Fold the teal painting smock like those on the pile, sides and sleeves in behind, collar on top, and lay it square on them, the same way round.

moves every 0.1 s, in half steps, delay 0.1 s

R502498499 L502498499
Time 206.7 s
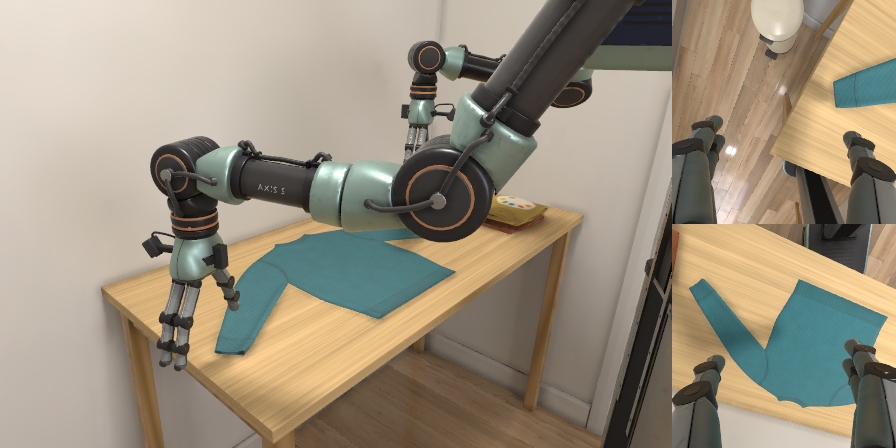C521 R548564525500600500466500406126t500425646i512574647m488574647e627516523 L453594396500600500534500594126t500575645i512426647m488426647e528533368

B501499495
B505495484
B510491468
B514486453
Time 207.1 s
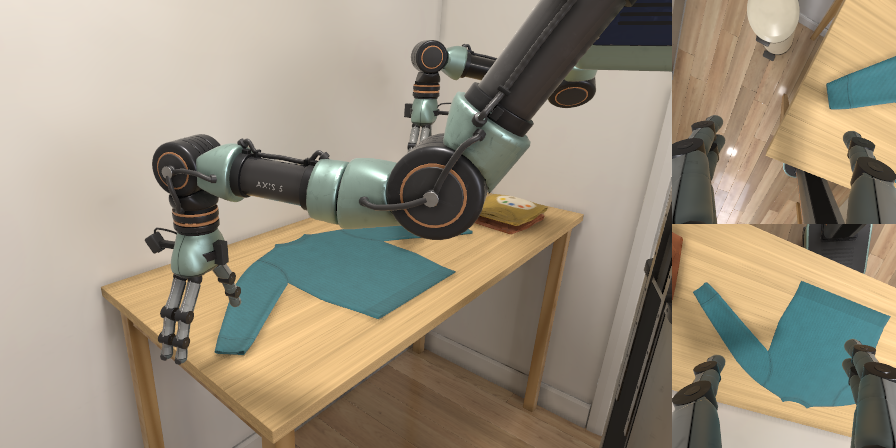C521 R551564527500600500463500407126t500425646i512574647m488574647e628516523 L452594401500600500537500593126t500575645i512426647m488426647e527533371

B517483441
B519480433
B520479428
B520479430
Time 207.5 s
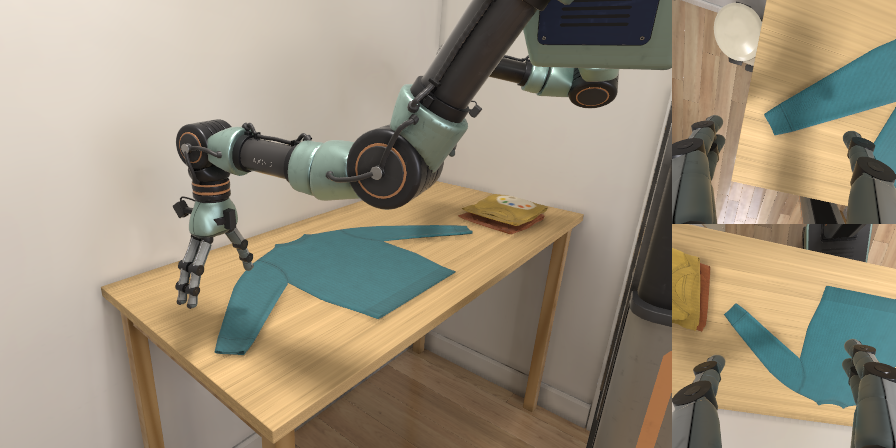C521 R569564545500600500447500415126t500425646i512574647m488574647e643517526 L449595439500600500553500585126t500575645i512426647m488426647e518533392

B518481435
B516484444
B512488456
B508492472
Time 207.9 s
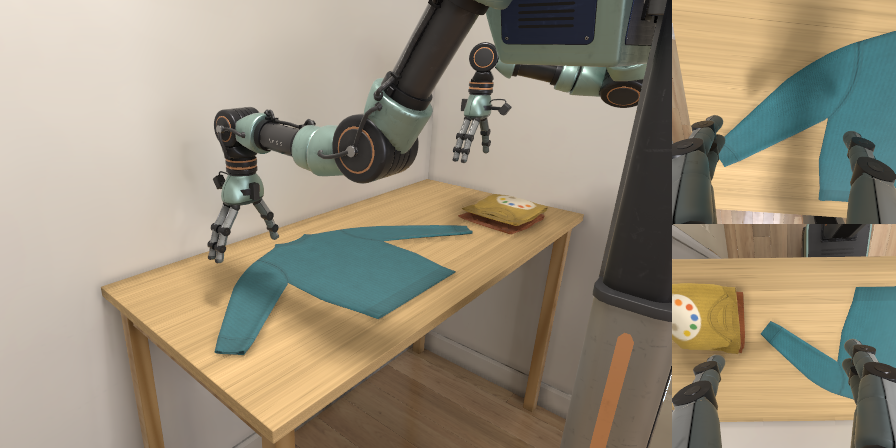C521 R591565558500600499432500426126t500425646i512574647m488574647e662516526 L455594476500600499568500574126t500575645i512426647m488426647e513533419

hold
hold
hold
B500496499
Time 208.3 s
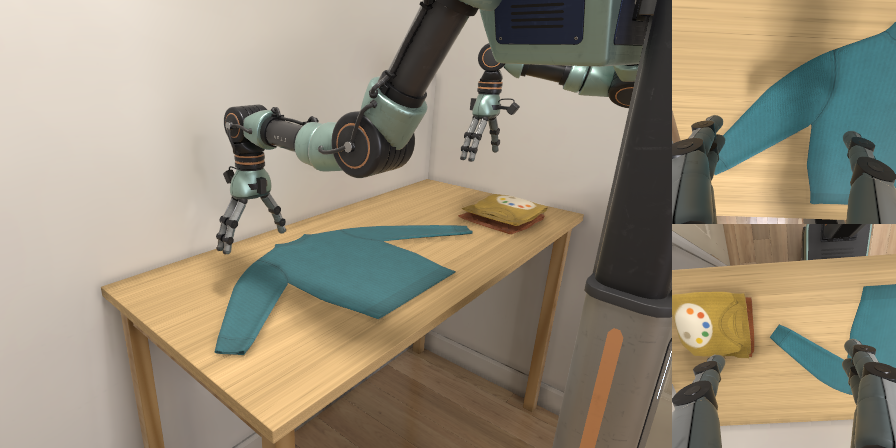C521 R596564560500600500430500429126t500425646i512574647m488574647e667516525 L456594482500600500570500571126t500575645i512426647m488426647e513533426

B501484499
B501468501
B501454502
B500446502
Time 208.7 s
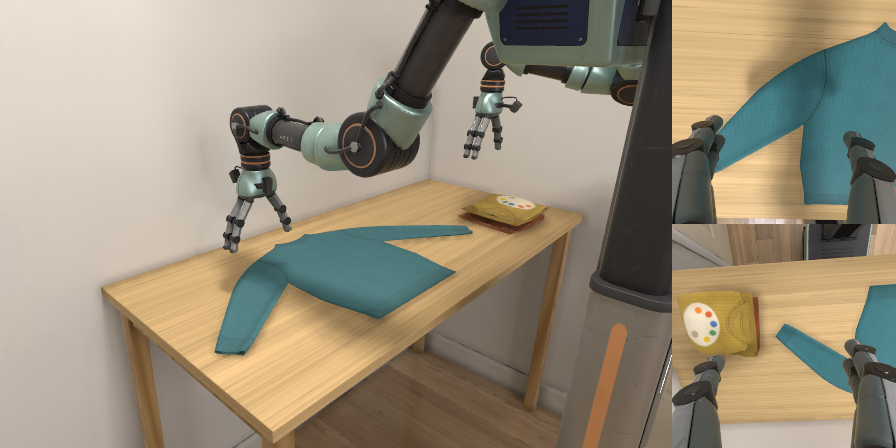C521 R600564565501600500430501429126t500425646i512574647m488574647e671517530 L461595487501600500570499571126t500575645i512426647m488426647e517533430

B500446501
B500452501
B500463501
B500480501
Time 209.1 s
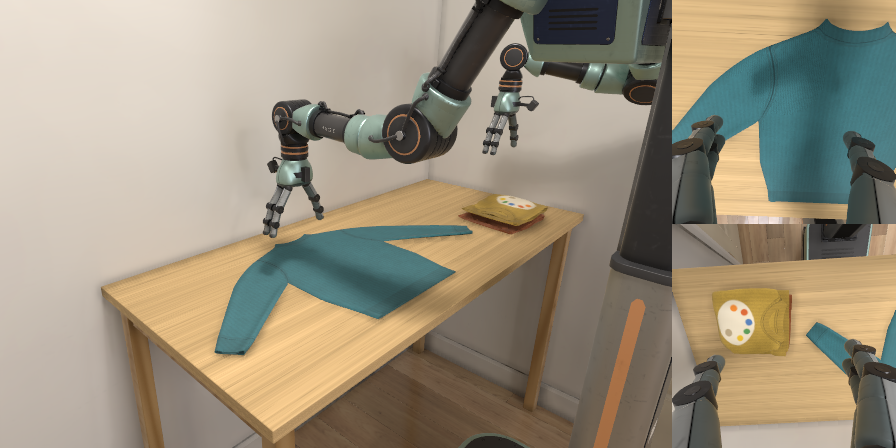C521 R618565583500600499430499428126t500425646i512574647m488574647e686516546 L478594504500600499570501572126t500575645i512426647m488426647e533533446

hold
hold
hold
hold
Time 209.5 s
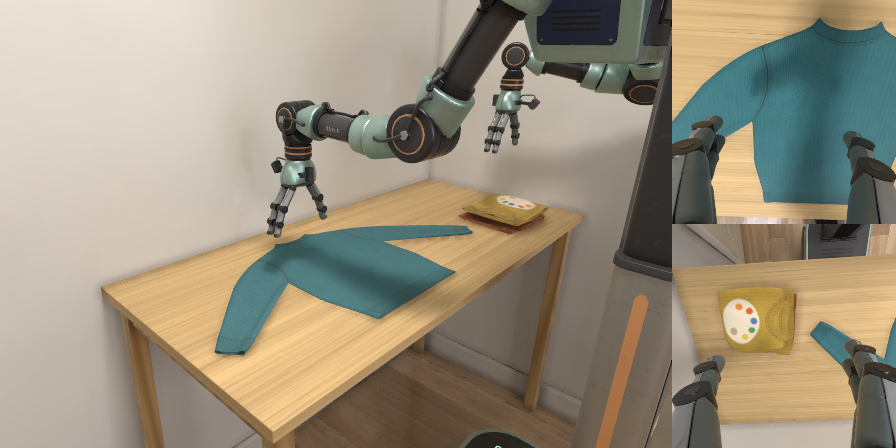C521 R617564583500600500430500428126t500425646i512574647m488574647e689517550 L478595504500600500570500572126t500575645i512426647m488426647e536533449

hold
hold
hold
hold
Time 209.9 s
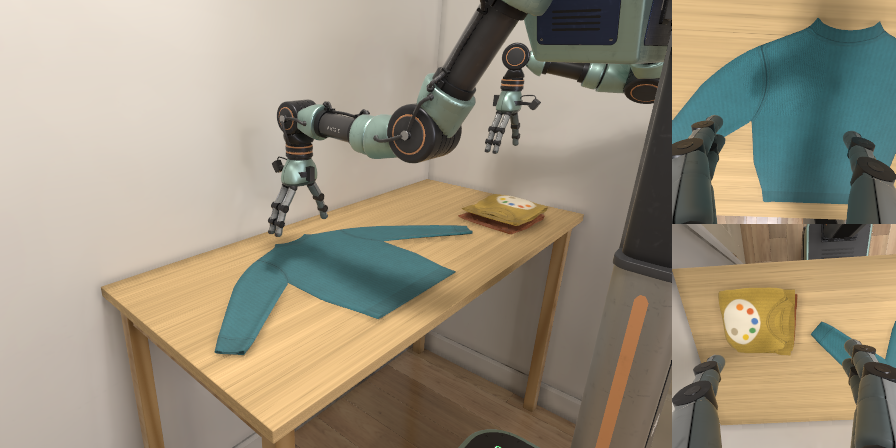C521 R619565584500600500430500428126t500425646i512574647m488574647e689516550 L479594505500600500570500572126t500575645i512426647m488426647e536533449

hold
hold
L499498493500498500500
L497498490500496500500t500497500i500503500m500503500
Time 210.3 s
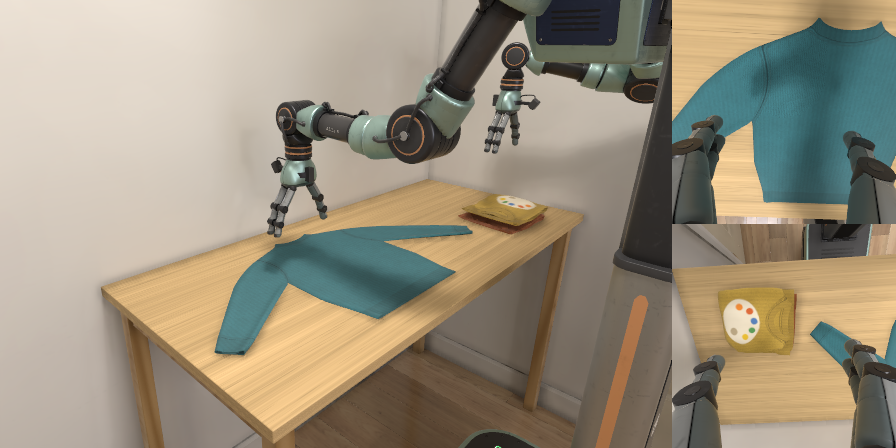C521 R618564584500600500430500428126t500425646i512574647m488574647e689516550 L479594505500600500570500572126t500575645i512426647m488426647e536533449

L494498482500494500500t500494502i500505502m500505502
L490498475500494500500t500497500i500503500m500503500
L487500467500492500500t500495501i500504501m500504501
L484500464500490500500t500486504i500511503m500511503
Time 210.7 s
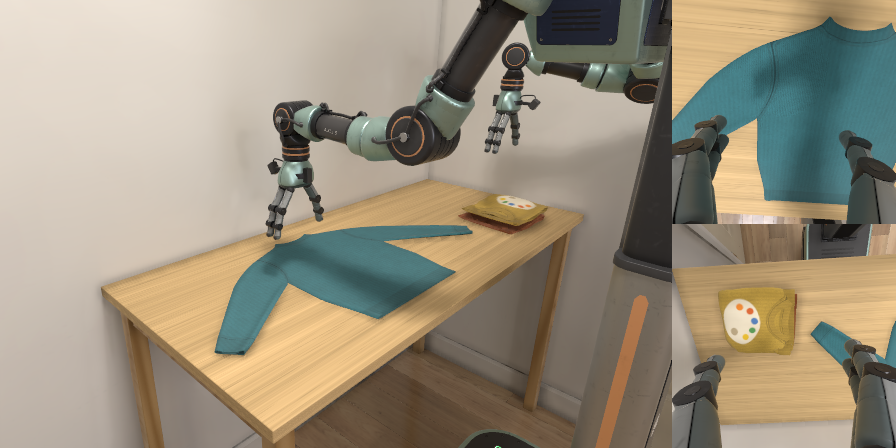C521 R618564584500600500430500428126t500425646i512574647m488574647e689516550 L477594501500600500567500575124t500571646i512430647m488430647e535534447

L486500463500488500500t500497499i500503499m500503499
L488498461500488500500
L488500461500488500500t500504497i500498498m500498498
L486500460500490500500t500500499i500502499m500502499
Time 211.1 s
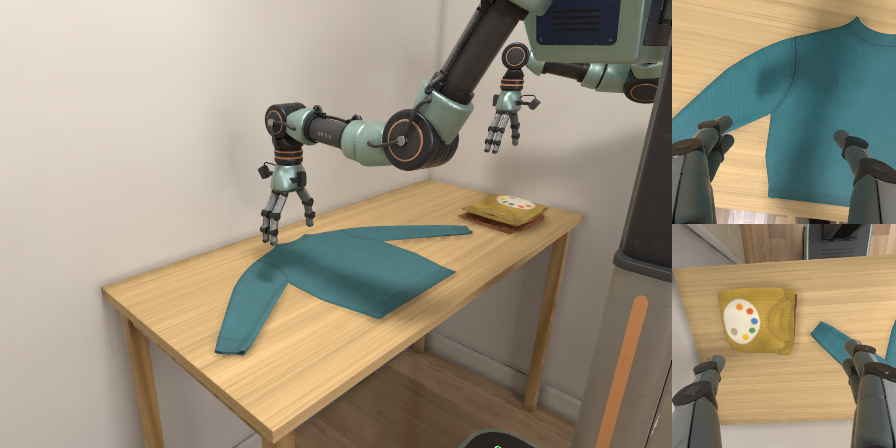C521 R618564584500600500430500428126t500425646i512574647m488574647e689516550 L474595494500600499560500580114t500566646i512435647m488435647e533535441

L486502460500490500500t500497500i500504500m500504500
L486500460500488500500t500495500
L486500460501488502500t500496500i500504500m500504500
L488502456500490500500i500504500m500504500
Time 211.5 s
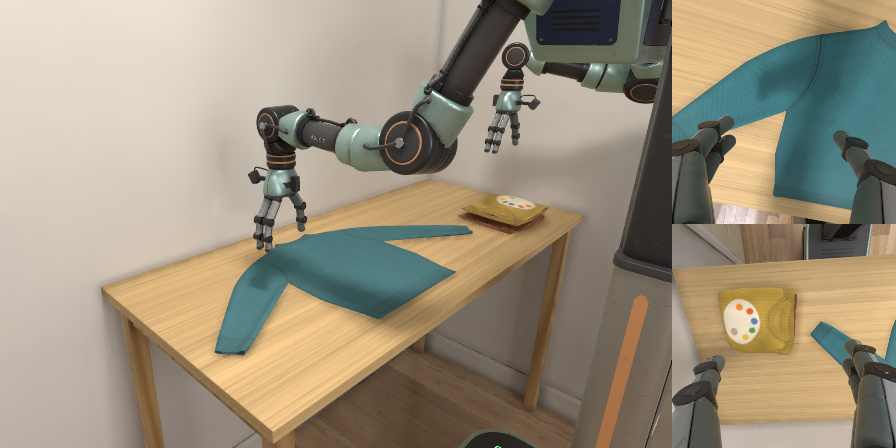C521 R618564584500600500430500428126t500425646i512574647m488574647e689516550 L471595486500600500553500585108t500563646i512438647m488438647e531535435

L487502454500490500500t500498500
L488502456500488500500t500494500i500504500m500504500
L488502456502488499500t500497500i500504500m500504500
L487502457502490499500t500494500i500504500m500504500
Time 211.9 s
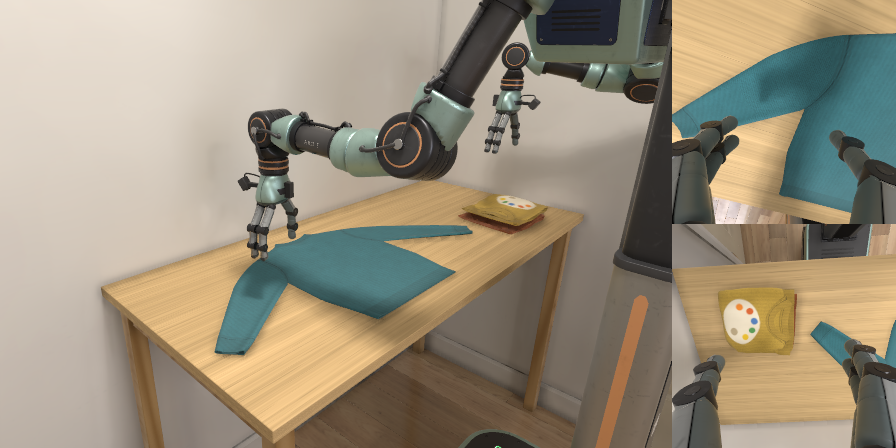C521 R618564584500600500430500428126t500425646i512574647m488574647e689516550 L468596477500600500546500589099t500558646i512442647m488442647e530535427

L487504454500490500500i500504500m500504500
L487504454500490500500t500494500i500504500m500504500
L490504455500488500500t500493500i500504500m500504500
L490504455500488500500t500495500i500504500m500504500
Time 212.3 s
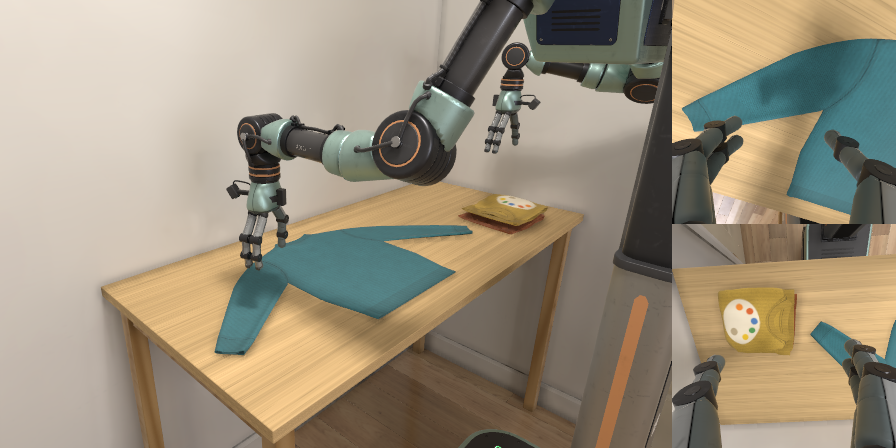C521 R618564584500600500430500428126t500425646i512574647m488574647e689516550 L465597468501600500539500592089t500553646i512447647m488447647e527534419

L489502453501490502500t500494500i500504500m500504500
L487504451501490502500t500493500i500508500m500508500
L489504453500488500500i500504500m500504500
L489506453500488500500t500494500i500505500m500505500
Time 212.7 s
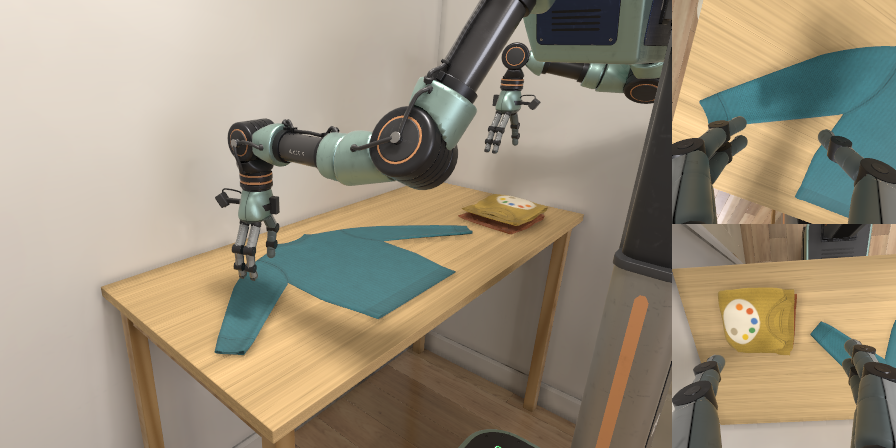C521 R618564584500600500430500428126t500425646i512574647m488574647e689516550 L463598458500600501531500595076t500545646i512453647m488453647e526533410

L487506451500490500500i500505500m500505500
L489506450500490500500t500495500
L489506450500488500500i500505500m500505500
L490508452500488500500t500496500i500505500m500505500
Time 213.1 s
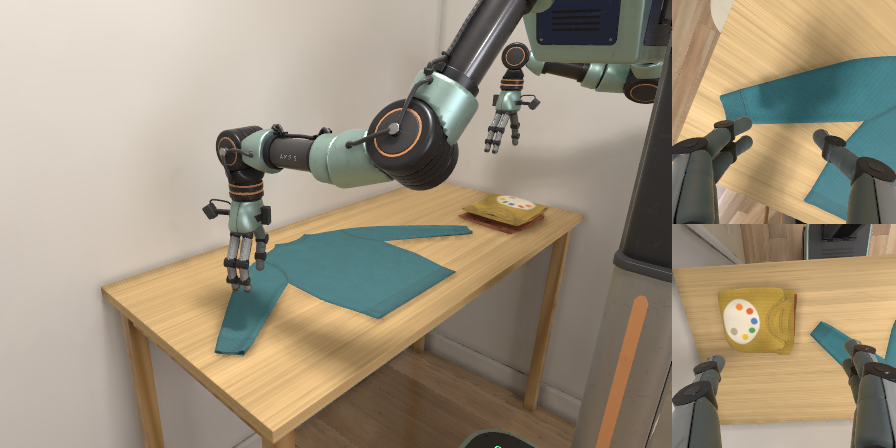C521 R618564584500600500430500428126t500425646i512574647m488574647e689517550 L460599448500600500524500597065t500540646i512458647m488458647e524530403

L490516449500488500500t500496500i500505500m500505500
L489522447500488500500t500495500i500505500m500505500
L491528446500488500500t500495500i500505500m500505500
L491532446500488500500t500495500i500505500m500505500
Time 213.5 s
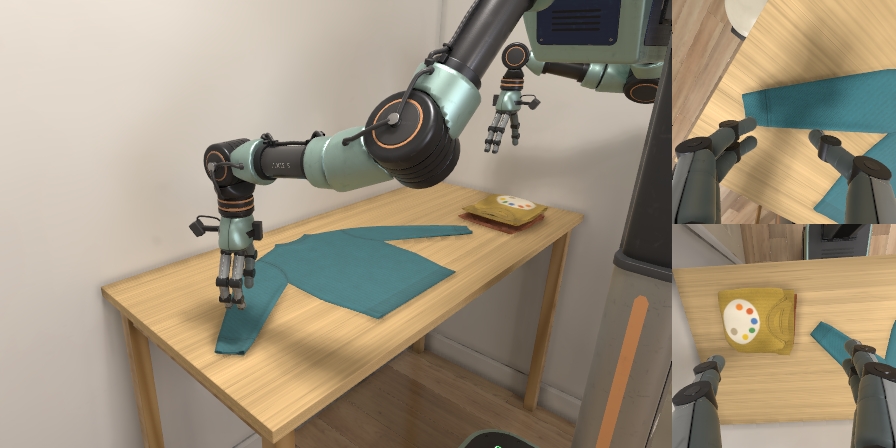C521 R618564584500600500430500428126t500425646i512574647m488574647e689517550 L457604437500600500515500599055t500535646i512463647m488463647e523527397

L492532451500490500500i500505500m500505500
L494530457500490500500t500496500i500505500m500505500
L496522465500492503500t500496499i500503499m500503499
L497514477t500489497i500507498m500507498
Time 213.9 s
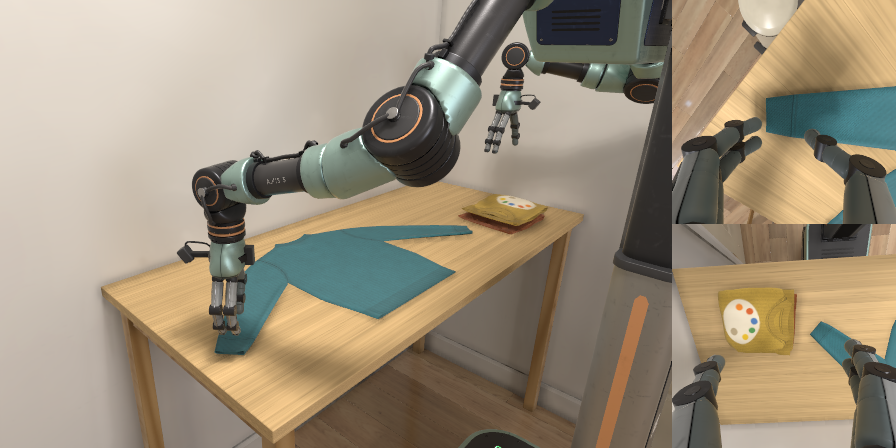C521 R618564584500600500430500428126t500425646i512574647m488574647e689517550 L455611428501600500507500600045t500531646i512468647m488468647e522526394

L500506487500498500500t500499500i500503500m500503500
Lt500502500
Lt500505501
hold
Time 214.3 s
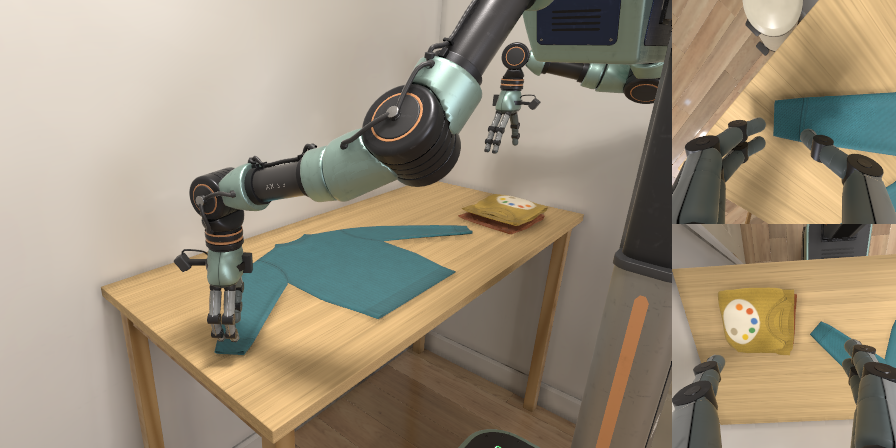C521 R618564584500600500430500428126t500425646i512574647m488574647e689517550 L455612425500600500505500600039t500528645i512472647m488472647e522525393

hold
hold
hold
L504498499
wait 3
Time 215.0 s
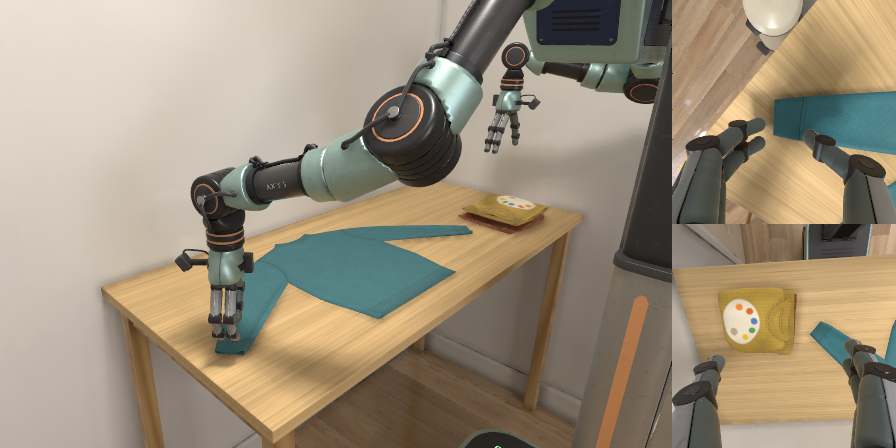C521 R618564584500600500430500428126t500425646i512574647m488574647e689517550 L455612425500600500505500600040t500529645i512472647m488472647e522525393

L499506498
L497516500
L498526501
L501530502
L500528500
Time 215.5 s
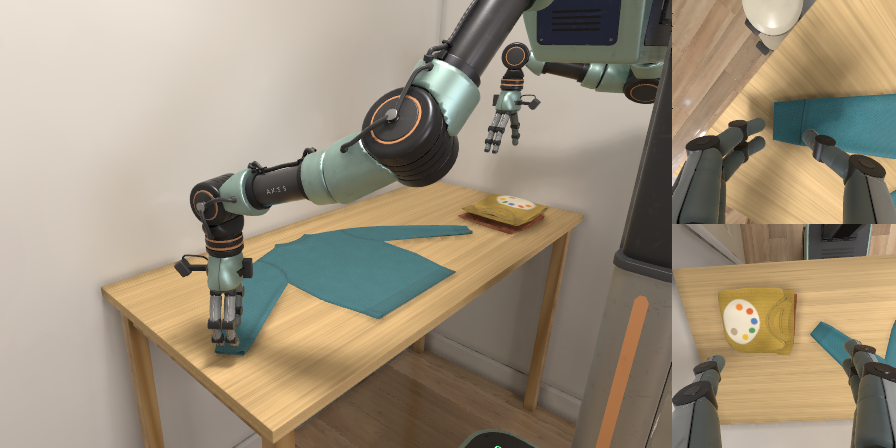C521 R618564584500600500430500428126t500425646i512574647m488574647e689517550 L455615426500600500505500600040t500529645i512472647m488472647e522526396

L502524499
L502514499
L503510498
hold
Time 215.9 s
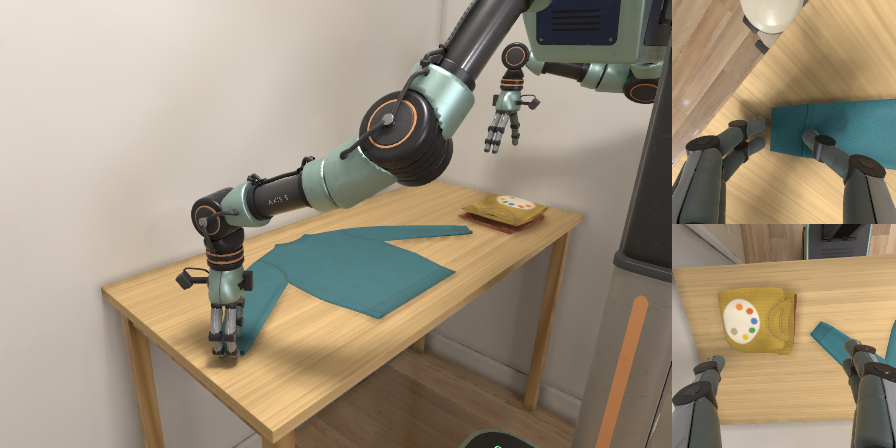C521 R618564584500600500430500428126t500425646i512574647m488574647e689517550 L455621426500600500505500600040t500529645i512472647m488472647e522527400

L500502500
hold
hold
hold
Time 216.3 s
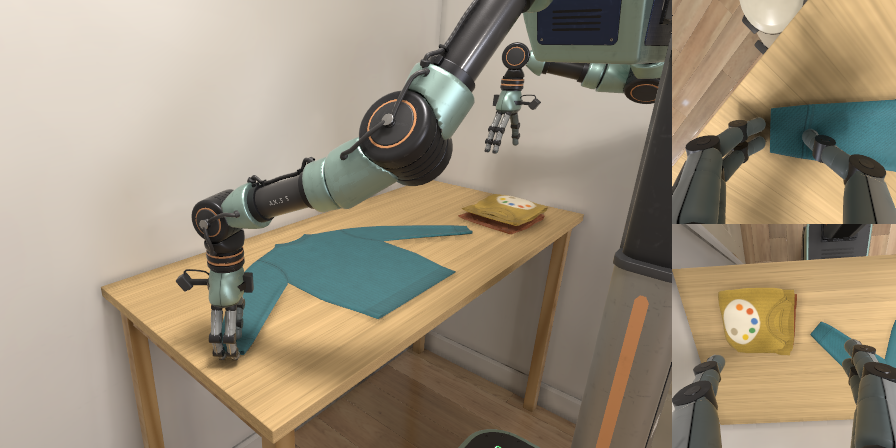C521 R618564584500600500430500428126t500425646i512574647m488574647e689517550 L455621426500600500506500600040t500529645i512472647m488472647e521528401

Li500501500m500501500
Lt500499500i500502500m500502500
L501502502t500492498i500507498m500507498
L502502503t500482495i500514496m500514496
L502500503t500479493i500516495m500516495
L502498503t500474489i500521493m500521493
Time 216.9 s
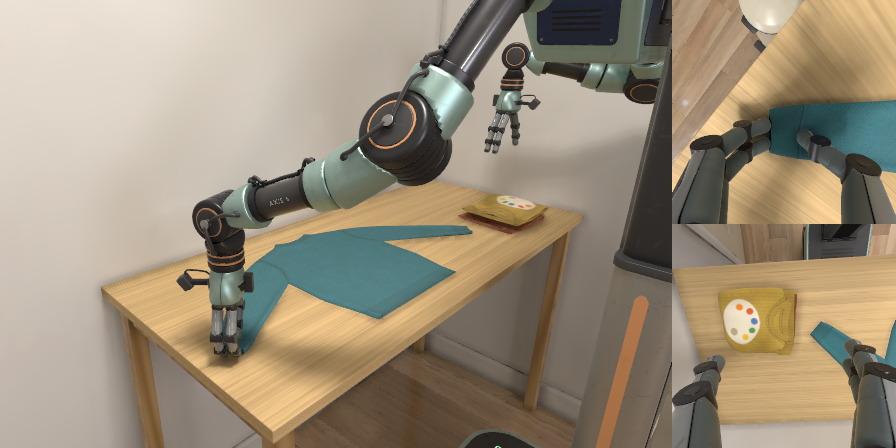C521 R618564584500600500430500428126t500425646i512574647m488574647e689517550 L455621426500600500506500600021t500519643i512480644m488481644e521528401

L501498504t500479491i500519494m500519494
L501498504t500486494
Lt500493499i500507499m500510498
L502498503t500494499i500503501m500509498
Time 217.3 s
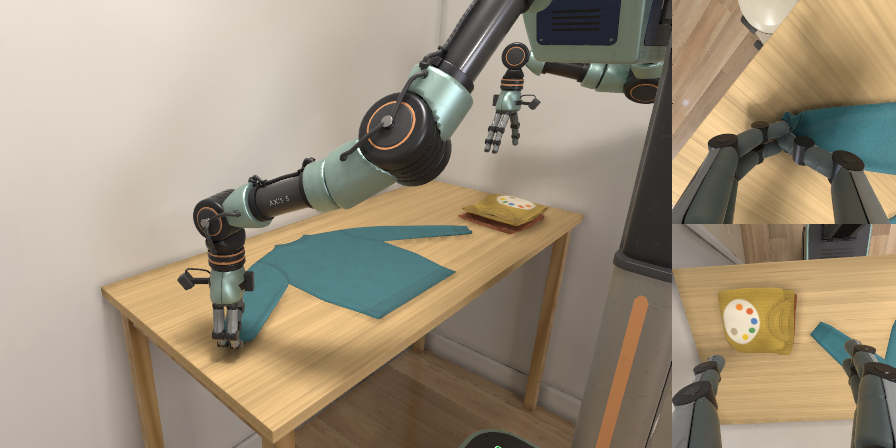C521 R618564584500600500430500428126t500425646i512574647m488574647e689517550 L455621427500600500506500600000t500503637i512497640m488492642e521528402

L501498504m500510498
L501498504i500504500
L502500503t500491496i500506498m500512495
L502500503i500506498m500513495
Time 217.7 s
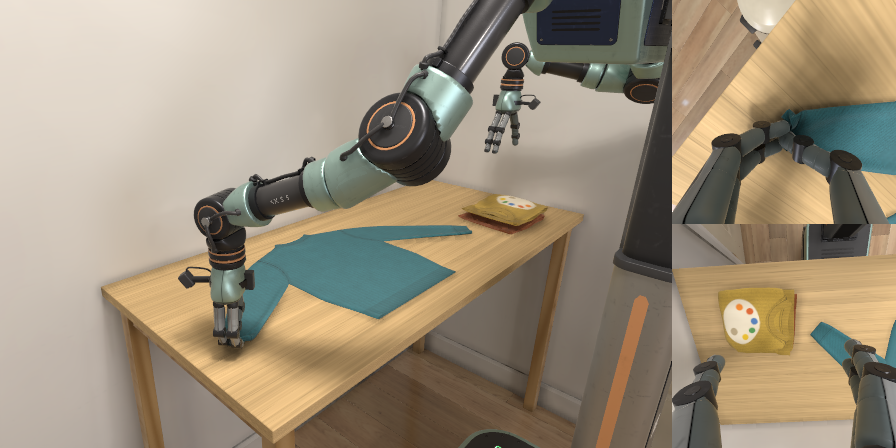C521 R618564584500600500430500428126t500425646i512574647m488574647e689517550 L455621428500600500505500600000t500503640i512498642m488492644e521528402

L501498504t500487493i500508496m500515493
L501498504t500484491i500511495m500519492
Lt500483490i500512494m500520491
L501500502t500483490
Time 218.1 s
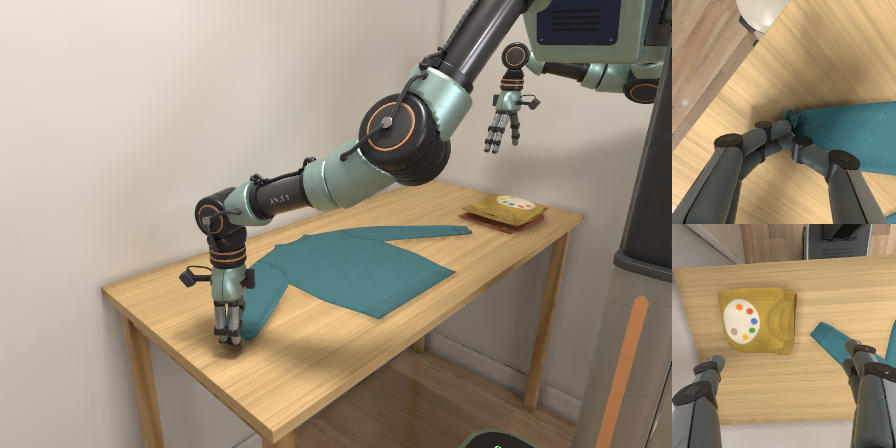C521 R618564584500600500430500428126t500425646i512574647m488574647e689517550 L455621429500600500505500600000t500502640i512499642m488492645e522528403

Lt500482489i500512493
Lm500520489
Li500513493m500521489
Lt500482489
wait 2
L503490500
L504480502
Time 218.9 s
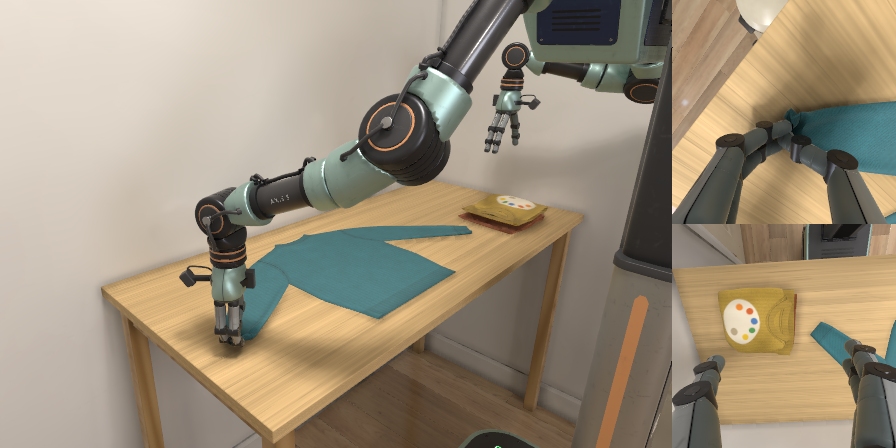C521 R618564584500600500430500428126t500425646i512574647m488574647e689517550 L455621430500600500505500600000t500502640i512500642m488492645e521528403

L507470502500502500500t500481488
L508462504
L509454508500504500500
L511448511502506499500i500513493m500522489
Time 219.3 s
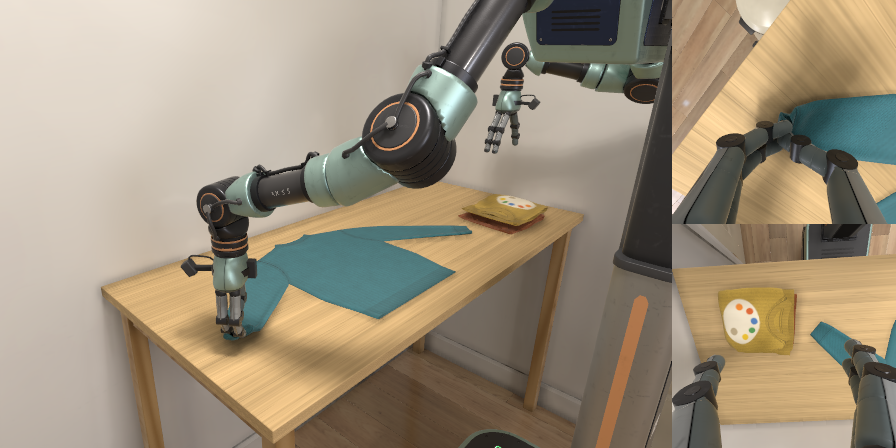C521 R618564584500600500430500428126t500425646i512574647m488574647e689517550 L456616431500600500506500600000t500501640i512500642m488492645e523528399

L514446512503508498500
L518448514503508498500
L521450517503510498500
L522450518503510498500
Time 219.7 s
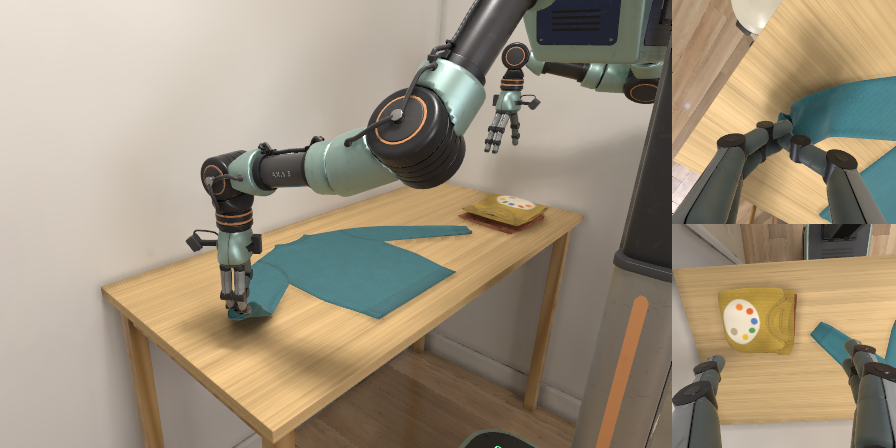C521 R618564584500600500430500428126t500425646i512574647m488574647e689517550 L458605433501600501511499599000t500501641i512501642m488492645e524526392

L521456517503508498500
L520462515502506496500
L516472510502506496500
L512478509
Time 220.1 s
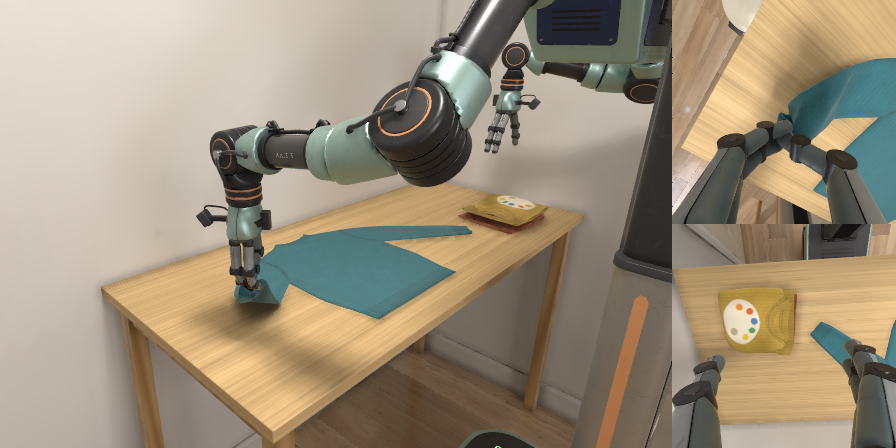C521 R618564584500600500430500428126t500425646i512574647m488574647e689517550 L463596437503600503517497598000t500501641i512501642m488492645e524523388

L508488504
hold
hold
hold
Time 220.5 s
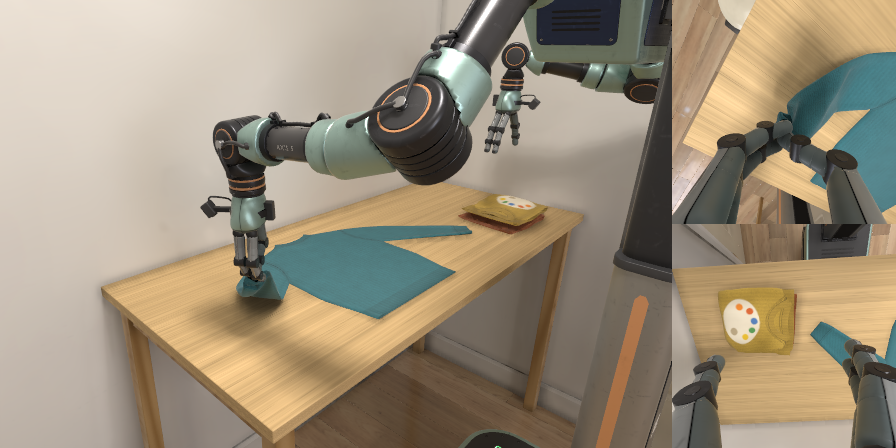C521 R618564584500600500430500428126t500425646i512574647m488574647e689517550 L464593438504600504519496598000t500501641i512501642m488492645e523523387

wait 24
L504490502502502499500
L509480505502504499500
L515468509503506500500
L518460514504508499500
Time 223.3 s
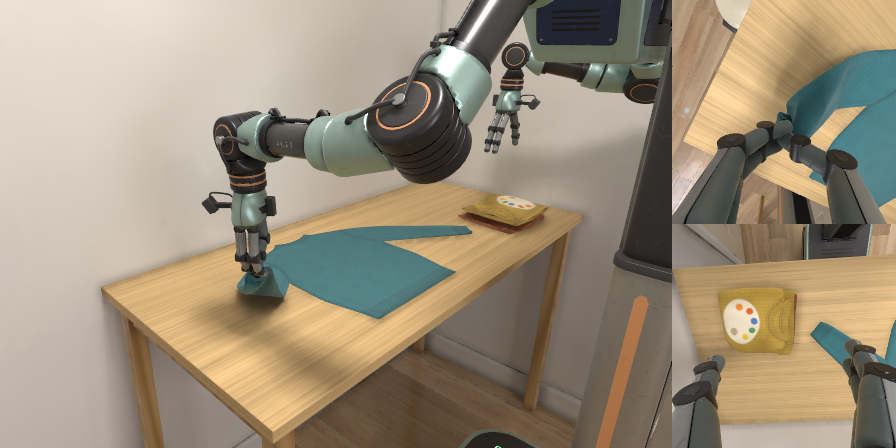C521 R618564584500600500430500428126t500425646i512574647m488574647e689517550 L465591439504600504521495598000t500501641i512501642m488492645e523522386

L522450518505508496500
L526446520505510496500
L529446523505510496500
L530450525505510496500
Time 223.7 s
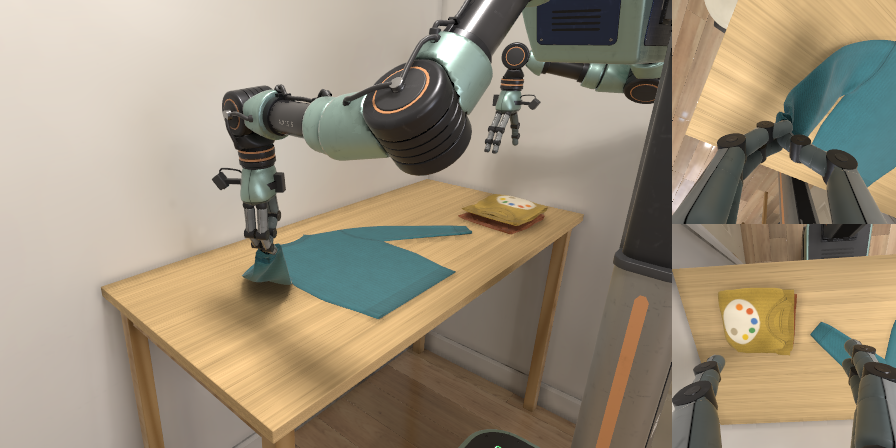C521 R618564584500600500430500428126t500425646i512574647m488574647e689517550 L470581443506600507527491596000t500501641i512501642m488493645e521518382

L529450528506512495500
L531454529506512495500
L532454531508512497500
L535456531510512497500
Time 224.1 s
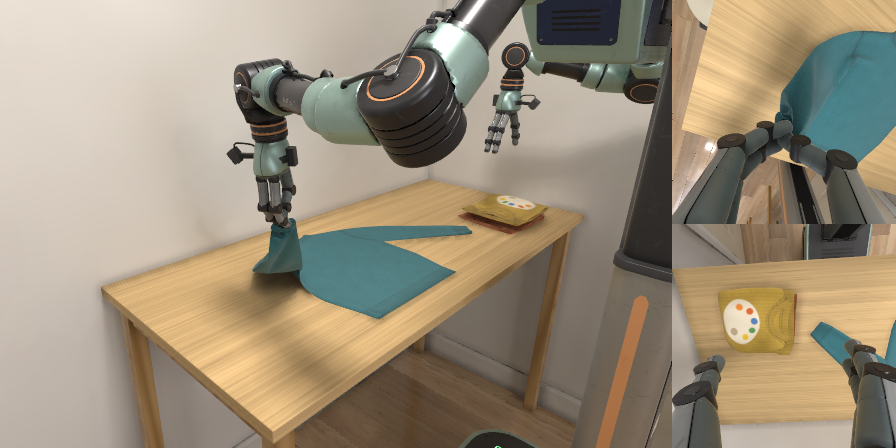C521 R618564584500600500430500428126t500425646i512574647m488574647e689517550 L476571450510599511535487593000t500501641i512501642m488493645e520516381

L536458533513514497500
L537460534513514497500
L538462536513514497500
L538464539513514497500
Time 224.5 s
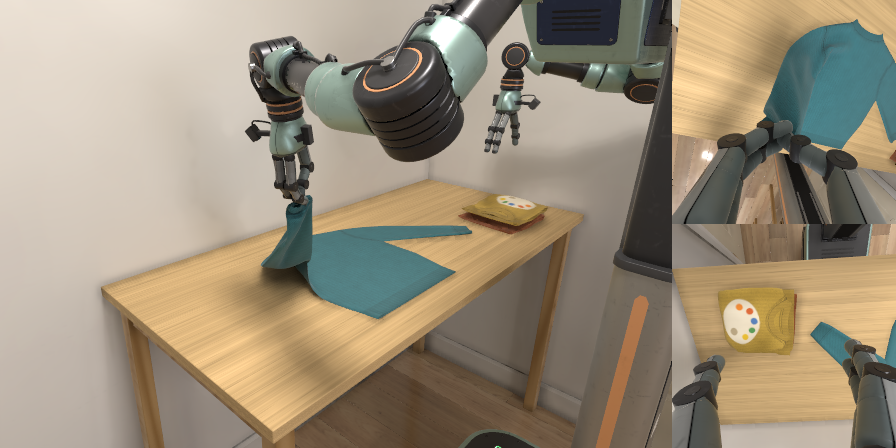C521 R618564584500600500430500428126t500425646i512574647m488574647e689517550 L484562457513598518543478588000t500501641i512501642m488493645e518514380

L541470539513514497500
L541474539513514497500
L541478539513514497500
L542482541513516497500
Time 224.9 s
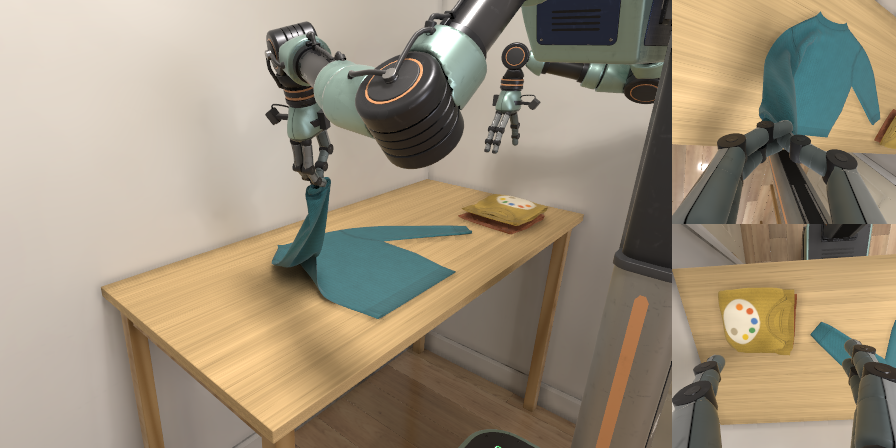C521 R618564584500600500430500428126t500425646i512574647m488574647e689517550 L492556466517595525551470580000t500501641i512501642m488493645e519516382

L542486541513516497500
L545486544514514499500
L545486544514514499500
L545488544514514499500
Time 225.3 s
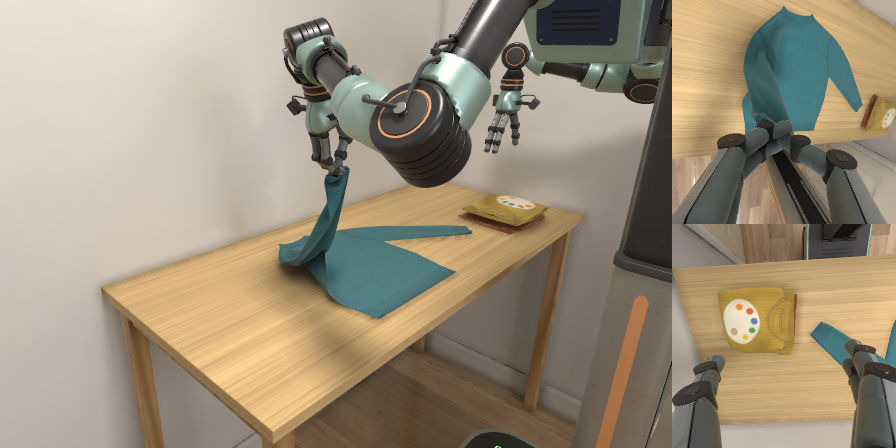C521 R618564584500600500430500428126t500425646i512574647m488574647e689517550 L501554475521592533559462571000t500501641i512501642m488493645e524524389

L543492542512514499500
L543496542512514499500
L545498544513514497500
L545502544512514496500
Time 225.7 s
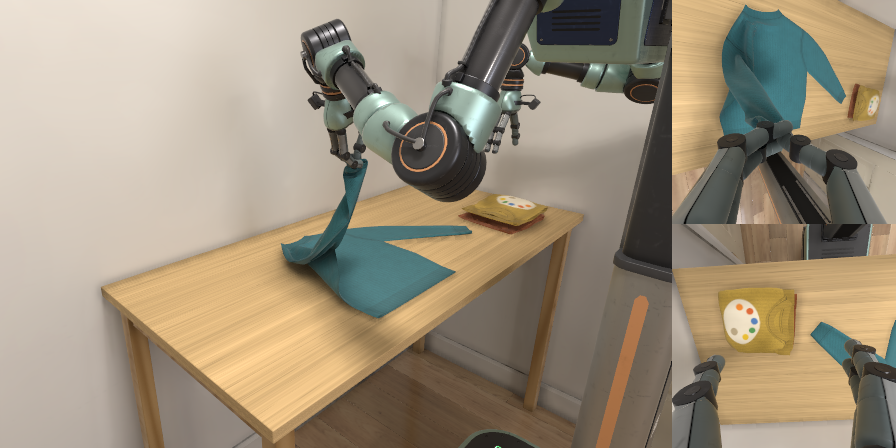C521 R618564584500600500430500428126t500425646i512574647m488574647e689517550 L511552485526589538566455560000t500501640i512501642m488493645e532533400

L545508544512514496500
L545512544512514496500
L545516541512514496500
L543518542512514496500
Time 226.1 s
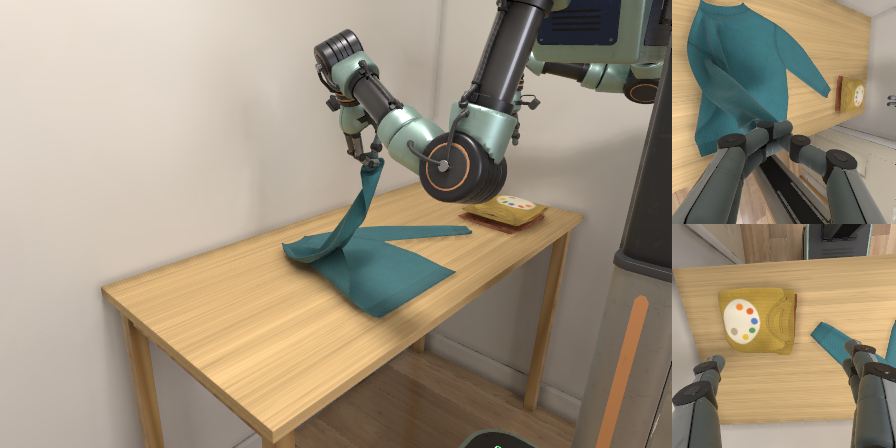C521 R618564584500600500430500428126t500425646i512574647m488574647e689517550 L520554495533584543570448549000t500501640i512501642m488493646e544540413

L542520541512514496500
L541520539511514494500
L537522537512512496500
L537526537512510496500
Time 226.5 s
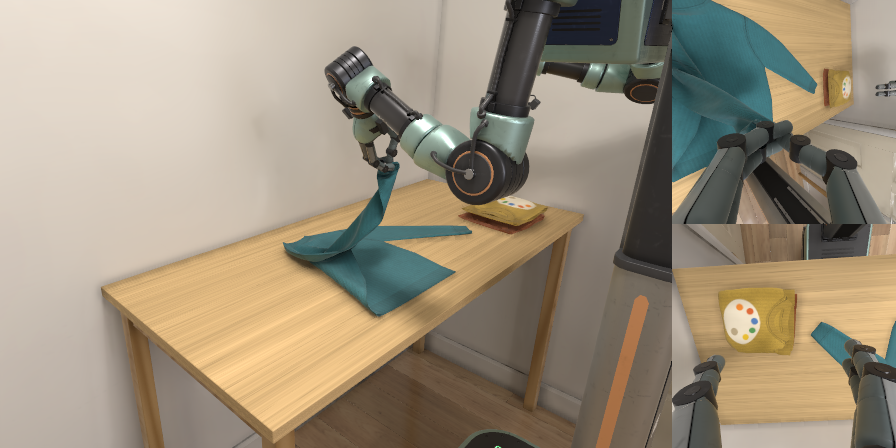C521 R618564584500600500430500428126t500425646i512574647m488574647e689517550 L529559504540579546572442537000t500501640i512501642m488493645e556543424

L537530534513510494500
L536534533513510494500
L531534529512508496500
L525530526510508497500
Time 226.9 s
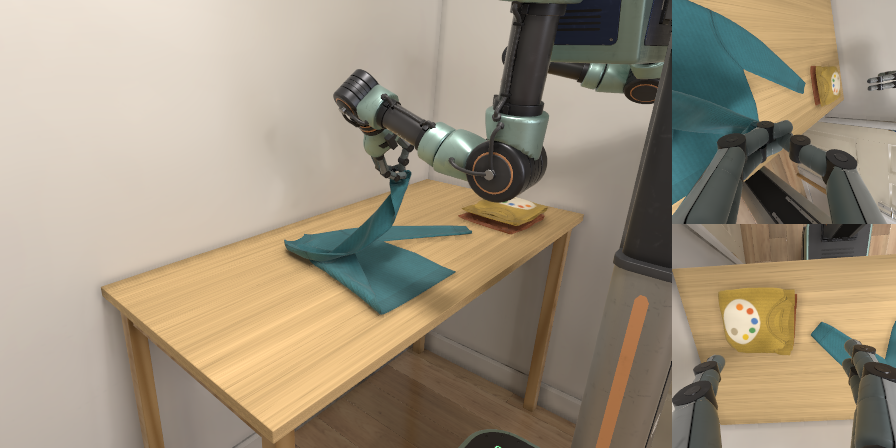C521 R618564584500600500430500428126t500425646i512574647m488574647e689517550 L537566512547573550572436526000t500501640i512501642m488493646e565543430

L519522518509506498500
L513518510506504498500
L505508503
L502502499
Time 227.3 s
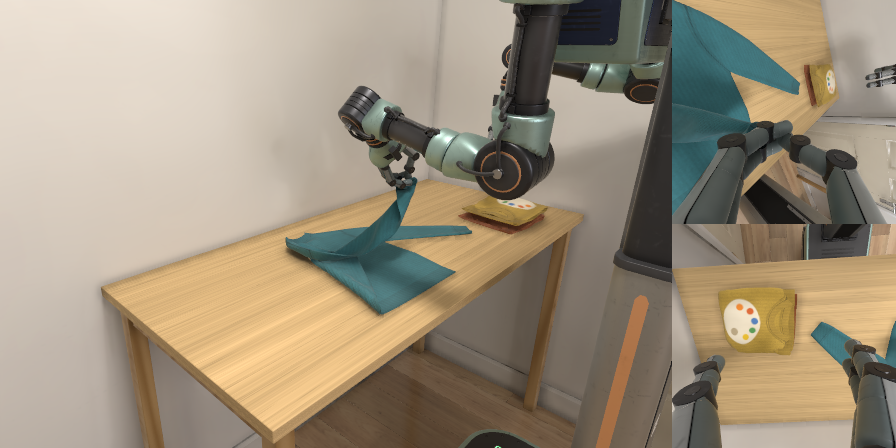C521 R618564584500600500430500428126t500425646i512574647m488574647e689517550 L541571516550570551572433520000t500501640i512501642m488493646e569542432

hold
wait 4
L499498496
hold
L499498496
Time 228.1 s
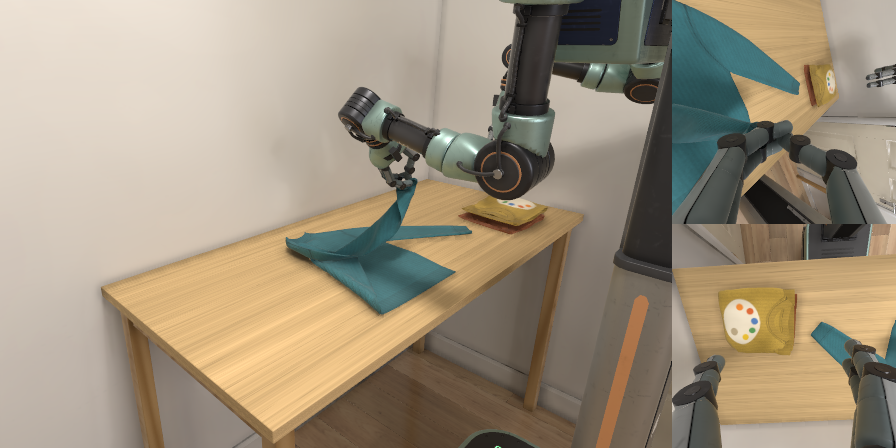C521 R618564584500600500430500428126t500425646i512574647m488574647e689517550 L541571516550570551572433520000t500501640i512501642m488493646e569542432

hold
hold
L493494491498498501500
L482490484494494502500
L469486476490492503500
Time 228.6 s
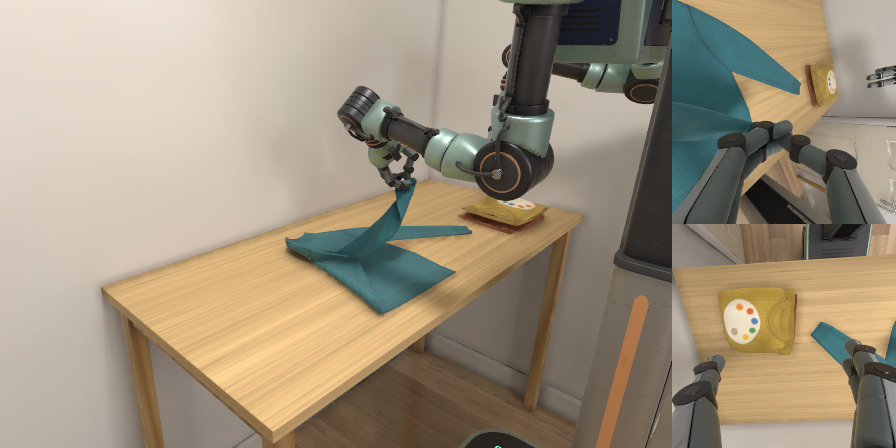C521 R618564584500600500430500428126t500425646i512574647m488574647e689517550 L539570515549571551572434522000t500501640i512501642m488493646e568543432

L459482471488490504500
L450480463485486507500
L445480456482484506500
L443484453482484506500
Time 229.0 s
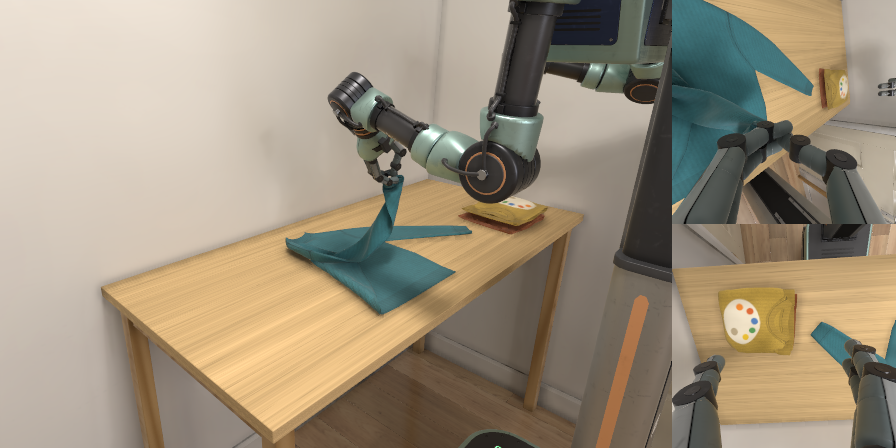C521 R618564584500600500430500428126t500425646i512574647m488574647e689517550 L530567508542577548572440535000t500501640i512501642m488493646e562543428

L446486454482484506500
L446490454479484506500
L446492451479484506500
L449498451484484505500
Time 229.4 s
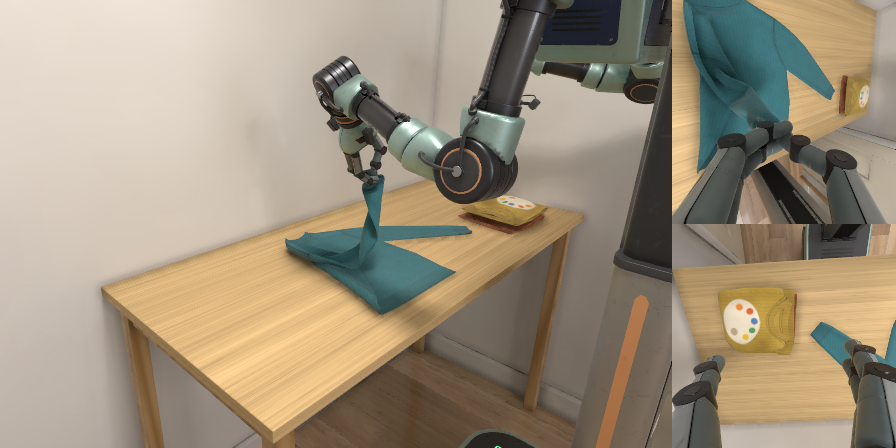C521 R618564584500600500430500428126t500425646i512574647m488574647e689517550 L518565499533585541569449551000t500501640i512501642m488493646e551542421

L446500448484484505500
L446504448484484505500
L445506446484482505500
L448508450484482505500
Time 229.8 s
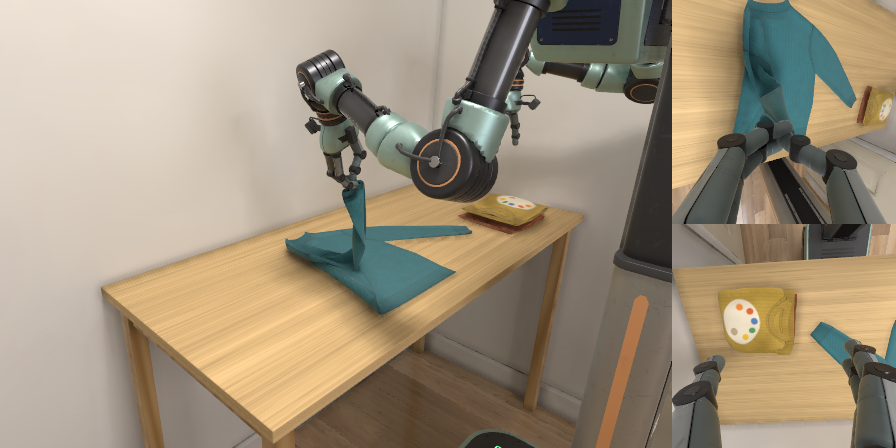C521 R618564584500600500430500428126t500425646i512574647m488574647e689517550 L506565488525591533564459565000t500501640i512501642m488493646e540539412

L449508448484484505500
L449510448485484507500
L449512448485484507500
L453512450485484504500
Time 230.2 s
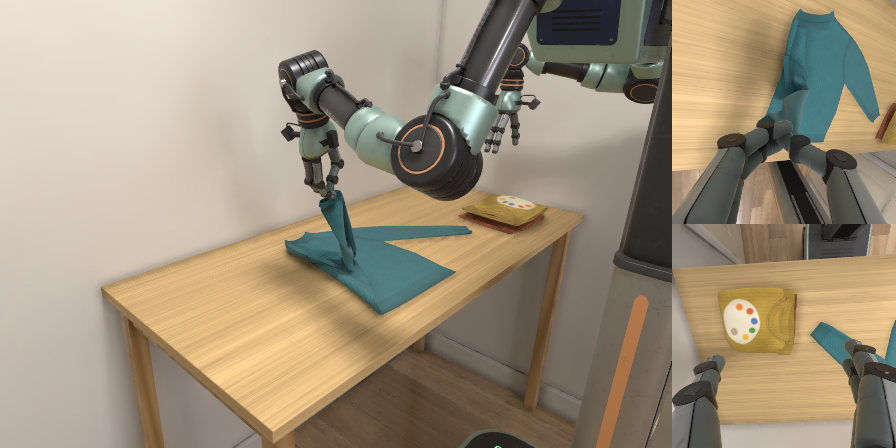C521 R618564584500600500430500428126t500425646i512574647m488574647e689517550 L495568478518595525557469576000t500501640i512501642m488493646e532534404

L455514449485484504500
L456520451487482506500
L458526449488482504500
L460530450491484505500
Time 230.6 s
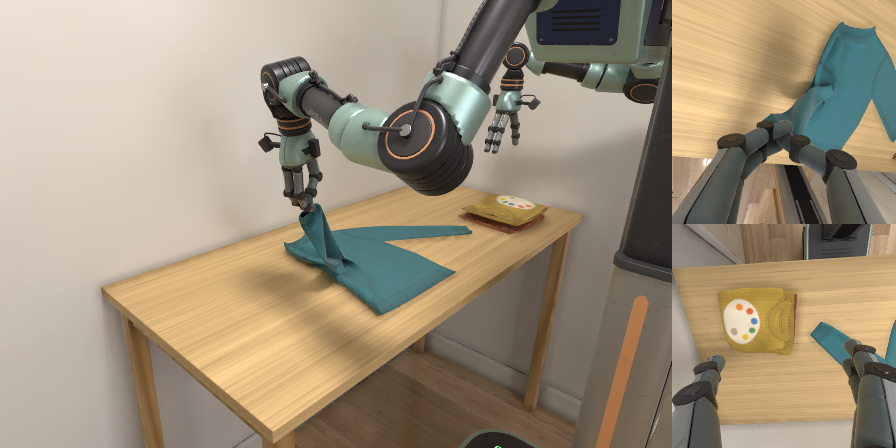C521 R618564584500600500430500428126t500425646i512574647m488574647e689517550 L485572467512598517547479586000t500501640i512501642m488493646e527530397

L460534450489484506500
L462540448489482506500
L464544452490482503500
L464546452490484503500
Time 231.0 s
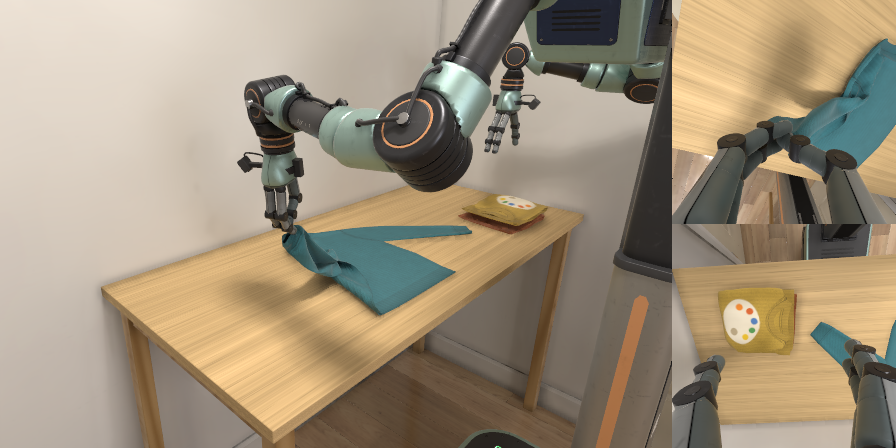C521 R618564584500600500430500428126t500425646i512574647m488574647e689517550 L476580457508599511537487592000t500501640i512501642m488493646e525527392

L466548453489484506500m500522488
L467546455489484506500
L469548454491484505500
L468546456495484504500
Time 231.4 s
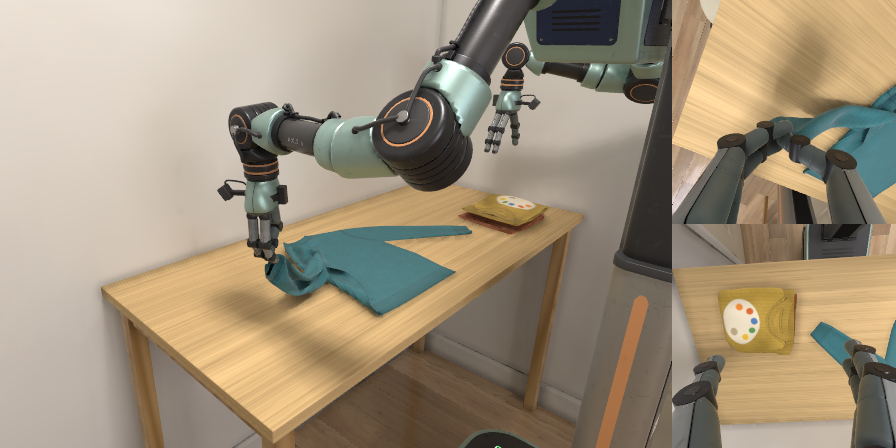C521 R618564584500600500430500428126t500425646i512574647m488574647e689517550 L468590447504600504526495597000t500501640i512501642m488493646e525526391

L469548458495486504500
L472552458495486504500
L475552461498486504500
L477548465498488504500
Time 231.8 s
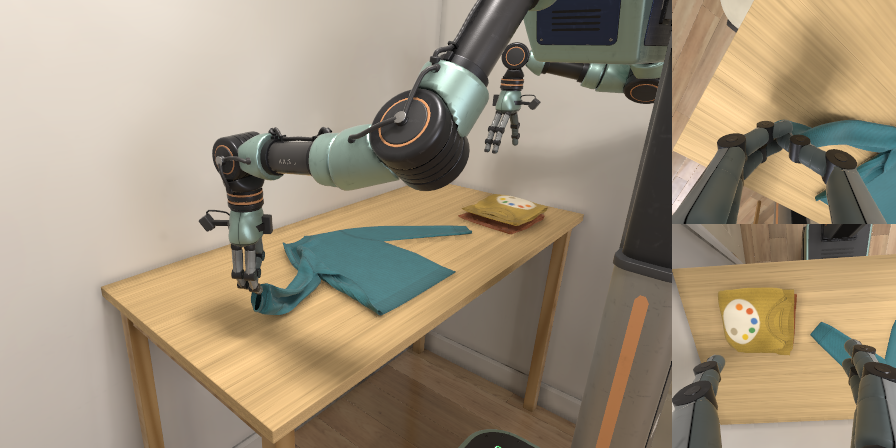C521 R618564584500600500430500428126t500425646i512574647m488574647e689517550 L462601439502600502515498599000t500501640i512501642m488493646e525526393

L480542468497490502500
L486532476497492502500
L492522483500494503500
L498512491i500513492
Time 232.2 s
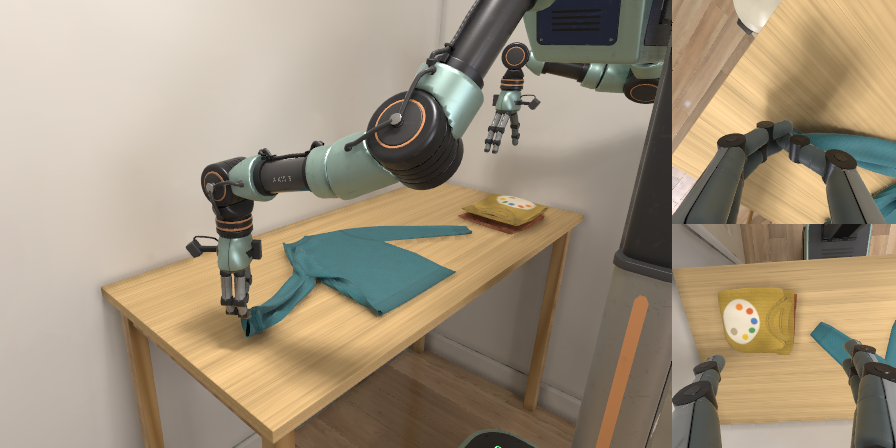C521 R618564584500600500430500428126t500425646i512574647m488574647e689517550 L458610433500600500508500600000t500500640i512501642m488493646e524527395

hold
L502498499498500501500
hold
hold
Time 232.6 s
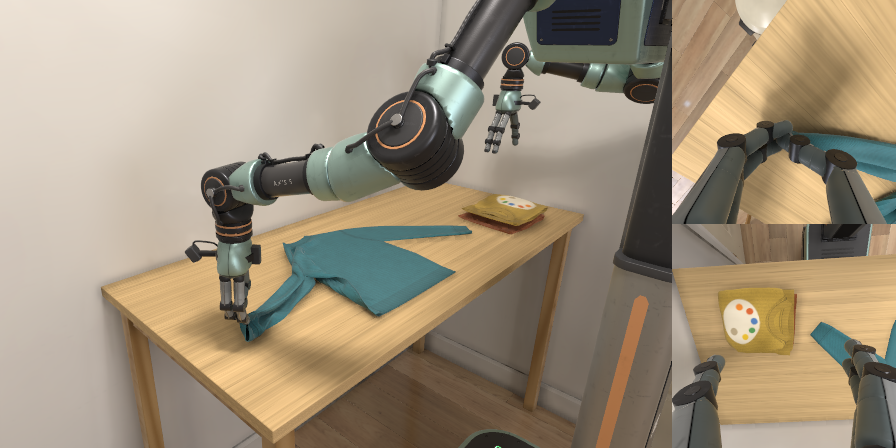C521 R618564584500600500430500428126t500425646i512574647m488574647e689517550 L457611432500600500507500600000t500500640i512501642m488493646e524527396

hold
hold
L501498502
hold
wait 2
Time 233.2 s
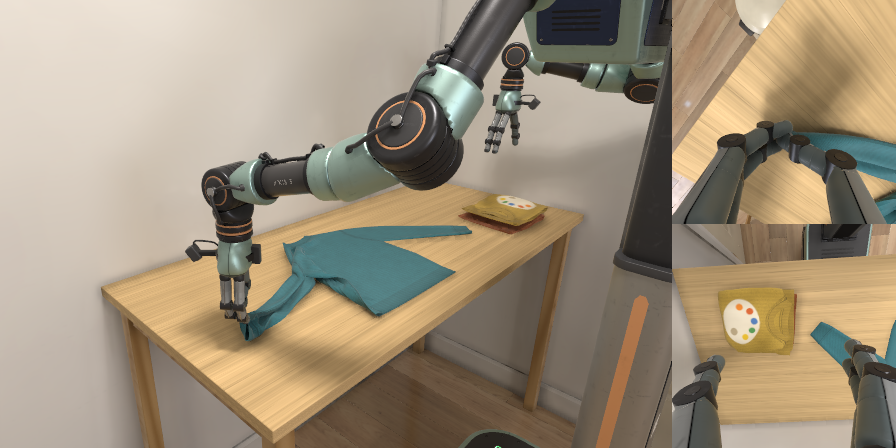C521 R618564584500600500430500428126t500425646i512574647m488574647e689517550 L457611432500600500507500600000t500500640i512501642m488493646e524527396

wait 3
L499498496
L497498490
L495500484
L497504480
L500508480
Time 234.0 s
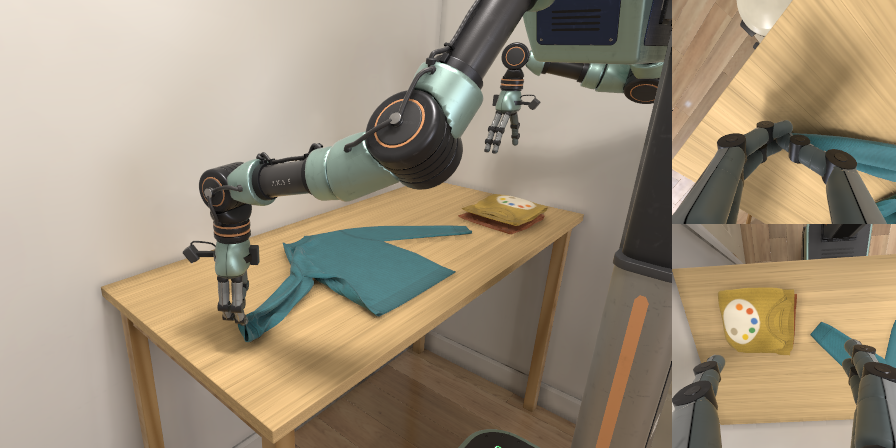C521 R618564584500600500430500428126t500425646i512574647m488574647e689517550 L456611431500600500507500600000t500500640i512501642m488493646e523527395

L502510483
L504514486
L507518487
L509520488
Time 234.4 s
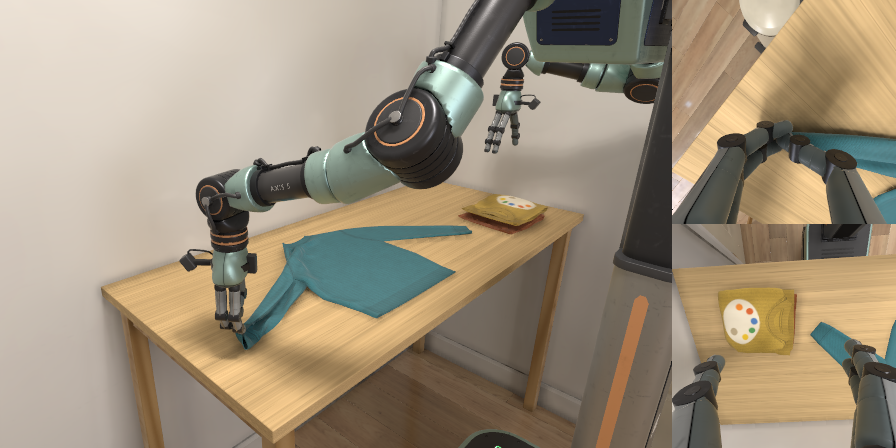C521 R618564584500600500430500428126t500425646i512574647m488574647e689517550 L456614427500600500507500600000t500500640i512501642m488493646e523527395

L508520491
L506516495
L506512495t500482489i500513493
Lt500489494i500507496m500515492
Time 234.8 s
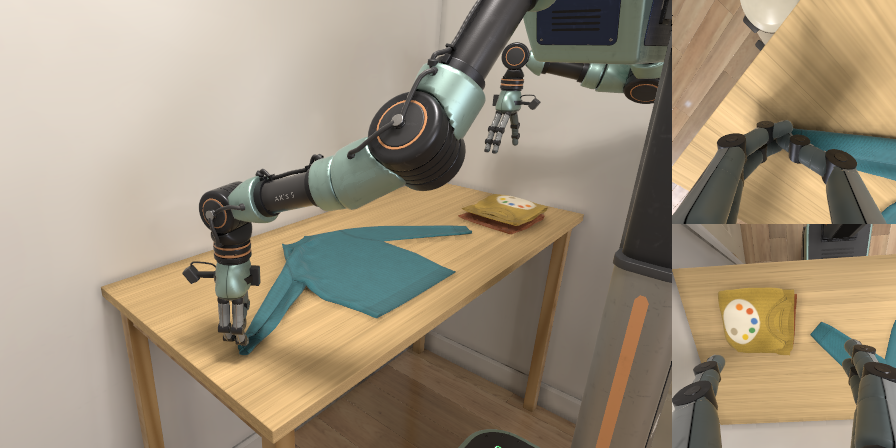C521 R618564584500600500430500428126t500425646i512574647m488574647e689517550 L458618425500600500507500600000t500500640i512501642m488493646e524527395

Lt500503501i500495501m500503497
Lt500513505i500487504m500494501
Lt500516506i500487504m500493501
Lt500517506i500489503m500493501
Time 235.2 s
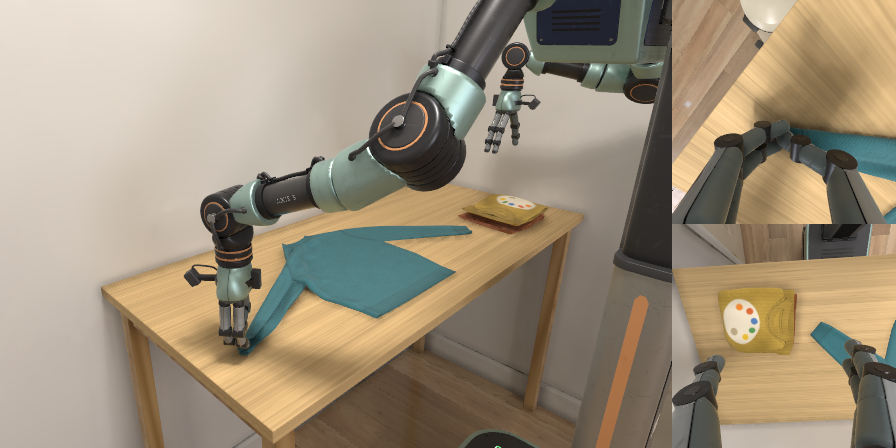C521 R618564584500600500430500428126t500425646i512574647m488574647e689517550 L458619425500600500507500600000t500502641i512497643m488491646e524528396

Lt500508502m500496500
Lt500501500m500499500
Lt500502499i500496500m500497500
Lt500504499i500494500m500495500
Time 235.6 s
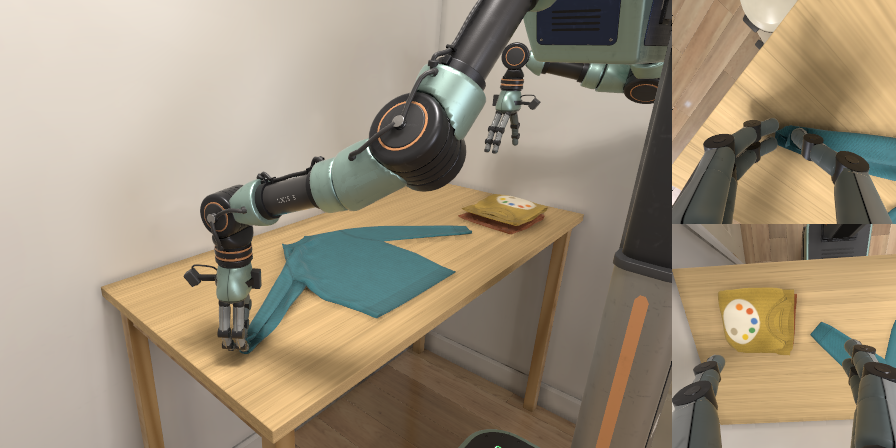C521 R618564584500600500430500428126t500425646i512574647m488574647e689517550 L458619425500600500507500600014t500517646i512486646m488485647e524528396

hold
Lt500503500
Lm500498500
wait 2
L502490499
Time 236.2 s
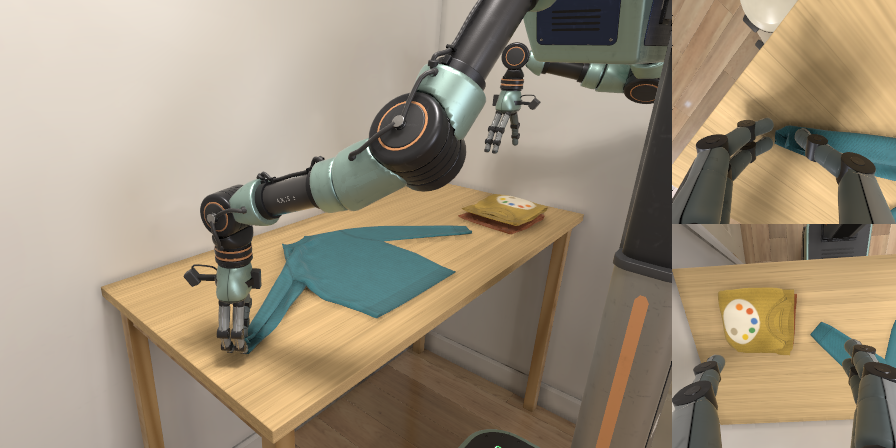C521 R618564584500600500430500428126t500425646i512574647m488574647e689517550 L458619425500600500507500600023t500521645i512480647m488480647e524528396

L500482500502502499500t500503500i500497500m500497500
L500472503502504499500
L501464504500506500500
L501458512500510500500
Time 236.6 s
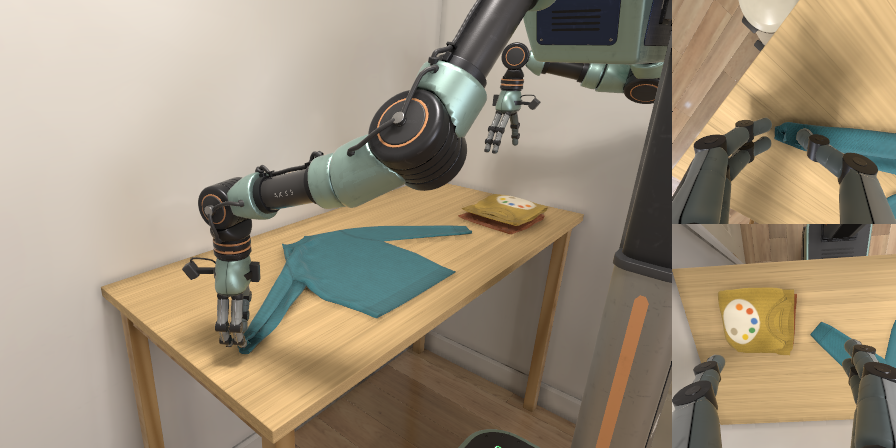C521 R618564584500600500430500428126t500425646i512574647m488574647e689517550 L458615426500600500509500600028t500523645i512478647m488478647e524527394

L502458519500516500500
L501458537500524500500
L502458554500530500500t500502500i500498500m500498500
L505458575500530500500
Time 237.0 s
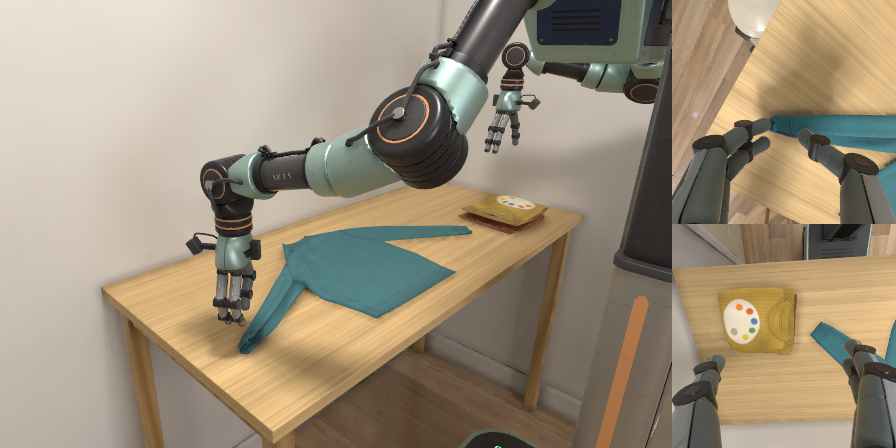C521 R618564584500600500430500428126t500425646i512574647m488574647e689517550 L458606431500600500523500597029t500524645i512477647m488477647e524525392

L510462584500530500500
L510466591500530500500
L509474589500530500500
L510480587500530500500
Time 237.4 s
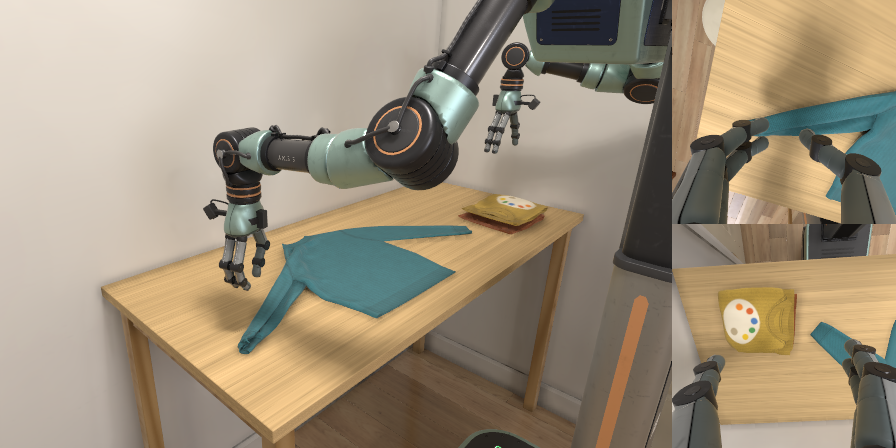C521 R618564584500600500430500428126t500425646i512574647m488574647e689517550 L460599450500600500544500590033t500525645i512476647m488476647e524529401

L511488578501530502500
L510494574502530503500
L510498568502528506500
L510498568503530508500
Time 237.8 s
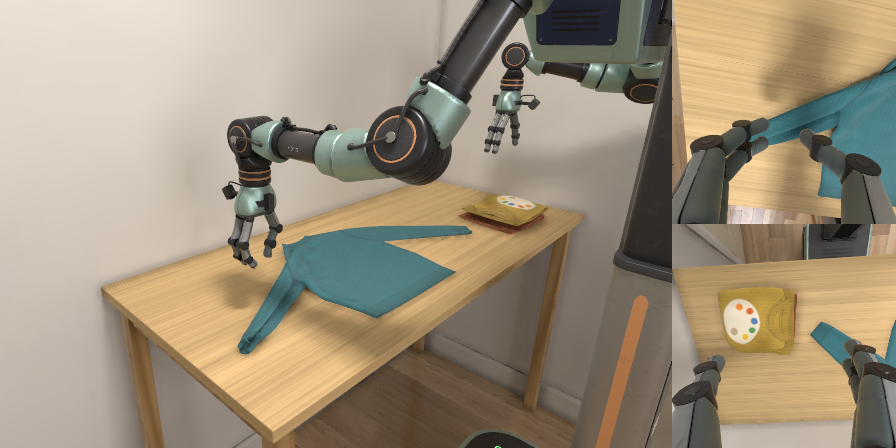C521 R618564584500600500430500428126t500425646i512574647m488574647e689516550 L461597466499600501562500578033t500526645i512476647m488475647e525533416

L512500567503530508500
L512498564503528508500
L514500563503528508500
L511498563503530508500
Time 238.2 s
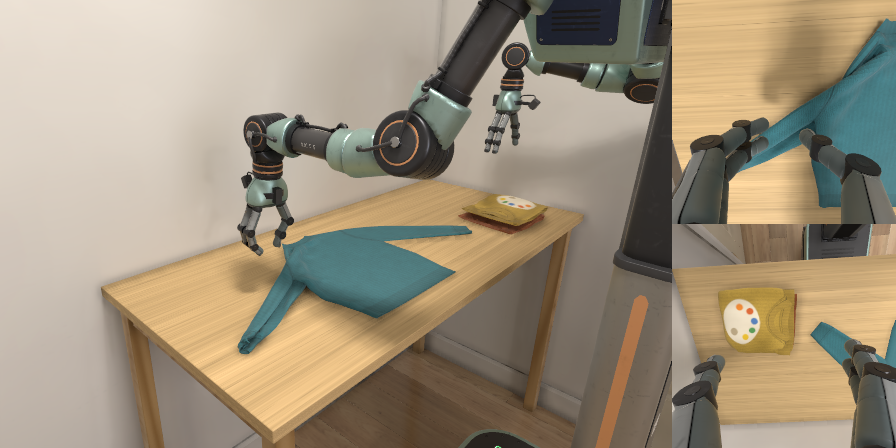C521 R618564584500600500430500428126t500425646i512574647m488574647e689516550 L464597481494600504577502563033t500526645i512476647m488475647e528535427

L511500563503530508500
L513500561503530508500
L514502560503528508500
L512502551505526506500
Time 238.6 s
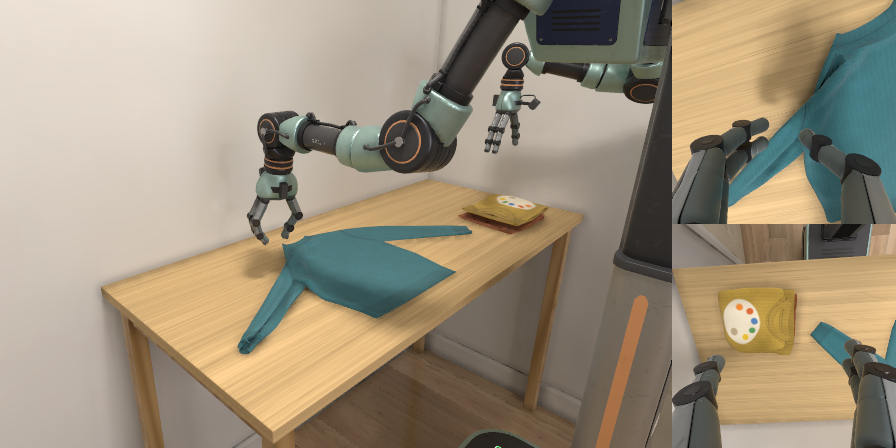C521 R618564584500600500430500428126t500425646i512574647m488574647e689516550 L466598494490599508589506545033t500526645i512476647m488475647e532535436

L510500545504522505500t500501500i500499500m500499500
L508500532502516503500
L506500523502512503500
hold
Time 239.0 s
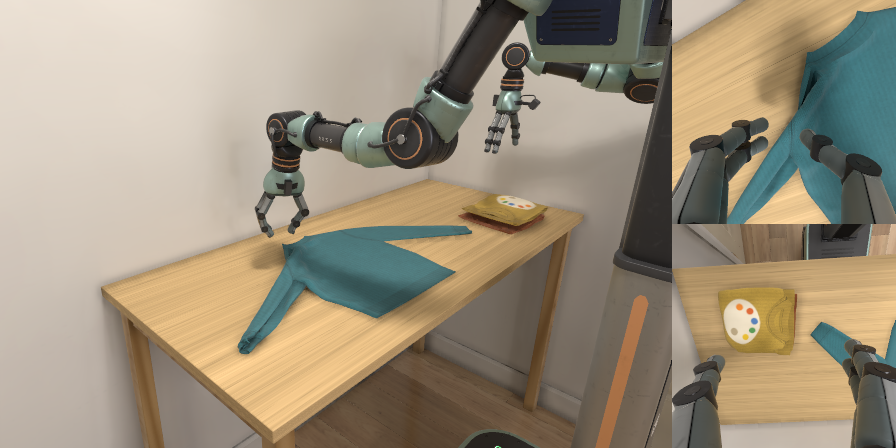C521 R618564584500600500430500428126t500425646i512574647m488574647e689516550 L468598504488599512595508531034t500526645i512475647m488475647e533534443

hold
hold
hold
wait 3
B504500500
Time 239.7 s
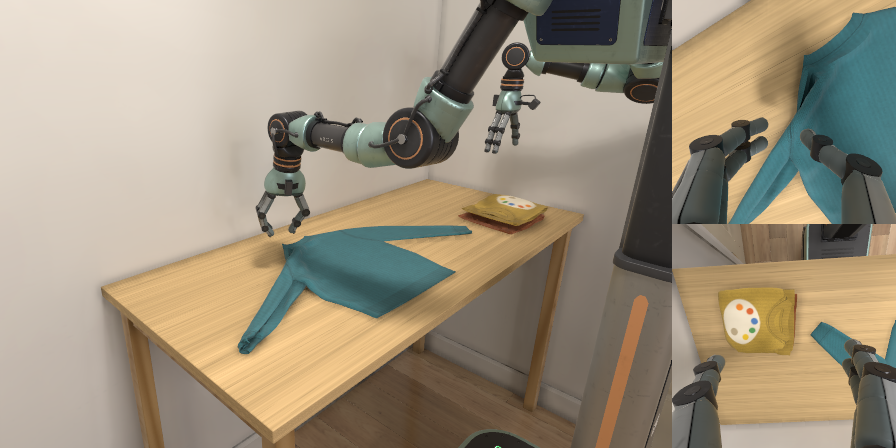C521 R618564584500600500430500428126t500425646i512574647m488574647e689516550 L468598505488598512595508530035t500526645i512475647m488475647e534534444

B515500500
L499500498 B530500499
L494504502 B541500499
B544500499
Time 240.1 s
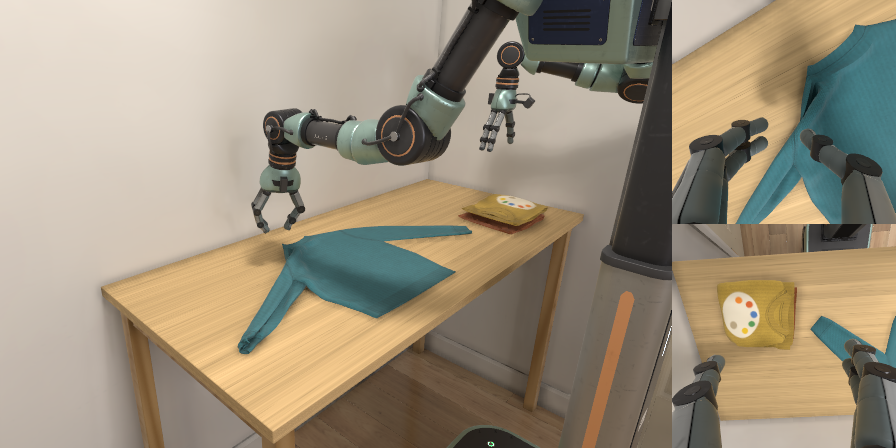C521 R614564588499600500430500428126t500425646i512574647m488574647e685517554 L463597509487598513595508530035t500526645i512475647m488475647e530534448

B536500500
B522500500
hold
hold
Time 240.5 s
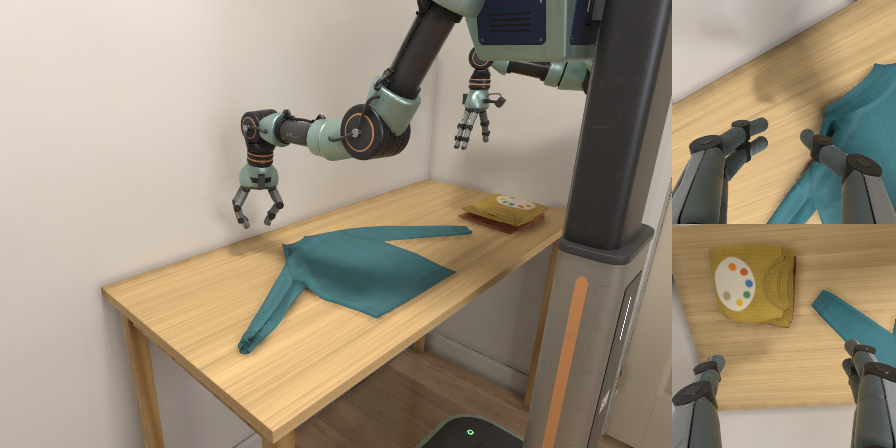C521 R601565600501600499430500429126t500425646i512574647m488574647e674516564 L451600521489599512595508529035t500526645i512475647m488475647e519534458

hold
hold
hold
hold
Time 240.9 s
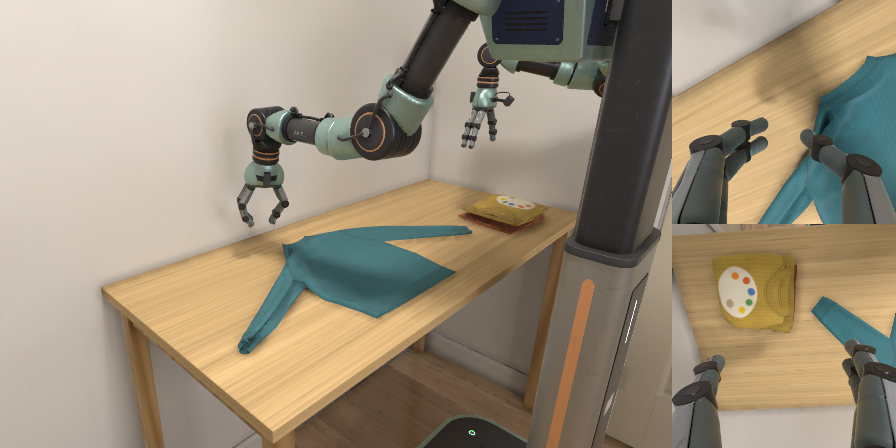C521 R605564597500600500430500428126t500425646i512574647m488574647e675516564 L455598518487598513595508529035t500526645i512475647m488475647e519535457

hold
hold
hold
hold
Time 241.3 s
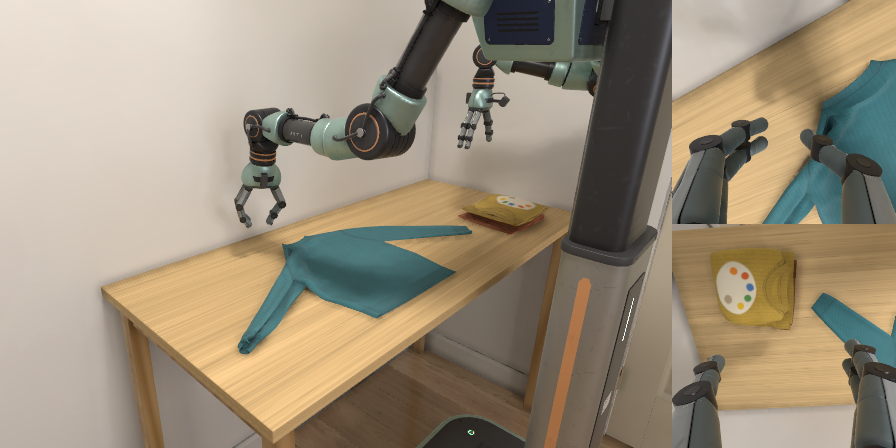C521 R603564598500600500430500428126t500425646i512574647m488574647e675516564 L453598519488599512595508529035t500526645i512475647m488475647e519534458

L505504496499500498500
L508510497496500498500
L513518494493500495500
L519522492492500493500
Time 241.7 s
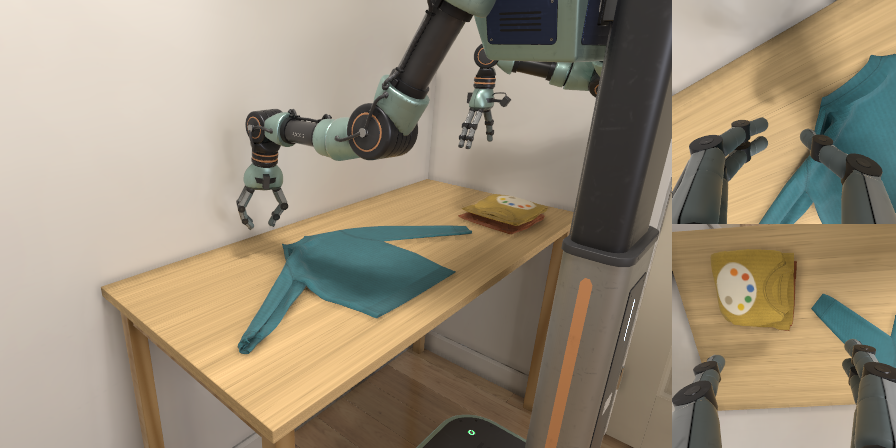C521 R604564598500600500430500428126t500425646i512574647m488574647e675517564 L455600518489599510595508529035t500526645i512475647m488475647e519534458

L523528490489500493500
L525532490488500494500
L523536494489500493500
L519536498489500493500
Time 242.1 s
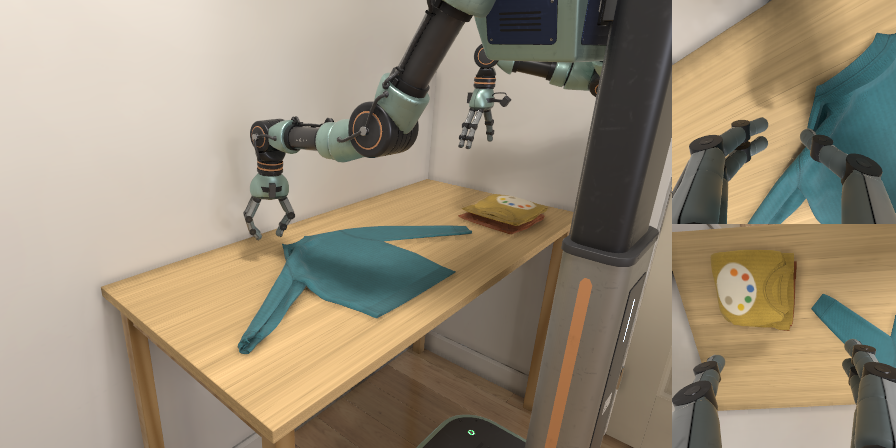C521 R604564598500600500430500428126t500425646i512574647m488574647e675516564 L460607517494600503596505529035t500526645i512475647m488475647e520534461

L514534502
L513530500
L510522500
L507514499
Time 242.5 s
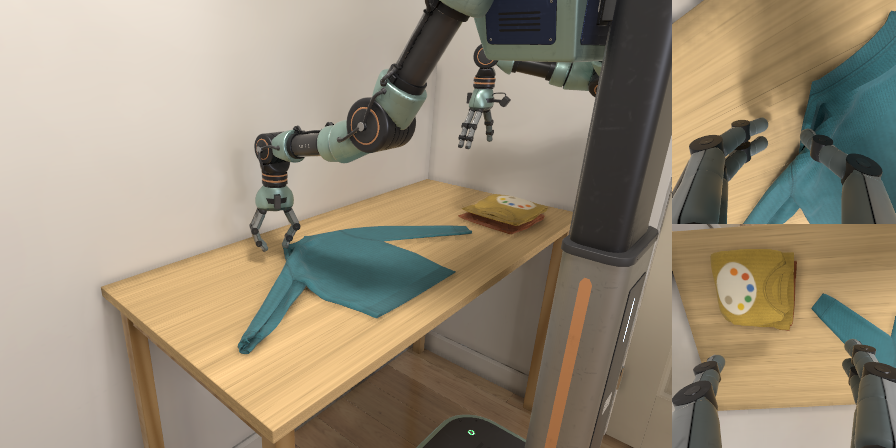C521 R604564598500600500430500428126t500425646i512574647m488574647e675516564 L463614517496600499596504529035t500526645i512475647m488475647e520532464

L503508500
L502502499
hold
hold
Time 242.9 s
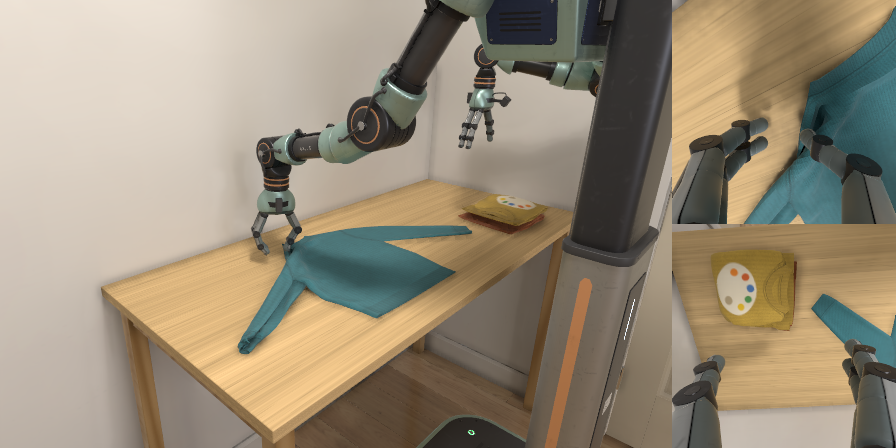C521 R604564598500600500430500428126t500425646i512574647m488574647e675516564 L463616517496600499596504529035t500526645i512475647m488475647e519532465

L502508499
L502516499
L502520499
L502520499
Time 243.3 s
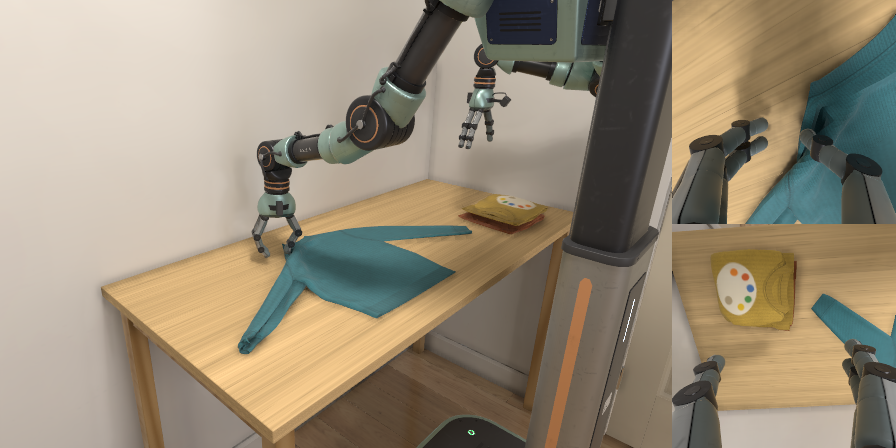C521 R604564598500600500430500428126t500425646i512574647m488574647e675516564 L463618517496600499596504529035t500526645i512475647m488475647e519532466

L502514499
L500508497
L500504497
L500504497
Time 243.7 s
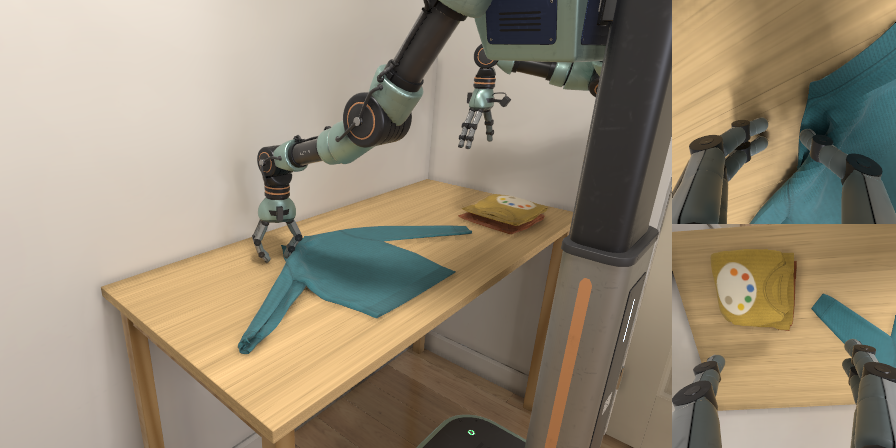C521 R604564598500600500430500428126t500425646i512574647m488574647e675516564 L463621518496600499596504529034t500526645i512475647m488475647e518530467

hold
hold
L498502497t500501501
L494502499501498502500
L490502500504498502500
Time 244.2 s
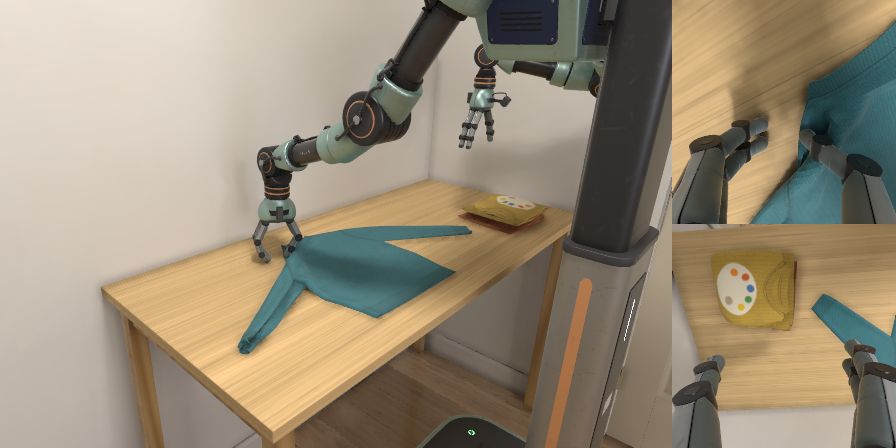C521 R604564598500600500430500428126t500425646i512574647m488574647e675517564 L463621518497600499596503529034t500526645i512475647m488475647e517530467

L488502501505500503500
L484502502507500505500
L482502504507500505500
L481502502505500506500
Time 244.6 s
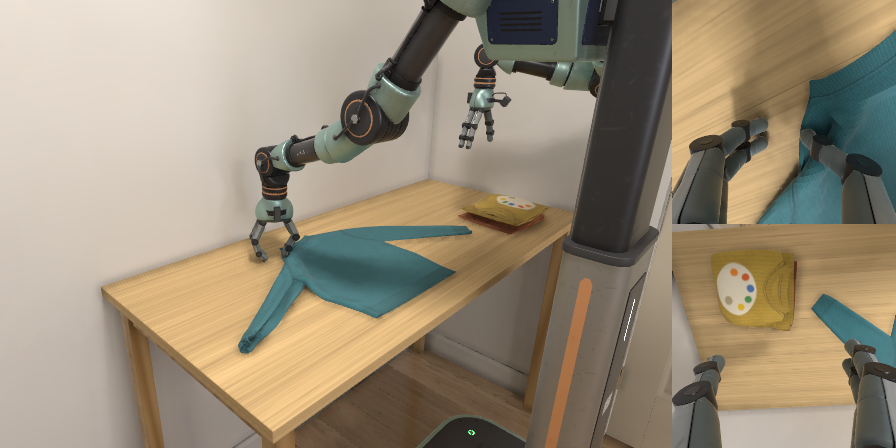C521 R604564598500600500430500428126t500425646i512574647m488574647e675517564 L461621519495600503596504529035t500527645i512475647m488475647e516530467

L481502502505500506500
L481502502507498505500
L481502502507498505500
L481502502507500505500
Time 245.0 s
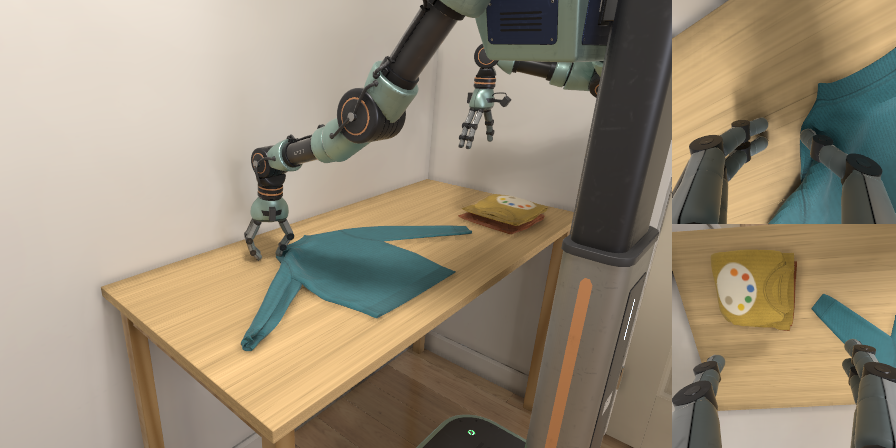C521 R604564598500600500430500428126t500425646i512574647m488574647e675517564 L457621521492599507595505530035t500527646i512475647m488475647e515529467

L482502504507500505500t500499501
L482502504507500505500
L482502504507500505500
L484502502507500505500
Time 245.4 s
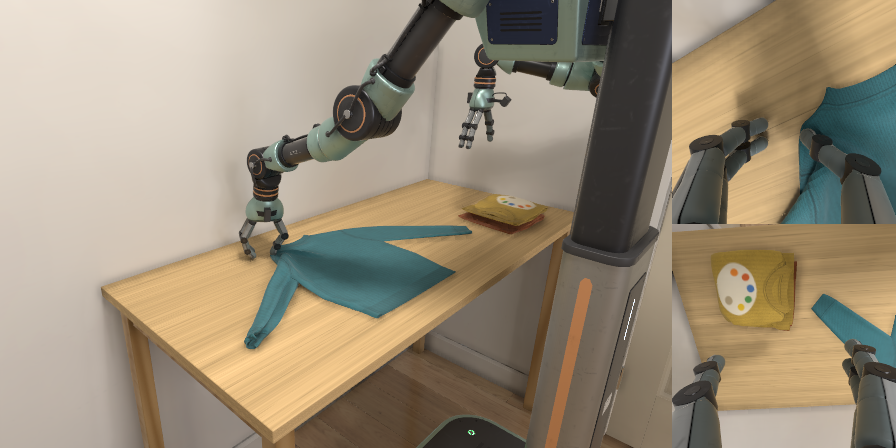C521 R604564598500600500430500428126t500425646i512574647m488574647e675516564 L454620522489599512595507530034t500526646i512475647m488475647e513528467

L486504501
L489504499504500505500
L490504497t500500499
hold
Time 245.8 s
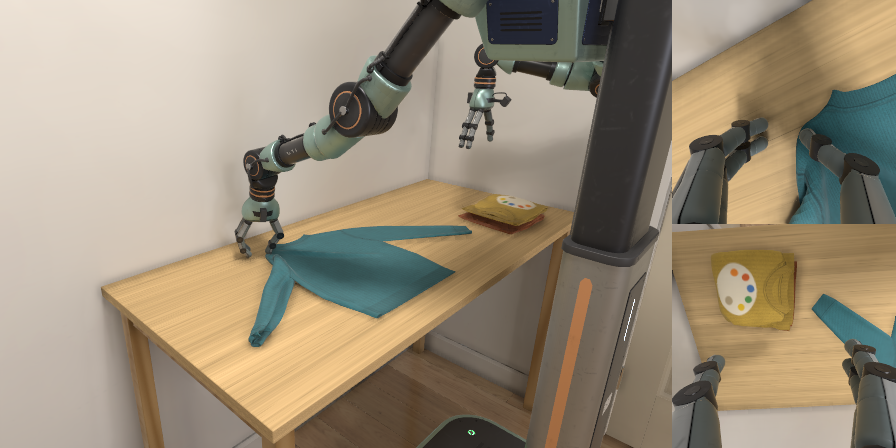C521 R604564598500600500430500428126t500425646i512574647m488574647e675516564 L451620524487598515595508530034t500526646i512475647m488475647e511527468

hold
hold
hold
L499492493
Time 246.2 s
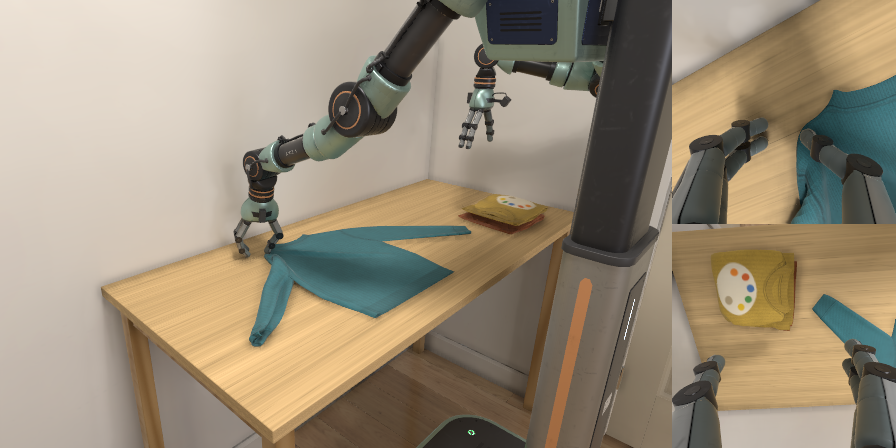C521 R604564598500600500430500428126t500425646i512574647m488574647e675517564 L450620524487598516595508530035t500526645i512475647m488475647e511527468

L499482493
L500472490
L502466486
L502462480496502498500
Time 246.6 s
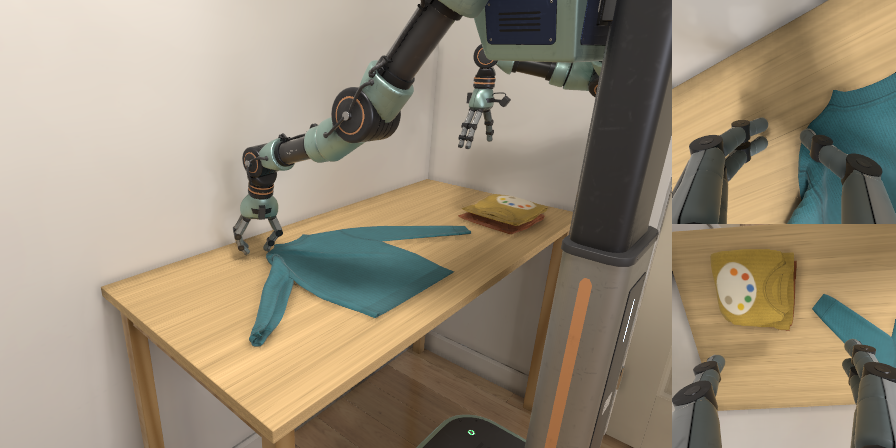C521 R603564598500600500430500428126t500425646i512574647m488574647e675516564 L450617523486598516595509530034t500526645i512475647m488475647e513529465

L501462476493504495500
L498464468493506495500
L499468460493506495500t500502500i500499500m500499500
L500470452493506495500
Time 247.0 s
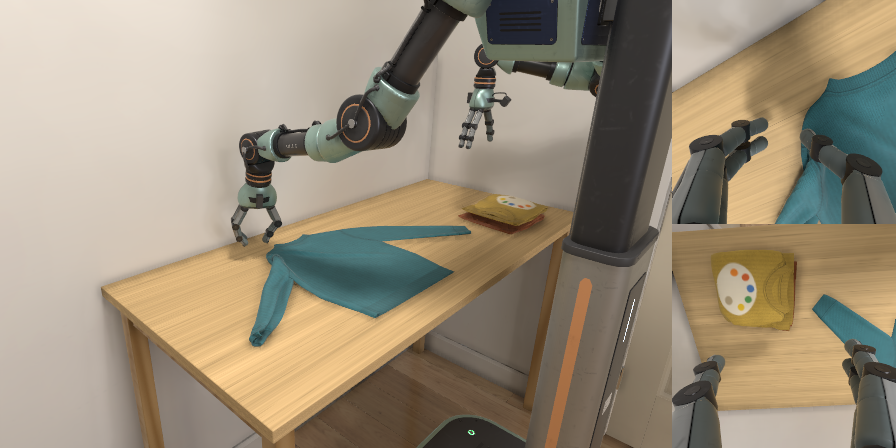C521 R604564598500600500430500428126t500425646i512574647m488574647e675516564 L450610518489599512596508527034t500526645i512475647m488475647e515532460

L499472447493506495500
L500476439493506495500i500499500m500499500
L501480436493506495500
L499486434493504495500
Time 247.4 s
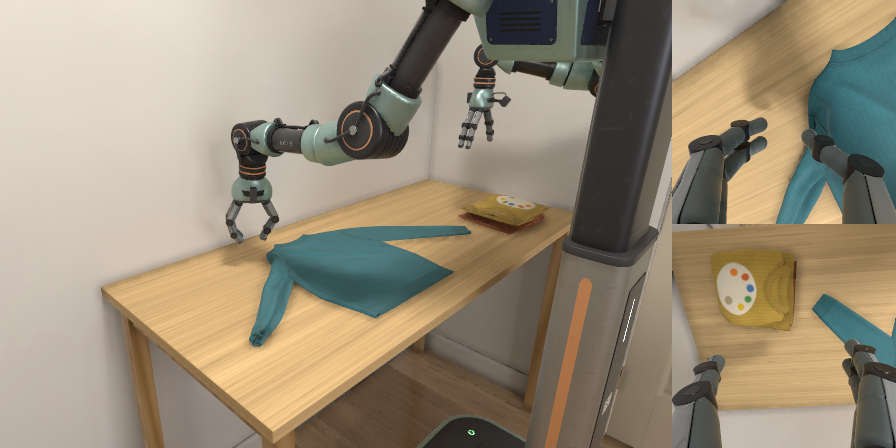C521 R604564598500600500430500428126t500425646i512574647m488574647e675516564 L450604507492599508597506523037t500528645i512474647m488474647e515534452

L499490440493504495500t500501500i500499500m500499500
L500496452
L501498466499502498500i500499500
L501498479499502498500
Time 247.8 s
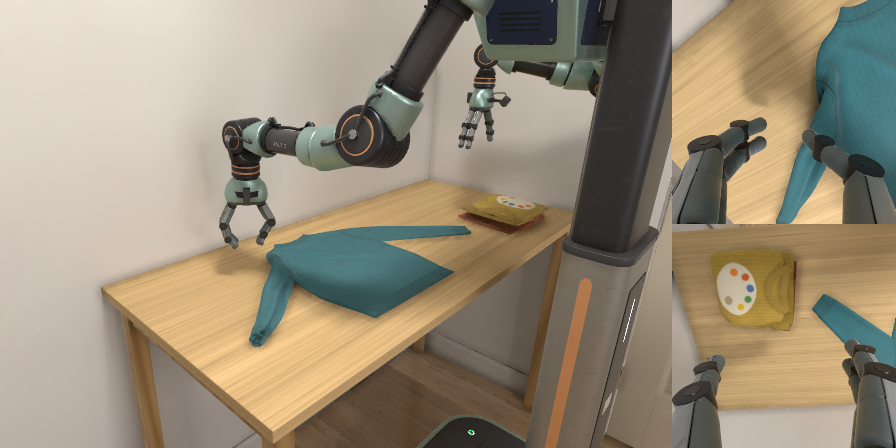C521 R604564598500600500430500428126t500425646i512574647m488574647e675516564 L450602495495600504598504520038t500529645i512473647m488473647e514535443

hold
hold
hold
hold
L503498498500494500500
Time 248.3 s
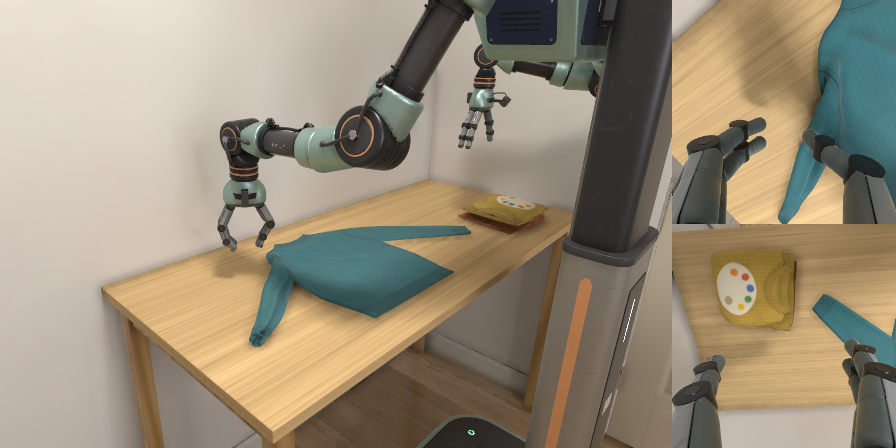C521 R604564598500600500430500428126t500425646i512574647m488574647e675516564 L450602493496600504598503519039t500529645i512473647m488473647e514535441

L508500494500488500500
L511500489499482498500
L514502486499476498500
L514504486499470498500
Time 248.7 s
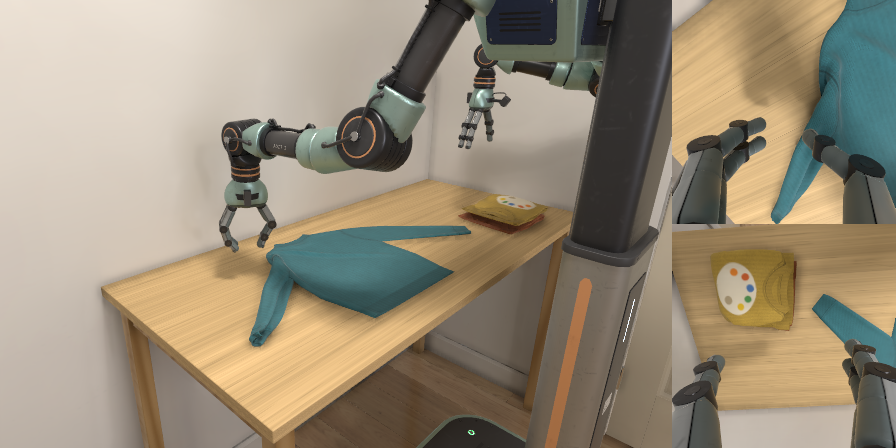C521 R604564598500600500430500428126t500425646i512574647m488574647e675516564 L451602492496600503596503526039t500529645i512473647m488473647e515536440

L516506485500466497500
L518508484500464497500
L518510484499464498500
L516512485499464498500
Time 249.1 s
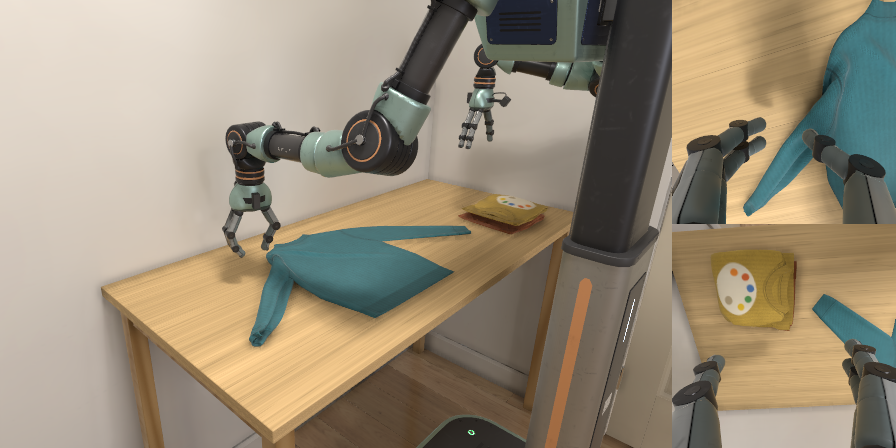C521 R604564598500600500430500428126t500425646i512574647m488574647e675516564 L454604489497600502587501549039t500529645i512473647m488473647e517537437

L516514488500464497500
L516516488500464497500
L514516489499464498500
L514518489499464498500
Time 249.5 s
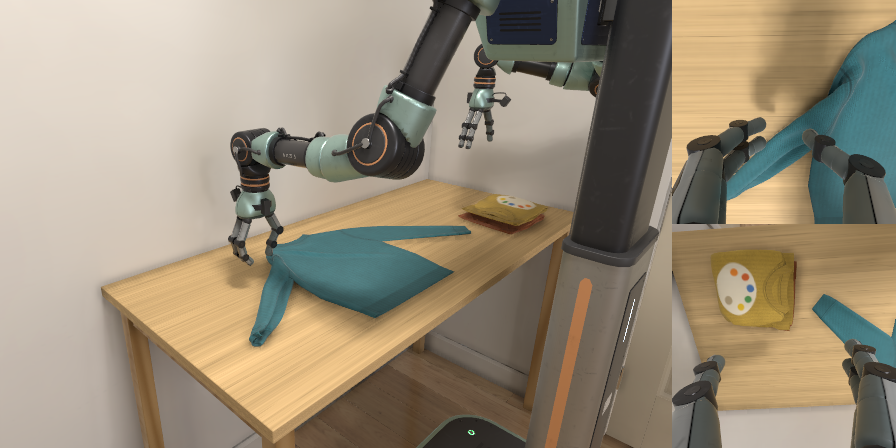C521 R604564598500600500430500428126t500425646i512574647m488574647e675516564 L457607486499600501572500570039t500529645i512473647m488473647e519537436

L513518490499464498500
L513520490499464498500
L512522493500466500500
L512528493502466499500
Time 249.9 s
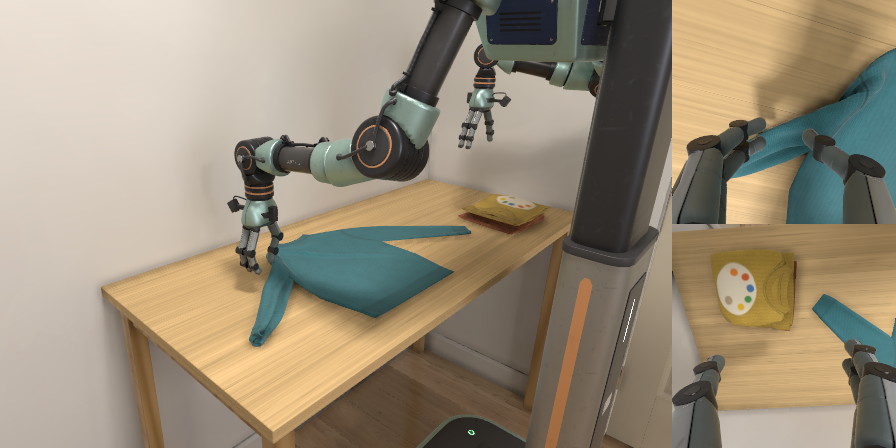C521 R604564598500600500430500428126t500425646i512574647m488574647e675516564 L460611484500600499551501586039t500529645i512473647m488473647e521538435

L512532493502468499500
L509530495500478500500
L506526498500486500500
L500520500
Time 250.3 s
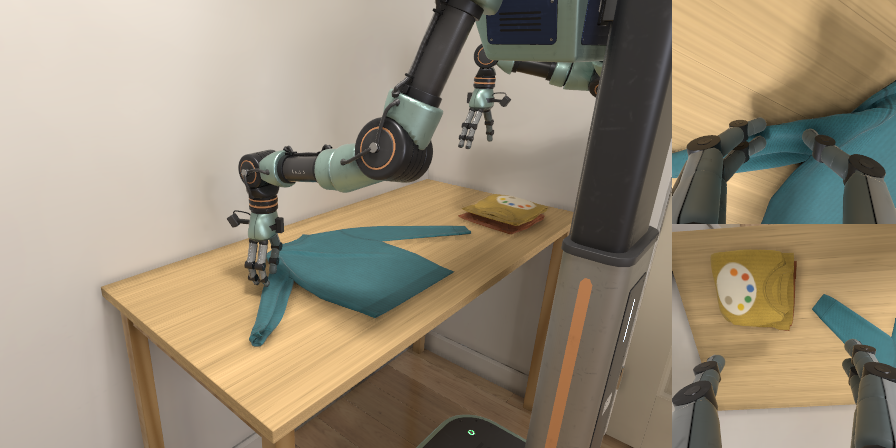C521 R604564598500600500430500428126t500425646i512574647m488574647e675516564 L462618483500600500531500595039t500529645i512473647m488473647e522539435

L500514500501498502500
hold
hold
hold
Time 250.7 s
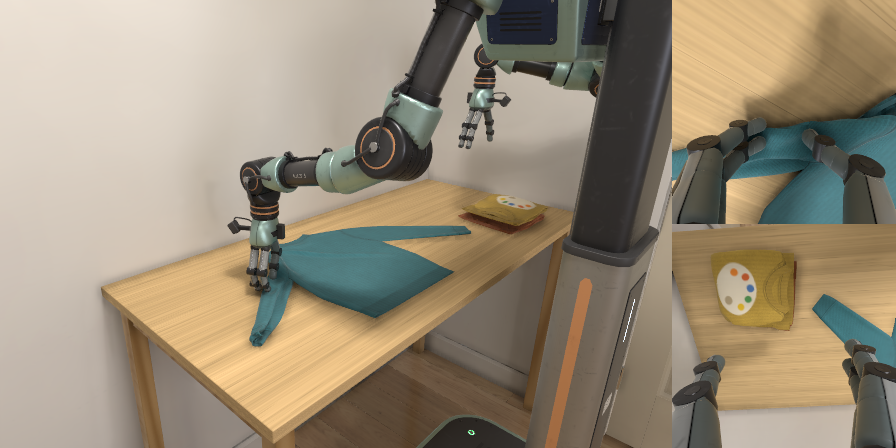C521 R604564598500600500430500428126t500425646i512574647m488574647e675517564 L462621484500600500528500596039t500528645i512473647m488473646e522539437

Lm500499500
Lt500498501i500502500m500502500
L502502499t500497499i500504499m500503499
L501502502t500493498i500507498m500506499
L502502503t500489497i500509498m500509498
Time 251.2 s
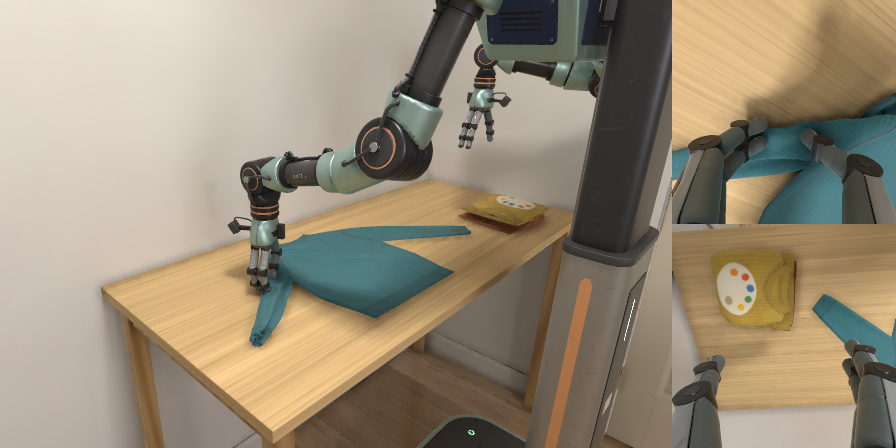C521 R604564598500600500430500428126t500425646i512574647m488574647e674517564 L462621484500600500528500596035t500527645i512475646m488474646e522539437

hold
L501500502t500493499i500506499m500507499
L502500503t500495499i500505499m500506499
L504500505t500495500i500505500m500505500
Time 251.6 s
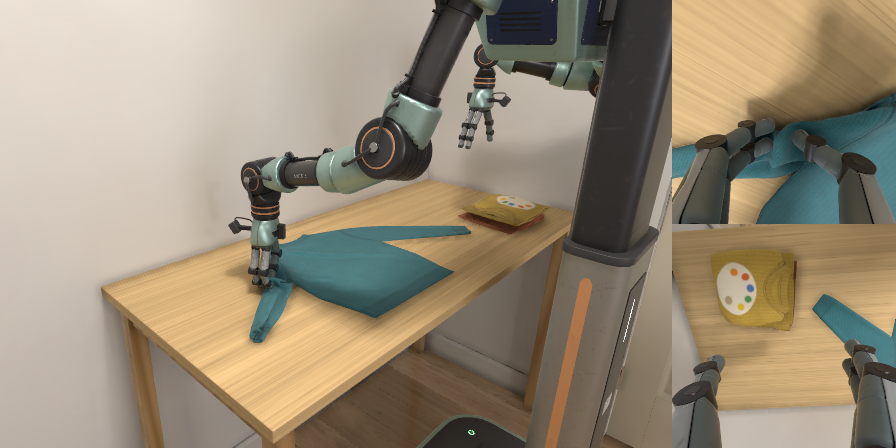C521 R604564598500600500430500428126t500425646i512574647m488574647e675517564 L462621485500600500528500596017t500517643i512483645m488482644e522539437

L502500503i500504500m500504500
L502498503t500496500i500504500m500504500
L502498503t500496499i500504499m500505500
L502500503t500496499i500504499
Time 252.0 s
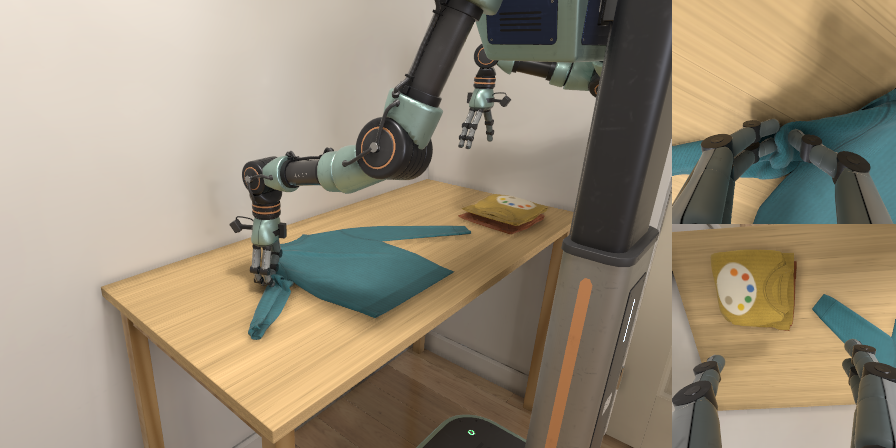C521 R604564598500600500430500428126t500425646i512574647m488574647e675517564 L463621486500600500528500596008t500512643i512488644m488486644e522539438

L502500503t500496499i500504499m500504499
L502498503m500504500
L502498503t500497500i500503500
Lm500504499
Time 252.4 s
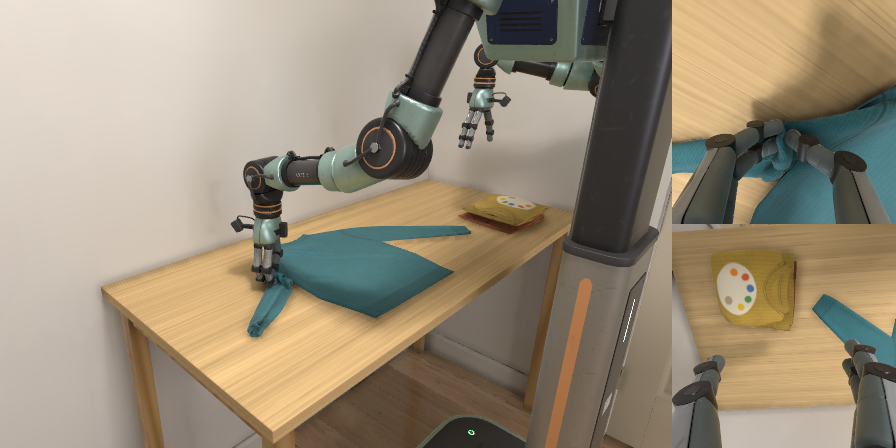C521 R604564598500600500430500428126t500425646i512574647m488574647e675517564 L463621487500600500528500596002t500509642i512491644m488489645e523539439

L501500502t500497499i500503500m500504499
L501500502t500496499m500505499
Li500503500
Lt500496499
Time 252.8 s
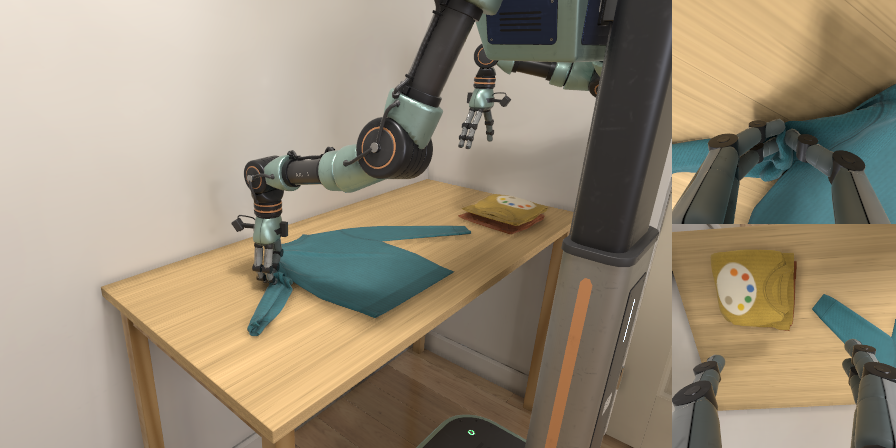C521 R604564598500600500430500428126t500425646i512574647m488574647e675517564 L464621488500600500528500596000t500509643i512493644m488490645e523539440

Lt500495498i500503499m500505498
Li500503499m500506498
hold
Li500503499
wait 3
L502494499
L500488500500502500500
L501480502502504499500
L504474505503504498500
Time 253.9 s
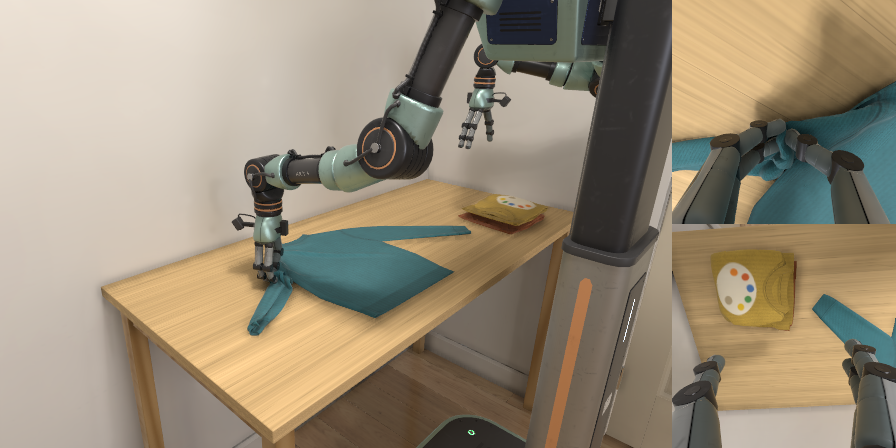C521 R604564598500600500430500428126t500425646i512574647m488574647e675517564 L464620488500600500528500596000t500509643i512494644m488491645e523539439

L507470505503504498500
L508468507503506498500
L509468508503508498500
L510470513503510498500
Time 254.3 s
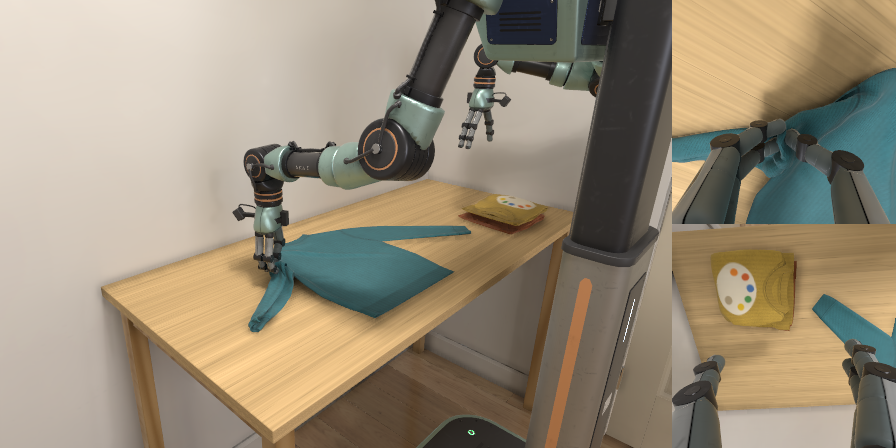C521 R604564598500600500430500428126t500425646i512574647m488574647e675516564 L465614489502600502532497595000t500509643i512494644m488491645e523539438

L512470516503510498500
L515468519505512496500
L515470519505514496500
L516474520505514496500
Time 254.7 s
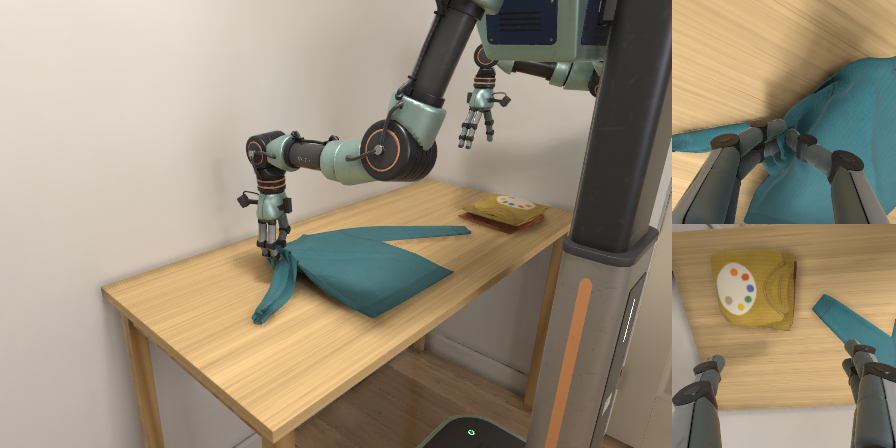C521 R604564598500600500430500428126t500425646i512574647m488574647e675517564 L467608493504600504539494592000t500509643i512494644m488491645e524539438

L516478523503512498500
L517482525503512498500
L519488524505514496500
L519494524506516498500
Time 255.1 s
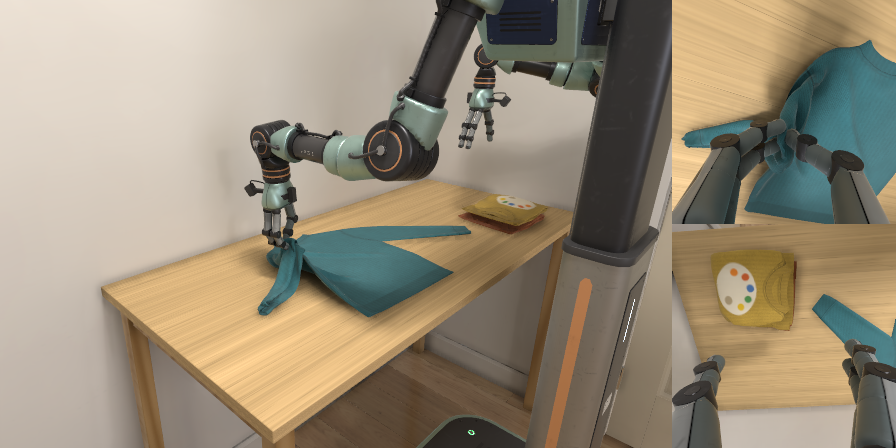C521 R604564598500600500430500428126t500425646i512574647m488574647e675517564 L471603498506600506547491588000t500509643i512494644m488491645e526540440

L520498525506516498500
L521498527508516497500
L521498527508518497500
L521500527506518498500
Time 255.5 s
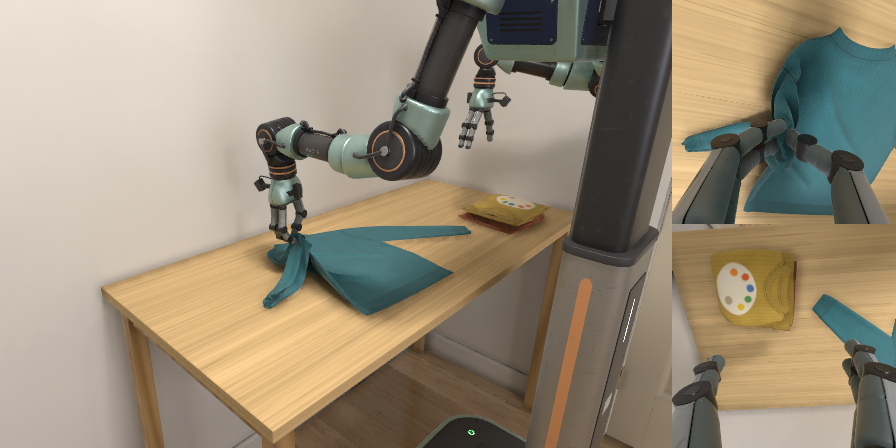C521 R604564598500600500430500428126t500425646i512574647m488574647e675516564 L475603504509599510557486581000t500509643i512494644m488491645e528540444

L523500525506518498500
L523500525508518497500
L521500524508514497500
L520502522506512498500i500503499
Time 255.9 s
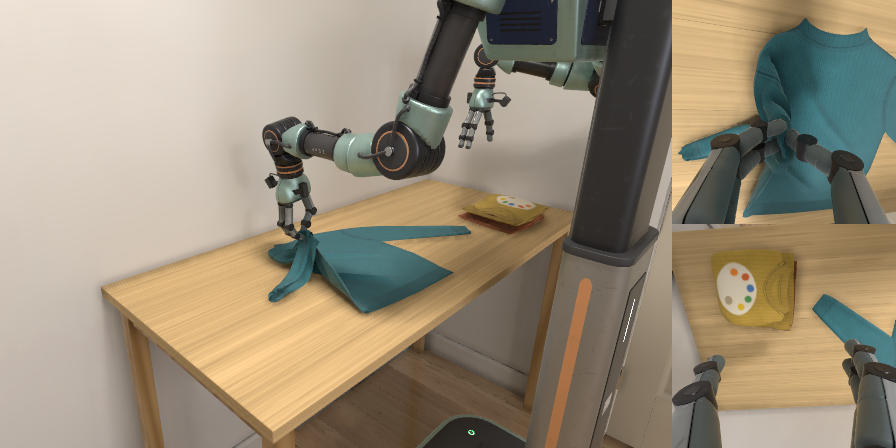C521 R604564598500600500430500428126t500425646i512574647m488574647e675516564 L479603510513598513567482572000t500509643i512494644m488491645e530540447

L519508521506512501500
L519514521506512501500
L520518520506512498500t500494498
L519520521506510498500
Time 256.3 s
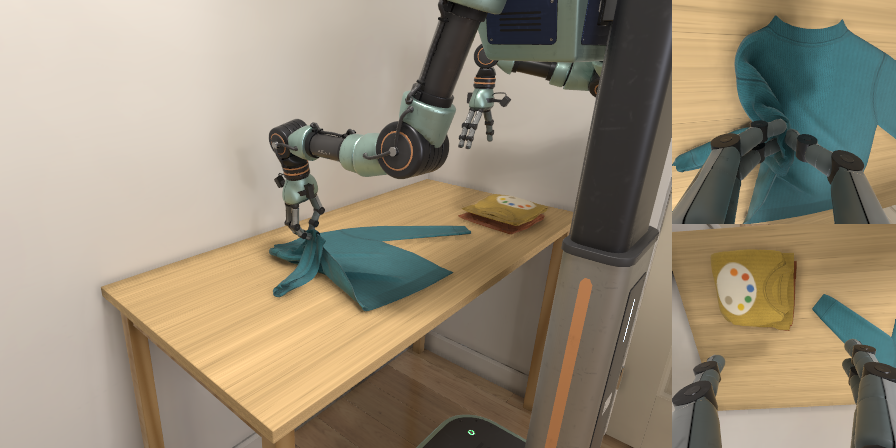C521 R604564598500600500430500428126t500425646i512574647m488574647e675516564 L484605515515598516573479565000t500509643i512494644m488491645e532540450

L515520516504510499500
L513520513504508499500m500506498
L512516509504506499500
L509510505503504500500
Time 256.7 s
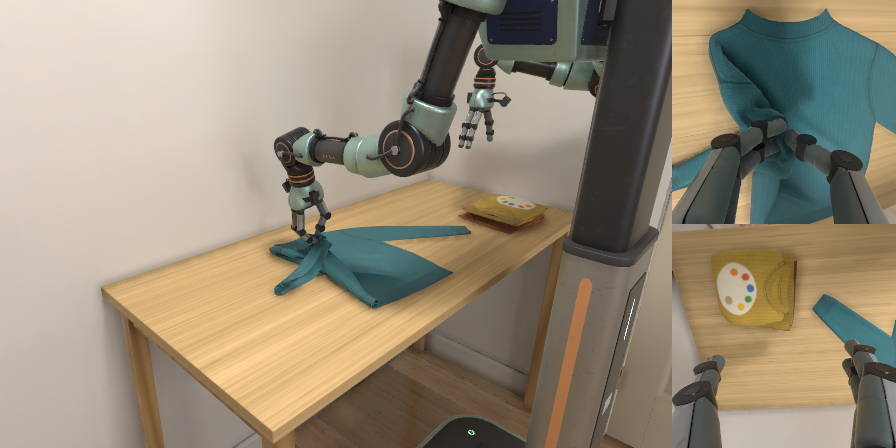C521 R604564598500600500430500428126t500425646i512574647m488574647e675516564 L487609519517597518577475558000t500508643i512494645m488491645e533540453

Li500504499
L502500499
hold
hold
hold
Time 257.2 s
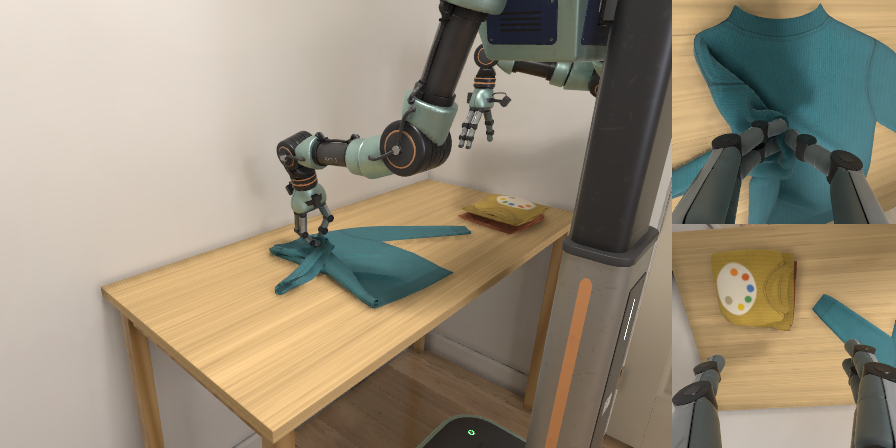C521 R604564598500600500430500428126t500425646i512574647m488574647e675516564 L488611520518597519579475557000t500508643i512494645m488491645e534540454

hold
L500500497
L502502496
L504506492498502501500
L505508491
L508510491498500501500
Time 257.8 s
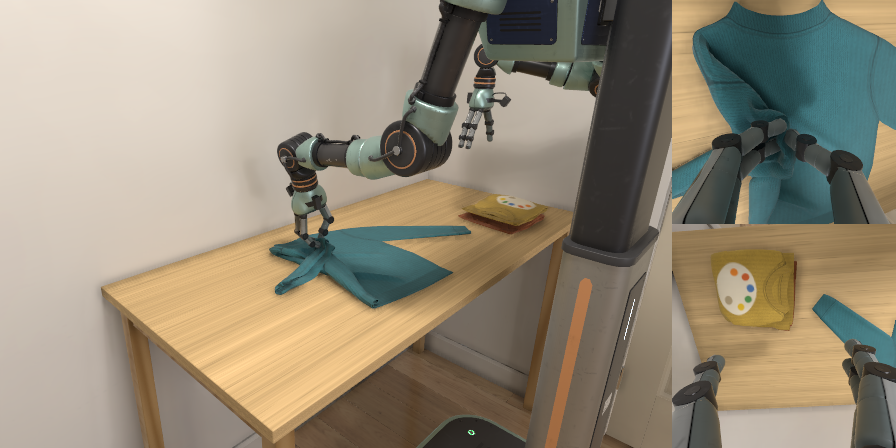C521 R604564598500600500430500428126t500425646i512574647m488574647e675516564 L489612519517597518579476556000t500508643i512494645m488491645e534540454

L508510491
L508508491498500501500
L507508492
L505506493498500501500
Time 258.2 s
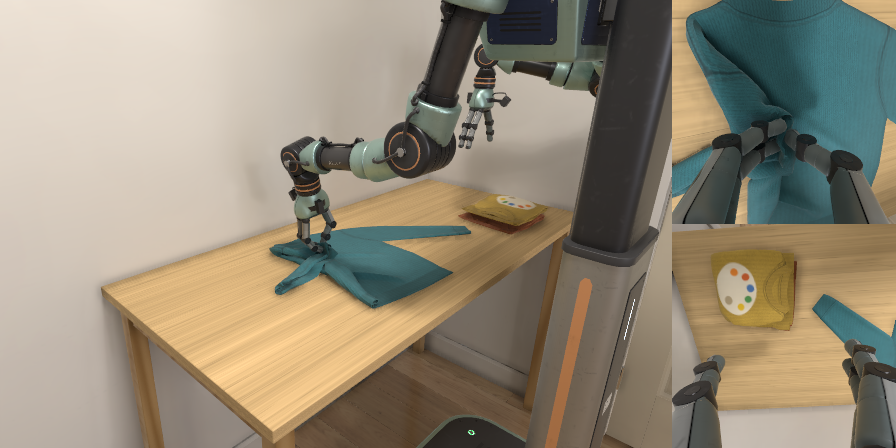C521 R604564598500600500430500428126t500425646i512574647m488574647e675516564 L490614518516597517579477556000t500508643i512494645m488491645e535540453

L503504495m500506498
L503500498t500497499i500501499m500503499
L504498499t500503501i500495501m500498501
L506494501t500513502i500485502m500488501
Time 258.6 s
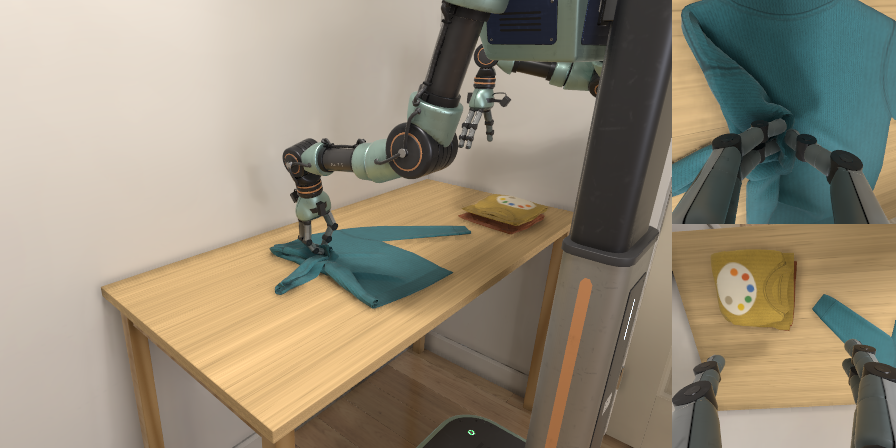C521 R604564598500600500430500428126t500425646i512574647m488574647e675516564 L491615517516597516579478557000t500509644i512494645m488491645e536541453

L504492502t500515502i500484502m500487501
Lt500513501i500488501m500488500
Lt500505500i500495500m500495500
hold
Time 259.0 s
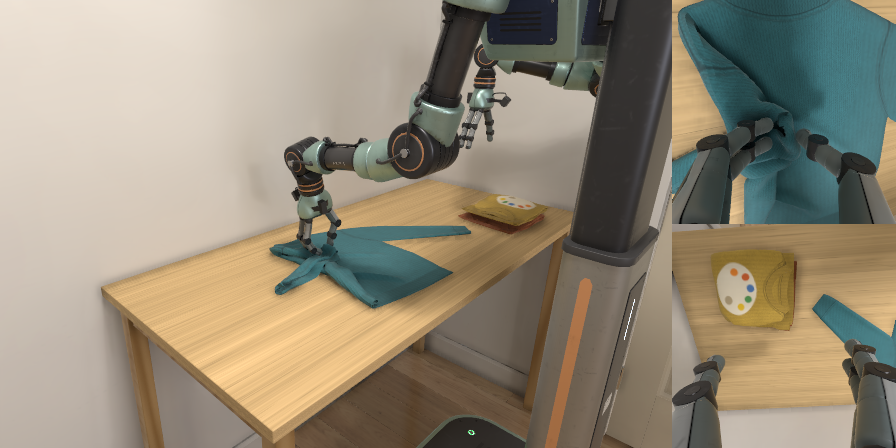C521 R604564598500600500430500428126t500425646i512574647m488574647e675516564 L491614518516597516579478557027t500523646i512479647m488479646e537541453

Lt500499500
hold
L500494497
L499486496500500503500
L501474494t500503500i500497500m500498500
L499460493
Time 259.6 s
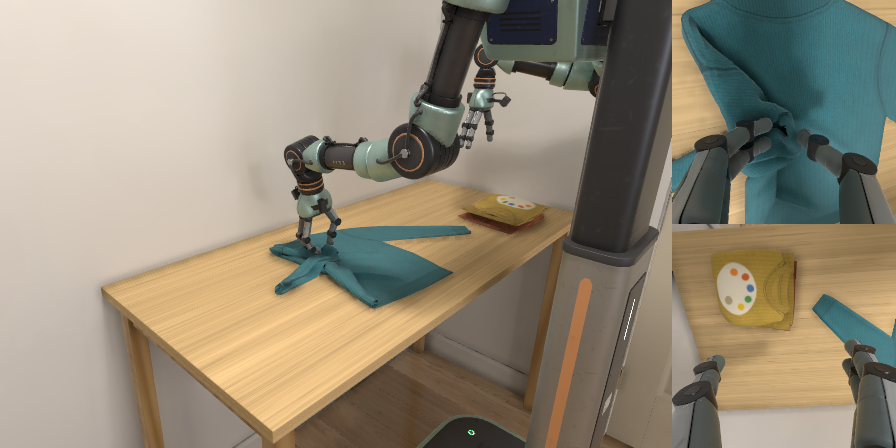C521 R604564598500600500430500428126t500425646i512574647m488574647e675516564 L491613518515598516579478557027t500522645i512479647m488478646e537541453

L498454491498500501500
L496458485497498502500t500501500
L501466476495496504500t500502500i500498500m500498500
L508470461495496504500
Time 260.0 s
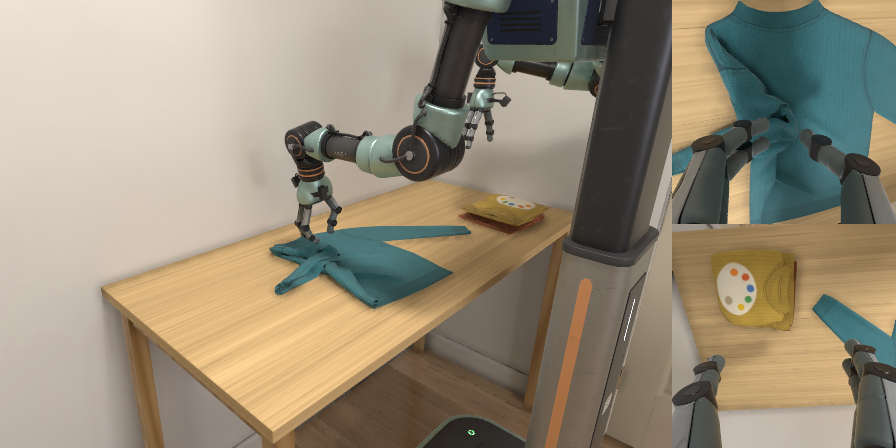C521 R604564598500600500430500428126t500425646i512574647m488574647e675516564 L491605516514598515579480557032t500525645i512476647m488476646e539541451

L515474448492496503500t500501500
L522480434492494503500
L527482425494494505500
L531486422494496505500
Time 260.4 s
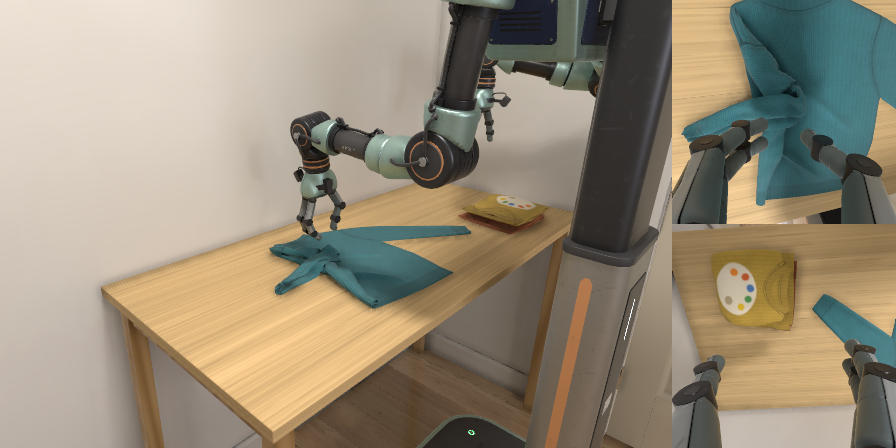C521 R604564598500600500430500428126t500425646i512574647m488574647e675516564 L494599506510599511578485561035t500527646i512475647m488475646e544543444

L532490424494494505500
L536494429495494504500
L535498434494494502500
L535500437494494502500
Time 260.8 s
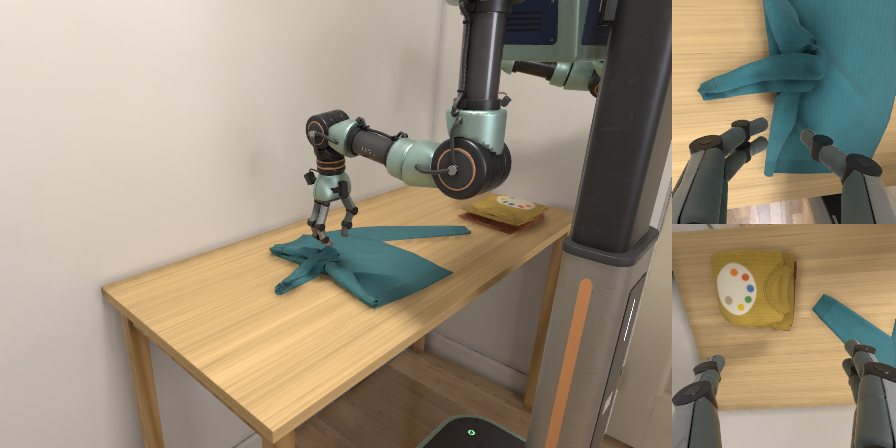C521 R604564598500600500430500428126t500425646i512574647m488574647e674517564 L500597490506600508576491565035t500527646i512475647m488475646e553543430

L534502443495496504500
L535504442495496504500
L538506442495494504500
L540510441495494504500
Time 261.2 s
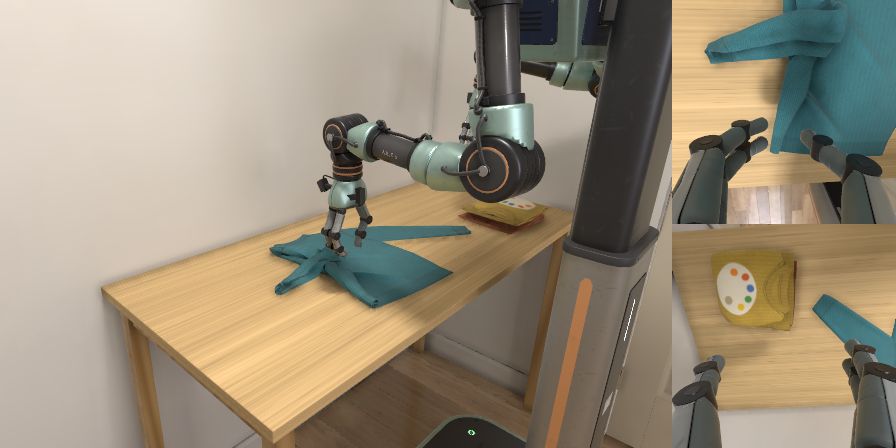C521 R604564598500600500430500428126t500425646i512574647m488574647e674517564 L507598478503600504573495568035t500527646i512475647m488475646e561540419

L540510443497496502500
L537512450497496502500
L532512460497496502500t500501500i500499500m500499500
L524510469
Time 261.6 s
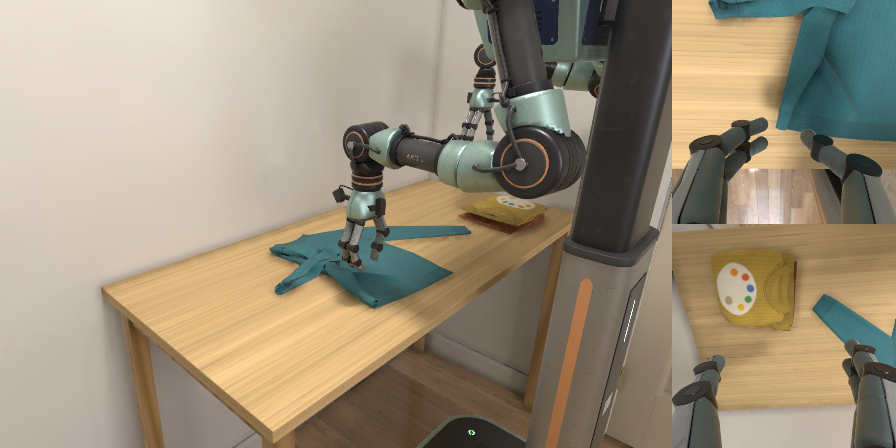C521 R604564598500600500430500428126t500425646i512574647m488574647e674517564 L515600466501600501571498570035t500527646i512475647m488475646e569535408

L517506479498498501500
hold
L502500496
hold
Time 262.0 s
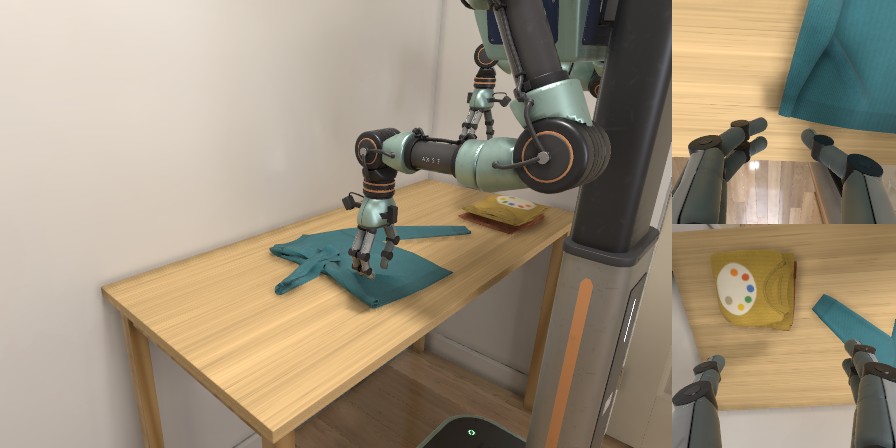C521 R604564598500600500430500428126t500425646i512574647m488574647e674517564 L519602462500600500570500572037t500528646i512474647m488474646e573533405

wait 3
L500500500
hold
hold
L500504503502502499500
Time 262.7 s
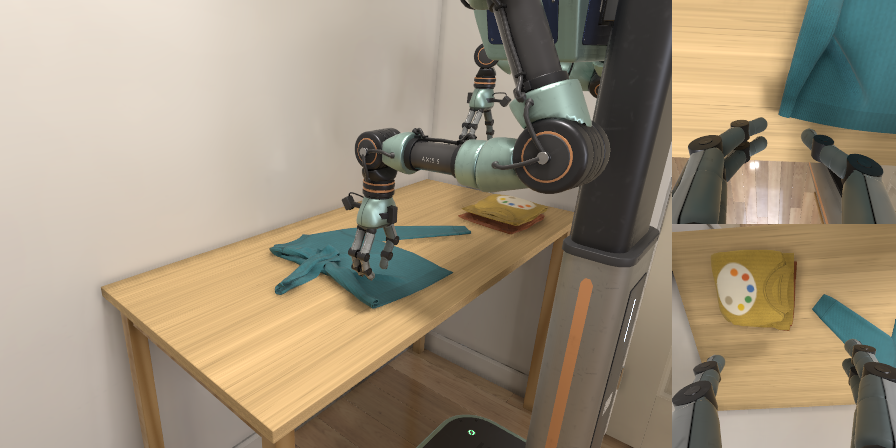C521 R604564598500600500430500428126t500425646i512574647m488574647e674517564 L519602462500600500570500572037t500528646i512474647m488474646e573533405

L501508507503504498500
L501514512505506493500
L504518515507508492500
L502524516508510491500
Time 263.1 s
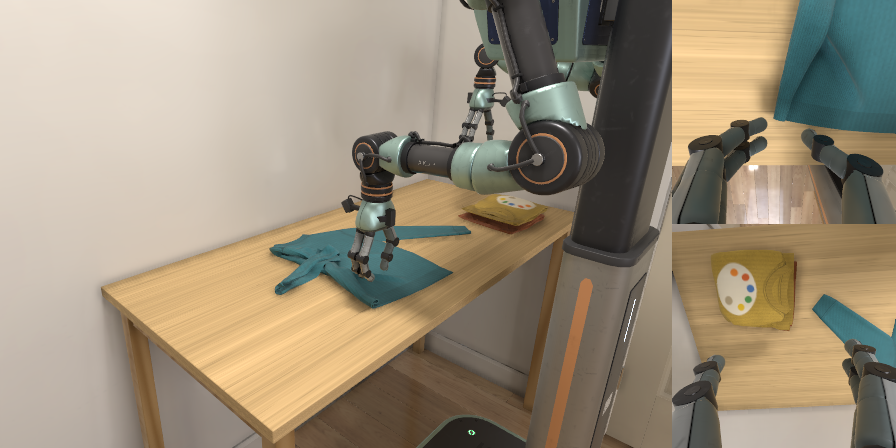C521 R604564598500600500430500428126t500425646i512574647m488574647e674517564 L519604464503600502572496569037t500528646i512474647m488474646e572533406

L501528517510512490500
L500530516510514490500
L501530512510512490500
L502532506508510491500
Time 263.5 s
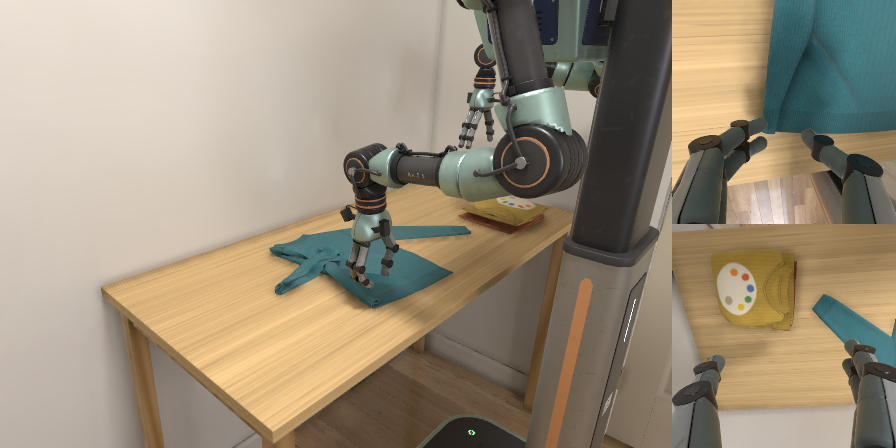C521 R604564598500600500430500428126t500425646i512574647m488574647e674517564 L520610468511599508577487562037t500528646i512474647m488474646e568535407

L501532502507508492500
L501528502
L503526500502502499500
L502520499
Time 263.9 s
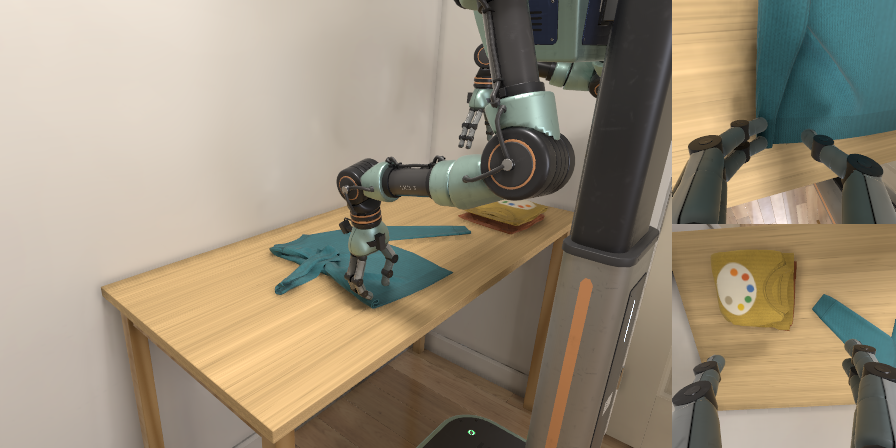C521 R604564598500600500430500428126t500425646i512574647m488574647e674517564 L520617469516598511579481558037t500528646i512474647m488474646e564536408

L500512497
L503506495501496502500
L507502492501494502500
L510502490500492500500
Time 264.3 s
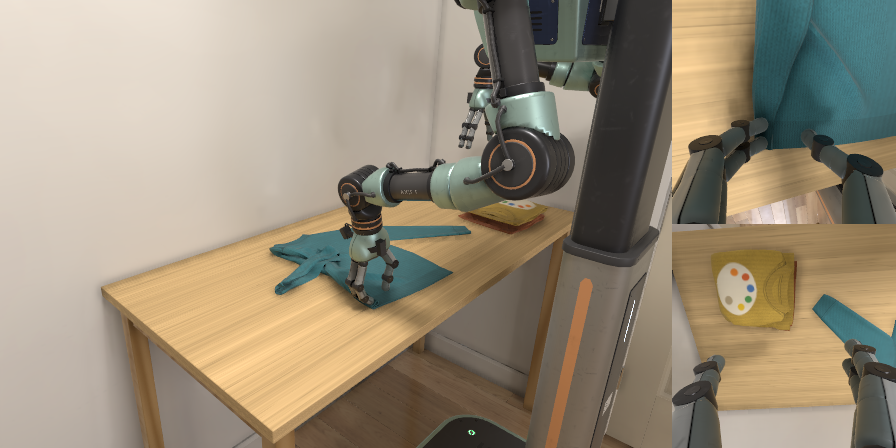C521 R604564598500600500430500428126t500425646i512574647m488574647e674517564 L521619469515598512579481559036t500528646i512475646m488474646e564537409

L511502489499492498500i500498500m500499501
L511500489500490500500
L510500490500490500500m500498501
L510502490500492500500
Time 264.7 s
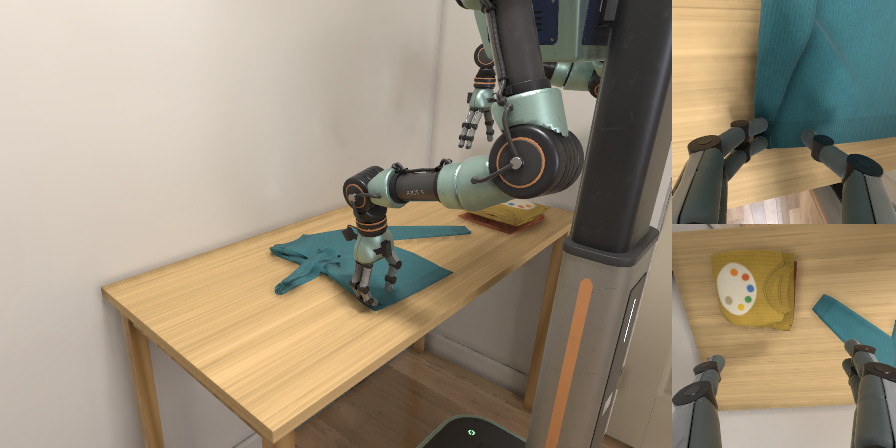C521 R604564598500600500430500428126t500425646i512574647m488574647e674517564 L522619467514598512575481564036t500528646i512474646m488474647e566535407

L510502490502492499500i500498501
L508500491
hold
L502502496499500498500
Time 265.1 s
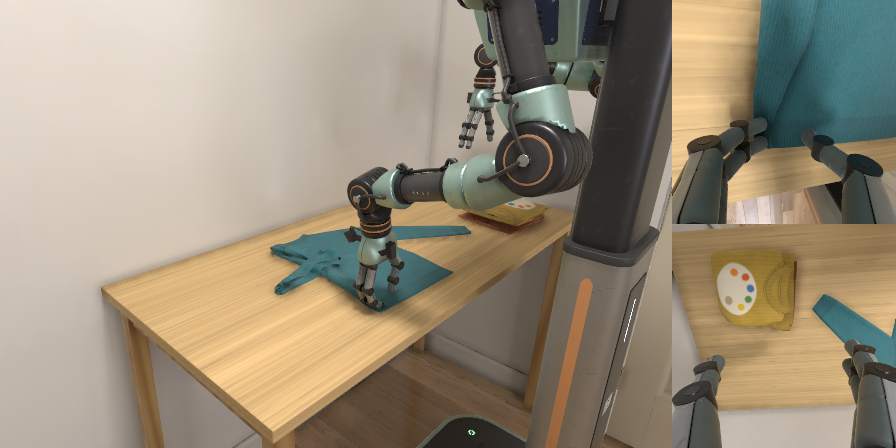C521 R604564598500600500430500428126t500425646i512574647m488574647e674517564 L524619466513598514572481566037t500528646i512473647m488474647e568534405

hold
Lm500498500
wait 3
L502498499
L503494500
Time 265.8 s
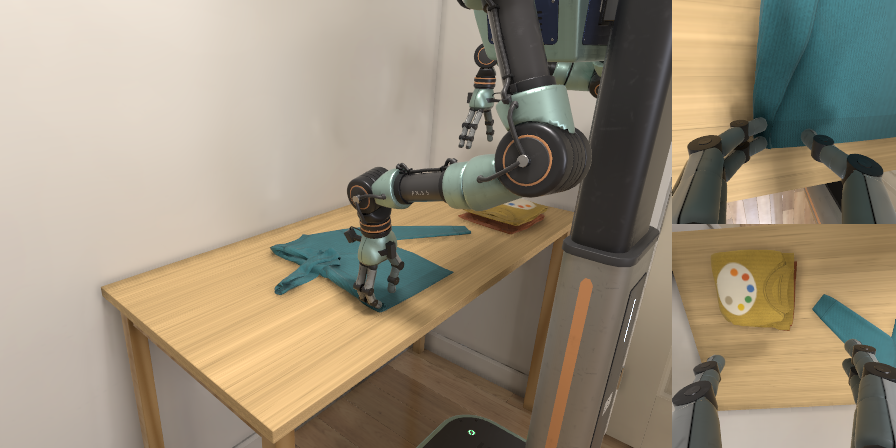C521 R604564598500600500430500428126t500425646i512574647m488574647e674517564 L524619466514598513572481566037t500528646i512473647m488474646e568534405

L505494503502498499500
L511496507502496499500
L512498509502496499500i500501500m500501500
L513498510503498498500
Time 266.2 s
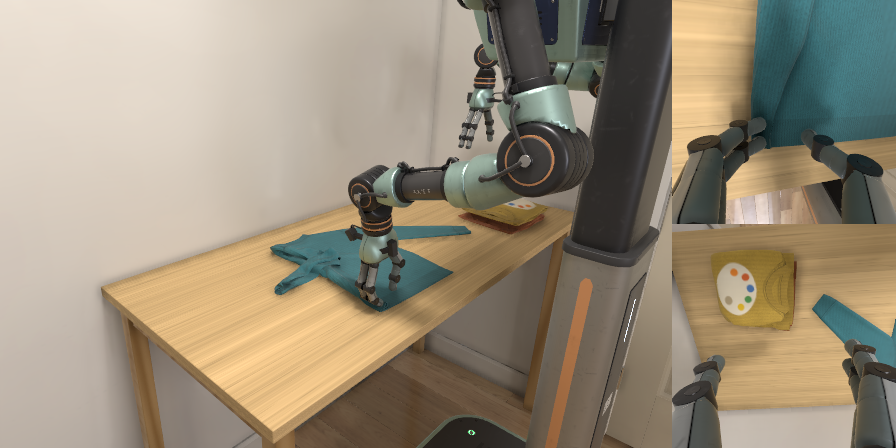C521 R604564598500600500430500428126t500425646i512574647m488574647e674517564 L525618467514598514571480567038t500528646i512472647m488472647e569534406

L511498511503498498500
L511498511503498498500
L510498510502498499500
L511498511502496499500
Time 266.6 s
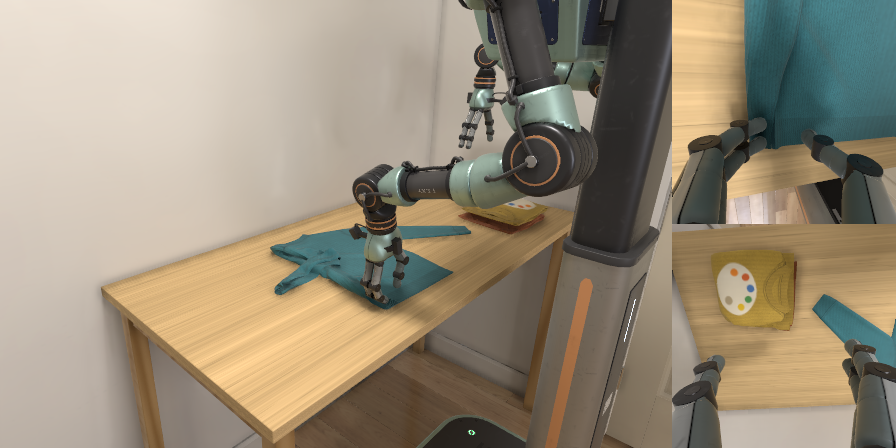C521 R604564598500600500430500428126t500425646i512574647m488574647e674517564 L527618470515598515570478568037t500528646i512473647m488473647e571534407

L511500511503496498500
L510500510
L507498505
L503498500
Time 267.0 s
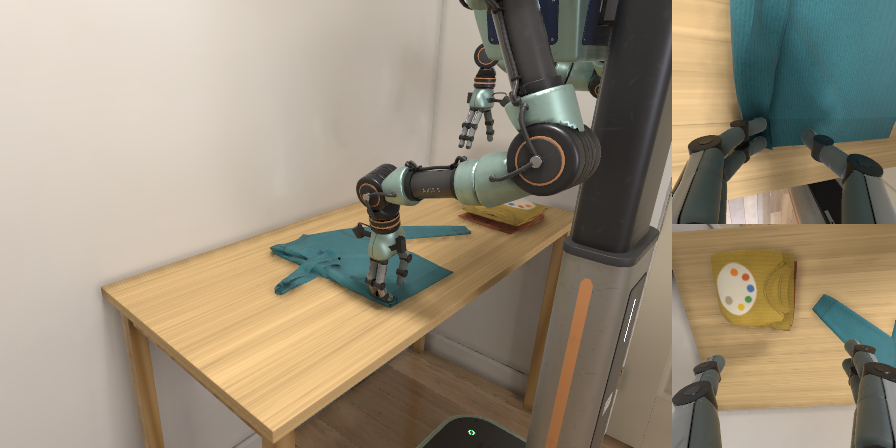C521 R604564598500600500430500428126t500425646i512574647m488574647e674517564 L530618472516597517568476569037t500528646i512473647m488473647e573535410

hold
hold
L499488498
L499476498
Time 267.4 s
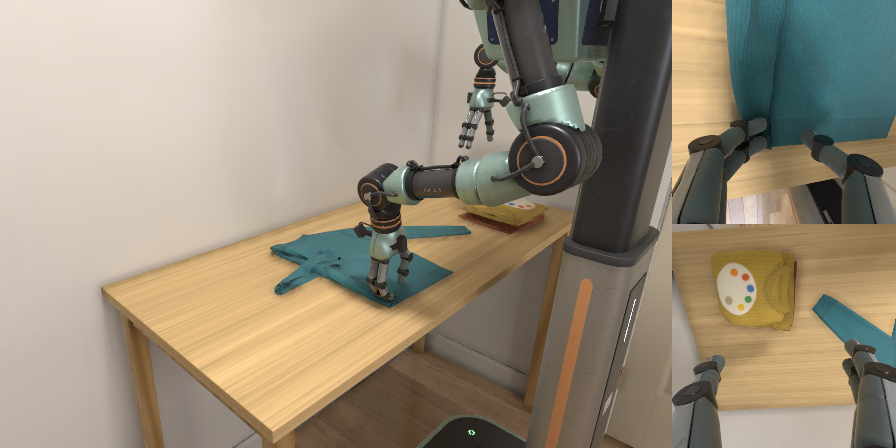C521 R604564598500600500430500428126t500425646i512574647m488574647e674517564 L530618473516597517568476569037t500528646i512473647m488473647e574535410

L497468500500502500500
L496464501500506500500
L488466501500516503500
L480470500498526507500
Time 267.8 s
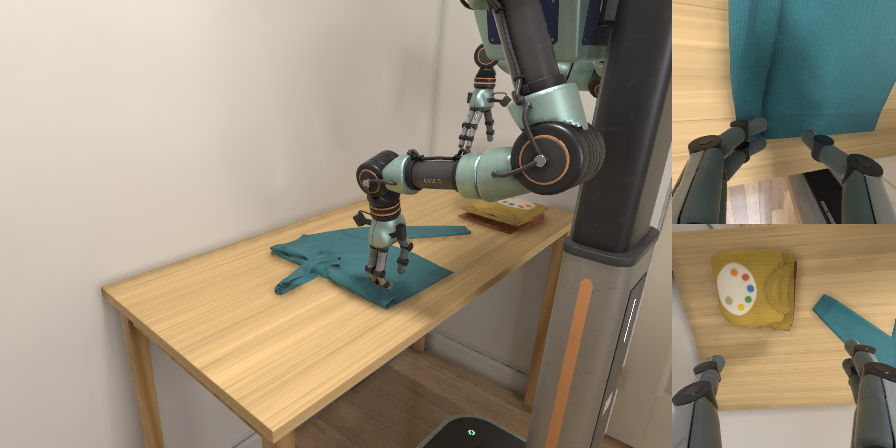C521 R604564598500600500430500428126t500425646i512574647m488574647e674517564 L529611473516597517570477567037t500528646i512473647m488473647e574534409

L467472500499530508500
L458474498499532508500t500502500i500498500m500498500
L448476495499532508500
L445480495499532508500
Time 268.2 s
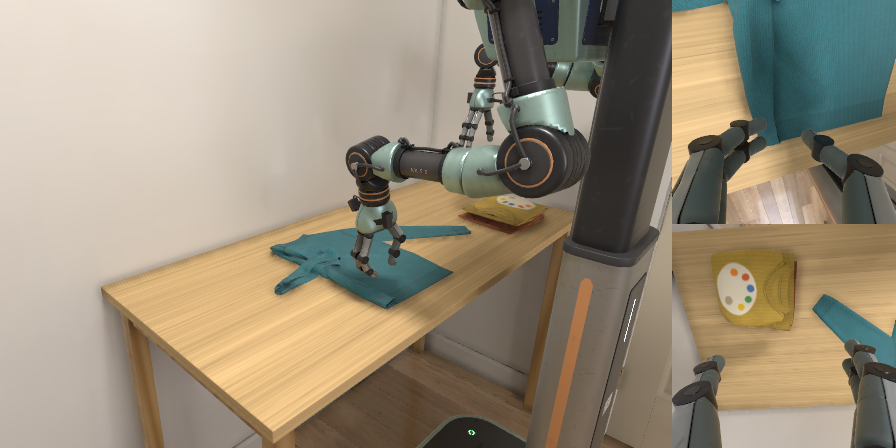C521 R604564598500600500430500428126t500425646i512574647m488574647e674517564 L522605473513598512585482550039t500528646i512473647m488473647e570536409

L442484495499532508500
L439486494499532508500
L441488496499532508500
L442490497499532508500t500502500i500498500m500498500
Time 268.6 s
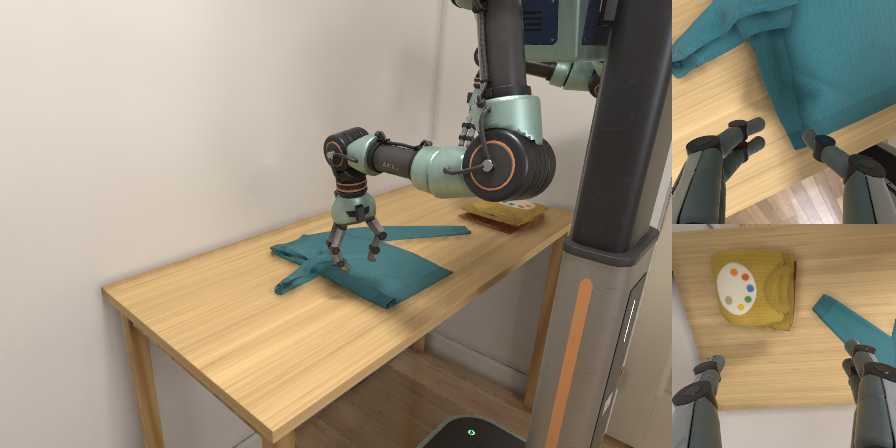C521 R604564598500600500430500428126t500425646i512574647m488574647e674517564 L509602472510599509595488529041t500529646i512471647m488472647e558538408

L446494499499530508500
L450496501499532508500
L453498501498532507500
L457500503498532504500
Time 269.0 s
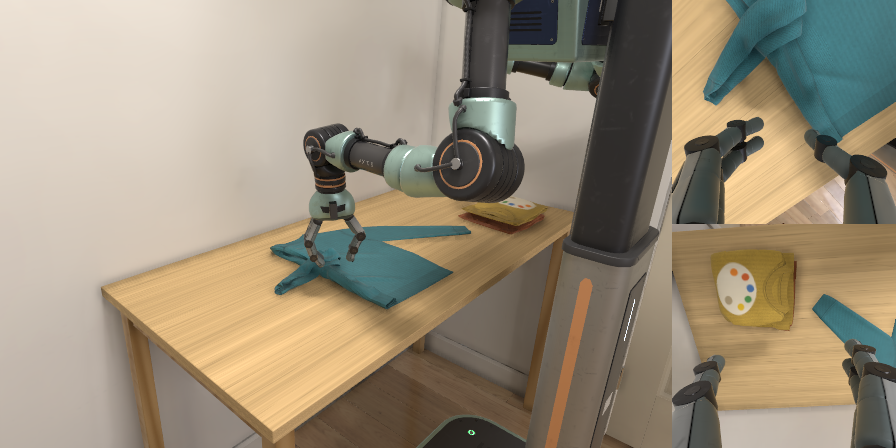C521 R604564598500600500430500428126t500425646i512574647m488574647e674517564 L498601473506600506600494506044t500531646i512470647m488470647e548538409

L458504505498532504500
L458506505498532504500
L458508505498532504500
L458510505498532504500t500502500i500498500m500498500
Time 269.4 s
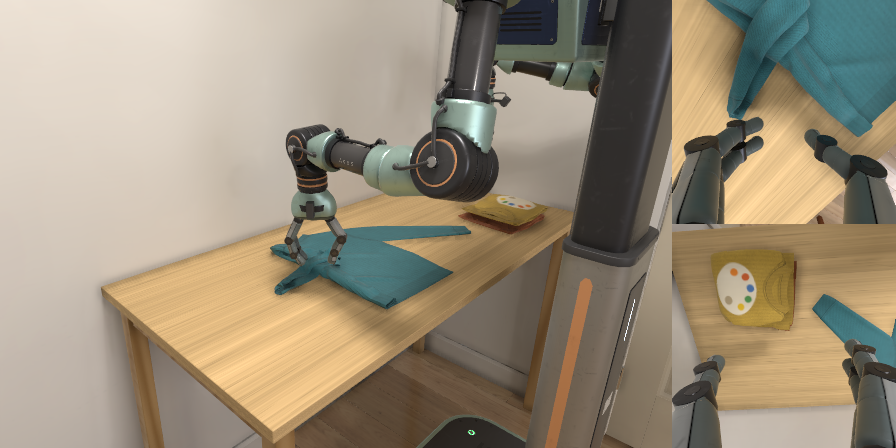C521 R604564598500600500430500428126t500425646i512574647m488574647e674517564 L489602474505600503598496482044t500531646i512470647m488470647e541539413

L458512508499532506500
L458514508501534504500
L459518509500534503500
L462520510498532504500
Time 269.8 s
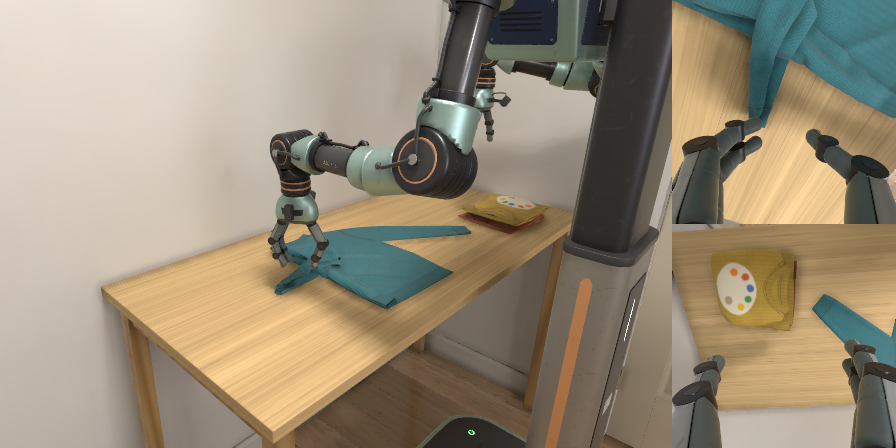C521 R604564598500600500430500428126t500425646i512574647m488574647e674517564 L480606476503600502591498459048t500533646i512468647m488468647e535540418

L465520510498528504500
L471518508498524504500t500501500i500499500m500499500
L478514507500520503500
L485510504501514502500
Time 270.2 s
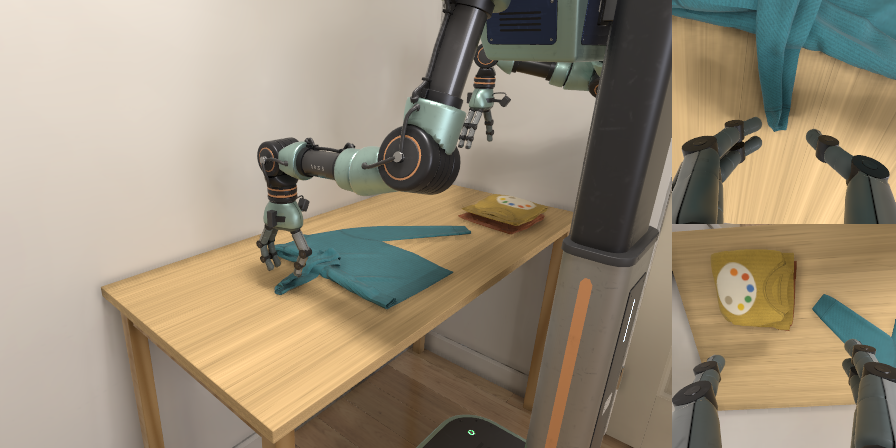C521 R604564598500600500430500428126t500425646i512574647m488574647e675517564 L472610478501600500581499442048t500533646i512468647m488468647e530540424

L493504501
hold
hold
hold
L500504500
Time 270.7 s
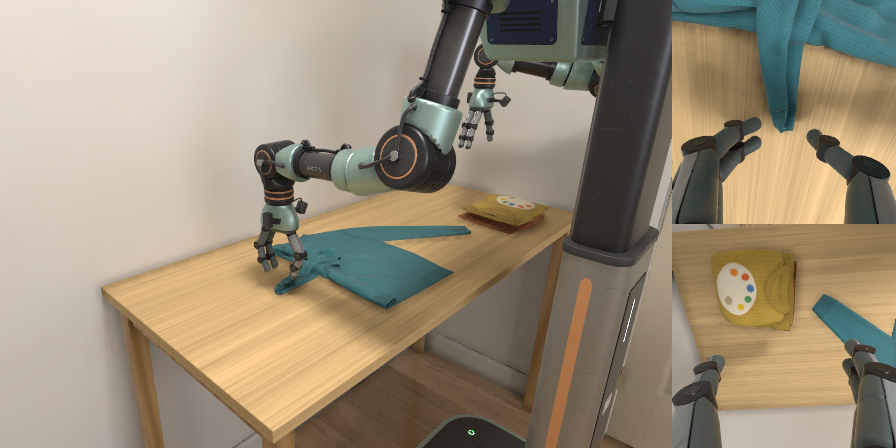C521 R604564598500600500430500428126t500425646i512574647m488574647e675517564 L471611479500600500579500438049t500534646i512467647m488467647e529540426

L500508500
L501514502500498500500
L501520502498496501500
L501524504
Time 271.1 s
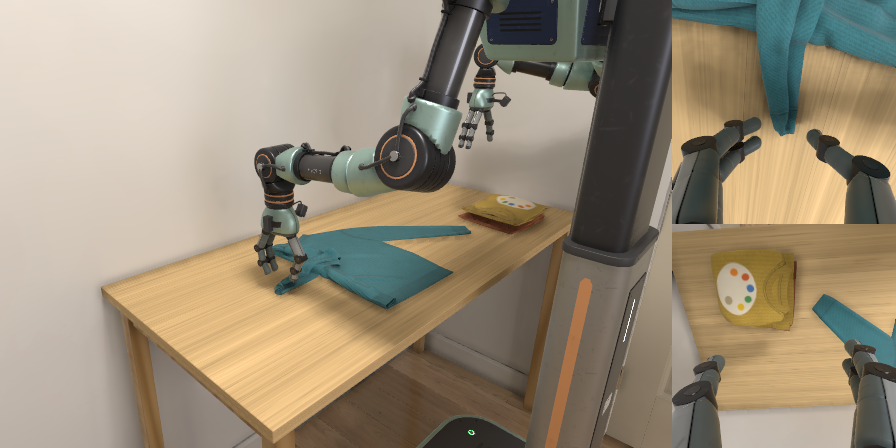C521 R604564598500600500430500428126t500425646i512574647m488574647e675517564 L471613479500600500579500439049t500534646i512467647m488467647e529540427

L502526506500496500500
L501524504
L500522503501496502500
L501516502
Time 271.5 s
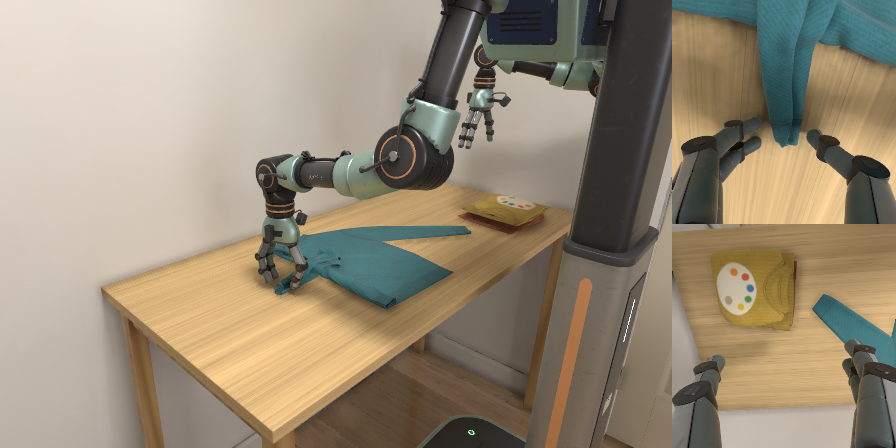C521 R604564598500600500430500428126t500425646i512574647m488574647e675517564 L471619481500600500581500441049t500534646i512467647m488467647e529540430

L503510500500498500500
L500504500
hold
L502500499
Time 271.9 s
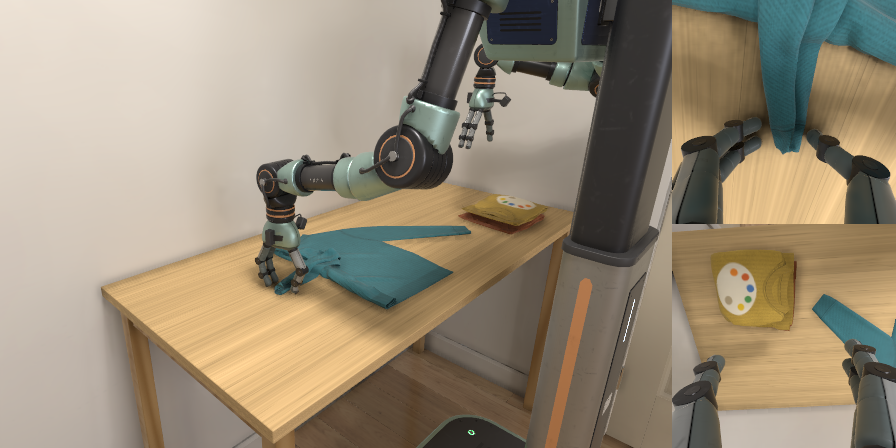C521 R604564598500600500430500428126t500425646i512574647m488574647e675517564 L471621481500600500582500442049t500534646i512468647m488467647e529541432

Li500501500
Lt500496499i500504499m500503499
Lt500492499i500507499m500506499
Lt500488497i500509498m500509498
Lt500492499i500506499m500506499
Lt500492498i500507499m500507499
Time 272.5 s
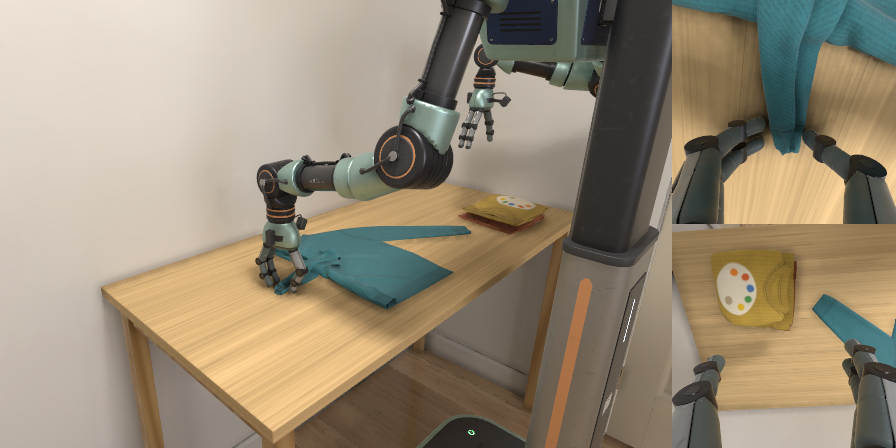C521 R604564598500600500430500428126t500425646i512574647m488574647e675517564 L471621481500600500582500442038t500527644i512473646m488472646e529541432

Lt500502502i500500501m500501501
Lt500501501i500500501
Lt500497500i500503500m500503500
Lt500493498i500505499m500505499
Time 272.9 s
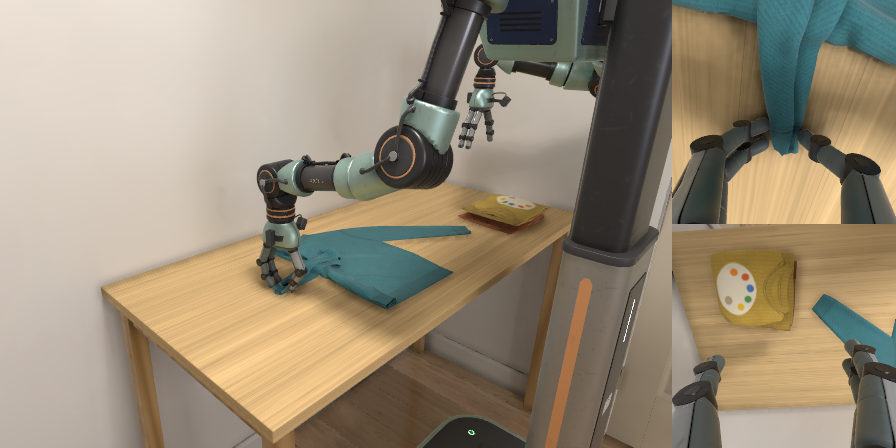C521 R604564598500600500430500428126t500425646i512574647m488574647e675517564 L471621481500600500582500442030t500524645i512476646m488476646e529541432

Lt500493498i500506499
Lt500493498i500506499m500506499
Lt500494499i500505499m500505499
Li500505499m500505499
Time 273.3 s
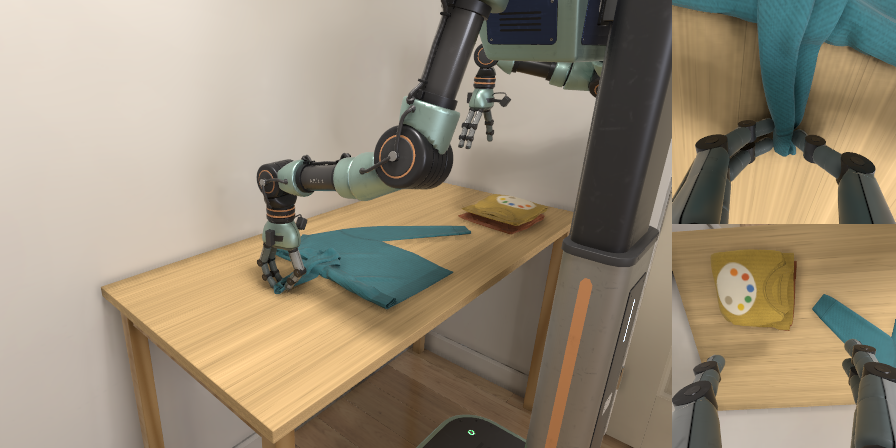C521 R604564598500600500430500428126t500425646i512574647m488574647e675517564 L471621481500600500582500442016t500516642i512483645m488482645e529541432

Lt500496500m500504500
Lt500497500i500504500m500504500
Lt500496500i500504500
Lm500504500
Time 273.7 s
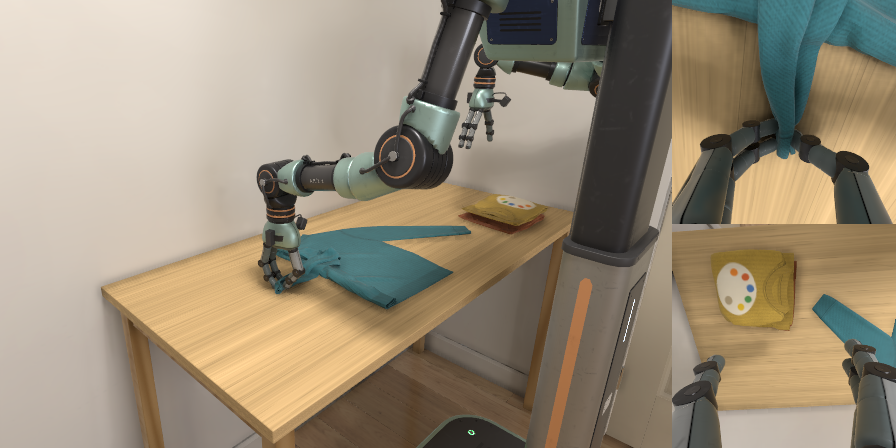C521 R604564598500600500430500428126t500425646i512574647m488574647e675517564 L471621481500600500582500442007t500511642i512487644m488486644e529541432

Lt500496499i500504499m500504499
Lt500496499i500504499m500504499
Lm500504499
hold
Lt500497499i500503499
hold
Lt500496499m500503499
Li500504499
Lm500504499
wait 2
L502490499500498500500t500495498
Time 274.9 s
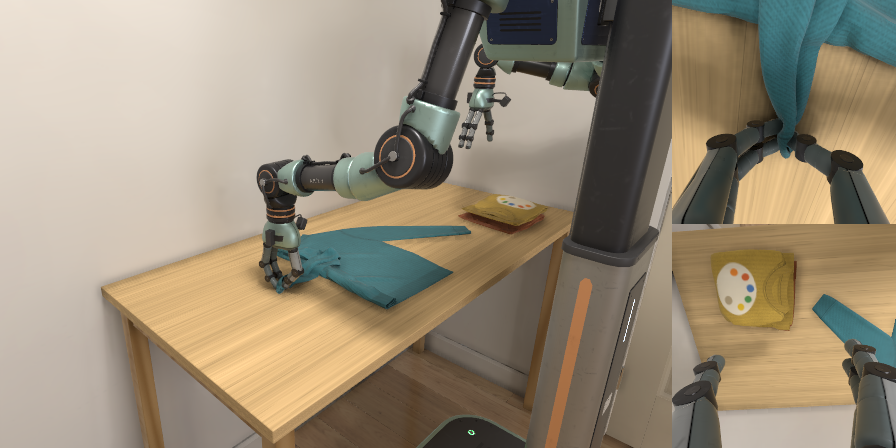C521 R604564598500600500430500428126t500425646i512574647m488574647e675517564 L471621481500600500582500442000t500508643i512491645m488490645e529541432

L503480498500496500500i500504499m500504499
L506468498500494500500
L510462497502492499500i500505499m500505499
L519460495502486499500
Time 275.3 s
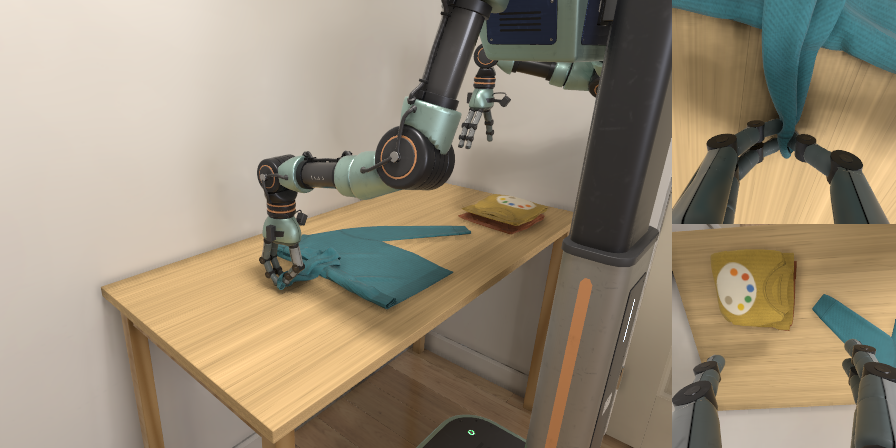C521 R604564598500600500430500428126t500425646i512574647m488574647e675517564 L471618481500600500583500444000t500507643i512491645m488490645e530541430

L525462490503478498500
L534464486502472496500t500494498i500505498m500505498
L544468481503470495500
L552472479503468495500
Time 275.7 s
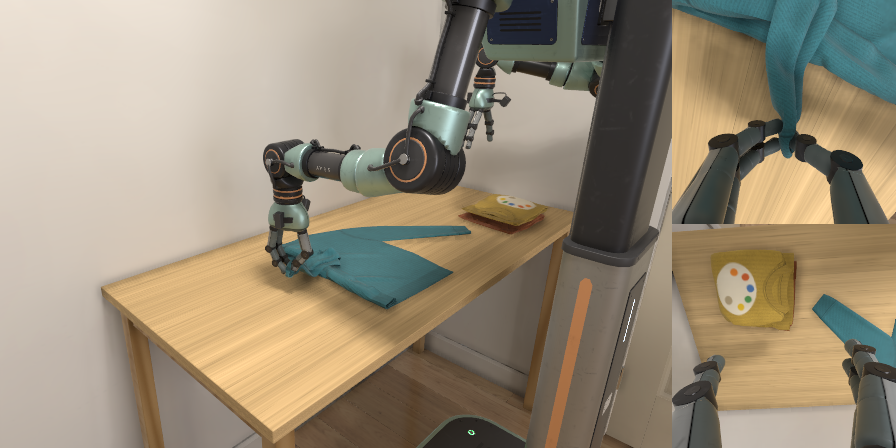C521 R604564598500600500430500428126t500425646i512574647m488574647e675517564 L476610480501600501590499457000t500508643i512491645m488490645e533541425

L554478478503470495500
L555486480503470495500
L552492485502470493500m500506498
L553496489502468493500
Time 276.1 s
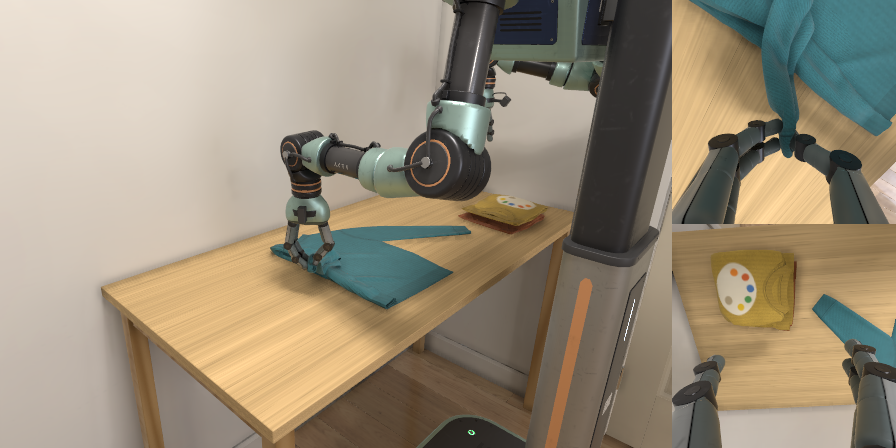C521 R604564598500600500430500428126t500425646i512574647m488574647e674517564 L488605475504600504598497478000t500508643i512491645m488490645e540540416

L554498491502468493500i500506498
L556500494504468492500
L556500497503470490500
L556502497501470492500t500493497
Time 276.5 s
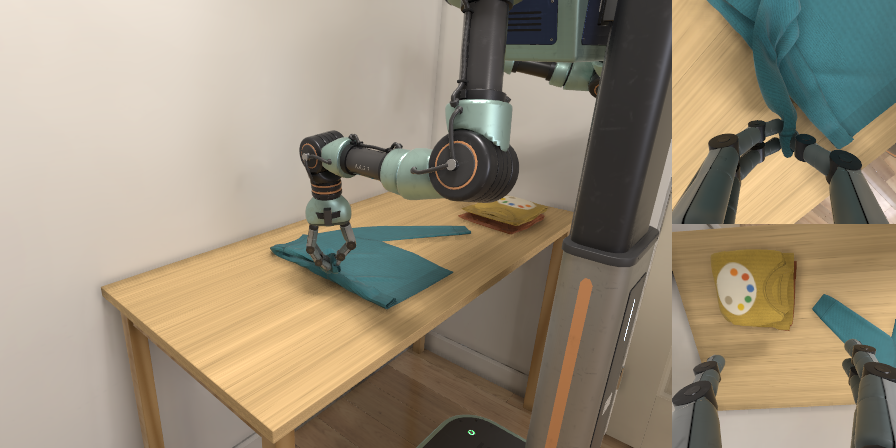C521 R604564598500600500430500428126t500425646i512574647m488574647e674517564 L499605474508599508600492502000t500508643i512491645m488491645e548539411

L554502498502468493500
L552500502504468492500
L552502505503468490500
L551506506501470492500
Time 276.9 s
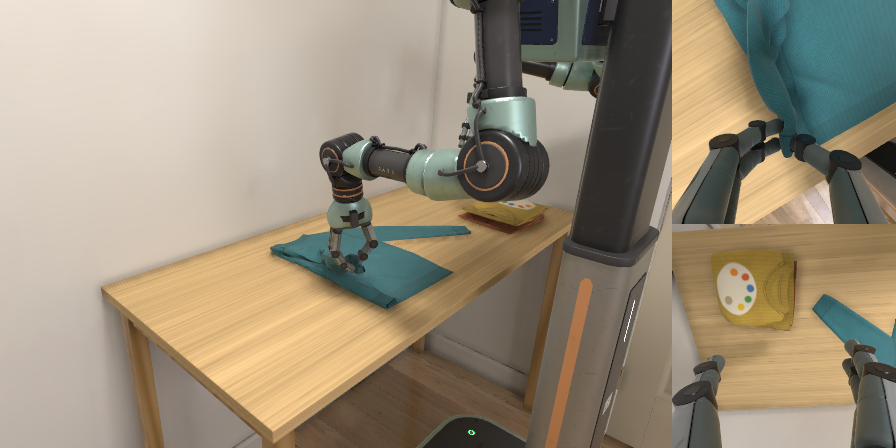C521 R604564598500600500430500428126t500425646i512574647m488574647e674517564 L511605474511599511596486524000t500508644i512492645m488491645e557538409

L549512507501470492500
L547518509500468490500
L543524509501470489500
L539526510501472492500
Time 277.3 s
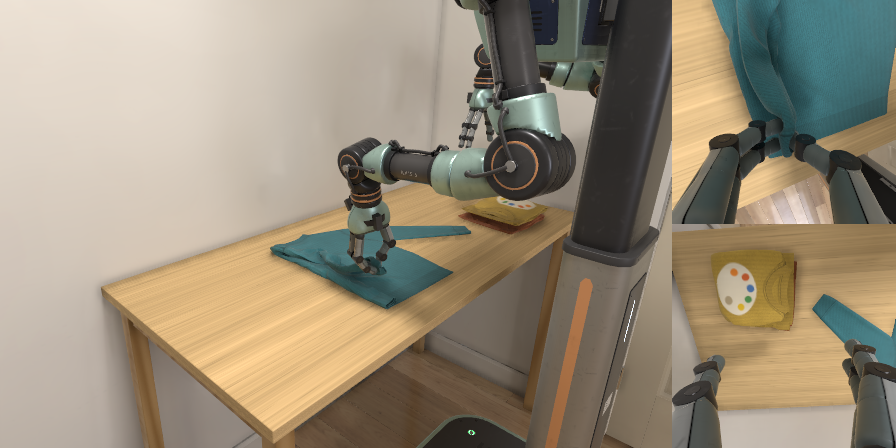C521 R604564598500600500430500428126t500425646i512574647m488574647e674517564 L521608476515598515587480545000t500508644i512492645m488491645e567537411

L533524510501476494500
L526518507501482494500
L518512504501488494500
L510506503
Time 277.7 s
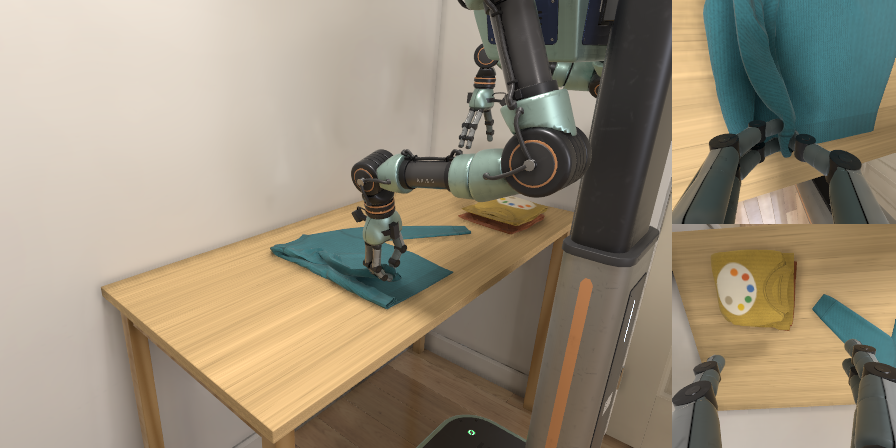C521 R604564598500600500430500428126t500425646i512574647m488574647e674517564 L528613478517597518577475559000t500508644i512492645m488491645e573536414

hold
hold
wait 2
L499498498500498500500
hold
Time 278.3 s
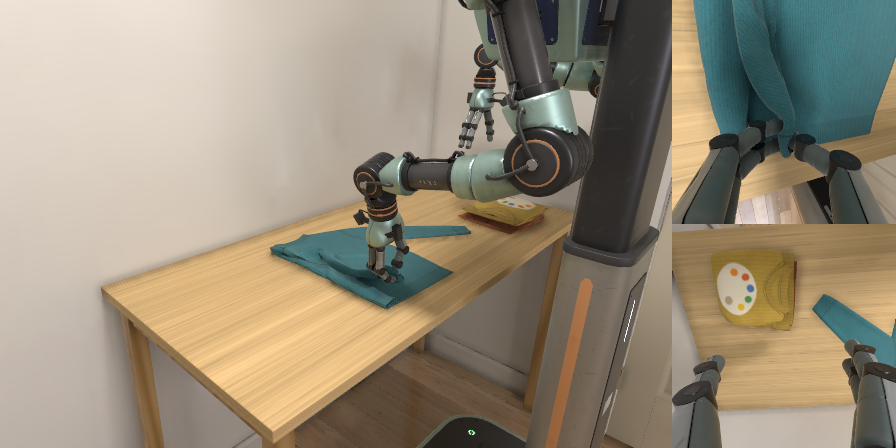C521 R604564598500600500430500428126t500425646i512574647m488574647e674517564 L529614479518597518575474561000t500508644i512492645m488491645e574536415

L500500497
L502502496
L502504493498498501500
L502508493
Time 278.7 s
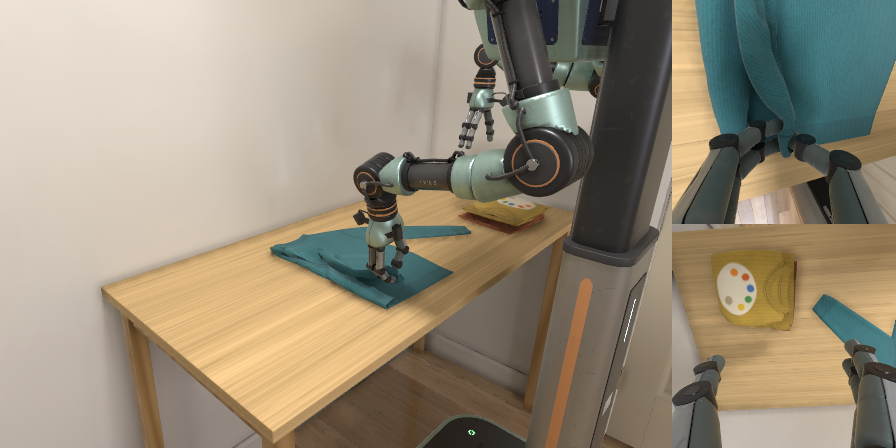C521 R604564598500600500430500428126t500425646i512574647m488574647e674517564 L529614479518597518574474562000t500508644i512492645m488491645e574536415

L503510495498496501500
L505512493498496501500
L505510493498496501500
L503510495498496501500
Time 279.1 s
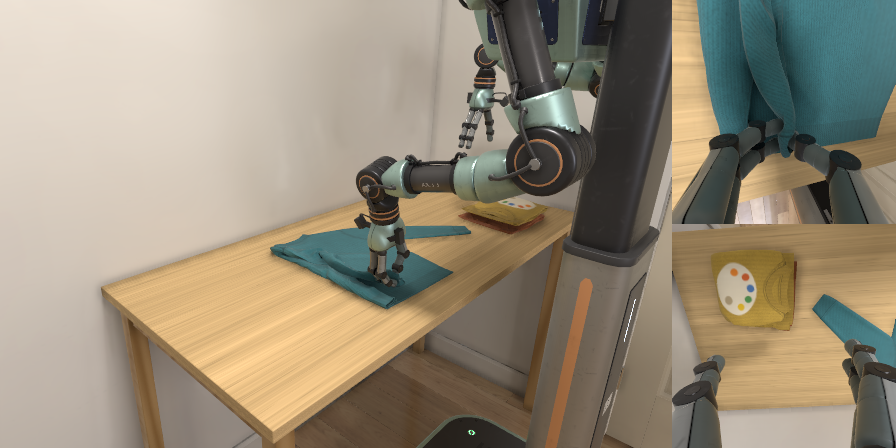C521 R604564598500600500430500428126t500425646i512574647m488574647e674517564 L530616478517597517573476564000t500508644i512492645m488491645e575536415

L503508495
L501506494498498501500
Lt500495498i500504498m500504498
L500498497t500499500i500501500m500502500
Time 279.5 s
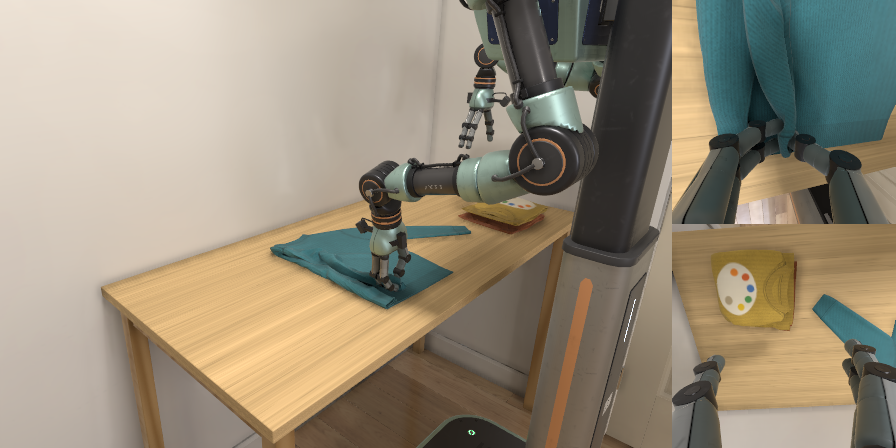C521 R604564598500600500430500428126t500425646i512574647m488574647e674517564 L531618477516597517572477566000t500508644i512492645m488491645e576536415

Lt500511502i500490501m500491501
L502496499t500514502i500487501m500488501
L499496498t500516501i500487501m500487501
L499496498t500508500i500493500m500493500
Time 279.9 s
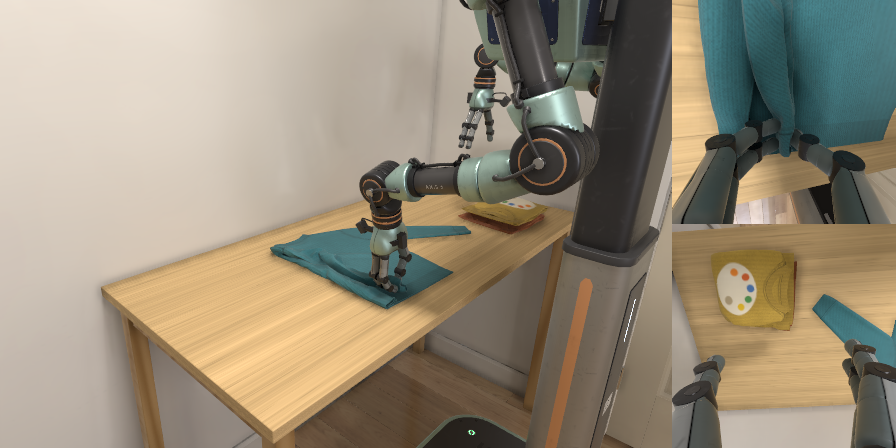C521 R604564598500600500430500428126t500425646i512574647m488574647e674517564 L531618477515597516572478566013t500515645i512486646m488485646e576535415

Lt500503500
hold
Lt500499500
hold
L500492497
L500482497t500503500i500497500m500497500
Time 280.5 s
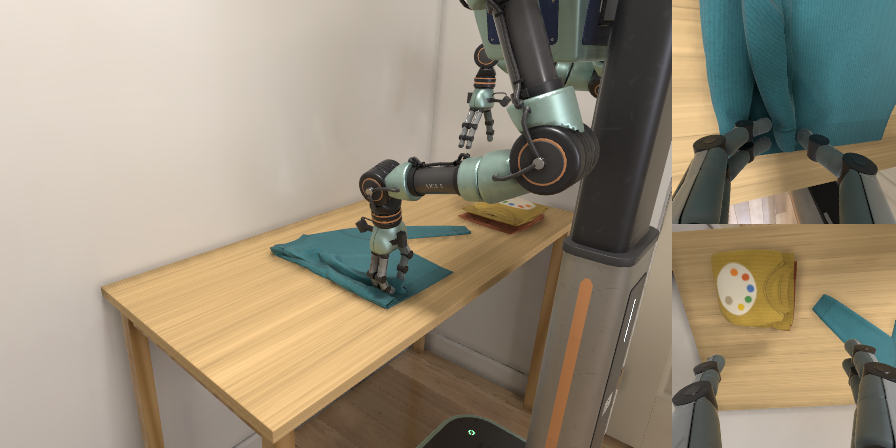C521 R604564598500600500430500428126t500425646i512574647m488574647e674517564 L531617477515597516572478566027t500523645i512479646m488478646e576535415

L498472497498500501500
L498462497
L492456496497500502500t500501500
L488454494495498504500t500502500i500498500m500498500
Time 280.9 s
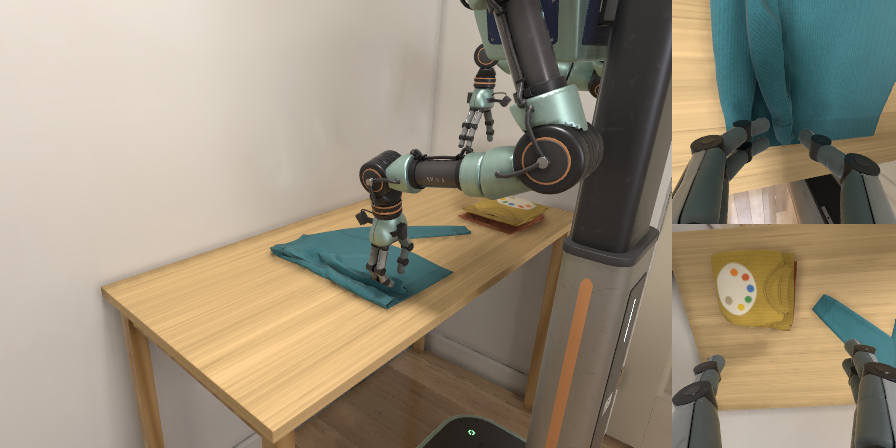C521 R604564598500600500430500428126t500425646i512574647m488574647e674517564 L530612477515598516572478566032t500525645i512476646m488476646e577535414

L478454495494498505500
L468454495492498506500
L454456493492498506500
L445460492492498506500
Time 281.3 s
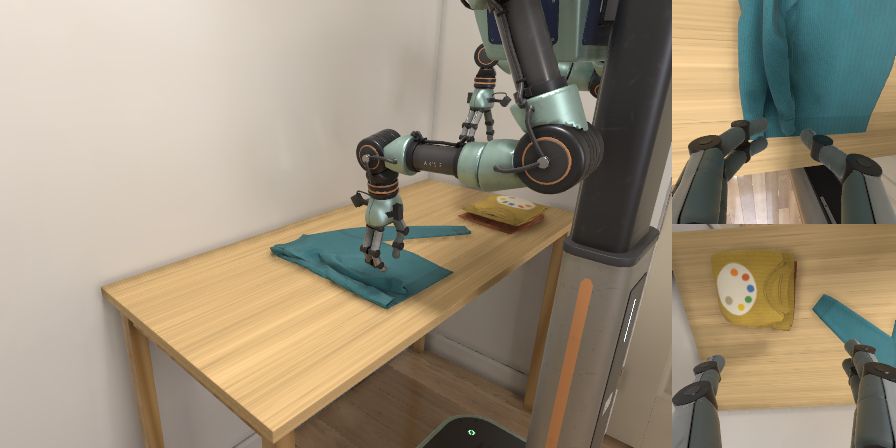C521 R604564598500600500430500428126t500425646i512574647m488574647e674517564 L526602476511599512572484568035t500527645i512475646m488474646e576535415

L435462492492498506500
L425462493493498508500
L416466490493498508500
L406468490492496506500t500502500i500498500m500498500
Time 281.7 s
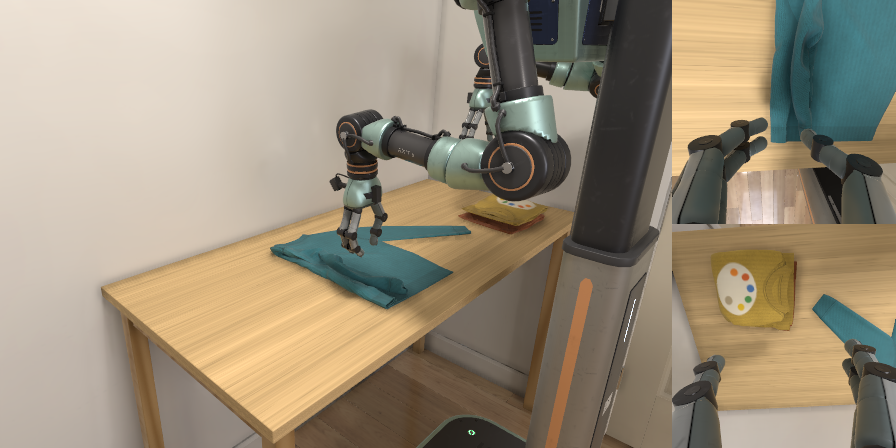C521 R604564598500600500430500428126t500425646i512574647m488574647e674517564 L512594475506600506571491570036t500527645i512474646m488474646e563538413

L406474490494496505500
L410478489494498505500
L429484490495500504500
L448488492498500504500
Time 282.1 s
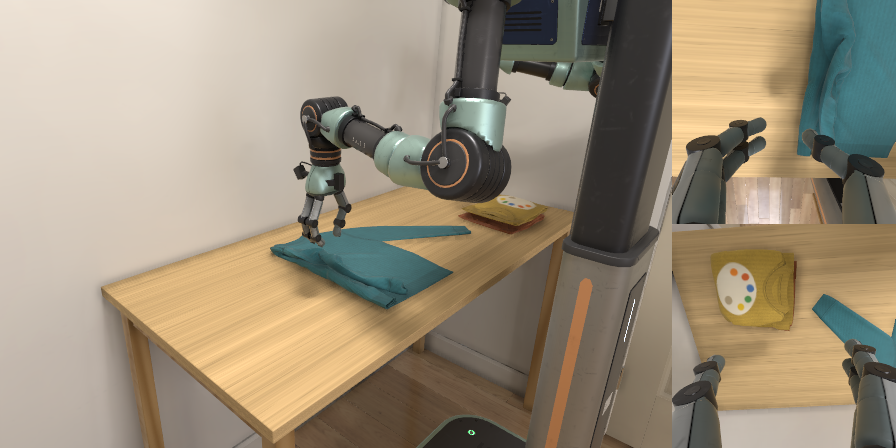C521 R604564598500600500430500428126t500425646i512574647m488574647e674517564 L493589473502600501570498572039t500529646i512473646m488472646e542539411

L472494494
L490496497
hold
hold
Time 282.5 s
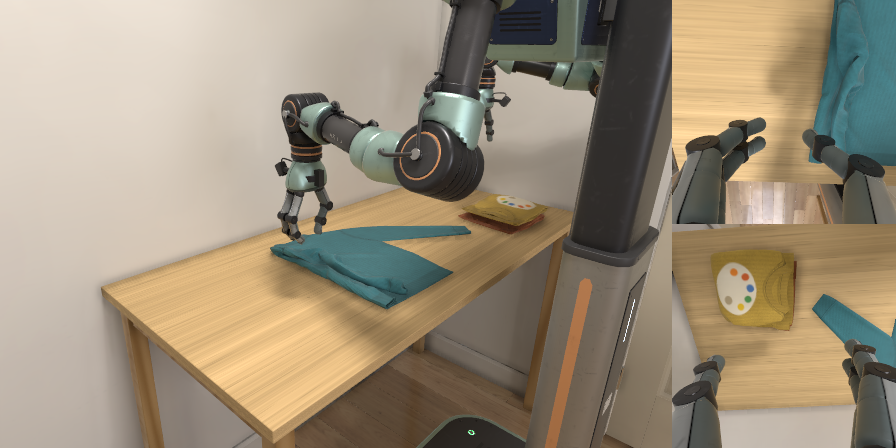C521 R604564598500600500430500428126t500425646i512574647m488574647e675517564 L485587472500600500570500572039t500529646i512472646m488472646e534537410

hold
hold
B500502500
B500510500
B500523501
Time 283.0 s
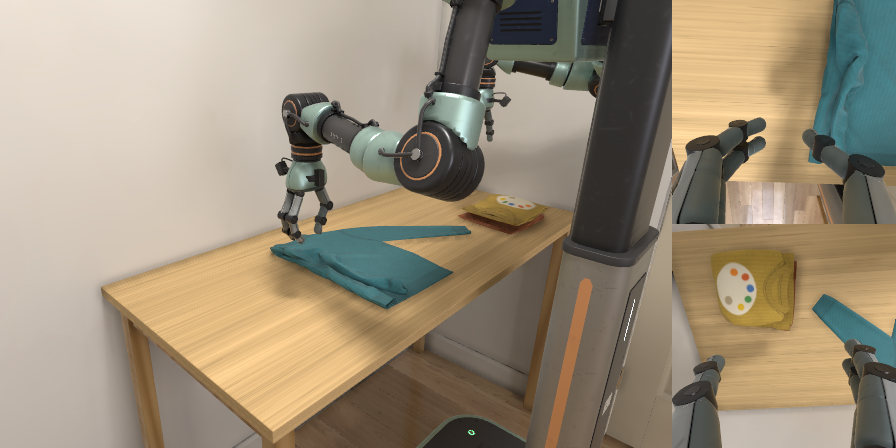C521 R604564598500600500430500428126t500425646i512574647m488574647e674517564 L485587472500600500570500572040t500529646i512472646m488472646e534537410

B499536501
B499547501
B498557501
B498563501
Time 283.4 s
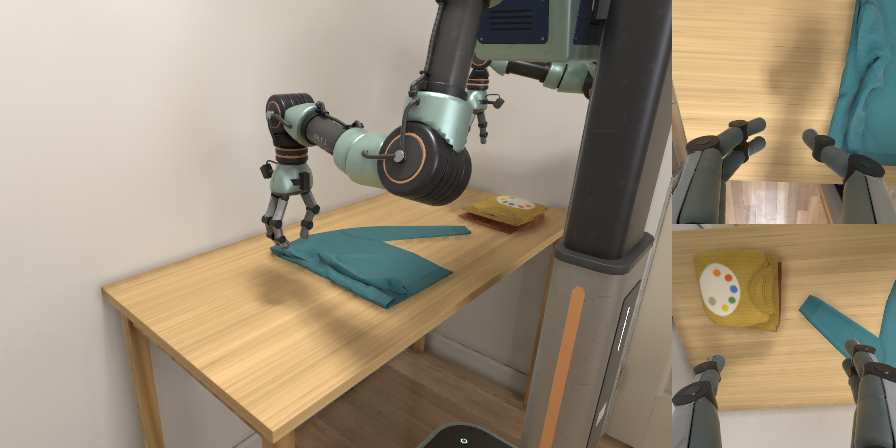C521 R595565589500600499430499428126t500425646i512574647m488574647e665517554 L476587463500600500570500572040t500529646i512472646m488472646e525537400

B498565501
B498564501
B498558501
B498554501
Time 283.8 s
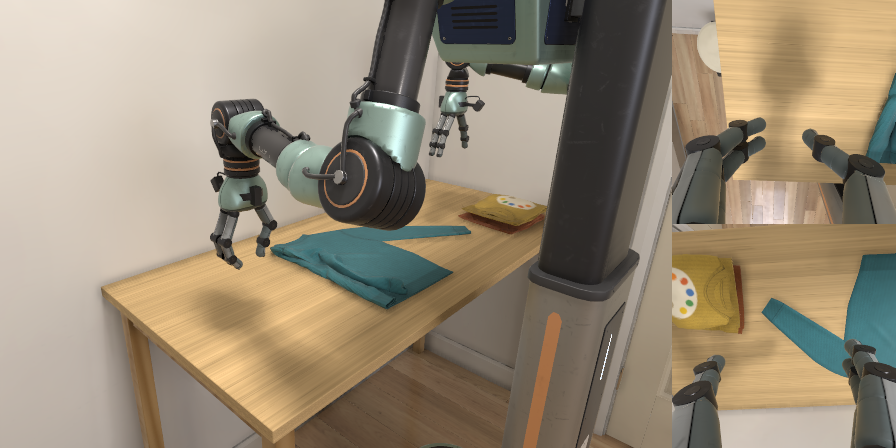C521 R575564568500600500431500428126t500425646i512574647m488574647e647517535 L458587441500600501570499572040t500529646i512472646m488472646e508537380

L503498500 B499543501
B499532501
B500519501
hold
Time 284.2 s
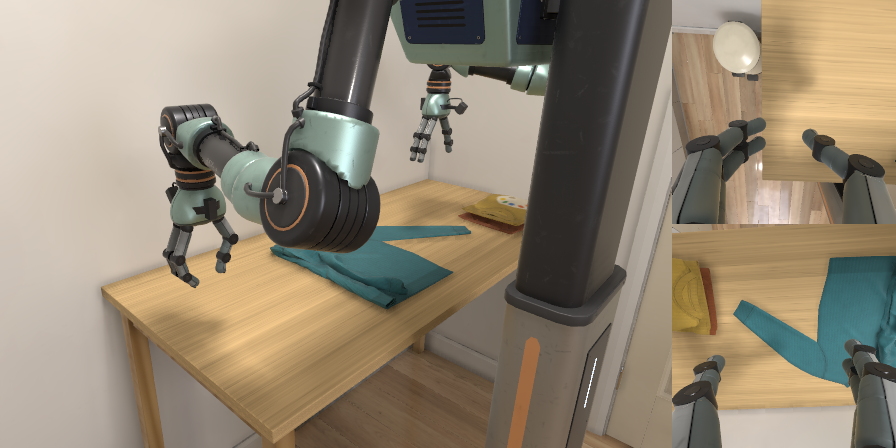C521 R561564553500600500431500428126t500425646i512574647m488574647e633517520 L444588426500600501569499572040t500529646i512472646m488472646e495537365

hold
hold
hold
hold
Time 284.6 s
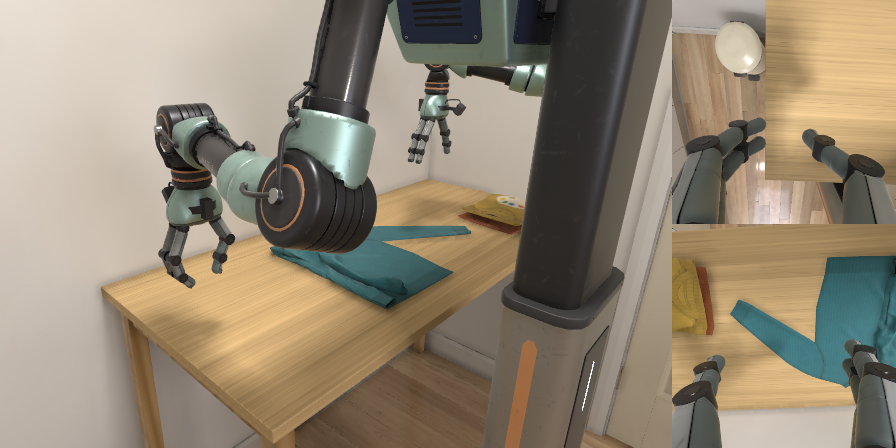C521 R562565554500600500431500428126t500425646i512574647m488574647e632517520 L444587427500600500569500572040t500529646i512472646m488472646e494537365

hold
hold
hold
hold
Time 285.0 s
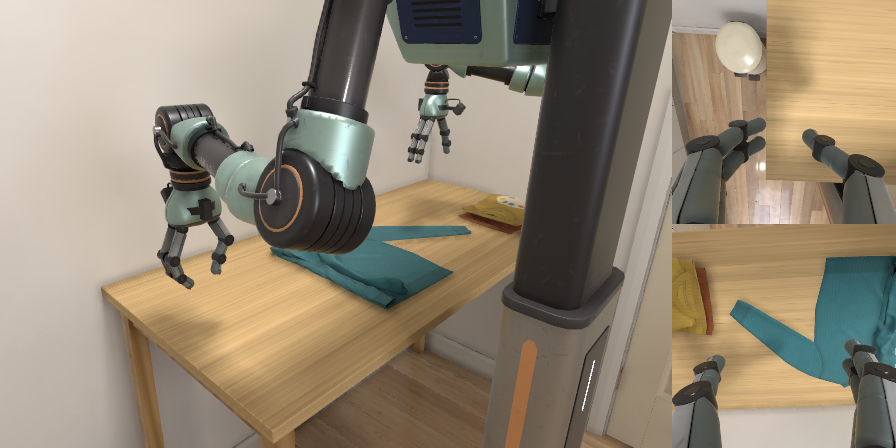C521 R561564553500600500431500428126t500425646i512574647m488574647e632517520 L444587426500600501569500572040t500529646i512472646m488472646e494537364

hold
R499500498
R494502499t500503500i500497500m500497500
R491506502500502500500t500506503i500495502m500495502
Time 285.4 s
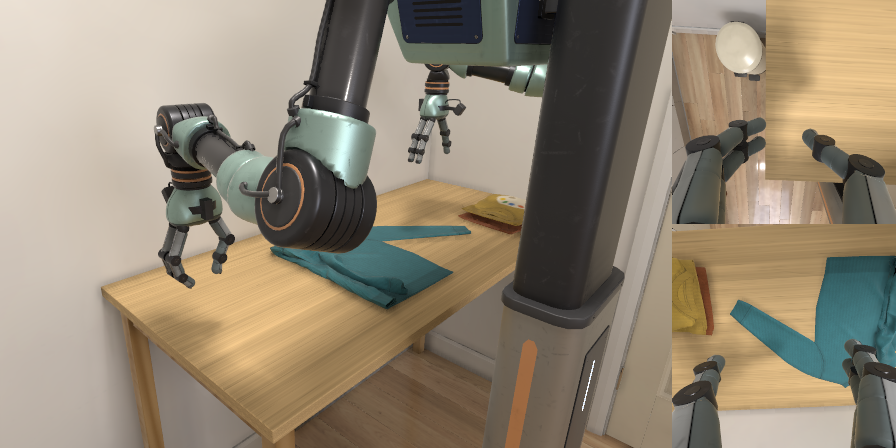C521 R561565553500600500431500428126t500425646i512574647m488574647e632517519 L444587426500600500569500572040t500529646i512472646m488472646e494537364

R490510503t500503500i500497500m500497500
R487514506500502500500t500505501i500497501m500497501
R485516507500504500500t500514503i500490503m500490503
R485516507t500502499i500497499m500497499
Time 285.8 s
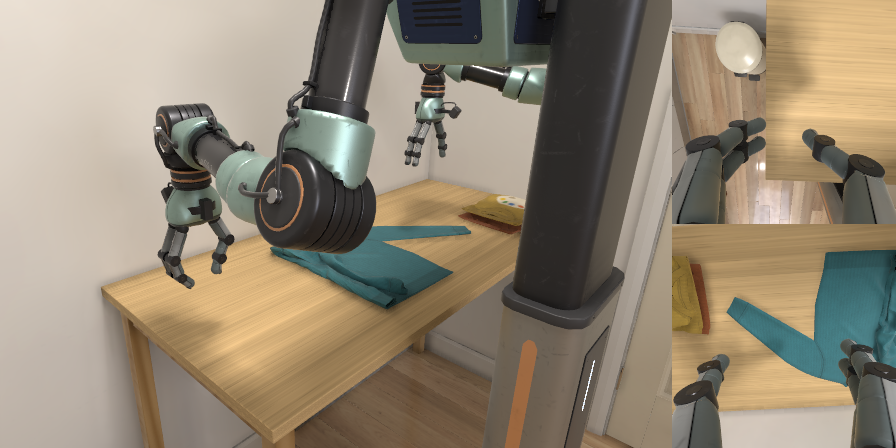C521 R559567554500600499430500429122t500430647i512569648m488569648e627522517 L444587426500600500569500572040t500529646i512472646m488472646e494537364

R484516505503504500500t500500498
R484516505t500496497
R484516505500502500500t500500499i500499499m500499499
R485516507500502500500t500503499i500496499m500496499
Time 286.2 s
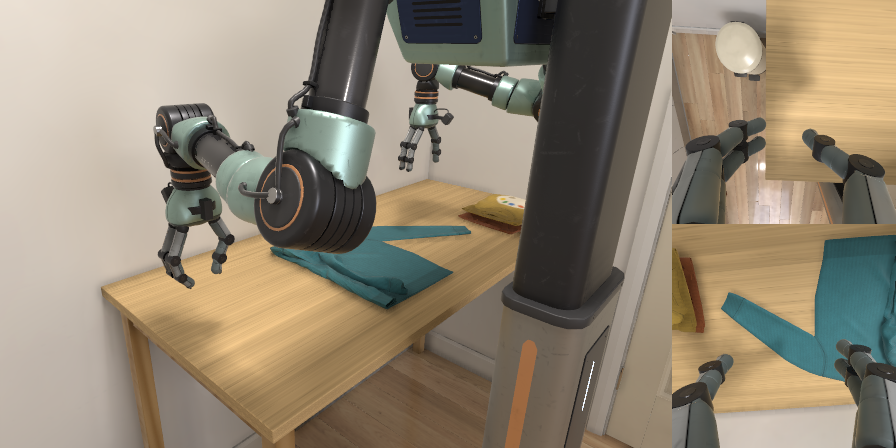C521 R555571556500600500428500431114t500434646i512565647m488565647e620528514 L444587426500600501569500572040t500529646i512472646m488472646e494537364

R485516507500504500500t500505500i500496500m500496500
R484516505i500496500m500496500
R484516505500504500500t500503500i500495500m500495500
R483514508
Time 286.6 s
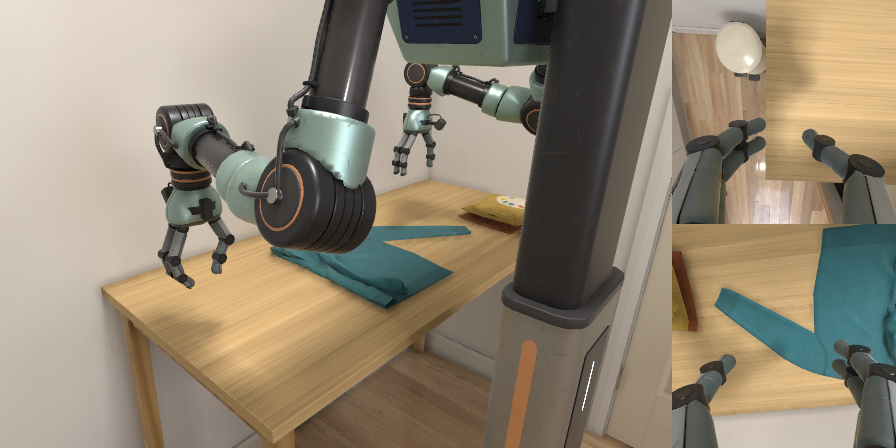C521 R551575558500600499427500432107t500438646i512562647m488562647e614531512 L444587426500600500569500572040t500529646i512472646m488472646e494537364

R485514507501502502500t500506500i500495500m500495500
R484516505501502502500t500503500i500495500m500495500
R484516505502504499500t500506500i500495500m500495500
R484516505502504499500t500507500i500495500m500495500
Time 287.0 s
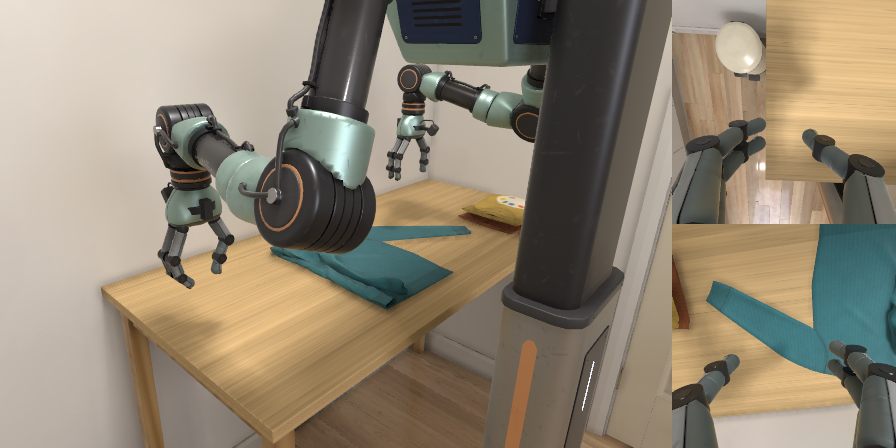C521 R548578559500600500425499433096t500442646i512556647m488556647e608534510 L444587426500600501569500572040t500529646i512472646m488472646e494537364

R484516505t500506500i500495500m500495500
R485516507501502502500t500507500i500495500m500495500
R485516507500504500500t500504500i500495500m500495500
R485516507500504500500t500506500i500495500m500495500
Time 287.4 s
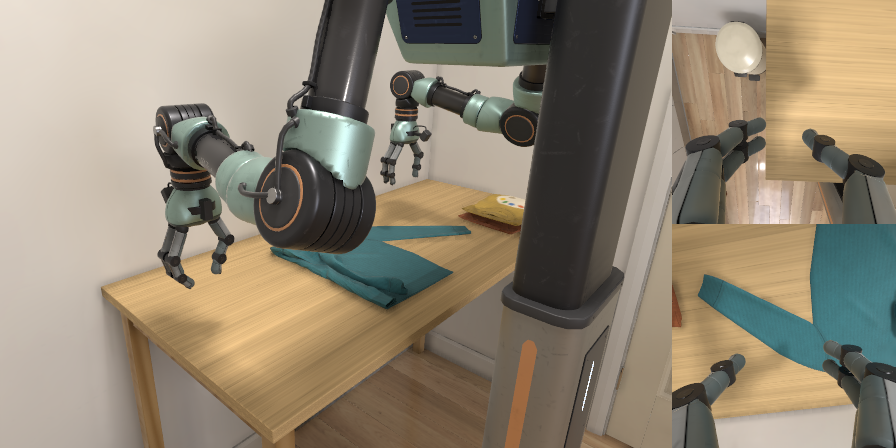C521 R544582561500600500424500435084t500449646i512550647m488550647e603536509 L444587426500600501569500572040t500529646i512472646m488472646e494537364

R484514505i500495500m500495500
R484516505501502502500t500501500i500495500m500495500
R484516505501504502500t500504500i500495500m500495500
R485516507500504500500t500502500i500495500m500495500
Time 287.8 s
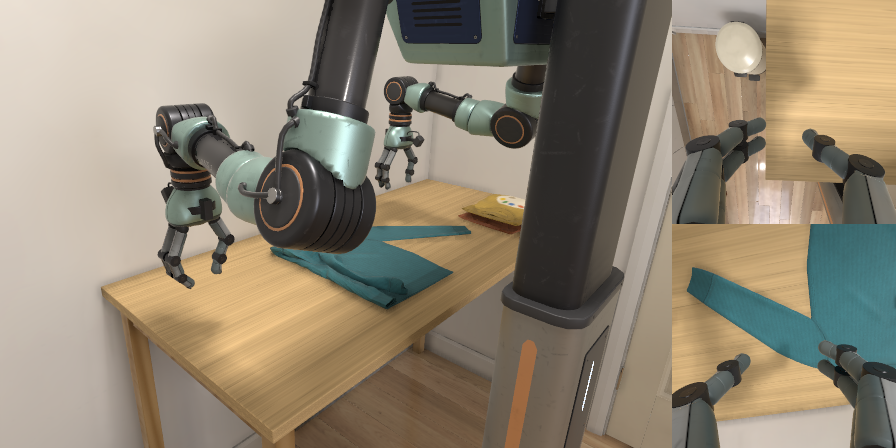C521 R540586563500600500423500437074t500454646i512545647m488545647e598537508 L444587426500600500569500572040t500529646i512472646m488472646e494537364

R485516507500504500500t500506500i500495500m500495500
R485516507i500495500m500495500
R485514507500502500500t500504500i500495500m500495500
R485514507500504500500t500505500i500495500m500495500
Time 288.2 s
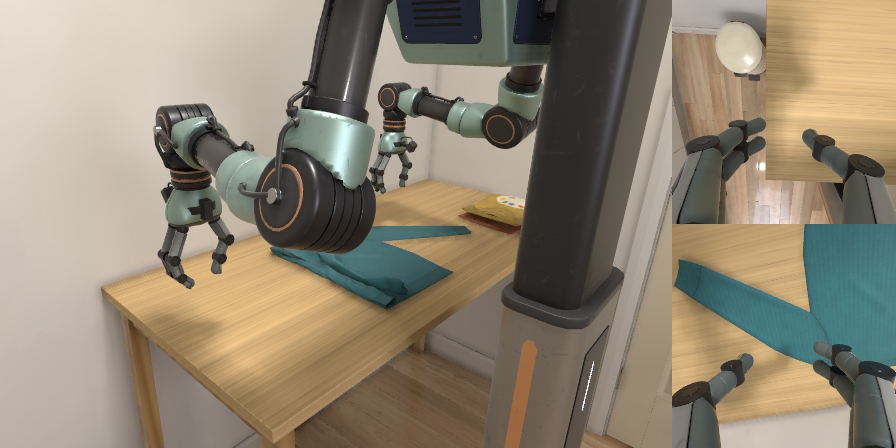C521 R537590564500600500421500439064t500458646i512539647m488539647e593537508 L444587426500600501569500572040t500529646i512472646m488472646e494537364

R485514507t500505500i500495500m500495500
R487514506501502502500t500505500i500495500m500495500
R488512504501502502500t500505500i500495500m500495500
R491508505t500502500i500498500m500498500
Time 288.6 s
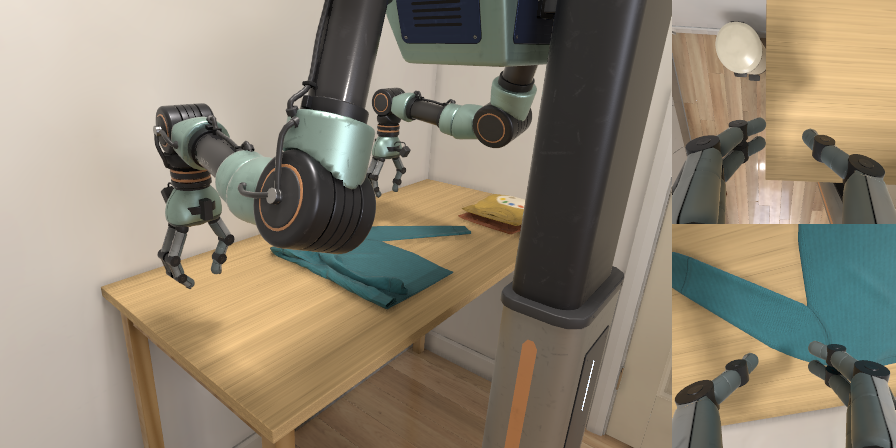C521 R533593566500600500420500440053t500463646i512534647m488534647e588537508 L444587426500600501569500572040t500529646i512472646m488472646e494537364

R494504502500502500500t500510498i500493499m500493499
R497502500t500503500i500499500m500499500
Rt500507498i500494499m500494499
Rt500498500i500502500m500502500
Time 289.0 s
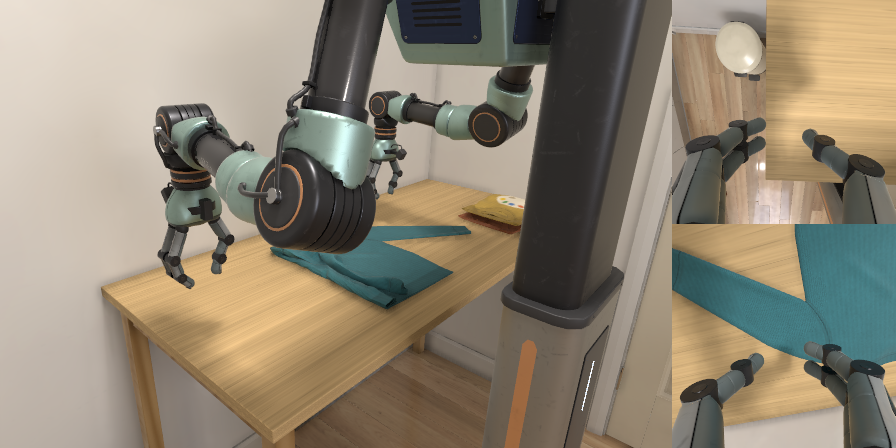C521 R532595567500600500419500442041t500471645i512529646m488529646e586537509 L444587426500600501569500572040t500529646i512472646m488472646e494537364

Rt500498500
Rt500497501
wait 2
R503498498
hold
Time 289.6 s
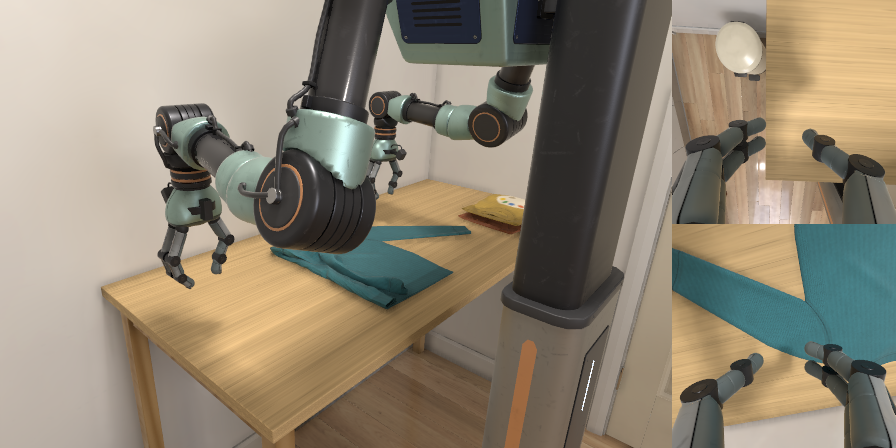C521 R532595567500600500419500441045t500469645i512530646m488530646e586537509 L444587426500600500569500572040t500529646i512472646m488472646e494537364

hold
hold
R500504500
R500510503
R500518503500502500500
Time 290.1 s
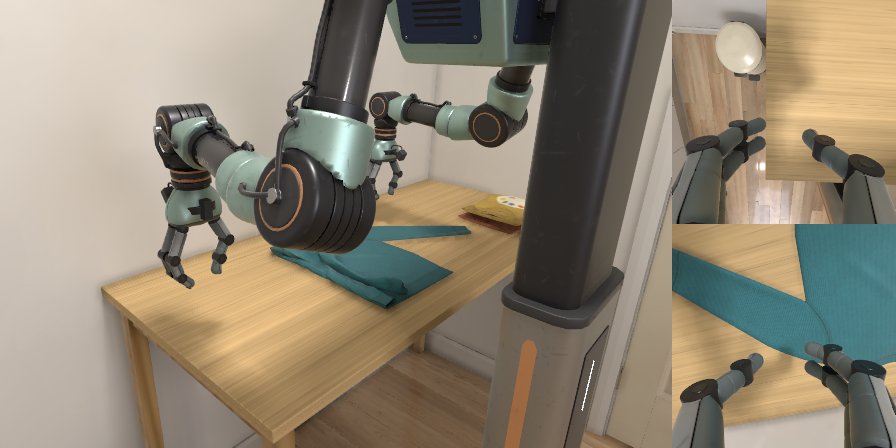C521 R532595567500600500419500442045t500469645i512530646m488530646e586537508 L444587426500600501569500572040t500529646i512472646m488472646e494537364

R498526504500504500500
R497532502500504503500
R497534502500504503500
R498538504
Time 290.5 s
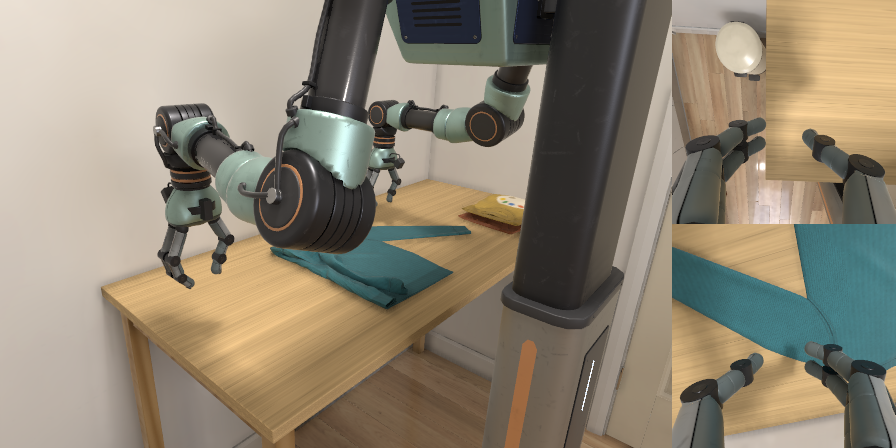C521 R531602568499600499418499443045t500469645i512530646m488530646e585536509 L444587426500600501569500572040t500529646i512472646m488472646e494537364

R498538504500504500500
R500538503500504500500
R500538503500504503500
R498538501500504503500
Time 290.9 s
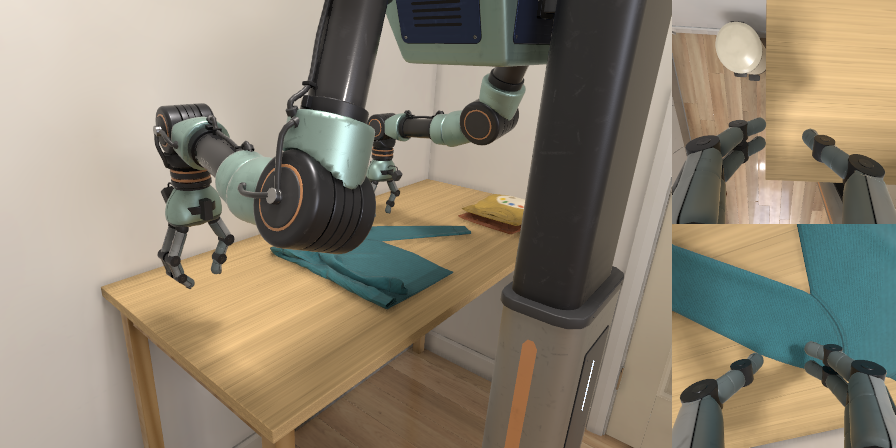C521 R531610569499600499416498446045t500469645i512530646m488530646e582536510 L444587426500600501569500572040t500529646i512472646m488472646e494537364

R500538500
R502534499
R502528499
R502520499
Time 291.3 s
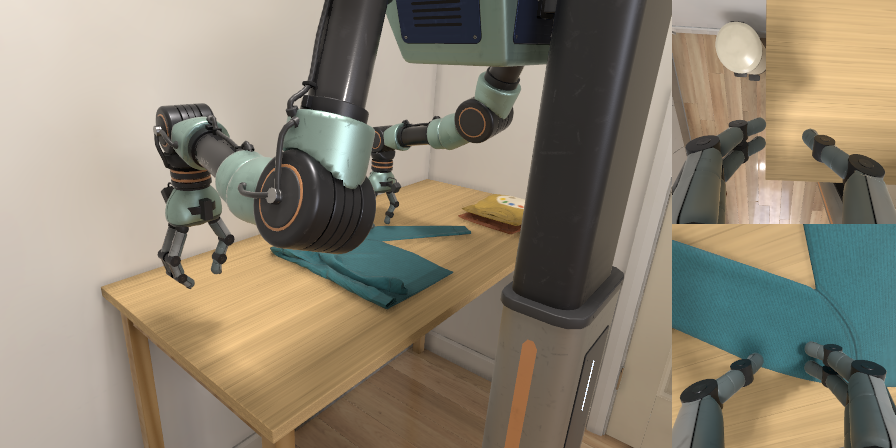C521 R530618569498600498415497447045t500469645i512530646m488530646e579535511 L444587426500600501569500572040t500529646i512472646m488472646e494537364

R502514499
R502506499
hold
hold
R500500497t500502500i500499500m500499500
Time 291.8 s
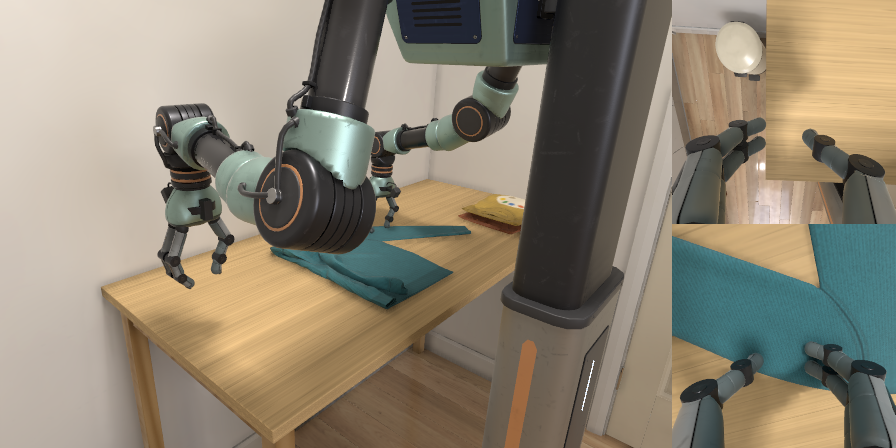C521 R530621569498600499415498447044t500469645i512530646m488530646e578535511 L444587426500600501569500572040t500529646i512472646m488472646e494537364

R498500497t500506499i500496500m500496500
R496500495t500510498i500493499m500493499
R496500495t500511498i500492499m500492499
R496500495t500510498i500492499m500492499
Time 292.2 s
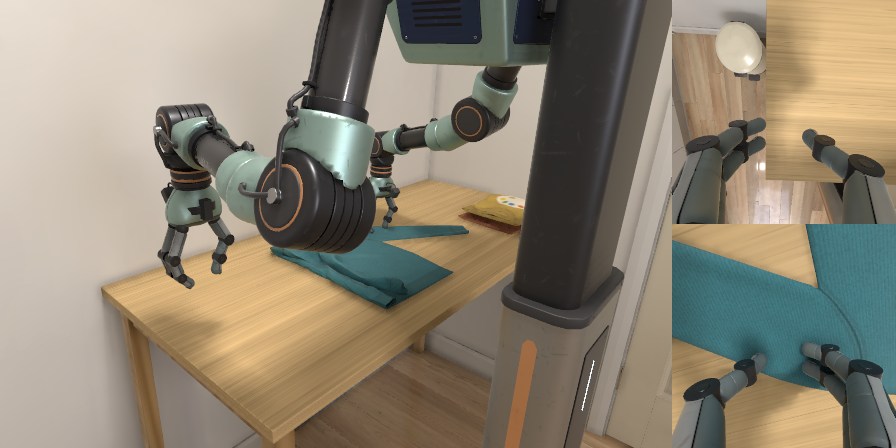C521 R530621568498600499415498447034t500475644i512526646m488526646e577535511 L444587426500600501569500572040t500529646i512472646m488472646e494537364

R496498495t500508498i500493499m500493499
R496498495t500506499i500493499m500493499
R498498497t500505499i500494499m500494499
R498498497t500504499i500495499m500495499
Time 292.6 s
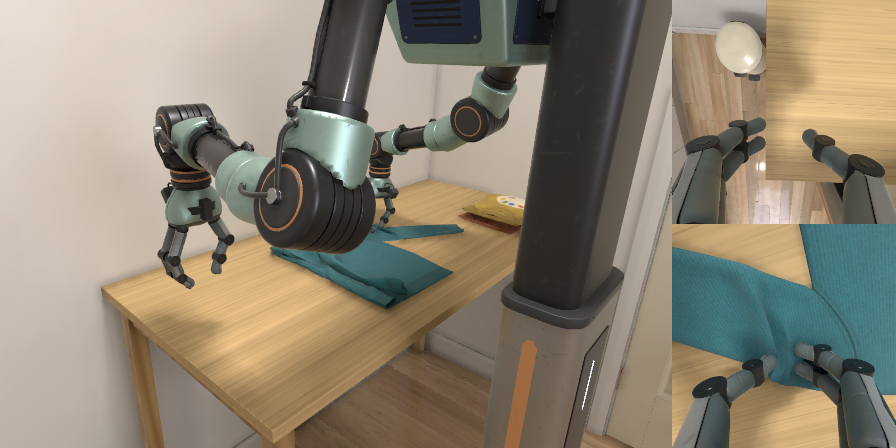C521 R529621568498600499415497447017t500484642i512518645m488518645e577535510 L444587426500600501569500572040t500529646i512472646m488472646e494537364

R496498495t500504500i500496500m500496500
R496498495t500504500i500496500m500496500
R496498495
R496498498t500504499i500496499m500496499
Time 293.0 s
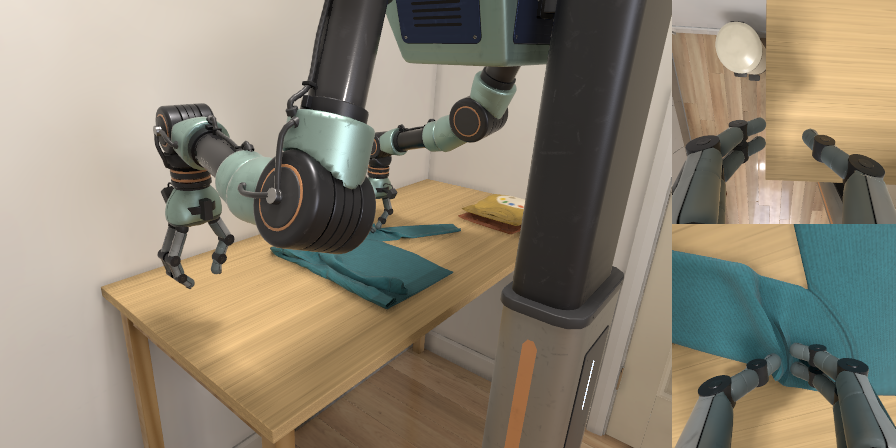C521 R528621567498600499415497447008t500488642i512514645m488514645e576535510 L444587426500600501569500572040t500529646i512472646m488472646e494537364

R496498498t500504499i500496499m500496499
R498498497
R498498494t500503500i500497500m500497500
R496498495
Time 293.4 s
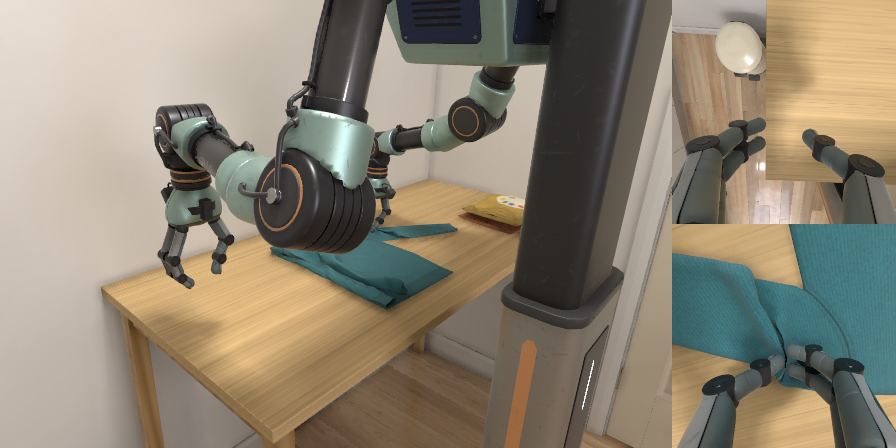C521 R527621567498600499415497447001t500492641i512510644m488510644e575535510 L444587426500600500569500572040t500529646i512472646m488472646e494537364

R496498495t500502500i500498500m500498500
Rt500503500i500497500m500497500
hold
R502498499t500503499m500497499
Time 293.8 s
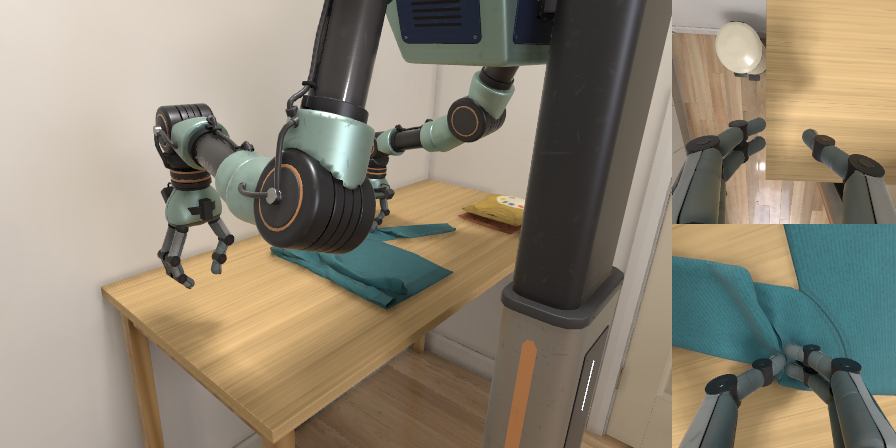C521 R526621566498600499415497447000t500494642i512508644m488508644e575535510 L444587426500600501569500572040t500529646i512472646m488472646e494537364

Rt500504499i500497499m500496499
Ri500497499
hold
Rt500504498i500497499m500496499
Ri500497499
R502498499
R502492499
R500486497t500504499
R499478496498498501500i500498500
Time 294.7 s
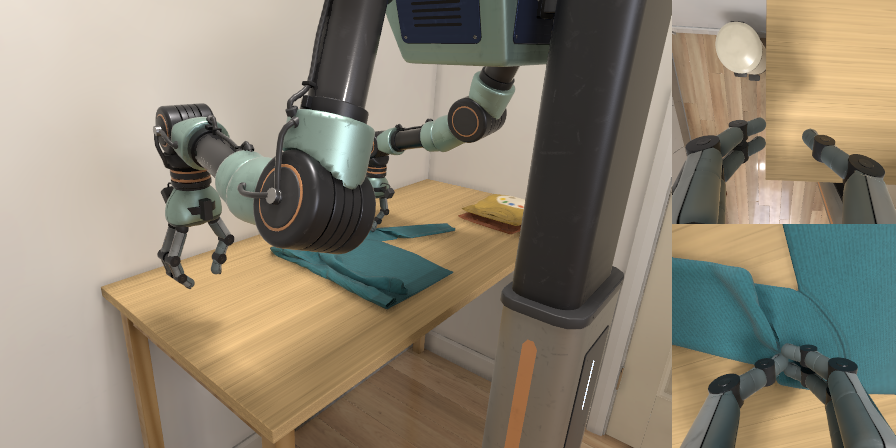C521 R526620566498600499415497447000t500496642i512505644m488506644e575535509 L444587426500600501569500572040t500529646i512472646m488472646e494537364

R498472494
R495466491497496502500t500503499i500497499m500497499
R493464488497496502500i500496499
R490464487497494502500t500496503i500501502m500502502
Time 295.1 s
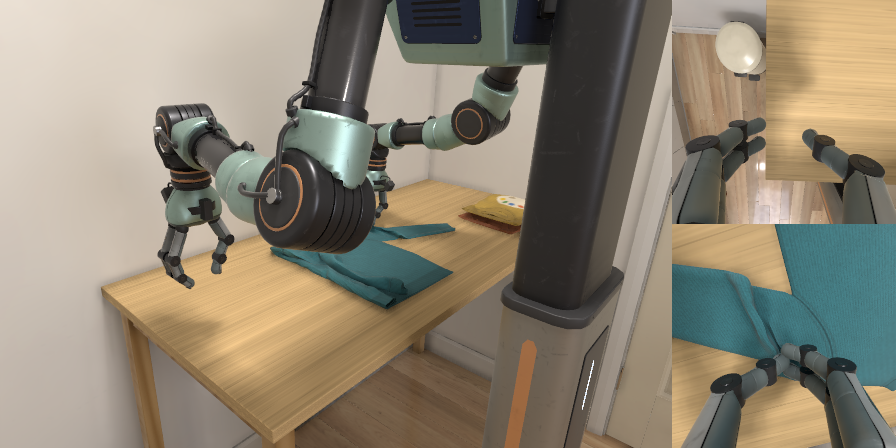C521 R525614565497600497416495445000t500497642i512505644m488505644e577536508 L444587426500600501569500572040t500529646i512472646m488472646e494537364

R489468486497494502500t500498503i500500502m500500502
R486466483497494505500t500499503i500499502m500499502
R486466478495492507500t500498501i500501500m500501500
R484470477495492504500t500504498i500496498m500496498
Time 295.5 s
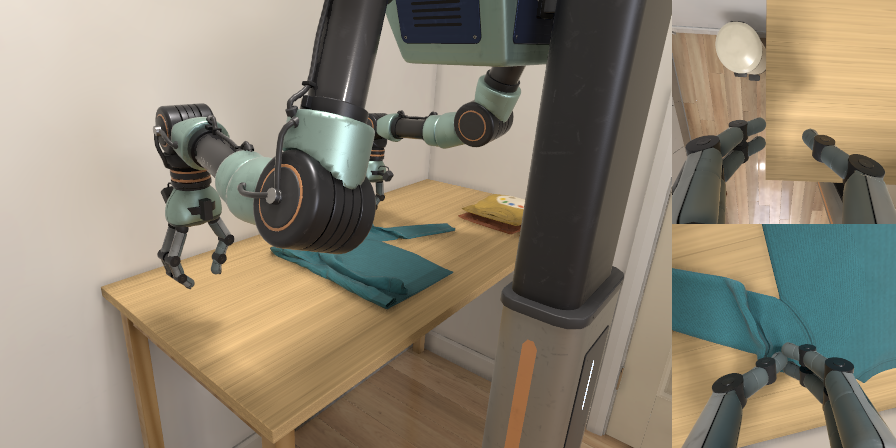C521 R522607561494600495419492442000t500495645i512506647m488506647e578537507 L444587426500600500569500572040t500529646i512472646m488472646e494537364

R486478483497496502500t500509496i500492497m500493497
R494490492t500510495i500491497m500492497
Rt500503499i500497499m500497499
Rt500501500i500499500m500499500
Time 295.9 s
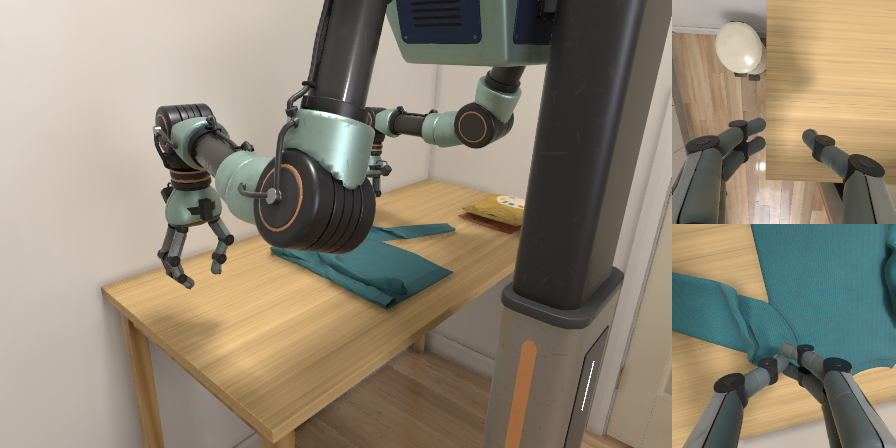C521 R520604559493599493421490440000t500497644i512504646m488504645e578537505 L444587426500600501569500572040t500529646i512472646m488472646e494537364

R503498500
R506498501
R508498504502498499500t500501499i500499499m500499499
R512500506503496498500t500497500i500502500m500502500
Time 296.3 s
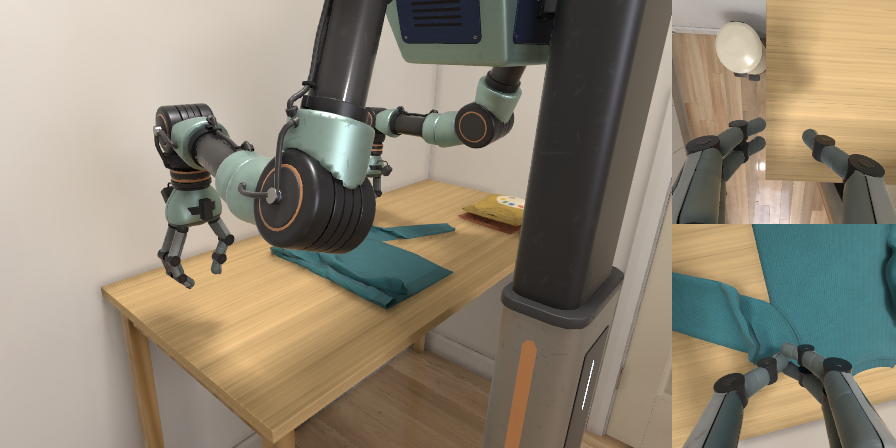C521 R520604559493599493421490440000t500496645i512505647m488505646e578537505 L444587426500600501569500572040t500529646i512472646m488472646e494537364

R515502509503496498500t500492500i500507500m500507500
R516504510503496498500t500490501i500508501m500508501
R516504510503494498500t500491501i500508501m500508501
R515506509503494498500t500493500i500507500m500506500
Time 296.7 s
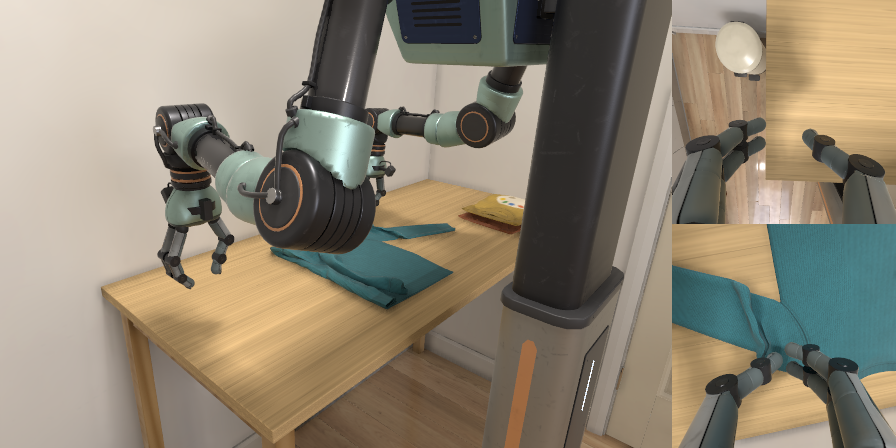C521 R523605561495600494423493437005t500488645i512510647m488511646e579537506 L444587426500600501569500572040t500529646i512472646m488472646e494537364

R516508508505496496500t500494500i500507500m500507500
R516510508505496496500m500505500
R513512507503494498500t500495500i500506500m500506500
R512512506503494498500t500496500
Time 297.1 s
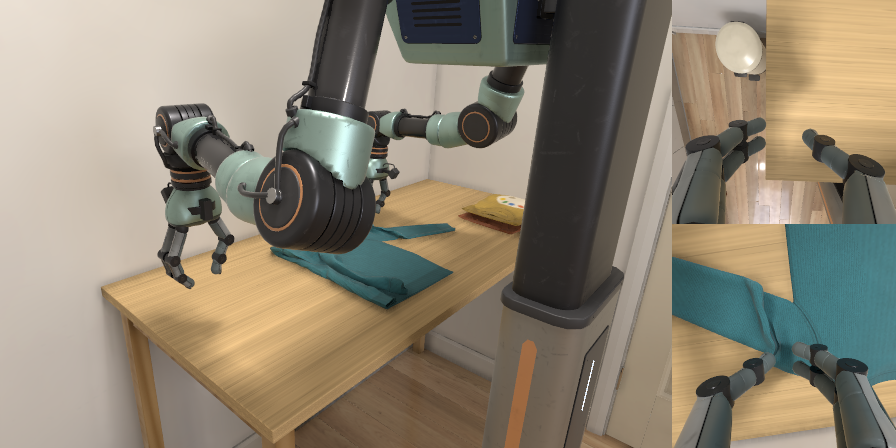C521 R526607563498600497425496434019t500481645i512518647m488518647e580537506 L444587426500600501569500572040t500529646i512472646m488472646e494537364

R512512506503496498500t500495500i500505500m500505500
R511514504503496498500t500496500
R511518504503494498500t500495500i500504500m500505500
R510522503503494500500t500497500i500503500m500503500
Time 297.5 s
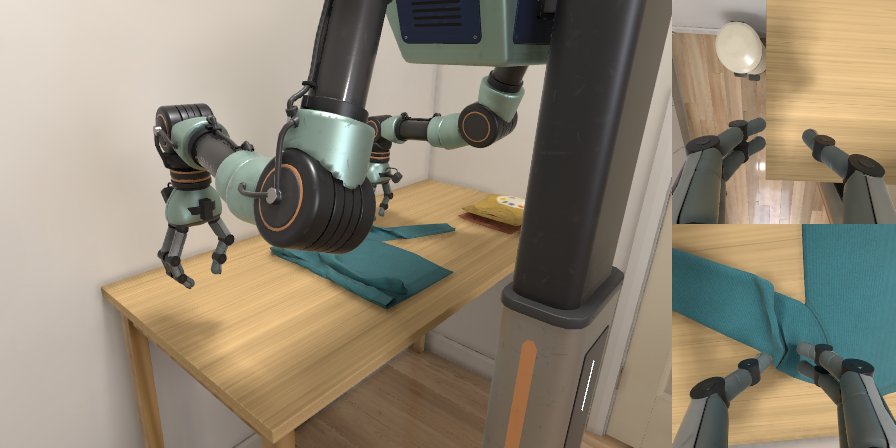C521 R528610564499600499427499431029t500476645i512522647m488522647e580537507 L444587426500600501569500572040t500529646i512472646m488472646e494537364

R510526503500496503500
R508530501497496502500
R506530501497496502500
R503528500
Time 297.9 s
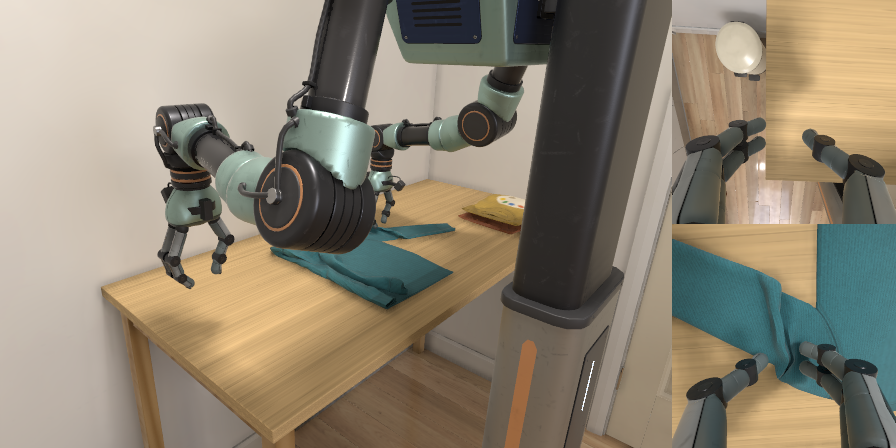C521 R530617565499600498430498429034t500474645i512525647m488525647e580537507 L444587426500600501569500572040t500529646i512472646m488472646e494537364

R502522499t500498500i500502500m500502500
R500514497
R500506497t500499500
R502502499
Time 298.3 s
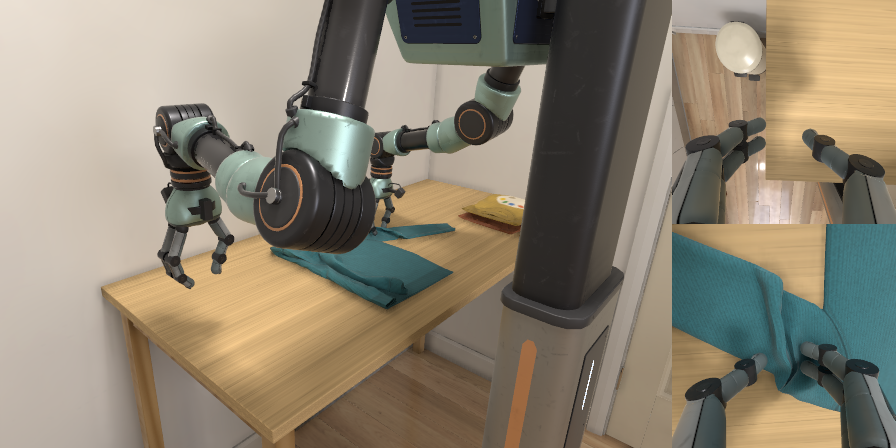C521 R530621565498600498430497428036t500473645i512526647m488526647e579536508 L444587426500600501569500572040t500529646i512472646m488472646e494537364

hold
Rt500499500
hold
Rt500502500i500498500m500498500
R500502497t500506499i500495499m500495499
Rt500510497i500491498m500492498
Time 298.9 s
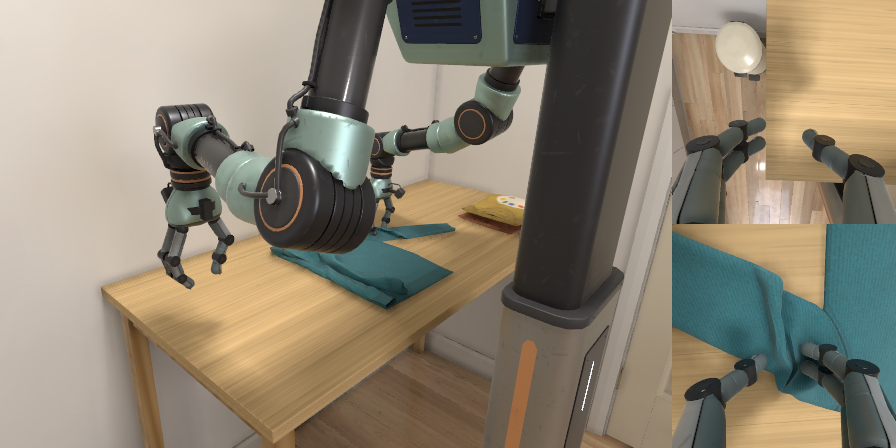C521 R530621565498600498430497428035t500473645i512526647m488526646e578536509 L444587426500600501569500572040t500529646i512472646m488472646e494537364

Rt500511497i500491498m500492498
R502500499i500492498m500493499
Rt500506499m500495499
R500498497i500495500m500496500
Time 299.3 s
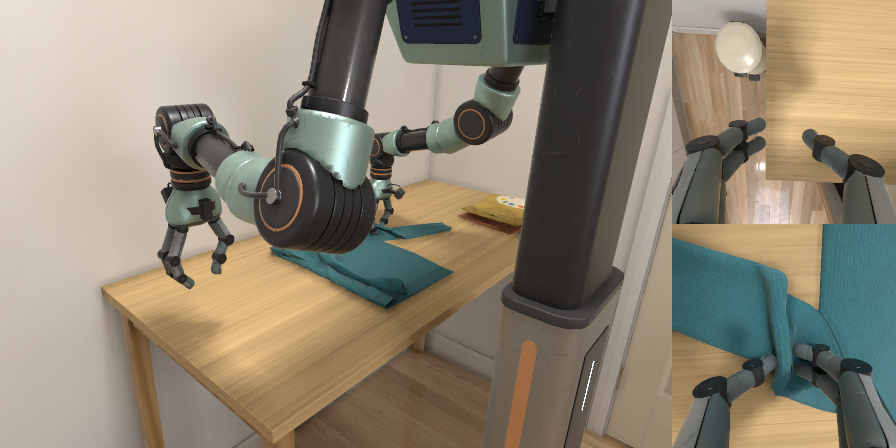C521 R529621565498600498430497428016t500484642i512517645m488517645e578536508 L444587426500600501569500572040t500529646i512472646m488472646e494537364

Rt500504500i500496500m500496500
hold
Rt500503500i500496499m500497499
R499498498t500503500m500496500
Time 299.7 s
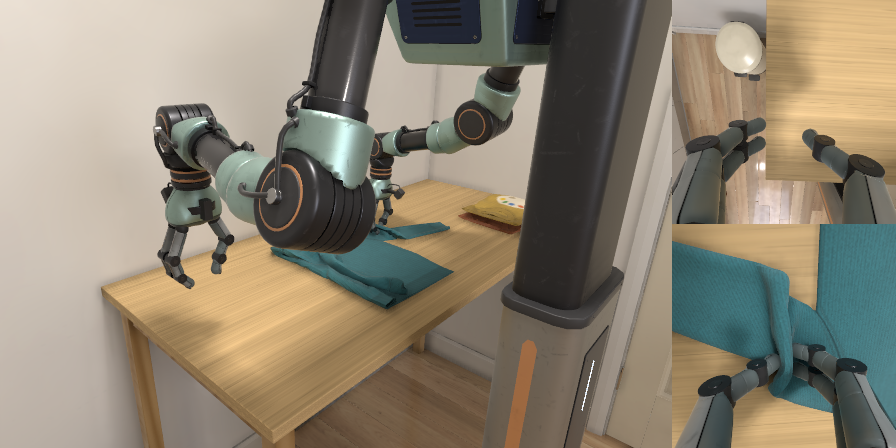C521 R529621565498600498430497428008t500488642i512513645m488514645e578536508 L444587426500600501569500572040t500529646i512472646m488472646e494537364

Ri500496500
Rt500503500i500496500m500496500
R500498497t500504499i500496499m500496499
Rt500504499i500495499m500496499
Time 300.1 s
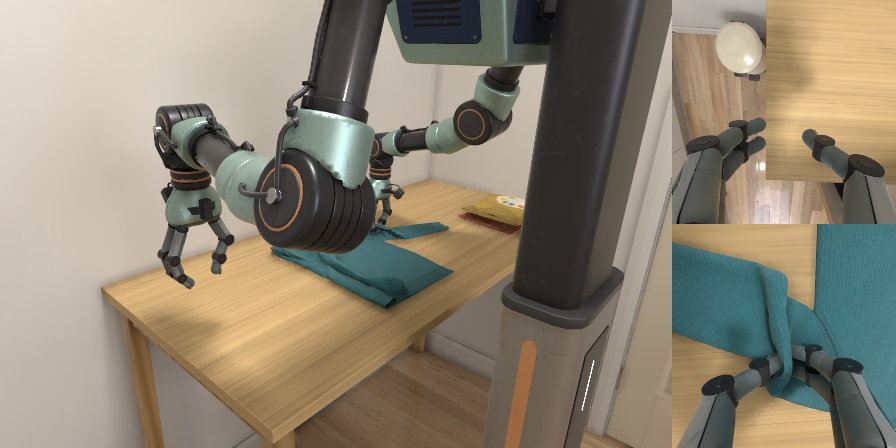C521 R529621564498600498430497428003t500490643i512510645m488511645e578536508 L444587426500600501569500572040t500529646i512472646m488472646e494537364

Rt500504499m500496499
Rt500504499
R500500497i500496499m500496499
Rt500505499i500495499
Rt500505498m500496499
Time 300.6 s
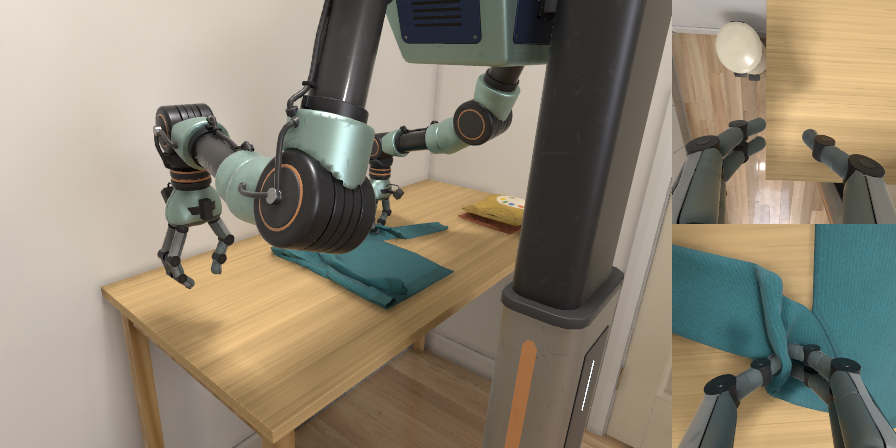C521 R529621564498600498430497428001t500491643i512509645m488509645e578536508 L444587426500600501569500572040t500529646i512472646m488472646e494537364

R500498497m500495499
Rt500506497i500495498
Rt500506498
Rm500495498
Ri500495498
hold
Rt500507497i500494498
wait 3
R502494499m500494498
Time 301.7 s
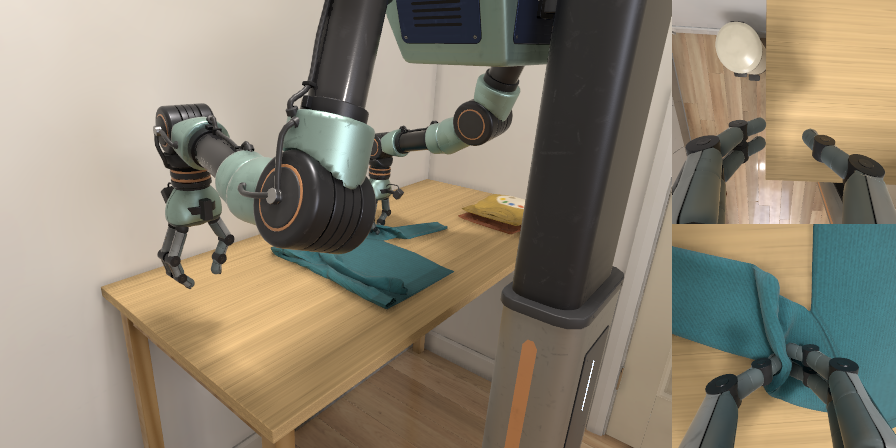C521 R528621564498600498430497428000t500492644i512508645m488509645e578536508 L444587426500600501569500572040t500529646i512472646m488472646e494537364

R500488497
R499480496
R498472494498500501500
R494466492
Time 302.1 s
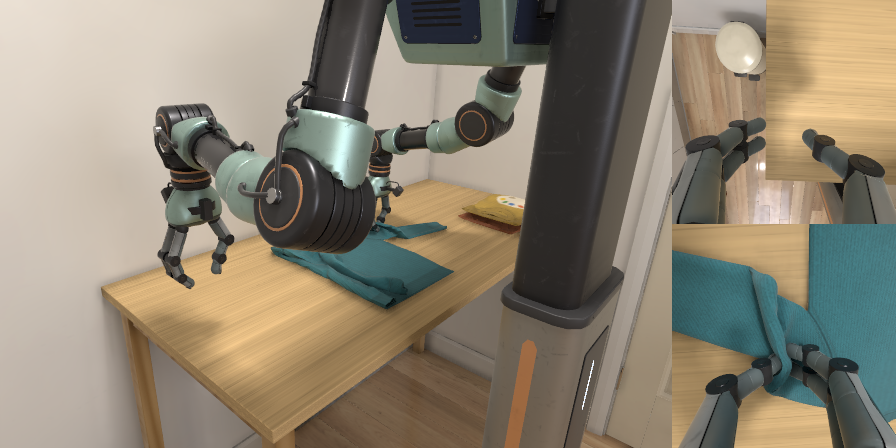C521 R528618563498600498430497428000t500492644i512508645m488509645e579537507 L444587426500600501569500572040t500529646i512472646m488472646e494537364

R494464492497500502500
R491466489498498504500
R490468487497498505500
R486468483495498504500
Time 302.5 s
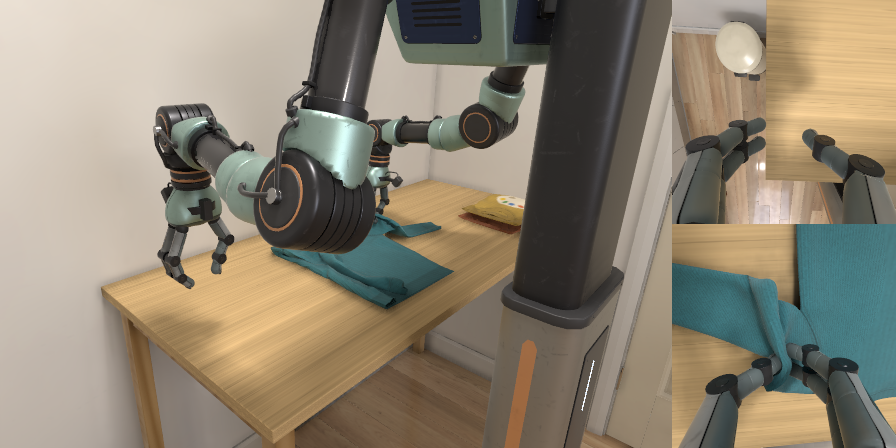C521 R526611562496600496431494428000t500492644i512508645m488509645e581537506 L444587426500600500569500572040t500529646i512472646m488472646e494537364

R485468481495498504500
R481470476495498504500
R480472478495498504500
R479476476497498505500
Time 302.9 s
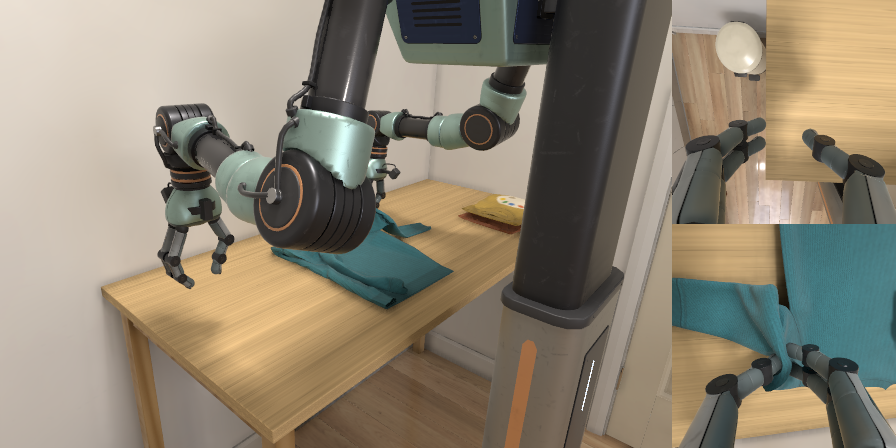C521 R522605557493599493432490427000t500492644i512508645m488509645e581538504 L444587426500600500569500572040t500529646i512472646m488472646e494537364

R480482475497498505500
R480488475494496505500
R480492475494496505500
R476496473495496507500
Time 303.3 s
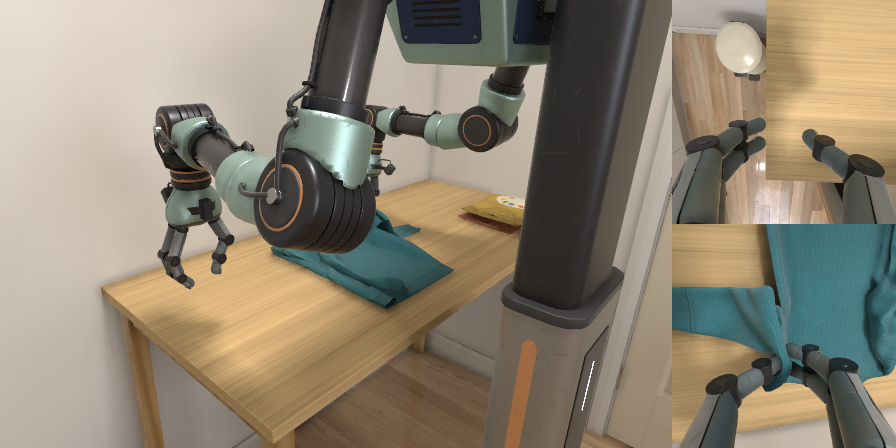C521 R518602552490599489434485426000t500492644i512508645m488509645e579538502 L444587426500600501569500572040t500529646i512472646m488472646e494537364

R475496471495494507500
R477496470495494507500
R477496470495496507500
R478496472495496507500
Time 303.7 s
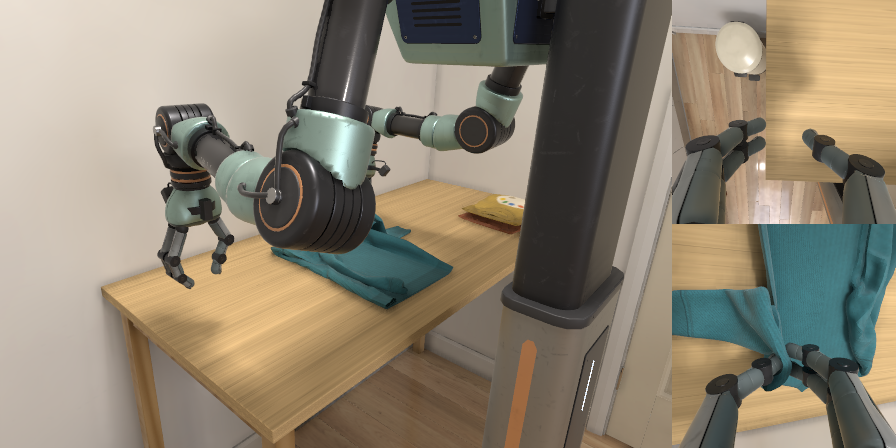C521 R512602546486598485438480425000t500492644i512508646m488509646e577539499 L444587426500600501569500572040t500529646i512472646m488472646e494537364

R476498473495494507500
R477500475497494505500
R477504475497496505500
R480510475495496507500
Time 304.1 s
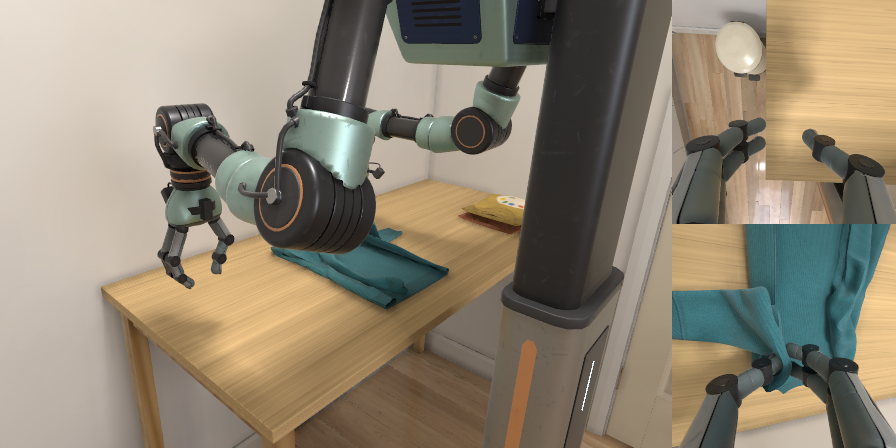C521 R507602541482597482441475423000t500492644i512508646m488509646e574539496 L444587426500600501569500572040t500529646i512472646m488472646e494537364

R480514475495496507500
R481518476497496505500
R483520478497496505500
R484522480498496507500
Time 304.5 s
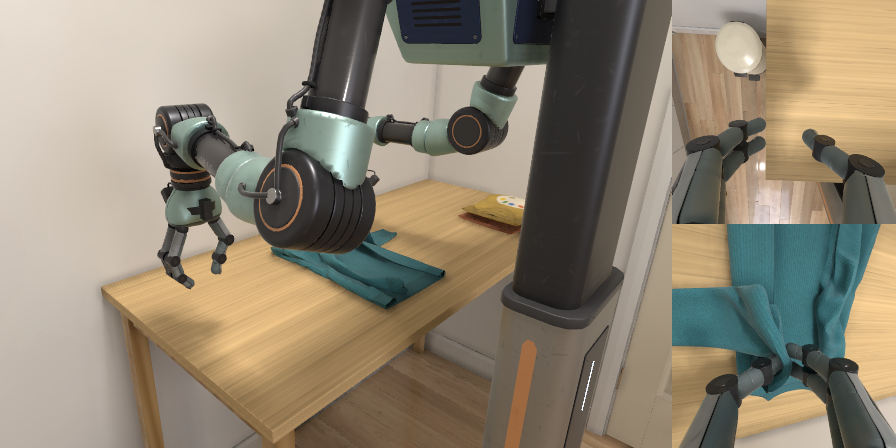C521 R502605536479595478445470422000t500492644i512508646m488509646e572539494 L444587426500600501569500572040t500529646i512472646m488472646e494537364

R485520481497496505500
R489516486498498504500
R494510492
R499504496500500503500
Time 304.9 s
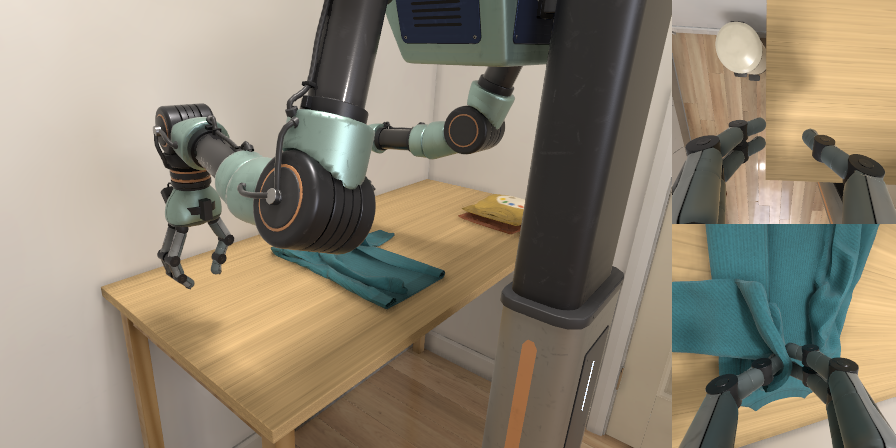C521 R499609533476594476448467422000t500492644i512508646m488509646e570539493 L444587426500600501569500572040t500529646i512472646m488472646e494537364

hold
hold
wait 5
R500500497500498500500
R498502494
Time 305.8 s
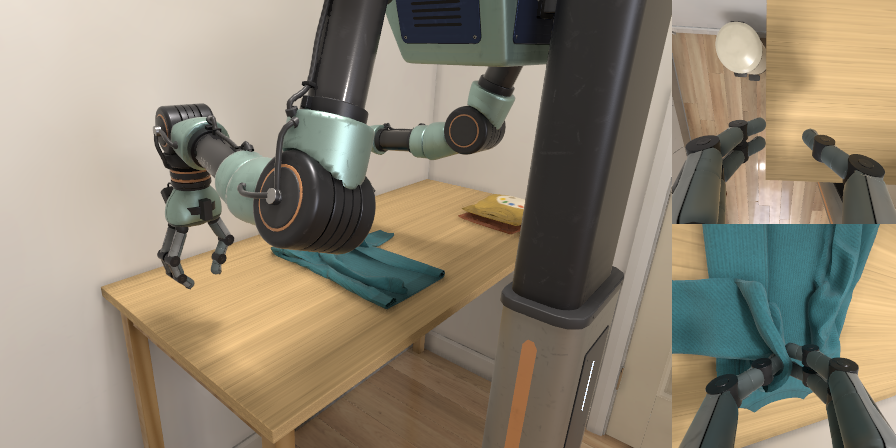C521 R499610532476594476448466422000t500492644i512508646m488509646e570539493 L444587426500600501569500572040t500529646i512472646m488472646e494537364

R494502492498498501500
R493504491497500502500
R493506488498498504500
R492506486498498504500
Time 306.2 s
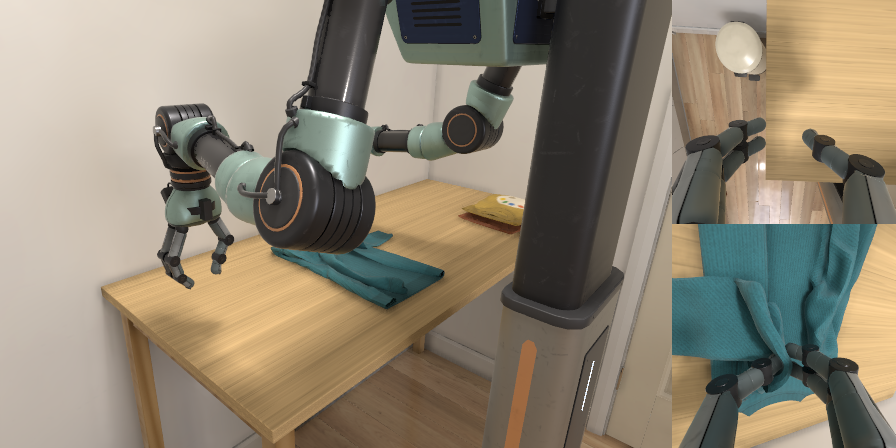C521 R497611531475593474449465422000t500492644i512508646m488509646e569539493 L444587426500600501569500572040t500529646i512472646m488472646e494537364

R490506485498498504500
R492506486497498505500
R493506488
R494506489498498504500
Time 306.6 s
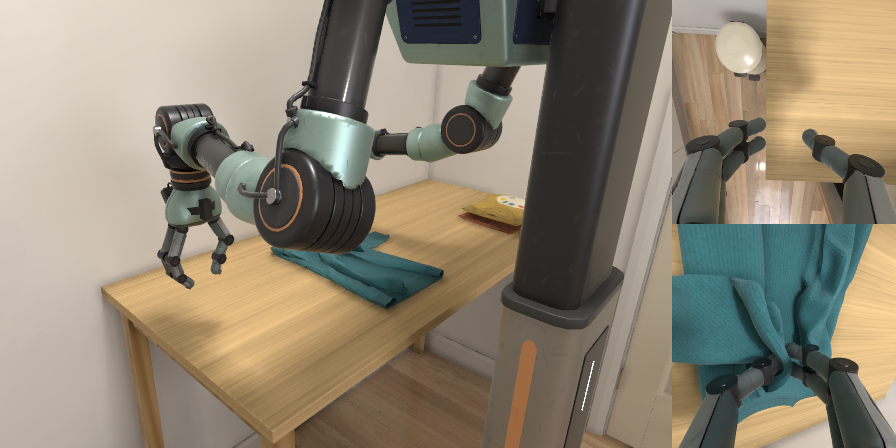C521 R495613528473592472451461421000t500492644i512508646m488509646e568539492 L444587426500600501569500572040t500529646i512472646m488472646e494537364

R495504491
R498502494
R499500496
hold
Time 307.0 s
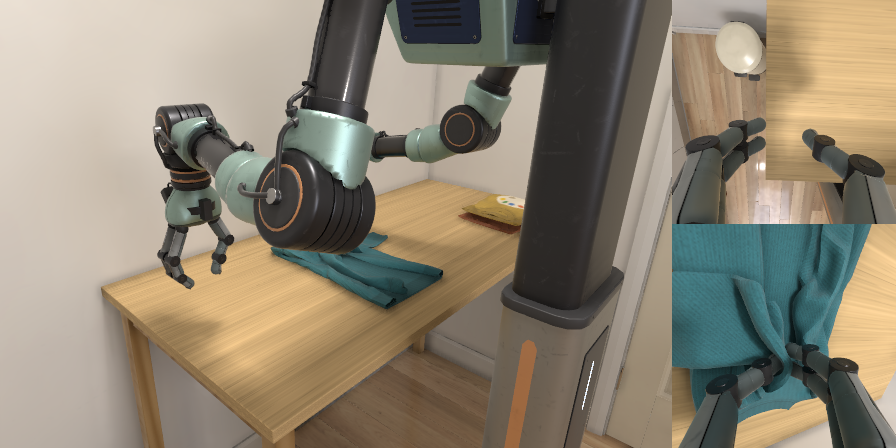C521 R494614526472591471453460421000t500492644i512508646m488509646e568538492 L444587426500600501569500572040t500529646i512472646m488472646e494537364

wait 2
R504500502
R505502503
R505500503t500503499i500497499m500497499
R504496502t500497501i500503500m500502500
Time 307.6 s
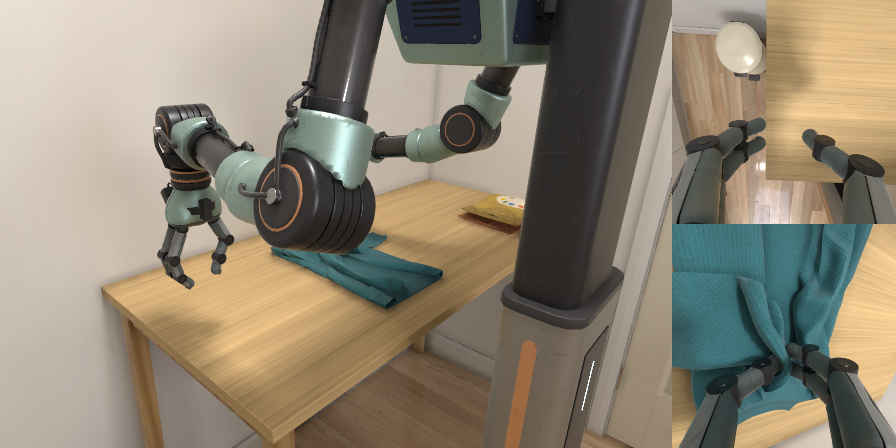C521 R494614526472591471453460421000t500492644i512508646m488509646e568538492 L444587426500600501569500572040t500529646i512472646m488472646e494537364

R504492502t500487502i500512501m500512501
R503492500t500485502i500513501m500513501
R502494499t500487501i500511501
R502496499t500495500i500505500m500505500
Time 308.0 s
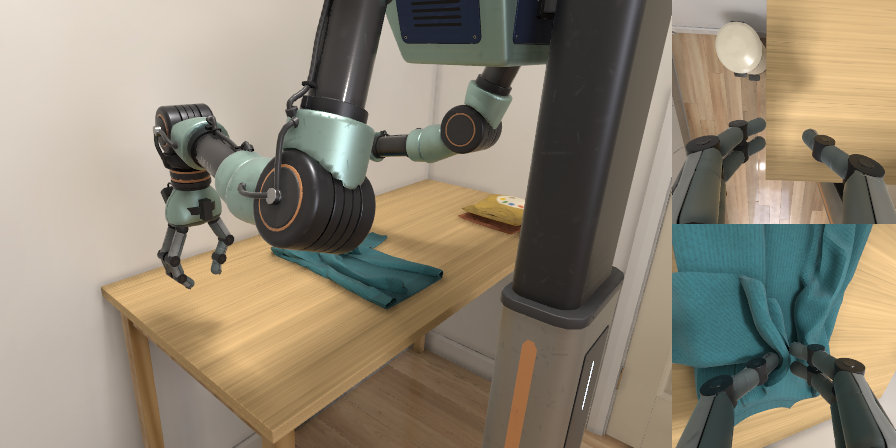C521 R494613527472591471453461421017t500482645i512516646m488517646e568539492 L444587426500600501569500572040t500529646i512472646m488472646e494537364

hold
hold
hold
hold
R503488500
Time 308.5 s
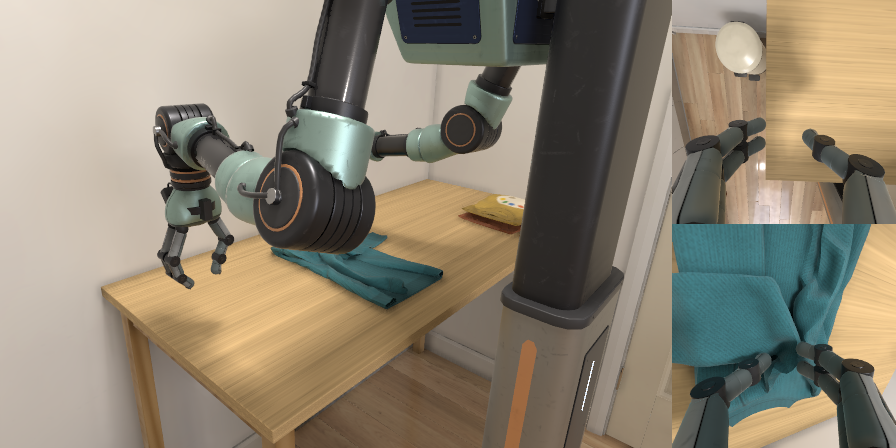C521 R494613527472591471453460421027t500477645i512521646m488521646e568539492 L444587426500600501569500572040t500529646i512472646m488472646e494537364

R504474499500502497500t500497500i500503500m500503500
R506460498500504497500
R509454498502504496500t500498500
R515462496502504496500
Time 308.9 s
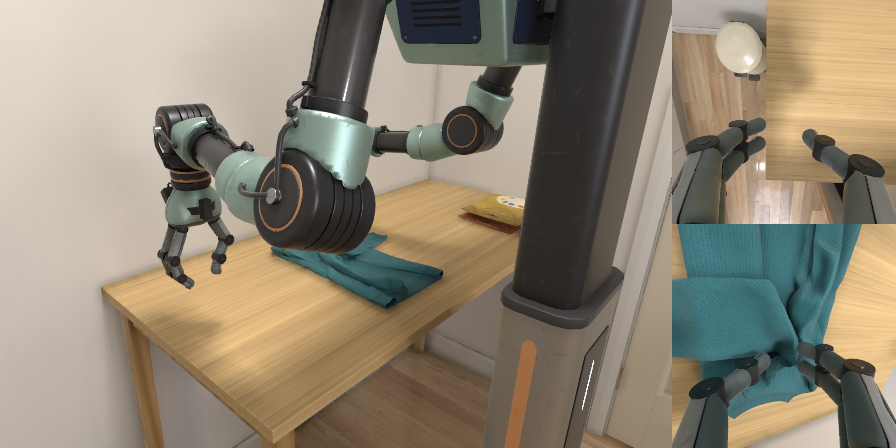C521 R495608527472592472451461422030t500475645i512523646m488523646e569539491 L444587426500600501569500572040t500529646i512472646m488472646e494537364

R523472494501504494500
R539480488501506494500
R554484481502506496500t500498500i500502500m500502500
R570488473502504496500
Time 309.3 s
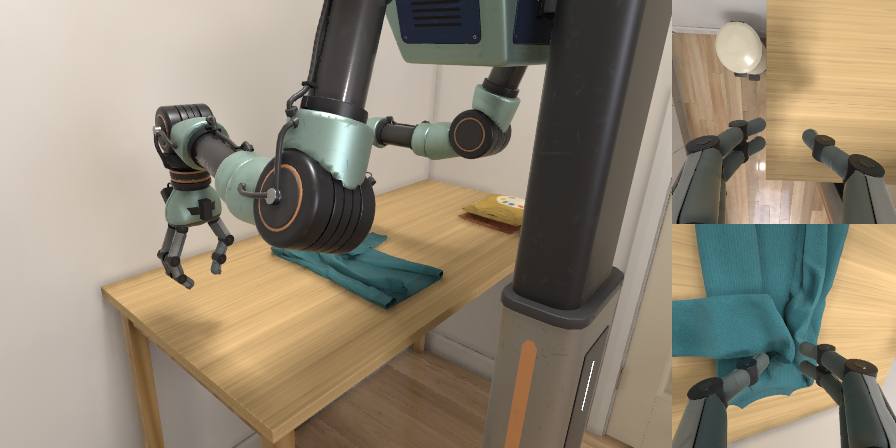C521 R500602526475593474447464423032t500475645i512524646m488524646e573541487 L444587426500600501569500572040t500529646i512472646m488472646e494537364

R579490468502504496500
R581494464502506496500
R580496463501506494500
R574496462501504494500
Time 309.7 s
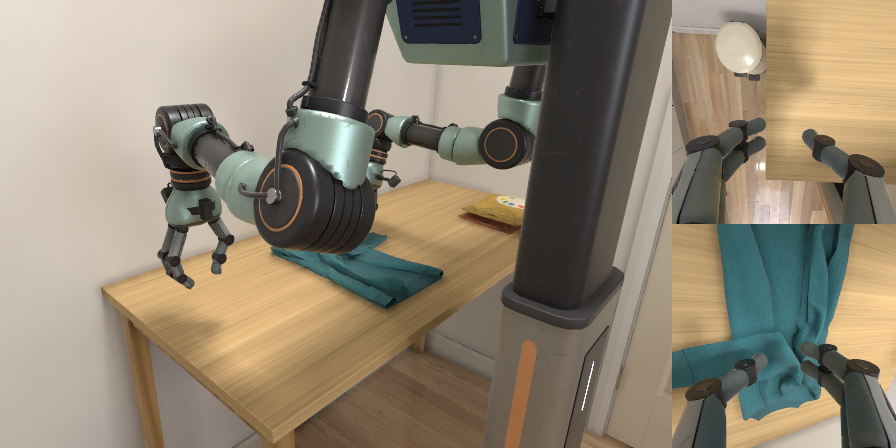C521 R515600519477594477443467425036t500473645i512526647m488526647e586543478 L444587426500600501569500572040t500529646i512472646m488472646e494537364

R569498461502504496500
R562502462502504496500
R562508462502506496500
R557512463502506496500
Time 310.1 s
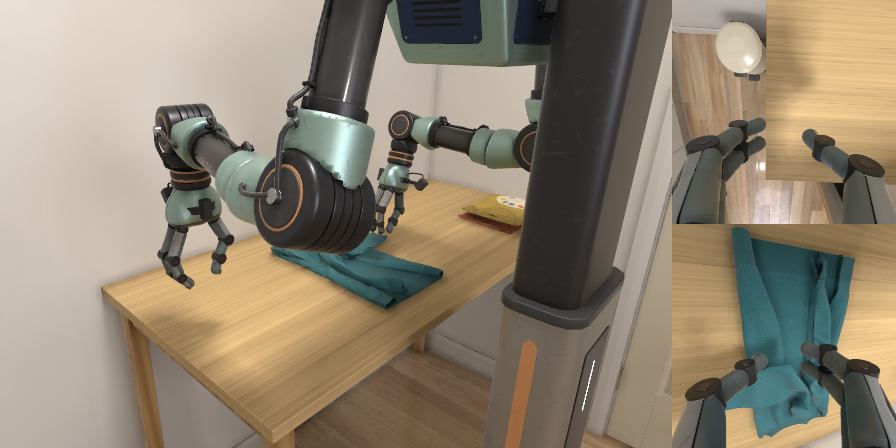C521 R530600511479595479439470426036t500473645i512526647m488526647e599542469 L444587426500600501569500572040t500529646i512472646m488472646e494537364

R560518460502504496500
R559522459502504496500
R555524460502506496500
R550526460502506496500
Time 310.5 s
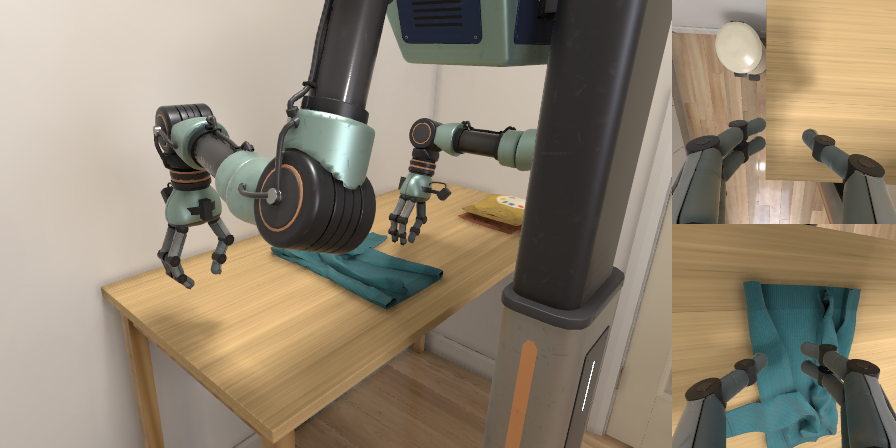C521 R541604503481596481436473428036t500473645i512526647m488526647e610539460 L444587426500600501569500572040t500529646i512472646m488472646e494537365

R544524465
R533518474500502497500
R524514481500502497500
hold
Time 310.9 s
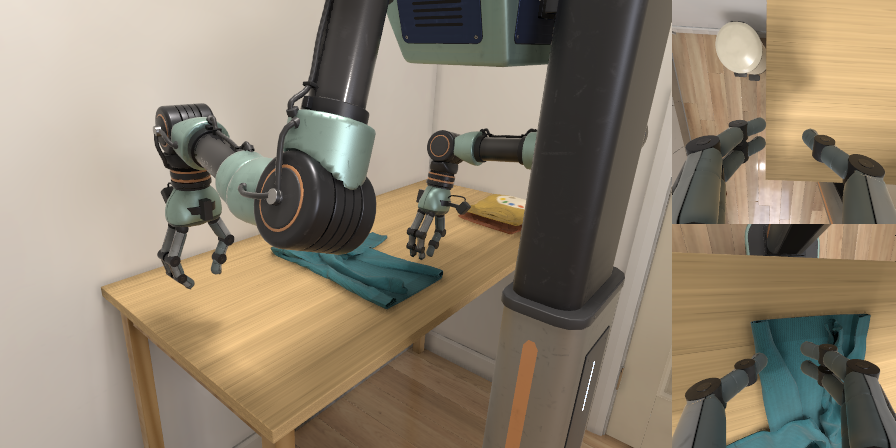C521 R551609496483597482433475430036t500473645i512526647m488526647e617535453 L444587426500600501569500572040t500529646i512472646m488472646e494537365

R505502496
hold
hold
R500510497
R498520497
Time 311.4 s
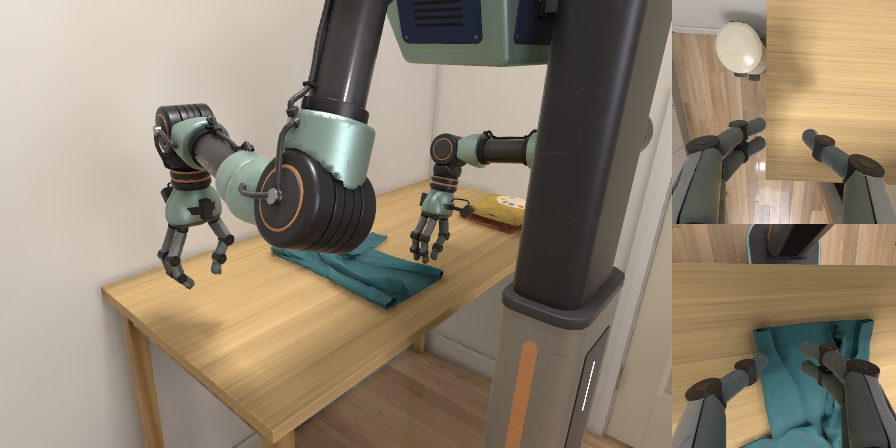C521 R552610495483597482432476430036t500473645i512526647m488526647e618534452 L444587426500600501569500572040t500529646i512472646m488472646e494537365

R496524498
R496522498
R499522498
R499522498
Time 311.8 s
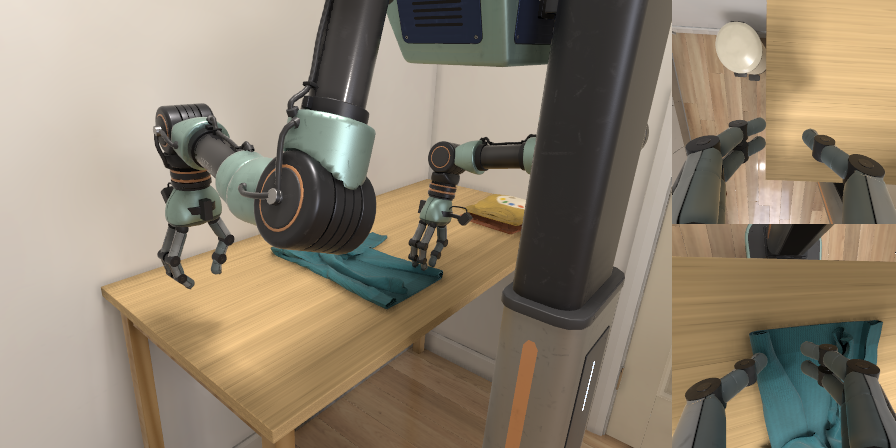C521 R551615494483597482432476430036t500473645i512526647m488526647e616535452 L444587426500600501569500572040t500529646i512472646m488472646e494537364

R496514495
R491502492500500503500
R491498489498500504500t500499500
R493498488497500502500
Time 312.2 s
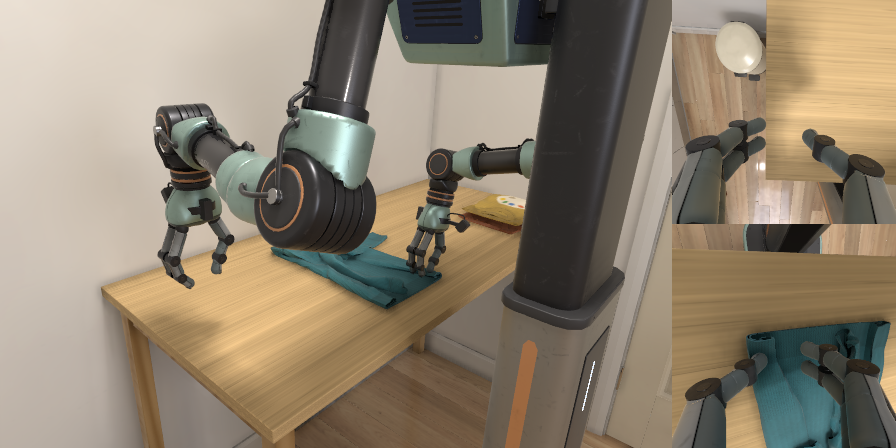C521 R550618493483597482433475431036t500473645i512526647m488526647e614535451 L444587426500600501569500572040t500529646i512472646m488472646e494537365

R491500489497500502500
R491498489497500502500
R493498491497500502500
R493498491497500502500
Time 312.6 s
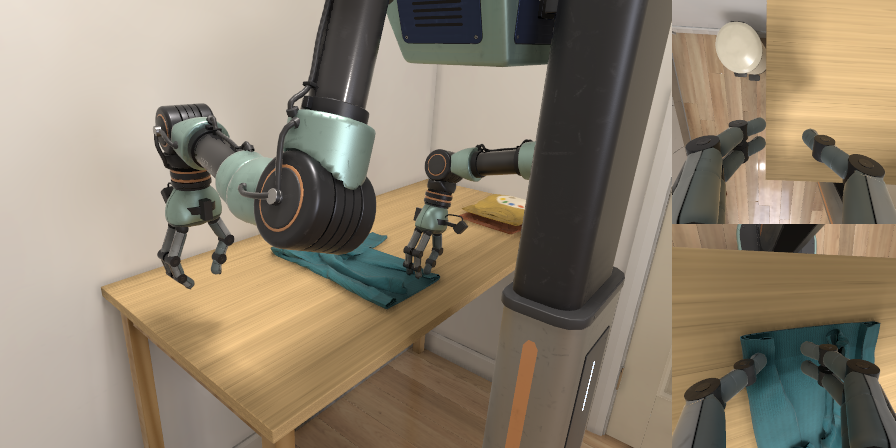C521 R548617491481596480433472431037t500472645i512526647m488526647e613535450 L444587426500600501569500572040t500529646i512472646m488472646e494537365

R495500494
hold
hold
hold
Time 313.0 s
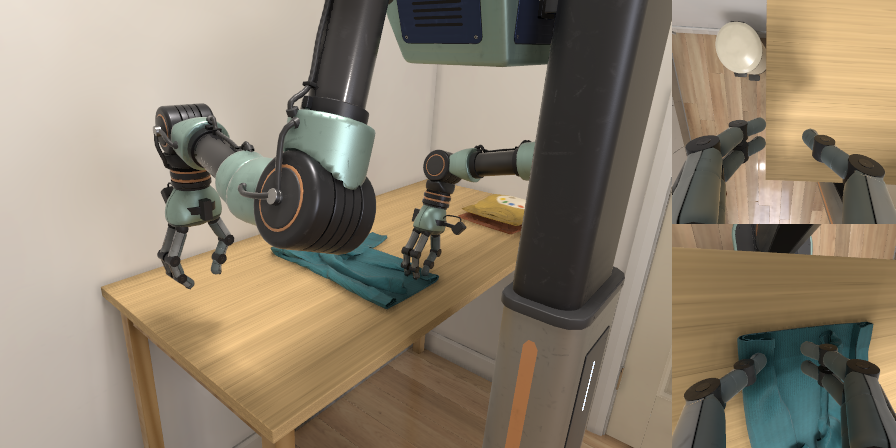C521 R546617490480596479433471431037t500472645i512526647m488526647e612535450 L444587426500600501569500572040t500529646i512472646m488472646e494537365

R502488499
R503476500
R501468502501498502500
R500464503503494500500t500498500i500503500m500503500
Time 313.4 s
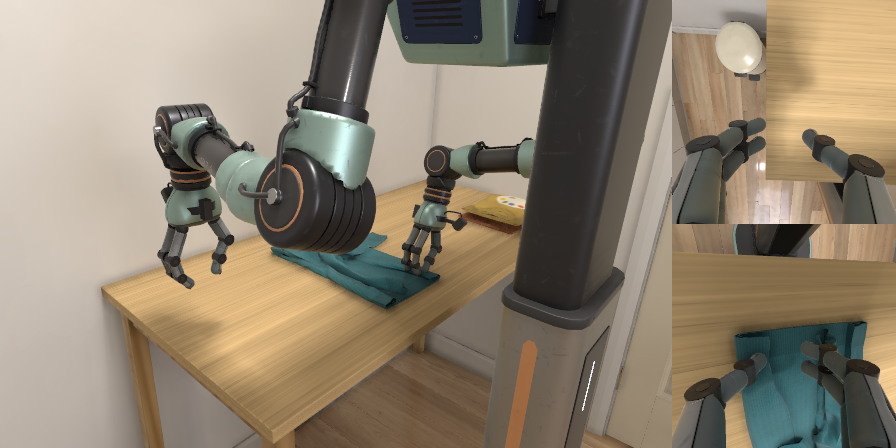C521 R546614490480596479433471431037t500472645i512526647m488526647e612535449 L444587426500600501569500572040t500529646i512472646m488472646e494537365

R499462511504484499500
R497466522507474499500t500496500i500504500m500504500
R494470541510470500500i500503500
R490472556510472500500t500496500i500504500m500504500
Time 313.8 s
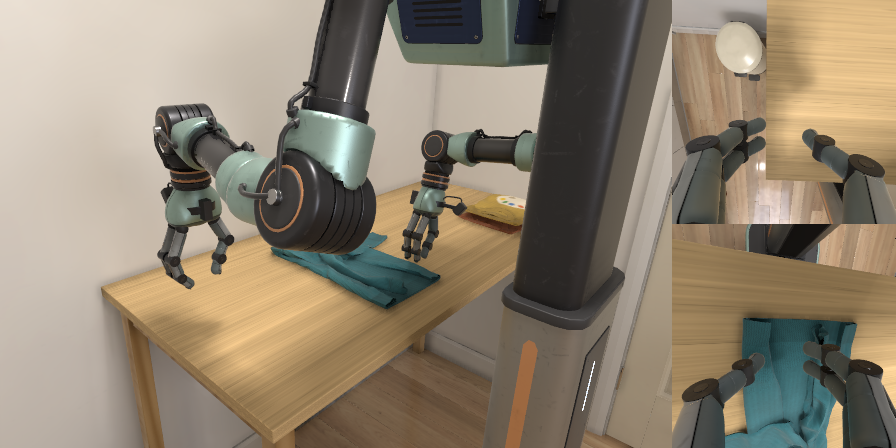C521 R546607493482596481444474422043t500469645i512529647m488529647e612535449 L444587426500600501569500572040t500529646i512472646m488472646e494537365

R489474567510472500500
R488476573510470500500t500496500i500504500m500504500
R485482575510470500500
R485484578512470499500t500496500i500504500m500504500
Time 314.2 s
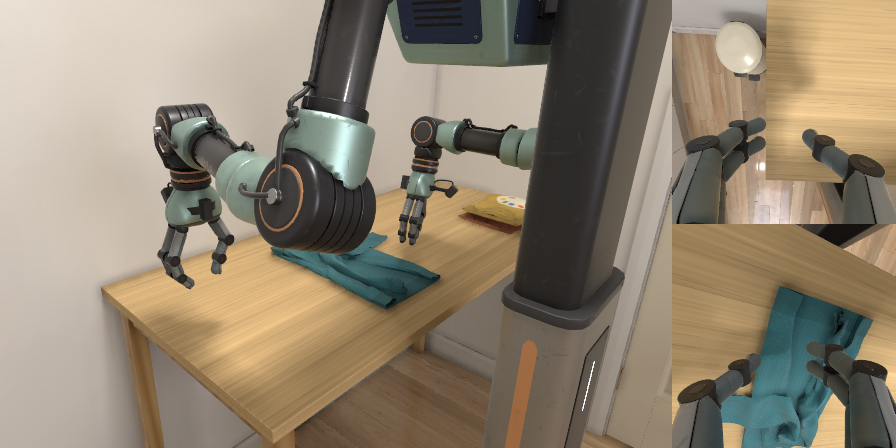C521 R543602508486598484462480410050t500466645i512533647m488533647e610539460 L444587426500600501569500572040t500529646i512472646m488472646e494537365

R486488572512470499500
R486490567510470500500
R485494562509470498500
R486498554508470497500t500497500i500504500m500504500
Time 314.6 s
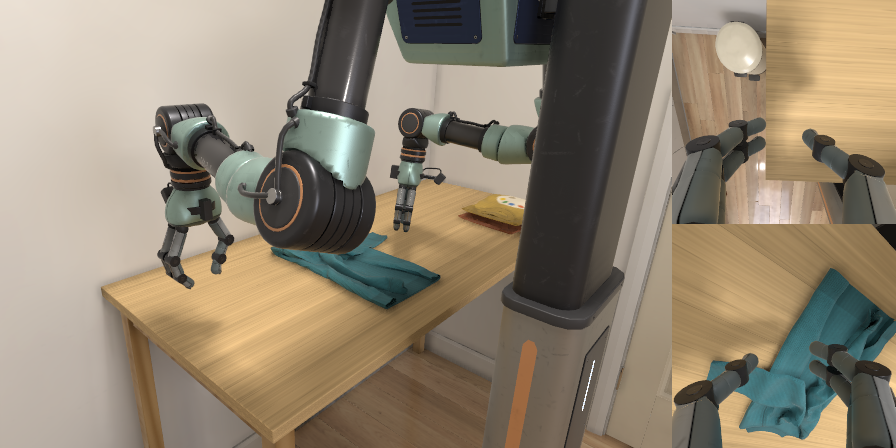C521 R540600523490599489483488402056t500463645i512536647m488536647e605542475 L444587426500600501569500572040t500529646i512472646m488472646e494537364

R484500551506470498500
R484502548507470499500t500497500
R484504548507468499500
R486504547506468498500t500496500i500503500m500503500
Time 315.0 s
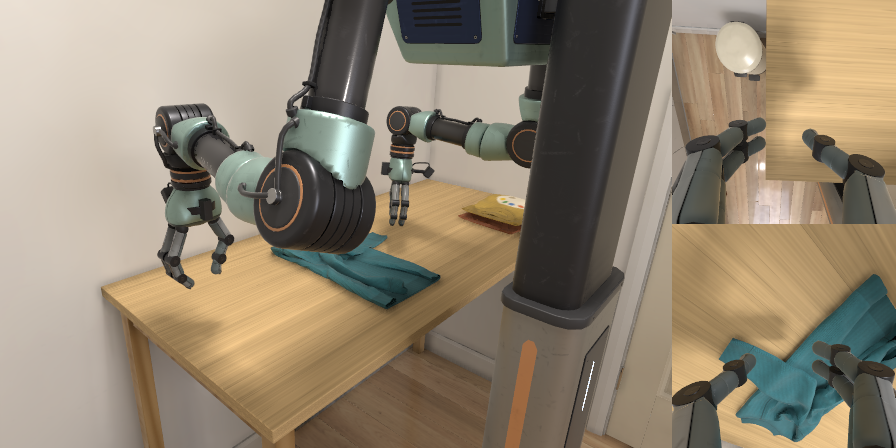C521 R537601534494599492505492400062t500460645i512539647m488539647e599542484 L444587426500600501569500572040t500529646i512472646m488472646e494537364

R486506547508470497500t500497500i500503500
R485510545508470497500
R483514544506468498500
R483516544506468498500t500497500i500503500m500503500
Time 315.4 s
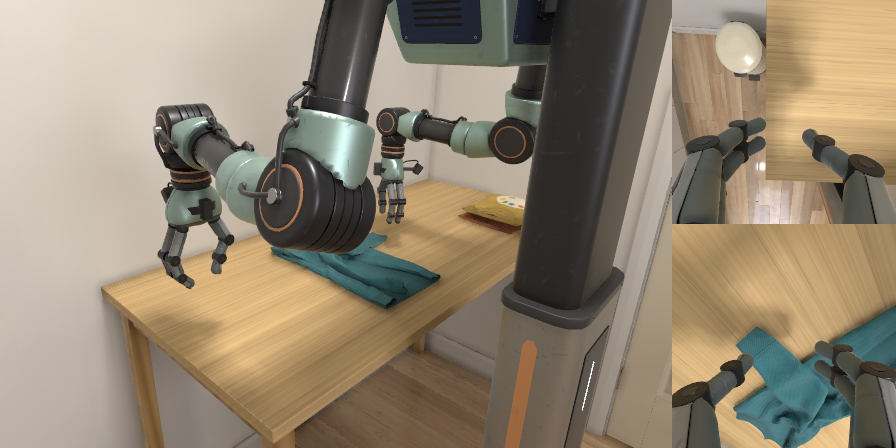C521 R533603544498600495528496404067t500457645i512541647m488541647e593542491 L444587426500600501569500572040t500529646i512472646m488472646e494537364

R485516540506472498500
R486514531507476499500t500497500i500503500m500503500
R489512524507482499500
R494508515504488499500
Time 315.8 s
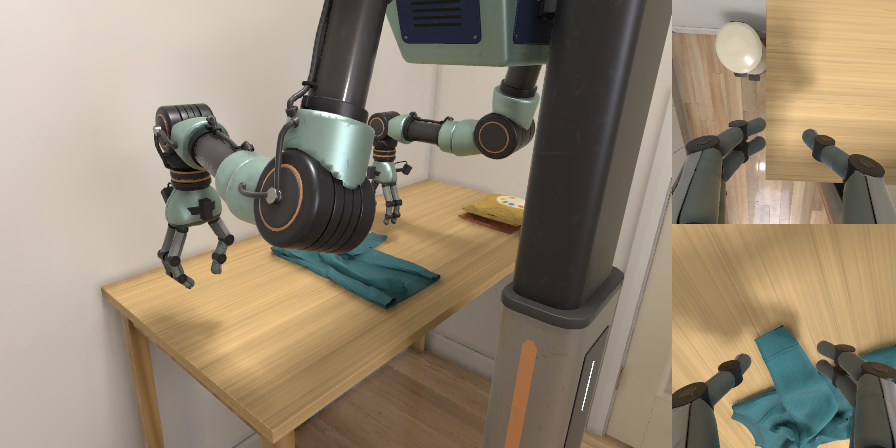C521 R530606552500600499546499411072t500455645i512544647m488544647e586541496 L444587426500600500569500572040t500529646i512472646m488472646e494537364

R498504507502492499500
R501500502
hold
hold
R502504499
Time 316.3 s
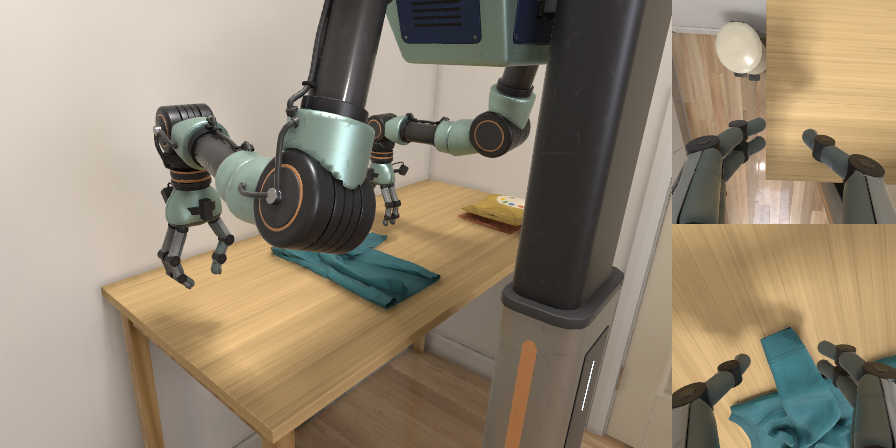C521 R529607554500600500550500414073t500454645i512545647m488544647e584540497 L444587426500600501569500572040t500529646i512472646m488472646e494537364

R502510499
R499514498
R498518497
R498526497501498502500
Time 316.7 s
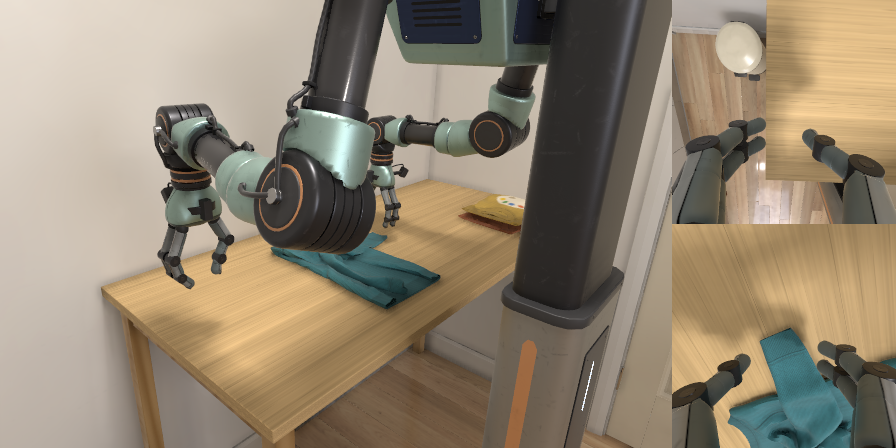C521 R529609554500600500550500413073t500454645i512545647m488544647e584540497 L444587426500600501569500572040t500529646i512472646m488472646e494537364

R498530497
R498530497500498500500
R499528498500498500500
R500526497500498500500
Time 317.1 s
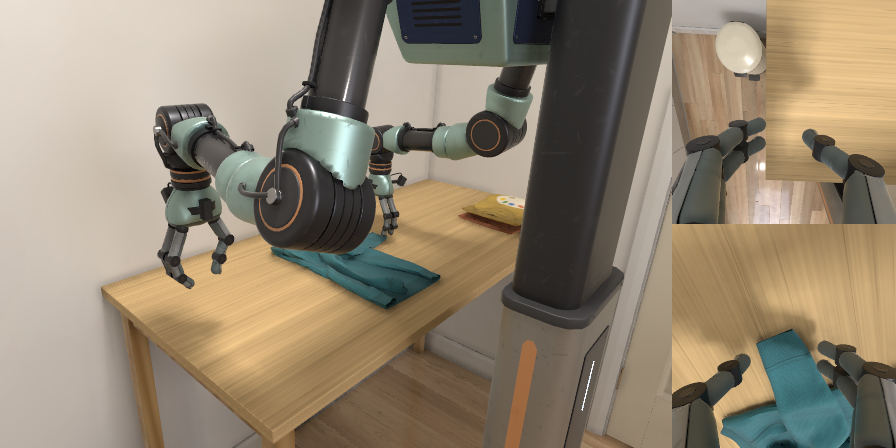C521 R528616554500600500551500414073t500454645i512545647m488544647e582540497 L444587426500600501569500572040t500529646i512472646m488472646e494537364

R500522497500498500500
R500516497
R502510499
R500504500
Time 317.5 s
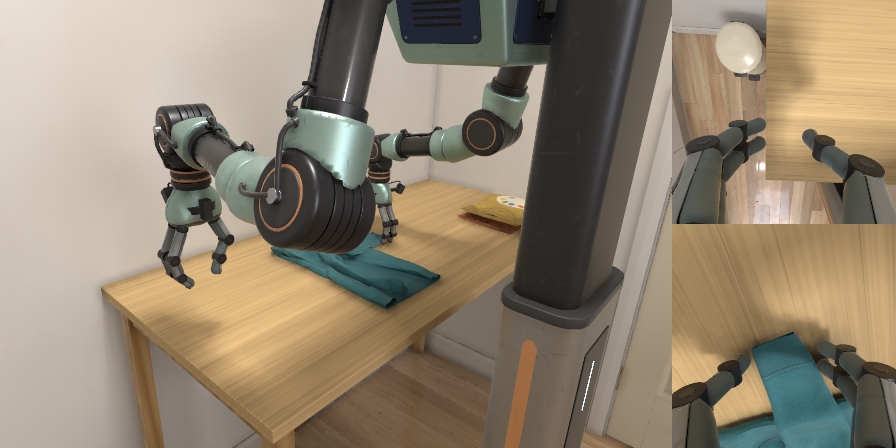C521 R528621553500600500552500415073t500454645i512545647m488544647e580540498 L444587426500600501569500572040t500529646i512472646m488472646e494537364

R500500500
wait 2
Rt500502500i500498500m500498500
Rt500506500i500495500m500495500
Rt500511500i500492500m500492500
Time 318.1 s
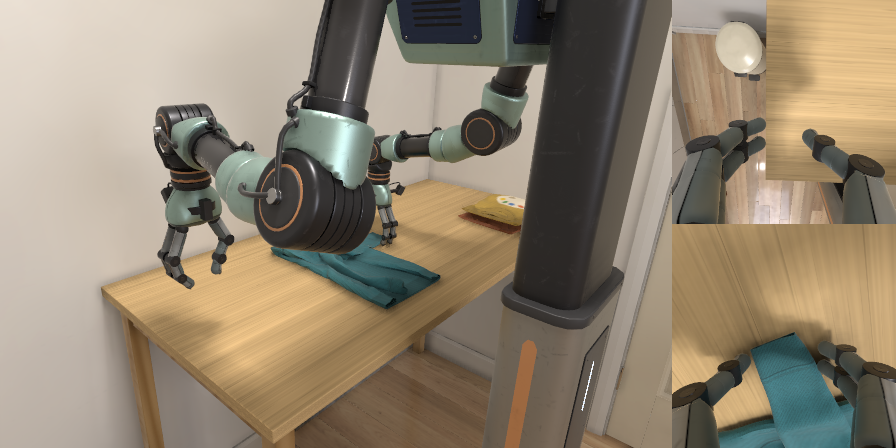C521 R528621553500600500552500415073t500455645i512545646m488545646e580540498 L444587426500600501569500572040t500529646i512472646m488472646e494537364

Rt500512499i500490500m500490500
R500500500t500512498i500490499m500490499
Rt500508499i500491499m500491499
R501500502t500504500i500495500m500494500
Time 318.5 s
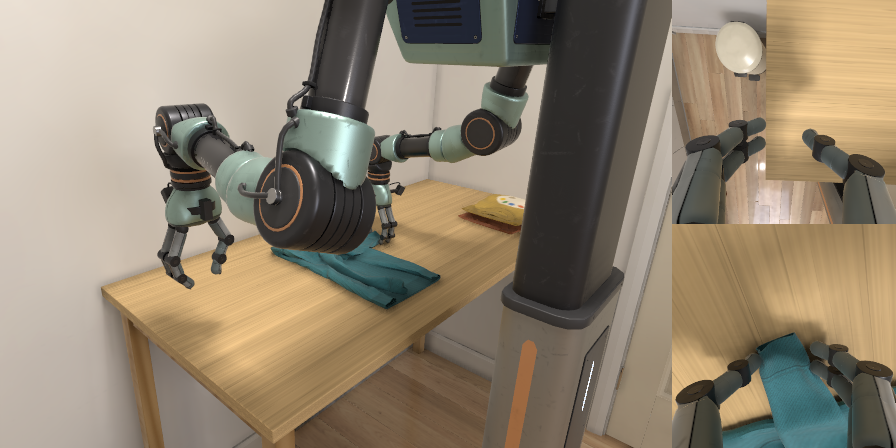C521 R528621553500600500552500415050t500468644i512535646m488535646e580540498 L444587426500600501569500572040t500529646i512472646m488472646e494537364

R501500502t500498501i500500501m500500501
Rt500493501i500504501m500504501
Rt500492501i500505501m500505501
Ri500505500
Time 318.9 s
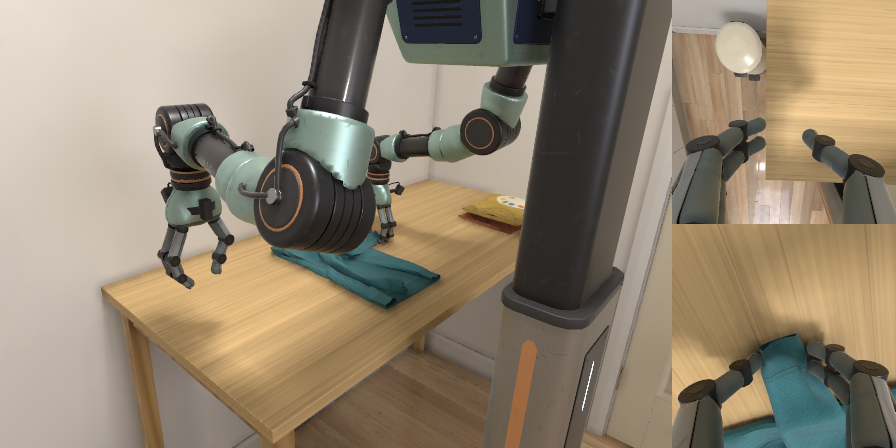C521 R527621554500600500552500415050t500466645i512533646m488533646e580540498 L444587426500600501569500572040t500529646i512472646m488472646e494537364

Ri500505500m500505500
Ri500505500
Rm500505500
R503500498t500503500i500499500m500498500
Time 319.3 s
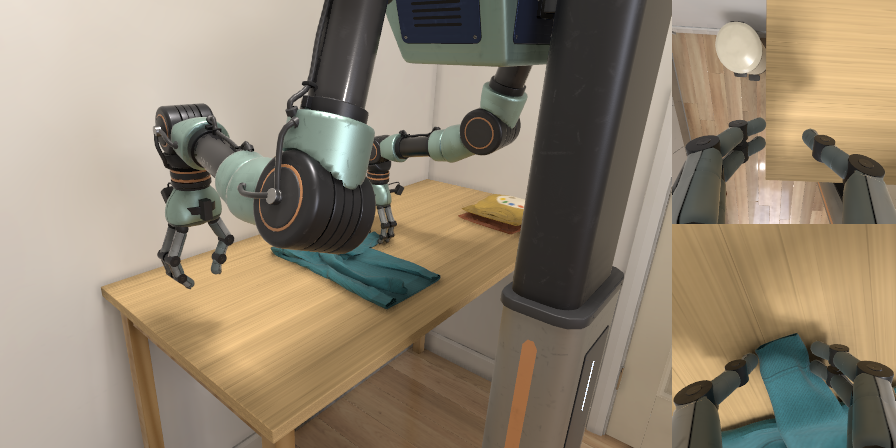C521 R527621554500600500552500415057t500462645i512537646m488537646e580540499 L444587426500600501569500572040t500529646i512472646m488472646e494537364

Rt500507499i500494500m500494500
R502500499t500511498i500491499m500490499
Rt500511498i500490499m500490499
Rt500509498i500491499m500490499
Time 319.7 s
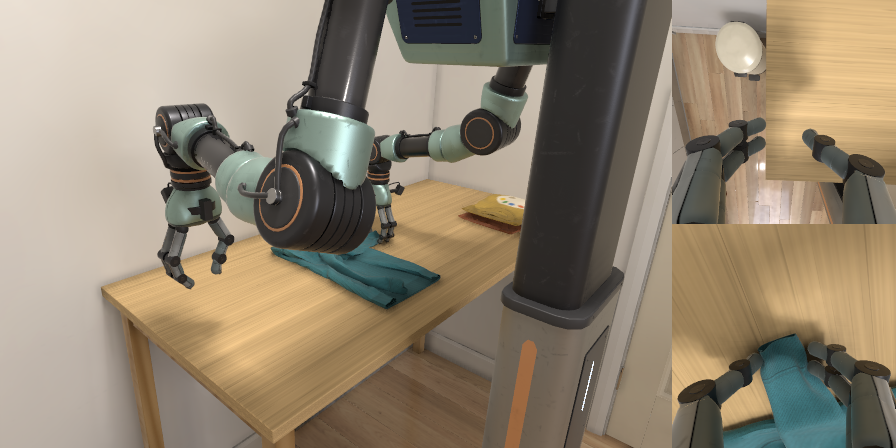C521 R527621554500600500552500415045t500470644i512532646m488532646e580540498 L444587426500600501569500572040t500529646i512472646m488472646e494537364

Ri500494500
R500498500t500503500i500496500m500495500
Rt500501501
Rt500501501i500498500m500498500
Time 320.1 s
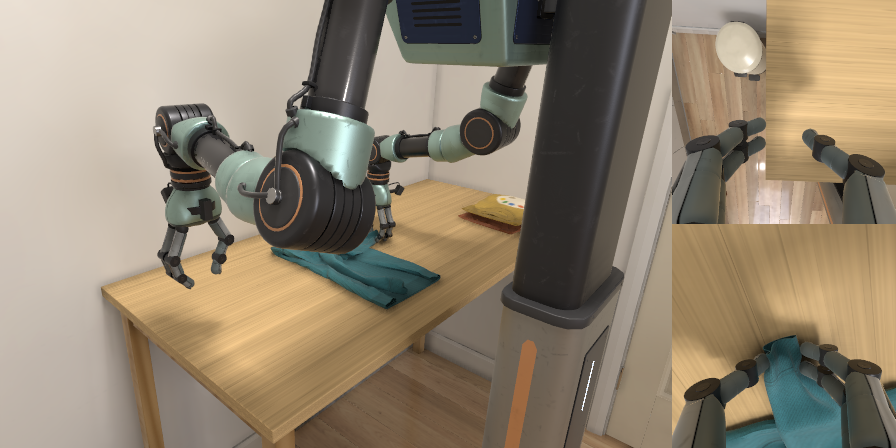C521 R527621554500600500552500415031t500477643i512525645m488524645e580540498 L444587426500600501569500572040t500529646i512472646m488472646e494537364

Rt500502500i500497500m500497500
Rt500503500i500497500m500497500
Rt500507498i500494499m500494499
Rt500507498i500494499m500494499
Rt500507499i500494499m500494499
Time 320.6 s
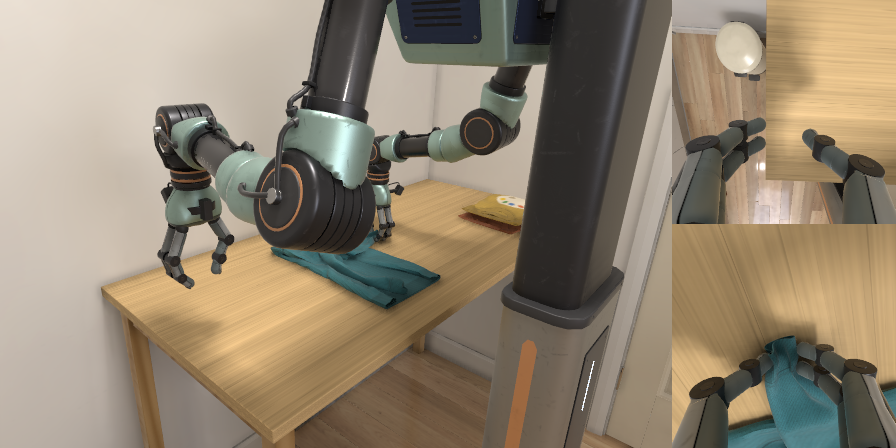C521 R527621554500600500552500415022t500481643i512521645m488519645e579540498 L444587426500600501569500572040t500529646i512472646m488472646e494537364

Ri500495499m500495499
Rt500504500i500496500m500496500
Rt500504500i500496500m500496500
Ri500496500m500496500
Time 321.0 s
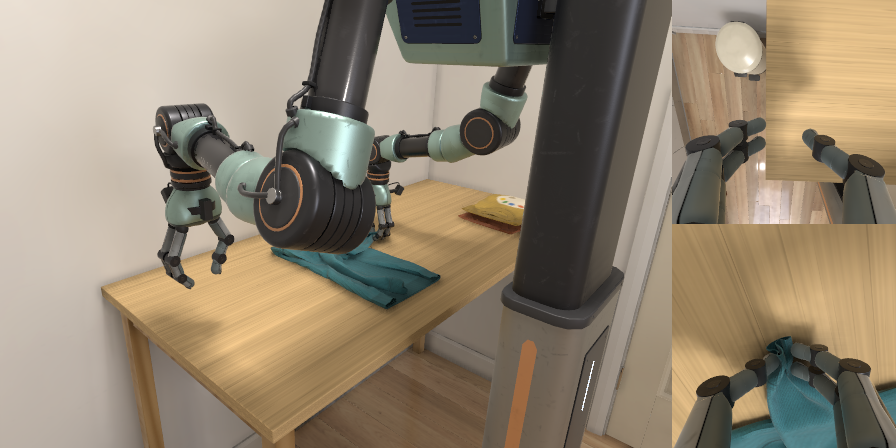C521 R527621554500600500552500415010t500487642i512515644m488514644e579540498 L444587426500600501569500572040t500529646i512472646m488472646e494537364

Rt500504499i500496499m500496499
Rt500504499i500496499m500496499
Rm500496499
Ri500497500m500497500
Rt500503500i500497500m500497500
hold
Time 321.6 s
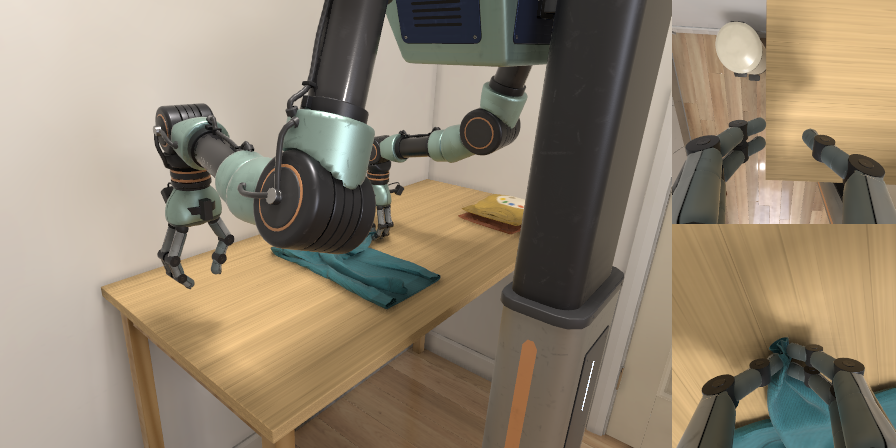C521 R527621554500600500552500415001t500491642i512510644m488509644e579540498 L444587426500600501569500572040t500529646i512472646m488472646e494537364

Rt500504499i500497499m500496499
Ri500496499
Rt500504499m500495499
hold
Rt500505498i500496499
Ri500495499m500495498
Rt500506498
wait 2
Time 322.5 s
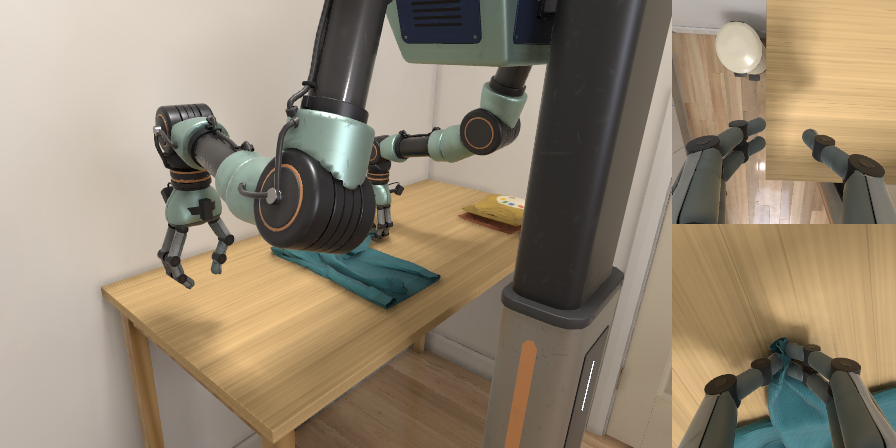C521 R527621554500600500552500415000t500492643i512509645m488508645e579540498 L444587426500600501569500572040t500529646i512472646m488472646e494537364

R502498499i500495498m500494498
R502492499
R502482496500502500500
R501470492500504500500
R501462489500508500500t500506497
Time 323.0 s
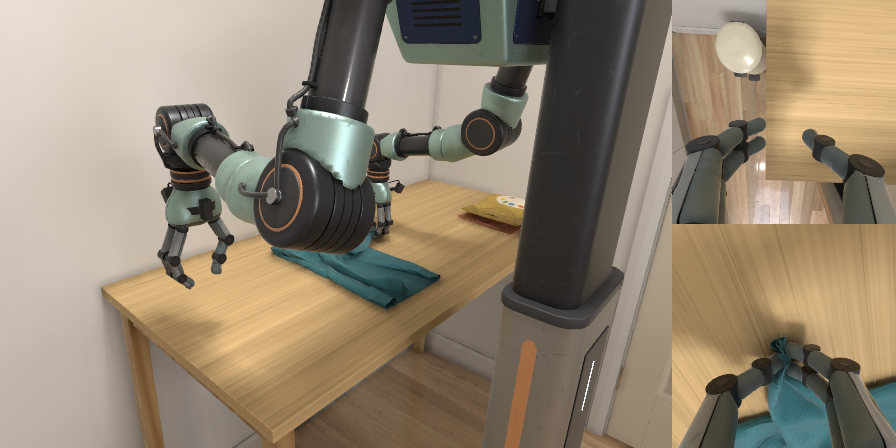C521 R527619553500600500551500414000t500492643i512509645m488508645e580540498 L444587426500600501569500572040t500529646i512472646m488472646e494537364

R502462483498514501500
R507466477497518502500
R511468471497524502500
R517470466497528502500
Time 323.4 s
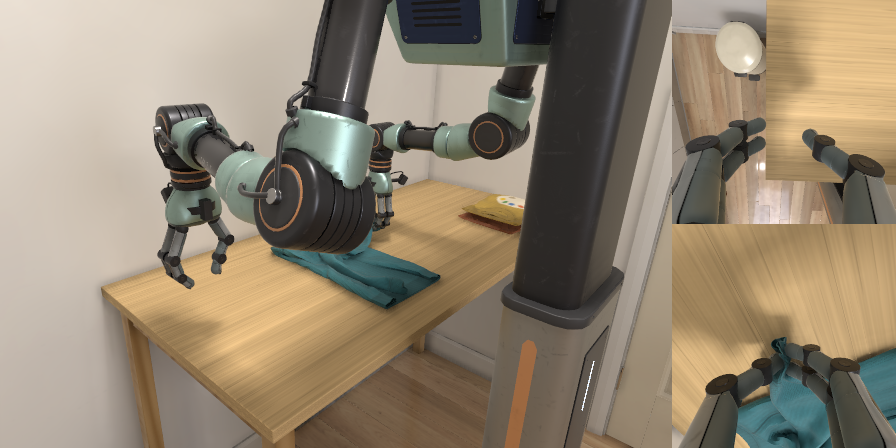C521 R528612549499600499542499409000t500492643i512509645m488508645e583541495 L444587426500600501569500572040t500529646i512472646m488472646e494537364

R519474462497530502500
R521478458494530502500
R521482456494530502500
R521488456496530501500
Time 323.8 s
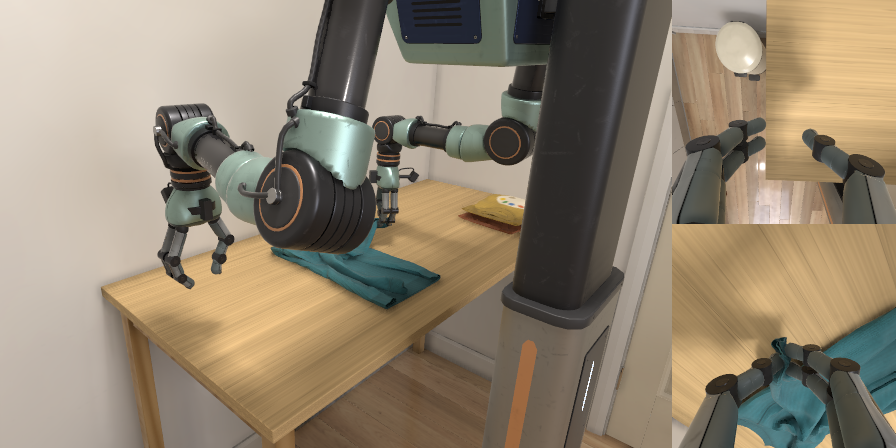C521 R532606541497600496521497402000t500492643i512509645m488508645e590542489 L444587426500600501569500572040t500529646i512472646m488472646e494537364

R518492455494530502500
R517496456494528502500
R515498455494530502500
R511500453494530502500t500506498
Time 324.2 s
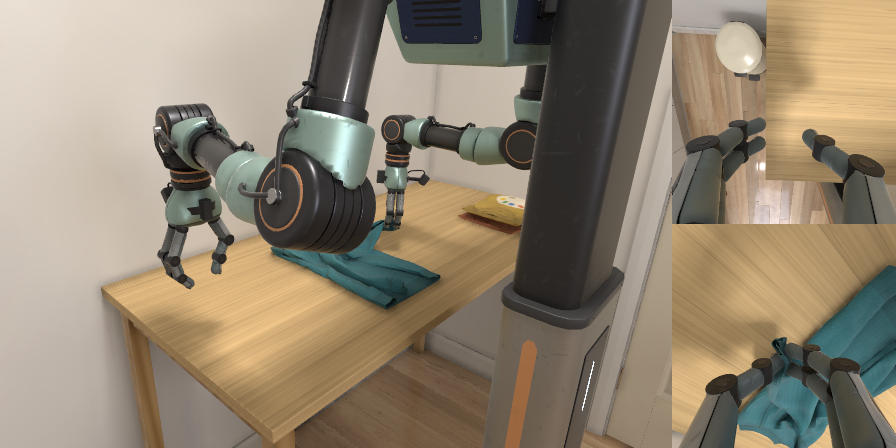C521 R535605532495600494499494400000t500492643i512509645m488508645e595543482 L444587426500600501569500572040t500529646i512472646m488472646e494537364

R510500451493530501500
R510500451491528502500
R509500450491530502500i500494498
R507500451494530502500m500494498
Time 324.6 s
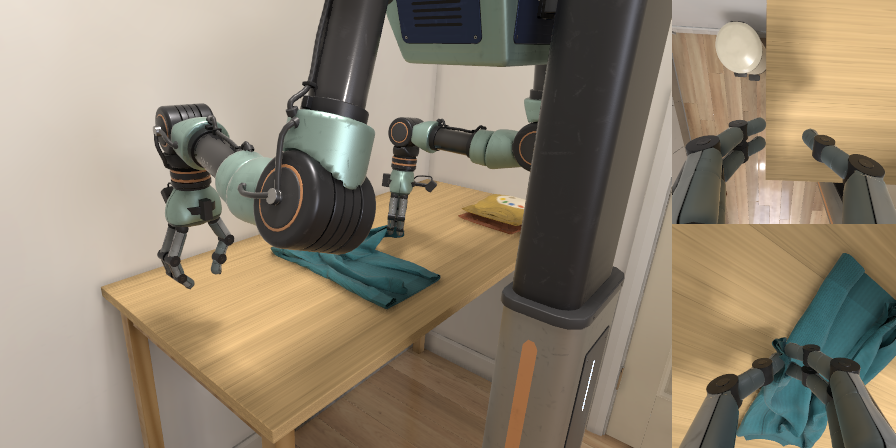C521 R537605522492599490478488403000t500492644i512509645m488508645e599543474 L444587426500600501569500572040t500529646i512472646m488472646e494537364

R507500451494530502500
R504502451493528501500t500506497
R504504453491528502500t500507497
R503506452488528501500
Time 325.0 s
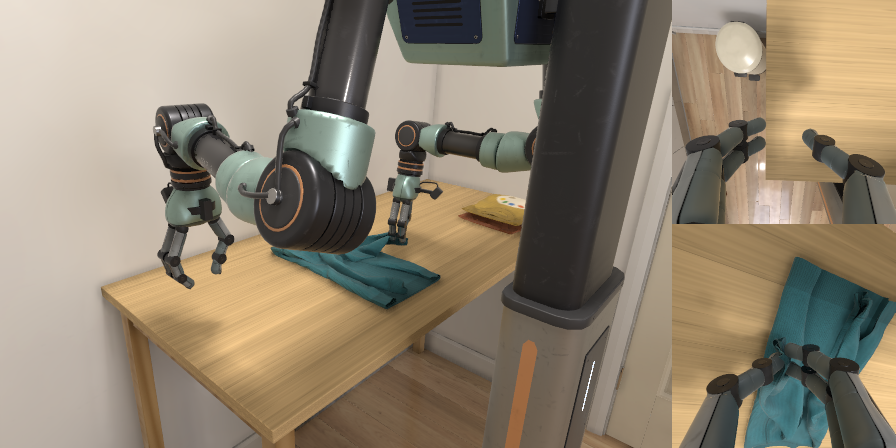C521 R537606511488599487458484411000t500492644i512508645m488507646e601542465 L444587426500600501569500572040t500529646i512472646m488472646e494537365

R503510452487528503500
R500514454487528503500
R501520456487528503500
R500522454487528503500
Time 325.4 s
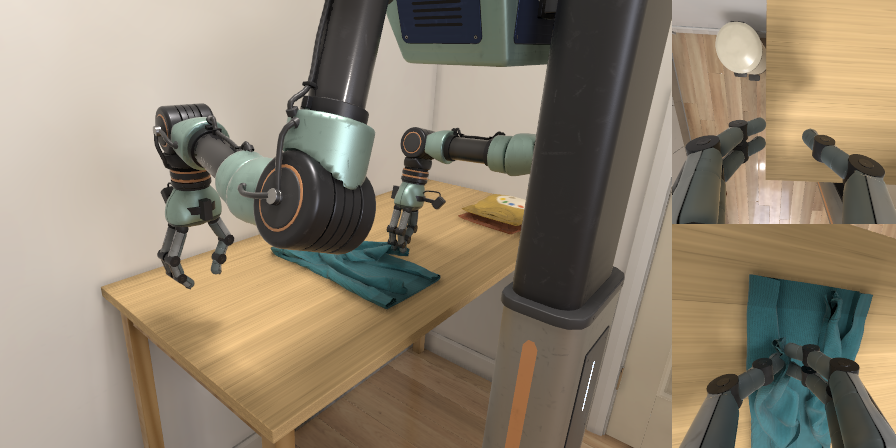C521 R537609502483597482441475423000t500493644i512508645m488508646e603540458 L444587426500600501569500572040t500529646i512472646m488472646e494537365

R499522460490524503500
R500520464491520502500
R499514473493516501500
R498510481494512502500
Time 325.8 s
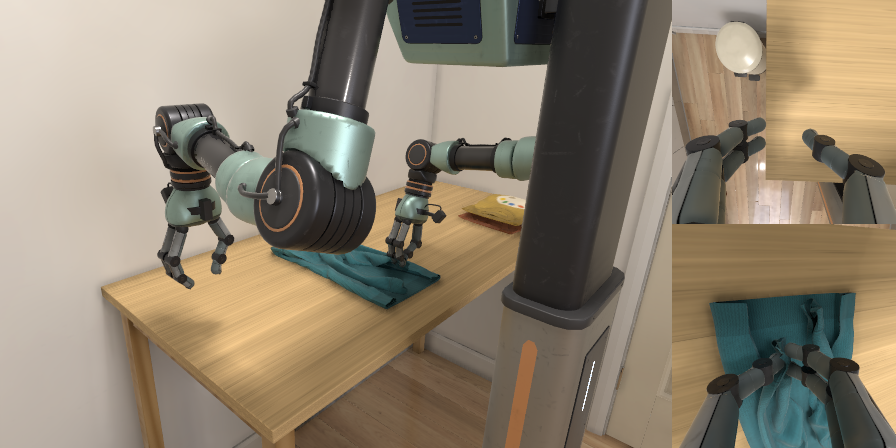C521 R537613493479595477429469436000t500493644i512508645m488508646e604538453 L444587426500600501569500572040t500529646i512472646m488472646e494537365

hold
R502502499
R503500500
hold
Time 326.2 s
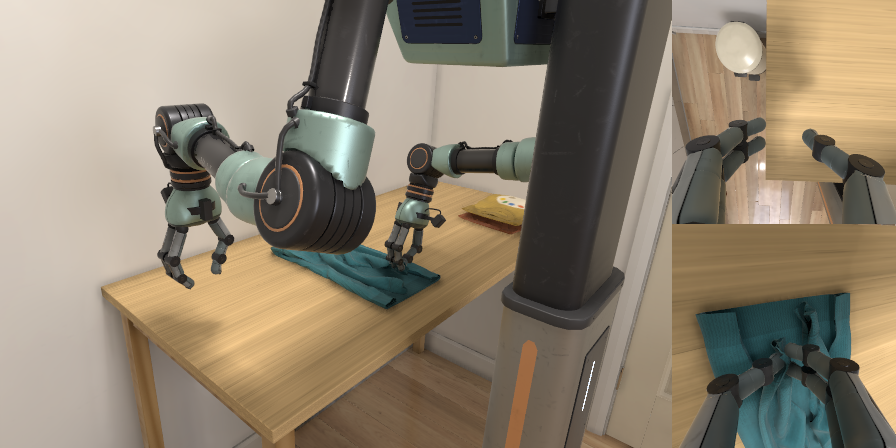C521 R536614492477594476427467440000t500493644i512508645m488508646e604538451 L444587426500600501569500572040t500529646i512472646m488472646e494537365

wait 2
R502500499
R503500498500502500500
R505502496
R505504493499502498500
R507506492499502498500
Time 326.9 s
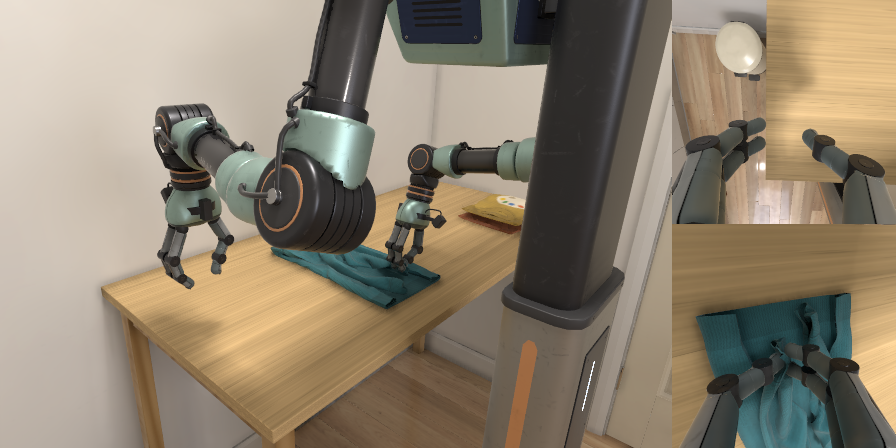C521 R537615491477594477427467440000t500493644i512508645m488508646e604538451 L444587426500600501569500572040t500529646i512472646m488472646e494537365

R508506491
R507506492500502500500
R505504493
R506502495500502500500
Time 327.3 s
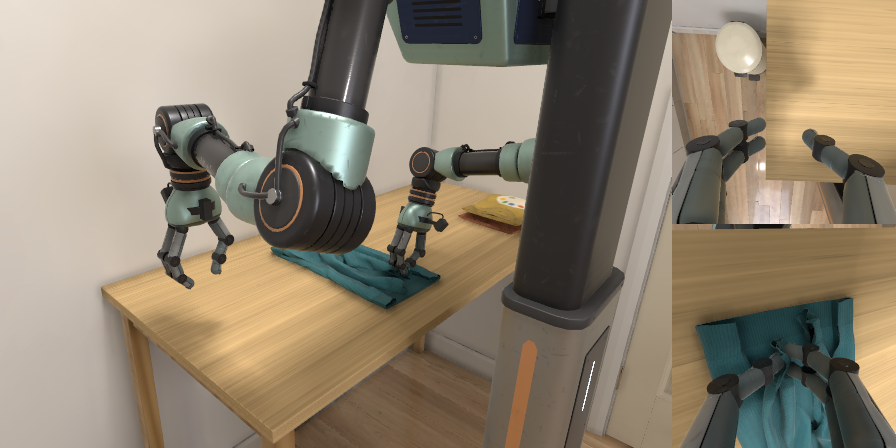C521 R538616490477595476426468442000t500493644i512508645m488508646e605537450 L444587426500600501569500572040t500529646i512472646m488472646e494537365

R505502496
R503498498t500503499i500497499m500497499
R502496499t500497500i500502500m500503500
R500492500t500486502i500512501m500513501
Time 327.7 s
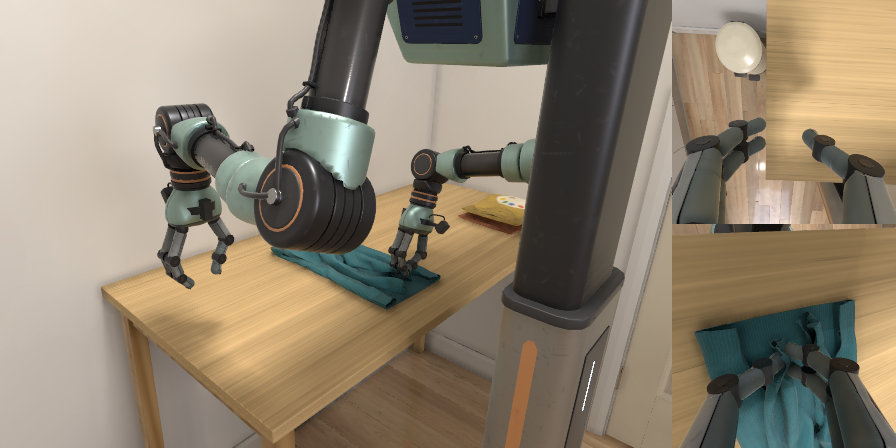C521 R538617489477595477425468442000t500493644i512509645m488508646e605537449 L444587426500600501569500572040t500529646i512472646m488472646e494537365

R500490500t500485502i500513501m500514501
Rt500487502i500512501
Rt500495500i500505500m500505500
hold
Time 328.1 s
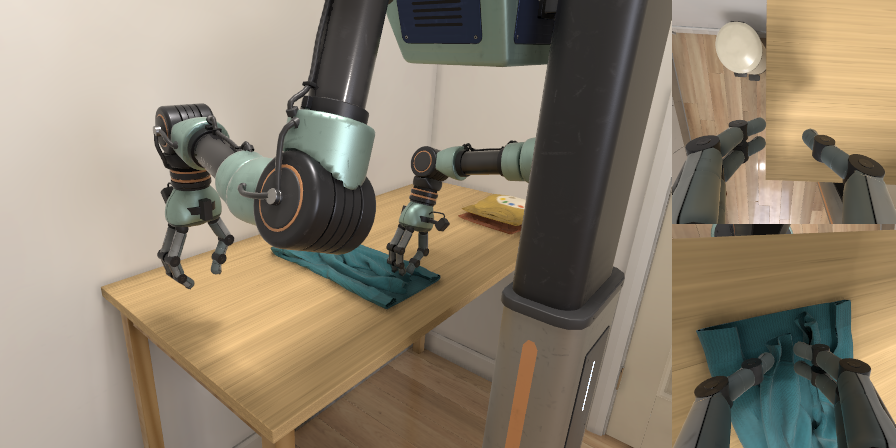C521 R538615489477595477425468442024t500479646i512520646m488520647e605537449 L444587426500600501569500572040t500529646i512472646m488472646e494537365

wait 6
R500494500
R501486502t500497500i500503500m500503500
R501476502
R503472500502500499500t500495500i500505500m500505500
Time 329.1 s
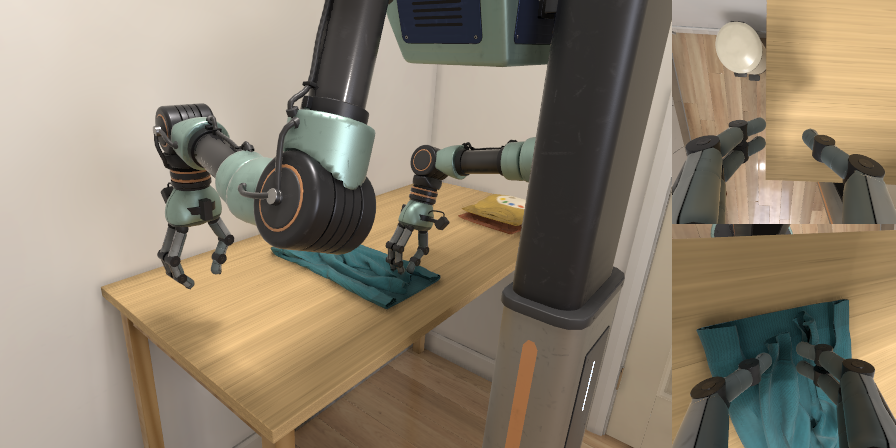C521 R538614489477595477425468442027t500477645i512522646m488521646e605537449 L444587426500600501569500572040t500529646i512472646m488472646e494537365

R502466503502502499500
R502462506502502496500
R500464510502504496500
R499478508500504497500
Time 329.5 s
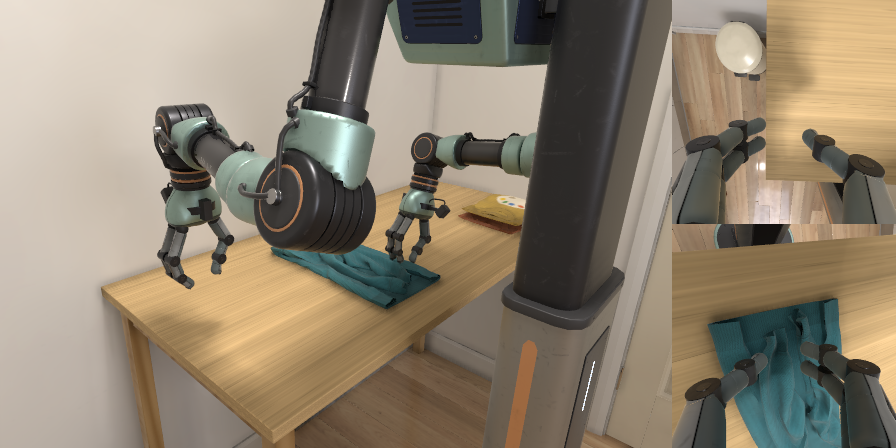C521 R538607490478595478424470442036t500473645i512526646m488526647e604536446 L444587426500600501569500572040t500529646i512472646m488472646e494537365

hold
hold
hold
B502496500
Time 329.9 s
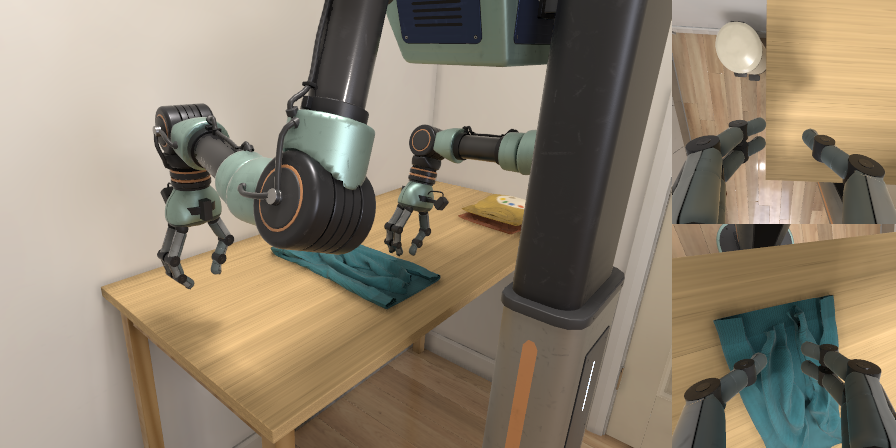C521 R538605491479595479423471444037t500473645i512526646m488526647e604536446 L444587426500600501569500572040t500529646i512472646m488472646e494537365

B508486500
B516472499
B523460499
B526454499
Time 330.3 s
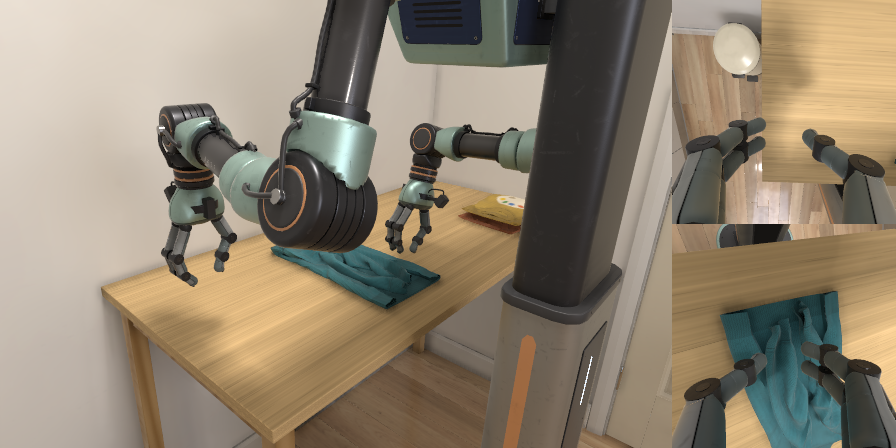C521 R539604495479596479423471444037t500473645i512526646m488526647e605536453 L445588430500600501569499572040t500529646i512472646m488472646e495537371

B525456499
B521462499
B514475500
B506490500
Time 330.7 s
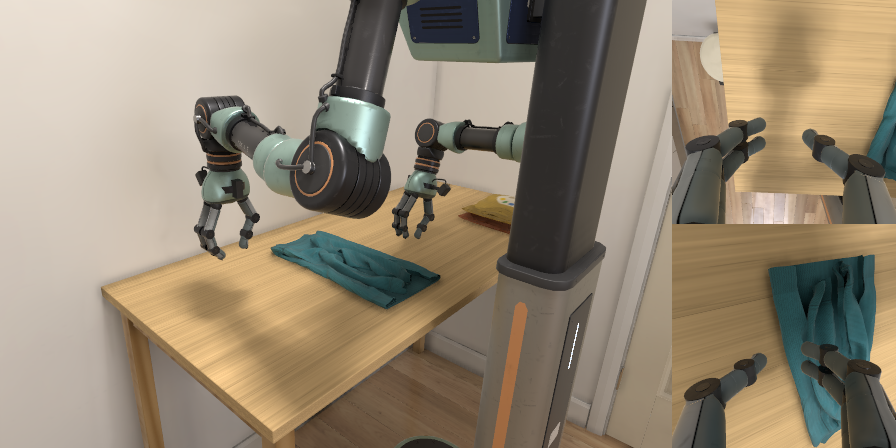C521 R545605519479595478423470444037t500473645i512526646m488526647e611536473 L451587455500600500570500572040t500529646i512472646m488472646e500537391

hold
hold
hold
hold
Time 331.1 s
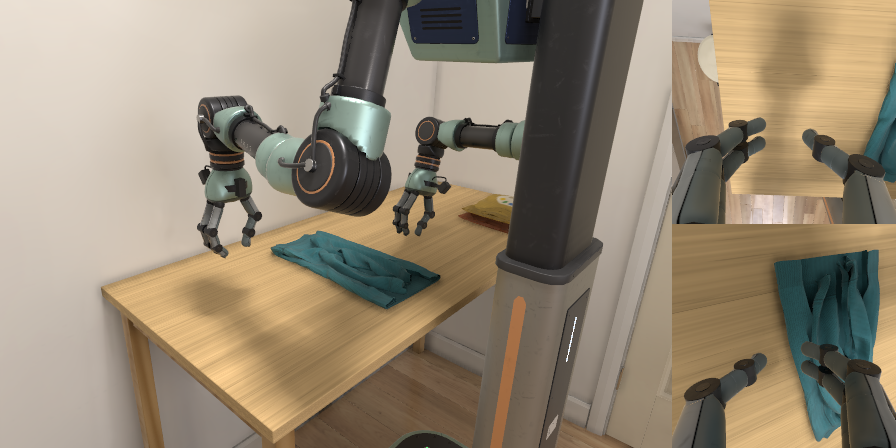C521 R545604519479595479422471444037t500473645i512526646m488526647e611536475 L451587455500600501570500572040t500529646i512472646m488472646e501537393

R503502508500500500500
R504500505
hold
hold
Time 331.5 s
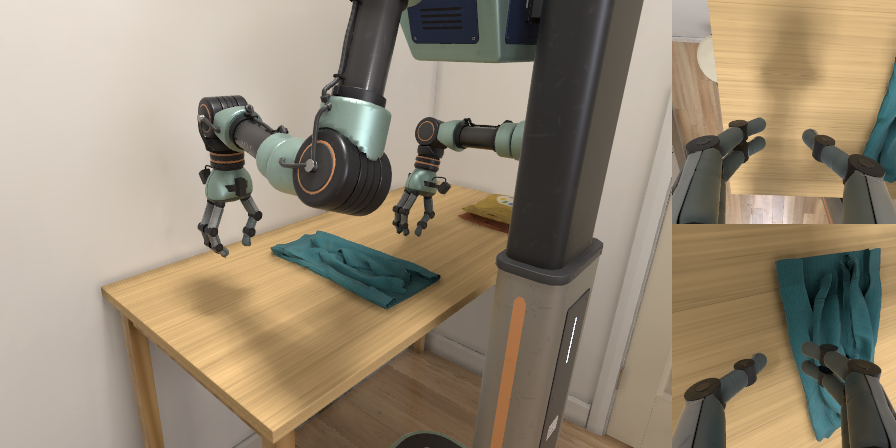C521 R546605521479596479422471444037t500473645i512526646m488526647e611536475 L451587456500600500570500572040t500529646i512472646m488472646e501537394

hold
R500498500 L501498502
R497494505499504498500 L502498509500504500500
R490490510497508500500 L502498516503510500500
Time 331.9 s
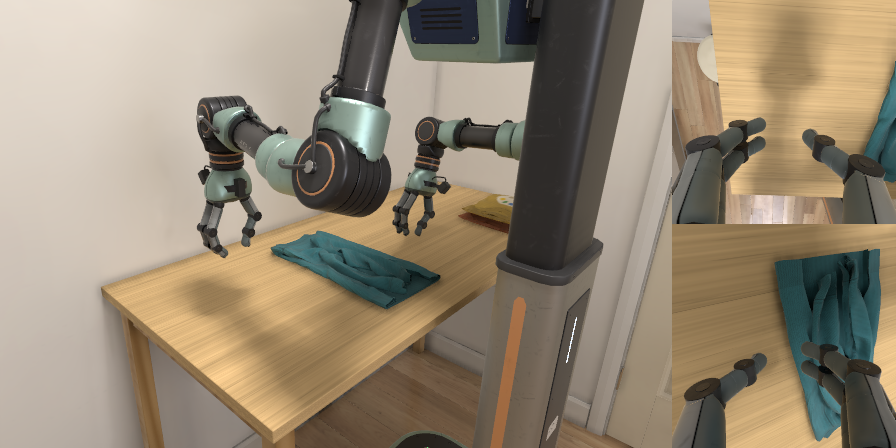C521 R545604520479596479422471444037t500473645i512526646m488526647e611536475 L451587455500600501570500572040t500529646i512472646m488472646e501537394

R482486516496512498500 L503498526504516499500
R475482523495516497500 L502500534506520498500
R467478526492522496500 L501500543508524497500
R464476528492524496500 L500502548509528498500
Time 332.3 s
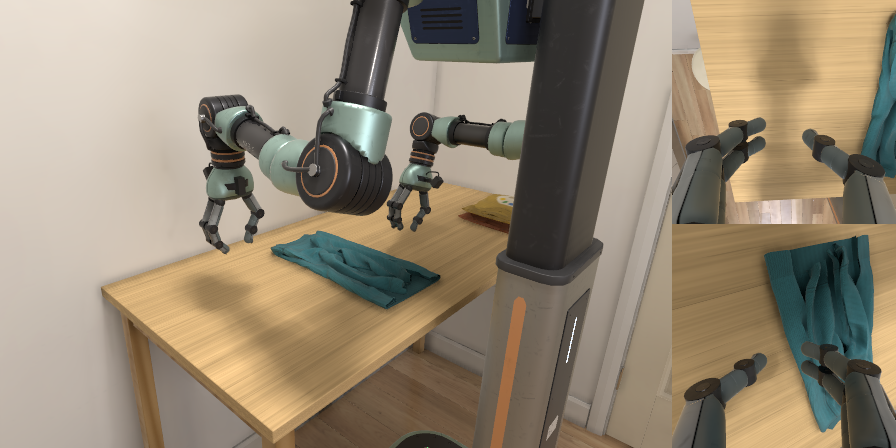C521 R542602523479595478417471452037t500473645i512526646m488526647e608538479 L451587461501600503577497564040t500529646i512472646m488472646e502539399

R462478530492526496500 L502502552509530498500
R463480527492526496500t500498500i500502500m500502500 L504502550509530498500
R464484526492524496500 L506502549509530498500
R463484527492526496500m500502500 L504504550509530498500
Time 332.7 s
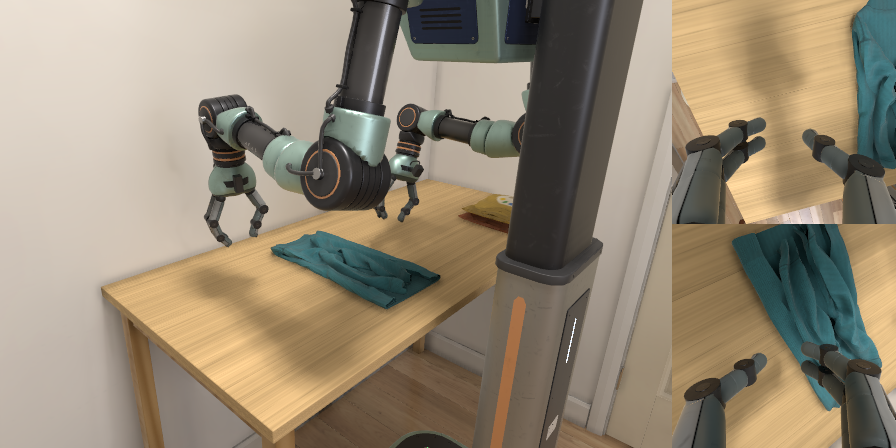C521 R534598529478595476409471469037t500472645i512527646m488527647e601541486 L451588471504600509588492547040t500529646i512472646m488472646e503541409

R463486527492526496500 L503506549509530498500
R463488527492524496500 L504506548509530498500t500502500i500498500m500498500
R464490526492524496500 L507506548509530498500
R464492526492526496500 L506506549509530498500
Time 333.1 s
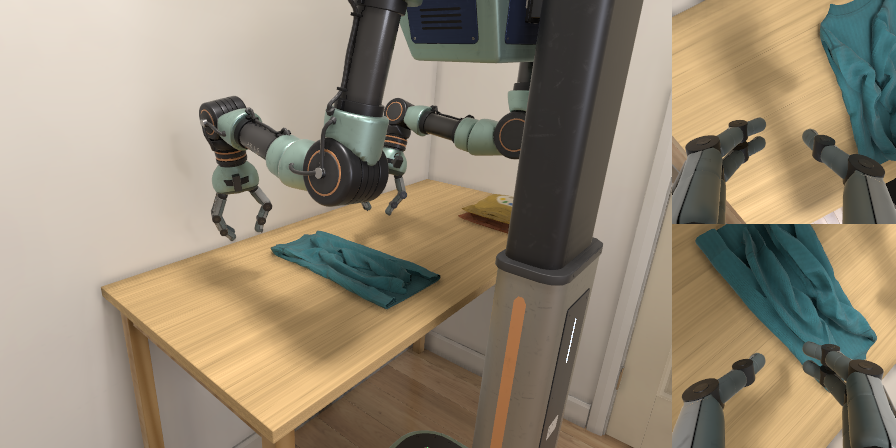C521 R525595535477594475404473488040t500471645i512528646m488528647e595542493 L452590482509599513596488525040t500529646i512472646m488472646e503542418

R465494523492526496500 L507506548509528498500
R463494524492526496500t500498500i500502500m500502500 L507506548510528497500
R465496523493524495500 L507508545509530498500
R465496523493524495500 L509510547509530498500
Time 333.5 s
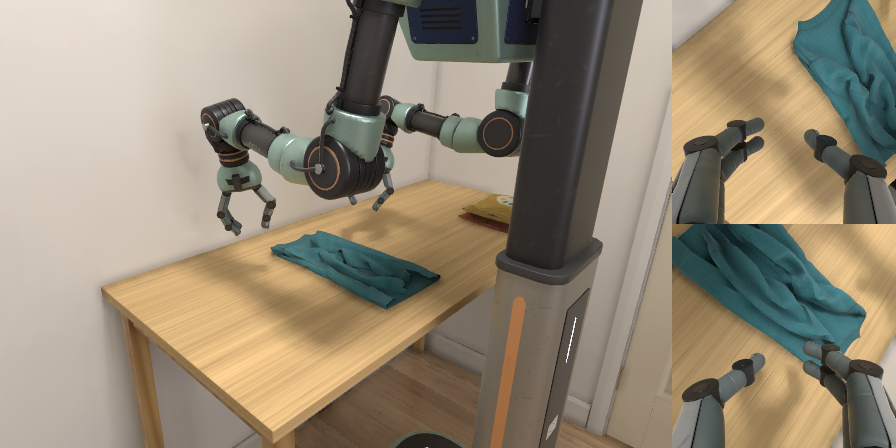C521 R517594541475593473403476508041t500470645i512529646m488529647e589542500 L453591493514598517599485503043t500531646i512471646m488470646e502542427

R463498521492526496500 L509510547509530498500
R465502523491526495500 L507508545510528500500
R463506521492524493500 L510510545511528501500
R463508521492524493500 L511512547512528503500
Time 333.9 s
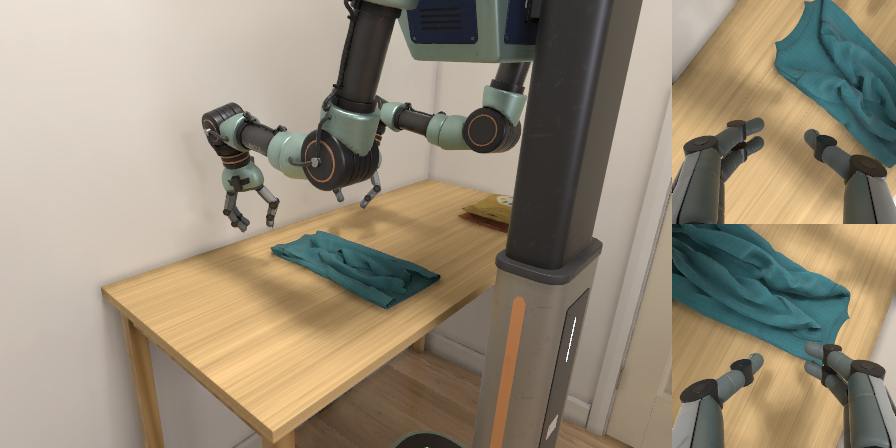C521 R509594546474592473406481527044t500469645i512530646m488530647e582542506 L455594503519596520597485481043t500531646i512471646m488470646e501541435

R464512518492524493500 L512514544512528503500
R465514520492526493500 L512518544512528503500t500502500i500498500m500498500
R464518518493526495500 L513520546512528503500
R465520517492524496500 L513520546512528503500
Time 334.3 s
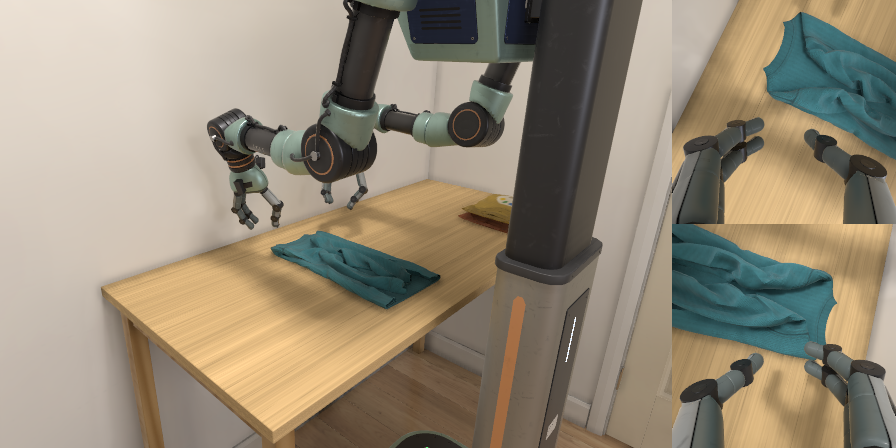C521 R501597550474592472411488545044t500469645i512530646m488530647e575540513 L457597513522595524591489460044t500531646i512470646m488470646e500539442

R465522517491524495500 L512520544514530504500
R465522517492524493500 L513522543512528503500
R467522516493524495500 L514522540512524503500
R471522512495520497500t500498500i500502500m500502500 L512518534510522503500
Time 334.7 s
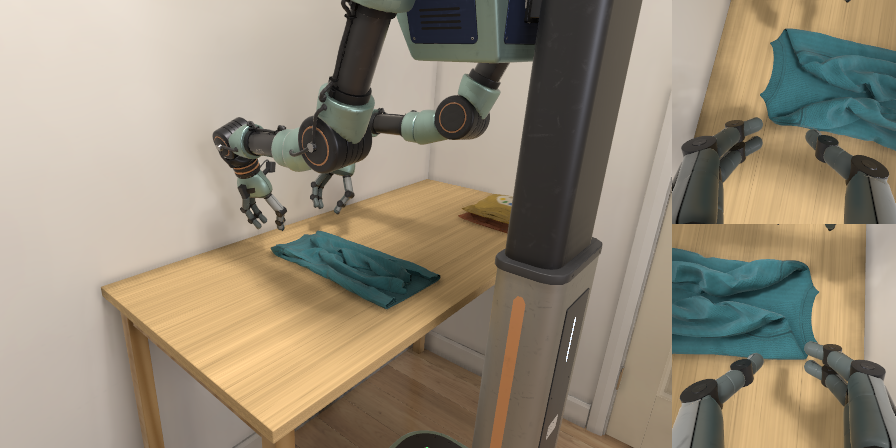C521 R494602554473592471420496560044t500469645i512530646m488530647e569537520 L460602522526593527581495441047t500533645i512469646m488469646e499536449

R481516508498514497500 L510514523507516502500
R488510504498510497500 L508508517506512501500
R496504501
L501498502501502502500
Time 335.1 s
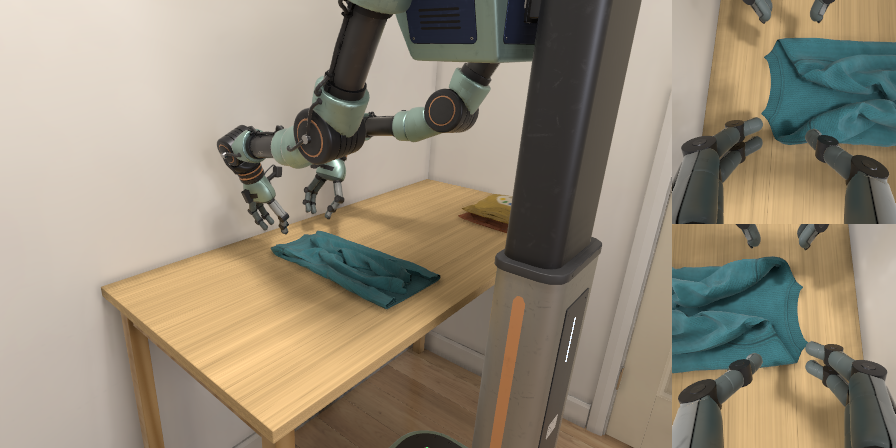C521 R488606556472591471428500569047t500467645i512532646m488532647e565534524 L462606528529591529572499431047t500533645i512469646m488469646e497534453

hold
hold
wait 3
L503496498
hold
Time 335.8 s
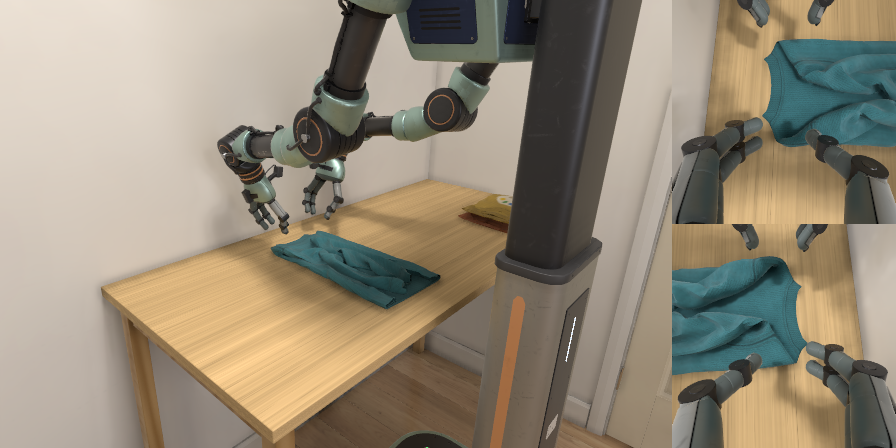C521 R488606557472591471428500569048t500467645i512532646m488532647e564534524 L462606529528591529572500430047t500533645i512469646m488469646e496534454

hold
hold
R499502498 L502502499
R499506498502500499500 L502506499498500501500
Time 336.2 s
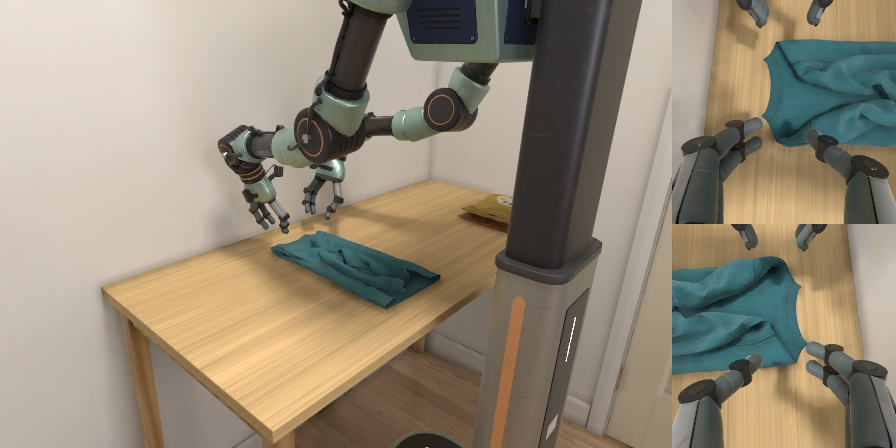C521 R488606557472591471428500569048t500467645i512532646m488532647e564534524 L462606529528591529572500430047t500533645i512469646m488469646e497534453

R498510497503500498500 L500512497497500502500
R499516496503500498500 L502516499496500501500
R498520497505500496500 L502520499494500502500
R498522497505500496500 L502520499494502502500
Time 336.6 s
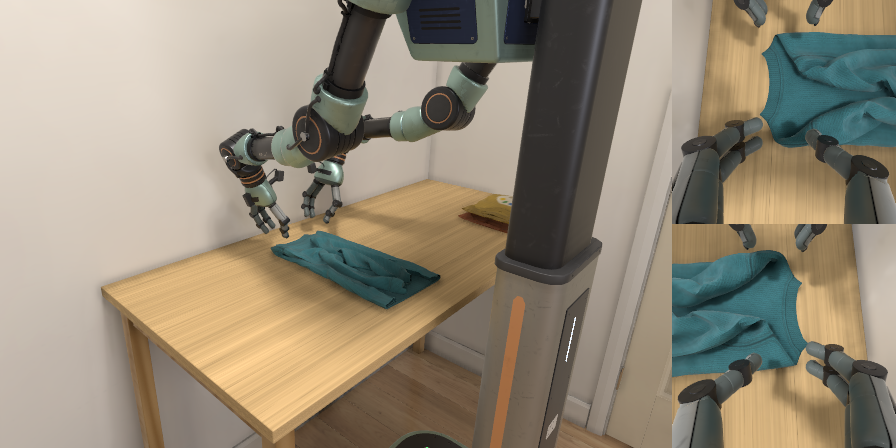C521 R488609556474592472428500569048t500467645i512532646m488532647e563533524 L462609529528592526572499430047t500533645i512469646m488469646e496533455

R499522498505500496500 L502522499494502505500
R500524497503500495500 L502524499494500505500
R500524497503500495500 L502524499
R500524497503500498500 L502522499496500501500
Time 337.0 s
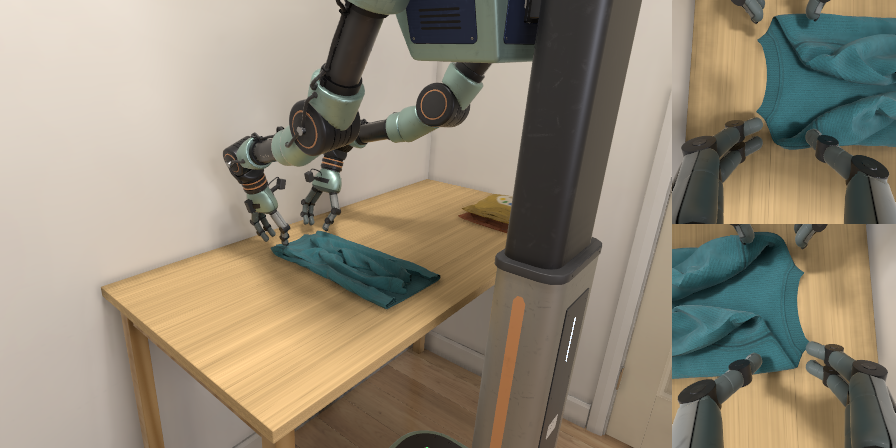C521 R487615556477594475428501569048t500467645i512532646m488532647e560531525 L462615529525594522571497430047t500533645i512469646m488469646e495531457

R503522498 L500520497
R502516499 L502516499
R502512499 L503514498
R502508499 L502508499
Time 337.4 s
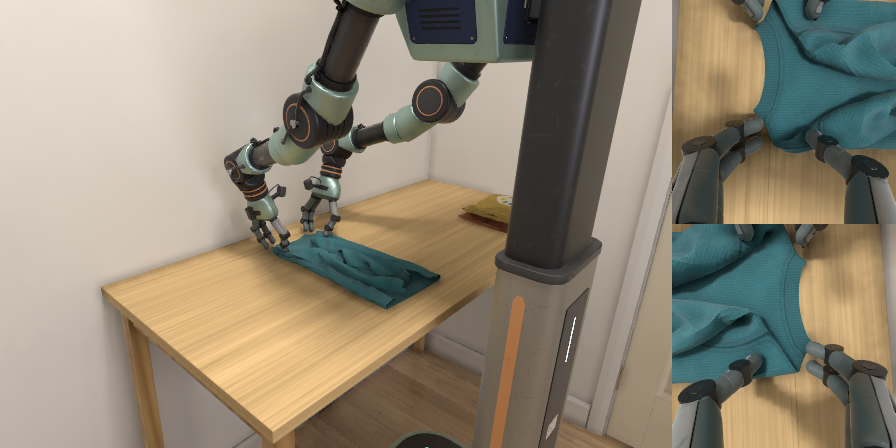C521 R487620556478594476428501569048t500467645i512532646m488532647e558529527 L462619529525595520571496430047t500533645i512469646m488469646e492529460

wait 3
Lm500499501
Rt500501500m500500501 Lt500499500i500501500m500500501
R505502496t500505500i500497500m500497500 L502500496t500494499i500504500m500503500
Rt500510498i500493499m500493499 Lt500489498i500508499m500507499
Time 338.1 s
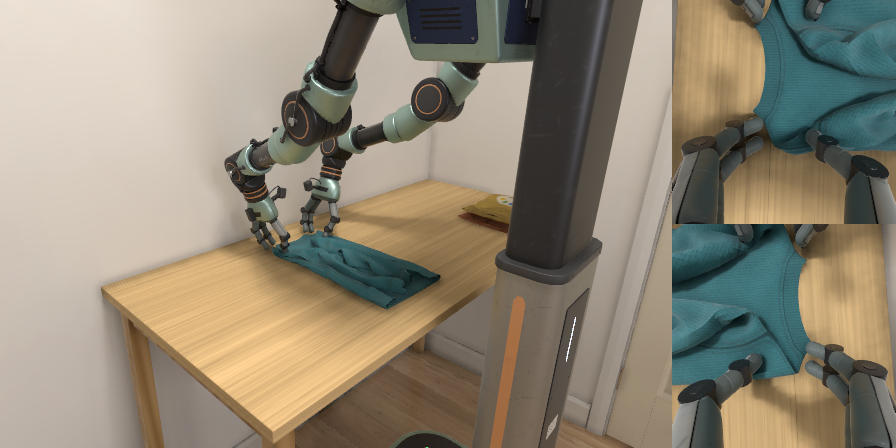C521 R487620556477594476428500569047t500467645i512532646m488531646e558529528 L462620529525595521571497430046t500532645i512469646m488470646e491528461

Rt500514497i500489498m500490498 L505502496500500500500t500486497i500510498m500510498
Rm500490498 L505500496t500500501i500501500m500502500
Ri500493499m500492499 Li500498501m500499501
R506498495t500493503i500504502m500504502 Lt500508502m500496502
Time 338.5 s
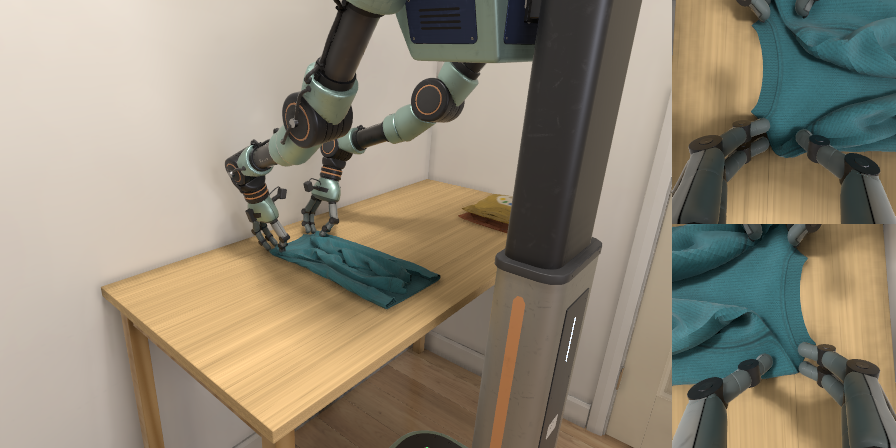C521 R487621556477594476428500569025t500480643i512522645m488523644e558529528 L462620528525595521571497430030t500523644i512476645m488476645e491529460

R505498496t500491503m500506503 L503498498t500503501
Rm500508503 Lt500501500m500496502
R502500499m500508503 Lm500496502
Rt500500501i500499500m500504502 Lt500498500i500502500m500499501
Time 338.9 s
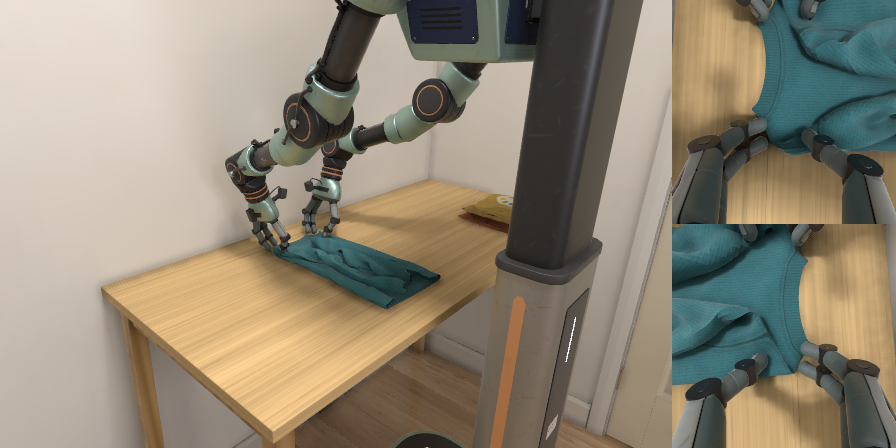C521 R487620556477594476428500569035t500473645i512526647m488524646e558529528 L462620528525595521571497430037t500528646i512473647m488475646e492529460

Rt500503499i500497499m500500501 L502500499t500496499m500501500
Rt500508498i500494498m500496499 Lt500492498i500506499m500505499
R503502498t500512497i500491498m500493499 L503500498t500489497i500508498m500509498
R506502495t500512497i500491498m500492498 L505500496t500488496i500510497m500510497
R506500495t500510497i500492498m500491498 Lt500490497i500508498m500509498
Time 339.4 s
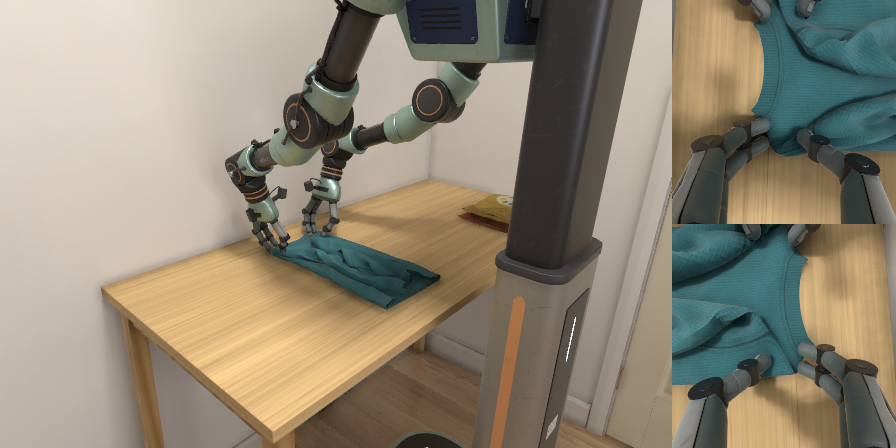C521 R487620556477594476428500569025t500479644i512522645m488522645e558529528 L462620528525595521571497430026t500521644i512478646m488478646e492529460

Rt500505499i500495499m500494499 Lt500495499
Rt500501500i500498500m500497500 Lt500500501i500501501m500501501
Rt500498501i500500501m500500501 Lt500504503i500498502m500498502
R503498498t500497502i500501502 L502498499
Rt500499501 L503498498t500500501i500500501m500501501
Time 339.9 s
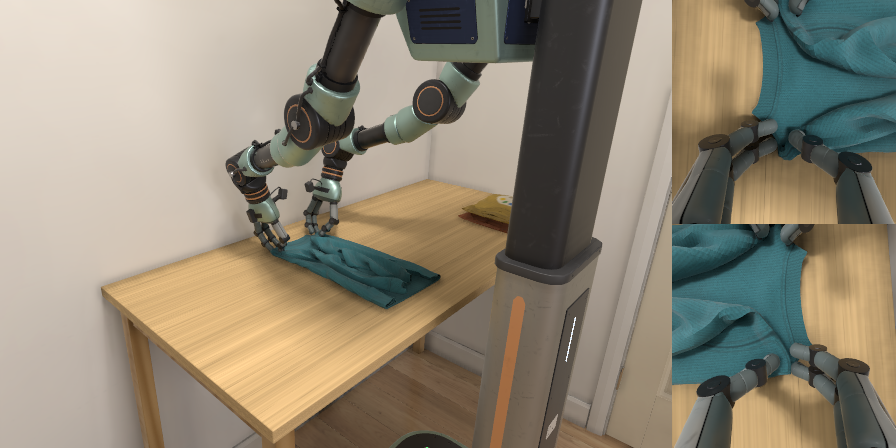C521 R488621556478594476428501569011t500487642i512515644m488514644e558530527 L463620528525595521571497430013t500514643i512485645m488485645e492529460

R505498496i500500501m500500501 Li500502500
Rt500502500i500498500m500498501 L505498496
Rm500498500
R502500496
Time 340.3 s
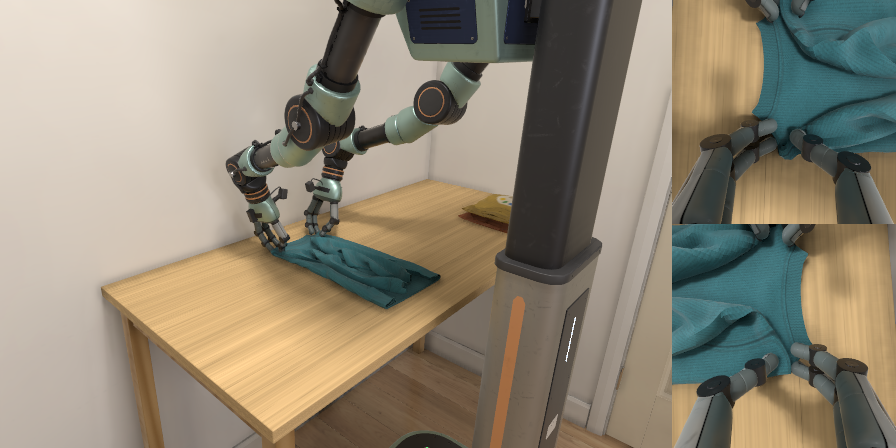C521 R488620555478594476428500569012t500486643i512515646m488515645e559530527 L463620528525595521571497430013t500515644i512485646m488485646e492530459

Rt500502500i500498500m500497500 Lm500501500
Rt500505499i500496499m500495499 Lt500497499i500503499m500503499
Rt500509497i500493498m500492498 L502498496t500496499m500504499
R503500495i500493498 Lt500496499i500503499
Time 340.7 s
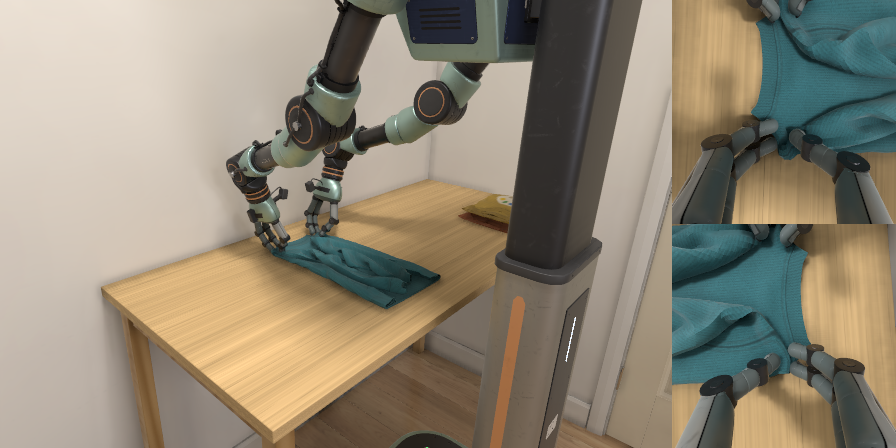C521 R488620555478594476428500569007t500488643i512512645m488513645e559530527 L463620528525595521571497430010t500514644i512486645m488486645e493530459

Rt500507497i500494498m500493498 L502498496t500499500i500501500m500502500
R503498498m500494499 Lt500499500i500501500
Rt500502500i500499500m500496499 Lm500501500
Rt500498502i500503502m500500501 Li500501500
Rt500497502m500501501 Lt500499500i500501500
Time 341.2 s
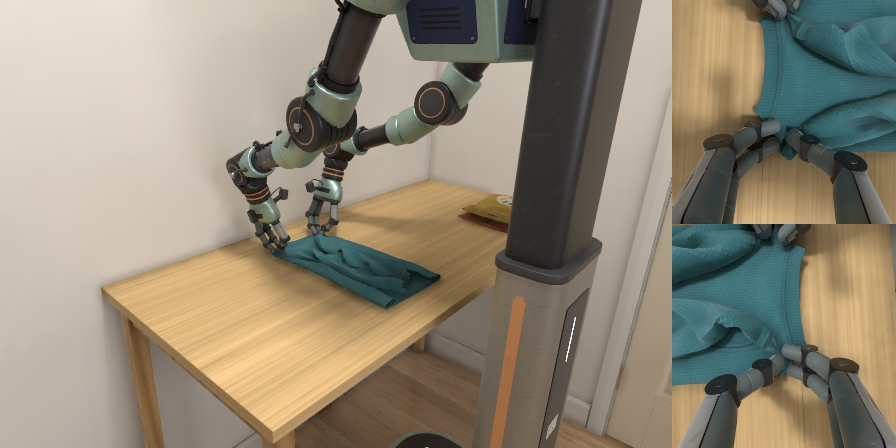C521 R488621555478594476428501569000t500493642i512507644m488508645e559530526 L463620527525595521571497430006t500511643i512488645m488489645e493530459

R503498498t500499501i500501501m500499500 Lm500501500
Rt500502500i500498500m500497500 L503498498i500501500
Rt500504499i500497499m500496499 Lt500499500m500502500
R503500498t500505498i500496498m500495498 Li500501500
R505500496t500507497i500495498m500493497 L503498498
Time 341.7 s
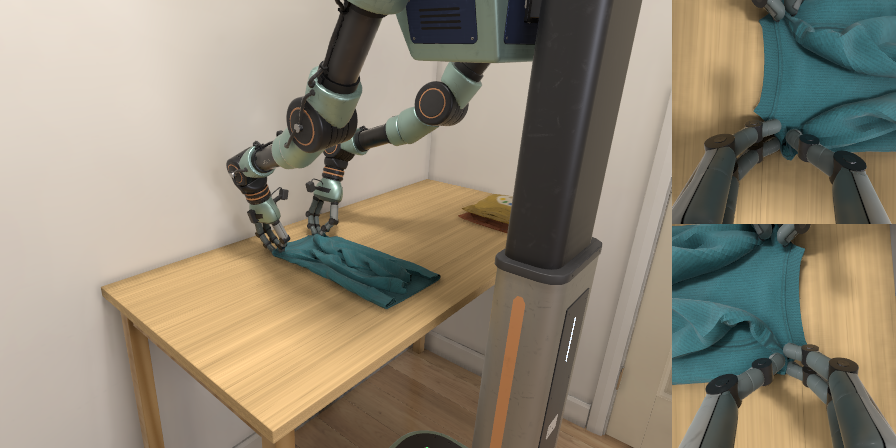C521 R488620555478594476428501569000t500493643i512507645m488508645e560531526 L463620527525595521571497430005t500511643i512489645m488489645e493530459

Rt500507497i500495498m500492497 Lt500498500i500501500
Li500501500
hold
Rt500507497 Li500502500m500502500
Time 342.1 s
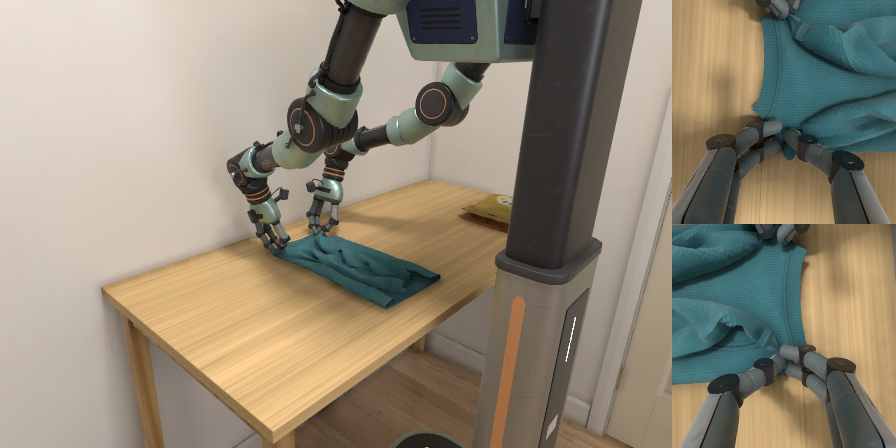C521 R489621555478594476428501569000t500494643i512504643m488508645e560531526 L463620527525595521571497430002t500509644i512490645m488490645e494530458

Lt500499500
hold
Lt500498499i500501500m500503499
Lt500497499i500502500
hold
Lt500498500i500501500
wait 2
R502498499 L502496499t500498499i500501500m500503499
R503494498 L503492498502500499500
R503492498m500492497 L503490498
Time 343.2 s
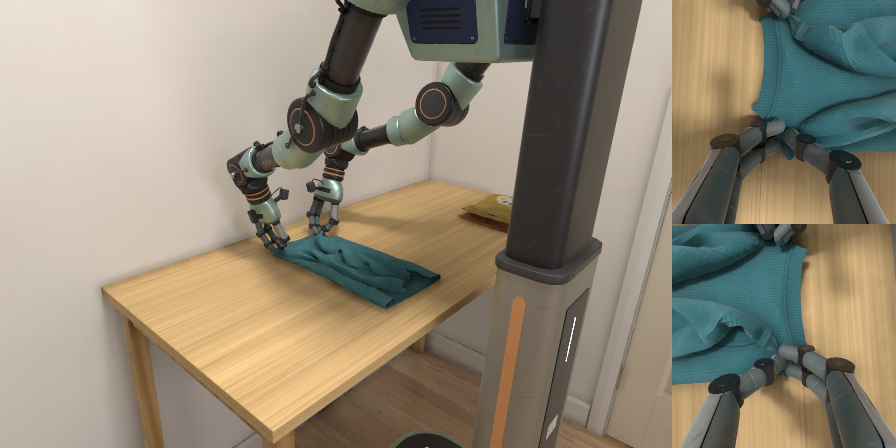C521 R489620555478594476428501569000t500495643i512503643m488508645e560531526 L463620527525595521571497430000t500508644i512493645m488492645e494530458

R502488496498500501500t500503499i500501501m500495499 L502488496503500500500
R502484496t500500501i500503502m500497500 L505486496503500500500m500502500
R505484496500500503500 L505484496503500500500
R505484496498500504500t500501500i500501501 L505484496504500499500
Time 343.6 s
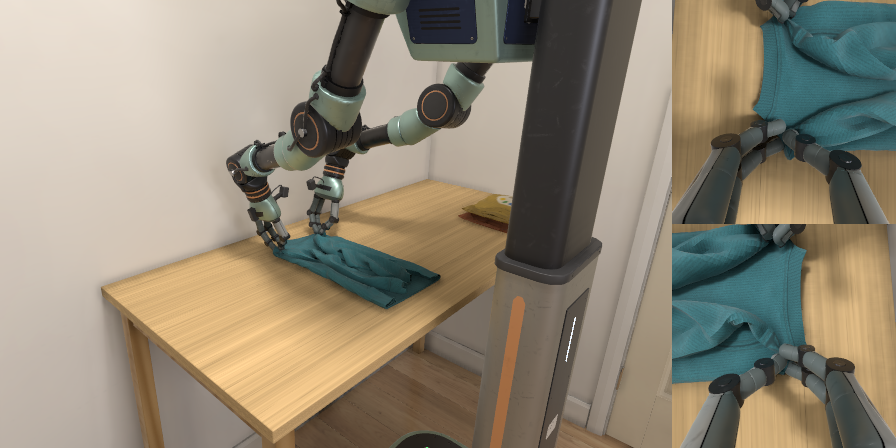C521 R489619554477594475428501569000t500494643i512504644m488508646e561532524 L464618527525594522571498430000t500507643i512494645m488493645e495532456

R505484496t500502499m500496498 L505486496t500498500
R503482498i500499500 L503484498504498499500
R505484496498500501500 L503484498m500502499
R505486496497500502500m500496499 L503486495i500501500
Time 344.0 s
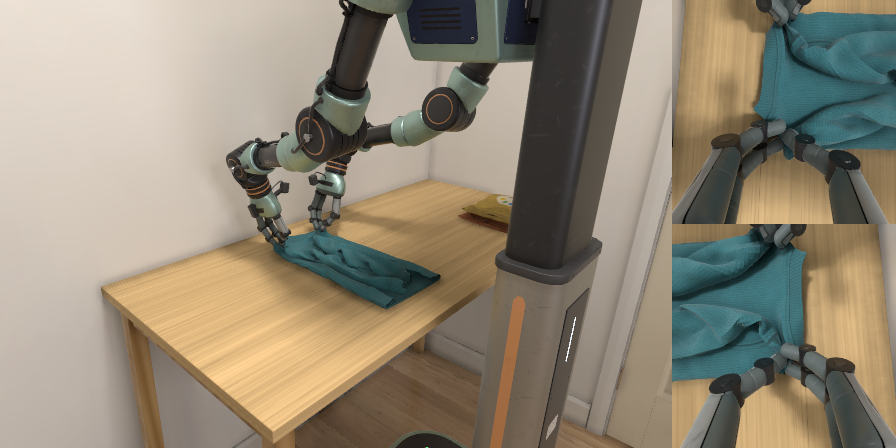C521 R490615554476594474428500569000t500494644i512505645m488507646e563534522 L464615526526593525571499430000t500507644i512494645m488493646e498534454

R503488498 L503488498502500499500t500498499m500503499
R502490499 L503492498
R502492499 L500494497503500500500
hold
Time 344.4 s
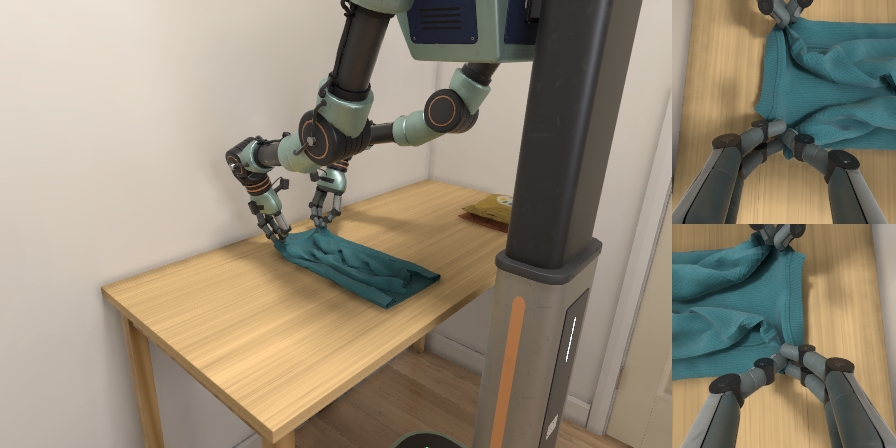C521 R490613553475593473428500569000t500494644i512504645m488507646e564534522 L465613526526593526572499430000t500506644i512494645m488493646e499535453

L502496499
hold
hold
hold
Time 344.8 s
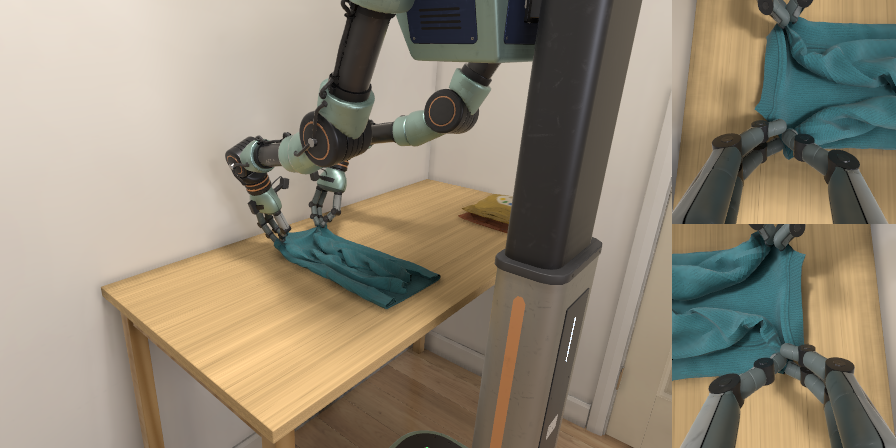C521 R490613553475593473428500569000t500494644i512504645m488507646e565534522 L465613526526593527572500430000t500506644i512494645m488493646e499535452

hold
R503492498500500503500 L503494498
R506488495499500506500 L505488496503500500500
R508484494499500506500 L507484492504500499500
R509480493501500507500 L510480490507500499500
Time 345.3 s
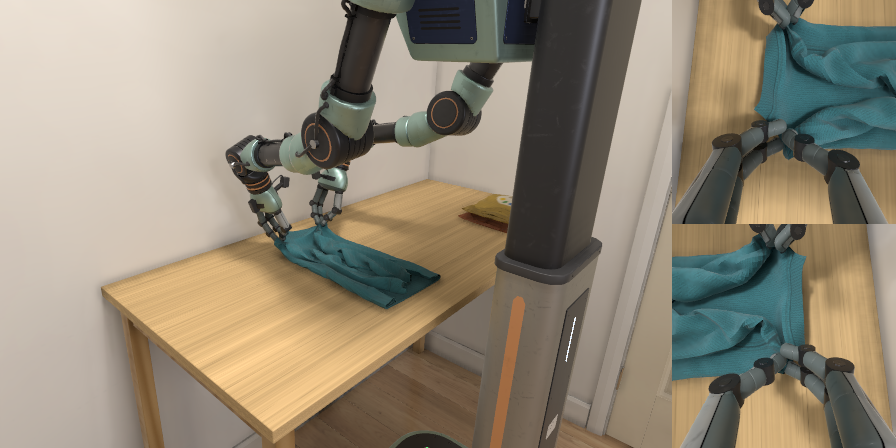C521 R491612553472592473428499569000t500494644i512504645m488507646e566535521 L465611526526592528572501430000t500506644i512494645m488493646e500535452

R511474491499500508500 L511476489510500500500
R513472487497500510500 L510472487510500500500
R513472487499500511500 L510472487510500500500
R514474489500500510500 L511474489510502500500
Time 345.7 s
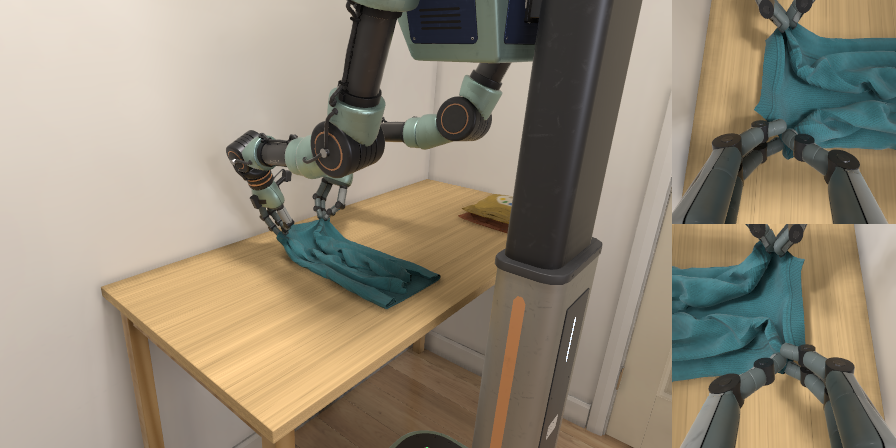C521 R492606551467590472428495569000t500494644i512504645m488507646e571538517 L467606524526590534572505431000t500506644i512494645m488493646e504538447

R514474489499500508500 L513474487509502498500
R513474487499500508500 L514472486509500498500
R514474486500498510500 L514474486508500501500
R514474486502498509500 L516474485508500501500
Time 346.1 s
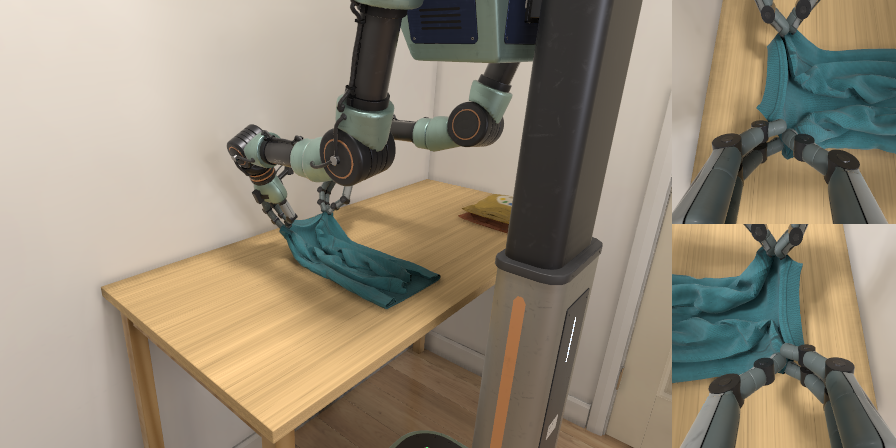C521 R495601549461588472429490569000t500494644i512504645m488507646e576540513 L470601521527588540571510431000t500506644i512494645m488493646e508540442

R516474485501500507500 L516474485508500501500
R515474483501500507500 L515476483507500502500
R514478486502500506500 L514478486507502502500
R513482487502500506500 L514480489507502502500
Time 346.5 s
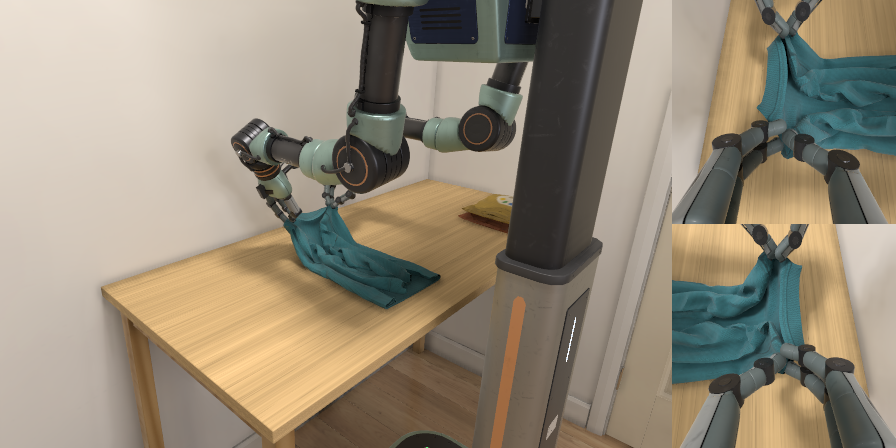C521 R498596546456586473429485569000t500494644i512504645m488507646e581541508 L472596518526586544571514431000t500506644i512494645m488493646e513542437

R510486490501500504500 L510486490
R508490494501498504500 L507490492503500500500
R505494496
L503498498
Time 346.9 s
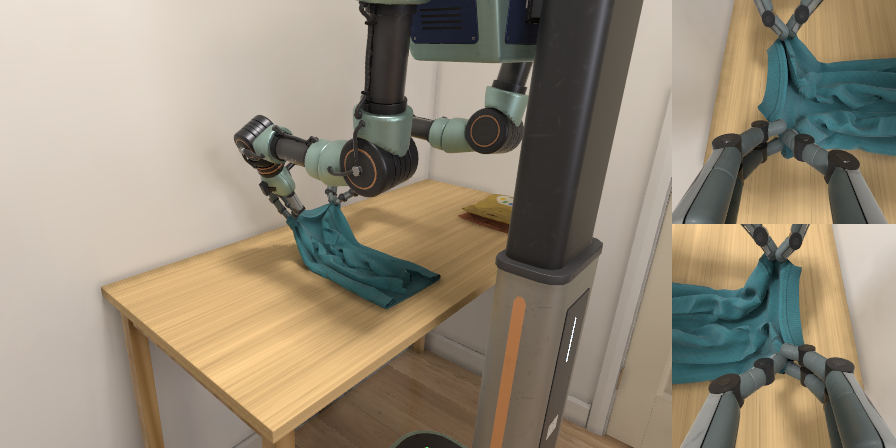C521 R500594544454585474429482568000t500494644i512504645m488507646e584542505 L474593517525585547571517431000t500506644i512494645m488493646e516542434

hold
L502498499
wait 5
B499500500
B492500500
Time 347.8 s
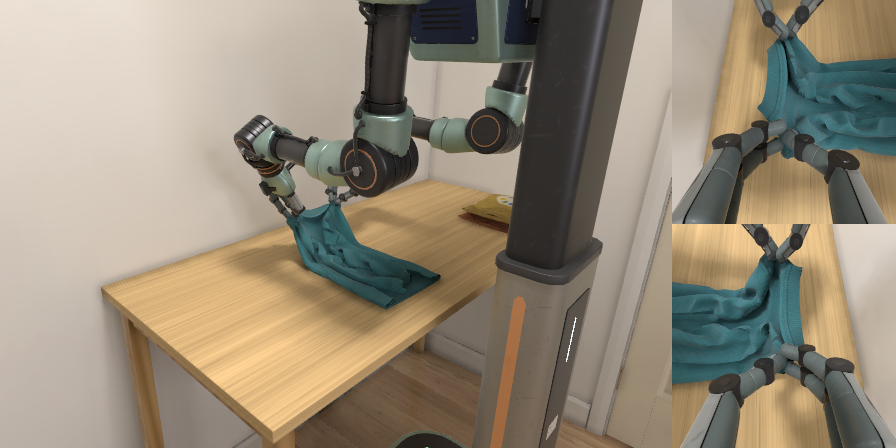C521 R500594544453584473429482568000t500494644i512504645m488507646e584542505 L474594517525585547571517431000t500506644i512494645m488493646e516542434

B480500500
B465500500
B452500500
B444500499
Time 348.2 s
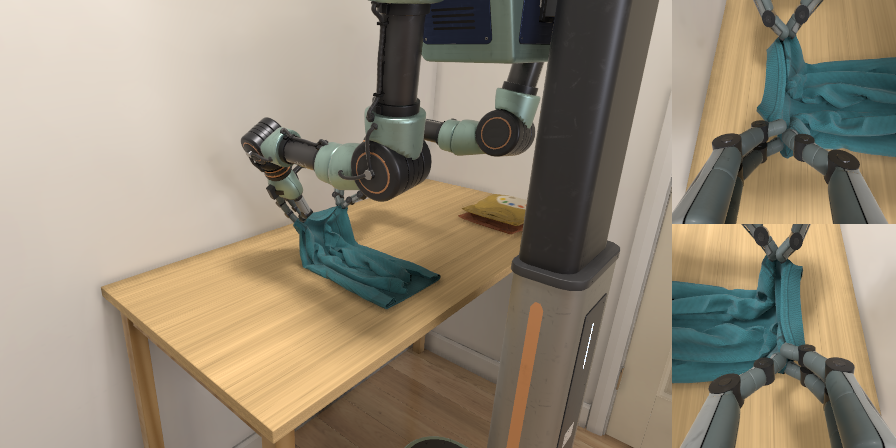C521 R506594538454585473429483568000t500494644i512504645m488507646e590542499 L481594510526585547571517431000t500506644i512494645m488493646e522542428

B438500499
B439500500
B443500500
B453500500
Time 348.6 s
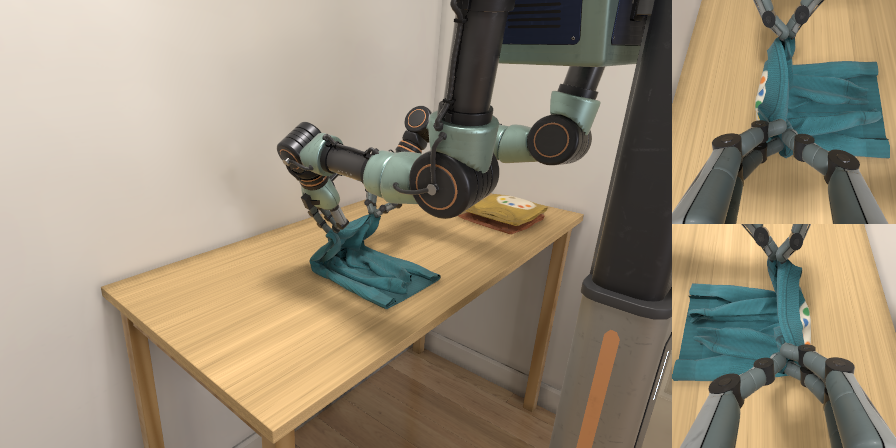C521 R526593519453584474429482568000t500494644i512504645m488507646e608542482 L500593492525585547570517431000t500506644i512494645m488493646e540542411

B464500500
B477500500
hold
hold
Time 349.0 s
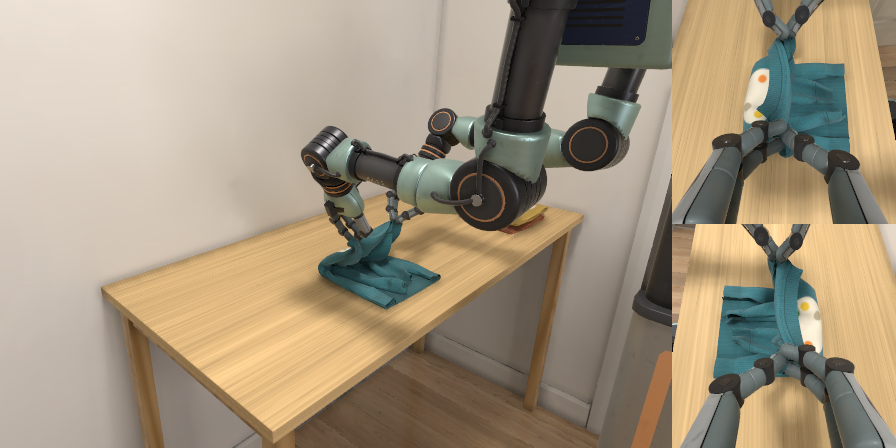C521 R536593509453584474429482568000t500494644i512504645m488507646e620542471 L510593482525584547570518431000t500506644i512494645m488493646e551542400

hold
hold
hold
hold
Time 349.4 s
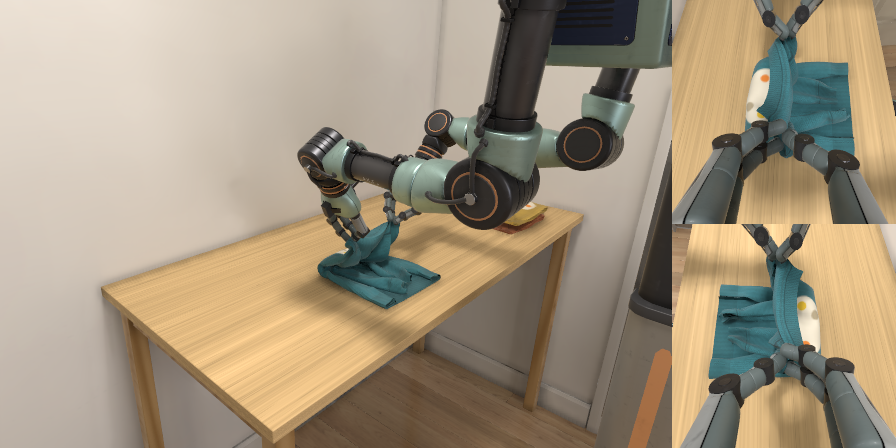C521 R534594511454585473429483568000t500494644i512504645m488507646e619542471 L508594484526585547571517431000t500506644i512494645m488493646e551542400

hold
hold
hold
hold
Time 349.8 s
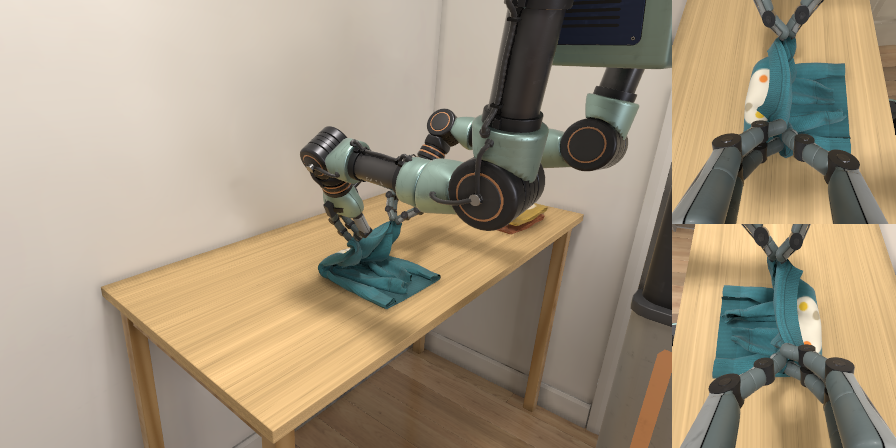C521 R535594510453584474429482568000t500494644i512504645m488507646e620542471 L509593483525585547570517431000t500506644i512494645m488493646e551542400

hold
hold
hold
hold
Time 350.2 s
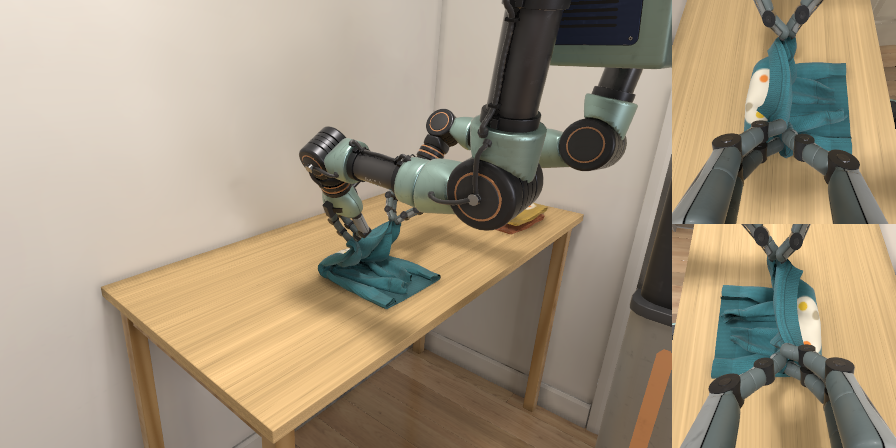C521 R535594510453584474429482568000t500494644i512504645m488507646e620542471 L509593483525585547570517431000t500506644i512494645m488493646e551542400

hold
hold
hold
R505500496502500503500 L505500496502500503500
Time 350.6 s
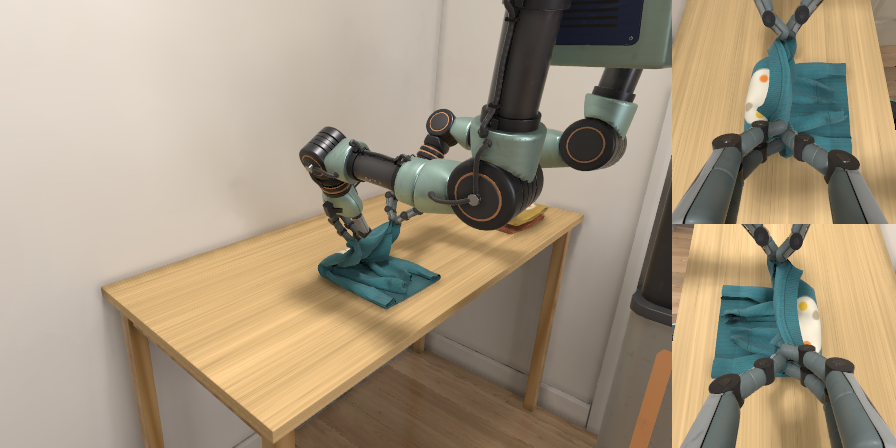C521 R535594510453584474429482568000t500494644i512504645m488507646e620542471 L509594483525585547571517431000t500506644i512494645m488493646e551542400

R507500492505500506500 L507502492507500505500
R511504489507500509500 L509504488509500508500
R513506487509500511500 L512504486512500509500
R516510485511500514500 L515508483514500512500
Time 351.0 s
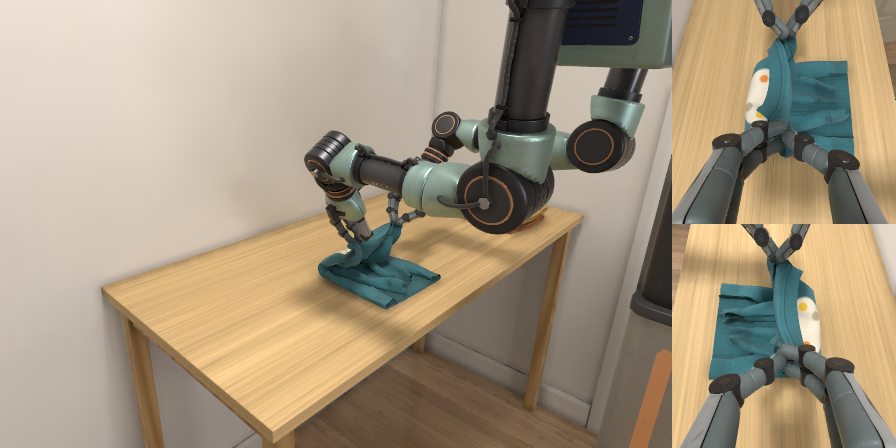C521 R536595509449583477430476567000t500494644i512504645m488507646e622542468 L510594482522583551570523432000t500506644i512494645m488493646e554542397

R519510485514498517500 L514512482517500515500
R518512484514498517500 L515512483517500515500
R517512486514500517500 L515514483517502515500
R514514486514500517500 L513514484517502515500
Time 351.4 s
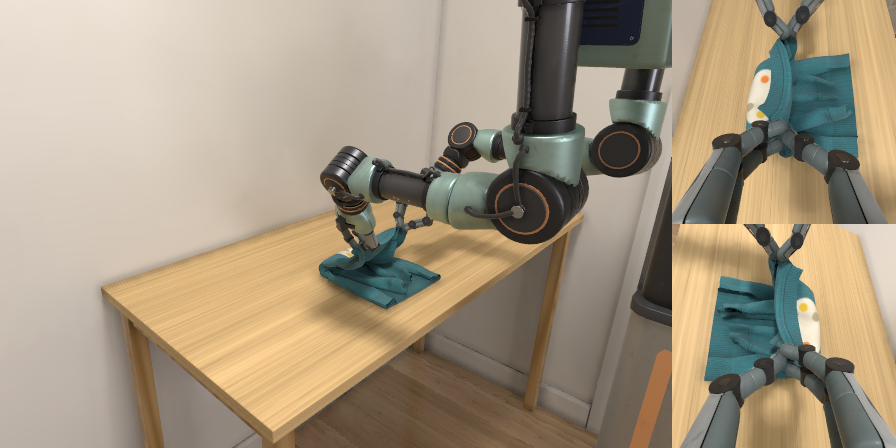C521 R539597506440578484433462564000t500494644i512504645m488507646e630542461 L513597478514578560566538435000t500506644i512494645m488493646e561542390

R514514486514500517500 L512514483517500515500
R514516486514500517500 L513516484517498515500
R514516486515500516500 L513516484515498516500
R514516486517502515500 L513518487515500516500
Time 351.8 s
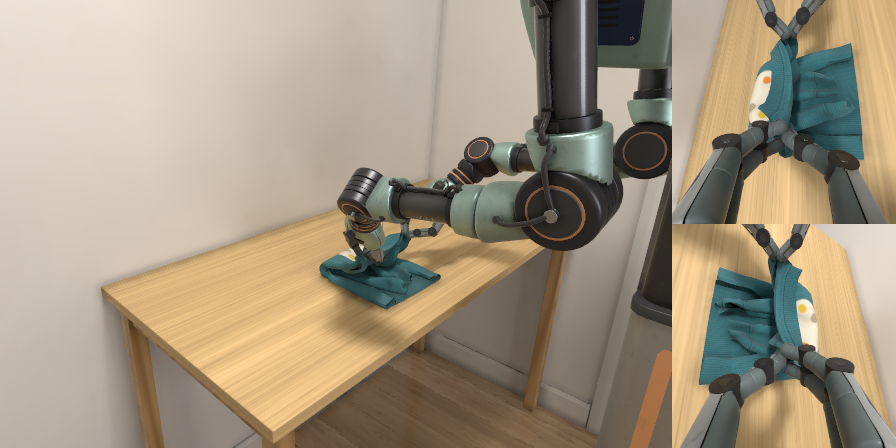C521 R542600504431572491439448559000t500494644i512504645m488507646e637541455 L515600476506572569562552441000t500506644i512494645m488493646e567541382

R513518487515502516500 L513518487515500516500
R513520487515500516500 L512520486515500516500
R511520489515500516500 L513520487514500517500
R510518490516500513500 L510520490512500516500
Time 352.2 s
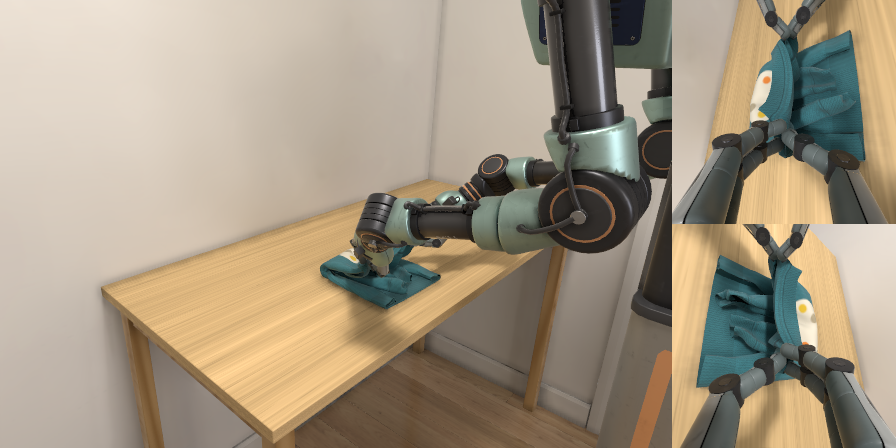C521 R544604502423564500446435553000t500494644i512504645m488507646e642540450 L517604473498564577555565447000t500506644i512494645m488493646e572540377

R509516493514500512500 L508516491513498513500
R508512494510502510500 L507512492510498510500
R506510495505502506500 L506508495505500506500
R502504496502500503500 L503504498502500503500
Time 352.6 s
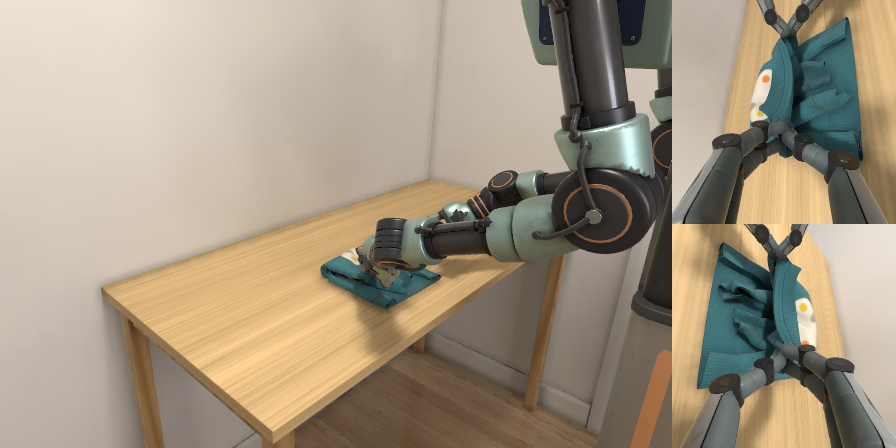C521 R546608500418558506451426547000t500494644i512504645m488507646e645539448 L519608472492557582549573453000t500506644i512494645m488493646e574539374

hold
R500498500
L500498500
hold
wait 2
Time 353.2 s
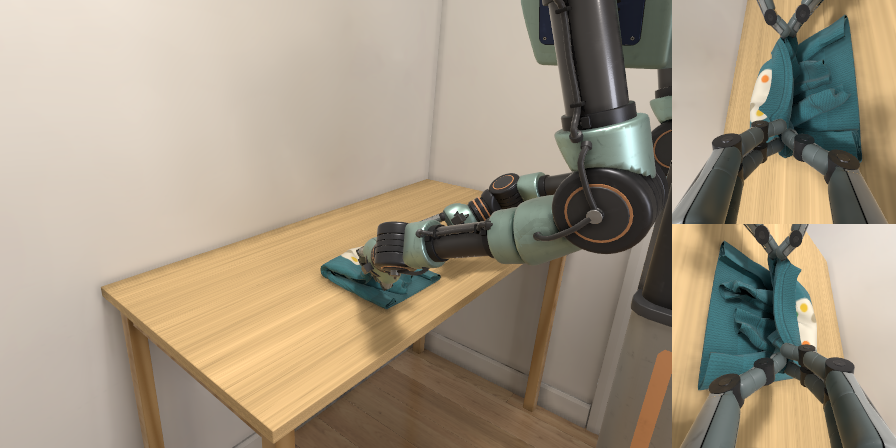C521 R546608500418557506452426547000t500494644i512504645m488507646e645539448 L519608472492557582548574453000t500506644i512494645m488493646e574539374

hold
R502500499 L502500499
R503502498 L503502498
R506506495501500502500 L503504495501500502500
R507508492 L505506493
R507508492 L507508492501500502500
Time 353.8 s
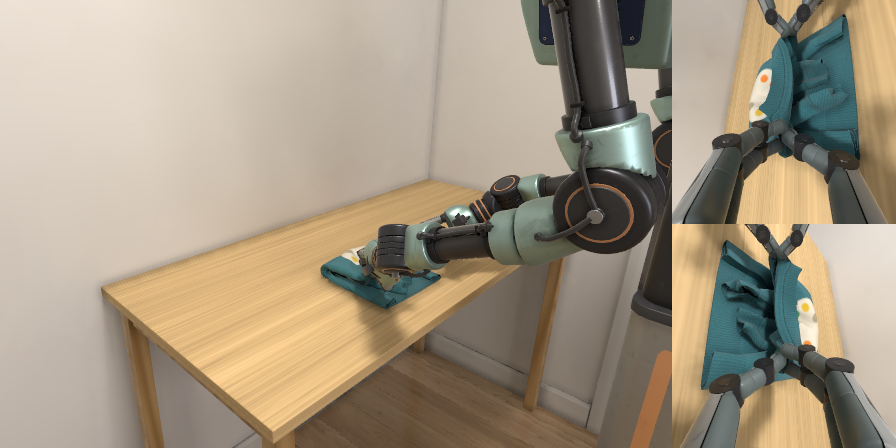C521 R546609500418556506452425546000t500494644i512504645m488507646e645539448 L519609471491556582548575454000t500506644i512494645m488493646e574539374

R507508492501500502500 L508510491
R509510493 L508510491501500502500
R509510493 L509510493
R508510491501500502500 L509510493501500502500
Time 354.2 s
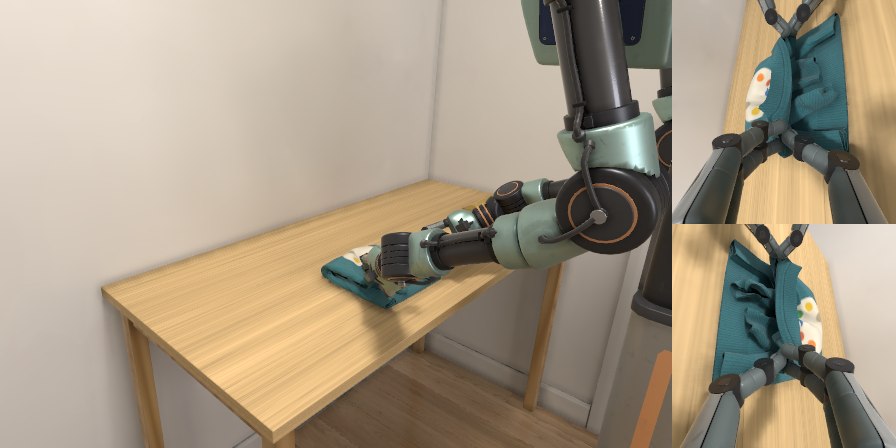C521 R548611498417556506453425546000t500494644i512504645m488507646e646538447 L521611470491556583547576454000t500506644i512494645m488493646e575538373

R508510491 L508510491
R508508491501500502500 L507508492501500502500
R507508492 L505506493
L505504496
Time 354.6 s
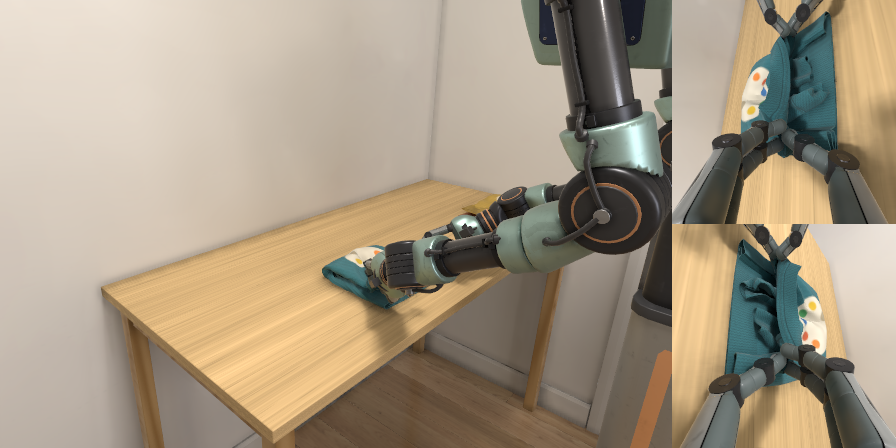C521 R549613496417555507454424545000t500494644i512504645m488507646e647538447 L522613468490555583546576455000t500506644i512494645m488493646e575538372

R503504498 L503504498
L502502499
R502500499
hold
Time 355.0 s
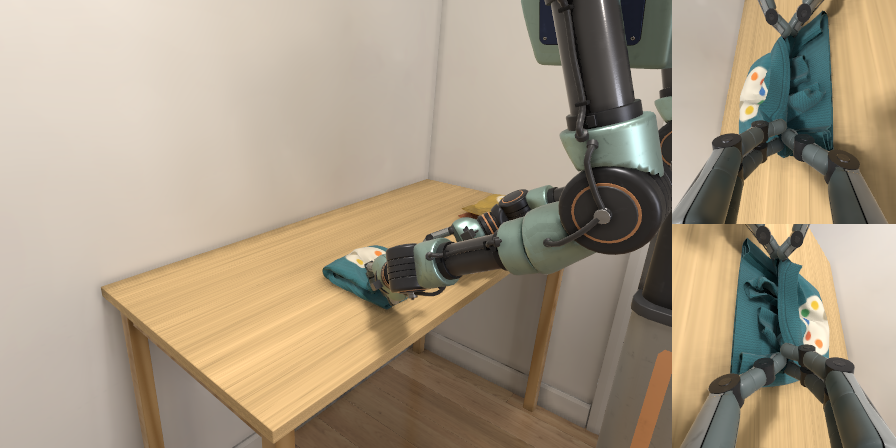C521 R550614496417555507454424545000t500494644i512504645m488507646e647538447 L523614468490555583546576455000t500506644i512494645m488493646e575538372

hold
R502498499 L502498499t500499500m500502499
R503498498t500498500i500503501m500501499 L503498498t500503501i500497501m500499500
R503498498t500492501i500509501m500507500 L503498495t500508502i500492502m500493501
R506498498t500493502i500508502m500506501 L503498495m500494501
R508496497t500489501i500511501m500511500 L504496492t500510501i500490501m500490501
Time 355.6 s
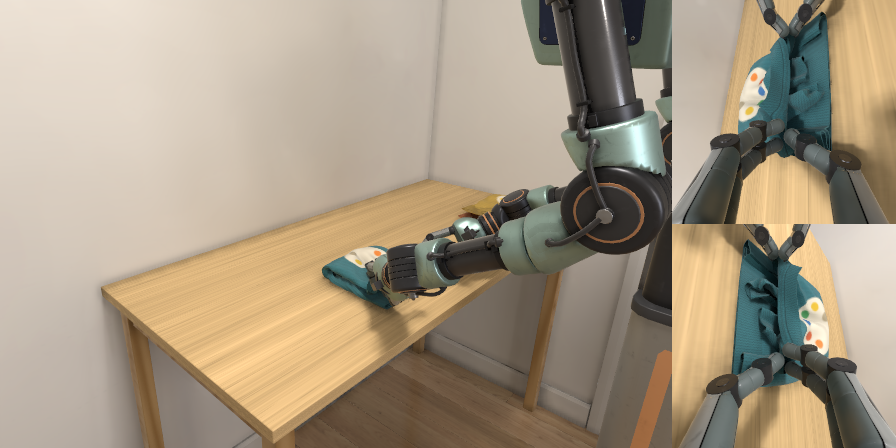C521 R550614496417555507454424545002t500490644i512509646m488510646e647538447 L523614467490555583546576455003t500510645i512491646m488490646e575538372

R512496496t500495501i500506501m500505501 L506496488t500504500i500496500m500496500
R517496492t500492500i500508500m500508500 L509496483t500508500i500492500m500493500
R523496490t500496500i500504500m500503500 L510496477t500503500i500496500m500497500
R528494491t500493500i500507500m500507500 L509494473t500507500i500493500m500493500
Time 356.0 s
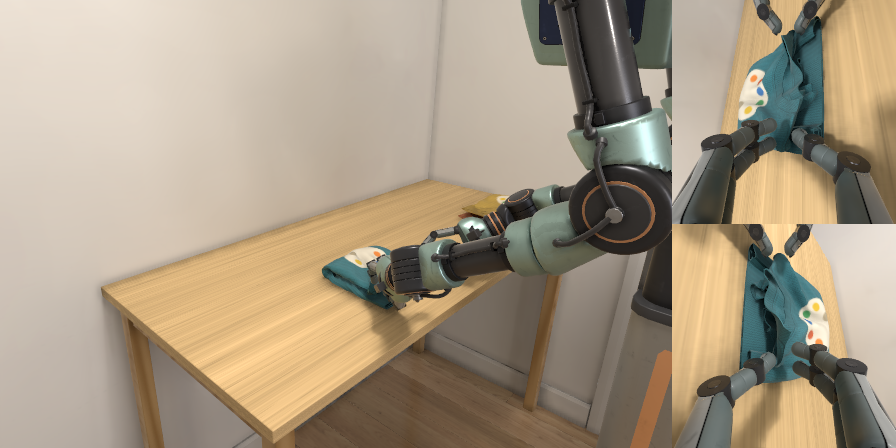C521 R553613494417555507454424545019t500481645i512517647m488518647e649537446 L524613464490555583546576455018t500518645i512483647m488483647e577537370

R529492492 L508494471i500495500
R528492496500502497500m500504500 L506490475499498498500
R523488500499502496500t500497500i500504500m500503500 L503488478496498498500t500503500i500497500m500496500
R528484503495504491500m500502500 L499484473492496496500t500503500i500497500
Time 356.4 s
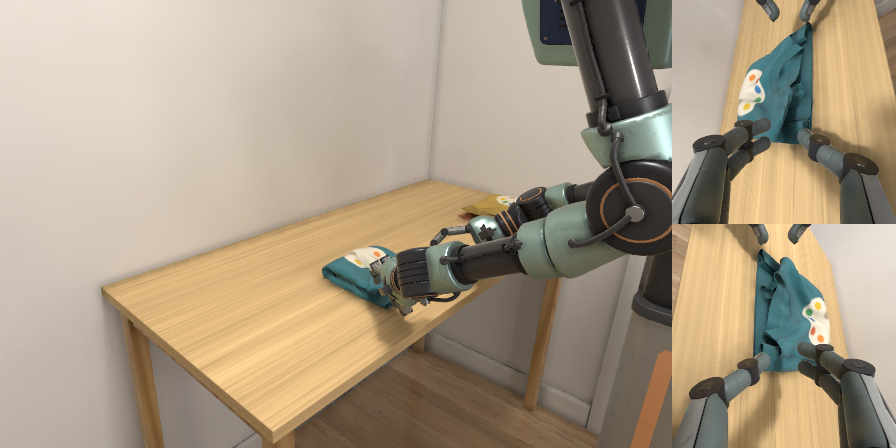C521 R559612493417556508453424546030t500476645i512523647m488523647e654535444 L526612459490556583547576455029t500524645i512477647m488477647e578535365

R533478507493504488500t500497500i500503500m500503500 L497480467487496493500t500504500i500496500m500496500
R536472513493506485500 L490472465484494492500
R533468520492506481500m500502500 L484468467483494491500
R528464526491506479500i500501500 L476464473480494490500
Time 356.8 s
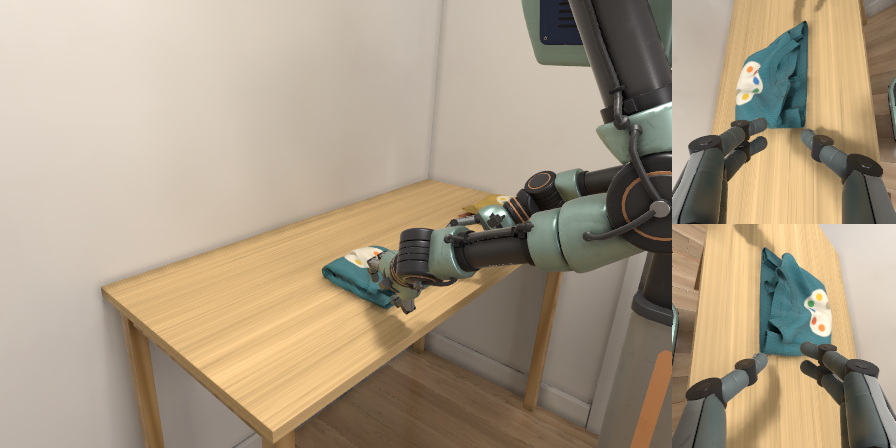C521 R566607495423564507448431550036t500473646i512526647m488526647e660533442 L524607452490564576552569449037t500527645i512474647m488474647e580532359

R523464533488506479500t500497500i500503500m500503500 L470464478477496487500t500503500i500497500m500497500
R517464538487506477500 L464462483477494487500
R511464540487504477500 L461464490479494486500t500502500i500498500m500498500
R507464541488504479500 L461466495480496488500
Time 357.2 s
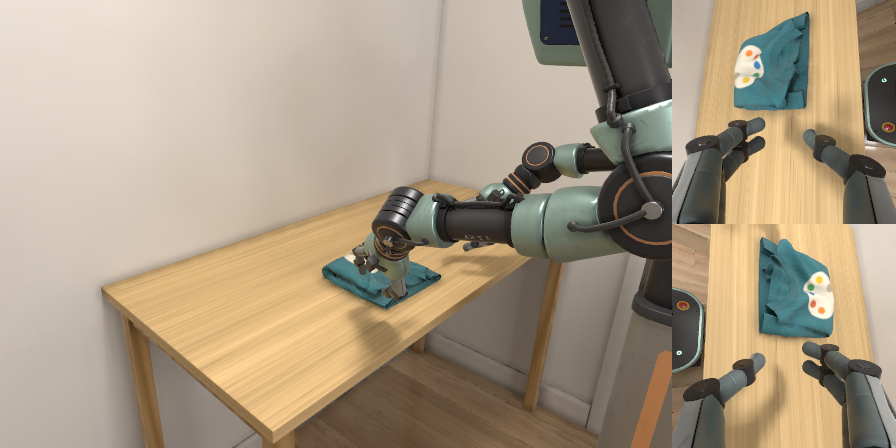C521 R571600502435576504440445558041t500470646i512528647m488528647e664532447 L518600447493576565560555442042t500530645i512471647m488471647e576532355

R502468539491504482500t500498500i500502500m500502500 L460468498481496489500t500501500i500499500m500498500
R498476530494504487500 L470476501487496493500
R497482522495502491500 L478482502491498495500m500499500
R499490511498502494500 L490490500t500501500i500499500
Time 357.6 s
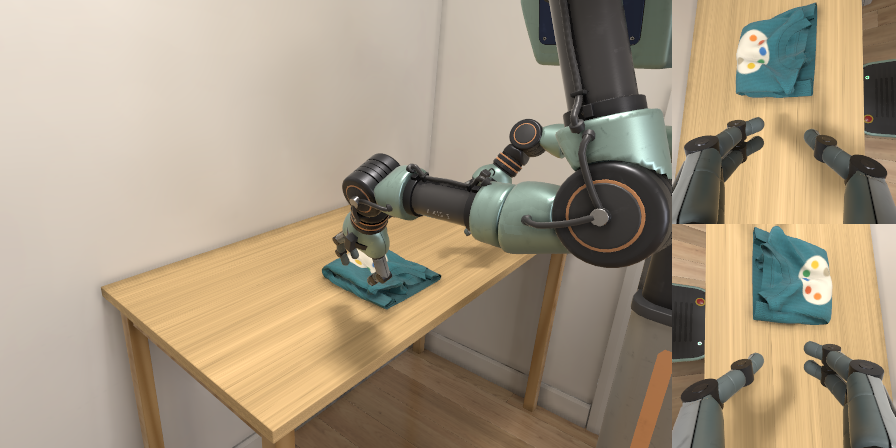C521 R571594509444583501435456563044t500469646i512530647m488530647e663536456 L511594446497583555565544437044t500531645i512470647m488470647e566535356

hold
R502498499500500500500
hold
hold
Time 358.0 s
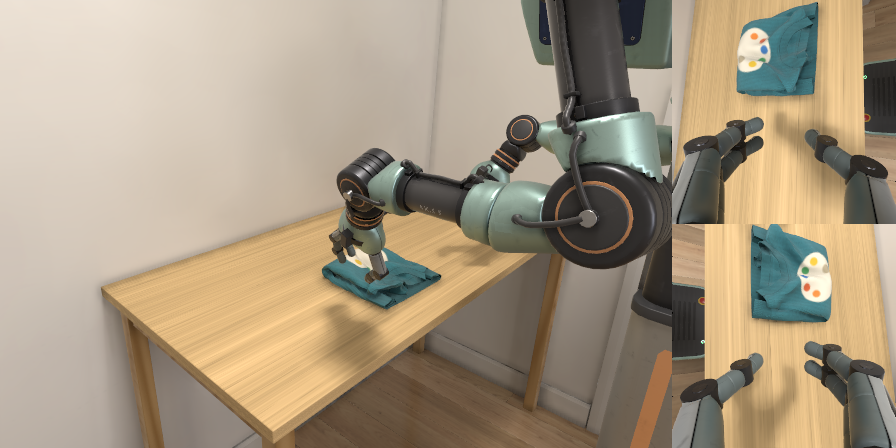C521 R571594510446584501435458563045t500468646i512530647m488530647e662536458 L510594446498584555565542437045t500531645i512470647m488470647e564536356

hold
hold
B504500500
B516500499
B530500499
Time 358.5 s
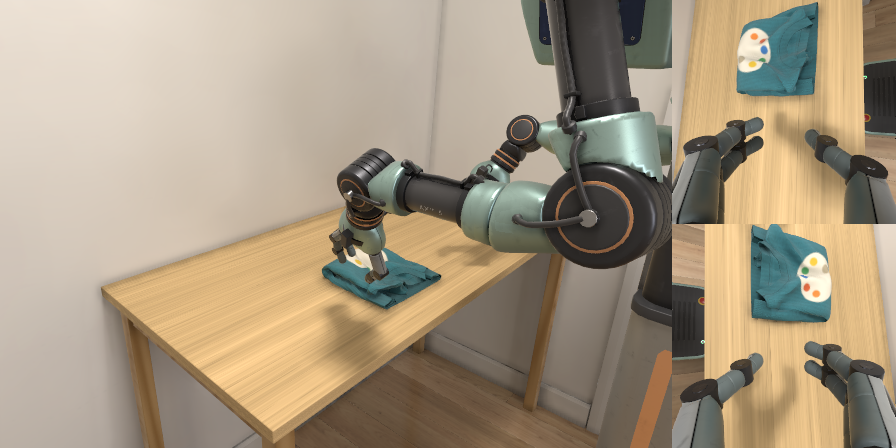C521 R571594510446584501435458563045t500468646i512530647m488530647e662536458 L510594447498584555565543437045t500532645i512470647m488470647e564536357

B537500499
B533499499
B519499499
hold
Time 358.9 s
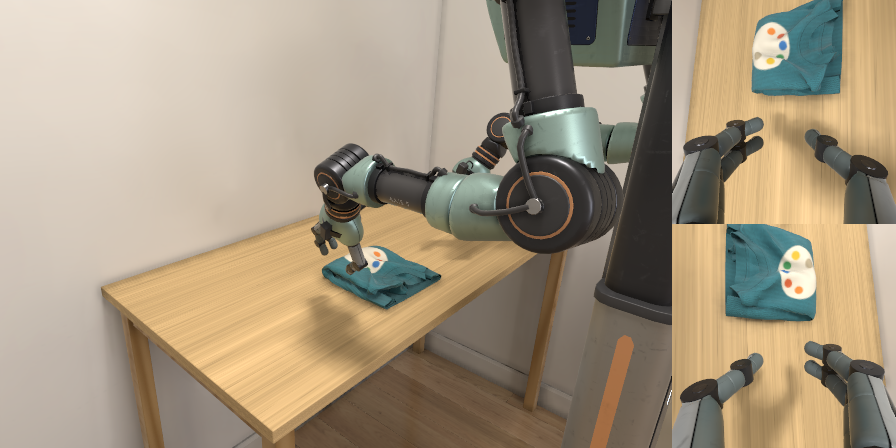C521 R561594521446584501435458563045t500468646i512530647m488530647e653536467 L499594457498584554565542437045t500532645i512470647m488470647e554536366

hold
hold
hold
hold
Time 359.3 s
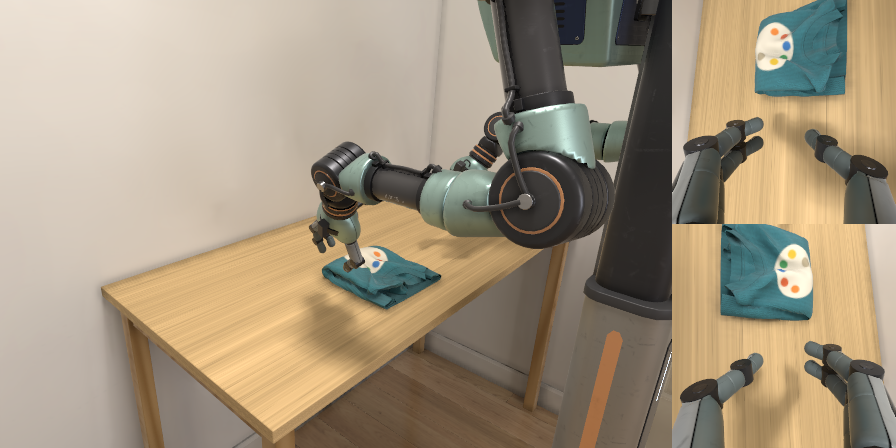C521 R563593520446584501435457563045t500468646i512530647m488530647e653536468 L501593456498584555565543437045t500532645i512470647m488470647e554536366

hold
hold
hold
hold
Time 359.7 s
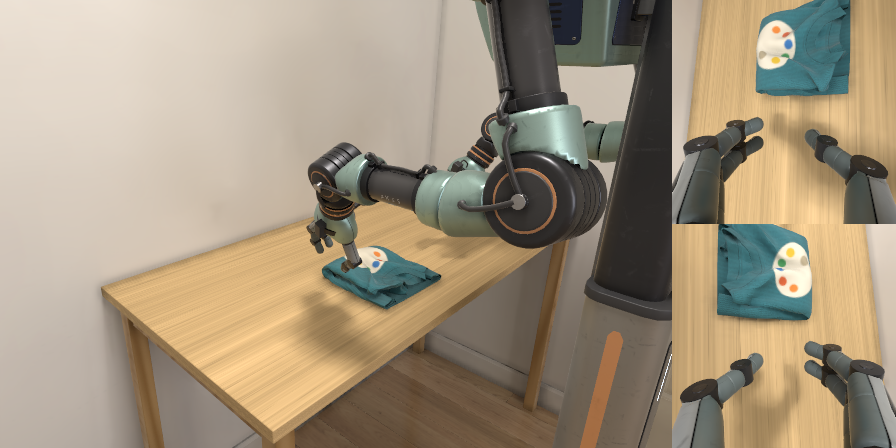C521 R561594521446584501435458563045t500468646i512530647m488530647e652536468 L499594458499584554565542437045t500532645i512470647m488470647e553536367

hold
R497498500497502500500 L501498504498498497500
R490500500493502495500 L499500511497496492500
R482500499489504493500 L499500518494496489500
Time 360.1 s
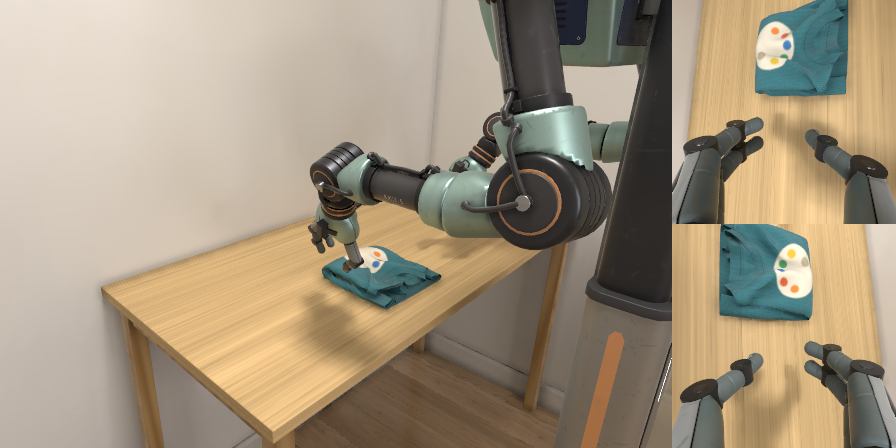C521 R561593521446584501436458564045t500468646i512530647m488530647e652536468 L500594457499584554565542437045t500532645i512470647m488470647e554536368

R476500499487506493500 L500500523492494486500
R472500499483508491500 L501500527491492482500
R466502499480510488500 L502502532490490480500
R463502498480510488500 L501502537490490480500
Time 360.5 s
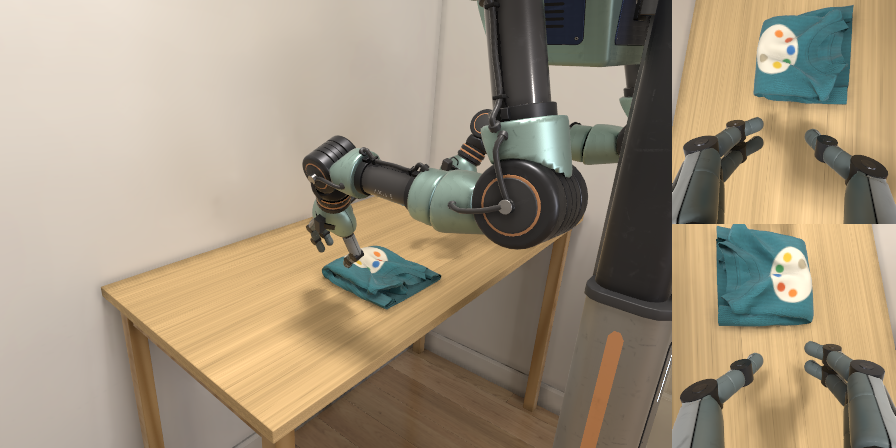C521 R556594520451587494436468570045t500468646i512530647m488530647e643540470 L500594462505587550572531438045t500532645i512470647m488470647e552539376

R462502500480510488500 L499502541490490480500
R460502501480508488500 L498502540490490480500
R457504501481508489500 L499504541490490480500
R456504499479510489500 L499504544488490479500
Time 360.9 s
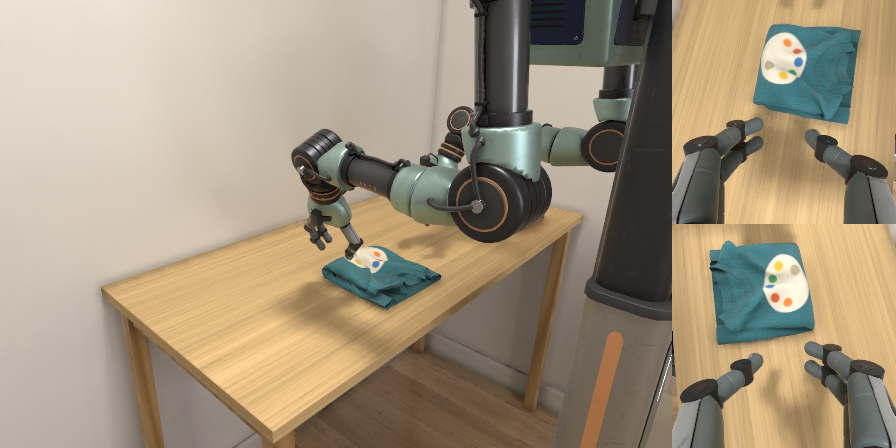C521 R548595520458589484439485578045t500468646i512530647m488530647e630542474 L500595470514589543580516442045t500532645i512470647m488470647e548542389

R457504501480510488500t500498500i500502500m500502500 L499504544487492480500t500502500i500498500m500498500
R453506501481506489500 L497506545488494481500
R453510501483504491500 L496508547492496483500
R450512501484504490500 L495512552492496483500
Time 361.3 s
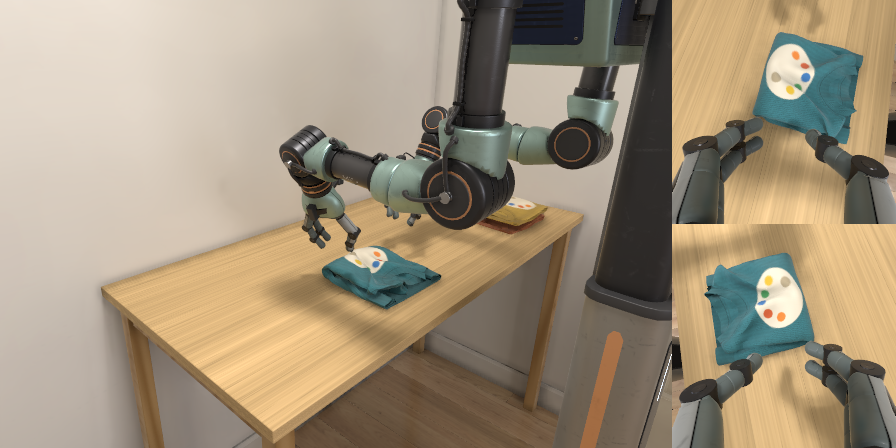C521 R539596521464590474444502583047t500467646i512531647m488531647e616543480 L500596480525590536584498446047t500533645i512469647m488469647e542543403

R447514501485502491500 L496514554490498485500
R450514501487500493500 L496514549492498486500
R457514503489502493500t500499500i500501500m500501500 L493514543493498488500t500501500i500499500m500499500
R467510503491502495500 L496510534495498491500
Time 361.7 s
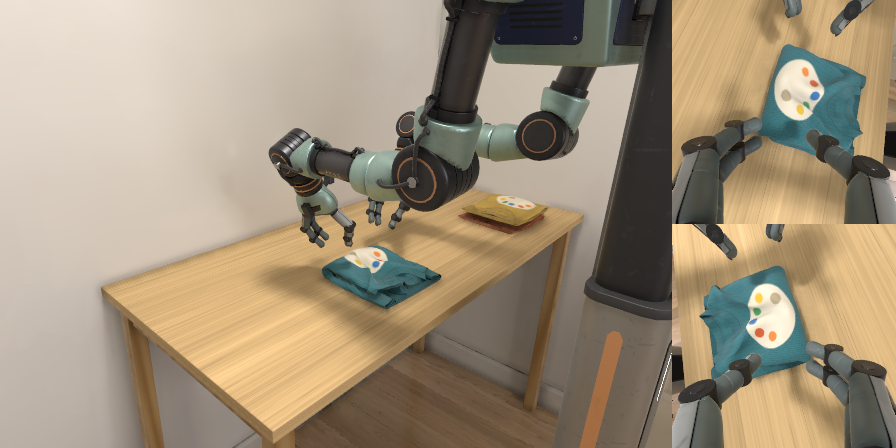C521 R528600521470588464446515583048t500467646i512532647m488532647e604541488 L499600491535588531584485449048t500533645i512468647m488468647e534541416

R477506500495500497500 L500506523498500494500
R489502499496500498500 L501502512
hold
hold
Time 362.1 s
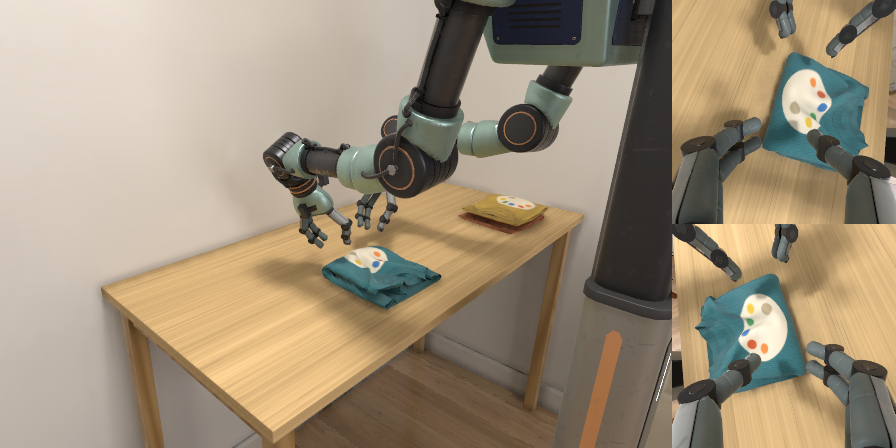C521 R522602521472587459447521582049t500466645i512533647m488533647e597538493 L498602497540587529584479449049t500534645i512467647m488467647e529539422

hold
R500502497501500502500 L503502500
R499506496501498504500 L504508502503502500500
R497512492501496507500 L507512502508504501500
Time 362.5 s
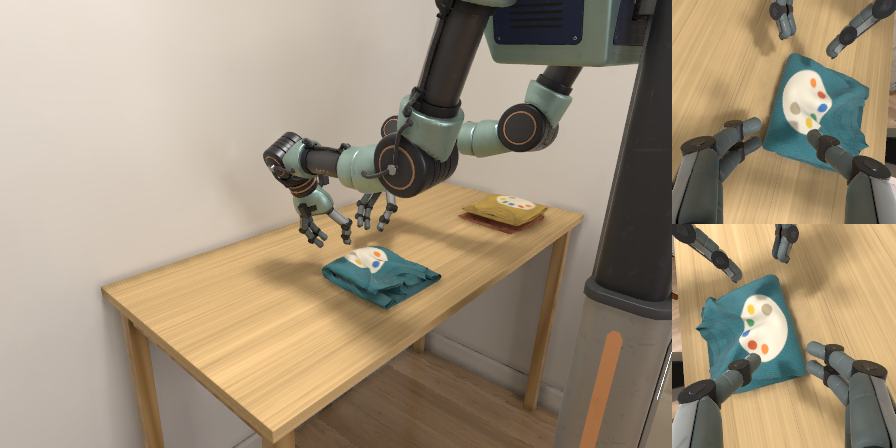C521 R522602521472587459447521582049t500466645i512533647m488533647e597538493 L498602497539587529584479449050t500534645i512467647m488467647e529539422

R497516492502494509500 L510516503510506503500
R497520490503494510500 L511520504510506503500
R496522488503494513500t500498500i500502500m500502500 L509522505512506503500t500502500i500498500m500498500
R497524490503492513500 L508524504512508503500
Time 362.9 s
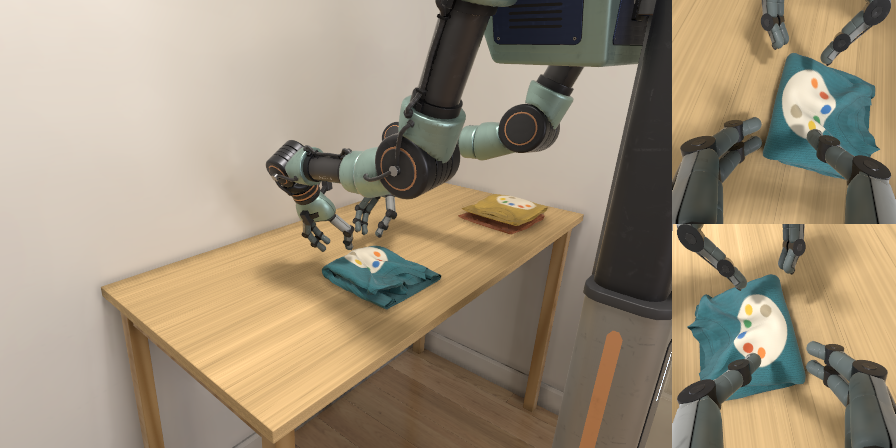C521 R521606520469586459443517580050t500466645i512533647m488533647e598539492 L500606498540586533582483445050t500534645i512467647m488467647e529539421

R498524494503492513500 L506524501512508503500
R499524496502494509500 L504524499510506503500
R503524498501496504500 L503524498506504501500
R503524498 L502524499
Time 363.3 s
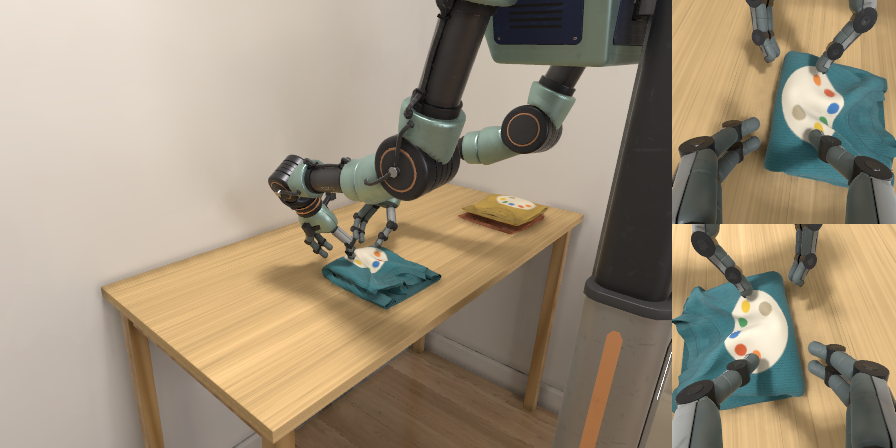C521 R520611518464583458437511577053t500464645i512534647m488534647e599539493 L501611499540584538579489440053t500536645i512466647m488466647e529539420

R503524498500500503500 L502524499
R502522499 L503522498
R502520499 L503520498
R502514499 L502516496
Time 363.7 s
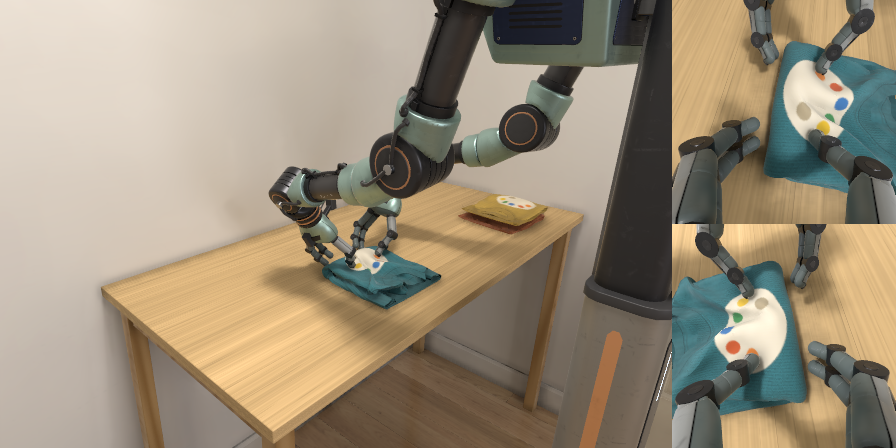C521 R520616518463583458437510577053t500464645i512534647m488534647e598538495 L501616499541583538578490439053t500536645i512466647m488466647e527539421

R503510498 L500510497
hold
hold
R502500499
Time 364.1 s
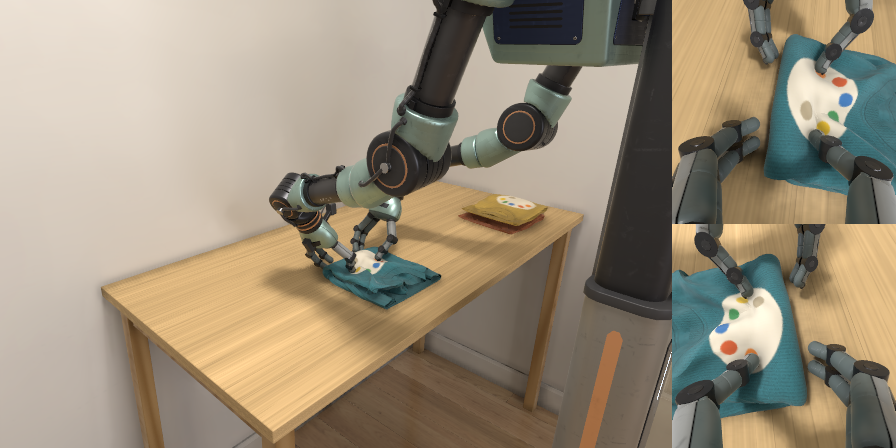C521 R520619518462583458437510577053t500464645i512534647m488534647e598538495 L501619499541583538579490439053t500536645i512466647m488466647e526538422

hold
Rt500501500i500499500
R503500498503500500500t500505500i500496500m500497500 L503502498502500503500t500496500i500503500m500503500
R506502495504502502500t500509499i500493499m500494499 L506502495504498505500t500492499i500506499m500506499
R505502493t500513497i500490498m500490498 L508502494t500488497i500510498m500510498
R505500493500500500500t500510498m500491499 L506502495500500500500t500489498
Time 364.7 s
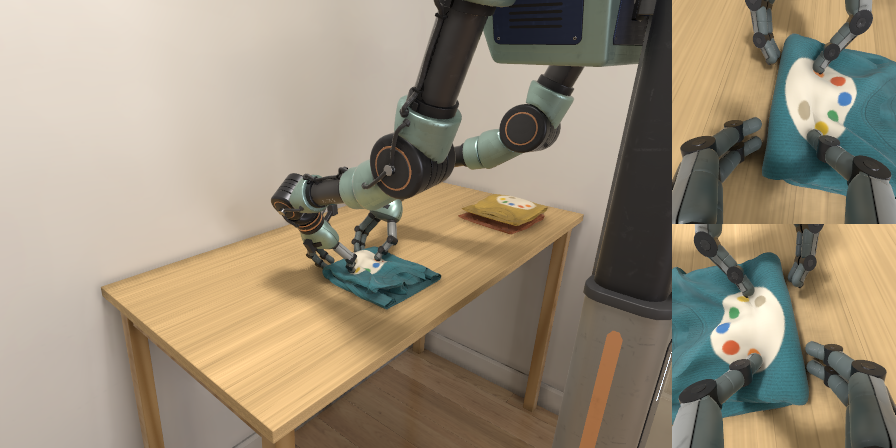C521 R521619518461583460437508577045t500469645i512530646m488532646e599539494 L502619498539583540579492439046t500532645i512469646m488469646e527539421

R503500495t500511497i500491498m500490498 L505500496t500489498i500509499m500509499
R502500496499500498500t500509498i500492499m500491499 L503500498t500501501i500499501m500499501
R503500495499500498500t500509498i500492499m500492499 L505502496499500498500t500496500i500503500m500503500
R503498495499498498500t500507499m500494500 L505500496t500491499i500506499m500507499
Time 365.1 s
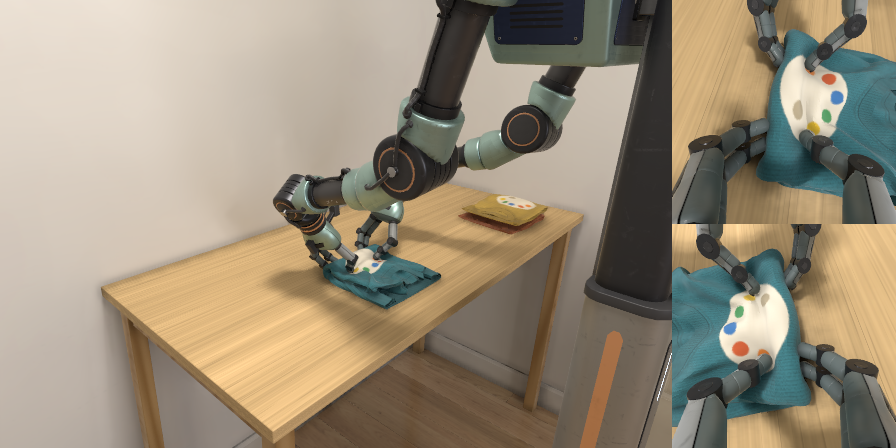C521 R521619517462583459437509577024t500480643i512521644m488521644e599539493 L503619498540583539579491439033t500526644i512476646m488475646e528539420

R506498495497498500500t500506500i500495500m500494500 L506500495499502498500t500489497i500508498m500509498
R505498496497500500500i500496500 L506500495499502498500t500490498i500508499m500509499
R506500495498500497500t500505499i500495500m500494499 L505500496497502500500t500491498i500506499m500508499
R503500495498498497500t500506499i500494500m500494499 L503502495496500498500i500505500
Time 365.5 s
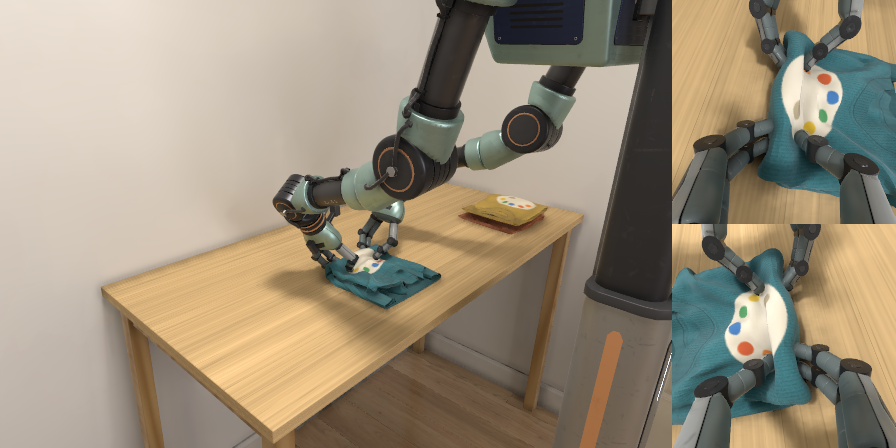C521 R522619516463583458437511577016t500484643i512517645m488517645e599539493 L503619497541583538578489439021t500519643i512482644m488480645e528539420

R503500495496498495500i500495499 L506502495496502495500t500492498i500505499m500508498
R503498495495498494500t500506499i500495499m500494499 L506502495495502494500i500505499m500508498
R503498495494498492500t500508497i500493498m500492498 L506502495492502493500t500493498i500505499
R503498495492496493500 L507500492492504493500t500493498i500505499m500508498
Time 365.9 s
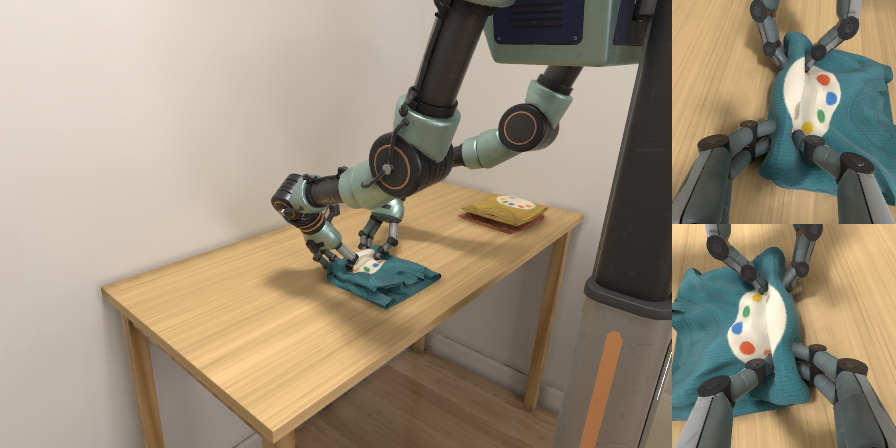C521 R523619515467583455436516575012t500486643i512515645m488516645e598538494 L504619497544582535577485438016t500516643i512484644m488481645e527538421

R503500495491496492500t500508497i500493498m500492498 L508502494491504492500i500505499m500508498
R503500495491496492500 L506502495490504490500t500493498m500508498
R502498496495498494500 Lt500492498i500505499m500508498
R502498499t500508497i500493498 L503502495498502497500
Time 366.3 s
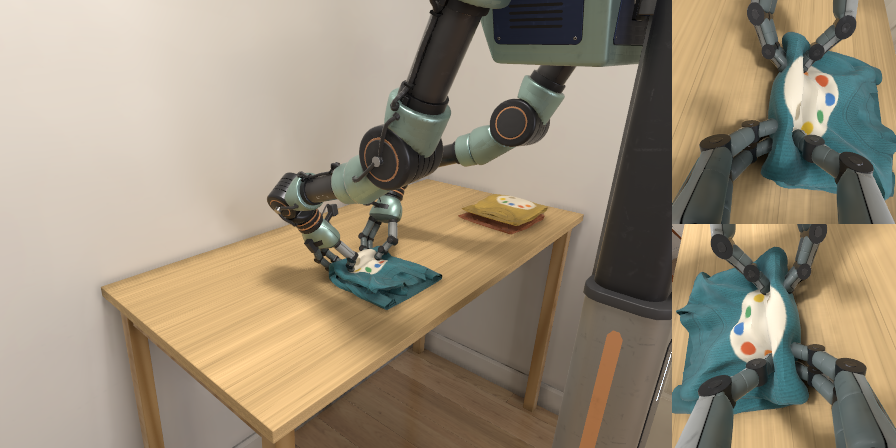C521 R523619514473581449435524572010t500487643i512513645m488514645e595536498 L505619496550582529574477437014t500516643i512486644m488483645e523537425

Rm500493498 Lm500508498
Lt500491497i500505499
Lm500509498
L505502496
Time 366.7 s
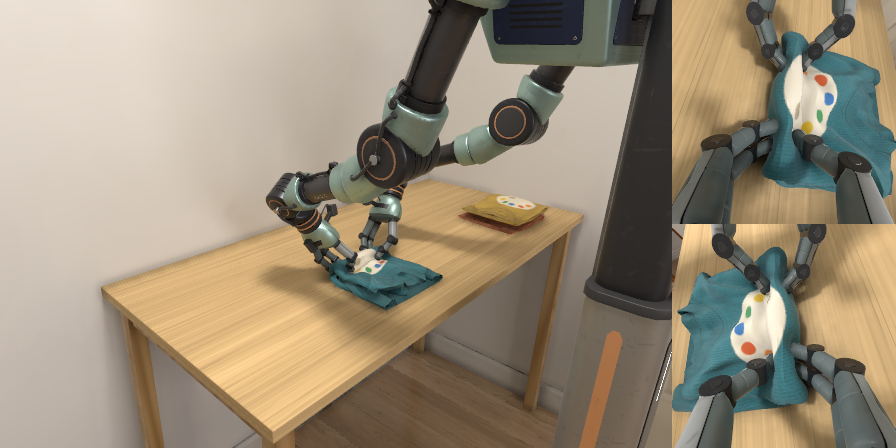C521 R523619514473582449435524572009t500487643i512513645m488514645e594536499 L505619496551581529574476437013t500515644i512487645m488483645e523536425

Li500506498
Lt500491497
hold
hold
hold
Lm500509497
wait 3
R502494499 L505498496
R503490498498500501500 L505494496
R502484496 L506488495502500499500
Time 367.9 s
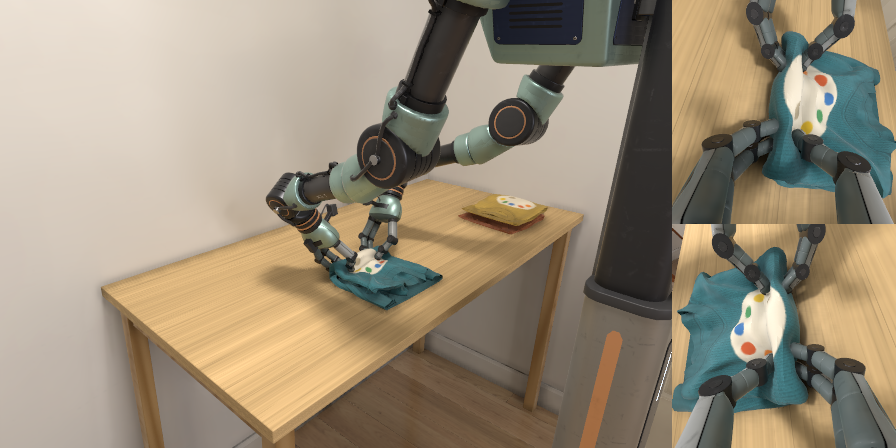C521 R523619514473582449435524572009t500487643i512513645m488513646e594536498 L505619496551581528574476437013t500515644i512487645m488484646e523536425

R503480498t500508497 L505480496
R503474498500500503500i500493498m500493498 L503476495502500499500t500491497
R503472498t500508497 L505472496502500499500
R503472498498500504500 L505472496504500499500i500506499m500508498
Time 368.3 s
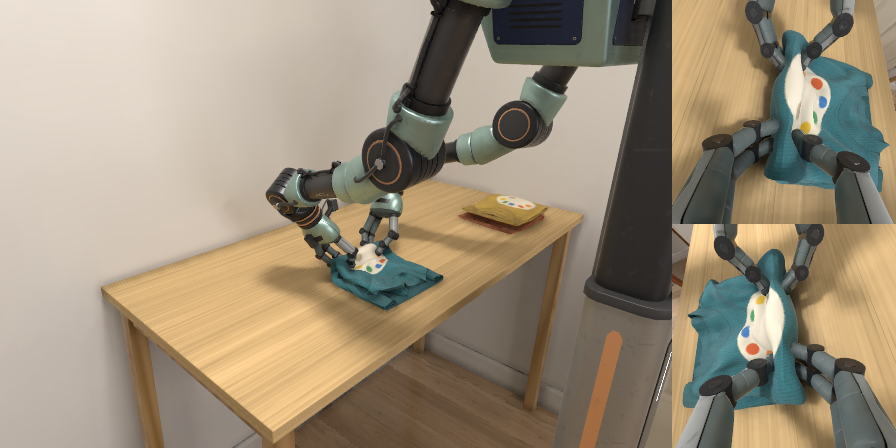C521 R524615514472581448435524572008t500487643i512513645m488513645e596537496 L505615495551581529574476437011t500515644i512487645m488485645e525538423

R503470495499500506500t500509497 L505470496t500491496m500509498
R506472495i500492497m500493497 L505472493504500499500i500506498
R503472495500498503500 L506472495t500490496i500507498
R505472496498498504500m500492497 L505472493504500499500m500509497
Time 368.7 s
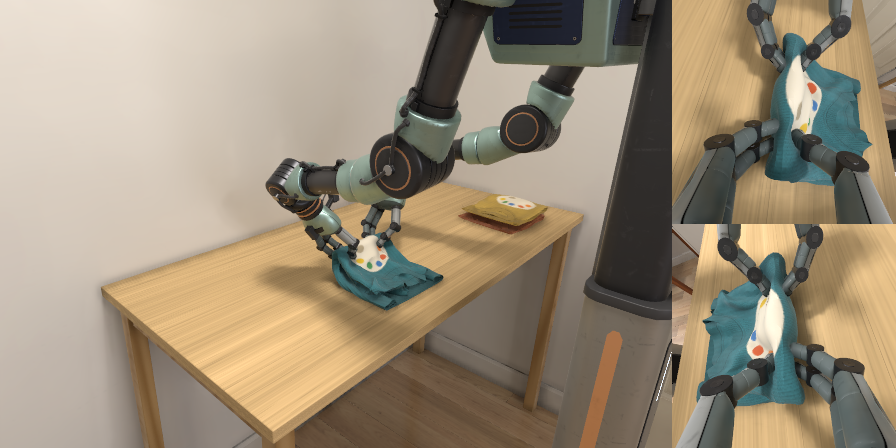C521 R524609513470580448434522572008t500488644i512513646m488513646e599539494 L506609495551580531574478436011t500514644i512488645m488485646e528539420

R506472495499498506500 L503470498
R506472495 L506472495503502500500
R505472493500500503500 L506472495504502499500t500489496
R505474493500500503500 L506474495504502499500
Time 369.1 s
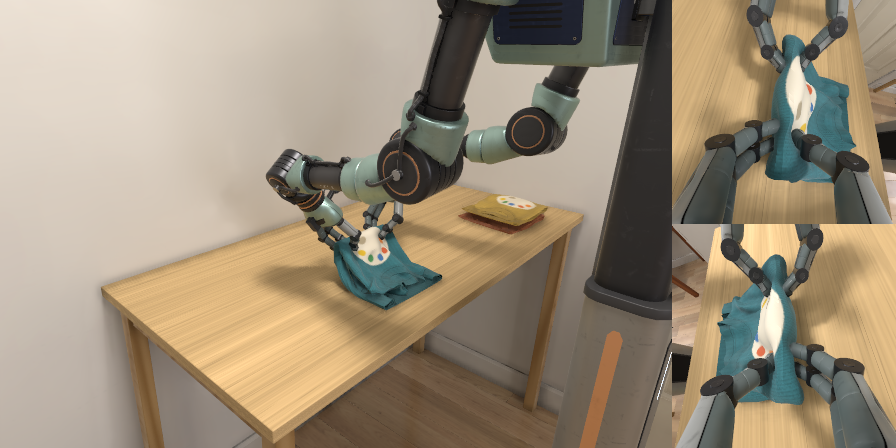C521 R525604513468579447433521571008t500488644i512513646m488512646e601540491 L507604494551579533574479436010t500514644i512488645m488485646e530540418

R505478496500500503500 L503478495503500500500
R505482496500500503500 L505482496503500500500m500510497
R503488498 L503488498
R502492499
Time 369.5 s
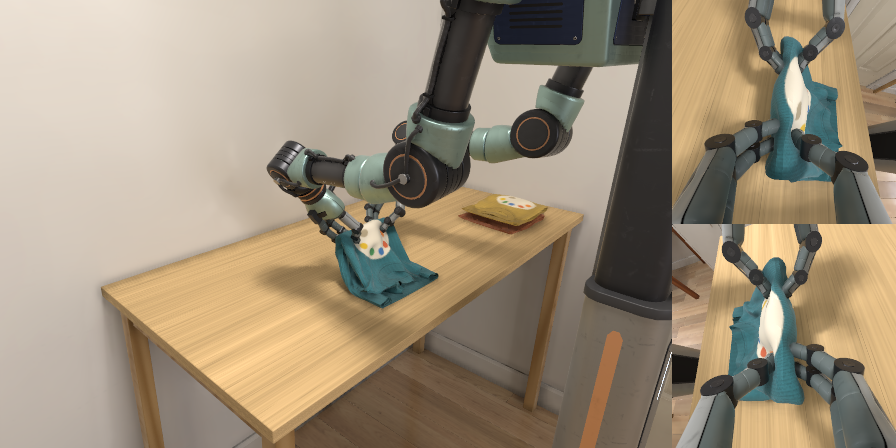C521 R526599512467578447433519571008t500488644i512513646m488512646e603540490 L508599493552578535573481435010t500514645i512488646m488485646e532541416

Li500507497
R502498499 L502498499
hold
hold
hold
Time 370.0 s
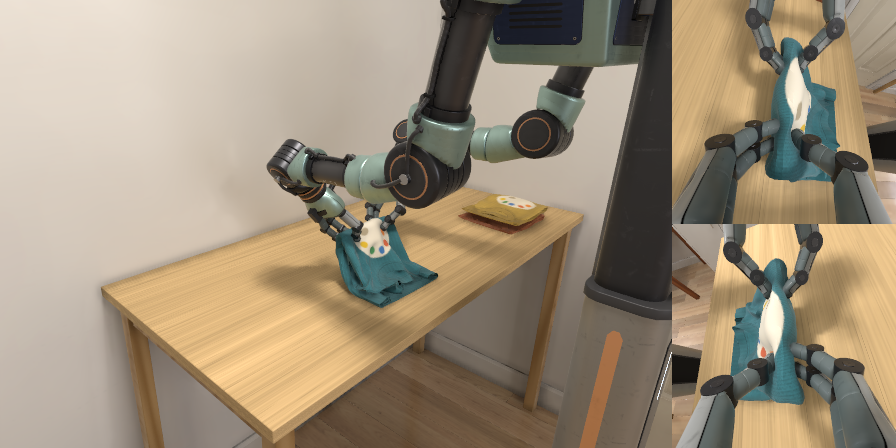C521 R526599512467578447433519571008t500488644i512513646m488512646e603541489 L508599493552578535573481434010t500514645i512488645m488486646e532541416

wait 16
R502494499500500503500 L502492496
R503488498 L503488495502500499500
R506480495 L506482495
R507474492498500504500 L508474494504500499500
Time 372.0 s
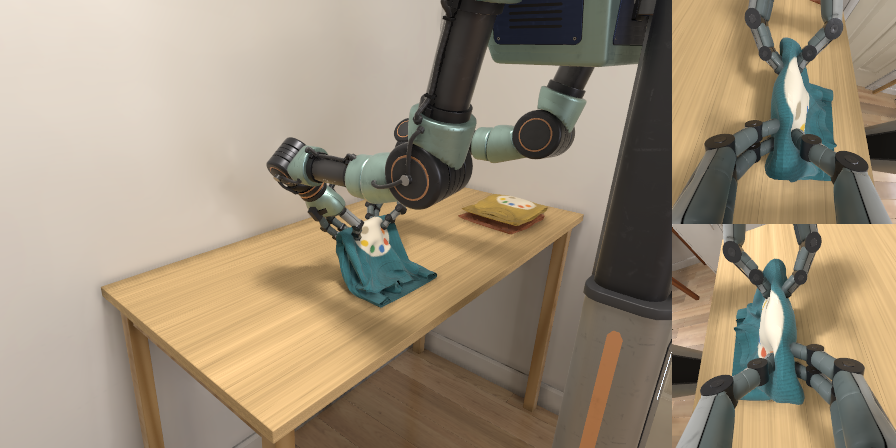C521 R526597512466578447432519571008t500488644i512513646m488512646e604541489 L508597493552578536573481434010t500514645i512488645m488486646e533541415

R507472492 L507468492504498499500
R506468495498498504500 L505466493504498499500
R506466495498498504500 L506466495506500498500
R505466496497500505500 L505466496
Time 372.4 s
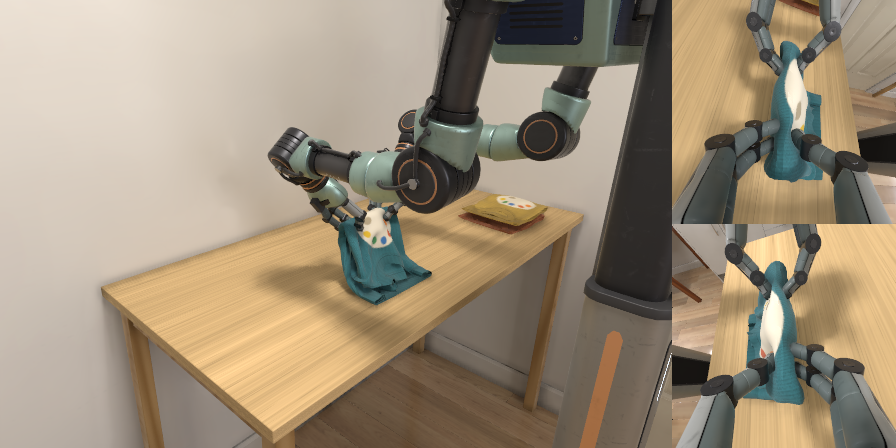C521 R527591511464576446431518571008t500488644i512513646m488512646e606541488 L509591492552576538574483435010t500514645i512488645m488486646e535542413

R505466496 L502466496503500498500
R503466498498500504500 L503464498505498496500
R502464496497500505500 L502464499506500498500
R502462499498502504500 L500464500504502499500
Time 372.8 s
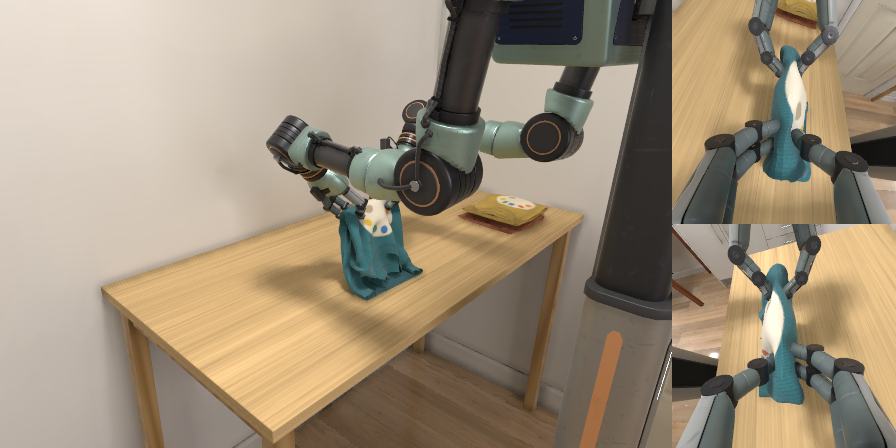C521 R528584510461574445431517571008t500488644i512513646m488512646e607542487 L510584491553574541574483434010t500514645i512488645m488486646e535542412

R500460500497504502500 L497460502504504499500
R500462500497506502500 L495462504504504499500
R500464500498506504500 L494466505506504501500
R500470500498506504500 L494470505504504502500
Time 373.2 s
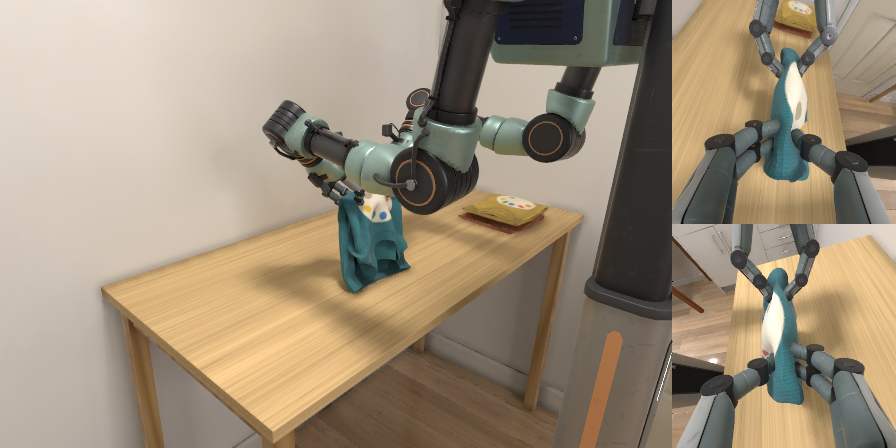C521 R527576510458572445433516573008t500488644i512513646m488512646e608542487 L509576492555572542572485432010t500514645i512488645m488486646e534542412

R500476500497508502500 L493476508504508502500
R501482502498512501500 L491482512505512503500
R500486503498516501500 L487486516507516505500
R497488502497518502500 L485488520507518505500
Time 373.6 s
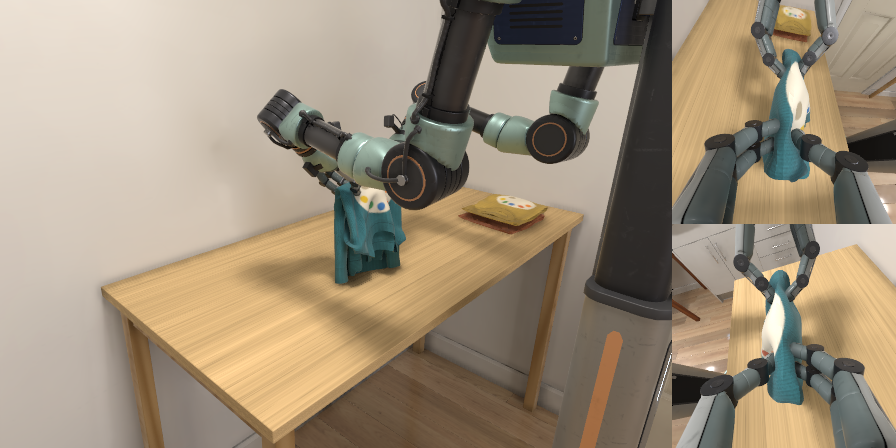C521 R527572511453571447438516577008t500488644i512513646m488512646e610542486 L507572495556572541567490427010t500514645i512488645m488486646e531541415

R497488502496518501500 L485490522507518505500
R498490501497518500500 L485490522505516506500
R498494501497520500500 L483492524505516506500
R497496502497520502500 L486496521507516505500
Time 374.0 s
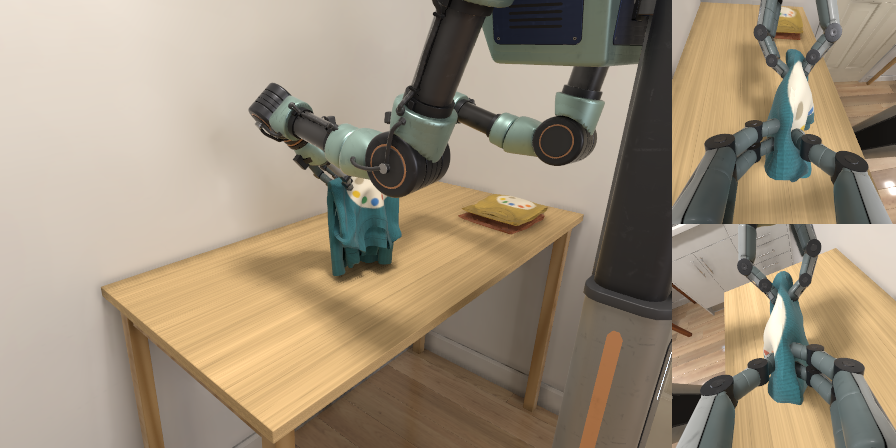C521 R526570512446570453449518584008t500488644i512513646m488512646e613543484 L503570499558573537558495419010t500514645i512489645m488486646e526538421

R497498502496518501500 L487496523508518504500
R497498502496518501500 L487498523508518504500
R496498501496518501500 L487498523508518504500
R494498502496518501500 L489498521508516504500
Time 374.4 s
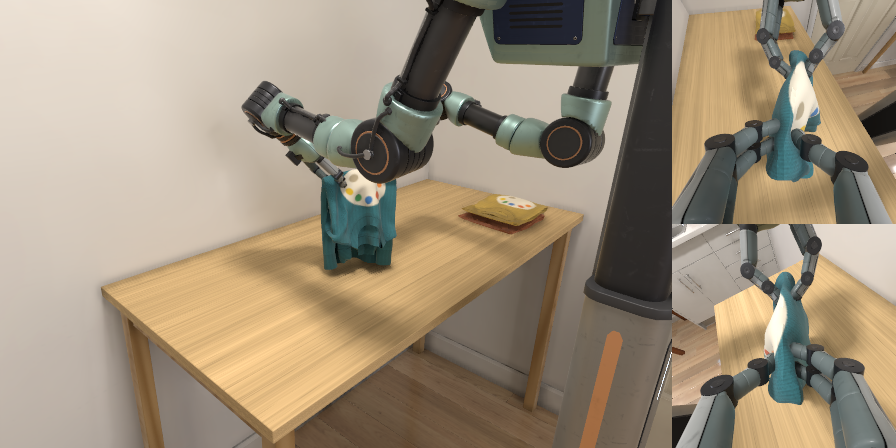C521 R525570513440568458461520590008t500488644i512513646m488513646e615543482 L500570504561572533547501412010t500514645i512489645m488486646e520535427

R494498502497516500500 L489496521508514504500
R496498501497514500500 L491498517505512503500i500507498
R497498500497512500500 L493498513504510502500
R499498498497508500500 L496498508504508502500
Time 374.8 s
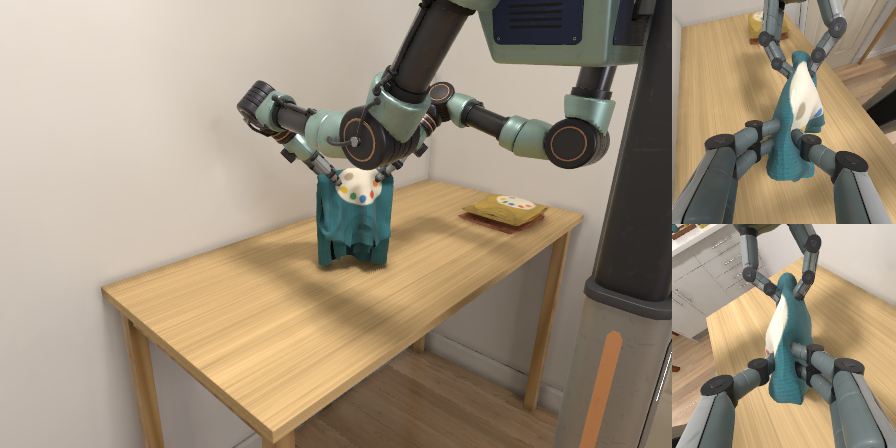C521 R523570514435567464471523593008t500488644i512513646m488513646e616543479 L498570509563572530537506407010t500514645i512489645m488486646e516531433

hold
L502498499t500488495
R502498499
hold
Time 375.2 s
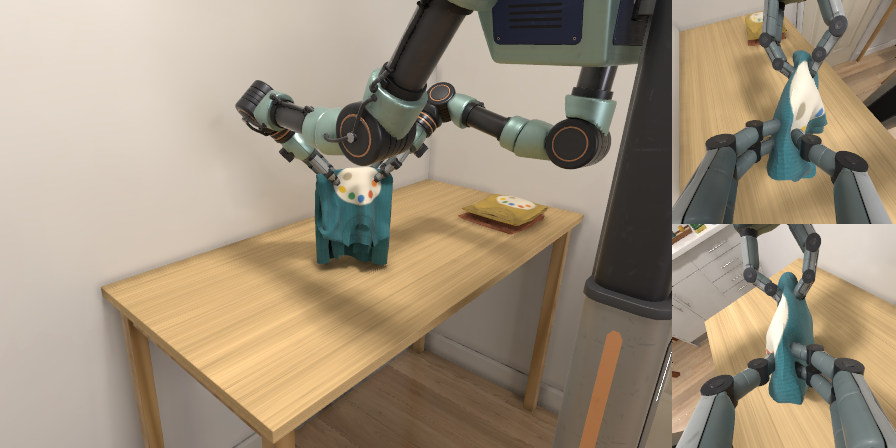C521 R523570514435567464474524593008t500488644i512513646m488513646e616543478 L497570510563572530535508407010t500514645i512489645m488486646e515530434

L502498499
hold
hold
hold
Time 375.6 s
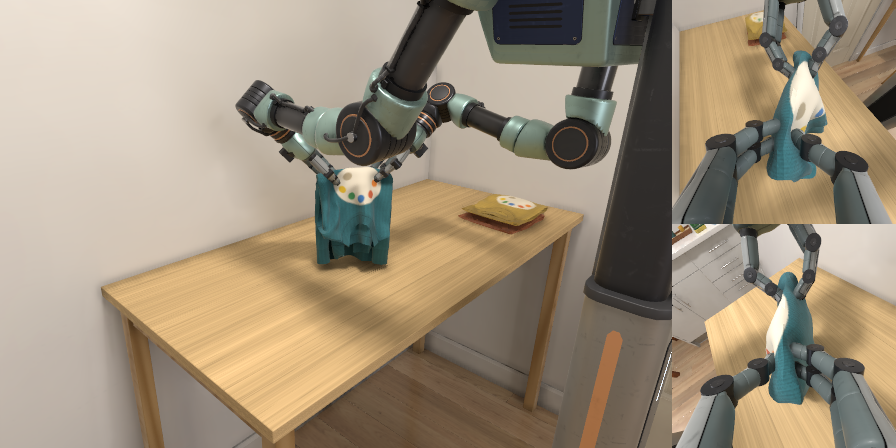C521 R523570514435567464474524593008t500488644i512513646m488513646e616543478 L497570510563572530535508407010t500514645i512489645m488486646e515530434

hold
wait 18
R500496497 L502496496
R502494496 L502494496
R503492495498498501500 L502492493502498499500
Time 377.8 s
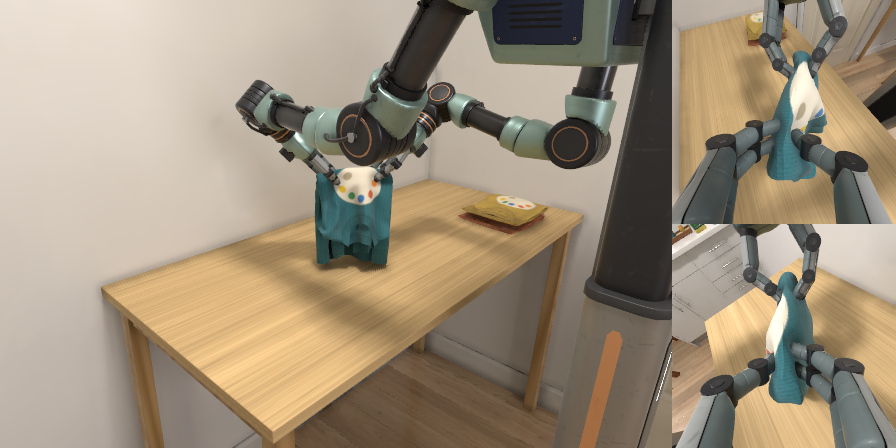C521 R523570513435567464474524593008t500488644i512513646m488513646e616543478 L497570510563572530535508407010t500514645i512489645m488486646e515530434

R504490492497496502500 L503490490504496499500
R504488492497496502500 L503488490504494499500
R503486490497496502500 L503486490503494498500
R503488490497496502500 L504488489503496498500
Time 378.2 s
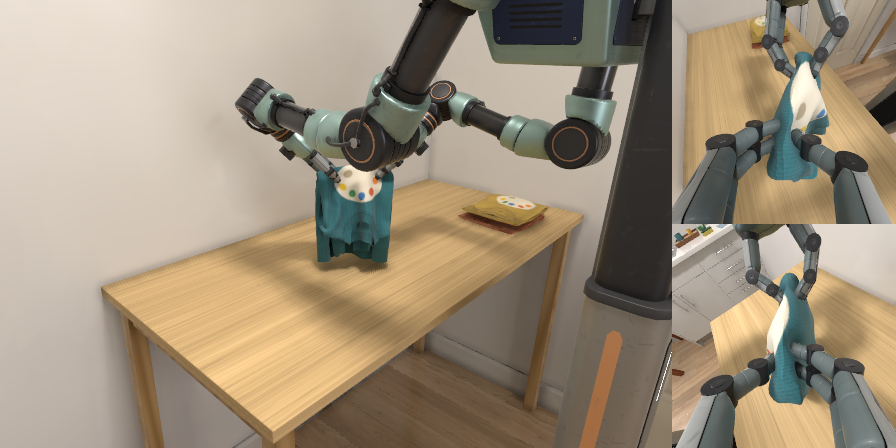C521 R523568512434565462471525592008t500488644i512513646m488513646e617543478 L497568508562571533538509408010t500514645i512489646m488486646e516532432

R502490493 L503490490504496499500
R503492495498498501500 L502490493503498498500
R502492496 L502494496502498499500
hold
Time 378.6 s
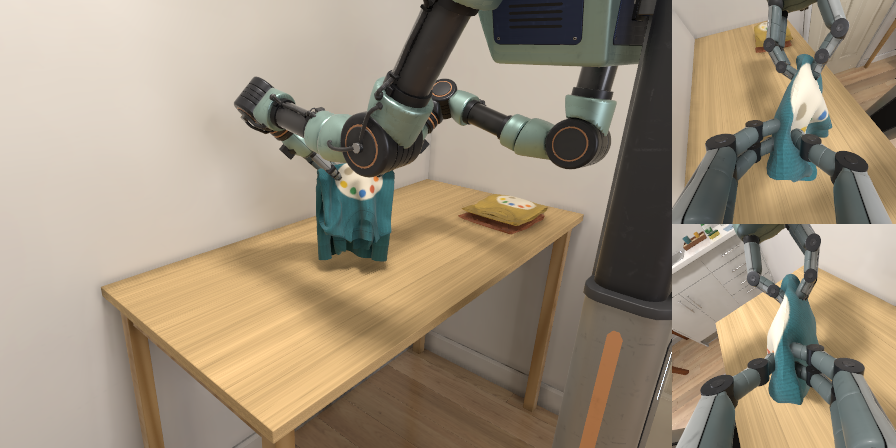C521 R523566511435564459469526591008t500488644i512513646m488513646e617543478 L498566507563569536541511409010t500514645i512489646m488486646e517533429

R502496499498500501500
R503498498 L502496499
hold
hold
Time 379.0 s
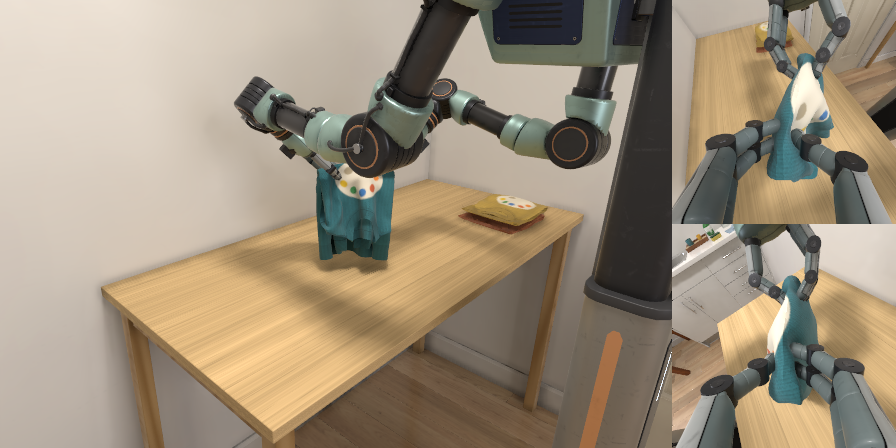C521 R523566511434563459469527591008t500488644i512513646m488513646e617543479 L498566507562569537541511409010t500514645i512489646m488486646e517533429

hold
hold
B501500497
B503500489
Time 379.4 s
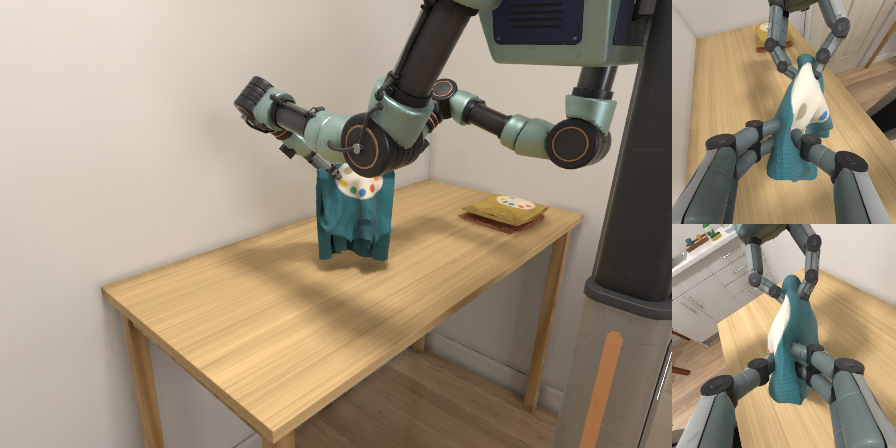C521 R524566511434563459469527591008t500488644i512513646m488513646e617543479 L498566507562569537541511409010t500514645i512489646m488486646e517533429

B505500479
B506500468
B508500459
B510499450
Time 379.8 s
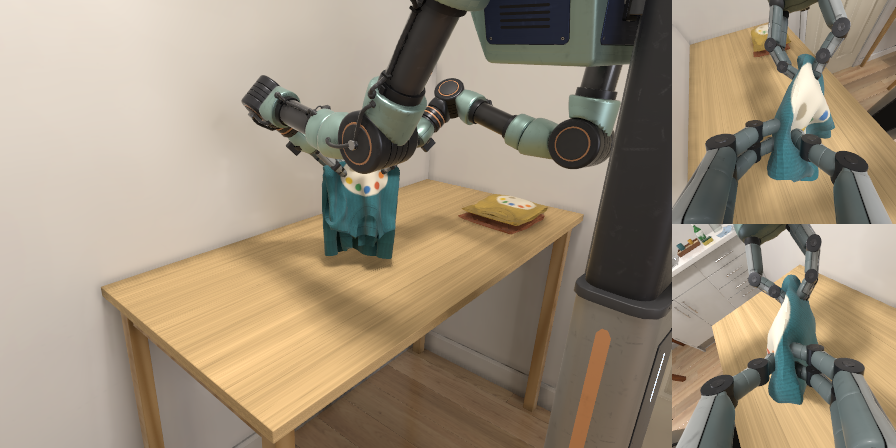C521 R528566517432563464475527593008t500488644i512513646m488513646e618543479 L502566515565569532535511407010t500514645i512489646m488486646e516533434

R502498499 L503498498 B512499442
B513499435
B514499430
B516498424
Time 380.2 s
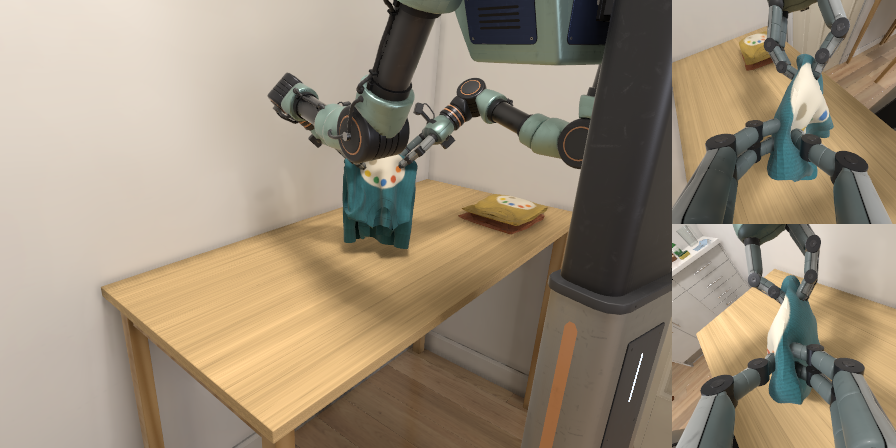C521 R541566531426563476492527596008t500488644i512513646m488513646e623543478 L515566534569569520518511402010t500514645i512489646m488486646e515533451

B517498419
B517499416
B517499416
B516498419
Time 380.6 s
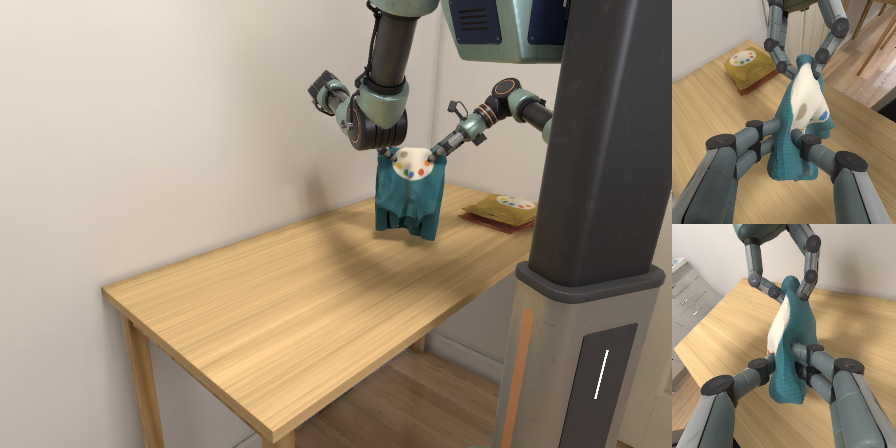C521 R563566546423563494515527595007t500488644i512513646m488513646e630543475 L539566555572569503494511401009t500514645i512489646m488486646e518533474

B516498420
B516499421
B515499425
B513499433
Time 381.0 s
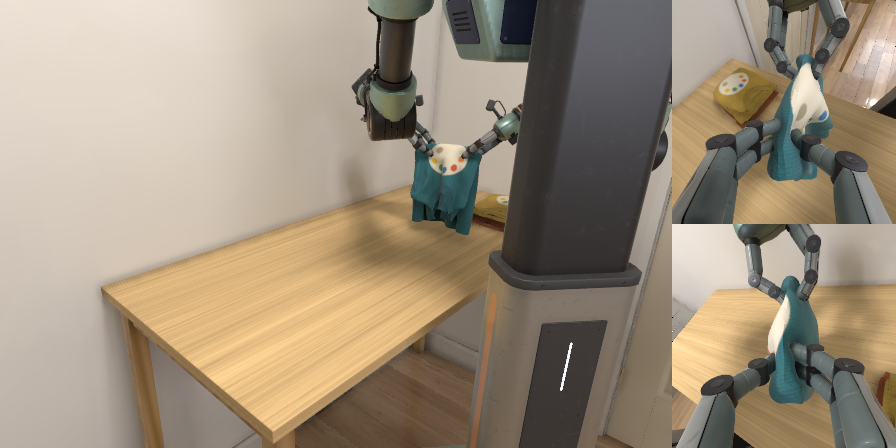C521 R587566555423563512537527589007t500488644i512513646m488513646e636543470 L565566569571569486471511405009t500514645i512489646m488486646e527533496

B513499437
B511499446
B509499454
B507500465
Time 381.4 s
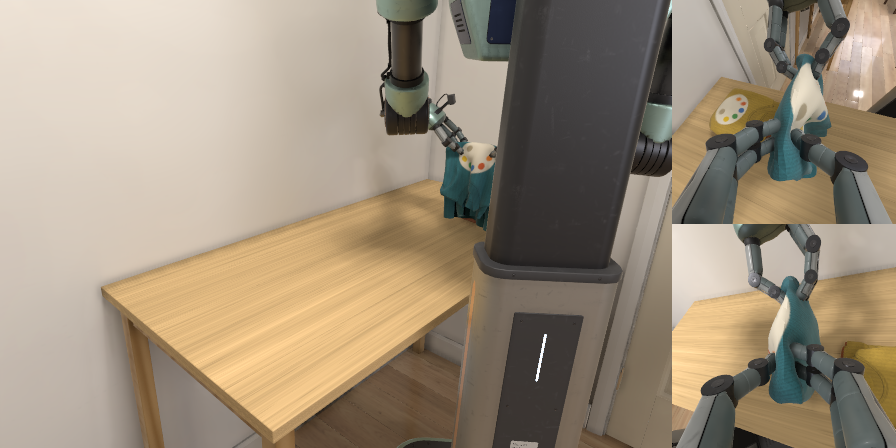C521 R606566559427563525552527581007t500488644i512513646m488513646e639543466 L587566576568569474455511411009t500514645i512489645m488486646e537533511

B506500473
B503500484
B501500493
hold
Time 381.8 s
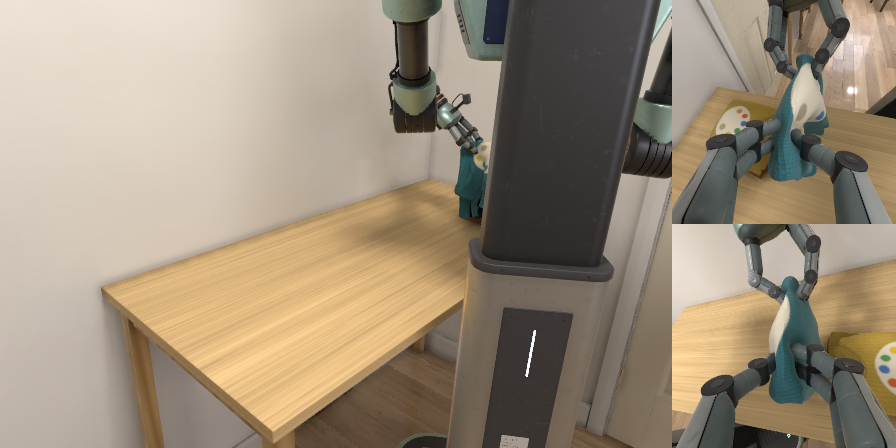C521 R614566559429563530557527578007t500488644i512513646m488513646e641543464 L596566578566569470449511415009t500514645i512489645m488486646e543533517

hold
hold
hold
hold
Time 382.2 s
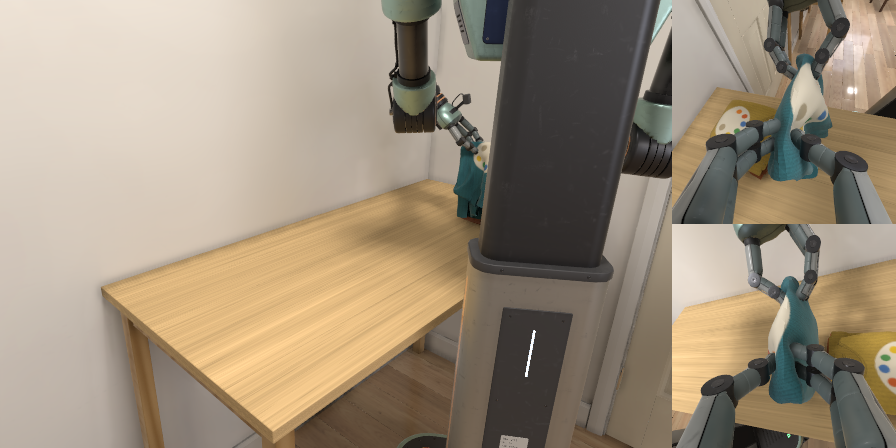C521 R614566559429563531557527578007t500488644i512513646m488513646e641543464 L596566577566569470449511415009t500514645i512489645m488486646e543533517

hold
hold
hold
hold
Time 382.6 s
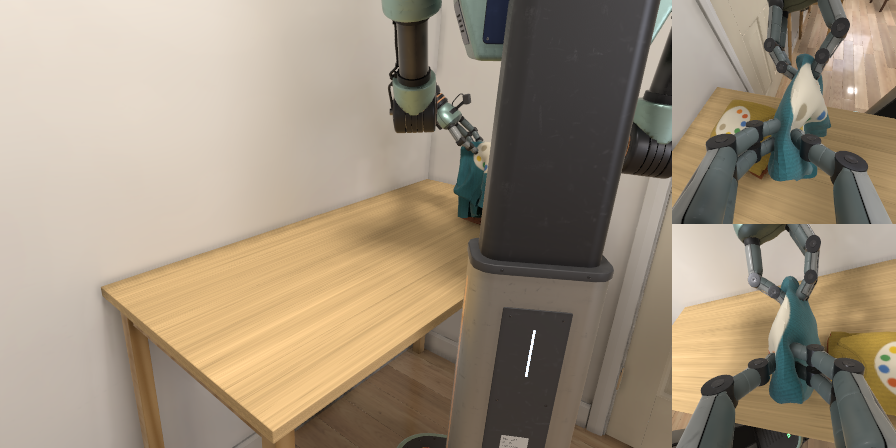C521 R614566559429563531557527578007t500488644i512513646m488513646e641543464 L596566578566569470449511415009t500514645i512489645m488486646e543533517

hold
hold
hold
hold
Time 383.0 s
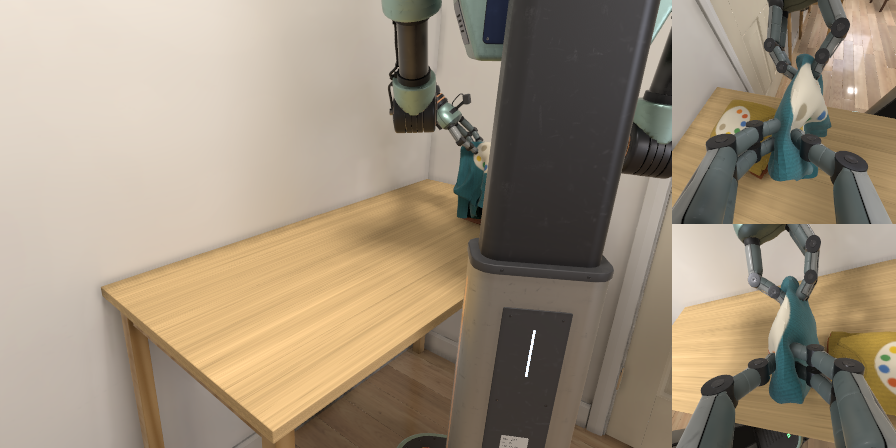C521 R614566559429563531557527578007t500488644i512513646m488513646e641543464 L596566578566569470449511415009t500514645i512489645m488486646e543533517

hold
hold
hold
hold
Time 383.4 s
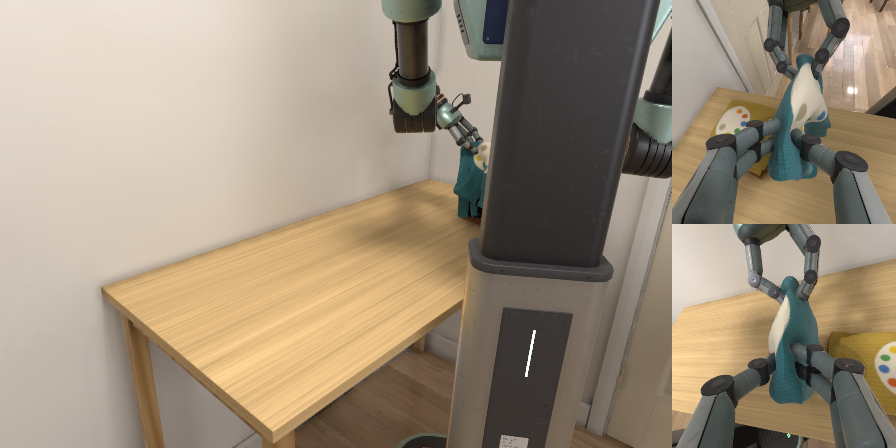C521 R614566559429563531557527578007t500488644i512513646m488513646e641543464 L596566578566569470449511415009t500514645i512489645m488486646e543533517

hold
hold
hold
hold
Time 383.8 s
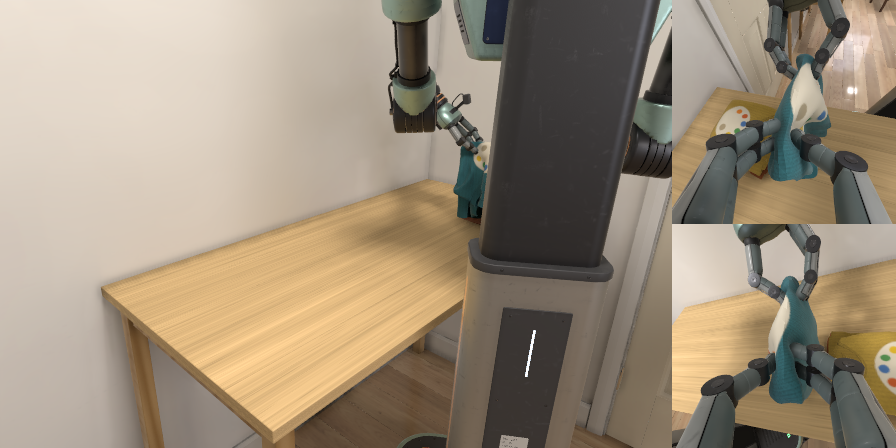C521 R614566559429563531557527578007t500488644i512513646m488513646e641543464 L596566578566569470449511415009t500514645i512489645m488486646e543533517

hold
hold
hold
hold
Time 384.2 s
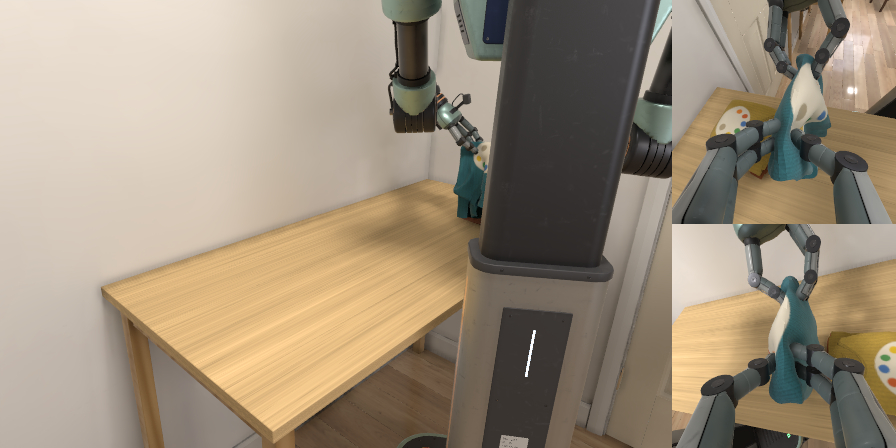C521 R614566559429563531557527578007t500488644i512513646m488513646e641543464 L596566578566569470449511415009t500514645i512489645m488486646e543533517

hold
hold
hold
hold
hold
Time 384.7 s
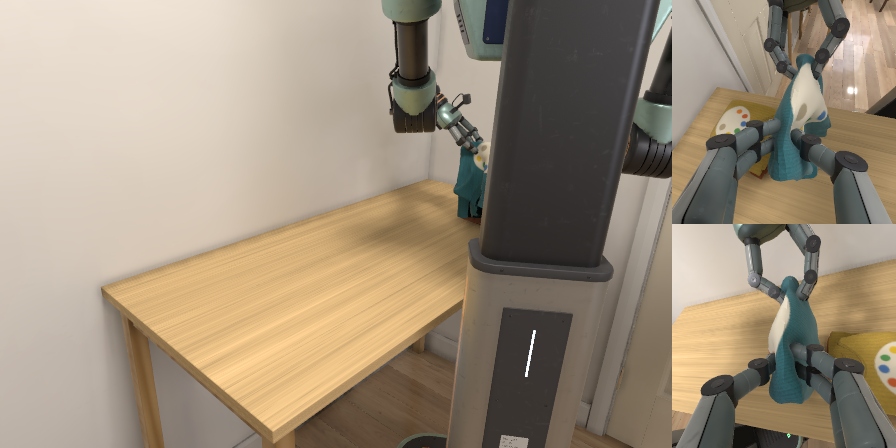C521 R614566559429563531557527578007t500488644i512513646m488513646e641543464 L596566578566569470449511415009t500514645i512489645m488486646e543533517

hold
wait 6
B507495500
B520487500
B532479500
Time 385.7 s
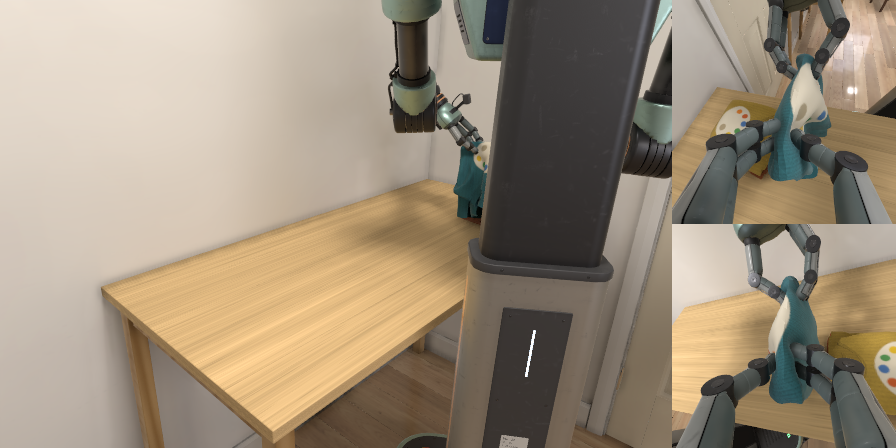C521 R614566559429563531557527578007t500488644i512513646m488513646e641543464 L596566578566569470449511415009t500514645i512489645m488486646e543533518

B538475500
B536476501
B527482501
B512492500
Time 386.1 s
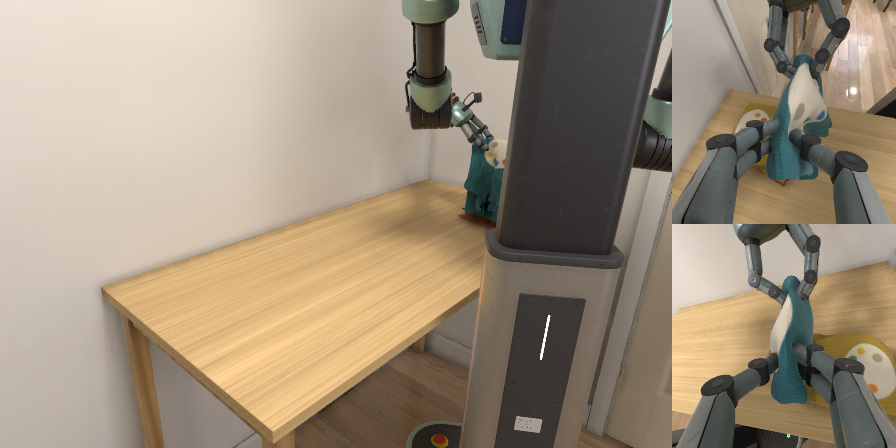C521 R627566573429563530557527578007t500488644i512513646m488513646e653543477 L609566592566569470449511415009t500514645i512489645m488486646e555533531

hold
hold
hold
hold
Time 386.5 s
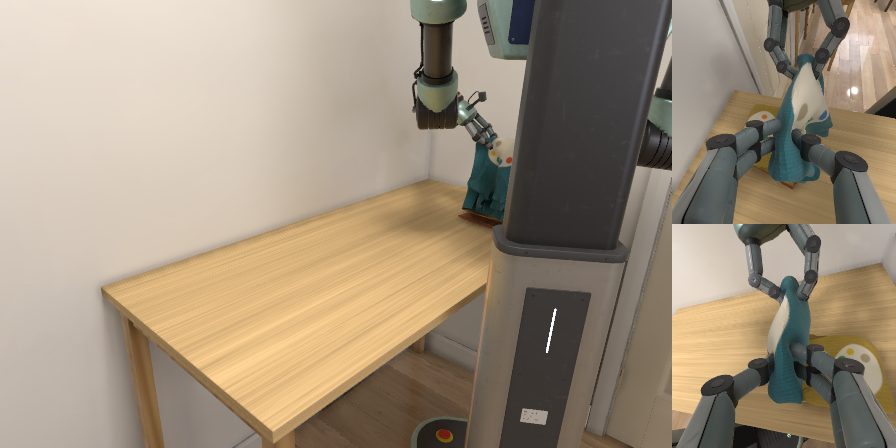C521 R628565574429563531557526578007t500488644i512513646m488513646e655543479 L610565592566569470449511415009t500514645i512489645m488486646e557534532

hold
hold
hold
hold
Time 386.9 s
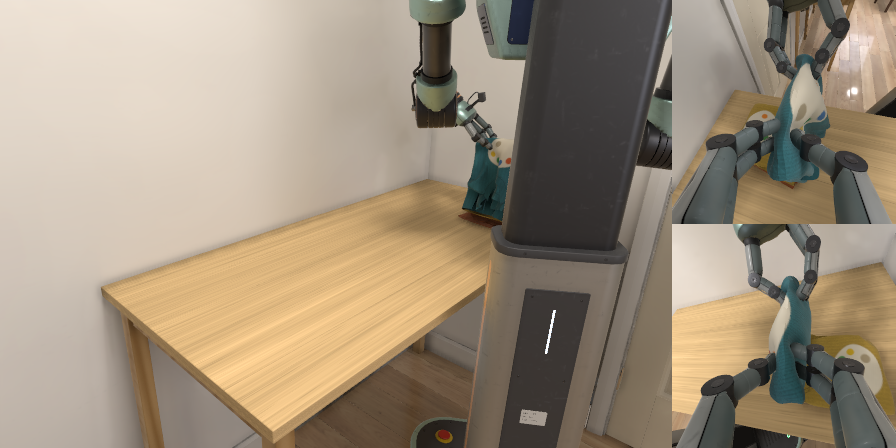C521 R629566575429563530557527578007t500488644i512513646m488513646e656543480 L611566594566569469449511415009t500514645i512489645m488486646e557533533

hold
hold
hold
hold
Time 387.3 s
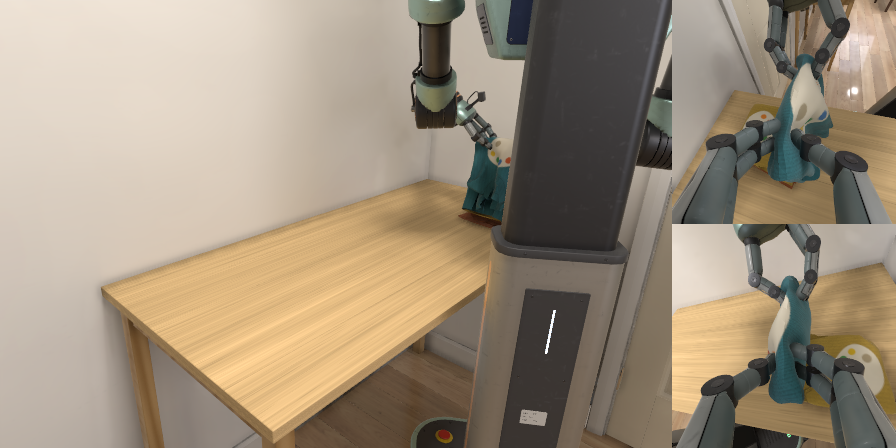C521 R628566574429563531557527578007t500488644i512513646m488513646e656543479 L611566593566569470449511415009t500514645i512489645m488486646e557533533

hold
hold
hold
hold
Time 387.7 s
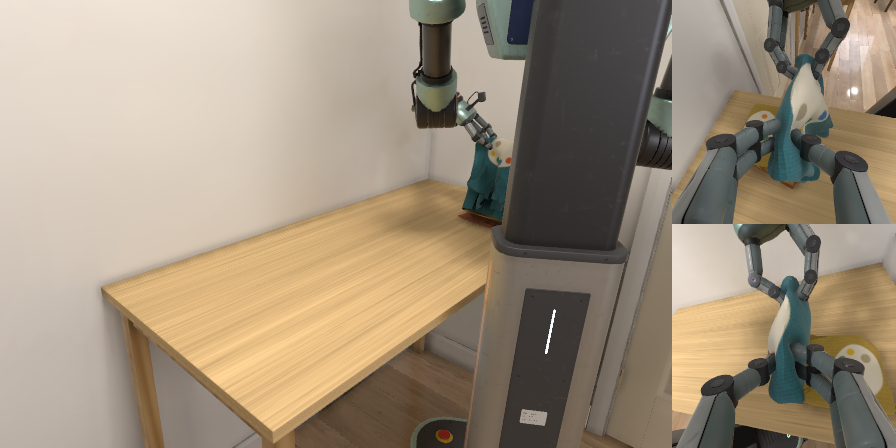C521 R629566575429563530557527578007t500488644i512513646m488513646e656543480 L611566593566569470449511415009t500514645i512489645m488486646e557533533

hold
hold
hold
hold
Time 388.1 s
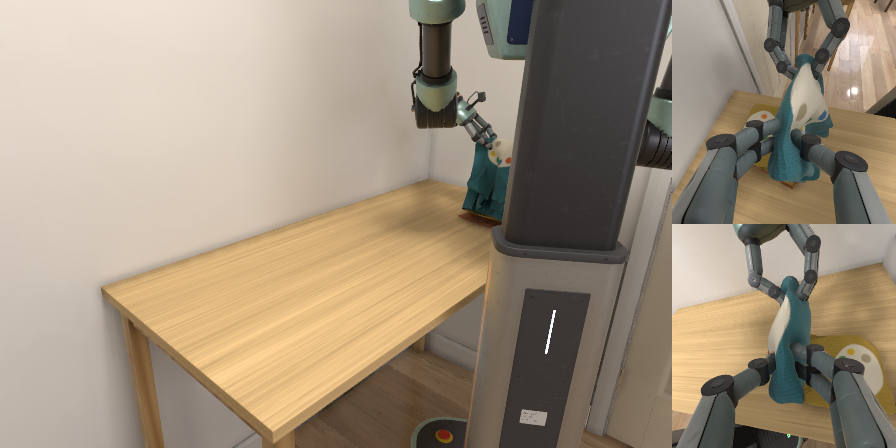C521 R629566575429563530557527578007t500488644i512513646m488513646e656543480 L611566593566569470449511415009t500514645i512489645m488486646e557533533

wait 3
R503502500 L503500500
R505504503 L505504503
R508506507 L508508507501500502500
R512510509502498499500 L511510507
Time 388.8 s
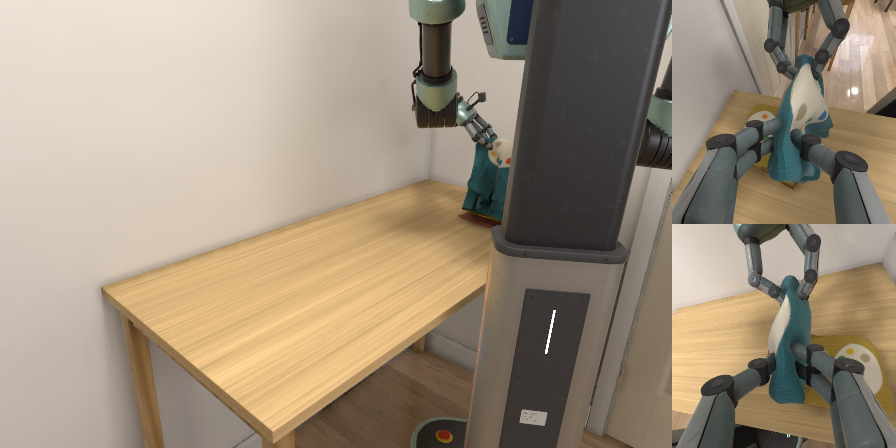C521 R629567575429563530557527578007t500488644i512513646m488513646e656543480 L611566594566569470449511415009t500514645i512489645m488486646e558533534

R514514512 L512514509501500502500
R516516513 L514516512
R516516513500500497500 L516516513502500503500
R514516512 L514516512502498503500
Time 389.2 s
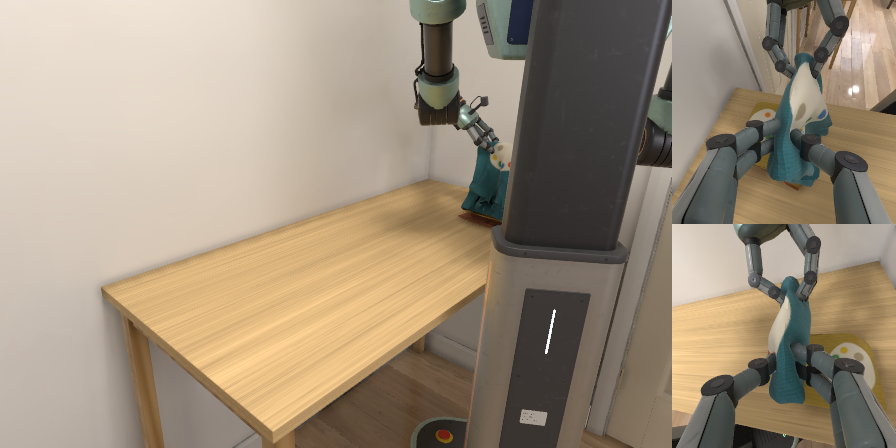C521 R632570578429563530556526578007t500488644i512513646m488513646e660543482 L614570596565570470449511415009t500514645i512489645m488486646e560531536

R514518512 L513516510504498502500
R514518512 L513518510505500503500
R514518512 L514518512505500503500
R514518512 L516518513504498505500
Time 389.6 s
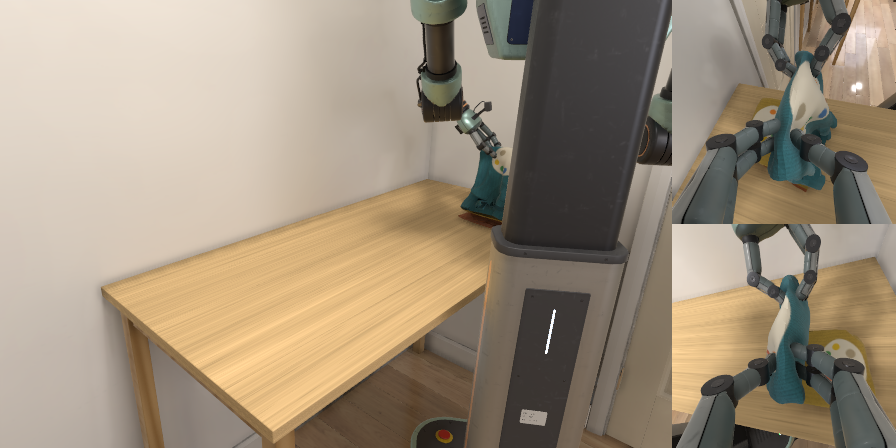C521 R635574581429564530556526578007t500488644i512513646m488513646e663543485 L617574599564572472449512415009t500514645i512489645m488486646e562530538

R516518513 L513518513505498503500
R516518513 L514516512
R513518513 L513518510504498502500
R513518513 L514516512505498503500
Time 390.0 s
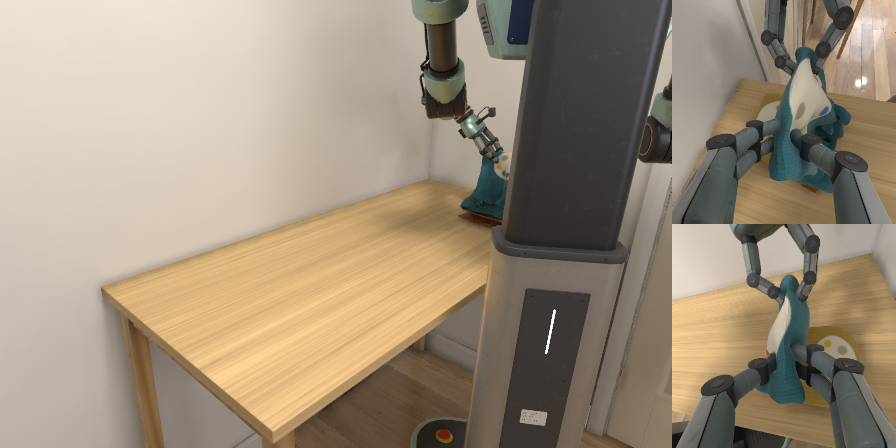C521 R639578584429564530556526578007t500488644i512513646m488513646e666542488 L620578602562574475450513415009t500514645i512489645m488486646e564528540

R514518512 L514518512507498502500
R514518512 L514518512507496502500
R516518513 L513516513507496502500
R514518512 L513514513507498502500
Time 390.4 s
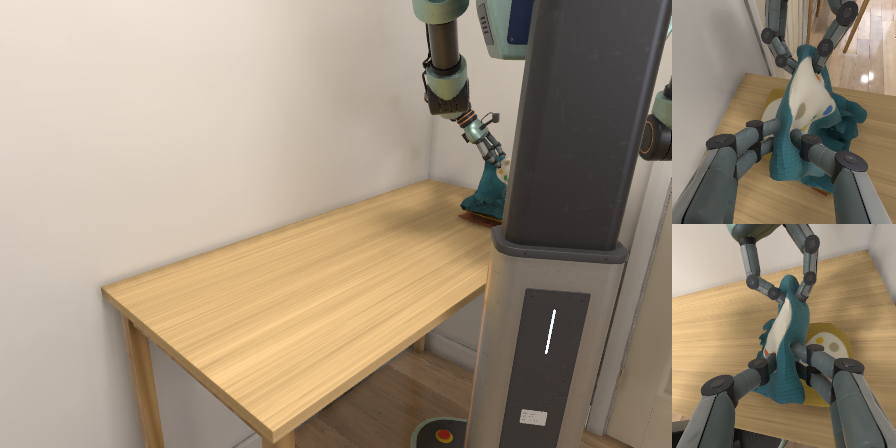C521 R642583587429564530557526578007t500488644i512513646m488513646e669542491 L624583605561576479451515414009t500514645i512489646m488486646e566526542

R511516511 L511514511505498503500
R510512510 L509514508504498502500
R508508507 L508508507503498500500
R505506503 L505506503503498500500
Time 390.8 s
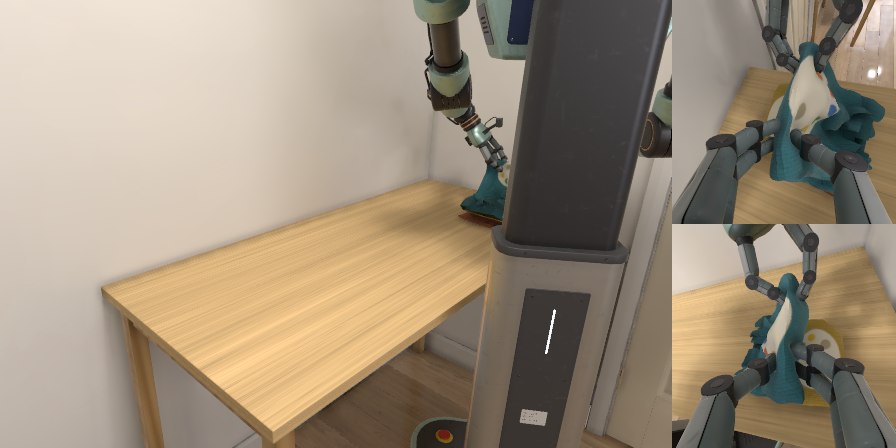C521 R644586590429564530556526578007t500488644i512513646m488513646e671541494 L626586608560578482452518414009t500514645i512489646m488486646e568524544

R501502502
hold
Lm500510496
hold
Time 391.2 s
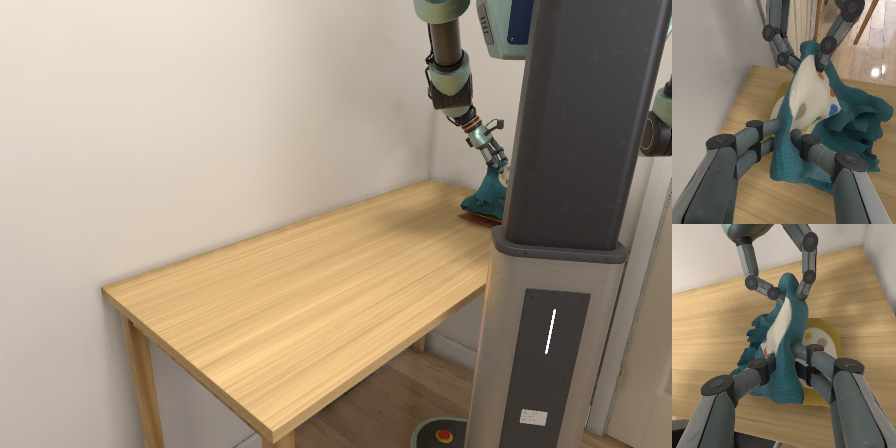C521 R645587591429564530557525578007t500488644i512513646m488513646e672540495 L627587609560578484453518414009t500514645i512489646m488486646e568523545

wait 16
R498496497
R496496495 L496498495 B501499500
R494498492 L494498492 B503498500
R491500489 L491498489 B505497500
R489498489 L489498489 B507496500
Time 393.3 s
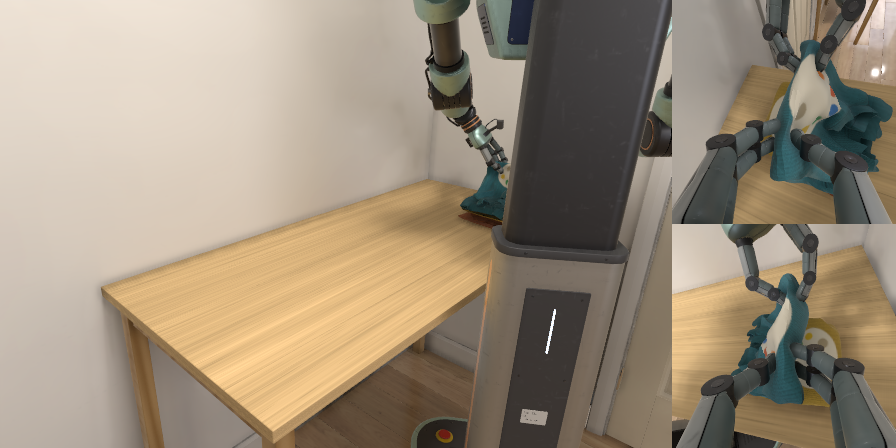C521 R645587590430564530557525578007t500488644i512513646m488513646e672541495 L627587609560578484453518414009t500514645i512489646m488486646e568524544

R486498486 L486498486 B508494500
R484498482500498500500 L484498482 B509493500
R483498478t500509497 L482498481 B510493500
R481496479 L481498476 B511492500
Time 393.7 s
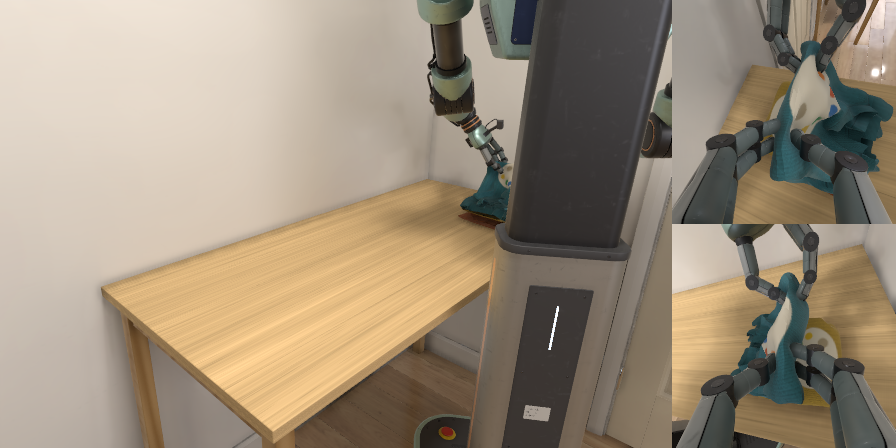C521 R645587591429564530556526579007t500488644i512513646m488513646e672542495 L627587609560578484453518414009t500514645i512489646m488486646e570527543

R479500476 L479498476 B512491500
R476498476i500491497 L476498476 B513491501
R477498475m500491497 L477498477 B514491500
R477498477 L476498476 B514491500
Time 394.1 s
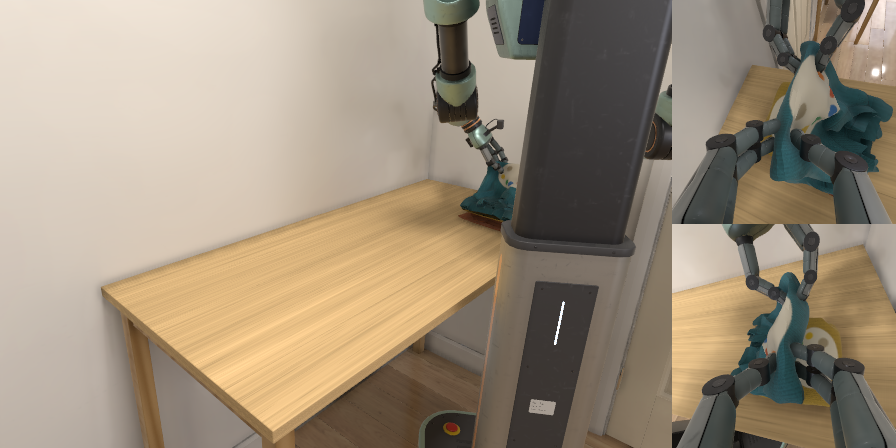C521 R645587590429564529556525579007t500489644i512513646m488513646e673542495 L627587609560578484453519414009t500514645i512489646m488486646e572531542

R477500475 L477498475 B513490500
R477498475t500509496 L479498473 B513491500
R477496475 L479498473 B513491500
R479498476 L479498476 B512492500
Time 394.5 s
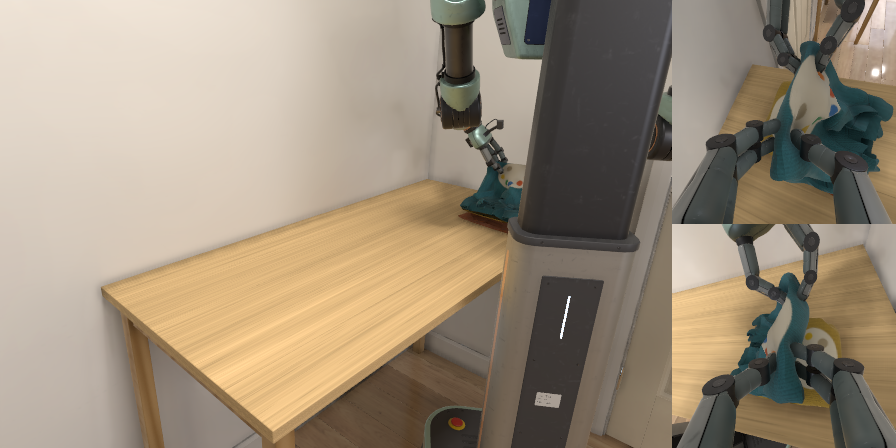C521 R645587591429564529556526579007t500489644i512513646m488513646e673543495 L627587609560578484453518414009t500514645i512489646m488486646e574535541

R478498479 L480498480 B511492501
R481498479 L480498480 B511492501
R484498482 L484498482 B510493500
R489498486 L488500484 B508495500
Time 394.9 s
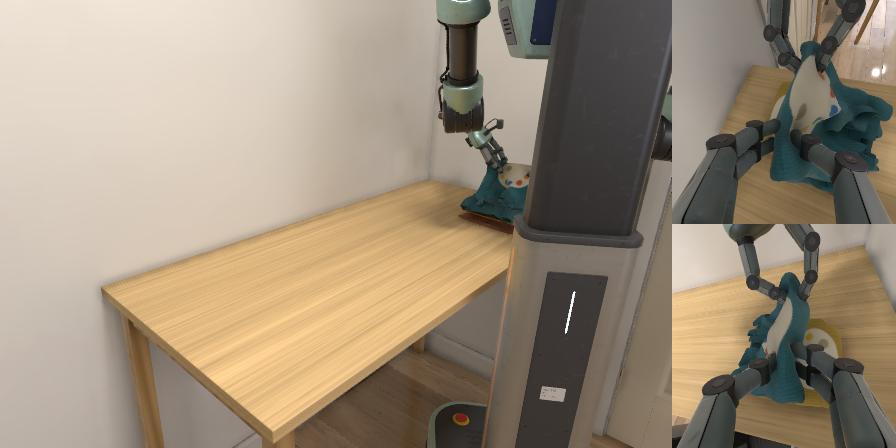C521 R645587591429564529556525579007t500489644i512513646m488513646e673543495 L627587609560578484453519414009t500514645i512489646m488486646e575537541

R490498487 L490498487 B506496500
R490498490 L490498490 B504496500
R491498492 L494498492 B503498500
hold
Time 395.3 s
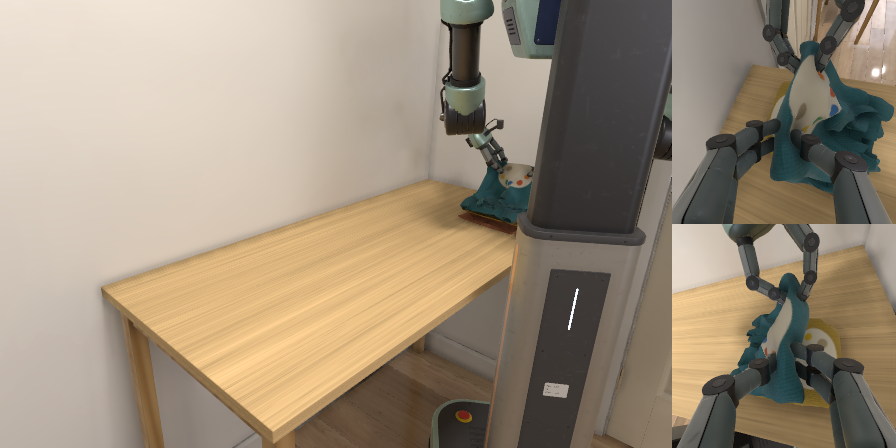C521 R645587591429564529556526579007t500489644i512513646m488513646e673543495 L627587609560578484453518414009t500514645i512489646m488486646e576538540

L499496498
hold
L499498498
hold
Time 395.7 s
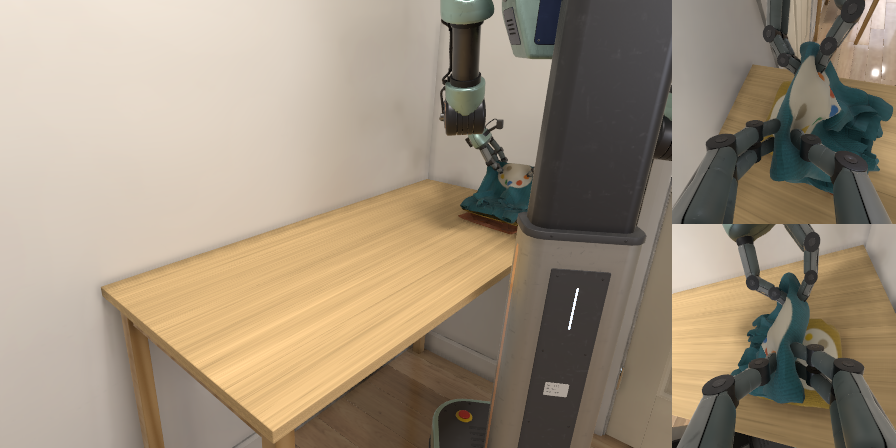C521 R645587591429564529556526579007t500489644i512513646m488513646e673543495 L627587609560578484453518414009t500514645i512489646m488486646e576538541

hold
hold
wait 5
R502500499 L503500500
R504502502 L504502502
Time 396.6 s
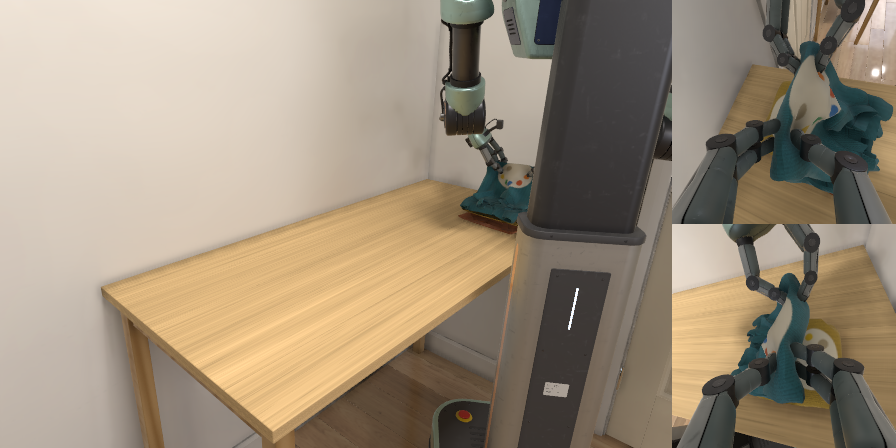C521 R645587591429564529556526579007t500489644i512513646m488513646e673543496 L627587609560578484453518414009t500514645i512489646m488486646e576538541

R507506505500502497500 L507506505
R511508507499502496500 L508508507498502501500
R512510509499502496500 L512510509500502503500
R513512510498502494500 L513512510500502503500
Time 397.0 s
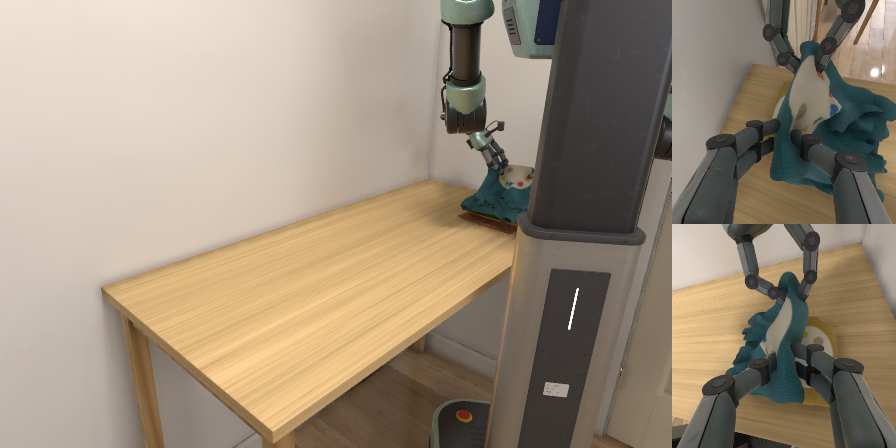C521 R647589592431566530557525578007t500489644i512513646m488513646e674543496 L628589611560578483452517414009t500514645i512489646m488486646e577538542

R513514510498504494500 L513514510500502503500
R513514510498504494500 L513514510i500507497
R512514509 L513514510498502501500
R512514509499502496500 L512514509
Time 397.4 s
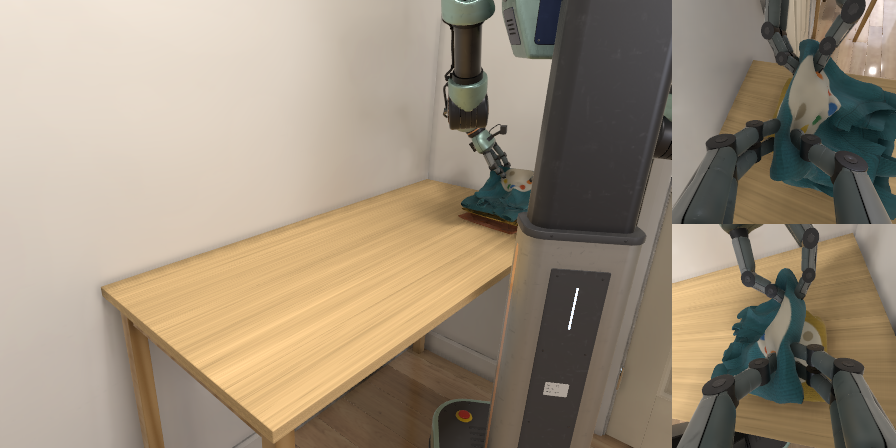C521 R649592595434569530560524577007t500489644i512513646m488513646e675543499 L631593613558579482451516414009t500514645i512489646m488486646e579536546

R512516509498504494500 L510514510500502503500
R510514510498504494500 L509516508
R509516508499502496500 L510514510501502504500
R509516508501502494500 L509516508501502504500
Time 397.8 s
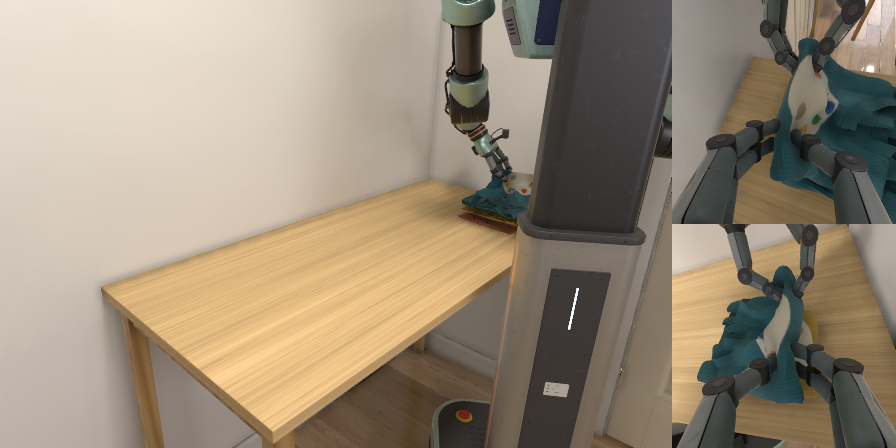C521 R652596597437571530562523575007t500489644i512513646m488513646e676543501 L634596615557580480450514415009t500514645i512489645m488487646e581533551

R511516507499502493500 L510516510501502504500
R509516508498504494500 L511516507499502506500
R508518507498504494500 L511516507
R508516507499502496500 L509516508500502503500
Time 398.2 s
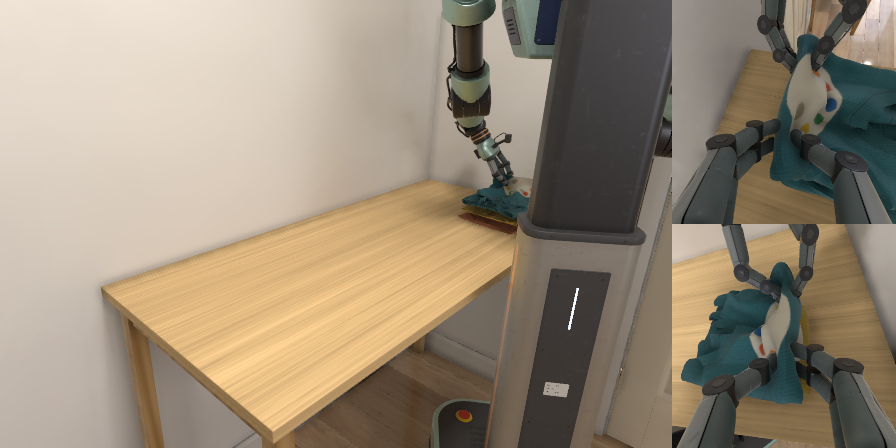C521 R654600599440574531564521574007t500489644i512513646m488513646e677543503 L636600618553582479448512416009t500514645i512489645m488487646e583530556

R507516505499502496500 L508516507500502503500
R507514505499502496500 L507512505501500504500
R504510502499502496500 L504510502
R504506502 L503508500501500502500
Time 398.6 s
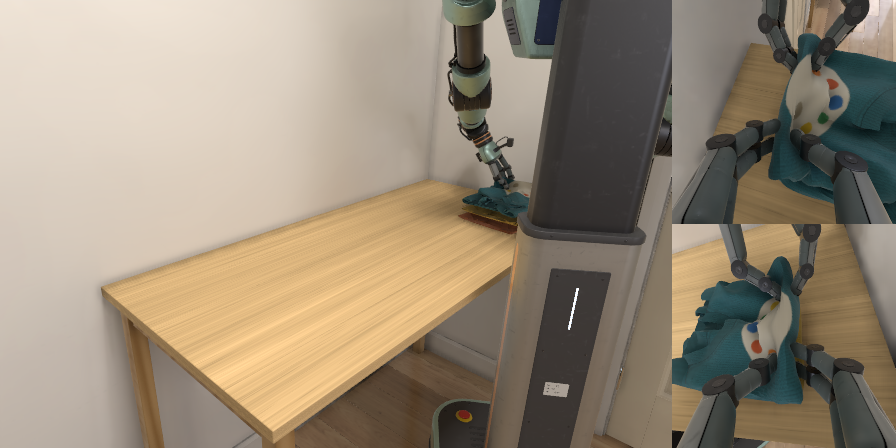C521 R656604601443576531566520573007t500489644i512513646m488513646e677543505 L638604619551583478447511416009t500514645i512489645m488486646e585526561

Ri500490496
R500500500
hold
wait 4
R498500497 L496504495498502501500
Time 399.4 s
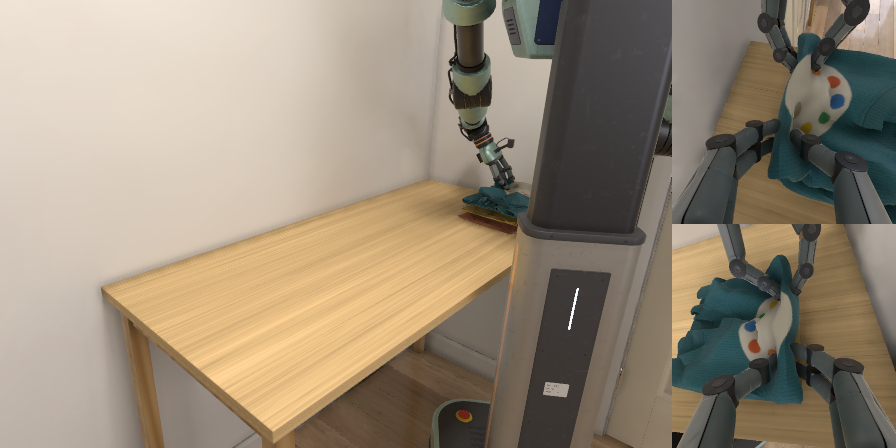C521 R656605601444577531566519573007t500489644i512513646m488513646e677543506 L638604620551583478447511416009t500514644i512489646m488486646e585525562

R495502494 L495506494
R494504492502502499500 L492506493497500500500
R493504491 L490506490497500500500
R493504491500500497500 L489508489497502502500
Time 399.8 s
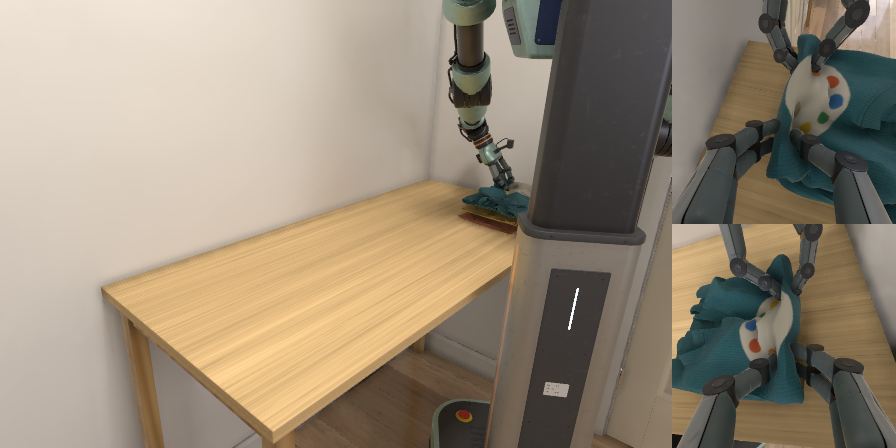C521 R655605600444577532567519572007t500489644i512513646m488513646e676543505 L637605619551583477446509416009t500513644i512489645m488486646e585524563

R494504492i500490497 L490508487497502502500t500491497i500506498m500509497
Rt500506498i500493498m500493498 L493508491t500493497i500505498m500508497
Rt500498500i500499499m500499499 Lt500494498m500508498
Rt500494502i500503500m500503500 L495506494t500496498i500502499m500506498
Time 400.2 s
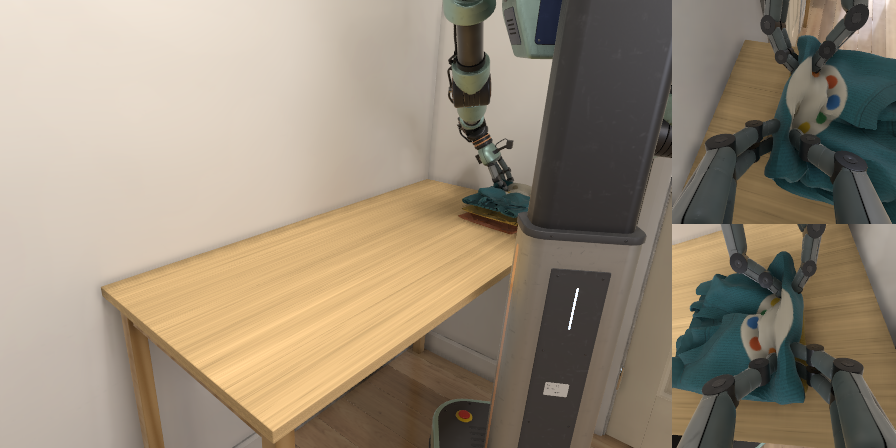C521 R654606599445577532567518572007t500489644i512513647m488513647e675543504 L637605618550583475446508416009t500513644i512488646m488485646e585524563

R499500498t500492502i500505500m500505500 L495506494498500501500t500503500i500497500m500501499
R498500501t500491501i500506500m500506500 L495504497t500507501i500493501m500497500
R500498503t500492501i500506500m500506500 Lt500508502m500497500
R502498503t500491500i500507500m500508500 L496504498t500511502i500492501m500495500
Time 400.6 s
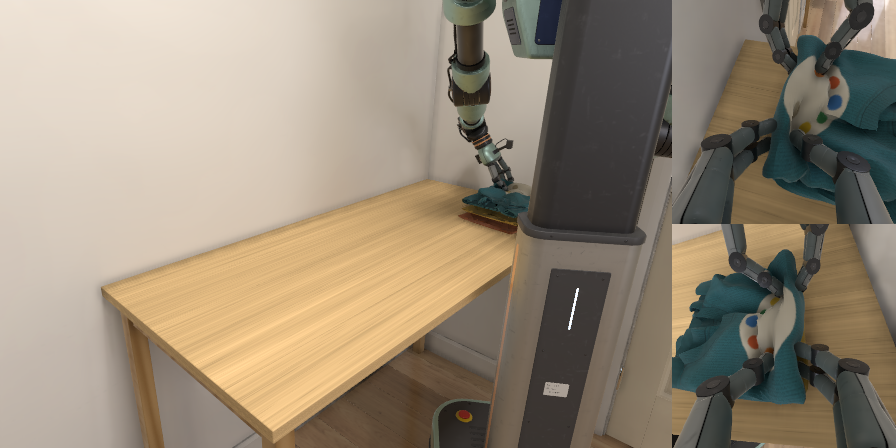C521 R654606599445577532567518572020t500480645i512519647m488517646e675543504 L637605619550583475446507416016t500515644i512483646m488481647e585524564

Rt500492500i500504500m500509500 L498502497t500511502i500493501
R501498502t500492500i500503500m500509500 L498500497t500513501i500491500m500494499
R501500502t500492500i500503500m500511501 L498500497t500511501i500494499
Rt500497500i500503500m500506501 L499500498t500512501m500496500
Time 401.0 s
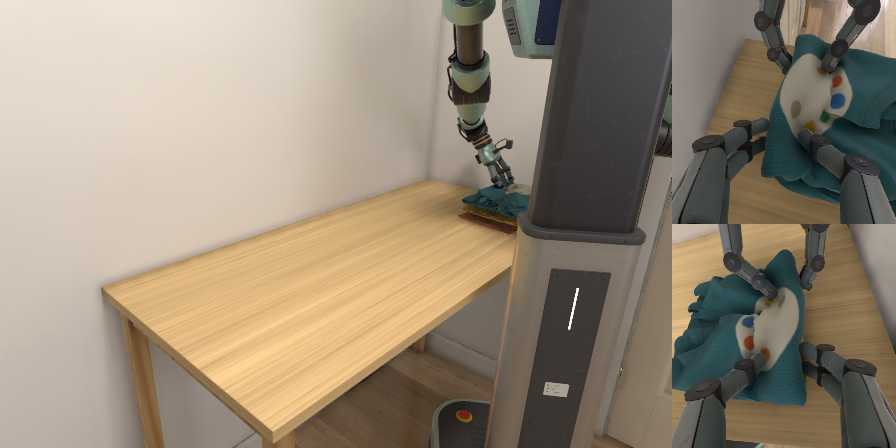C521 R655606600445577532567518572036t500471645i512524647m488526646e676543504 L637605619550583475446507416033t500525645i512475647m488476647e585523565

R501498502i500505500 Lt500512500i500497500m500496500
Rm500499500 L499498498
R501498502t500498500i500505500m500501500 L499498498t500510500i500496500m500495500
L499498498
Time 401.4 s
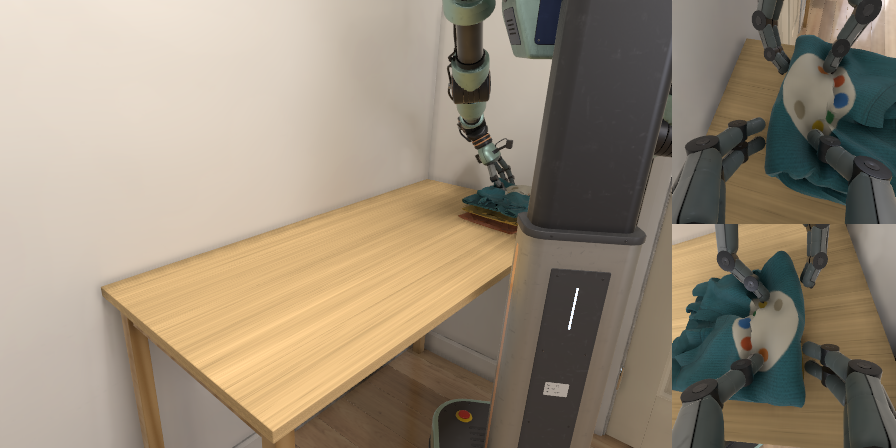C521 R655606600445577532567518572043t500469645i512528647m488530647e676543505 L637605620549583475446507416047t500535645i512471647m488471646e585522566

R501498502 L499498498i500497500
L499498498t500502500
Lt500500501
Lt500499501
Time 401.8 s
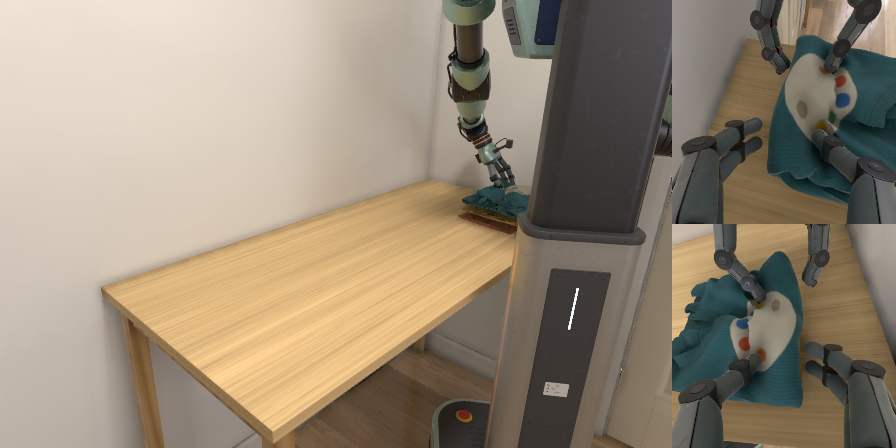C521 R655606601445577532567518572047t500467645i512531647m488531647e676543506 L637605620549583474446507416053t500538645i512468647m488468646e585521567

Lt500498501
Lt500498500
R500496497 L499496498t500498500
R500490497 L499490498t500497500
R499482496t500497500i500503500m500503500 L498484497499500498500t500501500i500497500m500497500
R499474496 L495476497t500501500
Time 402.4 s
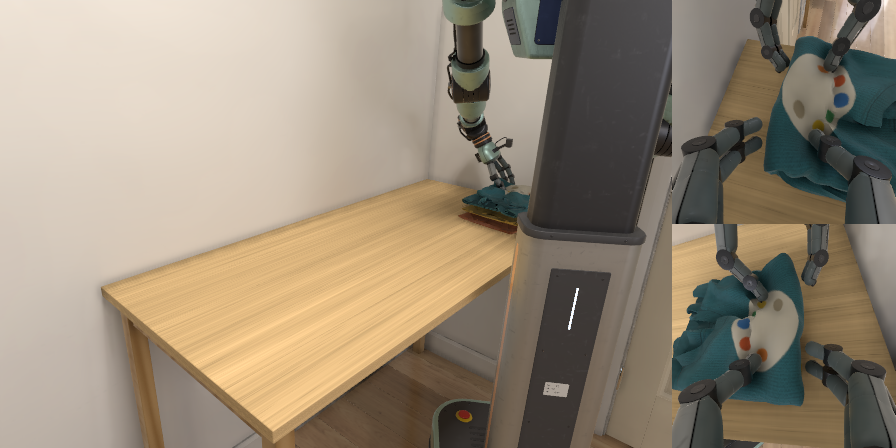C521 R656605601445577532567518572047t500467645i512531647m488531647e676543505 L637604620549583474446507416050t500535646i512468647m488468646e585522566

R499468493t500495500i500506500m500506500 L493468498t500504500i500495500m500495500
R500466490 L492464496
R501464489499500498500t500495500i500506500m500506500 L491466495502502499500t500504500i500494500m500495500
R501466489498500497500 L489468496503502500500i500496500m500496500
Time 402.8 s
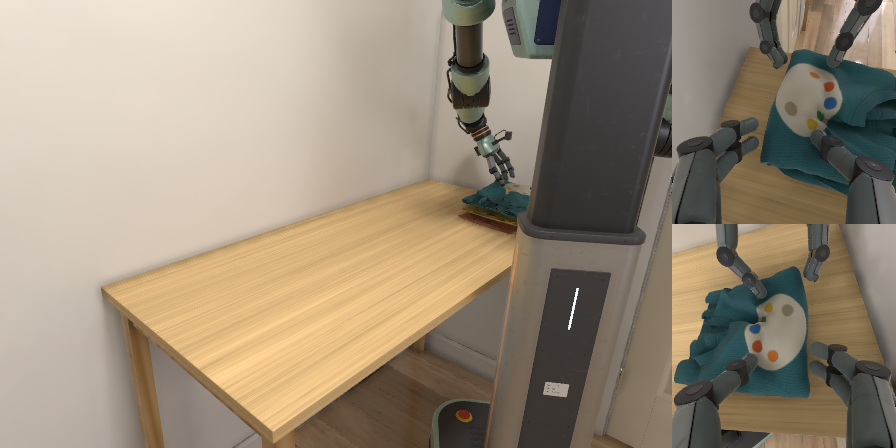C521 R656599600445577532567518572057t500462645i512536647m488536647e676543503 L635598620550583474446507416057t500538646i512464647m488464646e584525562

R500466487496500498500t500495500i500505500m500505500 L486468498503502500500t500505500i500494500m500494500
R500468484496498498500 L486468498503502500500i500496500
R499468483495498497500t500494500i500505500m500505500 L484470500504502502500t500506500i500494500m500494500
R498470481t500496500i500504500m500504500 L483470498504502502500t500504500i500496500
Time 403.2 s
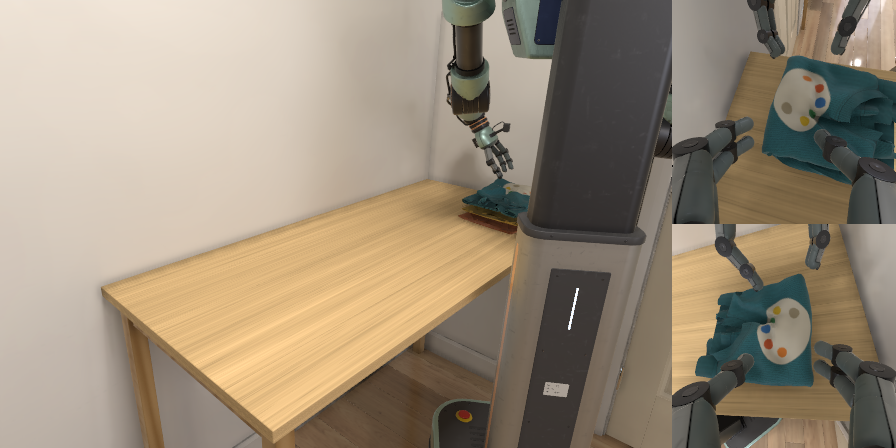C521 R656592597447579529567518572066t500458645i512541647m488541647e674543501 L633591620549584475444509417067t500543646i512458647m488458646e583528559

R500470480498500497500t500494500i500506500m500506500 L480472498504502502500t500505500i500495500m500495500
R501474476495500497500t500496500 L479474496504502502500
R501474476495498497500t500495500i500506500m500506500 L478476497504502502500t500505500i500495500m500495500
R501476476i500504500 L476476499504502502500i500496500m500496500
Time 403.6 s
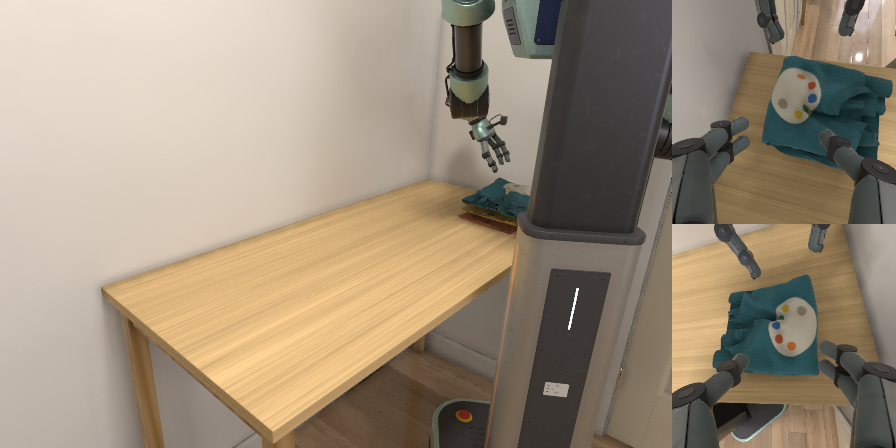C521 R656586592449582527567519572078t500452645i512547647m488547647e672543499 L628586620548585478443510418077t500548646i512454647m488454646e582530556

R500478474498500497500t500495500i500505500m500505500 L476478499506502501500t500506500i500494500m500494500
R501480472495500497500 L473480498t500504500
R501482472495498497500t500495500i500505500m500505500 L473482498503502500500t500505500i500495500m500495500
R501486472 L474484500504502502500
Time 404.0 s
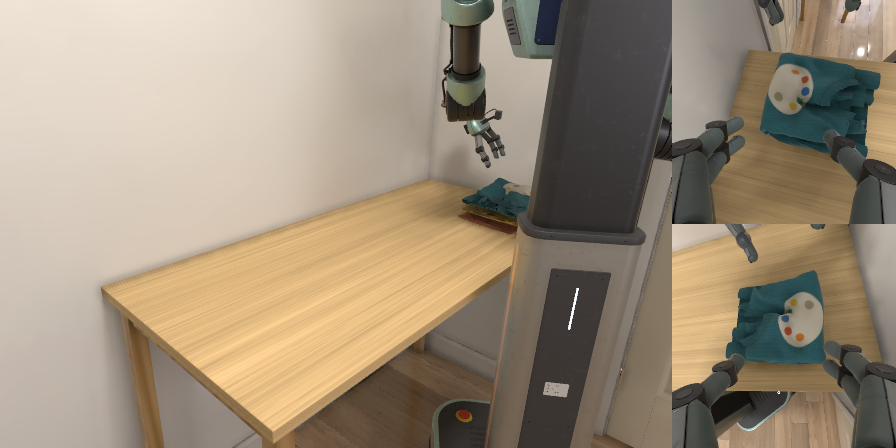C521 R657582587450583524567519571087t500447646i512552647m488552647e670542496 L623582620547586480442512419088t500553646i512448647m488448647e580532554

R501488476498500497500t500497500i500503500m500503500 L479488499t500503500i500497500m500497500
R501492482 L483492498501500502500
R500494487 L489496499
R499496493
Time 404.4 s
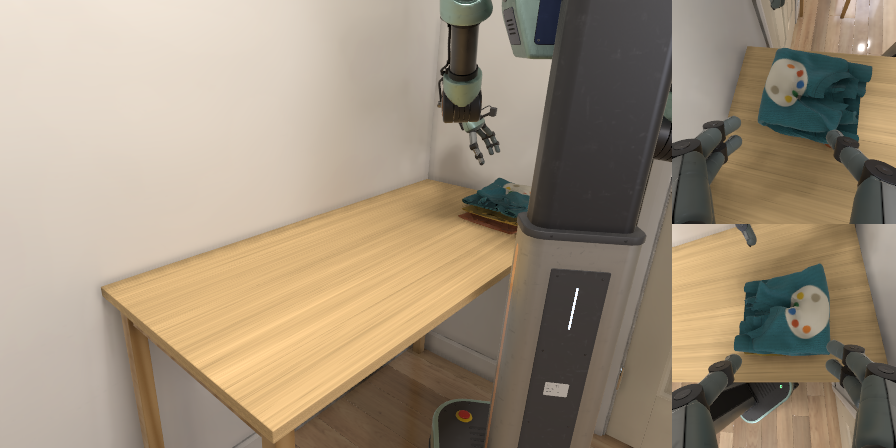C521 R657580583452585523567519571094t500444646i512555647m488555647e669542493 L619580620546587481442513420094t500556646i512445647m488445647e577533553

hold
hold
L501498494503500498500
L503502490505500496500
L503506485505500493500
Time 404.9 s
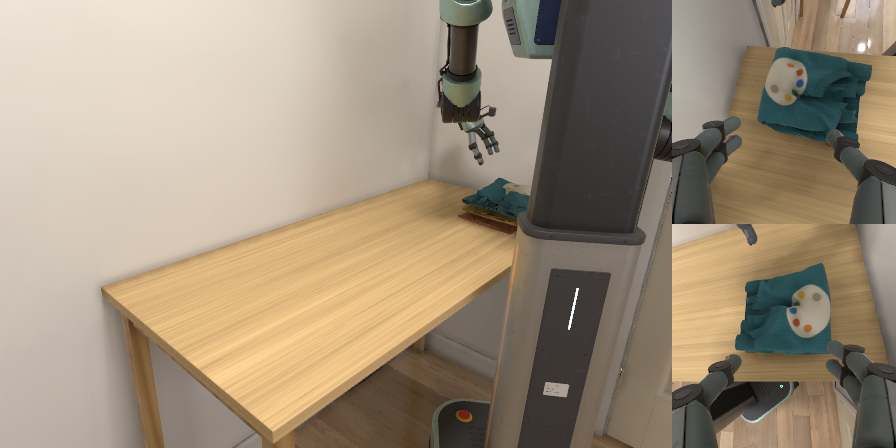C521 R657580582452585523567520571094t500444646i512555647m488555647e668542492 L619580620546587482442514420094t500556646i512445647m488445647e576533553

L505508481508500491500
L504514476511500489500
L506518475513500487500
L505522473510500487500
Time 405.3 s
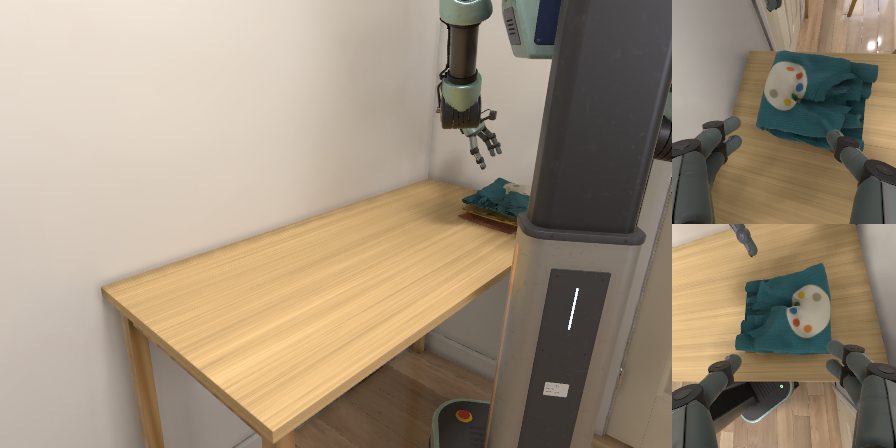C521 R657580582452584523567520571094t500444646i512555647m488555647e668542492 L620582617551585486443522421094t500556646i512445647m488445647e575536546

L504522476510500487500
L504524476512500486500
L505524478512498486500
L504526479510498487500
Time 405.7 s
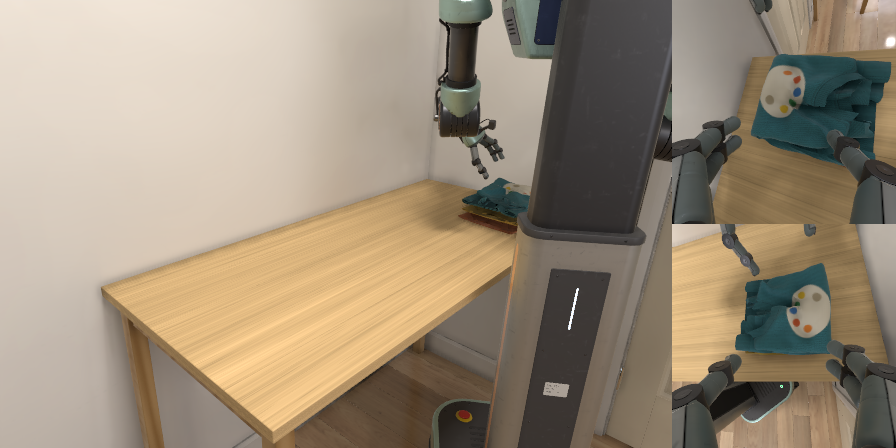C521 R657580582452584523567520571094t500444646i512555647m488555647e668542492 L621587612560580493445534423095t500556646i512445647m488445647e572540538

L504528479510500490500
L504532482507500492500
L504532482
L503530488
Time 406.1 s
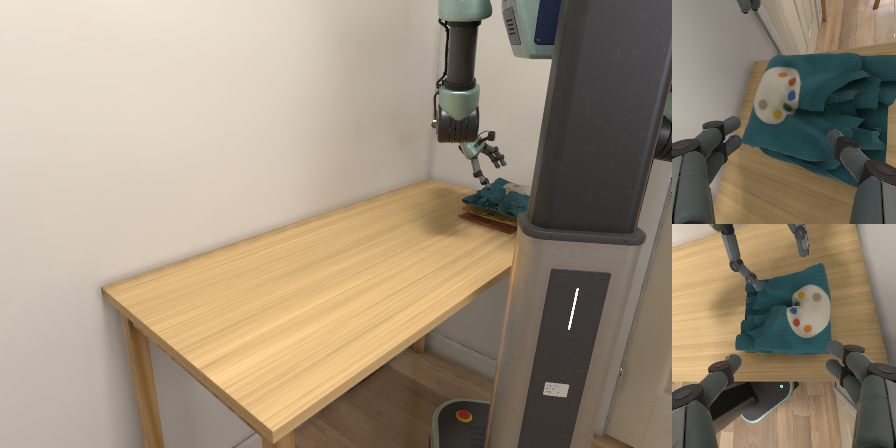C521 R657580582452585523567520571094t500444646i512555647m488555647e668542492 L622593608566575498449543426095t500557646i512445647m488445647e570542531

L503528490
L502522496
L500514497
hold
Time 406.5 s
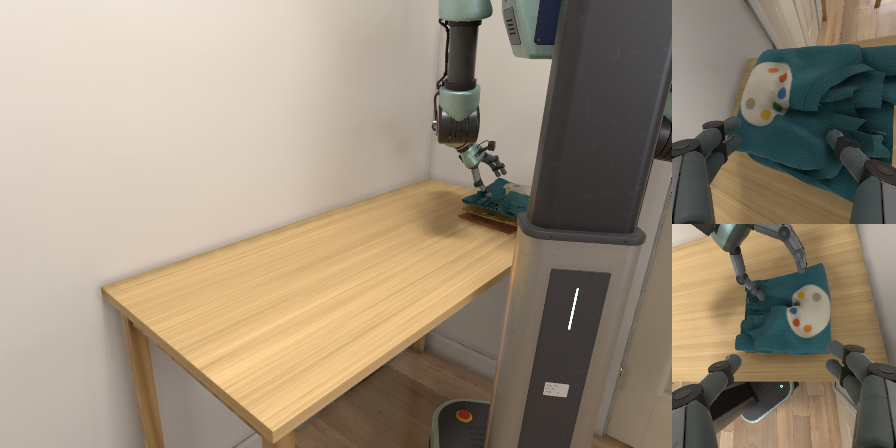C521 R657580582452585523567520571094t500444646i512555647m488555647e668542492 L623600607566575498449543425095t500556646i512445647m488445647e570542530

hold
L500500497
Lt500500499
hold
L499502498
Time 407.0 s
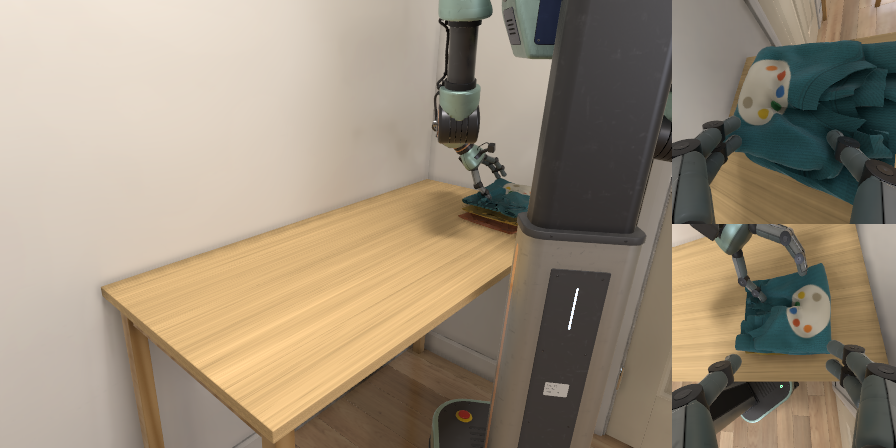C521 R657580582452585523567520571094t500444646i512555647m488555647e668542492 L623601607566575499449543425094t500556645i512445647m488445647e570542530

L497506500
L496504501
L494502499t500501500
L493502501
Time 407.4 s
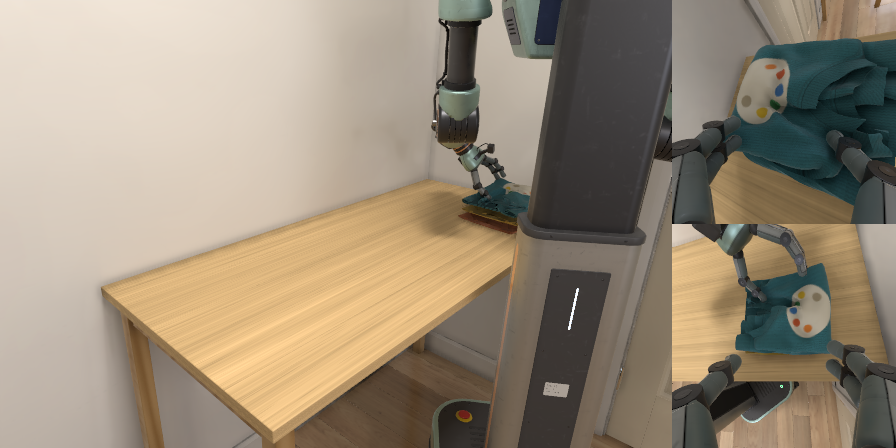C521 R657580582452584523567520571094t500444646i512555647m488555647e668542492 L622601607566575498449543425094t500556645i512445647m488445647e570542531

L491502502
L490500503t500502501
L487500503t500503501
L487500503
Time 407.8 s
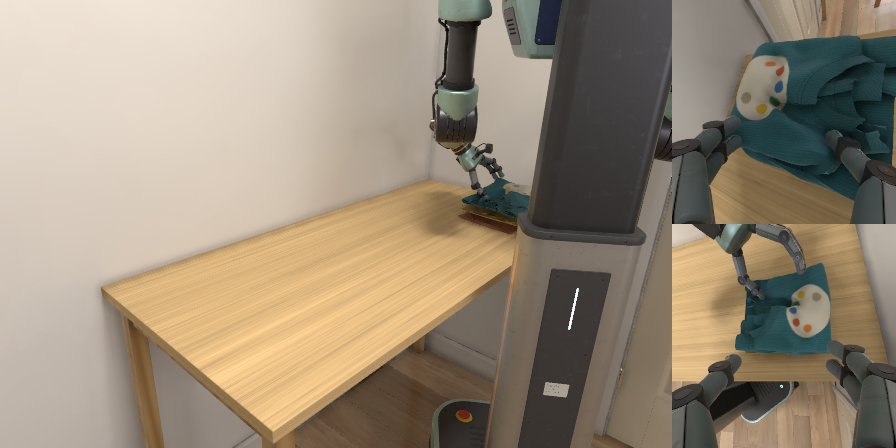C521 R657580582451584523567520571094t500444646i512555647m488555647e669542492 L621601607566575498449543425093t500555646i512445647m488445647e569542531

L487502503
Lt500504499
L493502501
Lt500505499
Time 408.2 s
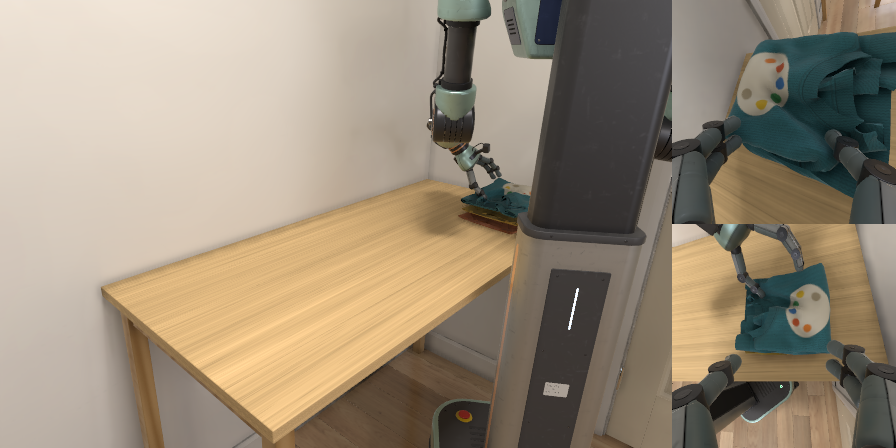C521 R657580582452584523567520571094t500444646i512555647m488555647e669542492 L619601608566575498450543425093t500555646i512445647m488445647e567541532

hold
Lt500505499
Lt500506499
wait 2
L496498498
L496494498
L496494495
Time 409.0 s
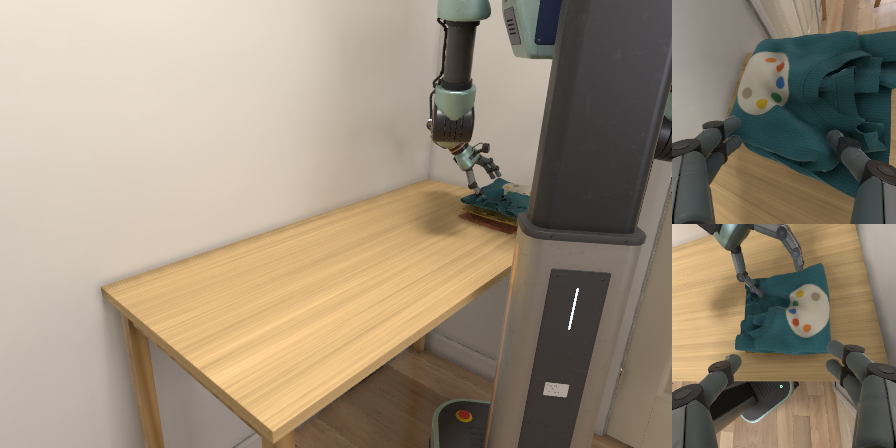C521 R657580582452584523567520571094t500444646i512555647m488555647e669542492 L619601608566575498450543425095t500557645i512445647m488445647e567542532

L496496495
L495498497
L492498496t500501500
L489498496
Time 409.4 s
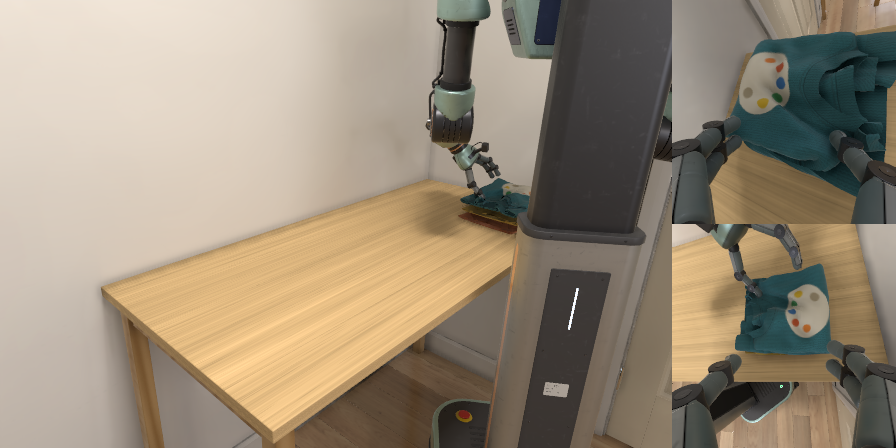C521 R657580582452585523567520571094t500444646i512555647m488555647e668542492 L618601608566575499449543425097t500559645i512445647m488445647e567542531

L490496497
L493490498t500500501
L496484498t500499500
L497476500
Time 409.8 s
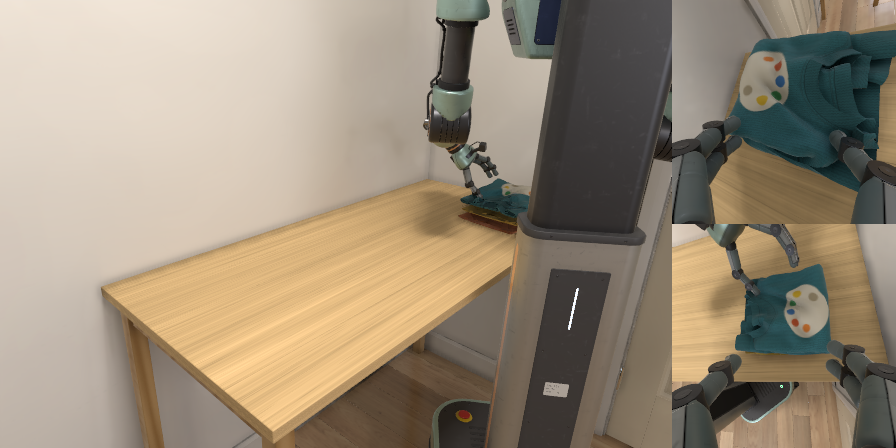C521 R657580582452585523567520571094t500444646i512555647m488555647e668542492 L616600608566575499449543425097t500559645i512445647m488445647e565542531

L497468500501500502500t500498500
L498462501499500506500
L500462503496500511500t500502500i500496500m500496500
L501460507494500512500
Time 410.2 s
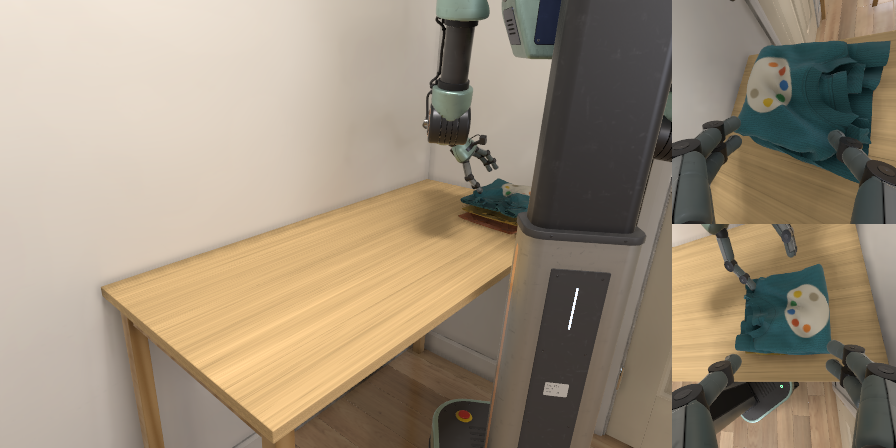C521 R657580582452585523567520571094t500444646i512555647m488555647e668542492 L616594608565576499449542425096t500558645i512445647m488445647e565542530

L502462506494500515500t500503500i500496500m500496500
L505464509494502515500t500503500i500497500m500497500
L504466512494502515500t500503500i500497500m500497500
L506466513494500515500t500503500i500497500m500497500
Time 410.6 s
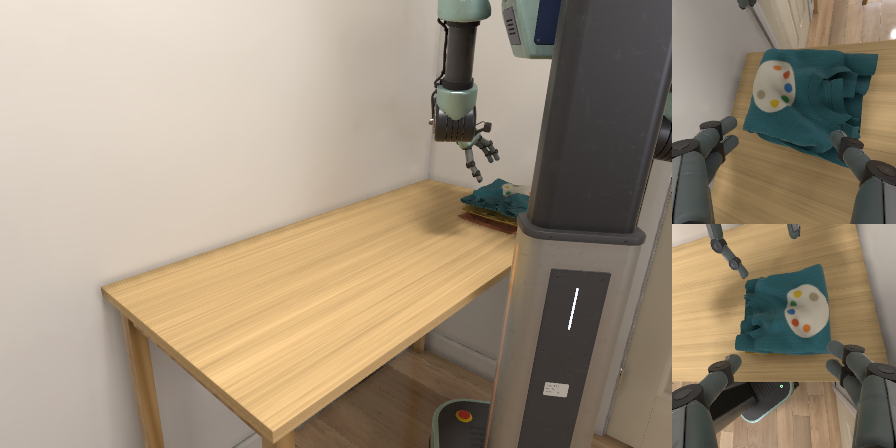C521 R657580582452585523567520571094t500444646i512555647m488555647e668542492 L616587610556582495444534424103t500560645i512441647m488441647e569541534

L507470515494500515500
L510474515496500514500
L507480512494500512500t500502500i500497500m500497500
L506484511496500508500m500498500
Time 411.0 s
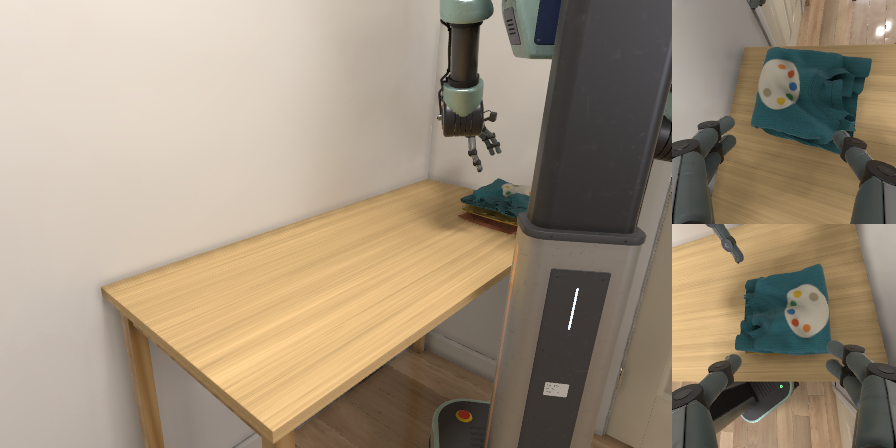C521 R657580582452585523567520571094t500444646i512555647m488555647e668542492 L617581613547588492441524423108t500563645i512438647m488438647e575539540

L503488508498502507500
hold
hold
hold
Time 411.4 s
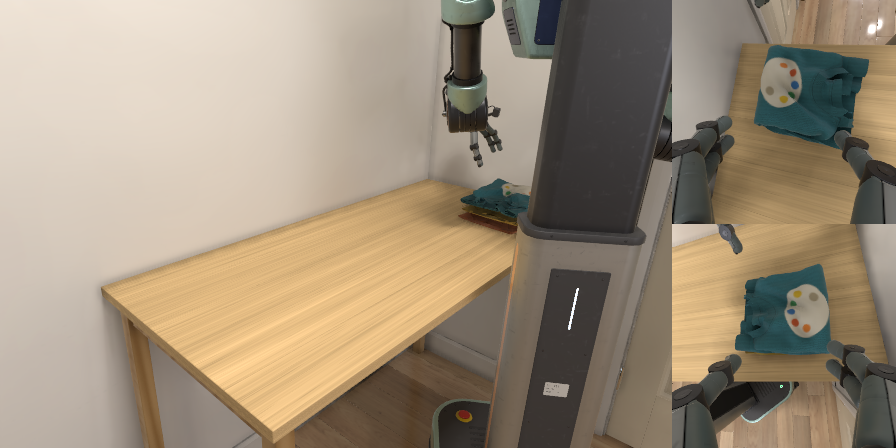C521 R657580582452585523567520571094t500444646i512555647m488555647e668542492 L618579615543590489440520423112t500565645i512436647m488436647e578537543

B497500500
B487500500
B472500500
B458500500
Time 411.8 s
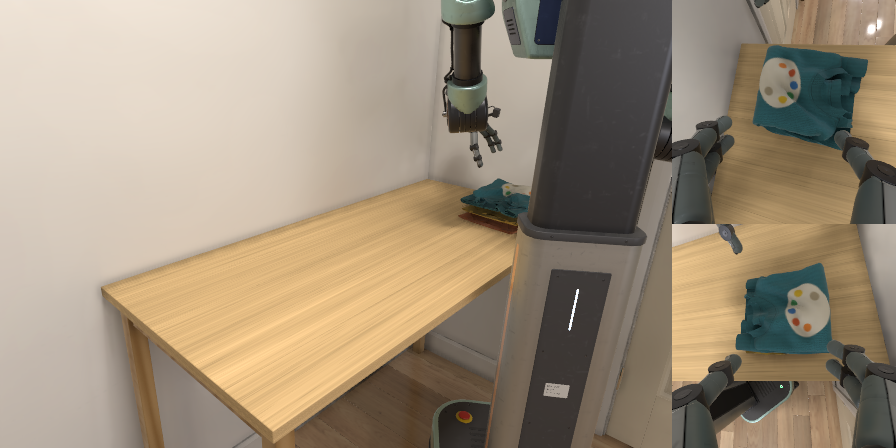C521 R657580581451585522567520571094t500444646i512555647m488555647e668542490 L618579614543590489440519423112t500565645i512436647m488436647e578537541

B447500500
B441500500
B437500500
B440500500
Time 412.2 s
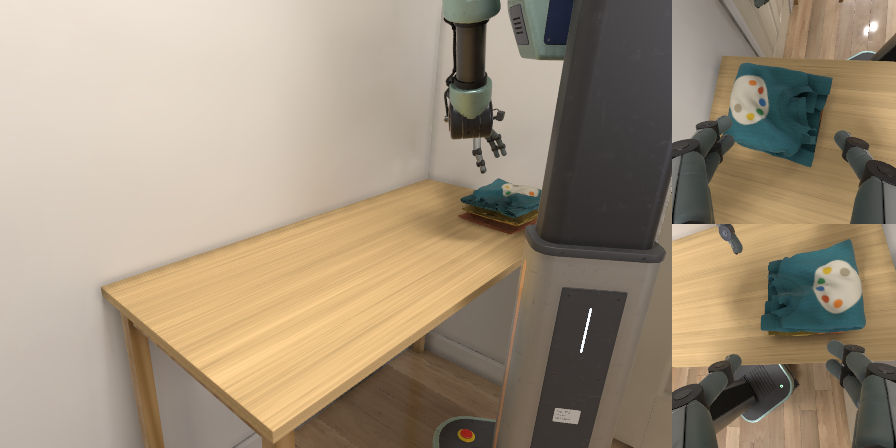C521 R653580560452584523567519571094t500444646i512555647m488555647e664542469 L614578592543590489440520423112t500565645i512436647m488436647e575537520

B446500499
L501500504 B457500499
B467500500
B482500501
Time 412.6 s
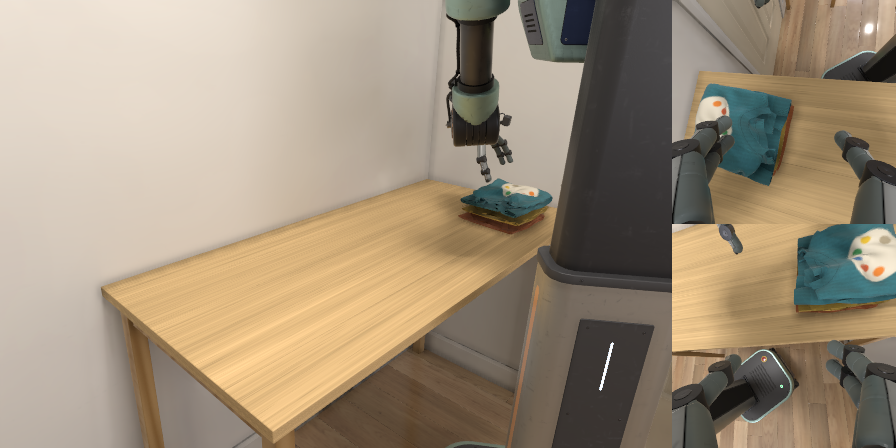C521 R649580537452584523567519571094t500444646i512555647m488555647e661542448 L610578569543590490439520423112t500565645i512436647m488436647e571537499

hold
hold
hold
hold
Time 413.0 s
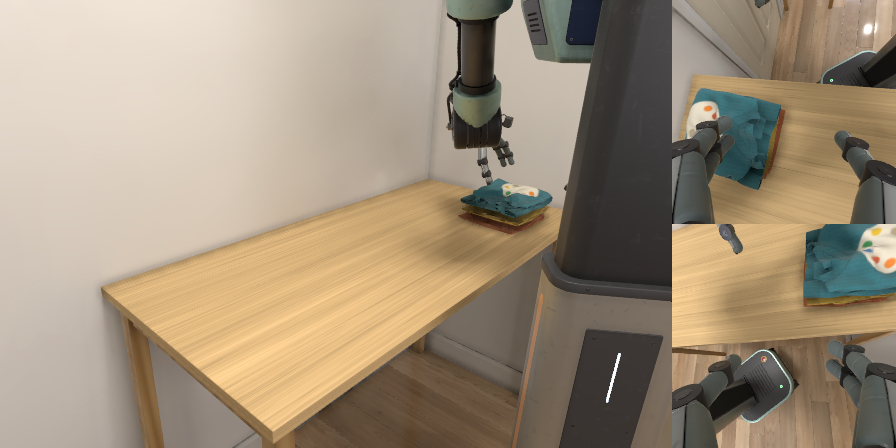C521 R648580533452584523567519571094t500444646i512555647m488555647e660542443 L610578565543590490440520423112t500565645i512436647m488436647e570537494

hold
hold
hold
hold
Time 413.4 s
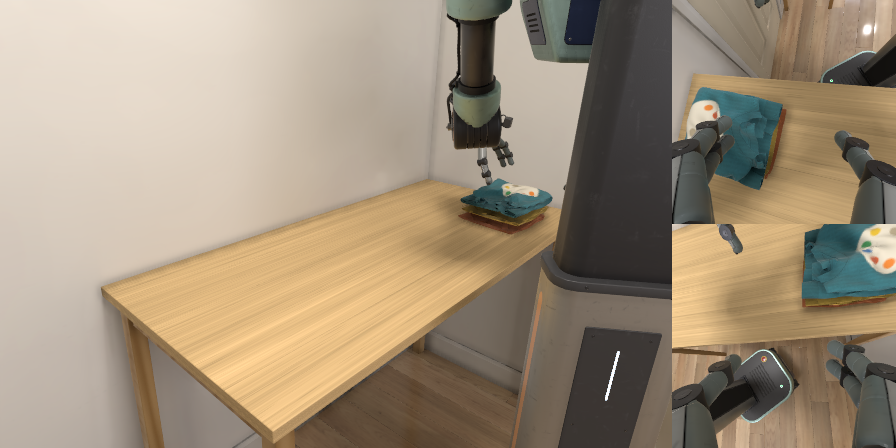C521 R649580533452584523567519571094t500444646i512555647m488555647e660542443 L610578565543590489440520423112t500565645i512436647m488436647e570537494

hold
hold
hold
hold
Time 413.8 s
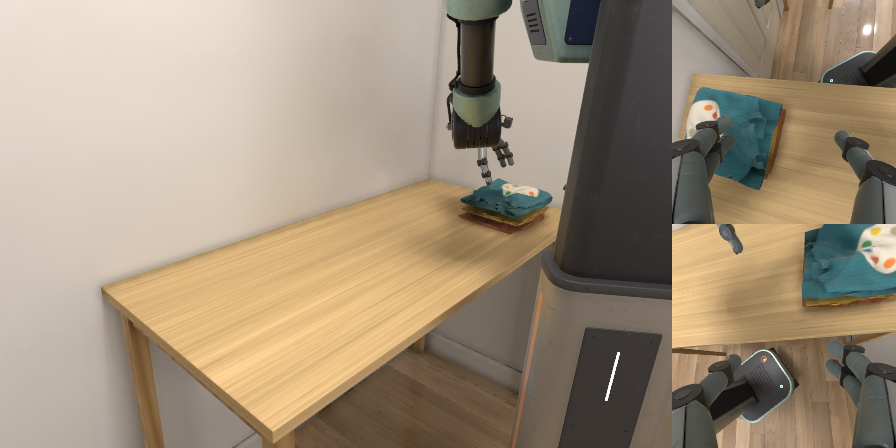C521 R649580534452585522567520571094t500444646i512555647m488555647e660542443 L610579566543590489440520423112t500565645i512436647m488436647e570537494

hold
hold
hold
hold
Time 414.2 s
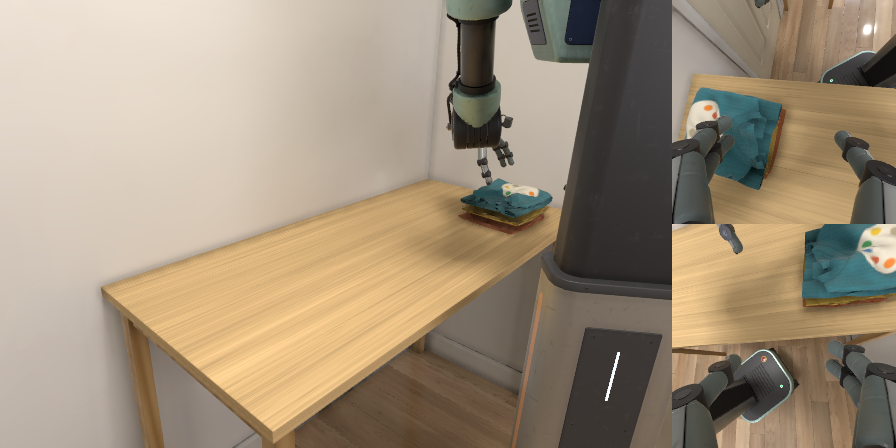C521 R649580533452585523567519571094t500444646i512555647m488555647e660542443 L610579565543590489440520423112t500565645i512436647m488436647e570537494

hold
hold
hold
hold
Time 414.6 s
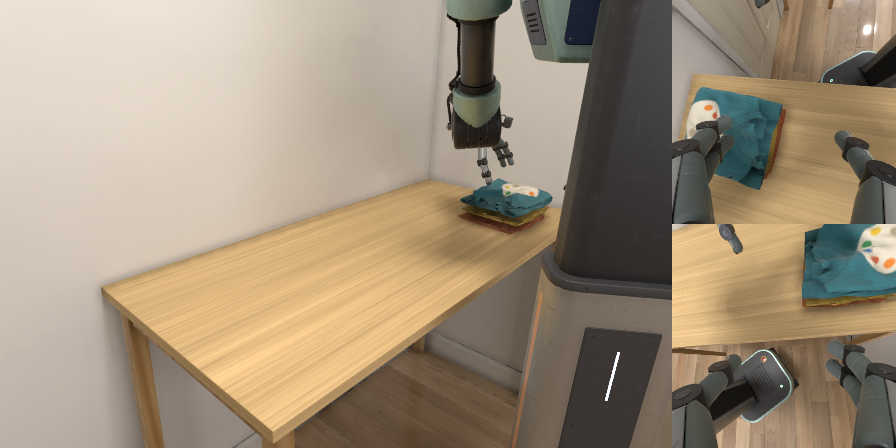C521 R649580533452585523567520571094t500444646i512555647m488555647e660542443 L610579566543590489440520423112t500565645i512436647m488436647e570537494

hold
hold
hold
hold
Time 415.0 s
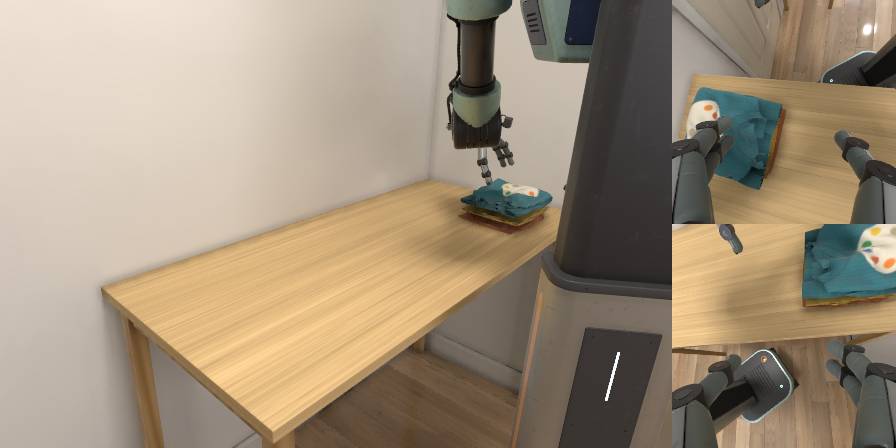C521 R649580533452585523567520571094t500444646i512555647m488555647e660542443 L610579566543590489440520423112t500565645i512436647m488436647e570537494

done
